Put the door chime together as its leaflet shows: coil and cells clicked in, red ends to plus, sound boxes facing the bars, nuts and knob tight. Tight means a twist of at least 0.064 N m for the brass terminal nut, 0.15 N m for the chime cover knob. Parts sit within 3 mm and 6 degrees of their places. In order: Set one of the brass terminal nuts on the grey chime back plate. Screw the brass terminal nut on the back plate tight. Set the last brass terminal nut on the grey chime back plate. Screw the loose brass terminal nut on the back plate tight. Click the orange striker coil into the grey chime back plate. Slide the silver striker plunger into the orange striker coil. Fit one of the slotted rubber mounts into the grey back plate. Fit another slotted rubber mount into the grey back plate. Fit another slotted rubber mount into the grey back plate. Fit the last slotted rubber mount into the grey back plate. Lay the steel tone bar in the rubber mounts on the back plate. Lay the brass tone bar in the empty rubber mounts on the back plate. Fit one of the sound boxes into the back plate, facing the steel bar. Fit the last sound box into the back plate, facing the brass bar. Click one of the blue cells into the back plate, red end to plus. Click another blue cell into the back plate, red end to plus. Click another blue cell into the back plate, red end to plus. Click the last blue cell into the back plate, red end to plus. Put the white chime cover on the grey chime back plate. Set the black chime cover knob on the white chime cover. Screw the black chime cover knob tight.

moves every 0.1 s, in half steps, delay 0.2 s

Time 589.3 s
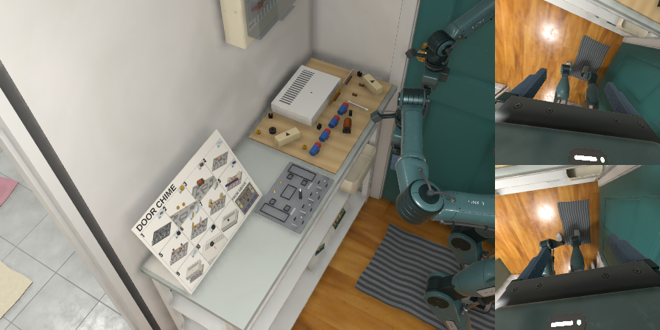C551 R626813566500600500543500590110e690723585 L590799497500600501543499590110e582752422

hold
B501501500
B504505499
B509510498
B513515497
B517520496
B521524494
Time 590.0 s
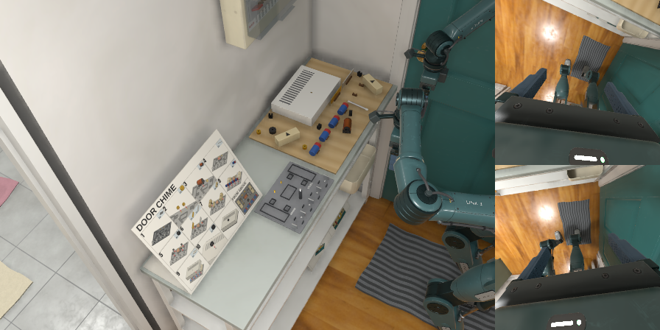C551 R623813564500600500544500590110e686723583 L587799496500600501544499590110e577752421

B525528493
B527531493
B529534493
B531535493
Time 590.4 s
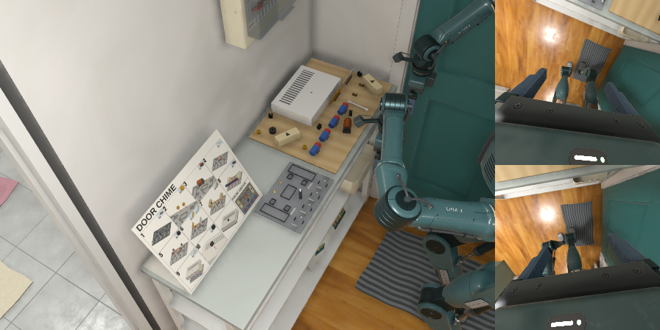C551 R613813561500600500545500589110e678723579 L576799492500600501545499589110e566752418

B532536492
B532537492
B532537492
B531536492
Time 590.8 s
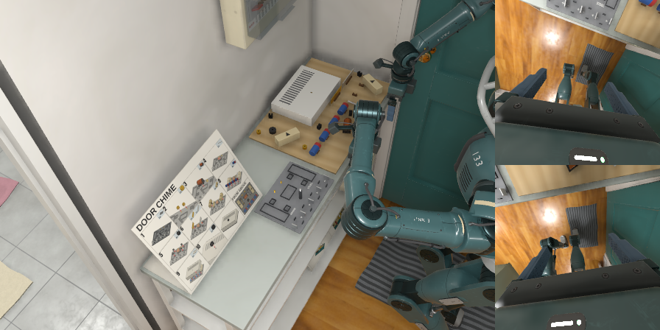C551 R596813555500600500547500588110e661723571 L558799487500600501547499588110e546752413

B530534492
B528532493
B526529494
B523526495
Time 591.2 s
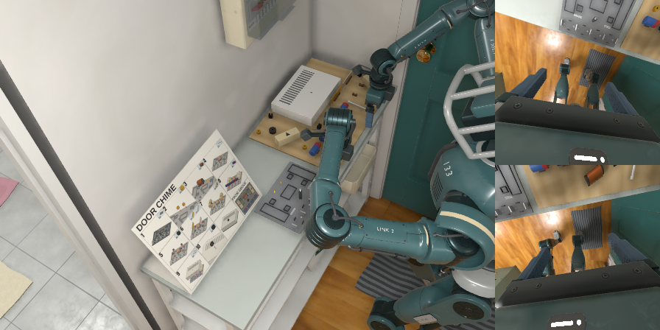C551 R577813548500600500549500587110e641723562 L537799482500600501550499587110e522752408

B519521495
B515517496
B511512497
B506508499
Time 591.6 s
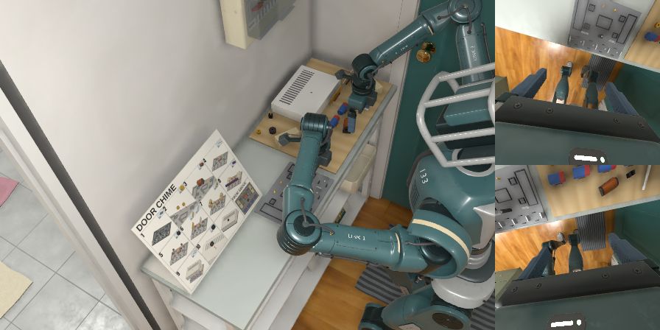C551 R566813545500600500551500586110e632723559 L525799479500600501551499586110e511752406

hold
hold
hold
hold
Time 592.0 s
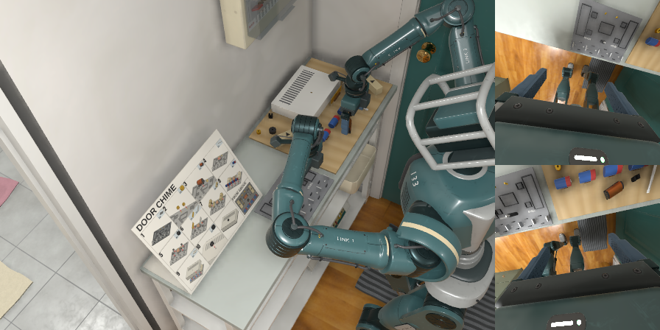C551 R562813543500600500551500586110e628723557 L521799478500600501551499586110e506752405

hold
hold
hold
hold
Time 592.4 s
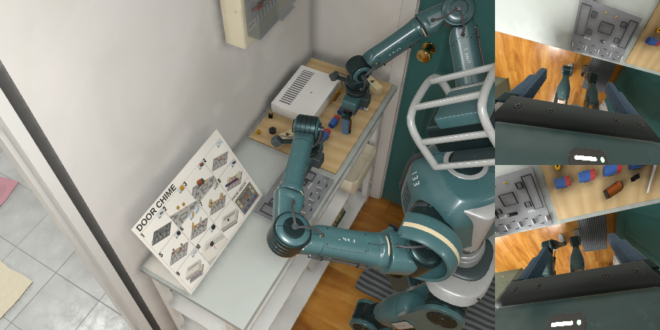C551 R563813544500600500551500586110e628723557 L521799478500600501551499586110e506752405

R500498502500502500500
R505496510502504500500
R509492518502508502500
R513488525502512502500
R518484533504516502500
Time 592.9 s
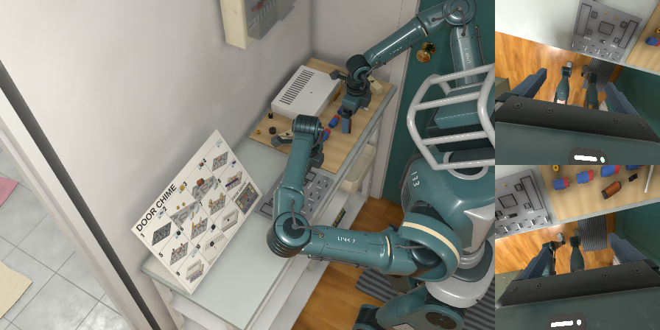C551 R563813545500600501553499585110e629723557 L521799478500600501551499586110e506752405

R524480541504520504500
R531478544504524504500
R537478550504528504500
R541478552504530504500
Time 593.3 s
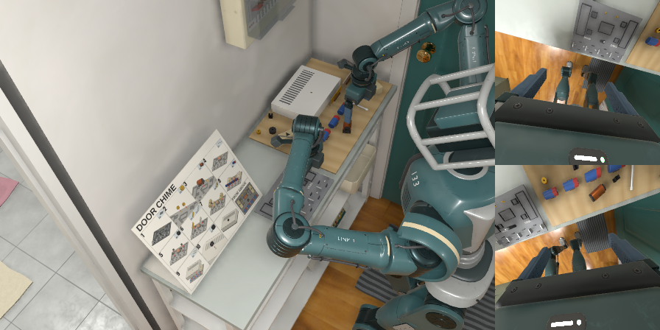C551 R569808554497600504566499575110e639723558 L521799478500600501551499586110e506752405

R547478549502534506500
R551480547500536506500
R555486545498536506500
R554490541496538506500
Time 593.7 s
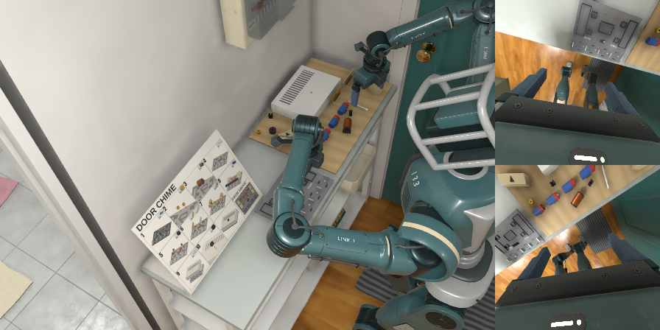C551 R579803565494600506582501557110e653725558 L521799478500600501551499586110e506752405

R554496535492538506500e570538502
R554502527490536507500e568548504
R549510519488534507500e562554506
R543516512488534505500e556558507
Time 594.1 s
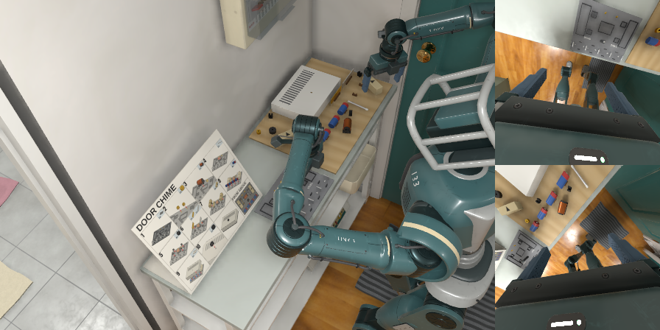C551 R590802572490599503594509532110e669734559 L521799478500600501551499586110e506752405

R534524502484532505500e547566509
R524528495482528505500e537572512
R513530487482522503500e525574517
R503530480484518501500e515574519
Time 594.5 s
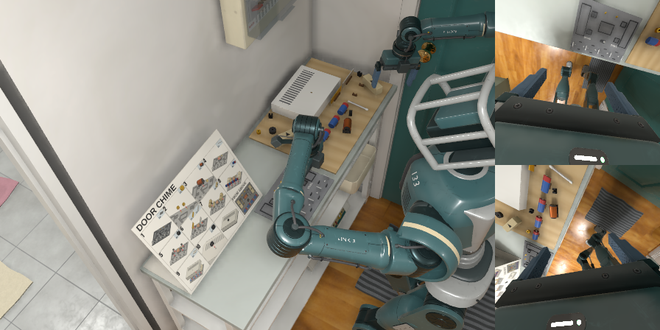C551 R598807573485599494599516507110e680748560 L521799478500600501551499586110e506752405

R495530474484516501500e503574520
R486528471484512501500e489574523
R478524467486508499500e479568525
R472520464490504497500e468558528
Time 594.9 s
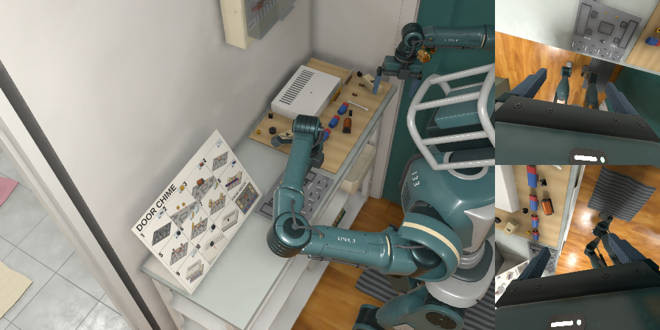C551 R597813568482597484598517493110e681764565 L521799478500600501551499586110e506752405

R468516462492502494500
R466510462494498494500
R466508464498498494500e449534525 Le500500498
R468504468502496494500e449518523
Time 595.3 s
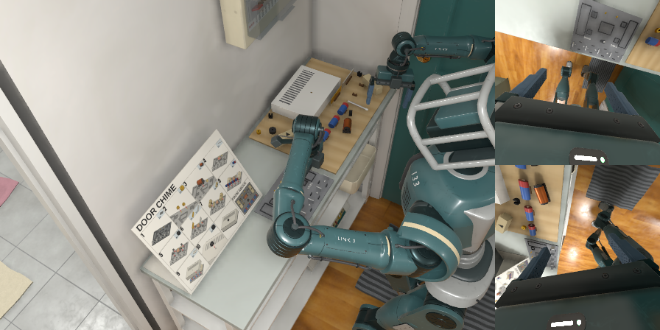C551 R591817561485596478599513490110e675773569 L521799478500600501551499586110e506752405

R466498468506496494500e441514521
R468496470508496492500e443506521
R472494474510496493500e443500515
R477490479512496493500e447494513
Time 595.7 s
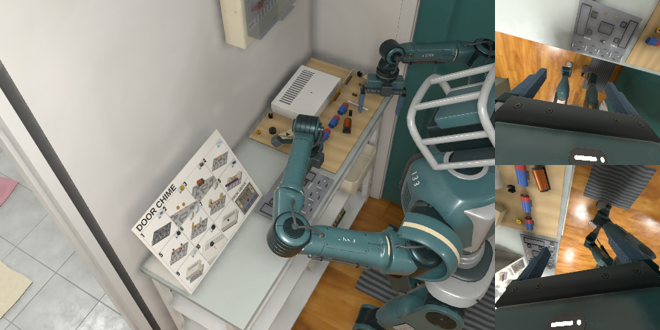C551 R584817553491598480600508494110e661779575 L521799478500600501551499586110e506752405

R481490483514496493500e451488511
R481490485514496495500e456484509
R483490489512498495500e462484506 Le500502500
R487490491512498495500e468486506
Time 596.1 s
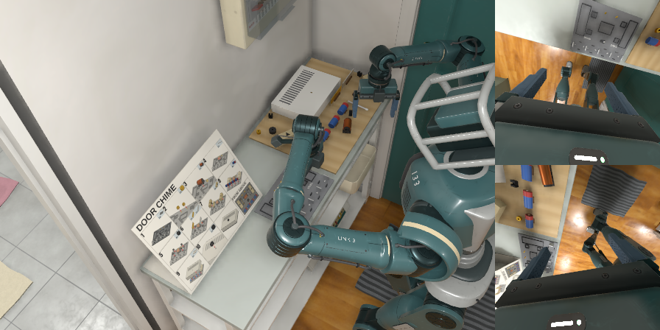C551 R579815549496599488600504497110e652778577 L521799478500600501551499586110e506751405

R490490493512498497500e472486504 Le500502500
R492492494510498497500e478484501
R494494498508500498500e484486501
R496496498506500500500
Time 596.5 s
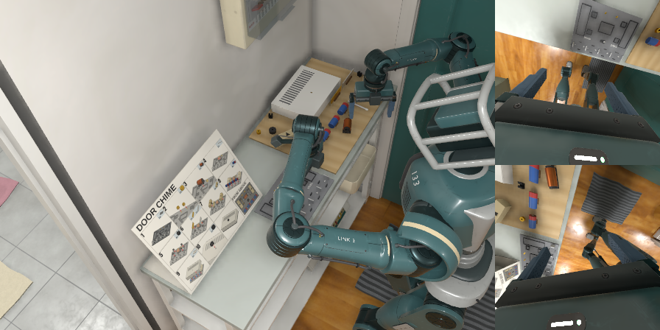C551 R576813547499600497600501499110e644774578 L521799478500600501551499586110e506752405

hold
R500498500
hold
hold
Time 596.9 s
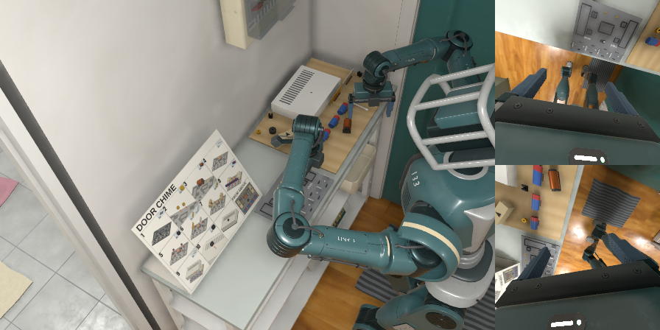C551 R576813547500600500600500499110e642772578 L521799478500600501551499586110e506752405

hold
R482512503500492498460 L493500482
R459524510500484498460 L486500459
R431540516500472500460 L474500433
R409554521500462500460 L467500416
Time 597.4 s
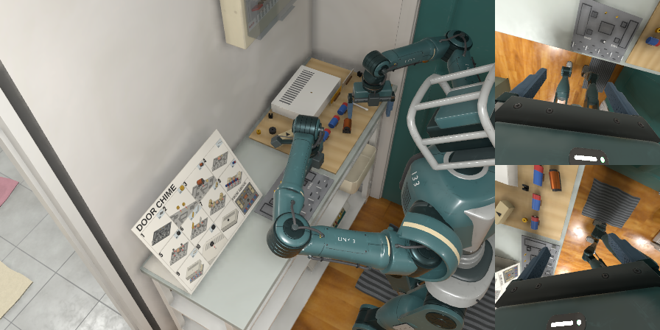C551 R573814548500600500600500503105e639773578 L520799475500600501551499586110e506752400

R397562524500456500460 L466500406
R389566526500454500460 L466500404e518516403
R389566526500454502460 L464500404e527512406
R391564526500454502464 L464500404
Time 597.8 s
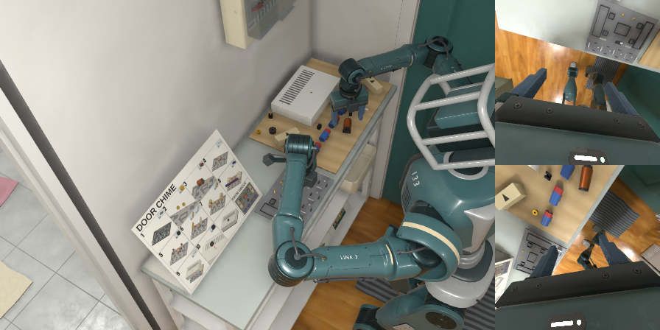C551 R554826553501600500595499530069e621779576 L514799457500600501551499586110e508756380

R405556524502460502500 L466500404498500500500
R419548519502466502500 L466500406
R437538516500472502500 L469500414
R453528513500480502500 L472498426
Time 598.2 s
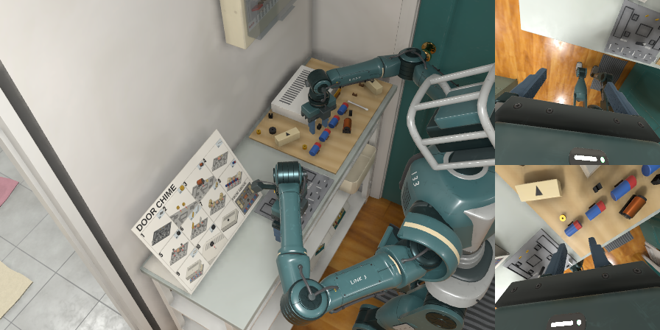C551 R535838557501600500583499556038e608782572 L507799439500600501551499586110e513760366

R470518508502488502500 L479498441
R482510505502492502500 L483500455
R490504503500496500500 L488500471498500500500
R496502500 L493500482
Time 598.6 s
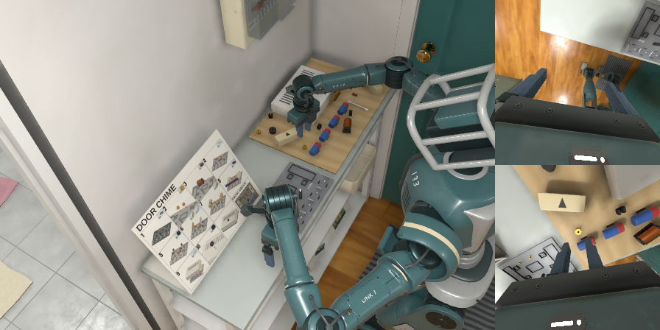C551 R524845560500600501573499569029e598785566 L501799421500600501551500586110e522766352

L498500492
hold
hold
hold
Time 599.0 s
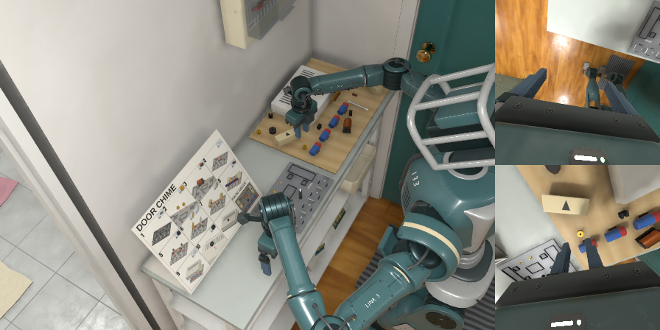C551 R523845560501600500572499570029e597785566 L499799418500600500551500586110e523766351

R504518500500512502500
R508538500500526502500
R512554499500534500500
R510556499500534500500
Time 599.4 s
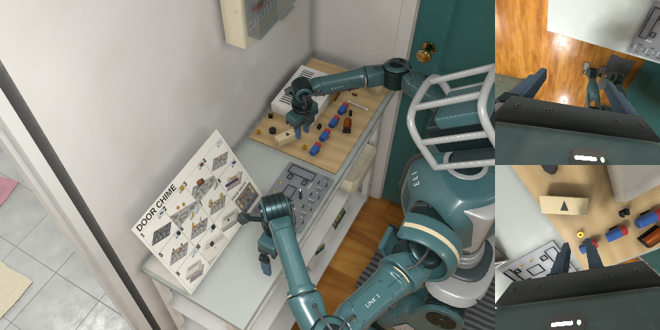C551 R524848560500600500576500565029e598786566 L499799418500600500551500586110e523766351

R508554500500522502500
R504546500500510502500
R502534500
R500522500
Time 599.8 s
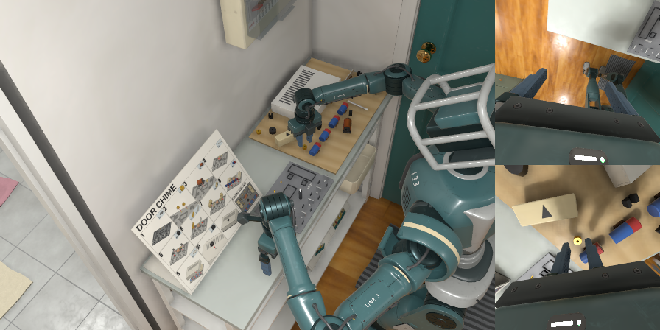C551 R526860560499600501587500548029e600792566 L499799418500600500551500586110e523766351

hold
R500502500
hold
hold
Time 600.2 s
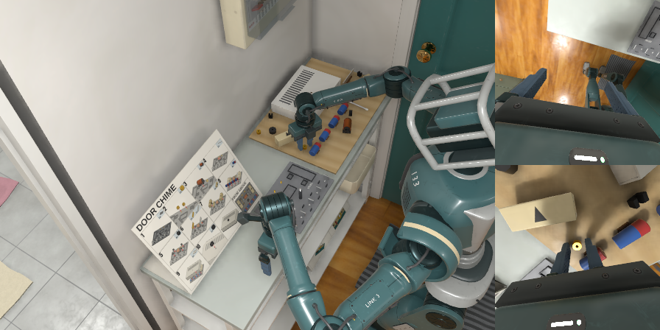C551 R526863560499600501588500548029e599794565 L499799418500600500551500586110e523766351

R500500500500500500480
hold
hold
hold
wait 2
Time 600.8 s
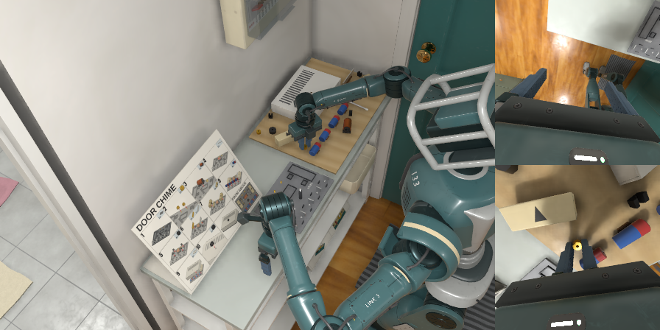C551 R526863560499600501588500548016e599794565 L499799418500600500551500586110e523766351

R500488500
R500466500
R498440496
R493420488
R482426469
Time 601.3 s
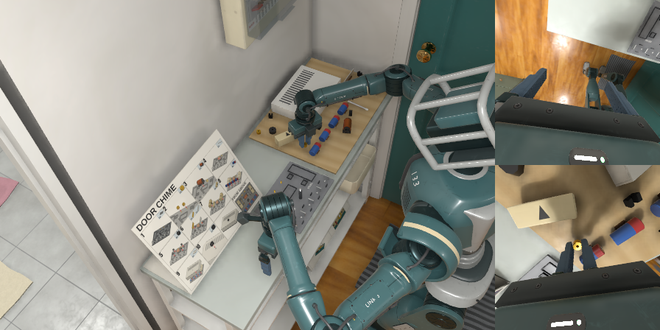C551 R526856560499600501588501548016e600791566 L499799418500600500551500586110e523766351

R464450440
R449478415500500498500
R436492398
R436498394500502500500
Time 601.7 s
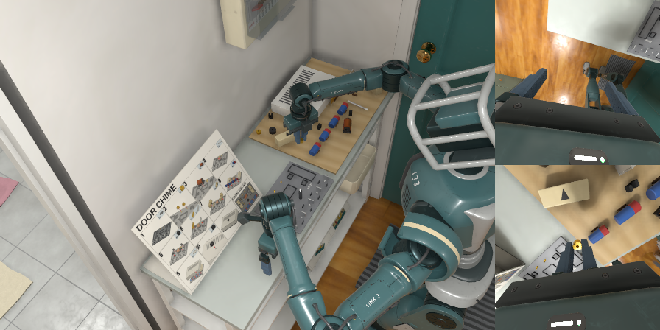C551 R520845551499600500588500548016e596786564 L500799418500600500551500586110e523766351

R442500405
R456500426
R467500444
R476500461
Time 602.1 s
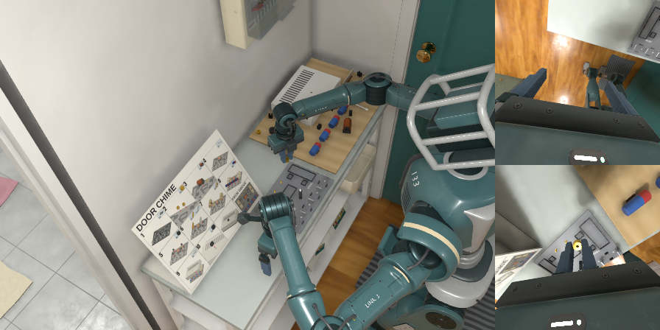C551 R507845530500600500588500547016e581786551 L499799418500600500551500586110e523766351

R485500475
R491500486
R496500494
hold
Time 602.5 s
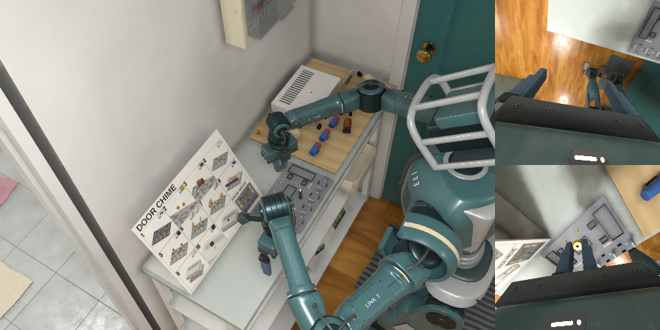C551 R502845522500600501588500547016e575786543 L499799418500600500551500586110e523766351

hold
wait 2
R502514502500502500500
R502532502
R500548504
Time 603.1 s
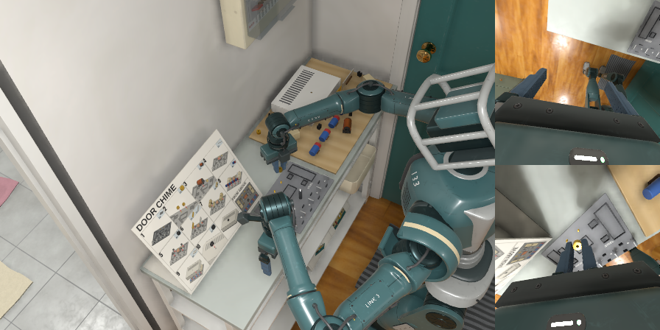C551 R502845522499600500588500547016e574786543 L499799418500600500551500586110e523766351

R500552504
R500546502
R500538500
R500524500
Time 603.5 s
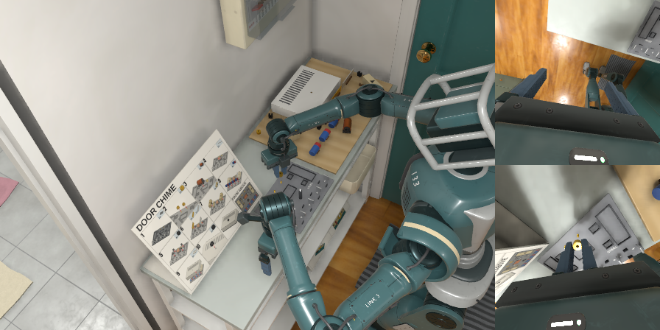C551 R502855523500600500588500547016e574791542 L499799418500600500551500586110e523766351

R500514500
R500506500
hold
hold
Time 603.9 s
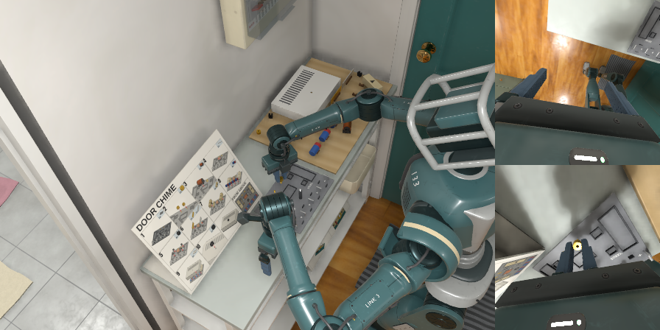C551 R502859523499600501588500547016e575793541 L499799418500600500551500586110e523766351

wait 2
R500500500
R500504500
R500506500
R500506500
R500504500
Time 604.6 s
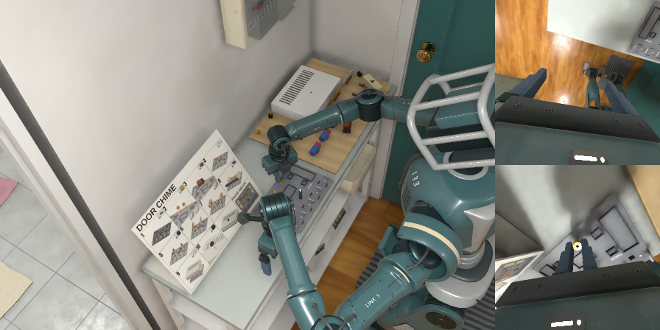C551 R502860523499600501588500547016e575793541 L499799418500600500551500586110e523766351

R500504500
R500504500
R500504500
R500506500
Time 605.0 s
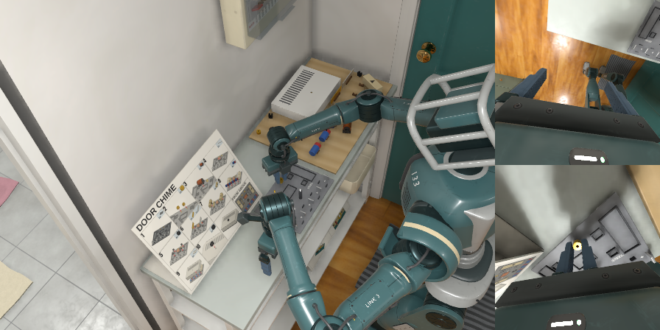C551 R502861523499600501588500547016e574794540 L499799418500600500551500586110e523766351

R500506500
R500508500
R500508500
R500508500
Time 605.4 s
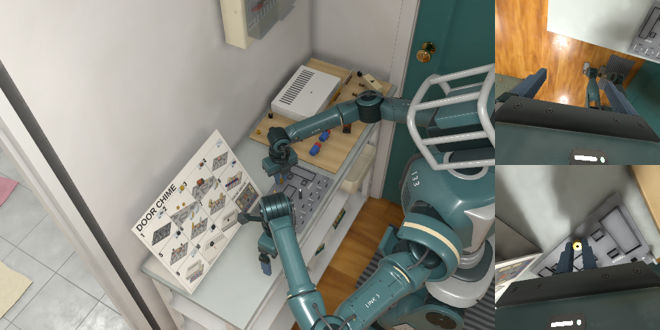C551 R502862523499600501588500547016e574794540 L499799418500600500551500586110e523766351

R500500500
hold
hold
hold
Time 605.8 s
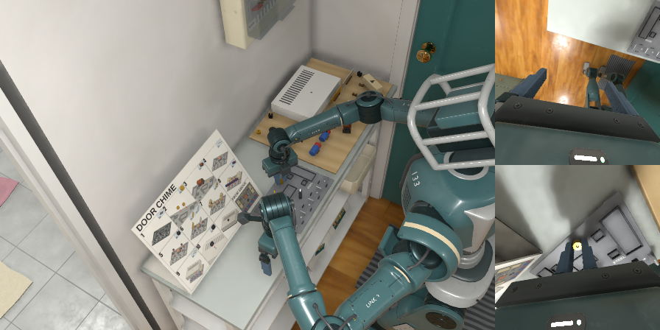C551 R502863523499600501588500547016e574794540 L499799418500600500551500586110e523766351

hold
hold
R500500500500542500500
R500500502500584500500
R500500502500598500500
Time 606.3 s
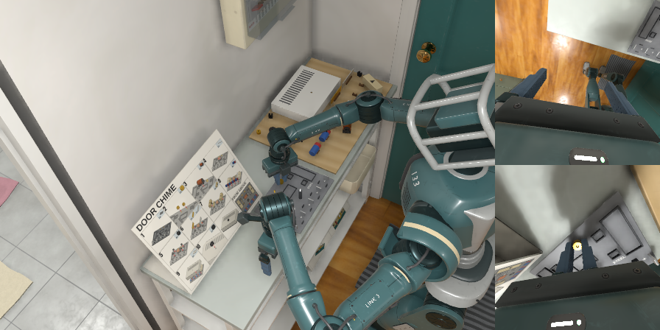C551 R503863523499600501593500536016e574794540 L499799418500600500551500586110e523766351

R500500500500598500500
R500500500498600500500
R500500500498600500500
R500500502500598500500
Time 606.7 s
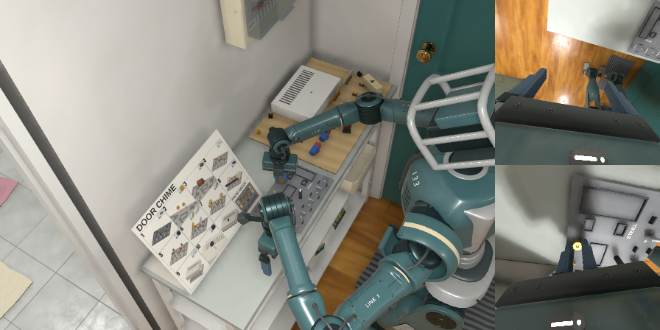C551 R503863523500600500593501464016e575795540 L499799418500600500551500586110e523766351

R500500502500600500500
R500500500500600500500
R500500500500600500500
R500500500500600500500
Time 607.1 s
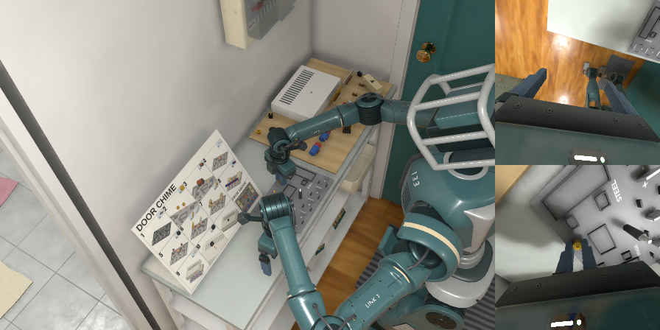C551 R503863523500600500545500410016e575796540 L499799418500600500551500586110e523766351

R500500500500600500500
R500500500500600500500
R500500500500598500500
R500500502500598500500
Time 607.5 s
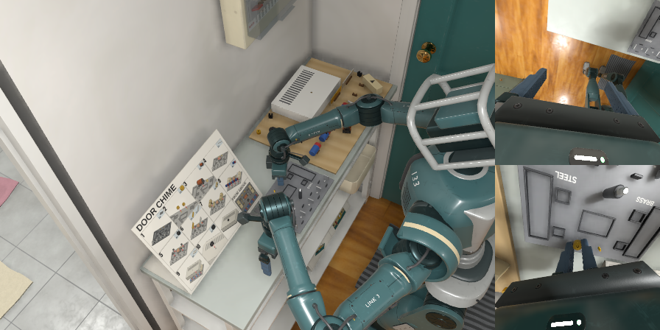C551 R503863523500600500481500402016e575797540 L499799418500600500551500586110e523766351

R500500502498600500500e504514498
R500500500498600500500
R500498500500600500500
R500498500500600500500
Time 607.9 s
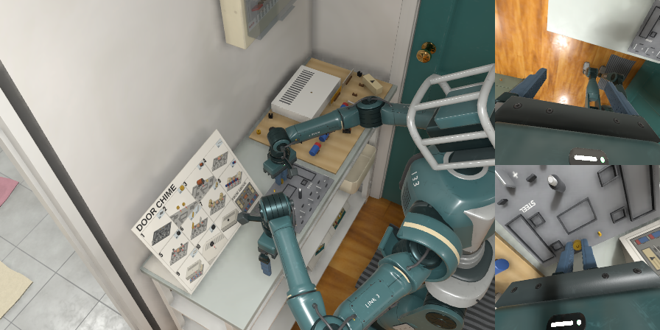C551 R503863523500600500415500448016e576800539 L499799418500600500551500586110e523766351

R500500500500600500500
R500500500500600500500
R500498500500600500500
R500498500500600500500
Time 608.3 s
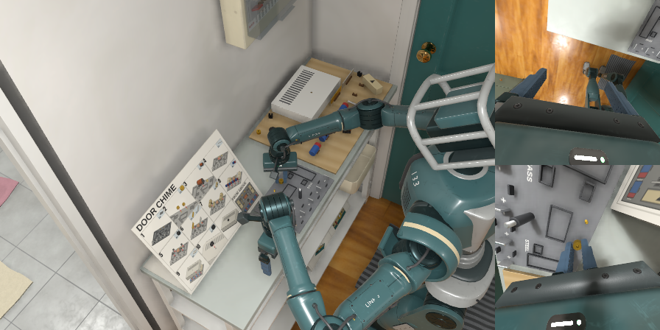C551 R503863523499600500402499519016e576801538 L499799418500600500551500586110e523766351

R500498498500592500515
R500500498500558500507
R500502500500522500500
hold
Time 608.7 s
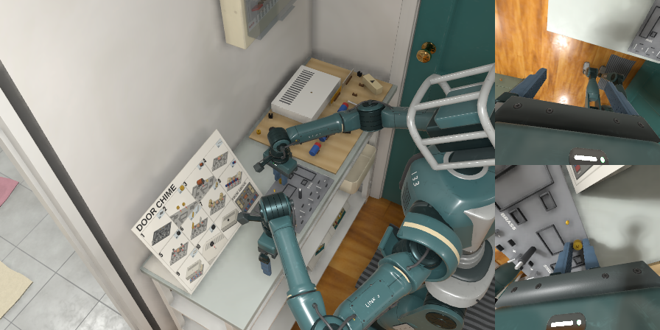C551 R503863523499600501431499572025e576802538 L499799418500600500551500586110e523766351

R500500500500492500500
R500500500500454500500
R500500500500416500500
R500500500500400500500
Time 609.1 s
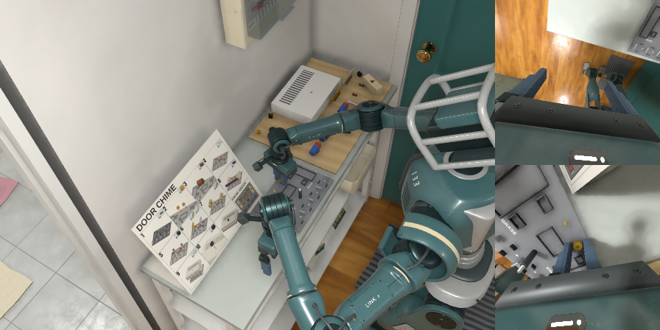C551 R503863523499600501423499564023e576802538 L499799418500600500551500586110e523766351

R500500500500394500500
R500500500500394500500
R500500500500396500500
R500500500500396500500
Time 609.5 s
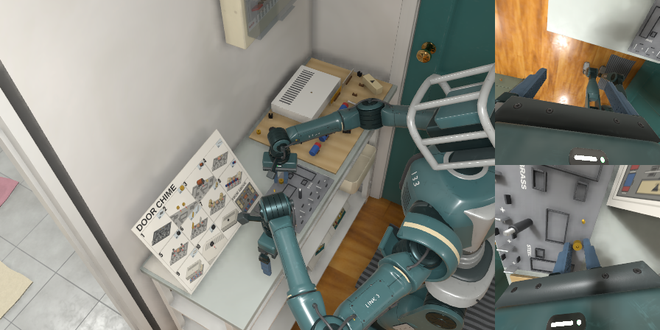C551 R503863523499600500400499502023e576801539 L499799418500600500551500586110e523766351

R500500500500394500500
R500500500500394500500
R500500500500396500500
R500500500500394500500
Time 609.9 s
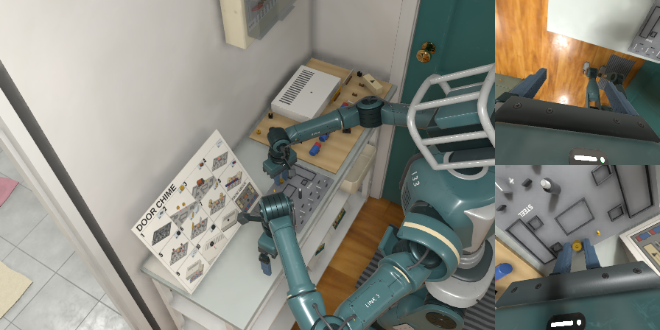C551 R503863523500600500435500424023e575798539 L499799418500600500551500586110e523766351

R500500500500394500500
R500498500500394502500
R500500500500394502500
R500500500502396500500
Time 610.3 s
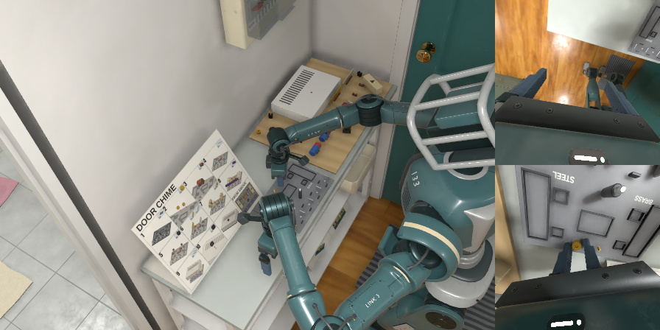C551 R503863523500600500498500400023e575797539 L499799418500600500551500586110e523766351

R500500500502394500500
R500500500500394500500
R500500500500394500500
R500500500500394500500
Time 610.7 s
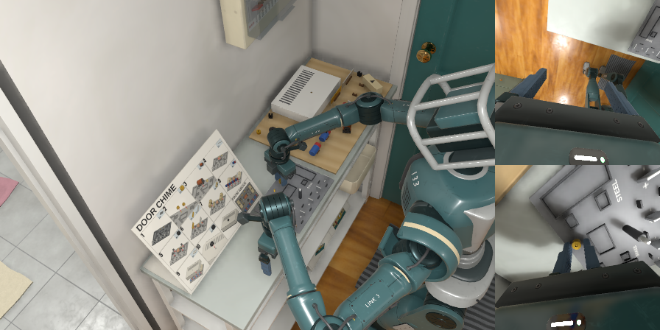C551 R503863523500600500576501435023e575795540 L499799418500600500551500586110e523766351

R500500500500394500500
R500500500500396500500
R500500500500394500500
R500500500502394500500
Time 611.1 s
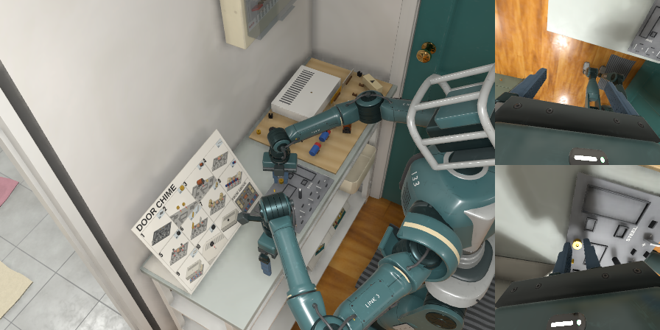C551 R503863523499600500600501507023e574794540 L499799418500600500551500586110e523766351

R500500500502396500500
R500500500500394500500
R500500500500394500500
R500500500500394500500
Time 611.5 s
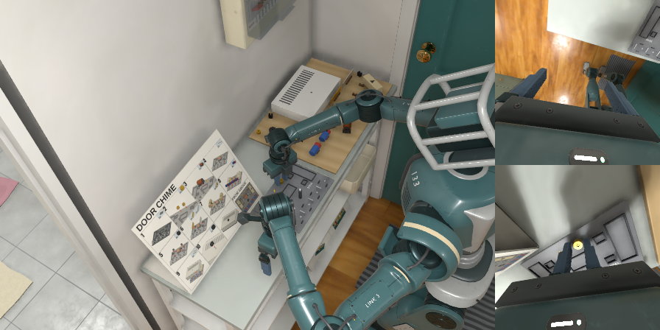C551 R503863523499600501565500576023e574793540 L499799418500600500551500586110e523766351

R500500500502402500500
R500500500502438500500
R500500500
hold
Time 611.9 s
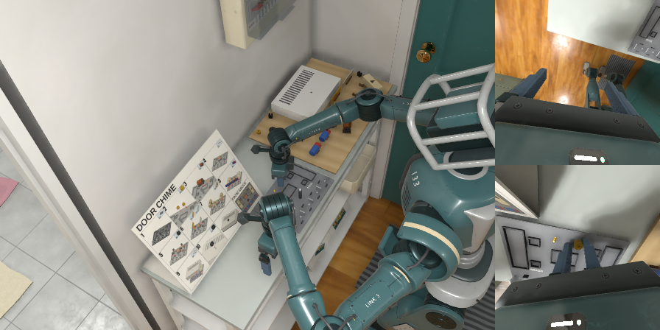C551 R503863523499600501505499600023e574792541 L499799418500600500551500586110e523766351

R500500500500500498488
hold
hold
hold
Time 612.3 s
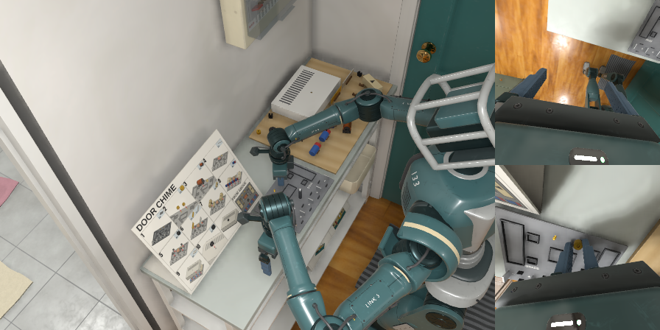C551 R503863523500600501504499600017e574792540 L499799418500600500551500586110e523766351

hold
R500500498500500500493
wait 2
R500500498498542502500
R500500498498584502500e502510502
R500500500500598500500
R500500500498600500500
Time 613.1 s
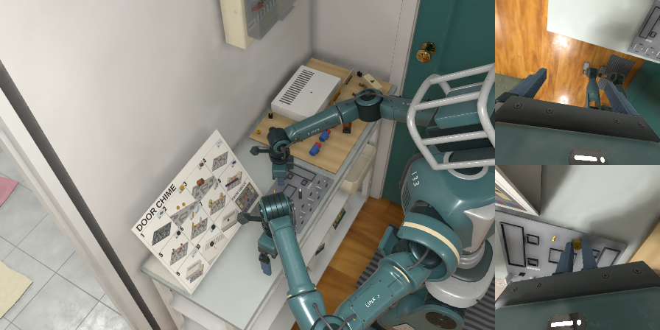C551 R503863523499600501525499597016e574793540 L499799418500600500551500586110e523766351

R500500500498600500500
R500500500500600500500
R500500500500600500500
R500500500500600500500
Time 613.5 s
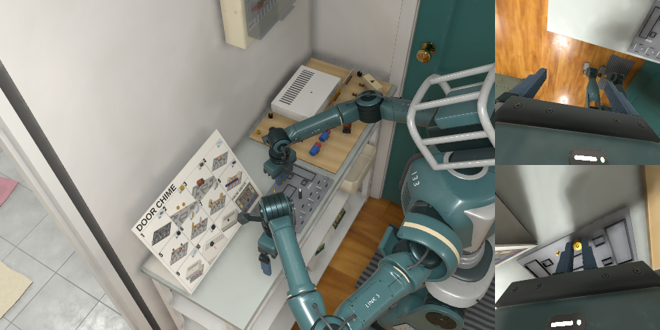C551 R503863523500600501584500555016e574794540 L499799418500600500551500586110e523766351

R500500500500600500500
R500500500500600500500
R500500500500602500500
R500500500500600502500
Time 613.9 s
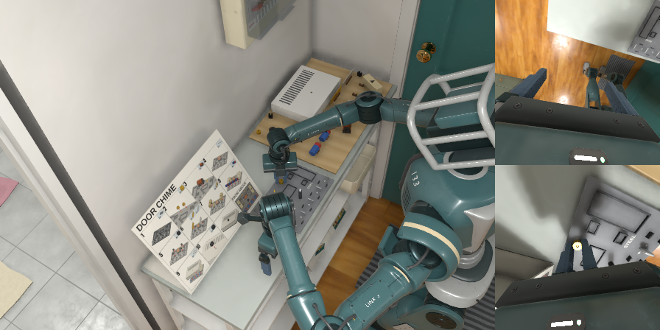C551 R503863523500600501600500493016e574794540 L499799418500600500551500586110e523766351

R500500500498600502500
R500500500498600500500
R500500500500600500500e500512496
R500500500500600500500
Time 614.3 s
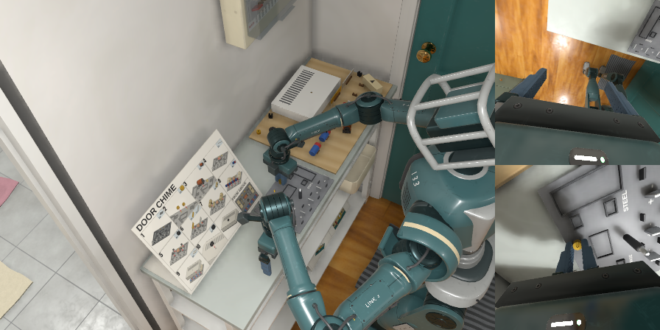C551 R503863523499600500561500421016e575796540 L499799418500600500551500586110e523766351

R500500500500602500500
R500500500500600500500
R500500500500600500500
R500498500500600500500
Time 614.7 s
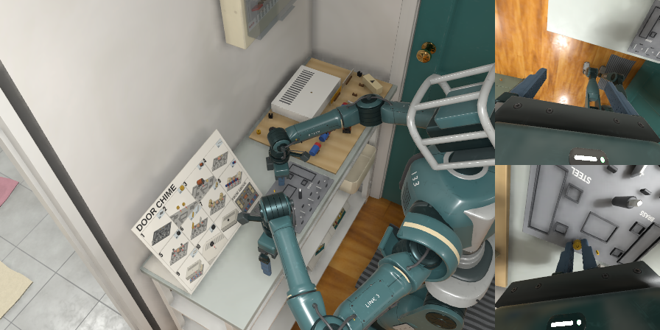C551 R503863523500600500500500400016e575797539 L499799418500600500551500586110e523766351

R500498500498600500500
R500500500498600500500
R500500500500600500500
R500498500500594500514
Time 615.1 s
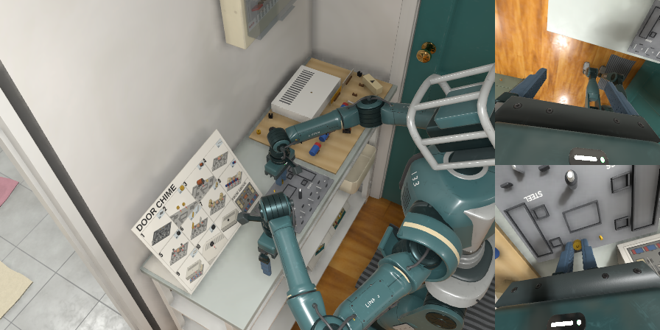C551 R503863523500600500426500433016e575799539 L499799418500600500551500586110e523766351

R500500500500560500507
hold
hold
R500500500500492500500
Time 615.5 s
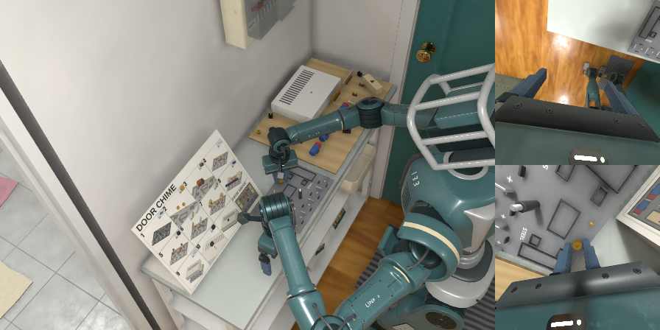C551 R503863523499600500402499481023e576800539 L499799418500600500551500586110e523766351

R500500500500458500500
R500500500500422500500
R500500500500404500500
R500500500500400500500
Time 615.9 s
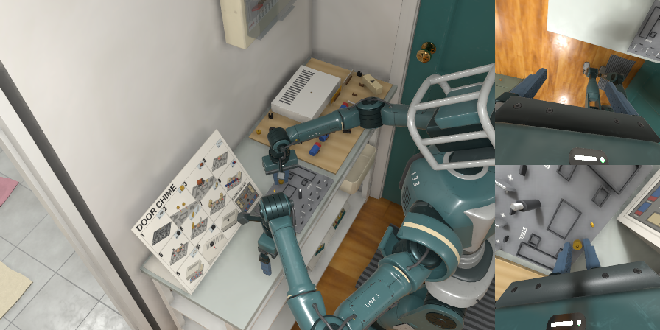C551 R503863523499600500405500468023e575799539 L499799418500600500551500586110e523766351

R500500500500400500500
R500500500502400500500
R500500500502400500500
R500500500500400500500
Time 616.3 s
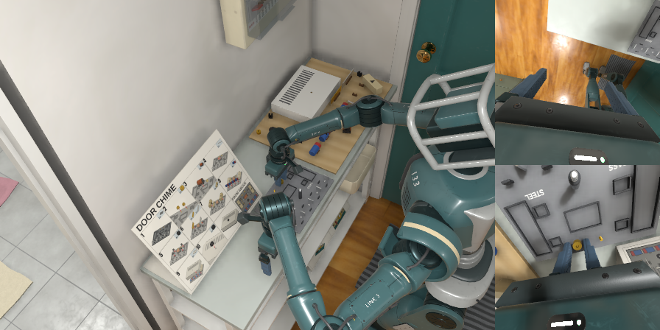C551 R503863523500600500458500409023e575797539 L499799418500600500551500586110e523766351

R500500500500400500500
R500500500500400500500
R500500500500398500500
R500500500500400500500
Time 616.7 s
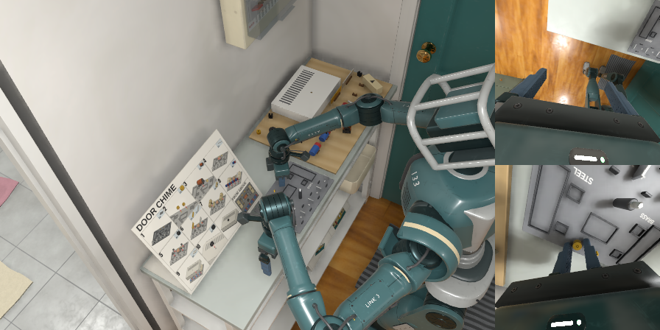C551 R503863523500600501531501405023e575796540 L499799418500600500551500586110e523766351

R500500500500400500500
R500500502500400500500
R500500500500400500500
R500500500500400500500
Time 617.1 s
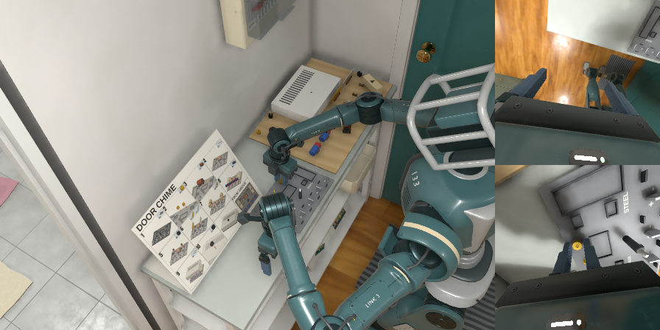C551 R503863523500600501583501444023e575795540 L499799418500600500551500586110e523766351

R500500500500400500500
R500500500500400500500
R500500500502400500500
R500500500502400500500
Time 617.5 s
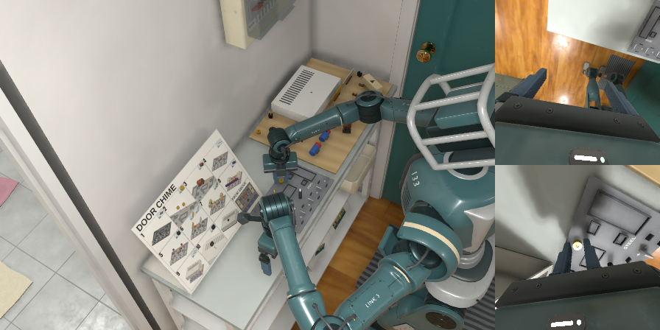C551 R503863523499600500599501514023e574794540 L499799418500600500551500586110e523766351

R500500500500398500500
R500500500500398500500
R500500500500400500500
R500500500500406500500
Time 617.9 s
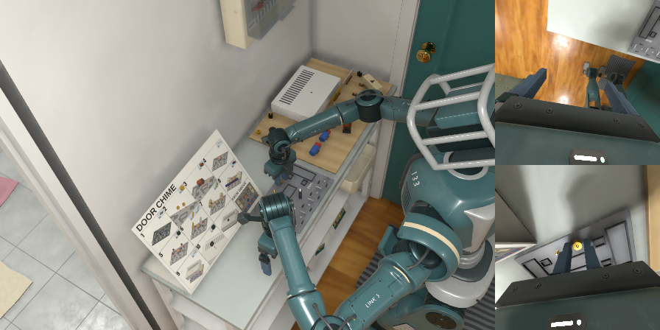C551 R503863523499600500555500583023e574793541 L499799418500600500551500586110e523766351

R500500500502442500500
R500500500502478500500
hold
R500500500500502498488
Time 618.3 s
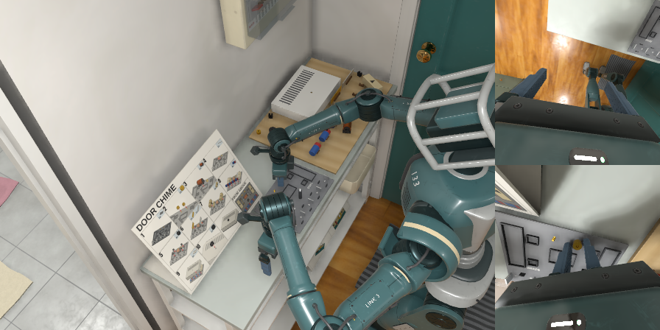C551 R503863523499600501506500600023e574792541 L499799418500600500551500586110e523766351

hold
R500500500500500500500
hold
hold
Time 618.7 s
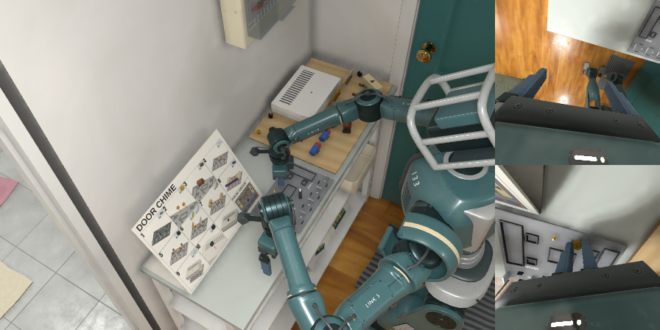C551 R503863523500600501504499600016e574792540 L499799418500600500551500586110e523766351

R500500500500500500493
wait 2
R500500500500542500500
R500500500500584500500
R500500500498598500500e502512500
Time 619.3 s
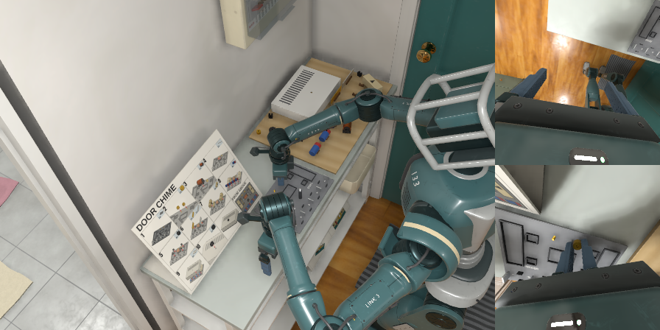C551 R503863523500600501516499599016e574792540 L499799418500600500551500586110e523766351

R500500500498600500500
R500500500500600500500
R500500500500600500500
R500500500500600500500
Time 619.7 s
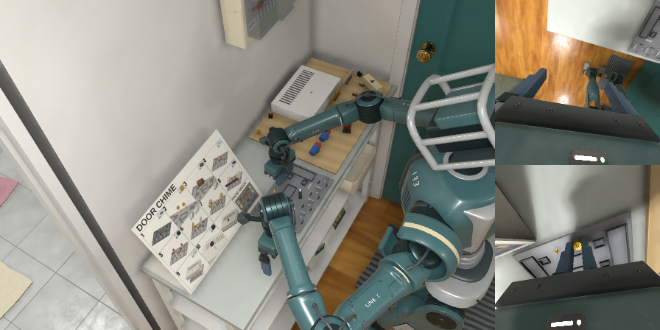C551 R503863523500600501578500563016e574794540 L499799418500600500551500586110e523766351

R500500500500600500500
R500500500500602502500
R500500500500602502500
R500500500500600500500
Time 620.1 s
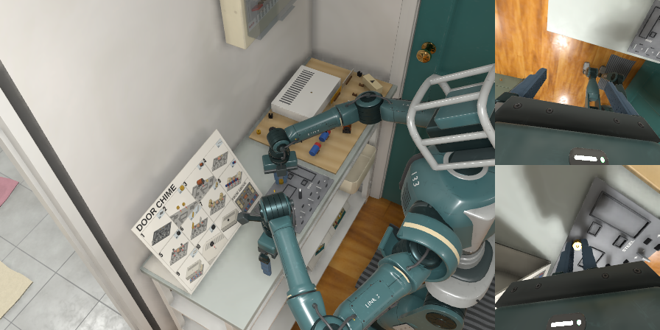C551 R503863523500600501600500492016e574795540 L499799418500600500551500586110e523766351

R500500500500600500500
R500498500500600500500
R500498500498600500500
R500498500498600500500
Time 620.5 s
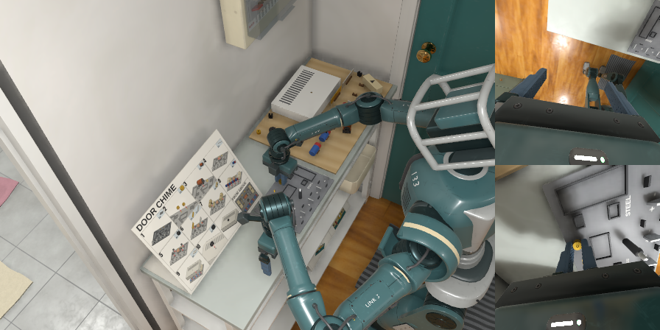C551 R503863523500600501568501427016e574796540 L499799418500600500551500586110e523766351

R500498500500600500500
R500500500500602500500
R500500500500600500500e504512498
R500498500500600500500
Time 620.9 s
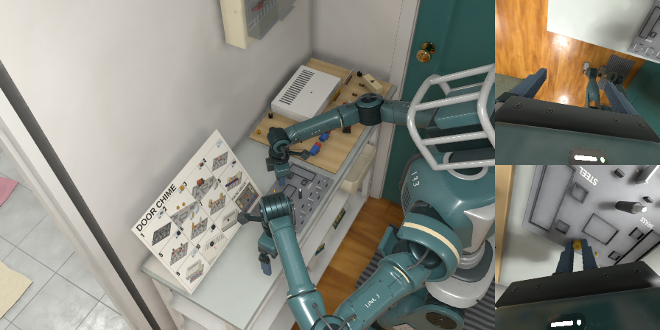C551 R503863523500600500510500400016e575796540 L499799418500600500551500586110e523766351

R500498500500600500500
R500498500500600500500
R500500500500600500500
R500500500500600500500
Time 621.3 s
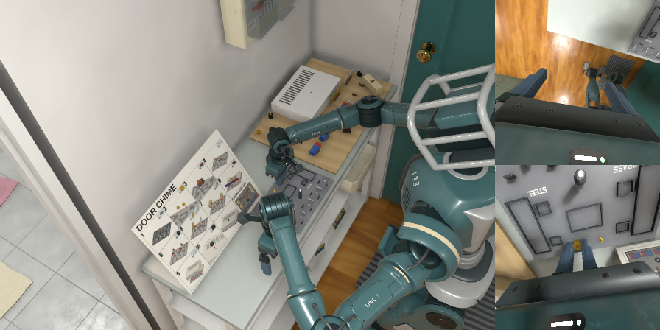C551 R503863523500600500432500426016e575799539 L499799418500600500551500586110e523766351

R500498500500594500515
R500498500500560500507
R500500500
hold
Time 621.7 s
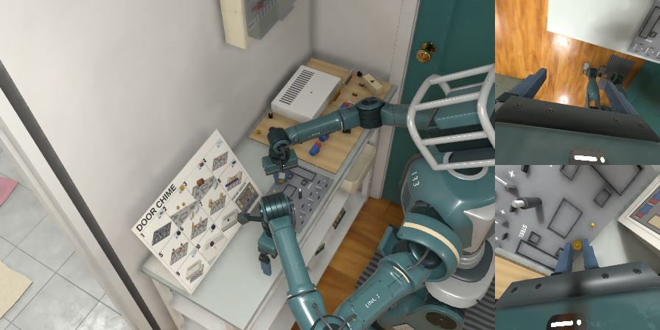C551 R503863523500600501403500477024e575800539 L499799418500600500551500586110e523766351

R500502500500492500500
R500500500500458500500
R500500500500420500500
R500500500500400500500
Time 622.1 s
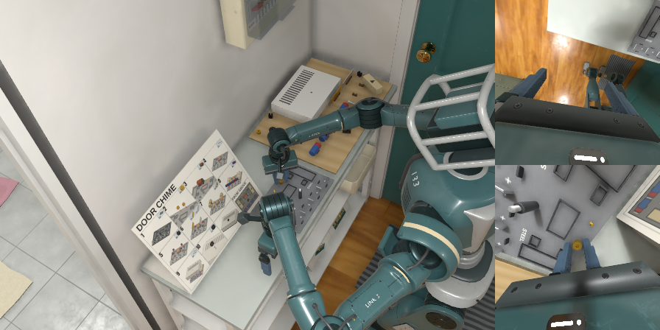C551 R503863523500600500405500469023e575800539 L499799418500600500551500586110e523766351

R500500500500396500500
R500500500500396500500
R500500500500396500500
R500500500500398500500
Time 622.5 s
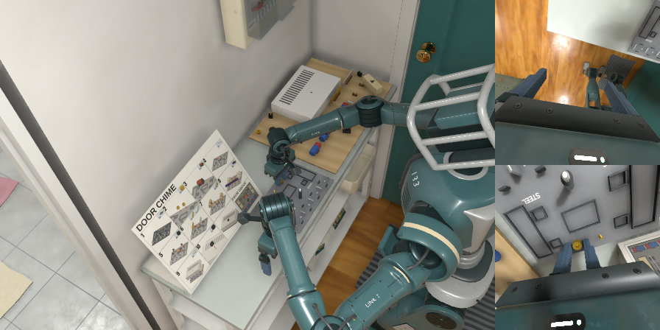C551 R502863523500600500444500417023e575798539 L499799418500600500551500586110e523766351

R500500500500396500500
R500500500500396500500
R500500500500396500500
R500500500500398500500
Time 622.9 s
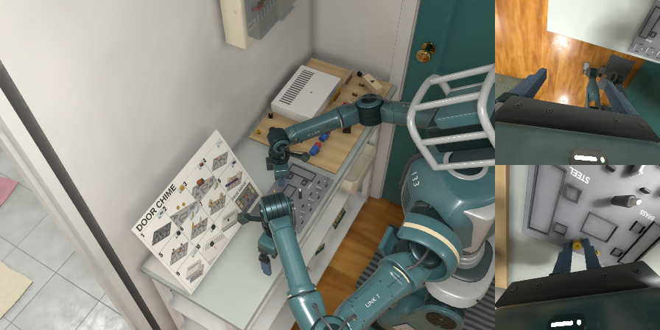C551 R503863523500600500527500404023e575796539 L499799418500600500551500586110e523766351

R500500500500398500500
R500500500500396500500
R500500500500396500500
R500500500500396500500
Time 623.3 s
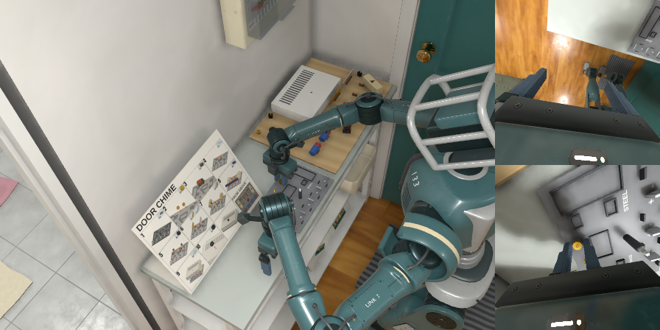C551 R503863523500600500586500449023e574795540 L499799418500600500551500586110e523766351

R500500500500398500500
R500500500500398500500
R500500500500404500500
R500500500500438500500
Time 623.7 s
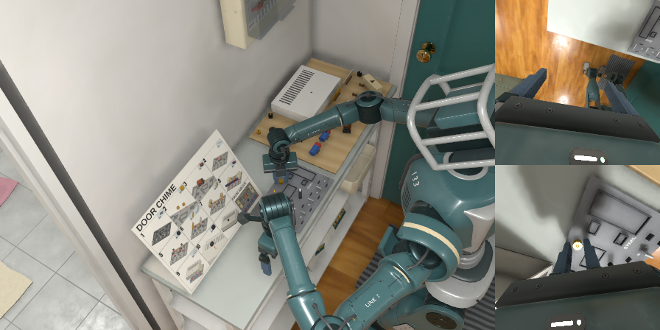C551 R503863523500600500597500523023e574794540 L499799418500600500551500586110e523766351

hold
hold
R500500500500500500488
hold
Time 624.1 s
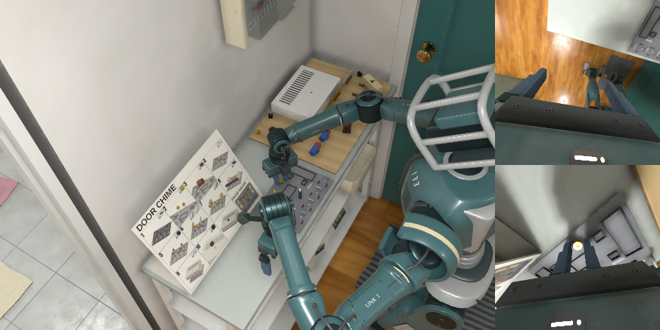C551 R503863523500600500587500549023e574794540 L499799418500600500551500586110e523766351

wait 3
R500500500500500500493
hold
hold
R500500500500542500500
R500500500500584500500
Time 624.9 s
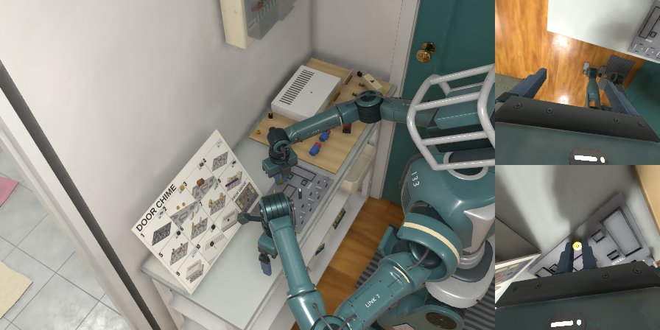C551 R503863523500600500587500549016e574794540 L499799418500600500551500586110e523766351

R500500500500598500500
R500500500500600500500
R500500500500600500500e504512498
R500500500500600500500
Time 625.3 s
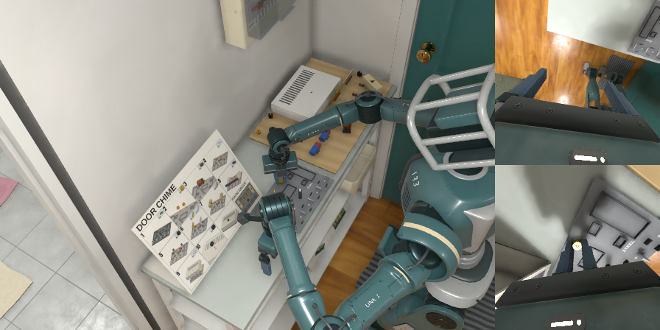C551 R503863523500600501600500494016e574794540 L499799418500600500551500586110e523766351

R500500500500600500500
R502500500500600500500
R502500500500600500500
R500500500500600500500
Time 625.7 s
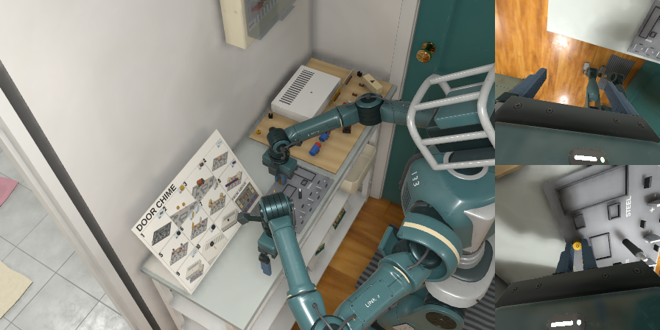C551 R502863523500600501569500427016e575796539 L499799418500600500551500586110e523766351

R500500500500602500500
R500498500500600502500
R500498500500600502500
R500498500498600500500
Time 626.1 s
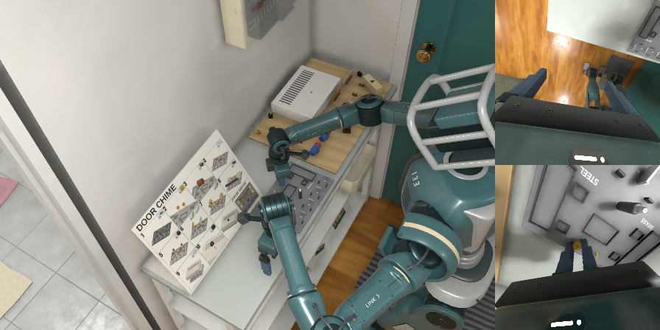C551 R503863523500600501501501400016e575797539 L499799418500600500551500586110e523766351

R500498500498602500500
R500498500500600500500
R500500500500600500500
R500500500500600500500
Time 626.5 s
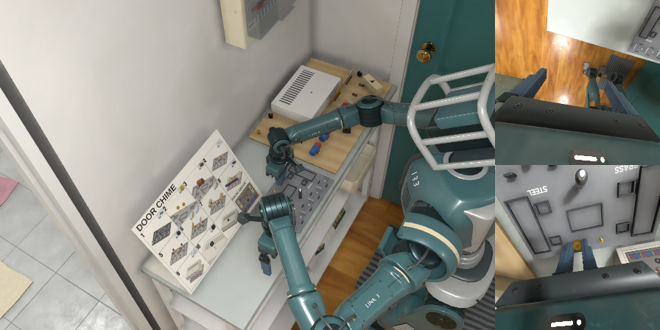C551 R503863523499600500433500426016e575799539 L499799418500600500551500586110e523766351

R500498500500600500500
R500498500498600500500
R500498500498600500500
R500498500500600500500
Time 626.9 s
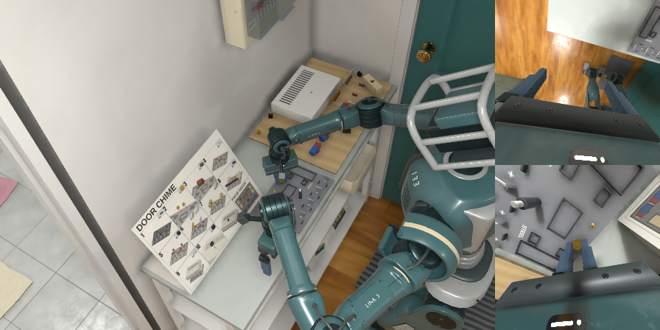C551 R503863523500600501400500491016e576800539 L499799418500600500551500586110e523766351

R500500500500600500500e502514494
R500500500500594500515
R500500500500560500507
hold
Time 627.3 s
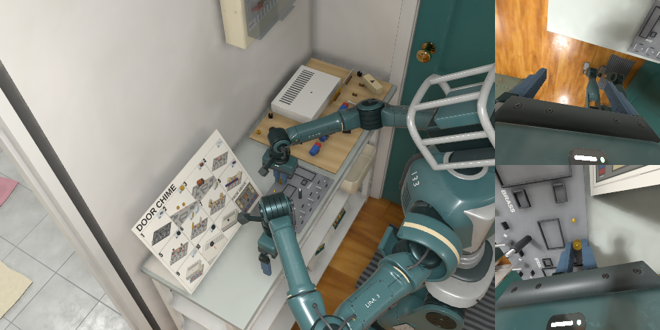C551 R503863523499600500415499553016e576802538 L499799418500600500551500586110e523766351

hold
R500502498500492500500
R500500498500458500500
R500500500500422500500
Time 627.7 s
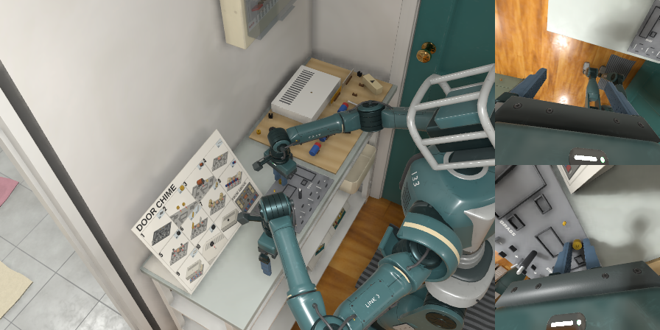C551 R503863523499600501432499573023e576803538 L499799418500600500551500586110e523766351

R500500502500404500500
R500500500500400500500
R500498500500400500500
R500500500500400500500
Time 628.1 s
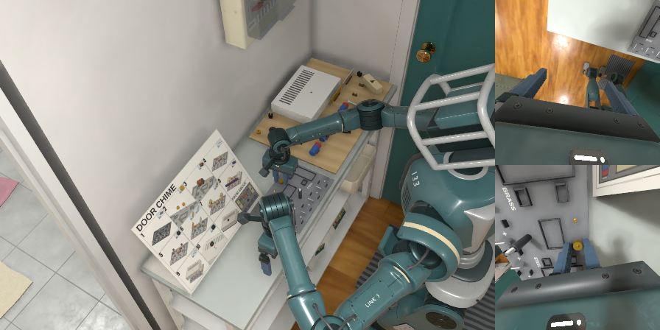C551 R503863523499600500406499534023e576801538 L499799418500600500551500586110e523766351

R500500500502398500500
R500500500502398500500
R500500500500400500500
R500500500500400500500
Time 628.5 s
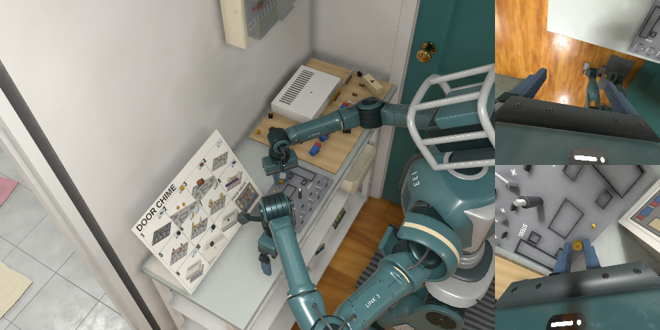C551 R503863523500600501412500452023e575799539 L499799418500600500551500586110e523766351

R500500500500400500500
R500500500500400500500
R500500500500400500500
R500500500500408500500
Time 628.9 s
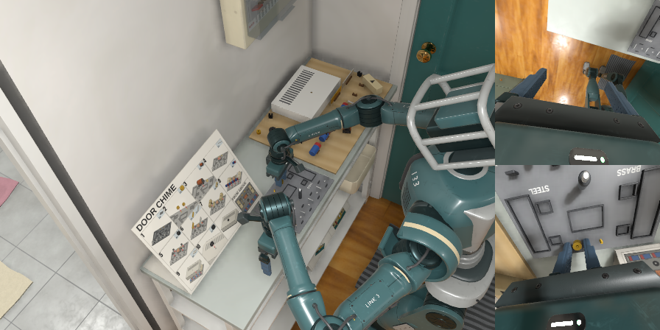C551 R503863523500600500468500405023e575797539 L499799418500600500551500586110e523766351

R500500500500442500500
R500500500500478500500
hold
R500500500500500500485
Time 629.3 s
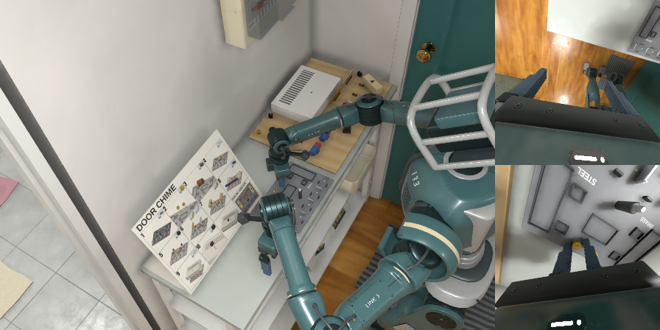C551 R503863523500600500522500402023e575796539 L499799418500600500551500586110e523766351

hold
hold
R500500500
hold
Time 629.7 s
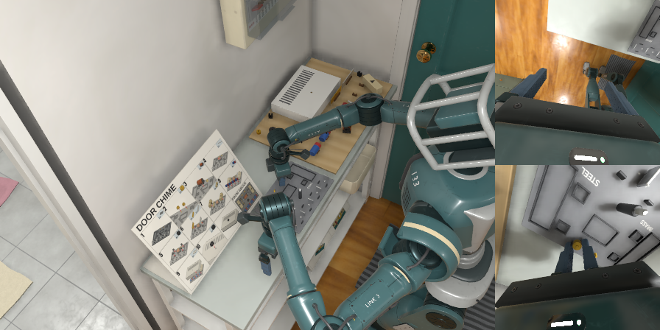C551 R503863523500600500522500402016e575796540 L499799418500600500551500586110e523766351

hold
R500500500500526500500
R500500500500550500500
R500500500500560500500
R500500500500562500500
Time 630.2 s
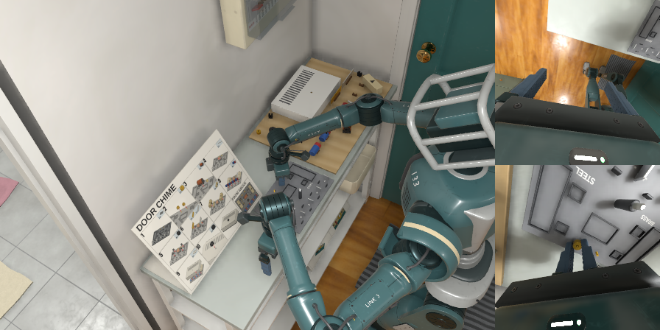C551 R503863523500600500504500400016e575797539 L499799418500600500551500586110e523766351

R500500500500562500500
R500500500500560500500
R500500500500560500500
R500500500500560500500
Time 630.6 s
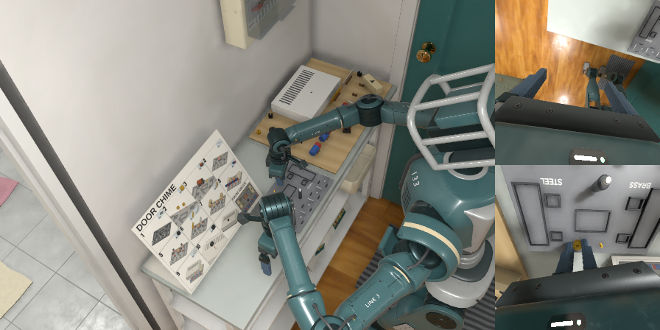C551 R503863523500600500459500409016e575797539 L499799418500600500551500586110e523766351

R500500500500560500500
R500500500500560500500e504512498
R500500500500560500500
R500500500500560500500
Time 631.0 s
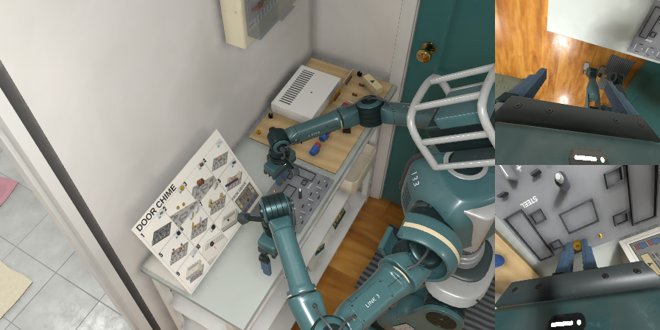C551 R503863523500600501427500431016e575798539 L499799418500600500551500586110e523766351

R500500500500560502500
R500500500500558502500
R500500500498544500500
R500500500500478500500
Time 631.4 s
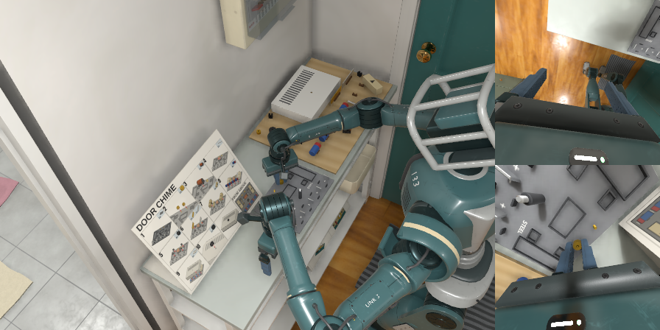C551 R503863523499600501403499474016e576800539 L499799418500600500551500586110e523766351

hold
hold
hold
hold
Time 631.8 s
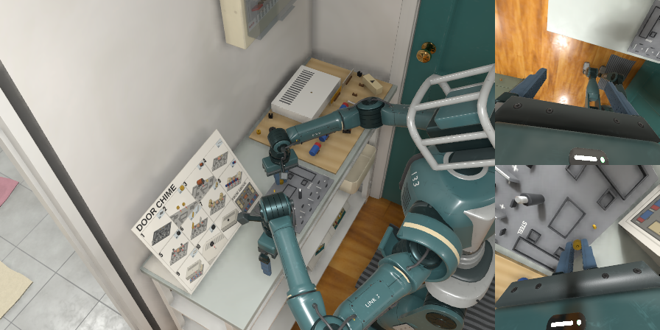C551 R503863523499600501406499465016e576800539 L499799418500600500551500586110e523766351

R500500500500518500500
R500500500500532500500
R500500500500524500500
hold
hold
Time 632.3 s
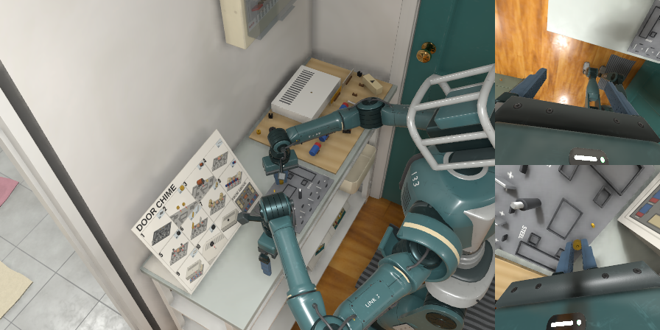C551 R503863523499600501402499478016e576800539 L499799418500600500551500586110e523766351

R500500500500512500500
R500500500500520500500
hold
R500500500500504500500
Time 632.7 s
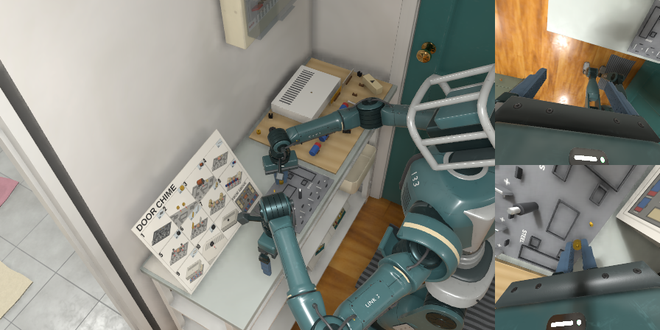C551 R503863523499600501401499485016e576800539 L499799418500600500551500586110e523766351

hold
hold
R500500500498510500500
R500500500498518500500
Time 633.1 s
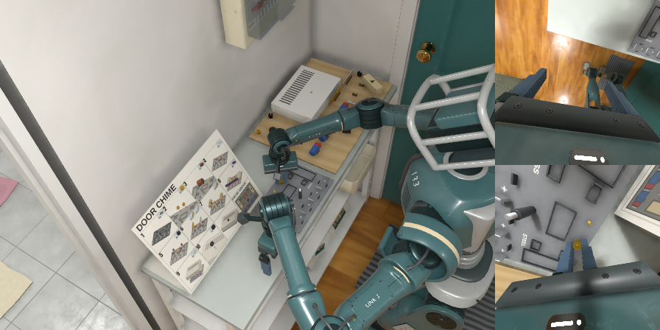C551 R503863523499600501401499489016e576800539 L499799418500600500551500586110e523766351

R500500500500514500500
hold
hold
R500500500500510500500
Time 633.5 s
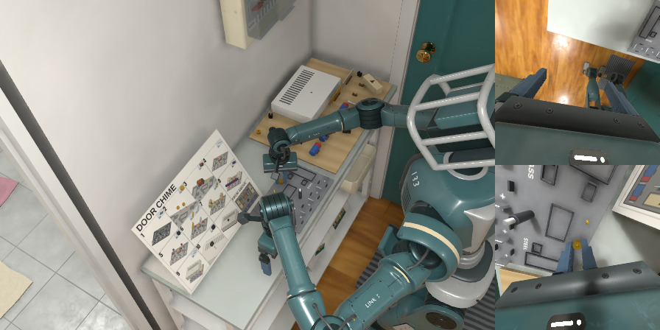C551 R503863523499600501400499497016e576800539 L499799418500600500551500586110e523766351

R500500500500518500500
R500500500500514500500
hold
hold
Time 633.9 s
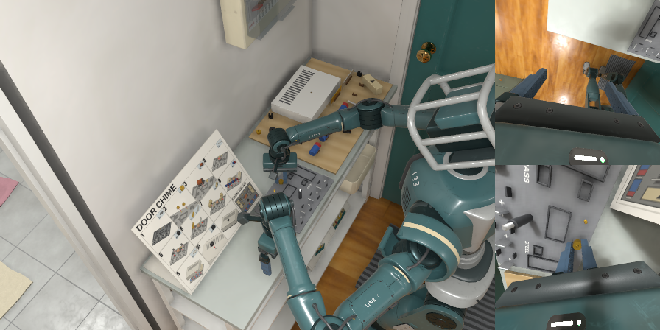C551 R503863523500600501400499505016e576801539 L499799418500600500551500586110e523766351

R500500500500502500514
R500500500500502500508
hold
hold
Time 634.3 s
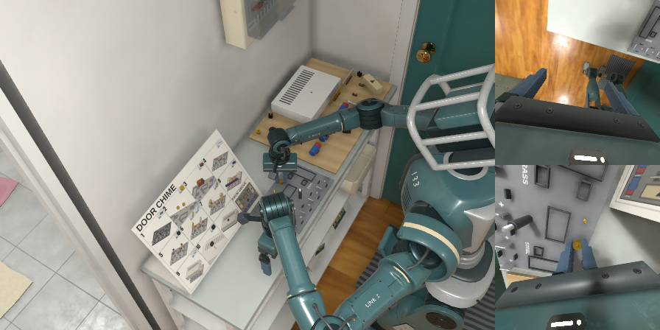C551 R503863523500600501400500507024e576801538 L499799418500600500551500586110e523766351

R500498500
R500484500
R500466500
R500450500
R502444500
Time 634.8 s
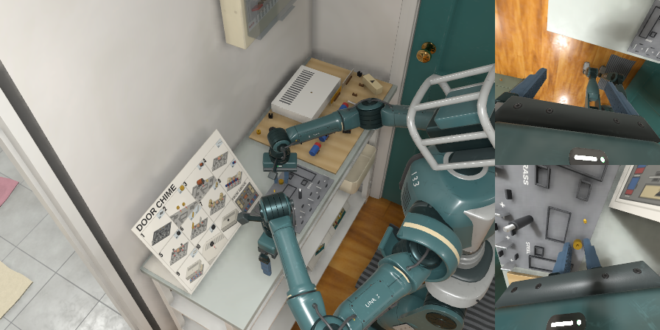C551 R503861523500600501400499507024e576799539 L499799418500600500551500586110e523766351

R502450500
R500460500500498500500
R500474500
R500484500
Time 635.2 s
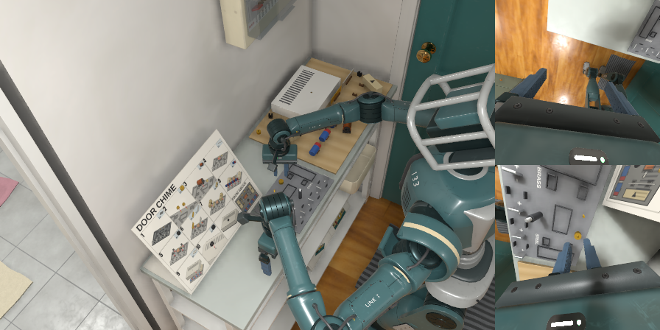C551 R503850523499600501400499507024e575795542 L499799418500600500551500586110e523766351

R500492500
hold
hold
hold
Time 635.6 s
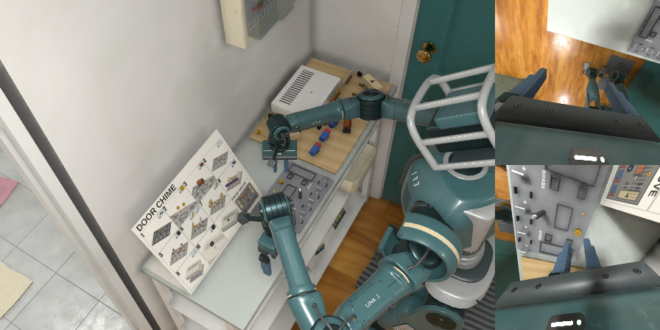C551 R503847523499600501400499506024e575794542 L499799418500600500551500586110e523766351

B502496504
B505489511
B508481518
B511474524
B514470528
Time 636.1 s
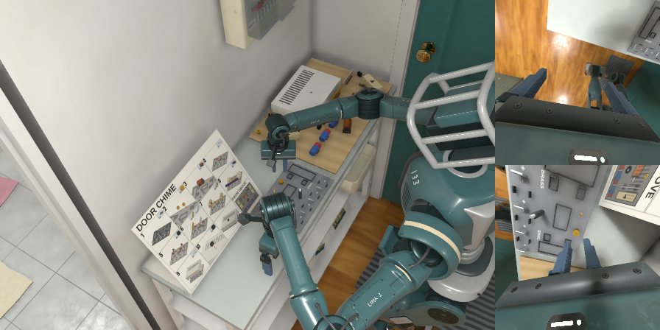C551 R501847524499600501400499503024e573794545 L501799419500600500549500587110e526766352

B515468530
B514469530
B513472527
B511476523
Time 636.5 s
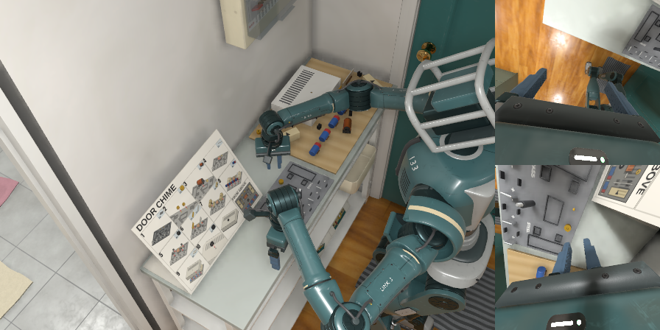C551 R497847527499600501400499496024e568794553 L504799423500600500542500591110e533766357

B508483517
B504490510
hold
hold
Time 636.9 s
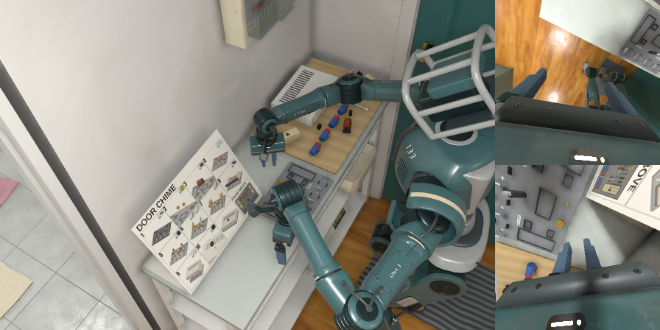C551 R493847530499600500401499489024e561794561 L507799426500600500536500593110e541766363

hold
hold
hold
R499500510498472500505
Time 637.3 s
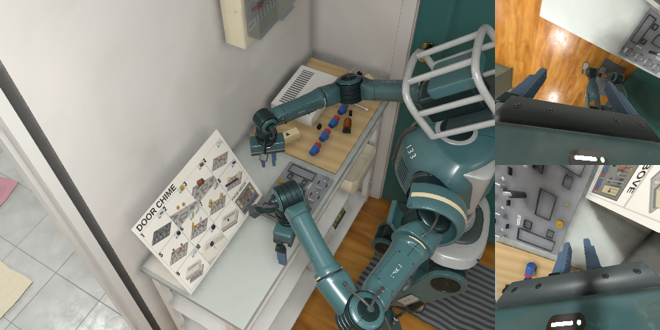C551 R493847529499600501401499489024e561794560 L507799426500600500536500593110e541766363

R497500522496442498500
R498500530494426498500
R498500532494420496500
R496500532496416496500
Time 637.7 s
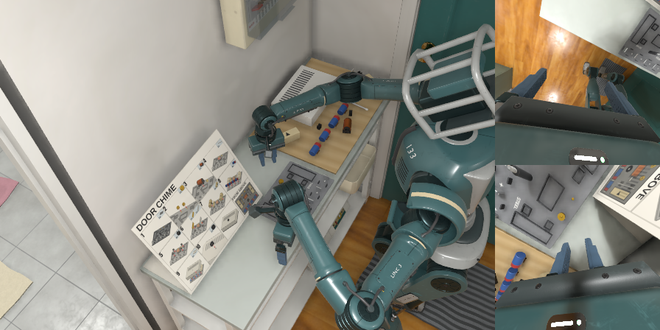C551 R492847533500600498407500462029e561793562 L507799426500600500536500593110e541766363

R496498532496416496500
R498500532496416496500
R498500534496416494500
R498500534498416494500
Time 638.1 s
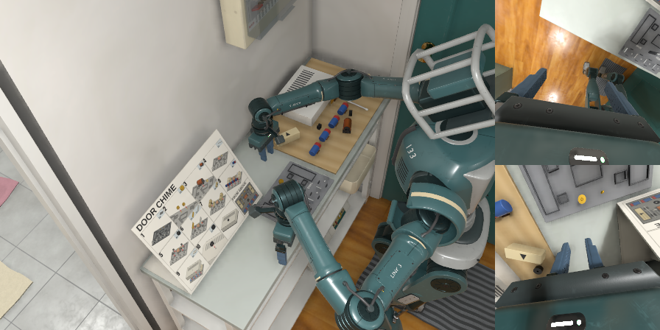C551 R492847540505600496446500416029e561791562 L507799426500600500536500593110e541766363

R498500534500416494500
R498500534502418494500
R496500536502416494500
R496500538502416496500
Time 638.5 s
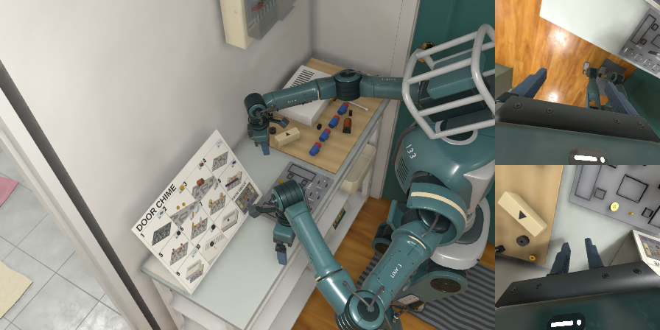C551 R491847548512599501513500401029e559787558 L507799426500600500536500593110e541766363

R496500538504416496500
R496500538504418496500
R494500536504418496500
R492498539506416498500
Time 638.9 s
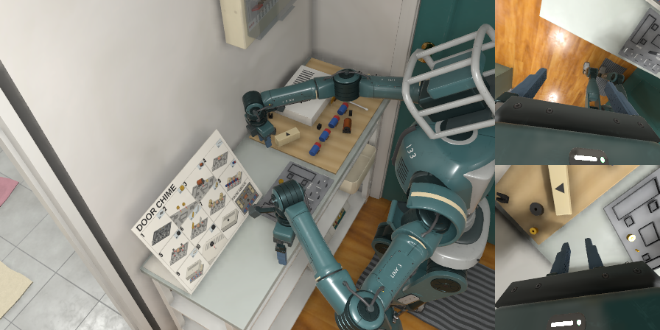C551 R491847556512599510563500422029e558786557 L507799426500600500536500593110e541766363

R492498537506416498500
R492500537506416498500
R492500537508416500500
R490500537508416502500
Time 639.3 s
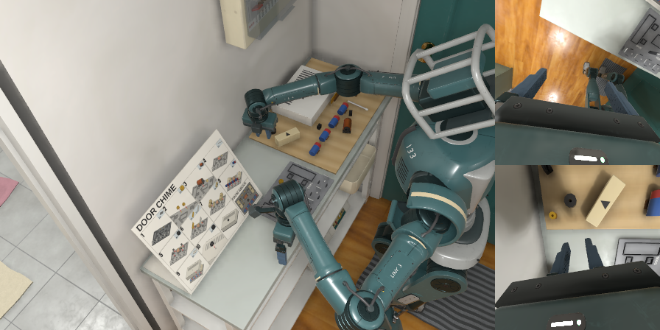C551 R489847564504598521598500481029e560785563 L507799426500600500536500593110e541766363

R490500535506418502500
R490500535506418502500
R490498533506418504500
R490498531504420504500
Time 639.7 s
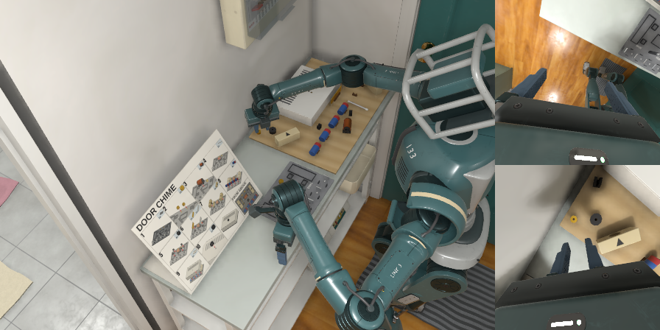C551 R487847572489596524591500542029e566784573 L507799426500600500536500593110e541766363

R492498527504428504500
R493500518502444504500
R495500512502464502500
R498500506500484502500
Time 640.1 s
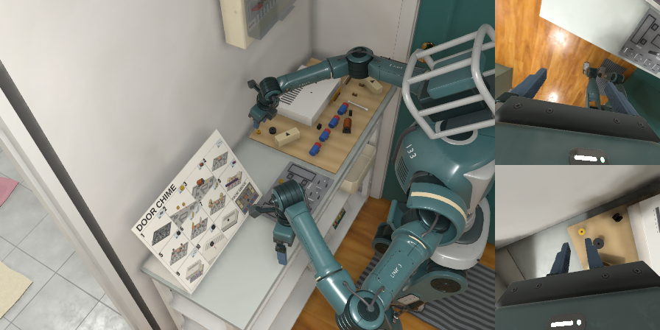C551 R485847577476595518561500579029e571784580 L507799426500600500536500593110e541766363

hold
R500500500500500500500
hold
hold
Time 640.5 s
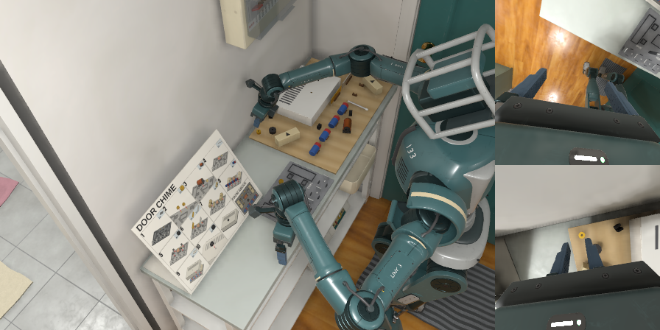C551 R485847578473595516551500586029e573784582 L507799426500600500536500593110e541766363

hold
R498516504
R497536510
R495554514
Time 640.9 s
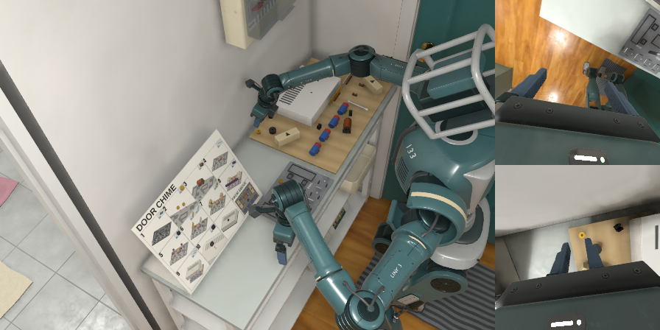C551 R485848579473595516551500586029e573785582 L507799426500600500536500593110e541766363

R493560516
R495552512
R498538506
R498524500
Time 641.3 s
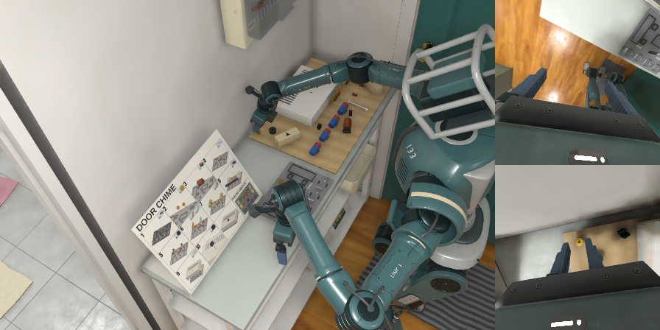C551 R484859582474595516551500586029e571790579 L507799426500600500536500593110e541766363

R500514500
R500508500
hold
hold
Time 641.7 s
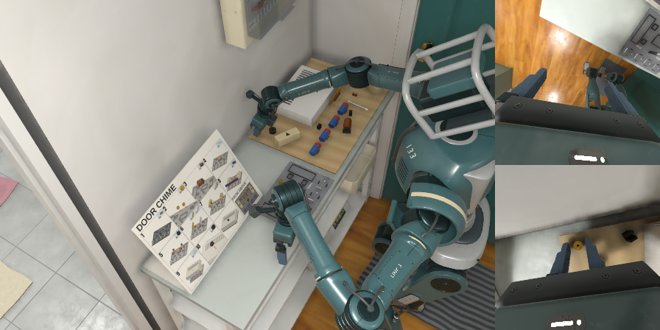C551 R484863582473595516551500586029e571792578 L507799426500600500536500593110e541766363

hold
R500498500500500500479
hold
hold
hold
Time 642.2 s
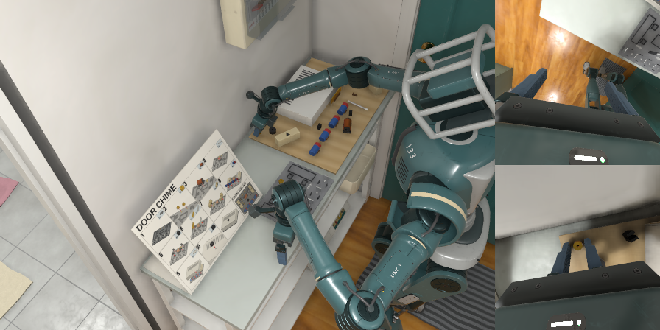C551 R484863582473595516551500586018e571792578 L507799426500600500536500593110e541766363

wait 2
R500490500
R500470500
R502446496
R505428486
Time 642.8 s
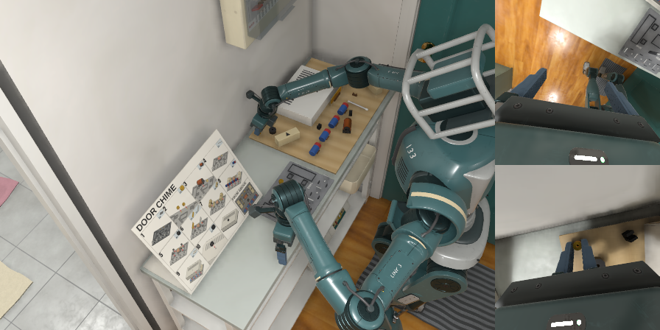C551 R484862582473595516551500586016e571792578 L507799426500600500536500593110e541766363

R508432461
R514454431
R519480405500502500500
R521494387e489502487
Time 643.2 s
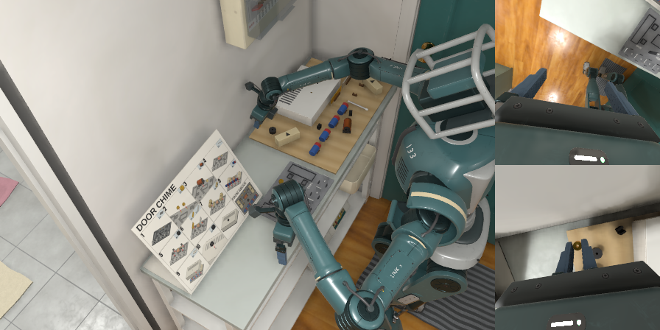C551 R485848576473595516551500586016e572784582 L507799426500600500536500593110e541766363

R523498378e479504475
R525500376e474506467
R525500376
R523502376500502500500
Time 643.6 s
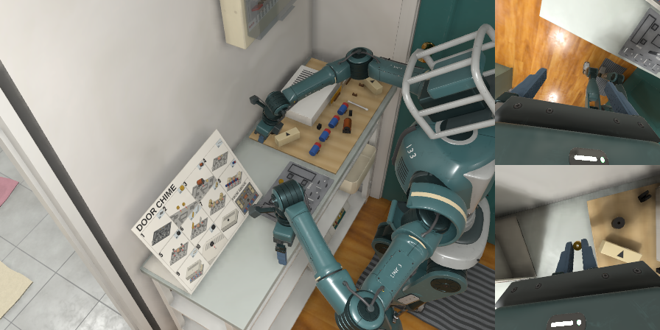C551 R489846555473595516552500585016e570784579 L507799426500600500536500593110e541767363

R521502387
R518502403
R516500423
R513500443
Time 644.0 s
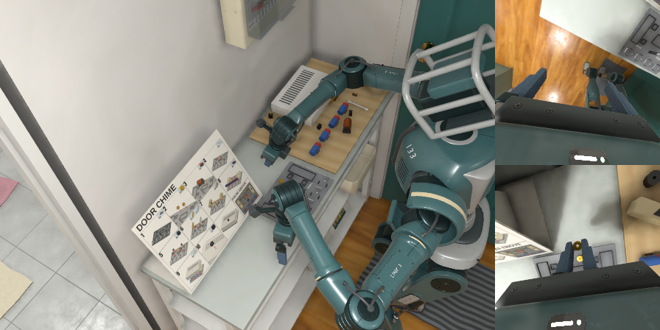C551 R494846526473595517553500585016e562785567 L507799426500600500536500593110e541766363

R508500459
R504500474
R503500486
hold
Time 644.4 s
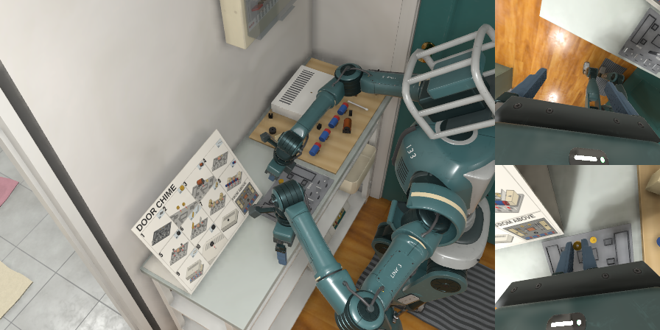C551 R496846514473595516553500585016e560786561 L507799426500600500536500593110e541766363

hold
hold
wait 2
R498522500
R496544500500502498500
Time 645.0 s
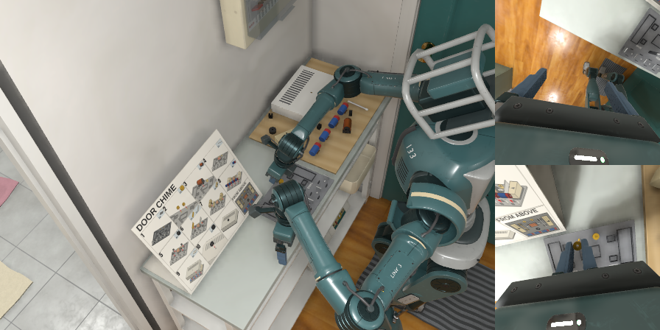C551 R497846513473595516553501585016e560786561 L507799426500600500536500593110e541767363

R496554500
R498548500
R498536500
R500522500
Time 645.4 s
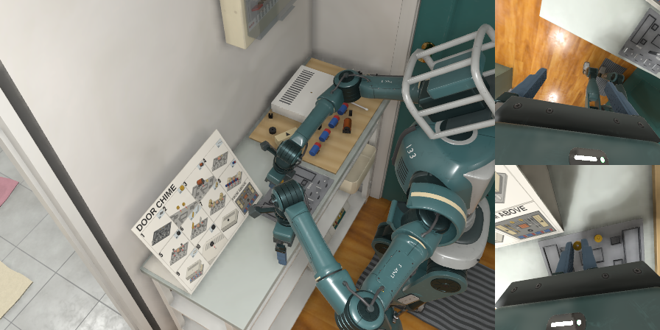C551 R496856513474595516554500584016e560790559 L507799426500600500536500593110e541767363

R500510500
hold
hold
hold
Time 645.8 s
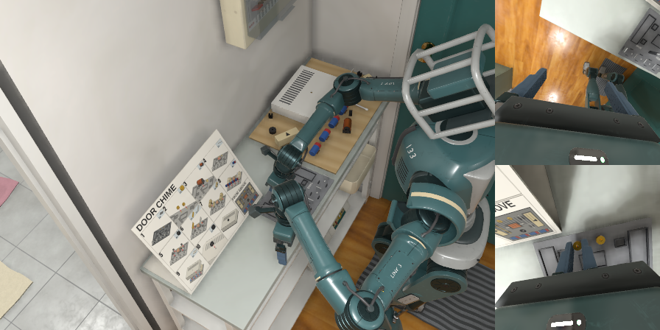C551 R496859513474595516554500584016e560792559 L507799426500600500536500593110e541767363

hold
R500500500
R500504502502500500500
R500506502
R502506500
hold
R500504500
R500504500
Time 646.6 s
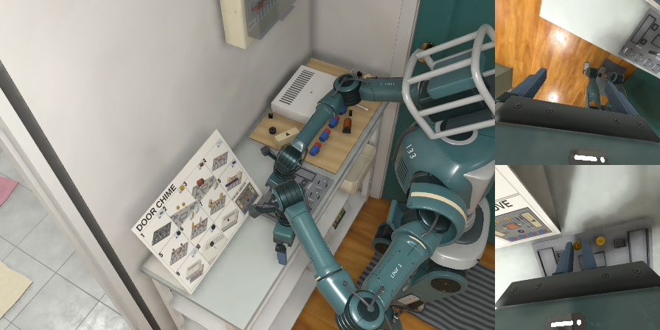C551 R496860514474595517554499584016e560792558 L507799426500600500536500593110e541767363

R500506500
R500506500
R500506500
R500508500
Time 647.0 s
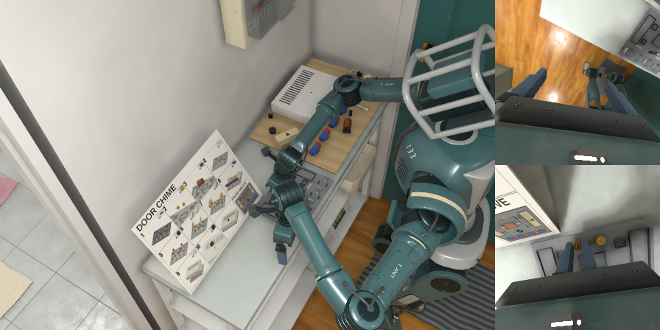C551 R496861514474595517554499584016e560793558 L507799426500600500536500593110e541767363

R500508500
R500508500
R500508500
R500500500
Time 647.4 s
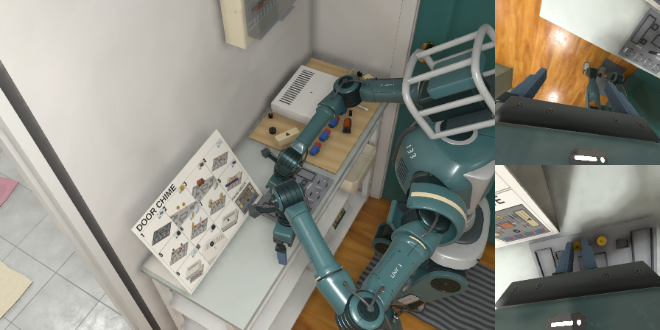C551 R496863514474595517554499584016e560793558 L507799426500600500536500593110e541766363

hold
hold
hold
hold
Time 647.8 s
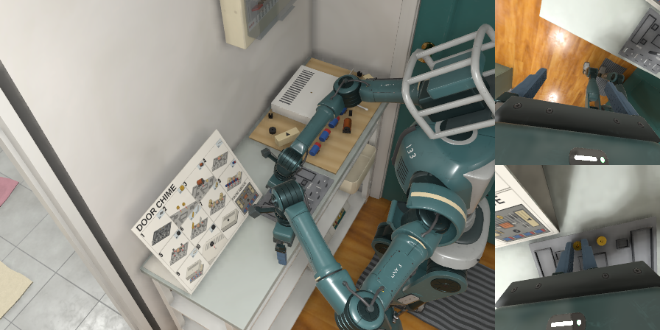C551 R496863514474595517554499584016e560793558 L507799426500600500536500593110e541767363

hold
R500500500500500500515
R500500500500500500509
hold
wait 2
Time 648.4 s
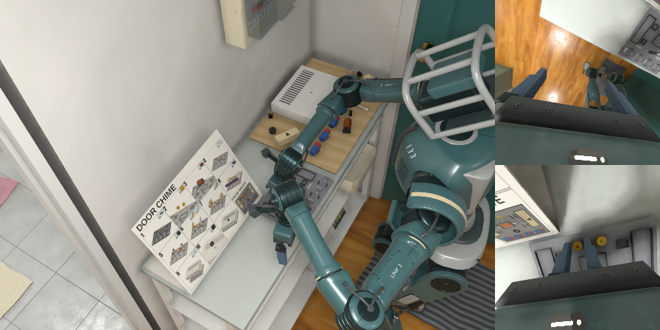C551 R496863514474595517554499584025e560793558 L507799426500600500536500593110e541767363

R500502498493500490500
R500502498485500481500
R500502498483498475500
R502502500482498473500
R502500498485500477500
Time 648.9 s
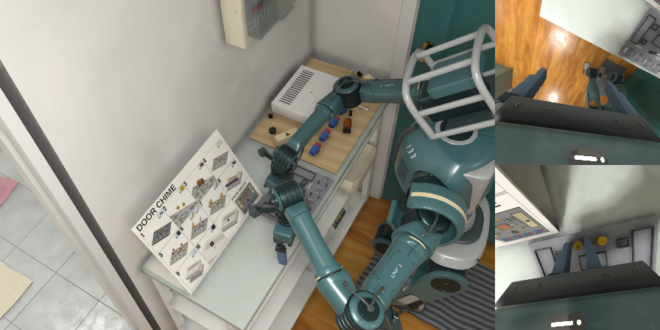C551 R496863513485599509553500585025e560794557 L507799426500600500536500593110e541766363

R502500500487500483500
R502502500493500488500
hold
R500500500500500500500
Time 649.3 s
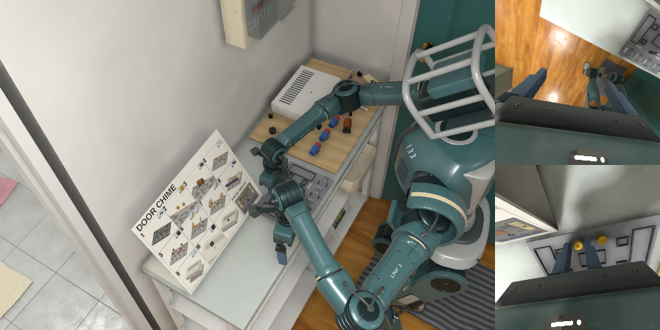C551 R497863513499600500553500585025e559795554 L507799426500600500536500593110e541766363

R500500500500500502483
hold
hold
hold
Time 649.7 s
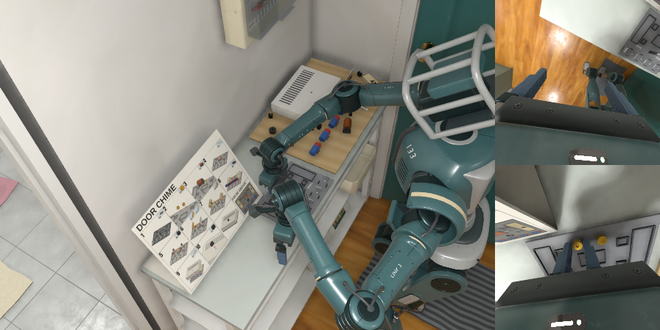C551 R497863513499600500553501585017e559795554 L507799426500600500536500593110e541766363

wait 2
R498500500500538500500
R498500500500578498500
R500500500500592500500
R500500500500594500500
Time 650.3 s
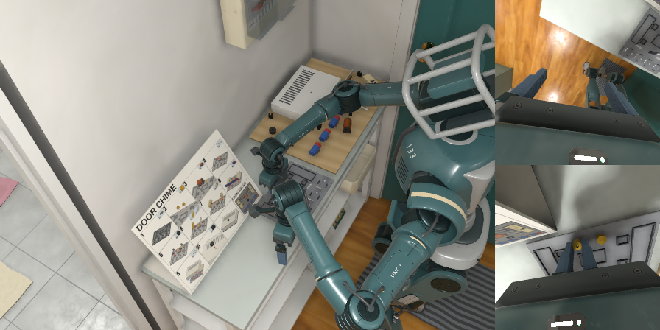C551 R497863513499600500562500578016e559795554 L507799426500600500536500593110e541767363

R500500500498594500500
R500500502498594500500
R500500502500592500500
R500500500500594500500
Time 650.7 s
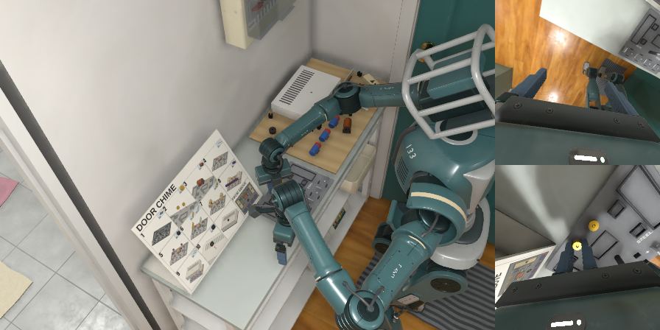C551 R496863513499600500599501512016e559796554 L507799426500600500536500593110e541767363

R500500500500594500500
R502500500500594500500
R502500500498594500500
R502500500498588500515e504514500
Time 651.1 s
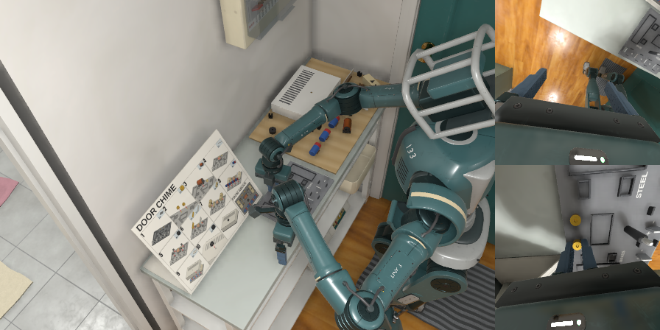C551 R496863513499600500588501453016e559797553 L507799426500600500536500593110e541767363

R502500500500556498507
hold
R498500500500502500500
R498500500500492502500
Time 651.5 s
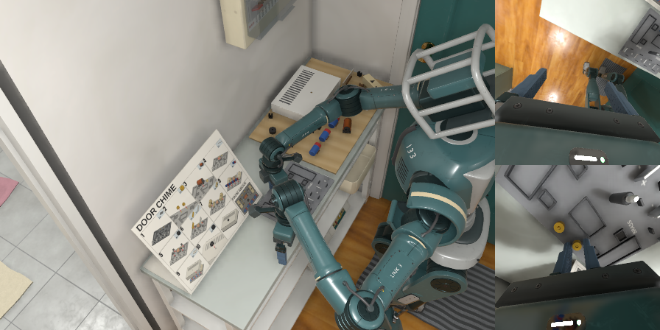C551 R497863513499600500547500412023e560799553 L507799426500600500536500593110e541766363

R500500500500460500500
R500500500500424500500
R500498498500406500500
R500500500500404500500
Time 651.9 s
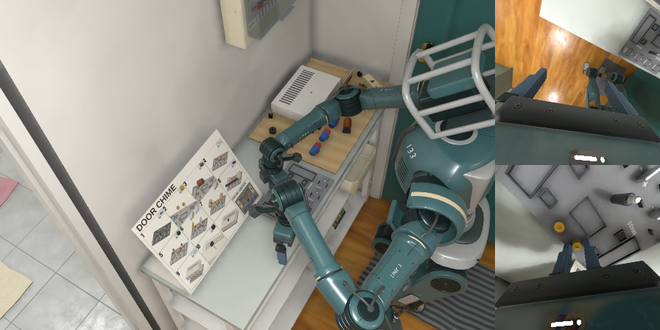C551 R497863514500600500563500422023e560799553 L507799426500600500536500593110e541766363

R500500500500404500500
R500500500500404500500
R500500500502402502500
R500500500500404500500
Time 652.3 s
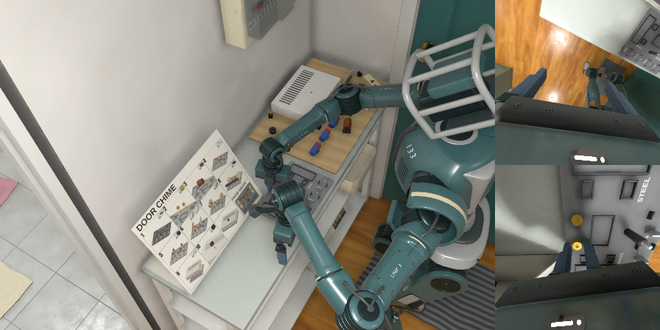C551 R497863513500600500597500474023e559797553 L507799426500600500536500593110e541766363

R500500500500404500500
R500500500500404500500
R500500500502404500500
R500500500502404500500
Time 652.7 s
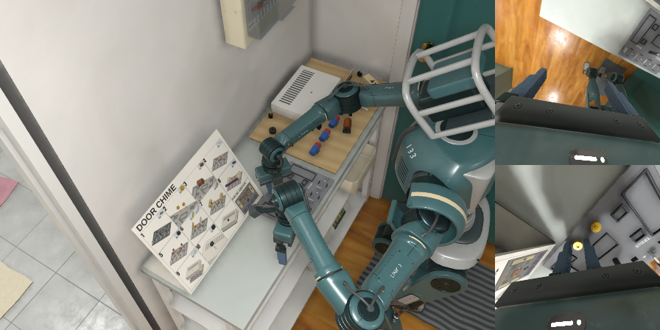C551 R497863513499600500585501552023e559795554 L507799426500600500536500593110e541766363

R500500500500404500500
R500500500500404500500
R500500500500404500500
R500500500500410500500
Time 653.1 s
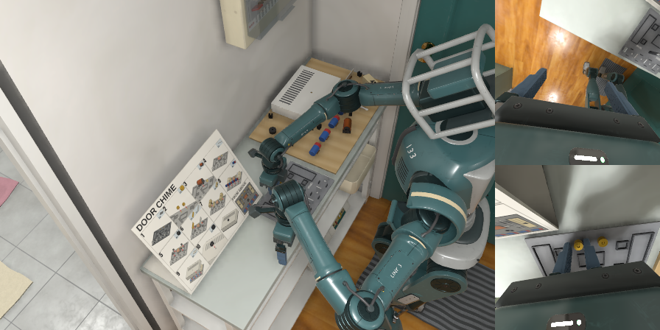C551 R496863513499600500530500595023e558794554 L507799426500600500536500593110e541766363

R500500500500442500500
hold
hold
R500498500500500500488
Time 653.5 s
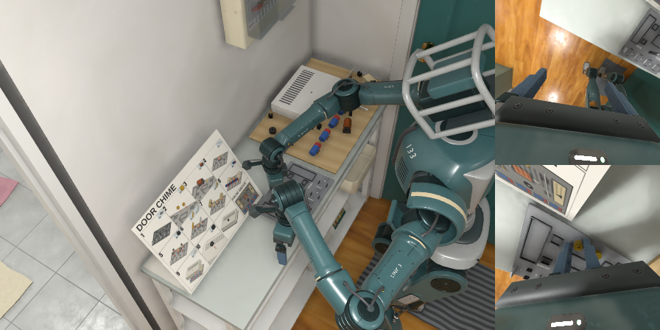C551 R497863513499600500478500598023e558793554 L507799426500600500536500593110e541766363

hold
R500500500
hold
hold
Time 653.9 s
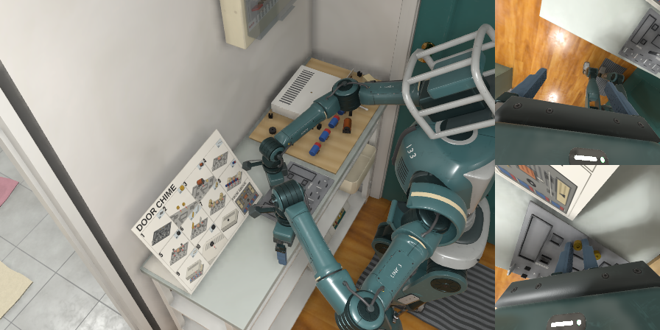C551 R497863514499600500478500597016e558793554 L507799426500600500536500593110e541766363

R500500498500500500493
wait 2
R500500498500542500500
R500500500500584500500
R500500500500600500500
R500500500498600500500e504514502
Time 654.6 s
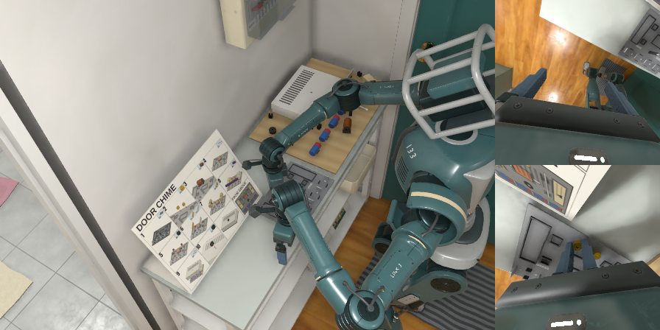C551 R497863514499600500490500599016e558793554 L507799426500600500536500593110e541766363

R500500498498600500500
R500500500500600500500
R500500500500602500500
R500500500498602500500
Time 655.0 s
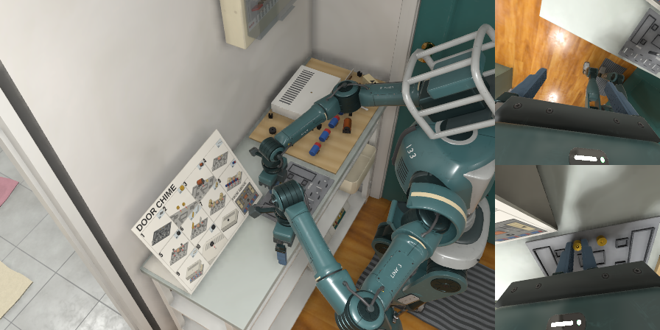C551 R497863513500600500567500574016e559795553 L507799426500600500536500593110e541766363

R500500500498600500500
R500500500500600500500
R500500500500602500500
R500500500498602500500
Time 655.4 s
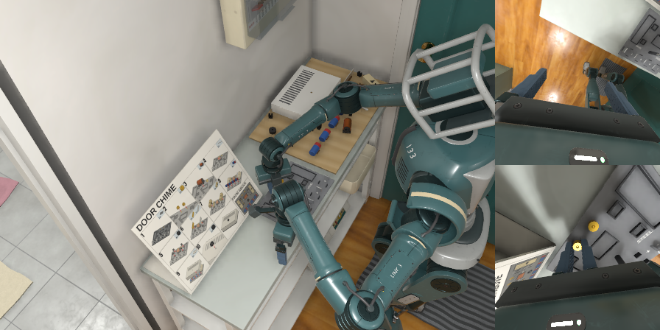C551 R497863514500600500600500509016e559797553 L507799426500600500536500593110e541766363

R498500500498602500500
R498500500500594500515
R498500500500560500507
R500502500500522500500
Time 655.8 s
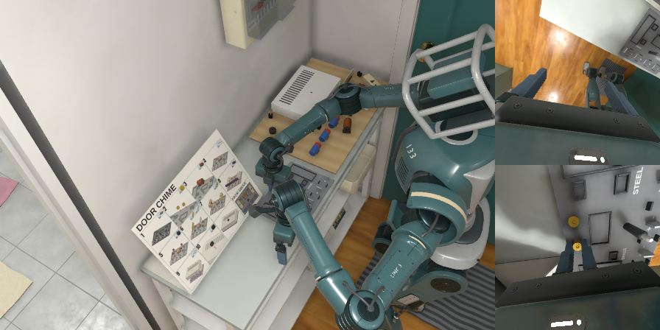C551 R497863513500600499584500446016e559798553 L507799426500600500536500593110e541766363

hold
R502500500500492500500
R500500500500458500500
R500500500500420500500
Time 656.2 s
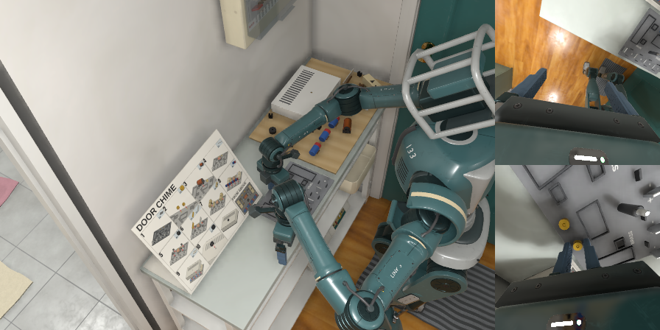C551 R497863513499600500567500426023e560798553 L507799426500600500536500593110e541766363

R500500500500402500500
R500500500502400502500
R500500500502398502500
R500500500500398500500
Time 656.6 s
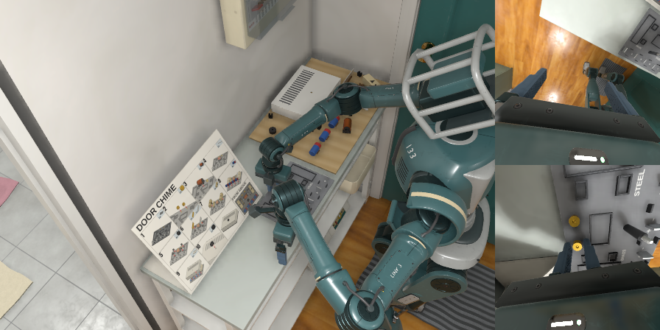C551 R497863514500600500597500474023e559796554 L507799426500600500536500593110e541766363

R500500500500400498500
R500498500500400500500
R500500498500398500500
R500500500502398500500
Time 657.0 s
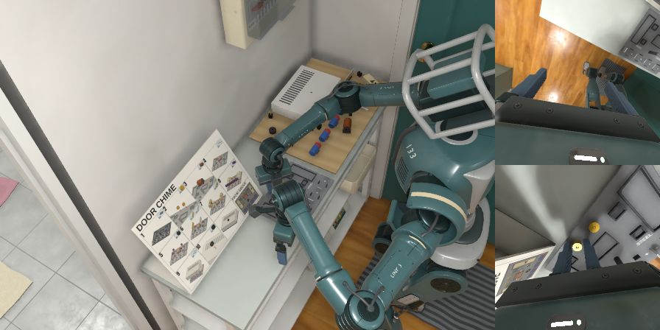C551 R497863513500600500588500547023e559795554 L507799426500600500536500593110e541766363

R500500500502400500500
R500500500500400500500
R500500500500398500500
R500500500500406500500
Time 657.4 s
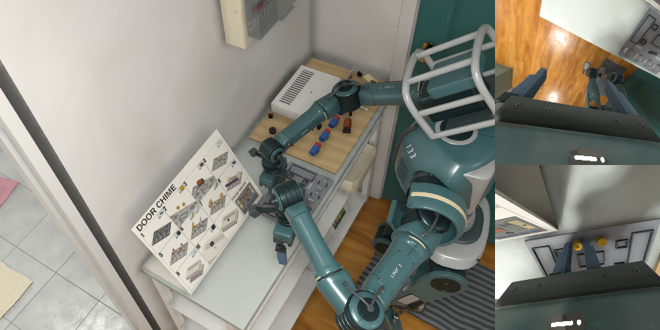C551 R497863513499600500532500595023e558794554 L507799426500600500536500593110e541766363

R500500500500442500500
R500500500500478500500
hold
R500500500500500500488
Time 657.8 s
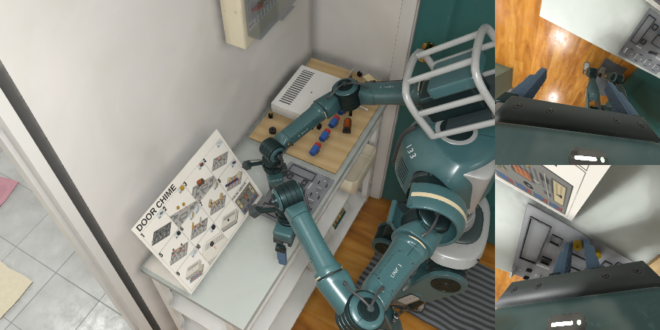C551 R497863513499600500478500598023e558793554 L507799426500600500536500593110e541766363

hold
hold
hold
hold
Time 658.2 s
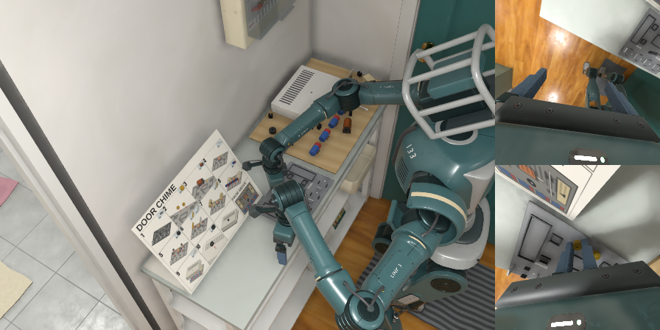C551 R497863513499600500478500597016e558793554 L507799426500600500536500593110e541766363

R500500500500500500493
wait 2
R500500500500542500500e502510500
R500500500500584500500
R500500500500600500500
R500500500500602500500
R500500500500602500500
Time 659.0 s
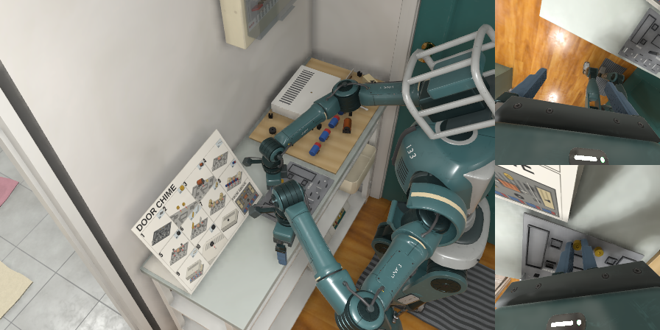C551 R497863513499600500517500599016e559794554 L507799426500600500536500593110e541767363

R500500500498600500500
R500500500498600500500
R500500500500602500500
R500500500500600500500
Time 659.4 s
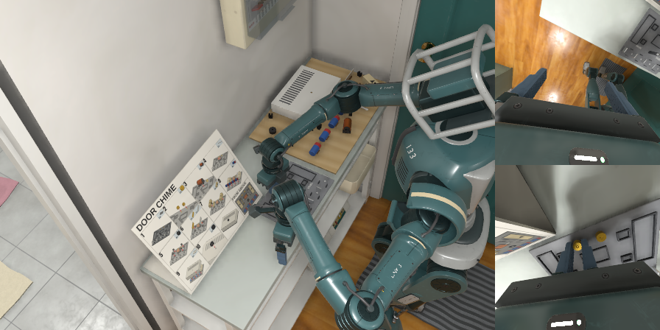C551 R497863513499600500574500568016e559795554 L507799426500600500536500593110e541767363

R500500500498600500500
R500500500498602500500
R500500500500600500500
R500500500500600500500
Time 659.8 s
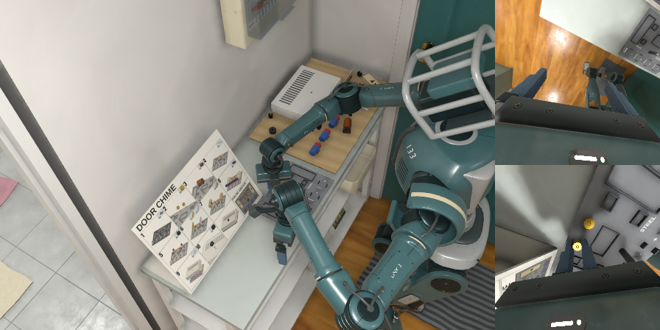C551 R497863513499600500599501490016e559797554 L507799426500600500536500593110e541767363

R500500500500594500515e504512498
R500500500500560500507
hold
hold
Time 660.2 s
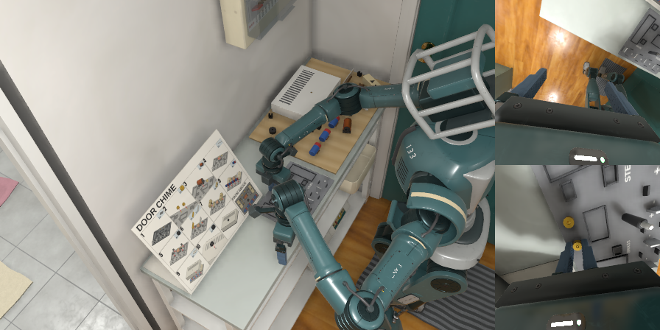C551 R497863513499600500570501428026e560798553 L507799426500600500536500593110e541767363

R500500500500492500500
R500500500500458500500
R500500500500422500500
R500500500500404500500
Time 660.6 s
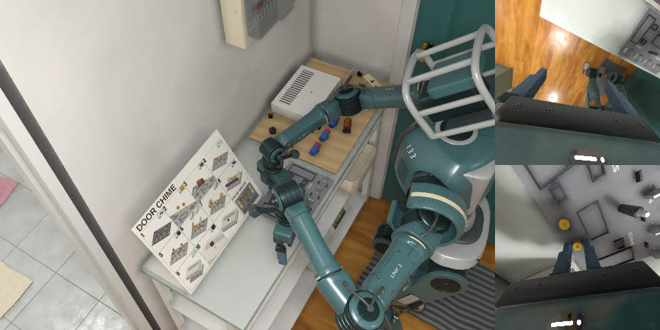C551 R497863513499600500571501430023e560798553 L507799426500600500536500593110e541767363

R500500500500398500500
R500500500500398500500
R500500500500400500500
R500500500502398500500
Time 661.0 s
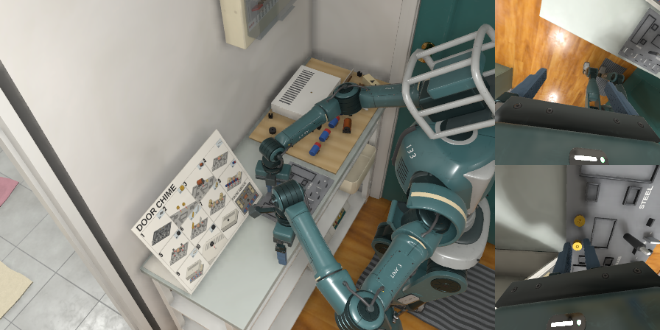C551 R497863513499600500600501493023e559796554 L507799426500600500536500593110e541767363

R500500500502398500500
R500500500500400500500
R500500500500400500500
R500500500500400500500
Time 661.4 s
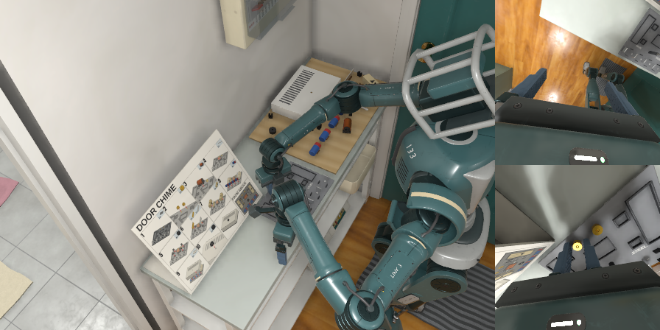C551 R497863513499600500577500563023e559795554 L507799426500600500536500593110e541767363

R500500500500398500500
R500500500500398500500
R500500500502406500500
R500500500502442500500
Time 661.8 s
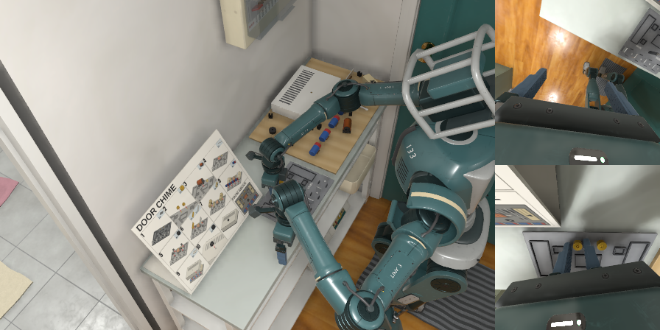C551 R497863513499600500513500599023e558794554 L507799426500600500536500593110e541767363

R500500500500478500500
hold
R500500500500500500488
hold
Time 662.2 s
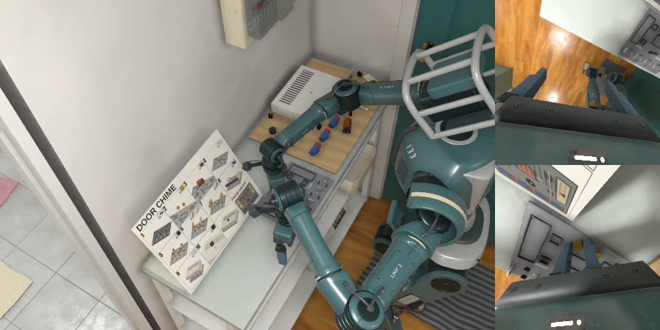C551 R497863513499600500477500597023e558793554 L507799426500600500536500593110e541767363

hold
hold
hold
R500500500500502500493
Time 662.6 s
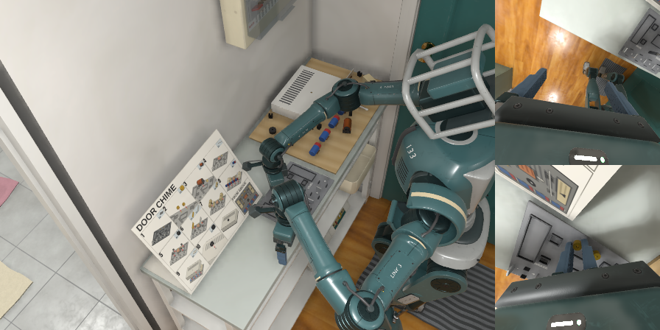C551 R497863513499600500478500597016e558793554 L507799426500600500536500593110e541767363

hold
hold
R500500500500540500500
R500500500498582500500
R500500500498600500500
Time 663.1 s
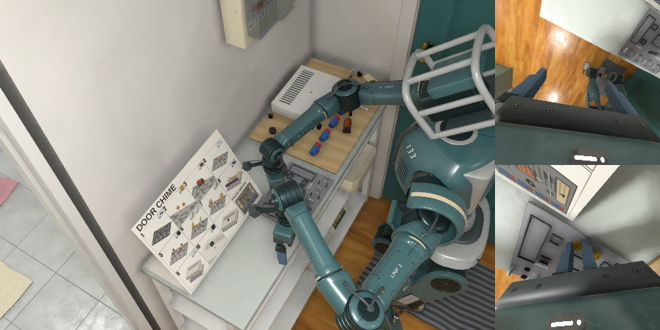C551 R497863513499600500489500599016e558793554 L507799426500600500536500593110e541767363

R500500500500602500500e504512500
R500500500500602500500
R500500500498602500500
R500500500498600500500
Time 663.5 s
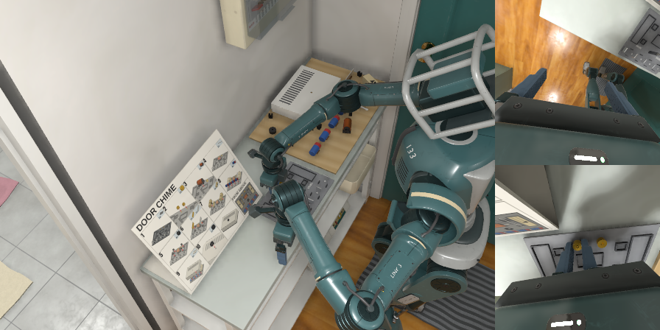C551 R497863513499600500560500580016e559795554 L507799426500600500536500593110e541767363

R500500500500600500500
R500500500500600500500
R500498500498602500500
R500498500498602500500
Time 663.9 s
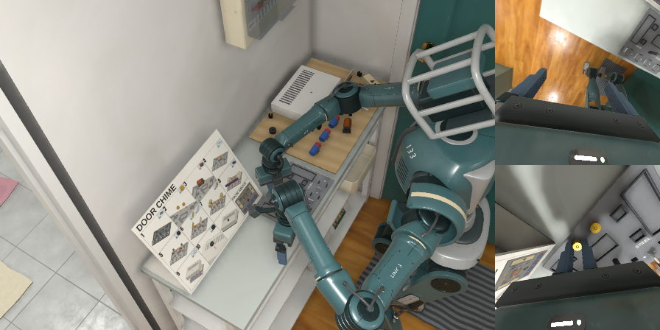C551 R497864513499600500598501518016e559796553 L507799426500600500536500593110e541767363

R500500500500602500500
R500500500500600500500
R500498500500594500515
R500498500500558500507
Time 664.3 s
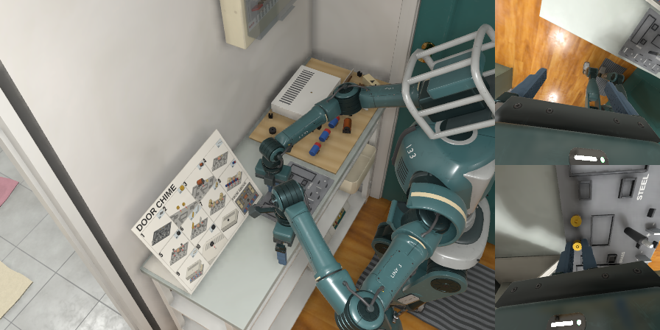C551 R497864513499600500584501446016e559798553 L507799426500600500536500593110e541767363

R500500500500522500500
hold
R500500500500492500500
R500500500500458500500
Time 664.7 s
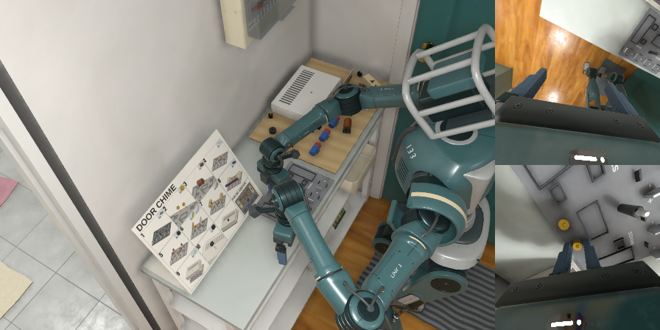C551 R497863513499600500566501425023e559798553 L507799426500600500536500593110e541767363

R500500500500420500500
R500500500500402500500
R500500500500400500500
R500500500500400500500
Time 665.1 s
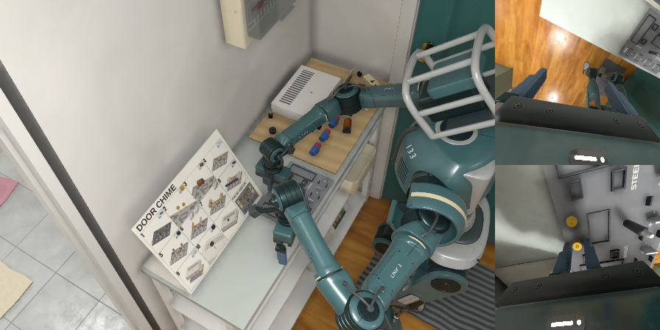C551 R497863513499600500590501457023e559797553 L507799426500600500536500593110e541767363

R500500500502400500500
R500500500502398500500
R500500500500398500500
R500500500500398500500
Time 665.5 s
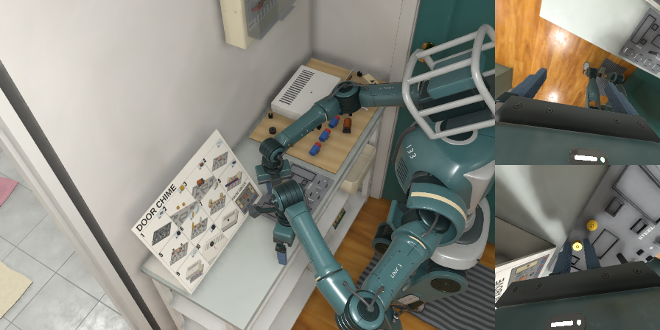C551 R497863513499600500592500539023e559795553 L507799426500600500536500593110e541767363

R500500500500398500500
R500500500500400500500
R500500500500400500500
R500500500502398500500
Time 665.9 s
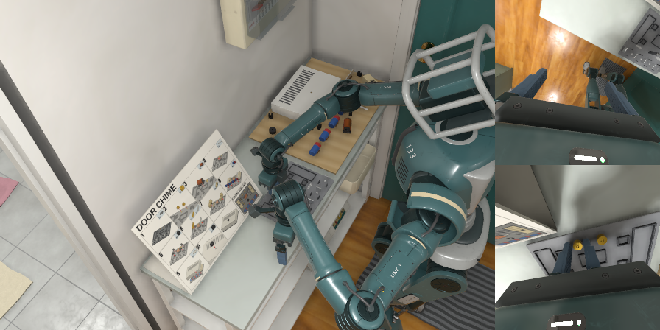C551 R497863513499600500541500591023e558794554 L507799426500600500536500593110e541767363

R500500500502406500500
R500500500500442500500
R500500500500478500500
hold
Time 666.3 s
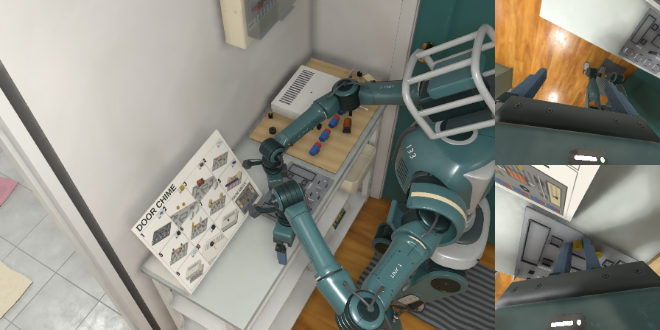C551 R497863513499600500482500598023e558793554 L507799426500600500536500593110e541767363

R500500500500500500488
hold
hold
hold
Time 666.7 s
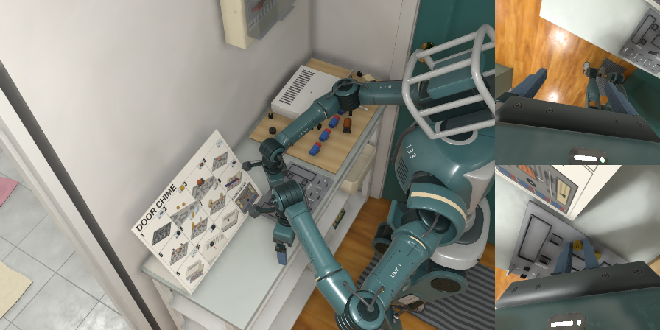C551 R496863514499600500477500597017e558793554 L507799426500600500536500593110e541767363

hold
R500500500500502500493
hold
R500500500500500500500
hold
R500500500500506500500
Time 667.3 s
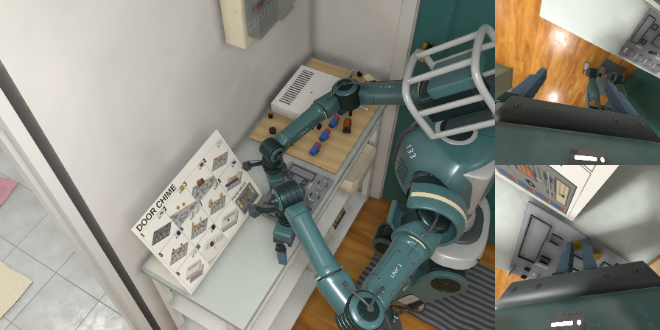C551 R496863514499600500478500598016e558793554 L507799426500600500536500593110e541767363

R500500500500542500500e502512498
R500500500500580500500
R500500500498596500500
R500500500498600500500
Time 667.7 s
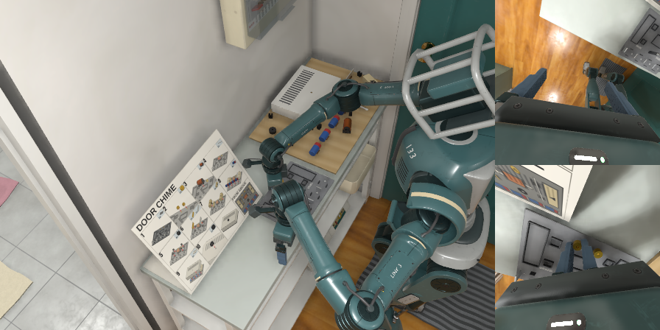C551 R496863514499600500508500600016e559794554 L507799426500600500536500593110e541766363

R500500500498600500500
R500500500500602500500
R500500498500602500500
R500500498498600500500
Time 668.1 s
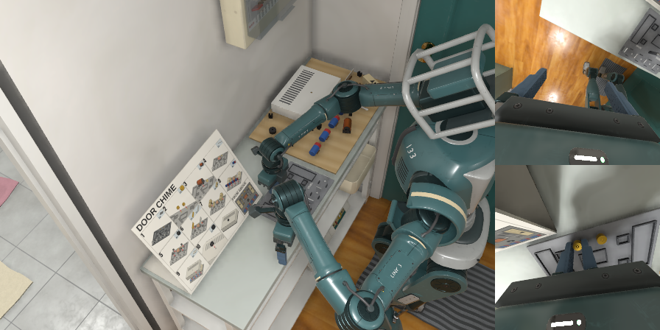C551 R497863514499600500567500574016e559795554 L507799426500600500536500593110e541766363

R500500498498600500500
R500500500498600500500
R500500500500602500500
R500500500500602500500
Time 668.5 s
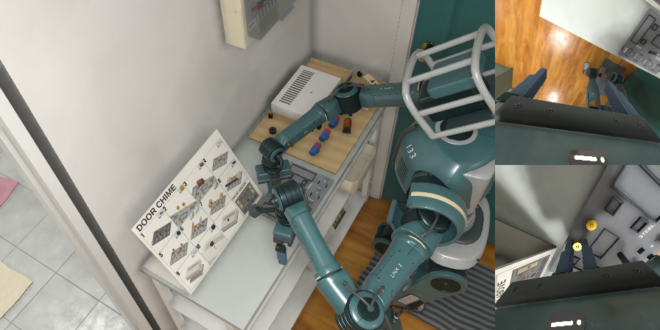C551 R497863514499600500600501499016e559797553 L507799426500600500536500593110e541766363

R500500500498602500500
R500500500498594500515
R500500500500560500507
hold
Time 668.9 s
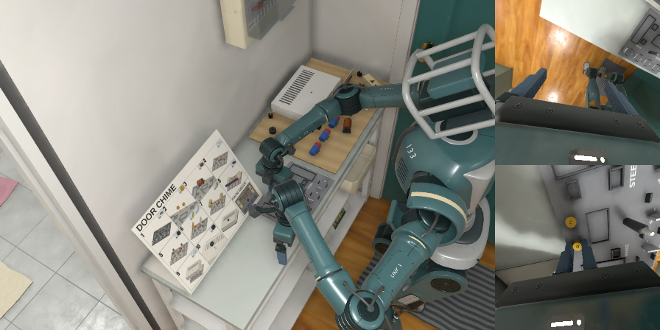C551 R497863513499600500574500432020e560798553 L507799426500600500536500593110e541766363

hold
hold
hold
hold
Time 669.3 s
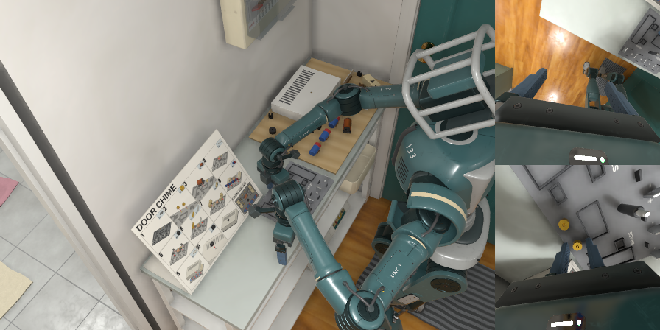C551 R497864513499600500567500426031e560798553 L507799426500600500536500593110e541766363

hold
R500500500500494500500
R500500500500458500500
R500500500500420500500
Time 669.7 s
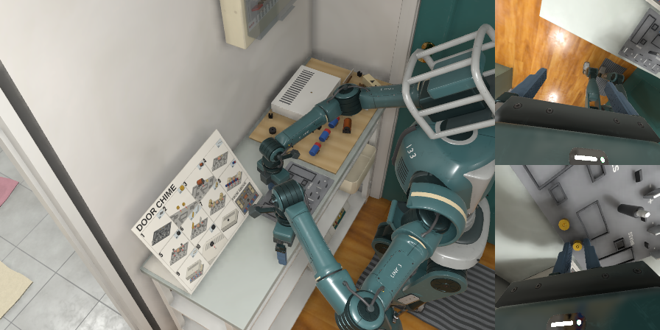C551 R497864513499600500568500427023e560798553 L507799426500600500536500593110e541766363

R500500500500404500500
R500500500500400500500
R500500500500398500500
R500500500500400500500
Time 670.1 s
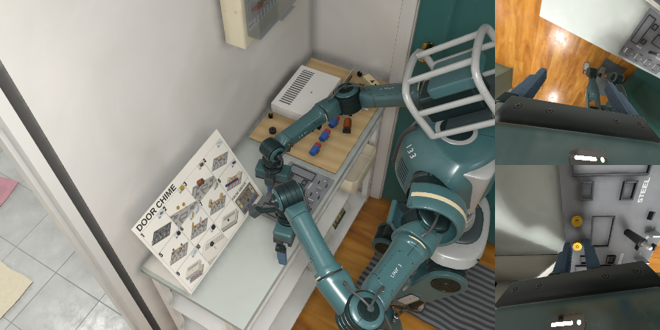C551 R497863513499600500599501484023e559796554 L507799426500600500536500593110e541766363

R500500500502400500500
R500500500502400500500
R500500500500398500500
R500500500500398500500
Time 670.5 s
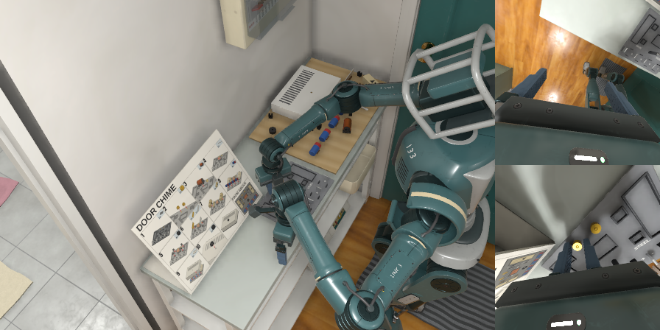C551 R497863513500600500588500547023e559795553 L507799426500600500536500593110e541766363

R500500500500398500500
R500500498500400500500
R500500500500400500500
R500500500500406500500
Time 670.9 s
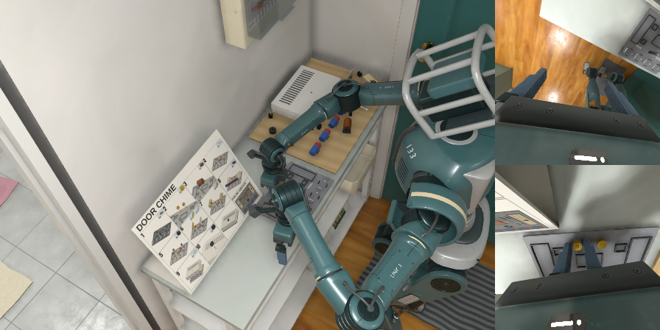C551 R497864513499600500523500597023e558794554 L507799426500600500536500593110e541766363

R500500500500440500500
hold
hold
R500500500500500500488
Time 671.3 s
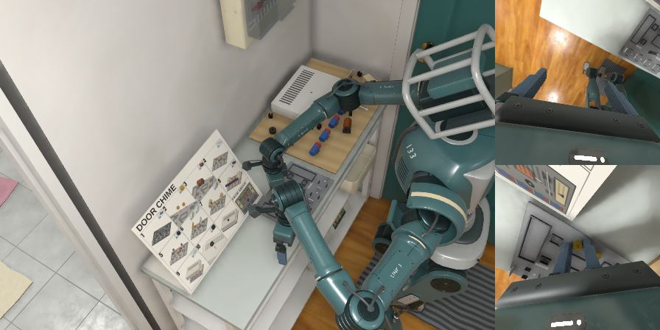C551 R497864513499600500478500598023e558793554 L507799426500600500536500593110e541766363

hold
hold
hold
hold
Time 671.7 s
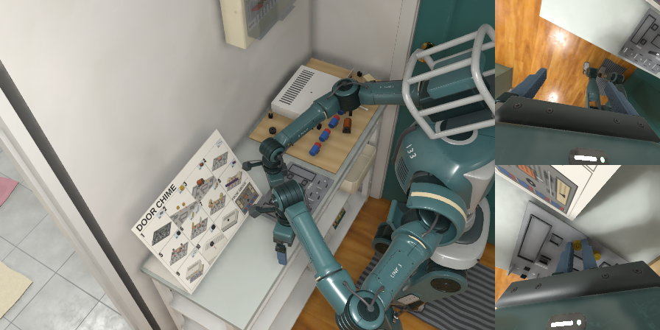C551 R497864513499600500478500597016e558793554 L507799426500600500536500593110e541766363

R500500500500500500493
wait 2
R500500500500542500500
R500500500500584500500e502510500
R500500500500600500500
R500500500500602500500
R500500500500602500500
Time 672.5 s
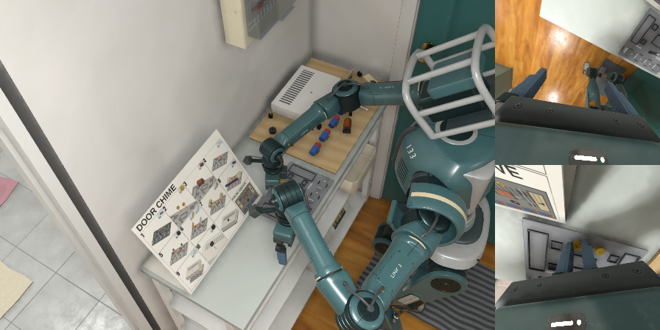C551 R497864513499600500526500597016e558794554 L507799426500600500536500593110e541767363

R500500500498602500500
R500500500498600500500
R500500500500600500500
R500500500500602500500
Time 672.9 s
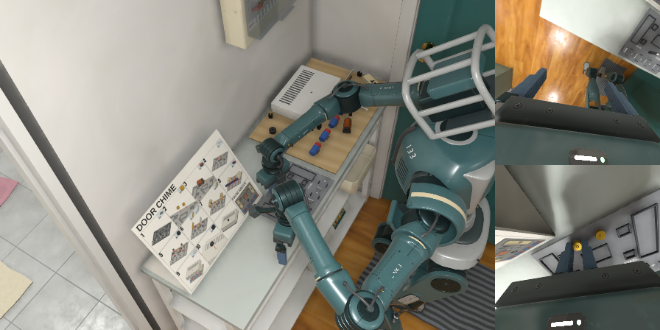C551 R497864513500600500580500560016e559795554 L507799426500600500536500593110e541767363

R500500500498602500500
R500500500498602500500
R500500500500602500500
R500500500500602500500e504514498
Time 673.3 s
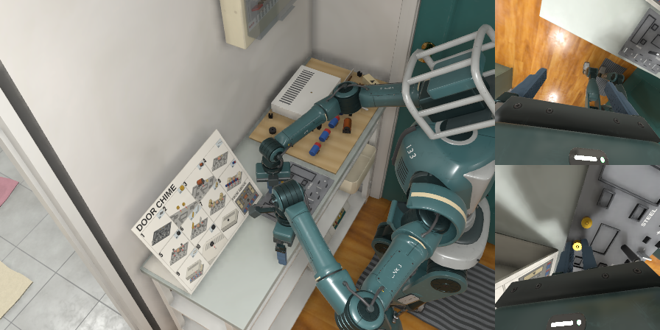C551 R497864513499600500598500480016e559796554 L507799426500600500536500593110e541767363

R500500500500592500515
R500500500500558500507
R500500500500522500500
hold
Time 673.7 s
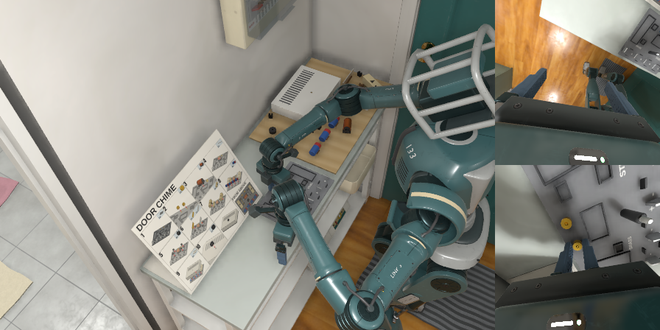C551 R497864513499600500568501427027e560798553 L507799426500600500536500593110e541767363

R500500500500492500500
R500500500500454500500
R500500500500416500500
R500500500500398500500
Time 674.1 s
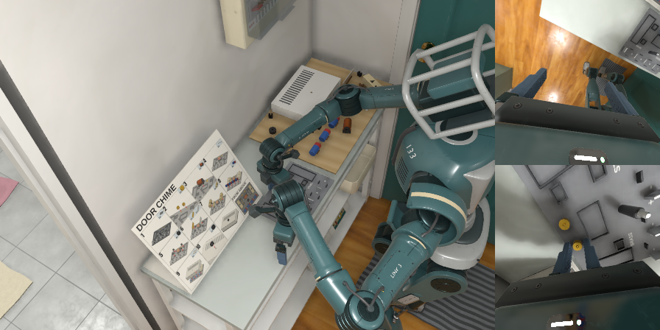C551 R497864513499600500576500435023e560798553 L507799426500600500536500593110e541767363

R500500500500394500500
R500500500500394500500
R500500500500394500500
R500500500502392500500
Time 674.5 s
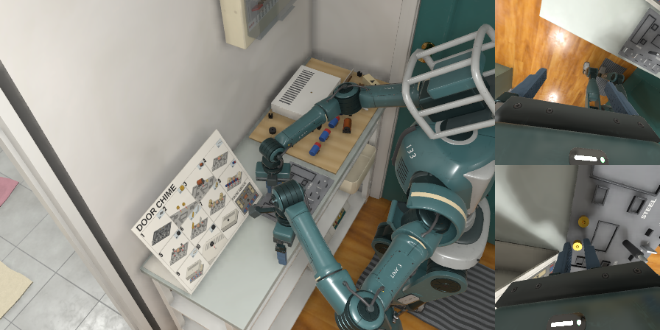C551 R497864513500600500600500507023e559796553 L507799426500600500536500593110e541767363

R500500500502392502500
R500500500500394500500
R500500500500394500500
R500500500500394500500
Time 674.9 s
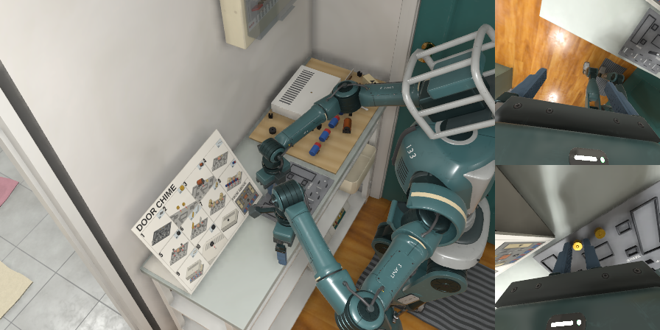C551 R497864513499600500565500576023e559795554 L507799426500600500536500593110e541767363

R500500500502400500500
R500500500502436500500
R500498500500476500500
R500500500
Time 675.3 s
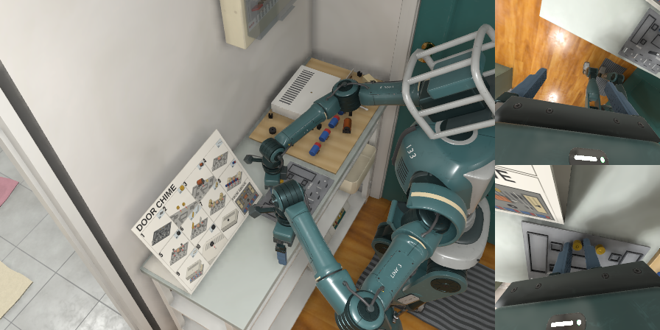C551 R497864513499600500504500600023e558794554 L507799426500600500536500593110e541767363

R498500500500500500488
hold
R500500500
hold
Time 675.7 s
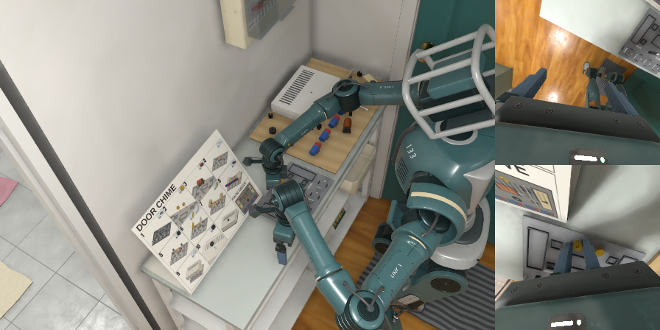C551 R496864513499600500502500600017e558793553 L507799426500600500536500593110e541767363

hold
R500500500500502500493
hold
R500500500500500500500
hold
R500500500500506500500
R500500500500542500500
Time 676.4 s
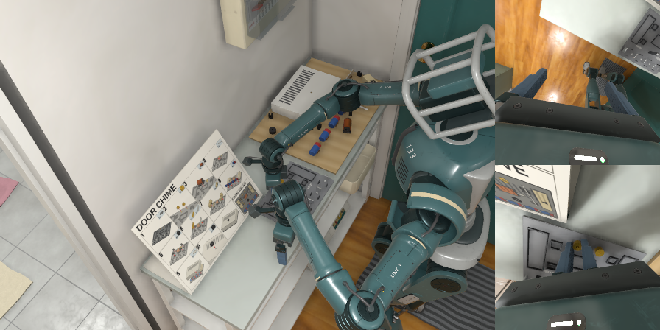C551 R496864513499600500503500600016e558794554 L507799426500600500536500593110e541767363

R500500500500580500500
R500500500498596500500
R500500500498600500500
R500500500498602500500
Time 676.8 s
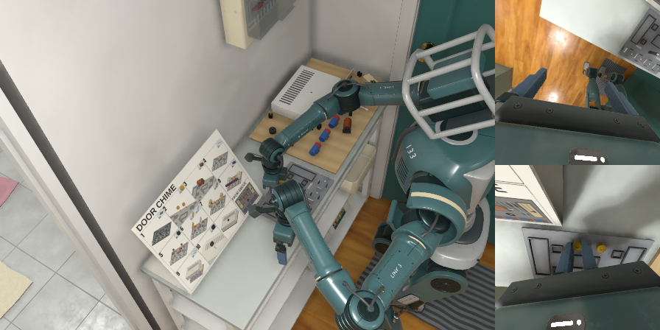C551 R496864513499600500532500595016e558794553 L507799426500600500536500593110e541767363

R500500500500602500500e504512500
R500500500500600500500
R500500500498602500500
R500500500498602500500
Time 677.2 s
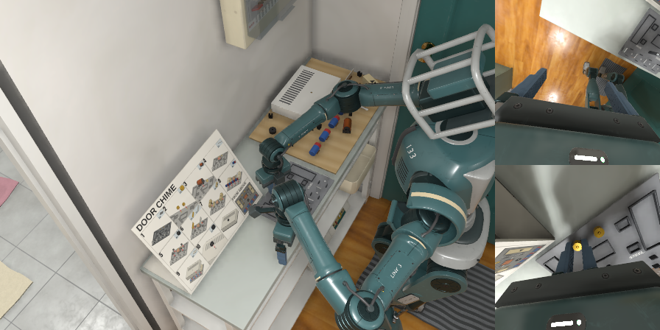C551 R497864514499600500592500539016e559796553 L507799426500600500536500593110e541767363

R500500500500600500500
R500500500500600500500
R500500500498600500500
R500498500498602500500
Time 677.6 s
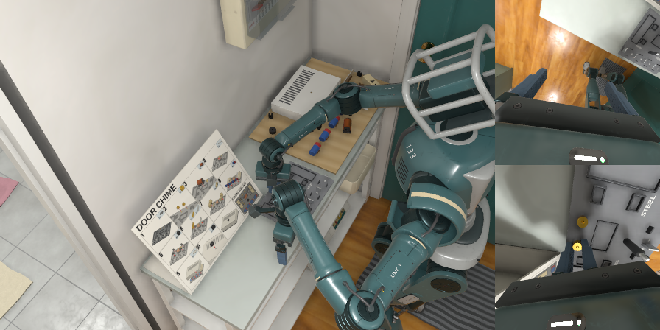C551 R497864514499600500594501466016e559797553 L507799426500600500536500593110e541767363

R500498500500596500515
R500500500500560500507
R500500498
hold
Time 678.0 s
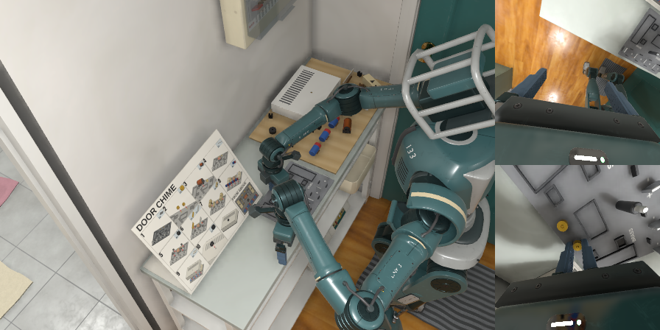C551 R497864514499600500555500416020e560798554 L507799426500600500536500593110e541767363

R500500500500492500500
R500500500500458500500
R500500500500422500500
R500500500500404500500
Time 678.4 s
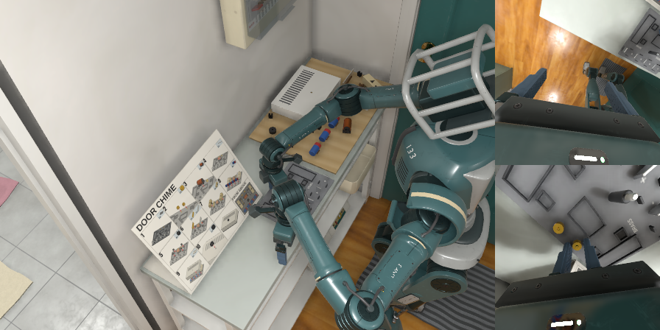C551 R497864513499600500548500412023e560798553 L507799426500600500536500593110e541767363

R500500500502400500500
R500500500502398500500
R500500500500400500500
R500500500500400500500
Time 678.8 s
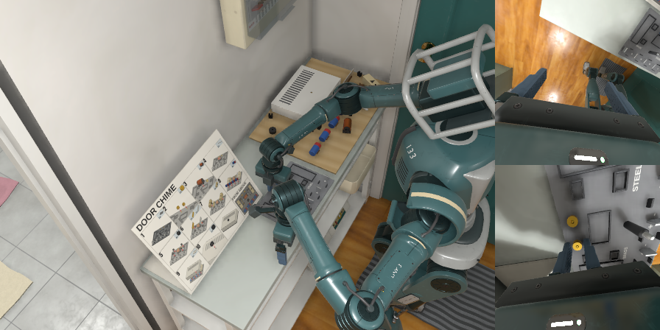C551 R497864513499600500595501468023e559796553 L507799426500600500536500593110e541767363

R500500502500400500500
R500500500500400500500
R500500500500400500500
R500500500502398500500
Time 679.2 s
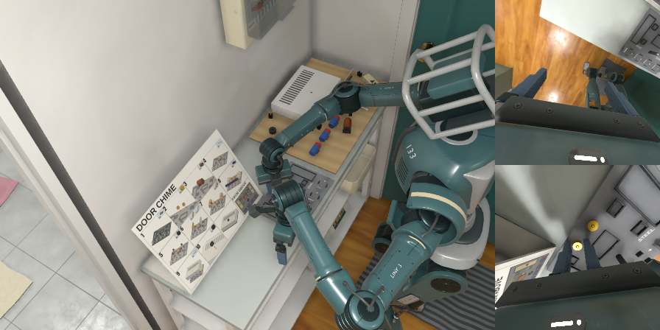C551 R497864513500600500591501541023e559795554 L507799426500600500536500593110e541767363

R500500500502400500500
R500500500500400500500
R500500500500406500500
R500500500500440500500
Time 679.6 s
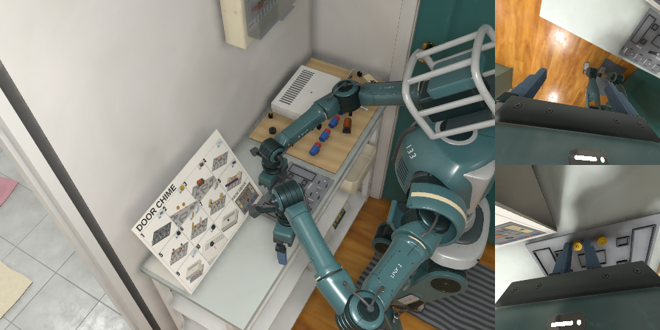C551 R497864513499600500547500588023e558794554 L507799426500600500536500593110e541767363

R500500498500478500500
hold
R500500500500500500485
hold
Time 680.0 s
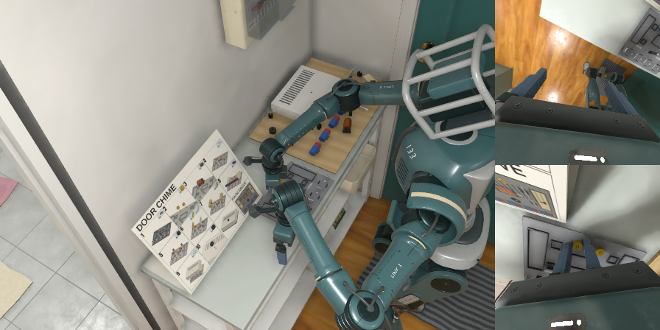C551 R497864513499600500503500600023e558793554 L507799426500600500536500593110e541767363

hold
hold
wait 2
R500500500500526500500
R500500500500552500500
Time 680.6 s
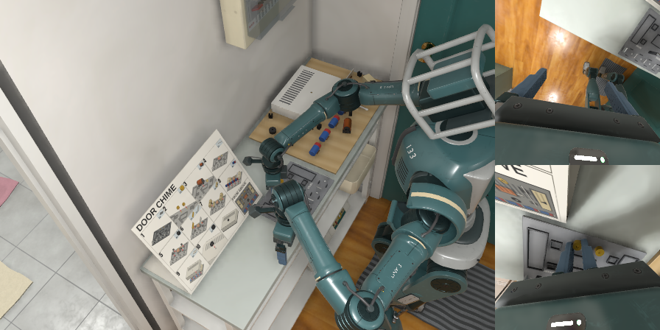C551 R497864513499600500504500600016e558793554 L507799426500600500536500593110e541767363

R500500500500560500500e504510500
R500500500498560500500
R500500500498562500500
R500500500500562500500
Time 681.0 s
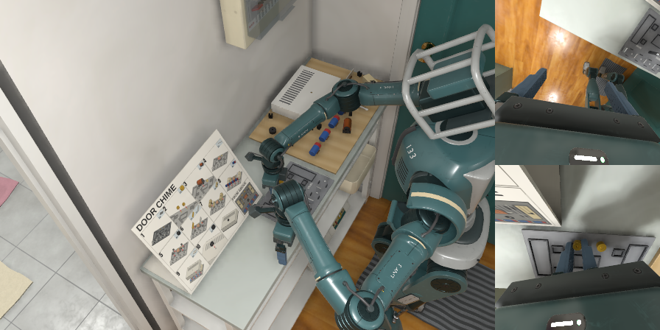C551 R497864513499600500538500593016e559795553 L507799426500600500536500593110e541766363

R500500500500560500500
R500500500500560500500
R500500500500560500500
R500500500500560500500
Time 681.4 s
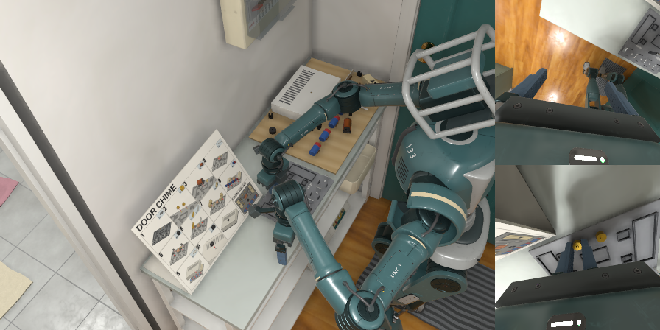C551 R497864513499600500571500570016e559795553 L507799426500600500536500593110e541766363

R500500500500560500500
R500500500498562500500
R500500500498562500500
R500500500500560500500
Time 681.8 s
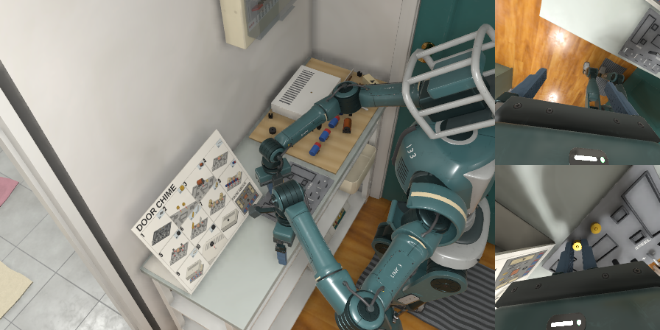C551 R497864513499600500596500527016e559796553 L507799426500600500536500593110e541766363

R500500500500560500500
R500500500500560500500
R500500500500560500500
R500500500500560500500
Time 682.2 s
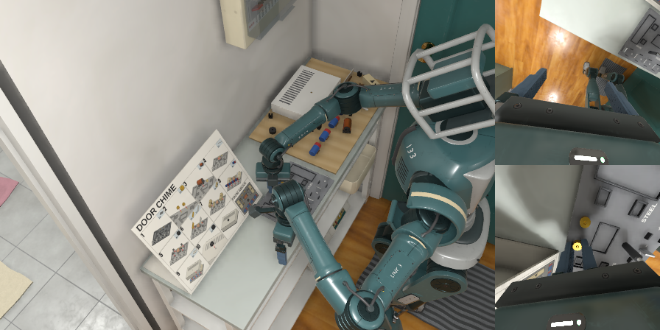C551 R497864513499600500598501482016e559797553 L507799426500600500536500593110e541766363

R500500500500560500500
R500500500500558500500
R500500500500488500500
hold
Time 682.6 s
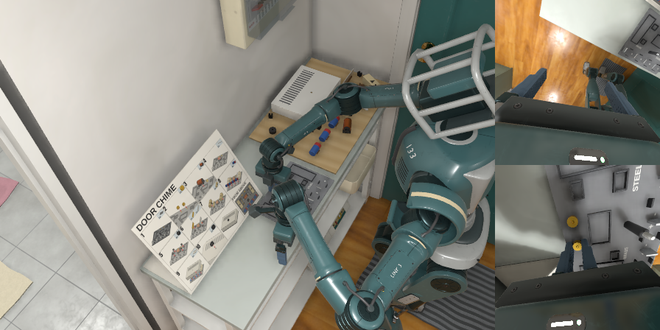C551 R497864513499600500581501441016e559797553 L507799426500600500536500593110e541766363

hold
R500500500500498500500
hold
R500500500500504500500
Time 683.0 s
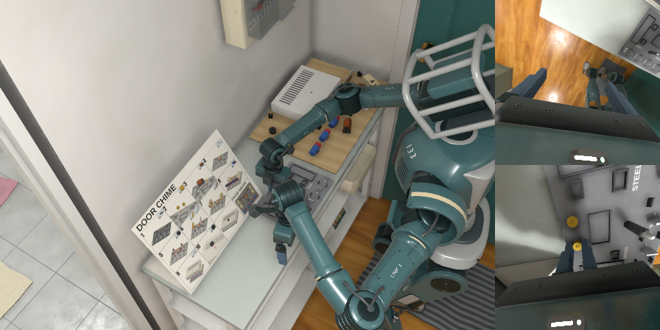C551 R497864513499600500587501450016e559797553 L507799426500600500536500593110e541766363

R500500500500520500500
R500500500500530500500
R500500500500522500500
hold
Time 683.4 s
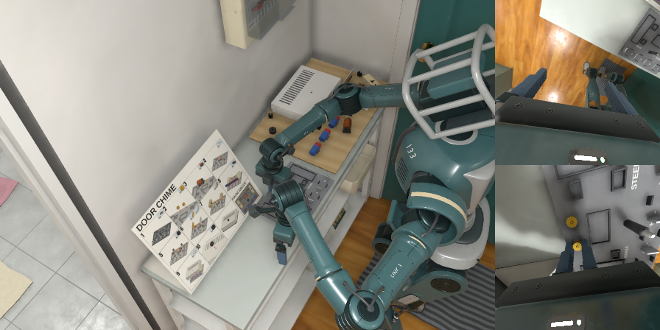C551 R497864513500600500584500446016e559797553 L507799426500600500536500593110e541766363

hold
R500500500500500500515
R500500500500500500507
hold
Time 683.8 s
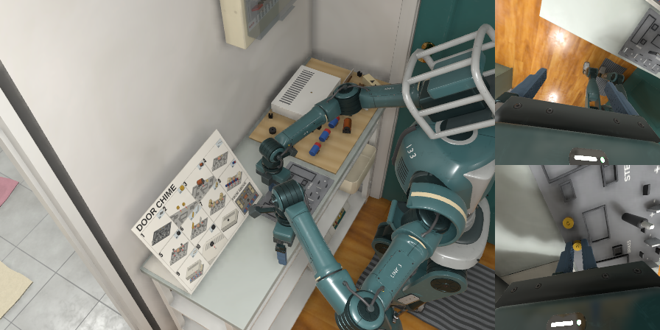C551 R497864513500600500578500438016e559797553 L507799426500600500536500593110e541766363

hold
R500500500500492500500
R500500500500458500500
R500500500500422500500
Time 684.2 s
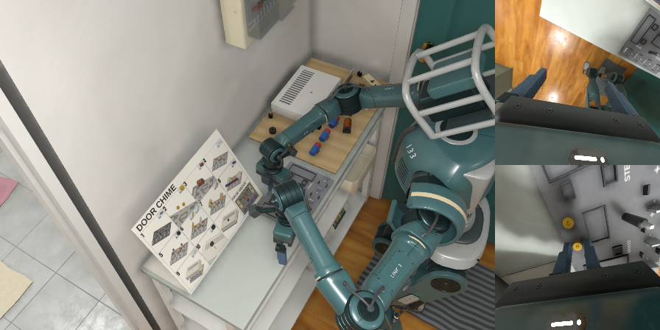C551 R497864513500600500579500438023e559797553 L507799426500600500536500593110e541766363

R500500500500406500500
R500500500500406500500
R500500500500406500500
R500500500500406500500
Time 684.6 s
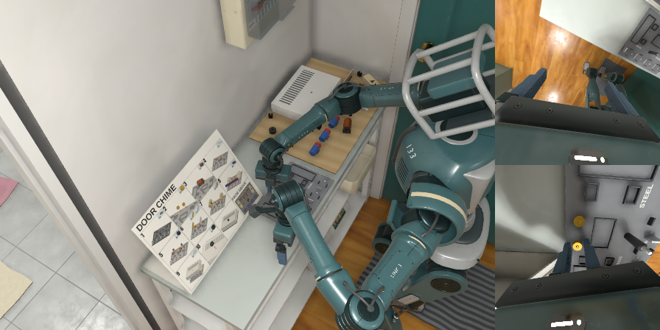C551 R497864513500600500599500489023e559796553 L507799426500600500536500593110e541766363

R500500500500406500500
R500500500500406500500
R500500500500406500500
R500500500500404500500
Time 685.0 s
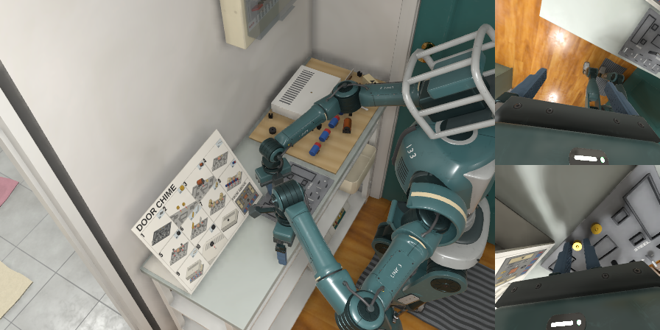C551 R497864513499600500583500556023e559794554 L507799426500600500536500593110e541766363

R500500500500404500500
R500500500500404500500
R500500500500406500500
R500500500500414500500
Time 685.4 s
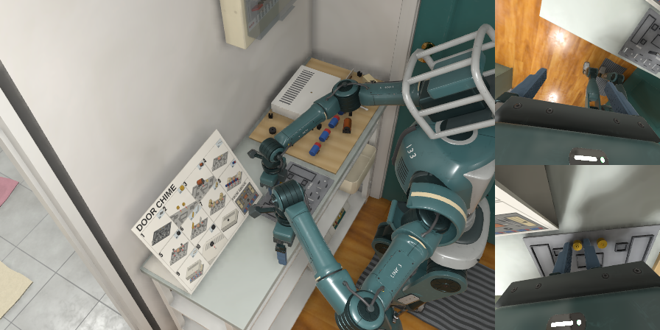C551 R497864513500600500535500594023e558794554 L507799426500600500536500593110e541766363

R500500500500448500500
R500500500500482500500
hold
R500500500502500500485
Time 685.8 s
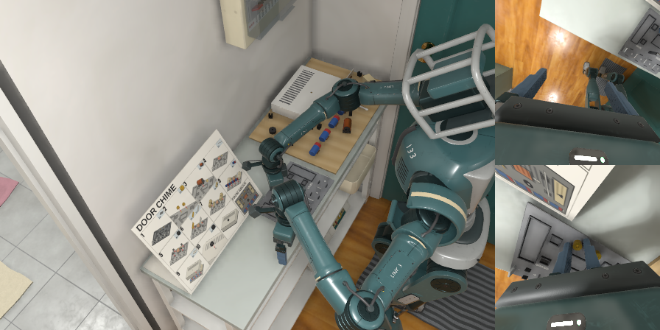C551 R497864513500600499478500597023e558793554 L507799426500600500536500593110e541766363

hold
hold
hold
hold
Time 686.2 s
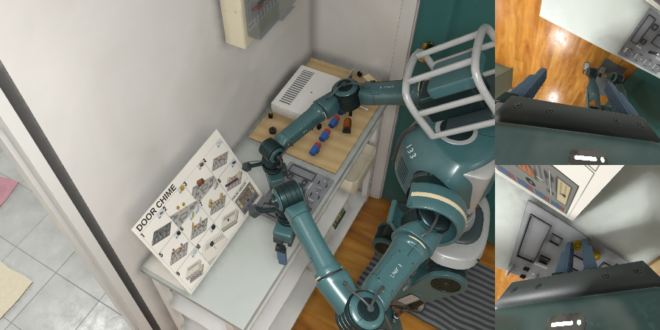C551 R497864513500600500477500597017e558793553 L507799426500600500536500593110e541766363

hold
R500500500500526500500
R500500500500552500500
R500500500500562500500
R500500500500560502500
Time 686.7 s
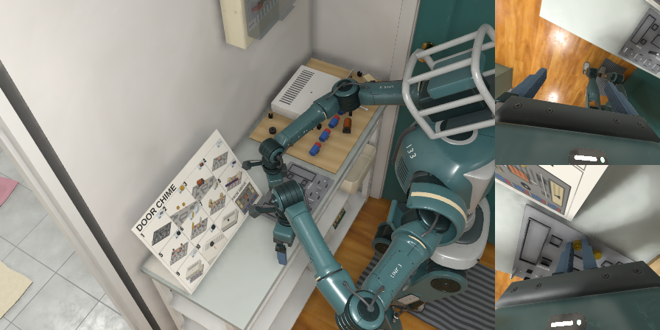C551 R497864513500600500495500600016e558793553 L507799426500600500536500593110e541766363

R500500500500546502500
R500500500498528500500
R500500500498522500500
R500500500500522500500
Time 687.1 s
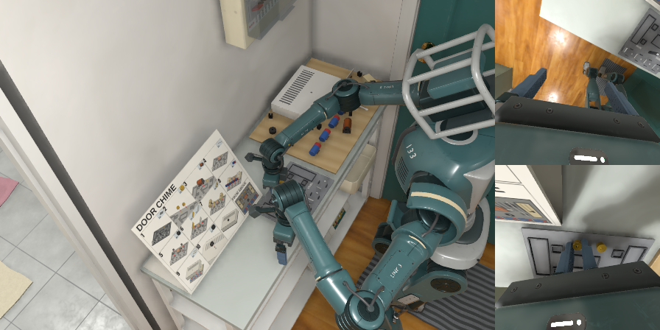C551 R497864513499600500528500596016e558793554 L507799426500600500536500593110e541766363

R500500500500520500500
R500500500500520500500
R500500500500496500500
hold
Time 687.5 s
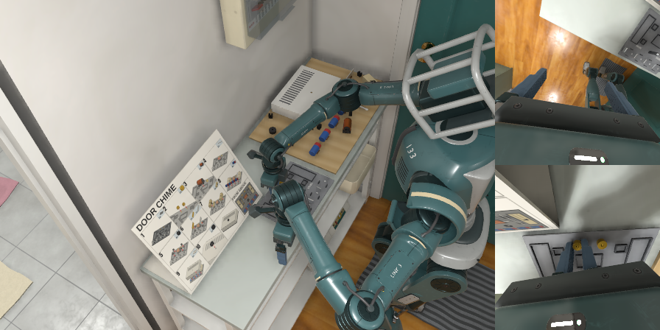C551 R497864513499600500543500590016e558793554 L507799426500600500536500593110e541766363

hold
hold
hold
R500500500500516500500
R500500500500530500500
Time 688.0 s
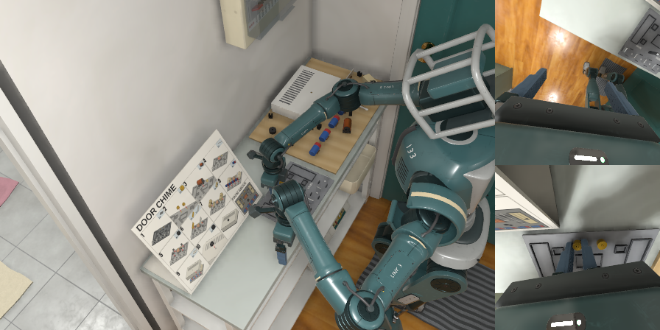C551 R497864513499600500538500592016e558793554 L507799426500600500536500593110e541766363

R500500500500524500500
R500500500500510500500
hold
hold
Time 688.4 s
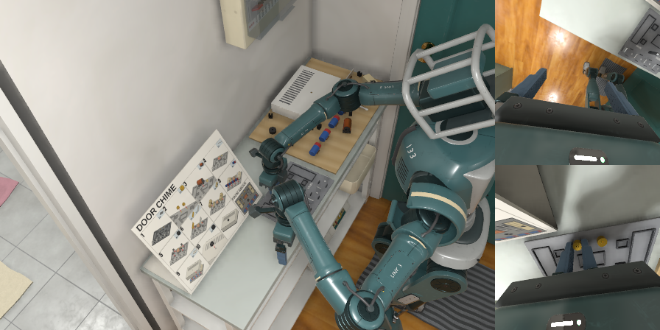C551 R497864513499600500551500586016e558793554 L507799426500600500536500593110e541766363

R500500500500510500500
R500500500500518500500
R500500500500514500500
hold
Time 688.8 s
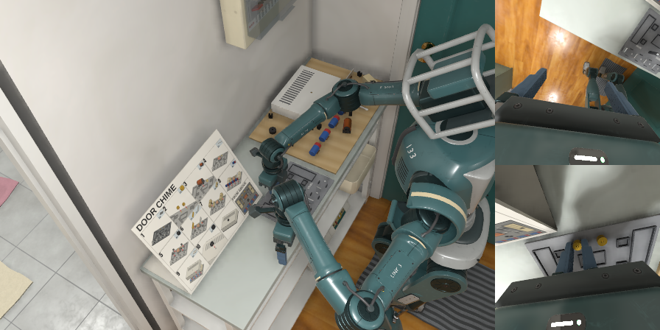C551 R497864513499600500557500582016e558794554 L507799426500600500536500593110e541766363

R500500500500502500500
hold
hold
R500500500500510500500
R500500500500518500500
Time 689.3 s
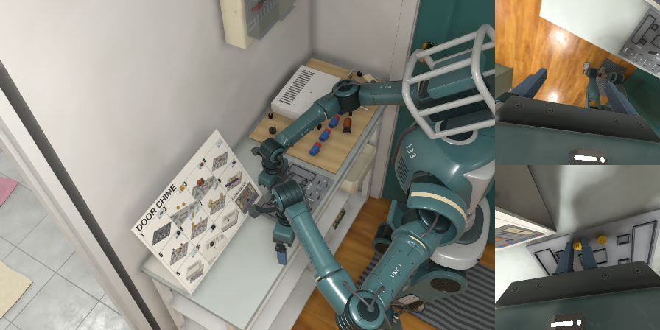C551 R497864513499600500559500581016e558794554 L507799426500600500536500593110e541766363

R500500500500514500500
hold
hold
R500500500500526500500
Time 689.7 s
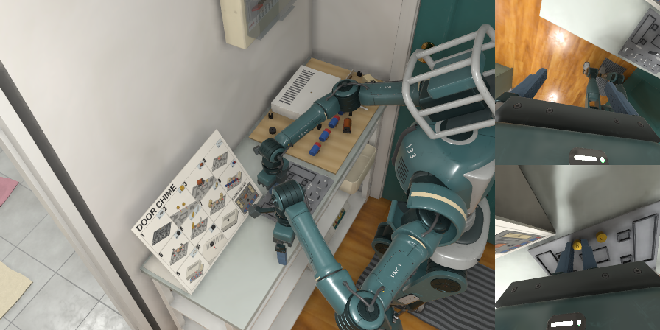C551 R497864513499600500566500575016e558794554 L507799426500600500536500593110e541766363

R500500500500550500500
R500500500500560500500
R500500500498558500500
R500500500498544500500
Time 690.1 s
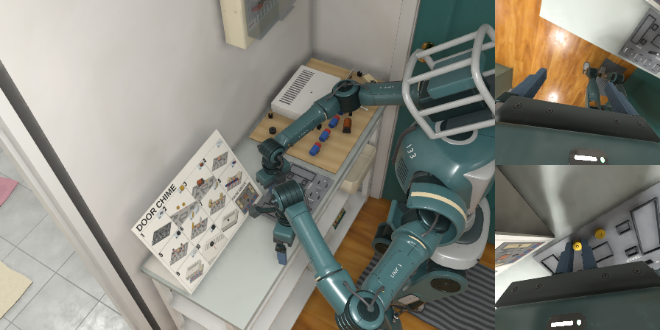C551 R497864513499600500585500553016e558794553 L507799426500600500536500593110e541766363

R500500500500530500500
R500500500500494500500
hold
hold
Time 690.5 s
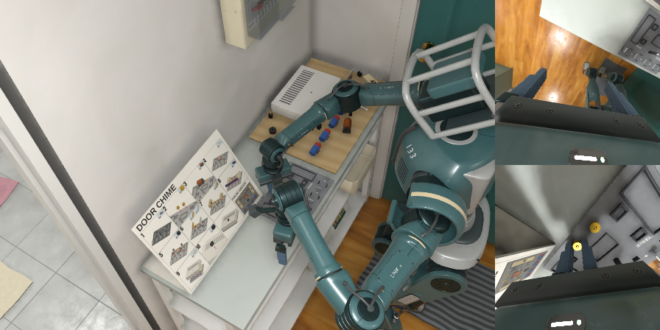C551 R497864513499600500593501537016e559794554 L507799426500600500536500593110e541766363

hold
hold
R500500500500516500500
R500500500500532500500
R500500500500524500500
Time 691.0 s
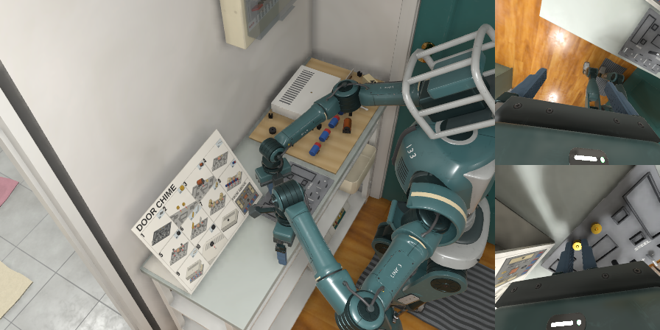C551 R497864513499600500593501536016e559794554 L507799426500600500536500593110e541766363

R500500500500510500500
hold
hold
R500500500500510500500
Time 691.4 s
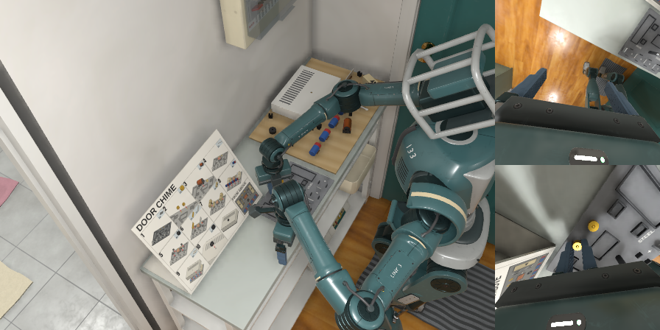C551 R497864513499600500597501526016e559794554 L507799426500600500536500593110e541766363

R500500500500518500500
R500500500500514500500
hold
hold
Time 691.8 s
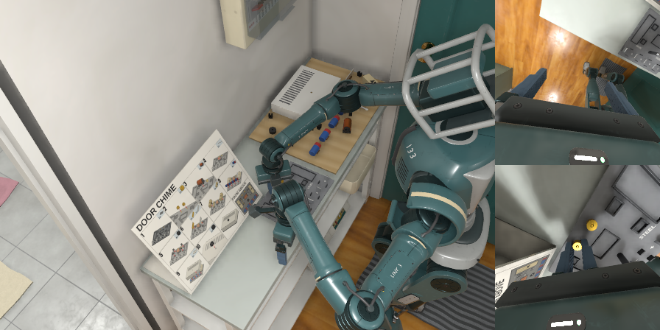C551 R497864513499600500598501518016e559794554 L507799426500600500536500593110e541766363

R500500500500510500500
R500500500500518500500
R500500500500514500500
hold
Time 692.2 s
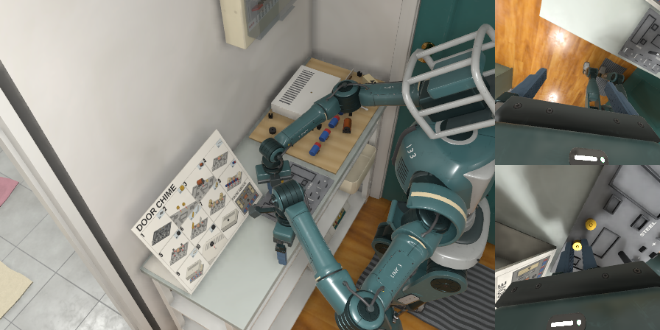C551 R497864513499600500599501511016e559795554 L507799426500600500536500593110e541766363

hold
R500500500500500500515
R500500500500500500507
hold
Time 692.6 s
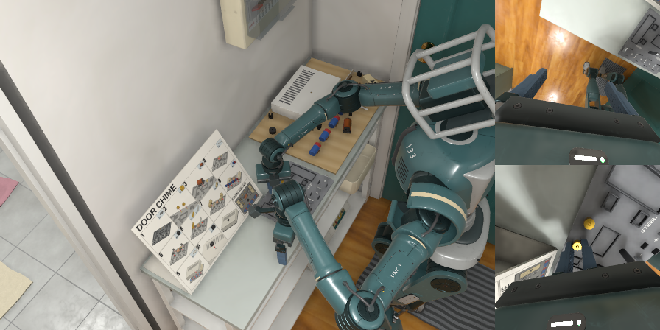C551 R497864513499600500600501509017e559795554 L507799426500600500536500593110e541766363

hold
R500500500500494500500
R500500500500462500500
R500500500500428500500
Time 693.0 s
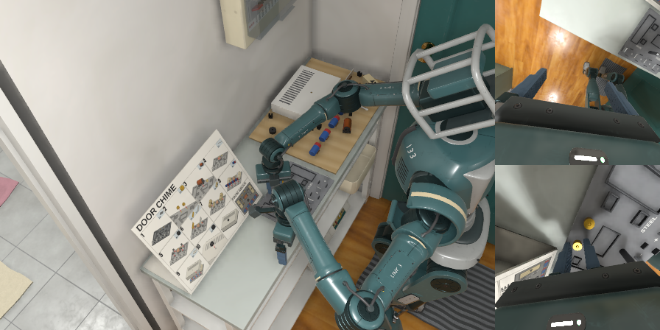C551 R497864513499600500600501509023e559795554 L507799426500600500536500593110e541766363

R500500500500412500500
R500500500500408500500
R500500500500408502500
R500500500500408502500
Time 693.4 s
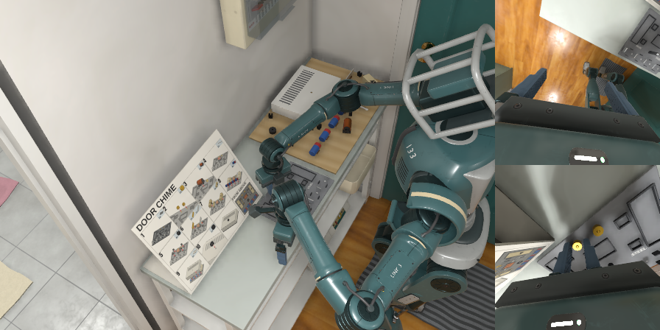C551 R497864513500600500576501564023e558794554 L507799426500600500536500593110e541766363

R500500500500408500500
R500500500502408500500
R500500500502408500500
R500500500500414500500
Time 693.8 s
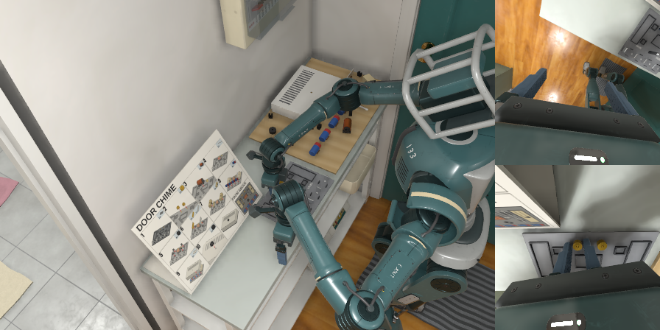C551 R497864513499600500518501598023e558793554 L507799426500600500536500593110e541766363

R500500500500446500500
R500500500500482500500
hold
R500500500500500500485
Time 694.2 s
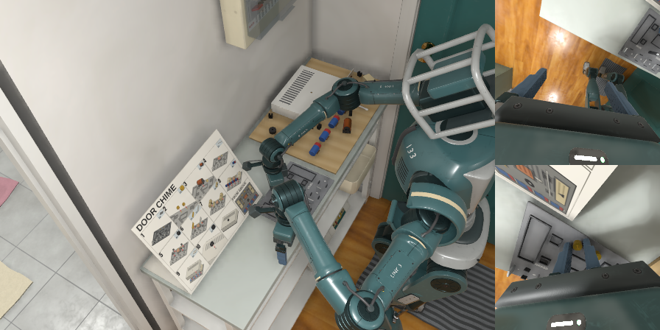C551 R497864513499600500478500597023e558792554 L507799426500600500536500593110e541766363

R500500500
hold
hold
hold
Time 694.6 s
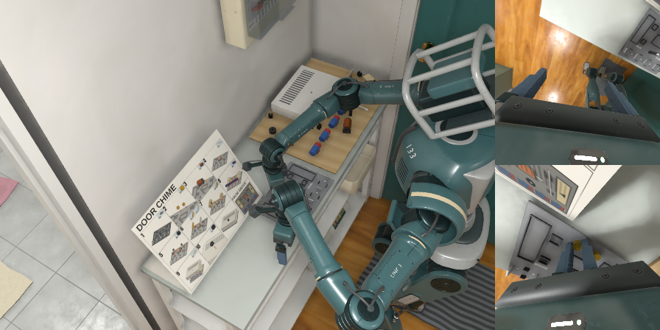C551 R497864513499600500477500597016e558792554 L507799426500600500536500593110e541766363

hold
R500500500500526500500
R500500500500552500500
R500500500500562500500
R500500500498558500500
R500500500500500500500
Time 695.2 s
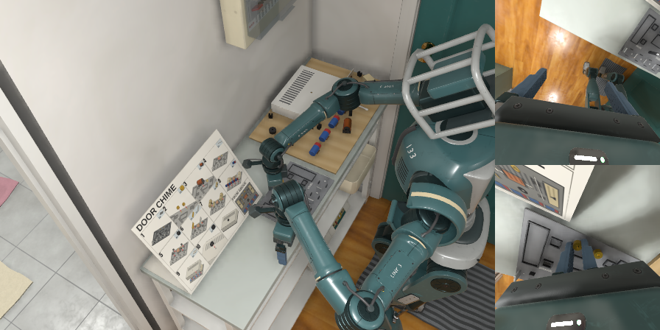C551 R496864513499600500501500600016e558792554 L507799426500600500536500593110e541766363

hold
hold
hold
hold
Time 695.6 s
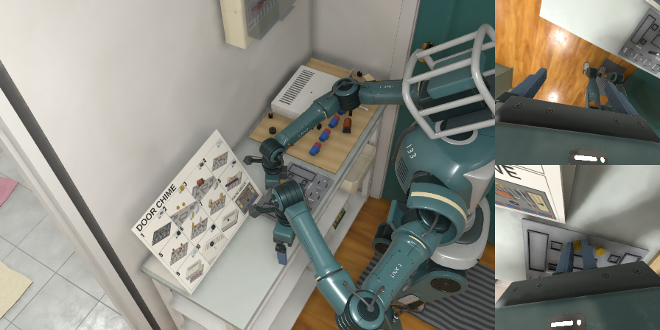C551 R497864513499600500507500600016e558792554 L507799426500600500536500593110e541766363

R500500500500502500500
R500500500500516500500
R500500500500530500500
R500500500500524500500
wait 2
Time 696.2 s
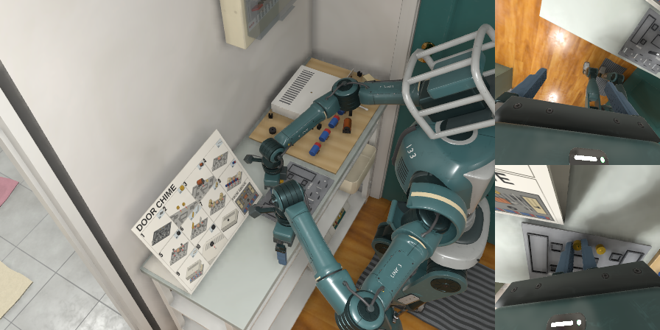C551 R497864513499600500518500598016e558792554 L507799426500600500536500593110e541766363

R500500500500510500500
R500500500500518500500
R500500500500514500500
hold
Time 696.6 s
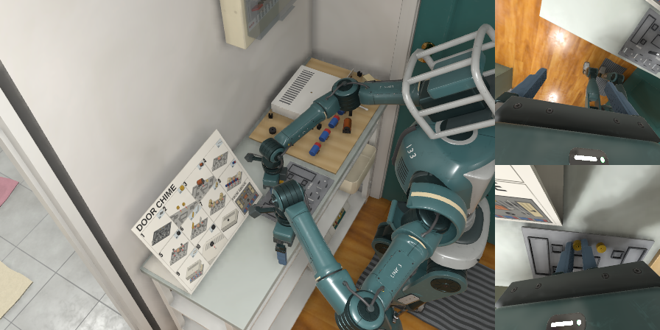C551 R497864513499600500527500596016e558793554 L507799426500600500536500593110e541766363

hold
R500500500500512500500
R500500500500520500500
hold
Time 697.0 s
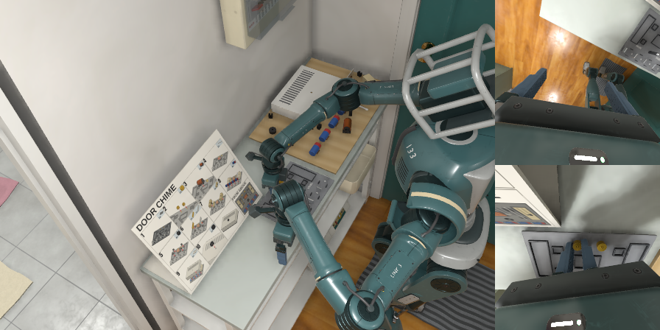C551 R497864513499600500531500595016e558793554 L507799426500600500536500593110e541766363

hold
R500500500498502500500
hold
hold
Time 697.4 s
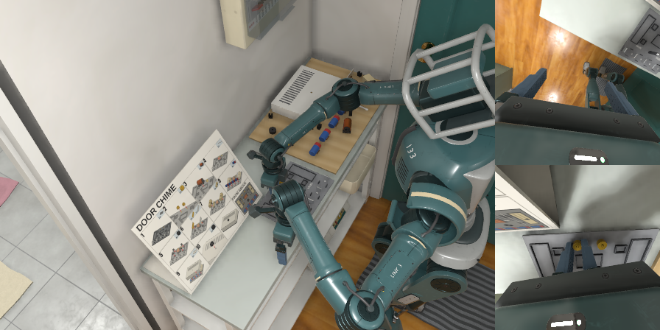C551 R497864513499600500538500592016e558793554 L507799426500600500536500593110e541766363

R500500500500510500500
R500500500500518500500
R500500500500514500500
hold
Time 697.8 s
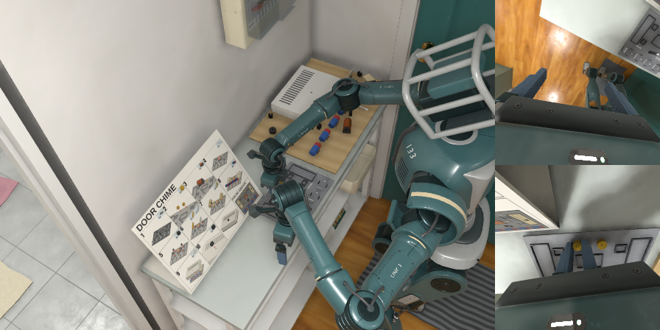C551 R497864513499600500541501591016e558793554 L507799426500600500536500593110e541766363

hold
R500500500500500500515
R500500500500500500508
hold
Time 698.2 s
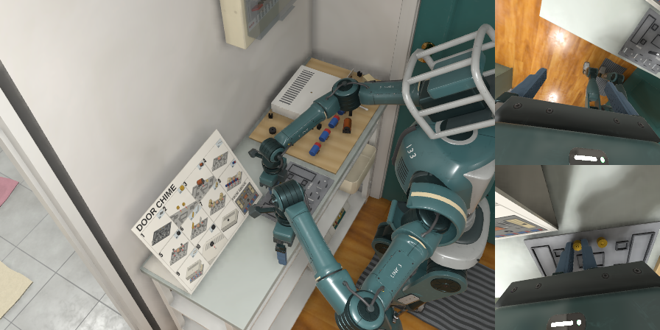C551 R497864513499600500547501588016e558793554 L507799426500600500536500593110e541766363

hold
R500496500
R500478500
R502456502
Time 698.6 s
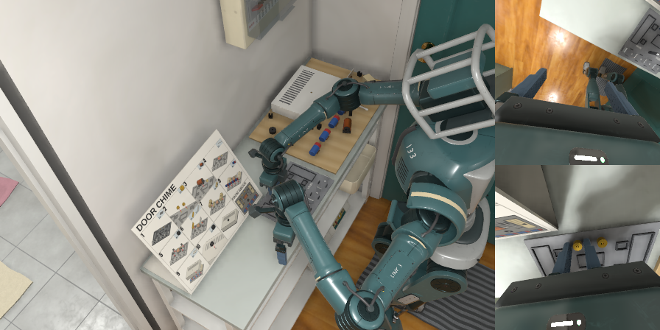C551 R497864513499600500547501588024e558793554 L507799426500600500536500593110e541766363

R506436506
R515426515500504500517
R534444536500518500500
R556470559500534500500
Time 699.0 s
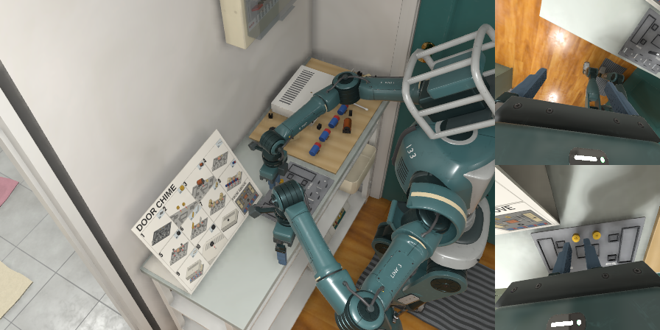C551 R497853514499600500547501588024e558788557 L507799426500600500536500593110e541766363

R575490578500544498500
R585498589500546498500
R592500595500548500500
R592502593500550500500
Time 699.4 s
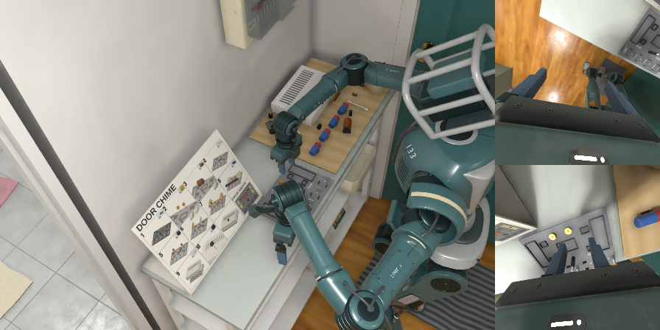C551 R513847530499600500571501570041e570784579 L507799426500600500536500593110e541766363

R592502593500550498500
R594504595500550498500
R594504595500548498500
R594502595500548498500
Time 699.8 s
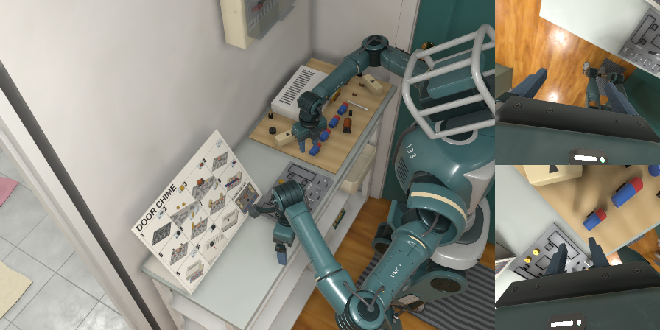C551 R530847547499600500589501545041e585784593 L507799426500600500536500593110e541766363

R592502595500550498500
R589502589500548498500
R581502579500542498500
R568502568500536498500
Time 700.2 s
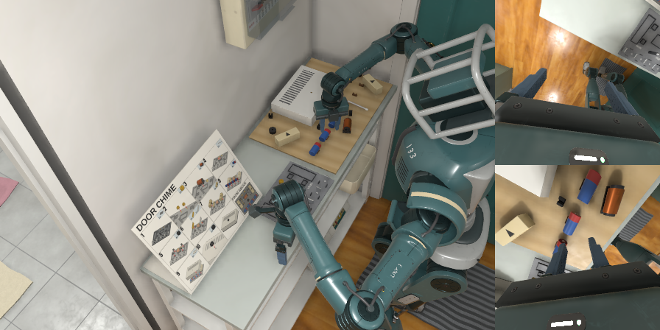C551 R552847570499600500600501505041e617782607 L507799426500600500536500593110e541766363

R551502553500528498500
R538502538500520498500
R523500525500512500500
R515500515500508500500
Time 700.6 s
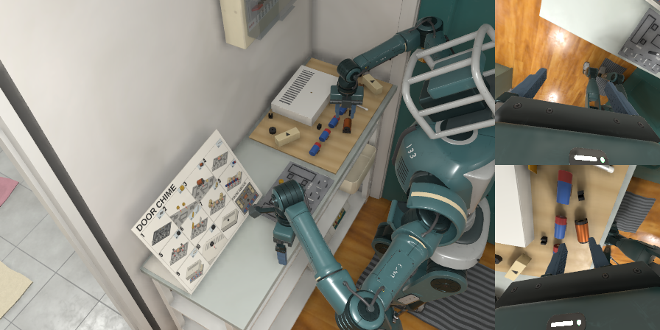C551 R564847581500600500599500485041e631781608 L507799426500600500536500593110e541766363

R506500508
hold
hold
hold
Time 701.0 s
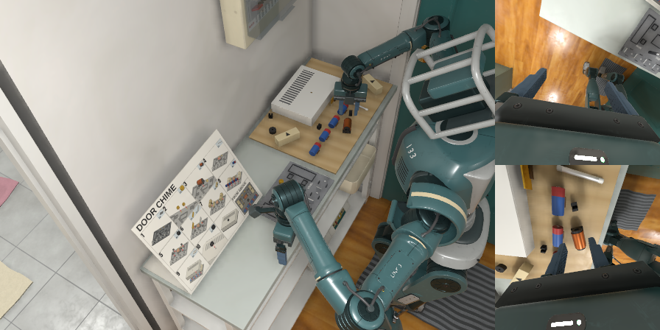C551 R566847583500600500598500480041e636780608 L507799426500600500536500593110e541766363

hold
R500516494
R499532490
R499548488
R499556488
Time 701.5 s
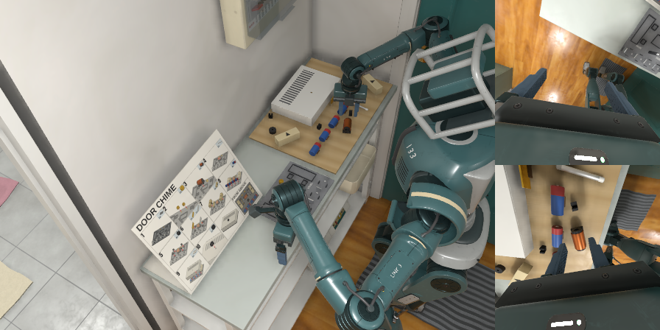C551 R566850582500600500598500480041e635781608 L507799426500600500536500593110e541766363

R500550492
R498536498500500502500
R498522500
R500514500
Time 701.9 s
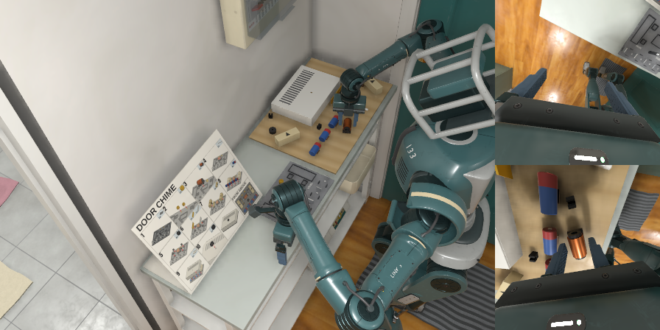C551 R566860581500600500598500480041e633784608 L507799426500600500536500593110e541766363

R500506500
hold
hold
R500500500500500500478
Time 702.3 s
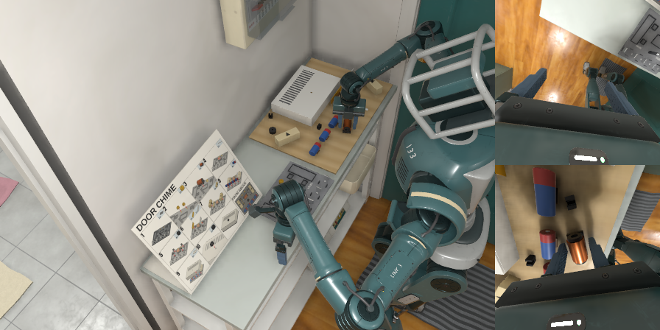C551 R566862581500600500598500481041e632785608 L507799426500600500536500593110e541766363

hold
hold
hold
hold
hold
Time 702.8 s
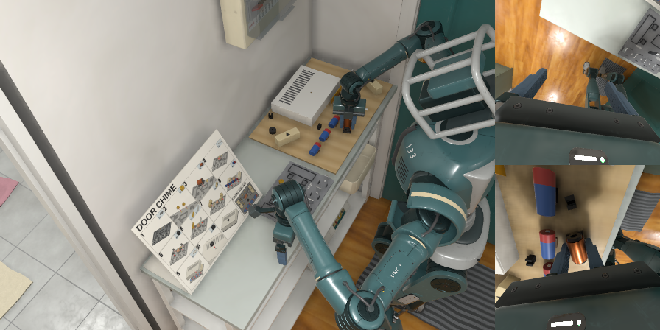C551 R566862581500600500598500481030e632785608 L507799426500600500536500593110e541766363

R500488500e502488502
R500466500
R498442496
R491424486
R474432467500504500500
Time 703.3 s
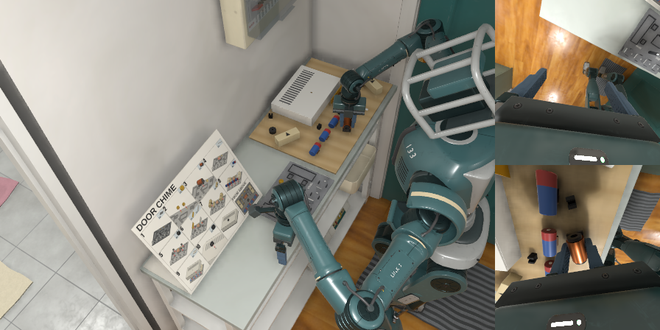C551 R566858581500600500598500480029e633782608 L507799426500600500536500593110e541766363

R452458441500510500500
R431480420500516498500
R420494406500518498500e370510477
R414498399500516500500
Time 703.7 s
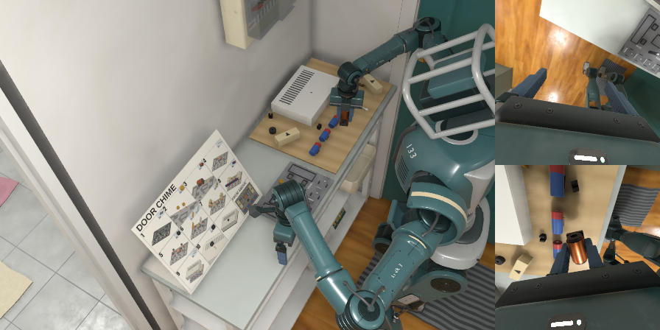C551 R559846572500600500597500476029e620782607 L507799426500600500536500593110e541766363

R414498395500516502500
R414500397500518502500
R414500399500518502500
R414498397500516502500
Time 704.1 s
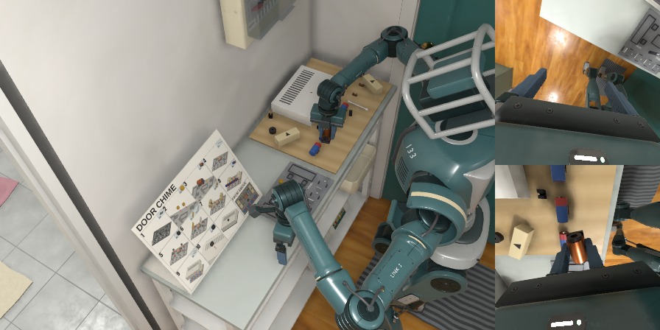C551 R540845550501600501593500463029e592785598 L507799426500600500536500593110e541766363

R414498395498516502500
R420500404498516502500
R431500416498514502500
R444500433500512502500
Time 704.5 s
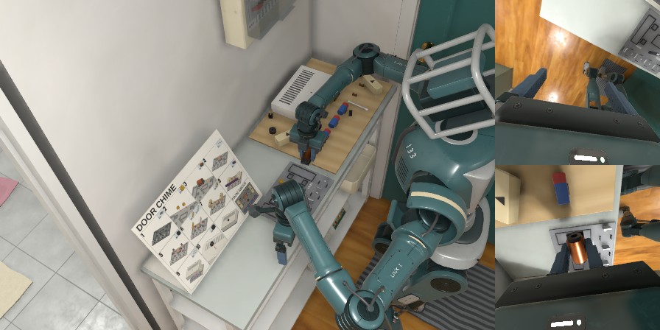C551 R524845530501600501588500453029e575786584 L507799426500600500536500593110e541766363

R455500451500508502500
R468500466500506500500
R481500479
R489500489
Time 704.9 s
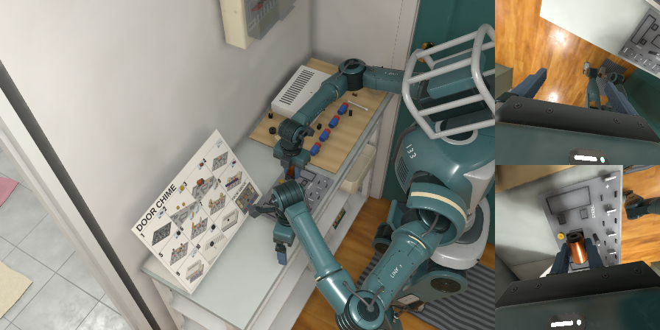C551 R510846514500600501583500445029e562787566 L507799426500600500536500593110e541766363

R496500496500502502500
hold
hold
hold
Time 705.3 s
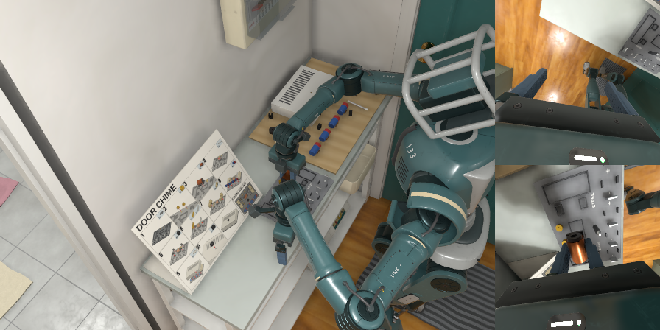C551 R508846512500600501582501443029e561787564 L507799426500600500536500593110e541766363

hold
R500514502504498502500
R500530504508496504500
R500544502512496505500
R498550502512496507500
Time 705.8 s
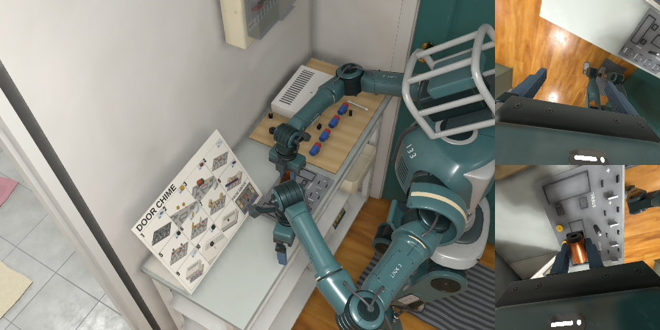C551 R508848512499600503583502444029e561788564 L507799426500600500536500593110e541766363

R498546502508498506500
R498534502
R500522500
R500514500
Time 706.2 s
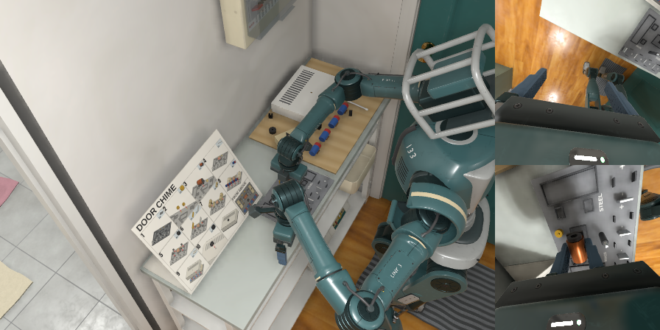C551 R508857513495599510584509446029e561790562 L507799426500600500536500593110e541766363

R500506500
hold
hold
hold
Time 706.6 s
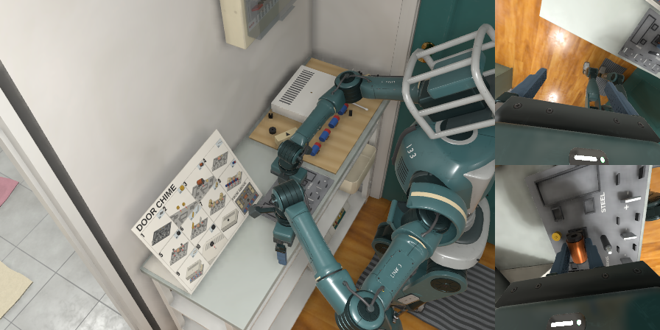C551 R508860513495599510584509446029e561792562 L507799426500600500536500593110e541766363

hold
R502502500
R502504498
R502506498
R500506500
R500506500
R500506500
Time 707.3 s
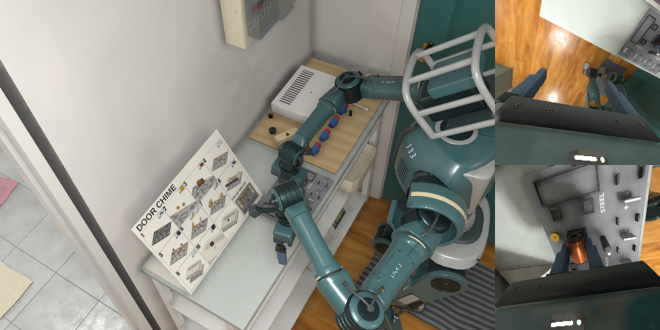C551 R508861513495599510584509446029e561793561 L507799426500600500536500593110e541766363

R500506500
R500500500
hold
hold
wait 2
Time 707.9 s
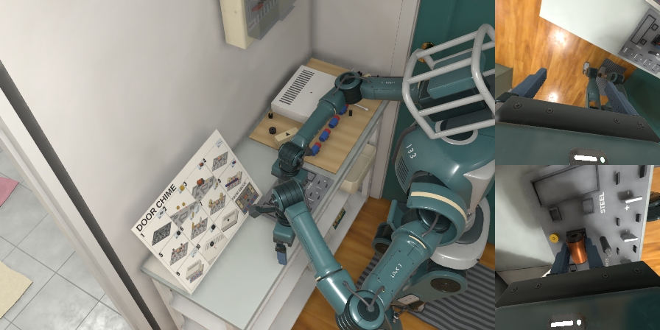C551 R508862513495599510584509446029e561793561 L507799426500600500536500593110e541766363

hold
R496500496
R494498494502498500500
hold
R498500496500500502500
R504500496
R508500494498500500500
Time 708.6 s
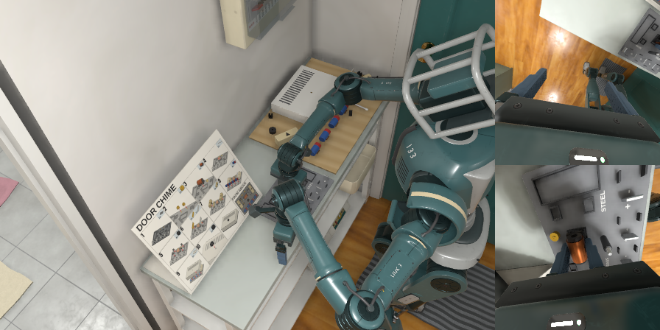C551 R508862512495599511584510447029e561793560 L507799426500600500536500593110e541766363

R506502494494500496500
R502502498490500495500
R500504500486500493500
R500504500486500495500
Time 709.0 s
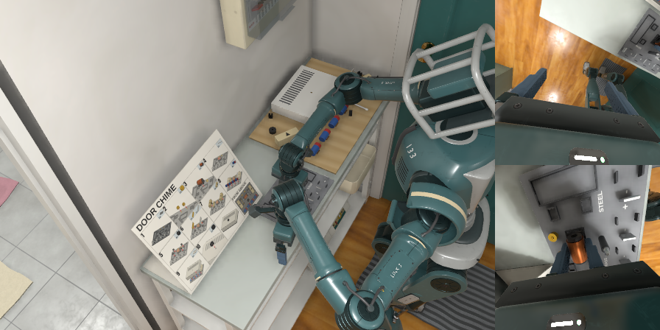C551 R509862512496600508584508447029e561794561 L507799426500600500536500593110e541766363

R500506500492500496500
R500504500
R500504500
R500508500
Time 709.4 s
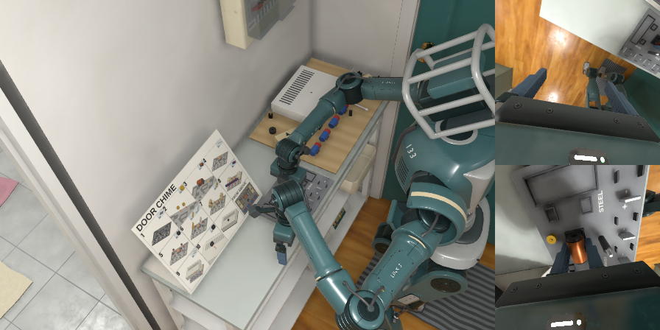C551 R509863512500600500584501446029e562795562 L507799426500600500536500593110e541766363

hold
hold
hold
R500500500
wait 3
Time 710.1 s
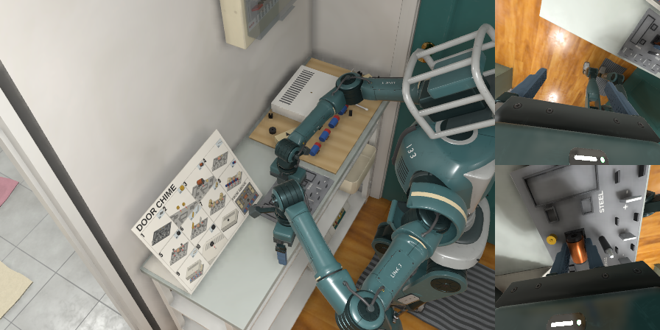C551 R509863512499600501584501446029e562795562 L507799426500600500536500593110e541766363

R500500500500500500515
R500500500500500500506
hold
hold
R500494500
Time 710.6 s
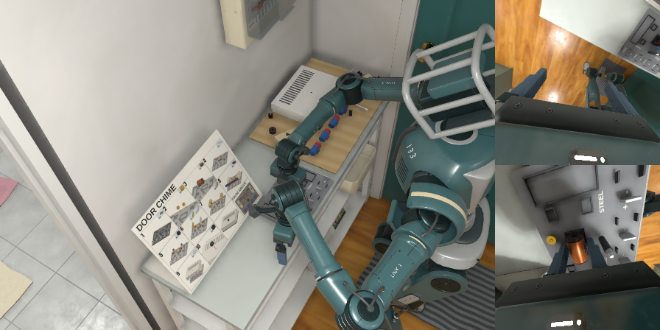C551 R509863512499600501584501446035e562795562 L507799426500600500536500593110e541766363

R500482500
R500466500
R500450500
R500444500
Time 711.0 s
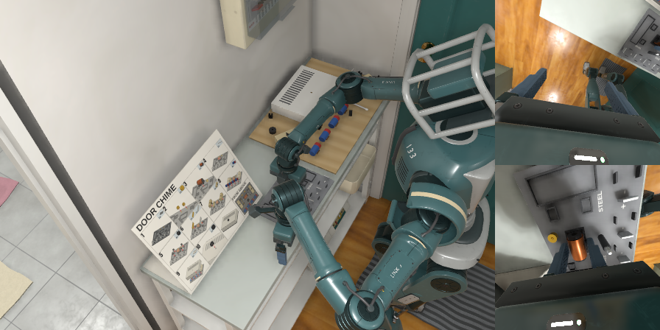C551 R509859512499600501584501446035e562793563 L507799426500600500536500593110e541766363

R500450500
R502462500
R500476500
R500486500
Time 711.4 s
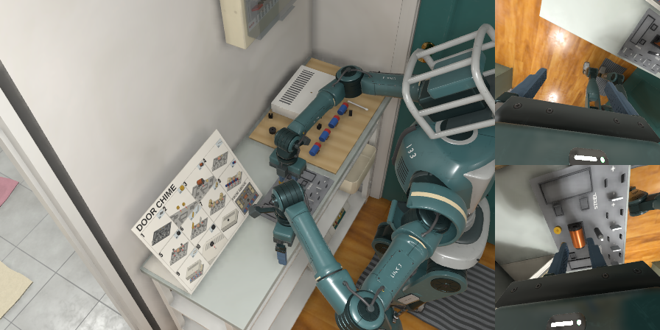C551 R509849512499600501584501446035e562788564 L507799426500600500536500593110e541766363

hold
hold
hold
B500502500
B501507500
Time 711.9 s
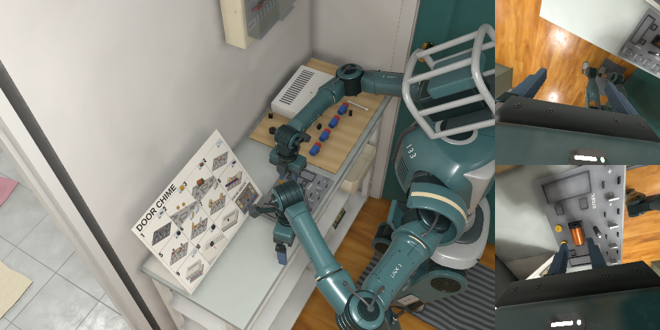C551 R509847512499600501584501446035e561787564 L507799426500600500536500593110e541766363

B503515500
B504521500
B504522500
B503517500
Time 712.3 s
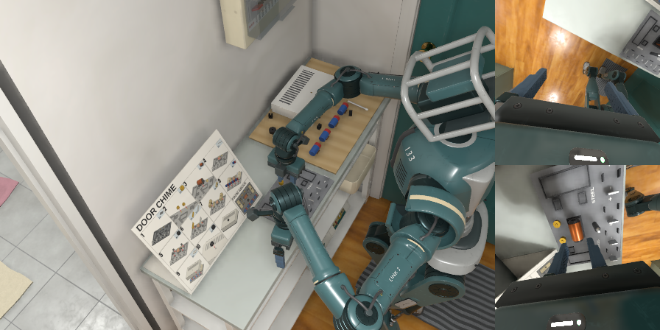C551 R506847508499600500584501446035e560787562 L505799422499600500536501593110e540766361

hold
hold
hold
hold
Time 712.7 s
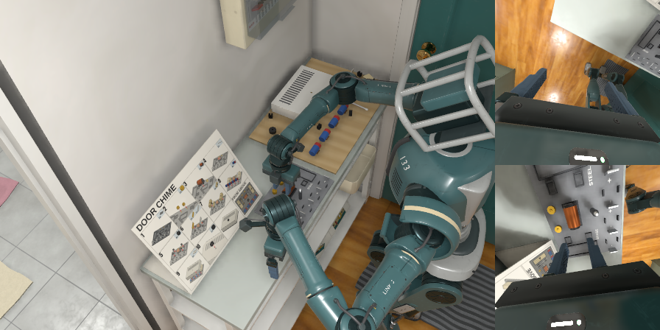C551 R503847503500600501584501446035e556787556 L502799417500600500536500593110e536766355

hold
hold
hold
R513500517500508500484
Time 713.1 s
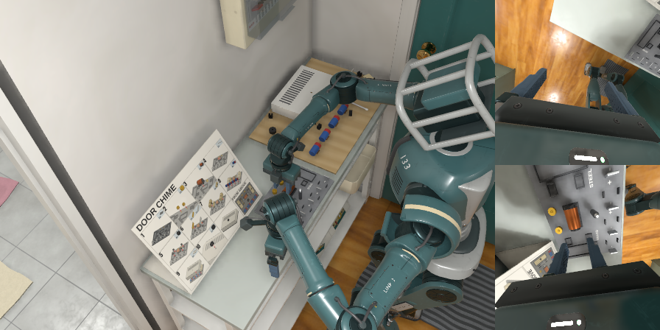C551 R503847503500600501584501446035e556787556 L502799417500600500536500593110e536766355

R526500537500516500500
R546500561500528500500
R563500582500538500500
R572500594500544500500
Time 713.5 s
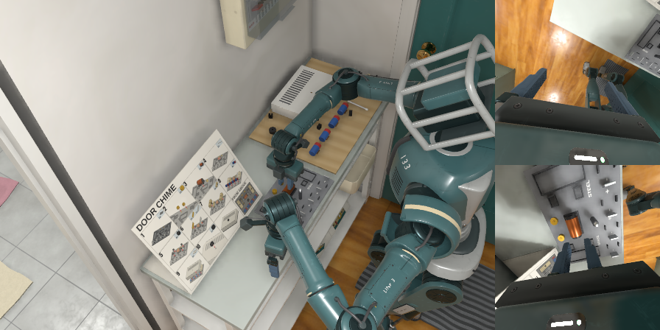C551 R507847508499600501580501440021e559787560 L502799417500600500536500593110e536766355

R574500598500546500500
R576502602500548500500
R576502602500548498500
R576500602500548498500
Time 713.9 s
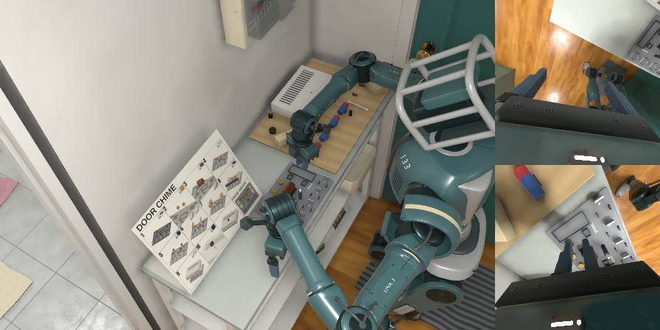C551 R523847528499600501556501417019e574788579 L502799417500600500536500593110e536766355

R576500600500546500500
R578502600500546500500
R578502600500546498500
R576500600500546498500
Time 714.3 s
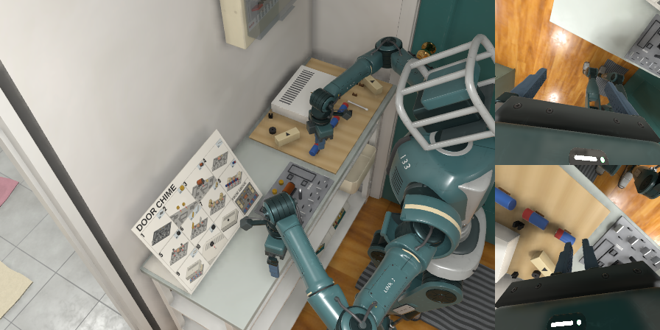C551 R542847553499600500519501402019e603786596 L502799417500600500536500593110e536766355

R576500602500548500500
R576500602500548500500
R576500600500546500500
R576502598500546498500
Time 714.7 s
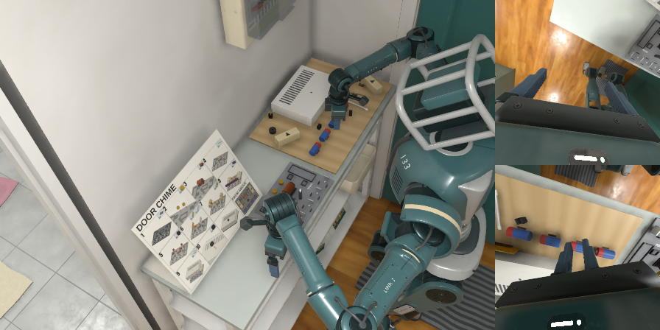C551 R556847572499600500488500401019e622783599 L502799417500600500536500593110e536766355

R572502594500544498500
R563500582500538500500
R552500569500532500500
R539500554500526500500
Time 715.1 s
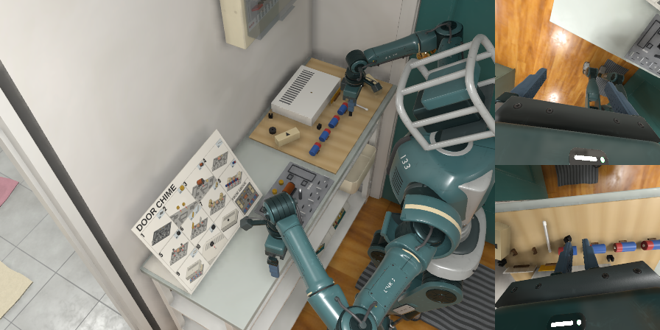C551 R574847594500600500453500412019e647777597 L502799417500600500536500593110e536766355

R530500540500520500500
R520500527500512500500
R513500515500508500500
R504500506
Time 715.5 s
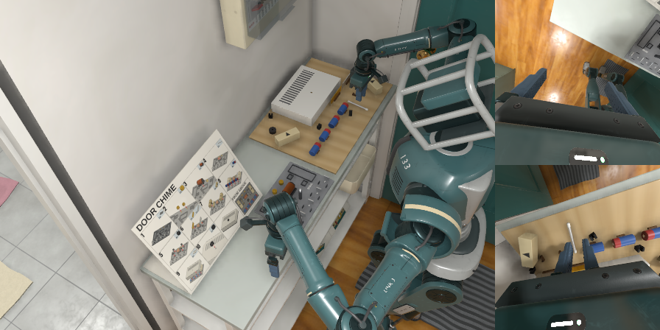C551 R581847603500600500441500419019e653775595 L502799417500600500536500593110e536766355

R502500502
hold
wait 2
R506516498
R514532495
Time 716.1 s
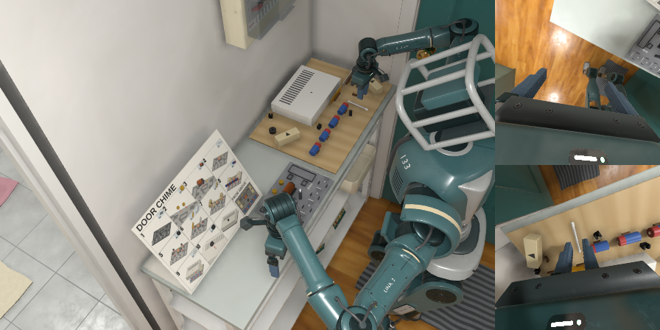C551 R582847605500600500439500421019e654774594 L502799417500600500536500593110e536766355

R522548493
R523558491
R518552491
R510540495
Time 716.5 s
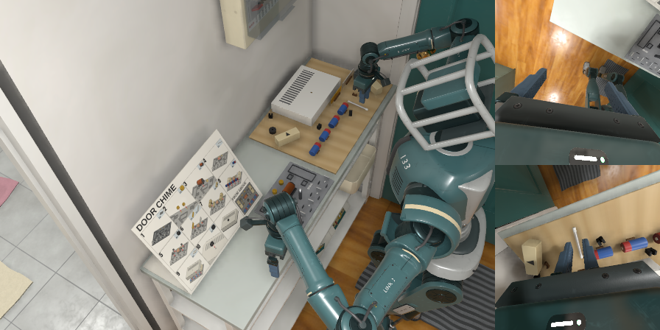C551 R584853604500600500439500421019e655774594 L502799417500600500536500593110e536766355

R504526498
R502516500
R500506500
R500502500
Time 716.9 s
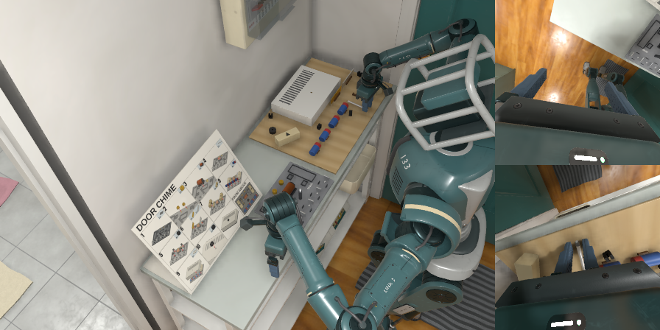C551 R587863602500600500439500421019e654775594 L502799417500600500536500593110e536766355

hold
hold
R500502500
R500504500
R500506500
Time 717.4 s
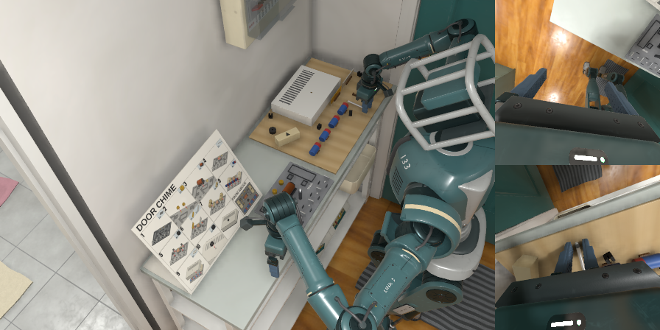C551 R587863602500600500439500421019e654775595 L502799417500600500536500593110e536766355

R500506500
R500508500
R500500500
hold
hold
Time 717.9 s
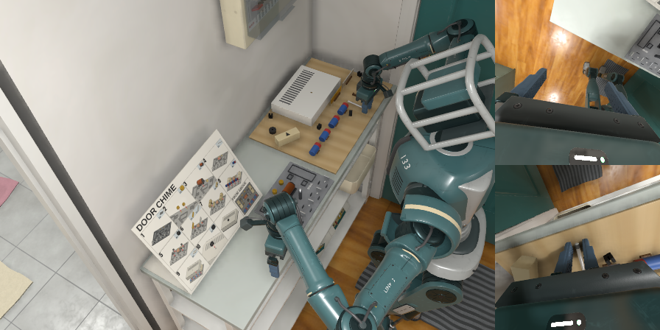C551 R587864602500600500439500421020e653775595 L502799417500600500536500593110e536766355

hold
hold
hold
R500500500500500500481
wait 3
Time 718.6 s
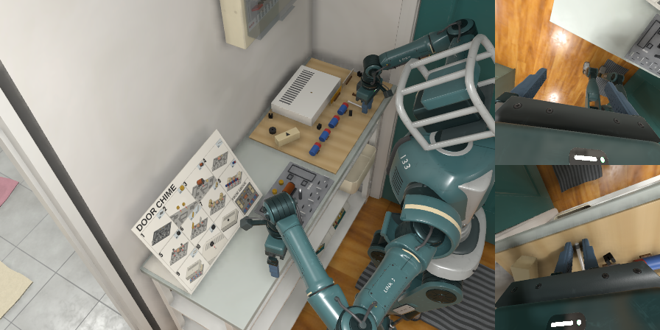C551 R587864602500600500439500421011e654775595 L502799417500600500536500593110e536766355

hold
R500488500
R500466500
R496442496500498500500
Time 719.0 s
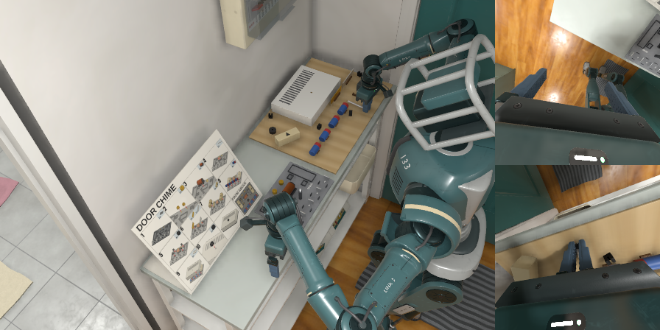C551 R587864602500600500439500421007e654775595 L502799417500600500536500593110e536766355

R489426487500496500500
R470436466500482500500
R449460443500460500500
R429484424500446498500
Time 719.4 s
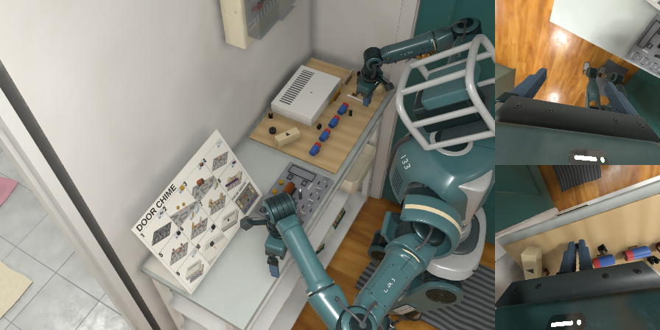C551 R586853601500600500440500420007e656773593 L502799417500600500536500593110e536766355

R417494413500440500500
R412498405500438500500
R412500403500438500500
R412500405500438502500e386532507
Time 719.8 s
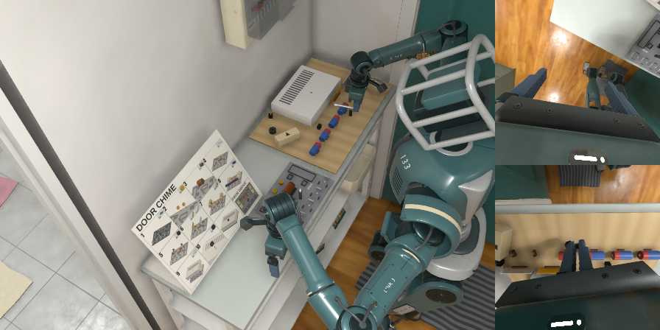C551 R570848583500600500478500402007e639781599 L502799417500600500536500593110e536766355

R412500405500438502500
R412498405500440500500
R414500405500440500500
R414500405500440500500
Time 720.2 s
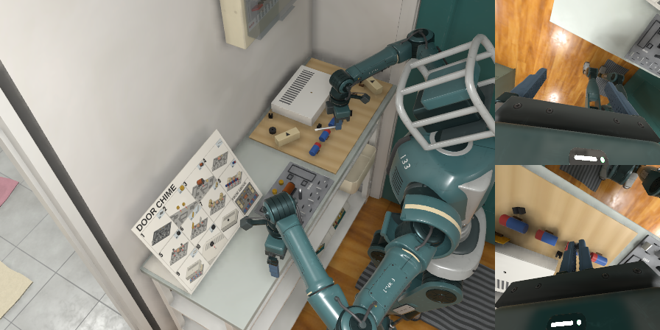C551 R551848563500600500524500403007e612788598 L502799417500600500536500593110e536766355

R414498407500440500500
R421498414500444500500
R434500426500452502500
R448500441498462502500
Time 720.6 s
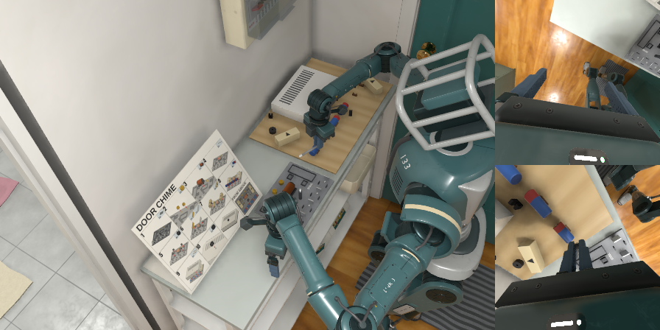C551 R532848542501600500564500423007e587792588 L502799417500600500536500593110e536766355

R459498456498472502500
R472498470500480500500
R483500481500488500500
R491500490500494500500
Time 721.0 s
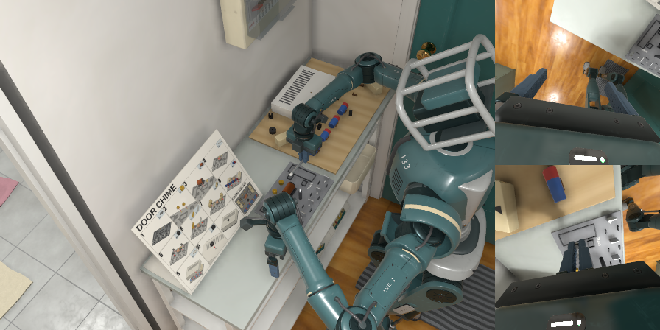C551 R521848531500600500582500443007e576792580 L502799417500600500536500593110e536766355

R496500496
hold
hold
hold
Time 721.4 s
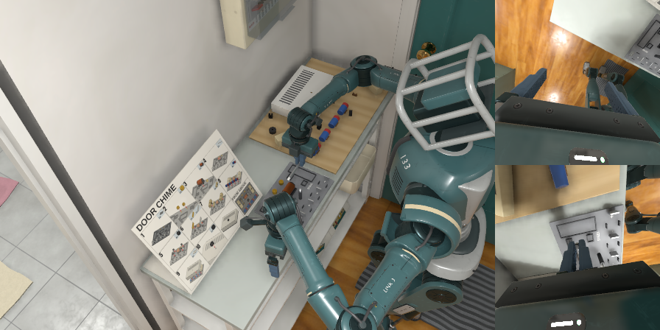C551 R519848529500600500584500446007e575792579 L502799417500600500536500593110e536766355

R509512512
R515526523
R520536529
R518540527500500502500
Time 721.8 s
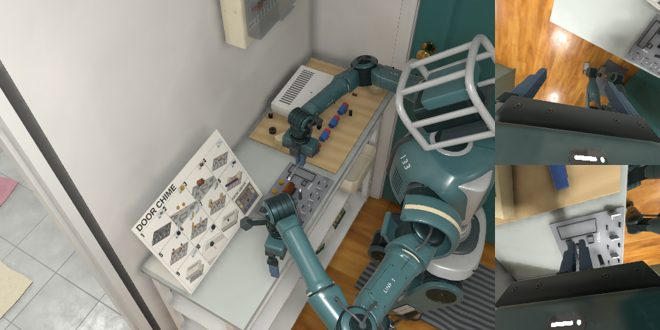C551 R521850531500600500584500446007e577793580 L502799417500600500536500593110e536766355

R511540517
R504536508
R502526502
R500516500
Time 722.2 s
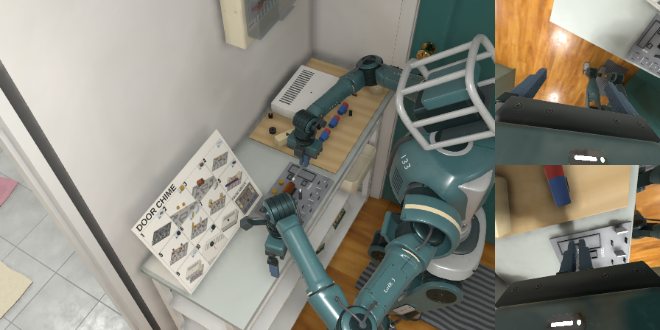C551 R524858535500600500584501446007e581796583 L502799417500600500536500593110e536766355

R500508500
hold
hold
hold
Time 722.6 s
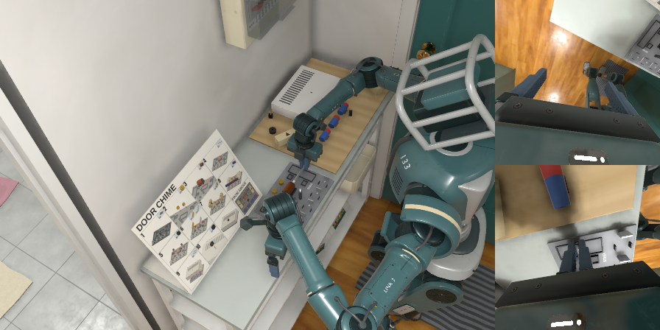C551 R524861535499600500584501446007e581797582 L502799417500600500536500593110e536766355

hold
R498498494
R495498488
R493498486
R491500488
R493500490
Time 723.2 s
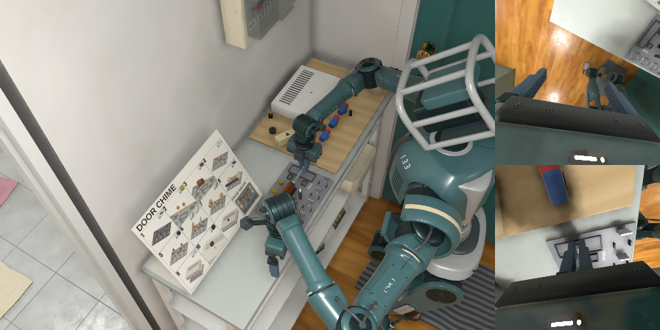C551 R523861534500600500584501446007e581797582 L502799417500600500536500593110e536766355

R496500492
hold
R498500498
hold
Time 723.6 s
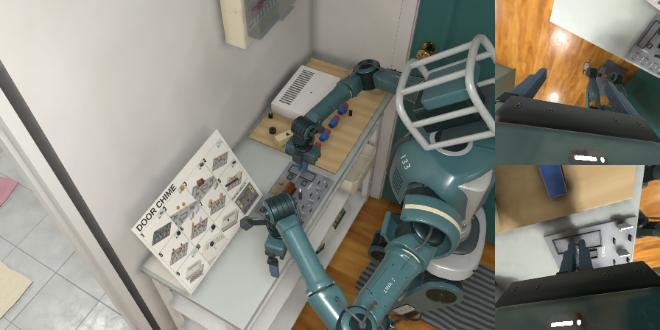C551 R522861532500600500584501446007e579798580 L502799417500600500536500593110e536766355

hold
hold
R493500488
R487500477500498498500e479492485
R482500469e473496478
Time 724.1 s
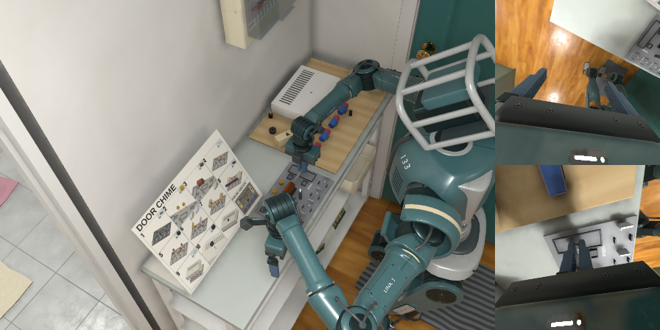C551 R522861531499600500584501446007e578798580 L502799417500600500536500593110e536766355

R480498467
R480500467
R482500469
R485500475
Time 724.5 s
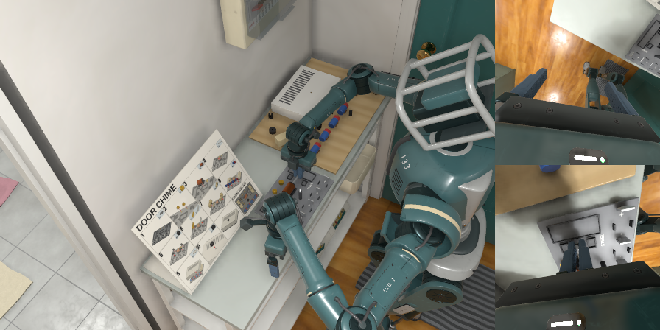C551 R518861525500600501585500447007e573798575 L502799417500600500536500593110e536766355

R489500479
R491500484
R495500490
R498500494
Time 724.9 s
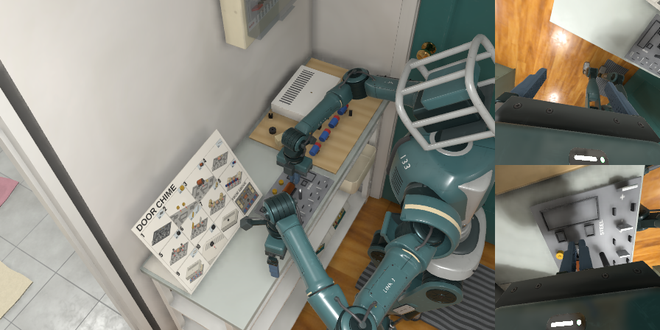C551 R514861520500600501585500447007e568798570 L502799417500600500536500593110e536766355

hold
hold
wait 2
R502498502498500500500
hold
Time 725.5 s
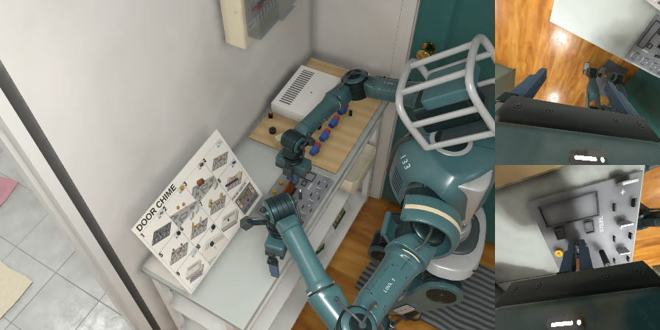C551 R514861519500600501585500447007e568798570 L502799417500600500536500593110e536766355

hold
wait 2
R502500500500500500514
R502500500500500500508
hold
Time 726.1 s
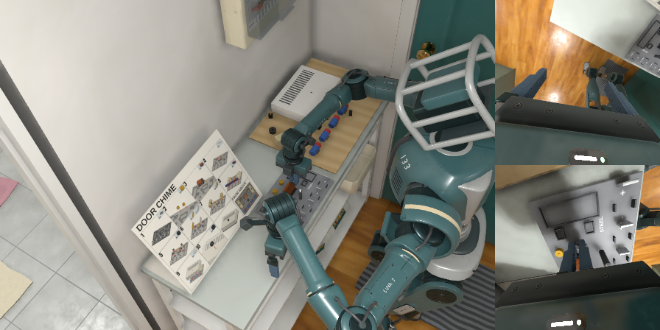C551 R514861519500600500585500447007e568798570 L502799417500600500536500593110e536766355

hold
R498490502
R500470502
R504450506500504500500
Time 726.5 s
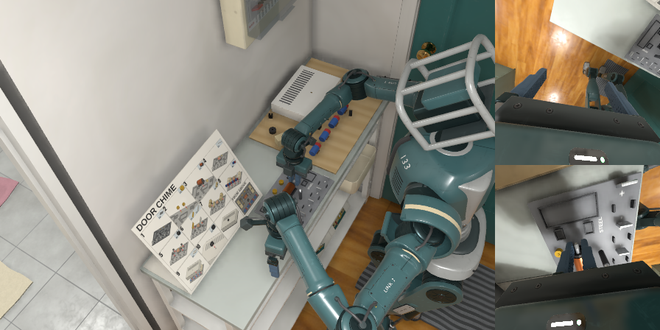C551 R514861519500600500585500447015e568798570 L502799417500600500536500593110e536766355

R509440518500508500500
R518448541500526500513
R532470568500552500500
R541488592500570500500
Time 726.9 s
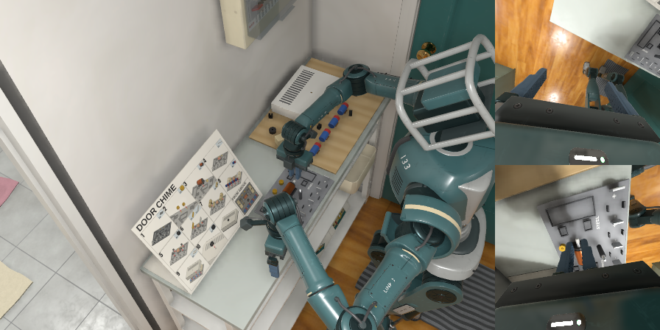C551 R515850522500600500582500443017e571793575 L502799417500600500536500593110e536766355

R548498603500578500500
R550500609500580500500
R550500609500580500500
R550500609500580498500
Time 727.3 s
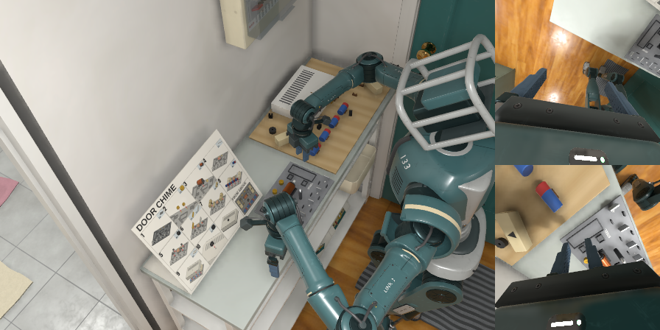C551 R525847542499600500542500409028e587792588 L502799417500600500536500593110e536766355

R550500609500580498500
R546502600500574500500
R539500586500564500500
R532500568500550498500
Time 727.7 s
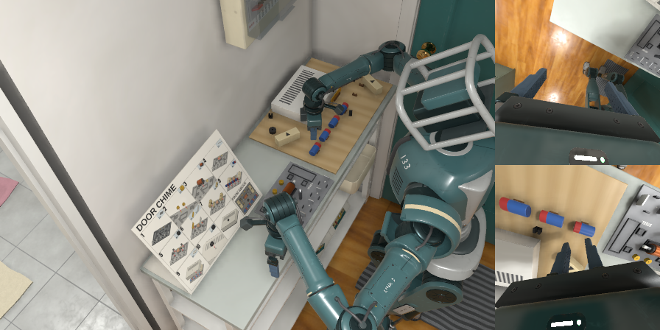C551 R534847562500600500491500400028e602791595 L502799417500600500536500593110e536766355

R523500551502538500500
R516500537502526500500
R511500523500516500500
R505500512500508500500
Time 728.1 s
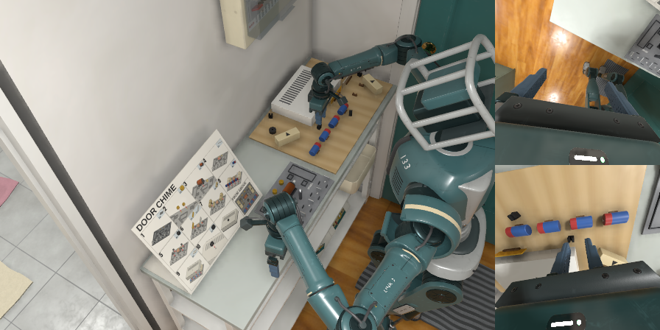C551 R541847578500600500453500412028e613789598 L502799417500600500536500593110e536766355

R500502504500504500500
R500500502
R500500500
hold
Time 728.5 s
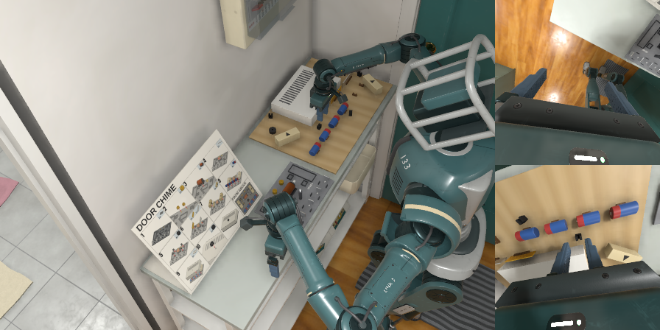C551 R543847581500600500445500416028e616788598 L502799417500600500536500593110e536766355

hold
R494516502
R488532507
R488548507
R492556502e492512496
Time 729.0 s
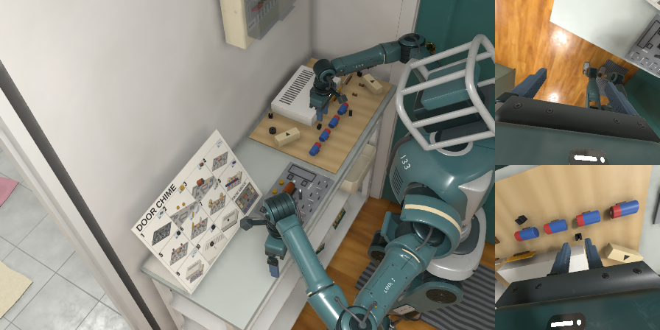C551 R542848582500600500445500416028e615789598 L502799417500600500536500593110e536766355

R496550500
R498534500
R500522500
R500514500
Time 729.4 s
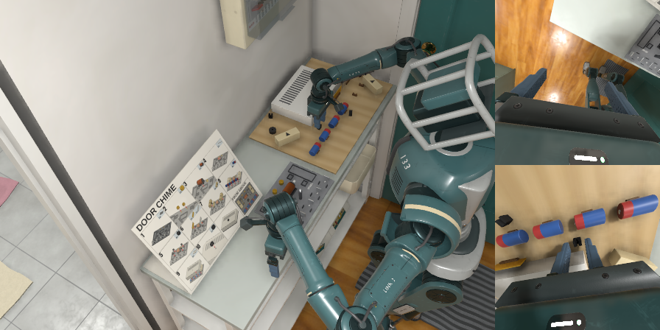C551 R541860582500600500445500416028e613792597 L502799417500600500536500593110e536766355

R500508500
hold
hold
hold
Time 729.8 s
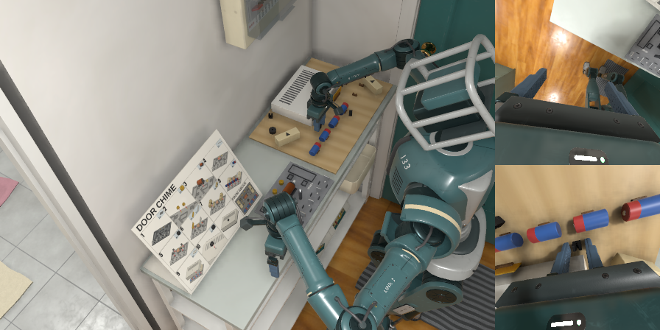C551 R541863582500600500446500416028e613793597 L502799417500600500536500593110e536766355

R500498500500500500480
hold
hold
hold
hold
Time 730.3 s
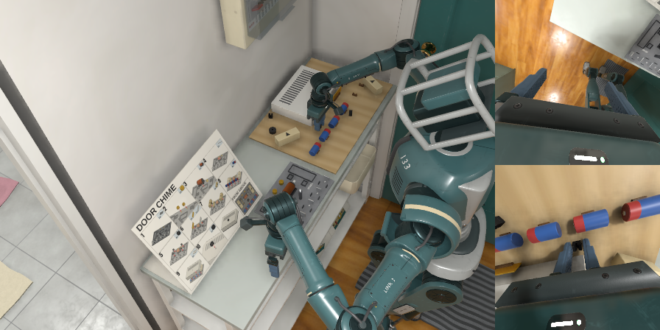C551 R541862582500600500446500416017e613793597 L502799417500600500536500593110e536766355

hold
R500490500
R500468500
R500444500
R500428498
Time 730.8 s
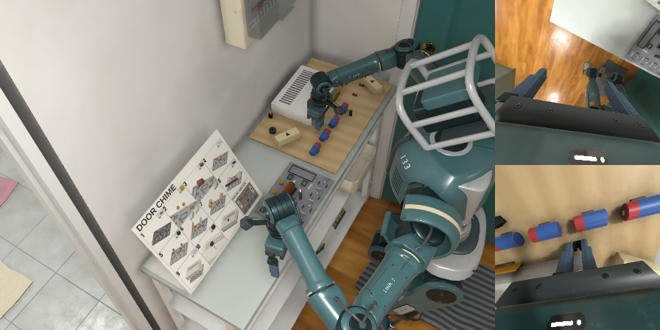C551 R541861583500600500446500416015e613793597 L502799417500600500536500593110e536766355

R495432482
R486456461
R474480431
R462492404
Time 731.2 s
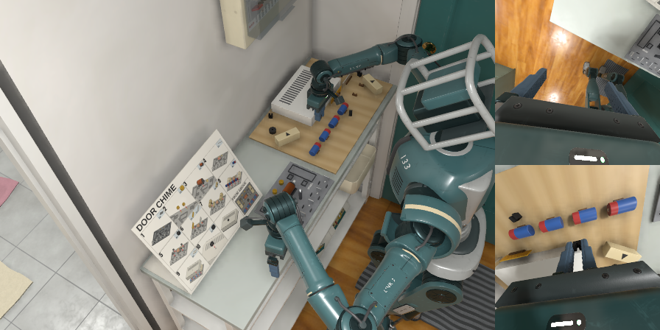C551 R540847580500600500445500416015e613789598 L502799417500600500536500593110e536766355

R455498386500498500500
R455500380
R453500379e409510457
R453500381
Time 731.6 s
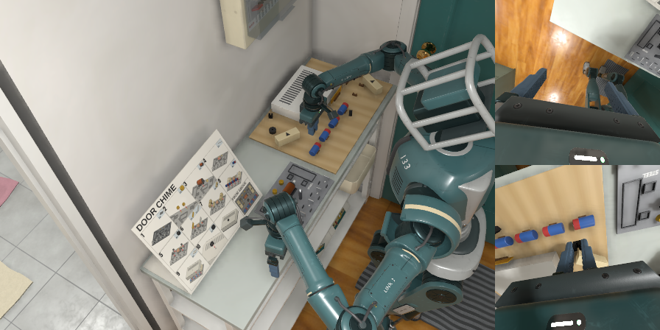C551 R530845555500600500446500416015e595792592 L502799417500600500536500593110e536766355

R453500379
R455500376
R453500379
R453500381
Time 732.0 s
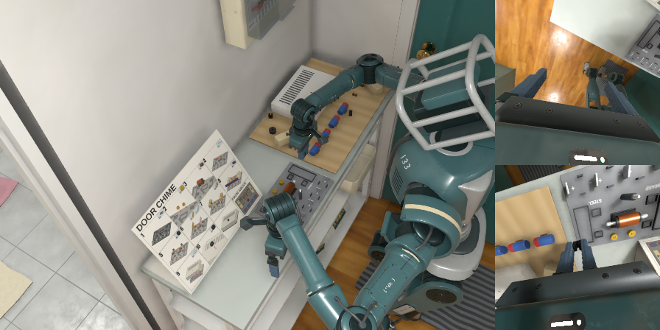C551 R520845529500600500446500416015e575794579 L502799417500600500536500593110e536766355

R457500388
R464500404
R472500424
R479500441
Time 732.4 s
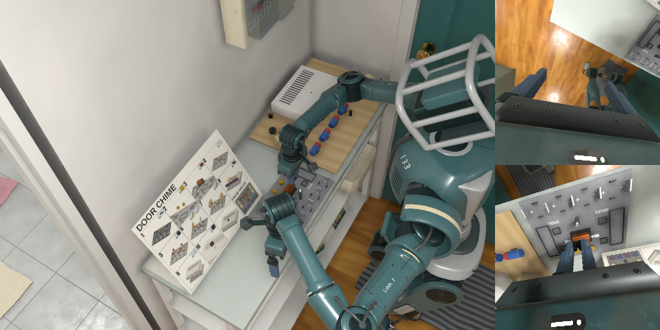C551 R511846505500600501446501416015e561795561 L502799417500600500536500593110e536766355

R484500459
R491500475498498500500
R495498486
hold
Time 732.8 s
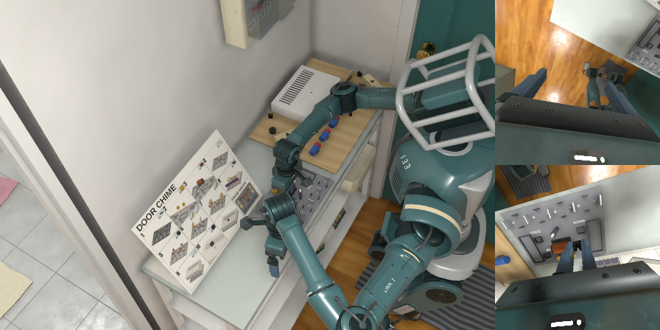C551 R507846496500600500447500415015e556795552 L502799417500600500536500593110e536766355

hold
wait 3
R498516500501502514500
R496532500500502526500
R494540500496502534500
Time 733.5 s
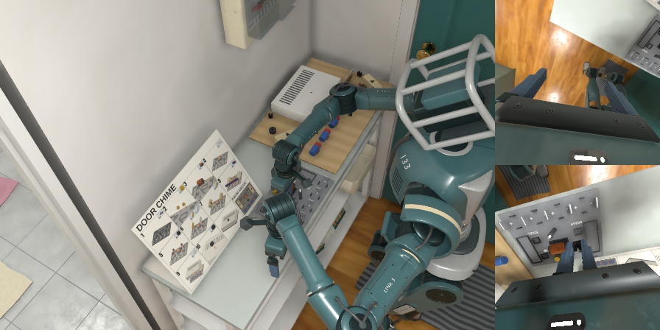C551 R507846495499600500447499415015e556795552 L502799417500600500536500593110e536766355

R494540500496500534500
R498542500497500524500
R500540498499500512500
R500532500
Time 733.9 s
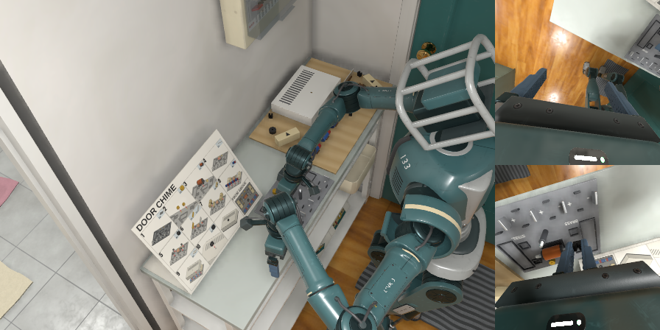C551 R506853495478597498448487416015e560800558 L502799417500600500536500593110e536766355

R498520500
R500510500
hold
hold
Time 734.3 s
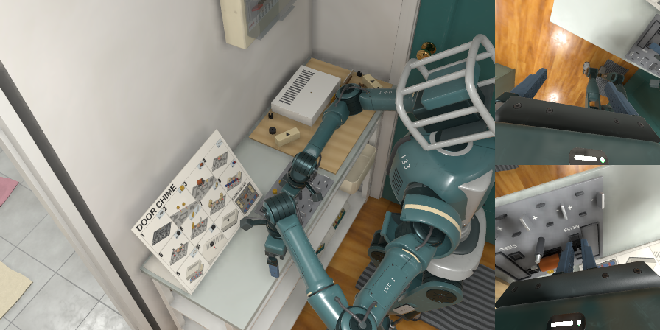C551 R506860495473596498448483416015e562804558 L502799417500600500536500593110e536766355

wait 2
R500502500
R502504500
R502506500
R500506500
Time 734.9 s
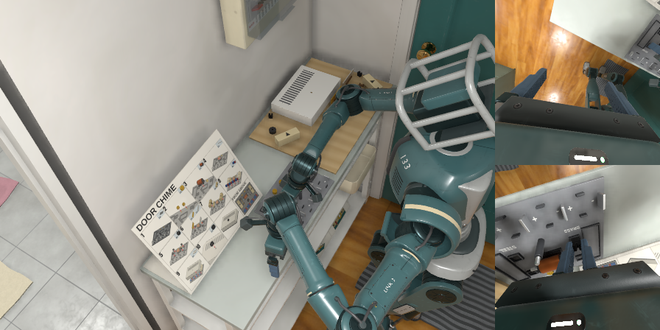C551 R506861495473596498448483416015e563804558 L502799417500600500536500593110e536766355

R500506500
R500506500
R500500500
hold
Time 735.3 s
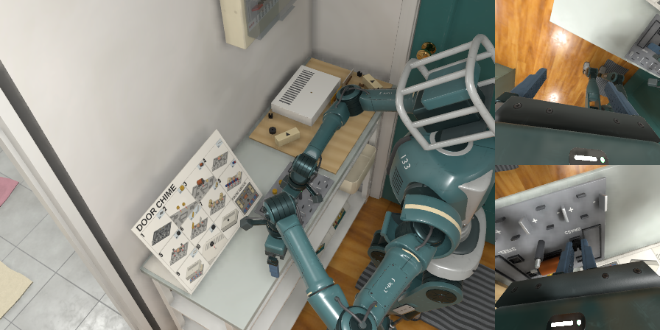C551 R506861495473596498448483416015e563804558 L502799417500600500536500593110e536766355

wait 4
R502500504
R504500508500498502500
R504500506
R504500502500500500500
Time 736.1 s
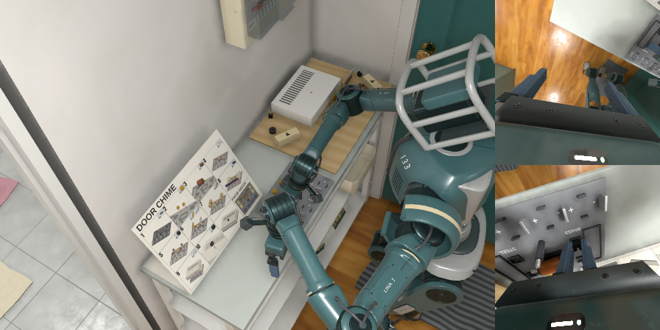C551 R506861495473596498448483416015e563804558 L502799417500600500536500593110e536766355

R506500498
R510502495500500496500
R508504496501500484500
R502504498504500470500
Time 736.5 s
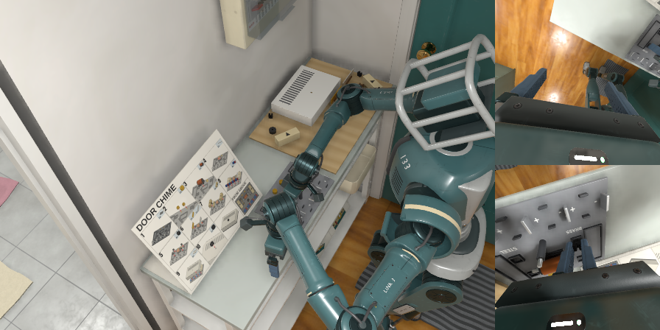C551 R507861495472596497449482416015e564804560 L502799417500600500536500593110e536766355

R500506498506500462500
R500506498504500464500
R500504498501500478500
R502504498
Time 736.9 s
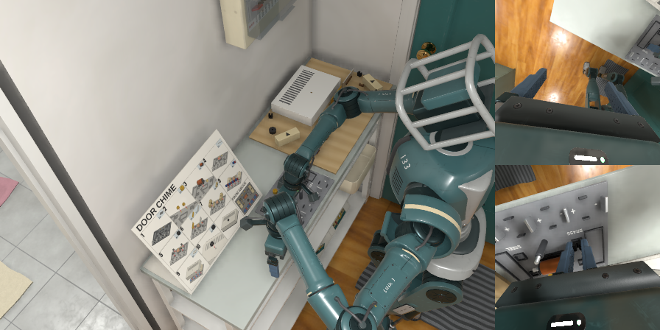C551 R507862495493600500447496416015e558802551 L502799417500600500536500593110e536766355

R502506498
hold
R502506498
hold
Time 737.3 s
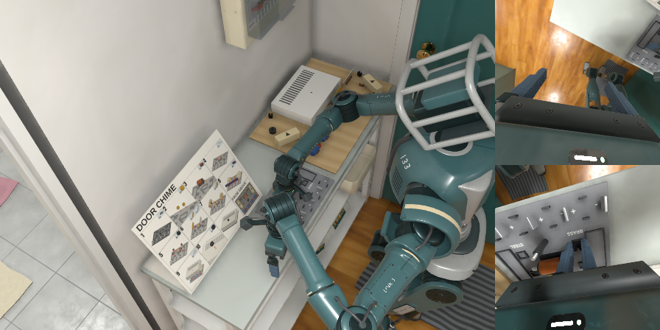C551 R507863495499600500447500416015e558802550 L502799417500600500536500593110e536766355

hold
R500500500
hold
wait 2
R500500500500500500515
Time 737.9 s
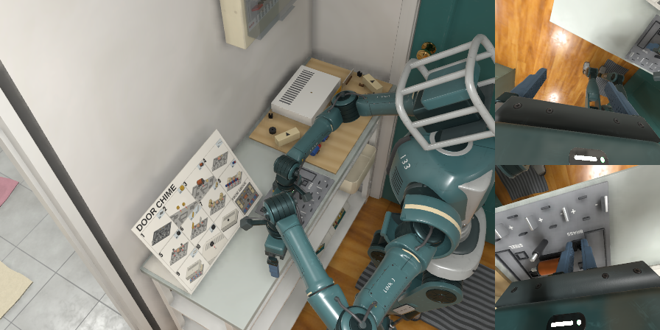C551 R507863495499600500447500415015e558802550 L502799417500600500536500593110e536766355

R500500500500500500506
hold
hold
R500498500
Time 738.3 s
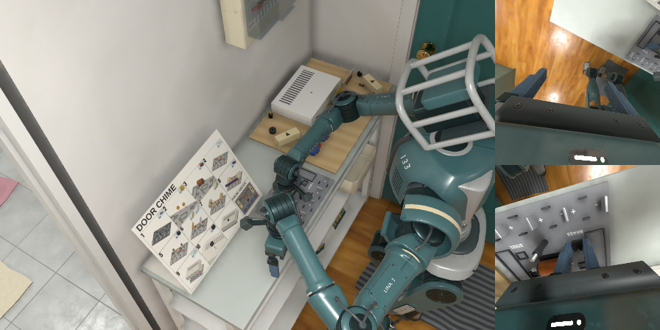C551 R507863495499600500447500415021e558802550 L502799417500600500536500593110e536766355

R500482500
R502460500
R506438508
R513428519500498500507
R529444546500494500500
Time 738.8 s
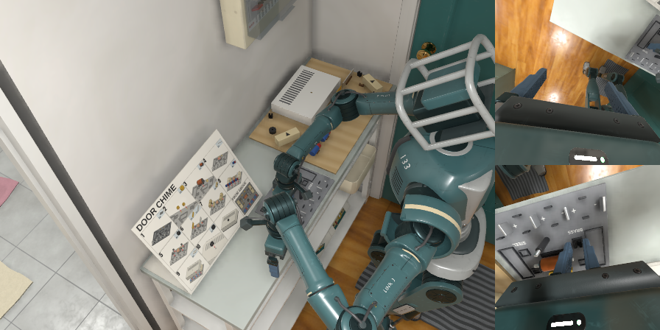C551 R507859495499600500447500415021e558801551 L502799417500600500536500593110e536766355

R548470575500492500500
R564492598500490498500
R570500610500488498500
R575502614502488498500
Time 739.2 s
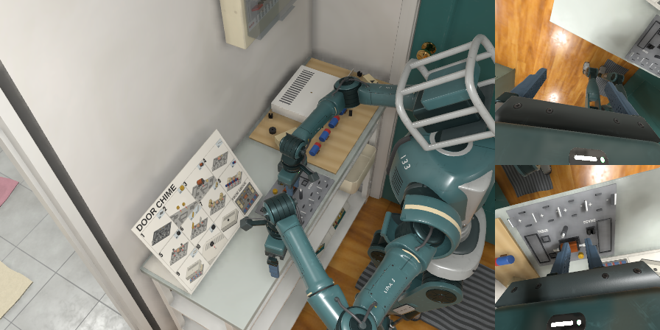C551 R515847507499600500450499413028e565796567 L502799417500600500536500593110e536766355

R575502616502488500500
R575502614500488500500
R575502616500488498500
R575502616500488498500
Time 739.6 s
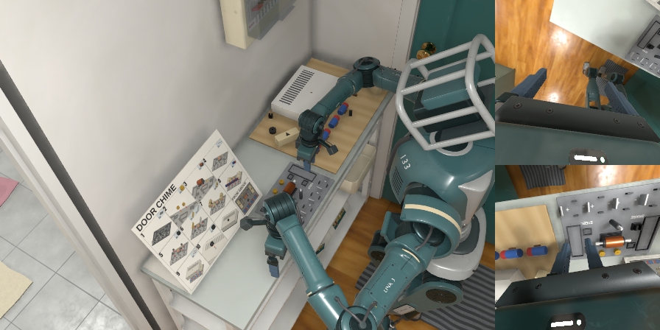C551 R531847531499600500458500409028e587794587 L502799417500600500536500593110e536766355

R575502616500488498500
R577502616500488498500
R575500612500488498500
R573500612500488500500
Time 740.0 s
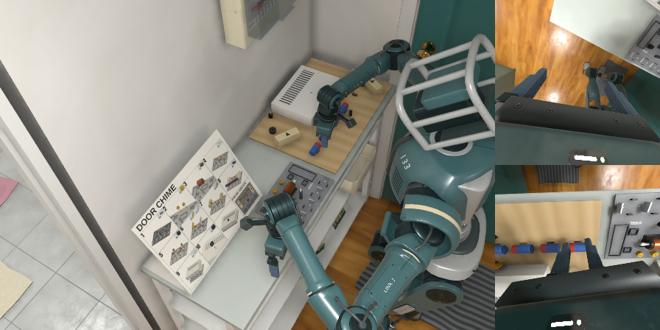C551 R547847556499600500467499406028e614789598 L502799417500600500536500593110e536766355

R573500612500488500500
R568502604502490500500
R557500591500490500500
R544500572500492498500
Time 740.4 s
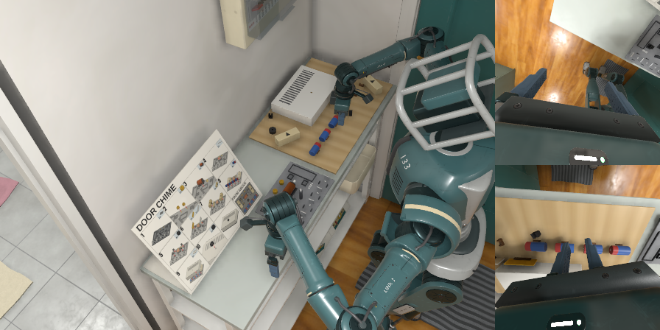C551 R562847578499600499474499403028e633783599 L502799417500600500536500593110e536766355

R535500554500494498500
R524500535
R513500521500498500500
R505500510
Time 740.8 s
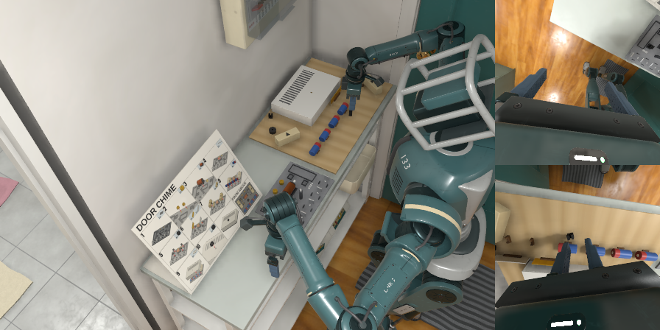C551 R572847594500600499480499402028e646778597 L502799417500600500536500593110e536766355

R502500504
R502500500502500500500
hold
hold
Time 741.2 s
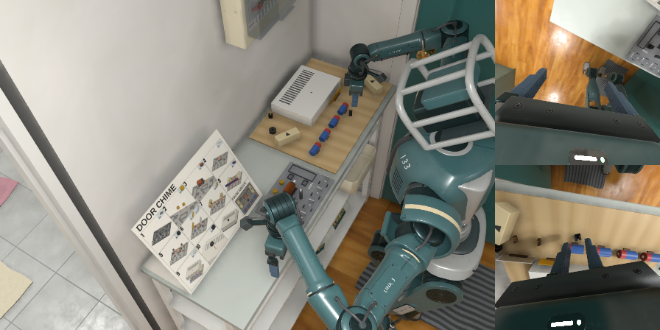C551 R574847597500600499481499402028e648777597 L502799417500600500536500593110e536766355

hold
R496516500
R494534502
R492550502
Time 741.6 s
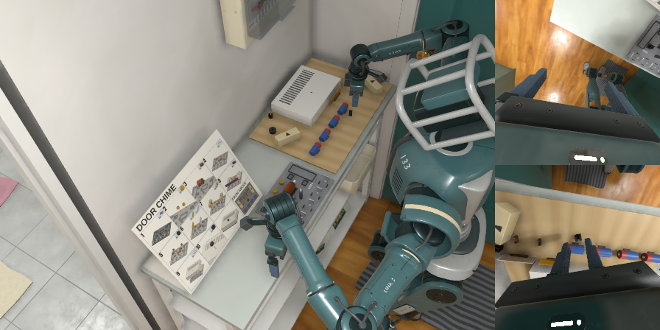C551 R574847597499600500481500402028e647777597 L502799417500600500536500593110e536766355

R490556503
R494550500
R496534500
R500522500
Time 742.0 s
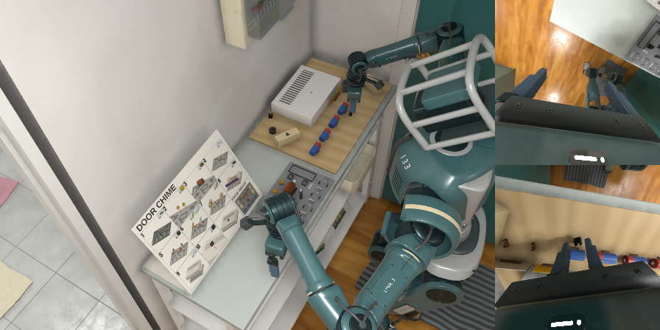C551 R572858597500600500481500402028e644780598 L502799417500600500536500593110e536766355

R500514500
hold
hold
R500500500
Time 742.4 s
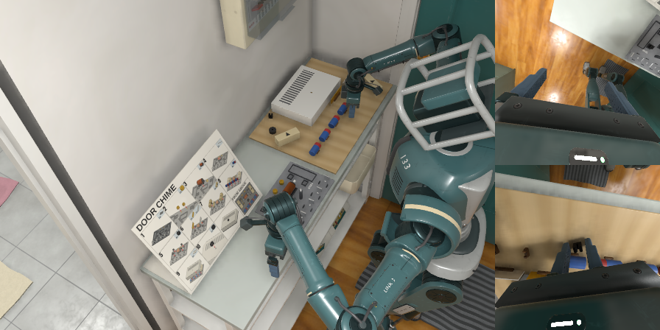C551 R572862597500600500481500402028e643781598 L502799417500600500536500593110e536766355

hold
hold
R500500500500500500480
hold
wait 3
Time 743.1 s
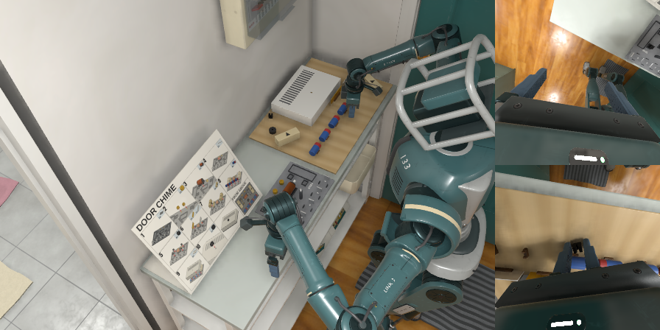C551 R572862597500600500481500402016e643781598 L502799417500600500536500593110e536766355

hold
R500488500
R500466500
R496442496
R489426487500502498500
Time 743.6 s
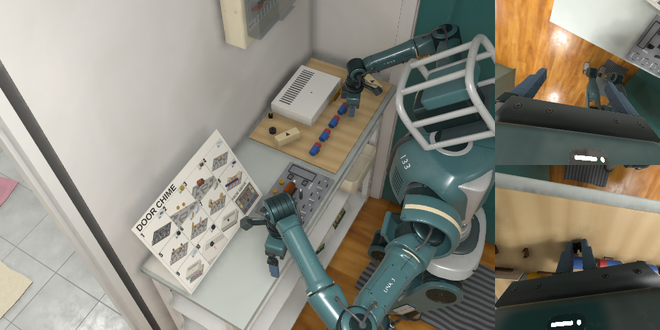C551 R572861597499600500481500402016e644780598 L502799417500600500536500593110e536766355

R472432466500506498500
R448458437500510500500e451510511
R429482416500514500500
R416494405500514500500
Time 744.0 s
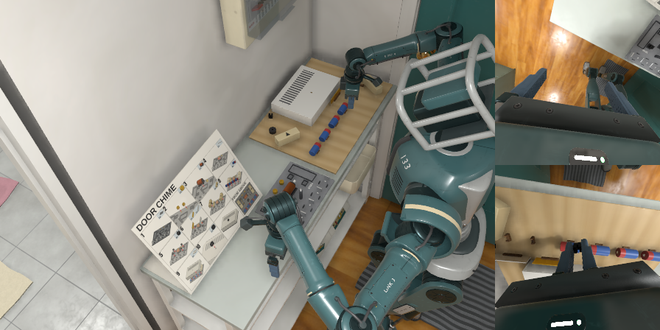C551 R568847592500600500478500403015e640780598 L502799417500600500536500593110e536766355

R412500399498514500500
R410500397500516500500
R410500395500516500500
R412500395500516502500
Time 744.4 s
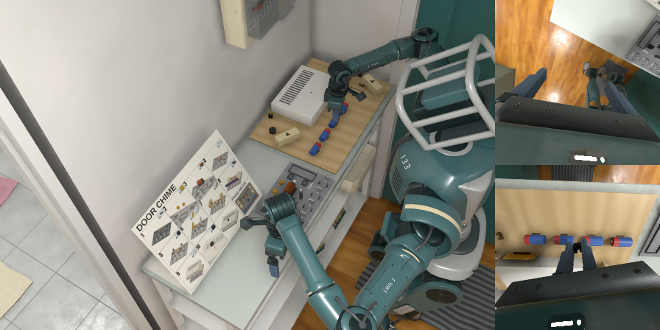C551 R550846571500600500468500405015e616787598 L502799417500600500536500593110e536766355

R412500397500516502500e381518457
R412500399500516500500
R416498405498514500500
R429500414498512502500
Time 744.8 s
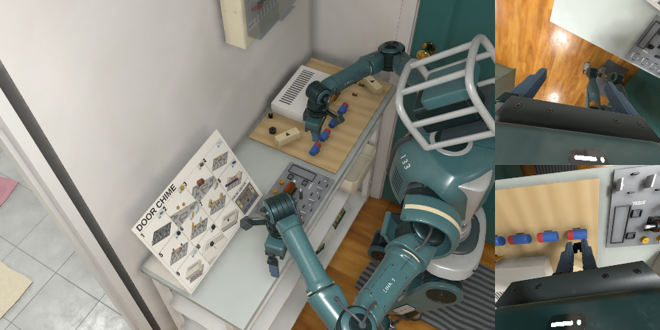C551 R530846549500600500456500410015e589792589 L502799417500600500536500593110e536766355

R442498429500512502500
R455500447500508502500
R468500464500506502500
R481500479
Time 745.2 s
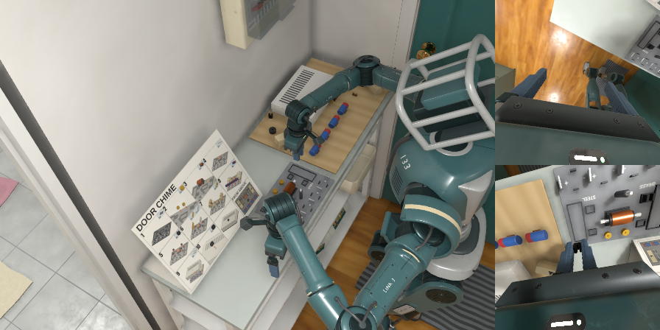C551 R516845532500600500448500415015e573793577 L502799417500600500536500593110e536766355

R489500489
hold
hold
hold
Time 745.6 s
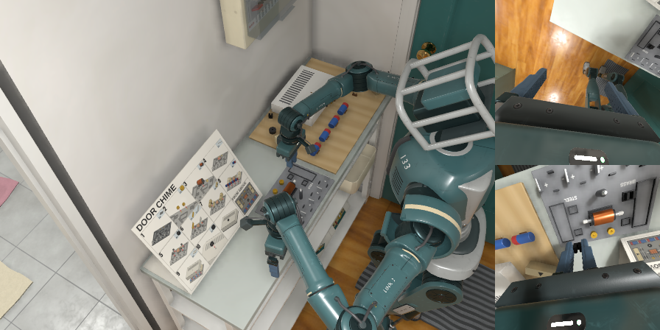C551 R512846527499600500446500416015e570794574 L502799417500600500536500593110e536766355

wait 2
R500514500501500486500
R500528500502500472500
R500536500504500466500
R500536500504500466500
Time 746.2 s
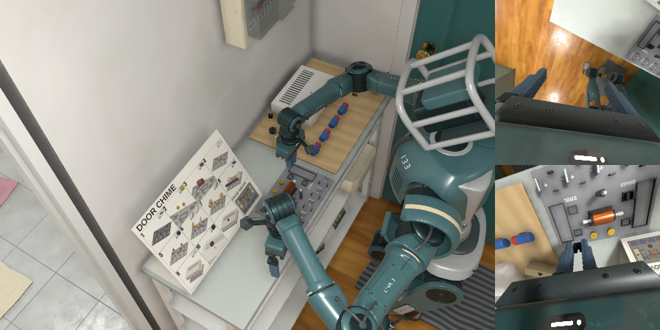C551 R512848528506600501447504416015e567794571 L502799417500600500536500593110e536766355

R500538500503500476500
R500538500501500488500
R500532500
R500520500
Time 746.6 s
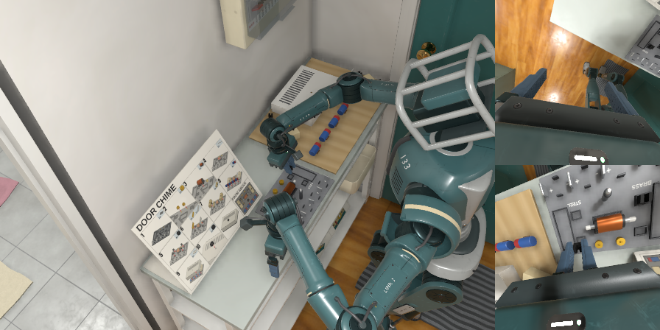C551 R512856528527596503449517416015e562797562 L502799417500600500536500593110e536766355

hold
hold
hold
hold
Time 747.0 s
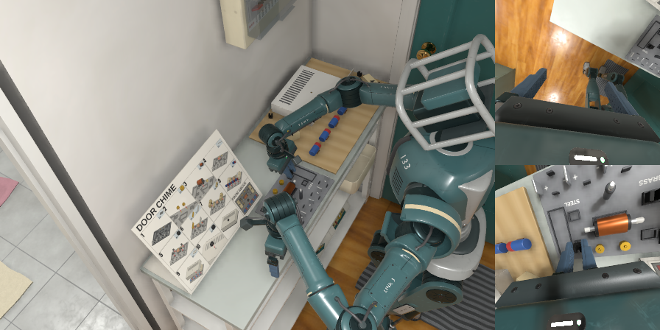C551 R512859528528596503449517416015e562798562 L502799417500600500536500593110e536766355

hold
R500502500
R500506502500498500500
R500510502
R500510500
R500508498500500502500
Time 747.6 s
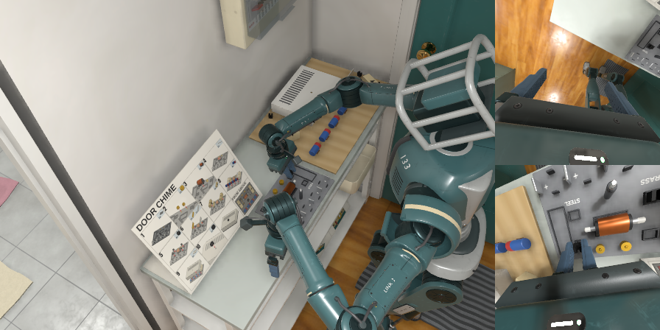C551 R512860528528596503449517415015e562798562 L502799417500600500536500593110e536766355

R500506500
R500506502
R500508502
R500500500
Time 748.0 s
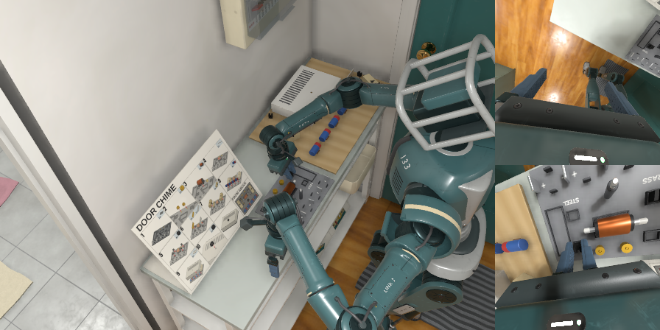C551 R512862528527596503449517415015e562799562 L502799417500600500536500593110e536766355

hold
hold
hold
hold
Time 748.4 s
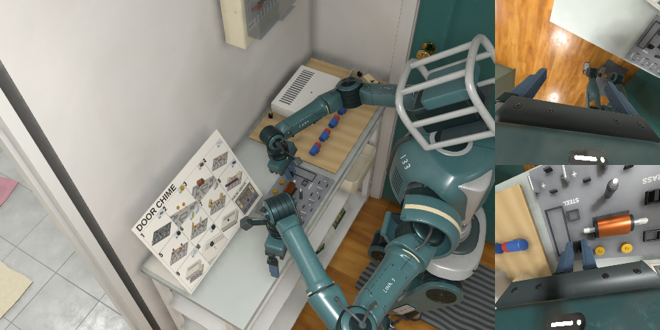C551 R512862528527596503449517415015e562799562 L502799417500600500536500593110e536766355

hold
R498500496
R496500492500500498500
hold
R496500496500500500500
R494500500
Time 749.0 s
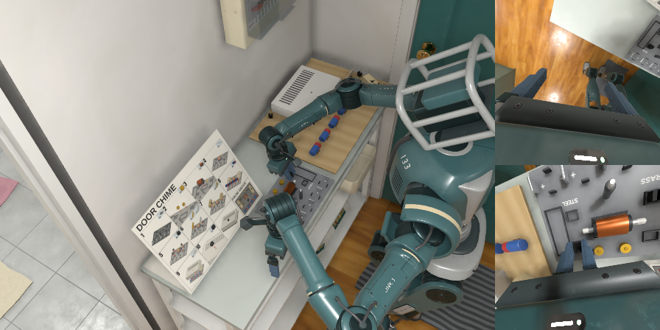C551 R512861527528596504449518416015e562799560 L502799417500600500536500593110e536766355

R490502503498500504500
R492502504499500516500
R496504502498500530500
R500506502496500538500
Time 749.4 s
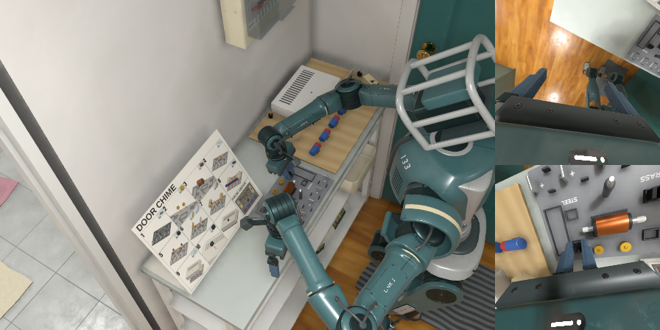C551 R511862527524597503449515415015e562799562 L502799417500600500536500593110e536766355

R502506502496500536500
R502506502497500522500
R502506502
R500506500
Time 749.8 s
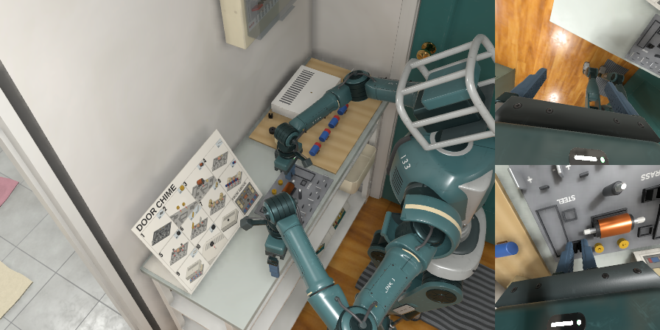C551 R511863528500600501447501415015e571800572 L502799417500600500536500593110e536766355

R500506500
hold
hold
R500504500500500500514
R500504500500500500506
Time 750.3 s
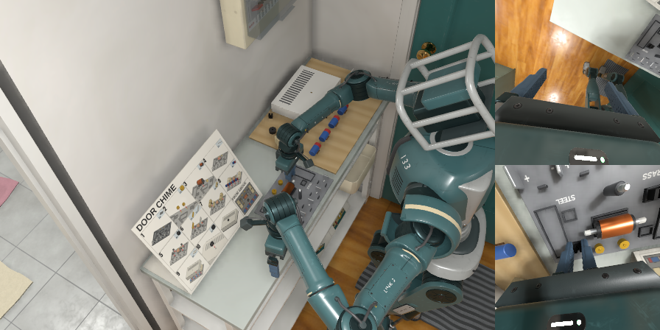C551 R511863528500600501447501415015e571801571 L502799417500600500536500593110e536766355

hold
R500502500
R500490500
R500470500
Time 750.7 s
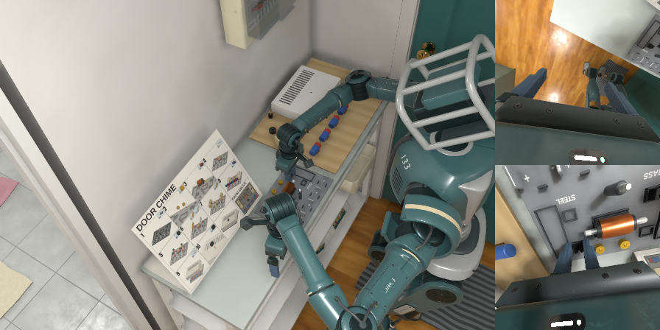C551 R511863528500600501447501415021e571801572 L502799417500600500536500593110e536766355

R502446504
R509430510
R518434529498494498500
R533458554498482496500
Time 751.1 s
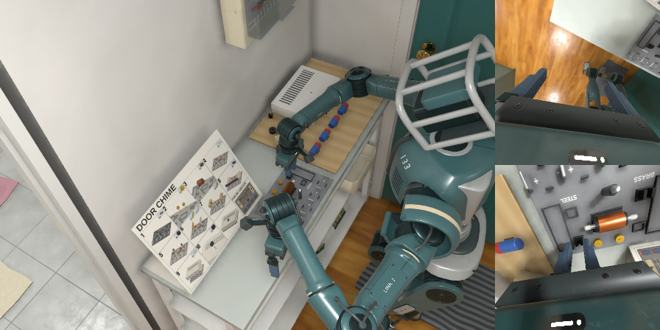C551 R511855528500600501447500415021e571798573 L502799417500600500536500593110e536766355

R547480581498472494497
R558494599498468492500
R564498608497466490500
R566502610497466490500
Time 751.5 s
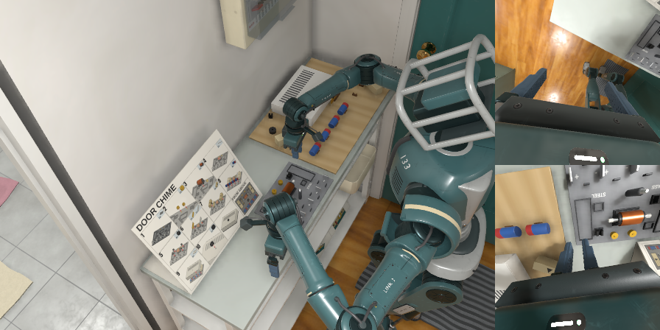C551 R521847545503600499463500407018e582792585 L502799417500600500536500593110e536766355

R566502610497466490500
R567500612497464490500
R565500614500464492500
R565500612500466492500
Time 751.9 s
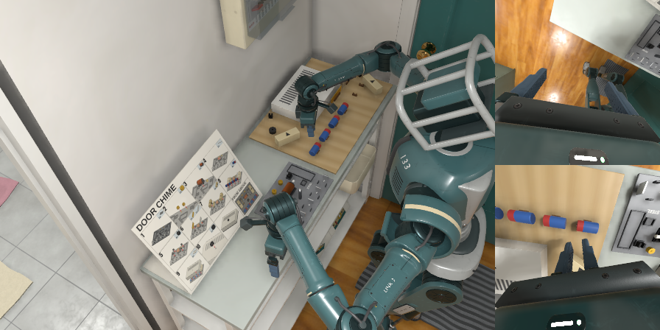C551 R534847565510600499485500401018e596790593 L502799417500600500536500593110e536766355

R567500612501466490500
R565500612501464490500
R565500612502464492500
R565500612502466492500
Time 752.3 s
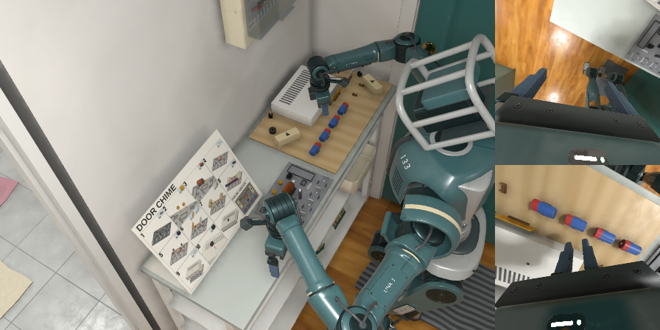C551 R550847593517599502514500401018e615786598 L502799417500600500536500593110e536766355

R565500614504466492500
R563500615504464492500
R563500613504464492500
R565500612506466492500
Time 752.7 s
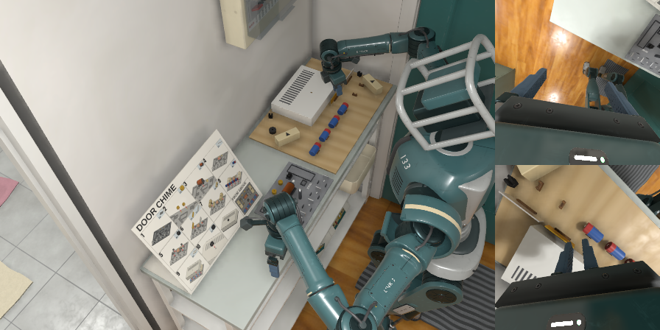C551 R564847618521597509539500408018e625783600 L502799417500600500536500593110e536766355

R558500605506468494500
R549500589504472496500
R538500572504478496500
R529500554504484498500
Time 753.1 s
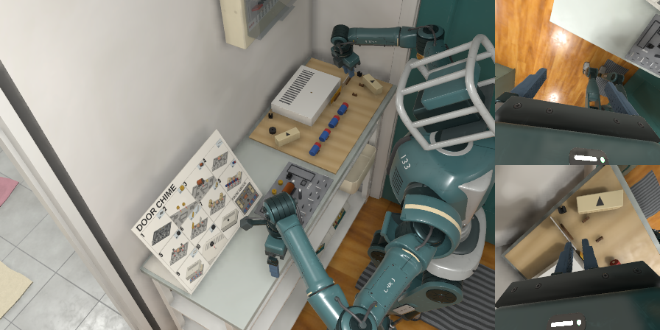C551 R575847638523596516557500418018e630782600 L502799417500600500536500593110e536766355

R520500539504488498500
R513500523502492498500
R507500512
hold
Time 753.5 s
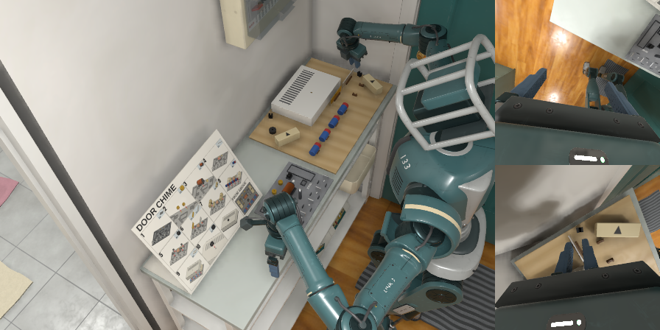C551 R582847649523595521567500426018e632782599 L502799417500600500536500593110e536766355

hold
R498500500
hold
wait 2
R508514502500502500510
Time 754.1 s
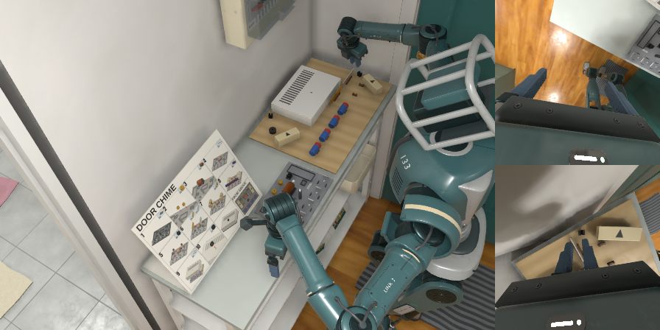C551 R582847650523595521567500426018e632782599 L502799417500600500536500593110e536766355

R516530503500506502500
R524548507500510502500e506500500
R527554508500512500500
R516546505
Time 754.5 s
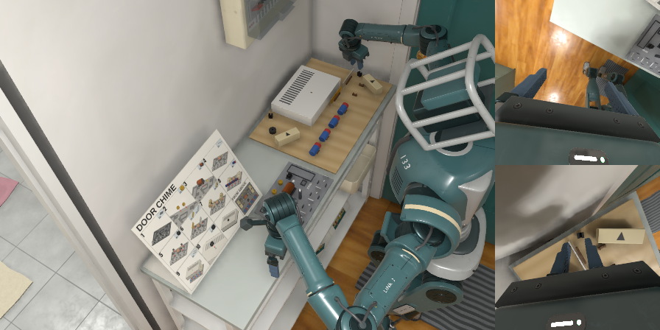C551 R585853650523595520564500423028e633782599 L502799417500600500536500593110e536766355

R508536502
R502524500
R500516500
hold
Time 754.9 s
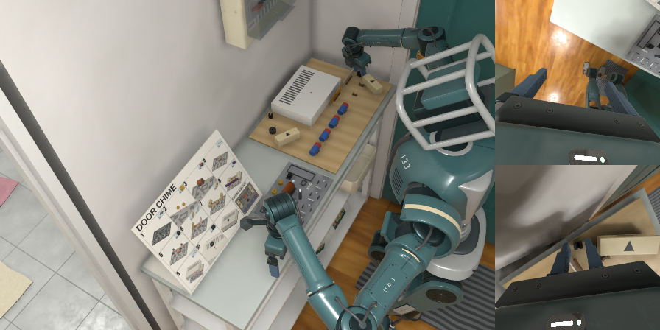C551 R588861651524595519561500421028e632784599 L502799417500600500536500593110e536766355

hold
hold
R500500500500500500479
hold
hold
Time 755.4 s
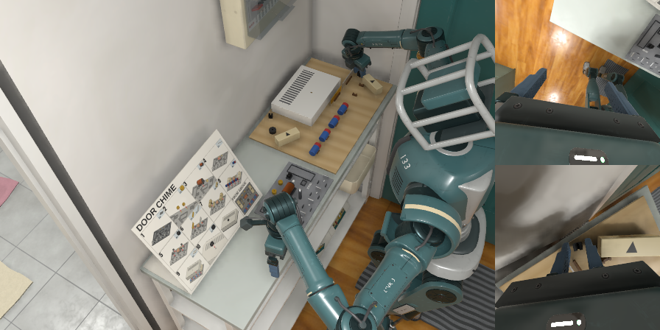C551 R587862651524595519561500421028e631784599 L502799417500600500536500593110e536766355

hold
hold
hold
R500488500
R500466500
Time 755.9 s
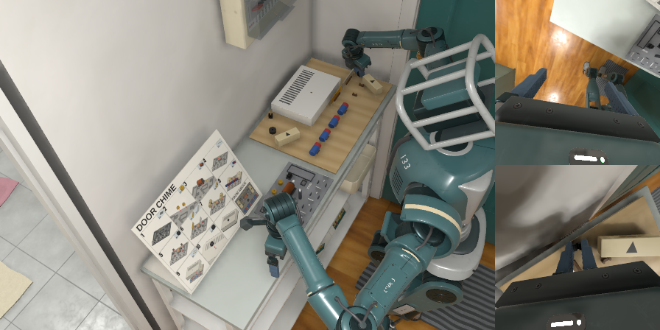C551 R587862651524595519561500421015e631784599 L502799417500600500536500593110e536766355

R500442496
R497426490
R486436469500506500500
R473460441500518500500
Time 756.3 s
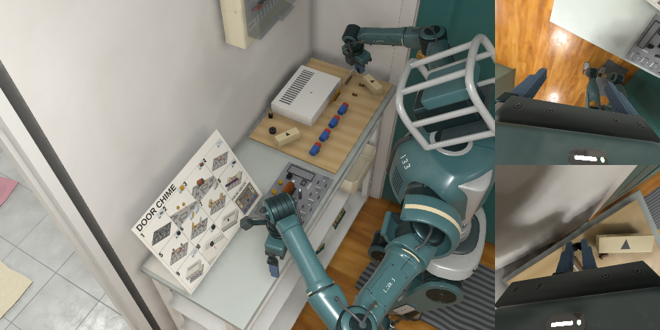C551 R587853650524595519561501421015e635781599 L502799417500600500536500593110e536766355

R459482414500526498500
R448494393500530498500
R443500381500532500500
R443500379500532500500
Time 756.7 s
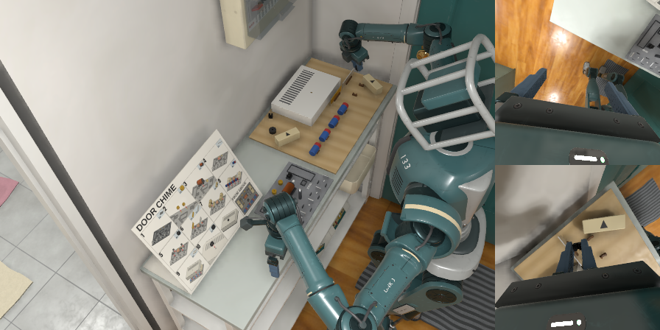C551 R580845636526595516550501413015e633781599 L502799417500600500536500593110e536766355

R441500377498532500500e450510501
R441502379498534500500e440510499
R441502379498534500500e440512497
R441500379498532500500e434516494
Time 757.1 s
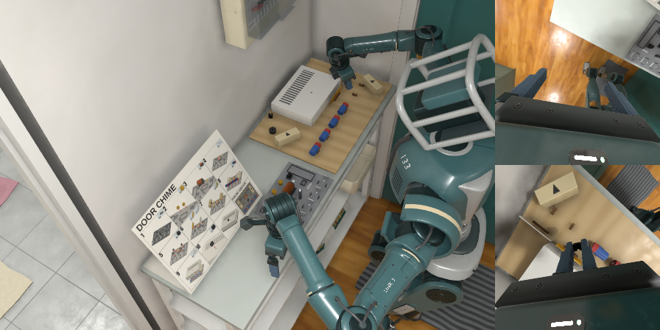C551 R567845610529595510528501404015e624783600 L502799417500600500536500593110e536766355

R441500379500532500500
R441500379500532500500
R441500379498534500500
R441500379498534500500
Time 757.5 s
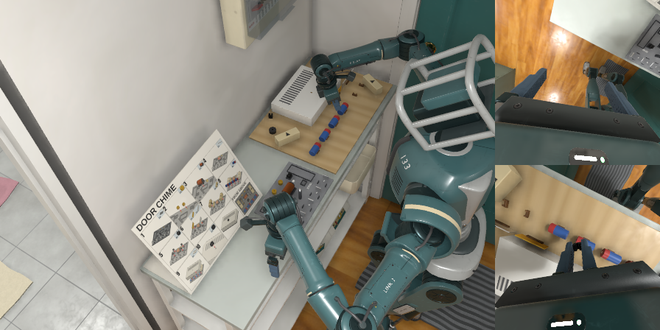C551 R556845587530595503507501400015e613786598 L502799417500600500536500593110e536766355

R439500379500534500500
R439500379500532500500
R441500381500532500500
R441500381498532500500
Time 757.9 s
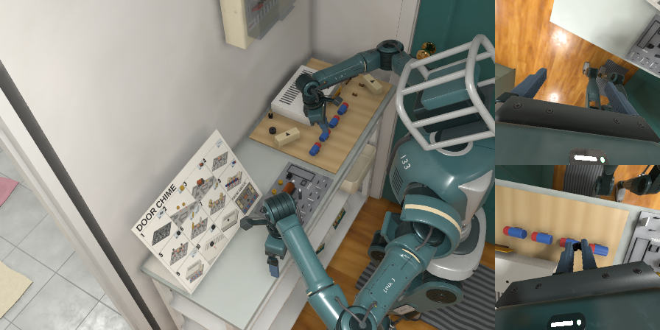C551 R543845561531595495482501402015e595790592 L502799417500600500536500593110e536766355

R443500389500530502500
R450500403500526502500
R461500422500522502500
R471500442498518500500
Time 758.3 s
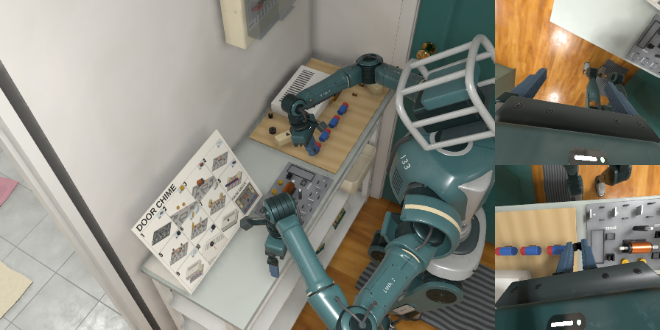C551 R529846533528595488458501409015e575794578 L502799417500600500536500593110e536766355

R478500459498512500500
R487500475500506500500
R493500484500504502500
hold
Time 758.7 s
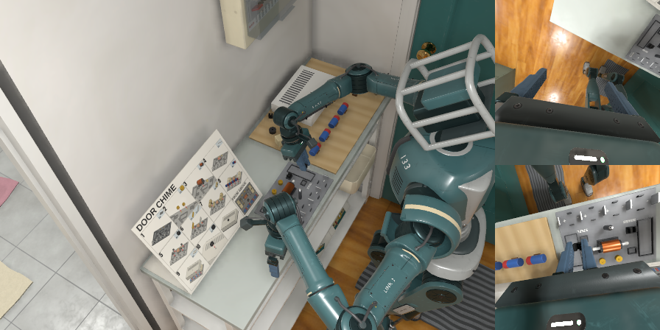C551 R523846521527595484448501415015e569795572 L502799417500600500536500593110e536766355

R500500500500500500500
hold
hold
hold
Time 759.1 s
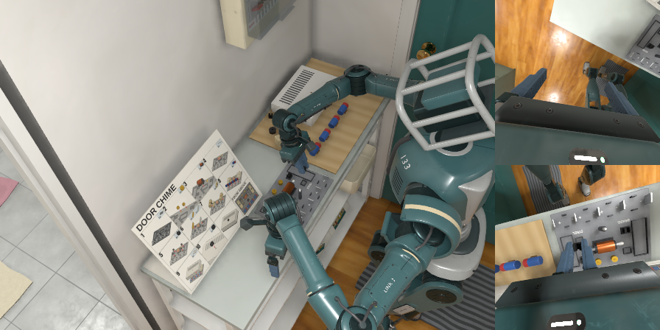C551 R522845520526595484447501415015e569795572 L502799417500600500536500593110e536766355

R500514500499500514500
R498530500496498526500
R498538502494498534500
R498538502496498534500e542512534
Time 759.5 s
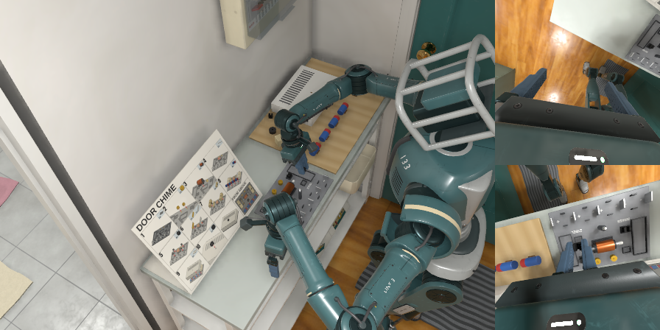C551 R522849520517597483448495415015e572797575 L502799417500600500536500593110e536766355

R498538500497500524500e531512522
R500538500499500512500
R500532500
R500520500
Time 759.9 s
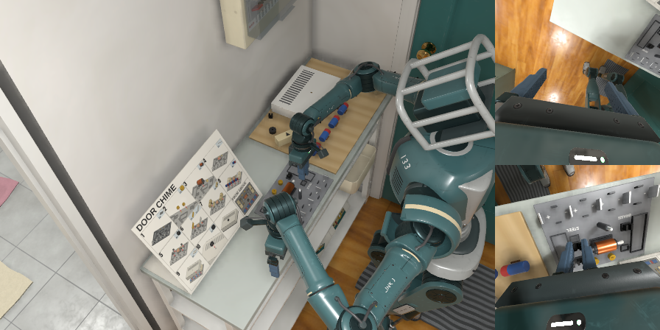C551 R522857520500598481450483415015e579800579 L502799417500600500536500593110e536766355

hold
R500502500
hold
hold
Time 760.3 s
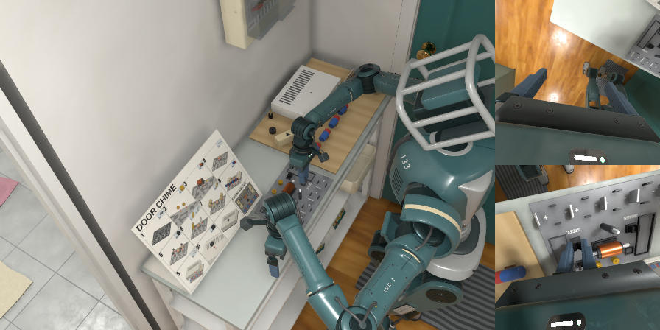C551 R522859520499598481450483415015e579801579 L502799417500600500536500593110e536766355

hold
R500502500498500500500
R500506500
R500508500
R502506500
R502506498
R500508500
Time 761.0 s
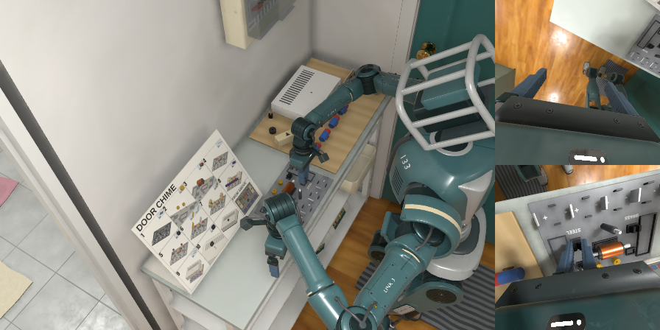C551 R522861520499598480450483415015e580802579 L502799417500600500536500593110e536766355

R500508500
R500500500
hold
hold
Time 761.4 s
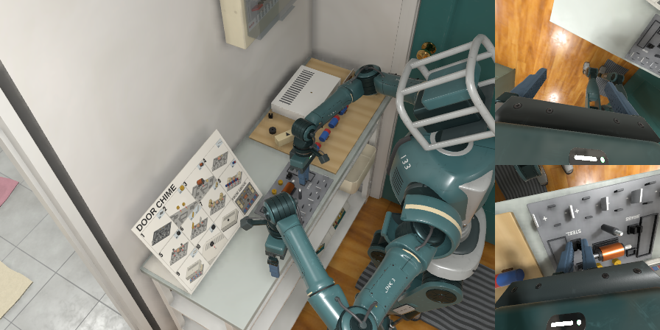C551 R522861520499598480450483415015e580802579 L502799417500600500536500593110e536766355

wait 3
R502500506500498500500
R504500508
R504500506
hold
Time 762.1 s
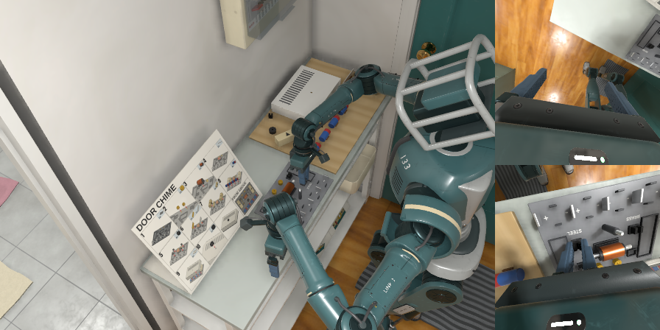C551 R523861521499598480451482415015e580802580 L502799417500600500536500593110e536766355

R506502500
R510502497502500496500
R508502498503500482500
R502504498504500470500
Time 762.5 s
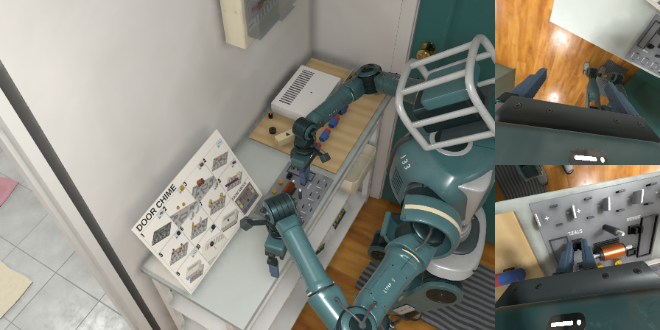C551 R523861521500598480451483415015e581802580 L502799417500600500536500593110e536766355

R498504498506500464500
R498504498506500466500
R498504498503500478500
R500504498
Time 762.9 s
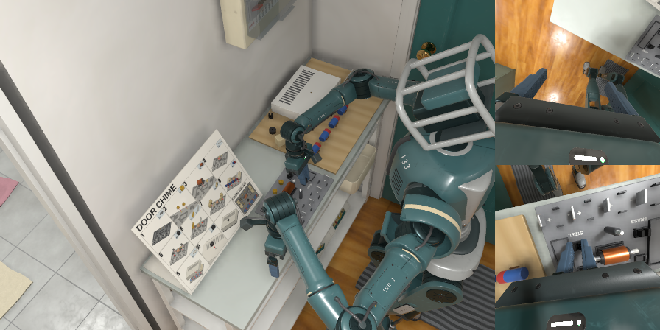C551 R523862521521596483449496414015e574802574 L502799417500600500536500593110e536766355

R500506500
R500506500
hold
hold
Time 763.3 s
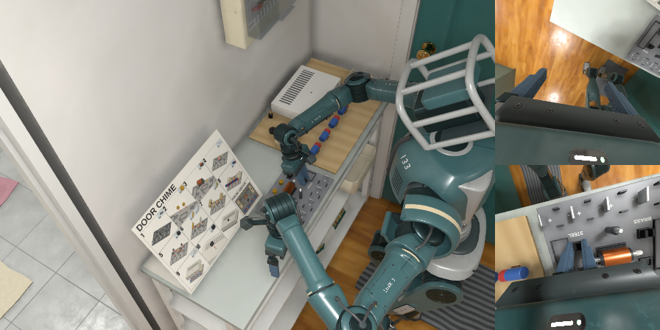C551 R523863521527595484448500414015e570802570 L502799417500600500536500593110e536766355

R500504500500500500514
R500504500500500500506
hold
hold
R500492500
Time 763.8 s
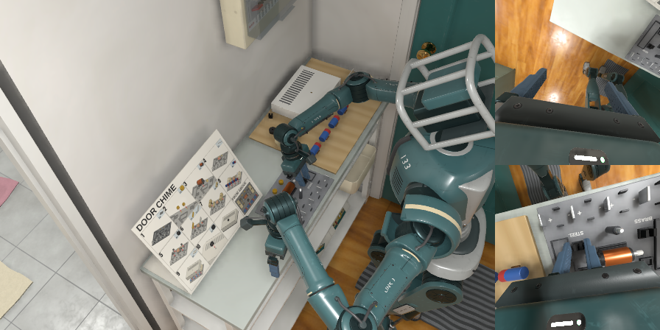C551 R523863521527595484448500414022e570802570 L502799417500600500536500593110e536766355

R500476500
R500456500
R500444500
R500444500
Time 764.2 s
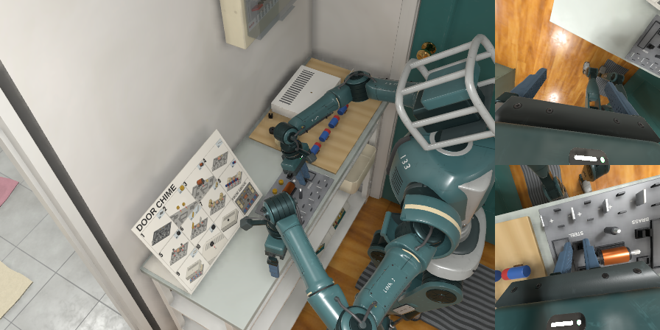C551 R523858521527595484448500414021e570800571 L502799417500600500536500593110e536766355

R500454500
R500466500
R500480500
R500490500
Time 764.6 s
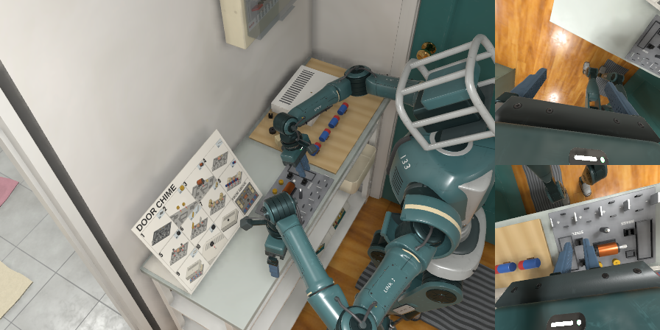C551 R523848520527595484448500414021e570796573 L502799417500600500536500593110e536766355

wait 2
R500500500
hold
B500502500
B501507500
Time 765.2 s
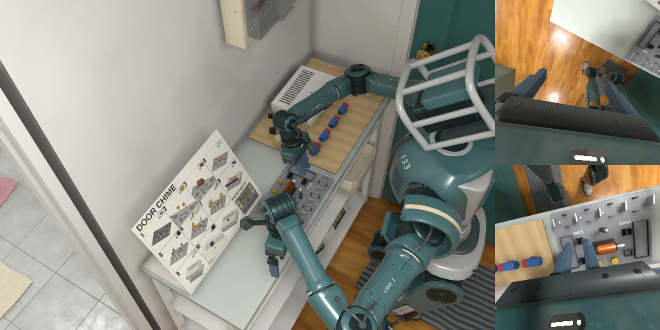C551 R523847520527595484448500414021e569795573 L502799417500600500536500593110e536766355

B503514500
B504522500
B505528500
B506531501
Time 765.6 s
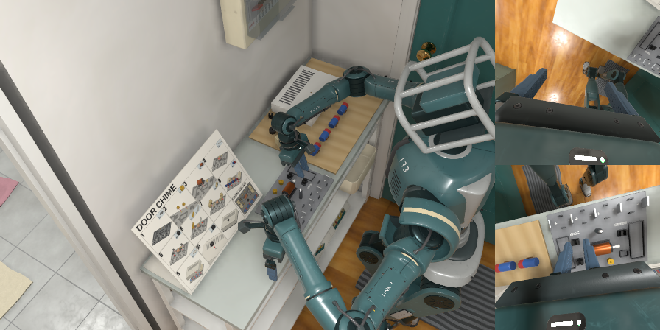C551 R520847516527595484448500414021e567795568 L499799413500600500536501593110e533766350

B507533501
B506532500
B506530500
B505526500
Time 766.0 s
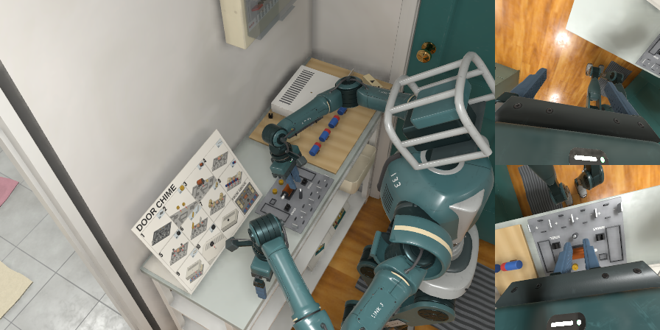C551 R513847504527595484448500414021e559795556 L492799400500600500536500593110e526766338

B504521500
B502514500
B501507500
hold
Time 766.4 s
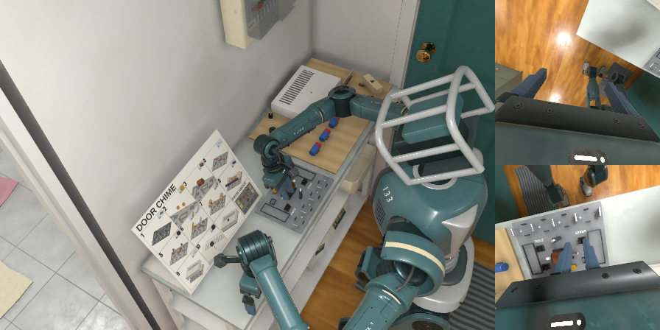C551 R508847495527595484448500414021e554795548 L487799392500600500536500593110e521766330

hold
hold
hold
R497500518500516500495
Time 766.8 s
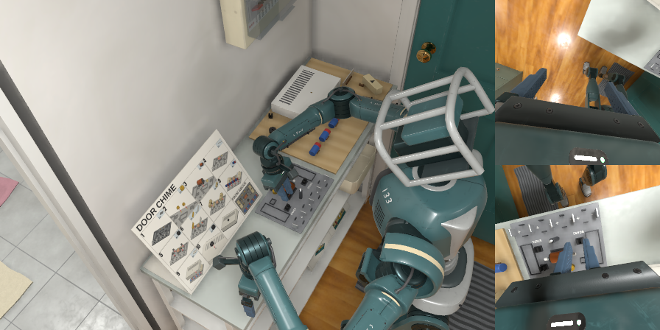C551 R508847495527595484448500414021e554795547 L487799392500600500536500593110e521766330

R495500544500534500500
R492500573500554502500
R489500591502570502500
R488500603502580502500
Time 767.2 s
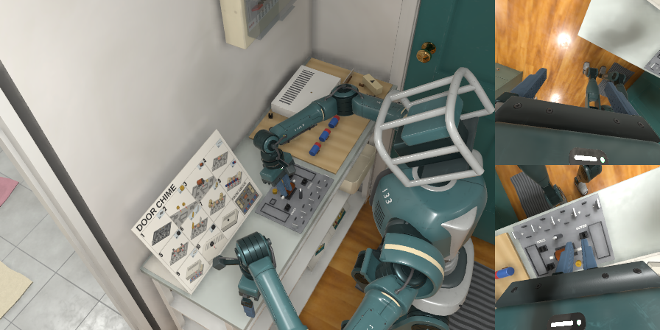C551 R507847504522595478430500429016e559795553 L487799392500600500536500593110e521766330

R486500607502582502500
R486500609502582500500
R486500609502582500500
R486500611502582500500
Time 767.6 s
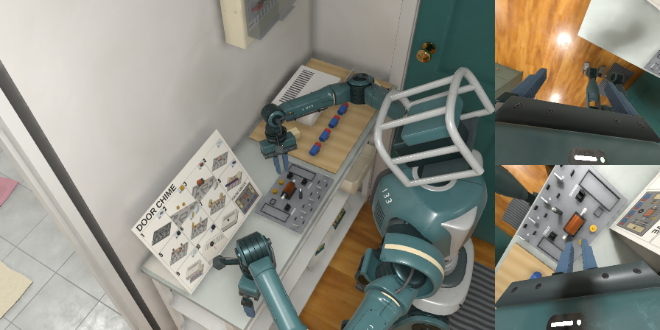C551 R504847527506596472402500481016e573794563 L487799392500600500536500593110e521766330

R486500611502580500500
R486500611502582500500
R486500611502582500500
R489500613502582500500
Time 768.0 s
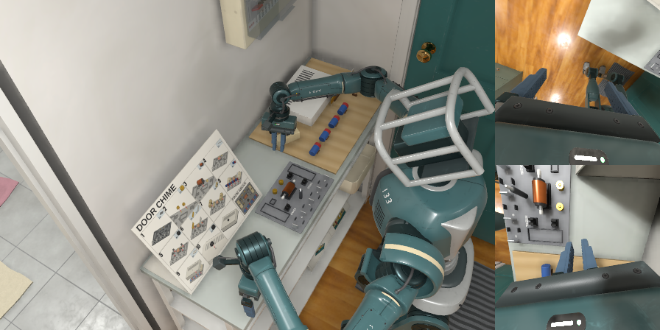C551 R501847551489596475409500542016e582793568 L487799392500600500536500593110e521766330

R489500615502582498500
R489500615502582498500
R488500611502580498500
R492500601500574498500
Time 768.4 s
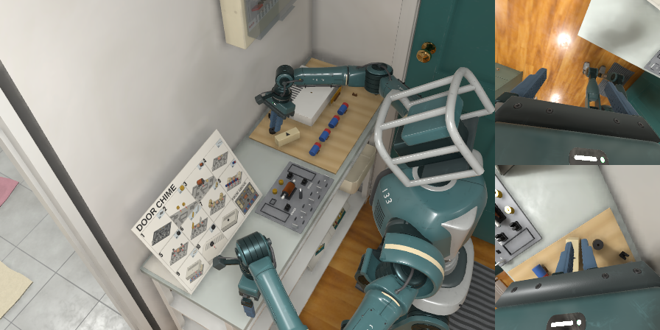C551 R499847576478597487450500587016e584791569 L487799392500600500536500593110e521766330

R493500587500564498500
R494500570502550498500
R495500552502538500500
R496500534500526500500
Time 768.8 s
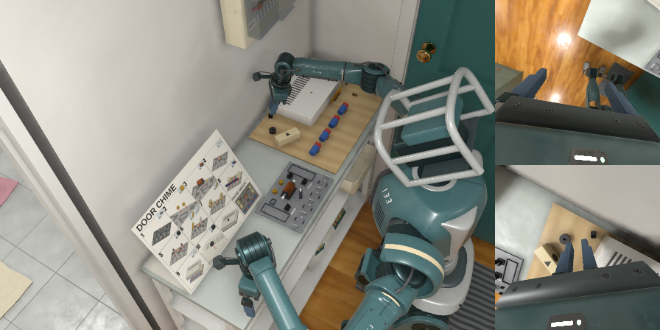C551 R498847594476597497492501600016e581790568 L487799392500600500536500593110e521766330

R497500522500514500500
R499500510502506500500
hold
hold
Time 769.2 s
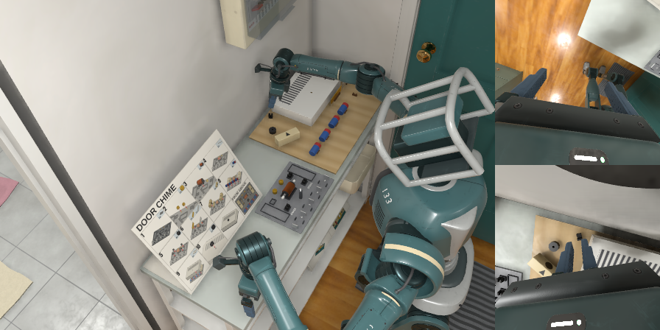C551 R497847601476597502509500600016e577789566 L487799392500600500536500593110e521766330

hold
hold
R496516500498502500500
R494528502
R492528502500502500500
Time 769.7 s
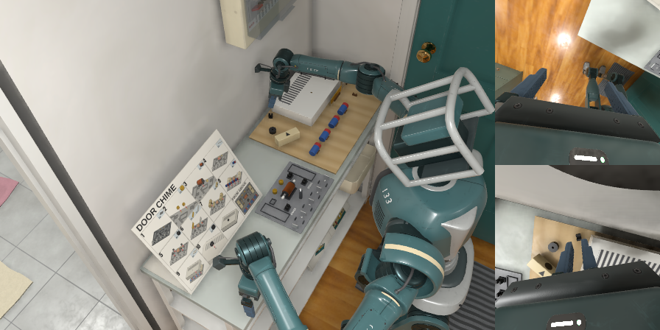C551 R497848601476597502510500599016e577790566 L487799392500600500536500593110e521766330

R494518502
R498510500
hold
R500500500
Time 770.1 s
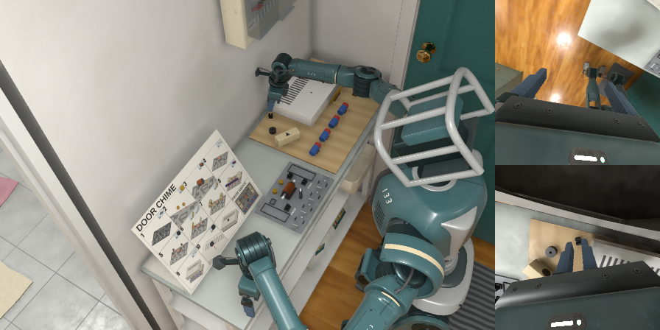C551 R496852601476597503511500599016e575792565 L487799392500600500536500593110e521766330

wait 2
R500500500
R500504500
R500510500
R500512500
R500512500
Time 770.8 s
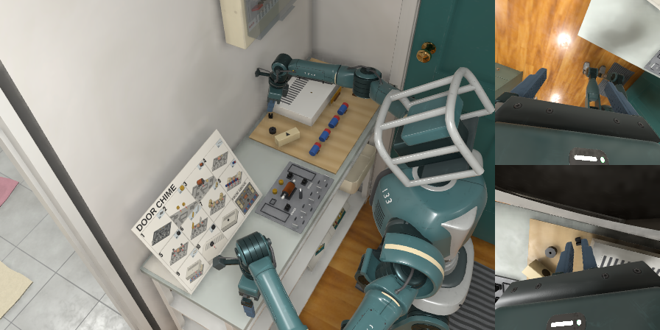C551 R496853601476597503511500599016e575792564 L487799392500600500536500593110e521766330

R500510500
R500510500
R498510500
R498510500
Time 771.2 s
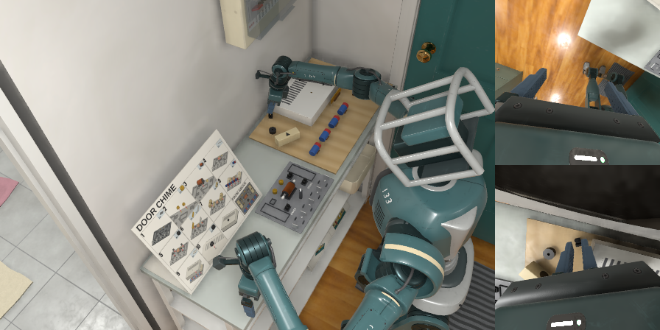C551 R496855601476597503511500599016e574793564 L487799392500600500536500593110e521766330

R500510500
R500512500
R500512500
R500510500
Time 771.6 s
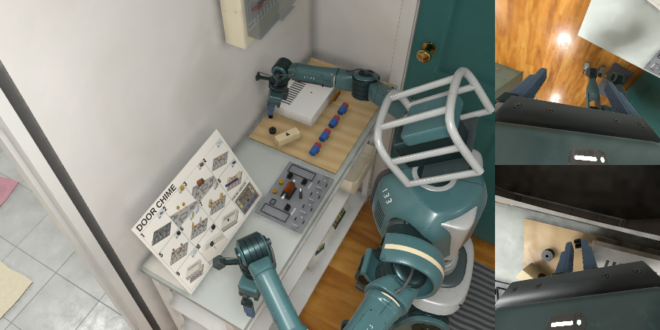C551 R496857601476597503511500599016e574794564 L487799392500600500536500593110e521766330

R500510500
R500510500
R500512500
R500510500
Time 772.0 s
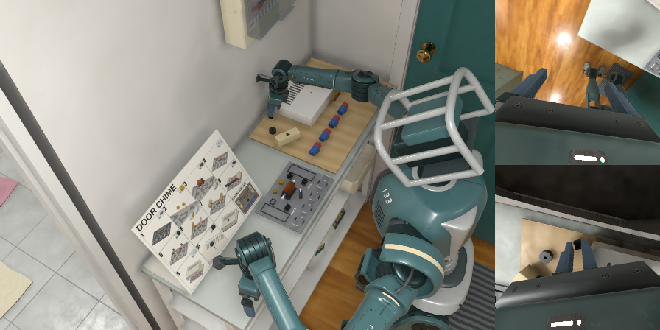C551 R496860601476597503511500599016e573795563 L487799392500600500536500593110e521766330

R500508500
R500506500
R500506500
hold
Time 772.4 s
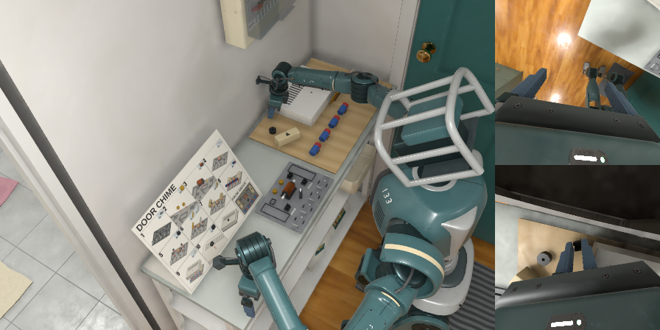C551 R496862601476597503511500599016e573796562 L487799392500600500536500593110e521766330

hold
hold
R500500500500500500484
hold
hold
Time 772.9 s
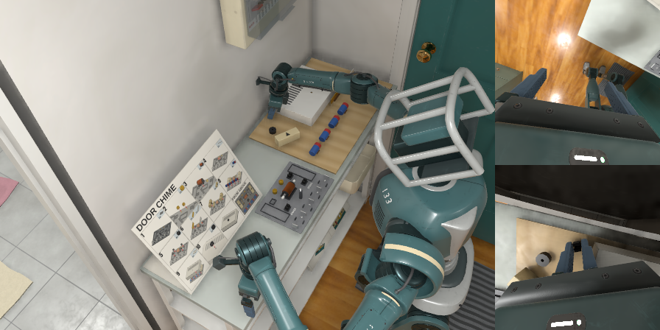C551 R496862601476597503511500599016e573796562 L487799392500600500536500593110e521766330

hold
R500488500
R500466500
R500442498
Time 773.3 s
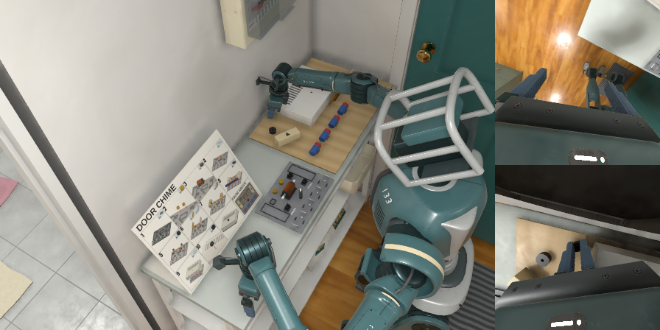C551 R496862601476597503511500599012e573795563 L487799392500600500536500593110e521766330

R502424496
R501432480500494500500
R501456454500484498500
R499482420500472498500
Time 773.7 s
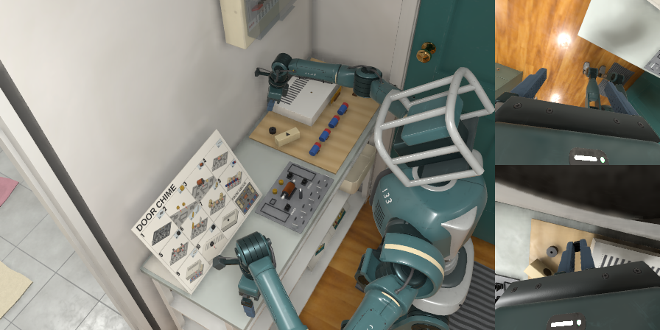C551 R496849600475597503511500599012e575791565 L487799392500600500536500593110e521766330

R500494390500462500500
R501500372500458500500
R500502366498456500500e510504503
R500502364498454500500e500502500
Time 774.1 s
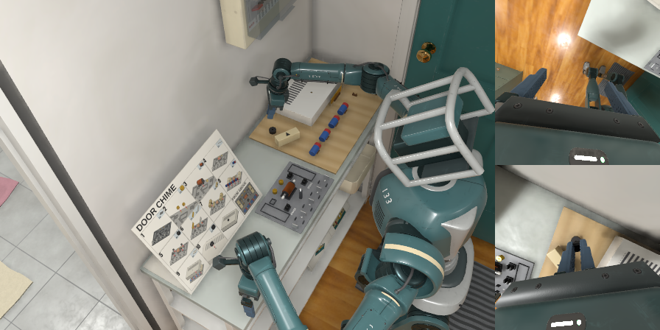C551 R495845577476597497484499599012e583791568 L487799392500600500536500593110e521766330

R500500364500454500500
R500500364500454498500
R498500364500456498500
R498500364498456500500
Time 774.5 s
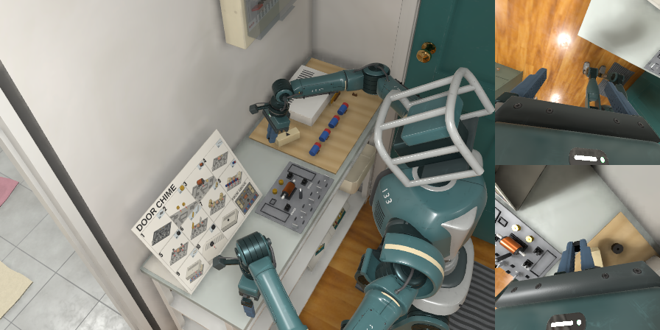C551 R495846548479597489452500588012e581792567 L487799392500600500536500593110e521766330

R500500366498456500500
R501502376500458500500
R500500392500464500500
R501500412500470500500
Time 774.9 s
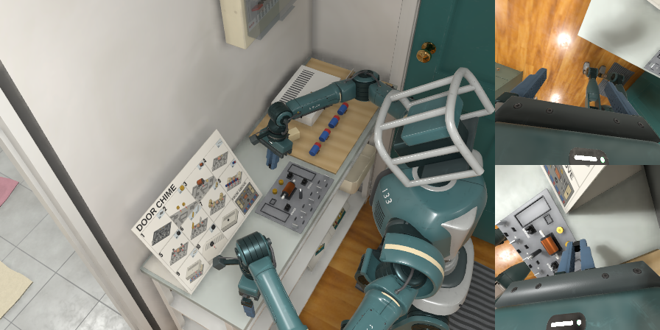C551 R495846523483597483429500571012e574794564 L487799392500600500536500593110e521766330

R500500434500478500500
R499500454500484500500
R500500470500490500500
R501500484
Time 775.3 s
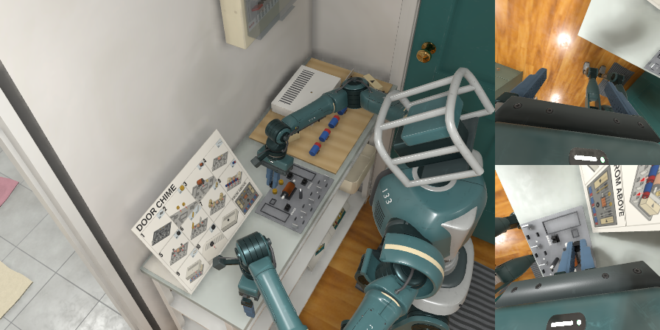C551 R495846504487597480416500554012e564795557 L487799392500600500536500593110e521766330

R500500494498498500500
R500500500
hold
hold
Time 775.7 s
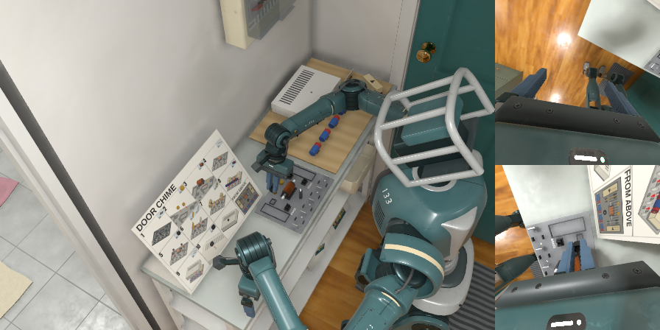C551 R495846502488597479414500552012e563796556 L487799392500600500536500593110e521766330

hold
R498514502503500486500
R498530502504500474500
R498538500506500468500
R500538502506502468500
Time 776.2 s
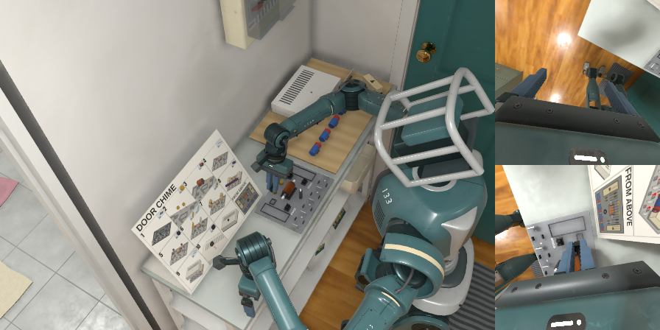C551 R495847502491597480415503552012e562796555 L487799392500600500536500593110e521766330

R500538502505502478500
R500538500501500488500
R500532500
R500520500
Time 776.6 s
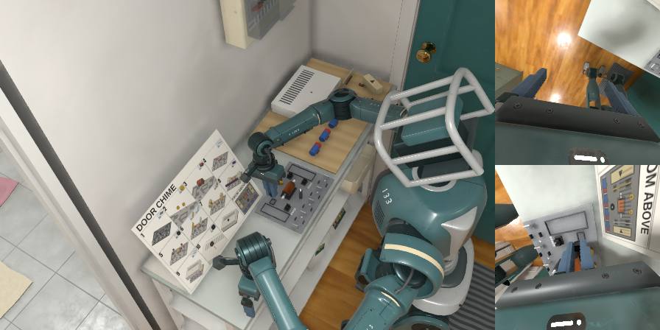C551 R495856503513598483418520553012e554798546 L487799392500600500536500593110e521766330

R500508500
R500502500
hold
hold
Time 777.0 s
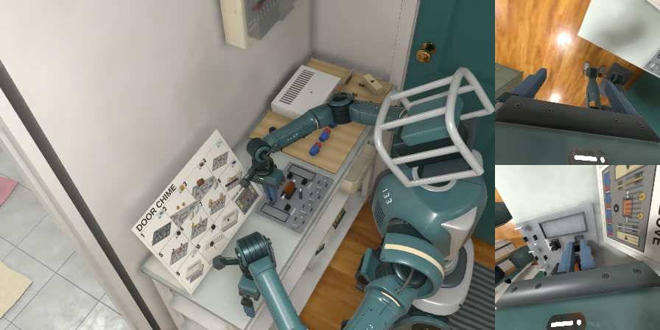C551 R495860503514598483418521553012e554799545 L487799392500600500536500593110e521766330

hold
R500502500
R500506500
R500508500
R500508500
R500508500
R500506500
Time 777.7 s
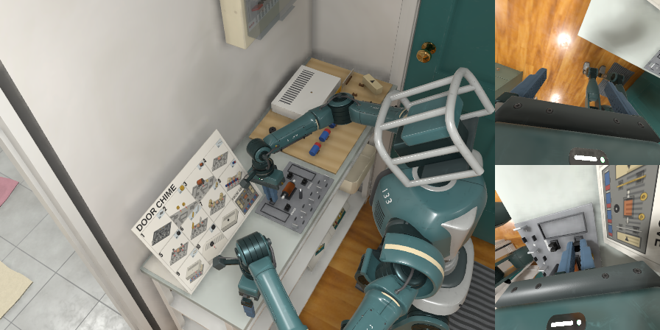C551 R495861503514598483418521553012e554800545 L487799392500600500536500593110e521766330

R500500500
hold
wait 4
R498500496
R496500492498500498500
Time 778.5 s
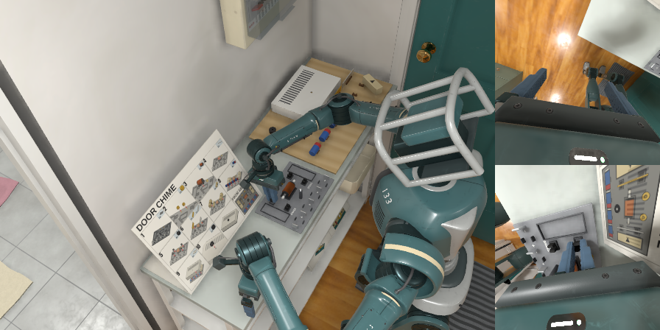C551 R495861503514598483418521553012e554800545 L487799392500600500536500593110e521766330

R496500492
hold
R494500500
R492500502500500504500
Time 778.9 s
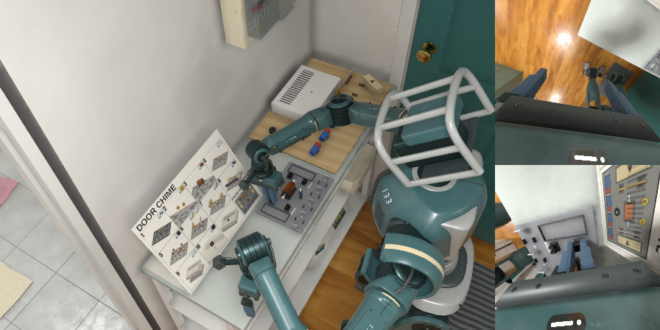C551 R495861502515597483418522553012e553800544 L487799392500600500536500593110e521766330

R492502504499500518500
R496504502496500530500
R500506502494500536500
R502506502496500536500
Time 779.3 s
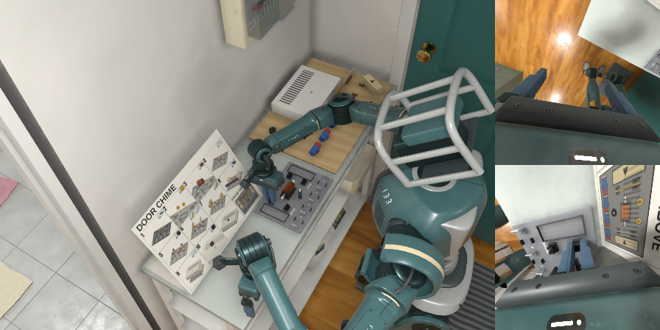C551 R494862502504598481416514552012e557801548 L487799392500600500536500593110e521766330

R502506502497500522500
R500506502498500508500
R500506500
hold
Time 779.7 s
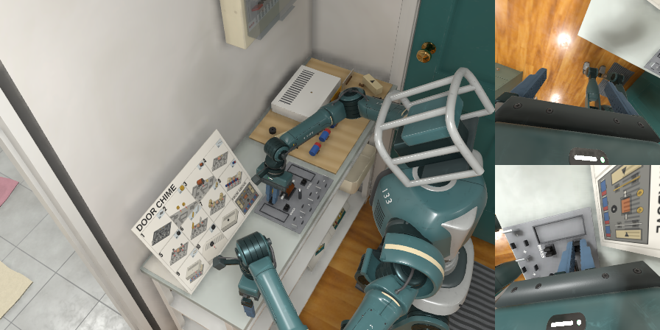C551 R494862502488597479414501552012e564803554 L487799392500600500536500593110e521767330

R500504500
hold
hold
R500500500
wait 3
R500500500500500500514
R500500500500500500506
hold
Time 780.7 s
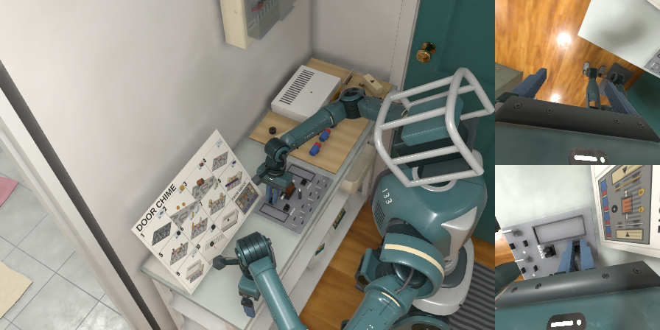C551 R494863502487597479415500552012e564803554 L487799392500600500536500593110e521766330

hold
R500492500
R500474500
R502450504
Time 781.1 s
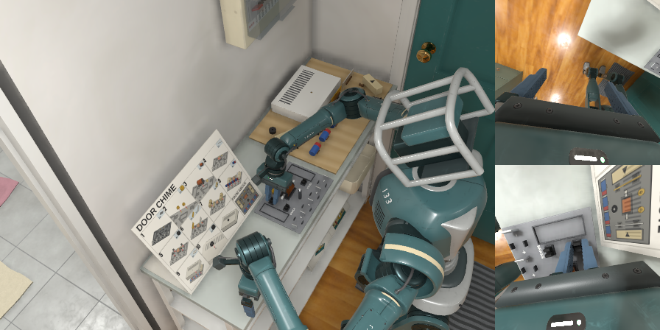C551 R494863502488597479415500552018e564803554 L487799392500600500536500593110e521766330

R509432514
R518432531502500498500
R534456560508500496500
R547480589510500493497
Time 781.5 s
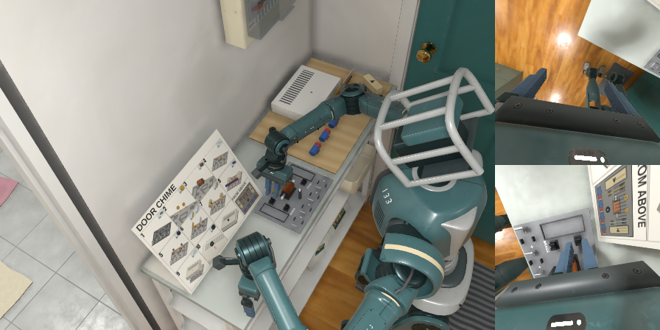C551 R495851504487597479415500552018e566797557 L487799392500600500536500593110e521766330

R560496609512500491500
R565500616512500491500
R567502620514500491500
R565502620514500491500
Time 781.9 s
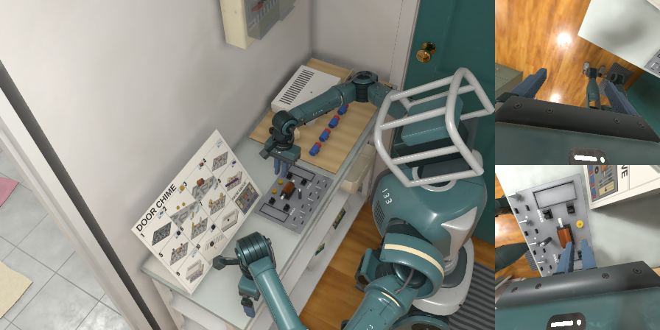C551 R504847521491599485415500552015e575794564 L487799392500600500536500593110e521767330

R565502620512500491500
R567502620512500491500
R567500620514500493500e567476516
R565500622514500493500e565474512
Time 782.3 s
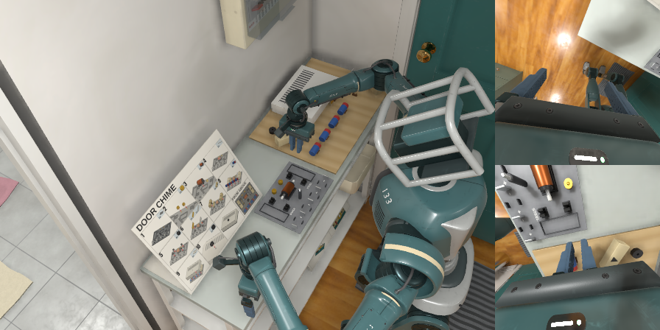C551 R521847550498600495415501552015e596789572 L487799392500600500536500593110e521767330

R565500620514500491500
R565500620514500491500
R565500620514500493500
R565500618512500493500
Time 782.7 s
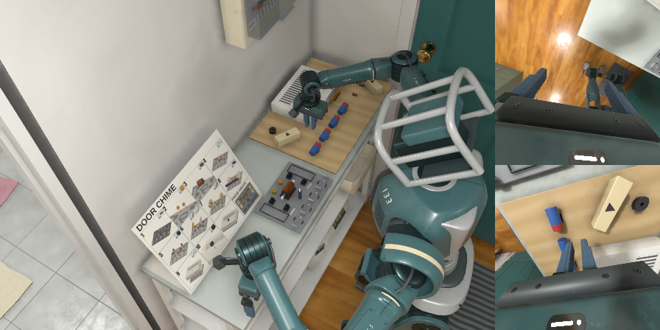C551 R535847576504600505415501552015e609784574 L487799392500600500536500593110e521766330

R565500620512500491500
R565500620514500491500
R563500619514500493500
R561500615514500493500
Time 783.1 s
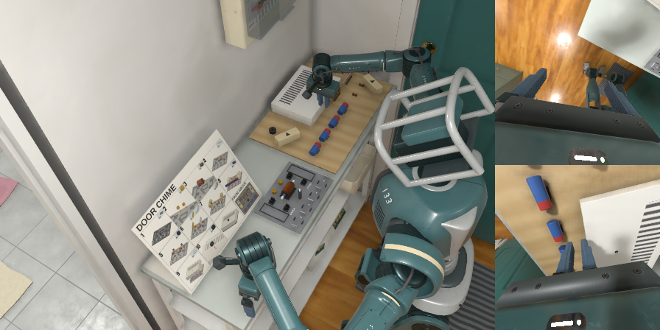C551 R548847599509599513414501552015e615783574 L487799392500600500536500593110e521766330

R554500599512500493500
R545500582510500495500
R534500564508500498500
R523500547506500498500
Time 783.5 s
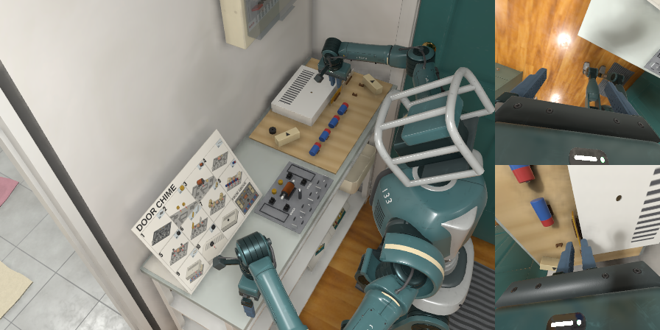C551 R563847626515596522414501552015e617782574 L487799392500600500536500593110e521766330

R514500529504500498500
R507500516
R502500506502500500500
R500500502
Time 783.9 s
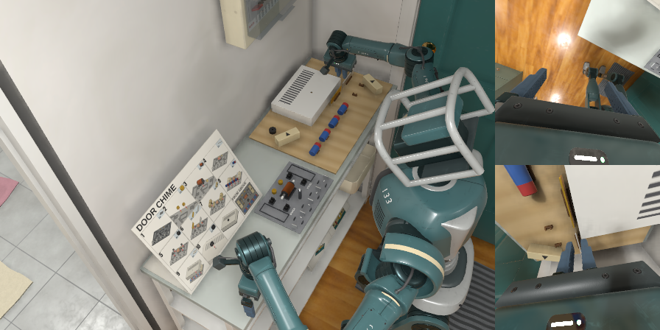C551 R567847635516595525414501552015e616783574 L487799392500600500536500593110e521766330

hold
hold
hold
R511510513
R520522527500502500500
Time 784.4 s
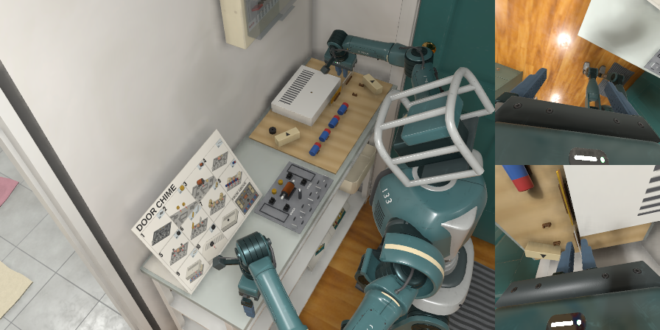C551 R568847635516595526414500552015e616783574 L487799392500600500536500593110e521766330

R524534531500504502500
R522542529
R513542517
R504538506
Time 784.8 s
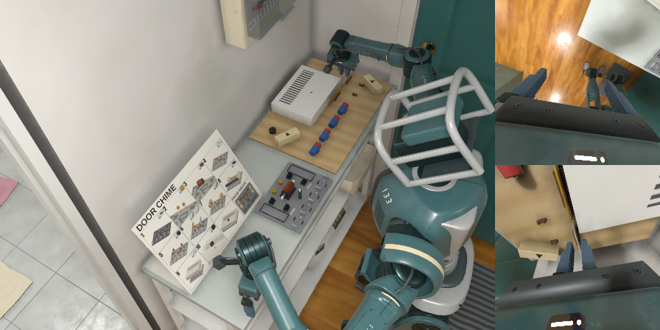C551 R571851640516595526415500553015e615784574 L487799392500600500536500593110e521766330

R500528500e492502500
R500518500
R500508500
hold
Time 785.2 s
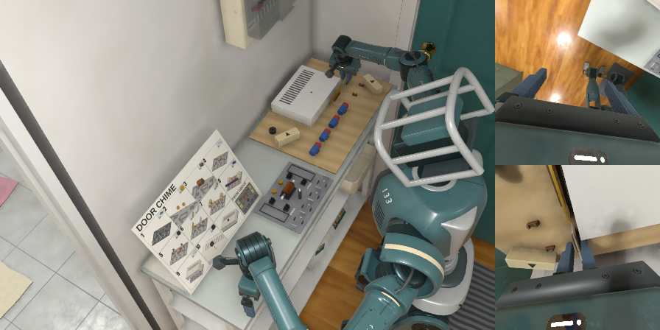C551 R573859642516595526415500553015e612786574 L487799392500600500536500593110e521766330

R500500500
hold
hold
R500500500500500500485
hold
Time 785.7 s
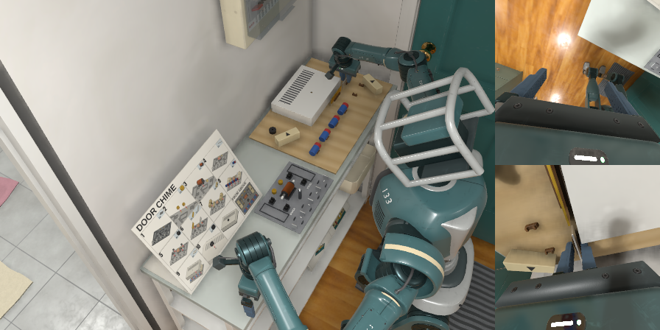C551 R573860642516595526415500553015e612786574 L487799392500600500536500593110e521766330

hold
hold
R500496500
R500476500
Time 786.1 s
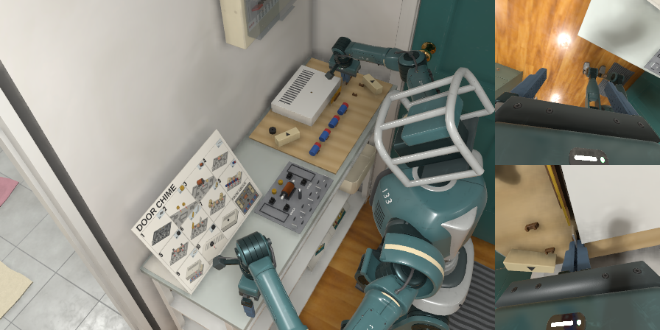C551 R573860642516595526415500553002e612786574 L487799392500600500536500593110e521766330

R500452500
R500432498
R497426490500498500500
R486446467500488498500
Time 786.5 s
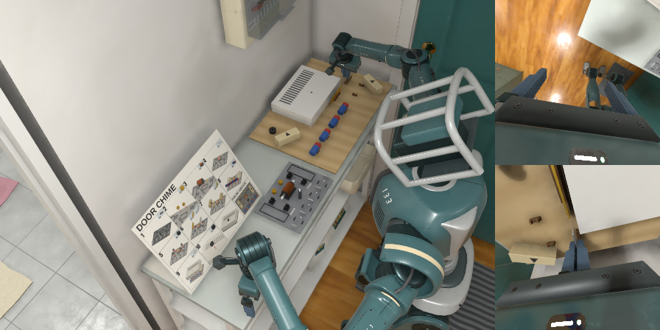C551 R573853642516595526415500553002e614785574 L487799392500600500536500593110e521766330

R472472439500476498500
R459490410502464500500
R449496389500456500500
R445500379500452500500
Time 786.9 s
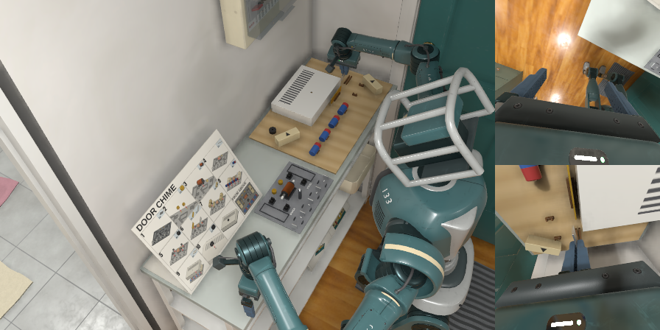C551 R567844630512595529408499538002e623780573 L487799392500600500536500593110e521766330

R445502377500452500500
R445502375498452500500
R443502373498452500500
R443502373498452498500
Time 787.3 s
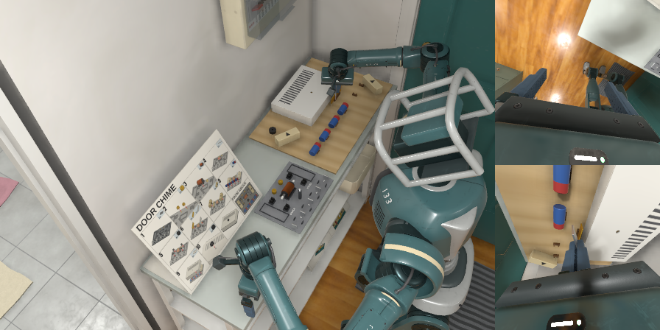C551 R555843603501595532400499504002e627779573 L487799392500600500536500593110e521766330

R443500375500452498500
R443500373500452500500e456512507
R445502375500452500500e450512507
R445500375500452500500e434516504
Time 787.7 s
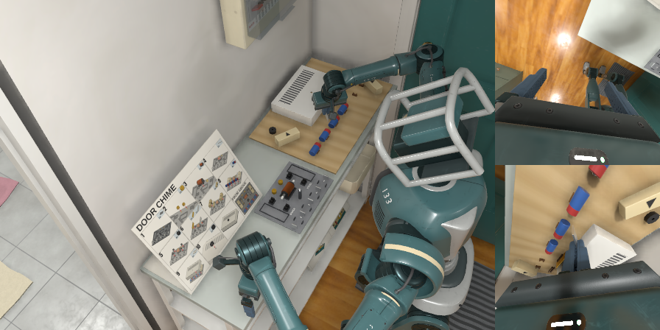C551 R543844576490595530405500469002e621781574 L487799392500600500536500593110e521766330

R443500375500452500500e426518502
R443500373498452500500
R445500375500454500500
R451500389500460500500
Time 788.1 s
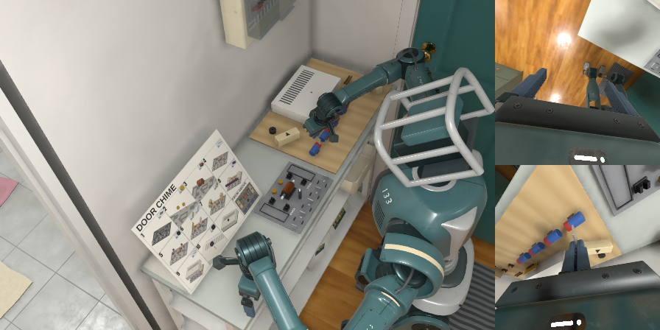C551 R532844552482595525419500441002e610784574 L487799392500600500536500593110e521767330

R460500404500464500500
R470500426498472500500
R477500445498480500500
R484500465500486500500
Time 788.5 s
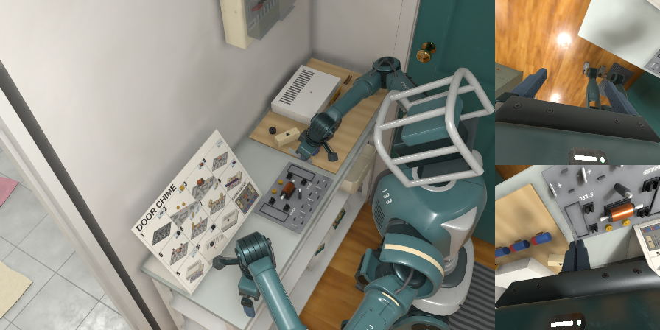C551 R522844528475595518442500419002e589789571 L487799392500600500536500593110e521767330

R489500481500492502500
R495498490
hold
R500500500
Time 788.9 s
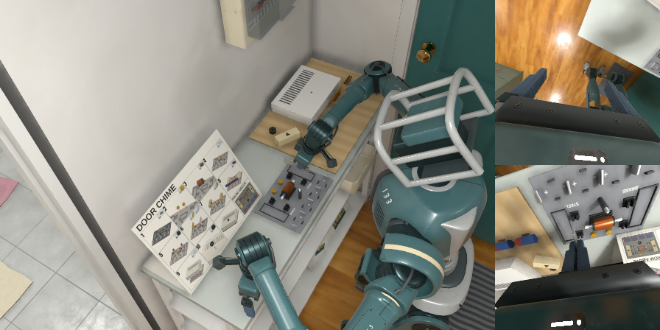C551 R519844523473595516447500415002e585790569 L487799392500600500536500593110e521767330

hold
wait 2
R500518498500498498500
R502536498
R502544498
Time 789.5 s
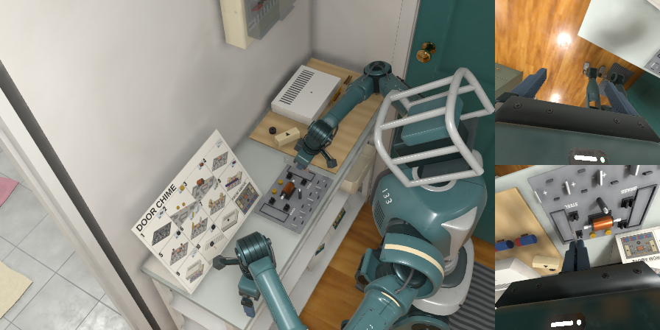C551 R519844523473595516447499415002e584790569 L487799392500600500536500593110e521767330

R500540500
R500530500
R500518500
R500508500
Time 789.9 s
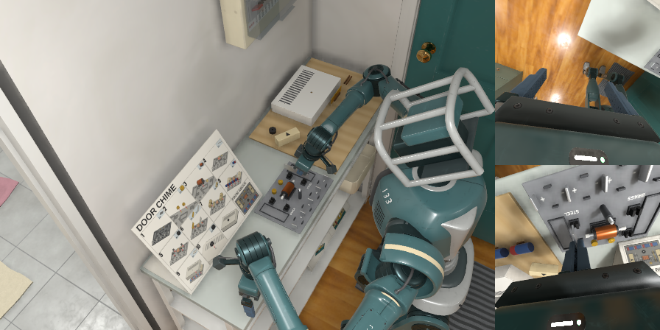C551 R519853522474595516448500415002e585795568 L487799392500600500536500593110e521767330

R500502500
hold
hold
hold
R500500500
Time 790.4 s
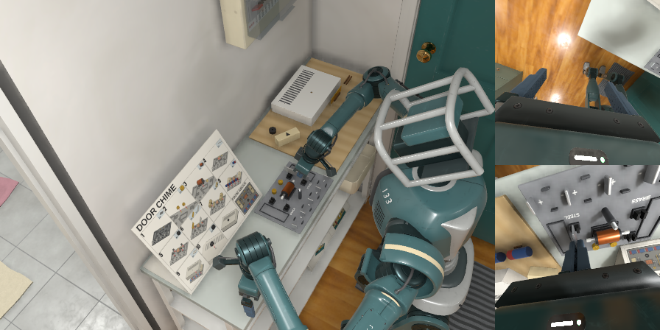C551 R519855522474595516448500415002e585795568 L487799392500600500536500593110e521767330

R500502500500500502500
R502504500
R502504500e498498498
R500506500e496496498
R498508500
R500508500
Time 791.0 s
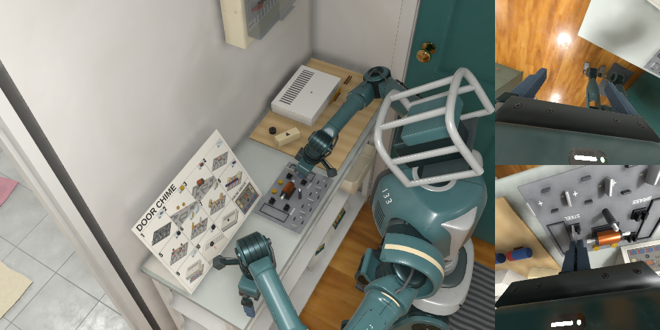C551 R520855522473595516448500415002e585795568 L487799392500600500536500593110e521766330

R502508500
R500508500
R500510500
R500508500
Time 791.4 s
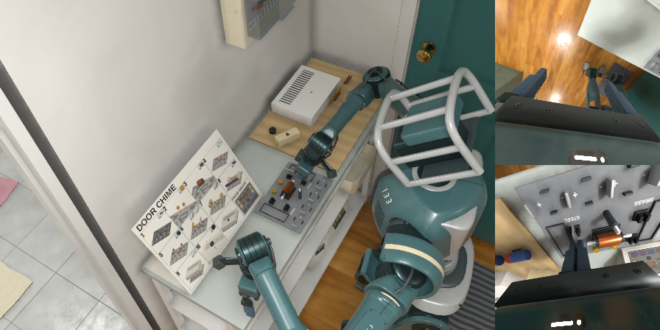C551 R520857522473595516448499415002e585796568 L487799392500600500536500593110e521766330

R500508500
R500506500
hold
hold
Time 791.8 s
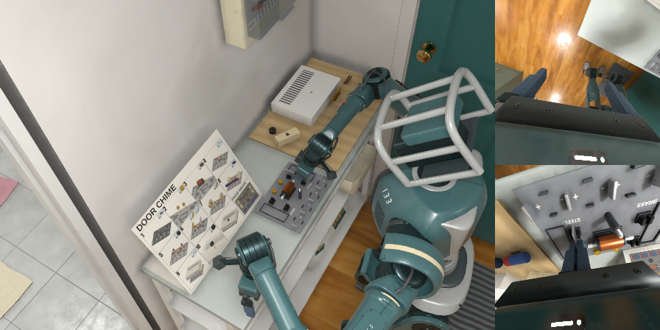C551 R520859522473595516448500415002e585796568 L487799392500600500536500593110e521766330

R500500500
hold
hold
hold
R500500500500500500515
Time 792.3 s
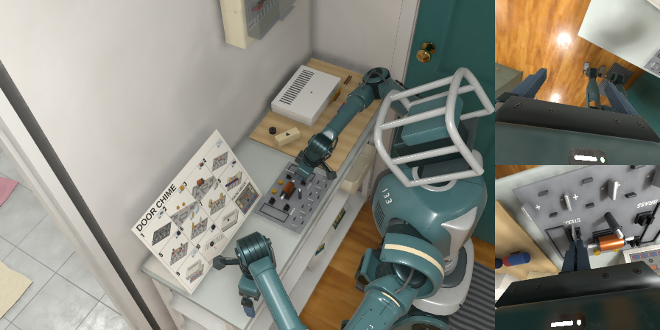C551 R519859522473595516448500415002e585796568 L487799392500600500536500593110e521766330

R500500500500500500508
hold
hold
R500492500
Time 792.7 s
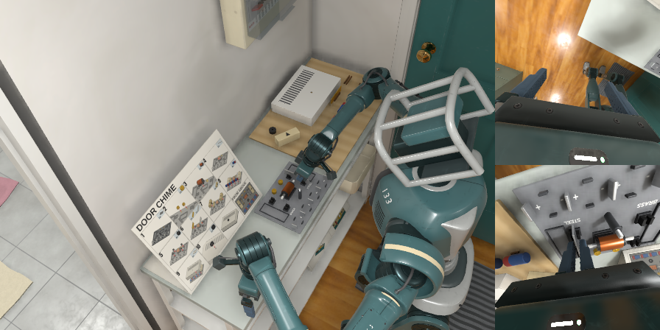C551 R520859522473595516448500415010e585796568 L487799392500600500536500593110e521766330

R500474500
R504456508500500500540
R513446525500500498540
R523452551498500496540
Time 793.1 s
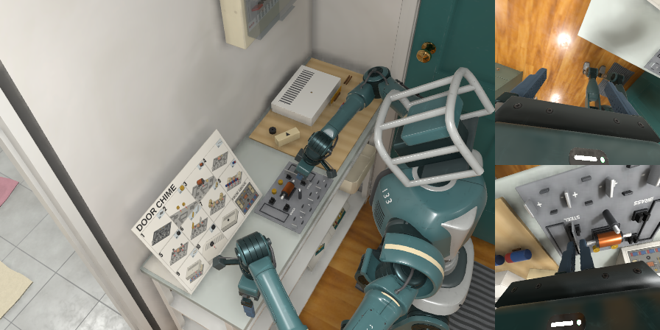C551 R520854523473595516448499415013e586794569 L487799392500600500536500593110e521766330

R537474582496500492540
R548494603495502490540
R555502615495502490540
R555500619493500490540
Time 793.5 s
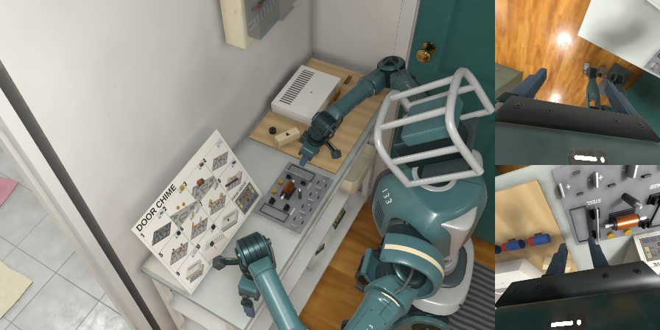C551 R527847539478597514447500415049e601787573 L487799392500600500536500593110e521766330

R555500621493500490538
R555500621495500490500
R555502619495500490500
R555502619493500490500
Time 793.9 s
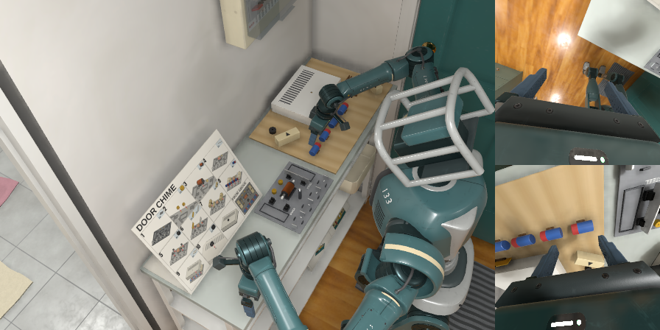C551 R539847565485598509447500415085e620781574 L487799392500600500536500593110e521766330

R555500619493500490500
R555500621495500490500
R555500619495500490500
R553500613495500490500
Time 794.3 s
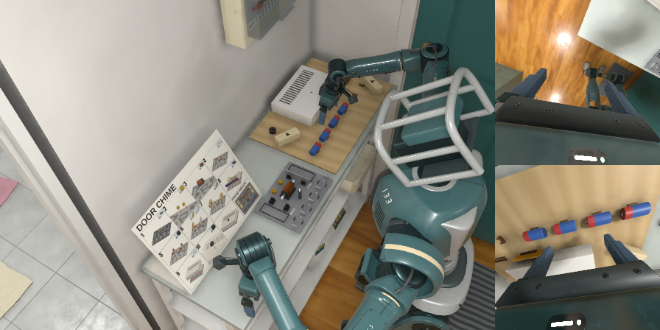C551 R551848591492600505447500415096e628779573 L487799392500600500536500593110e521766330

R544500598496500492500
R537502582496500494500
R528502563498500494500
R521500545
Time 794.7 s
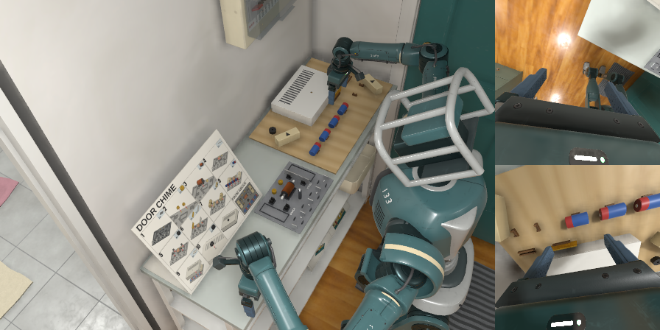C551 R562847613497600501447499415096e625780573 L487799392500600500536500593110e521766330

R512500529500500498500e490498503
R507500516e492494502
R502500508
hold
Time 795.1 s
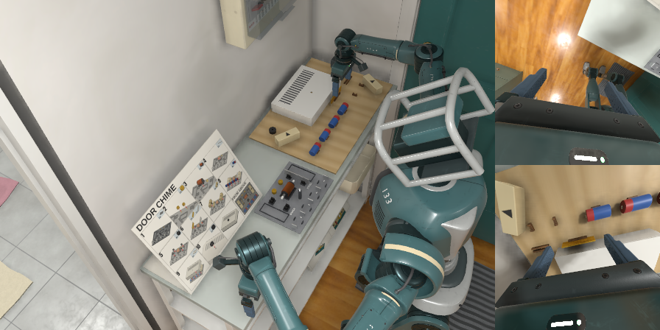C551 R565848620499600500447500415096e623780574 L487799392500600500536500593110e521766330

hold
hold
hold
R492512504
R482524509
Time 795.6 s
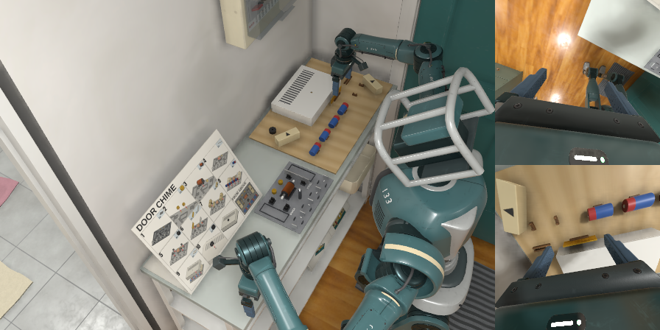C551 R565848620500600500447500415096e623780574 L487799392500600500536500593110e521766330

R482524507
R488516505
R494508502
hold
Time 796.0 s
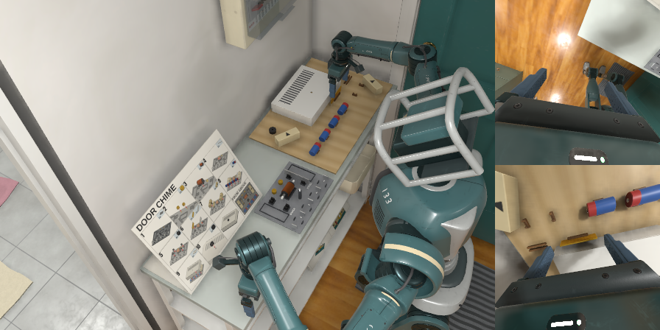C551 R562852622500600500447500415096e619781574 L487799392500600500536500593110e521766330

R500500500
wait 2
R500502500
R500506500
R500510500
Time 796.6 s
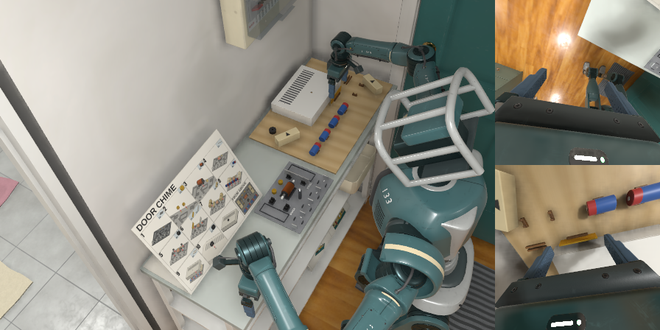C551 R562852622500600500447500415096e618782574 L487799392500600500536500593110e521766330

R500512500
R500512500
R500510500
R500510500
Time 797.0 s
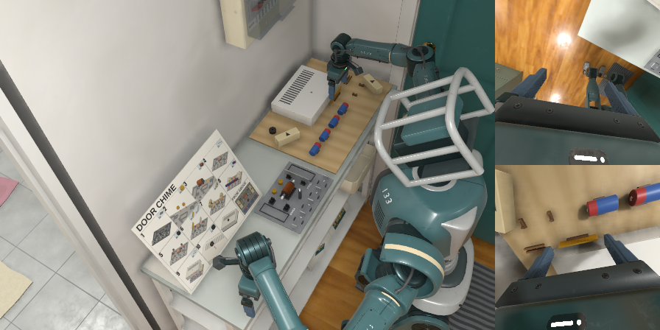C551 R562855622500600500447500415096e617782574 L487799392500600500536500593110e521766330

R498510500
R498510500
R500510500
R502512500
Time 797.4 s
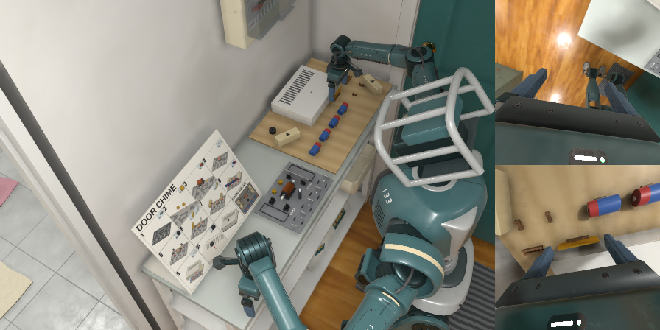C551 R562857622500600500447500415096e617783574 L487799392500600500536500593110e521766330

R500512500
R500510500
R500510500
R500510500
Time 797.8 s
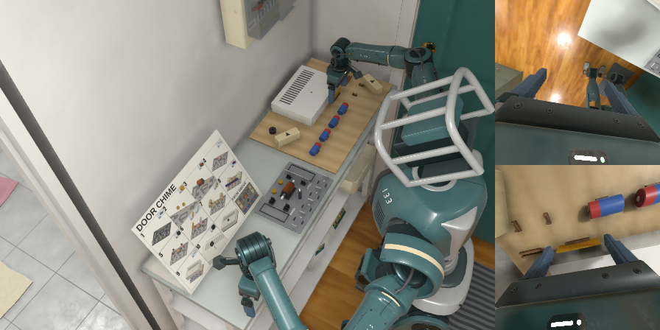C551 R562859622500600500447500415096e616784574 L487799392500600500536500593110e521766330

R500508500
R500506500500502498500
hold
R500500500500500500500
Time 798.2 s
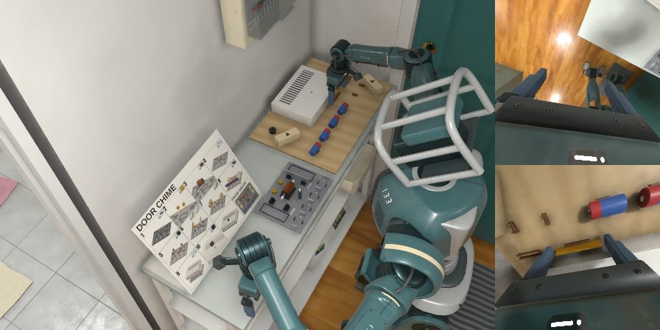C551 R562861622500600500446500416096e615784574 L487799392500600500536500593110e521766330

hold
hold
R500500500500500500478
hold
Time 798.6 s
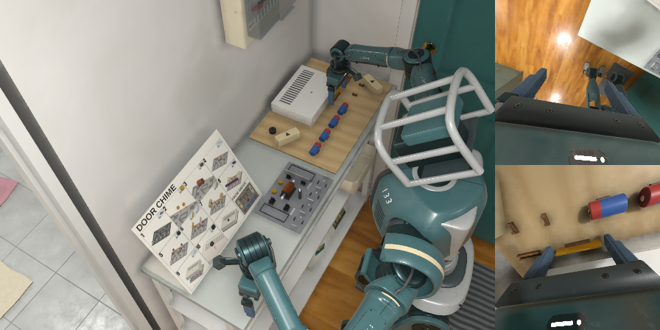C551 R562861622500600500446500416096e615784574 L487799392500600500536500593110e521766330

hold
hold
R500488500
R500468500
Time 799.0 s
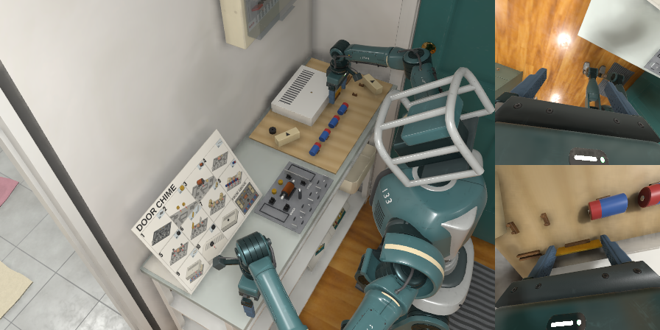C551 R562861622500600500446500416083e615784574 L487799392500600500536500593110e521766330

R500444500
R500426496
R493432482500494500500
R482456461500484500500
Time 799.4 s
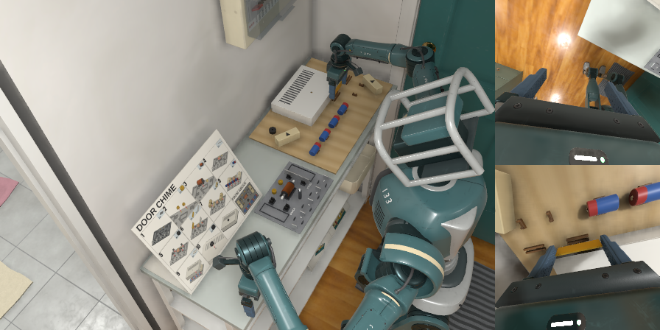C551 R562850622500600500446500416083e618781574 L487799392500600500536500593110e521766330

R466480434500474498500
R455494406500464498500
R448498391500458500500
R445500383498458500500
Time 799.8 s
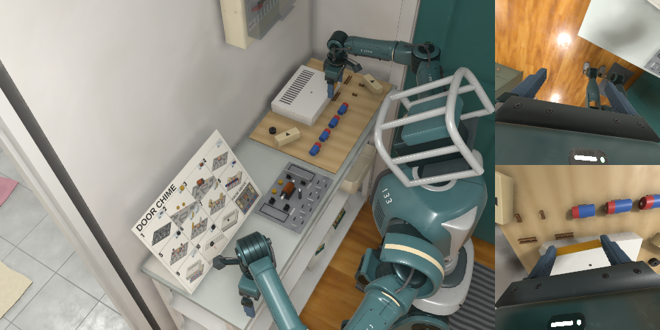C551 R556844611501600501459501409083e621780574 L487799392500600500536500593110e521766330

R443500381498456500500
R443500383500456500500
R443500383500456500500e452508503
R443500385500458500500e442508501
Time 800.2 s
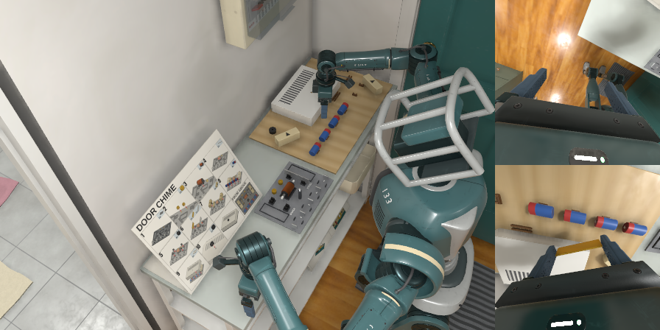C551 R543844583500600501494501400083e616781574 L487799392500600500536500593110e521766330

R443500383498456500500e436508500
R443500383498456500500
R441500383500456500500
R441500383500456500500
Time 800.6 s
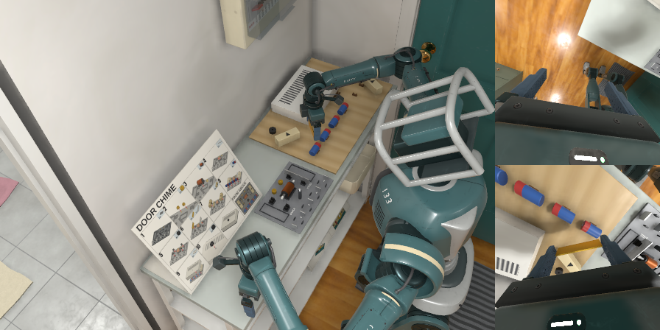C551 R532845561500600500523500403083e607783574 L487799392500600500536500593110e521766330

R443500383500458500500
R443498383500458500500
R443498385498456500500
R443500385498456500500
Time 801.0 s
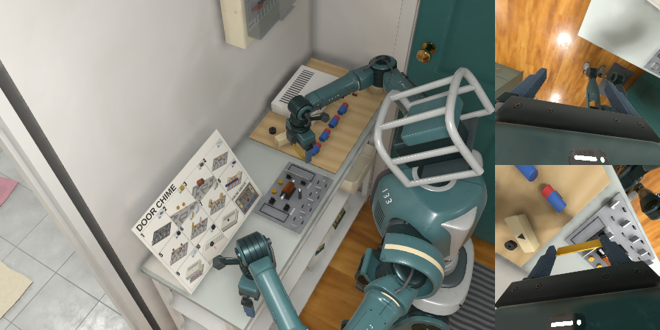C551 R518845532500600501556500417083e582787569 L487799392500600500536500593110e521767330

R448500393500460502500e411504447
R457500408500466502500e425500448
R466500426500472500500e441498455
R473498443498480500500
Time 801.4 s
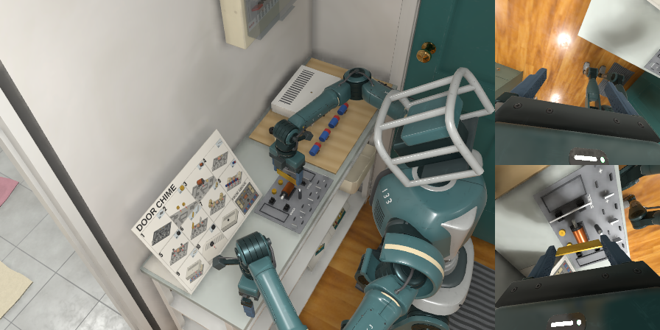C551 R506845509500600500578500438083e563788558 L487799392500600500536500593110e521766330

R480498461498486500500
R489500477500492500500
R495500486500494500500
hold
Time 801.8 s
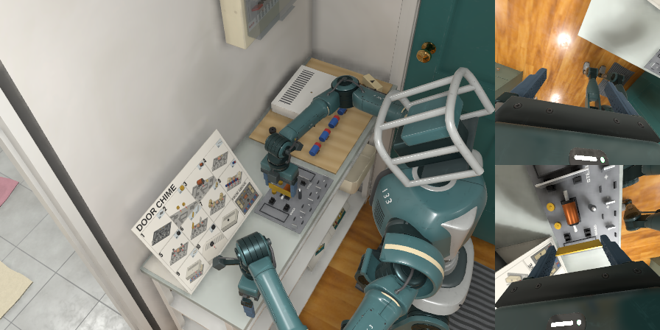C551 R502845500501600500585499447083e556788552 L487799392500600500536500593110e521766330

hold
hold
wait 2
R496520502502502502500
R494540504
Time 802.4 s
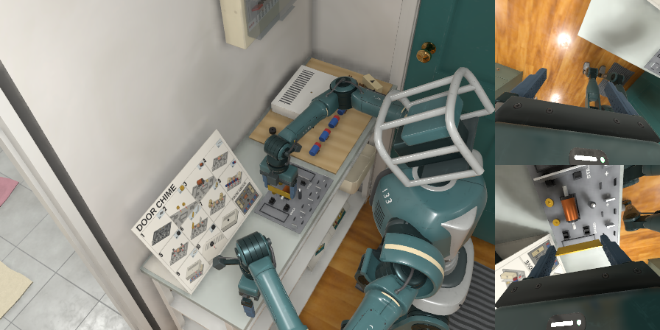C551 R502844499500600500586499448083e555788551 L487799392500600500536500593110e521766330

R496548502500502502500
R496542500500502502500
R498532500
R500518500
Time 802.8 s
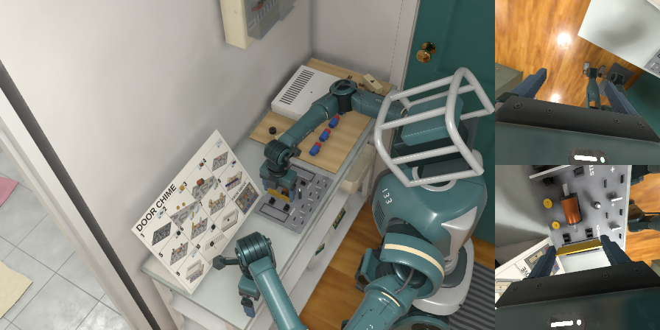C551 R501851500499600500585501447083e556791551 L487799392500600500536500593110e521766330

R500508500
hold
hold
hold
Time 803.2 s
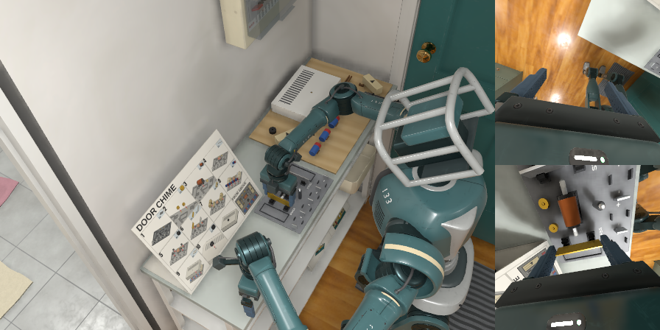C551 R501856500499600501585501447083e556794550 L487799392500600500536500593110e521766330

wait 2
R502500500
R502502500500498498500
R502504500
R502506500
R500508500
R500510500
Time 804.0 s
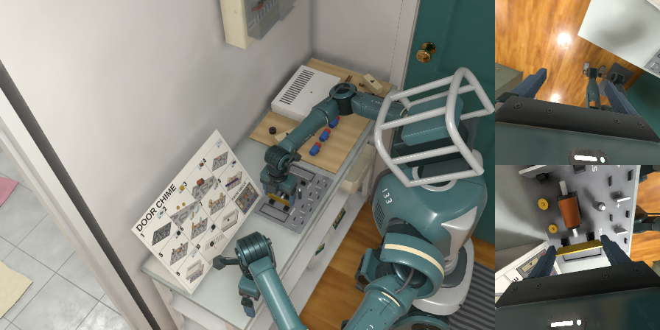C551 R501856500500600501585500448083e556794550 L487799392500600500536500593110e521766330

R500510500
R500508500
R500508500
R500508500
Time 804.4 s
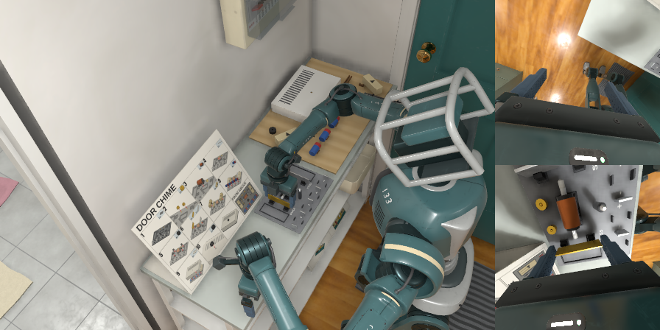C551 R501859500500600501585500448083e556795550 L487799392500600500536500593110e521766330

R500508500
R500506500
hold
hold
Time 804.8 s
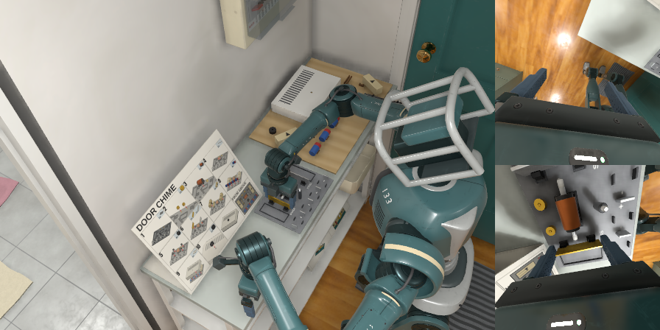C551 R501860500500600500585500448083e556795550 L487799392500600500536500593110e521766330

R500500500
hold
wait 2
R500500500500500500514
R500502500500500500508
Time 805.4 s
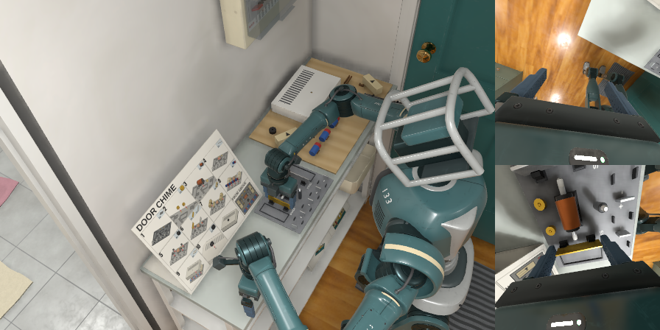C551 R501860500500600501585500448083e556795550 L487799392500600500536500593110e521766330

hold
R500500500
R500492500
R500472500
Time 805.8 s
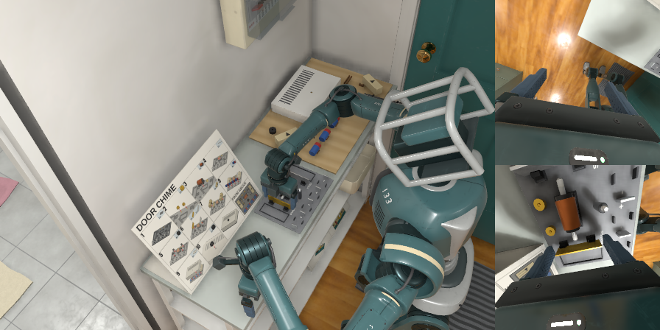C551 R501860500500600501585500448091e556795550 L487799392500600500536500593110e521766330

R500456504
R502446508500502500500
R505450524500506500500
R511472557500512500500
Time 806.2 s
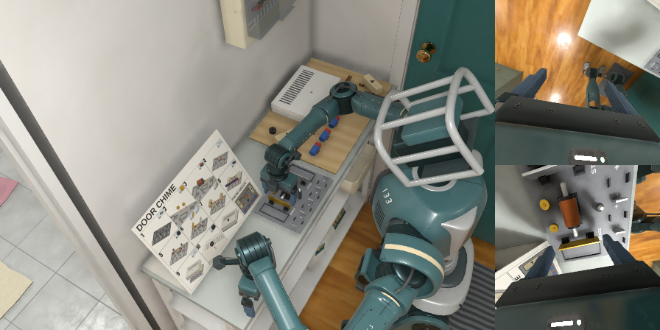C551 R501853500500600501585500447091e556793550 L487799392500600500536500593110e521766330

R515492589500520500460
R521500615500526500460
R525500627500528500460
R526500633498530500460
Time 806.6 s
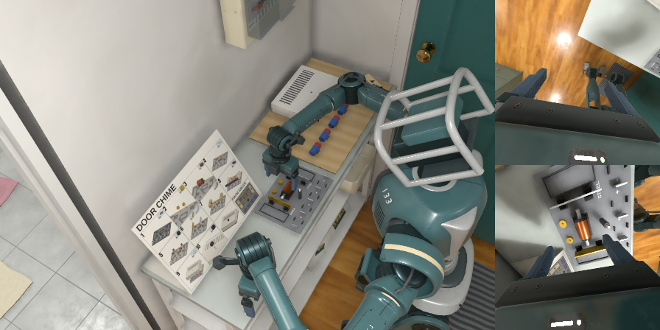C551 R504848518500600501577501436082e566789560 L487799392500600500536500593110e521766330

R524500633498530500500
R524500635500530500500
R525500627502528500500
R523500613500526500500
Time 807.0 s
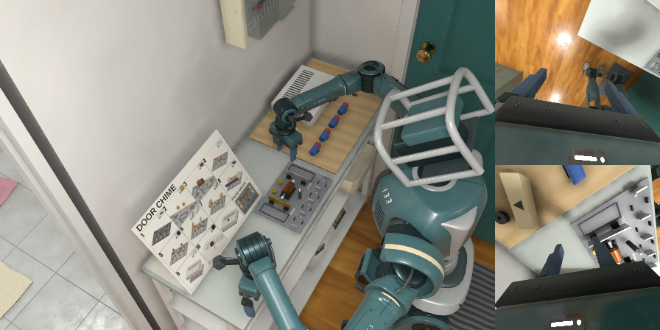C551 R510848547500600500561500421046e582787569 L487799392500600500536500593110e521766330

R517500593500522500500
R512500571500516500500
R509500552502512500500
R506500534
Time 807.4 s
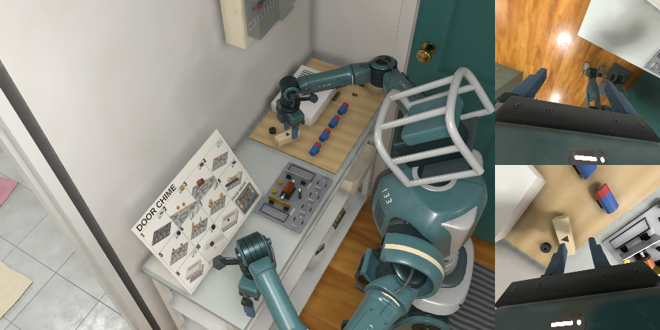C551 R514848568500600500547500412042e589786571 L487799392500600500536500593110e521766330

R503500518500504500500
R500500508
hold
hold
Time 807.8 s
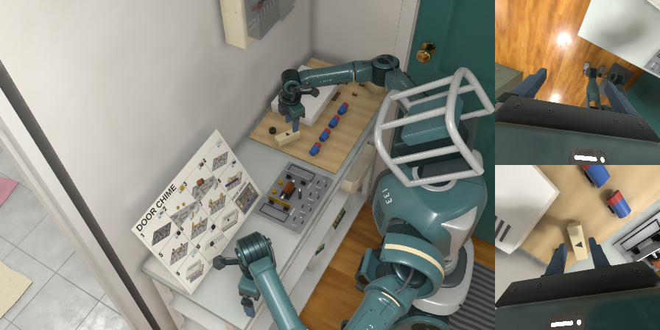C551 R515848573500600500543500410042e590786571 L487799392500600500536500593110e521766330

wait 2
R494514494
R485528491
R479542489
R479548491
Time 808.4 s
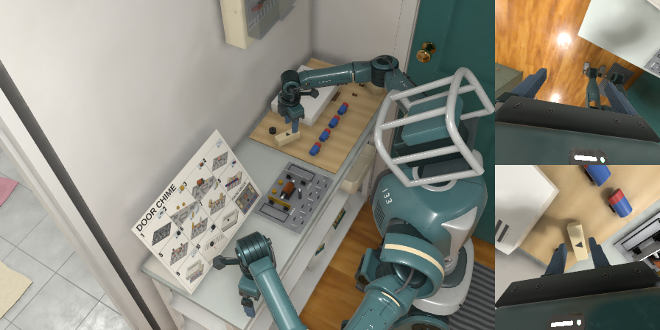C551 R514851572500600500544500410042e588787571 L487799392500600500536500593110e521766330

R488544495
R496532498
R500522500
R500514500
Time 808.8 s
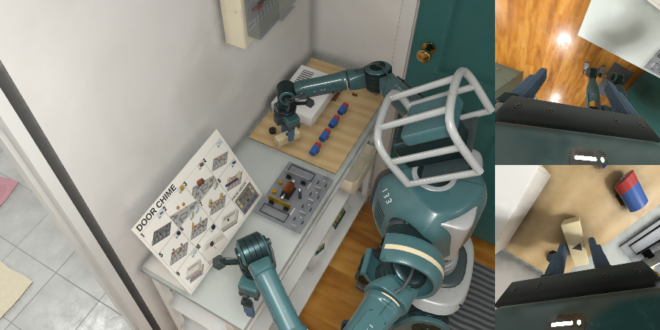C551 R511860571500600500544500410042e585791569 L487799392500600500536500593110e521766330

R498506500e498494500
hold
hold
hold
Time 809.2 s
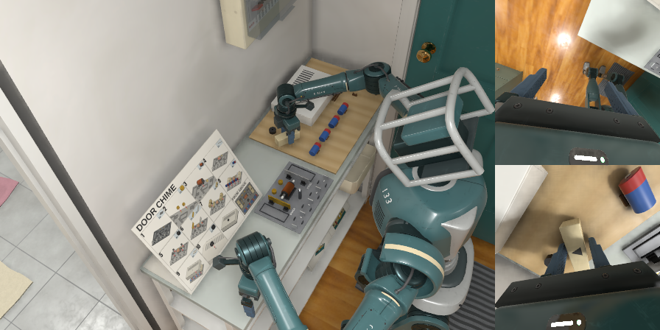C551 R511862571500600501544501410042e584791569 L487799392500600500536500593110e521766330

R502500500500500500478
hold
R500500500
hold
hold
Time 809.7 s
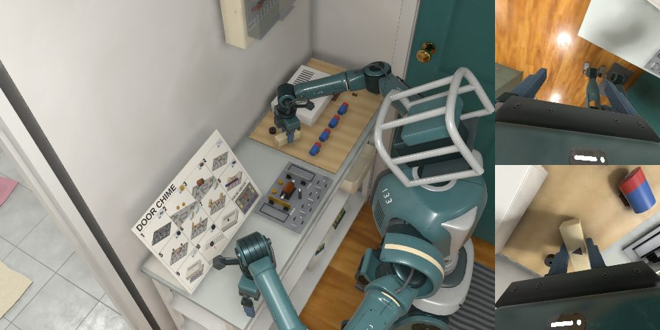C551 R511862571500600501544501410030e584791569 L487799392500600500536500593110e521766330

hold
R500496500
R500480500
R500458498
R502438494
R505432488500496500500
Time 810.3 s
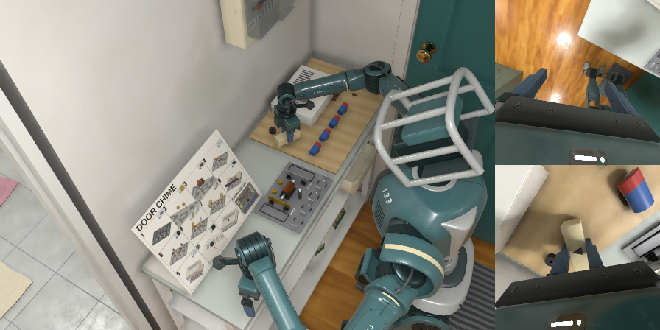C551 R511859571500600500544501410029e585789569 L487799392500600500536500593110e521766330

R507446480500476498500
R508468471500450498500
R510482465500432500500
R512490459500422500500
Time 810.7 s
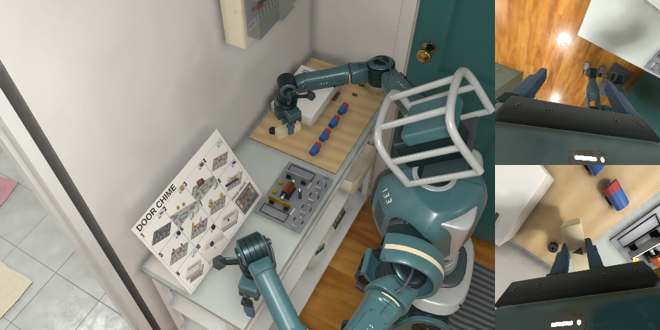C551 R512846567500600500555501416029e586785571 L487799392500600500536500593110e521766330

R513496453500418500500
R513500449500418500500
R515500447500416498500
R515500447500416498500
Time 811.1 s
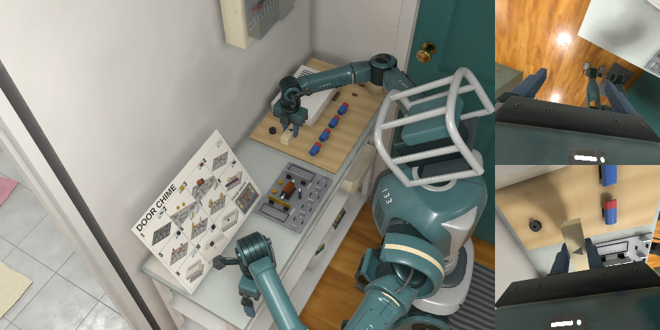C551 R514845558499600500592501460029e588785571 L487799392500600500536500593110e521766330

R513500447500418500500
R513502449500418500500e498494500
R513502449500418498500
R513500447500418498500
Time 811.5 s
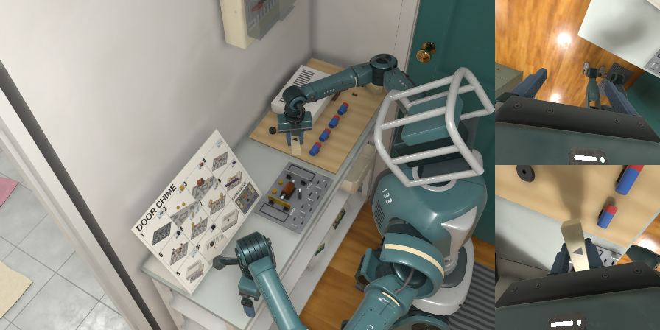C551 R517845548500600500599500514029e588785571 L487799392500600500536500593110e521766330

R513500451500422500500
R514500457500430500500
R510500469500448500500
R505500482500468500500
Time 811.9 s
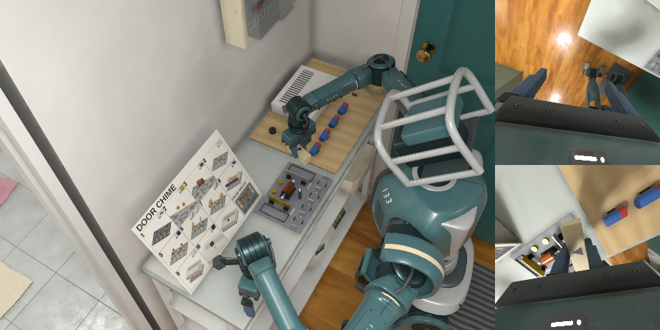C551 R520845535500600500569500572029e586785570 L487799392500600500536500593110e521766330

R501500490500486500500
hold
R500500500500500500500
hold
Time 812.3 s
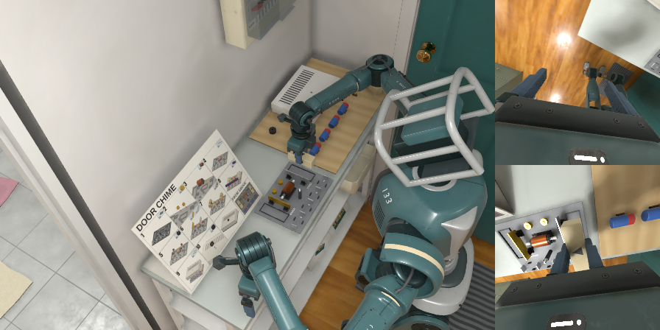C551 R521845532500600500553500585029e585785570 L487799392500600500536500593110e521766330

hold
R498514500496500504500
R496530500493500510500
R494544502489500515500
R494548502489500515500
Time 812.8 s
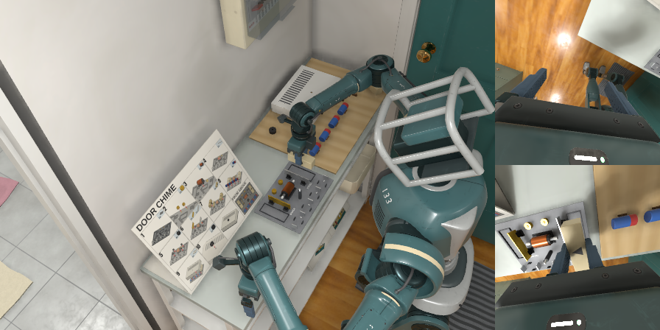C551 R521848532496600497552504585029e587786571 L487799392500600500536500593110e521766330

R496544500493500510500
R498534500
R500524500
R500514500
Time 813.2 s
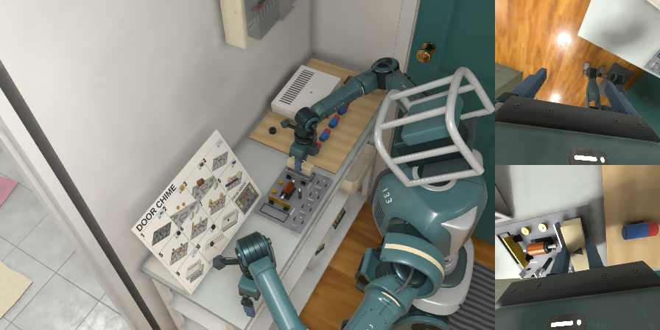C551 R520856532489599492552513585029e591789571 L487799392500600500536500593110e521766330

R500506500
hold
hold
R500500500
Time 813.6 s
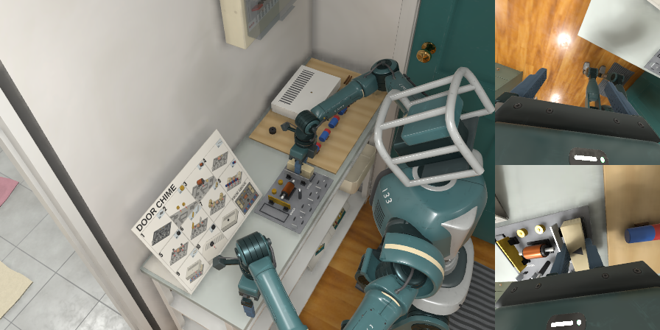C551 R520859532489599492552513585029e591791571 L487799392500600500536500593110e521766330

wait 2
R500502500
R502504500
R502506500
R502508500
R500508500
R500500500
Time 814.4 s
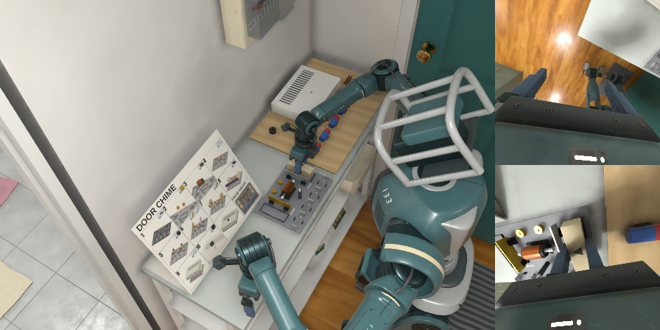C551 R520860532489599492552513585029e591791571 L487799392500600500536500593110e521766330

hold
hold
hold
hold
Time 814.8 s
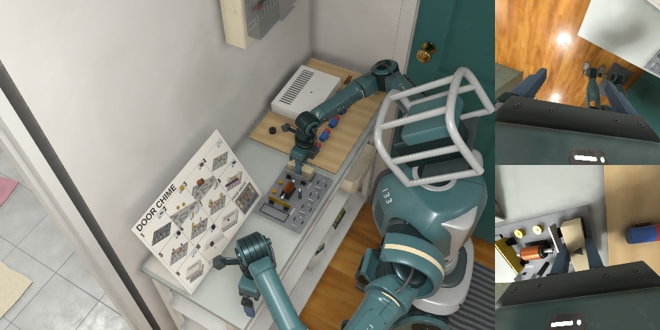C551 R520860532489599492552513585029e591791571 L487799392500600500536500593110e521766330

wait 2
R502500504
R504500506
hold
R502500502500498500500
R506500500
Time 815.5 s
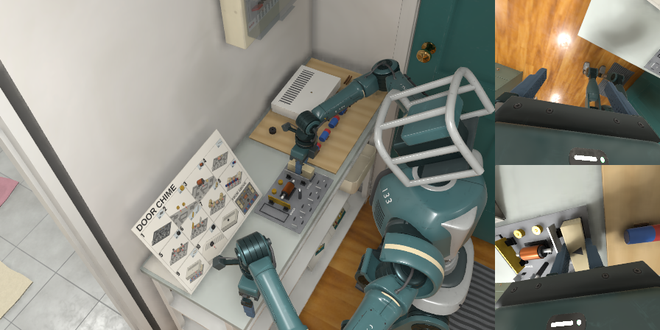C551 R520860532489599492552513585029e592791571 L487799392500600500536500593110e521766330

R510500497502500498500
R508504498506500492500
R504506500509498487500
R502508500511498485500
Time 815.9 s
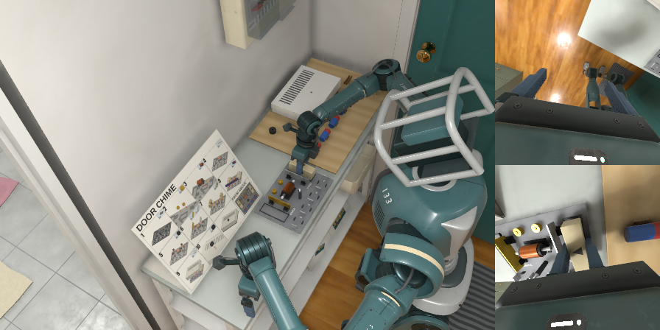C551 R521860532490599493552511585029e591791571 L487799392500600500536500593110e521766330

R502508500509500485500
R502506500507500490500
R502504500
R502504500
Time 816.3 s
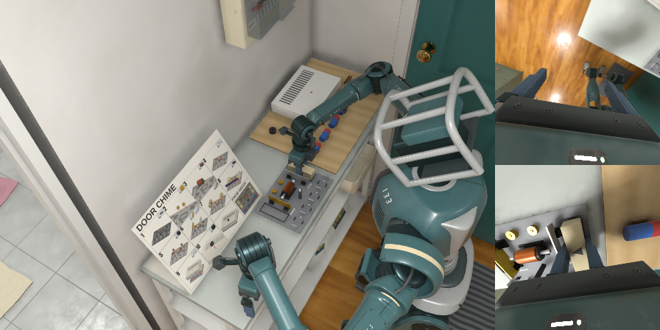C551 R521861532499600499552501585029e585792569 L487799392500600500536500593110e521766330

R502504500
R502504500
hold
hold
R500500500500500500500
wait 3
R500500500500500500514
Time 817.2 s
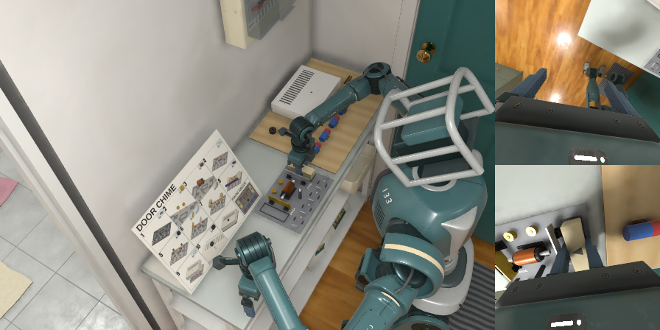C551 R521862532500600499552501585029e585792569 L487799392500600500536500593110e521766330

R500500500500500500506
hold
hold
R500494500
R502476500500498500500
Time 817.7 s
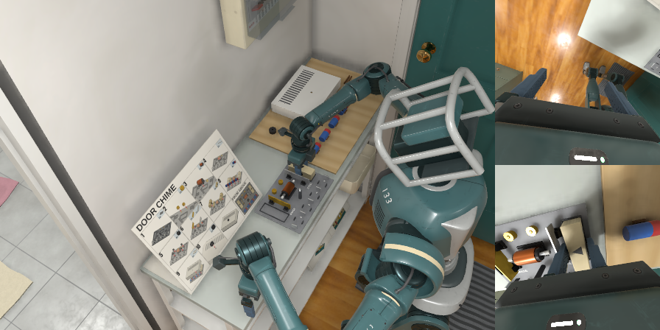C551 R521862532500600499552501585035e585792569 L487799392500600500536500593110e521766330

R504456504500500500500
R511438511500502500500
R520438527502512502540
R537458550502530504540
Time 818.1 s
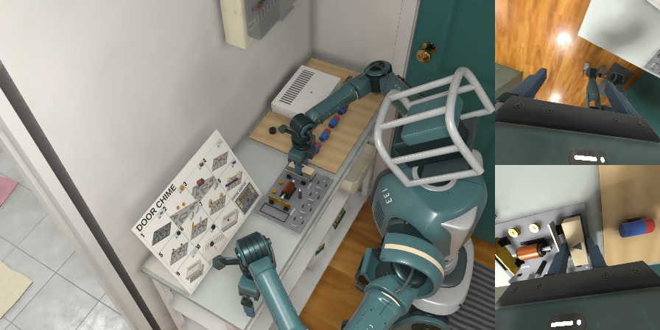C551 R522855532499600499552501585035e587788570 L487799392500600500536500593110e521766330

R552482575504548504540
R565496592506558506540
R570500602506562506540
R574500606506562506538
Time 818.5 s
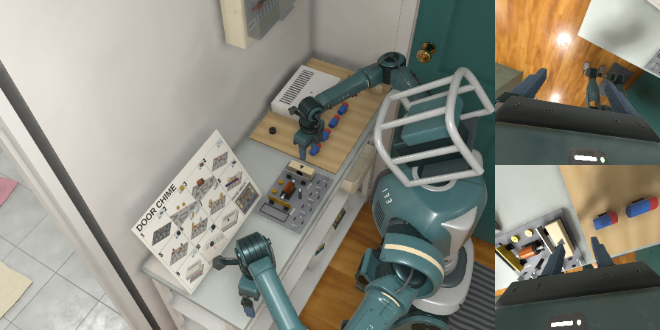C551 R529847542497600502569500573055e598785573 L487799392500600500536500593110e521766330

R574500604508560504500
R576500604510562501500
R576500604508562502500
R576500604508562502500
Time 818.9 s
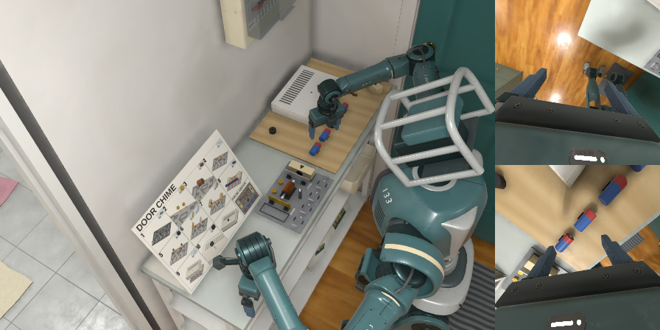C551 R547847567496599510596501529095e624779573 L487799392500600500536500593110e521766330

R576500604510560499500
R576500606510560497500
R576500604508562498500
R578500602508562496500
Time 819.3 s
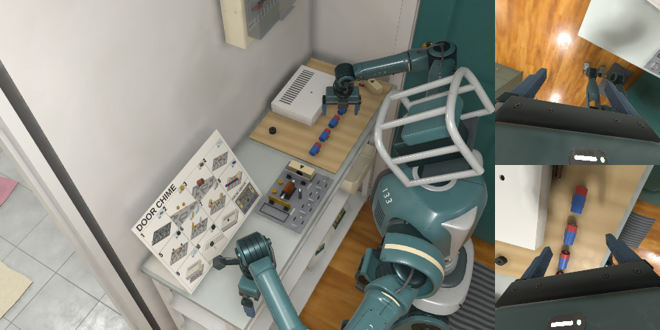C551 R561847587501599517599501489102e633776571 L487799392500600500536500593110e521766330

R578500602510562495500
R576500598508560494500
R571500592506556494500
R561500579506548496500
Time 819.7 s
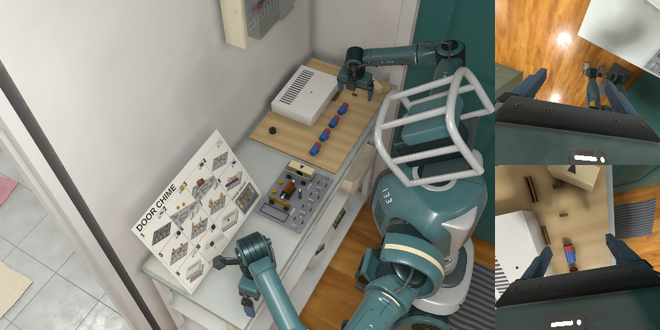C551 R578847609512597520584500446102e638774570 L487799392500600500536500593110e521766330

R550500565506540496500
R537500548504530496500
R526502535502520496500
R515502523502512498500
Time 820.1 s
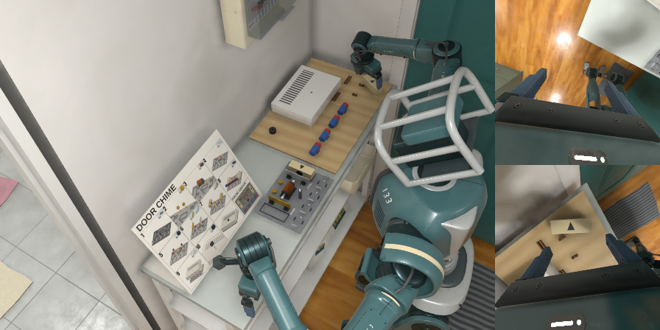C551 R593847628524596517556500417102e634776571 L487799392500600500536500593110e521766330

R509500514500508498500
hold
hold
hold
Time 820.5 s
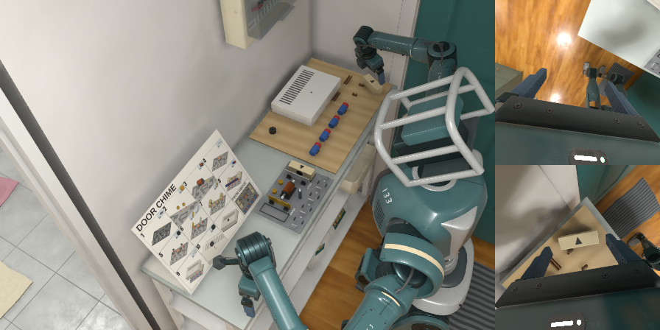C551 R597847633527595514548500412102e632777572 L487799392500600500536500593110e521766330

hold
hold
R502516502
R506532502502500500500
R506546502
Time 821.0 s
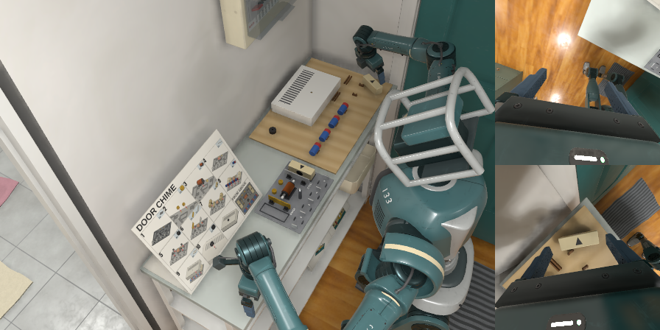C551 R597847633527595515548500412102e631777572 L487799392500600500536500593110e521766330

R506552502500502502500
R504546502
R502534500
R500522498
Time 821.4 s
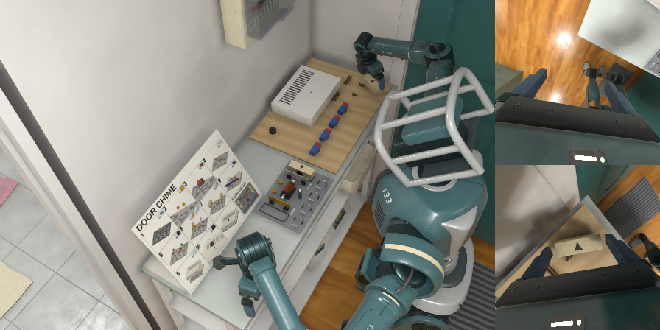C551 R598856633527595515548500412102e630779572 L487799392500600500536500593110e521766330

R498512500
R498506500
R500502500
hold
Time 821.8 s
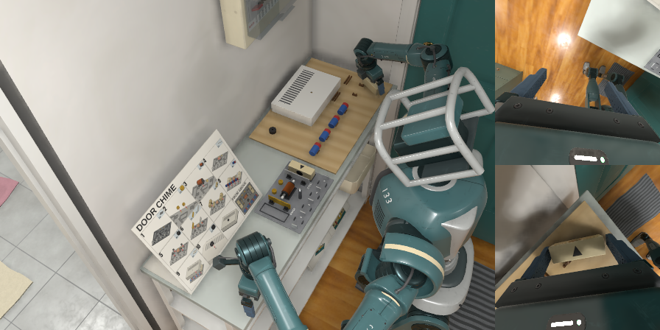C551 R598861633527595515547501412102e629780572 L487799392500600500536500593110e521766330

hold
R500482500
R500462500
R498444504
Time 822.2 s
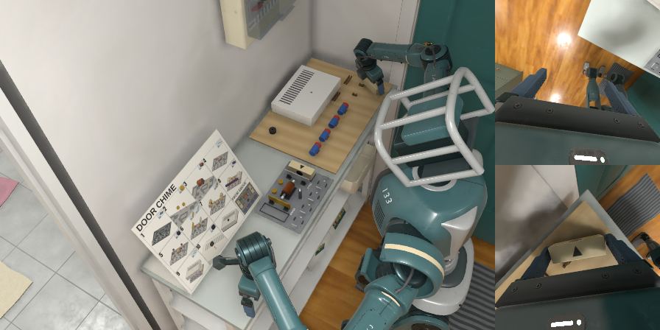C551 R598861633527595515547501412102e629780572 L487799392500600500536500593110e521766330

R496438508
R489450517500498498500
R485470521500496498500
R485488519500496500500
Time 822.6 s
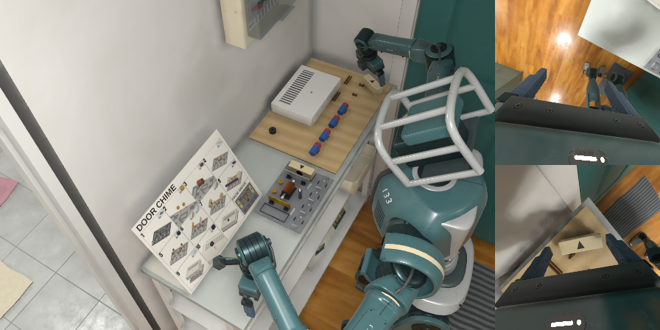C551 R597848635527595515548501412102e630778572 L487799392500600500536500593110e521766330

R493496512
R496500506500498500500
hold
hold
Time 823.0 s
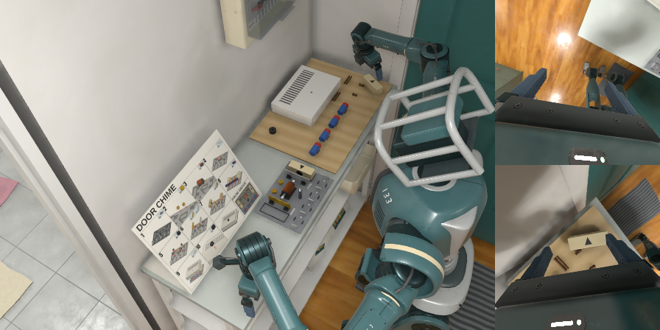C551 R595847638527595516550500413102e627779573 L487799392500600500536500593110e521766330

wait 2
R506514492500502500500
R511530483500504500500
R517544479500504500500
R515552479500504500500
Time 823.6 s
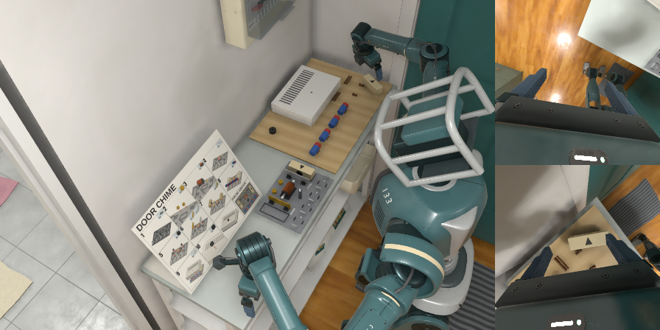C551 R596849637527595515549500413102e628779572 L487799392500600500536500593110e521766330

R509548483
R504536494
R500524500
R500514500
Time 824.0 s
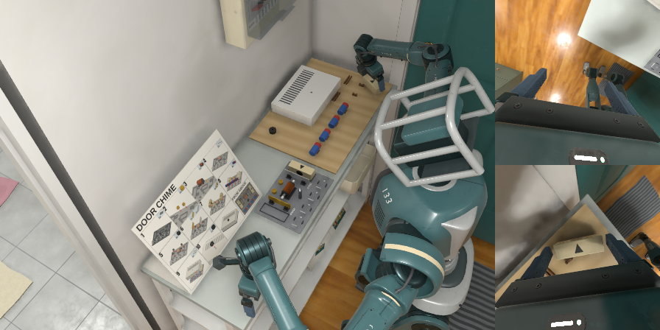C551 R598858633527595515547500412102e629780572 L487799392500600500536500593110e521766330

R498506500
hold
R500500500
hold
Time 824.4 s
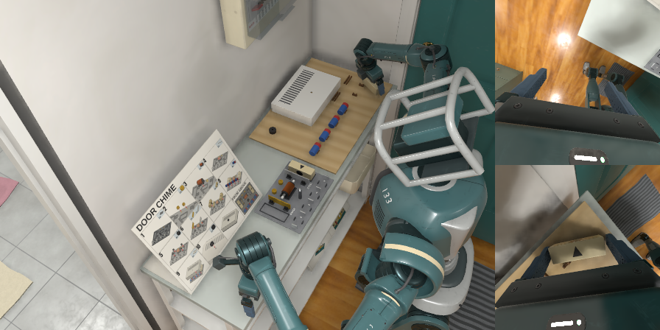C551 R598861633527595515547500412102e628780572 L487799392500600500536500593110e521766330

hold
R500482500
R500464500
R498446504
R494438508
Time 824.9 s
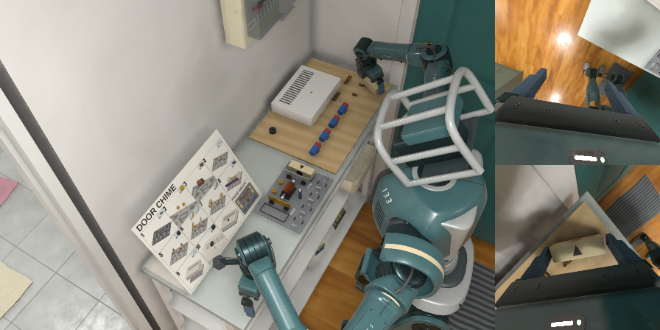C551 R598857633527595515547500412102e630779572 L487799392500600500536500593110e521766330

R489450517500498500500
R485470521500496500500
R487488519
R493496512500498500500
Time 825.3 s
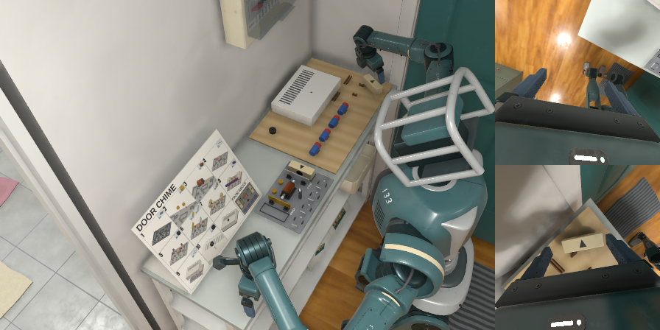C551 R596847636527595515548500413102e629779572 L487799392500600500536500593110e521766330

R494500506
hold
hold
hold
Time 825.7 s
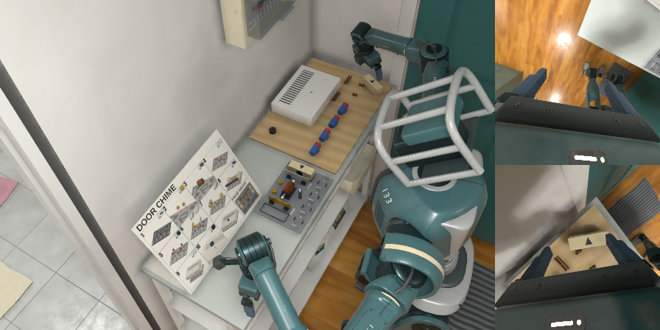C551 R595847638527595515549500413102e627779573 L487799392500600500536500593110e521766330

hold
R508514492
R513530483500502500500
R517544477500504500500
R515550477500504500500
R509546485
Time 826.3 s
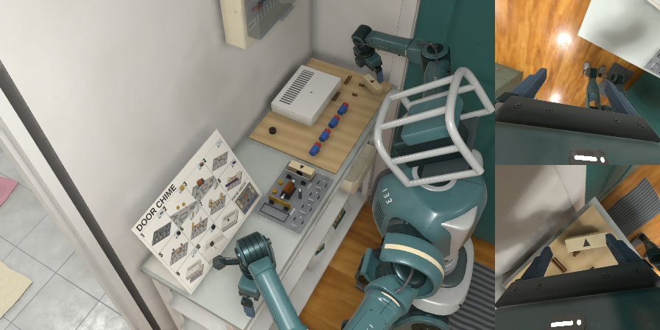C551 R597851636527595515548501412102e629779572 L487799392500600500536500593110e521766330

R504534496
R500524500
R498516500
R498508500
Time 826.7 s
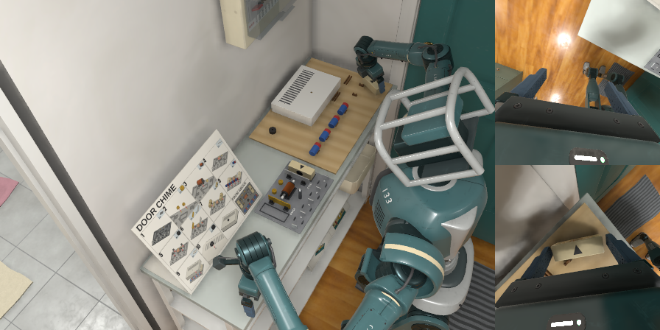C551 R598859633527595515547501412102e629780572 L487799392500600500536500593110e521766330

hold
hold
R500482500
R500462500
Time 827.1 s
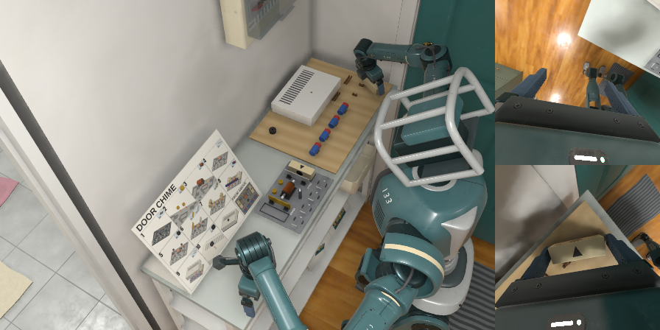C551 R598861633527595515547500412102e629781572 L487799392500600500536500593110e521766330

R498444504
R496436508
R489450515
R485472519500498500500
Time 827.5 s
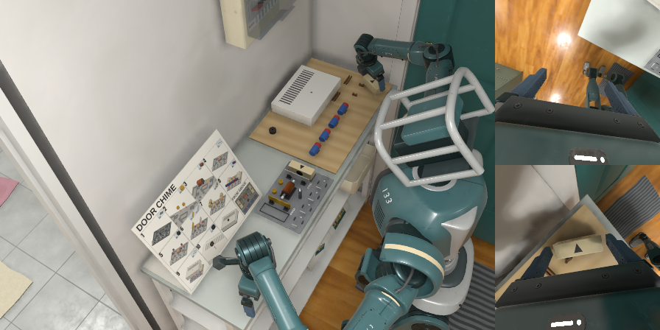C551 R598852634527595515547501412102e631778572 L487799392500600500536500593110e521766330

R485488519500496500500
R491496515
hold
hold
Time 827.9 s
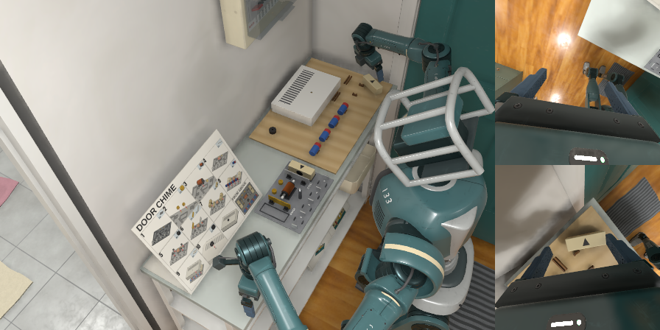C551 R595847637527595515549500413102e627779573 L487799392500600500536500593110e521766330

hold
hold
hold
R506514494
R511528485498502498500
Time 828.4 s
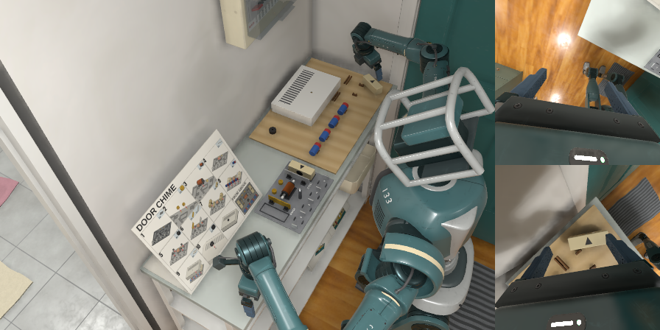C551 R595847638527595515549501413102e627779573 L487799392500600500536500593110e521766330

R515544479
R515552477500502500500
R511546485500502500500
R504534494
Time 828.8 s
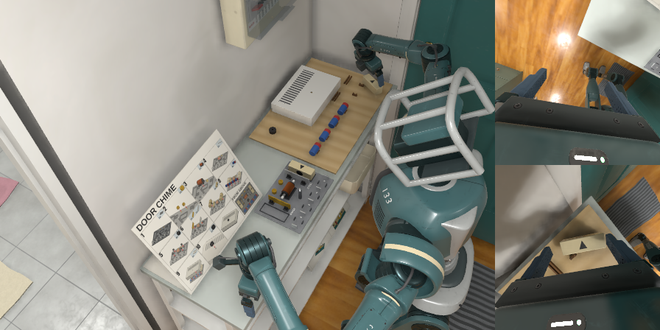C551 R598855634528595515548500412102e629779572 L487799392500600500536500593110e521766330

R500524500
R500516500
hold
hold
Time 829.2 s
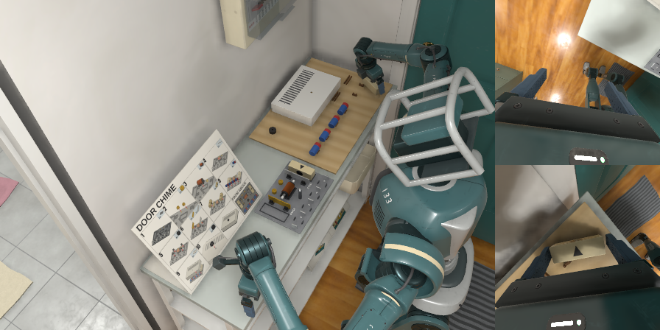C551 R598861633528595514547499412102e628781572 L487799392500600500536500593110e521766330

R498500500
hold
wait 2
R500482500
R500462500
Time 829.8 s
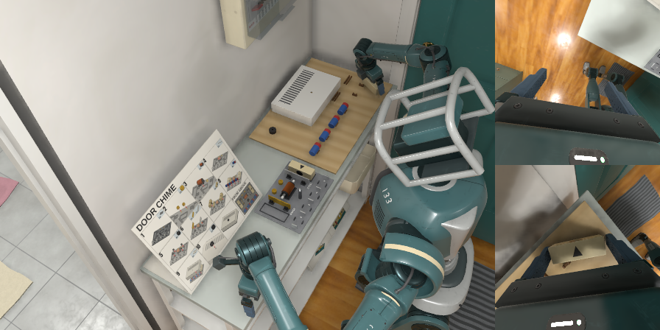C551 R598861633528595514547499412102e628781572 L487799392500600500536500593110e521766330

R500444504
R494440508
R489452517500502500500
R485470521
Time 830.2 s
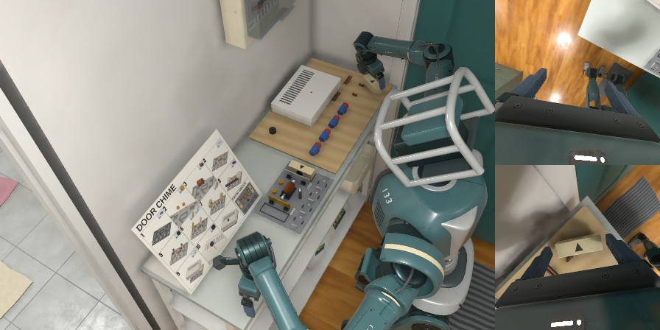C551 R598851634527595514547500412102e630778572 L487799392500600500536500593110e521766330

R487488519502502500500
R491496513
R496500506
hold
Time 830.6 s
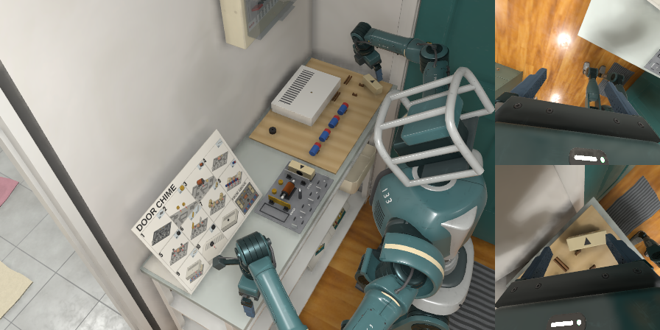C551 R595847638527595515546500411102e627780573 L487799392500600500536500593110e521766330

hold
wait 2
R506514492
R511530483
R515544477498498502500
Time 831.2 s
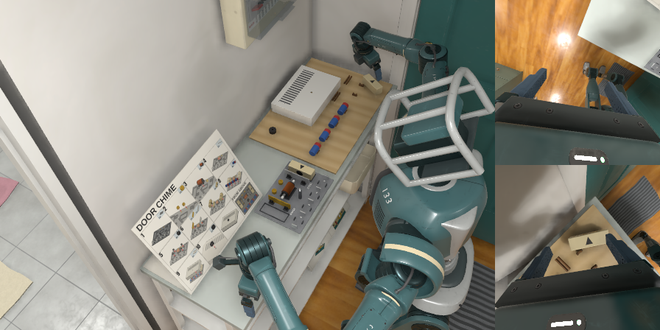C551 R595847638527595515546501411102e627780573 L487799392500600500536500593110e521766330

R515550477
R511546485
R504536494
R500524498500500500500
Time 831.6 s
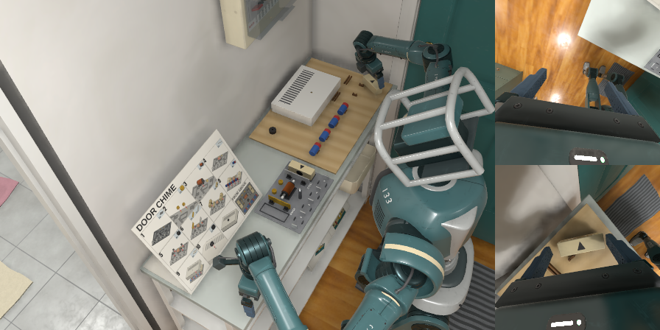C551 R598856633527595514547500412102e630780572 L487799392500600500536500593110e521766330

R500516500
hold
hold
hold
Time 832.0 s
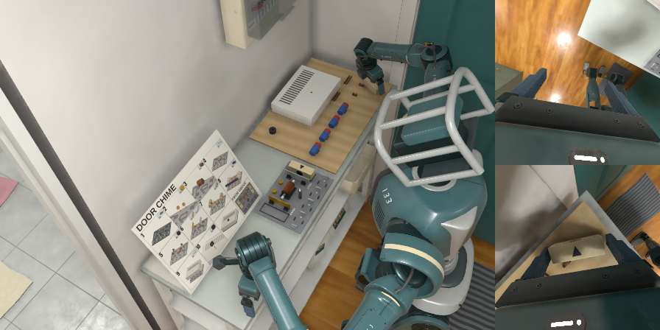C551 R598861633527595514547500412102e629781572 L487799392500600500536500593110e521766330

R500500500500500500478
hold
hold
hold
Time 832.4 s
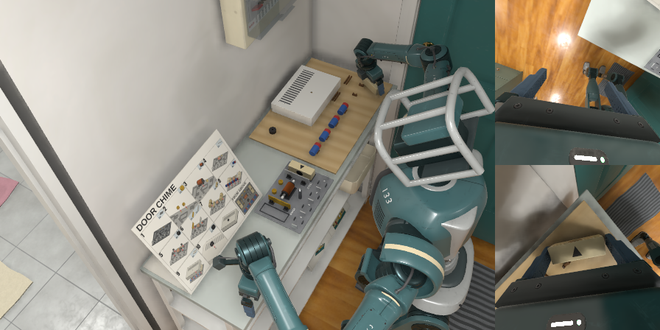C551 R598861633527595514547500412090e629781572 L487799392500600500536500593110e521766330

hold
hold
R500488500
R500466500
R496442496
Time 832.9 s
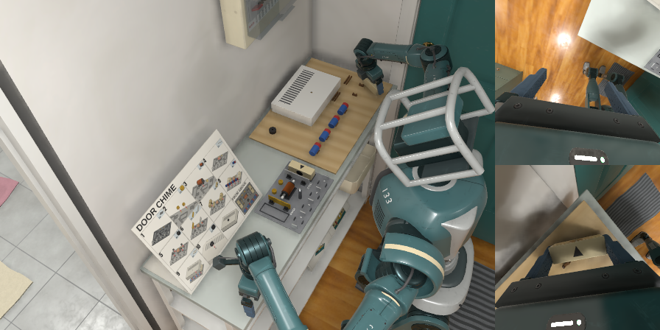C551 R598861633527595514547500412089e629781572 L487799392500600500536500593110e521766330

R491426484
R476432465500496500500
R458456438500492498500
R441478415500490498500
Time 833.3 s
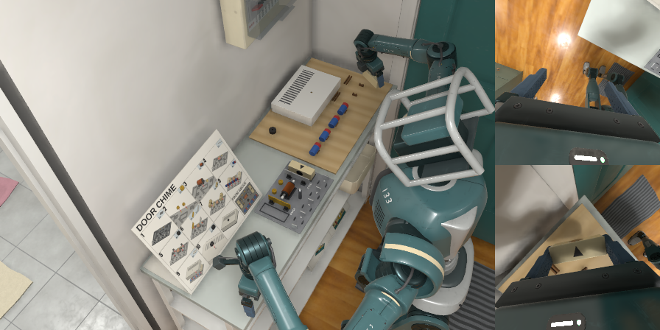C551 R597848631526595515547501412089e632777571 L487799392500600500536500593110e521766330

R430492402500490500500
R426500394500488500500
R424502392498488500500
R424502392498488500500
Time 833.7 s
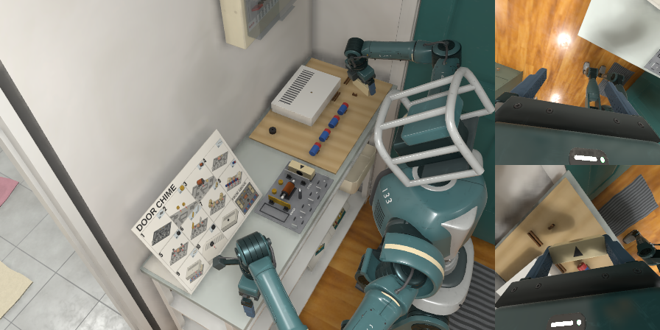C551 R583844612525595517554501416089e635775570 L487799392500600500536500593110e521766330

R422500392500490500500
R422500392500490500500
R424500392500488500500
R424500394500488498500e424534508
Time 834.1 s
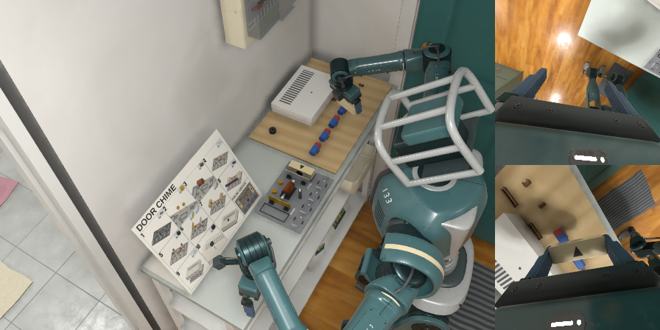C551 R564844586523595519562501421089e625781573 L487799392500600500536500593110e521766330

R424500394500488500500
R424500394498488500500
R424502392498488500500
R424500392500488500500e389516482
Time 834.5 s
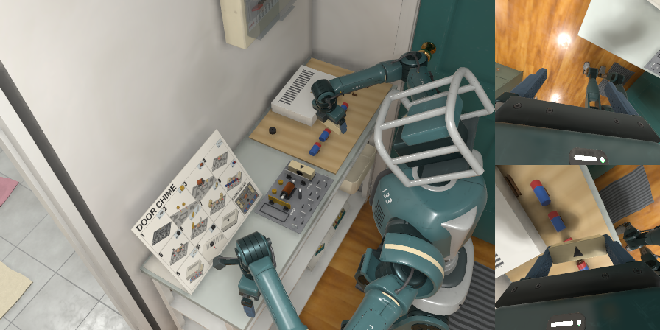C551 R550844566522595521568501426089e612787574 L487799392500600500536500593110e521766330

R424500392500488500500e382490477
R422498392500488500500e380470469
R424500392498488500500e381460459
R424500392498488500500e383452447
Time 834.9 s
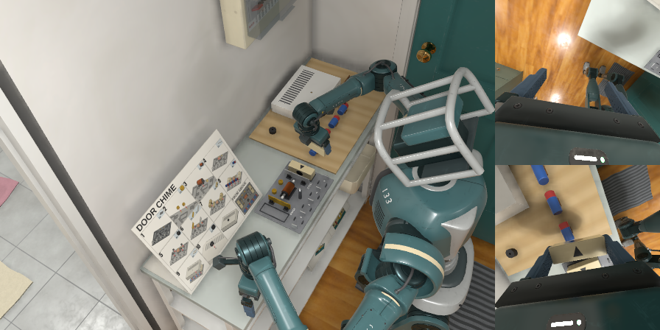C551 R531844540521595523575500433089e582789568 L487799392500600500536500593110e521766330

R424498392500488500500e390472434
R422498392500488502500e399488424
R424500392498490502500e407482415
R430500400498490502500
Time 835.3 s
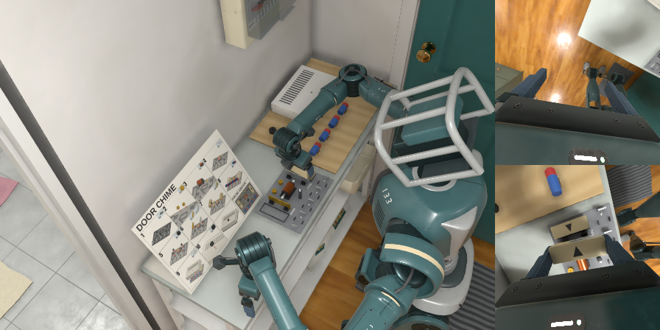C551 R516844519519595525580500439089e563783559 L487799392500600500536500593110e521766330

R439500413500490500500
R452500431498492500500
R465500448498494500500
R474500463
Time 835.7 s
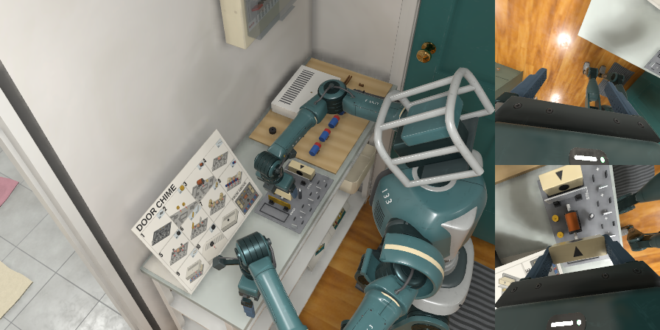C551 R502844499517595526584500445089e545781540 L487799392500600500536500593110e521766330

R483500477500496502500
R491500488
hold
hold
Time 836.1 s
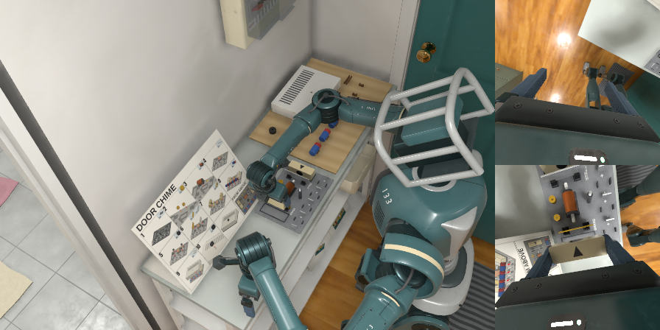C551 R497844492515595526585501448089e540781531 L487799392500600500536500593110e521766330

hold
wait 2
R498516500496502504500
R494532502492502508500
R492546502489502513500
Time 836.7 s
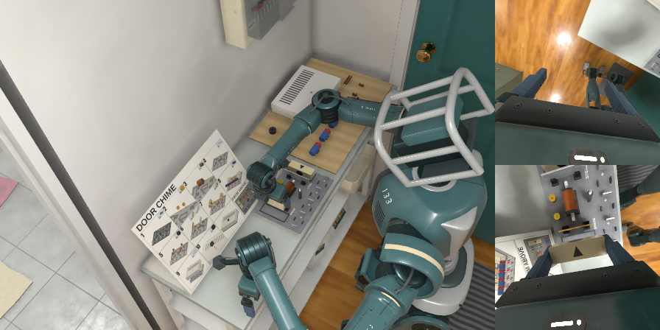C551 R496845492514596525585501447089e540782531 L487799392500600500536500593110e521766330

R492550502489502515500
R496544502493500510500
R498534500
R498522500
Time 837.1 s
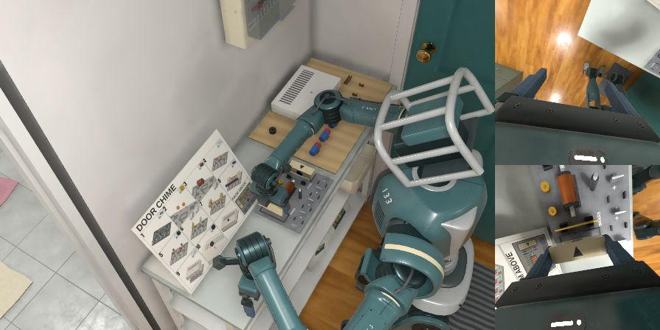C551 R495855493506598518584505447089e543787535 L487799392500600500536500593110e521767330

R498514500
R500506500
hold
hold
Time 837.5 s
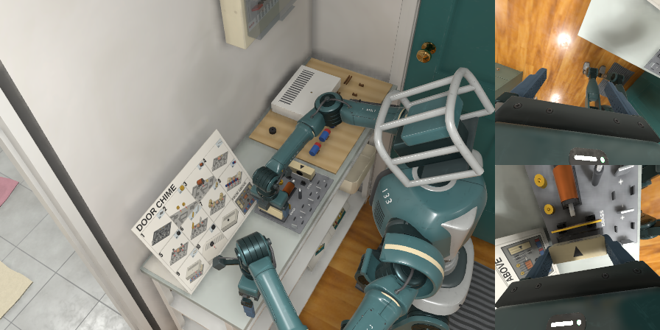C551 R495859493506598518585505447089e543789535 L487799392500600500536500593110e521766330

hold
R500500500
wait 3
R502504500
R502506500
R502508500
R500506500
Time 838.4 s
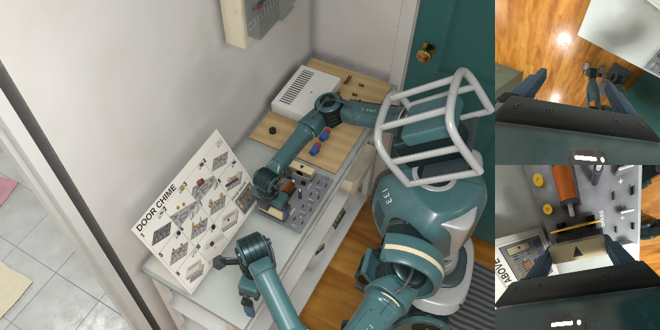C551 R495859492506598518585505447089e543789535 L487799392500600500536500593110e521766330

R500506500
R500506498
R500508498
R500506500
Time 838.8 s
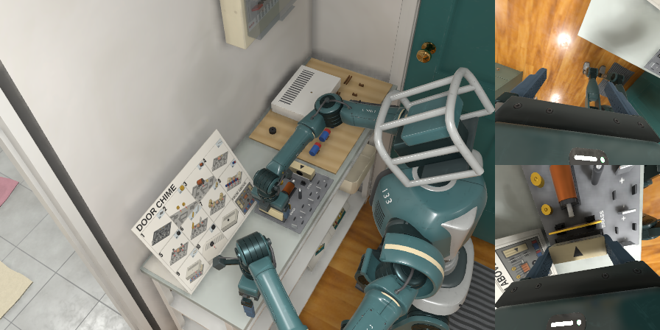C551 R495861492506598518585505447089e543790535 L487799392500600500536500593110e521766330

R500500500
hold
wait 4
R502500508
R507500512
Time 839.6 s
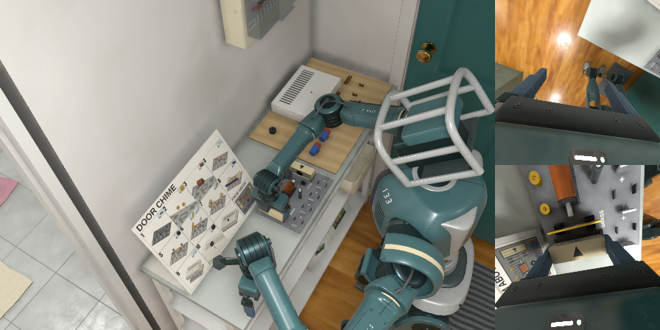C551 R495861492506598518585505447089e543790534 L487799392500600500536500593110e521767330

R504500508
hold
R504500500
R508500496502500498500
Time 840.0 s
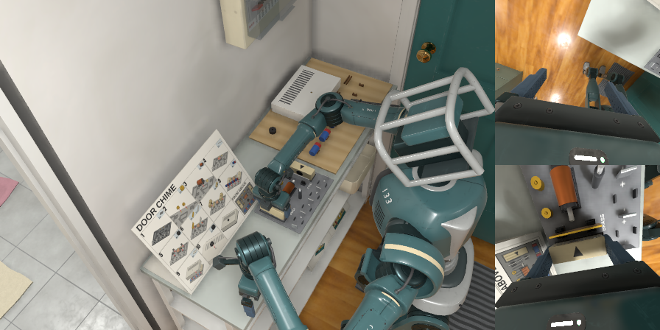C551 R496861494506598518585505447089e544790536 L487799392500600500536500593110e521766330

R506502496506500494500
R502504498509500487500
R500506498509500485500
R500506498509500487500
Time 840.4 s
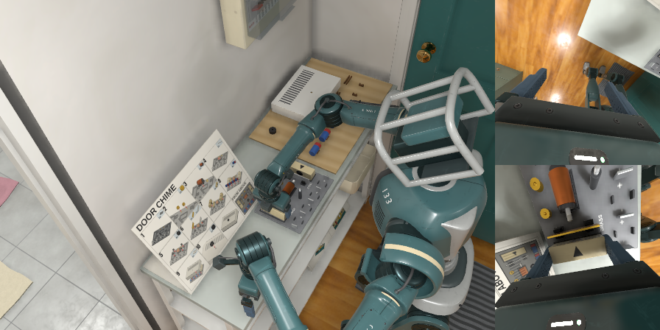C551 R497861493510597522585503447089e542790533 L487799392500600500536500593110e521766330

R500506498506500492500
hold
R502504498
hold
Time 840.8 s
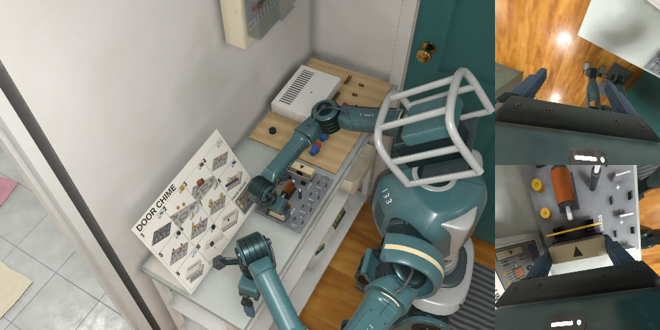C551 R497862493516595526585500447089e540790529 L487799392500600500536500593110e521766330

hold
R500500500
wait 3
R500500500500500500514
R500500500500500500506
hold
hold
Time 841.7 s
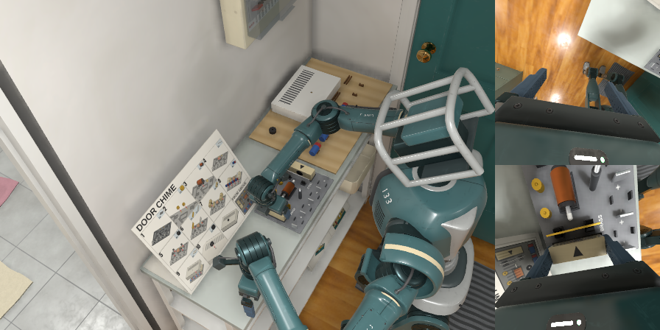C551 R497862493516595526585500447094e540790529 L487799392500600500536500593110e521767330

R500492500
R502472500
R504450504
R509434514
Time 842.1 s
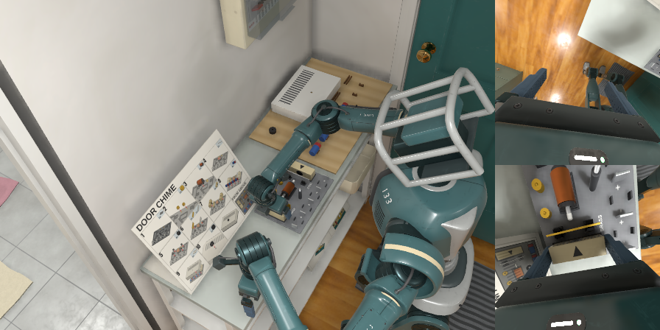C551 R497861493516595526585500447095e540789529 L487799392500600500536500593110e521767330

R520436533498500502500
R536458562492500504500
R551482589488500507460
R562498607486500507460
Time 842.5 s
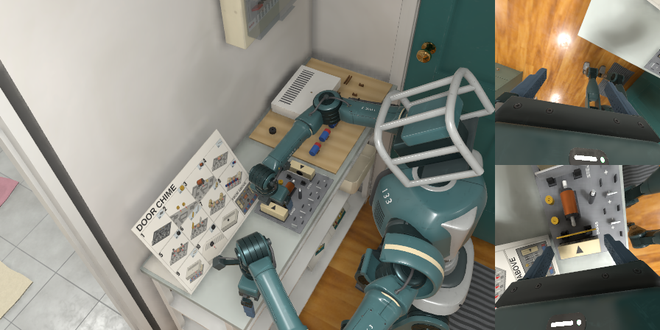C551 R500848498515596525585501447095e545783540 L487799392500600500536500593110e521767330

R569502612488500507460
R569502612488500507460
R569502614486500507466
R569502614486502507500
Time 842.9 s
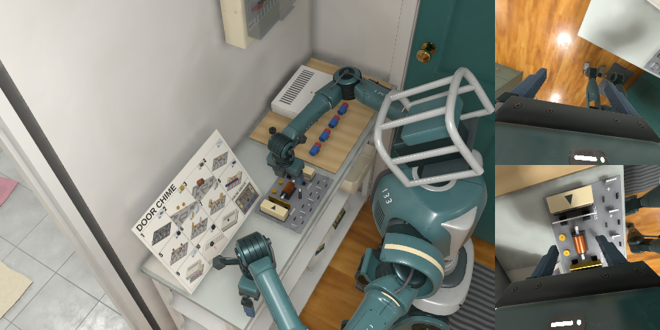C551 R514848520509598515585500447067e568782562 L487799392500600500536500593110e521767330

R566500610488502507500
R558500597488500507500
R549500581490500505500
R538500562494500504500
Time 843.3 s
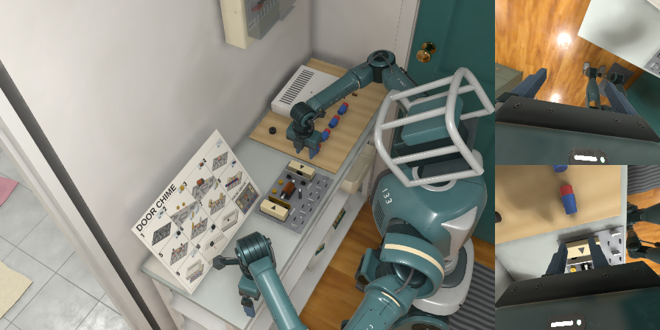C551 R526848541504600507585500447037e590781572 L487799392500600500536500593110e521767330

R527500545496500502500
R516502527496500502500
R509502516
hold
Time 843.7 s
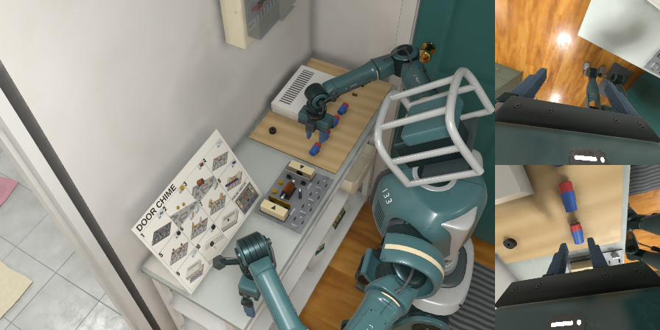C551 R535848556500600501585500447037e607780575 L487799392500600500536500593110e521767330

R500500502
hold
hold
hold
R498514496
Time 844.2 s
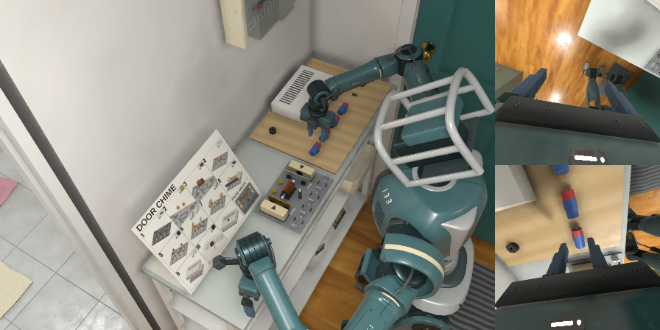C551 R536848558500600500585500447037e608780575 L487799392500600500536500593110e521766330

R496530492
R493546490e482504499
R493552490e482506499
R494544492e488512499
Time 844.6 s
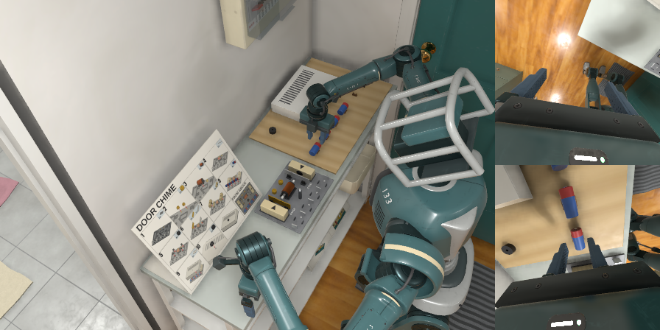C551 R535854556500600500585500447037e606781574 L487799392500600500536500593110e521766330

R498534496
R500520500
R500512500
R500506500
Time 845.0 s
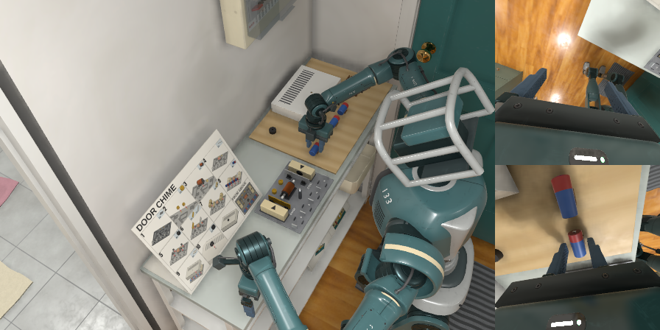C551 R535861555500600500585500447037e604783574 L487799392500600500536500593110e521766330

hold
hold
hold
R500500500500500500478
hold
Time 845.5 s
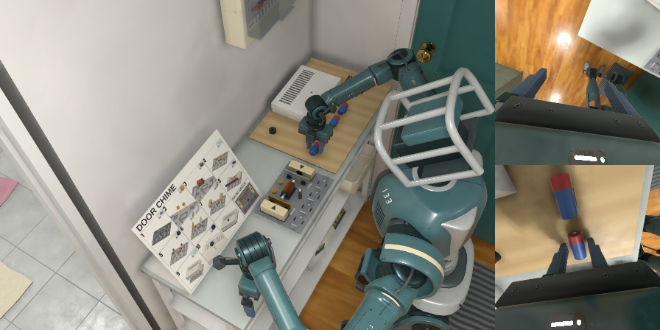C551 R535862555500600500585500447037e603784574 L487799392500600500536500593110e521767330

hold
hold
hold
hold
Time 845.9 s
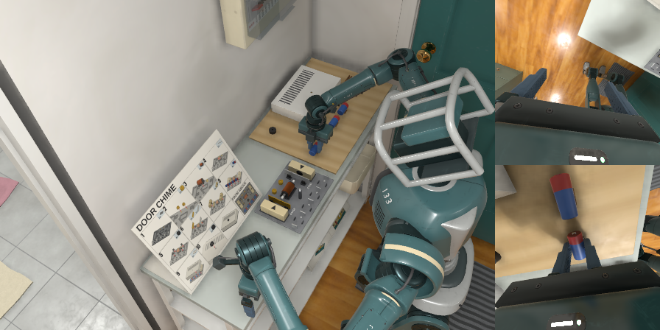C551 R535862555500600500585500447025e603784574 L487799392500600500536500593110e521767330

R500488500
R502466500
R500444494
R495426482
R489434457
R482458425
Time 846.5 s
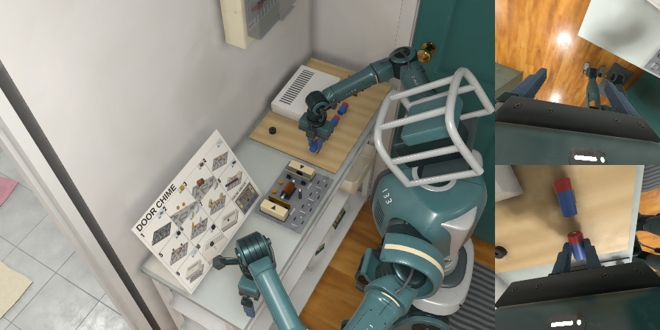C551 R535855555499600500585501447025e605782574 L487799392500600500536500593110e521767330

R474482397
R467494382e415502485
R467500374e402502476
R466500370
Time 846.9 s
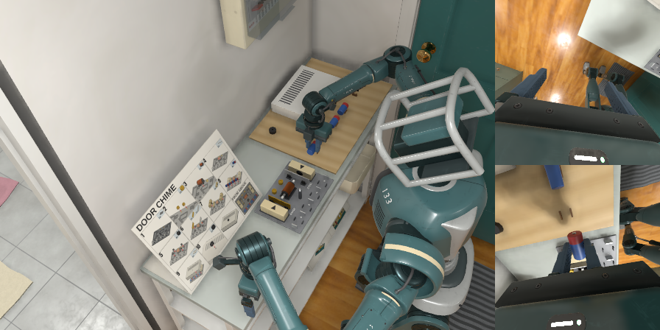C551 R530845537500600500585500447025e592781573 L487799392500600500536500593110e521767330

R466500370
R467500374
R469498384
R474498395
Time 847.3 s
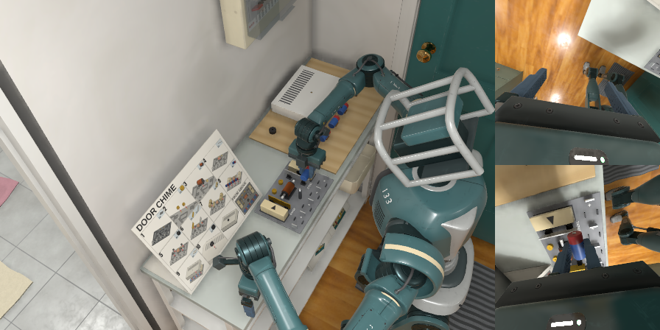C551 R523845512500600500585500447025e575782566 L487799392500600500536500593110e521767330

R479500417
R484500437500498500500
R489500457
R492500472
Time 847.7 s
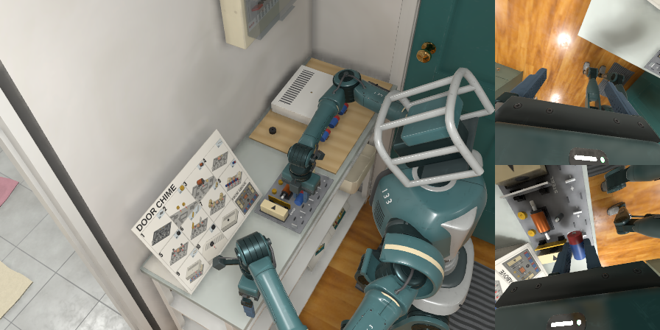C551 R517845488500600500585500447025e554785551 L487799392500600500536500593110e521767330

R495500486
hold
R500500500
hold
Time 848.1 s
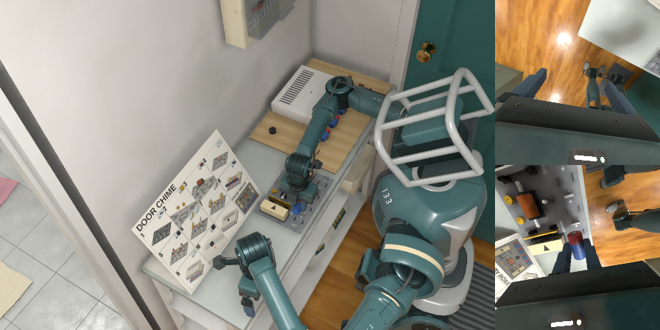C551 R516845483500600500585500447025e552785548 L487799392500600500536500593110e521767330

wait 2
R500514500510500493500
R500528498521500489500
R500536496519500489500
R500536498512500493500
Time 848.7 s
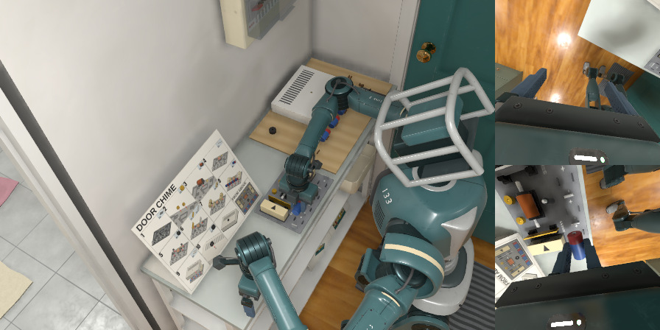C551 R516848483504600505585500447025e549785544 L487799392500600500536500593110e521767330

R500530500506500498500
R500520500
hold
R500502500
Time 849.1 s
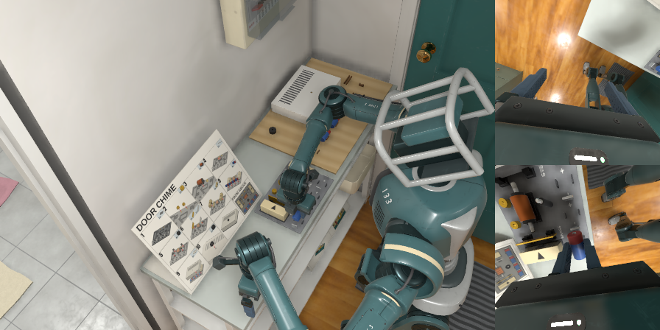C551 R516855483508599514585501447025e546788540 L487799392500600500536500593110e521767330

hold
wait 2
R500502500
R500506500500500498500
R500510502
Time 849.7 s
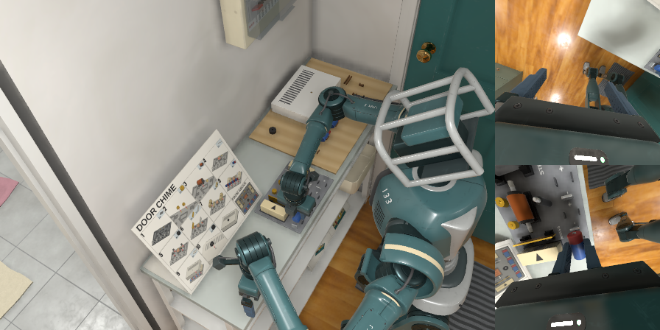C551 R516855483508599514585501447025e546788540 L487799392500600500536500593110e521767330

R500512502
R498508498
R496502492
R496500492496500502500
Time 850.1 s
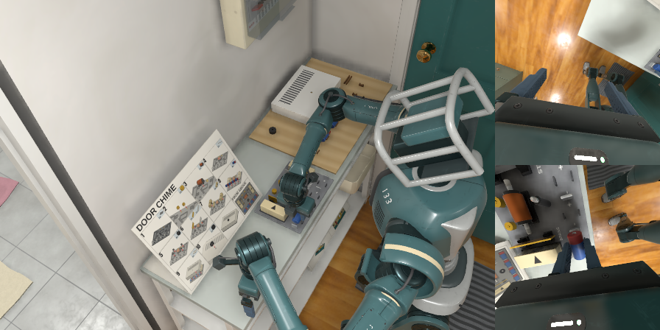C551 R516858483509599514585500447025e546789540 L487799392500600500536500593110e521767330

R498502498488500507500
R500506502483500511500
R502506502481500513500
R502508502486500509500
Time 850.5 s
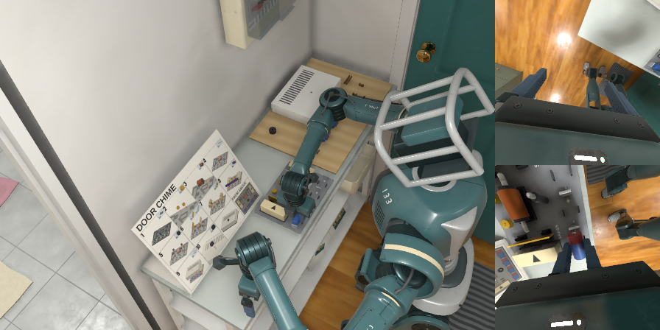C551 R515858482504600506585500447025e549790543 L487799392500600500536500593110e521767330

R500508502e511500513
R500510500498500500500e500498500
R500510500
R500512500
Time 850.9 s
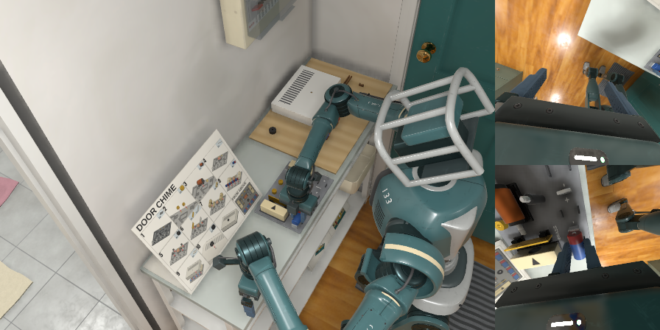C551 R515860482500600500585500447025e552791546 L487799392500600500536500593110e521766330

R500514500
R500516500
R500516500
R500514500
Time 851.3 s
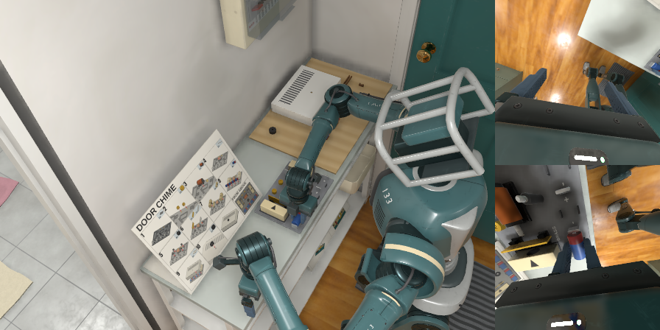C551 R515861482500600500585500447025e552792546 L487799392500600500536500593110e521766330

R500512500
R500514500
hold
hold
R498500500
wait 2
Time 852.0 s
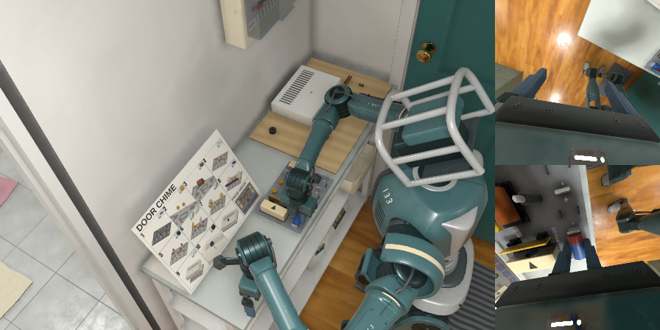C551 R515862482500600500585500447025e552792546 L487799392499600500536500593110e521767330

hold
R500500500500500500500
hold
hold
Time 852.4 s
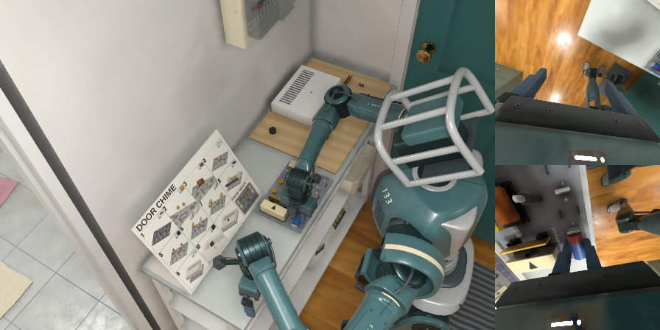C551 R515862482500600500585500447025e552792546 L487799392500600500536500593110e521766330

hold
R500500500500500500514
R500500500500500500507
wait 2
R500496500
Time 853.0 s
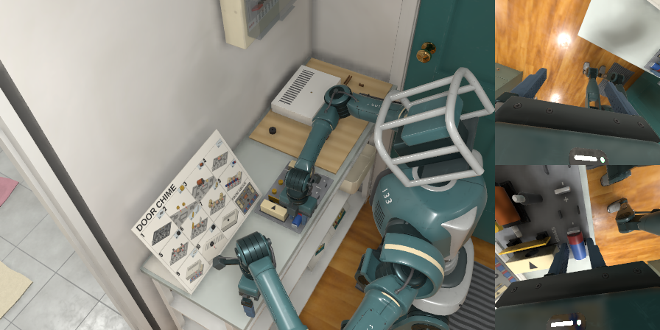C551 R515862482500600500585500447032e552792546 L487799392500600500536500593110e521766330

R500484500
R500468502
R504444508
R507432522500500500506
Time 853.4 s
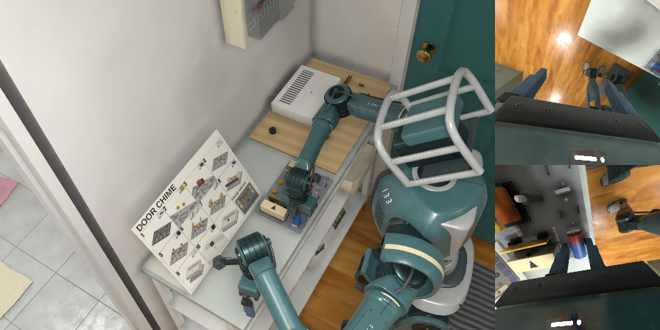C551 R515860482500600500585500447032e552791547 L487799392500600500536500593110e521766330

R517446547
R526472575
R532490600
R537498614
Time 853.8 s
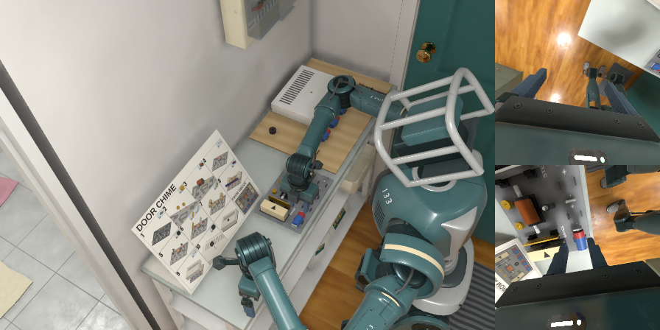C551 R517849487500600500585500447038e555785552 L487799392500600500536500593110e521766330

R541500622
R541500622
R541500620e609486544
R541502620e604484532
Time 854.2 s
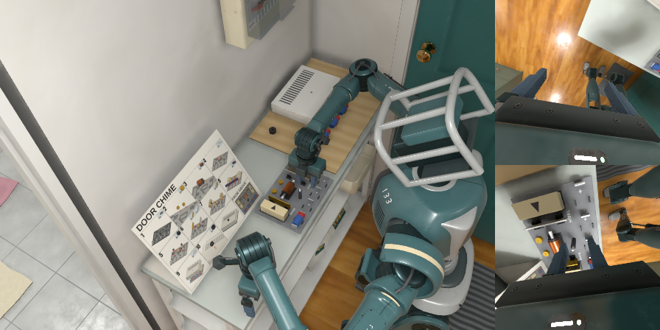C551 R526847514500600499585500447038e581783569 L487799392500600500536500593110e521766330

R541502622e604486524
R539500622e593486515
R539498620
R537500614
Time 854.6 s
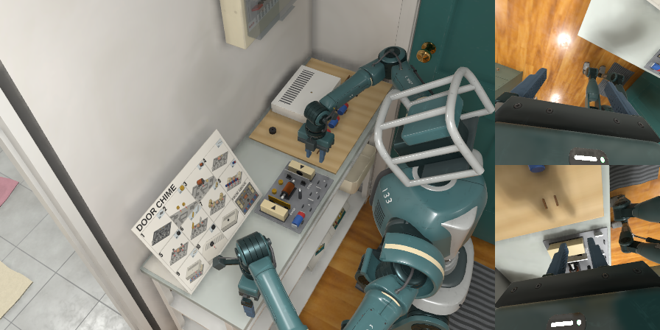C551 R534847537500600499585500447038e598780574 L487799392500600500536500593110e521766330

R534502600
R527500583
R520498563
R515500547
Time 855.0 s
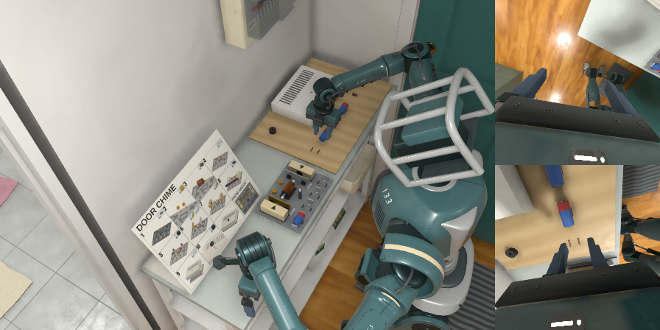C551 R543847564500600499585500447038e616778574 L487799392500600500536500593110e521767330

R512500531
R507500518
R502500508500502500500
hold
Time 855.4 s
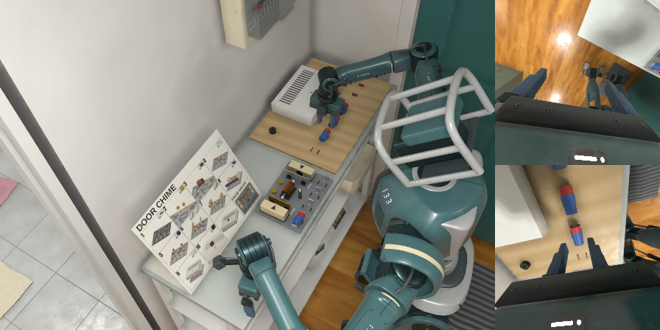C551 R546847573500600500585500447038e619778574 L487799392500600500536500593110e521767330

hold
hold
hold
R498516496
R496532494
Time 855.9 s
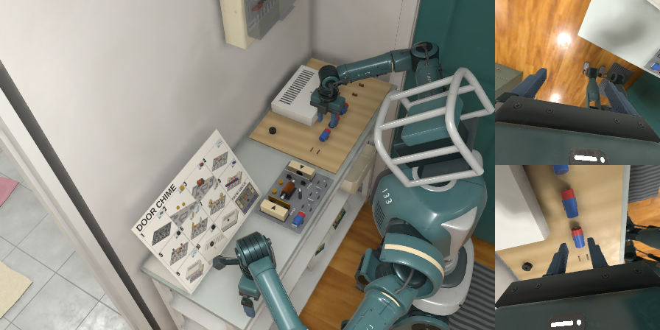C551 R546847573500600500585500447038e620778574 L487799392500600500536500593110e521767330

R496548492
R493556490
R496548492
R498534498
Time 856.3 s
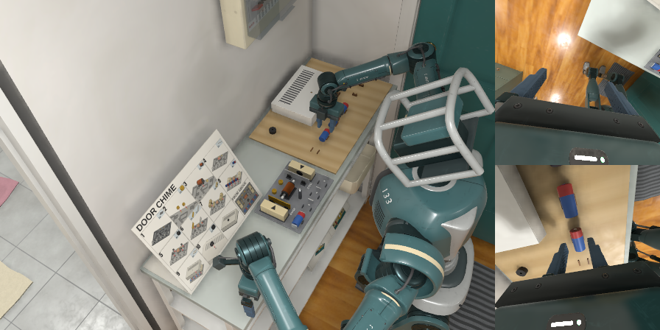C551 R545855572500600500585500447038e618779574 L487799392500600500536500593110e521767330

R500522500
R500514500
R500506500
hold
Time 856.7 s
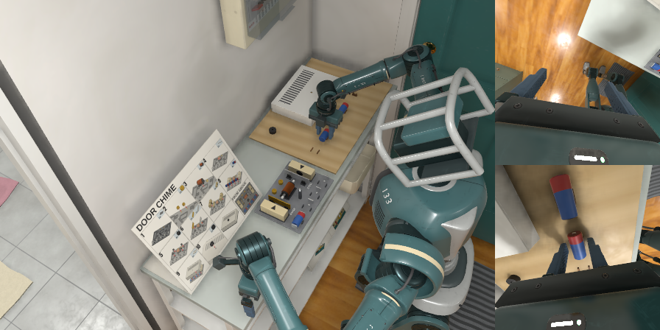C551 R545862571500600500585500447038e615782574 L487799392500600500536500593110e521767330

hold
R500500500500500500478
hold
hold
hold
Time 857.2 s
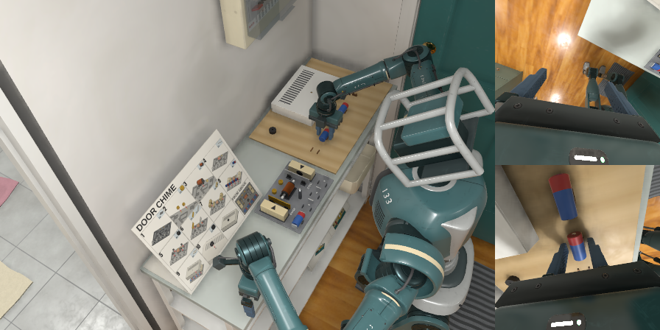C551 R545862571500600500585500447031e615782574 L487799392500600500536500593110e521767330

R500496500
R500480500
R500458498
R499436490
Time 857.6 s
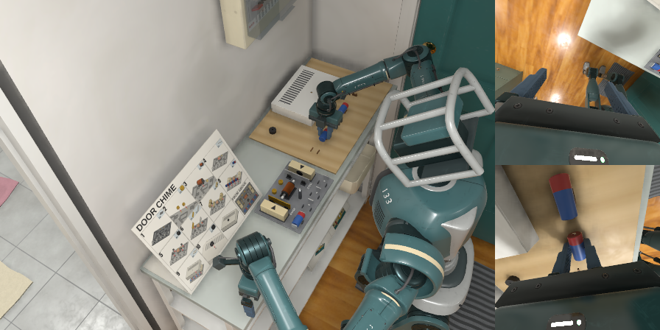C551 R545862571500600500585500447025e615782574 L487799392500600500536500593110e521767330

R497426478
R487440453
R478466425502500500500e472492504
R472486401e452496503
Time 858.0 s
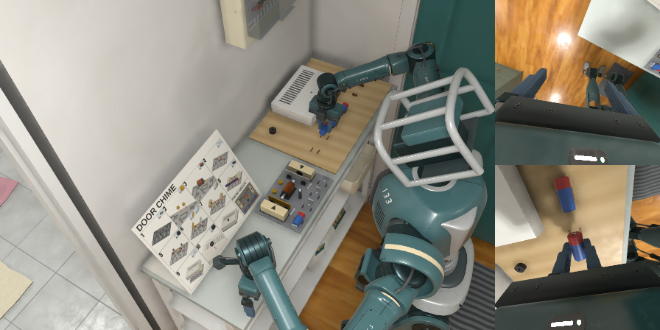C551 R544848568500600500585500447025e617779574 L487799392500600500536500593110e521767330

R467496388e438502502
R467502382e422508497
R467500382e413510491
R467500382e407506485
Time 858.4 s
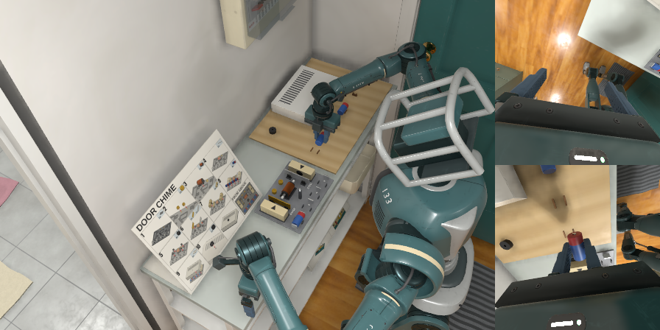C551 R538845546500600501585501447025e603779574 L487799392500600500536500593110e521766330

R465500382
R465500382500498502500
R467500386
R472500401
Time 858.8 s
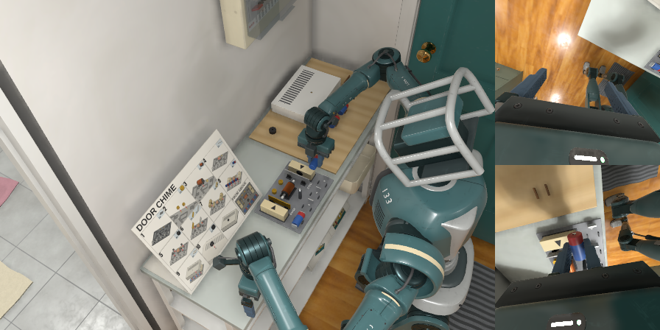C551 R530846520500600501585500447025e582781569 L487799392500600500536500593110e521767330

R477498419
R482498439
R487500453
R492500468
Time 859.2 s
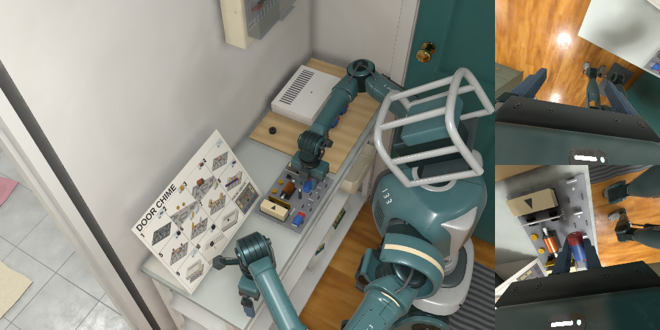C551 R525845500500600501585501447025e566783561 L487799392500600500536500593110e521766330

R495500482
R498500492
hold
hold
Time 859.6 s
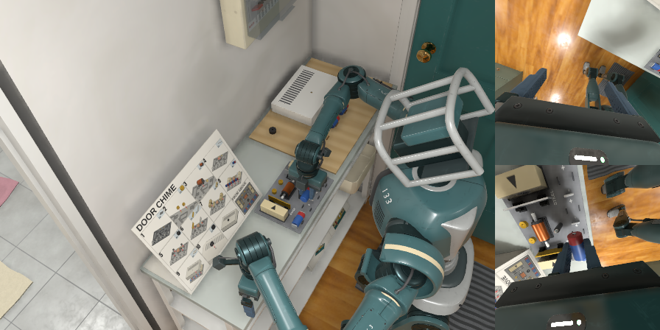C551 R523846494500600501585501447025e562784558 L487799392500600500536500593110e521766330

hold
hold
R500514500510500493500
R500528502519500485500
R500538500519502487500e464502468
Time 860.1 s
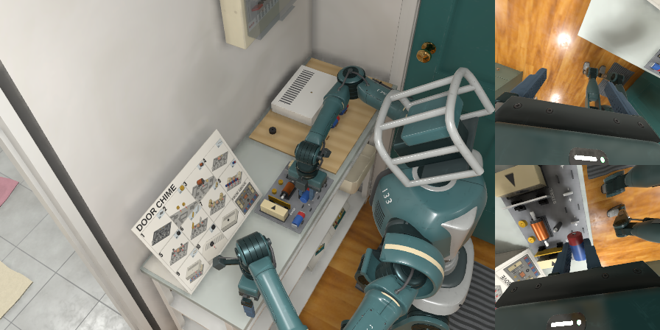C551 R523847494501600503585501447025e560784556 L487799392500600500536500593110e521766330

R500538500512502493500e477508475
R500530502506500498500
R500520502
hold
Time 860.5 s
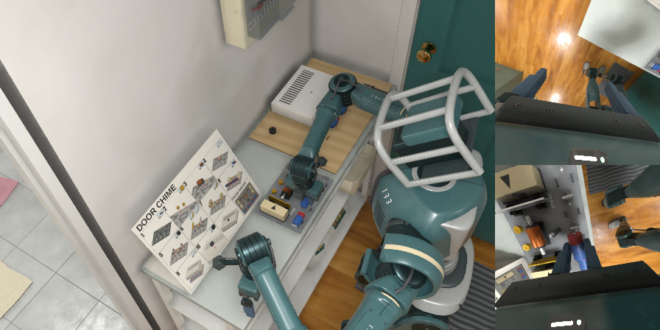C551 R523854494508599513585500447025e555786551 L487799392500600500536500593110e521767330

hold
hold
R500500500
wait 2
R500502500500500498500
R500506500
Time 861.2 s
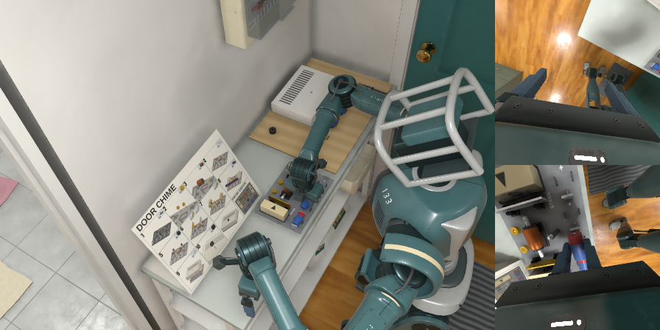C551 R523856494508599513585500447025e555787551 L487799392500600500536500593110e521767330

R502508500
R502510500
R500508498
R496504494
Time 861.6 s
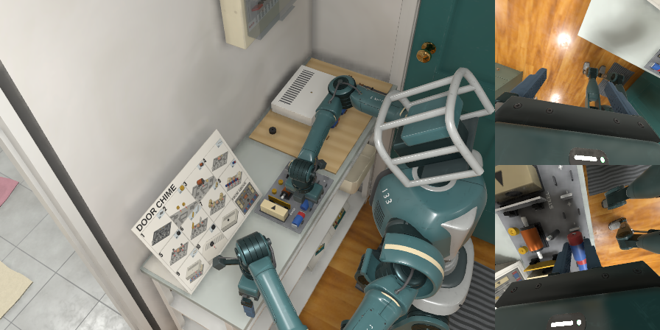C551 R523857494509599513585499447025e555787551 L487799392500600500536500593110e521767330

R496500492496500502500
R498502496488500507500
R498504500483500511500
R500506500481500513500
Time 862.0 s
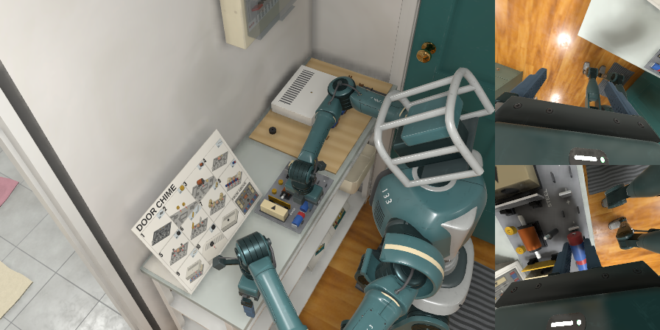C551 R523858494507599510585499447025e556788552 L487799392500600500536500593110e521767330

R500508500486500509500
R500510500
R500510500498500500500
R500510500
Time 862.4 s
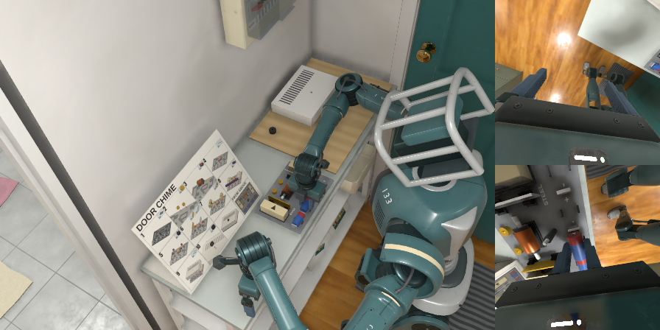C551 R523860494501600500585499447025e561790556 L487799392500600500536500593110e521767330

R498510500
R498512500
R500514500
R500514500
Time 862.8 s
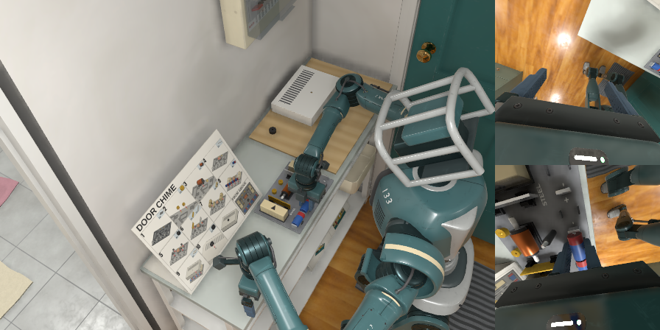C551 R523861494501600500585499447025e561791556 L487799392499600500536500593110e521767330

R500514500
R498514500
hold
hold
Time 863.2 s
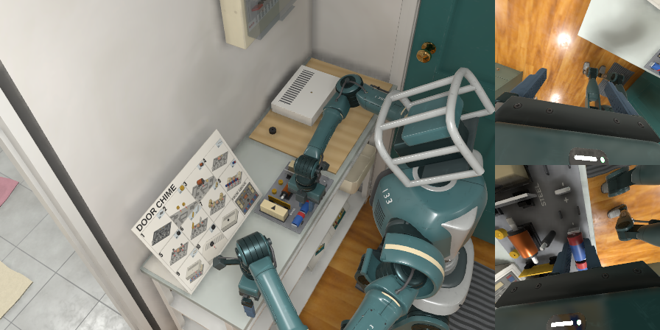C551 R523862494501600500585499447025e562791556 L487799392499600500536500593110e521766330

R500512500
R500510500
hold
hold
R498512500
R498514500
R498516500
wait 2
R500508500500500500514
R500502500500500500507
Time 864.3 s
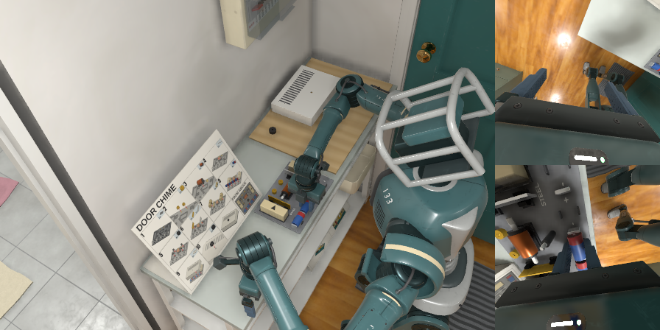C551 R523862494501600500585499447025e561791556 L487799392499600500536500593110e521767330

R502498500
R502494500
R500494500500500500483
hold
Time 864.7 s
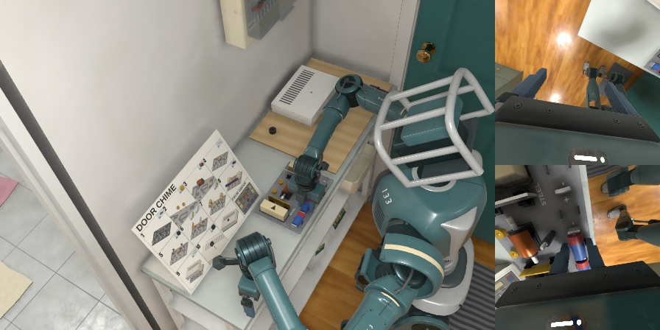C551 R523862494501600500585499447032e562791556 L487799392500600500536500593110e521767330

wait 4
R500504500
R500508500
R500510502
hold
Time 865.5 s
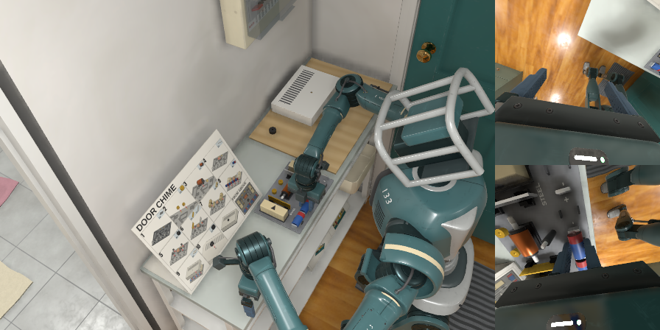C551 R523861494501600500585499447025e562791556 L487799392500600500536500593110e521767330

hold
hold
R500500500
hold
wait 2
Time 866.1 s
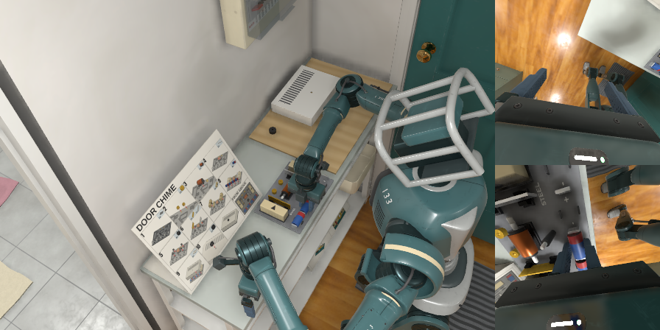C551 R523862494501600500585499447025e562791556 L487799392500600500536500593110e521767330

R500500500500500500515
R500500500500500500507
hold
hold
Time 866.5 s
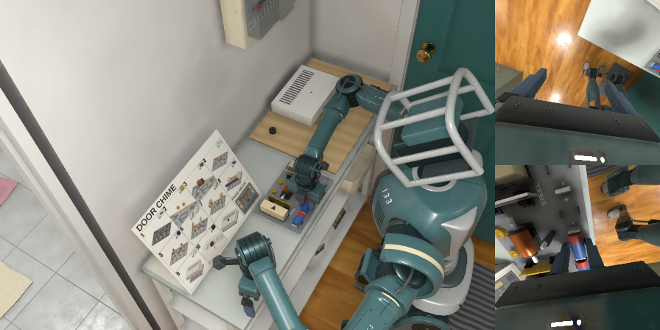C551 R523862494501600499585499447037e562791556 L487799392500600500536500593110e521767330

R500494500
R500478500
R502458502
R502438502
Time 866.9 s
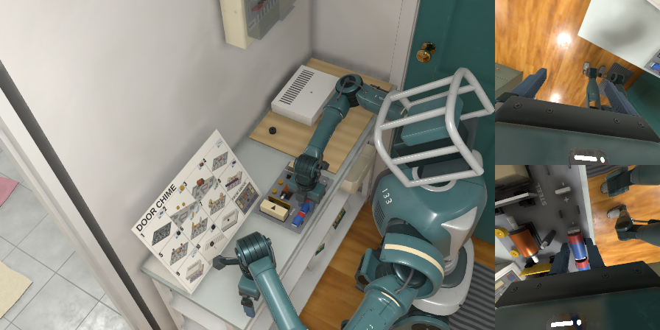C551 R523860494501600499585499447032e562790556 L487799392500600500536500593110e521767330

R505436510500500500506
R509456525
R517478551
R527492581
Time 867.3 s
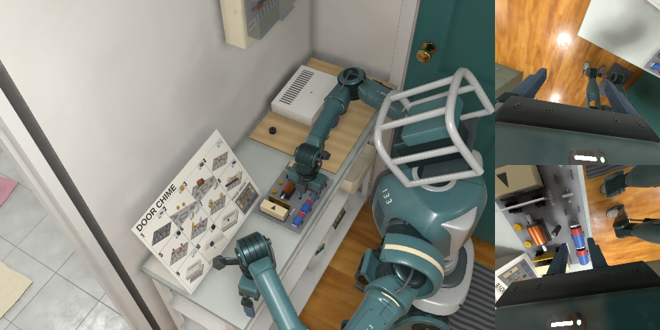C551 R524848497501600500585499447038e564784559 L487799392500600500536500593110e521767330

R536500602
R541502614
R543502618
R543500618e606482528
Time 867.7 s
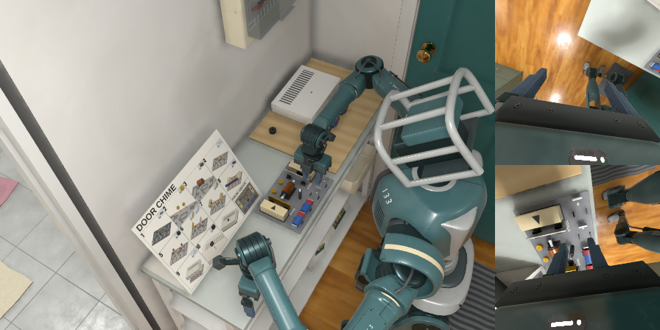C551 R531847517500600499585499447038e583782570 L487799392500600500536500593110e521767330

R541500618
R539500618502502500500
R541500618
R541500618
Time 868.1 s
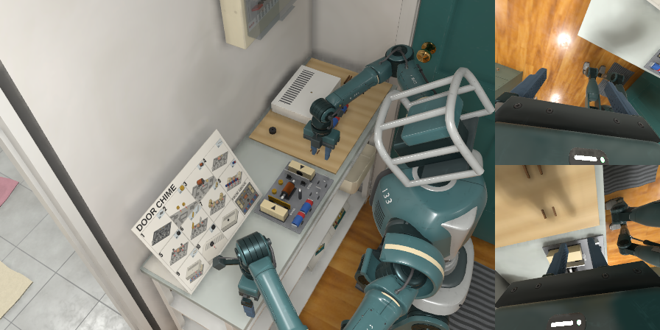C551 R539847539500600499585499447038e601780574 L487799392500600500536500593110e521766330

R541500618
R541500616500500500500
R538500608
R531500592
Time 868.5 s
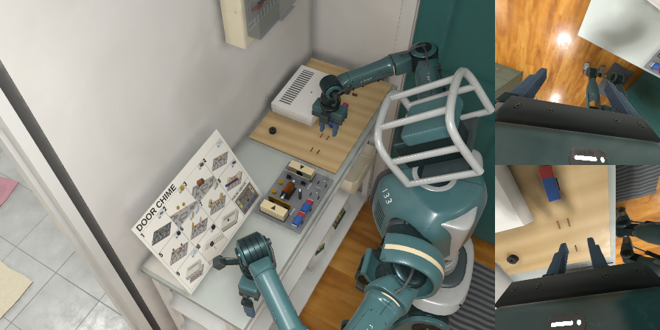C551 R549847568500600500584500446038e622778574 L487799392500600500536500593110e521766330

R524500575
R519500557
R514500541
R510500527
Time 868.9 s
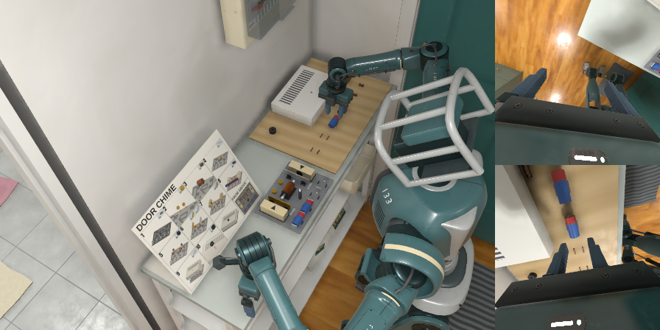C551 R555847585500600500584500446038e627777573 L487799392500600500536500593110e521766330

R505500516
hold
hold
hold
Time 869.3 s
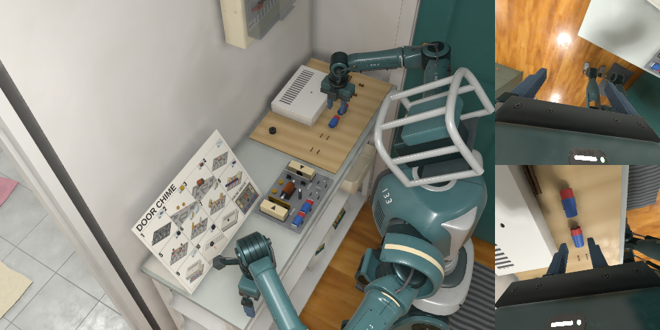C551 R556847589500600500584500446038e628777573 L487799392500600500536500593110e521766330

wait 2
R498516498
R496534496
R494548494
R494556492
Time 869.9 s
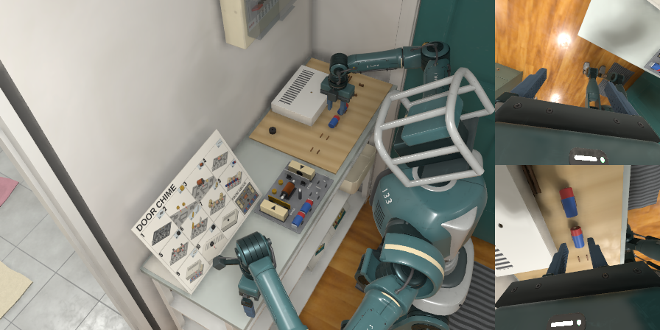C551 R556851588500600500585500447038e627778573 L487799392500600500536500593110e521766330

R496548494498500502500
R498534498
R500522500500500500500
R500514498
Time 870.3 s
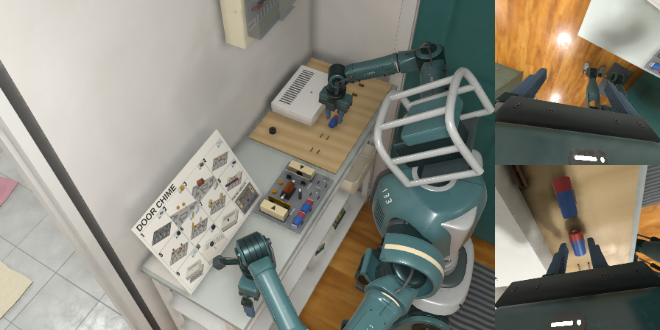C551 R555860587500600499584500446038e624780573 L487799392500600500536500593110e521766330

hold
R500502500
hold
hold
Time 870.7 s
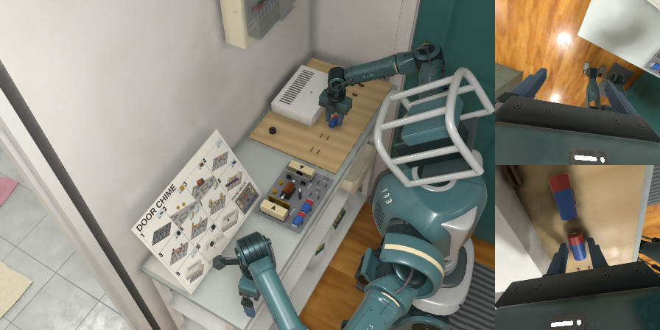C551 R555862587500600500585500447038e623780573 L487799392500600500536500593110e521766330

R500500500500500500478
hold
hold
hold
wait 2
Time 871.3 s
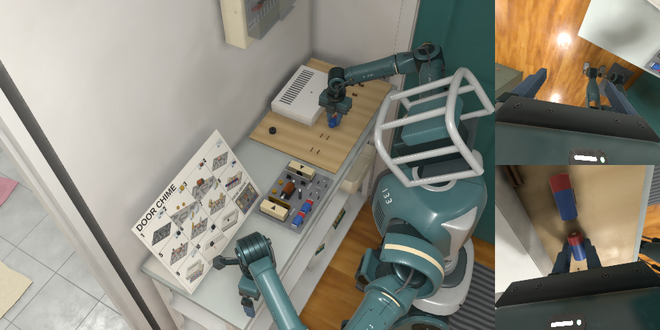C551 R555862587500600500585500447025e623780573 L487799392500600500536500593110e521766330

R500496500
R500478500
R500456498
R497434490
R495424478
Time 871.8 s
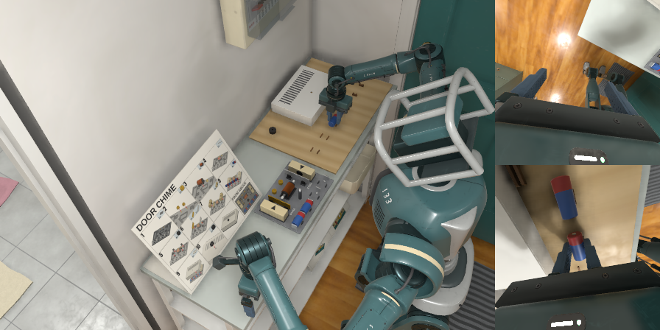C551 R555858587500600500585500447025e625779573 L487799392500600500536500593110e521766330

R487442449
R477468419
R468486396e472498508
R463496384500498500500e454500509
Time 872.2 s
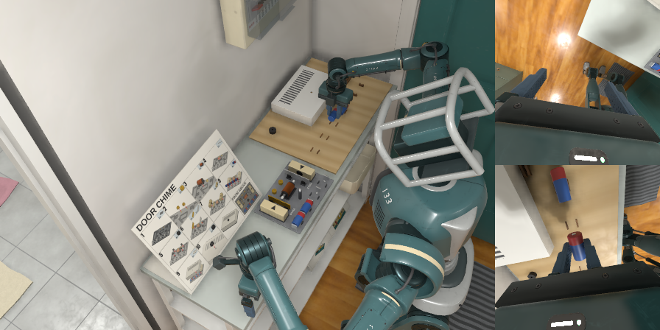C551 R553846579500600500584500446025e627778573 L487799392500600500536500593110e521766330

R463500378e442504507
R463502376500500500500e428506506
R463500376e418506503
R463500376e410506499
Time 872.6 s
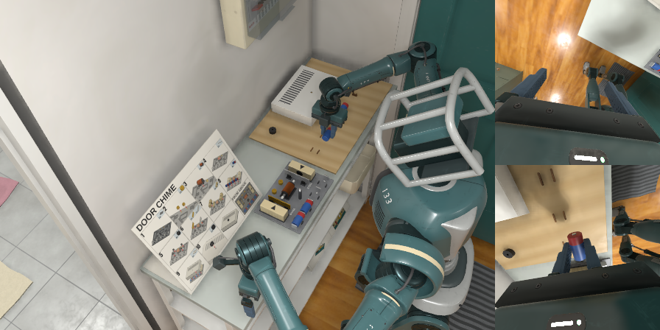C551 R544845551500600500585500447025e614778575 L487799392500600500536500593110e521767330

R465500378
R465500380
R468500396500500502500
R473500413
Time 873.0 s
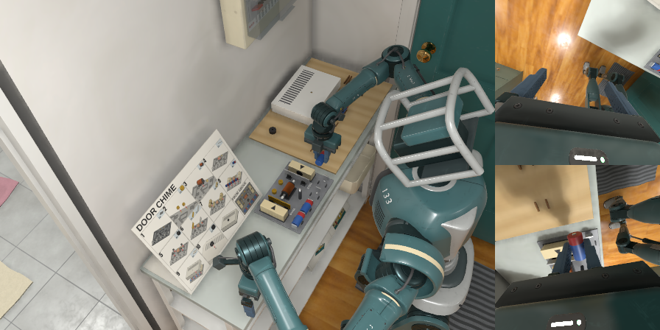C551 R536845524500600500585500447025e592780573 L487799392500600500536500593110e521767330

R480500431
R485500449
R490498467
R493498480
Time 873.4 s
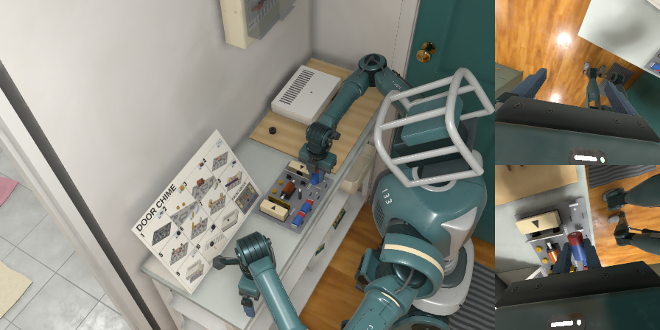C551 R532845510499600500585501447025e579782568 L487799392500600500536500593110e521767330

hold
R500500498
R500500500
hold
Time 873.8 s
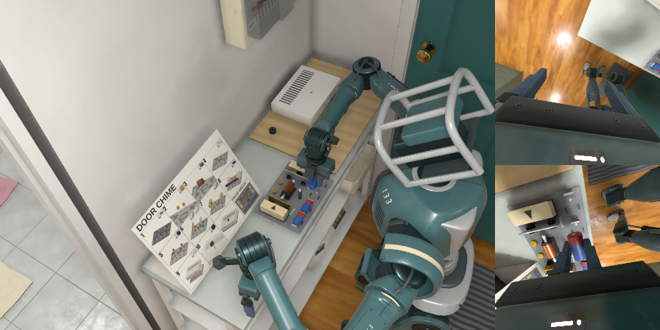C551 R530845506499600500585501447025e575783566 L487799392500600500536500593110e521767330

hold
R500514500512500491500
R500530500521500485500e450500473
R500540500519500487500
R500538500512500493500
R502530500
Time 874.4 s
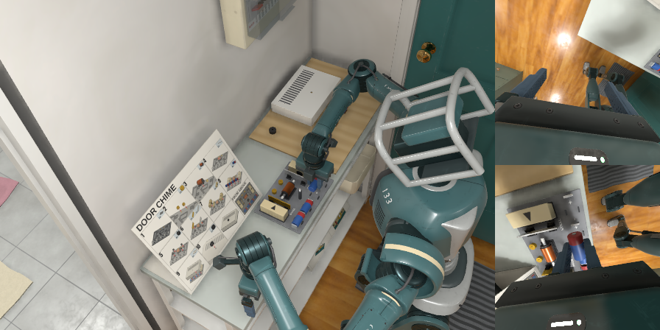C551 R530850506506599509585500447025e567783562 L487799392500600500536500593110e521767330

R500518500
R498510500
hold
hold
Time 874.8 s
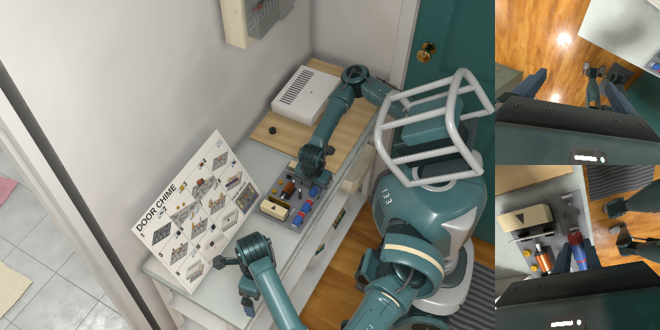C551 R530855506508599513585500447025e566786560 L487799392500600500536500593110e521767330

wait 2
R502500500
R502504500502502500500
R502508500
R500508500
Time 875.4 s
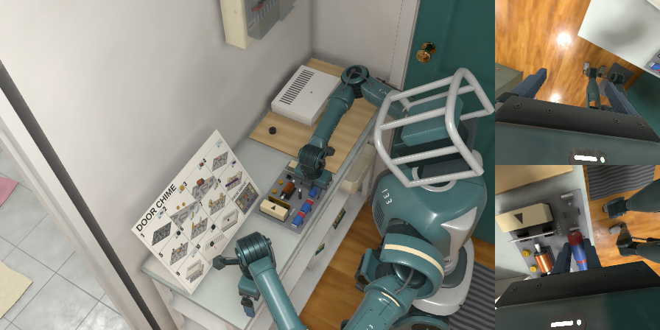C551 R531856506508599513585500447025e566786560 L487799392500600500536500593110e521767330

R498506498
R496504494
R496502494496500502500
R498502498488500507500
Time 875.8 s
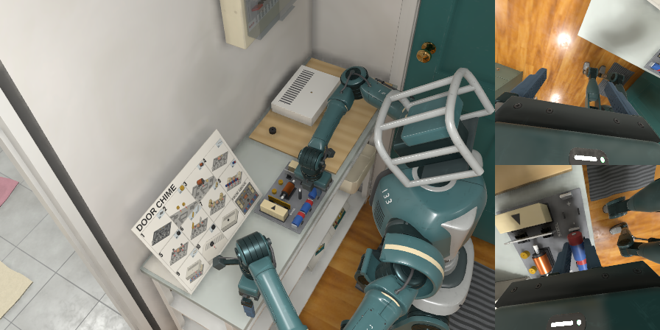C551 R530857506508599514584500446025e565787560 L487799392500600500536500593110e521767330

R500504500483500511500
R500506500481500513500
R500508500486498509500
R500510500
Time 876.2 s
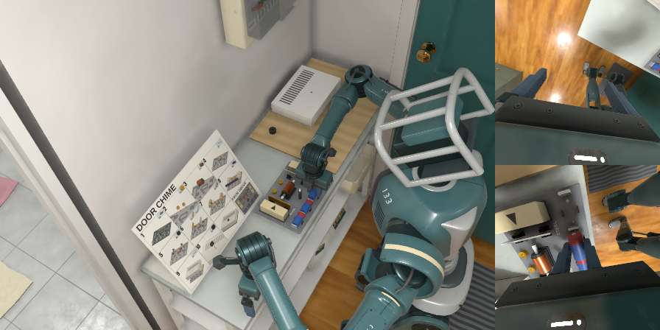C551 R530858506502600503584500447025e572788564 L487799392500600500536500593110e521767330

R500510500498500500500
R500510500
R500512500
R498512498
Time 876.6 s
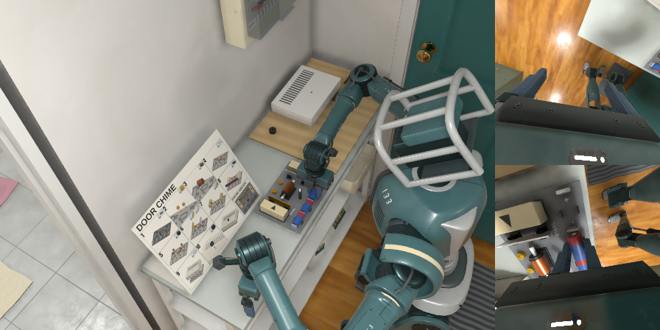C551 R530860506500600500585500447025e573789564 L487799392500600500536500593110e521767330

R500512498
R500514498
R500514498
R500512498
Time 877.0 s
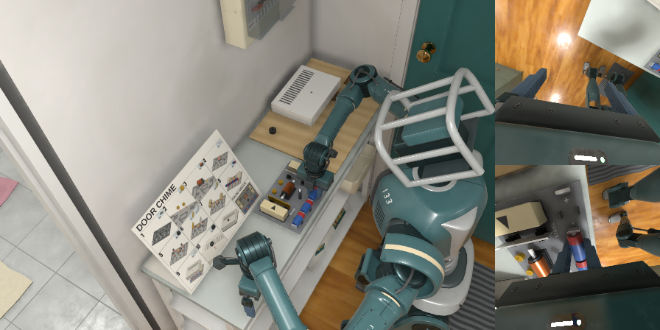C551 R530862506500600500585500447025e573790564 L487799392500600500536500593110e521767330

R500512498
hold
hold
R500510498
R500508498
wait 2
R500510498
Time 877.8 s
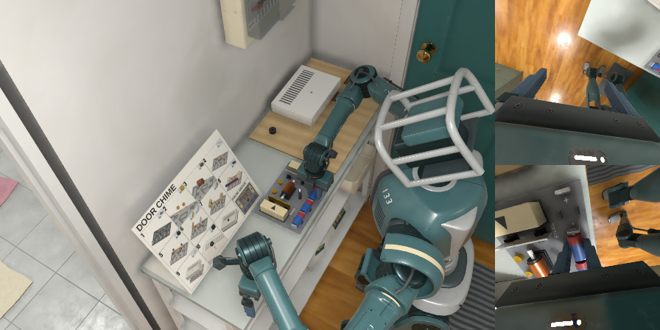C551 R530862506500600500585500447025e573790564 L487799392500600500536500593110e521767330

R500512498
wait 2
R500506500500500500514
R500500500500500500507
R502494500
R502492500
R500494500
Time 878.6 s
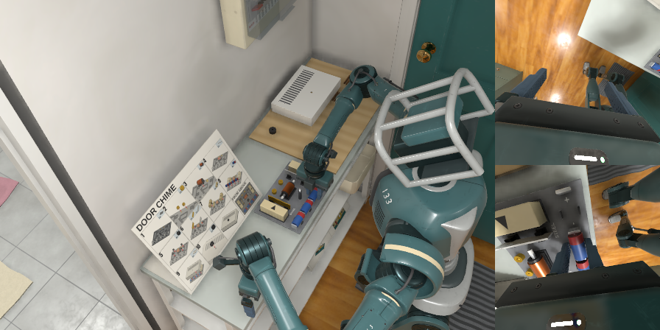C551 R530862506500600500585500447032e573790564 L487799392500600500536500593110e521767330

hold
R500500500502500500483
hold
hold
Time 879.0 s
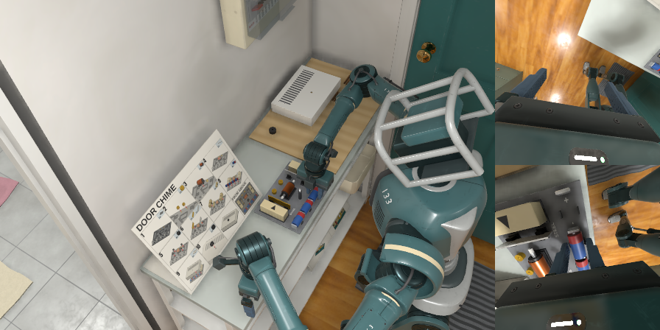C551 R530861506500600500585500447032e573789564 L487799392500600500536500593110e521767330

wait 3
R500506500
R500508500
R500510500
hold
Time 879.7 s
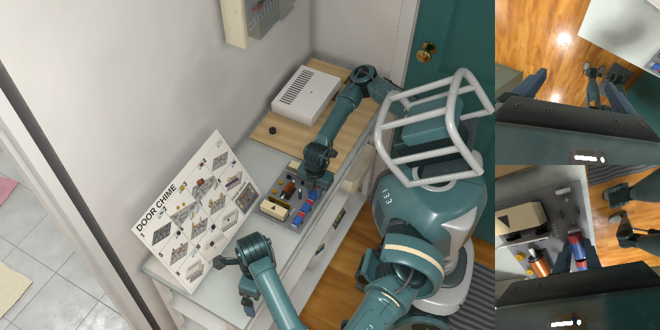C551 R530861506500600501585500447025e573789564 L487799392500600500536500593110e521767330

hold
hold
R500500500
hold
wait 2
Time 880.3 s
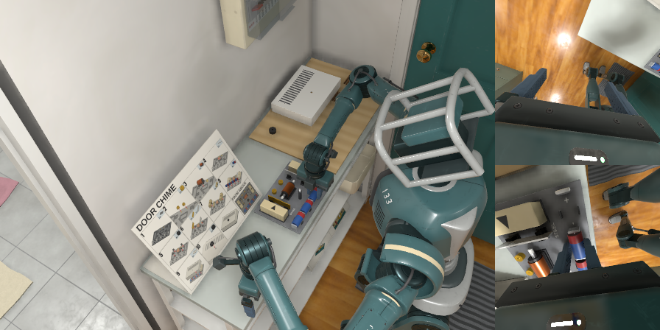C551 R530861506500600501585500447025e573790564 L487799392500600500536500593110e521767330

R500500500500500500515
R500500500500500500507
hold
hold
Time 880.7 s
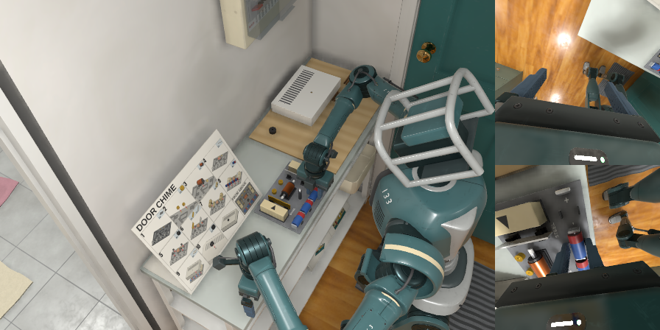C551 R530861506500600501585500447034e573790564 L487799392500600500536500593110e521767330

hold
hold
R500494500
R500476500
R502456500
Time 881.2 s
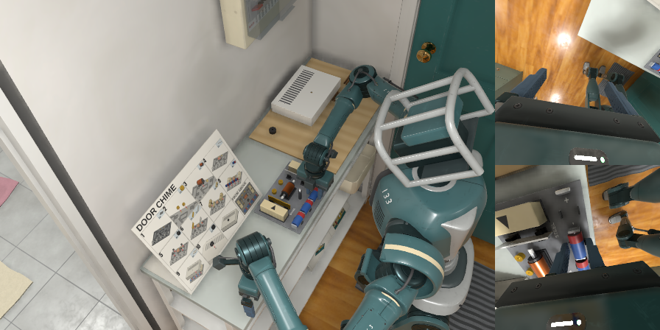C551 R530861506501600501585500447032e573790564 L487799392500600500536500593110e521767330

R502438502
R505438512500500500506
R512458531
R521480557
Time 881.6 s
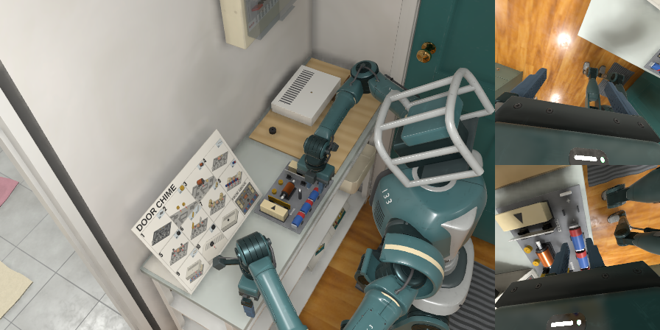C551 R531849507500600501585500447032e575784566 L487799392500600500536500593110e521767330

R531494586
R538500608
R543502620
R543500622
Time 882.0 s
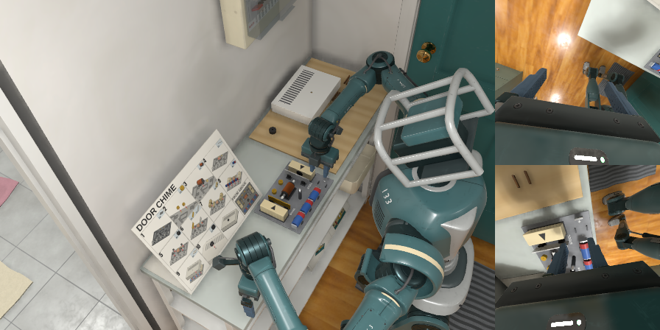C551 R537847524500600501585500447038e592782573 L487799392500600500536500593110e521767330

R543500622
R543500620
R543500620500500500500
R543500620
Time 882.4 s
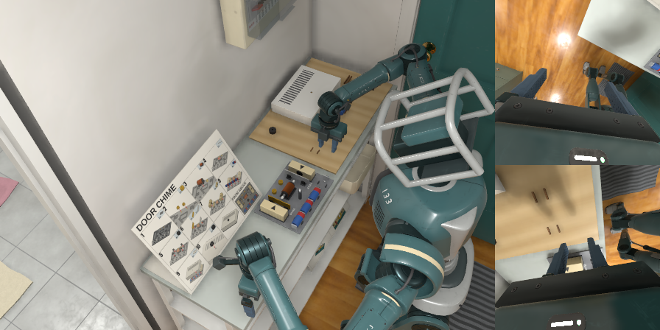C551 R546847550500600501585500447038e616779574 L487799392500600500536500593110e521767330

R543500622
R543500620500500498500
R543500620
R541500612500500500500
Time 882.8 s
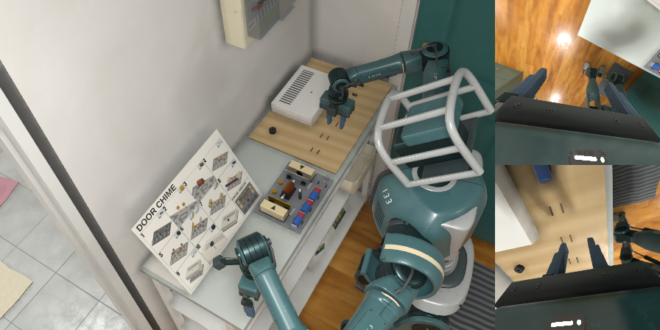C551 R556847576500600500585500447038e629777572 L487799392500600500536500593110e521767330

R534500598
R527500581
R519500559
R515500543500500500500
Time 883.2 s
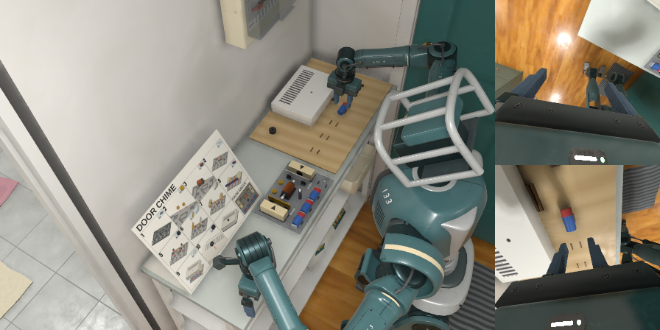C551 R564847598500600500584500447038e632777571 L487799392500600500536500593110e521767330

R510500527
R505500516
R502500506
hold
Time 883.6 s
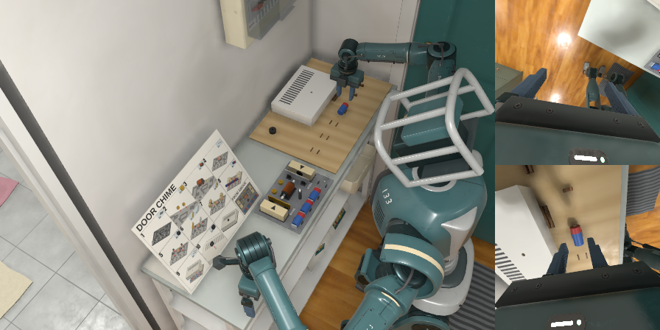C551 R566847604500600500585500447038e632777572 L487799392500600500536500593110e521767330

hold
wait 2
R498516498
R496534496
R496550494
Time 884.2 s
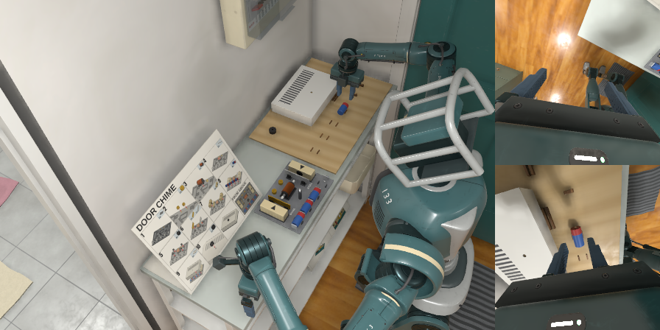C551 R566847605500600500584500447038e632777572 L487799392500600500536500593110e521767330

R494558492500500502500
R496550494
R498534498
R500522500
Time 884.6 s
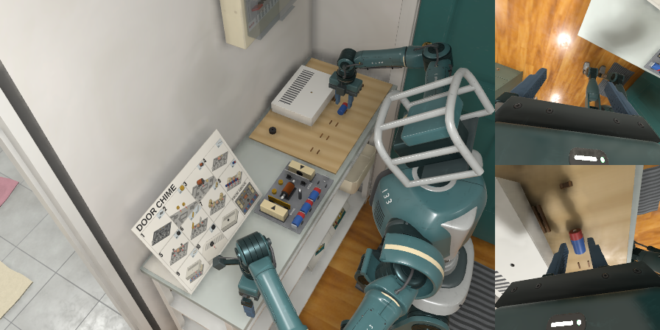C551 R565859603500600500585500447038e629779572 L487799392500600500536500593110e521767330

R500514500
hold
hold
hold
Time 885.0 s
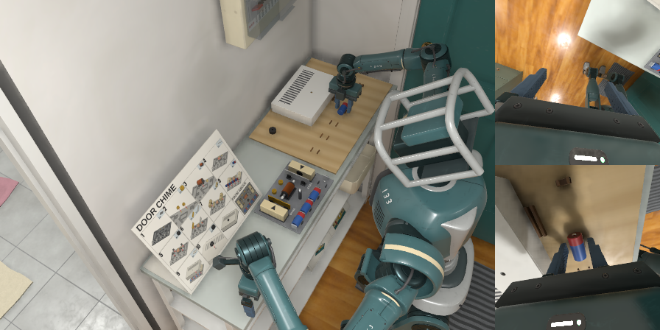C551 R565862603500600500585501447038e628779572 L487799392500600500536500593110e521767330

R500500500500502500477
hold
R500500500500500500500
hold
hold
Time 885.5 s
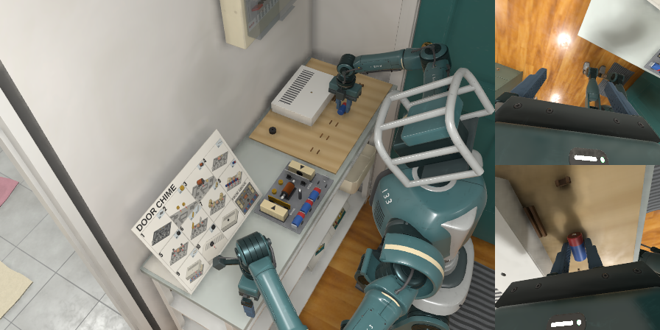C551 R565862604499600500584501446025e628779572 L487799392500600500536500593110e521767330

hold
R500488500
R500466500
R498442494
R497424482
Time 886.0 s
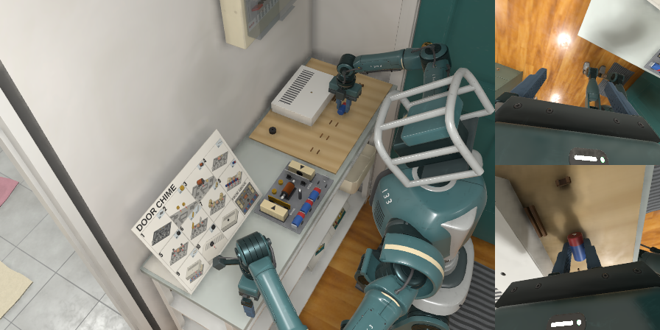C551 R565861603500600500584500446025e629779572 L487799392500600500536500593110e521767330

R489432457
R478456425
R468480400
R463494384
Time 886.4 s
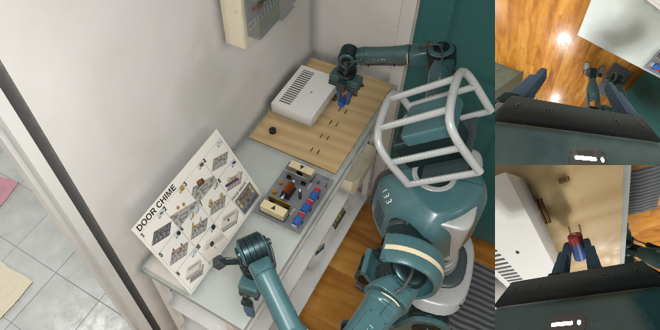C551 R563847597499600500584501446025e633777571 L487799392500600500536500593110e521767330

R461500374
R461500374500500498500
R461500374
R459502374e435510514
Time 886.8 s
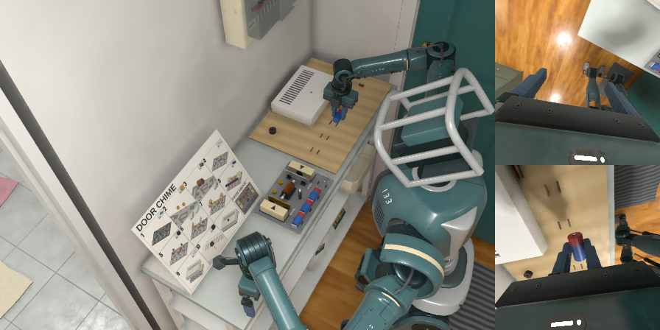C551 R556845575499600500584501446025e630777572 L487799392500600500536500593110e521767330

R459500372
R459498372500498502500
R463500382
R468500398
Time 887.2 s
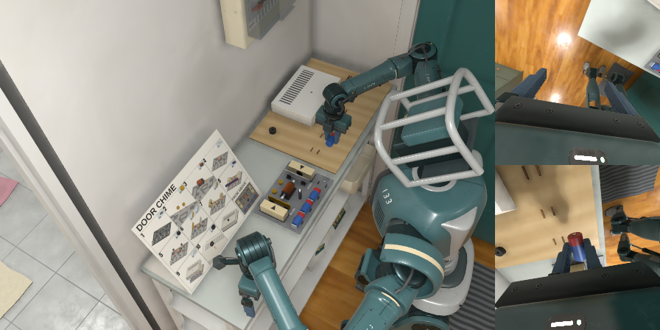C551 R546845544500600500584500446025e611781575 L487799392500600500536500593110e521767330

R473500417
R480500435
R487500455
R492500472
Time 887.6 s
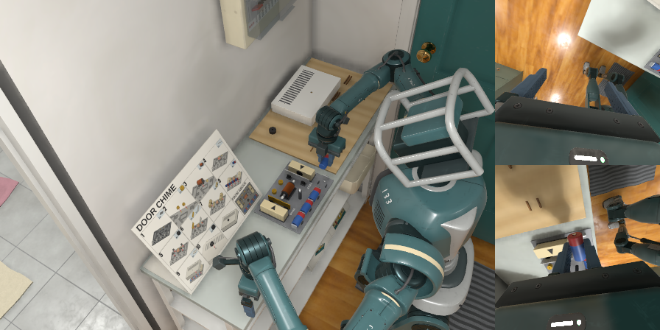C551 R540845523500600500585500447025e594785573 L487799392500600500536500593110e521767330

R495500486
R498500494
hold
hold
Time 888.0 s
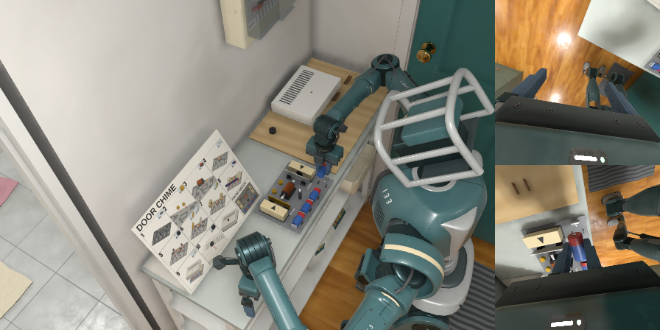C551 R538845518500600500585500447025e590786571 L487799392500600500536500593110e521767330

hold
hold
R500514502512502493500
R498528502521502487500e447504483
R498536500519500489500
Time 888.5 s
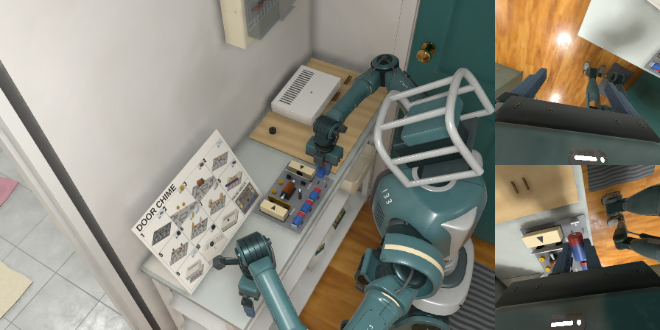C551 R538846518502600503584500446025e588786571 L487799392500600500536500593110e521767330

R498536500514500493500
R500530502
R500520500
R500510500
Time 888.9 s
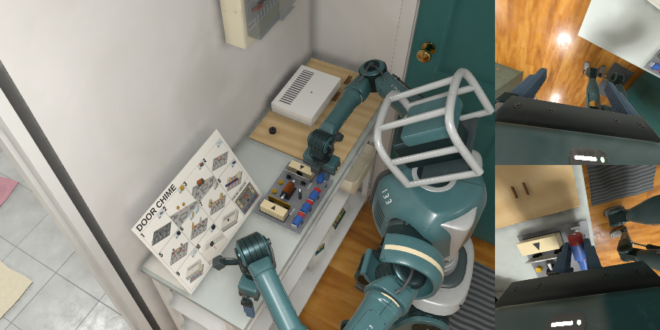C551 R538853518508599514584501446025e581788568 L487799392500600500536500593110e521767330

hold
hold
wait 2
R500500500
R502504500500498498500
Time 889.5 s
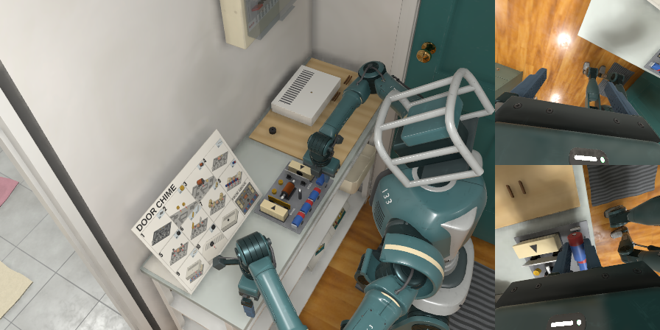C551 R538855518508599514584501446025e580789568 L487799392500600500536500593110e521767330

R502508500
R500510500
R498508498
R498504494
R498502492496500502500
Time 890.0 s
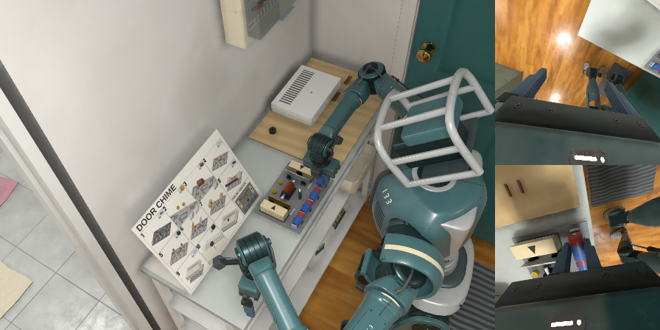C551 R538857518508599514585500447025e580790568 L487799392500600500536500593110e521767330

R498502496488500507500
R500504500483500511500
R500506500481500513500
R500508500486500509500
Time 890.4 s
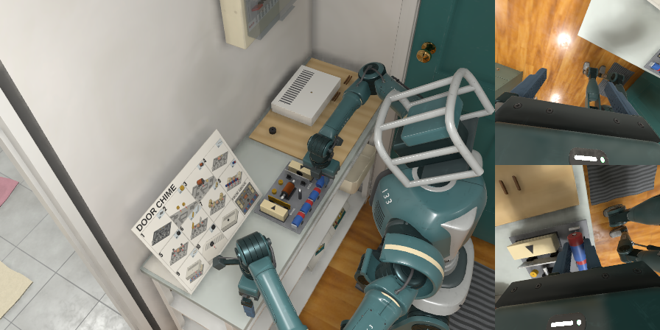C551 R538858517506599509585500447025e584790569 L487799392500600500536500593110e521767330

R500508500494500504500
R500510500
R500512498
R500512498
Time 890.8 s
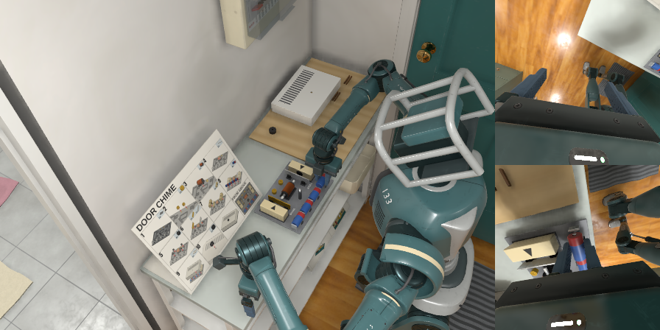C551 R538859517500600501585500447025e589791570 L487799392500600500536500593110e521767330

R498510498
R498512498
R500514498
R500512498
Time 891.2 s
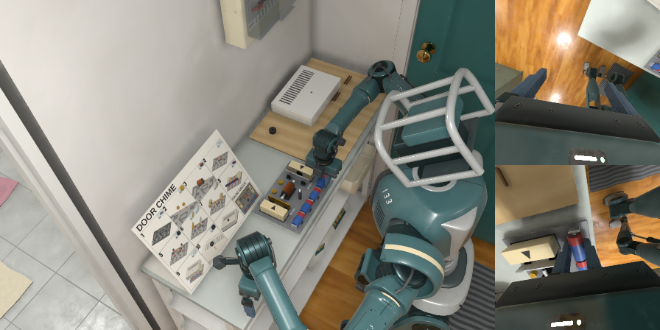C551 R538861518500600501585501447025e589792570 L487799392500600500536500593110e521767330

R498512498
hold
hold
hold
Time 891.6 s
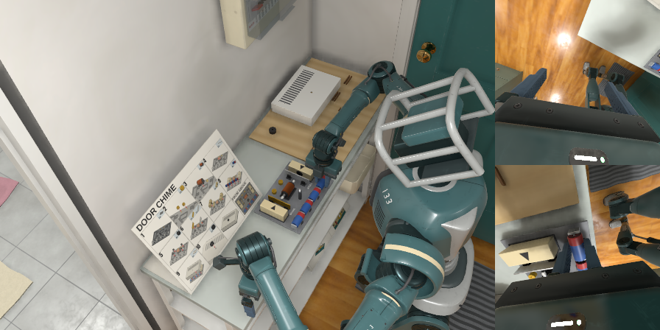C551 R538862518500600501585501447025e589792570 L487799392499600500536500593110e521767330

R500510498
R500508498
hold
hold
R498510498
R498514498
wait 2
R500506498500500500514
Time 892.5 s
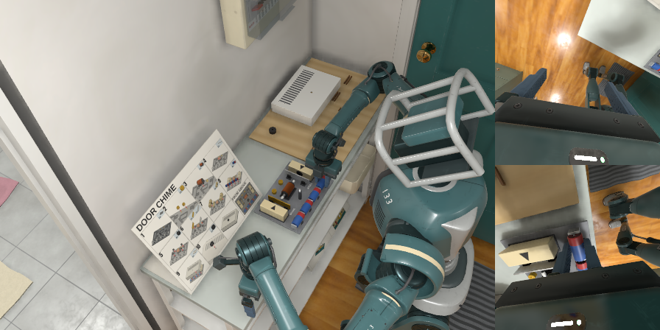C551 R538862518500600501585500447025e589792570 L487799392499600500536500593110e521767330

R500500500500500500507
R500496500
R502494500
R500494500
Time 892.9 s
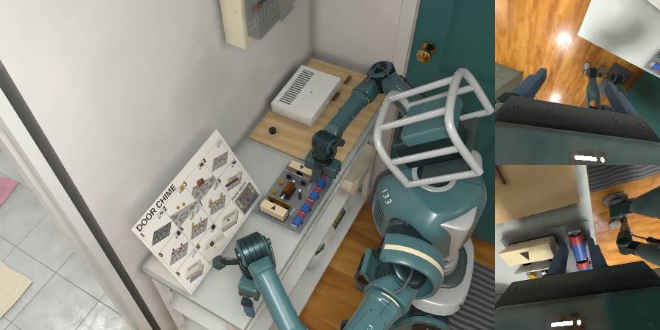C551 R538862517500600501585500447033e589792570 L486799392500600500536500593110e521767330

hold
hold
R500500500500500500483
hold
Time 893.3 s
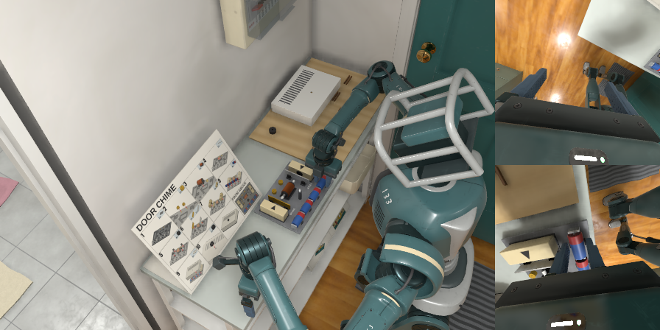C551 R538861517500600501585500447032e589792570 L487799392500600500536500593110e521767330

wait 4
R500504500
R500508500
hold
hold
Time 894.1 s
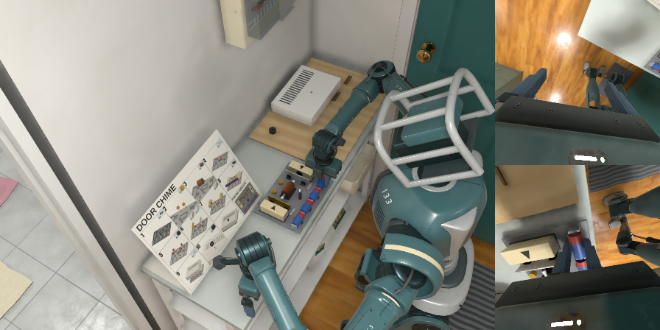C551 R538861517500600501585500447025e589792570 L487799392500600500536500593110e521767330

hold
R500500500
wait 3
R500500500500500500514
R500500500500500500506
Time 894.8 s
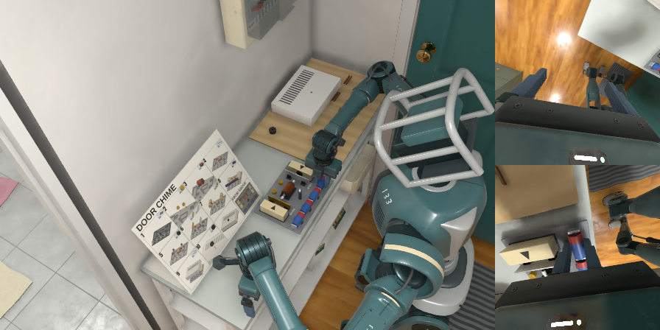C551 R538861517500600501585500447025e589792570 L487799392500600500536500593110e521767330

hold
hold
R500496500
R500484500
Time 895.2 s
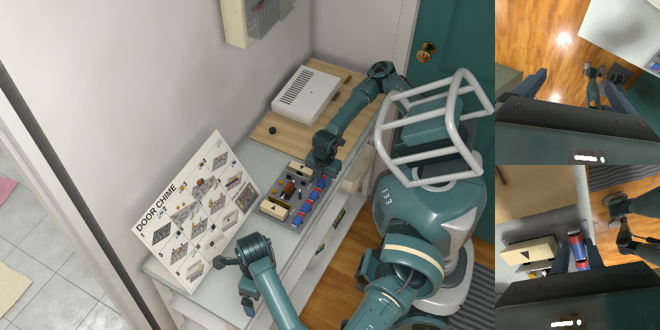C551 R538861517500600501585500447031e589792570 L487799392500600500536500593110e521767330

R500470502
R502458502
R502454500
R500460500
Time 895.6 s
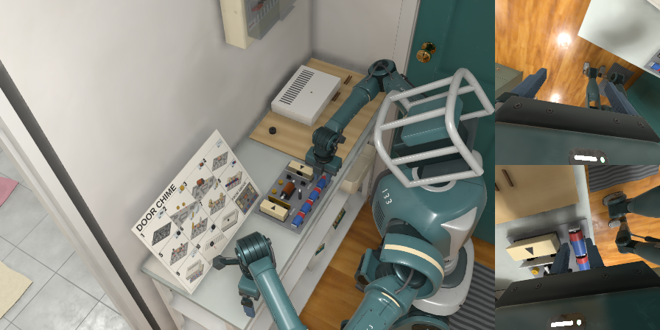C551 R538857518500600501585500447031e589791571 L487799392500600500536500593110e521767330

R500470500
R500480500
R500490500
R500496500
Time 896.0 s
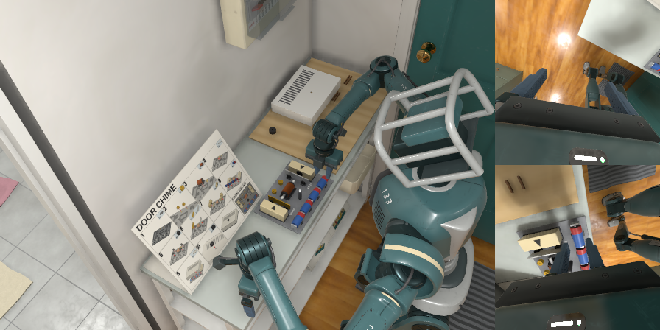C551 R538849518500600501585500447031e589787571 L487799392500600500536500593110e521767330

hold
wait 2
R500500498
R498500494 B501499498
R497500490500498500500 B501497496
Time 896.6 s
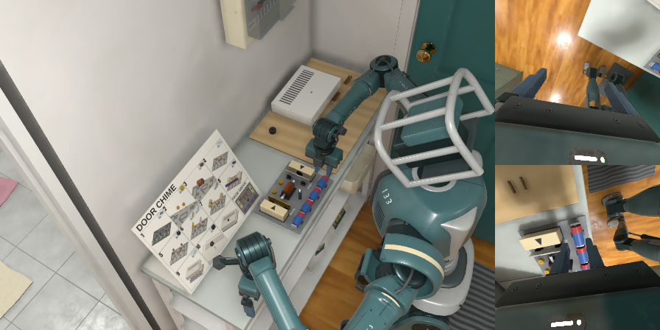C551 R538848517500600501585500447031e589787571 L487799392500600500536500593110e521767330

R495500488 B502496494
R493500484500496500500 B502495493
R491500478500496500500 B503494491
R491500475500496500500 B504493490
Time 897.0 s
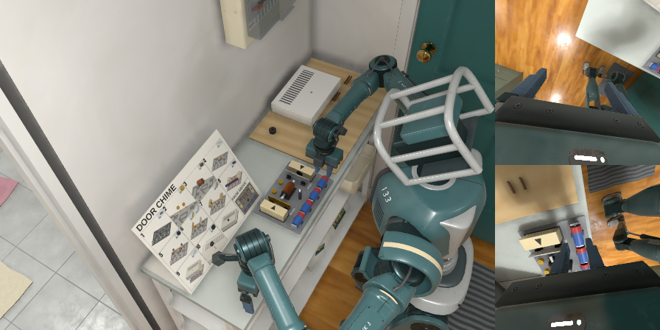C551 R538848517500600501585500447031e588787572 L486799395500600500537500593110e519767333

R490502473500496500500 B504492489
R488502469500494500500 B504491487
R488500465500494500500 B505490485
R486500463500494500500 B505489484
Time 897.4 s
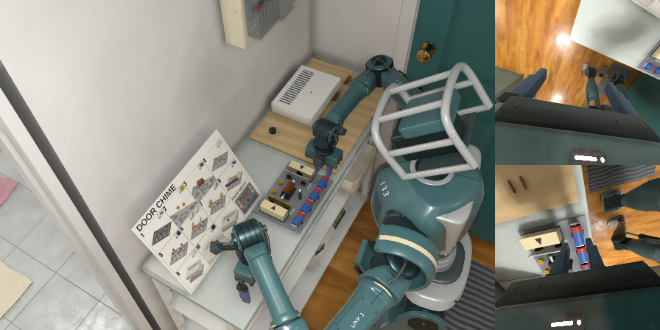C551 R538848517500600501585500447031e586789574 L484799403500600500540500591110e515767339

R484500461500494500500 B506488484
R485500457500492500500 B506487482
R483500455500492500500 B506487481
R483500453500492500500e453498477 B506487480
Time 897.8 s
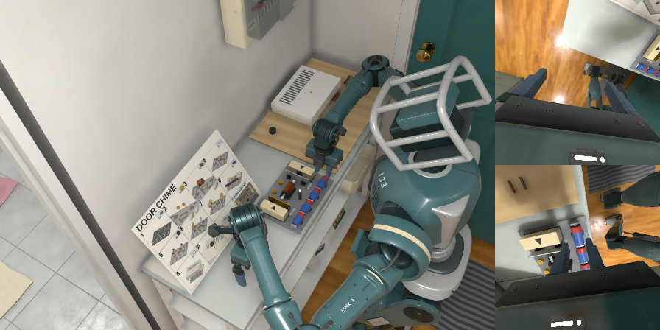C551 R538848517500600501585500447031e583790576 L482799415500600500545500589110e510767349

R483500451500492500500 B507486480
R481500449500492500500 B507485479
R481500449500492500500 B507485479
R481500449500492502500 B507485478
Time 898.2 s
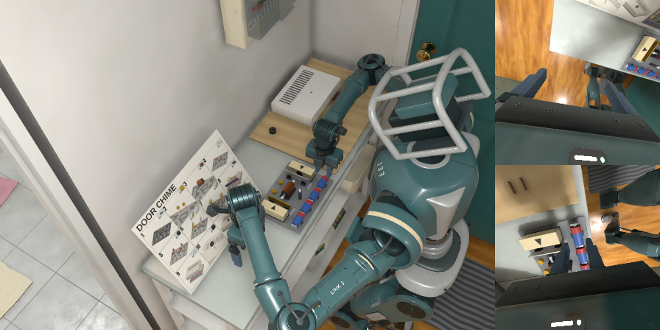C551 R538848517501600501585500447031e580791579 L480799429500600500550500586110e504767362

R481500447500490502500 B508485478
R481500447498490500500 B508485478
R481500447498492500500 B507485478
R483500447500492500500 B507485478
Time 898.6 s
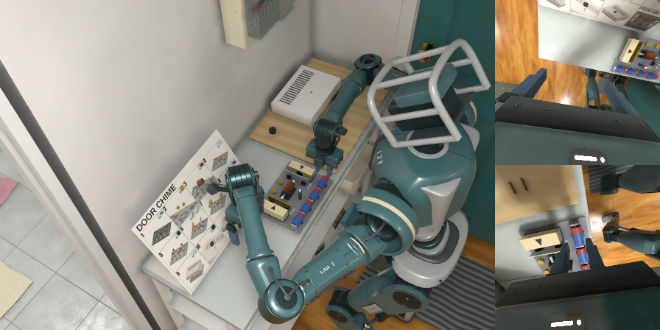C551 R538848518500600501585500447031e578792580 L479799444500600500556500583110e498767376

R483500447500490500500 B507485478
R481500449500490500500 B507485479
R481500451500492500500 B507485480
R483498453500492500500 B507486480
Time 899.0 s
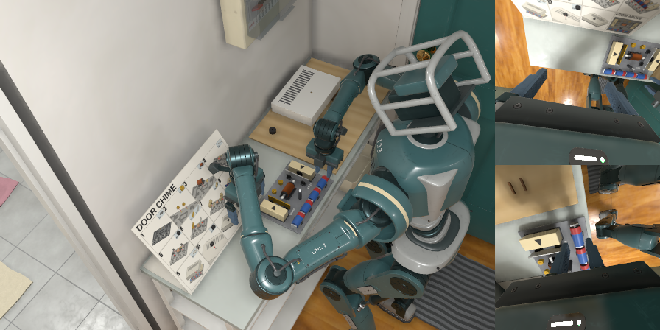C551 R538848518500600501585500447031e577793581 L479799457500600500561500579110e495767386

R483500455500492500500 B507487481
R483500457500492500500 B506487482
R486500459500494500500 B506488483
R488500461498494502500 B505489483
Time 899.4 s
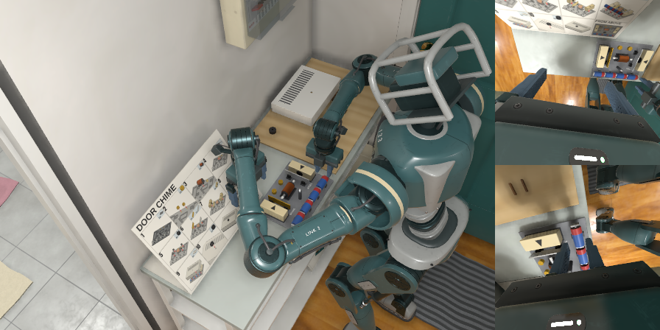C551 R538848518501600501585500447031e577793581 L480799473500600500566500575110e491767402

R488500465498494502500 B505490485
R488500467500494500500 B504490486
R488500471500496500500 B504491488
R491500475500496500500 B504492489
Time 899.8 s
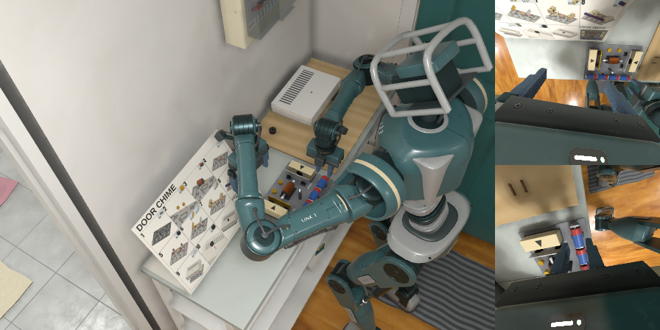C551 R539848518500600501585500447031e578794582 L481799482500600500569500573110e489767410

R491500478500496500500 B504494491
R493500482 B503495492
R495500484500498500500 B502496494
R497500488 B501497496
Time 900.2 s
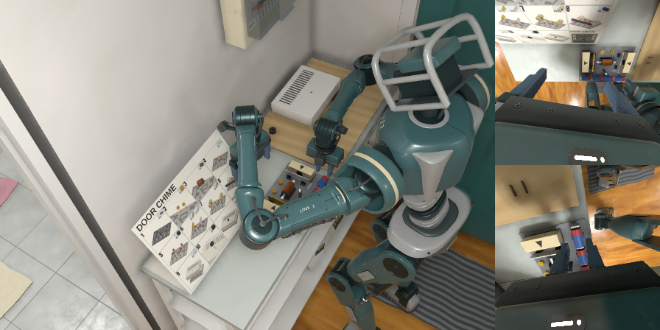C551 R538848519500600501585500447031e578794581 L482799490500600500571500570110e488767419

R498500494500498500500 B501498497
R498500498
hold
hold
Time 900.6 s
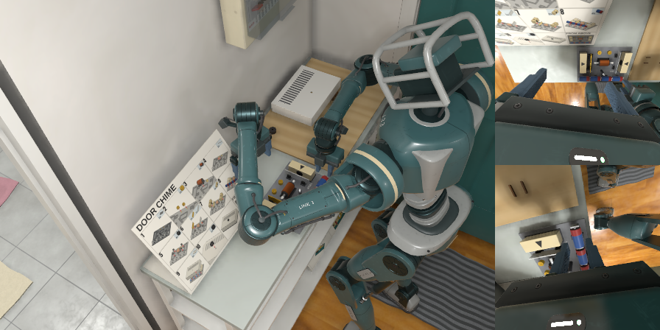C551 R539848519500600501585500447031e579794581 L483799492500600500572500569110e488767421

R501500514500500500540 L505508518500476500485
R504500532500500500540 L512518537500448500500
R505500552500500500540 L517524551500430500500
R506500562500500500540 L517528557500420500500
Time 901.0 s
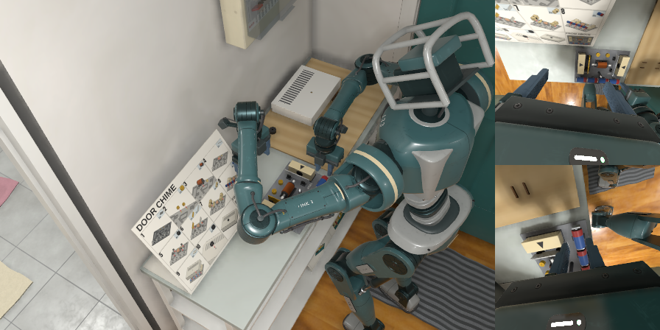C551 R539848522500600501585500447041e580793583 L484801496500600500558500582095e486766424

R506498572500500500540 L517530559500416502500
R507498582500500500536 L519530559500416502500e485488555
R507498588 L519528559500416500500e487488557
R507500592 L519526559502414500500e489490557
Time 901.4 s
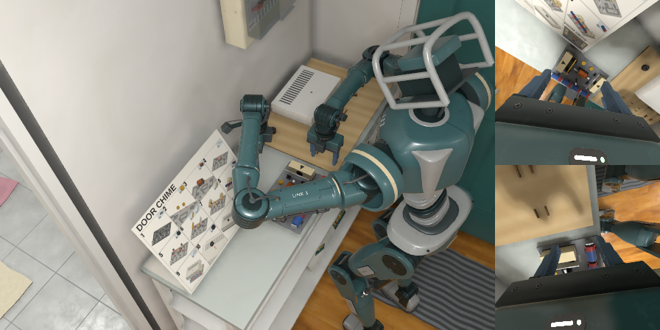C551 R540848537500600501585500447077e589792593 L488807508499600499501501600095e483764435

R507500592 L517528559502414502500e491492557
R507500592 L517528559500414502500e493492560
R509498592 L520530561500416500500
R509498592498500500500 L520530561502416500500
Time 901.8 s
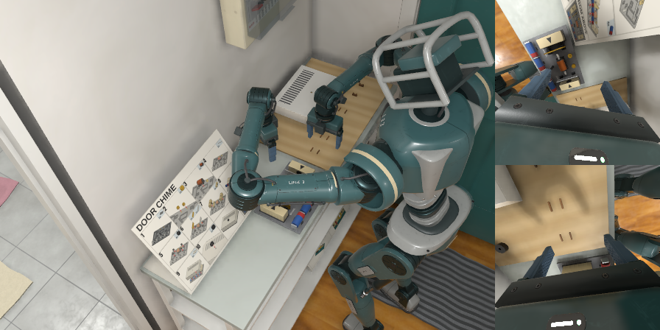C551 R542848557500600501585501447095e601790602 L492813521500600499441501581095e481762448

R507498592 L519528559502414502500
R507500590 L519528559500414502500
R507500592 L517528559500414500500e506496562
R507500592 L517528559502416502500
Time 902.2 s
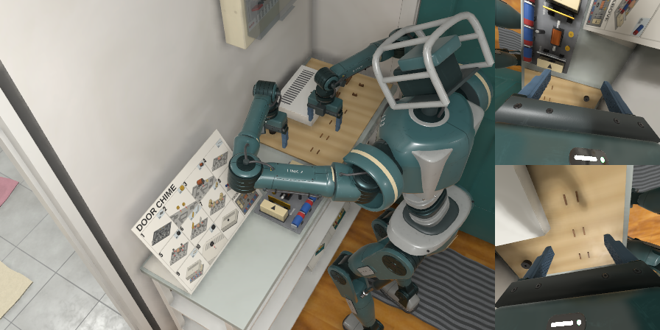C551 R544848574500600500585500447095e610789606 L496818533500600499407500538095e480763458

R507498590 L517528559502416502500
R507498590 L519530559500416502500
R507498592 L519528559500416500500
R507498592500500500500 L520528561502416500500
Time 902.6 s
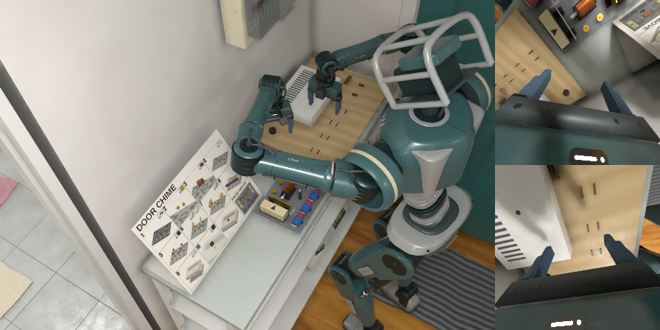C551 R546848596500600500585500447095e619787610 L500825547500600499405500468095e483763475

R507498590 L517528559502416502500
R507500590 L517528559500416502500
R507500590 L519528559500414502500
R507500590500500500500 L519528559502414502500e529510558
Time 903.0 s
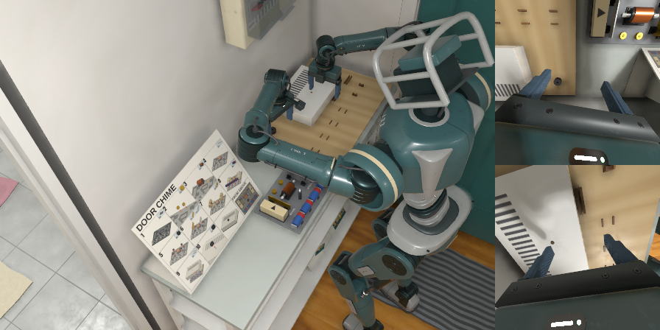C551 R547847616500600500585500447095e622786611 L504831560500600499442500418095e487766489

R507498588 L517528559502416502500e533506558
R507500582 L517528559502416500500
R506500574 L520528561502416500500
R506500564500500502500 L520528561500416502500
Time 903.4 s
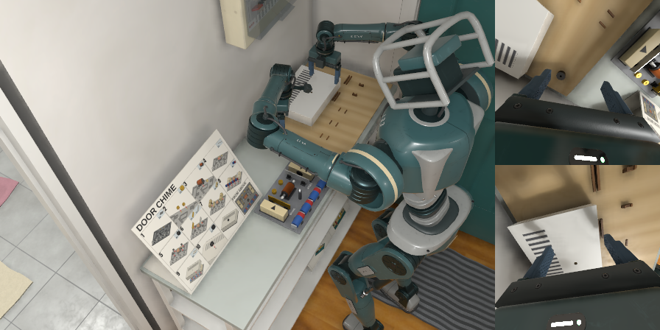C551 R549847635500600500585500447095e619785610 L508837573500600500502500400095e494768501

R503498552 L517528559500416502500
R502500542 L517526557502418502500
R500500532 L517524551502426500500
R502500526 L515520543502438500500
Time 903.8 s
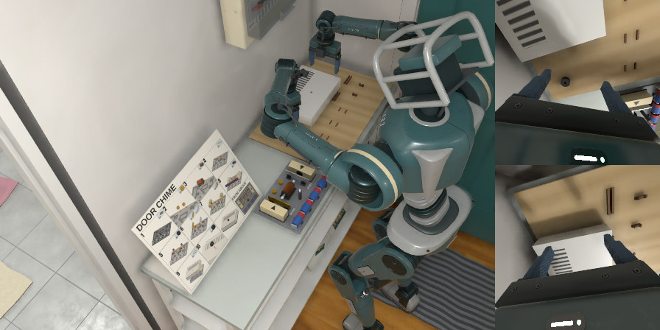C551 R550847647500600500585500447095e614785609 L512844586500600500560500420095e505773513

R501498520 L510516531500456502500
R501500514 L505508520500474502500
L502504508502488500500
R500500502
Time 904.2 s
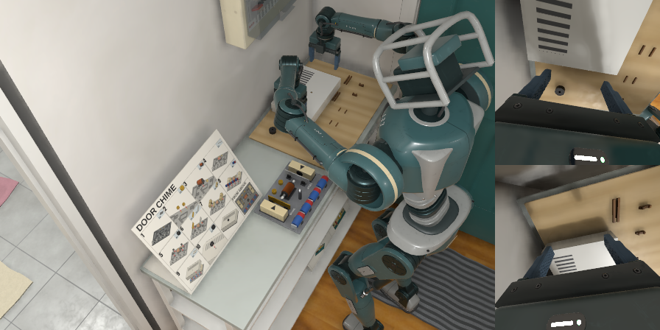C551 R551847652500600500585500447095e611785608 L514847593500600499583500444095e512777519

hold
hold
hold
R498516500 L492512500
R498532500498502500500 L488524501
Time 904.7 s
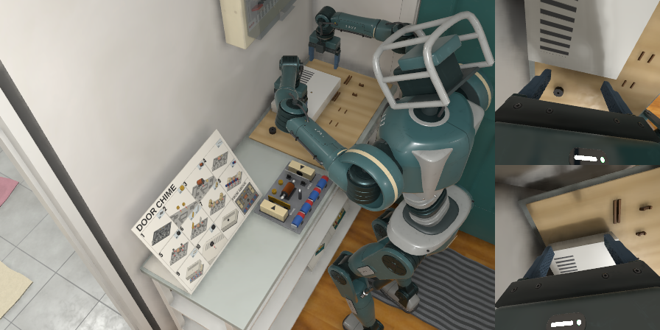C551 R551847652500600500585500447095e610784607 L514847593500600500585500447095e513777520

R496544500 L490534501498500500500
R496546498 L494534502
R498542498 L498530502
R498532498 L500526502
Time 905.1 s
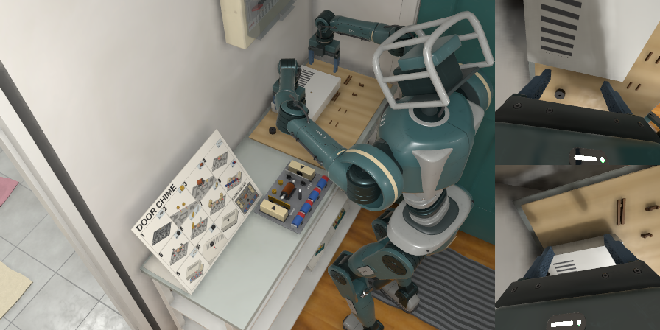C551 R550853652500600499585500447095e608787606 L512852593500600500585500447095e514780520

R498520494 L502518504
R498510494 L504512506
R498504496
hold
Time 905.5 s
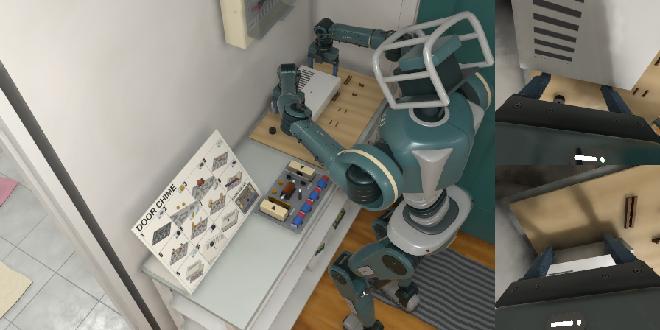C551 R550860651500600500585500447095e607791605 L512857594500600500585500447095e517785522

hold
hold
R500500498 L502498502
R496500494 L506500508
R493500490 L509500512
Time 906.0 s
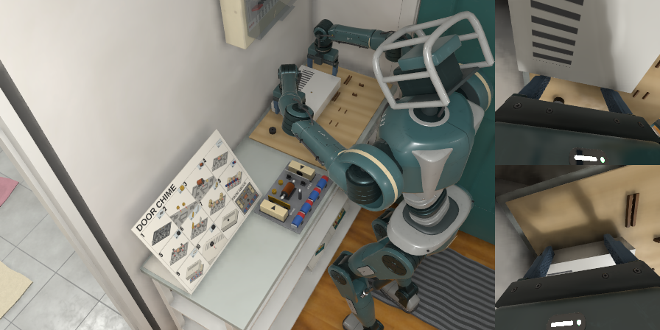C551 R549860651500600500585500447095e606791604 L513858595500600500585500447095e517785522

R489500485 L513500513
R487500483 L513500515502500500500
hold
hold
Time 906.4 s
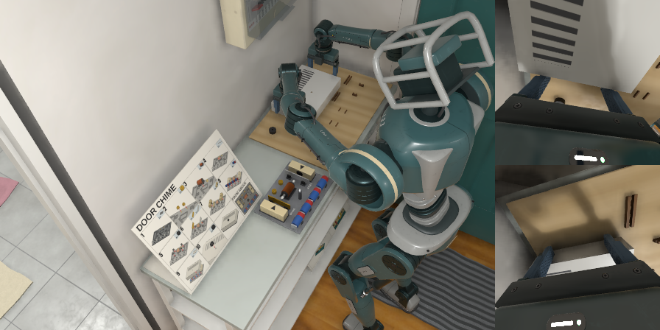C551 R550860651501600501584500446095e607791605 L513858595499600498584500446095e520786524

hold
R483480481 L515480511
R485456481 L513456511
R483436481498496502500 L513436511
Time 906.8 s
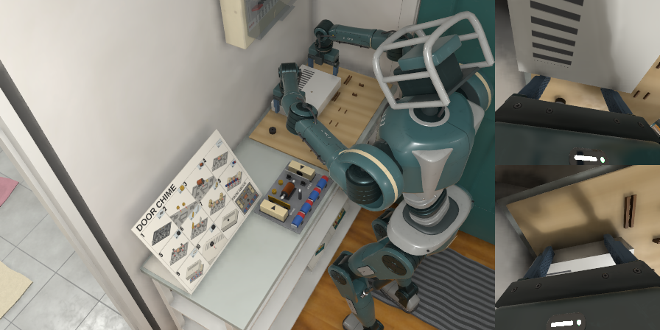C551 R550860651501600501584500446095e608790605 L512858595499600498584500446095e520785524

R483430477 L516432505504496498500
R485444457496498500500 L513444487504498498500
R488460431496502500500 L508460467502502498500
R490480404496506502500 L503478444502506498500
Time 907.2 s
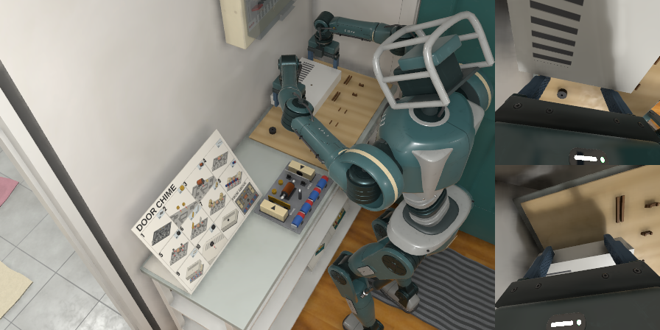C551 R550848650501600502584500446095e612784608 L513846594499600499584500446095e513776520

R491492386496508502500 L502490428504508498500
R495496376498510502500 L499498418504510496500
R495496376498510502500 L499496418502510496500
R495498376496510502500 L499494420500510496500
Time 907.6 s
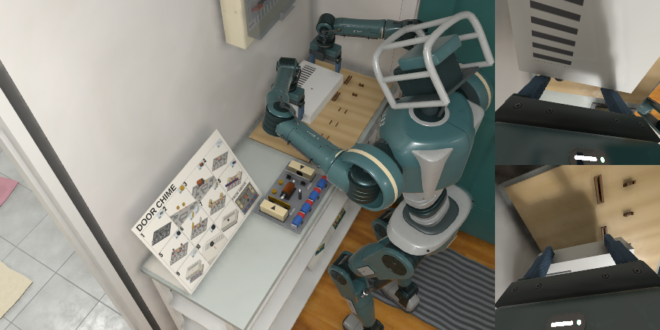C551 R550845633501600501581500441095e622784611 L510842579498600499581501441095e497770506

R495498378496510502500 L499496420500510496500
R495500376496510504500 L501498418502510496500
R495498378498510504500 L501496418502510496500
R495498384498510504500 L502494424500510496500
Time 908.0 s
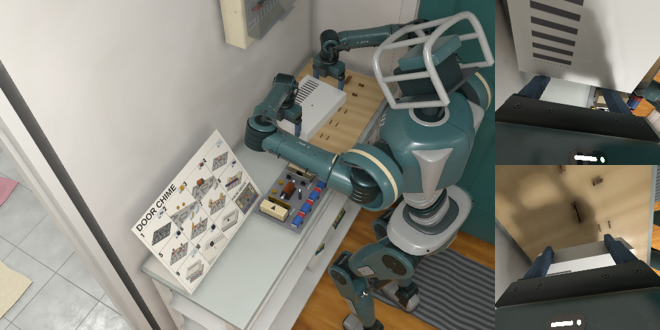C551 R551844610502600501576499435096e625785611 L507842560498600499576501435095e487766489

R492498392498508504500 L504496430500508496500
R491498408498506504500 L505496442500506496500
R492496426498506504500 L506494458500506496500
R491498446498504504500 L511496475
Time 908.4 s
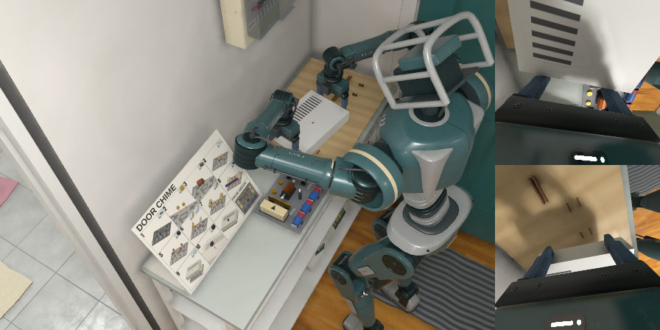C551 R552845588502600501571499429096e622787610 L505842542498600500571501430095e482765474

R490498463498502504500 L511498489500502496500
L512498499
hold
L513498509502500496500
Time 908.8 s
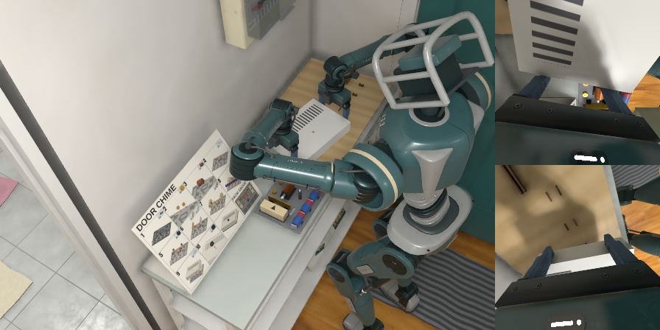C551 R553845581502600500569499428096e620787610 L504842536498600499569501428095e481765469

hold
R489496487
B496504507
B490512520
B483520534
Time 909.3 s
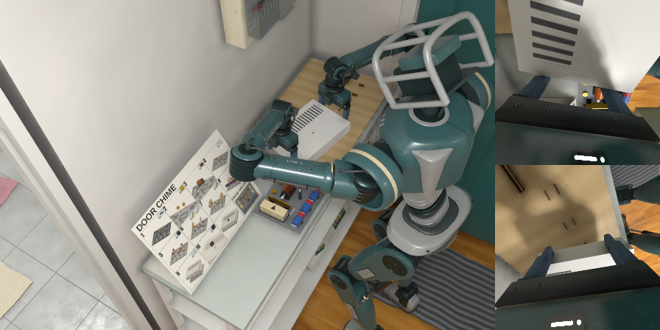C551 R552845580502600500569499427096e620787610 L504842535498600499569501428095e481765469

B478526544
B474529550
B474529551
B476527548
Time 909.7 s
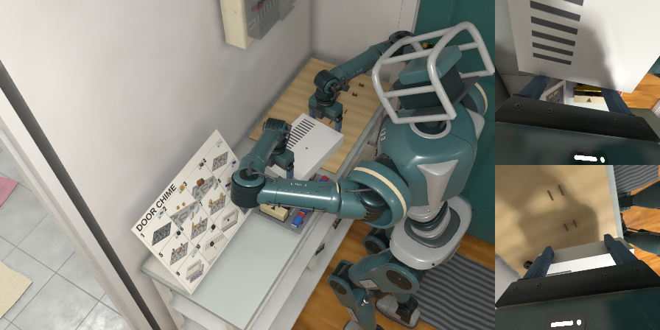C551 R540845558502600500577499437096e603787597 L498842508498600499578501437095e483765439

B480523541
B485517529
B492509515
hold
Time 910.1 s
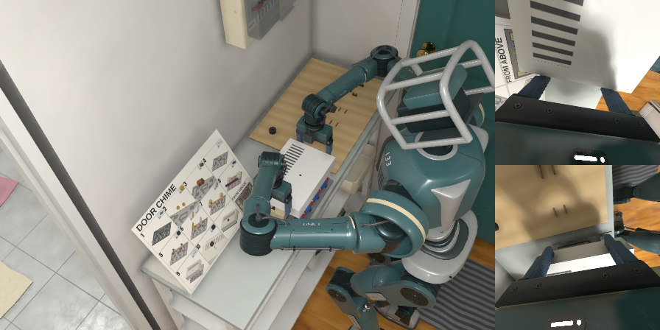C551 R531844537502600501584499446096e591787584 L495842482498600499584501446095e488765415

hold
hold
hold
L511496511
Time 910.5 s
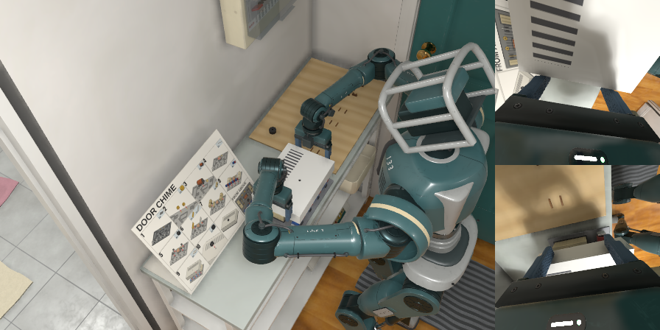C551 R531845535502600500585499447096e589787581 L495842480498600499585501447095e490765409

hold
hold
R493504488498500504500 L513504515
R495512490498502504500 L511510521502502496500
R495520490 L509520520
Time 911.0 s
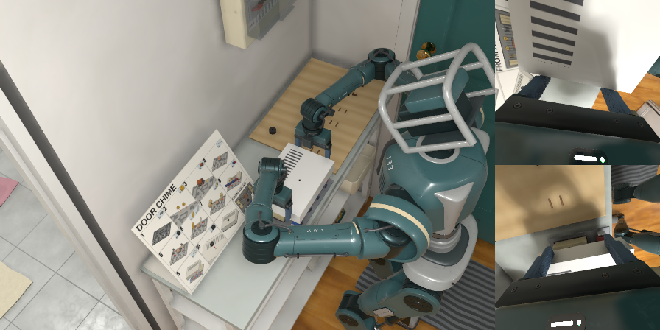C551 R531845535502600501585499447096e589788581 L495842479498600499585501447095e490765409

R491526488 L511526515
R491528486 L511530513
R491528486 L511532513
R491526486 L511528513
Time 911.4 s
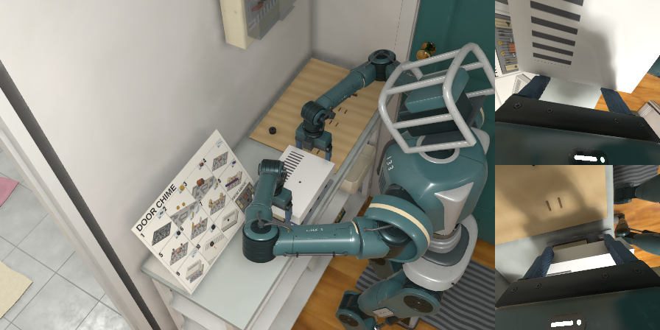C551 R531850536502600500585499447096e589790581 L495847480498600499585501447095e489768411

R491520484 L511520511
R491514484 L511514511
R491510486 L511510511
R491508486 L511508513
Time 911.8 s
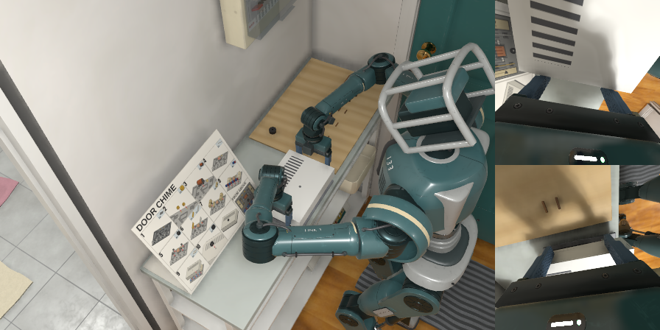C551 R531856535502600500585499447096e590793580 L495853480498600499585501447095e489771412

R491504486 L511506513
R491500486
R491498484 L513500511
hold
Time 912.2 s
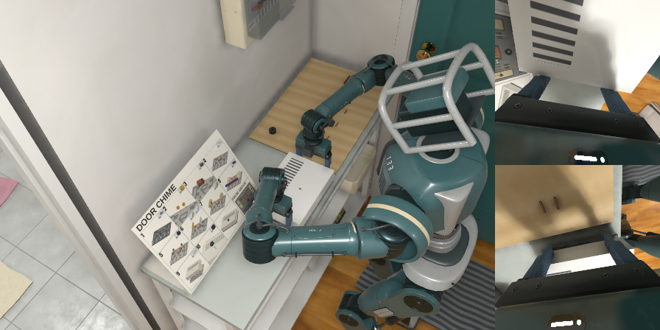C551 R531858536502600500585499447096e590794580 L495855480498600499585501447095e489772412

hold
L511496513
hold
R491496486
R491500486 L511500513
R491504486 L511504513
R491506486 L513508513
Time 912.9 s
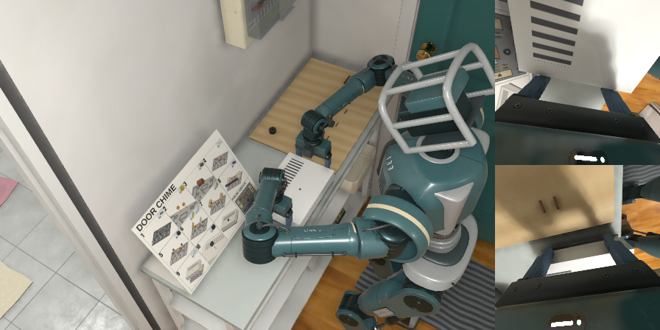C551 R531858535502600500585499447096e590794580 L495856480498600499585501447095e489772412

R491506486 L513506513
R491504484 L511504513
R489502485 L511504513
hold
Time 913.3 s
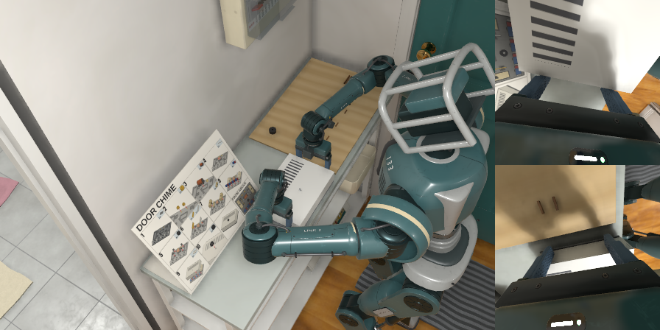C551 R531860536502600501585499447096e590795580 L495857480498600499585501447095e489773413

hold
R496496494 L506500504
R502496502 L502500496
R504498508 L498500492
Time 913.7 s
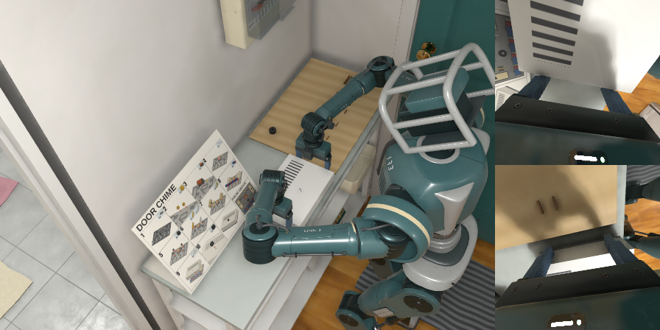C551 R531861536502600501585499447096e590795580 L495858480498600499585501447095e489773413

R507500512 L495500488
hold
hold
hold
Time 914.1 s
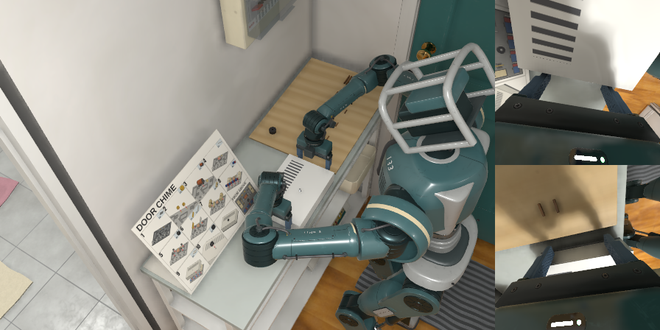C551 R532860537500600500585500447095e592794581 L494858479500600500585500447095e489773410

R502478500 L498480500
R500454502 L498460498
R496440506500498500500 L498448492
R491444513500492500500 L497450478e506468472
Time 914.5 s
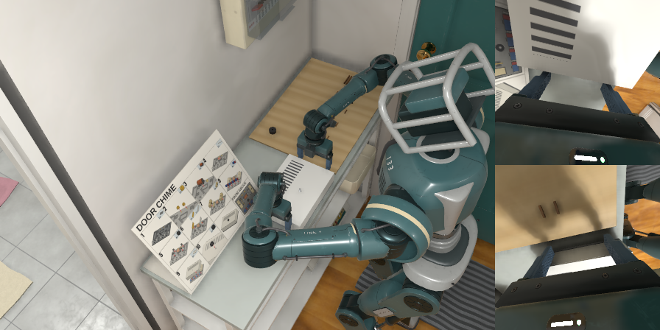C551 R532857537500600500585500447095e592792582 L494855479500600500585500447095e489771409

R472466536500474500500 L491460452
R450486563500458498460 L486470427
R431496586500442498460 L483474409
R422500599500434500460 L482476403
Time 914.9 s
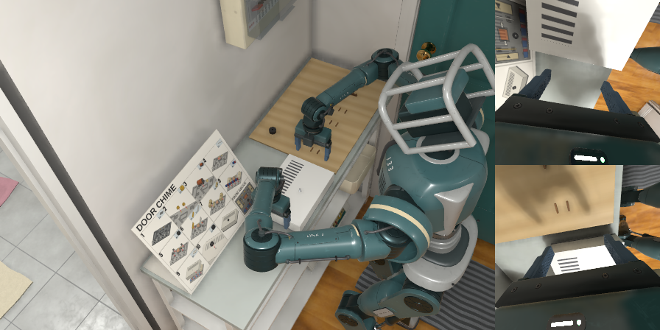C551 R528848543500600500591500458095e591788582 L493845471500600500585500447095e492767398

R418500607500430502460 L482476403
R418500605500430502464 L482474405
R425500596500436500500 L483476411
R435500582502446502500 L486480423e546508431
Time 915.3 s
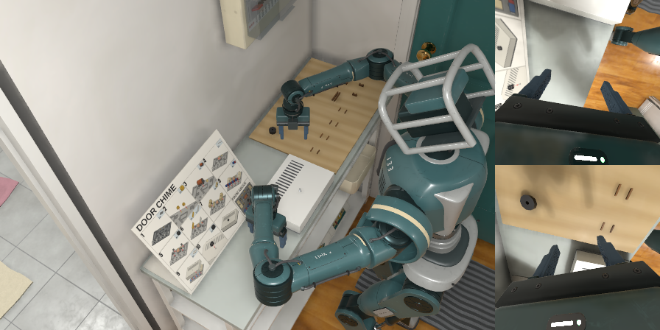C551 R511848565500600499600500505062e583786578 L489840451500600500585501447095e500768376

R450500563502458502500 L489484441e537508450
R463502546502468502500 L491488454e530508462
R476502529502478502500 L494494468e521508475
R485500519502488502500 L497496482e511504487
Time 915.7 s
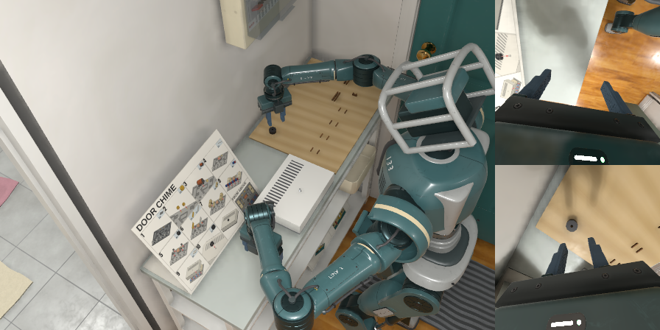C551 R500847580501600500592500538040e574785571 L487836436499600500585501447095e508769365

R493500510500494500500 L500498492e506500494
R496502502500498500500
hold
hold
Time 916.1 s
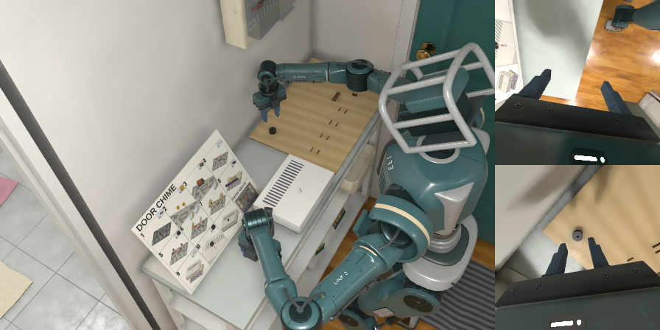C551 R496848584500600500587500549040e568785565 L486835432500600500585500447095e511770362

hold
R502516498
R502536496
R504552494
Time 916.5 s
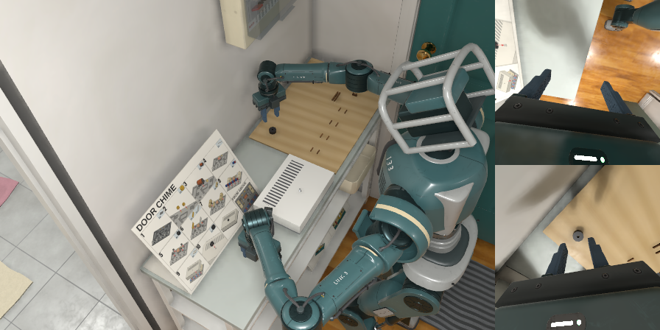C551 R496848584500600500587500549040e568785565 L486835432500600500585500447095e511770362

R504558492
R502550492
R500536496
R500524500
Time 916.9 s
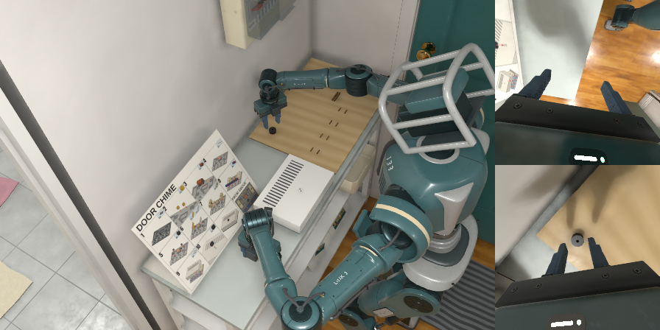C551 R497859583500600500587500549040e568791564 L486835432500600500585500447095e511770362

R500516502
hold
hold
hold
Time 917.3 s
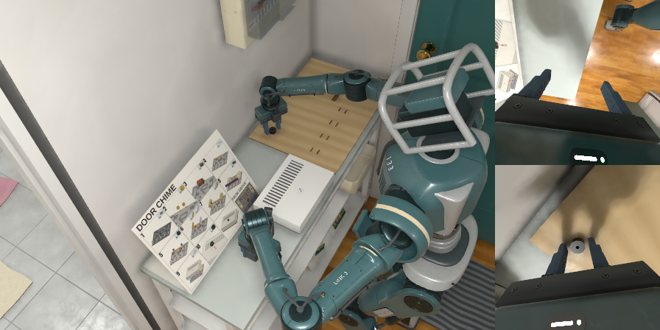C551 R497864583500600500587500549040e568793562 L486835432500600500585500447095e511770362

R500500500500500500477
hold
hold
hold
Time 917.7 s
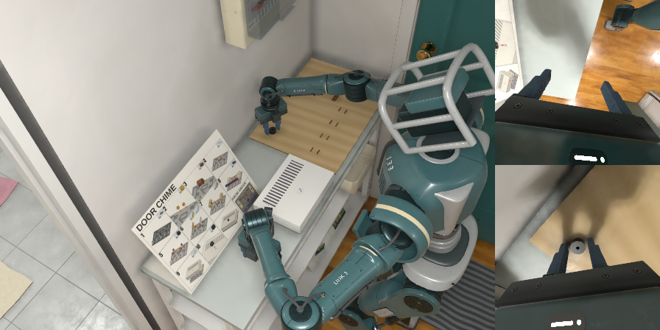C551 R497864583500600500587500549032e568793562 L486835432500600500585500447095e511770362

hold
hold
R500488500
R500466500
R502440494
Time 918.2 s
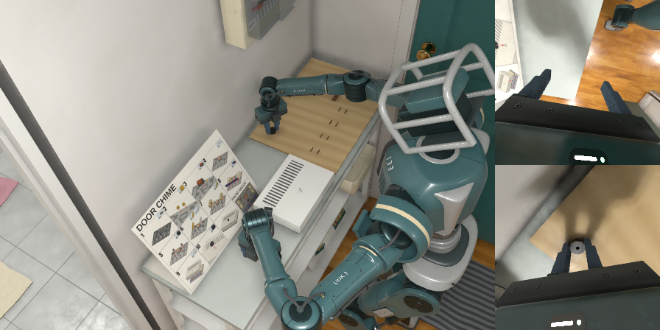C551 R497863583500600500587500549027e568792563 L486835432500600500585500447095e511770362

R505422486
R512428461
R522454429500502500500
R528478400
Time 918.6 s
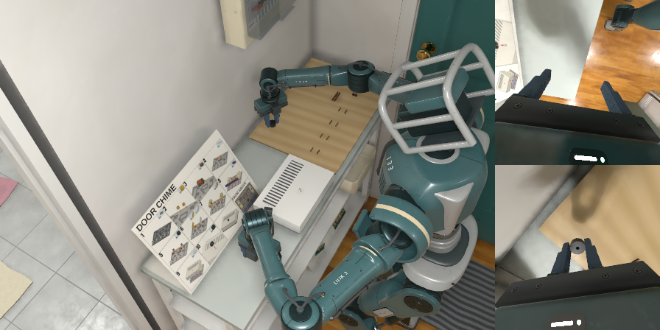C551 R497850580500600500587500548027e570787567 L486835432500600500585500447095e511770362

R533494382
R535500372500500498500
R535502370
R534502368500502500500
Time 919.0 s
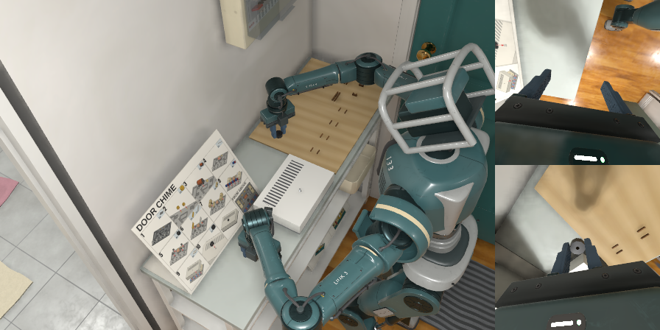C551 R504846554499600501588500548027e577785573 L486835432500600500585500447095e511770362

R534504368
R533504378
R528502394
R521500415
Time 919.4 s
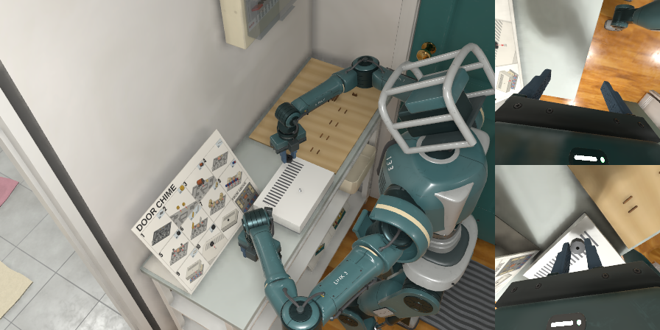C551 R511846530499600501588500547027e574786571 L486835432500600500585500447095e511770362

R516500433
R513502453
R508502471
R503500486
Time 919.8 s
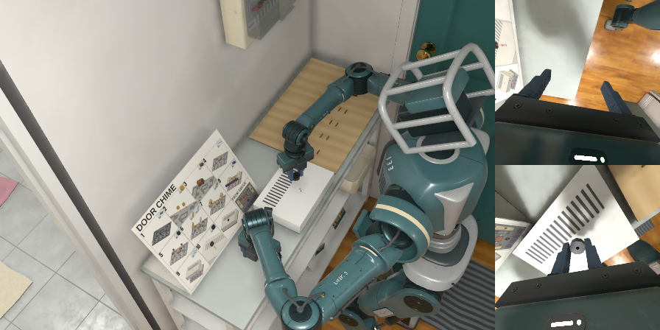C551 R515846512500600500588500547027e568787565 L486835432500600500585500447095e511770362

R502500494
hold
R500500500500502500500
hold
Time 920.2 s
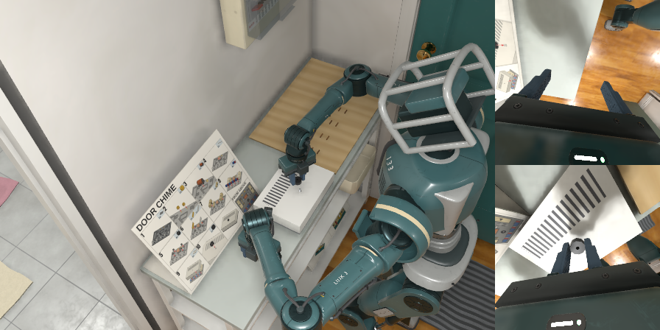C551 R516846510500600500588500547027e568788564 L486835432500600500585500447095e511770362

hold
R503508490
R507516480
R507516480
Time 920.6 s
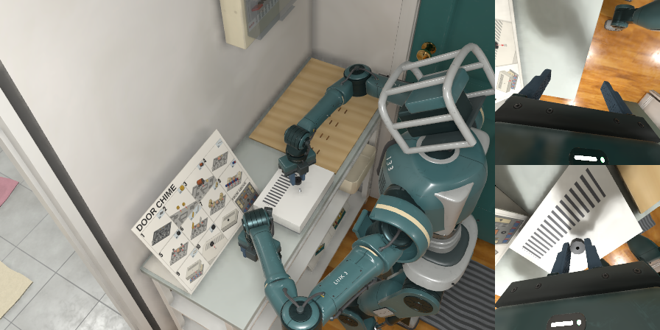C551 R516846509500600500589500546027e567788564 L486835432500600500585500447095e511770362

R505510486
hold
R502502498
hold
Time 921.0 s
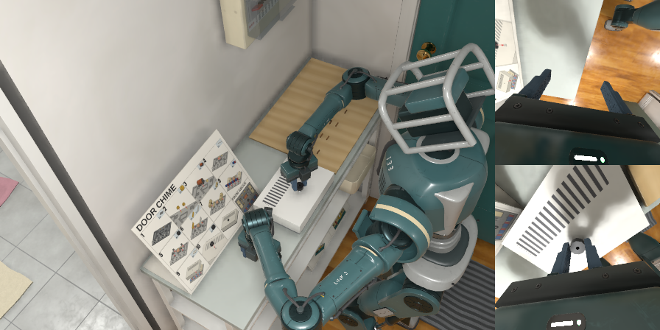C551 R517849506500600500589500546027e566789562 L486835432500600500585500447095e511770362

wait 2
R500502500
R500506500500500498500
R500506500
R500506500
R500504500
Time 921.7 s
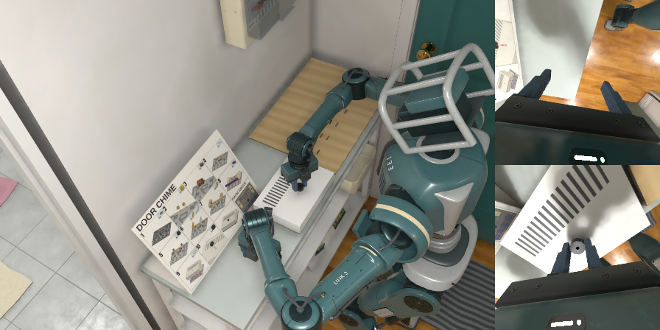C551 R518850506500600500589500546027e566790562 L486835432500600500585500447095e511770362

R500504500
R500504498
R500504500
R500504500
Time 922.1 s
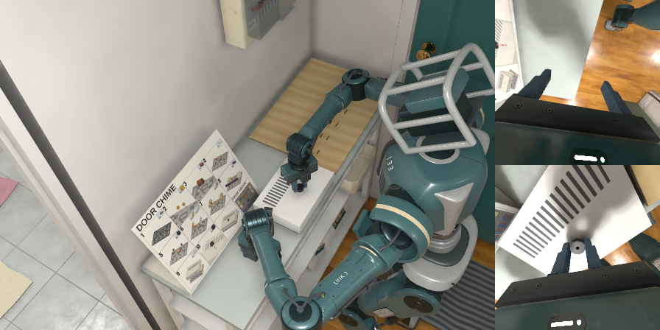C551 R518850506500600500589499546027e566790562 L486835432500600500585500447095e511770362

R500506500
R500506500
R500506500
R500508500
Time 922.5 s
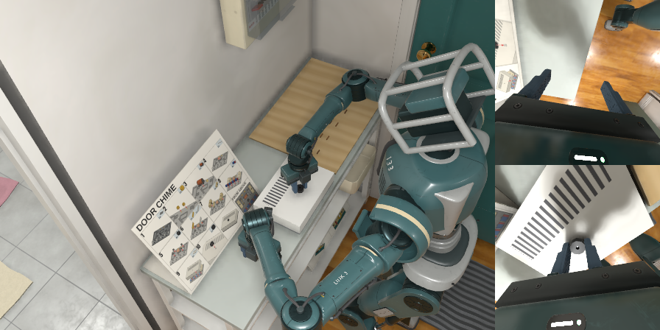C551 R518852505500600500589500546027e566791562 L486835432500600500585500447095e511770362

R500500500
hold
hold
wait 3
R500500500500542500500
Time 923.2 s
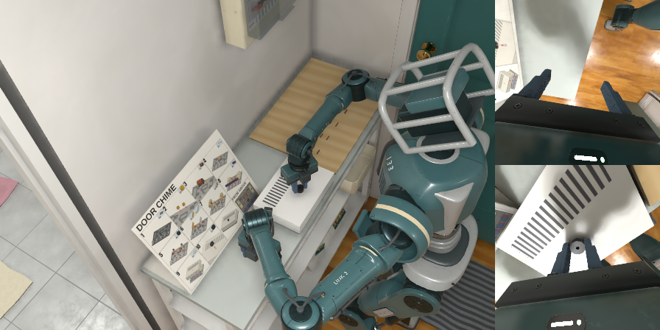C551 R518852505501600500589499546027e566791562 L486835432500600500585500447095e511770362

R500500500500586500500
R500500500500604502500
R498500500502604502500
R498500500502606500500
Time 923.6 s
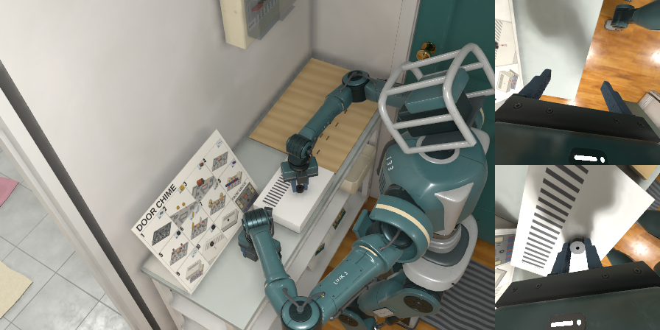C551 R518852505501600500600499498027e567792562 L486835432500600500585500447095e511770362

R498500500500608502500
R498500502500606502500
R498500502500606502500
R496500502502606502500
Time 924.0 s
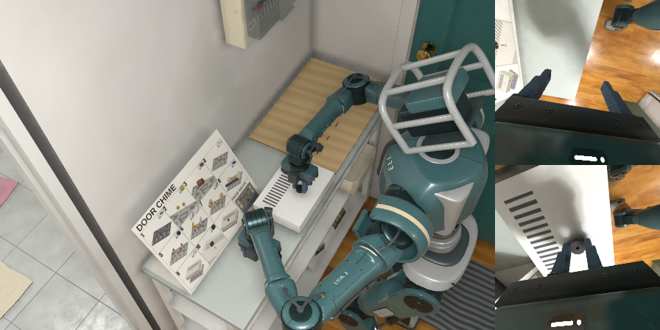C551 R518852505501600500569499428027e567795561 L486835432500600500585500447095e511770362

R496500502502604502500
R496500502502606502500
R496500504502606502500
R496500504502606502500e506524494
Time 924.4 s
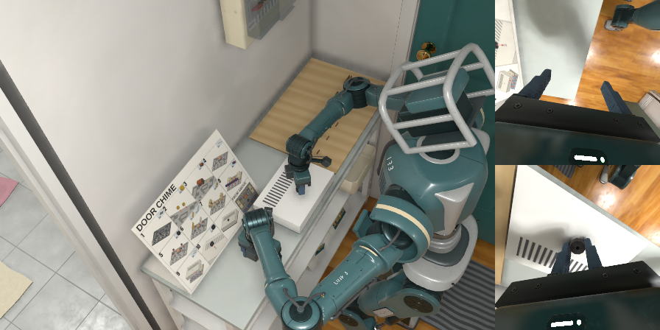C551 R518852505502600500508500400027e568798560 L486835432500600500585500447095e511770362

R496500504502606502500
R496500504502606500500
R496500504502608500500
R496500506502606500500
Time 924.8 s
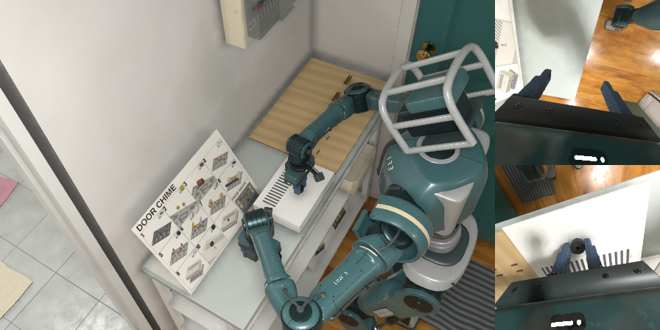C551 R518852505502600499428500431027e569804559 L486835432500600500585500447095e511770362

R496500506504606500500e500502500
R498498506504606500500
R498500506502600500514
R498500504502562500507
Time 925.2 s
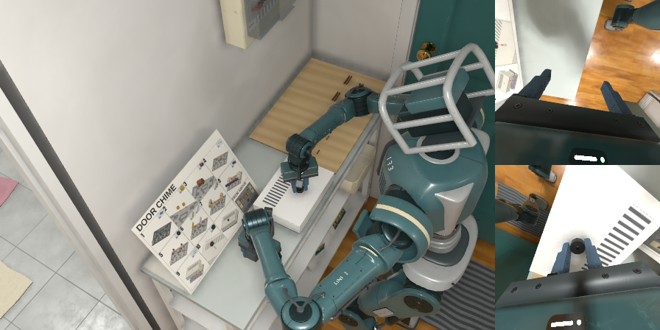C551 R518852505501600499400501502027e569806558 L486835432500600500585500447095e511770362

R500500502502522500500
hold
R500500500500492500500
R500500500500456500500
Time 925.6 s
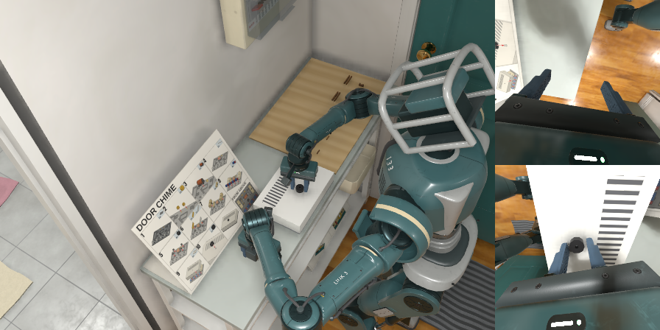C551 R518852506501600500404501530034e570808558 L486835432500600500585500447095e511770362

R500500500500418500500
R500500500500398498500
R500500500500394498500
R500500500500394500500
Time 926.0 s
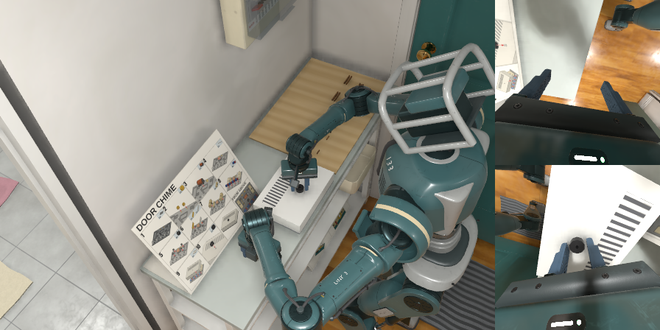C551 R518852506501600500401501489034e569806558 L486835432500600500585500447095e511770362

R500500500498394500500
R500500500498396500500
R500500500500396500500
R500500500500394500500
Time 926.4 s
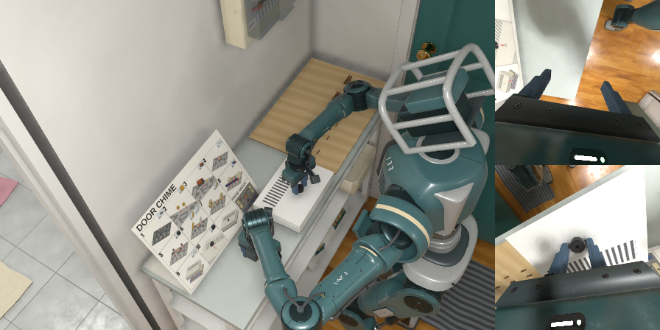C551 R518852506501600500445500416034e568800560 L486835432500600500585500447095e511770362

R500500498500394500500
R500500500500394498500
R500500500500394498500
R500500500498394500500
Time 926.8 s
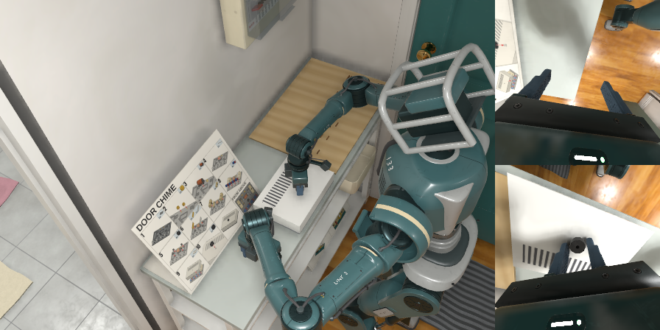C551 R518852506501600501521500402034e567796561 L486835432500600500585500447095e511770362

R500500500498394500500
R500500500500396500500
R500500500500394500500
R500500500500394498500
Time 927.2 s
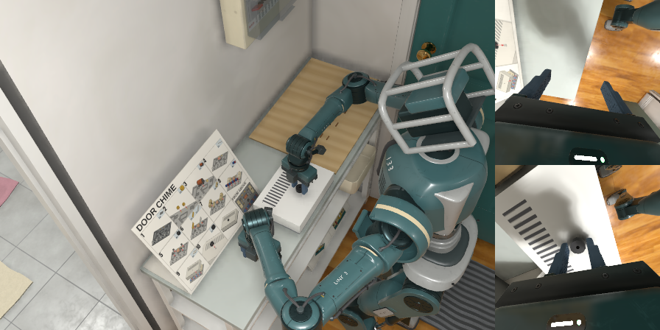C551 R518852506501600501584500445034e567793561 L486835432500600500585500447095e511770362

R500500500500396498500
R500498500500394500500
R500500500498394500500
R500500500498394498500
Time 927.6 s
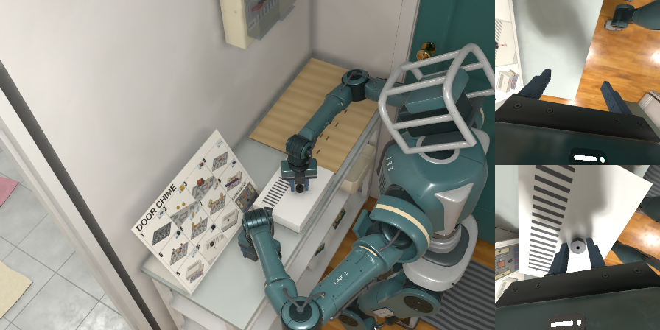C551 R517852506501600501599499510034e566791561 L486835432500600500585500447095e511770362

R500500500500394500500
R500500500500396500500
R500500500500394500500
R500500500500394498500
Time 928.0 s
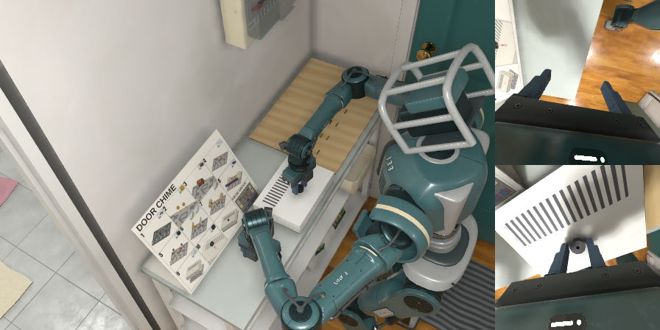C551 R518852506500600500562500578034e566788562 L486835432500600500585500447095e511770362

R500500500500396498500
R500500500500396500500
R500500500500402500500
R500500500500436500500
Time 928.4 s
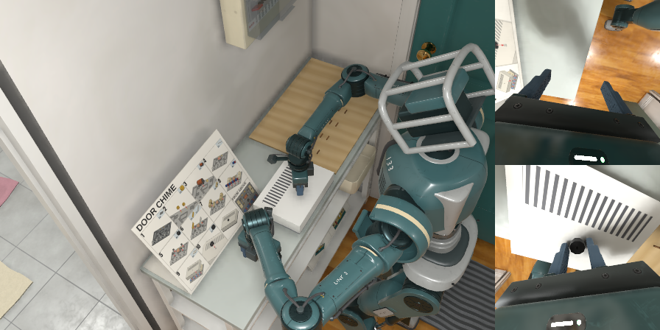C551 R518852506500600500480500598034e566786562 L486835432500600500585500447095e511770362

hold
hold
R500500500500500500488
hold
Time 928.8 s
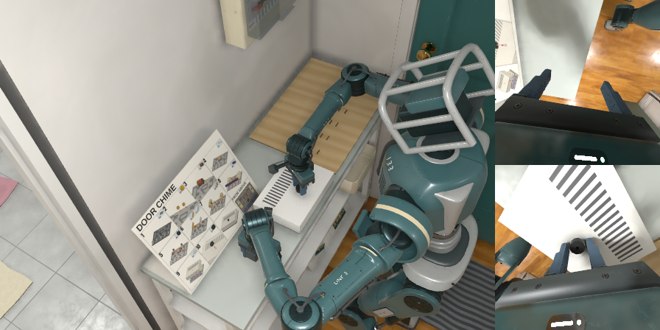C551 R518852506500600500453500588034e565785562 L486835432500600500585500447095e511770362

hold
hold
hold
hold
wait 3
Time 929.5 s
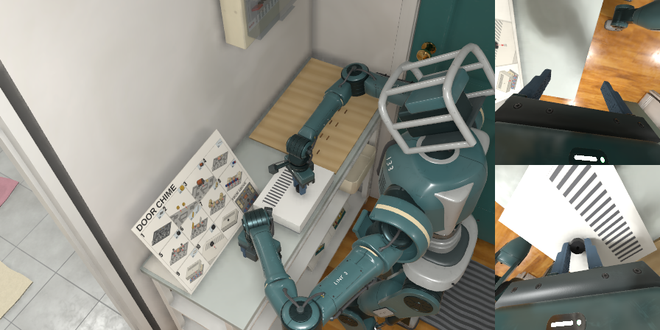C551 R518852505500600500453500588027e565785562 L486835432500600500585500447095e511770362

R500500500500500500492
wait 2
R500500500500544500500
R500500500500588500500
R500500500500604500500
R500500500500604500500
R500500500500604500500
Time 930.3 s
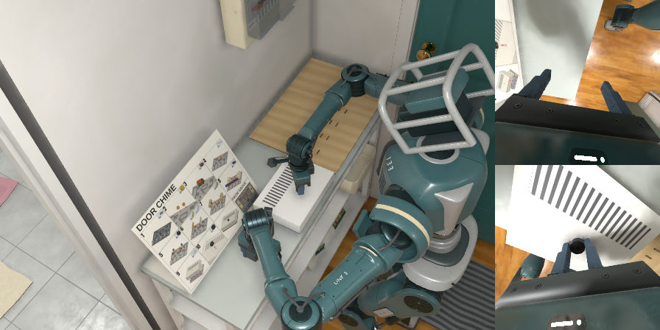C551 R518852506500600500502500600027e566786562 L486835432500600500585500447095e511770362

R500500500500604502500
R500500500502604502500
R500498500500606500500
R500498500500606500500
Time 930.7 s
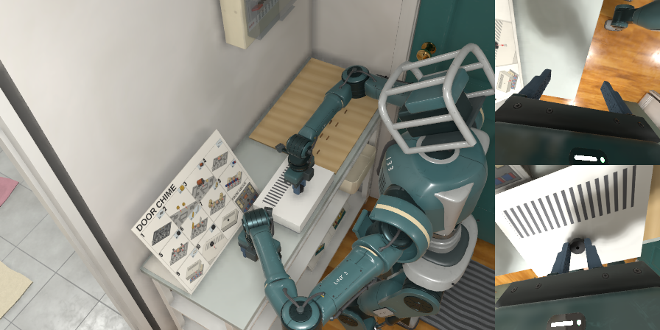C551 R518852506500600500571500570027e566788562 L486835432500600500585500447095e511770362

R500498500500604500500
R500498500500604500500
R500498500500606500500
R498498500502604502500
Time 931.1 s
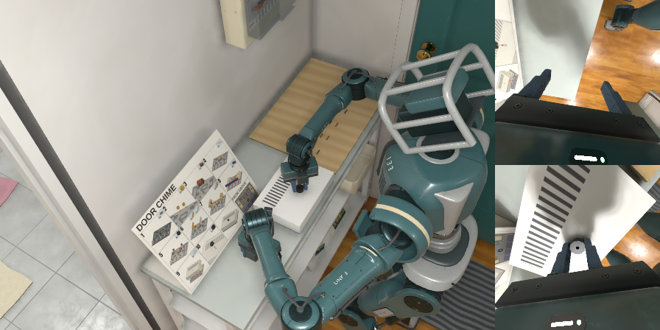C551 R518852506501600500600499499027e566790562 L486835432500600500585500447095e511770362

R498498500502604502500
R498498500500606502500
R498498500500606502500
R498498500500604502500
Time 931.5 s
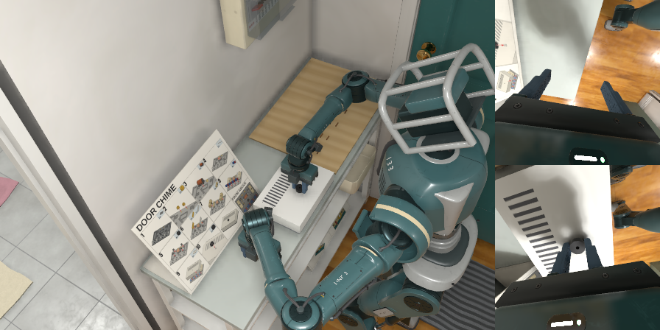C551 R518852506501600500571499429027e567793561 L486835432500600500585500447095e511770362

R498498500502606502500
R498498500502604502500
R498498500500606502500
R498498502500606500500
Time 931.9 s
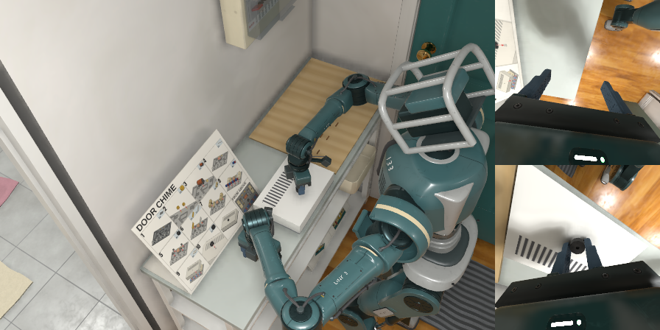C551 R518852505501600500511500401027e567795561 L486835432500600500585500447095e511770362

R498498502502604500500e504522494
R498498502502604502500
R498498502502604502500
R498498502502604500500
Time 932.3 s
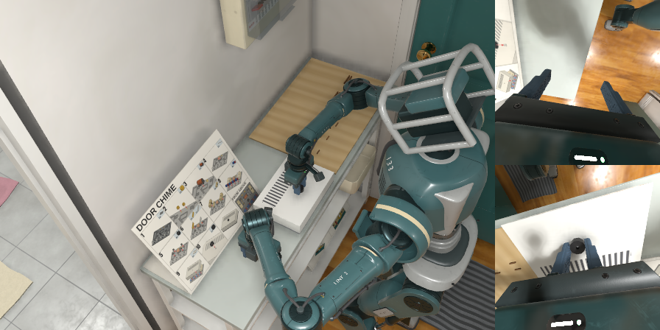C551 R518852505501600500430501428027e568801560 L486835432500600500585500447095e511770362

R498498502500598500514
R498498502500562500507
R498500502502522500500
hold
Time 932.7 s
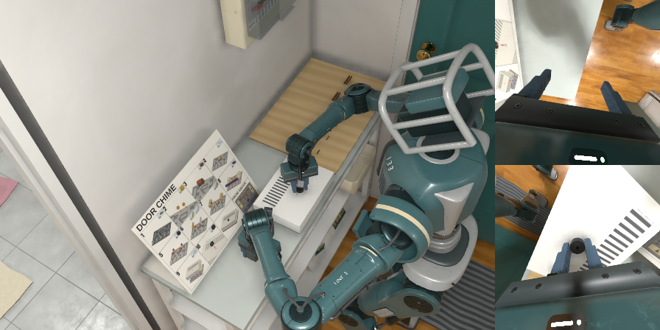C551 R518852506501600499401501485034e569804559 L486835432500600500585500447095e511770362

R502500500500492500500
R502500500500456500500
R500500500500418500500
R500500498500398500500
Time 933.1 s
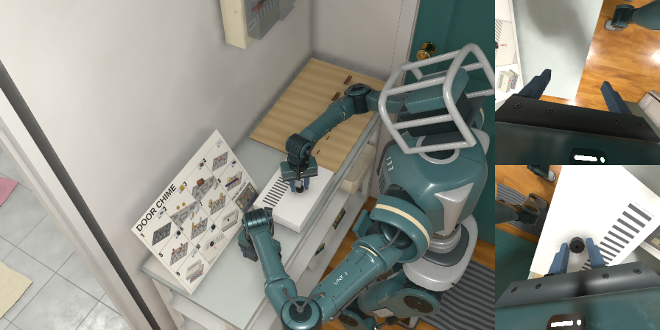C551 R518852506501600500403501474034e569803559 L486835432500600500585500447095e511770362

R500500500500396500500
R500500500500396498500
R500500500500396498500
R500500500498394500500
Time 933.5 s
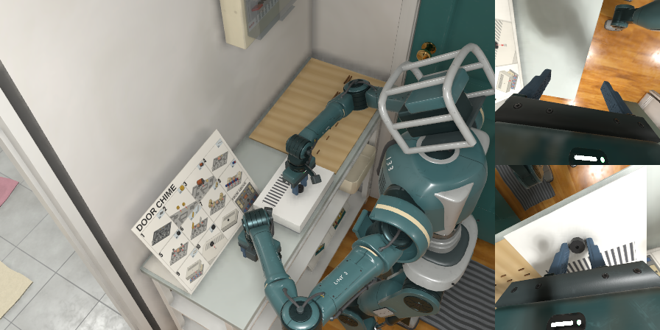C551 R518852506501600500440501420034e568800560 L486835432500600500585500447095e511770362

R500500500498394500500
R500500500500396500500
R500500500500396500500
R500500500500396498500
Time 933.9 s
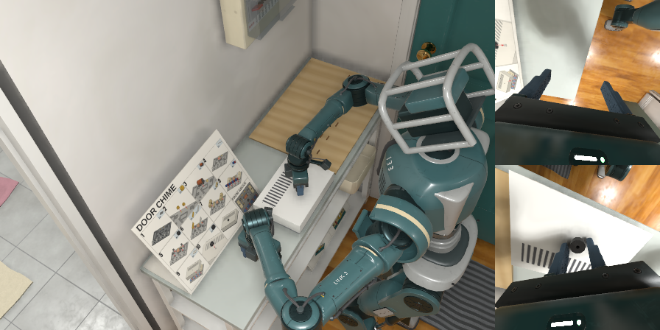C551 R518852506501600500514500401034e567796561 L486835432500600500585500447095e511770362

R500500500500394498500
R500500500498394500500
R500500500498396500500
R500500500500396500500
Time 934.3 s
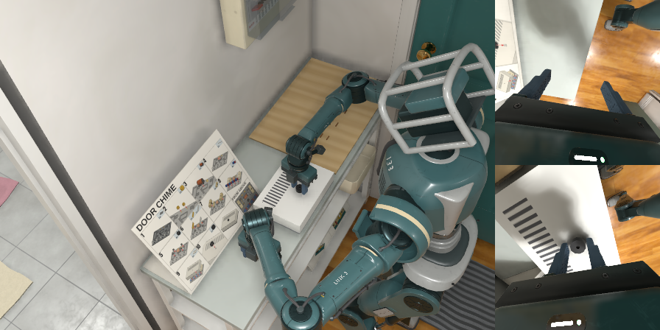C551 R518852506501600500585500447034e566792561 L486835432500600500585500447095e511770362

R500498500500394500500
R500500500500396498500
R500500500500396498500
R500500500500396500500
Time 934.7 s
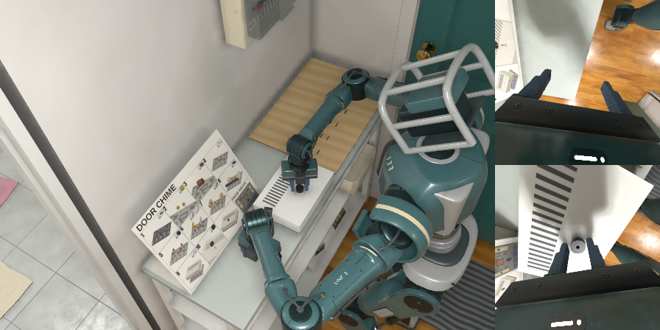C551 R518852506500600500598499522034e566789562 L486835432500600500585500447095e511770362

R500500500500396500500
R500500500500394498500
R500500498498394498500
R500500500498396500500
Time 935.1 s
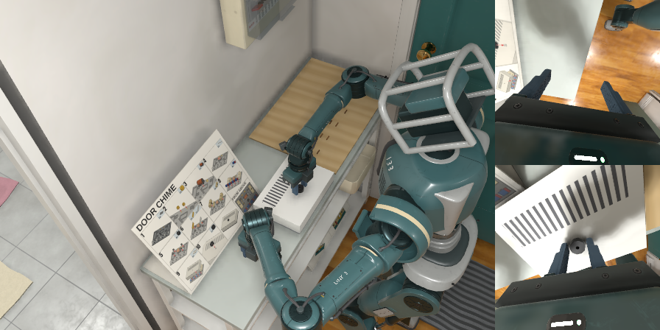C551 R518852506500600500554500584034e566787562 L486835432500600500585500447095e511770362

R500500502500396500500
R500500500500396500500
R500500498500402500500
R500500500500438500500
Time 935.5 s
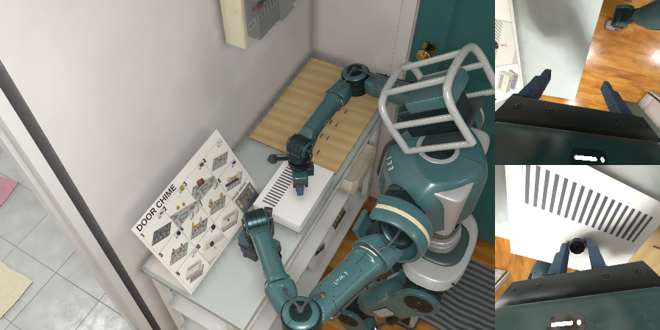C551 R518852506500600500479501598034e566785562 L486835432500600500585500447095e511770362

hold
hold
R500500500500500500488
hold
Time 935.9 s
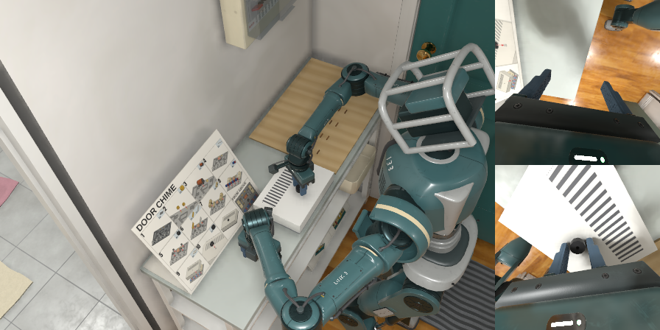C551 R518852506500600499453501588034e565785562 L486835432500600500585500447095e511770362

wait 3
R500500500500500500492
hold
hold
R500500500500544500500
R500500500500586500500
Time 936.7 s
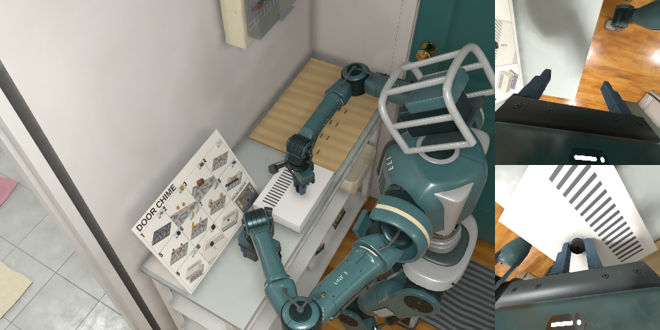C551 R518852505500600499453501588027e565785562 L486835432500600500585500447095e511770362

R500500500500604500500
R500500500500604500500
R500500500500606500500
R500500500502606500500
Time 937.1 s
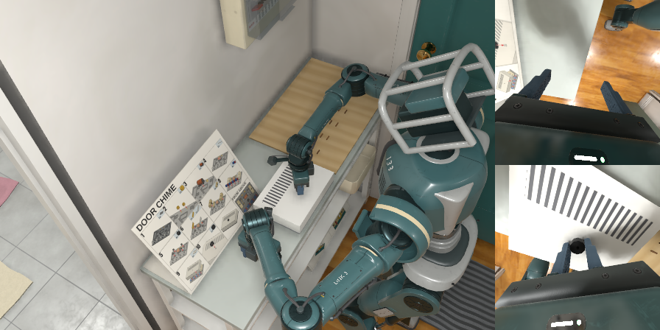C551 R518852506500600500511500599027e566786562 L486835432500600500585500447095e511770362

R500500500502604500500
R500500500500604500500
R500498500500604500500
R500498500500604502500
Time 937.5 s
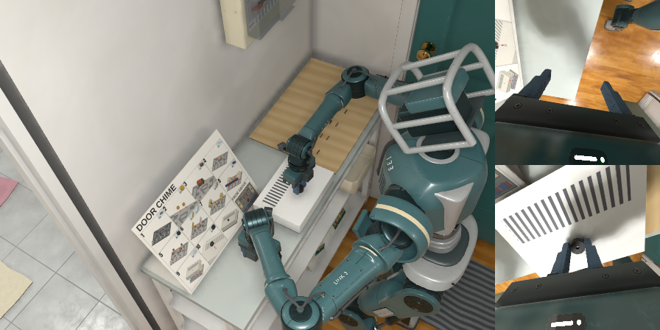C551 R518852506500600500578500563027e566788562 L486835432500600500585500447095e511770362

R500498500502604502500
R500498500502606500500
R500498500500606500500
R498498500500606502500
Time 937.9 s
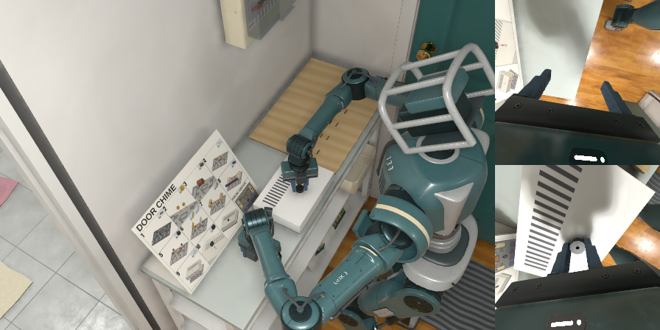C551 R518852506501600501600499490027e566790562 L486835432500600500585500447095e511770362

R498498500500606502500
R498498500500604502500
R498498500500604502500
R498498500502604502500e504520496
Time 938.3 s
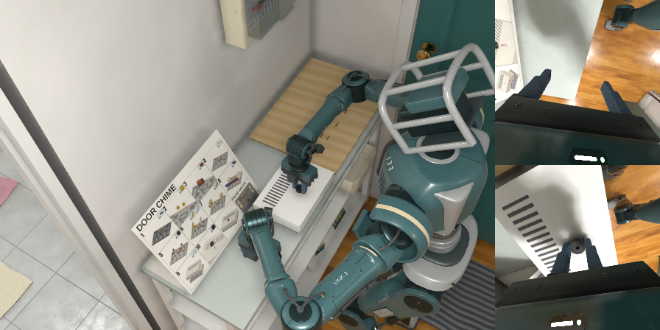C551 R518852506501600500571499429027e567792561 L486835432500600500585500447095e511770362

R498498500502604502500
R498498500502606502500
R498498500500606502500
R498498502500604502500
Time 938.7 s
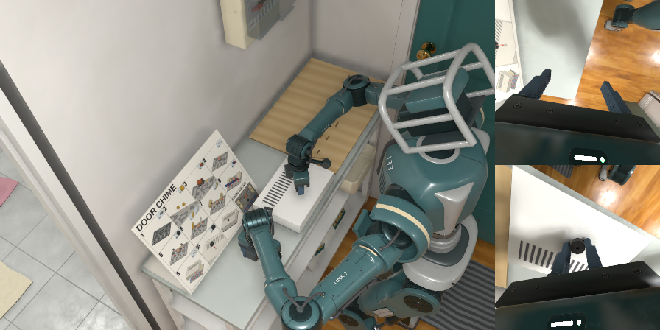C551 R518852505501600500491500400027e568797561 L486835432500600500585500447095e511770362

R498498502502604500500
R498498502502606500500
R498498502502606500500
R498498502502598500514
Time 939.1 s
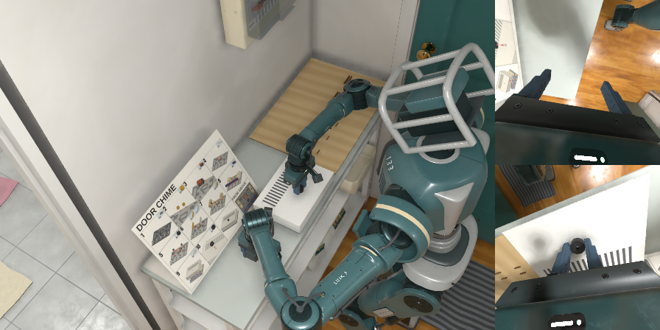C551 R518852505501600500431501428027e568800560 L486835432500600500585500447095e511770362

R498498502502562500507
hold
R502502498500504500500
R502502500500492500500
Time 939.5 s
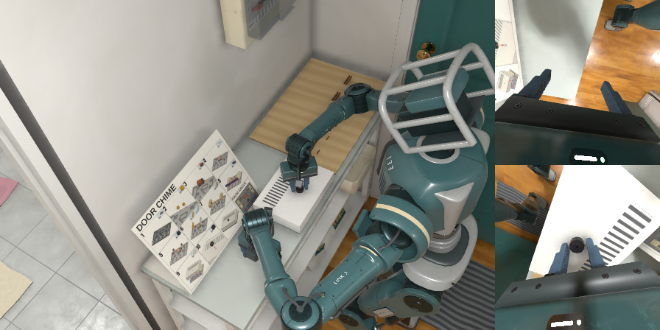C551 R517852506501600500401501485034e569803559 L486835432500600500585500447095e511770362

R500502500500456500500
R500500500500418500500
R500500500500398500500
R500500500500394500500
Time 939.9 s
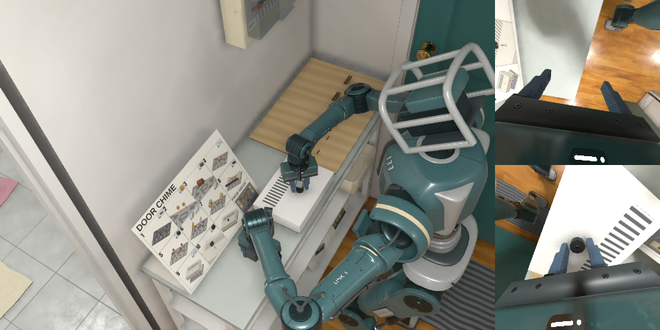C551 R518852506501600500406501466034e569802559 L486835432500600500585500447095e511770362

R500500500500396500500
R500500500500396498500
R500500500498396498500
R500500500498394500500
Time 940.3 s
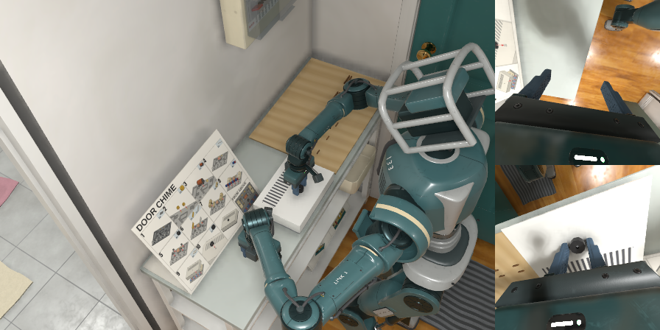C551 R518852506501600500457501410034e568798560 L486835432500600500585500447095e511770362

R500500500500394500500
R500500500500396500500
R500498500500396500500
R500500500500396500500
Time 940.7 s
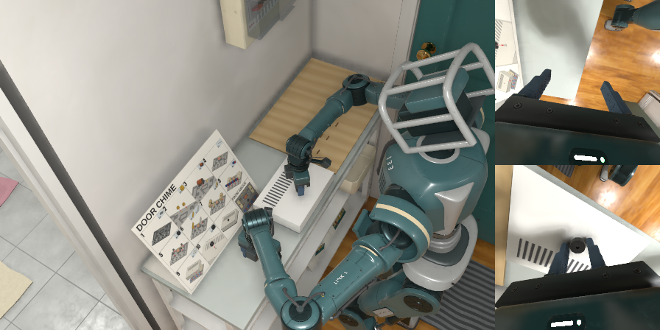C551 R518852506501600501533500406034e567794561 L486835432500600500585500447095e511770362

R500500500500396498500
R500500500500396498500
R500500500498394500500
R500500500498394500500
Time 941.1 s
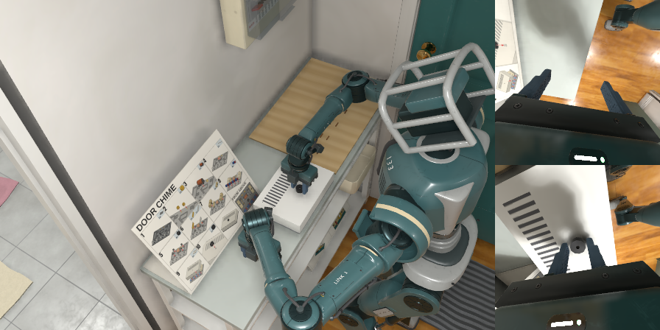C551 R518852506501600501590500456034e566791561 L486835432500600500585500447095e511770362

R500500500500396498500
R500500500500396498500
R500500500500396500500
R500500500500396500500
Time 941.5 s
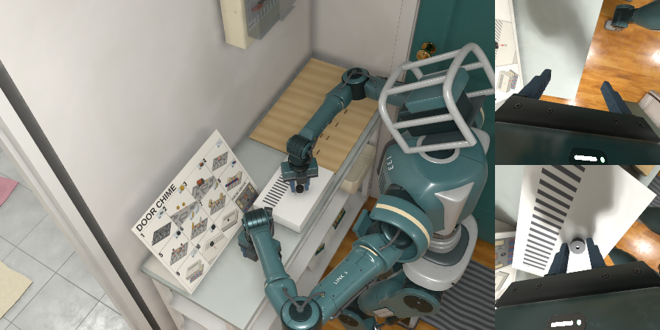C551 R518852506501600500595499532034e566788562 L486835432500600500585500447095e511770362

R500500500500396500500
R500500500500396498500
R500500500500396498500
R500500500498396500500
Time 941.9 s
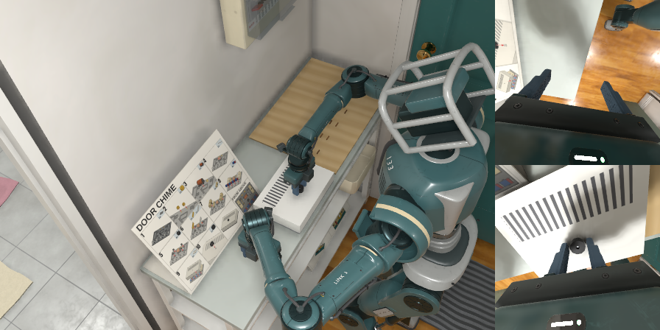C551 R518852506500600500554500584034e566787562 L486835432500600500585500447095e511770362

R500500500498396500500
R500500500500402500500
R500500498500438500500
R500500500500478500500
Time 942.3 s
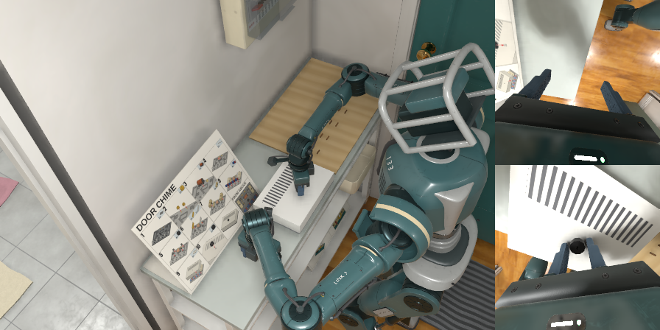C551 R518852506500600499470501596034e566785562 L486835432500600500585500447095e511770362

hold
R500500500500500500488
hold
hold
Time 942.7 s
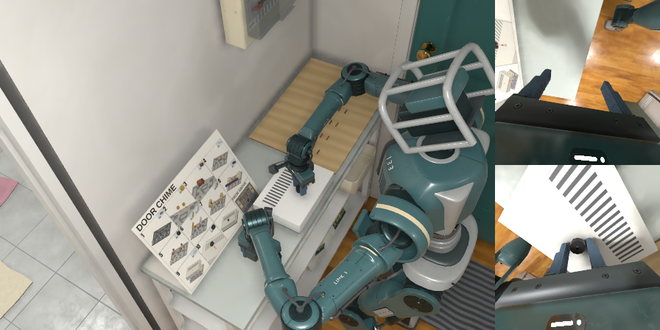C551 R518852506500600499453501588034e566784562 L486835432500600500585500447095e511770362

hold
hold
R500500500500500500492
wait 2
R500500500500544500500
R500500500500586500500
R500500500502604500500
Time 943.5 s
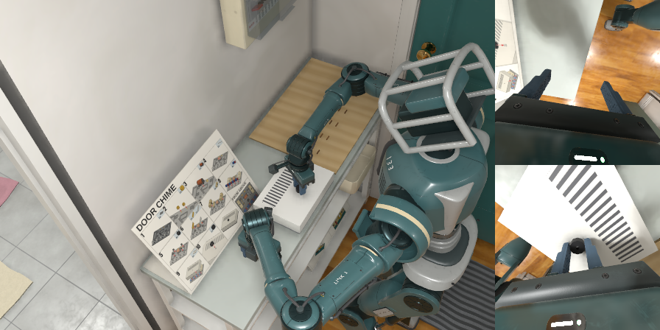C551 R518852506500600499453501588027e565784562 L486835432500600500585500447095e511770362

R500498500502606500500
R500498500500604500500
R500498500500604500500
R500498500500604500500
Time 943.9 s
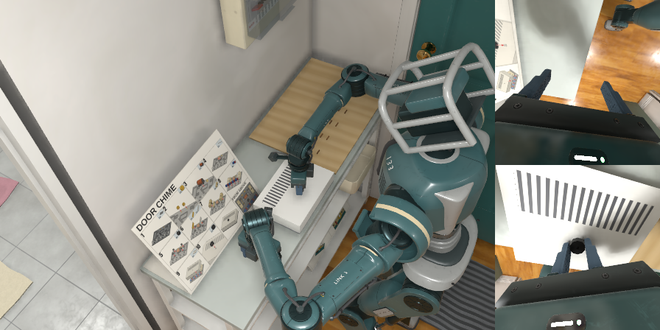C551 R518852506500600500531500595027e566786562 L486835432500600500585500447095e511770362

R500498500500604502500
R500498500502604502500
R500498500500604500500
R500498500500604500500
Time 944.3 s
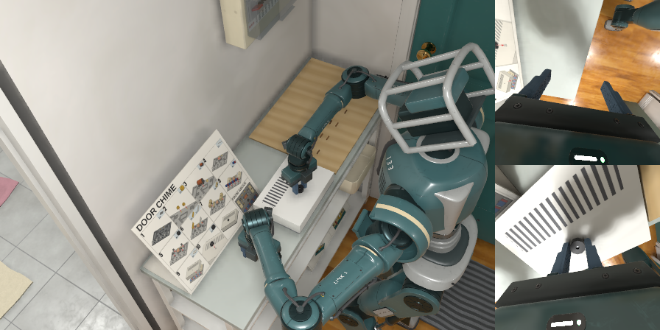C551 R518852506500600500589500546027e566788562 L486835432500600500585500447095e511770362

R500498500500606500500
R500498500502606502500
R498498500502606502500
R498498500500604502500
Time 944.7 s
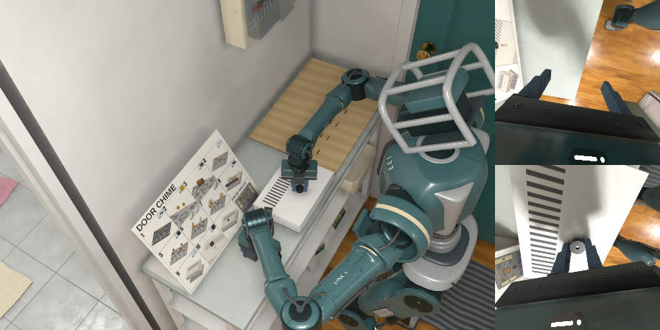C551 R518852506501600500598499480027e566790562 L486835432500600500585500447095e511770362

R498498500500604502500
R498498500500606502500
R498498500500606502500e504520498
R498498500502604500500
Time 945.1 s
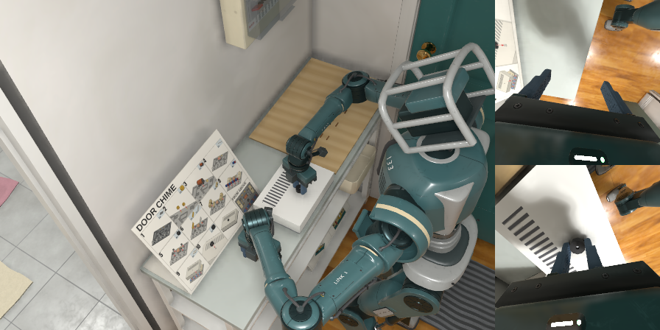C551 R518852506501600500556500417027e567793561 L486835432500600500585500447095e511770362

R498498500502604500500
R498498500502604502500
R498498500502606502500
R498498502502606502500
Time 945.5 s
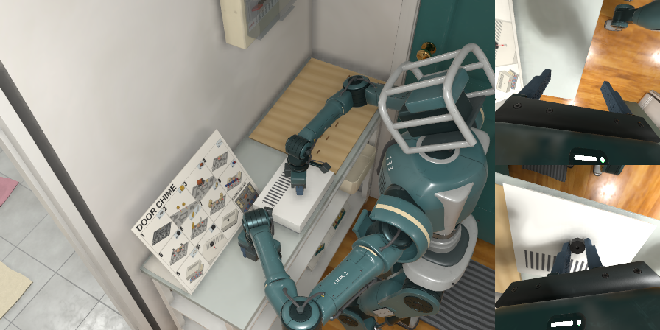C551 R518852505502600500482500402027e567797561 L486835432500600500585500447095e511770362

R498498502500604502500
R498498502500604502500
R498498502502598500515
R498498502502562500506
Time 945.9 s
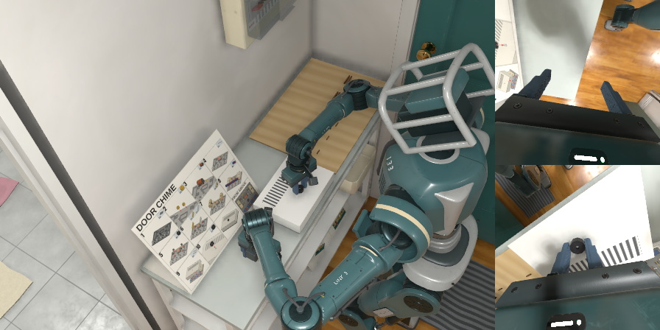C551 R518852505501600499413501451027e569802560 L486835432500600500585500447095e511770362

R498500502500522500500
R502502498
R502502498500492500500
R502500500500456500500
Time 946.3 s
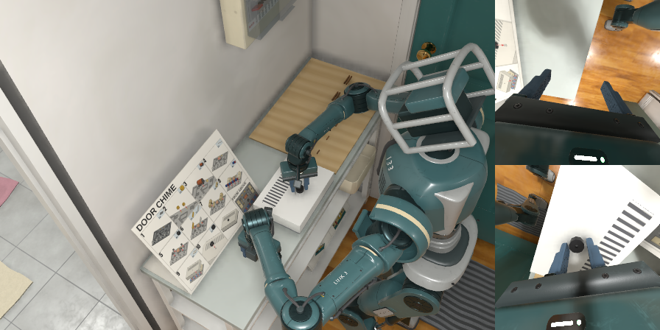C551 R517852506501600499401501487033e569803559 L486835432500600500585500447095e511770362

R500500500500418500500
R500500500500400500500
R500500500500398500500
R500500500500398500500
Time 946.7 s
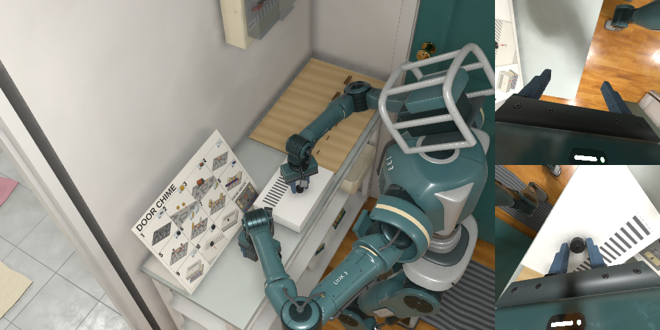C551 R518852506501600500414501448033e568800560 L486835432500600500585500447095e511770362

R500500500500396500500
R500500500500396498500
R500498500498398498500
R500500500498398500500
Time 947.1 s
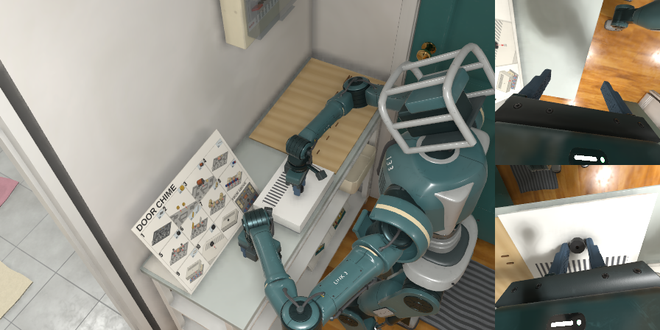C551 R518852506501600501475501403033e567796561 L486835432500600500585500447095e511770362

R500500500500396500500
R500500500500396500500
R500500500500398500500
R500500500500396500500
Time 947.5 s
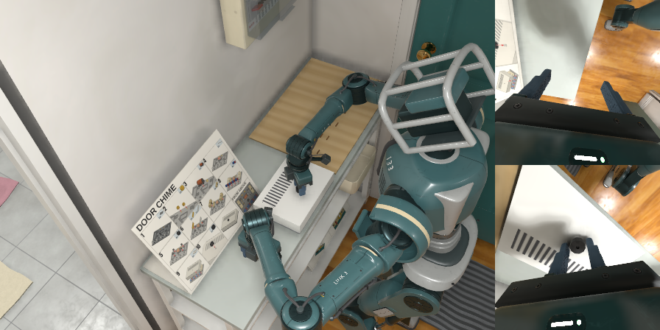C551 R518852506501600500541500409033e567794561 L486835432500600500585500447095e511770362

R500500500500396498500
R500500500500396498500
R500500500498396500500
R500500500498396500500
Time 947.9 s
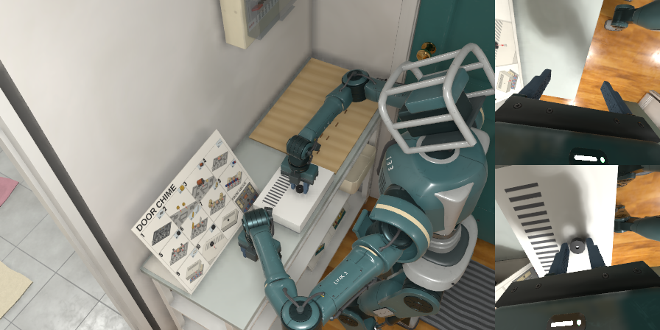C551 R518852506501600501593500462033e566791561 L486835432500600500585500447095e511770362

R500500500500398498500
R500500500500398498500
R500500500500398500500
R500500500500396500500
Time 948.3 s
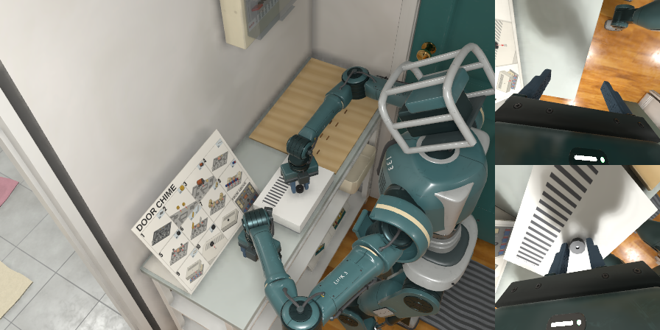C551 R518852506500600500593500538033e566788562 L486835432500600500585500447095e511770362

R500500500500396500500
R500500500500396498500
R500500500500404498500
R500500498500440500500
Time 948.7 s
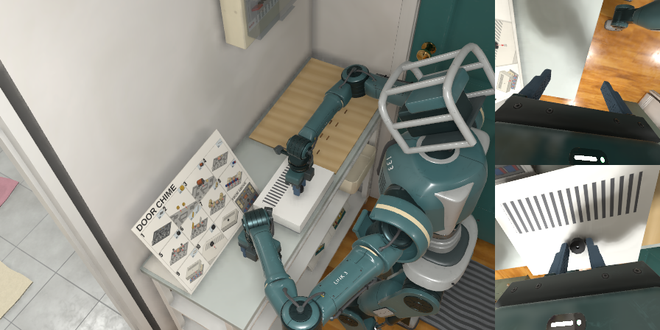C551 R518852506500600500531500595033e566786562 L486835432500600500585500447095e511770362

R500500500500478500500
R500500500500496500500
R500500500500500500488
hold
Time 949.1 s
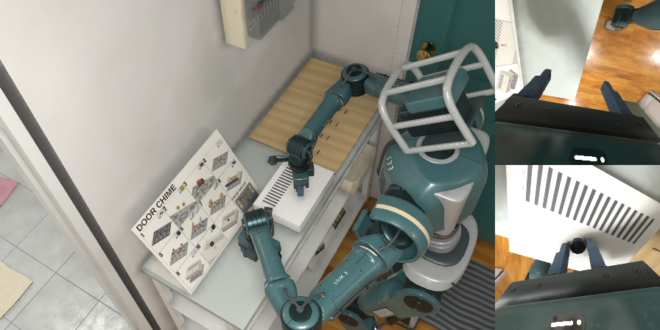C551 R518852505500600500495500600033e565785562 L486835432500600500585500447095e511770362

hold
hold
hold
R500500500500500500492
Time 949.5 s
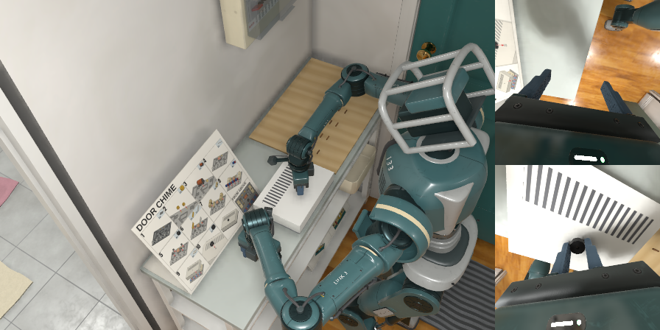C551 R518852506500600500495500600027e565785562 L486835432500600500585500447095e511770362

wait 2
R500500500500544500500
R500500500500586500500
R500500500500602500500
R500500500500604502500
R500498500500606502500
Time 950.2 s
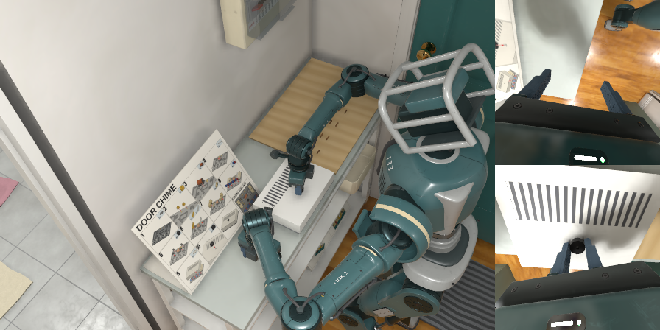C551 R518852506501600500535500594027e565786562 L486835432500600500585500447095e511770362

R500498500500606500500
R500498500500606500500
R500498500500604500500
R500498500500606502500
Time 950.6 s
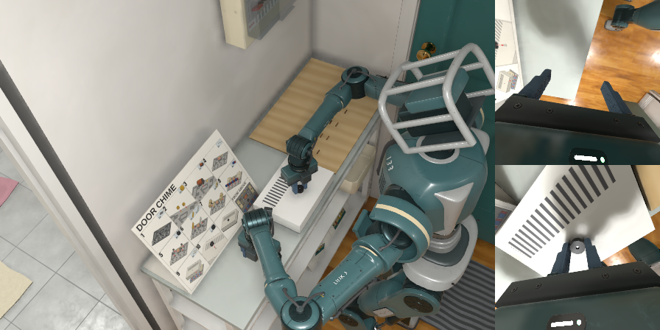C551 R518852506501600500594499533027e566789562 L486835432500600500585500447095e511770362

R500498500502604502500
R500498500500604500500
R498498500500606500500
R498498500500606500500
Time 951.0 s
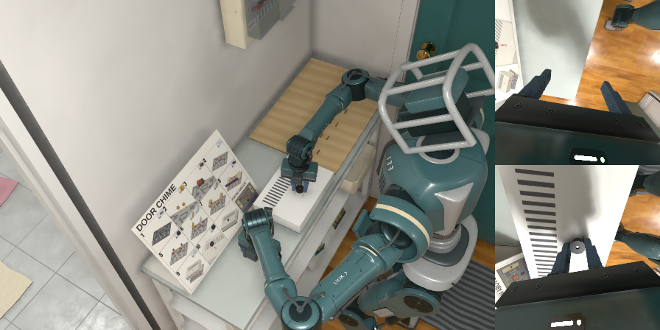C551 R518853506501600500591499458027e566791562 L486835432500600500585500447095e511770362

R498498500502604502500
R498498500502604502500
R498498500500604502500e504520498
R498498500500606502500
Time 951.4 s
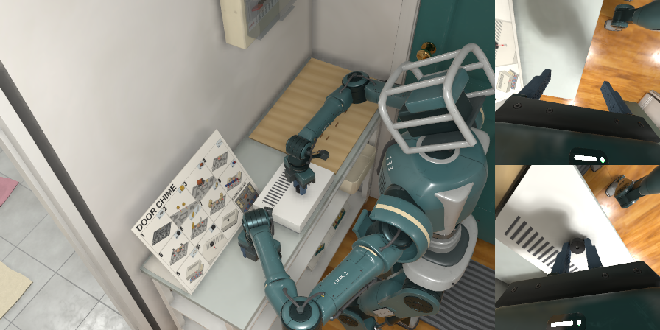C551 R518853506501600500544500410027e567793561 L486835432500600500585500447095e511770362

R498498500502604502500
R498498500502604500500
R498498500500606500500
R498498500502606502500
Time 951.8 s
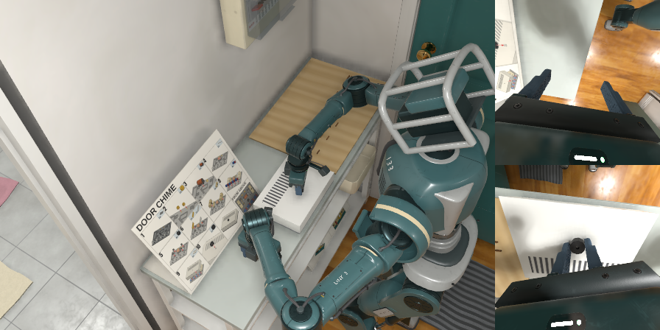C551 R518853505502600500459501409027e568798561 L486835432500600500585500447095e511770362

R498498502502604502500
R498498502500604502500
R498498502500604500500
R498498502502604500500
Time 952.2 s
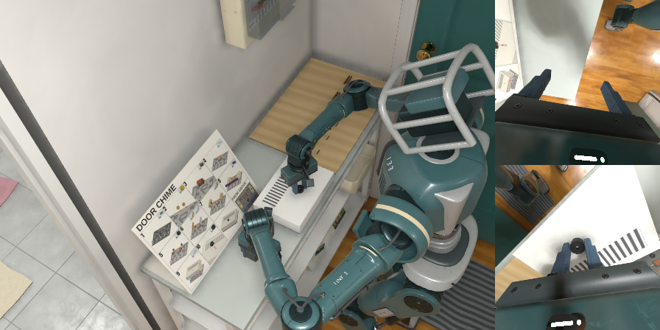C551 R518853505501600500410501455027e568801560 L486835432500600500585500447095e511770362

R498498502502598500514
R498498502502562500507
R502500500500522500500
R502502498
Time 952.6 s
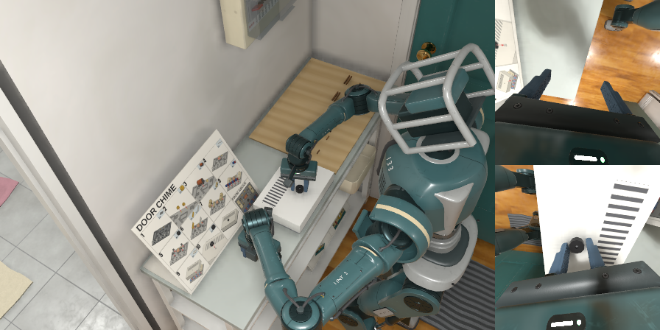C551 R517852506501600499403501526037e569805559 L486835432500600500585500447095e511770362

R500502500500494500500
R500502500500458500500
R500500500500422500500
R500500500500404500500
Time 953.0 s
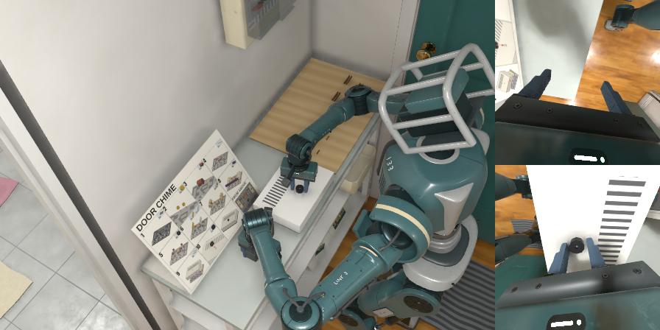C551 R518853506501600499403501525034e569805559 L486835432500600500585500447095e511770362

R500500500500402500500
R500500500500402498500
R500500500500400498500
R500500500500400500500
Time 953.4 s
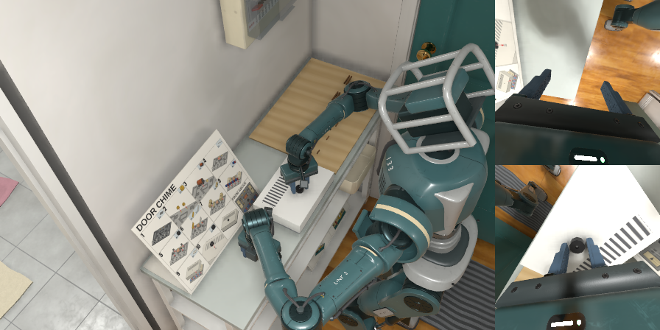C551 R518853506501600500410501457034e569801560 L486835432500600500585500447095e511770362

R500498500498402500500
R502500500500402500500
R500500500500400500500
R500500498500400500500
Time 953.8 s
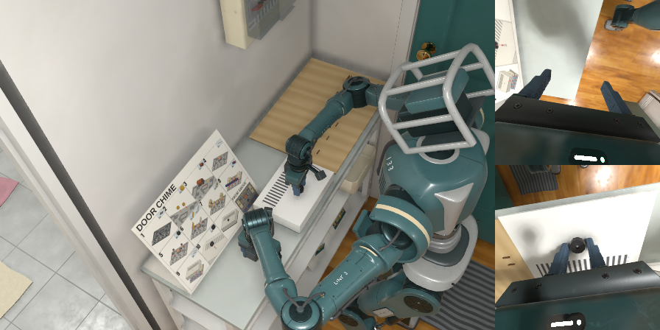C551 R518853506501600500471501404034e567797561 L486835432500600500585500447095e511770362

R500500500500402498500
R500500500498402498500
R500500500498400500500
R500498500500402500500
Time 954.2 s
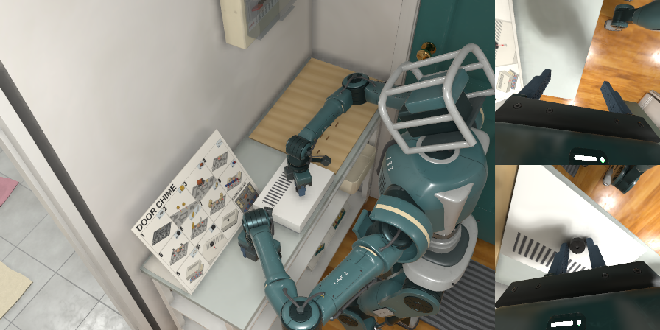C551 R518853506501600501535500406034e567794561 L486835432500600500585500447095e511770362

R500500500500402500500
R500500500500402500500
R500500500500406500500
R500500500500442498500
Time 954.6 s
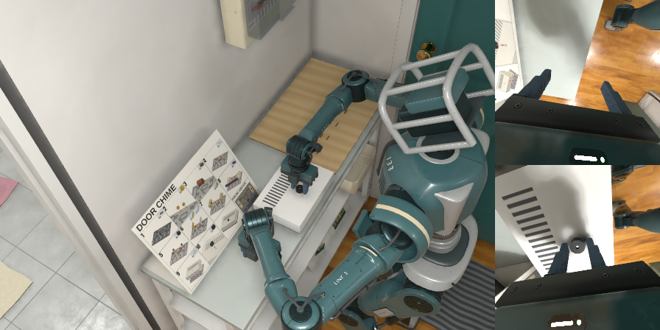C551 R518852506500600501593500462034e566791562 L486835432500600500585500447095e511770362

R500500500500480498500
hold
R500500500500500500484
hold
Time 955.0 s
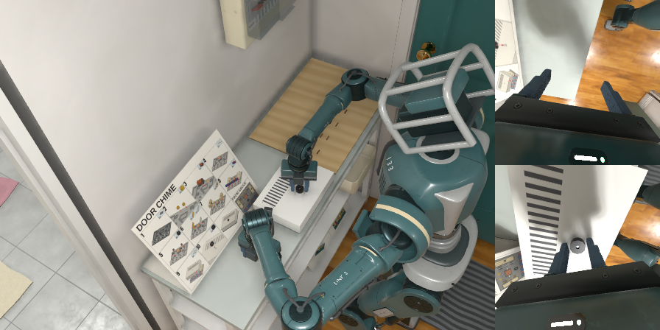C551 R518853506501600501599499488034e566790562 L486835432500600500585500447095e511770362

hold
hold
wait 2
R500500500500524502500
R500500500500548502500
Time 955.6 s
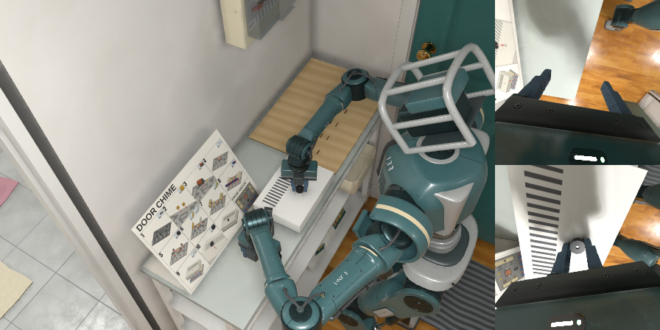C551 R518852506501600501599499488027e566790562 L486835432500600500585500447095e511770362

R500500500500556500500
R500500500500556500500
R498500500500556502500
R498500500500556502500
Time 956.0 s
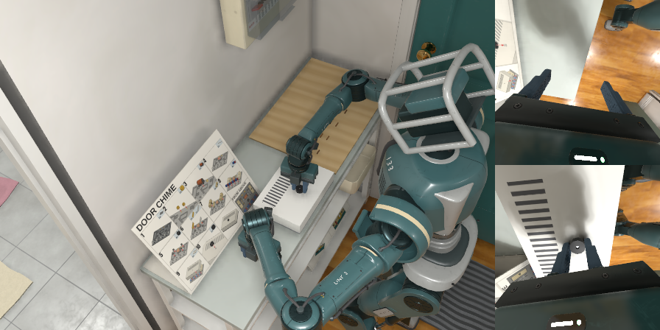C551 R518853506501600501587499452027e566791561 L486835432500600500585500447095e511770362

R498500500500556502500
R498500500500556502500
R498500500500556502500
R498500500500556502500
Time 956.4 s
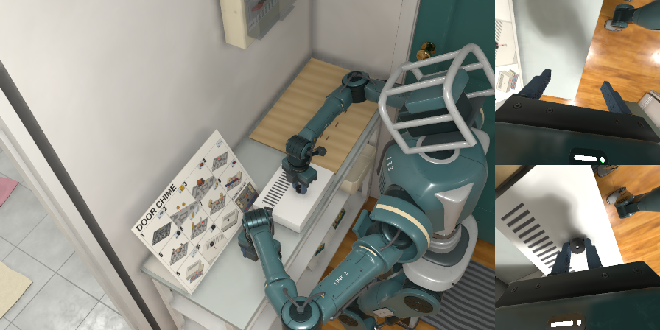C551 R518853506501600500560499420027e567793561 L486835432500600500585500447095e511770362

R498500500500556500500
R498500500502556500500
R498500500502558502500
R498500500500556502500
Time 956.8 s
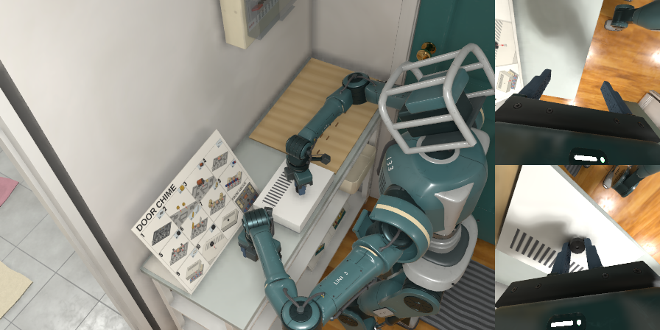C551 R518853506502600500522500402027e567794561 L486835432500600500585500447095e511770362

R498500500500556502500
R498500500500556500500
R498500500500556500500
R500500500502554500500
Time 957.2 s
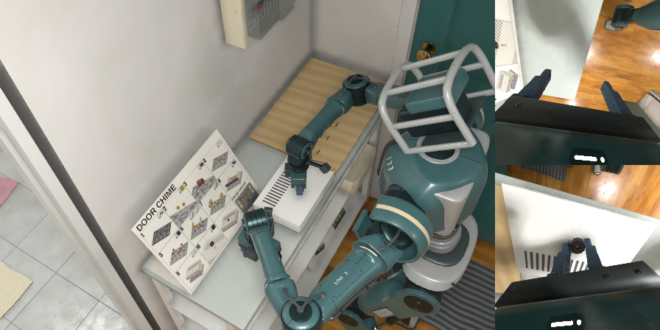C551 R518853505501600500480500402027e567796561 L486835432500600500585500447095e511770362

R500500500500496500500
hold
hold
hold
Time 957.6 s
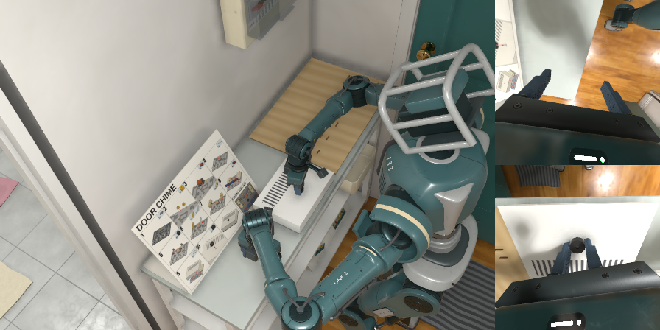C551 R518853506502600500471500404027e567797561 L486835432500600500585500447095e511770362

hold
R500500500500518500500
R500500500500534500500
R500500500500528500500
hold
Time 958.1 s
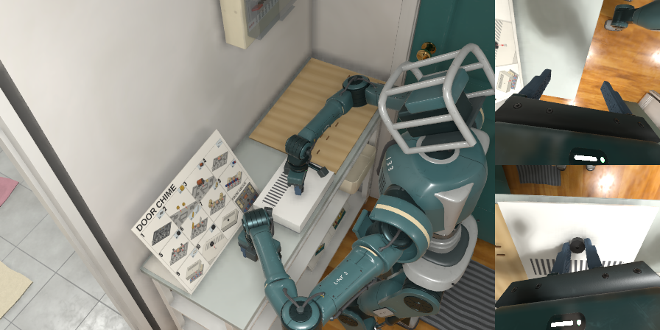C551 R518853506502600500464500407027e567797561 L486835432500600500585500447095e511770362

hold
R500500500500510500500
R500500500500518500500
R500500500500516500500
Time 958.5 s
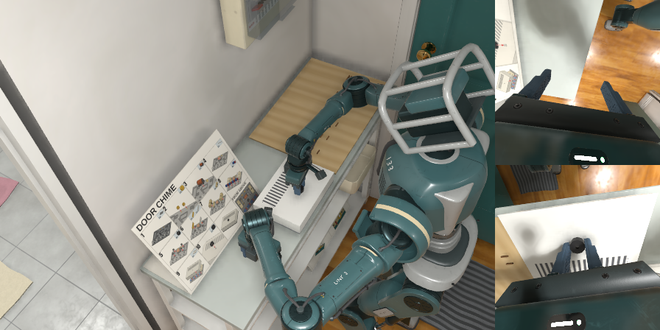C551 R518853506502600500456500410027e568797561 L486835432500600500585500447095e511770362

hold
hold
R500500500500500500515
R500500500500500500508
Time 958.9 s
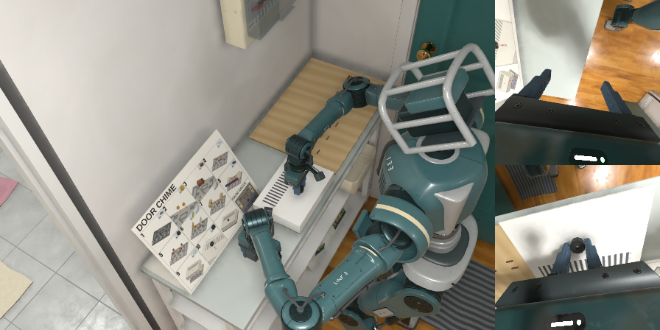C551 R518853506502600499449500414027e568798561 L486835432500600500585500447095e511770362

hold
hold
R500496500
R500478500
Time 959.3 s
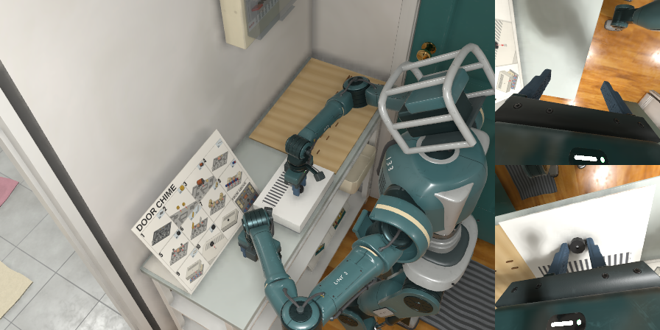C551 R518853506502600499449500414035e568798561 L486835432500600500585500447095e511770362

R502456502500500500535
R513436509
R527424520
R548426535
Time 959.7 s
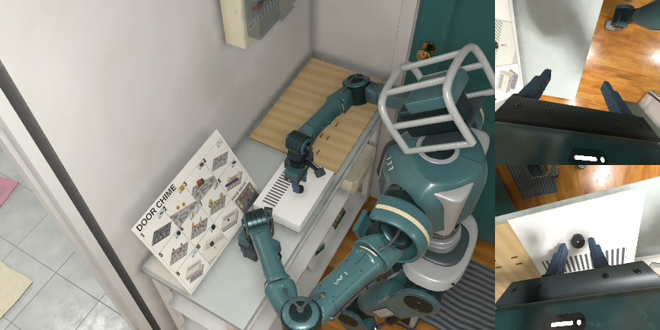C551 R519844506501600499449500414049e568794562 L486835432500600500585500447095e511770362

R563436548502500500500e545450557
R565446552e551446557
R561454547
R548464537
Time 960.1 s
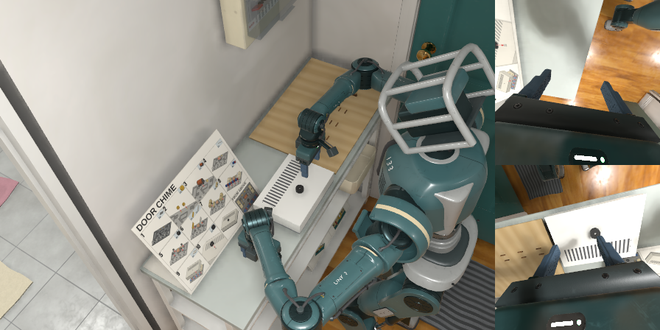C551 R529831514501600500448500414070e573787570 L486835432500600500585500447095e511771362

R536472528e533476524
R523482517e523472517
R515490509e517476513
R508496506e506488504
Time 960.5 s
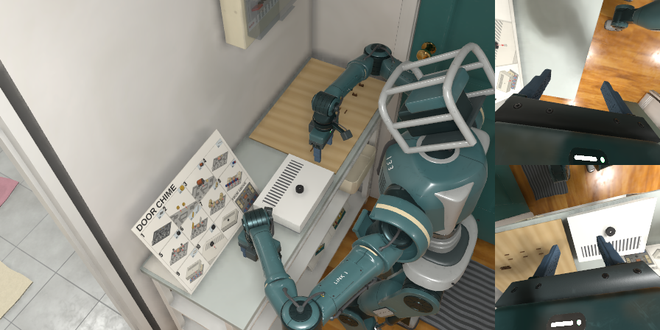C551 R538823521501600500448500414070e583780578 L486835432500600500585500447095e511770362

R502498502e504494504
hold
hold
hold
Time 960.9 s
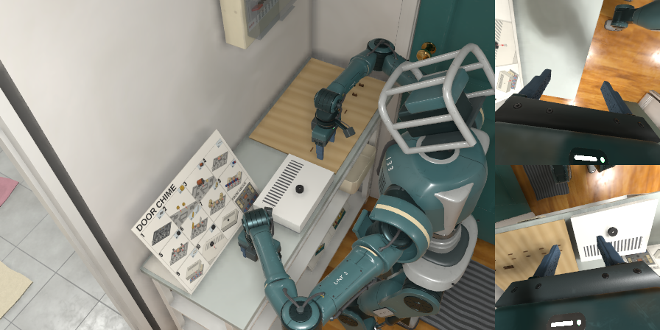C551 R539823522501600500448501414070e585777580 L486835432500600500585500447095e511770362

hold
hold
hold
hold
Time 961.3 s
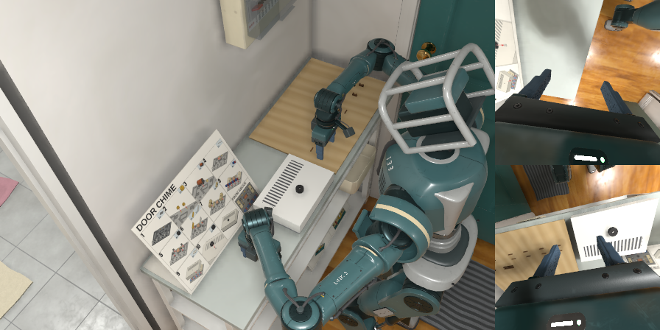C551 R539823522501600500448501414070e585777580 L486835432500600500585500447095e511770362

hold
hold
hold
hold
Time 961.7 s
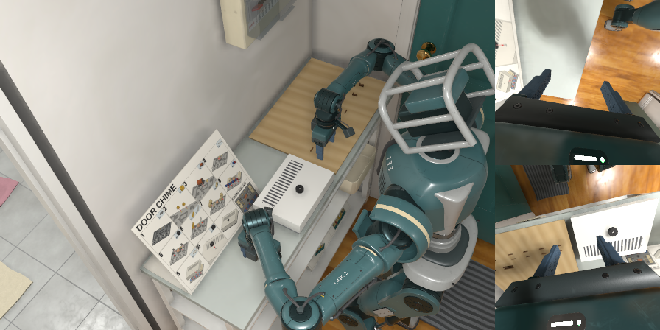C551 R539823522502600500448501414070e585777580 L486835432500600500585500447095e511770362

done
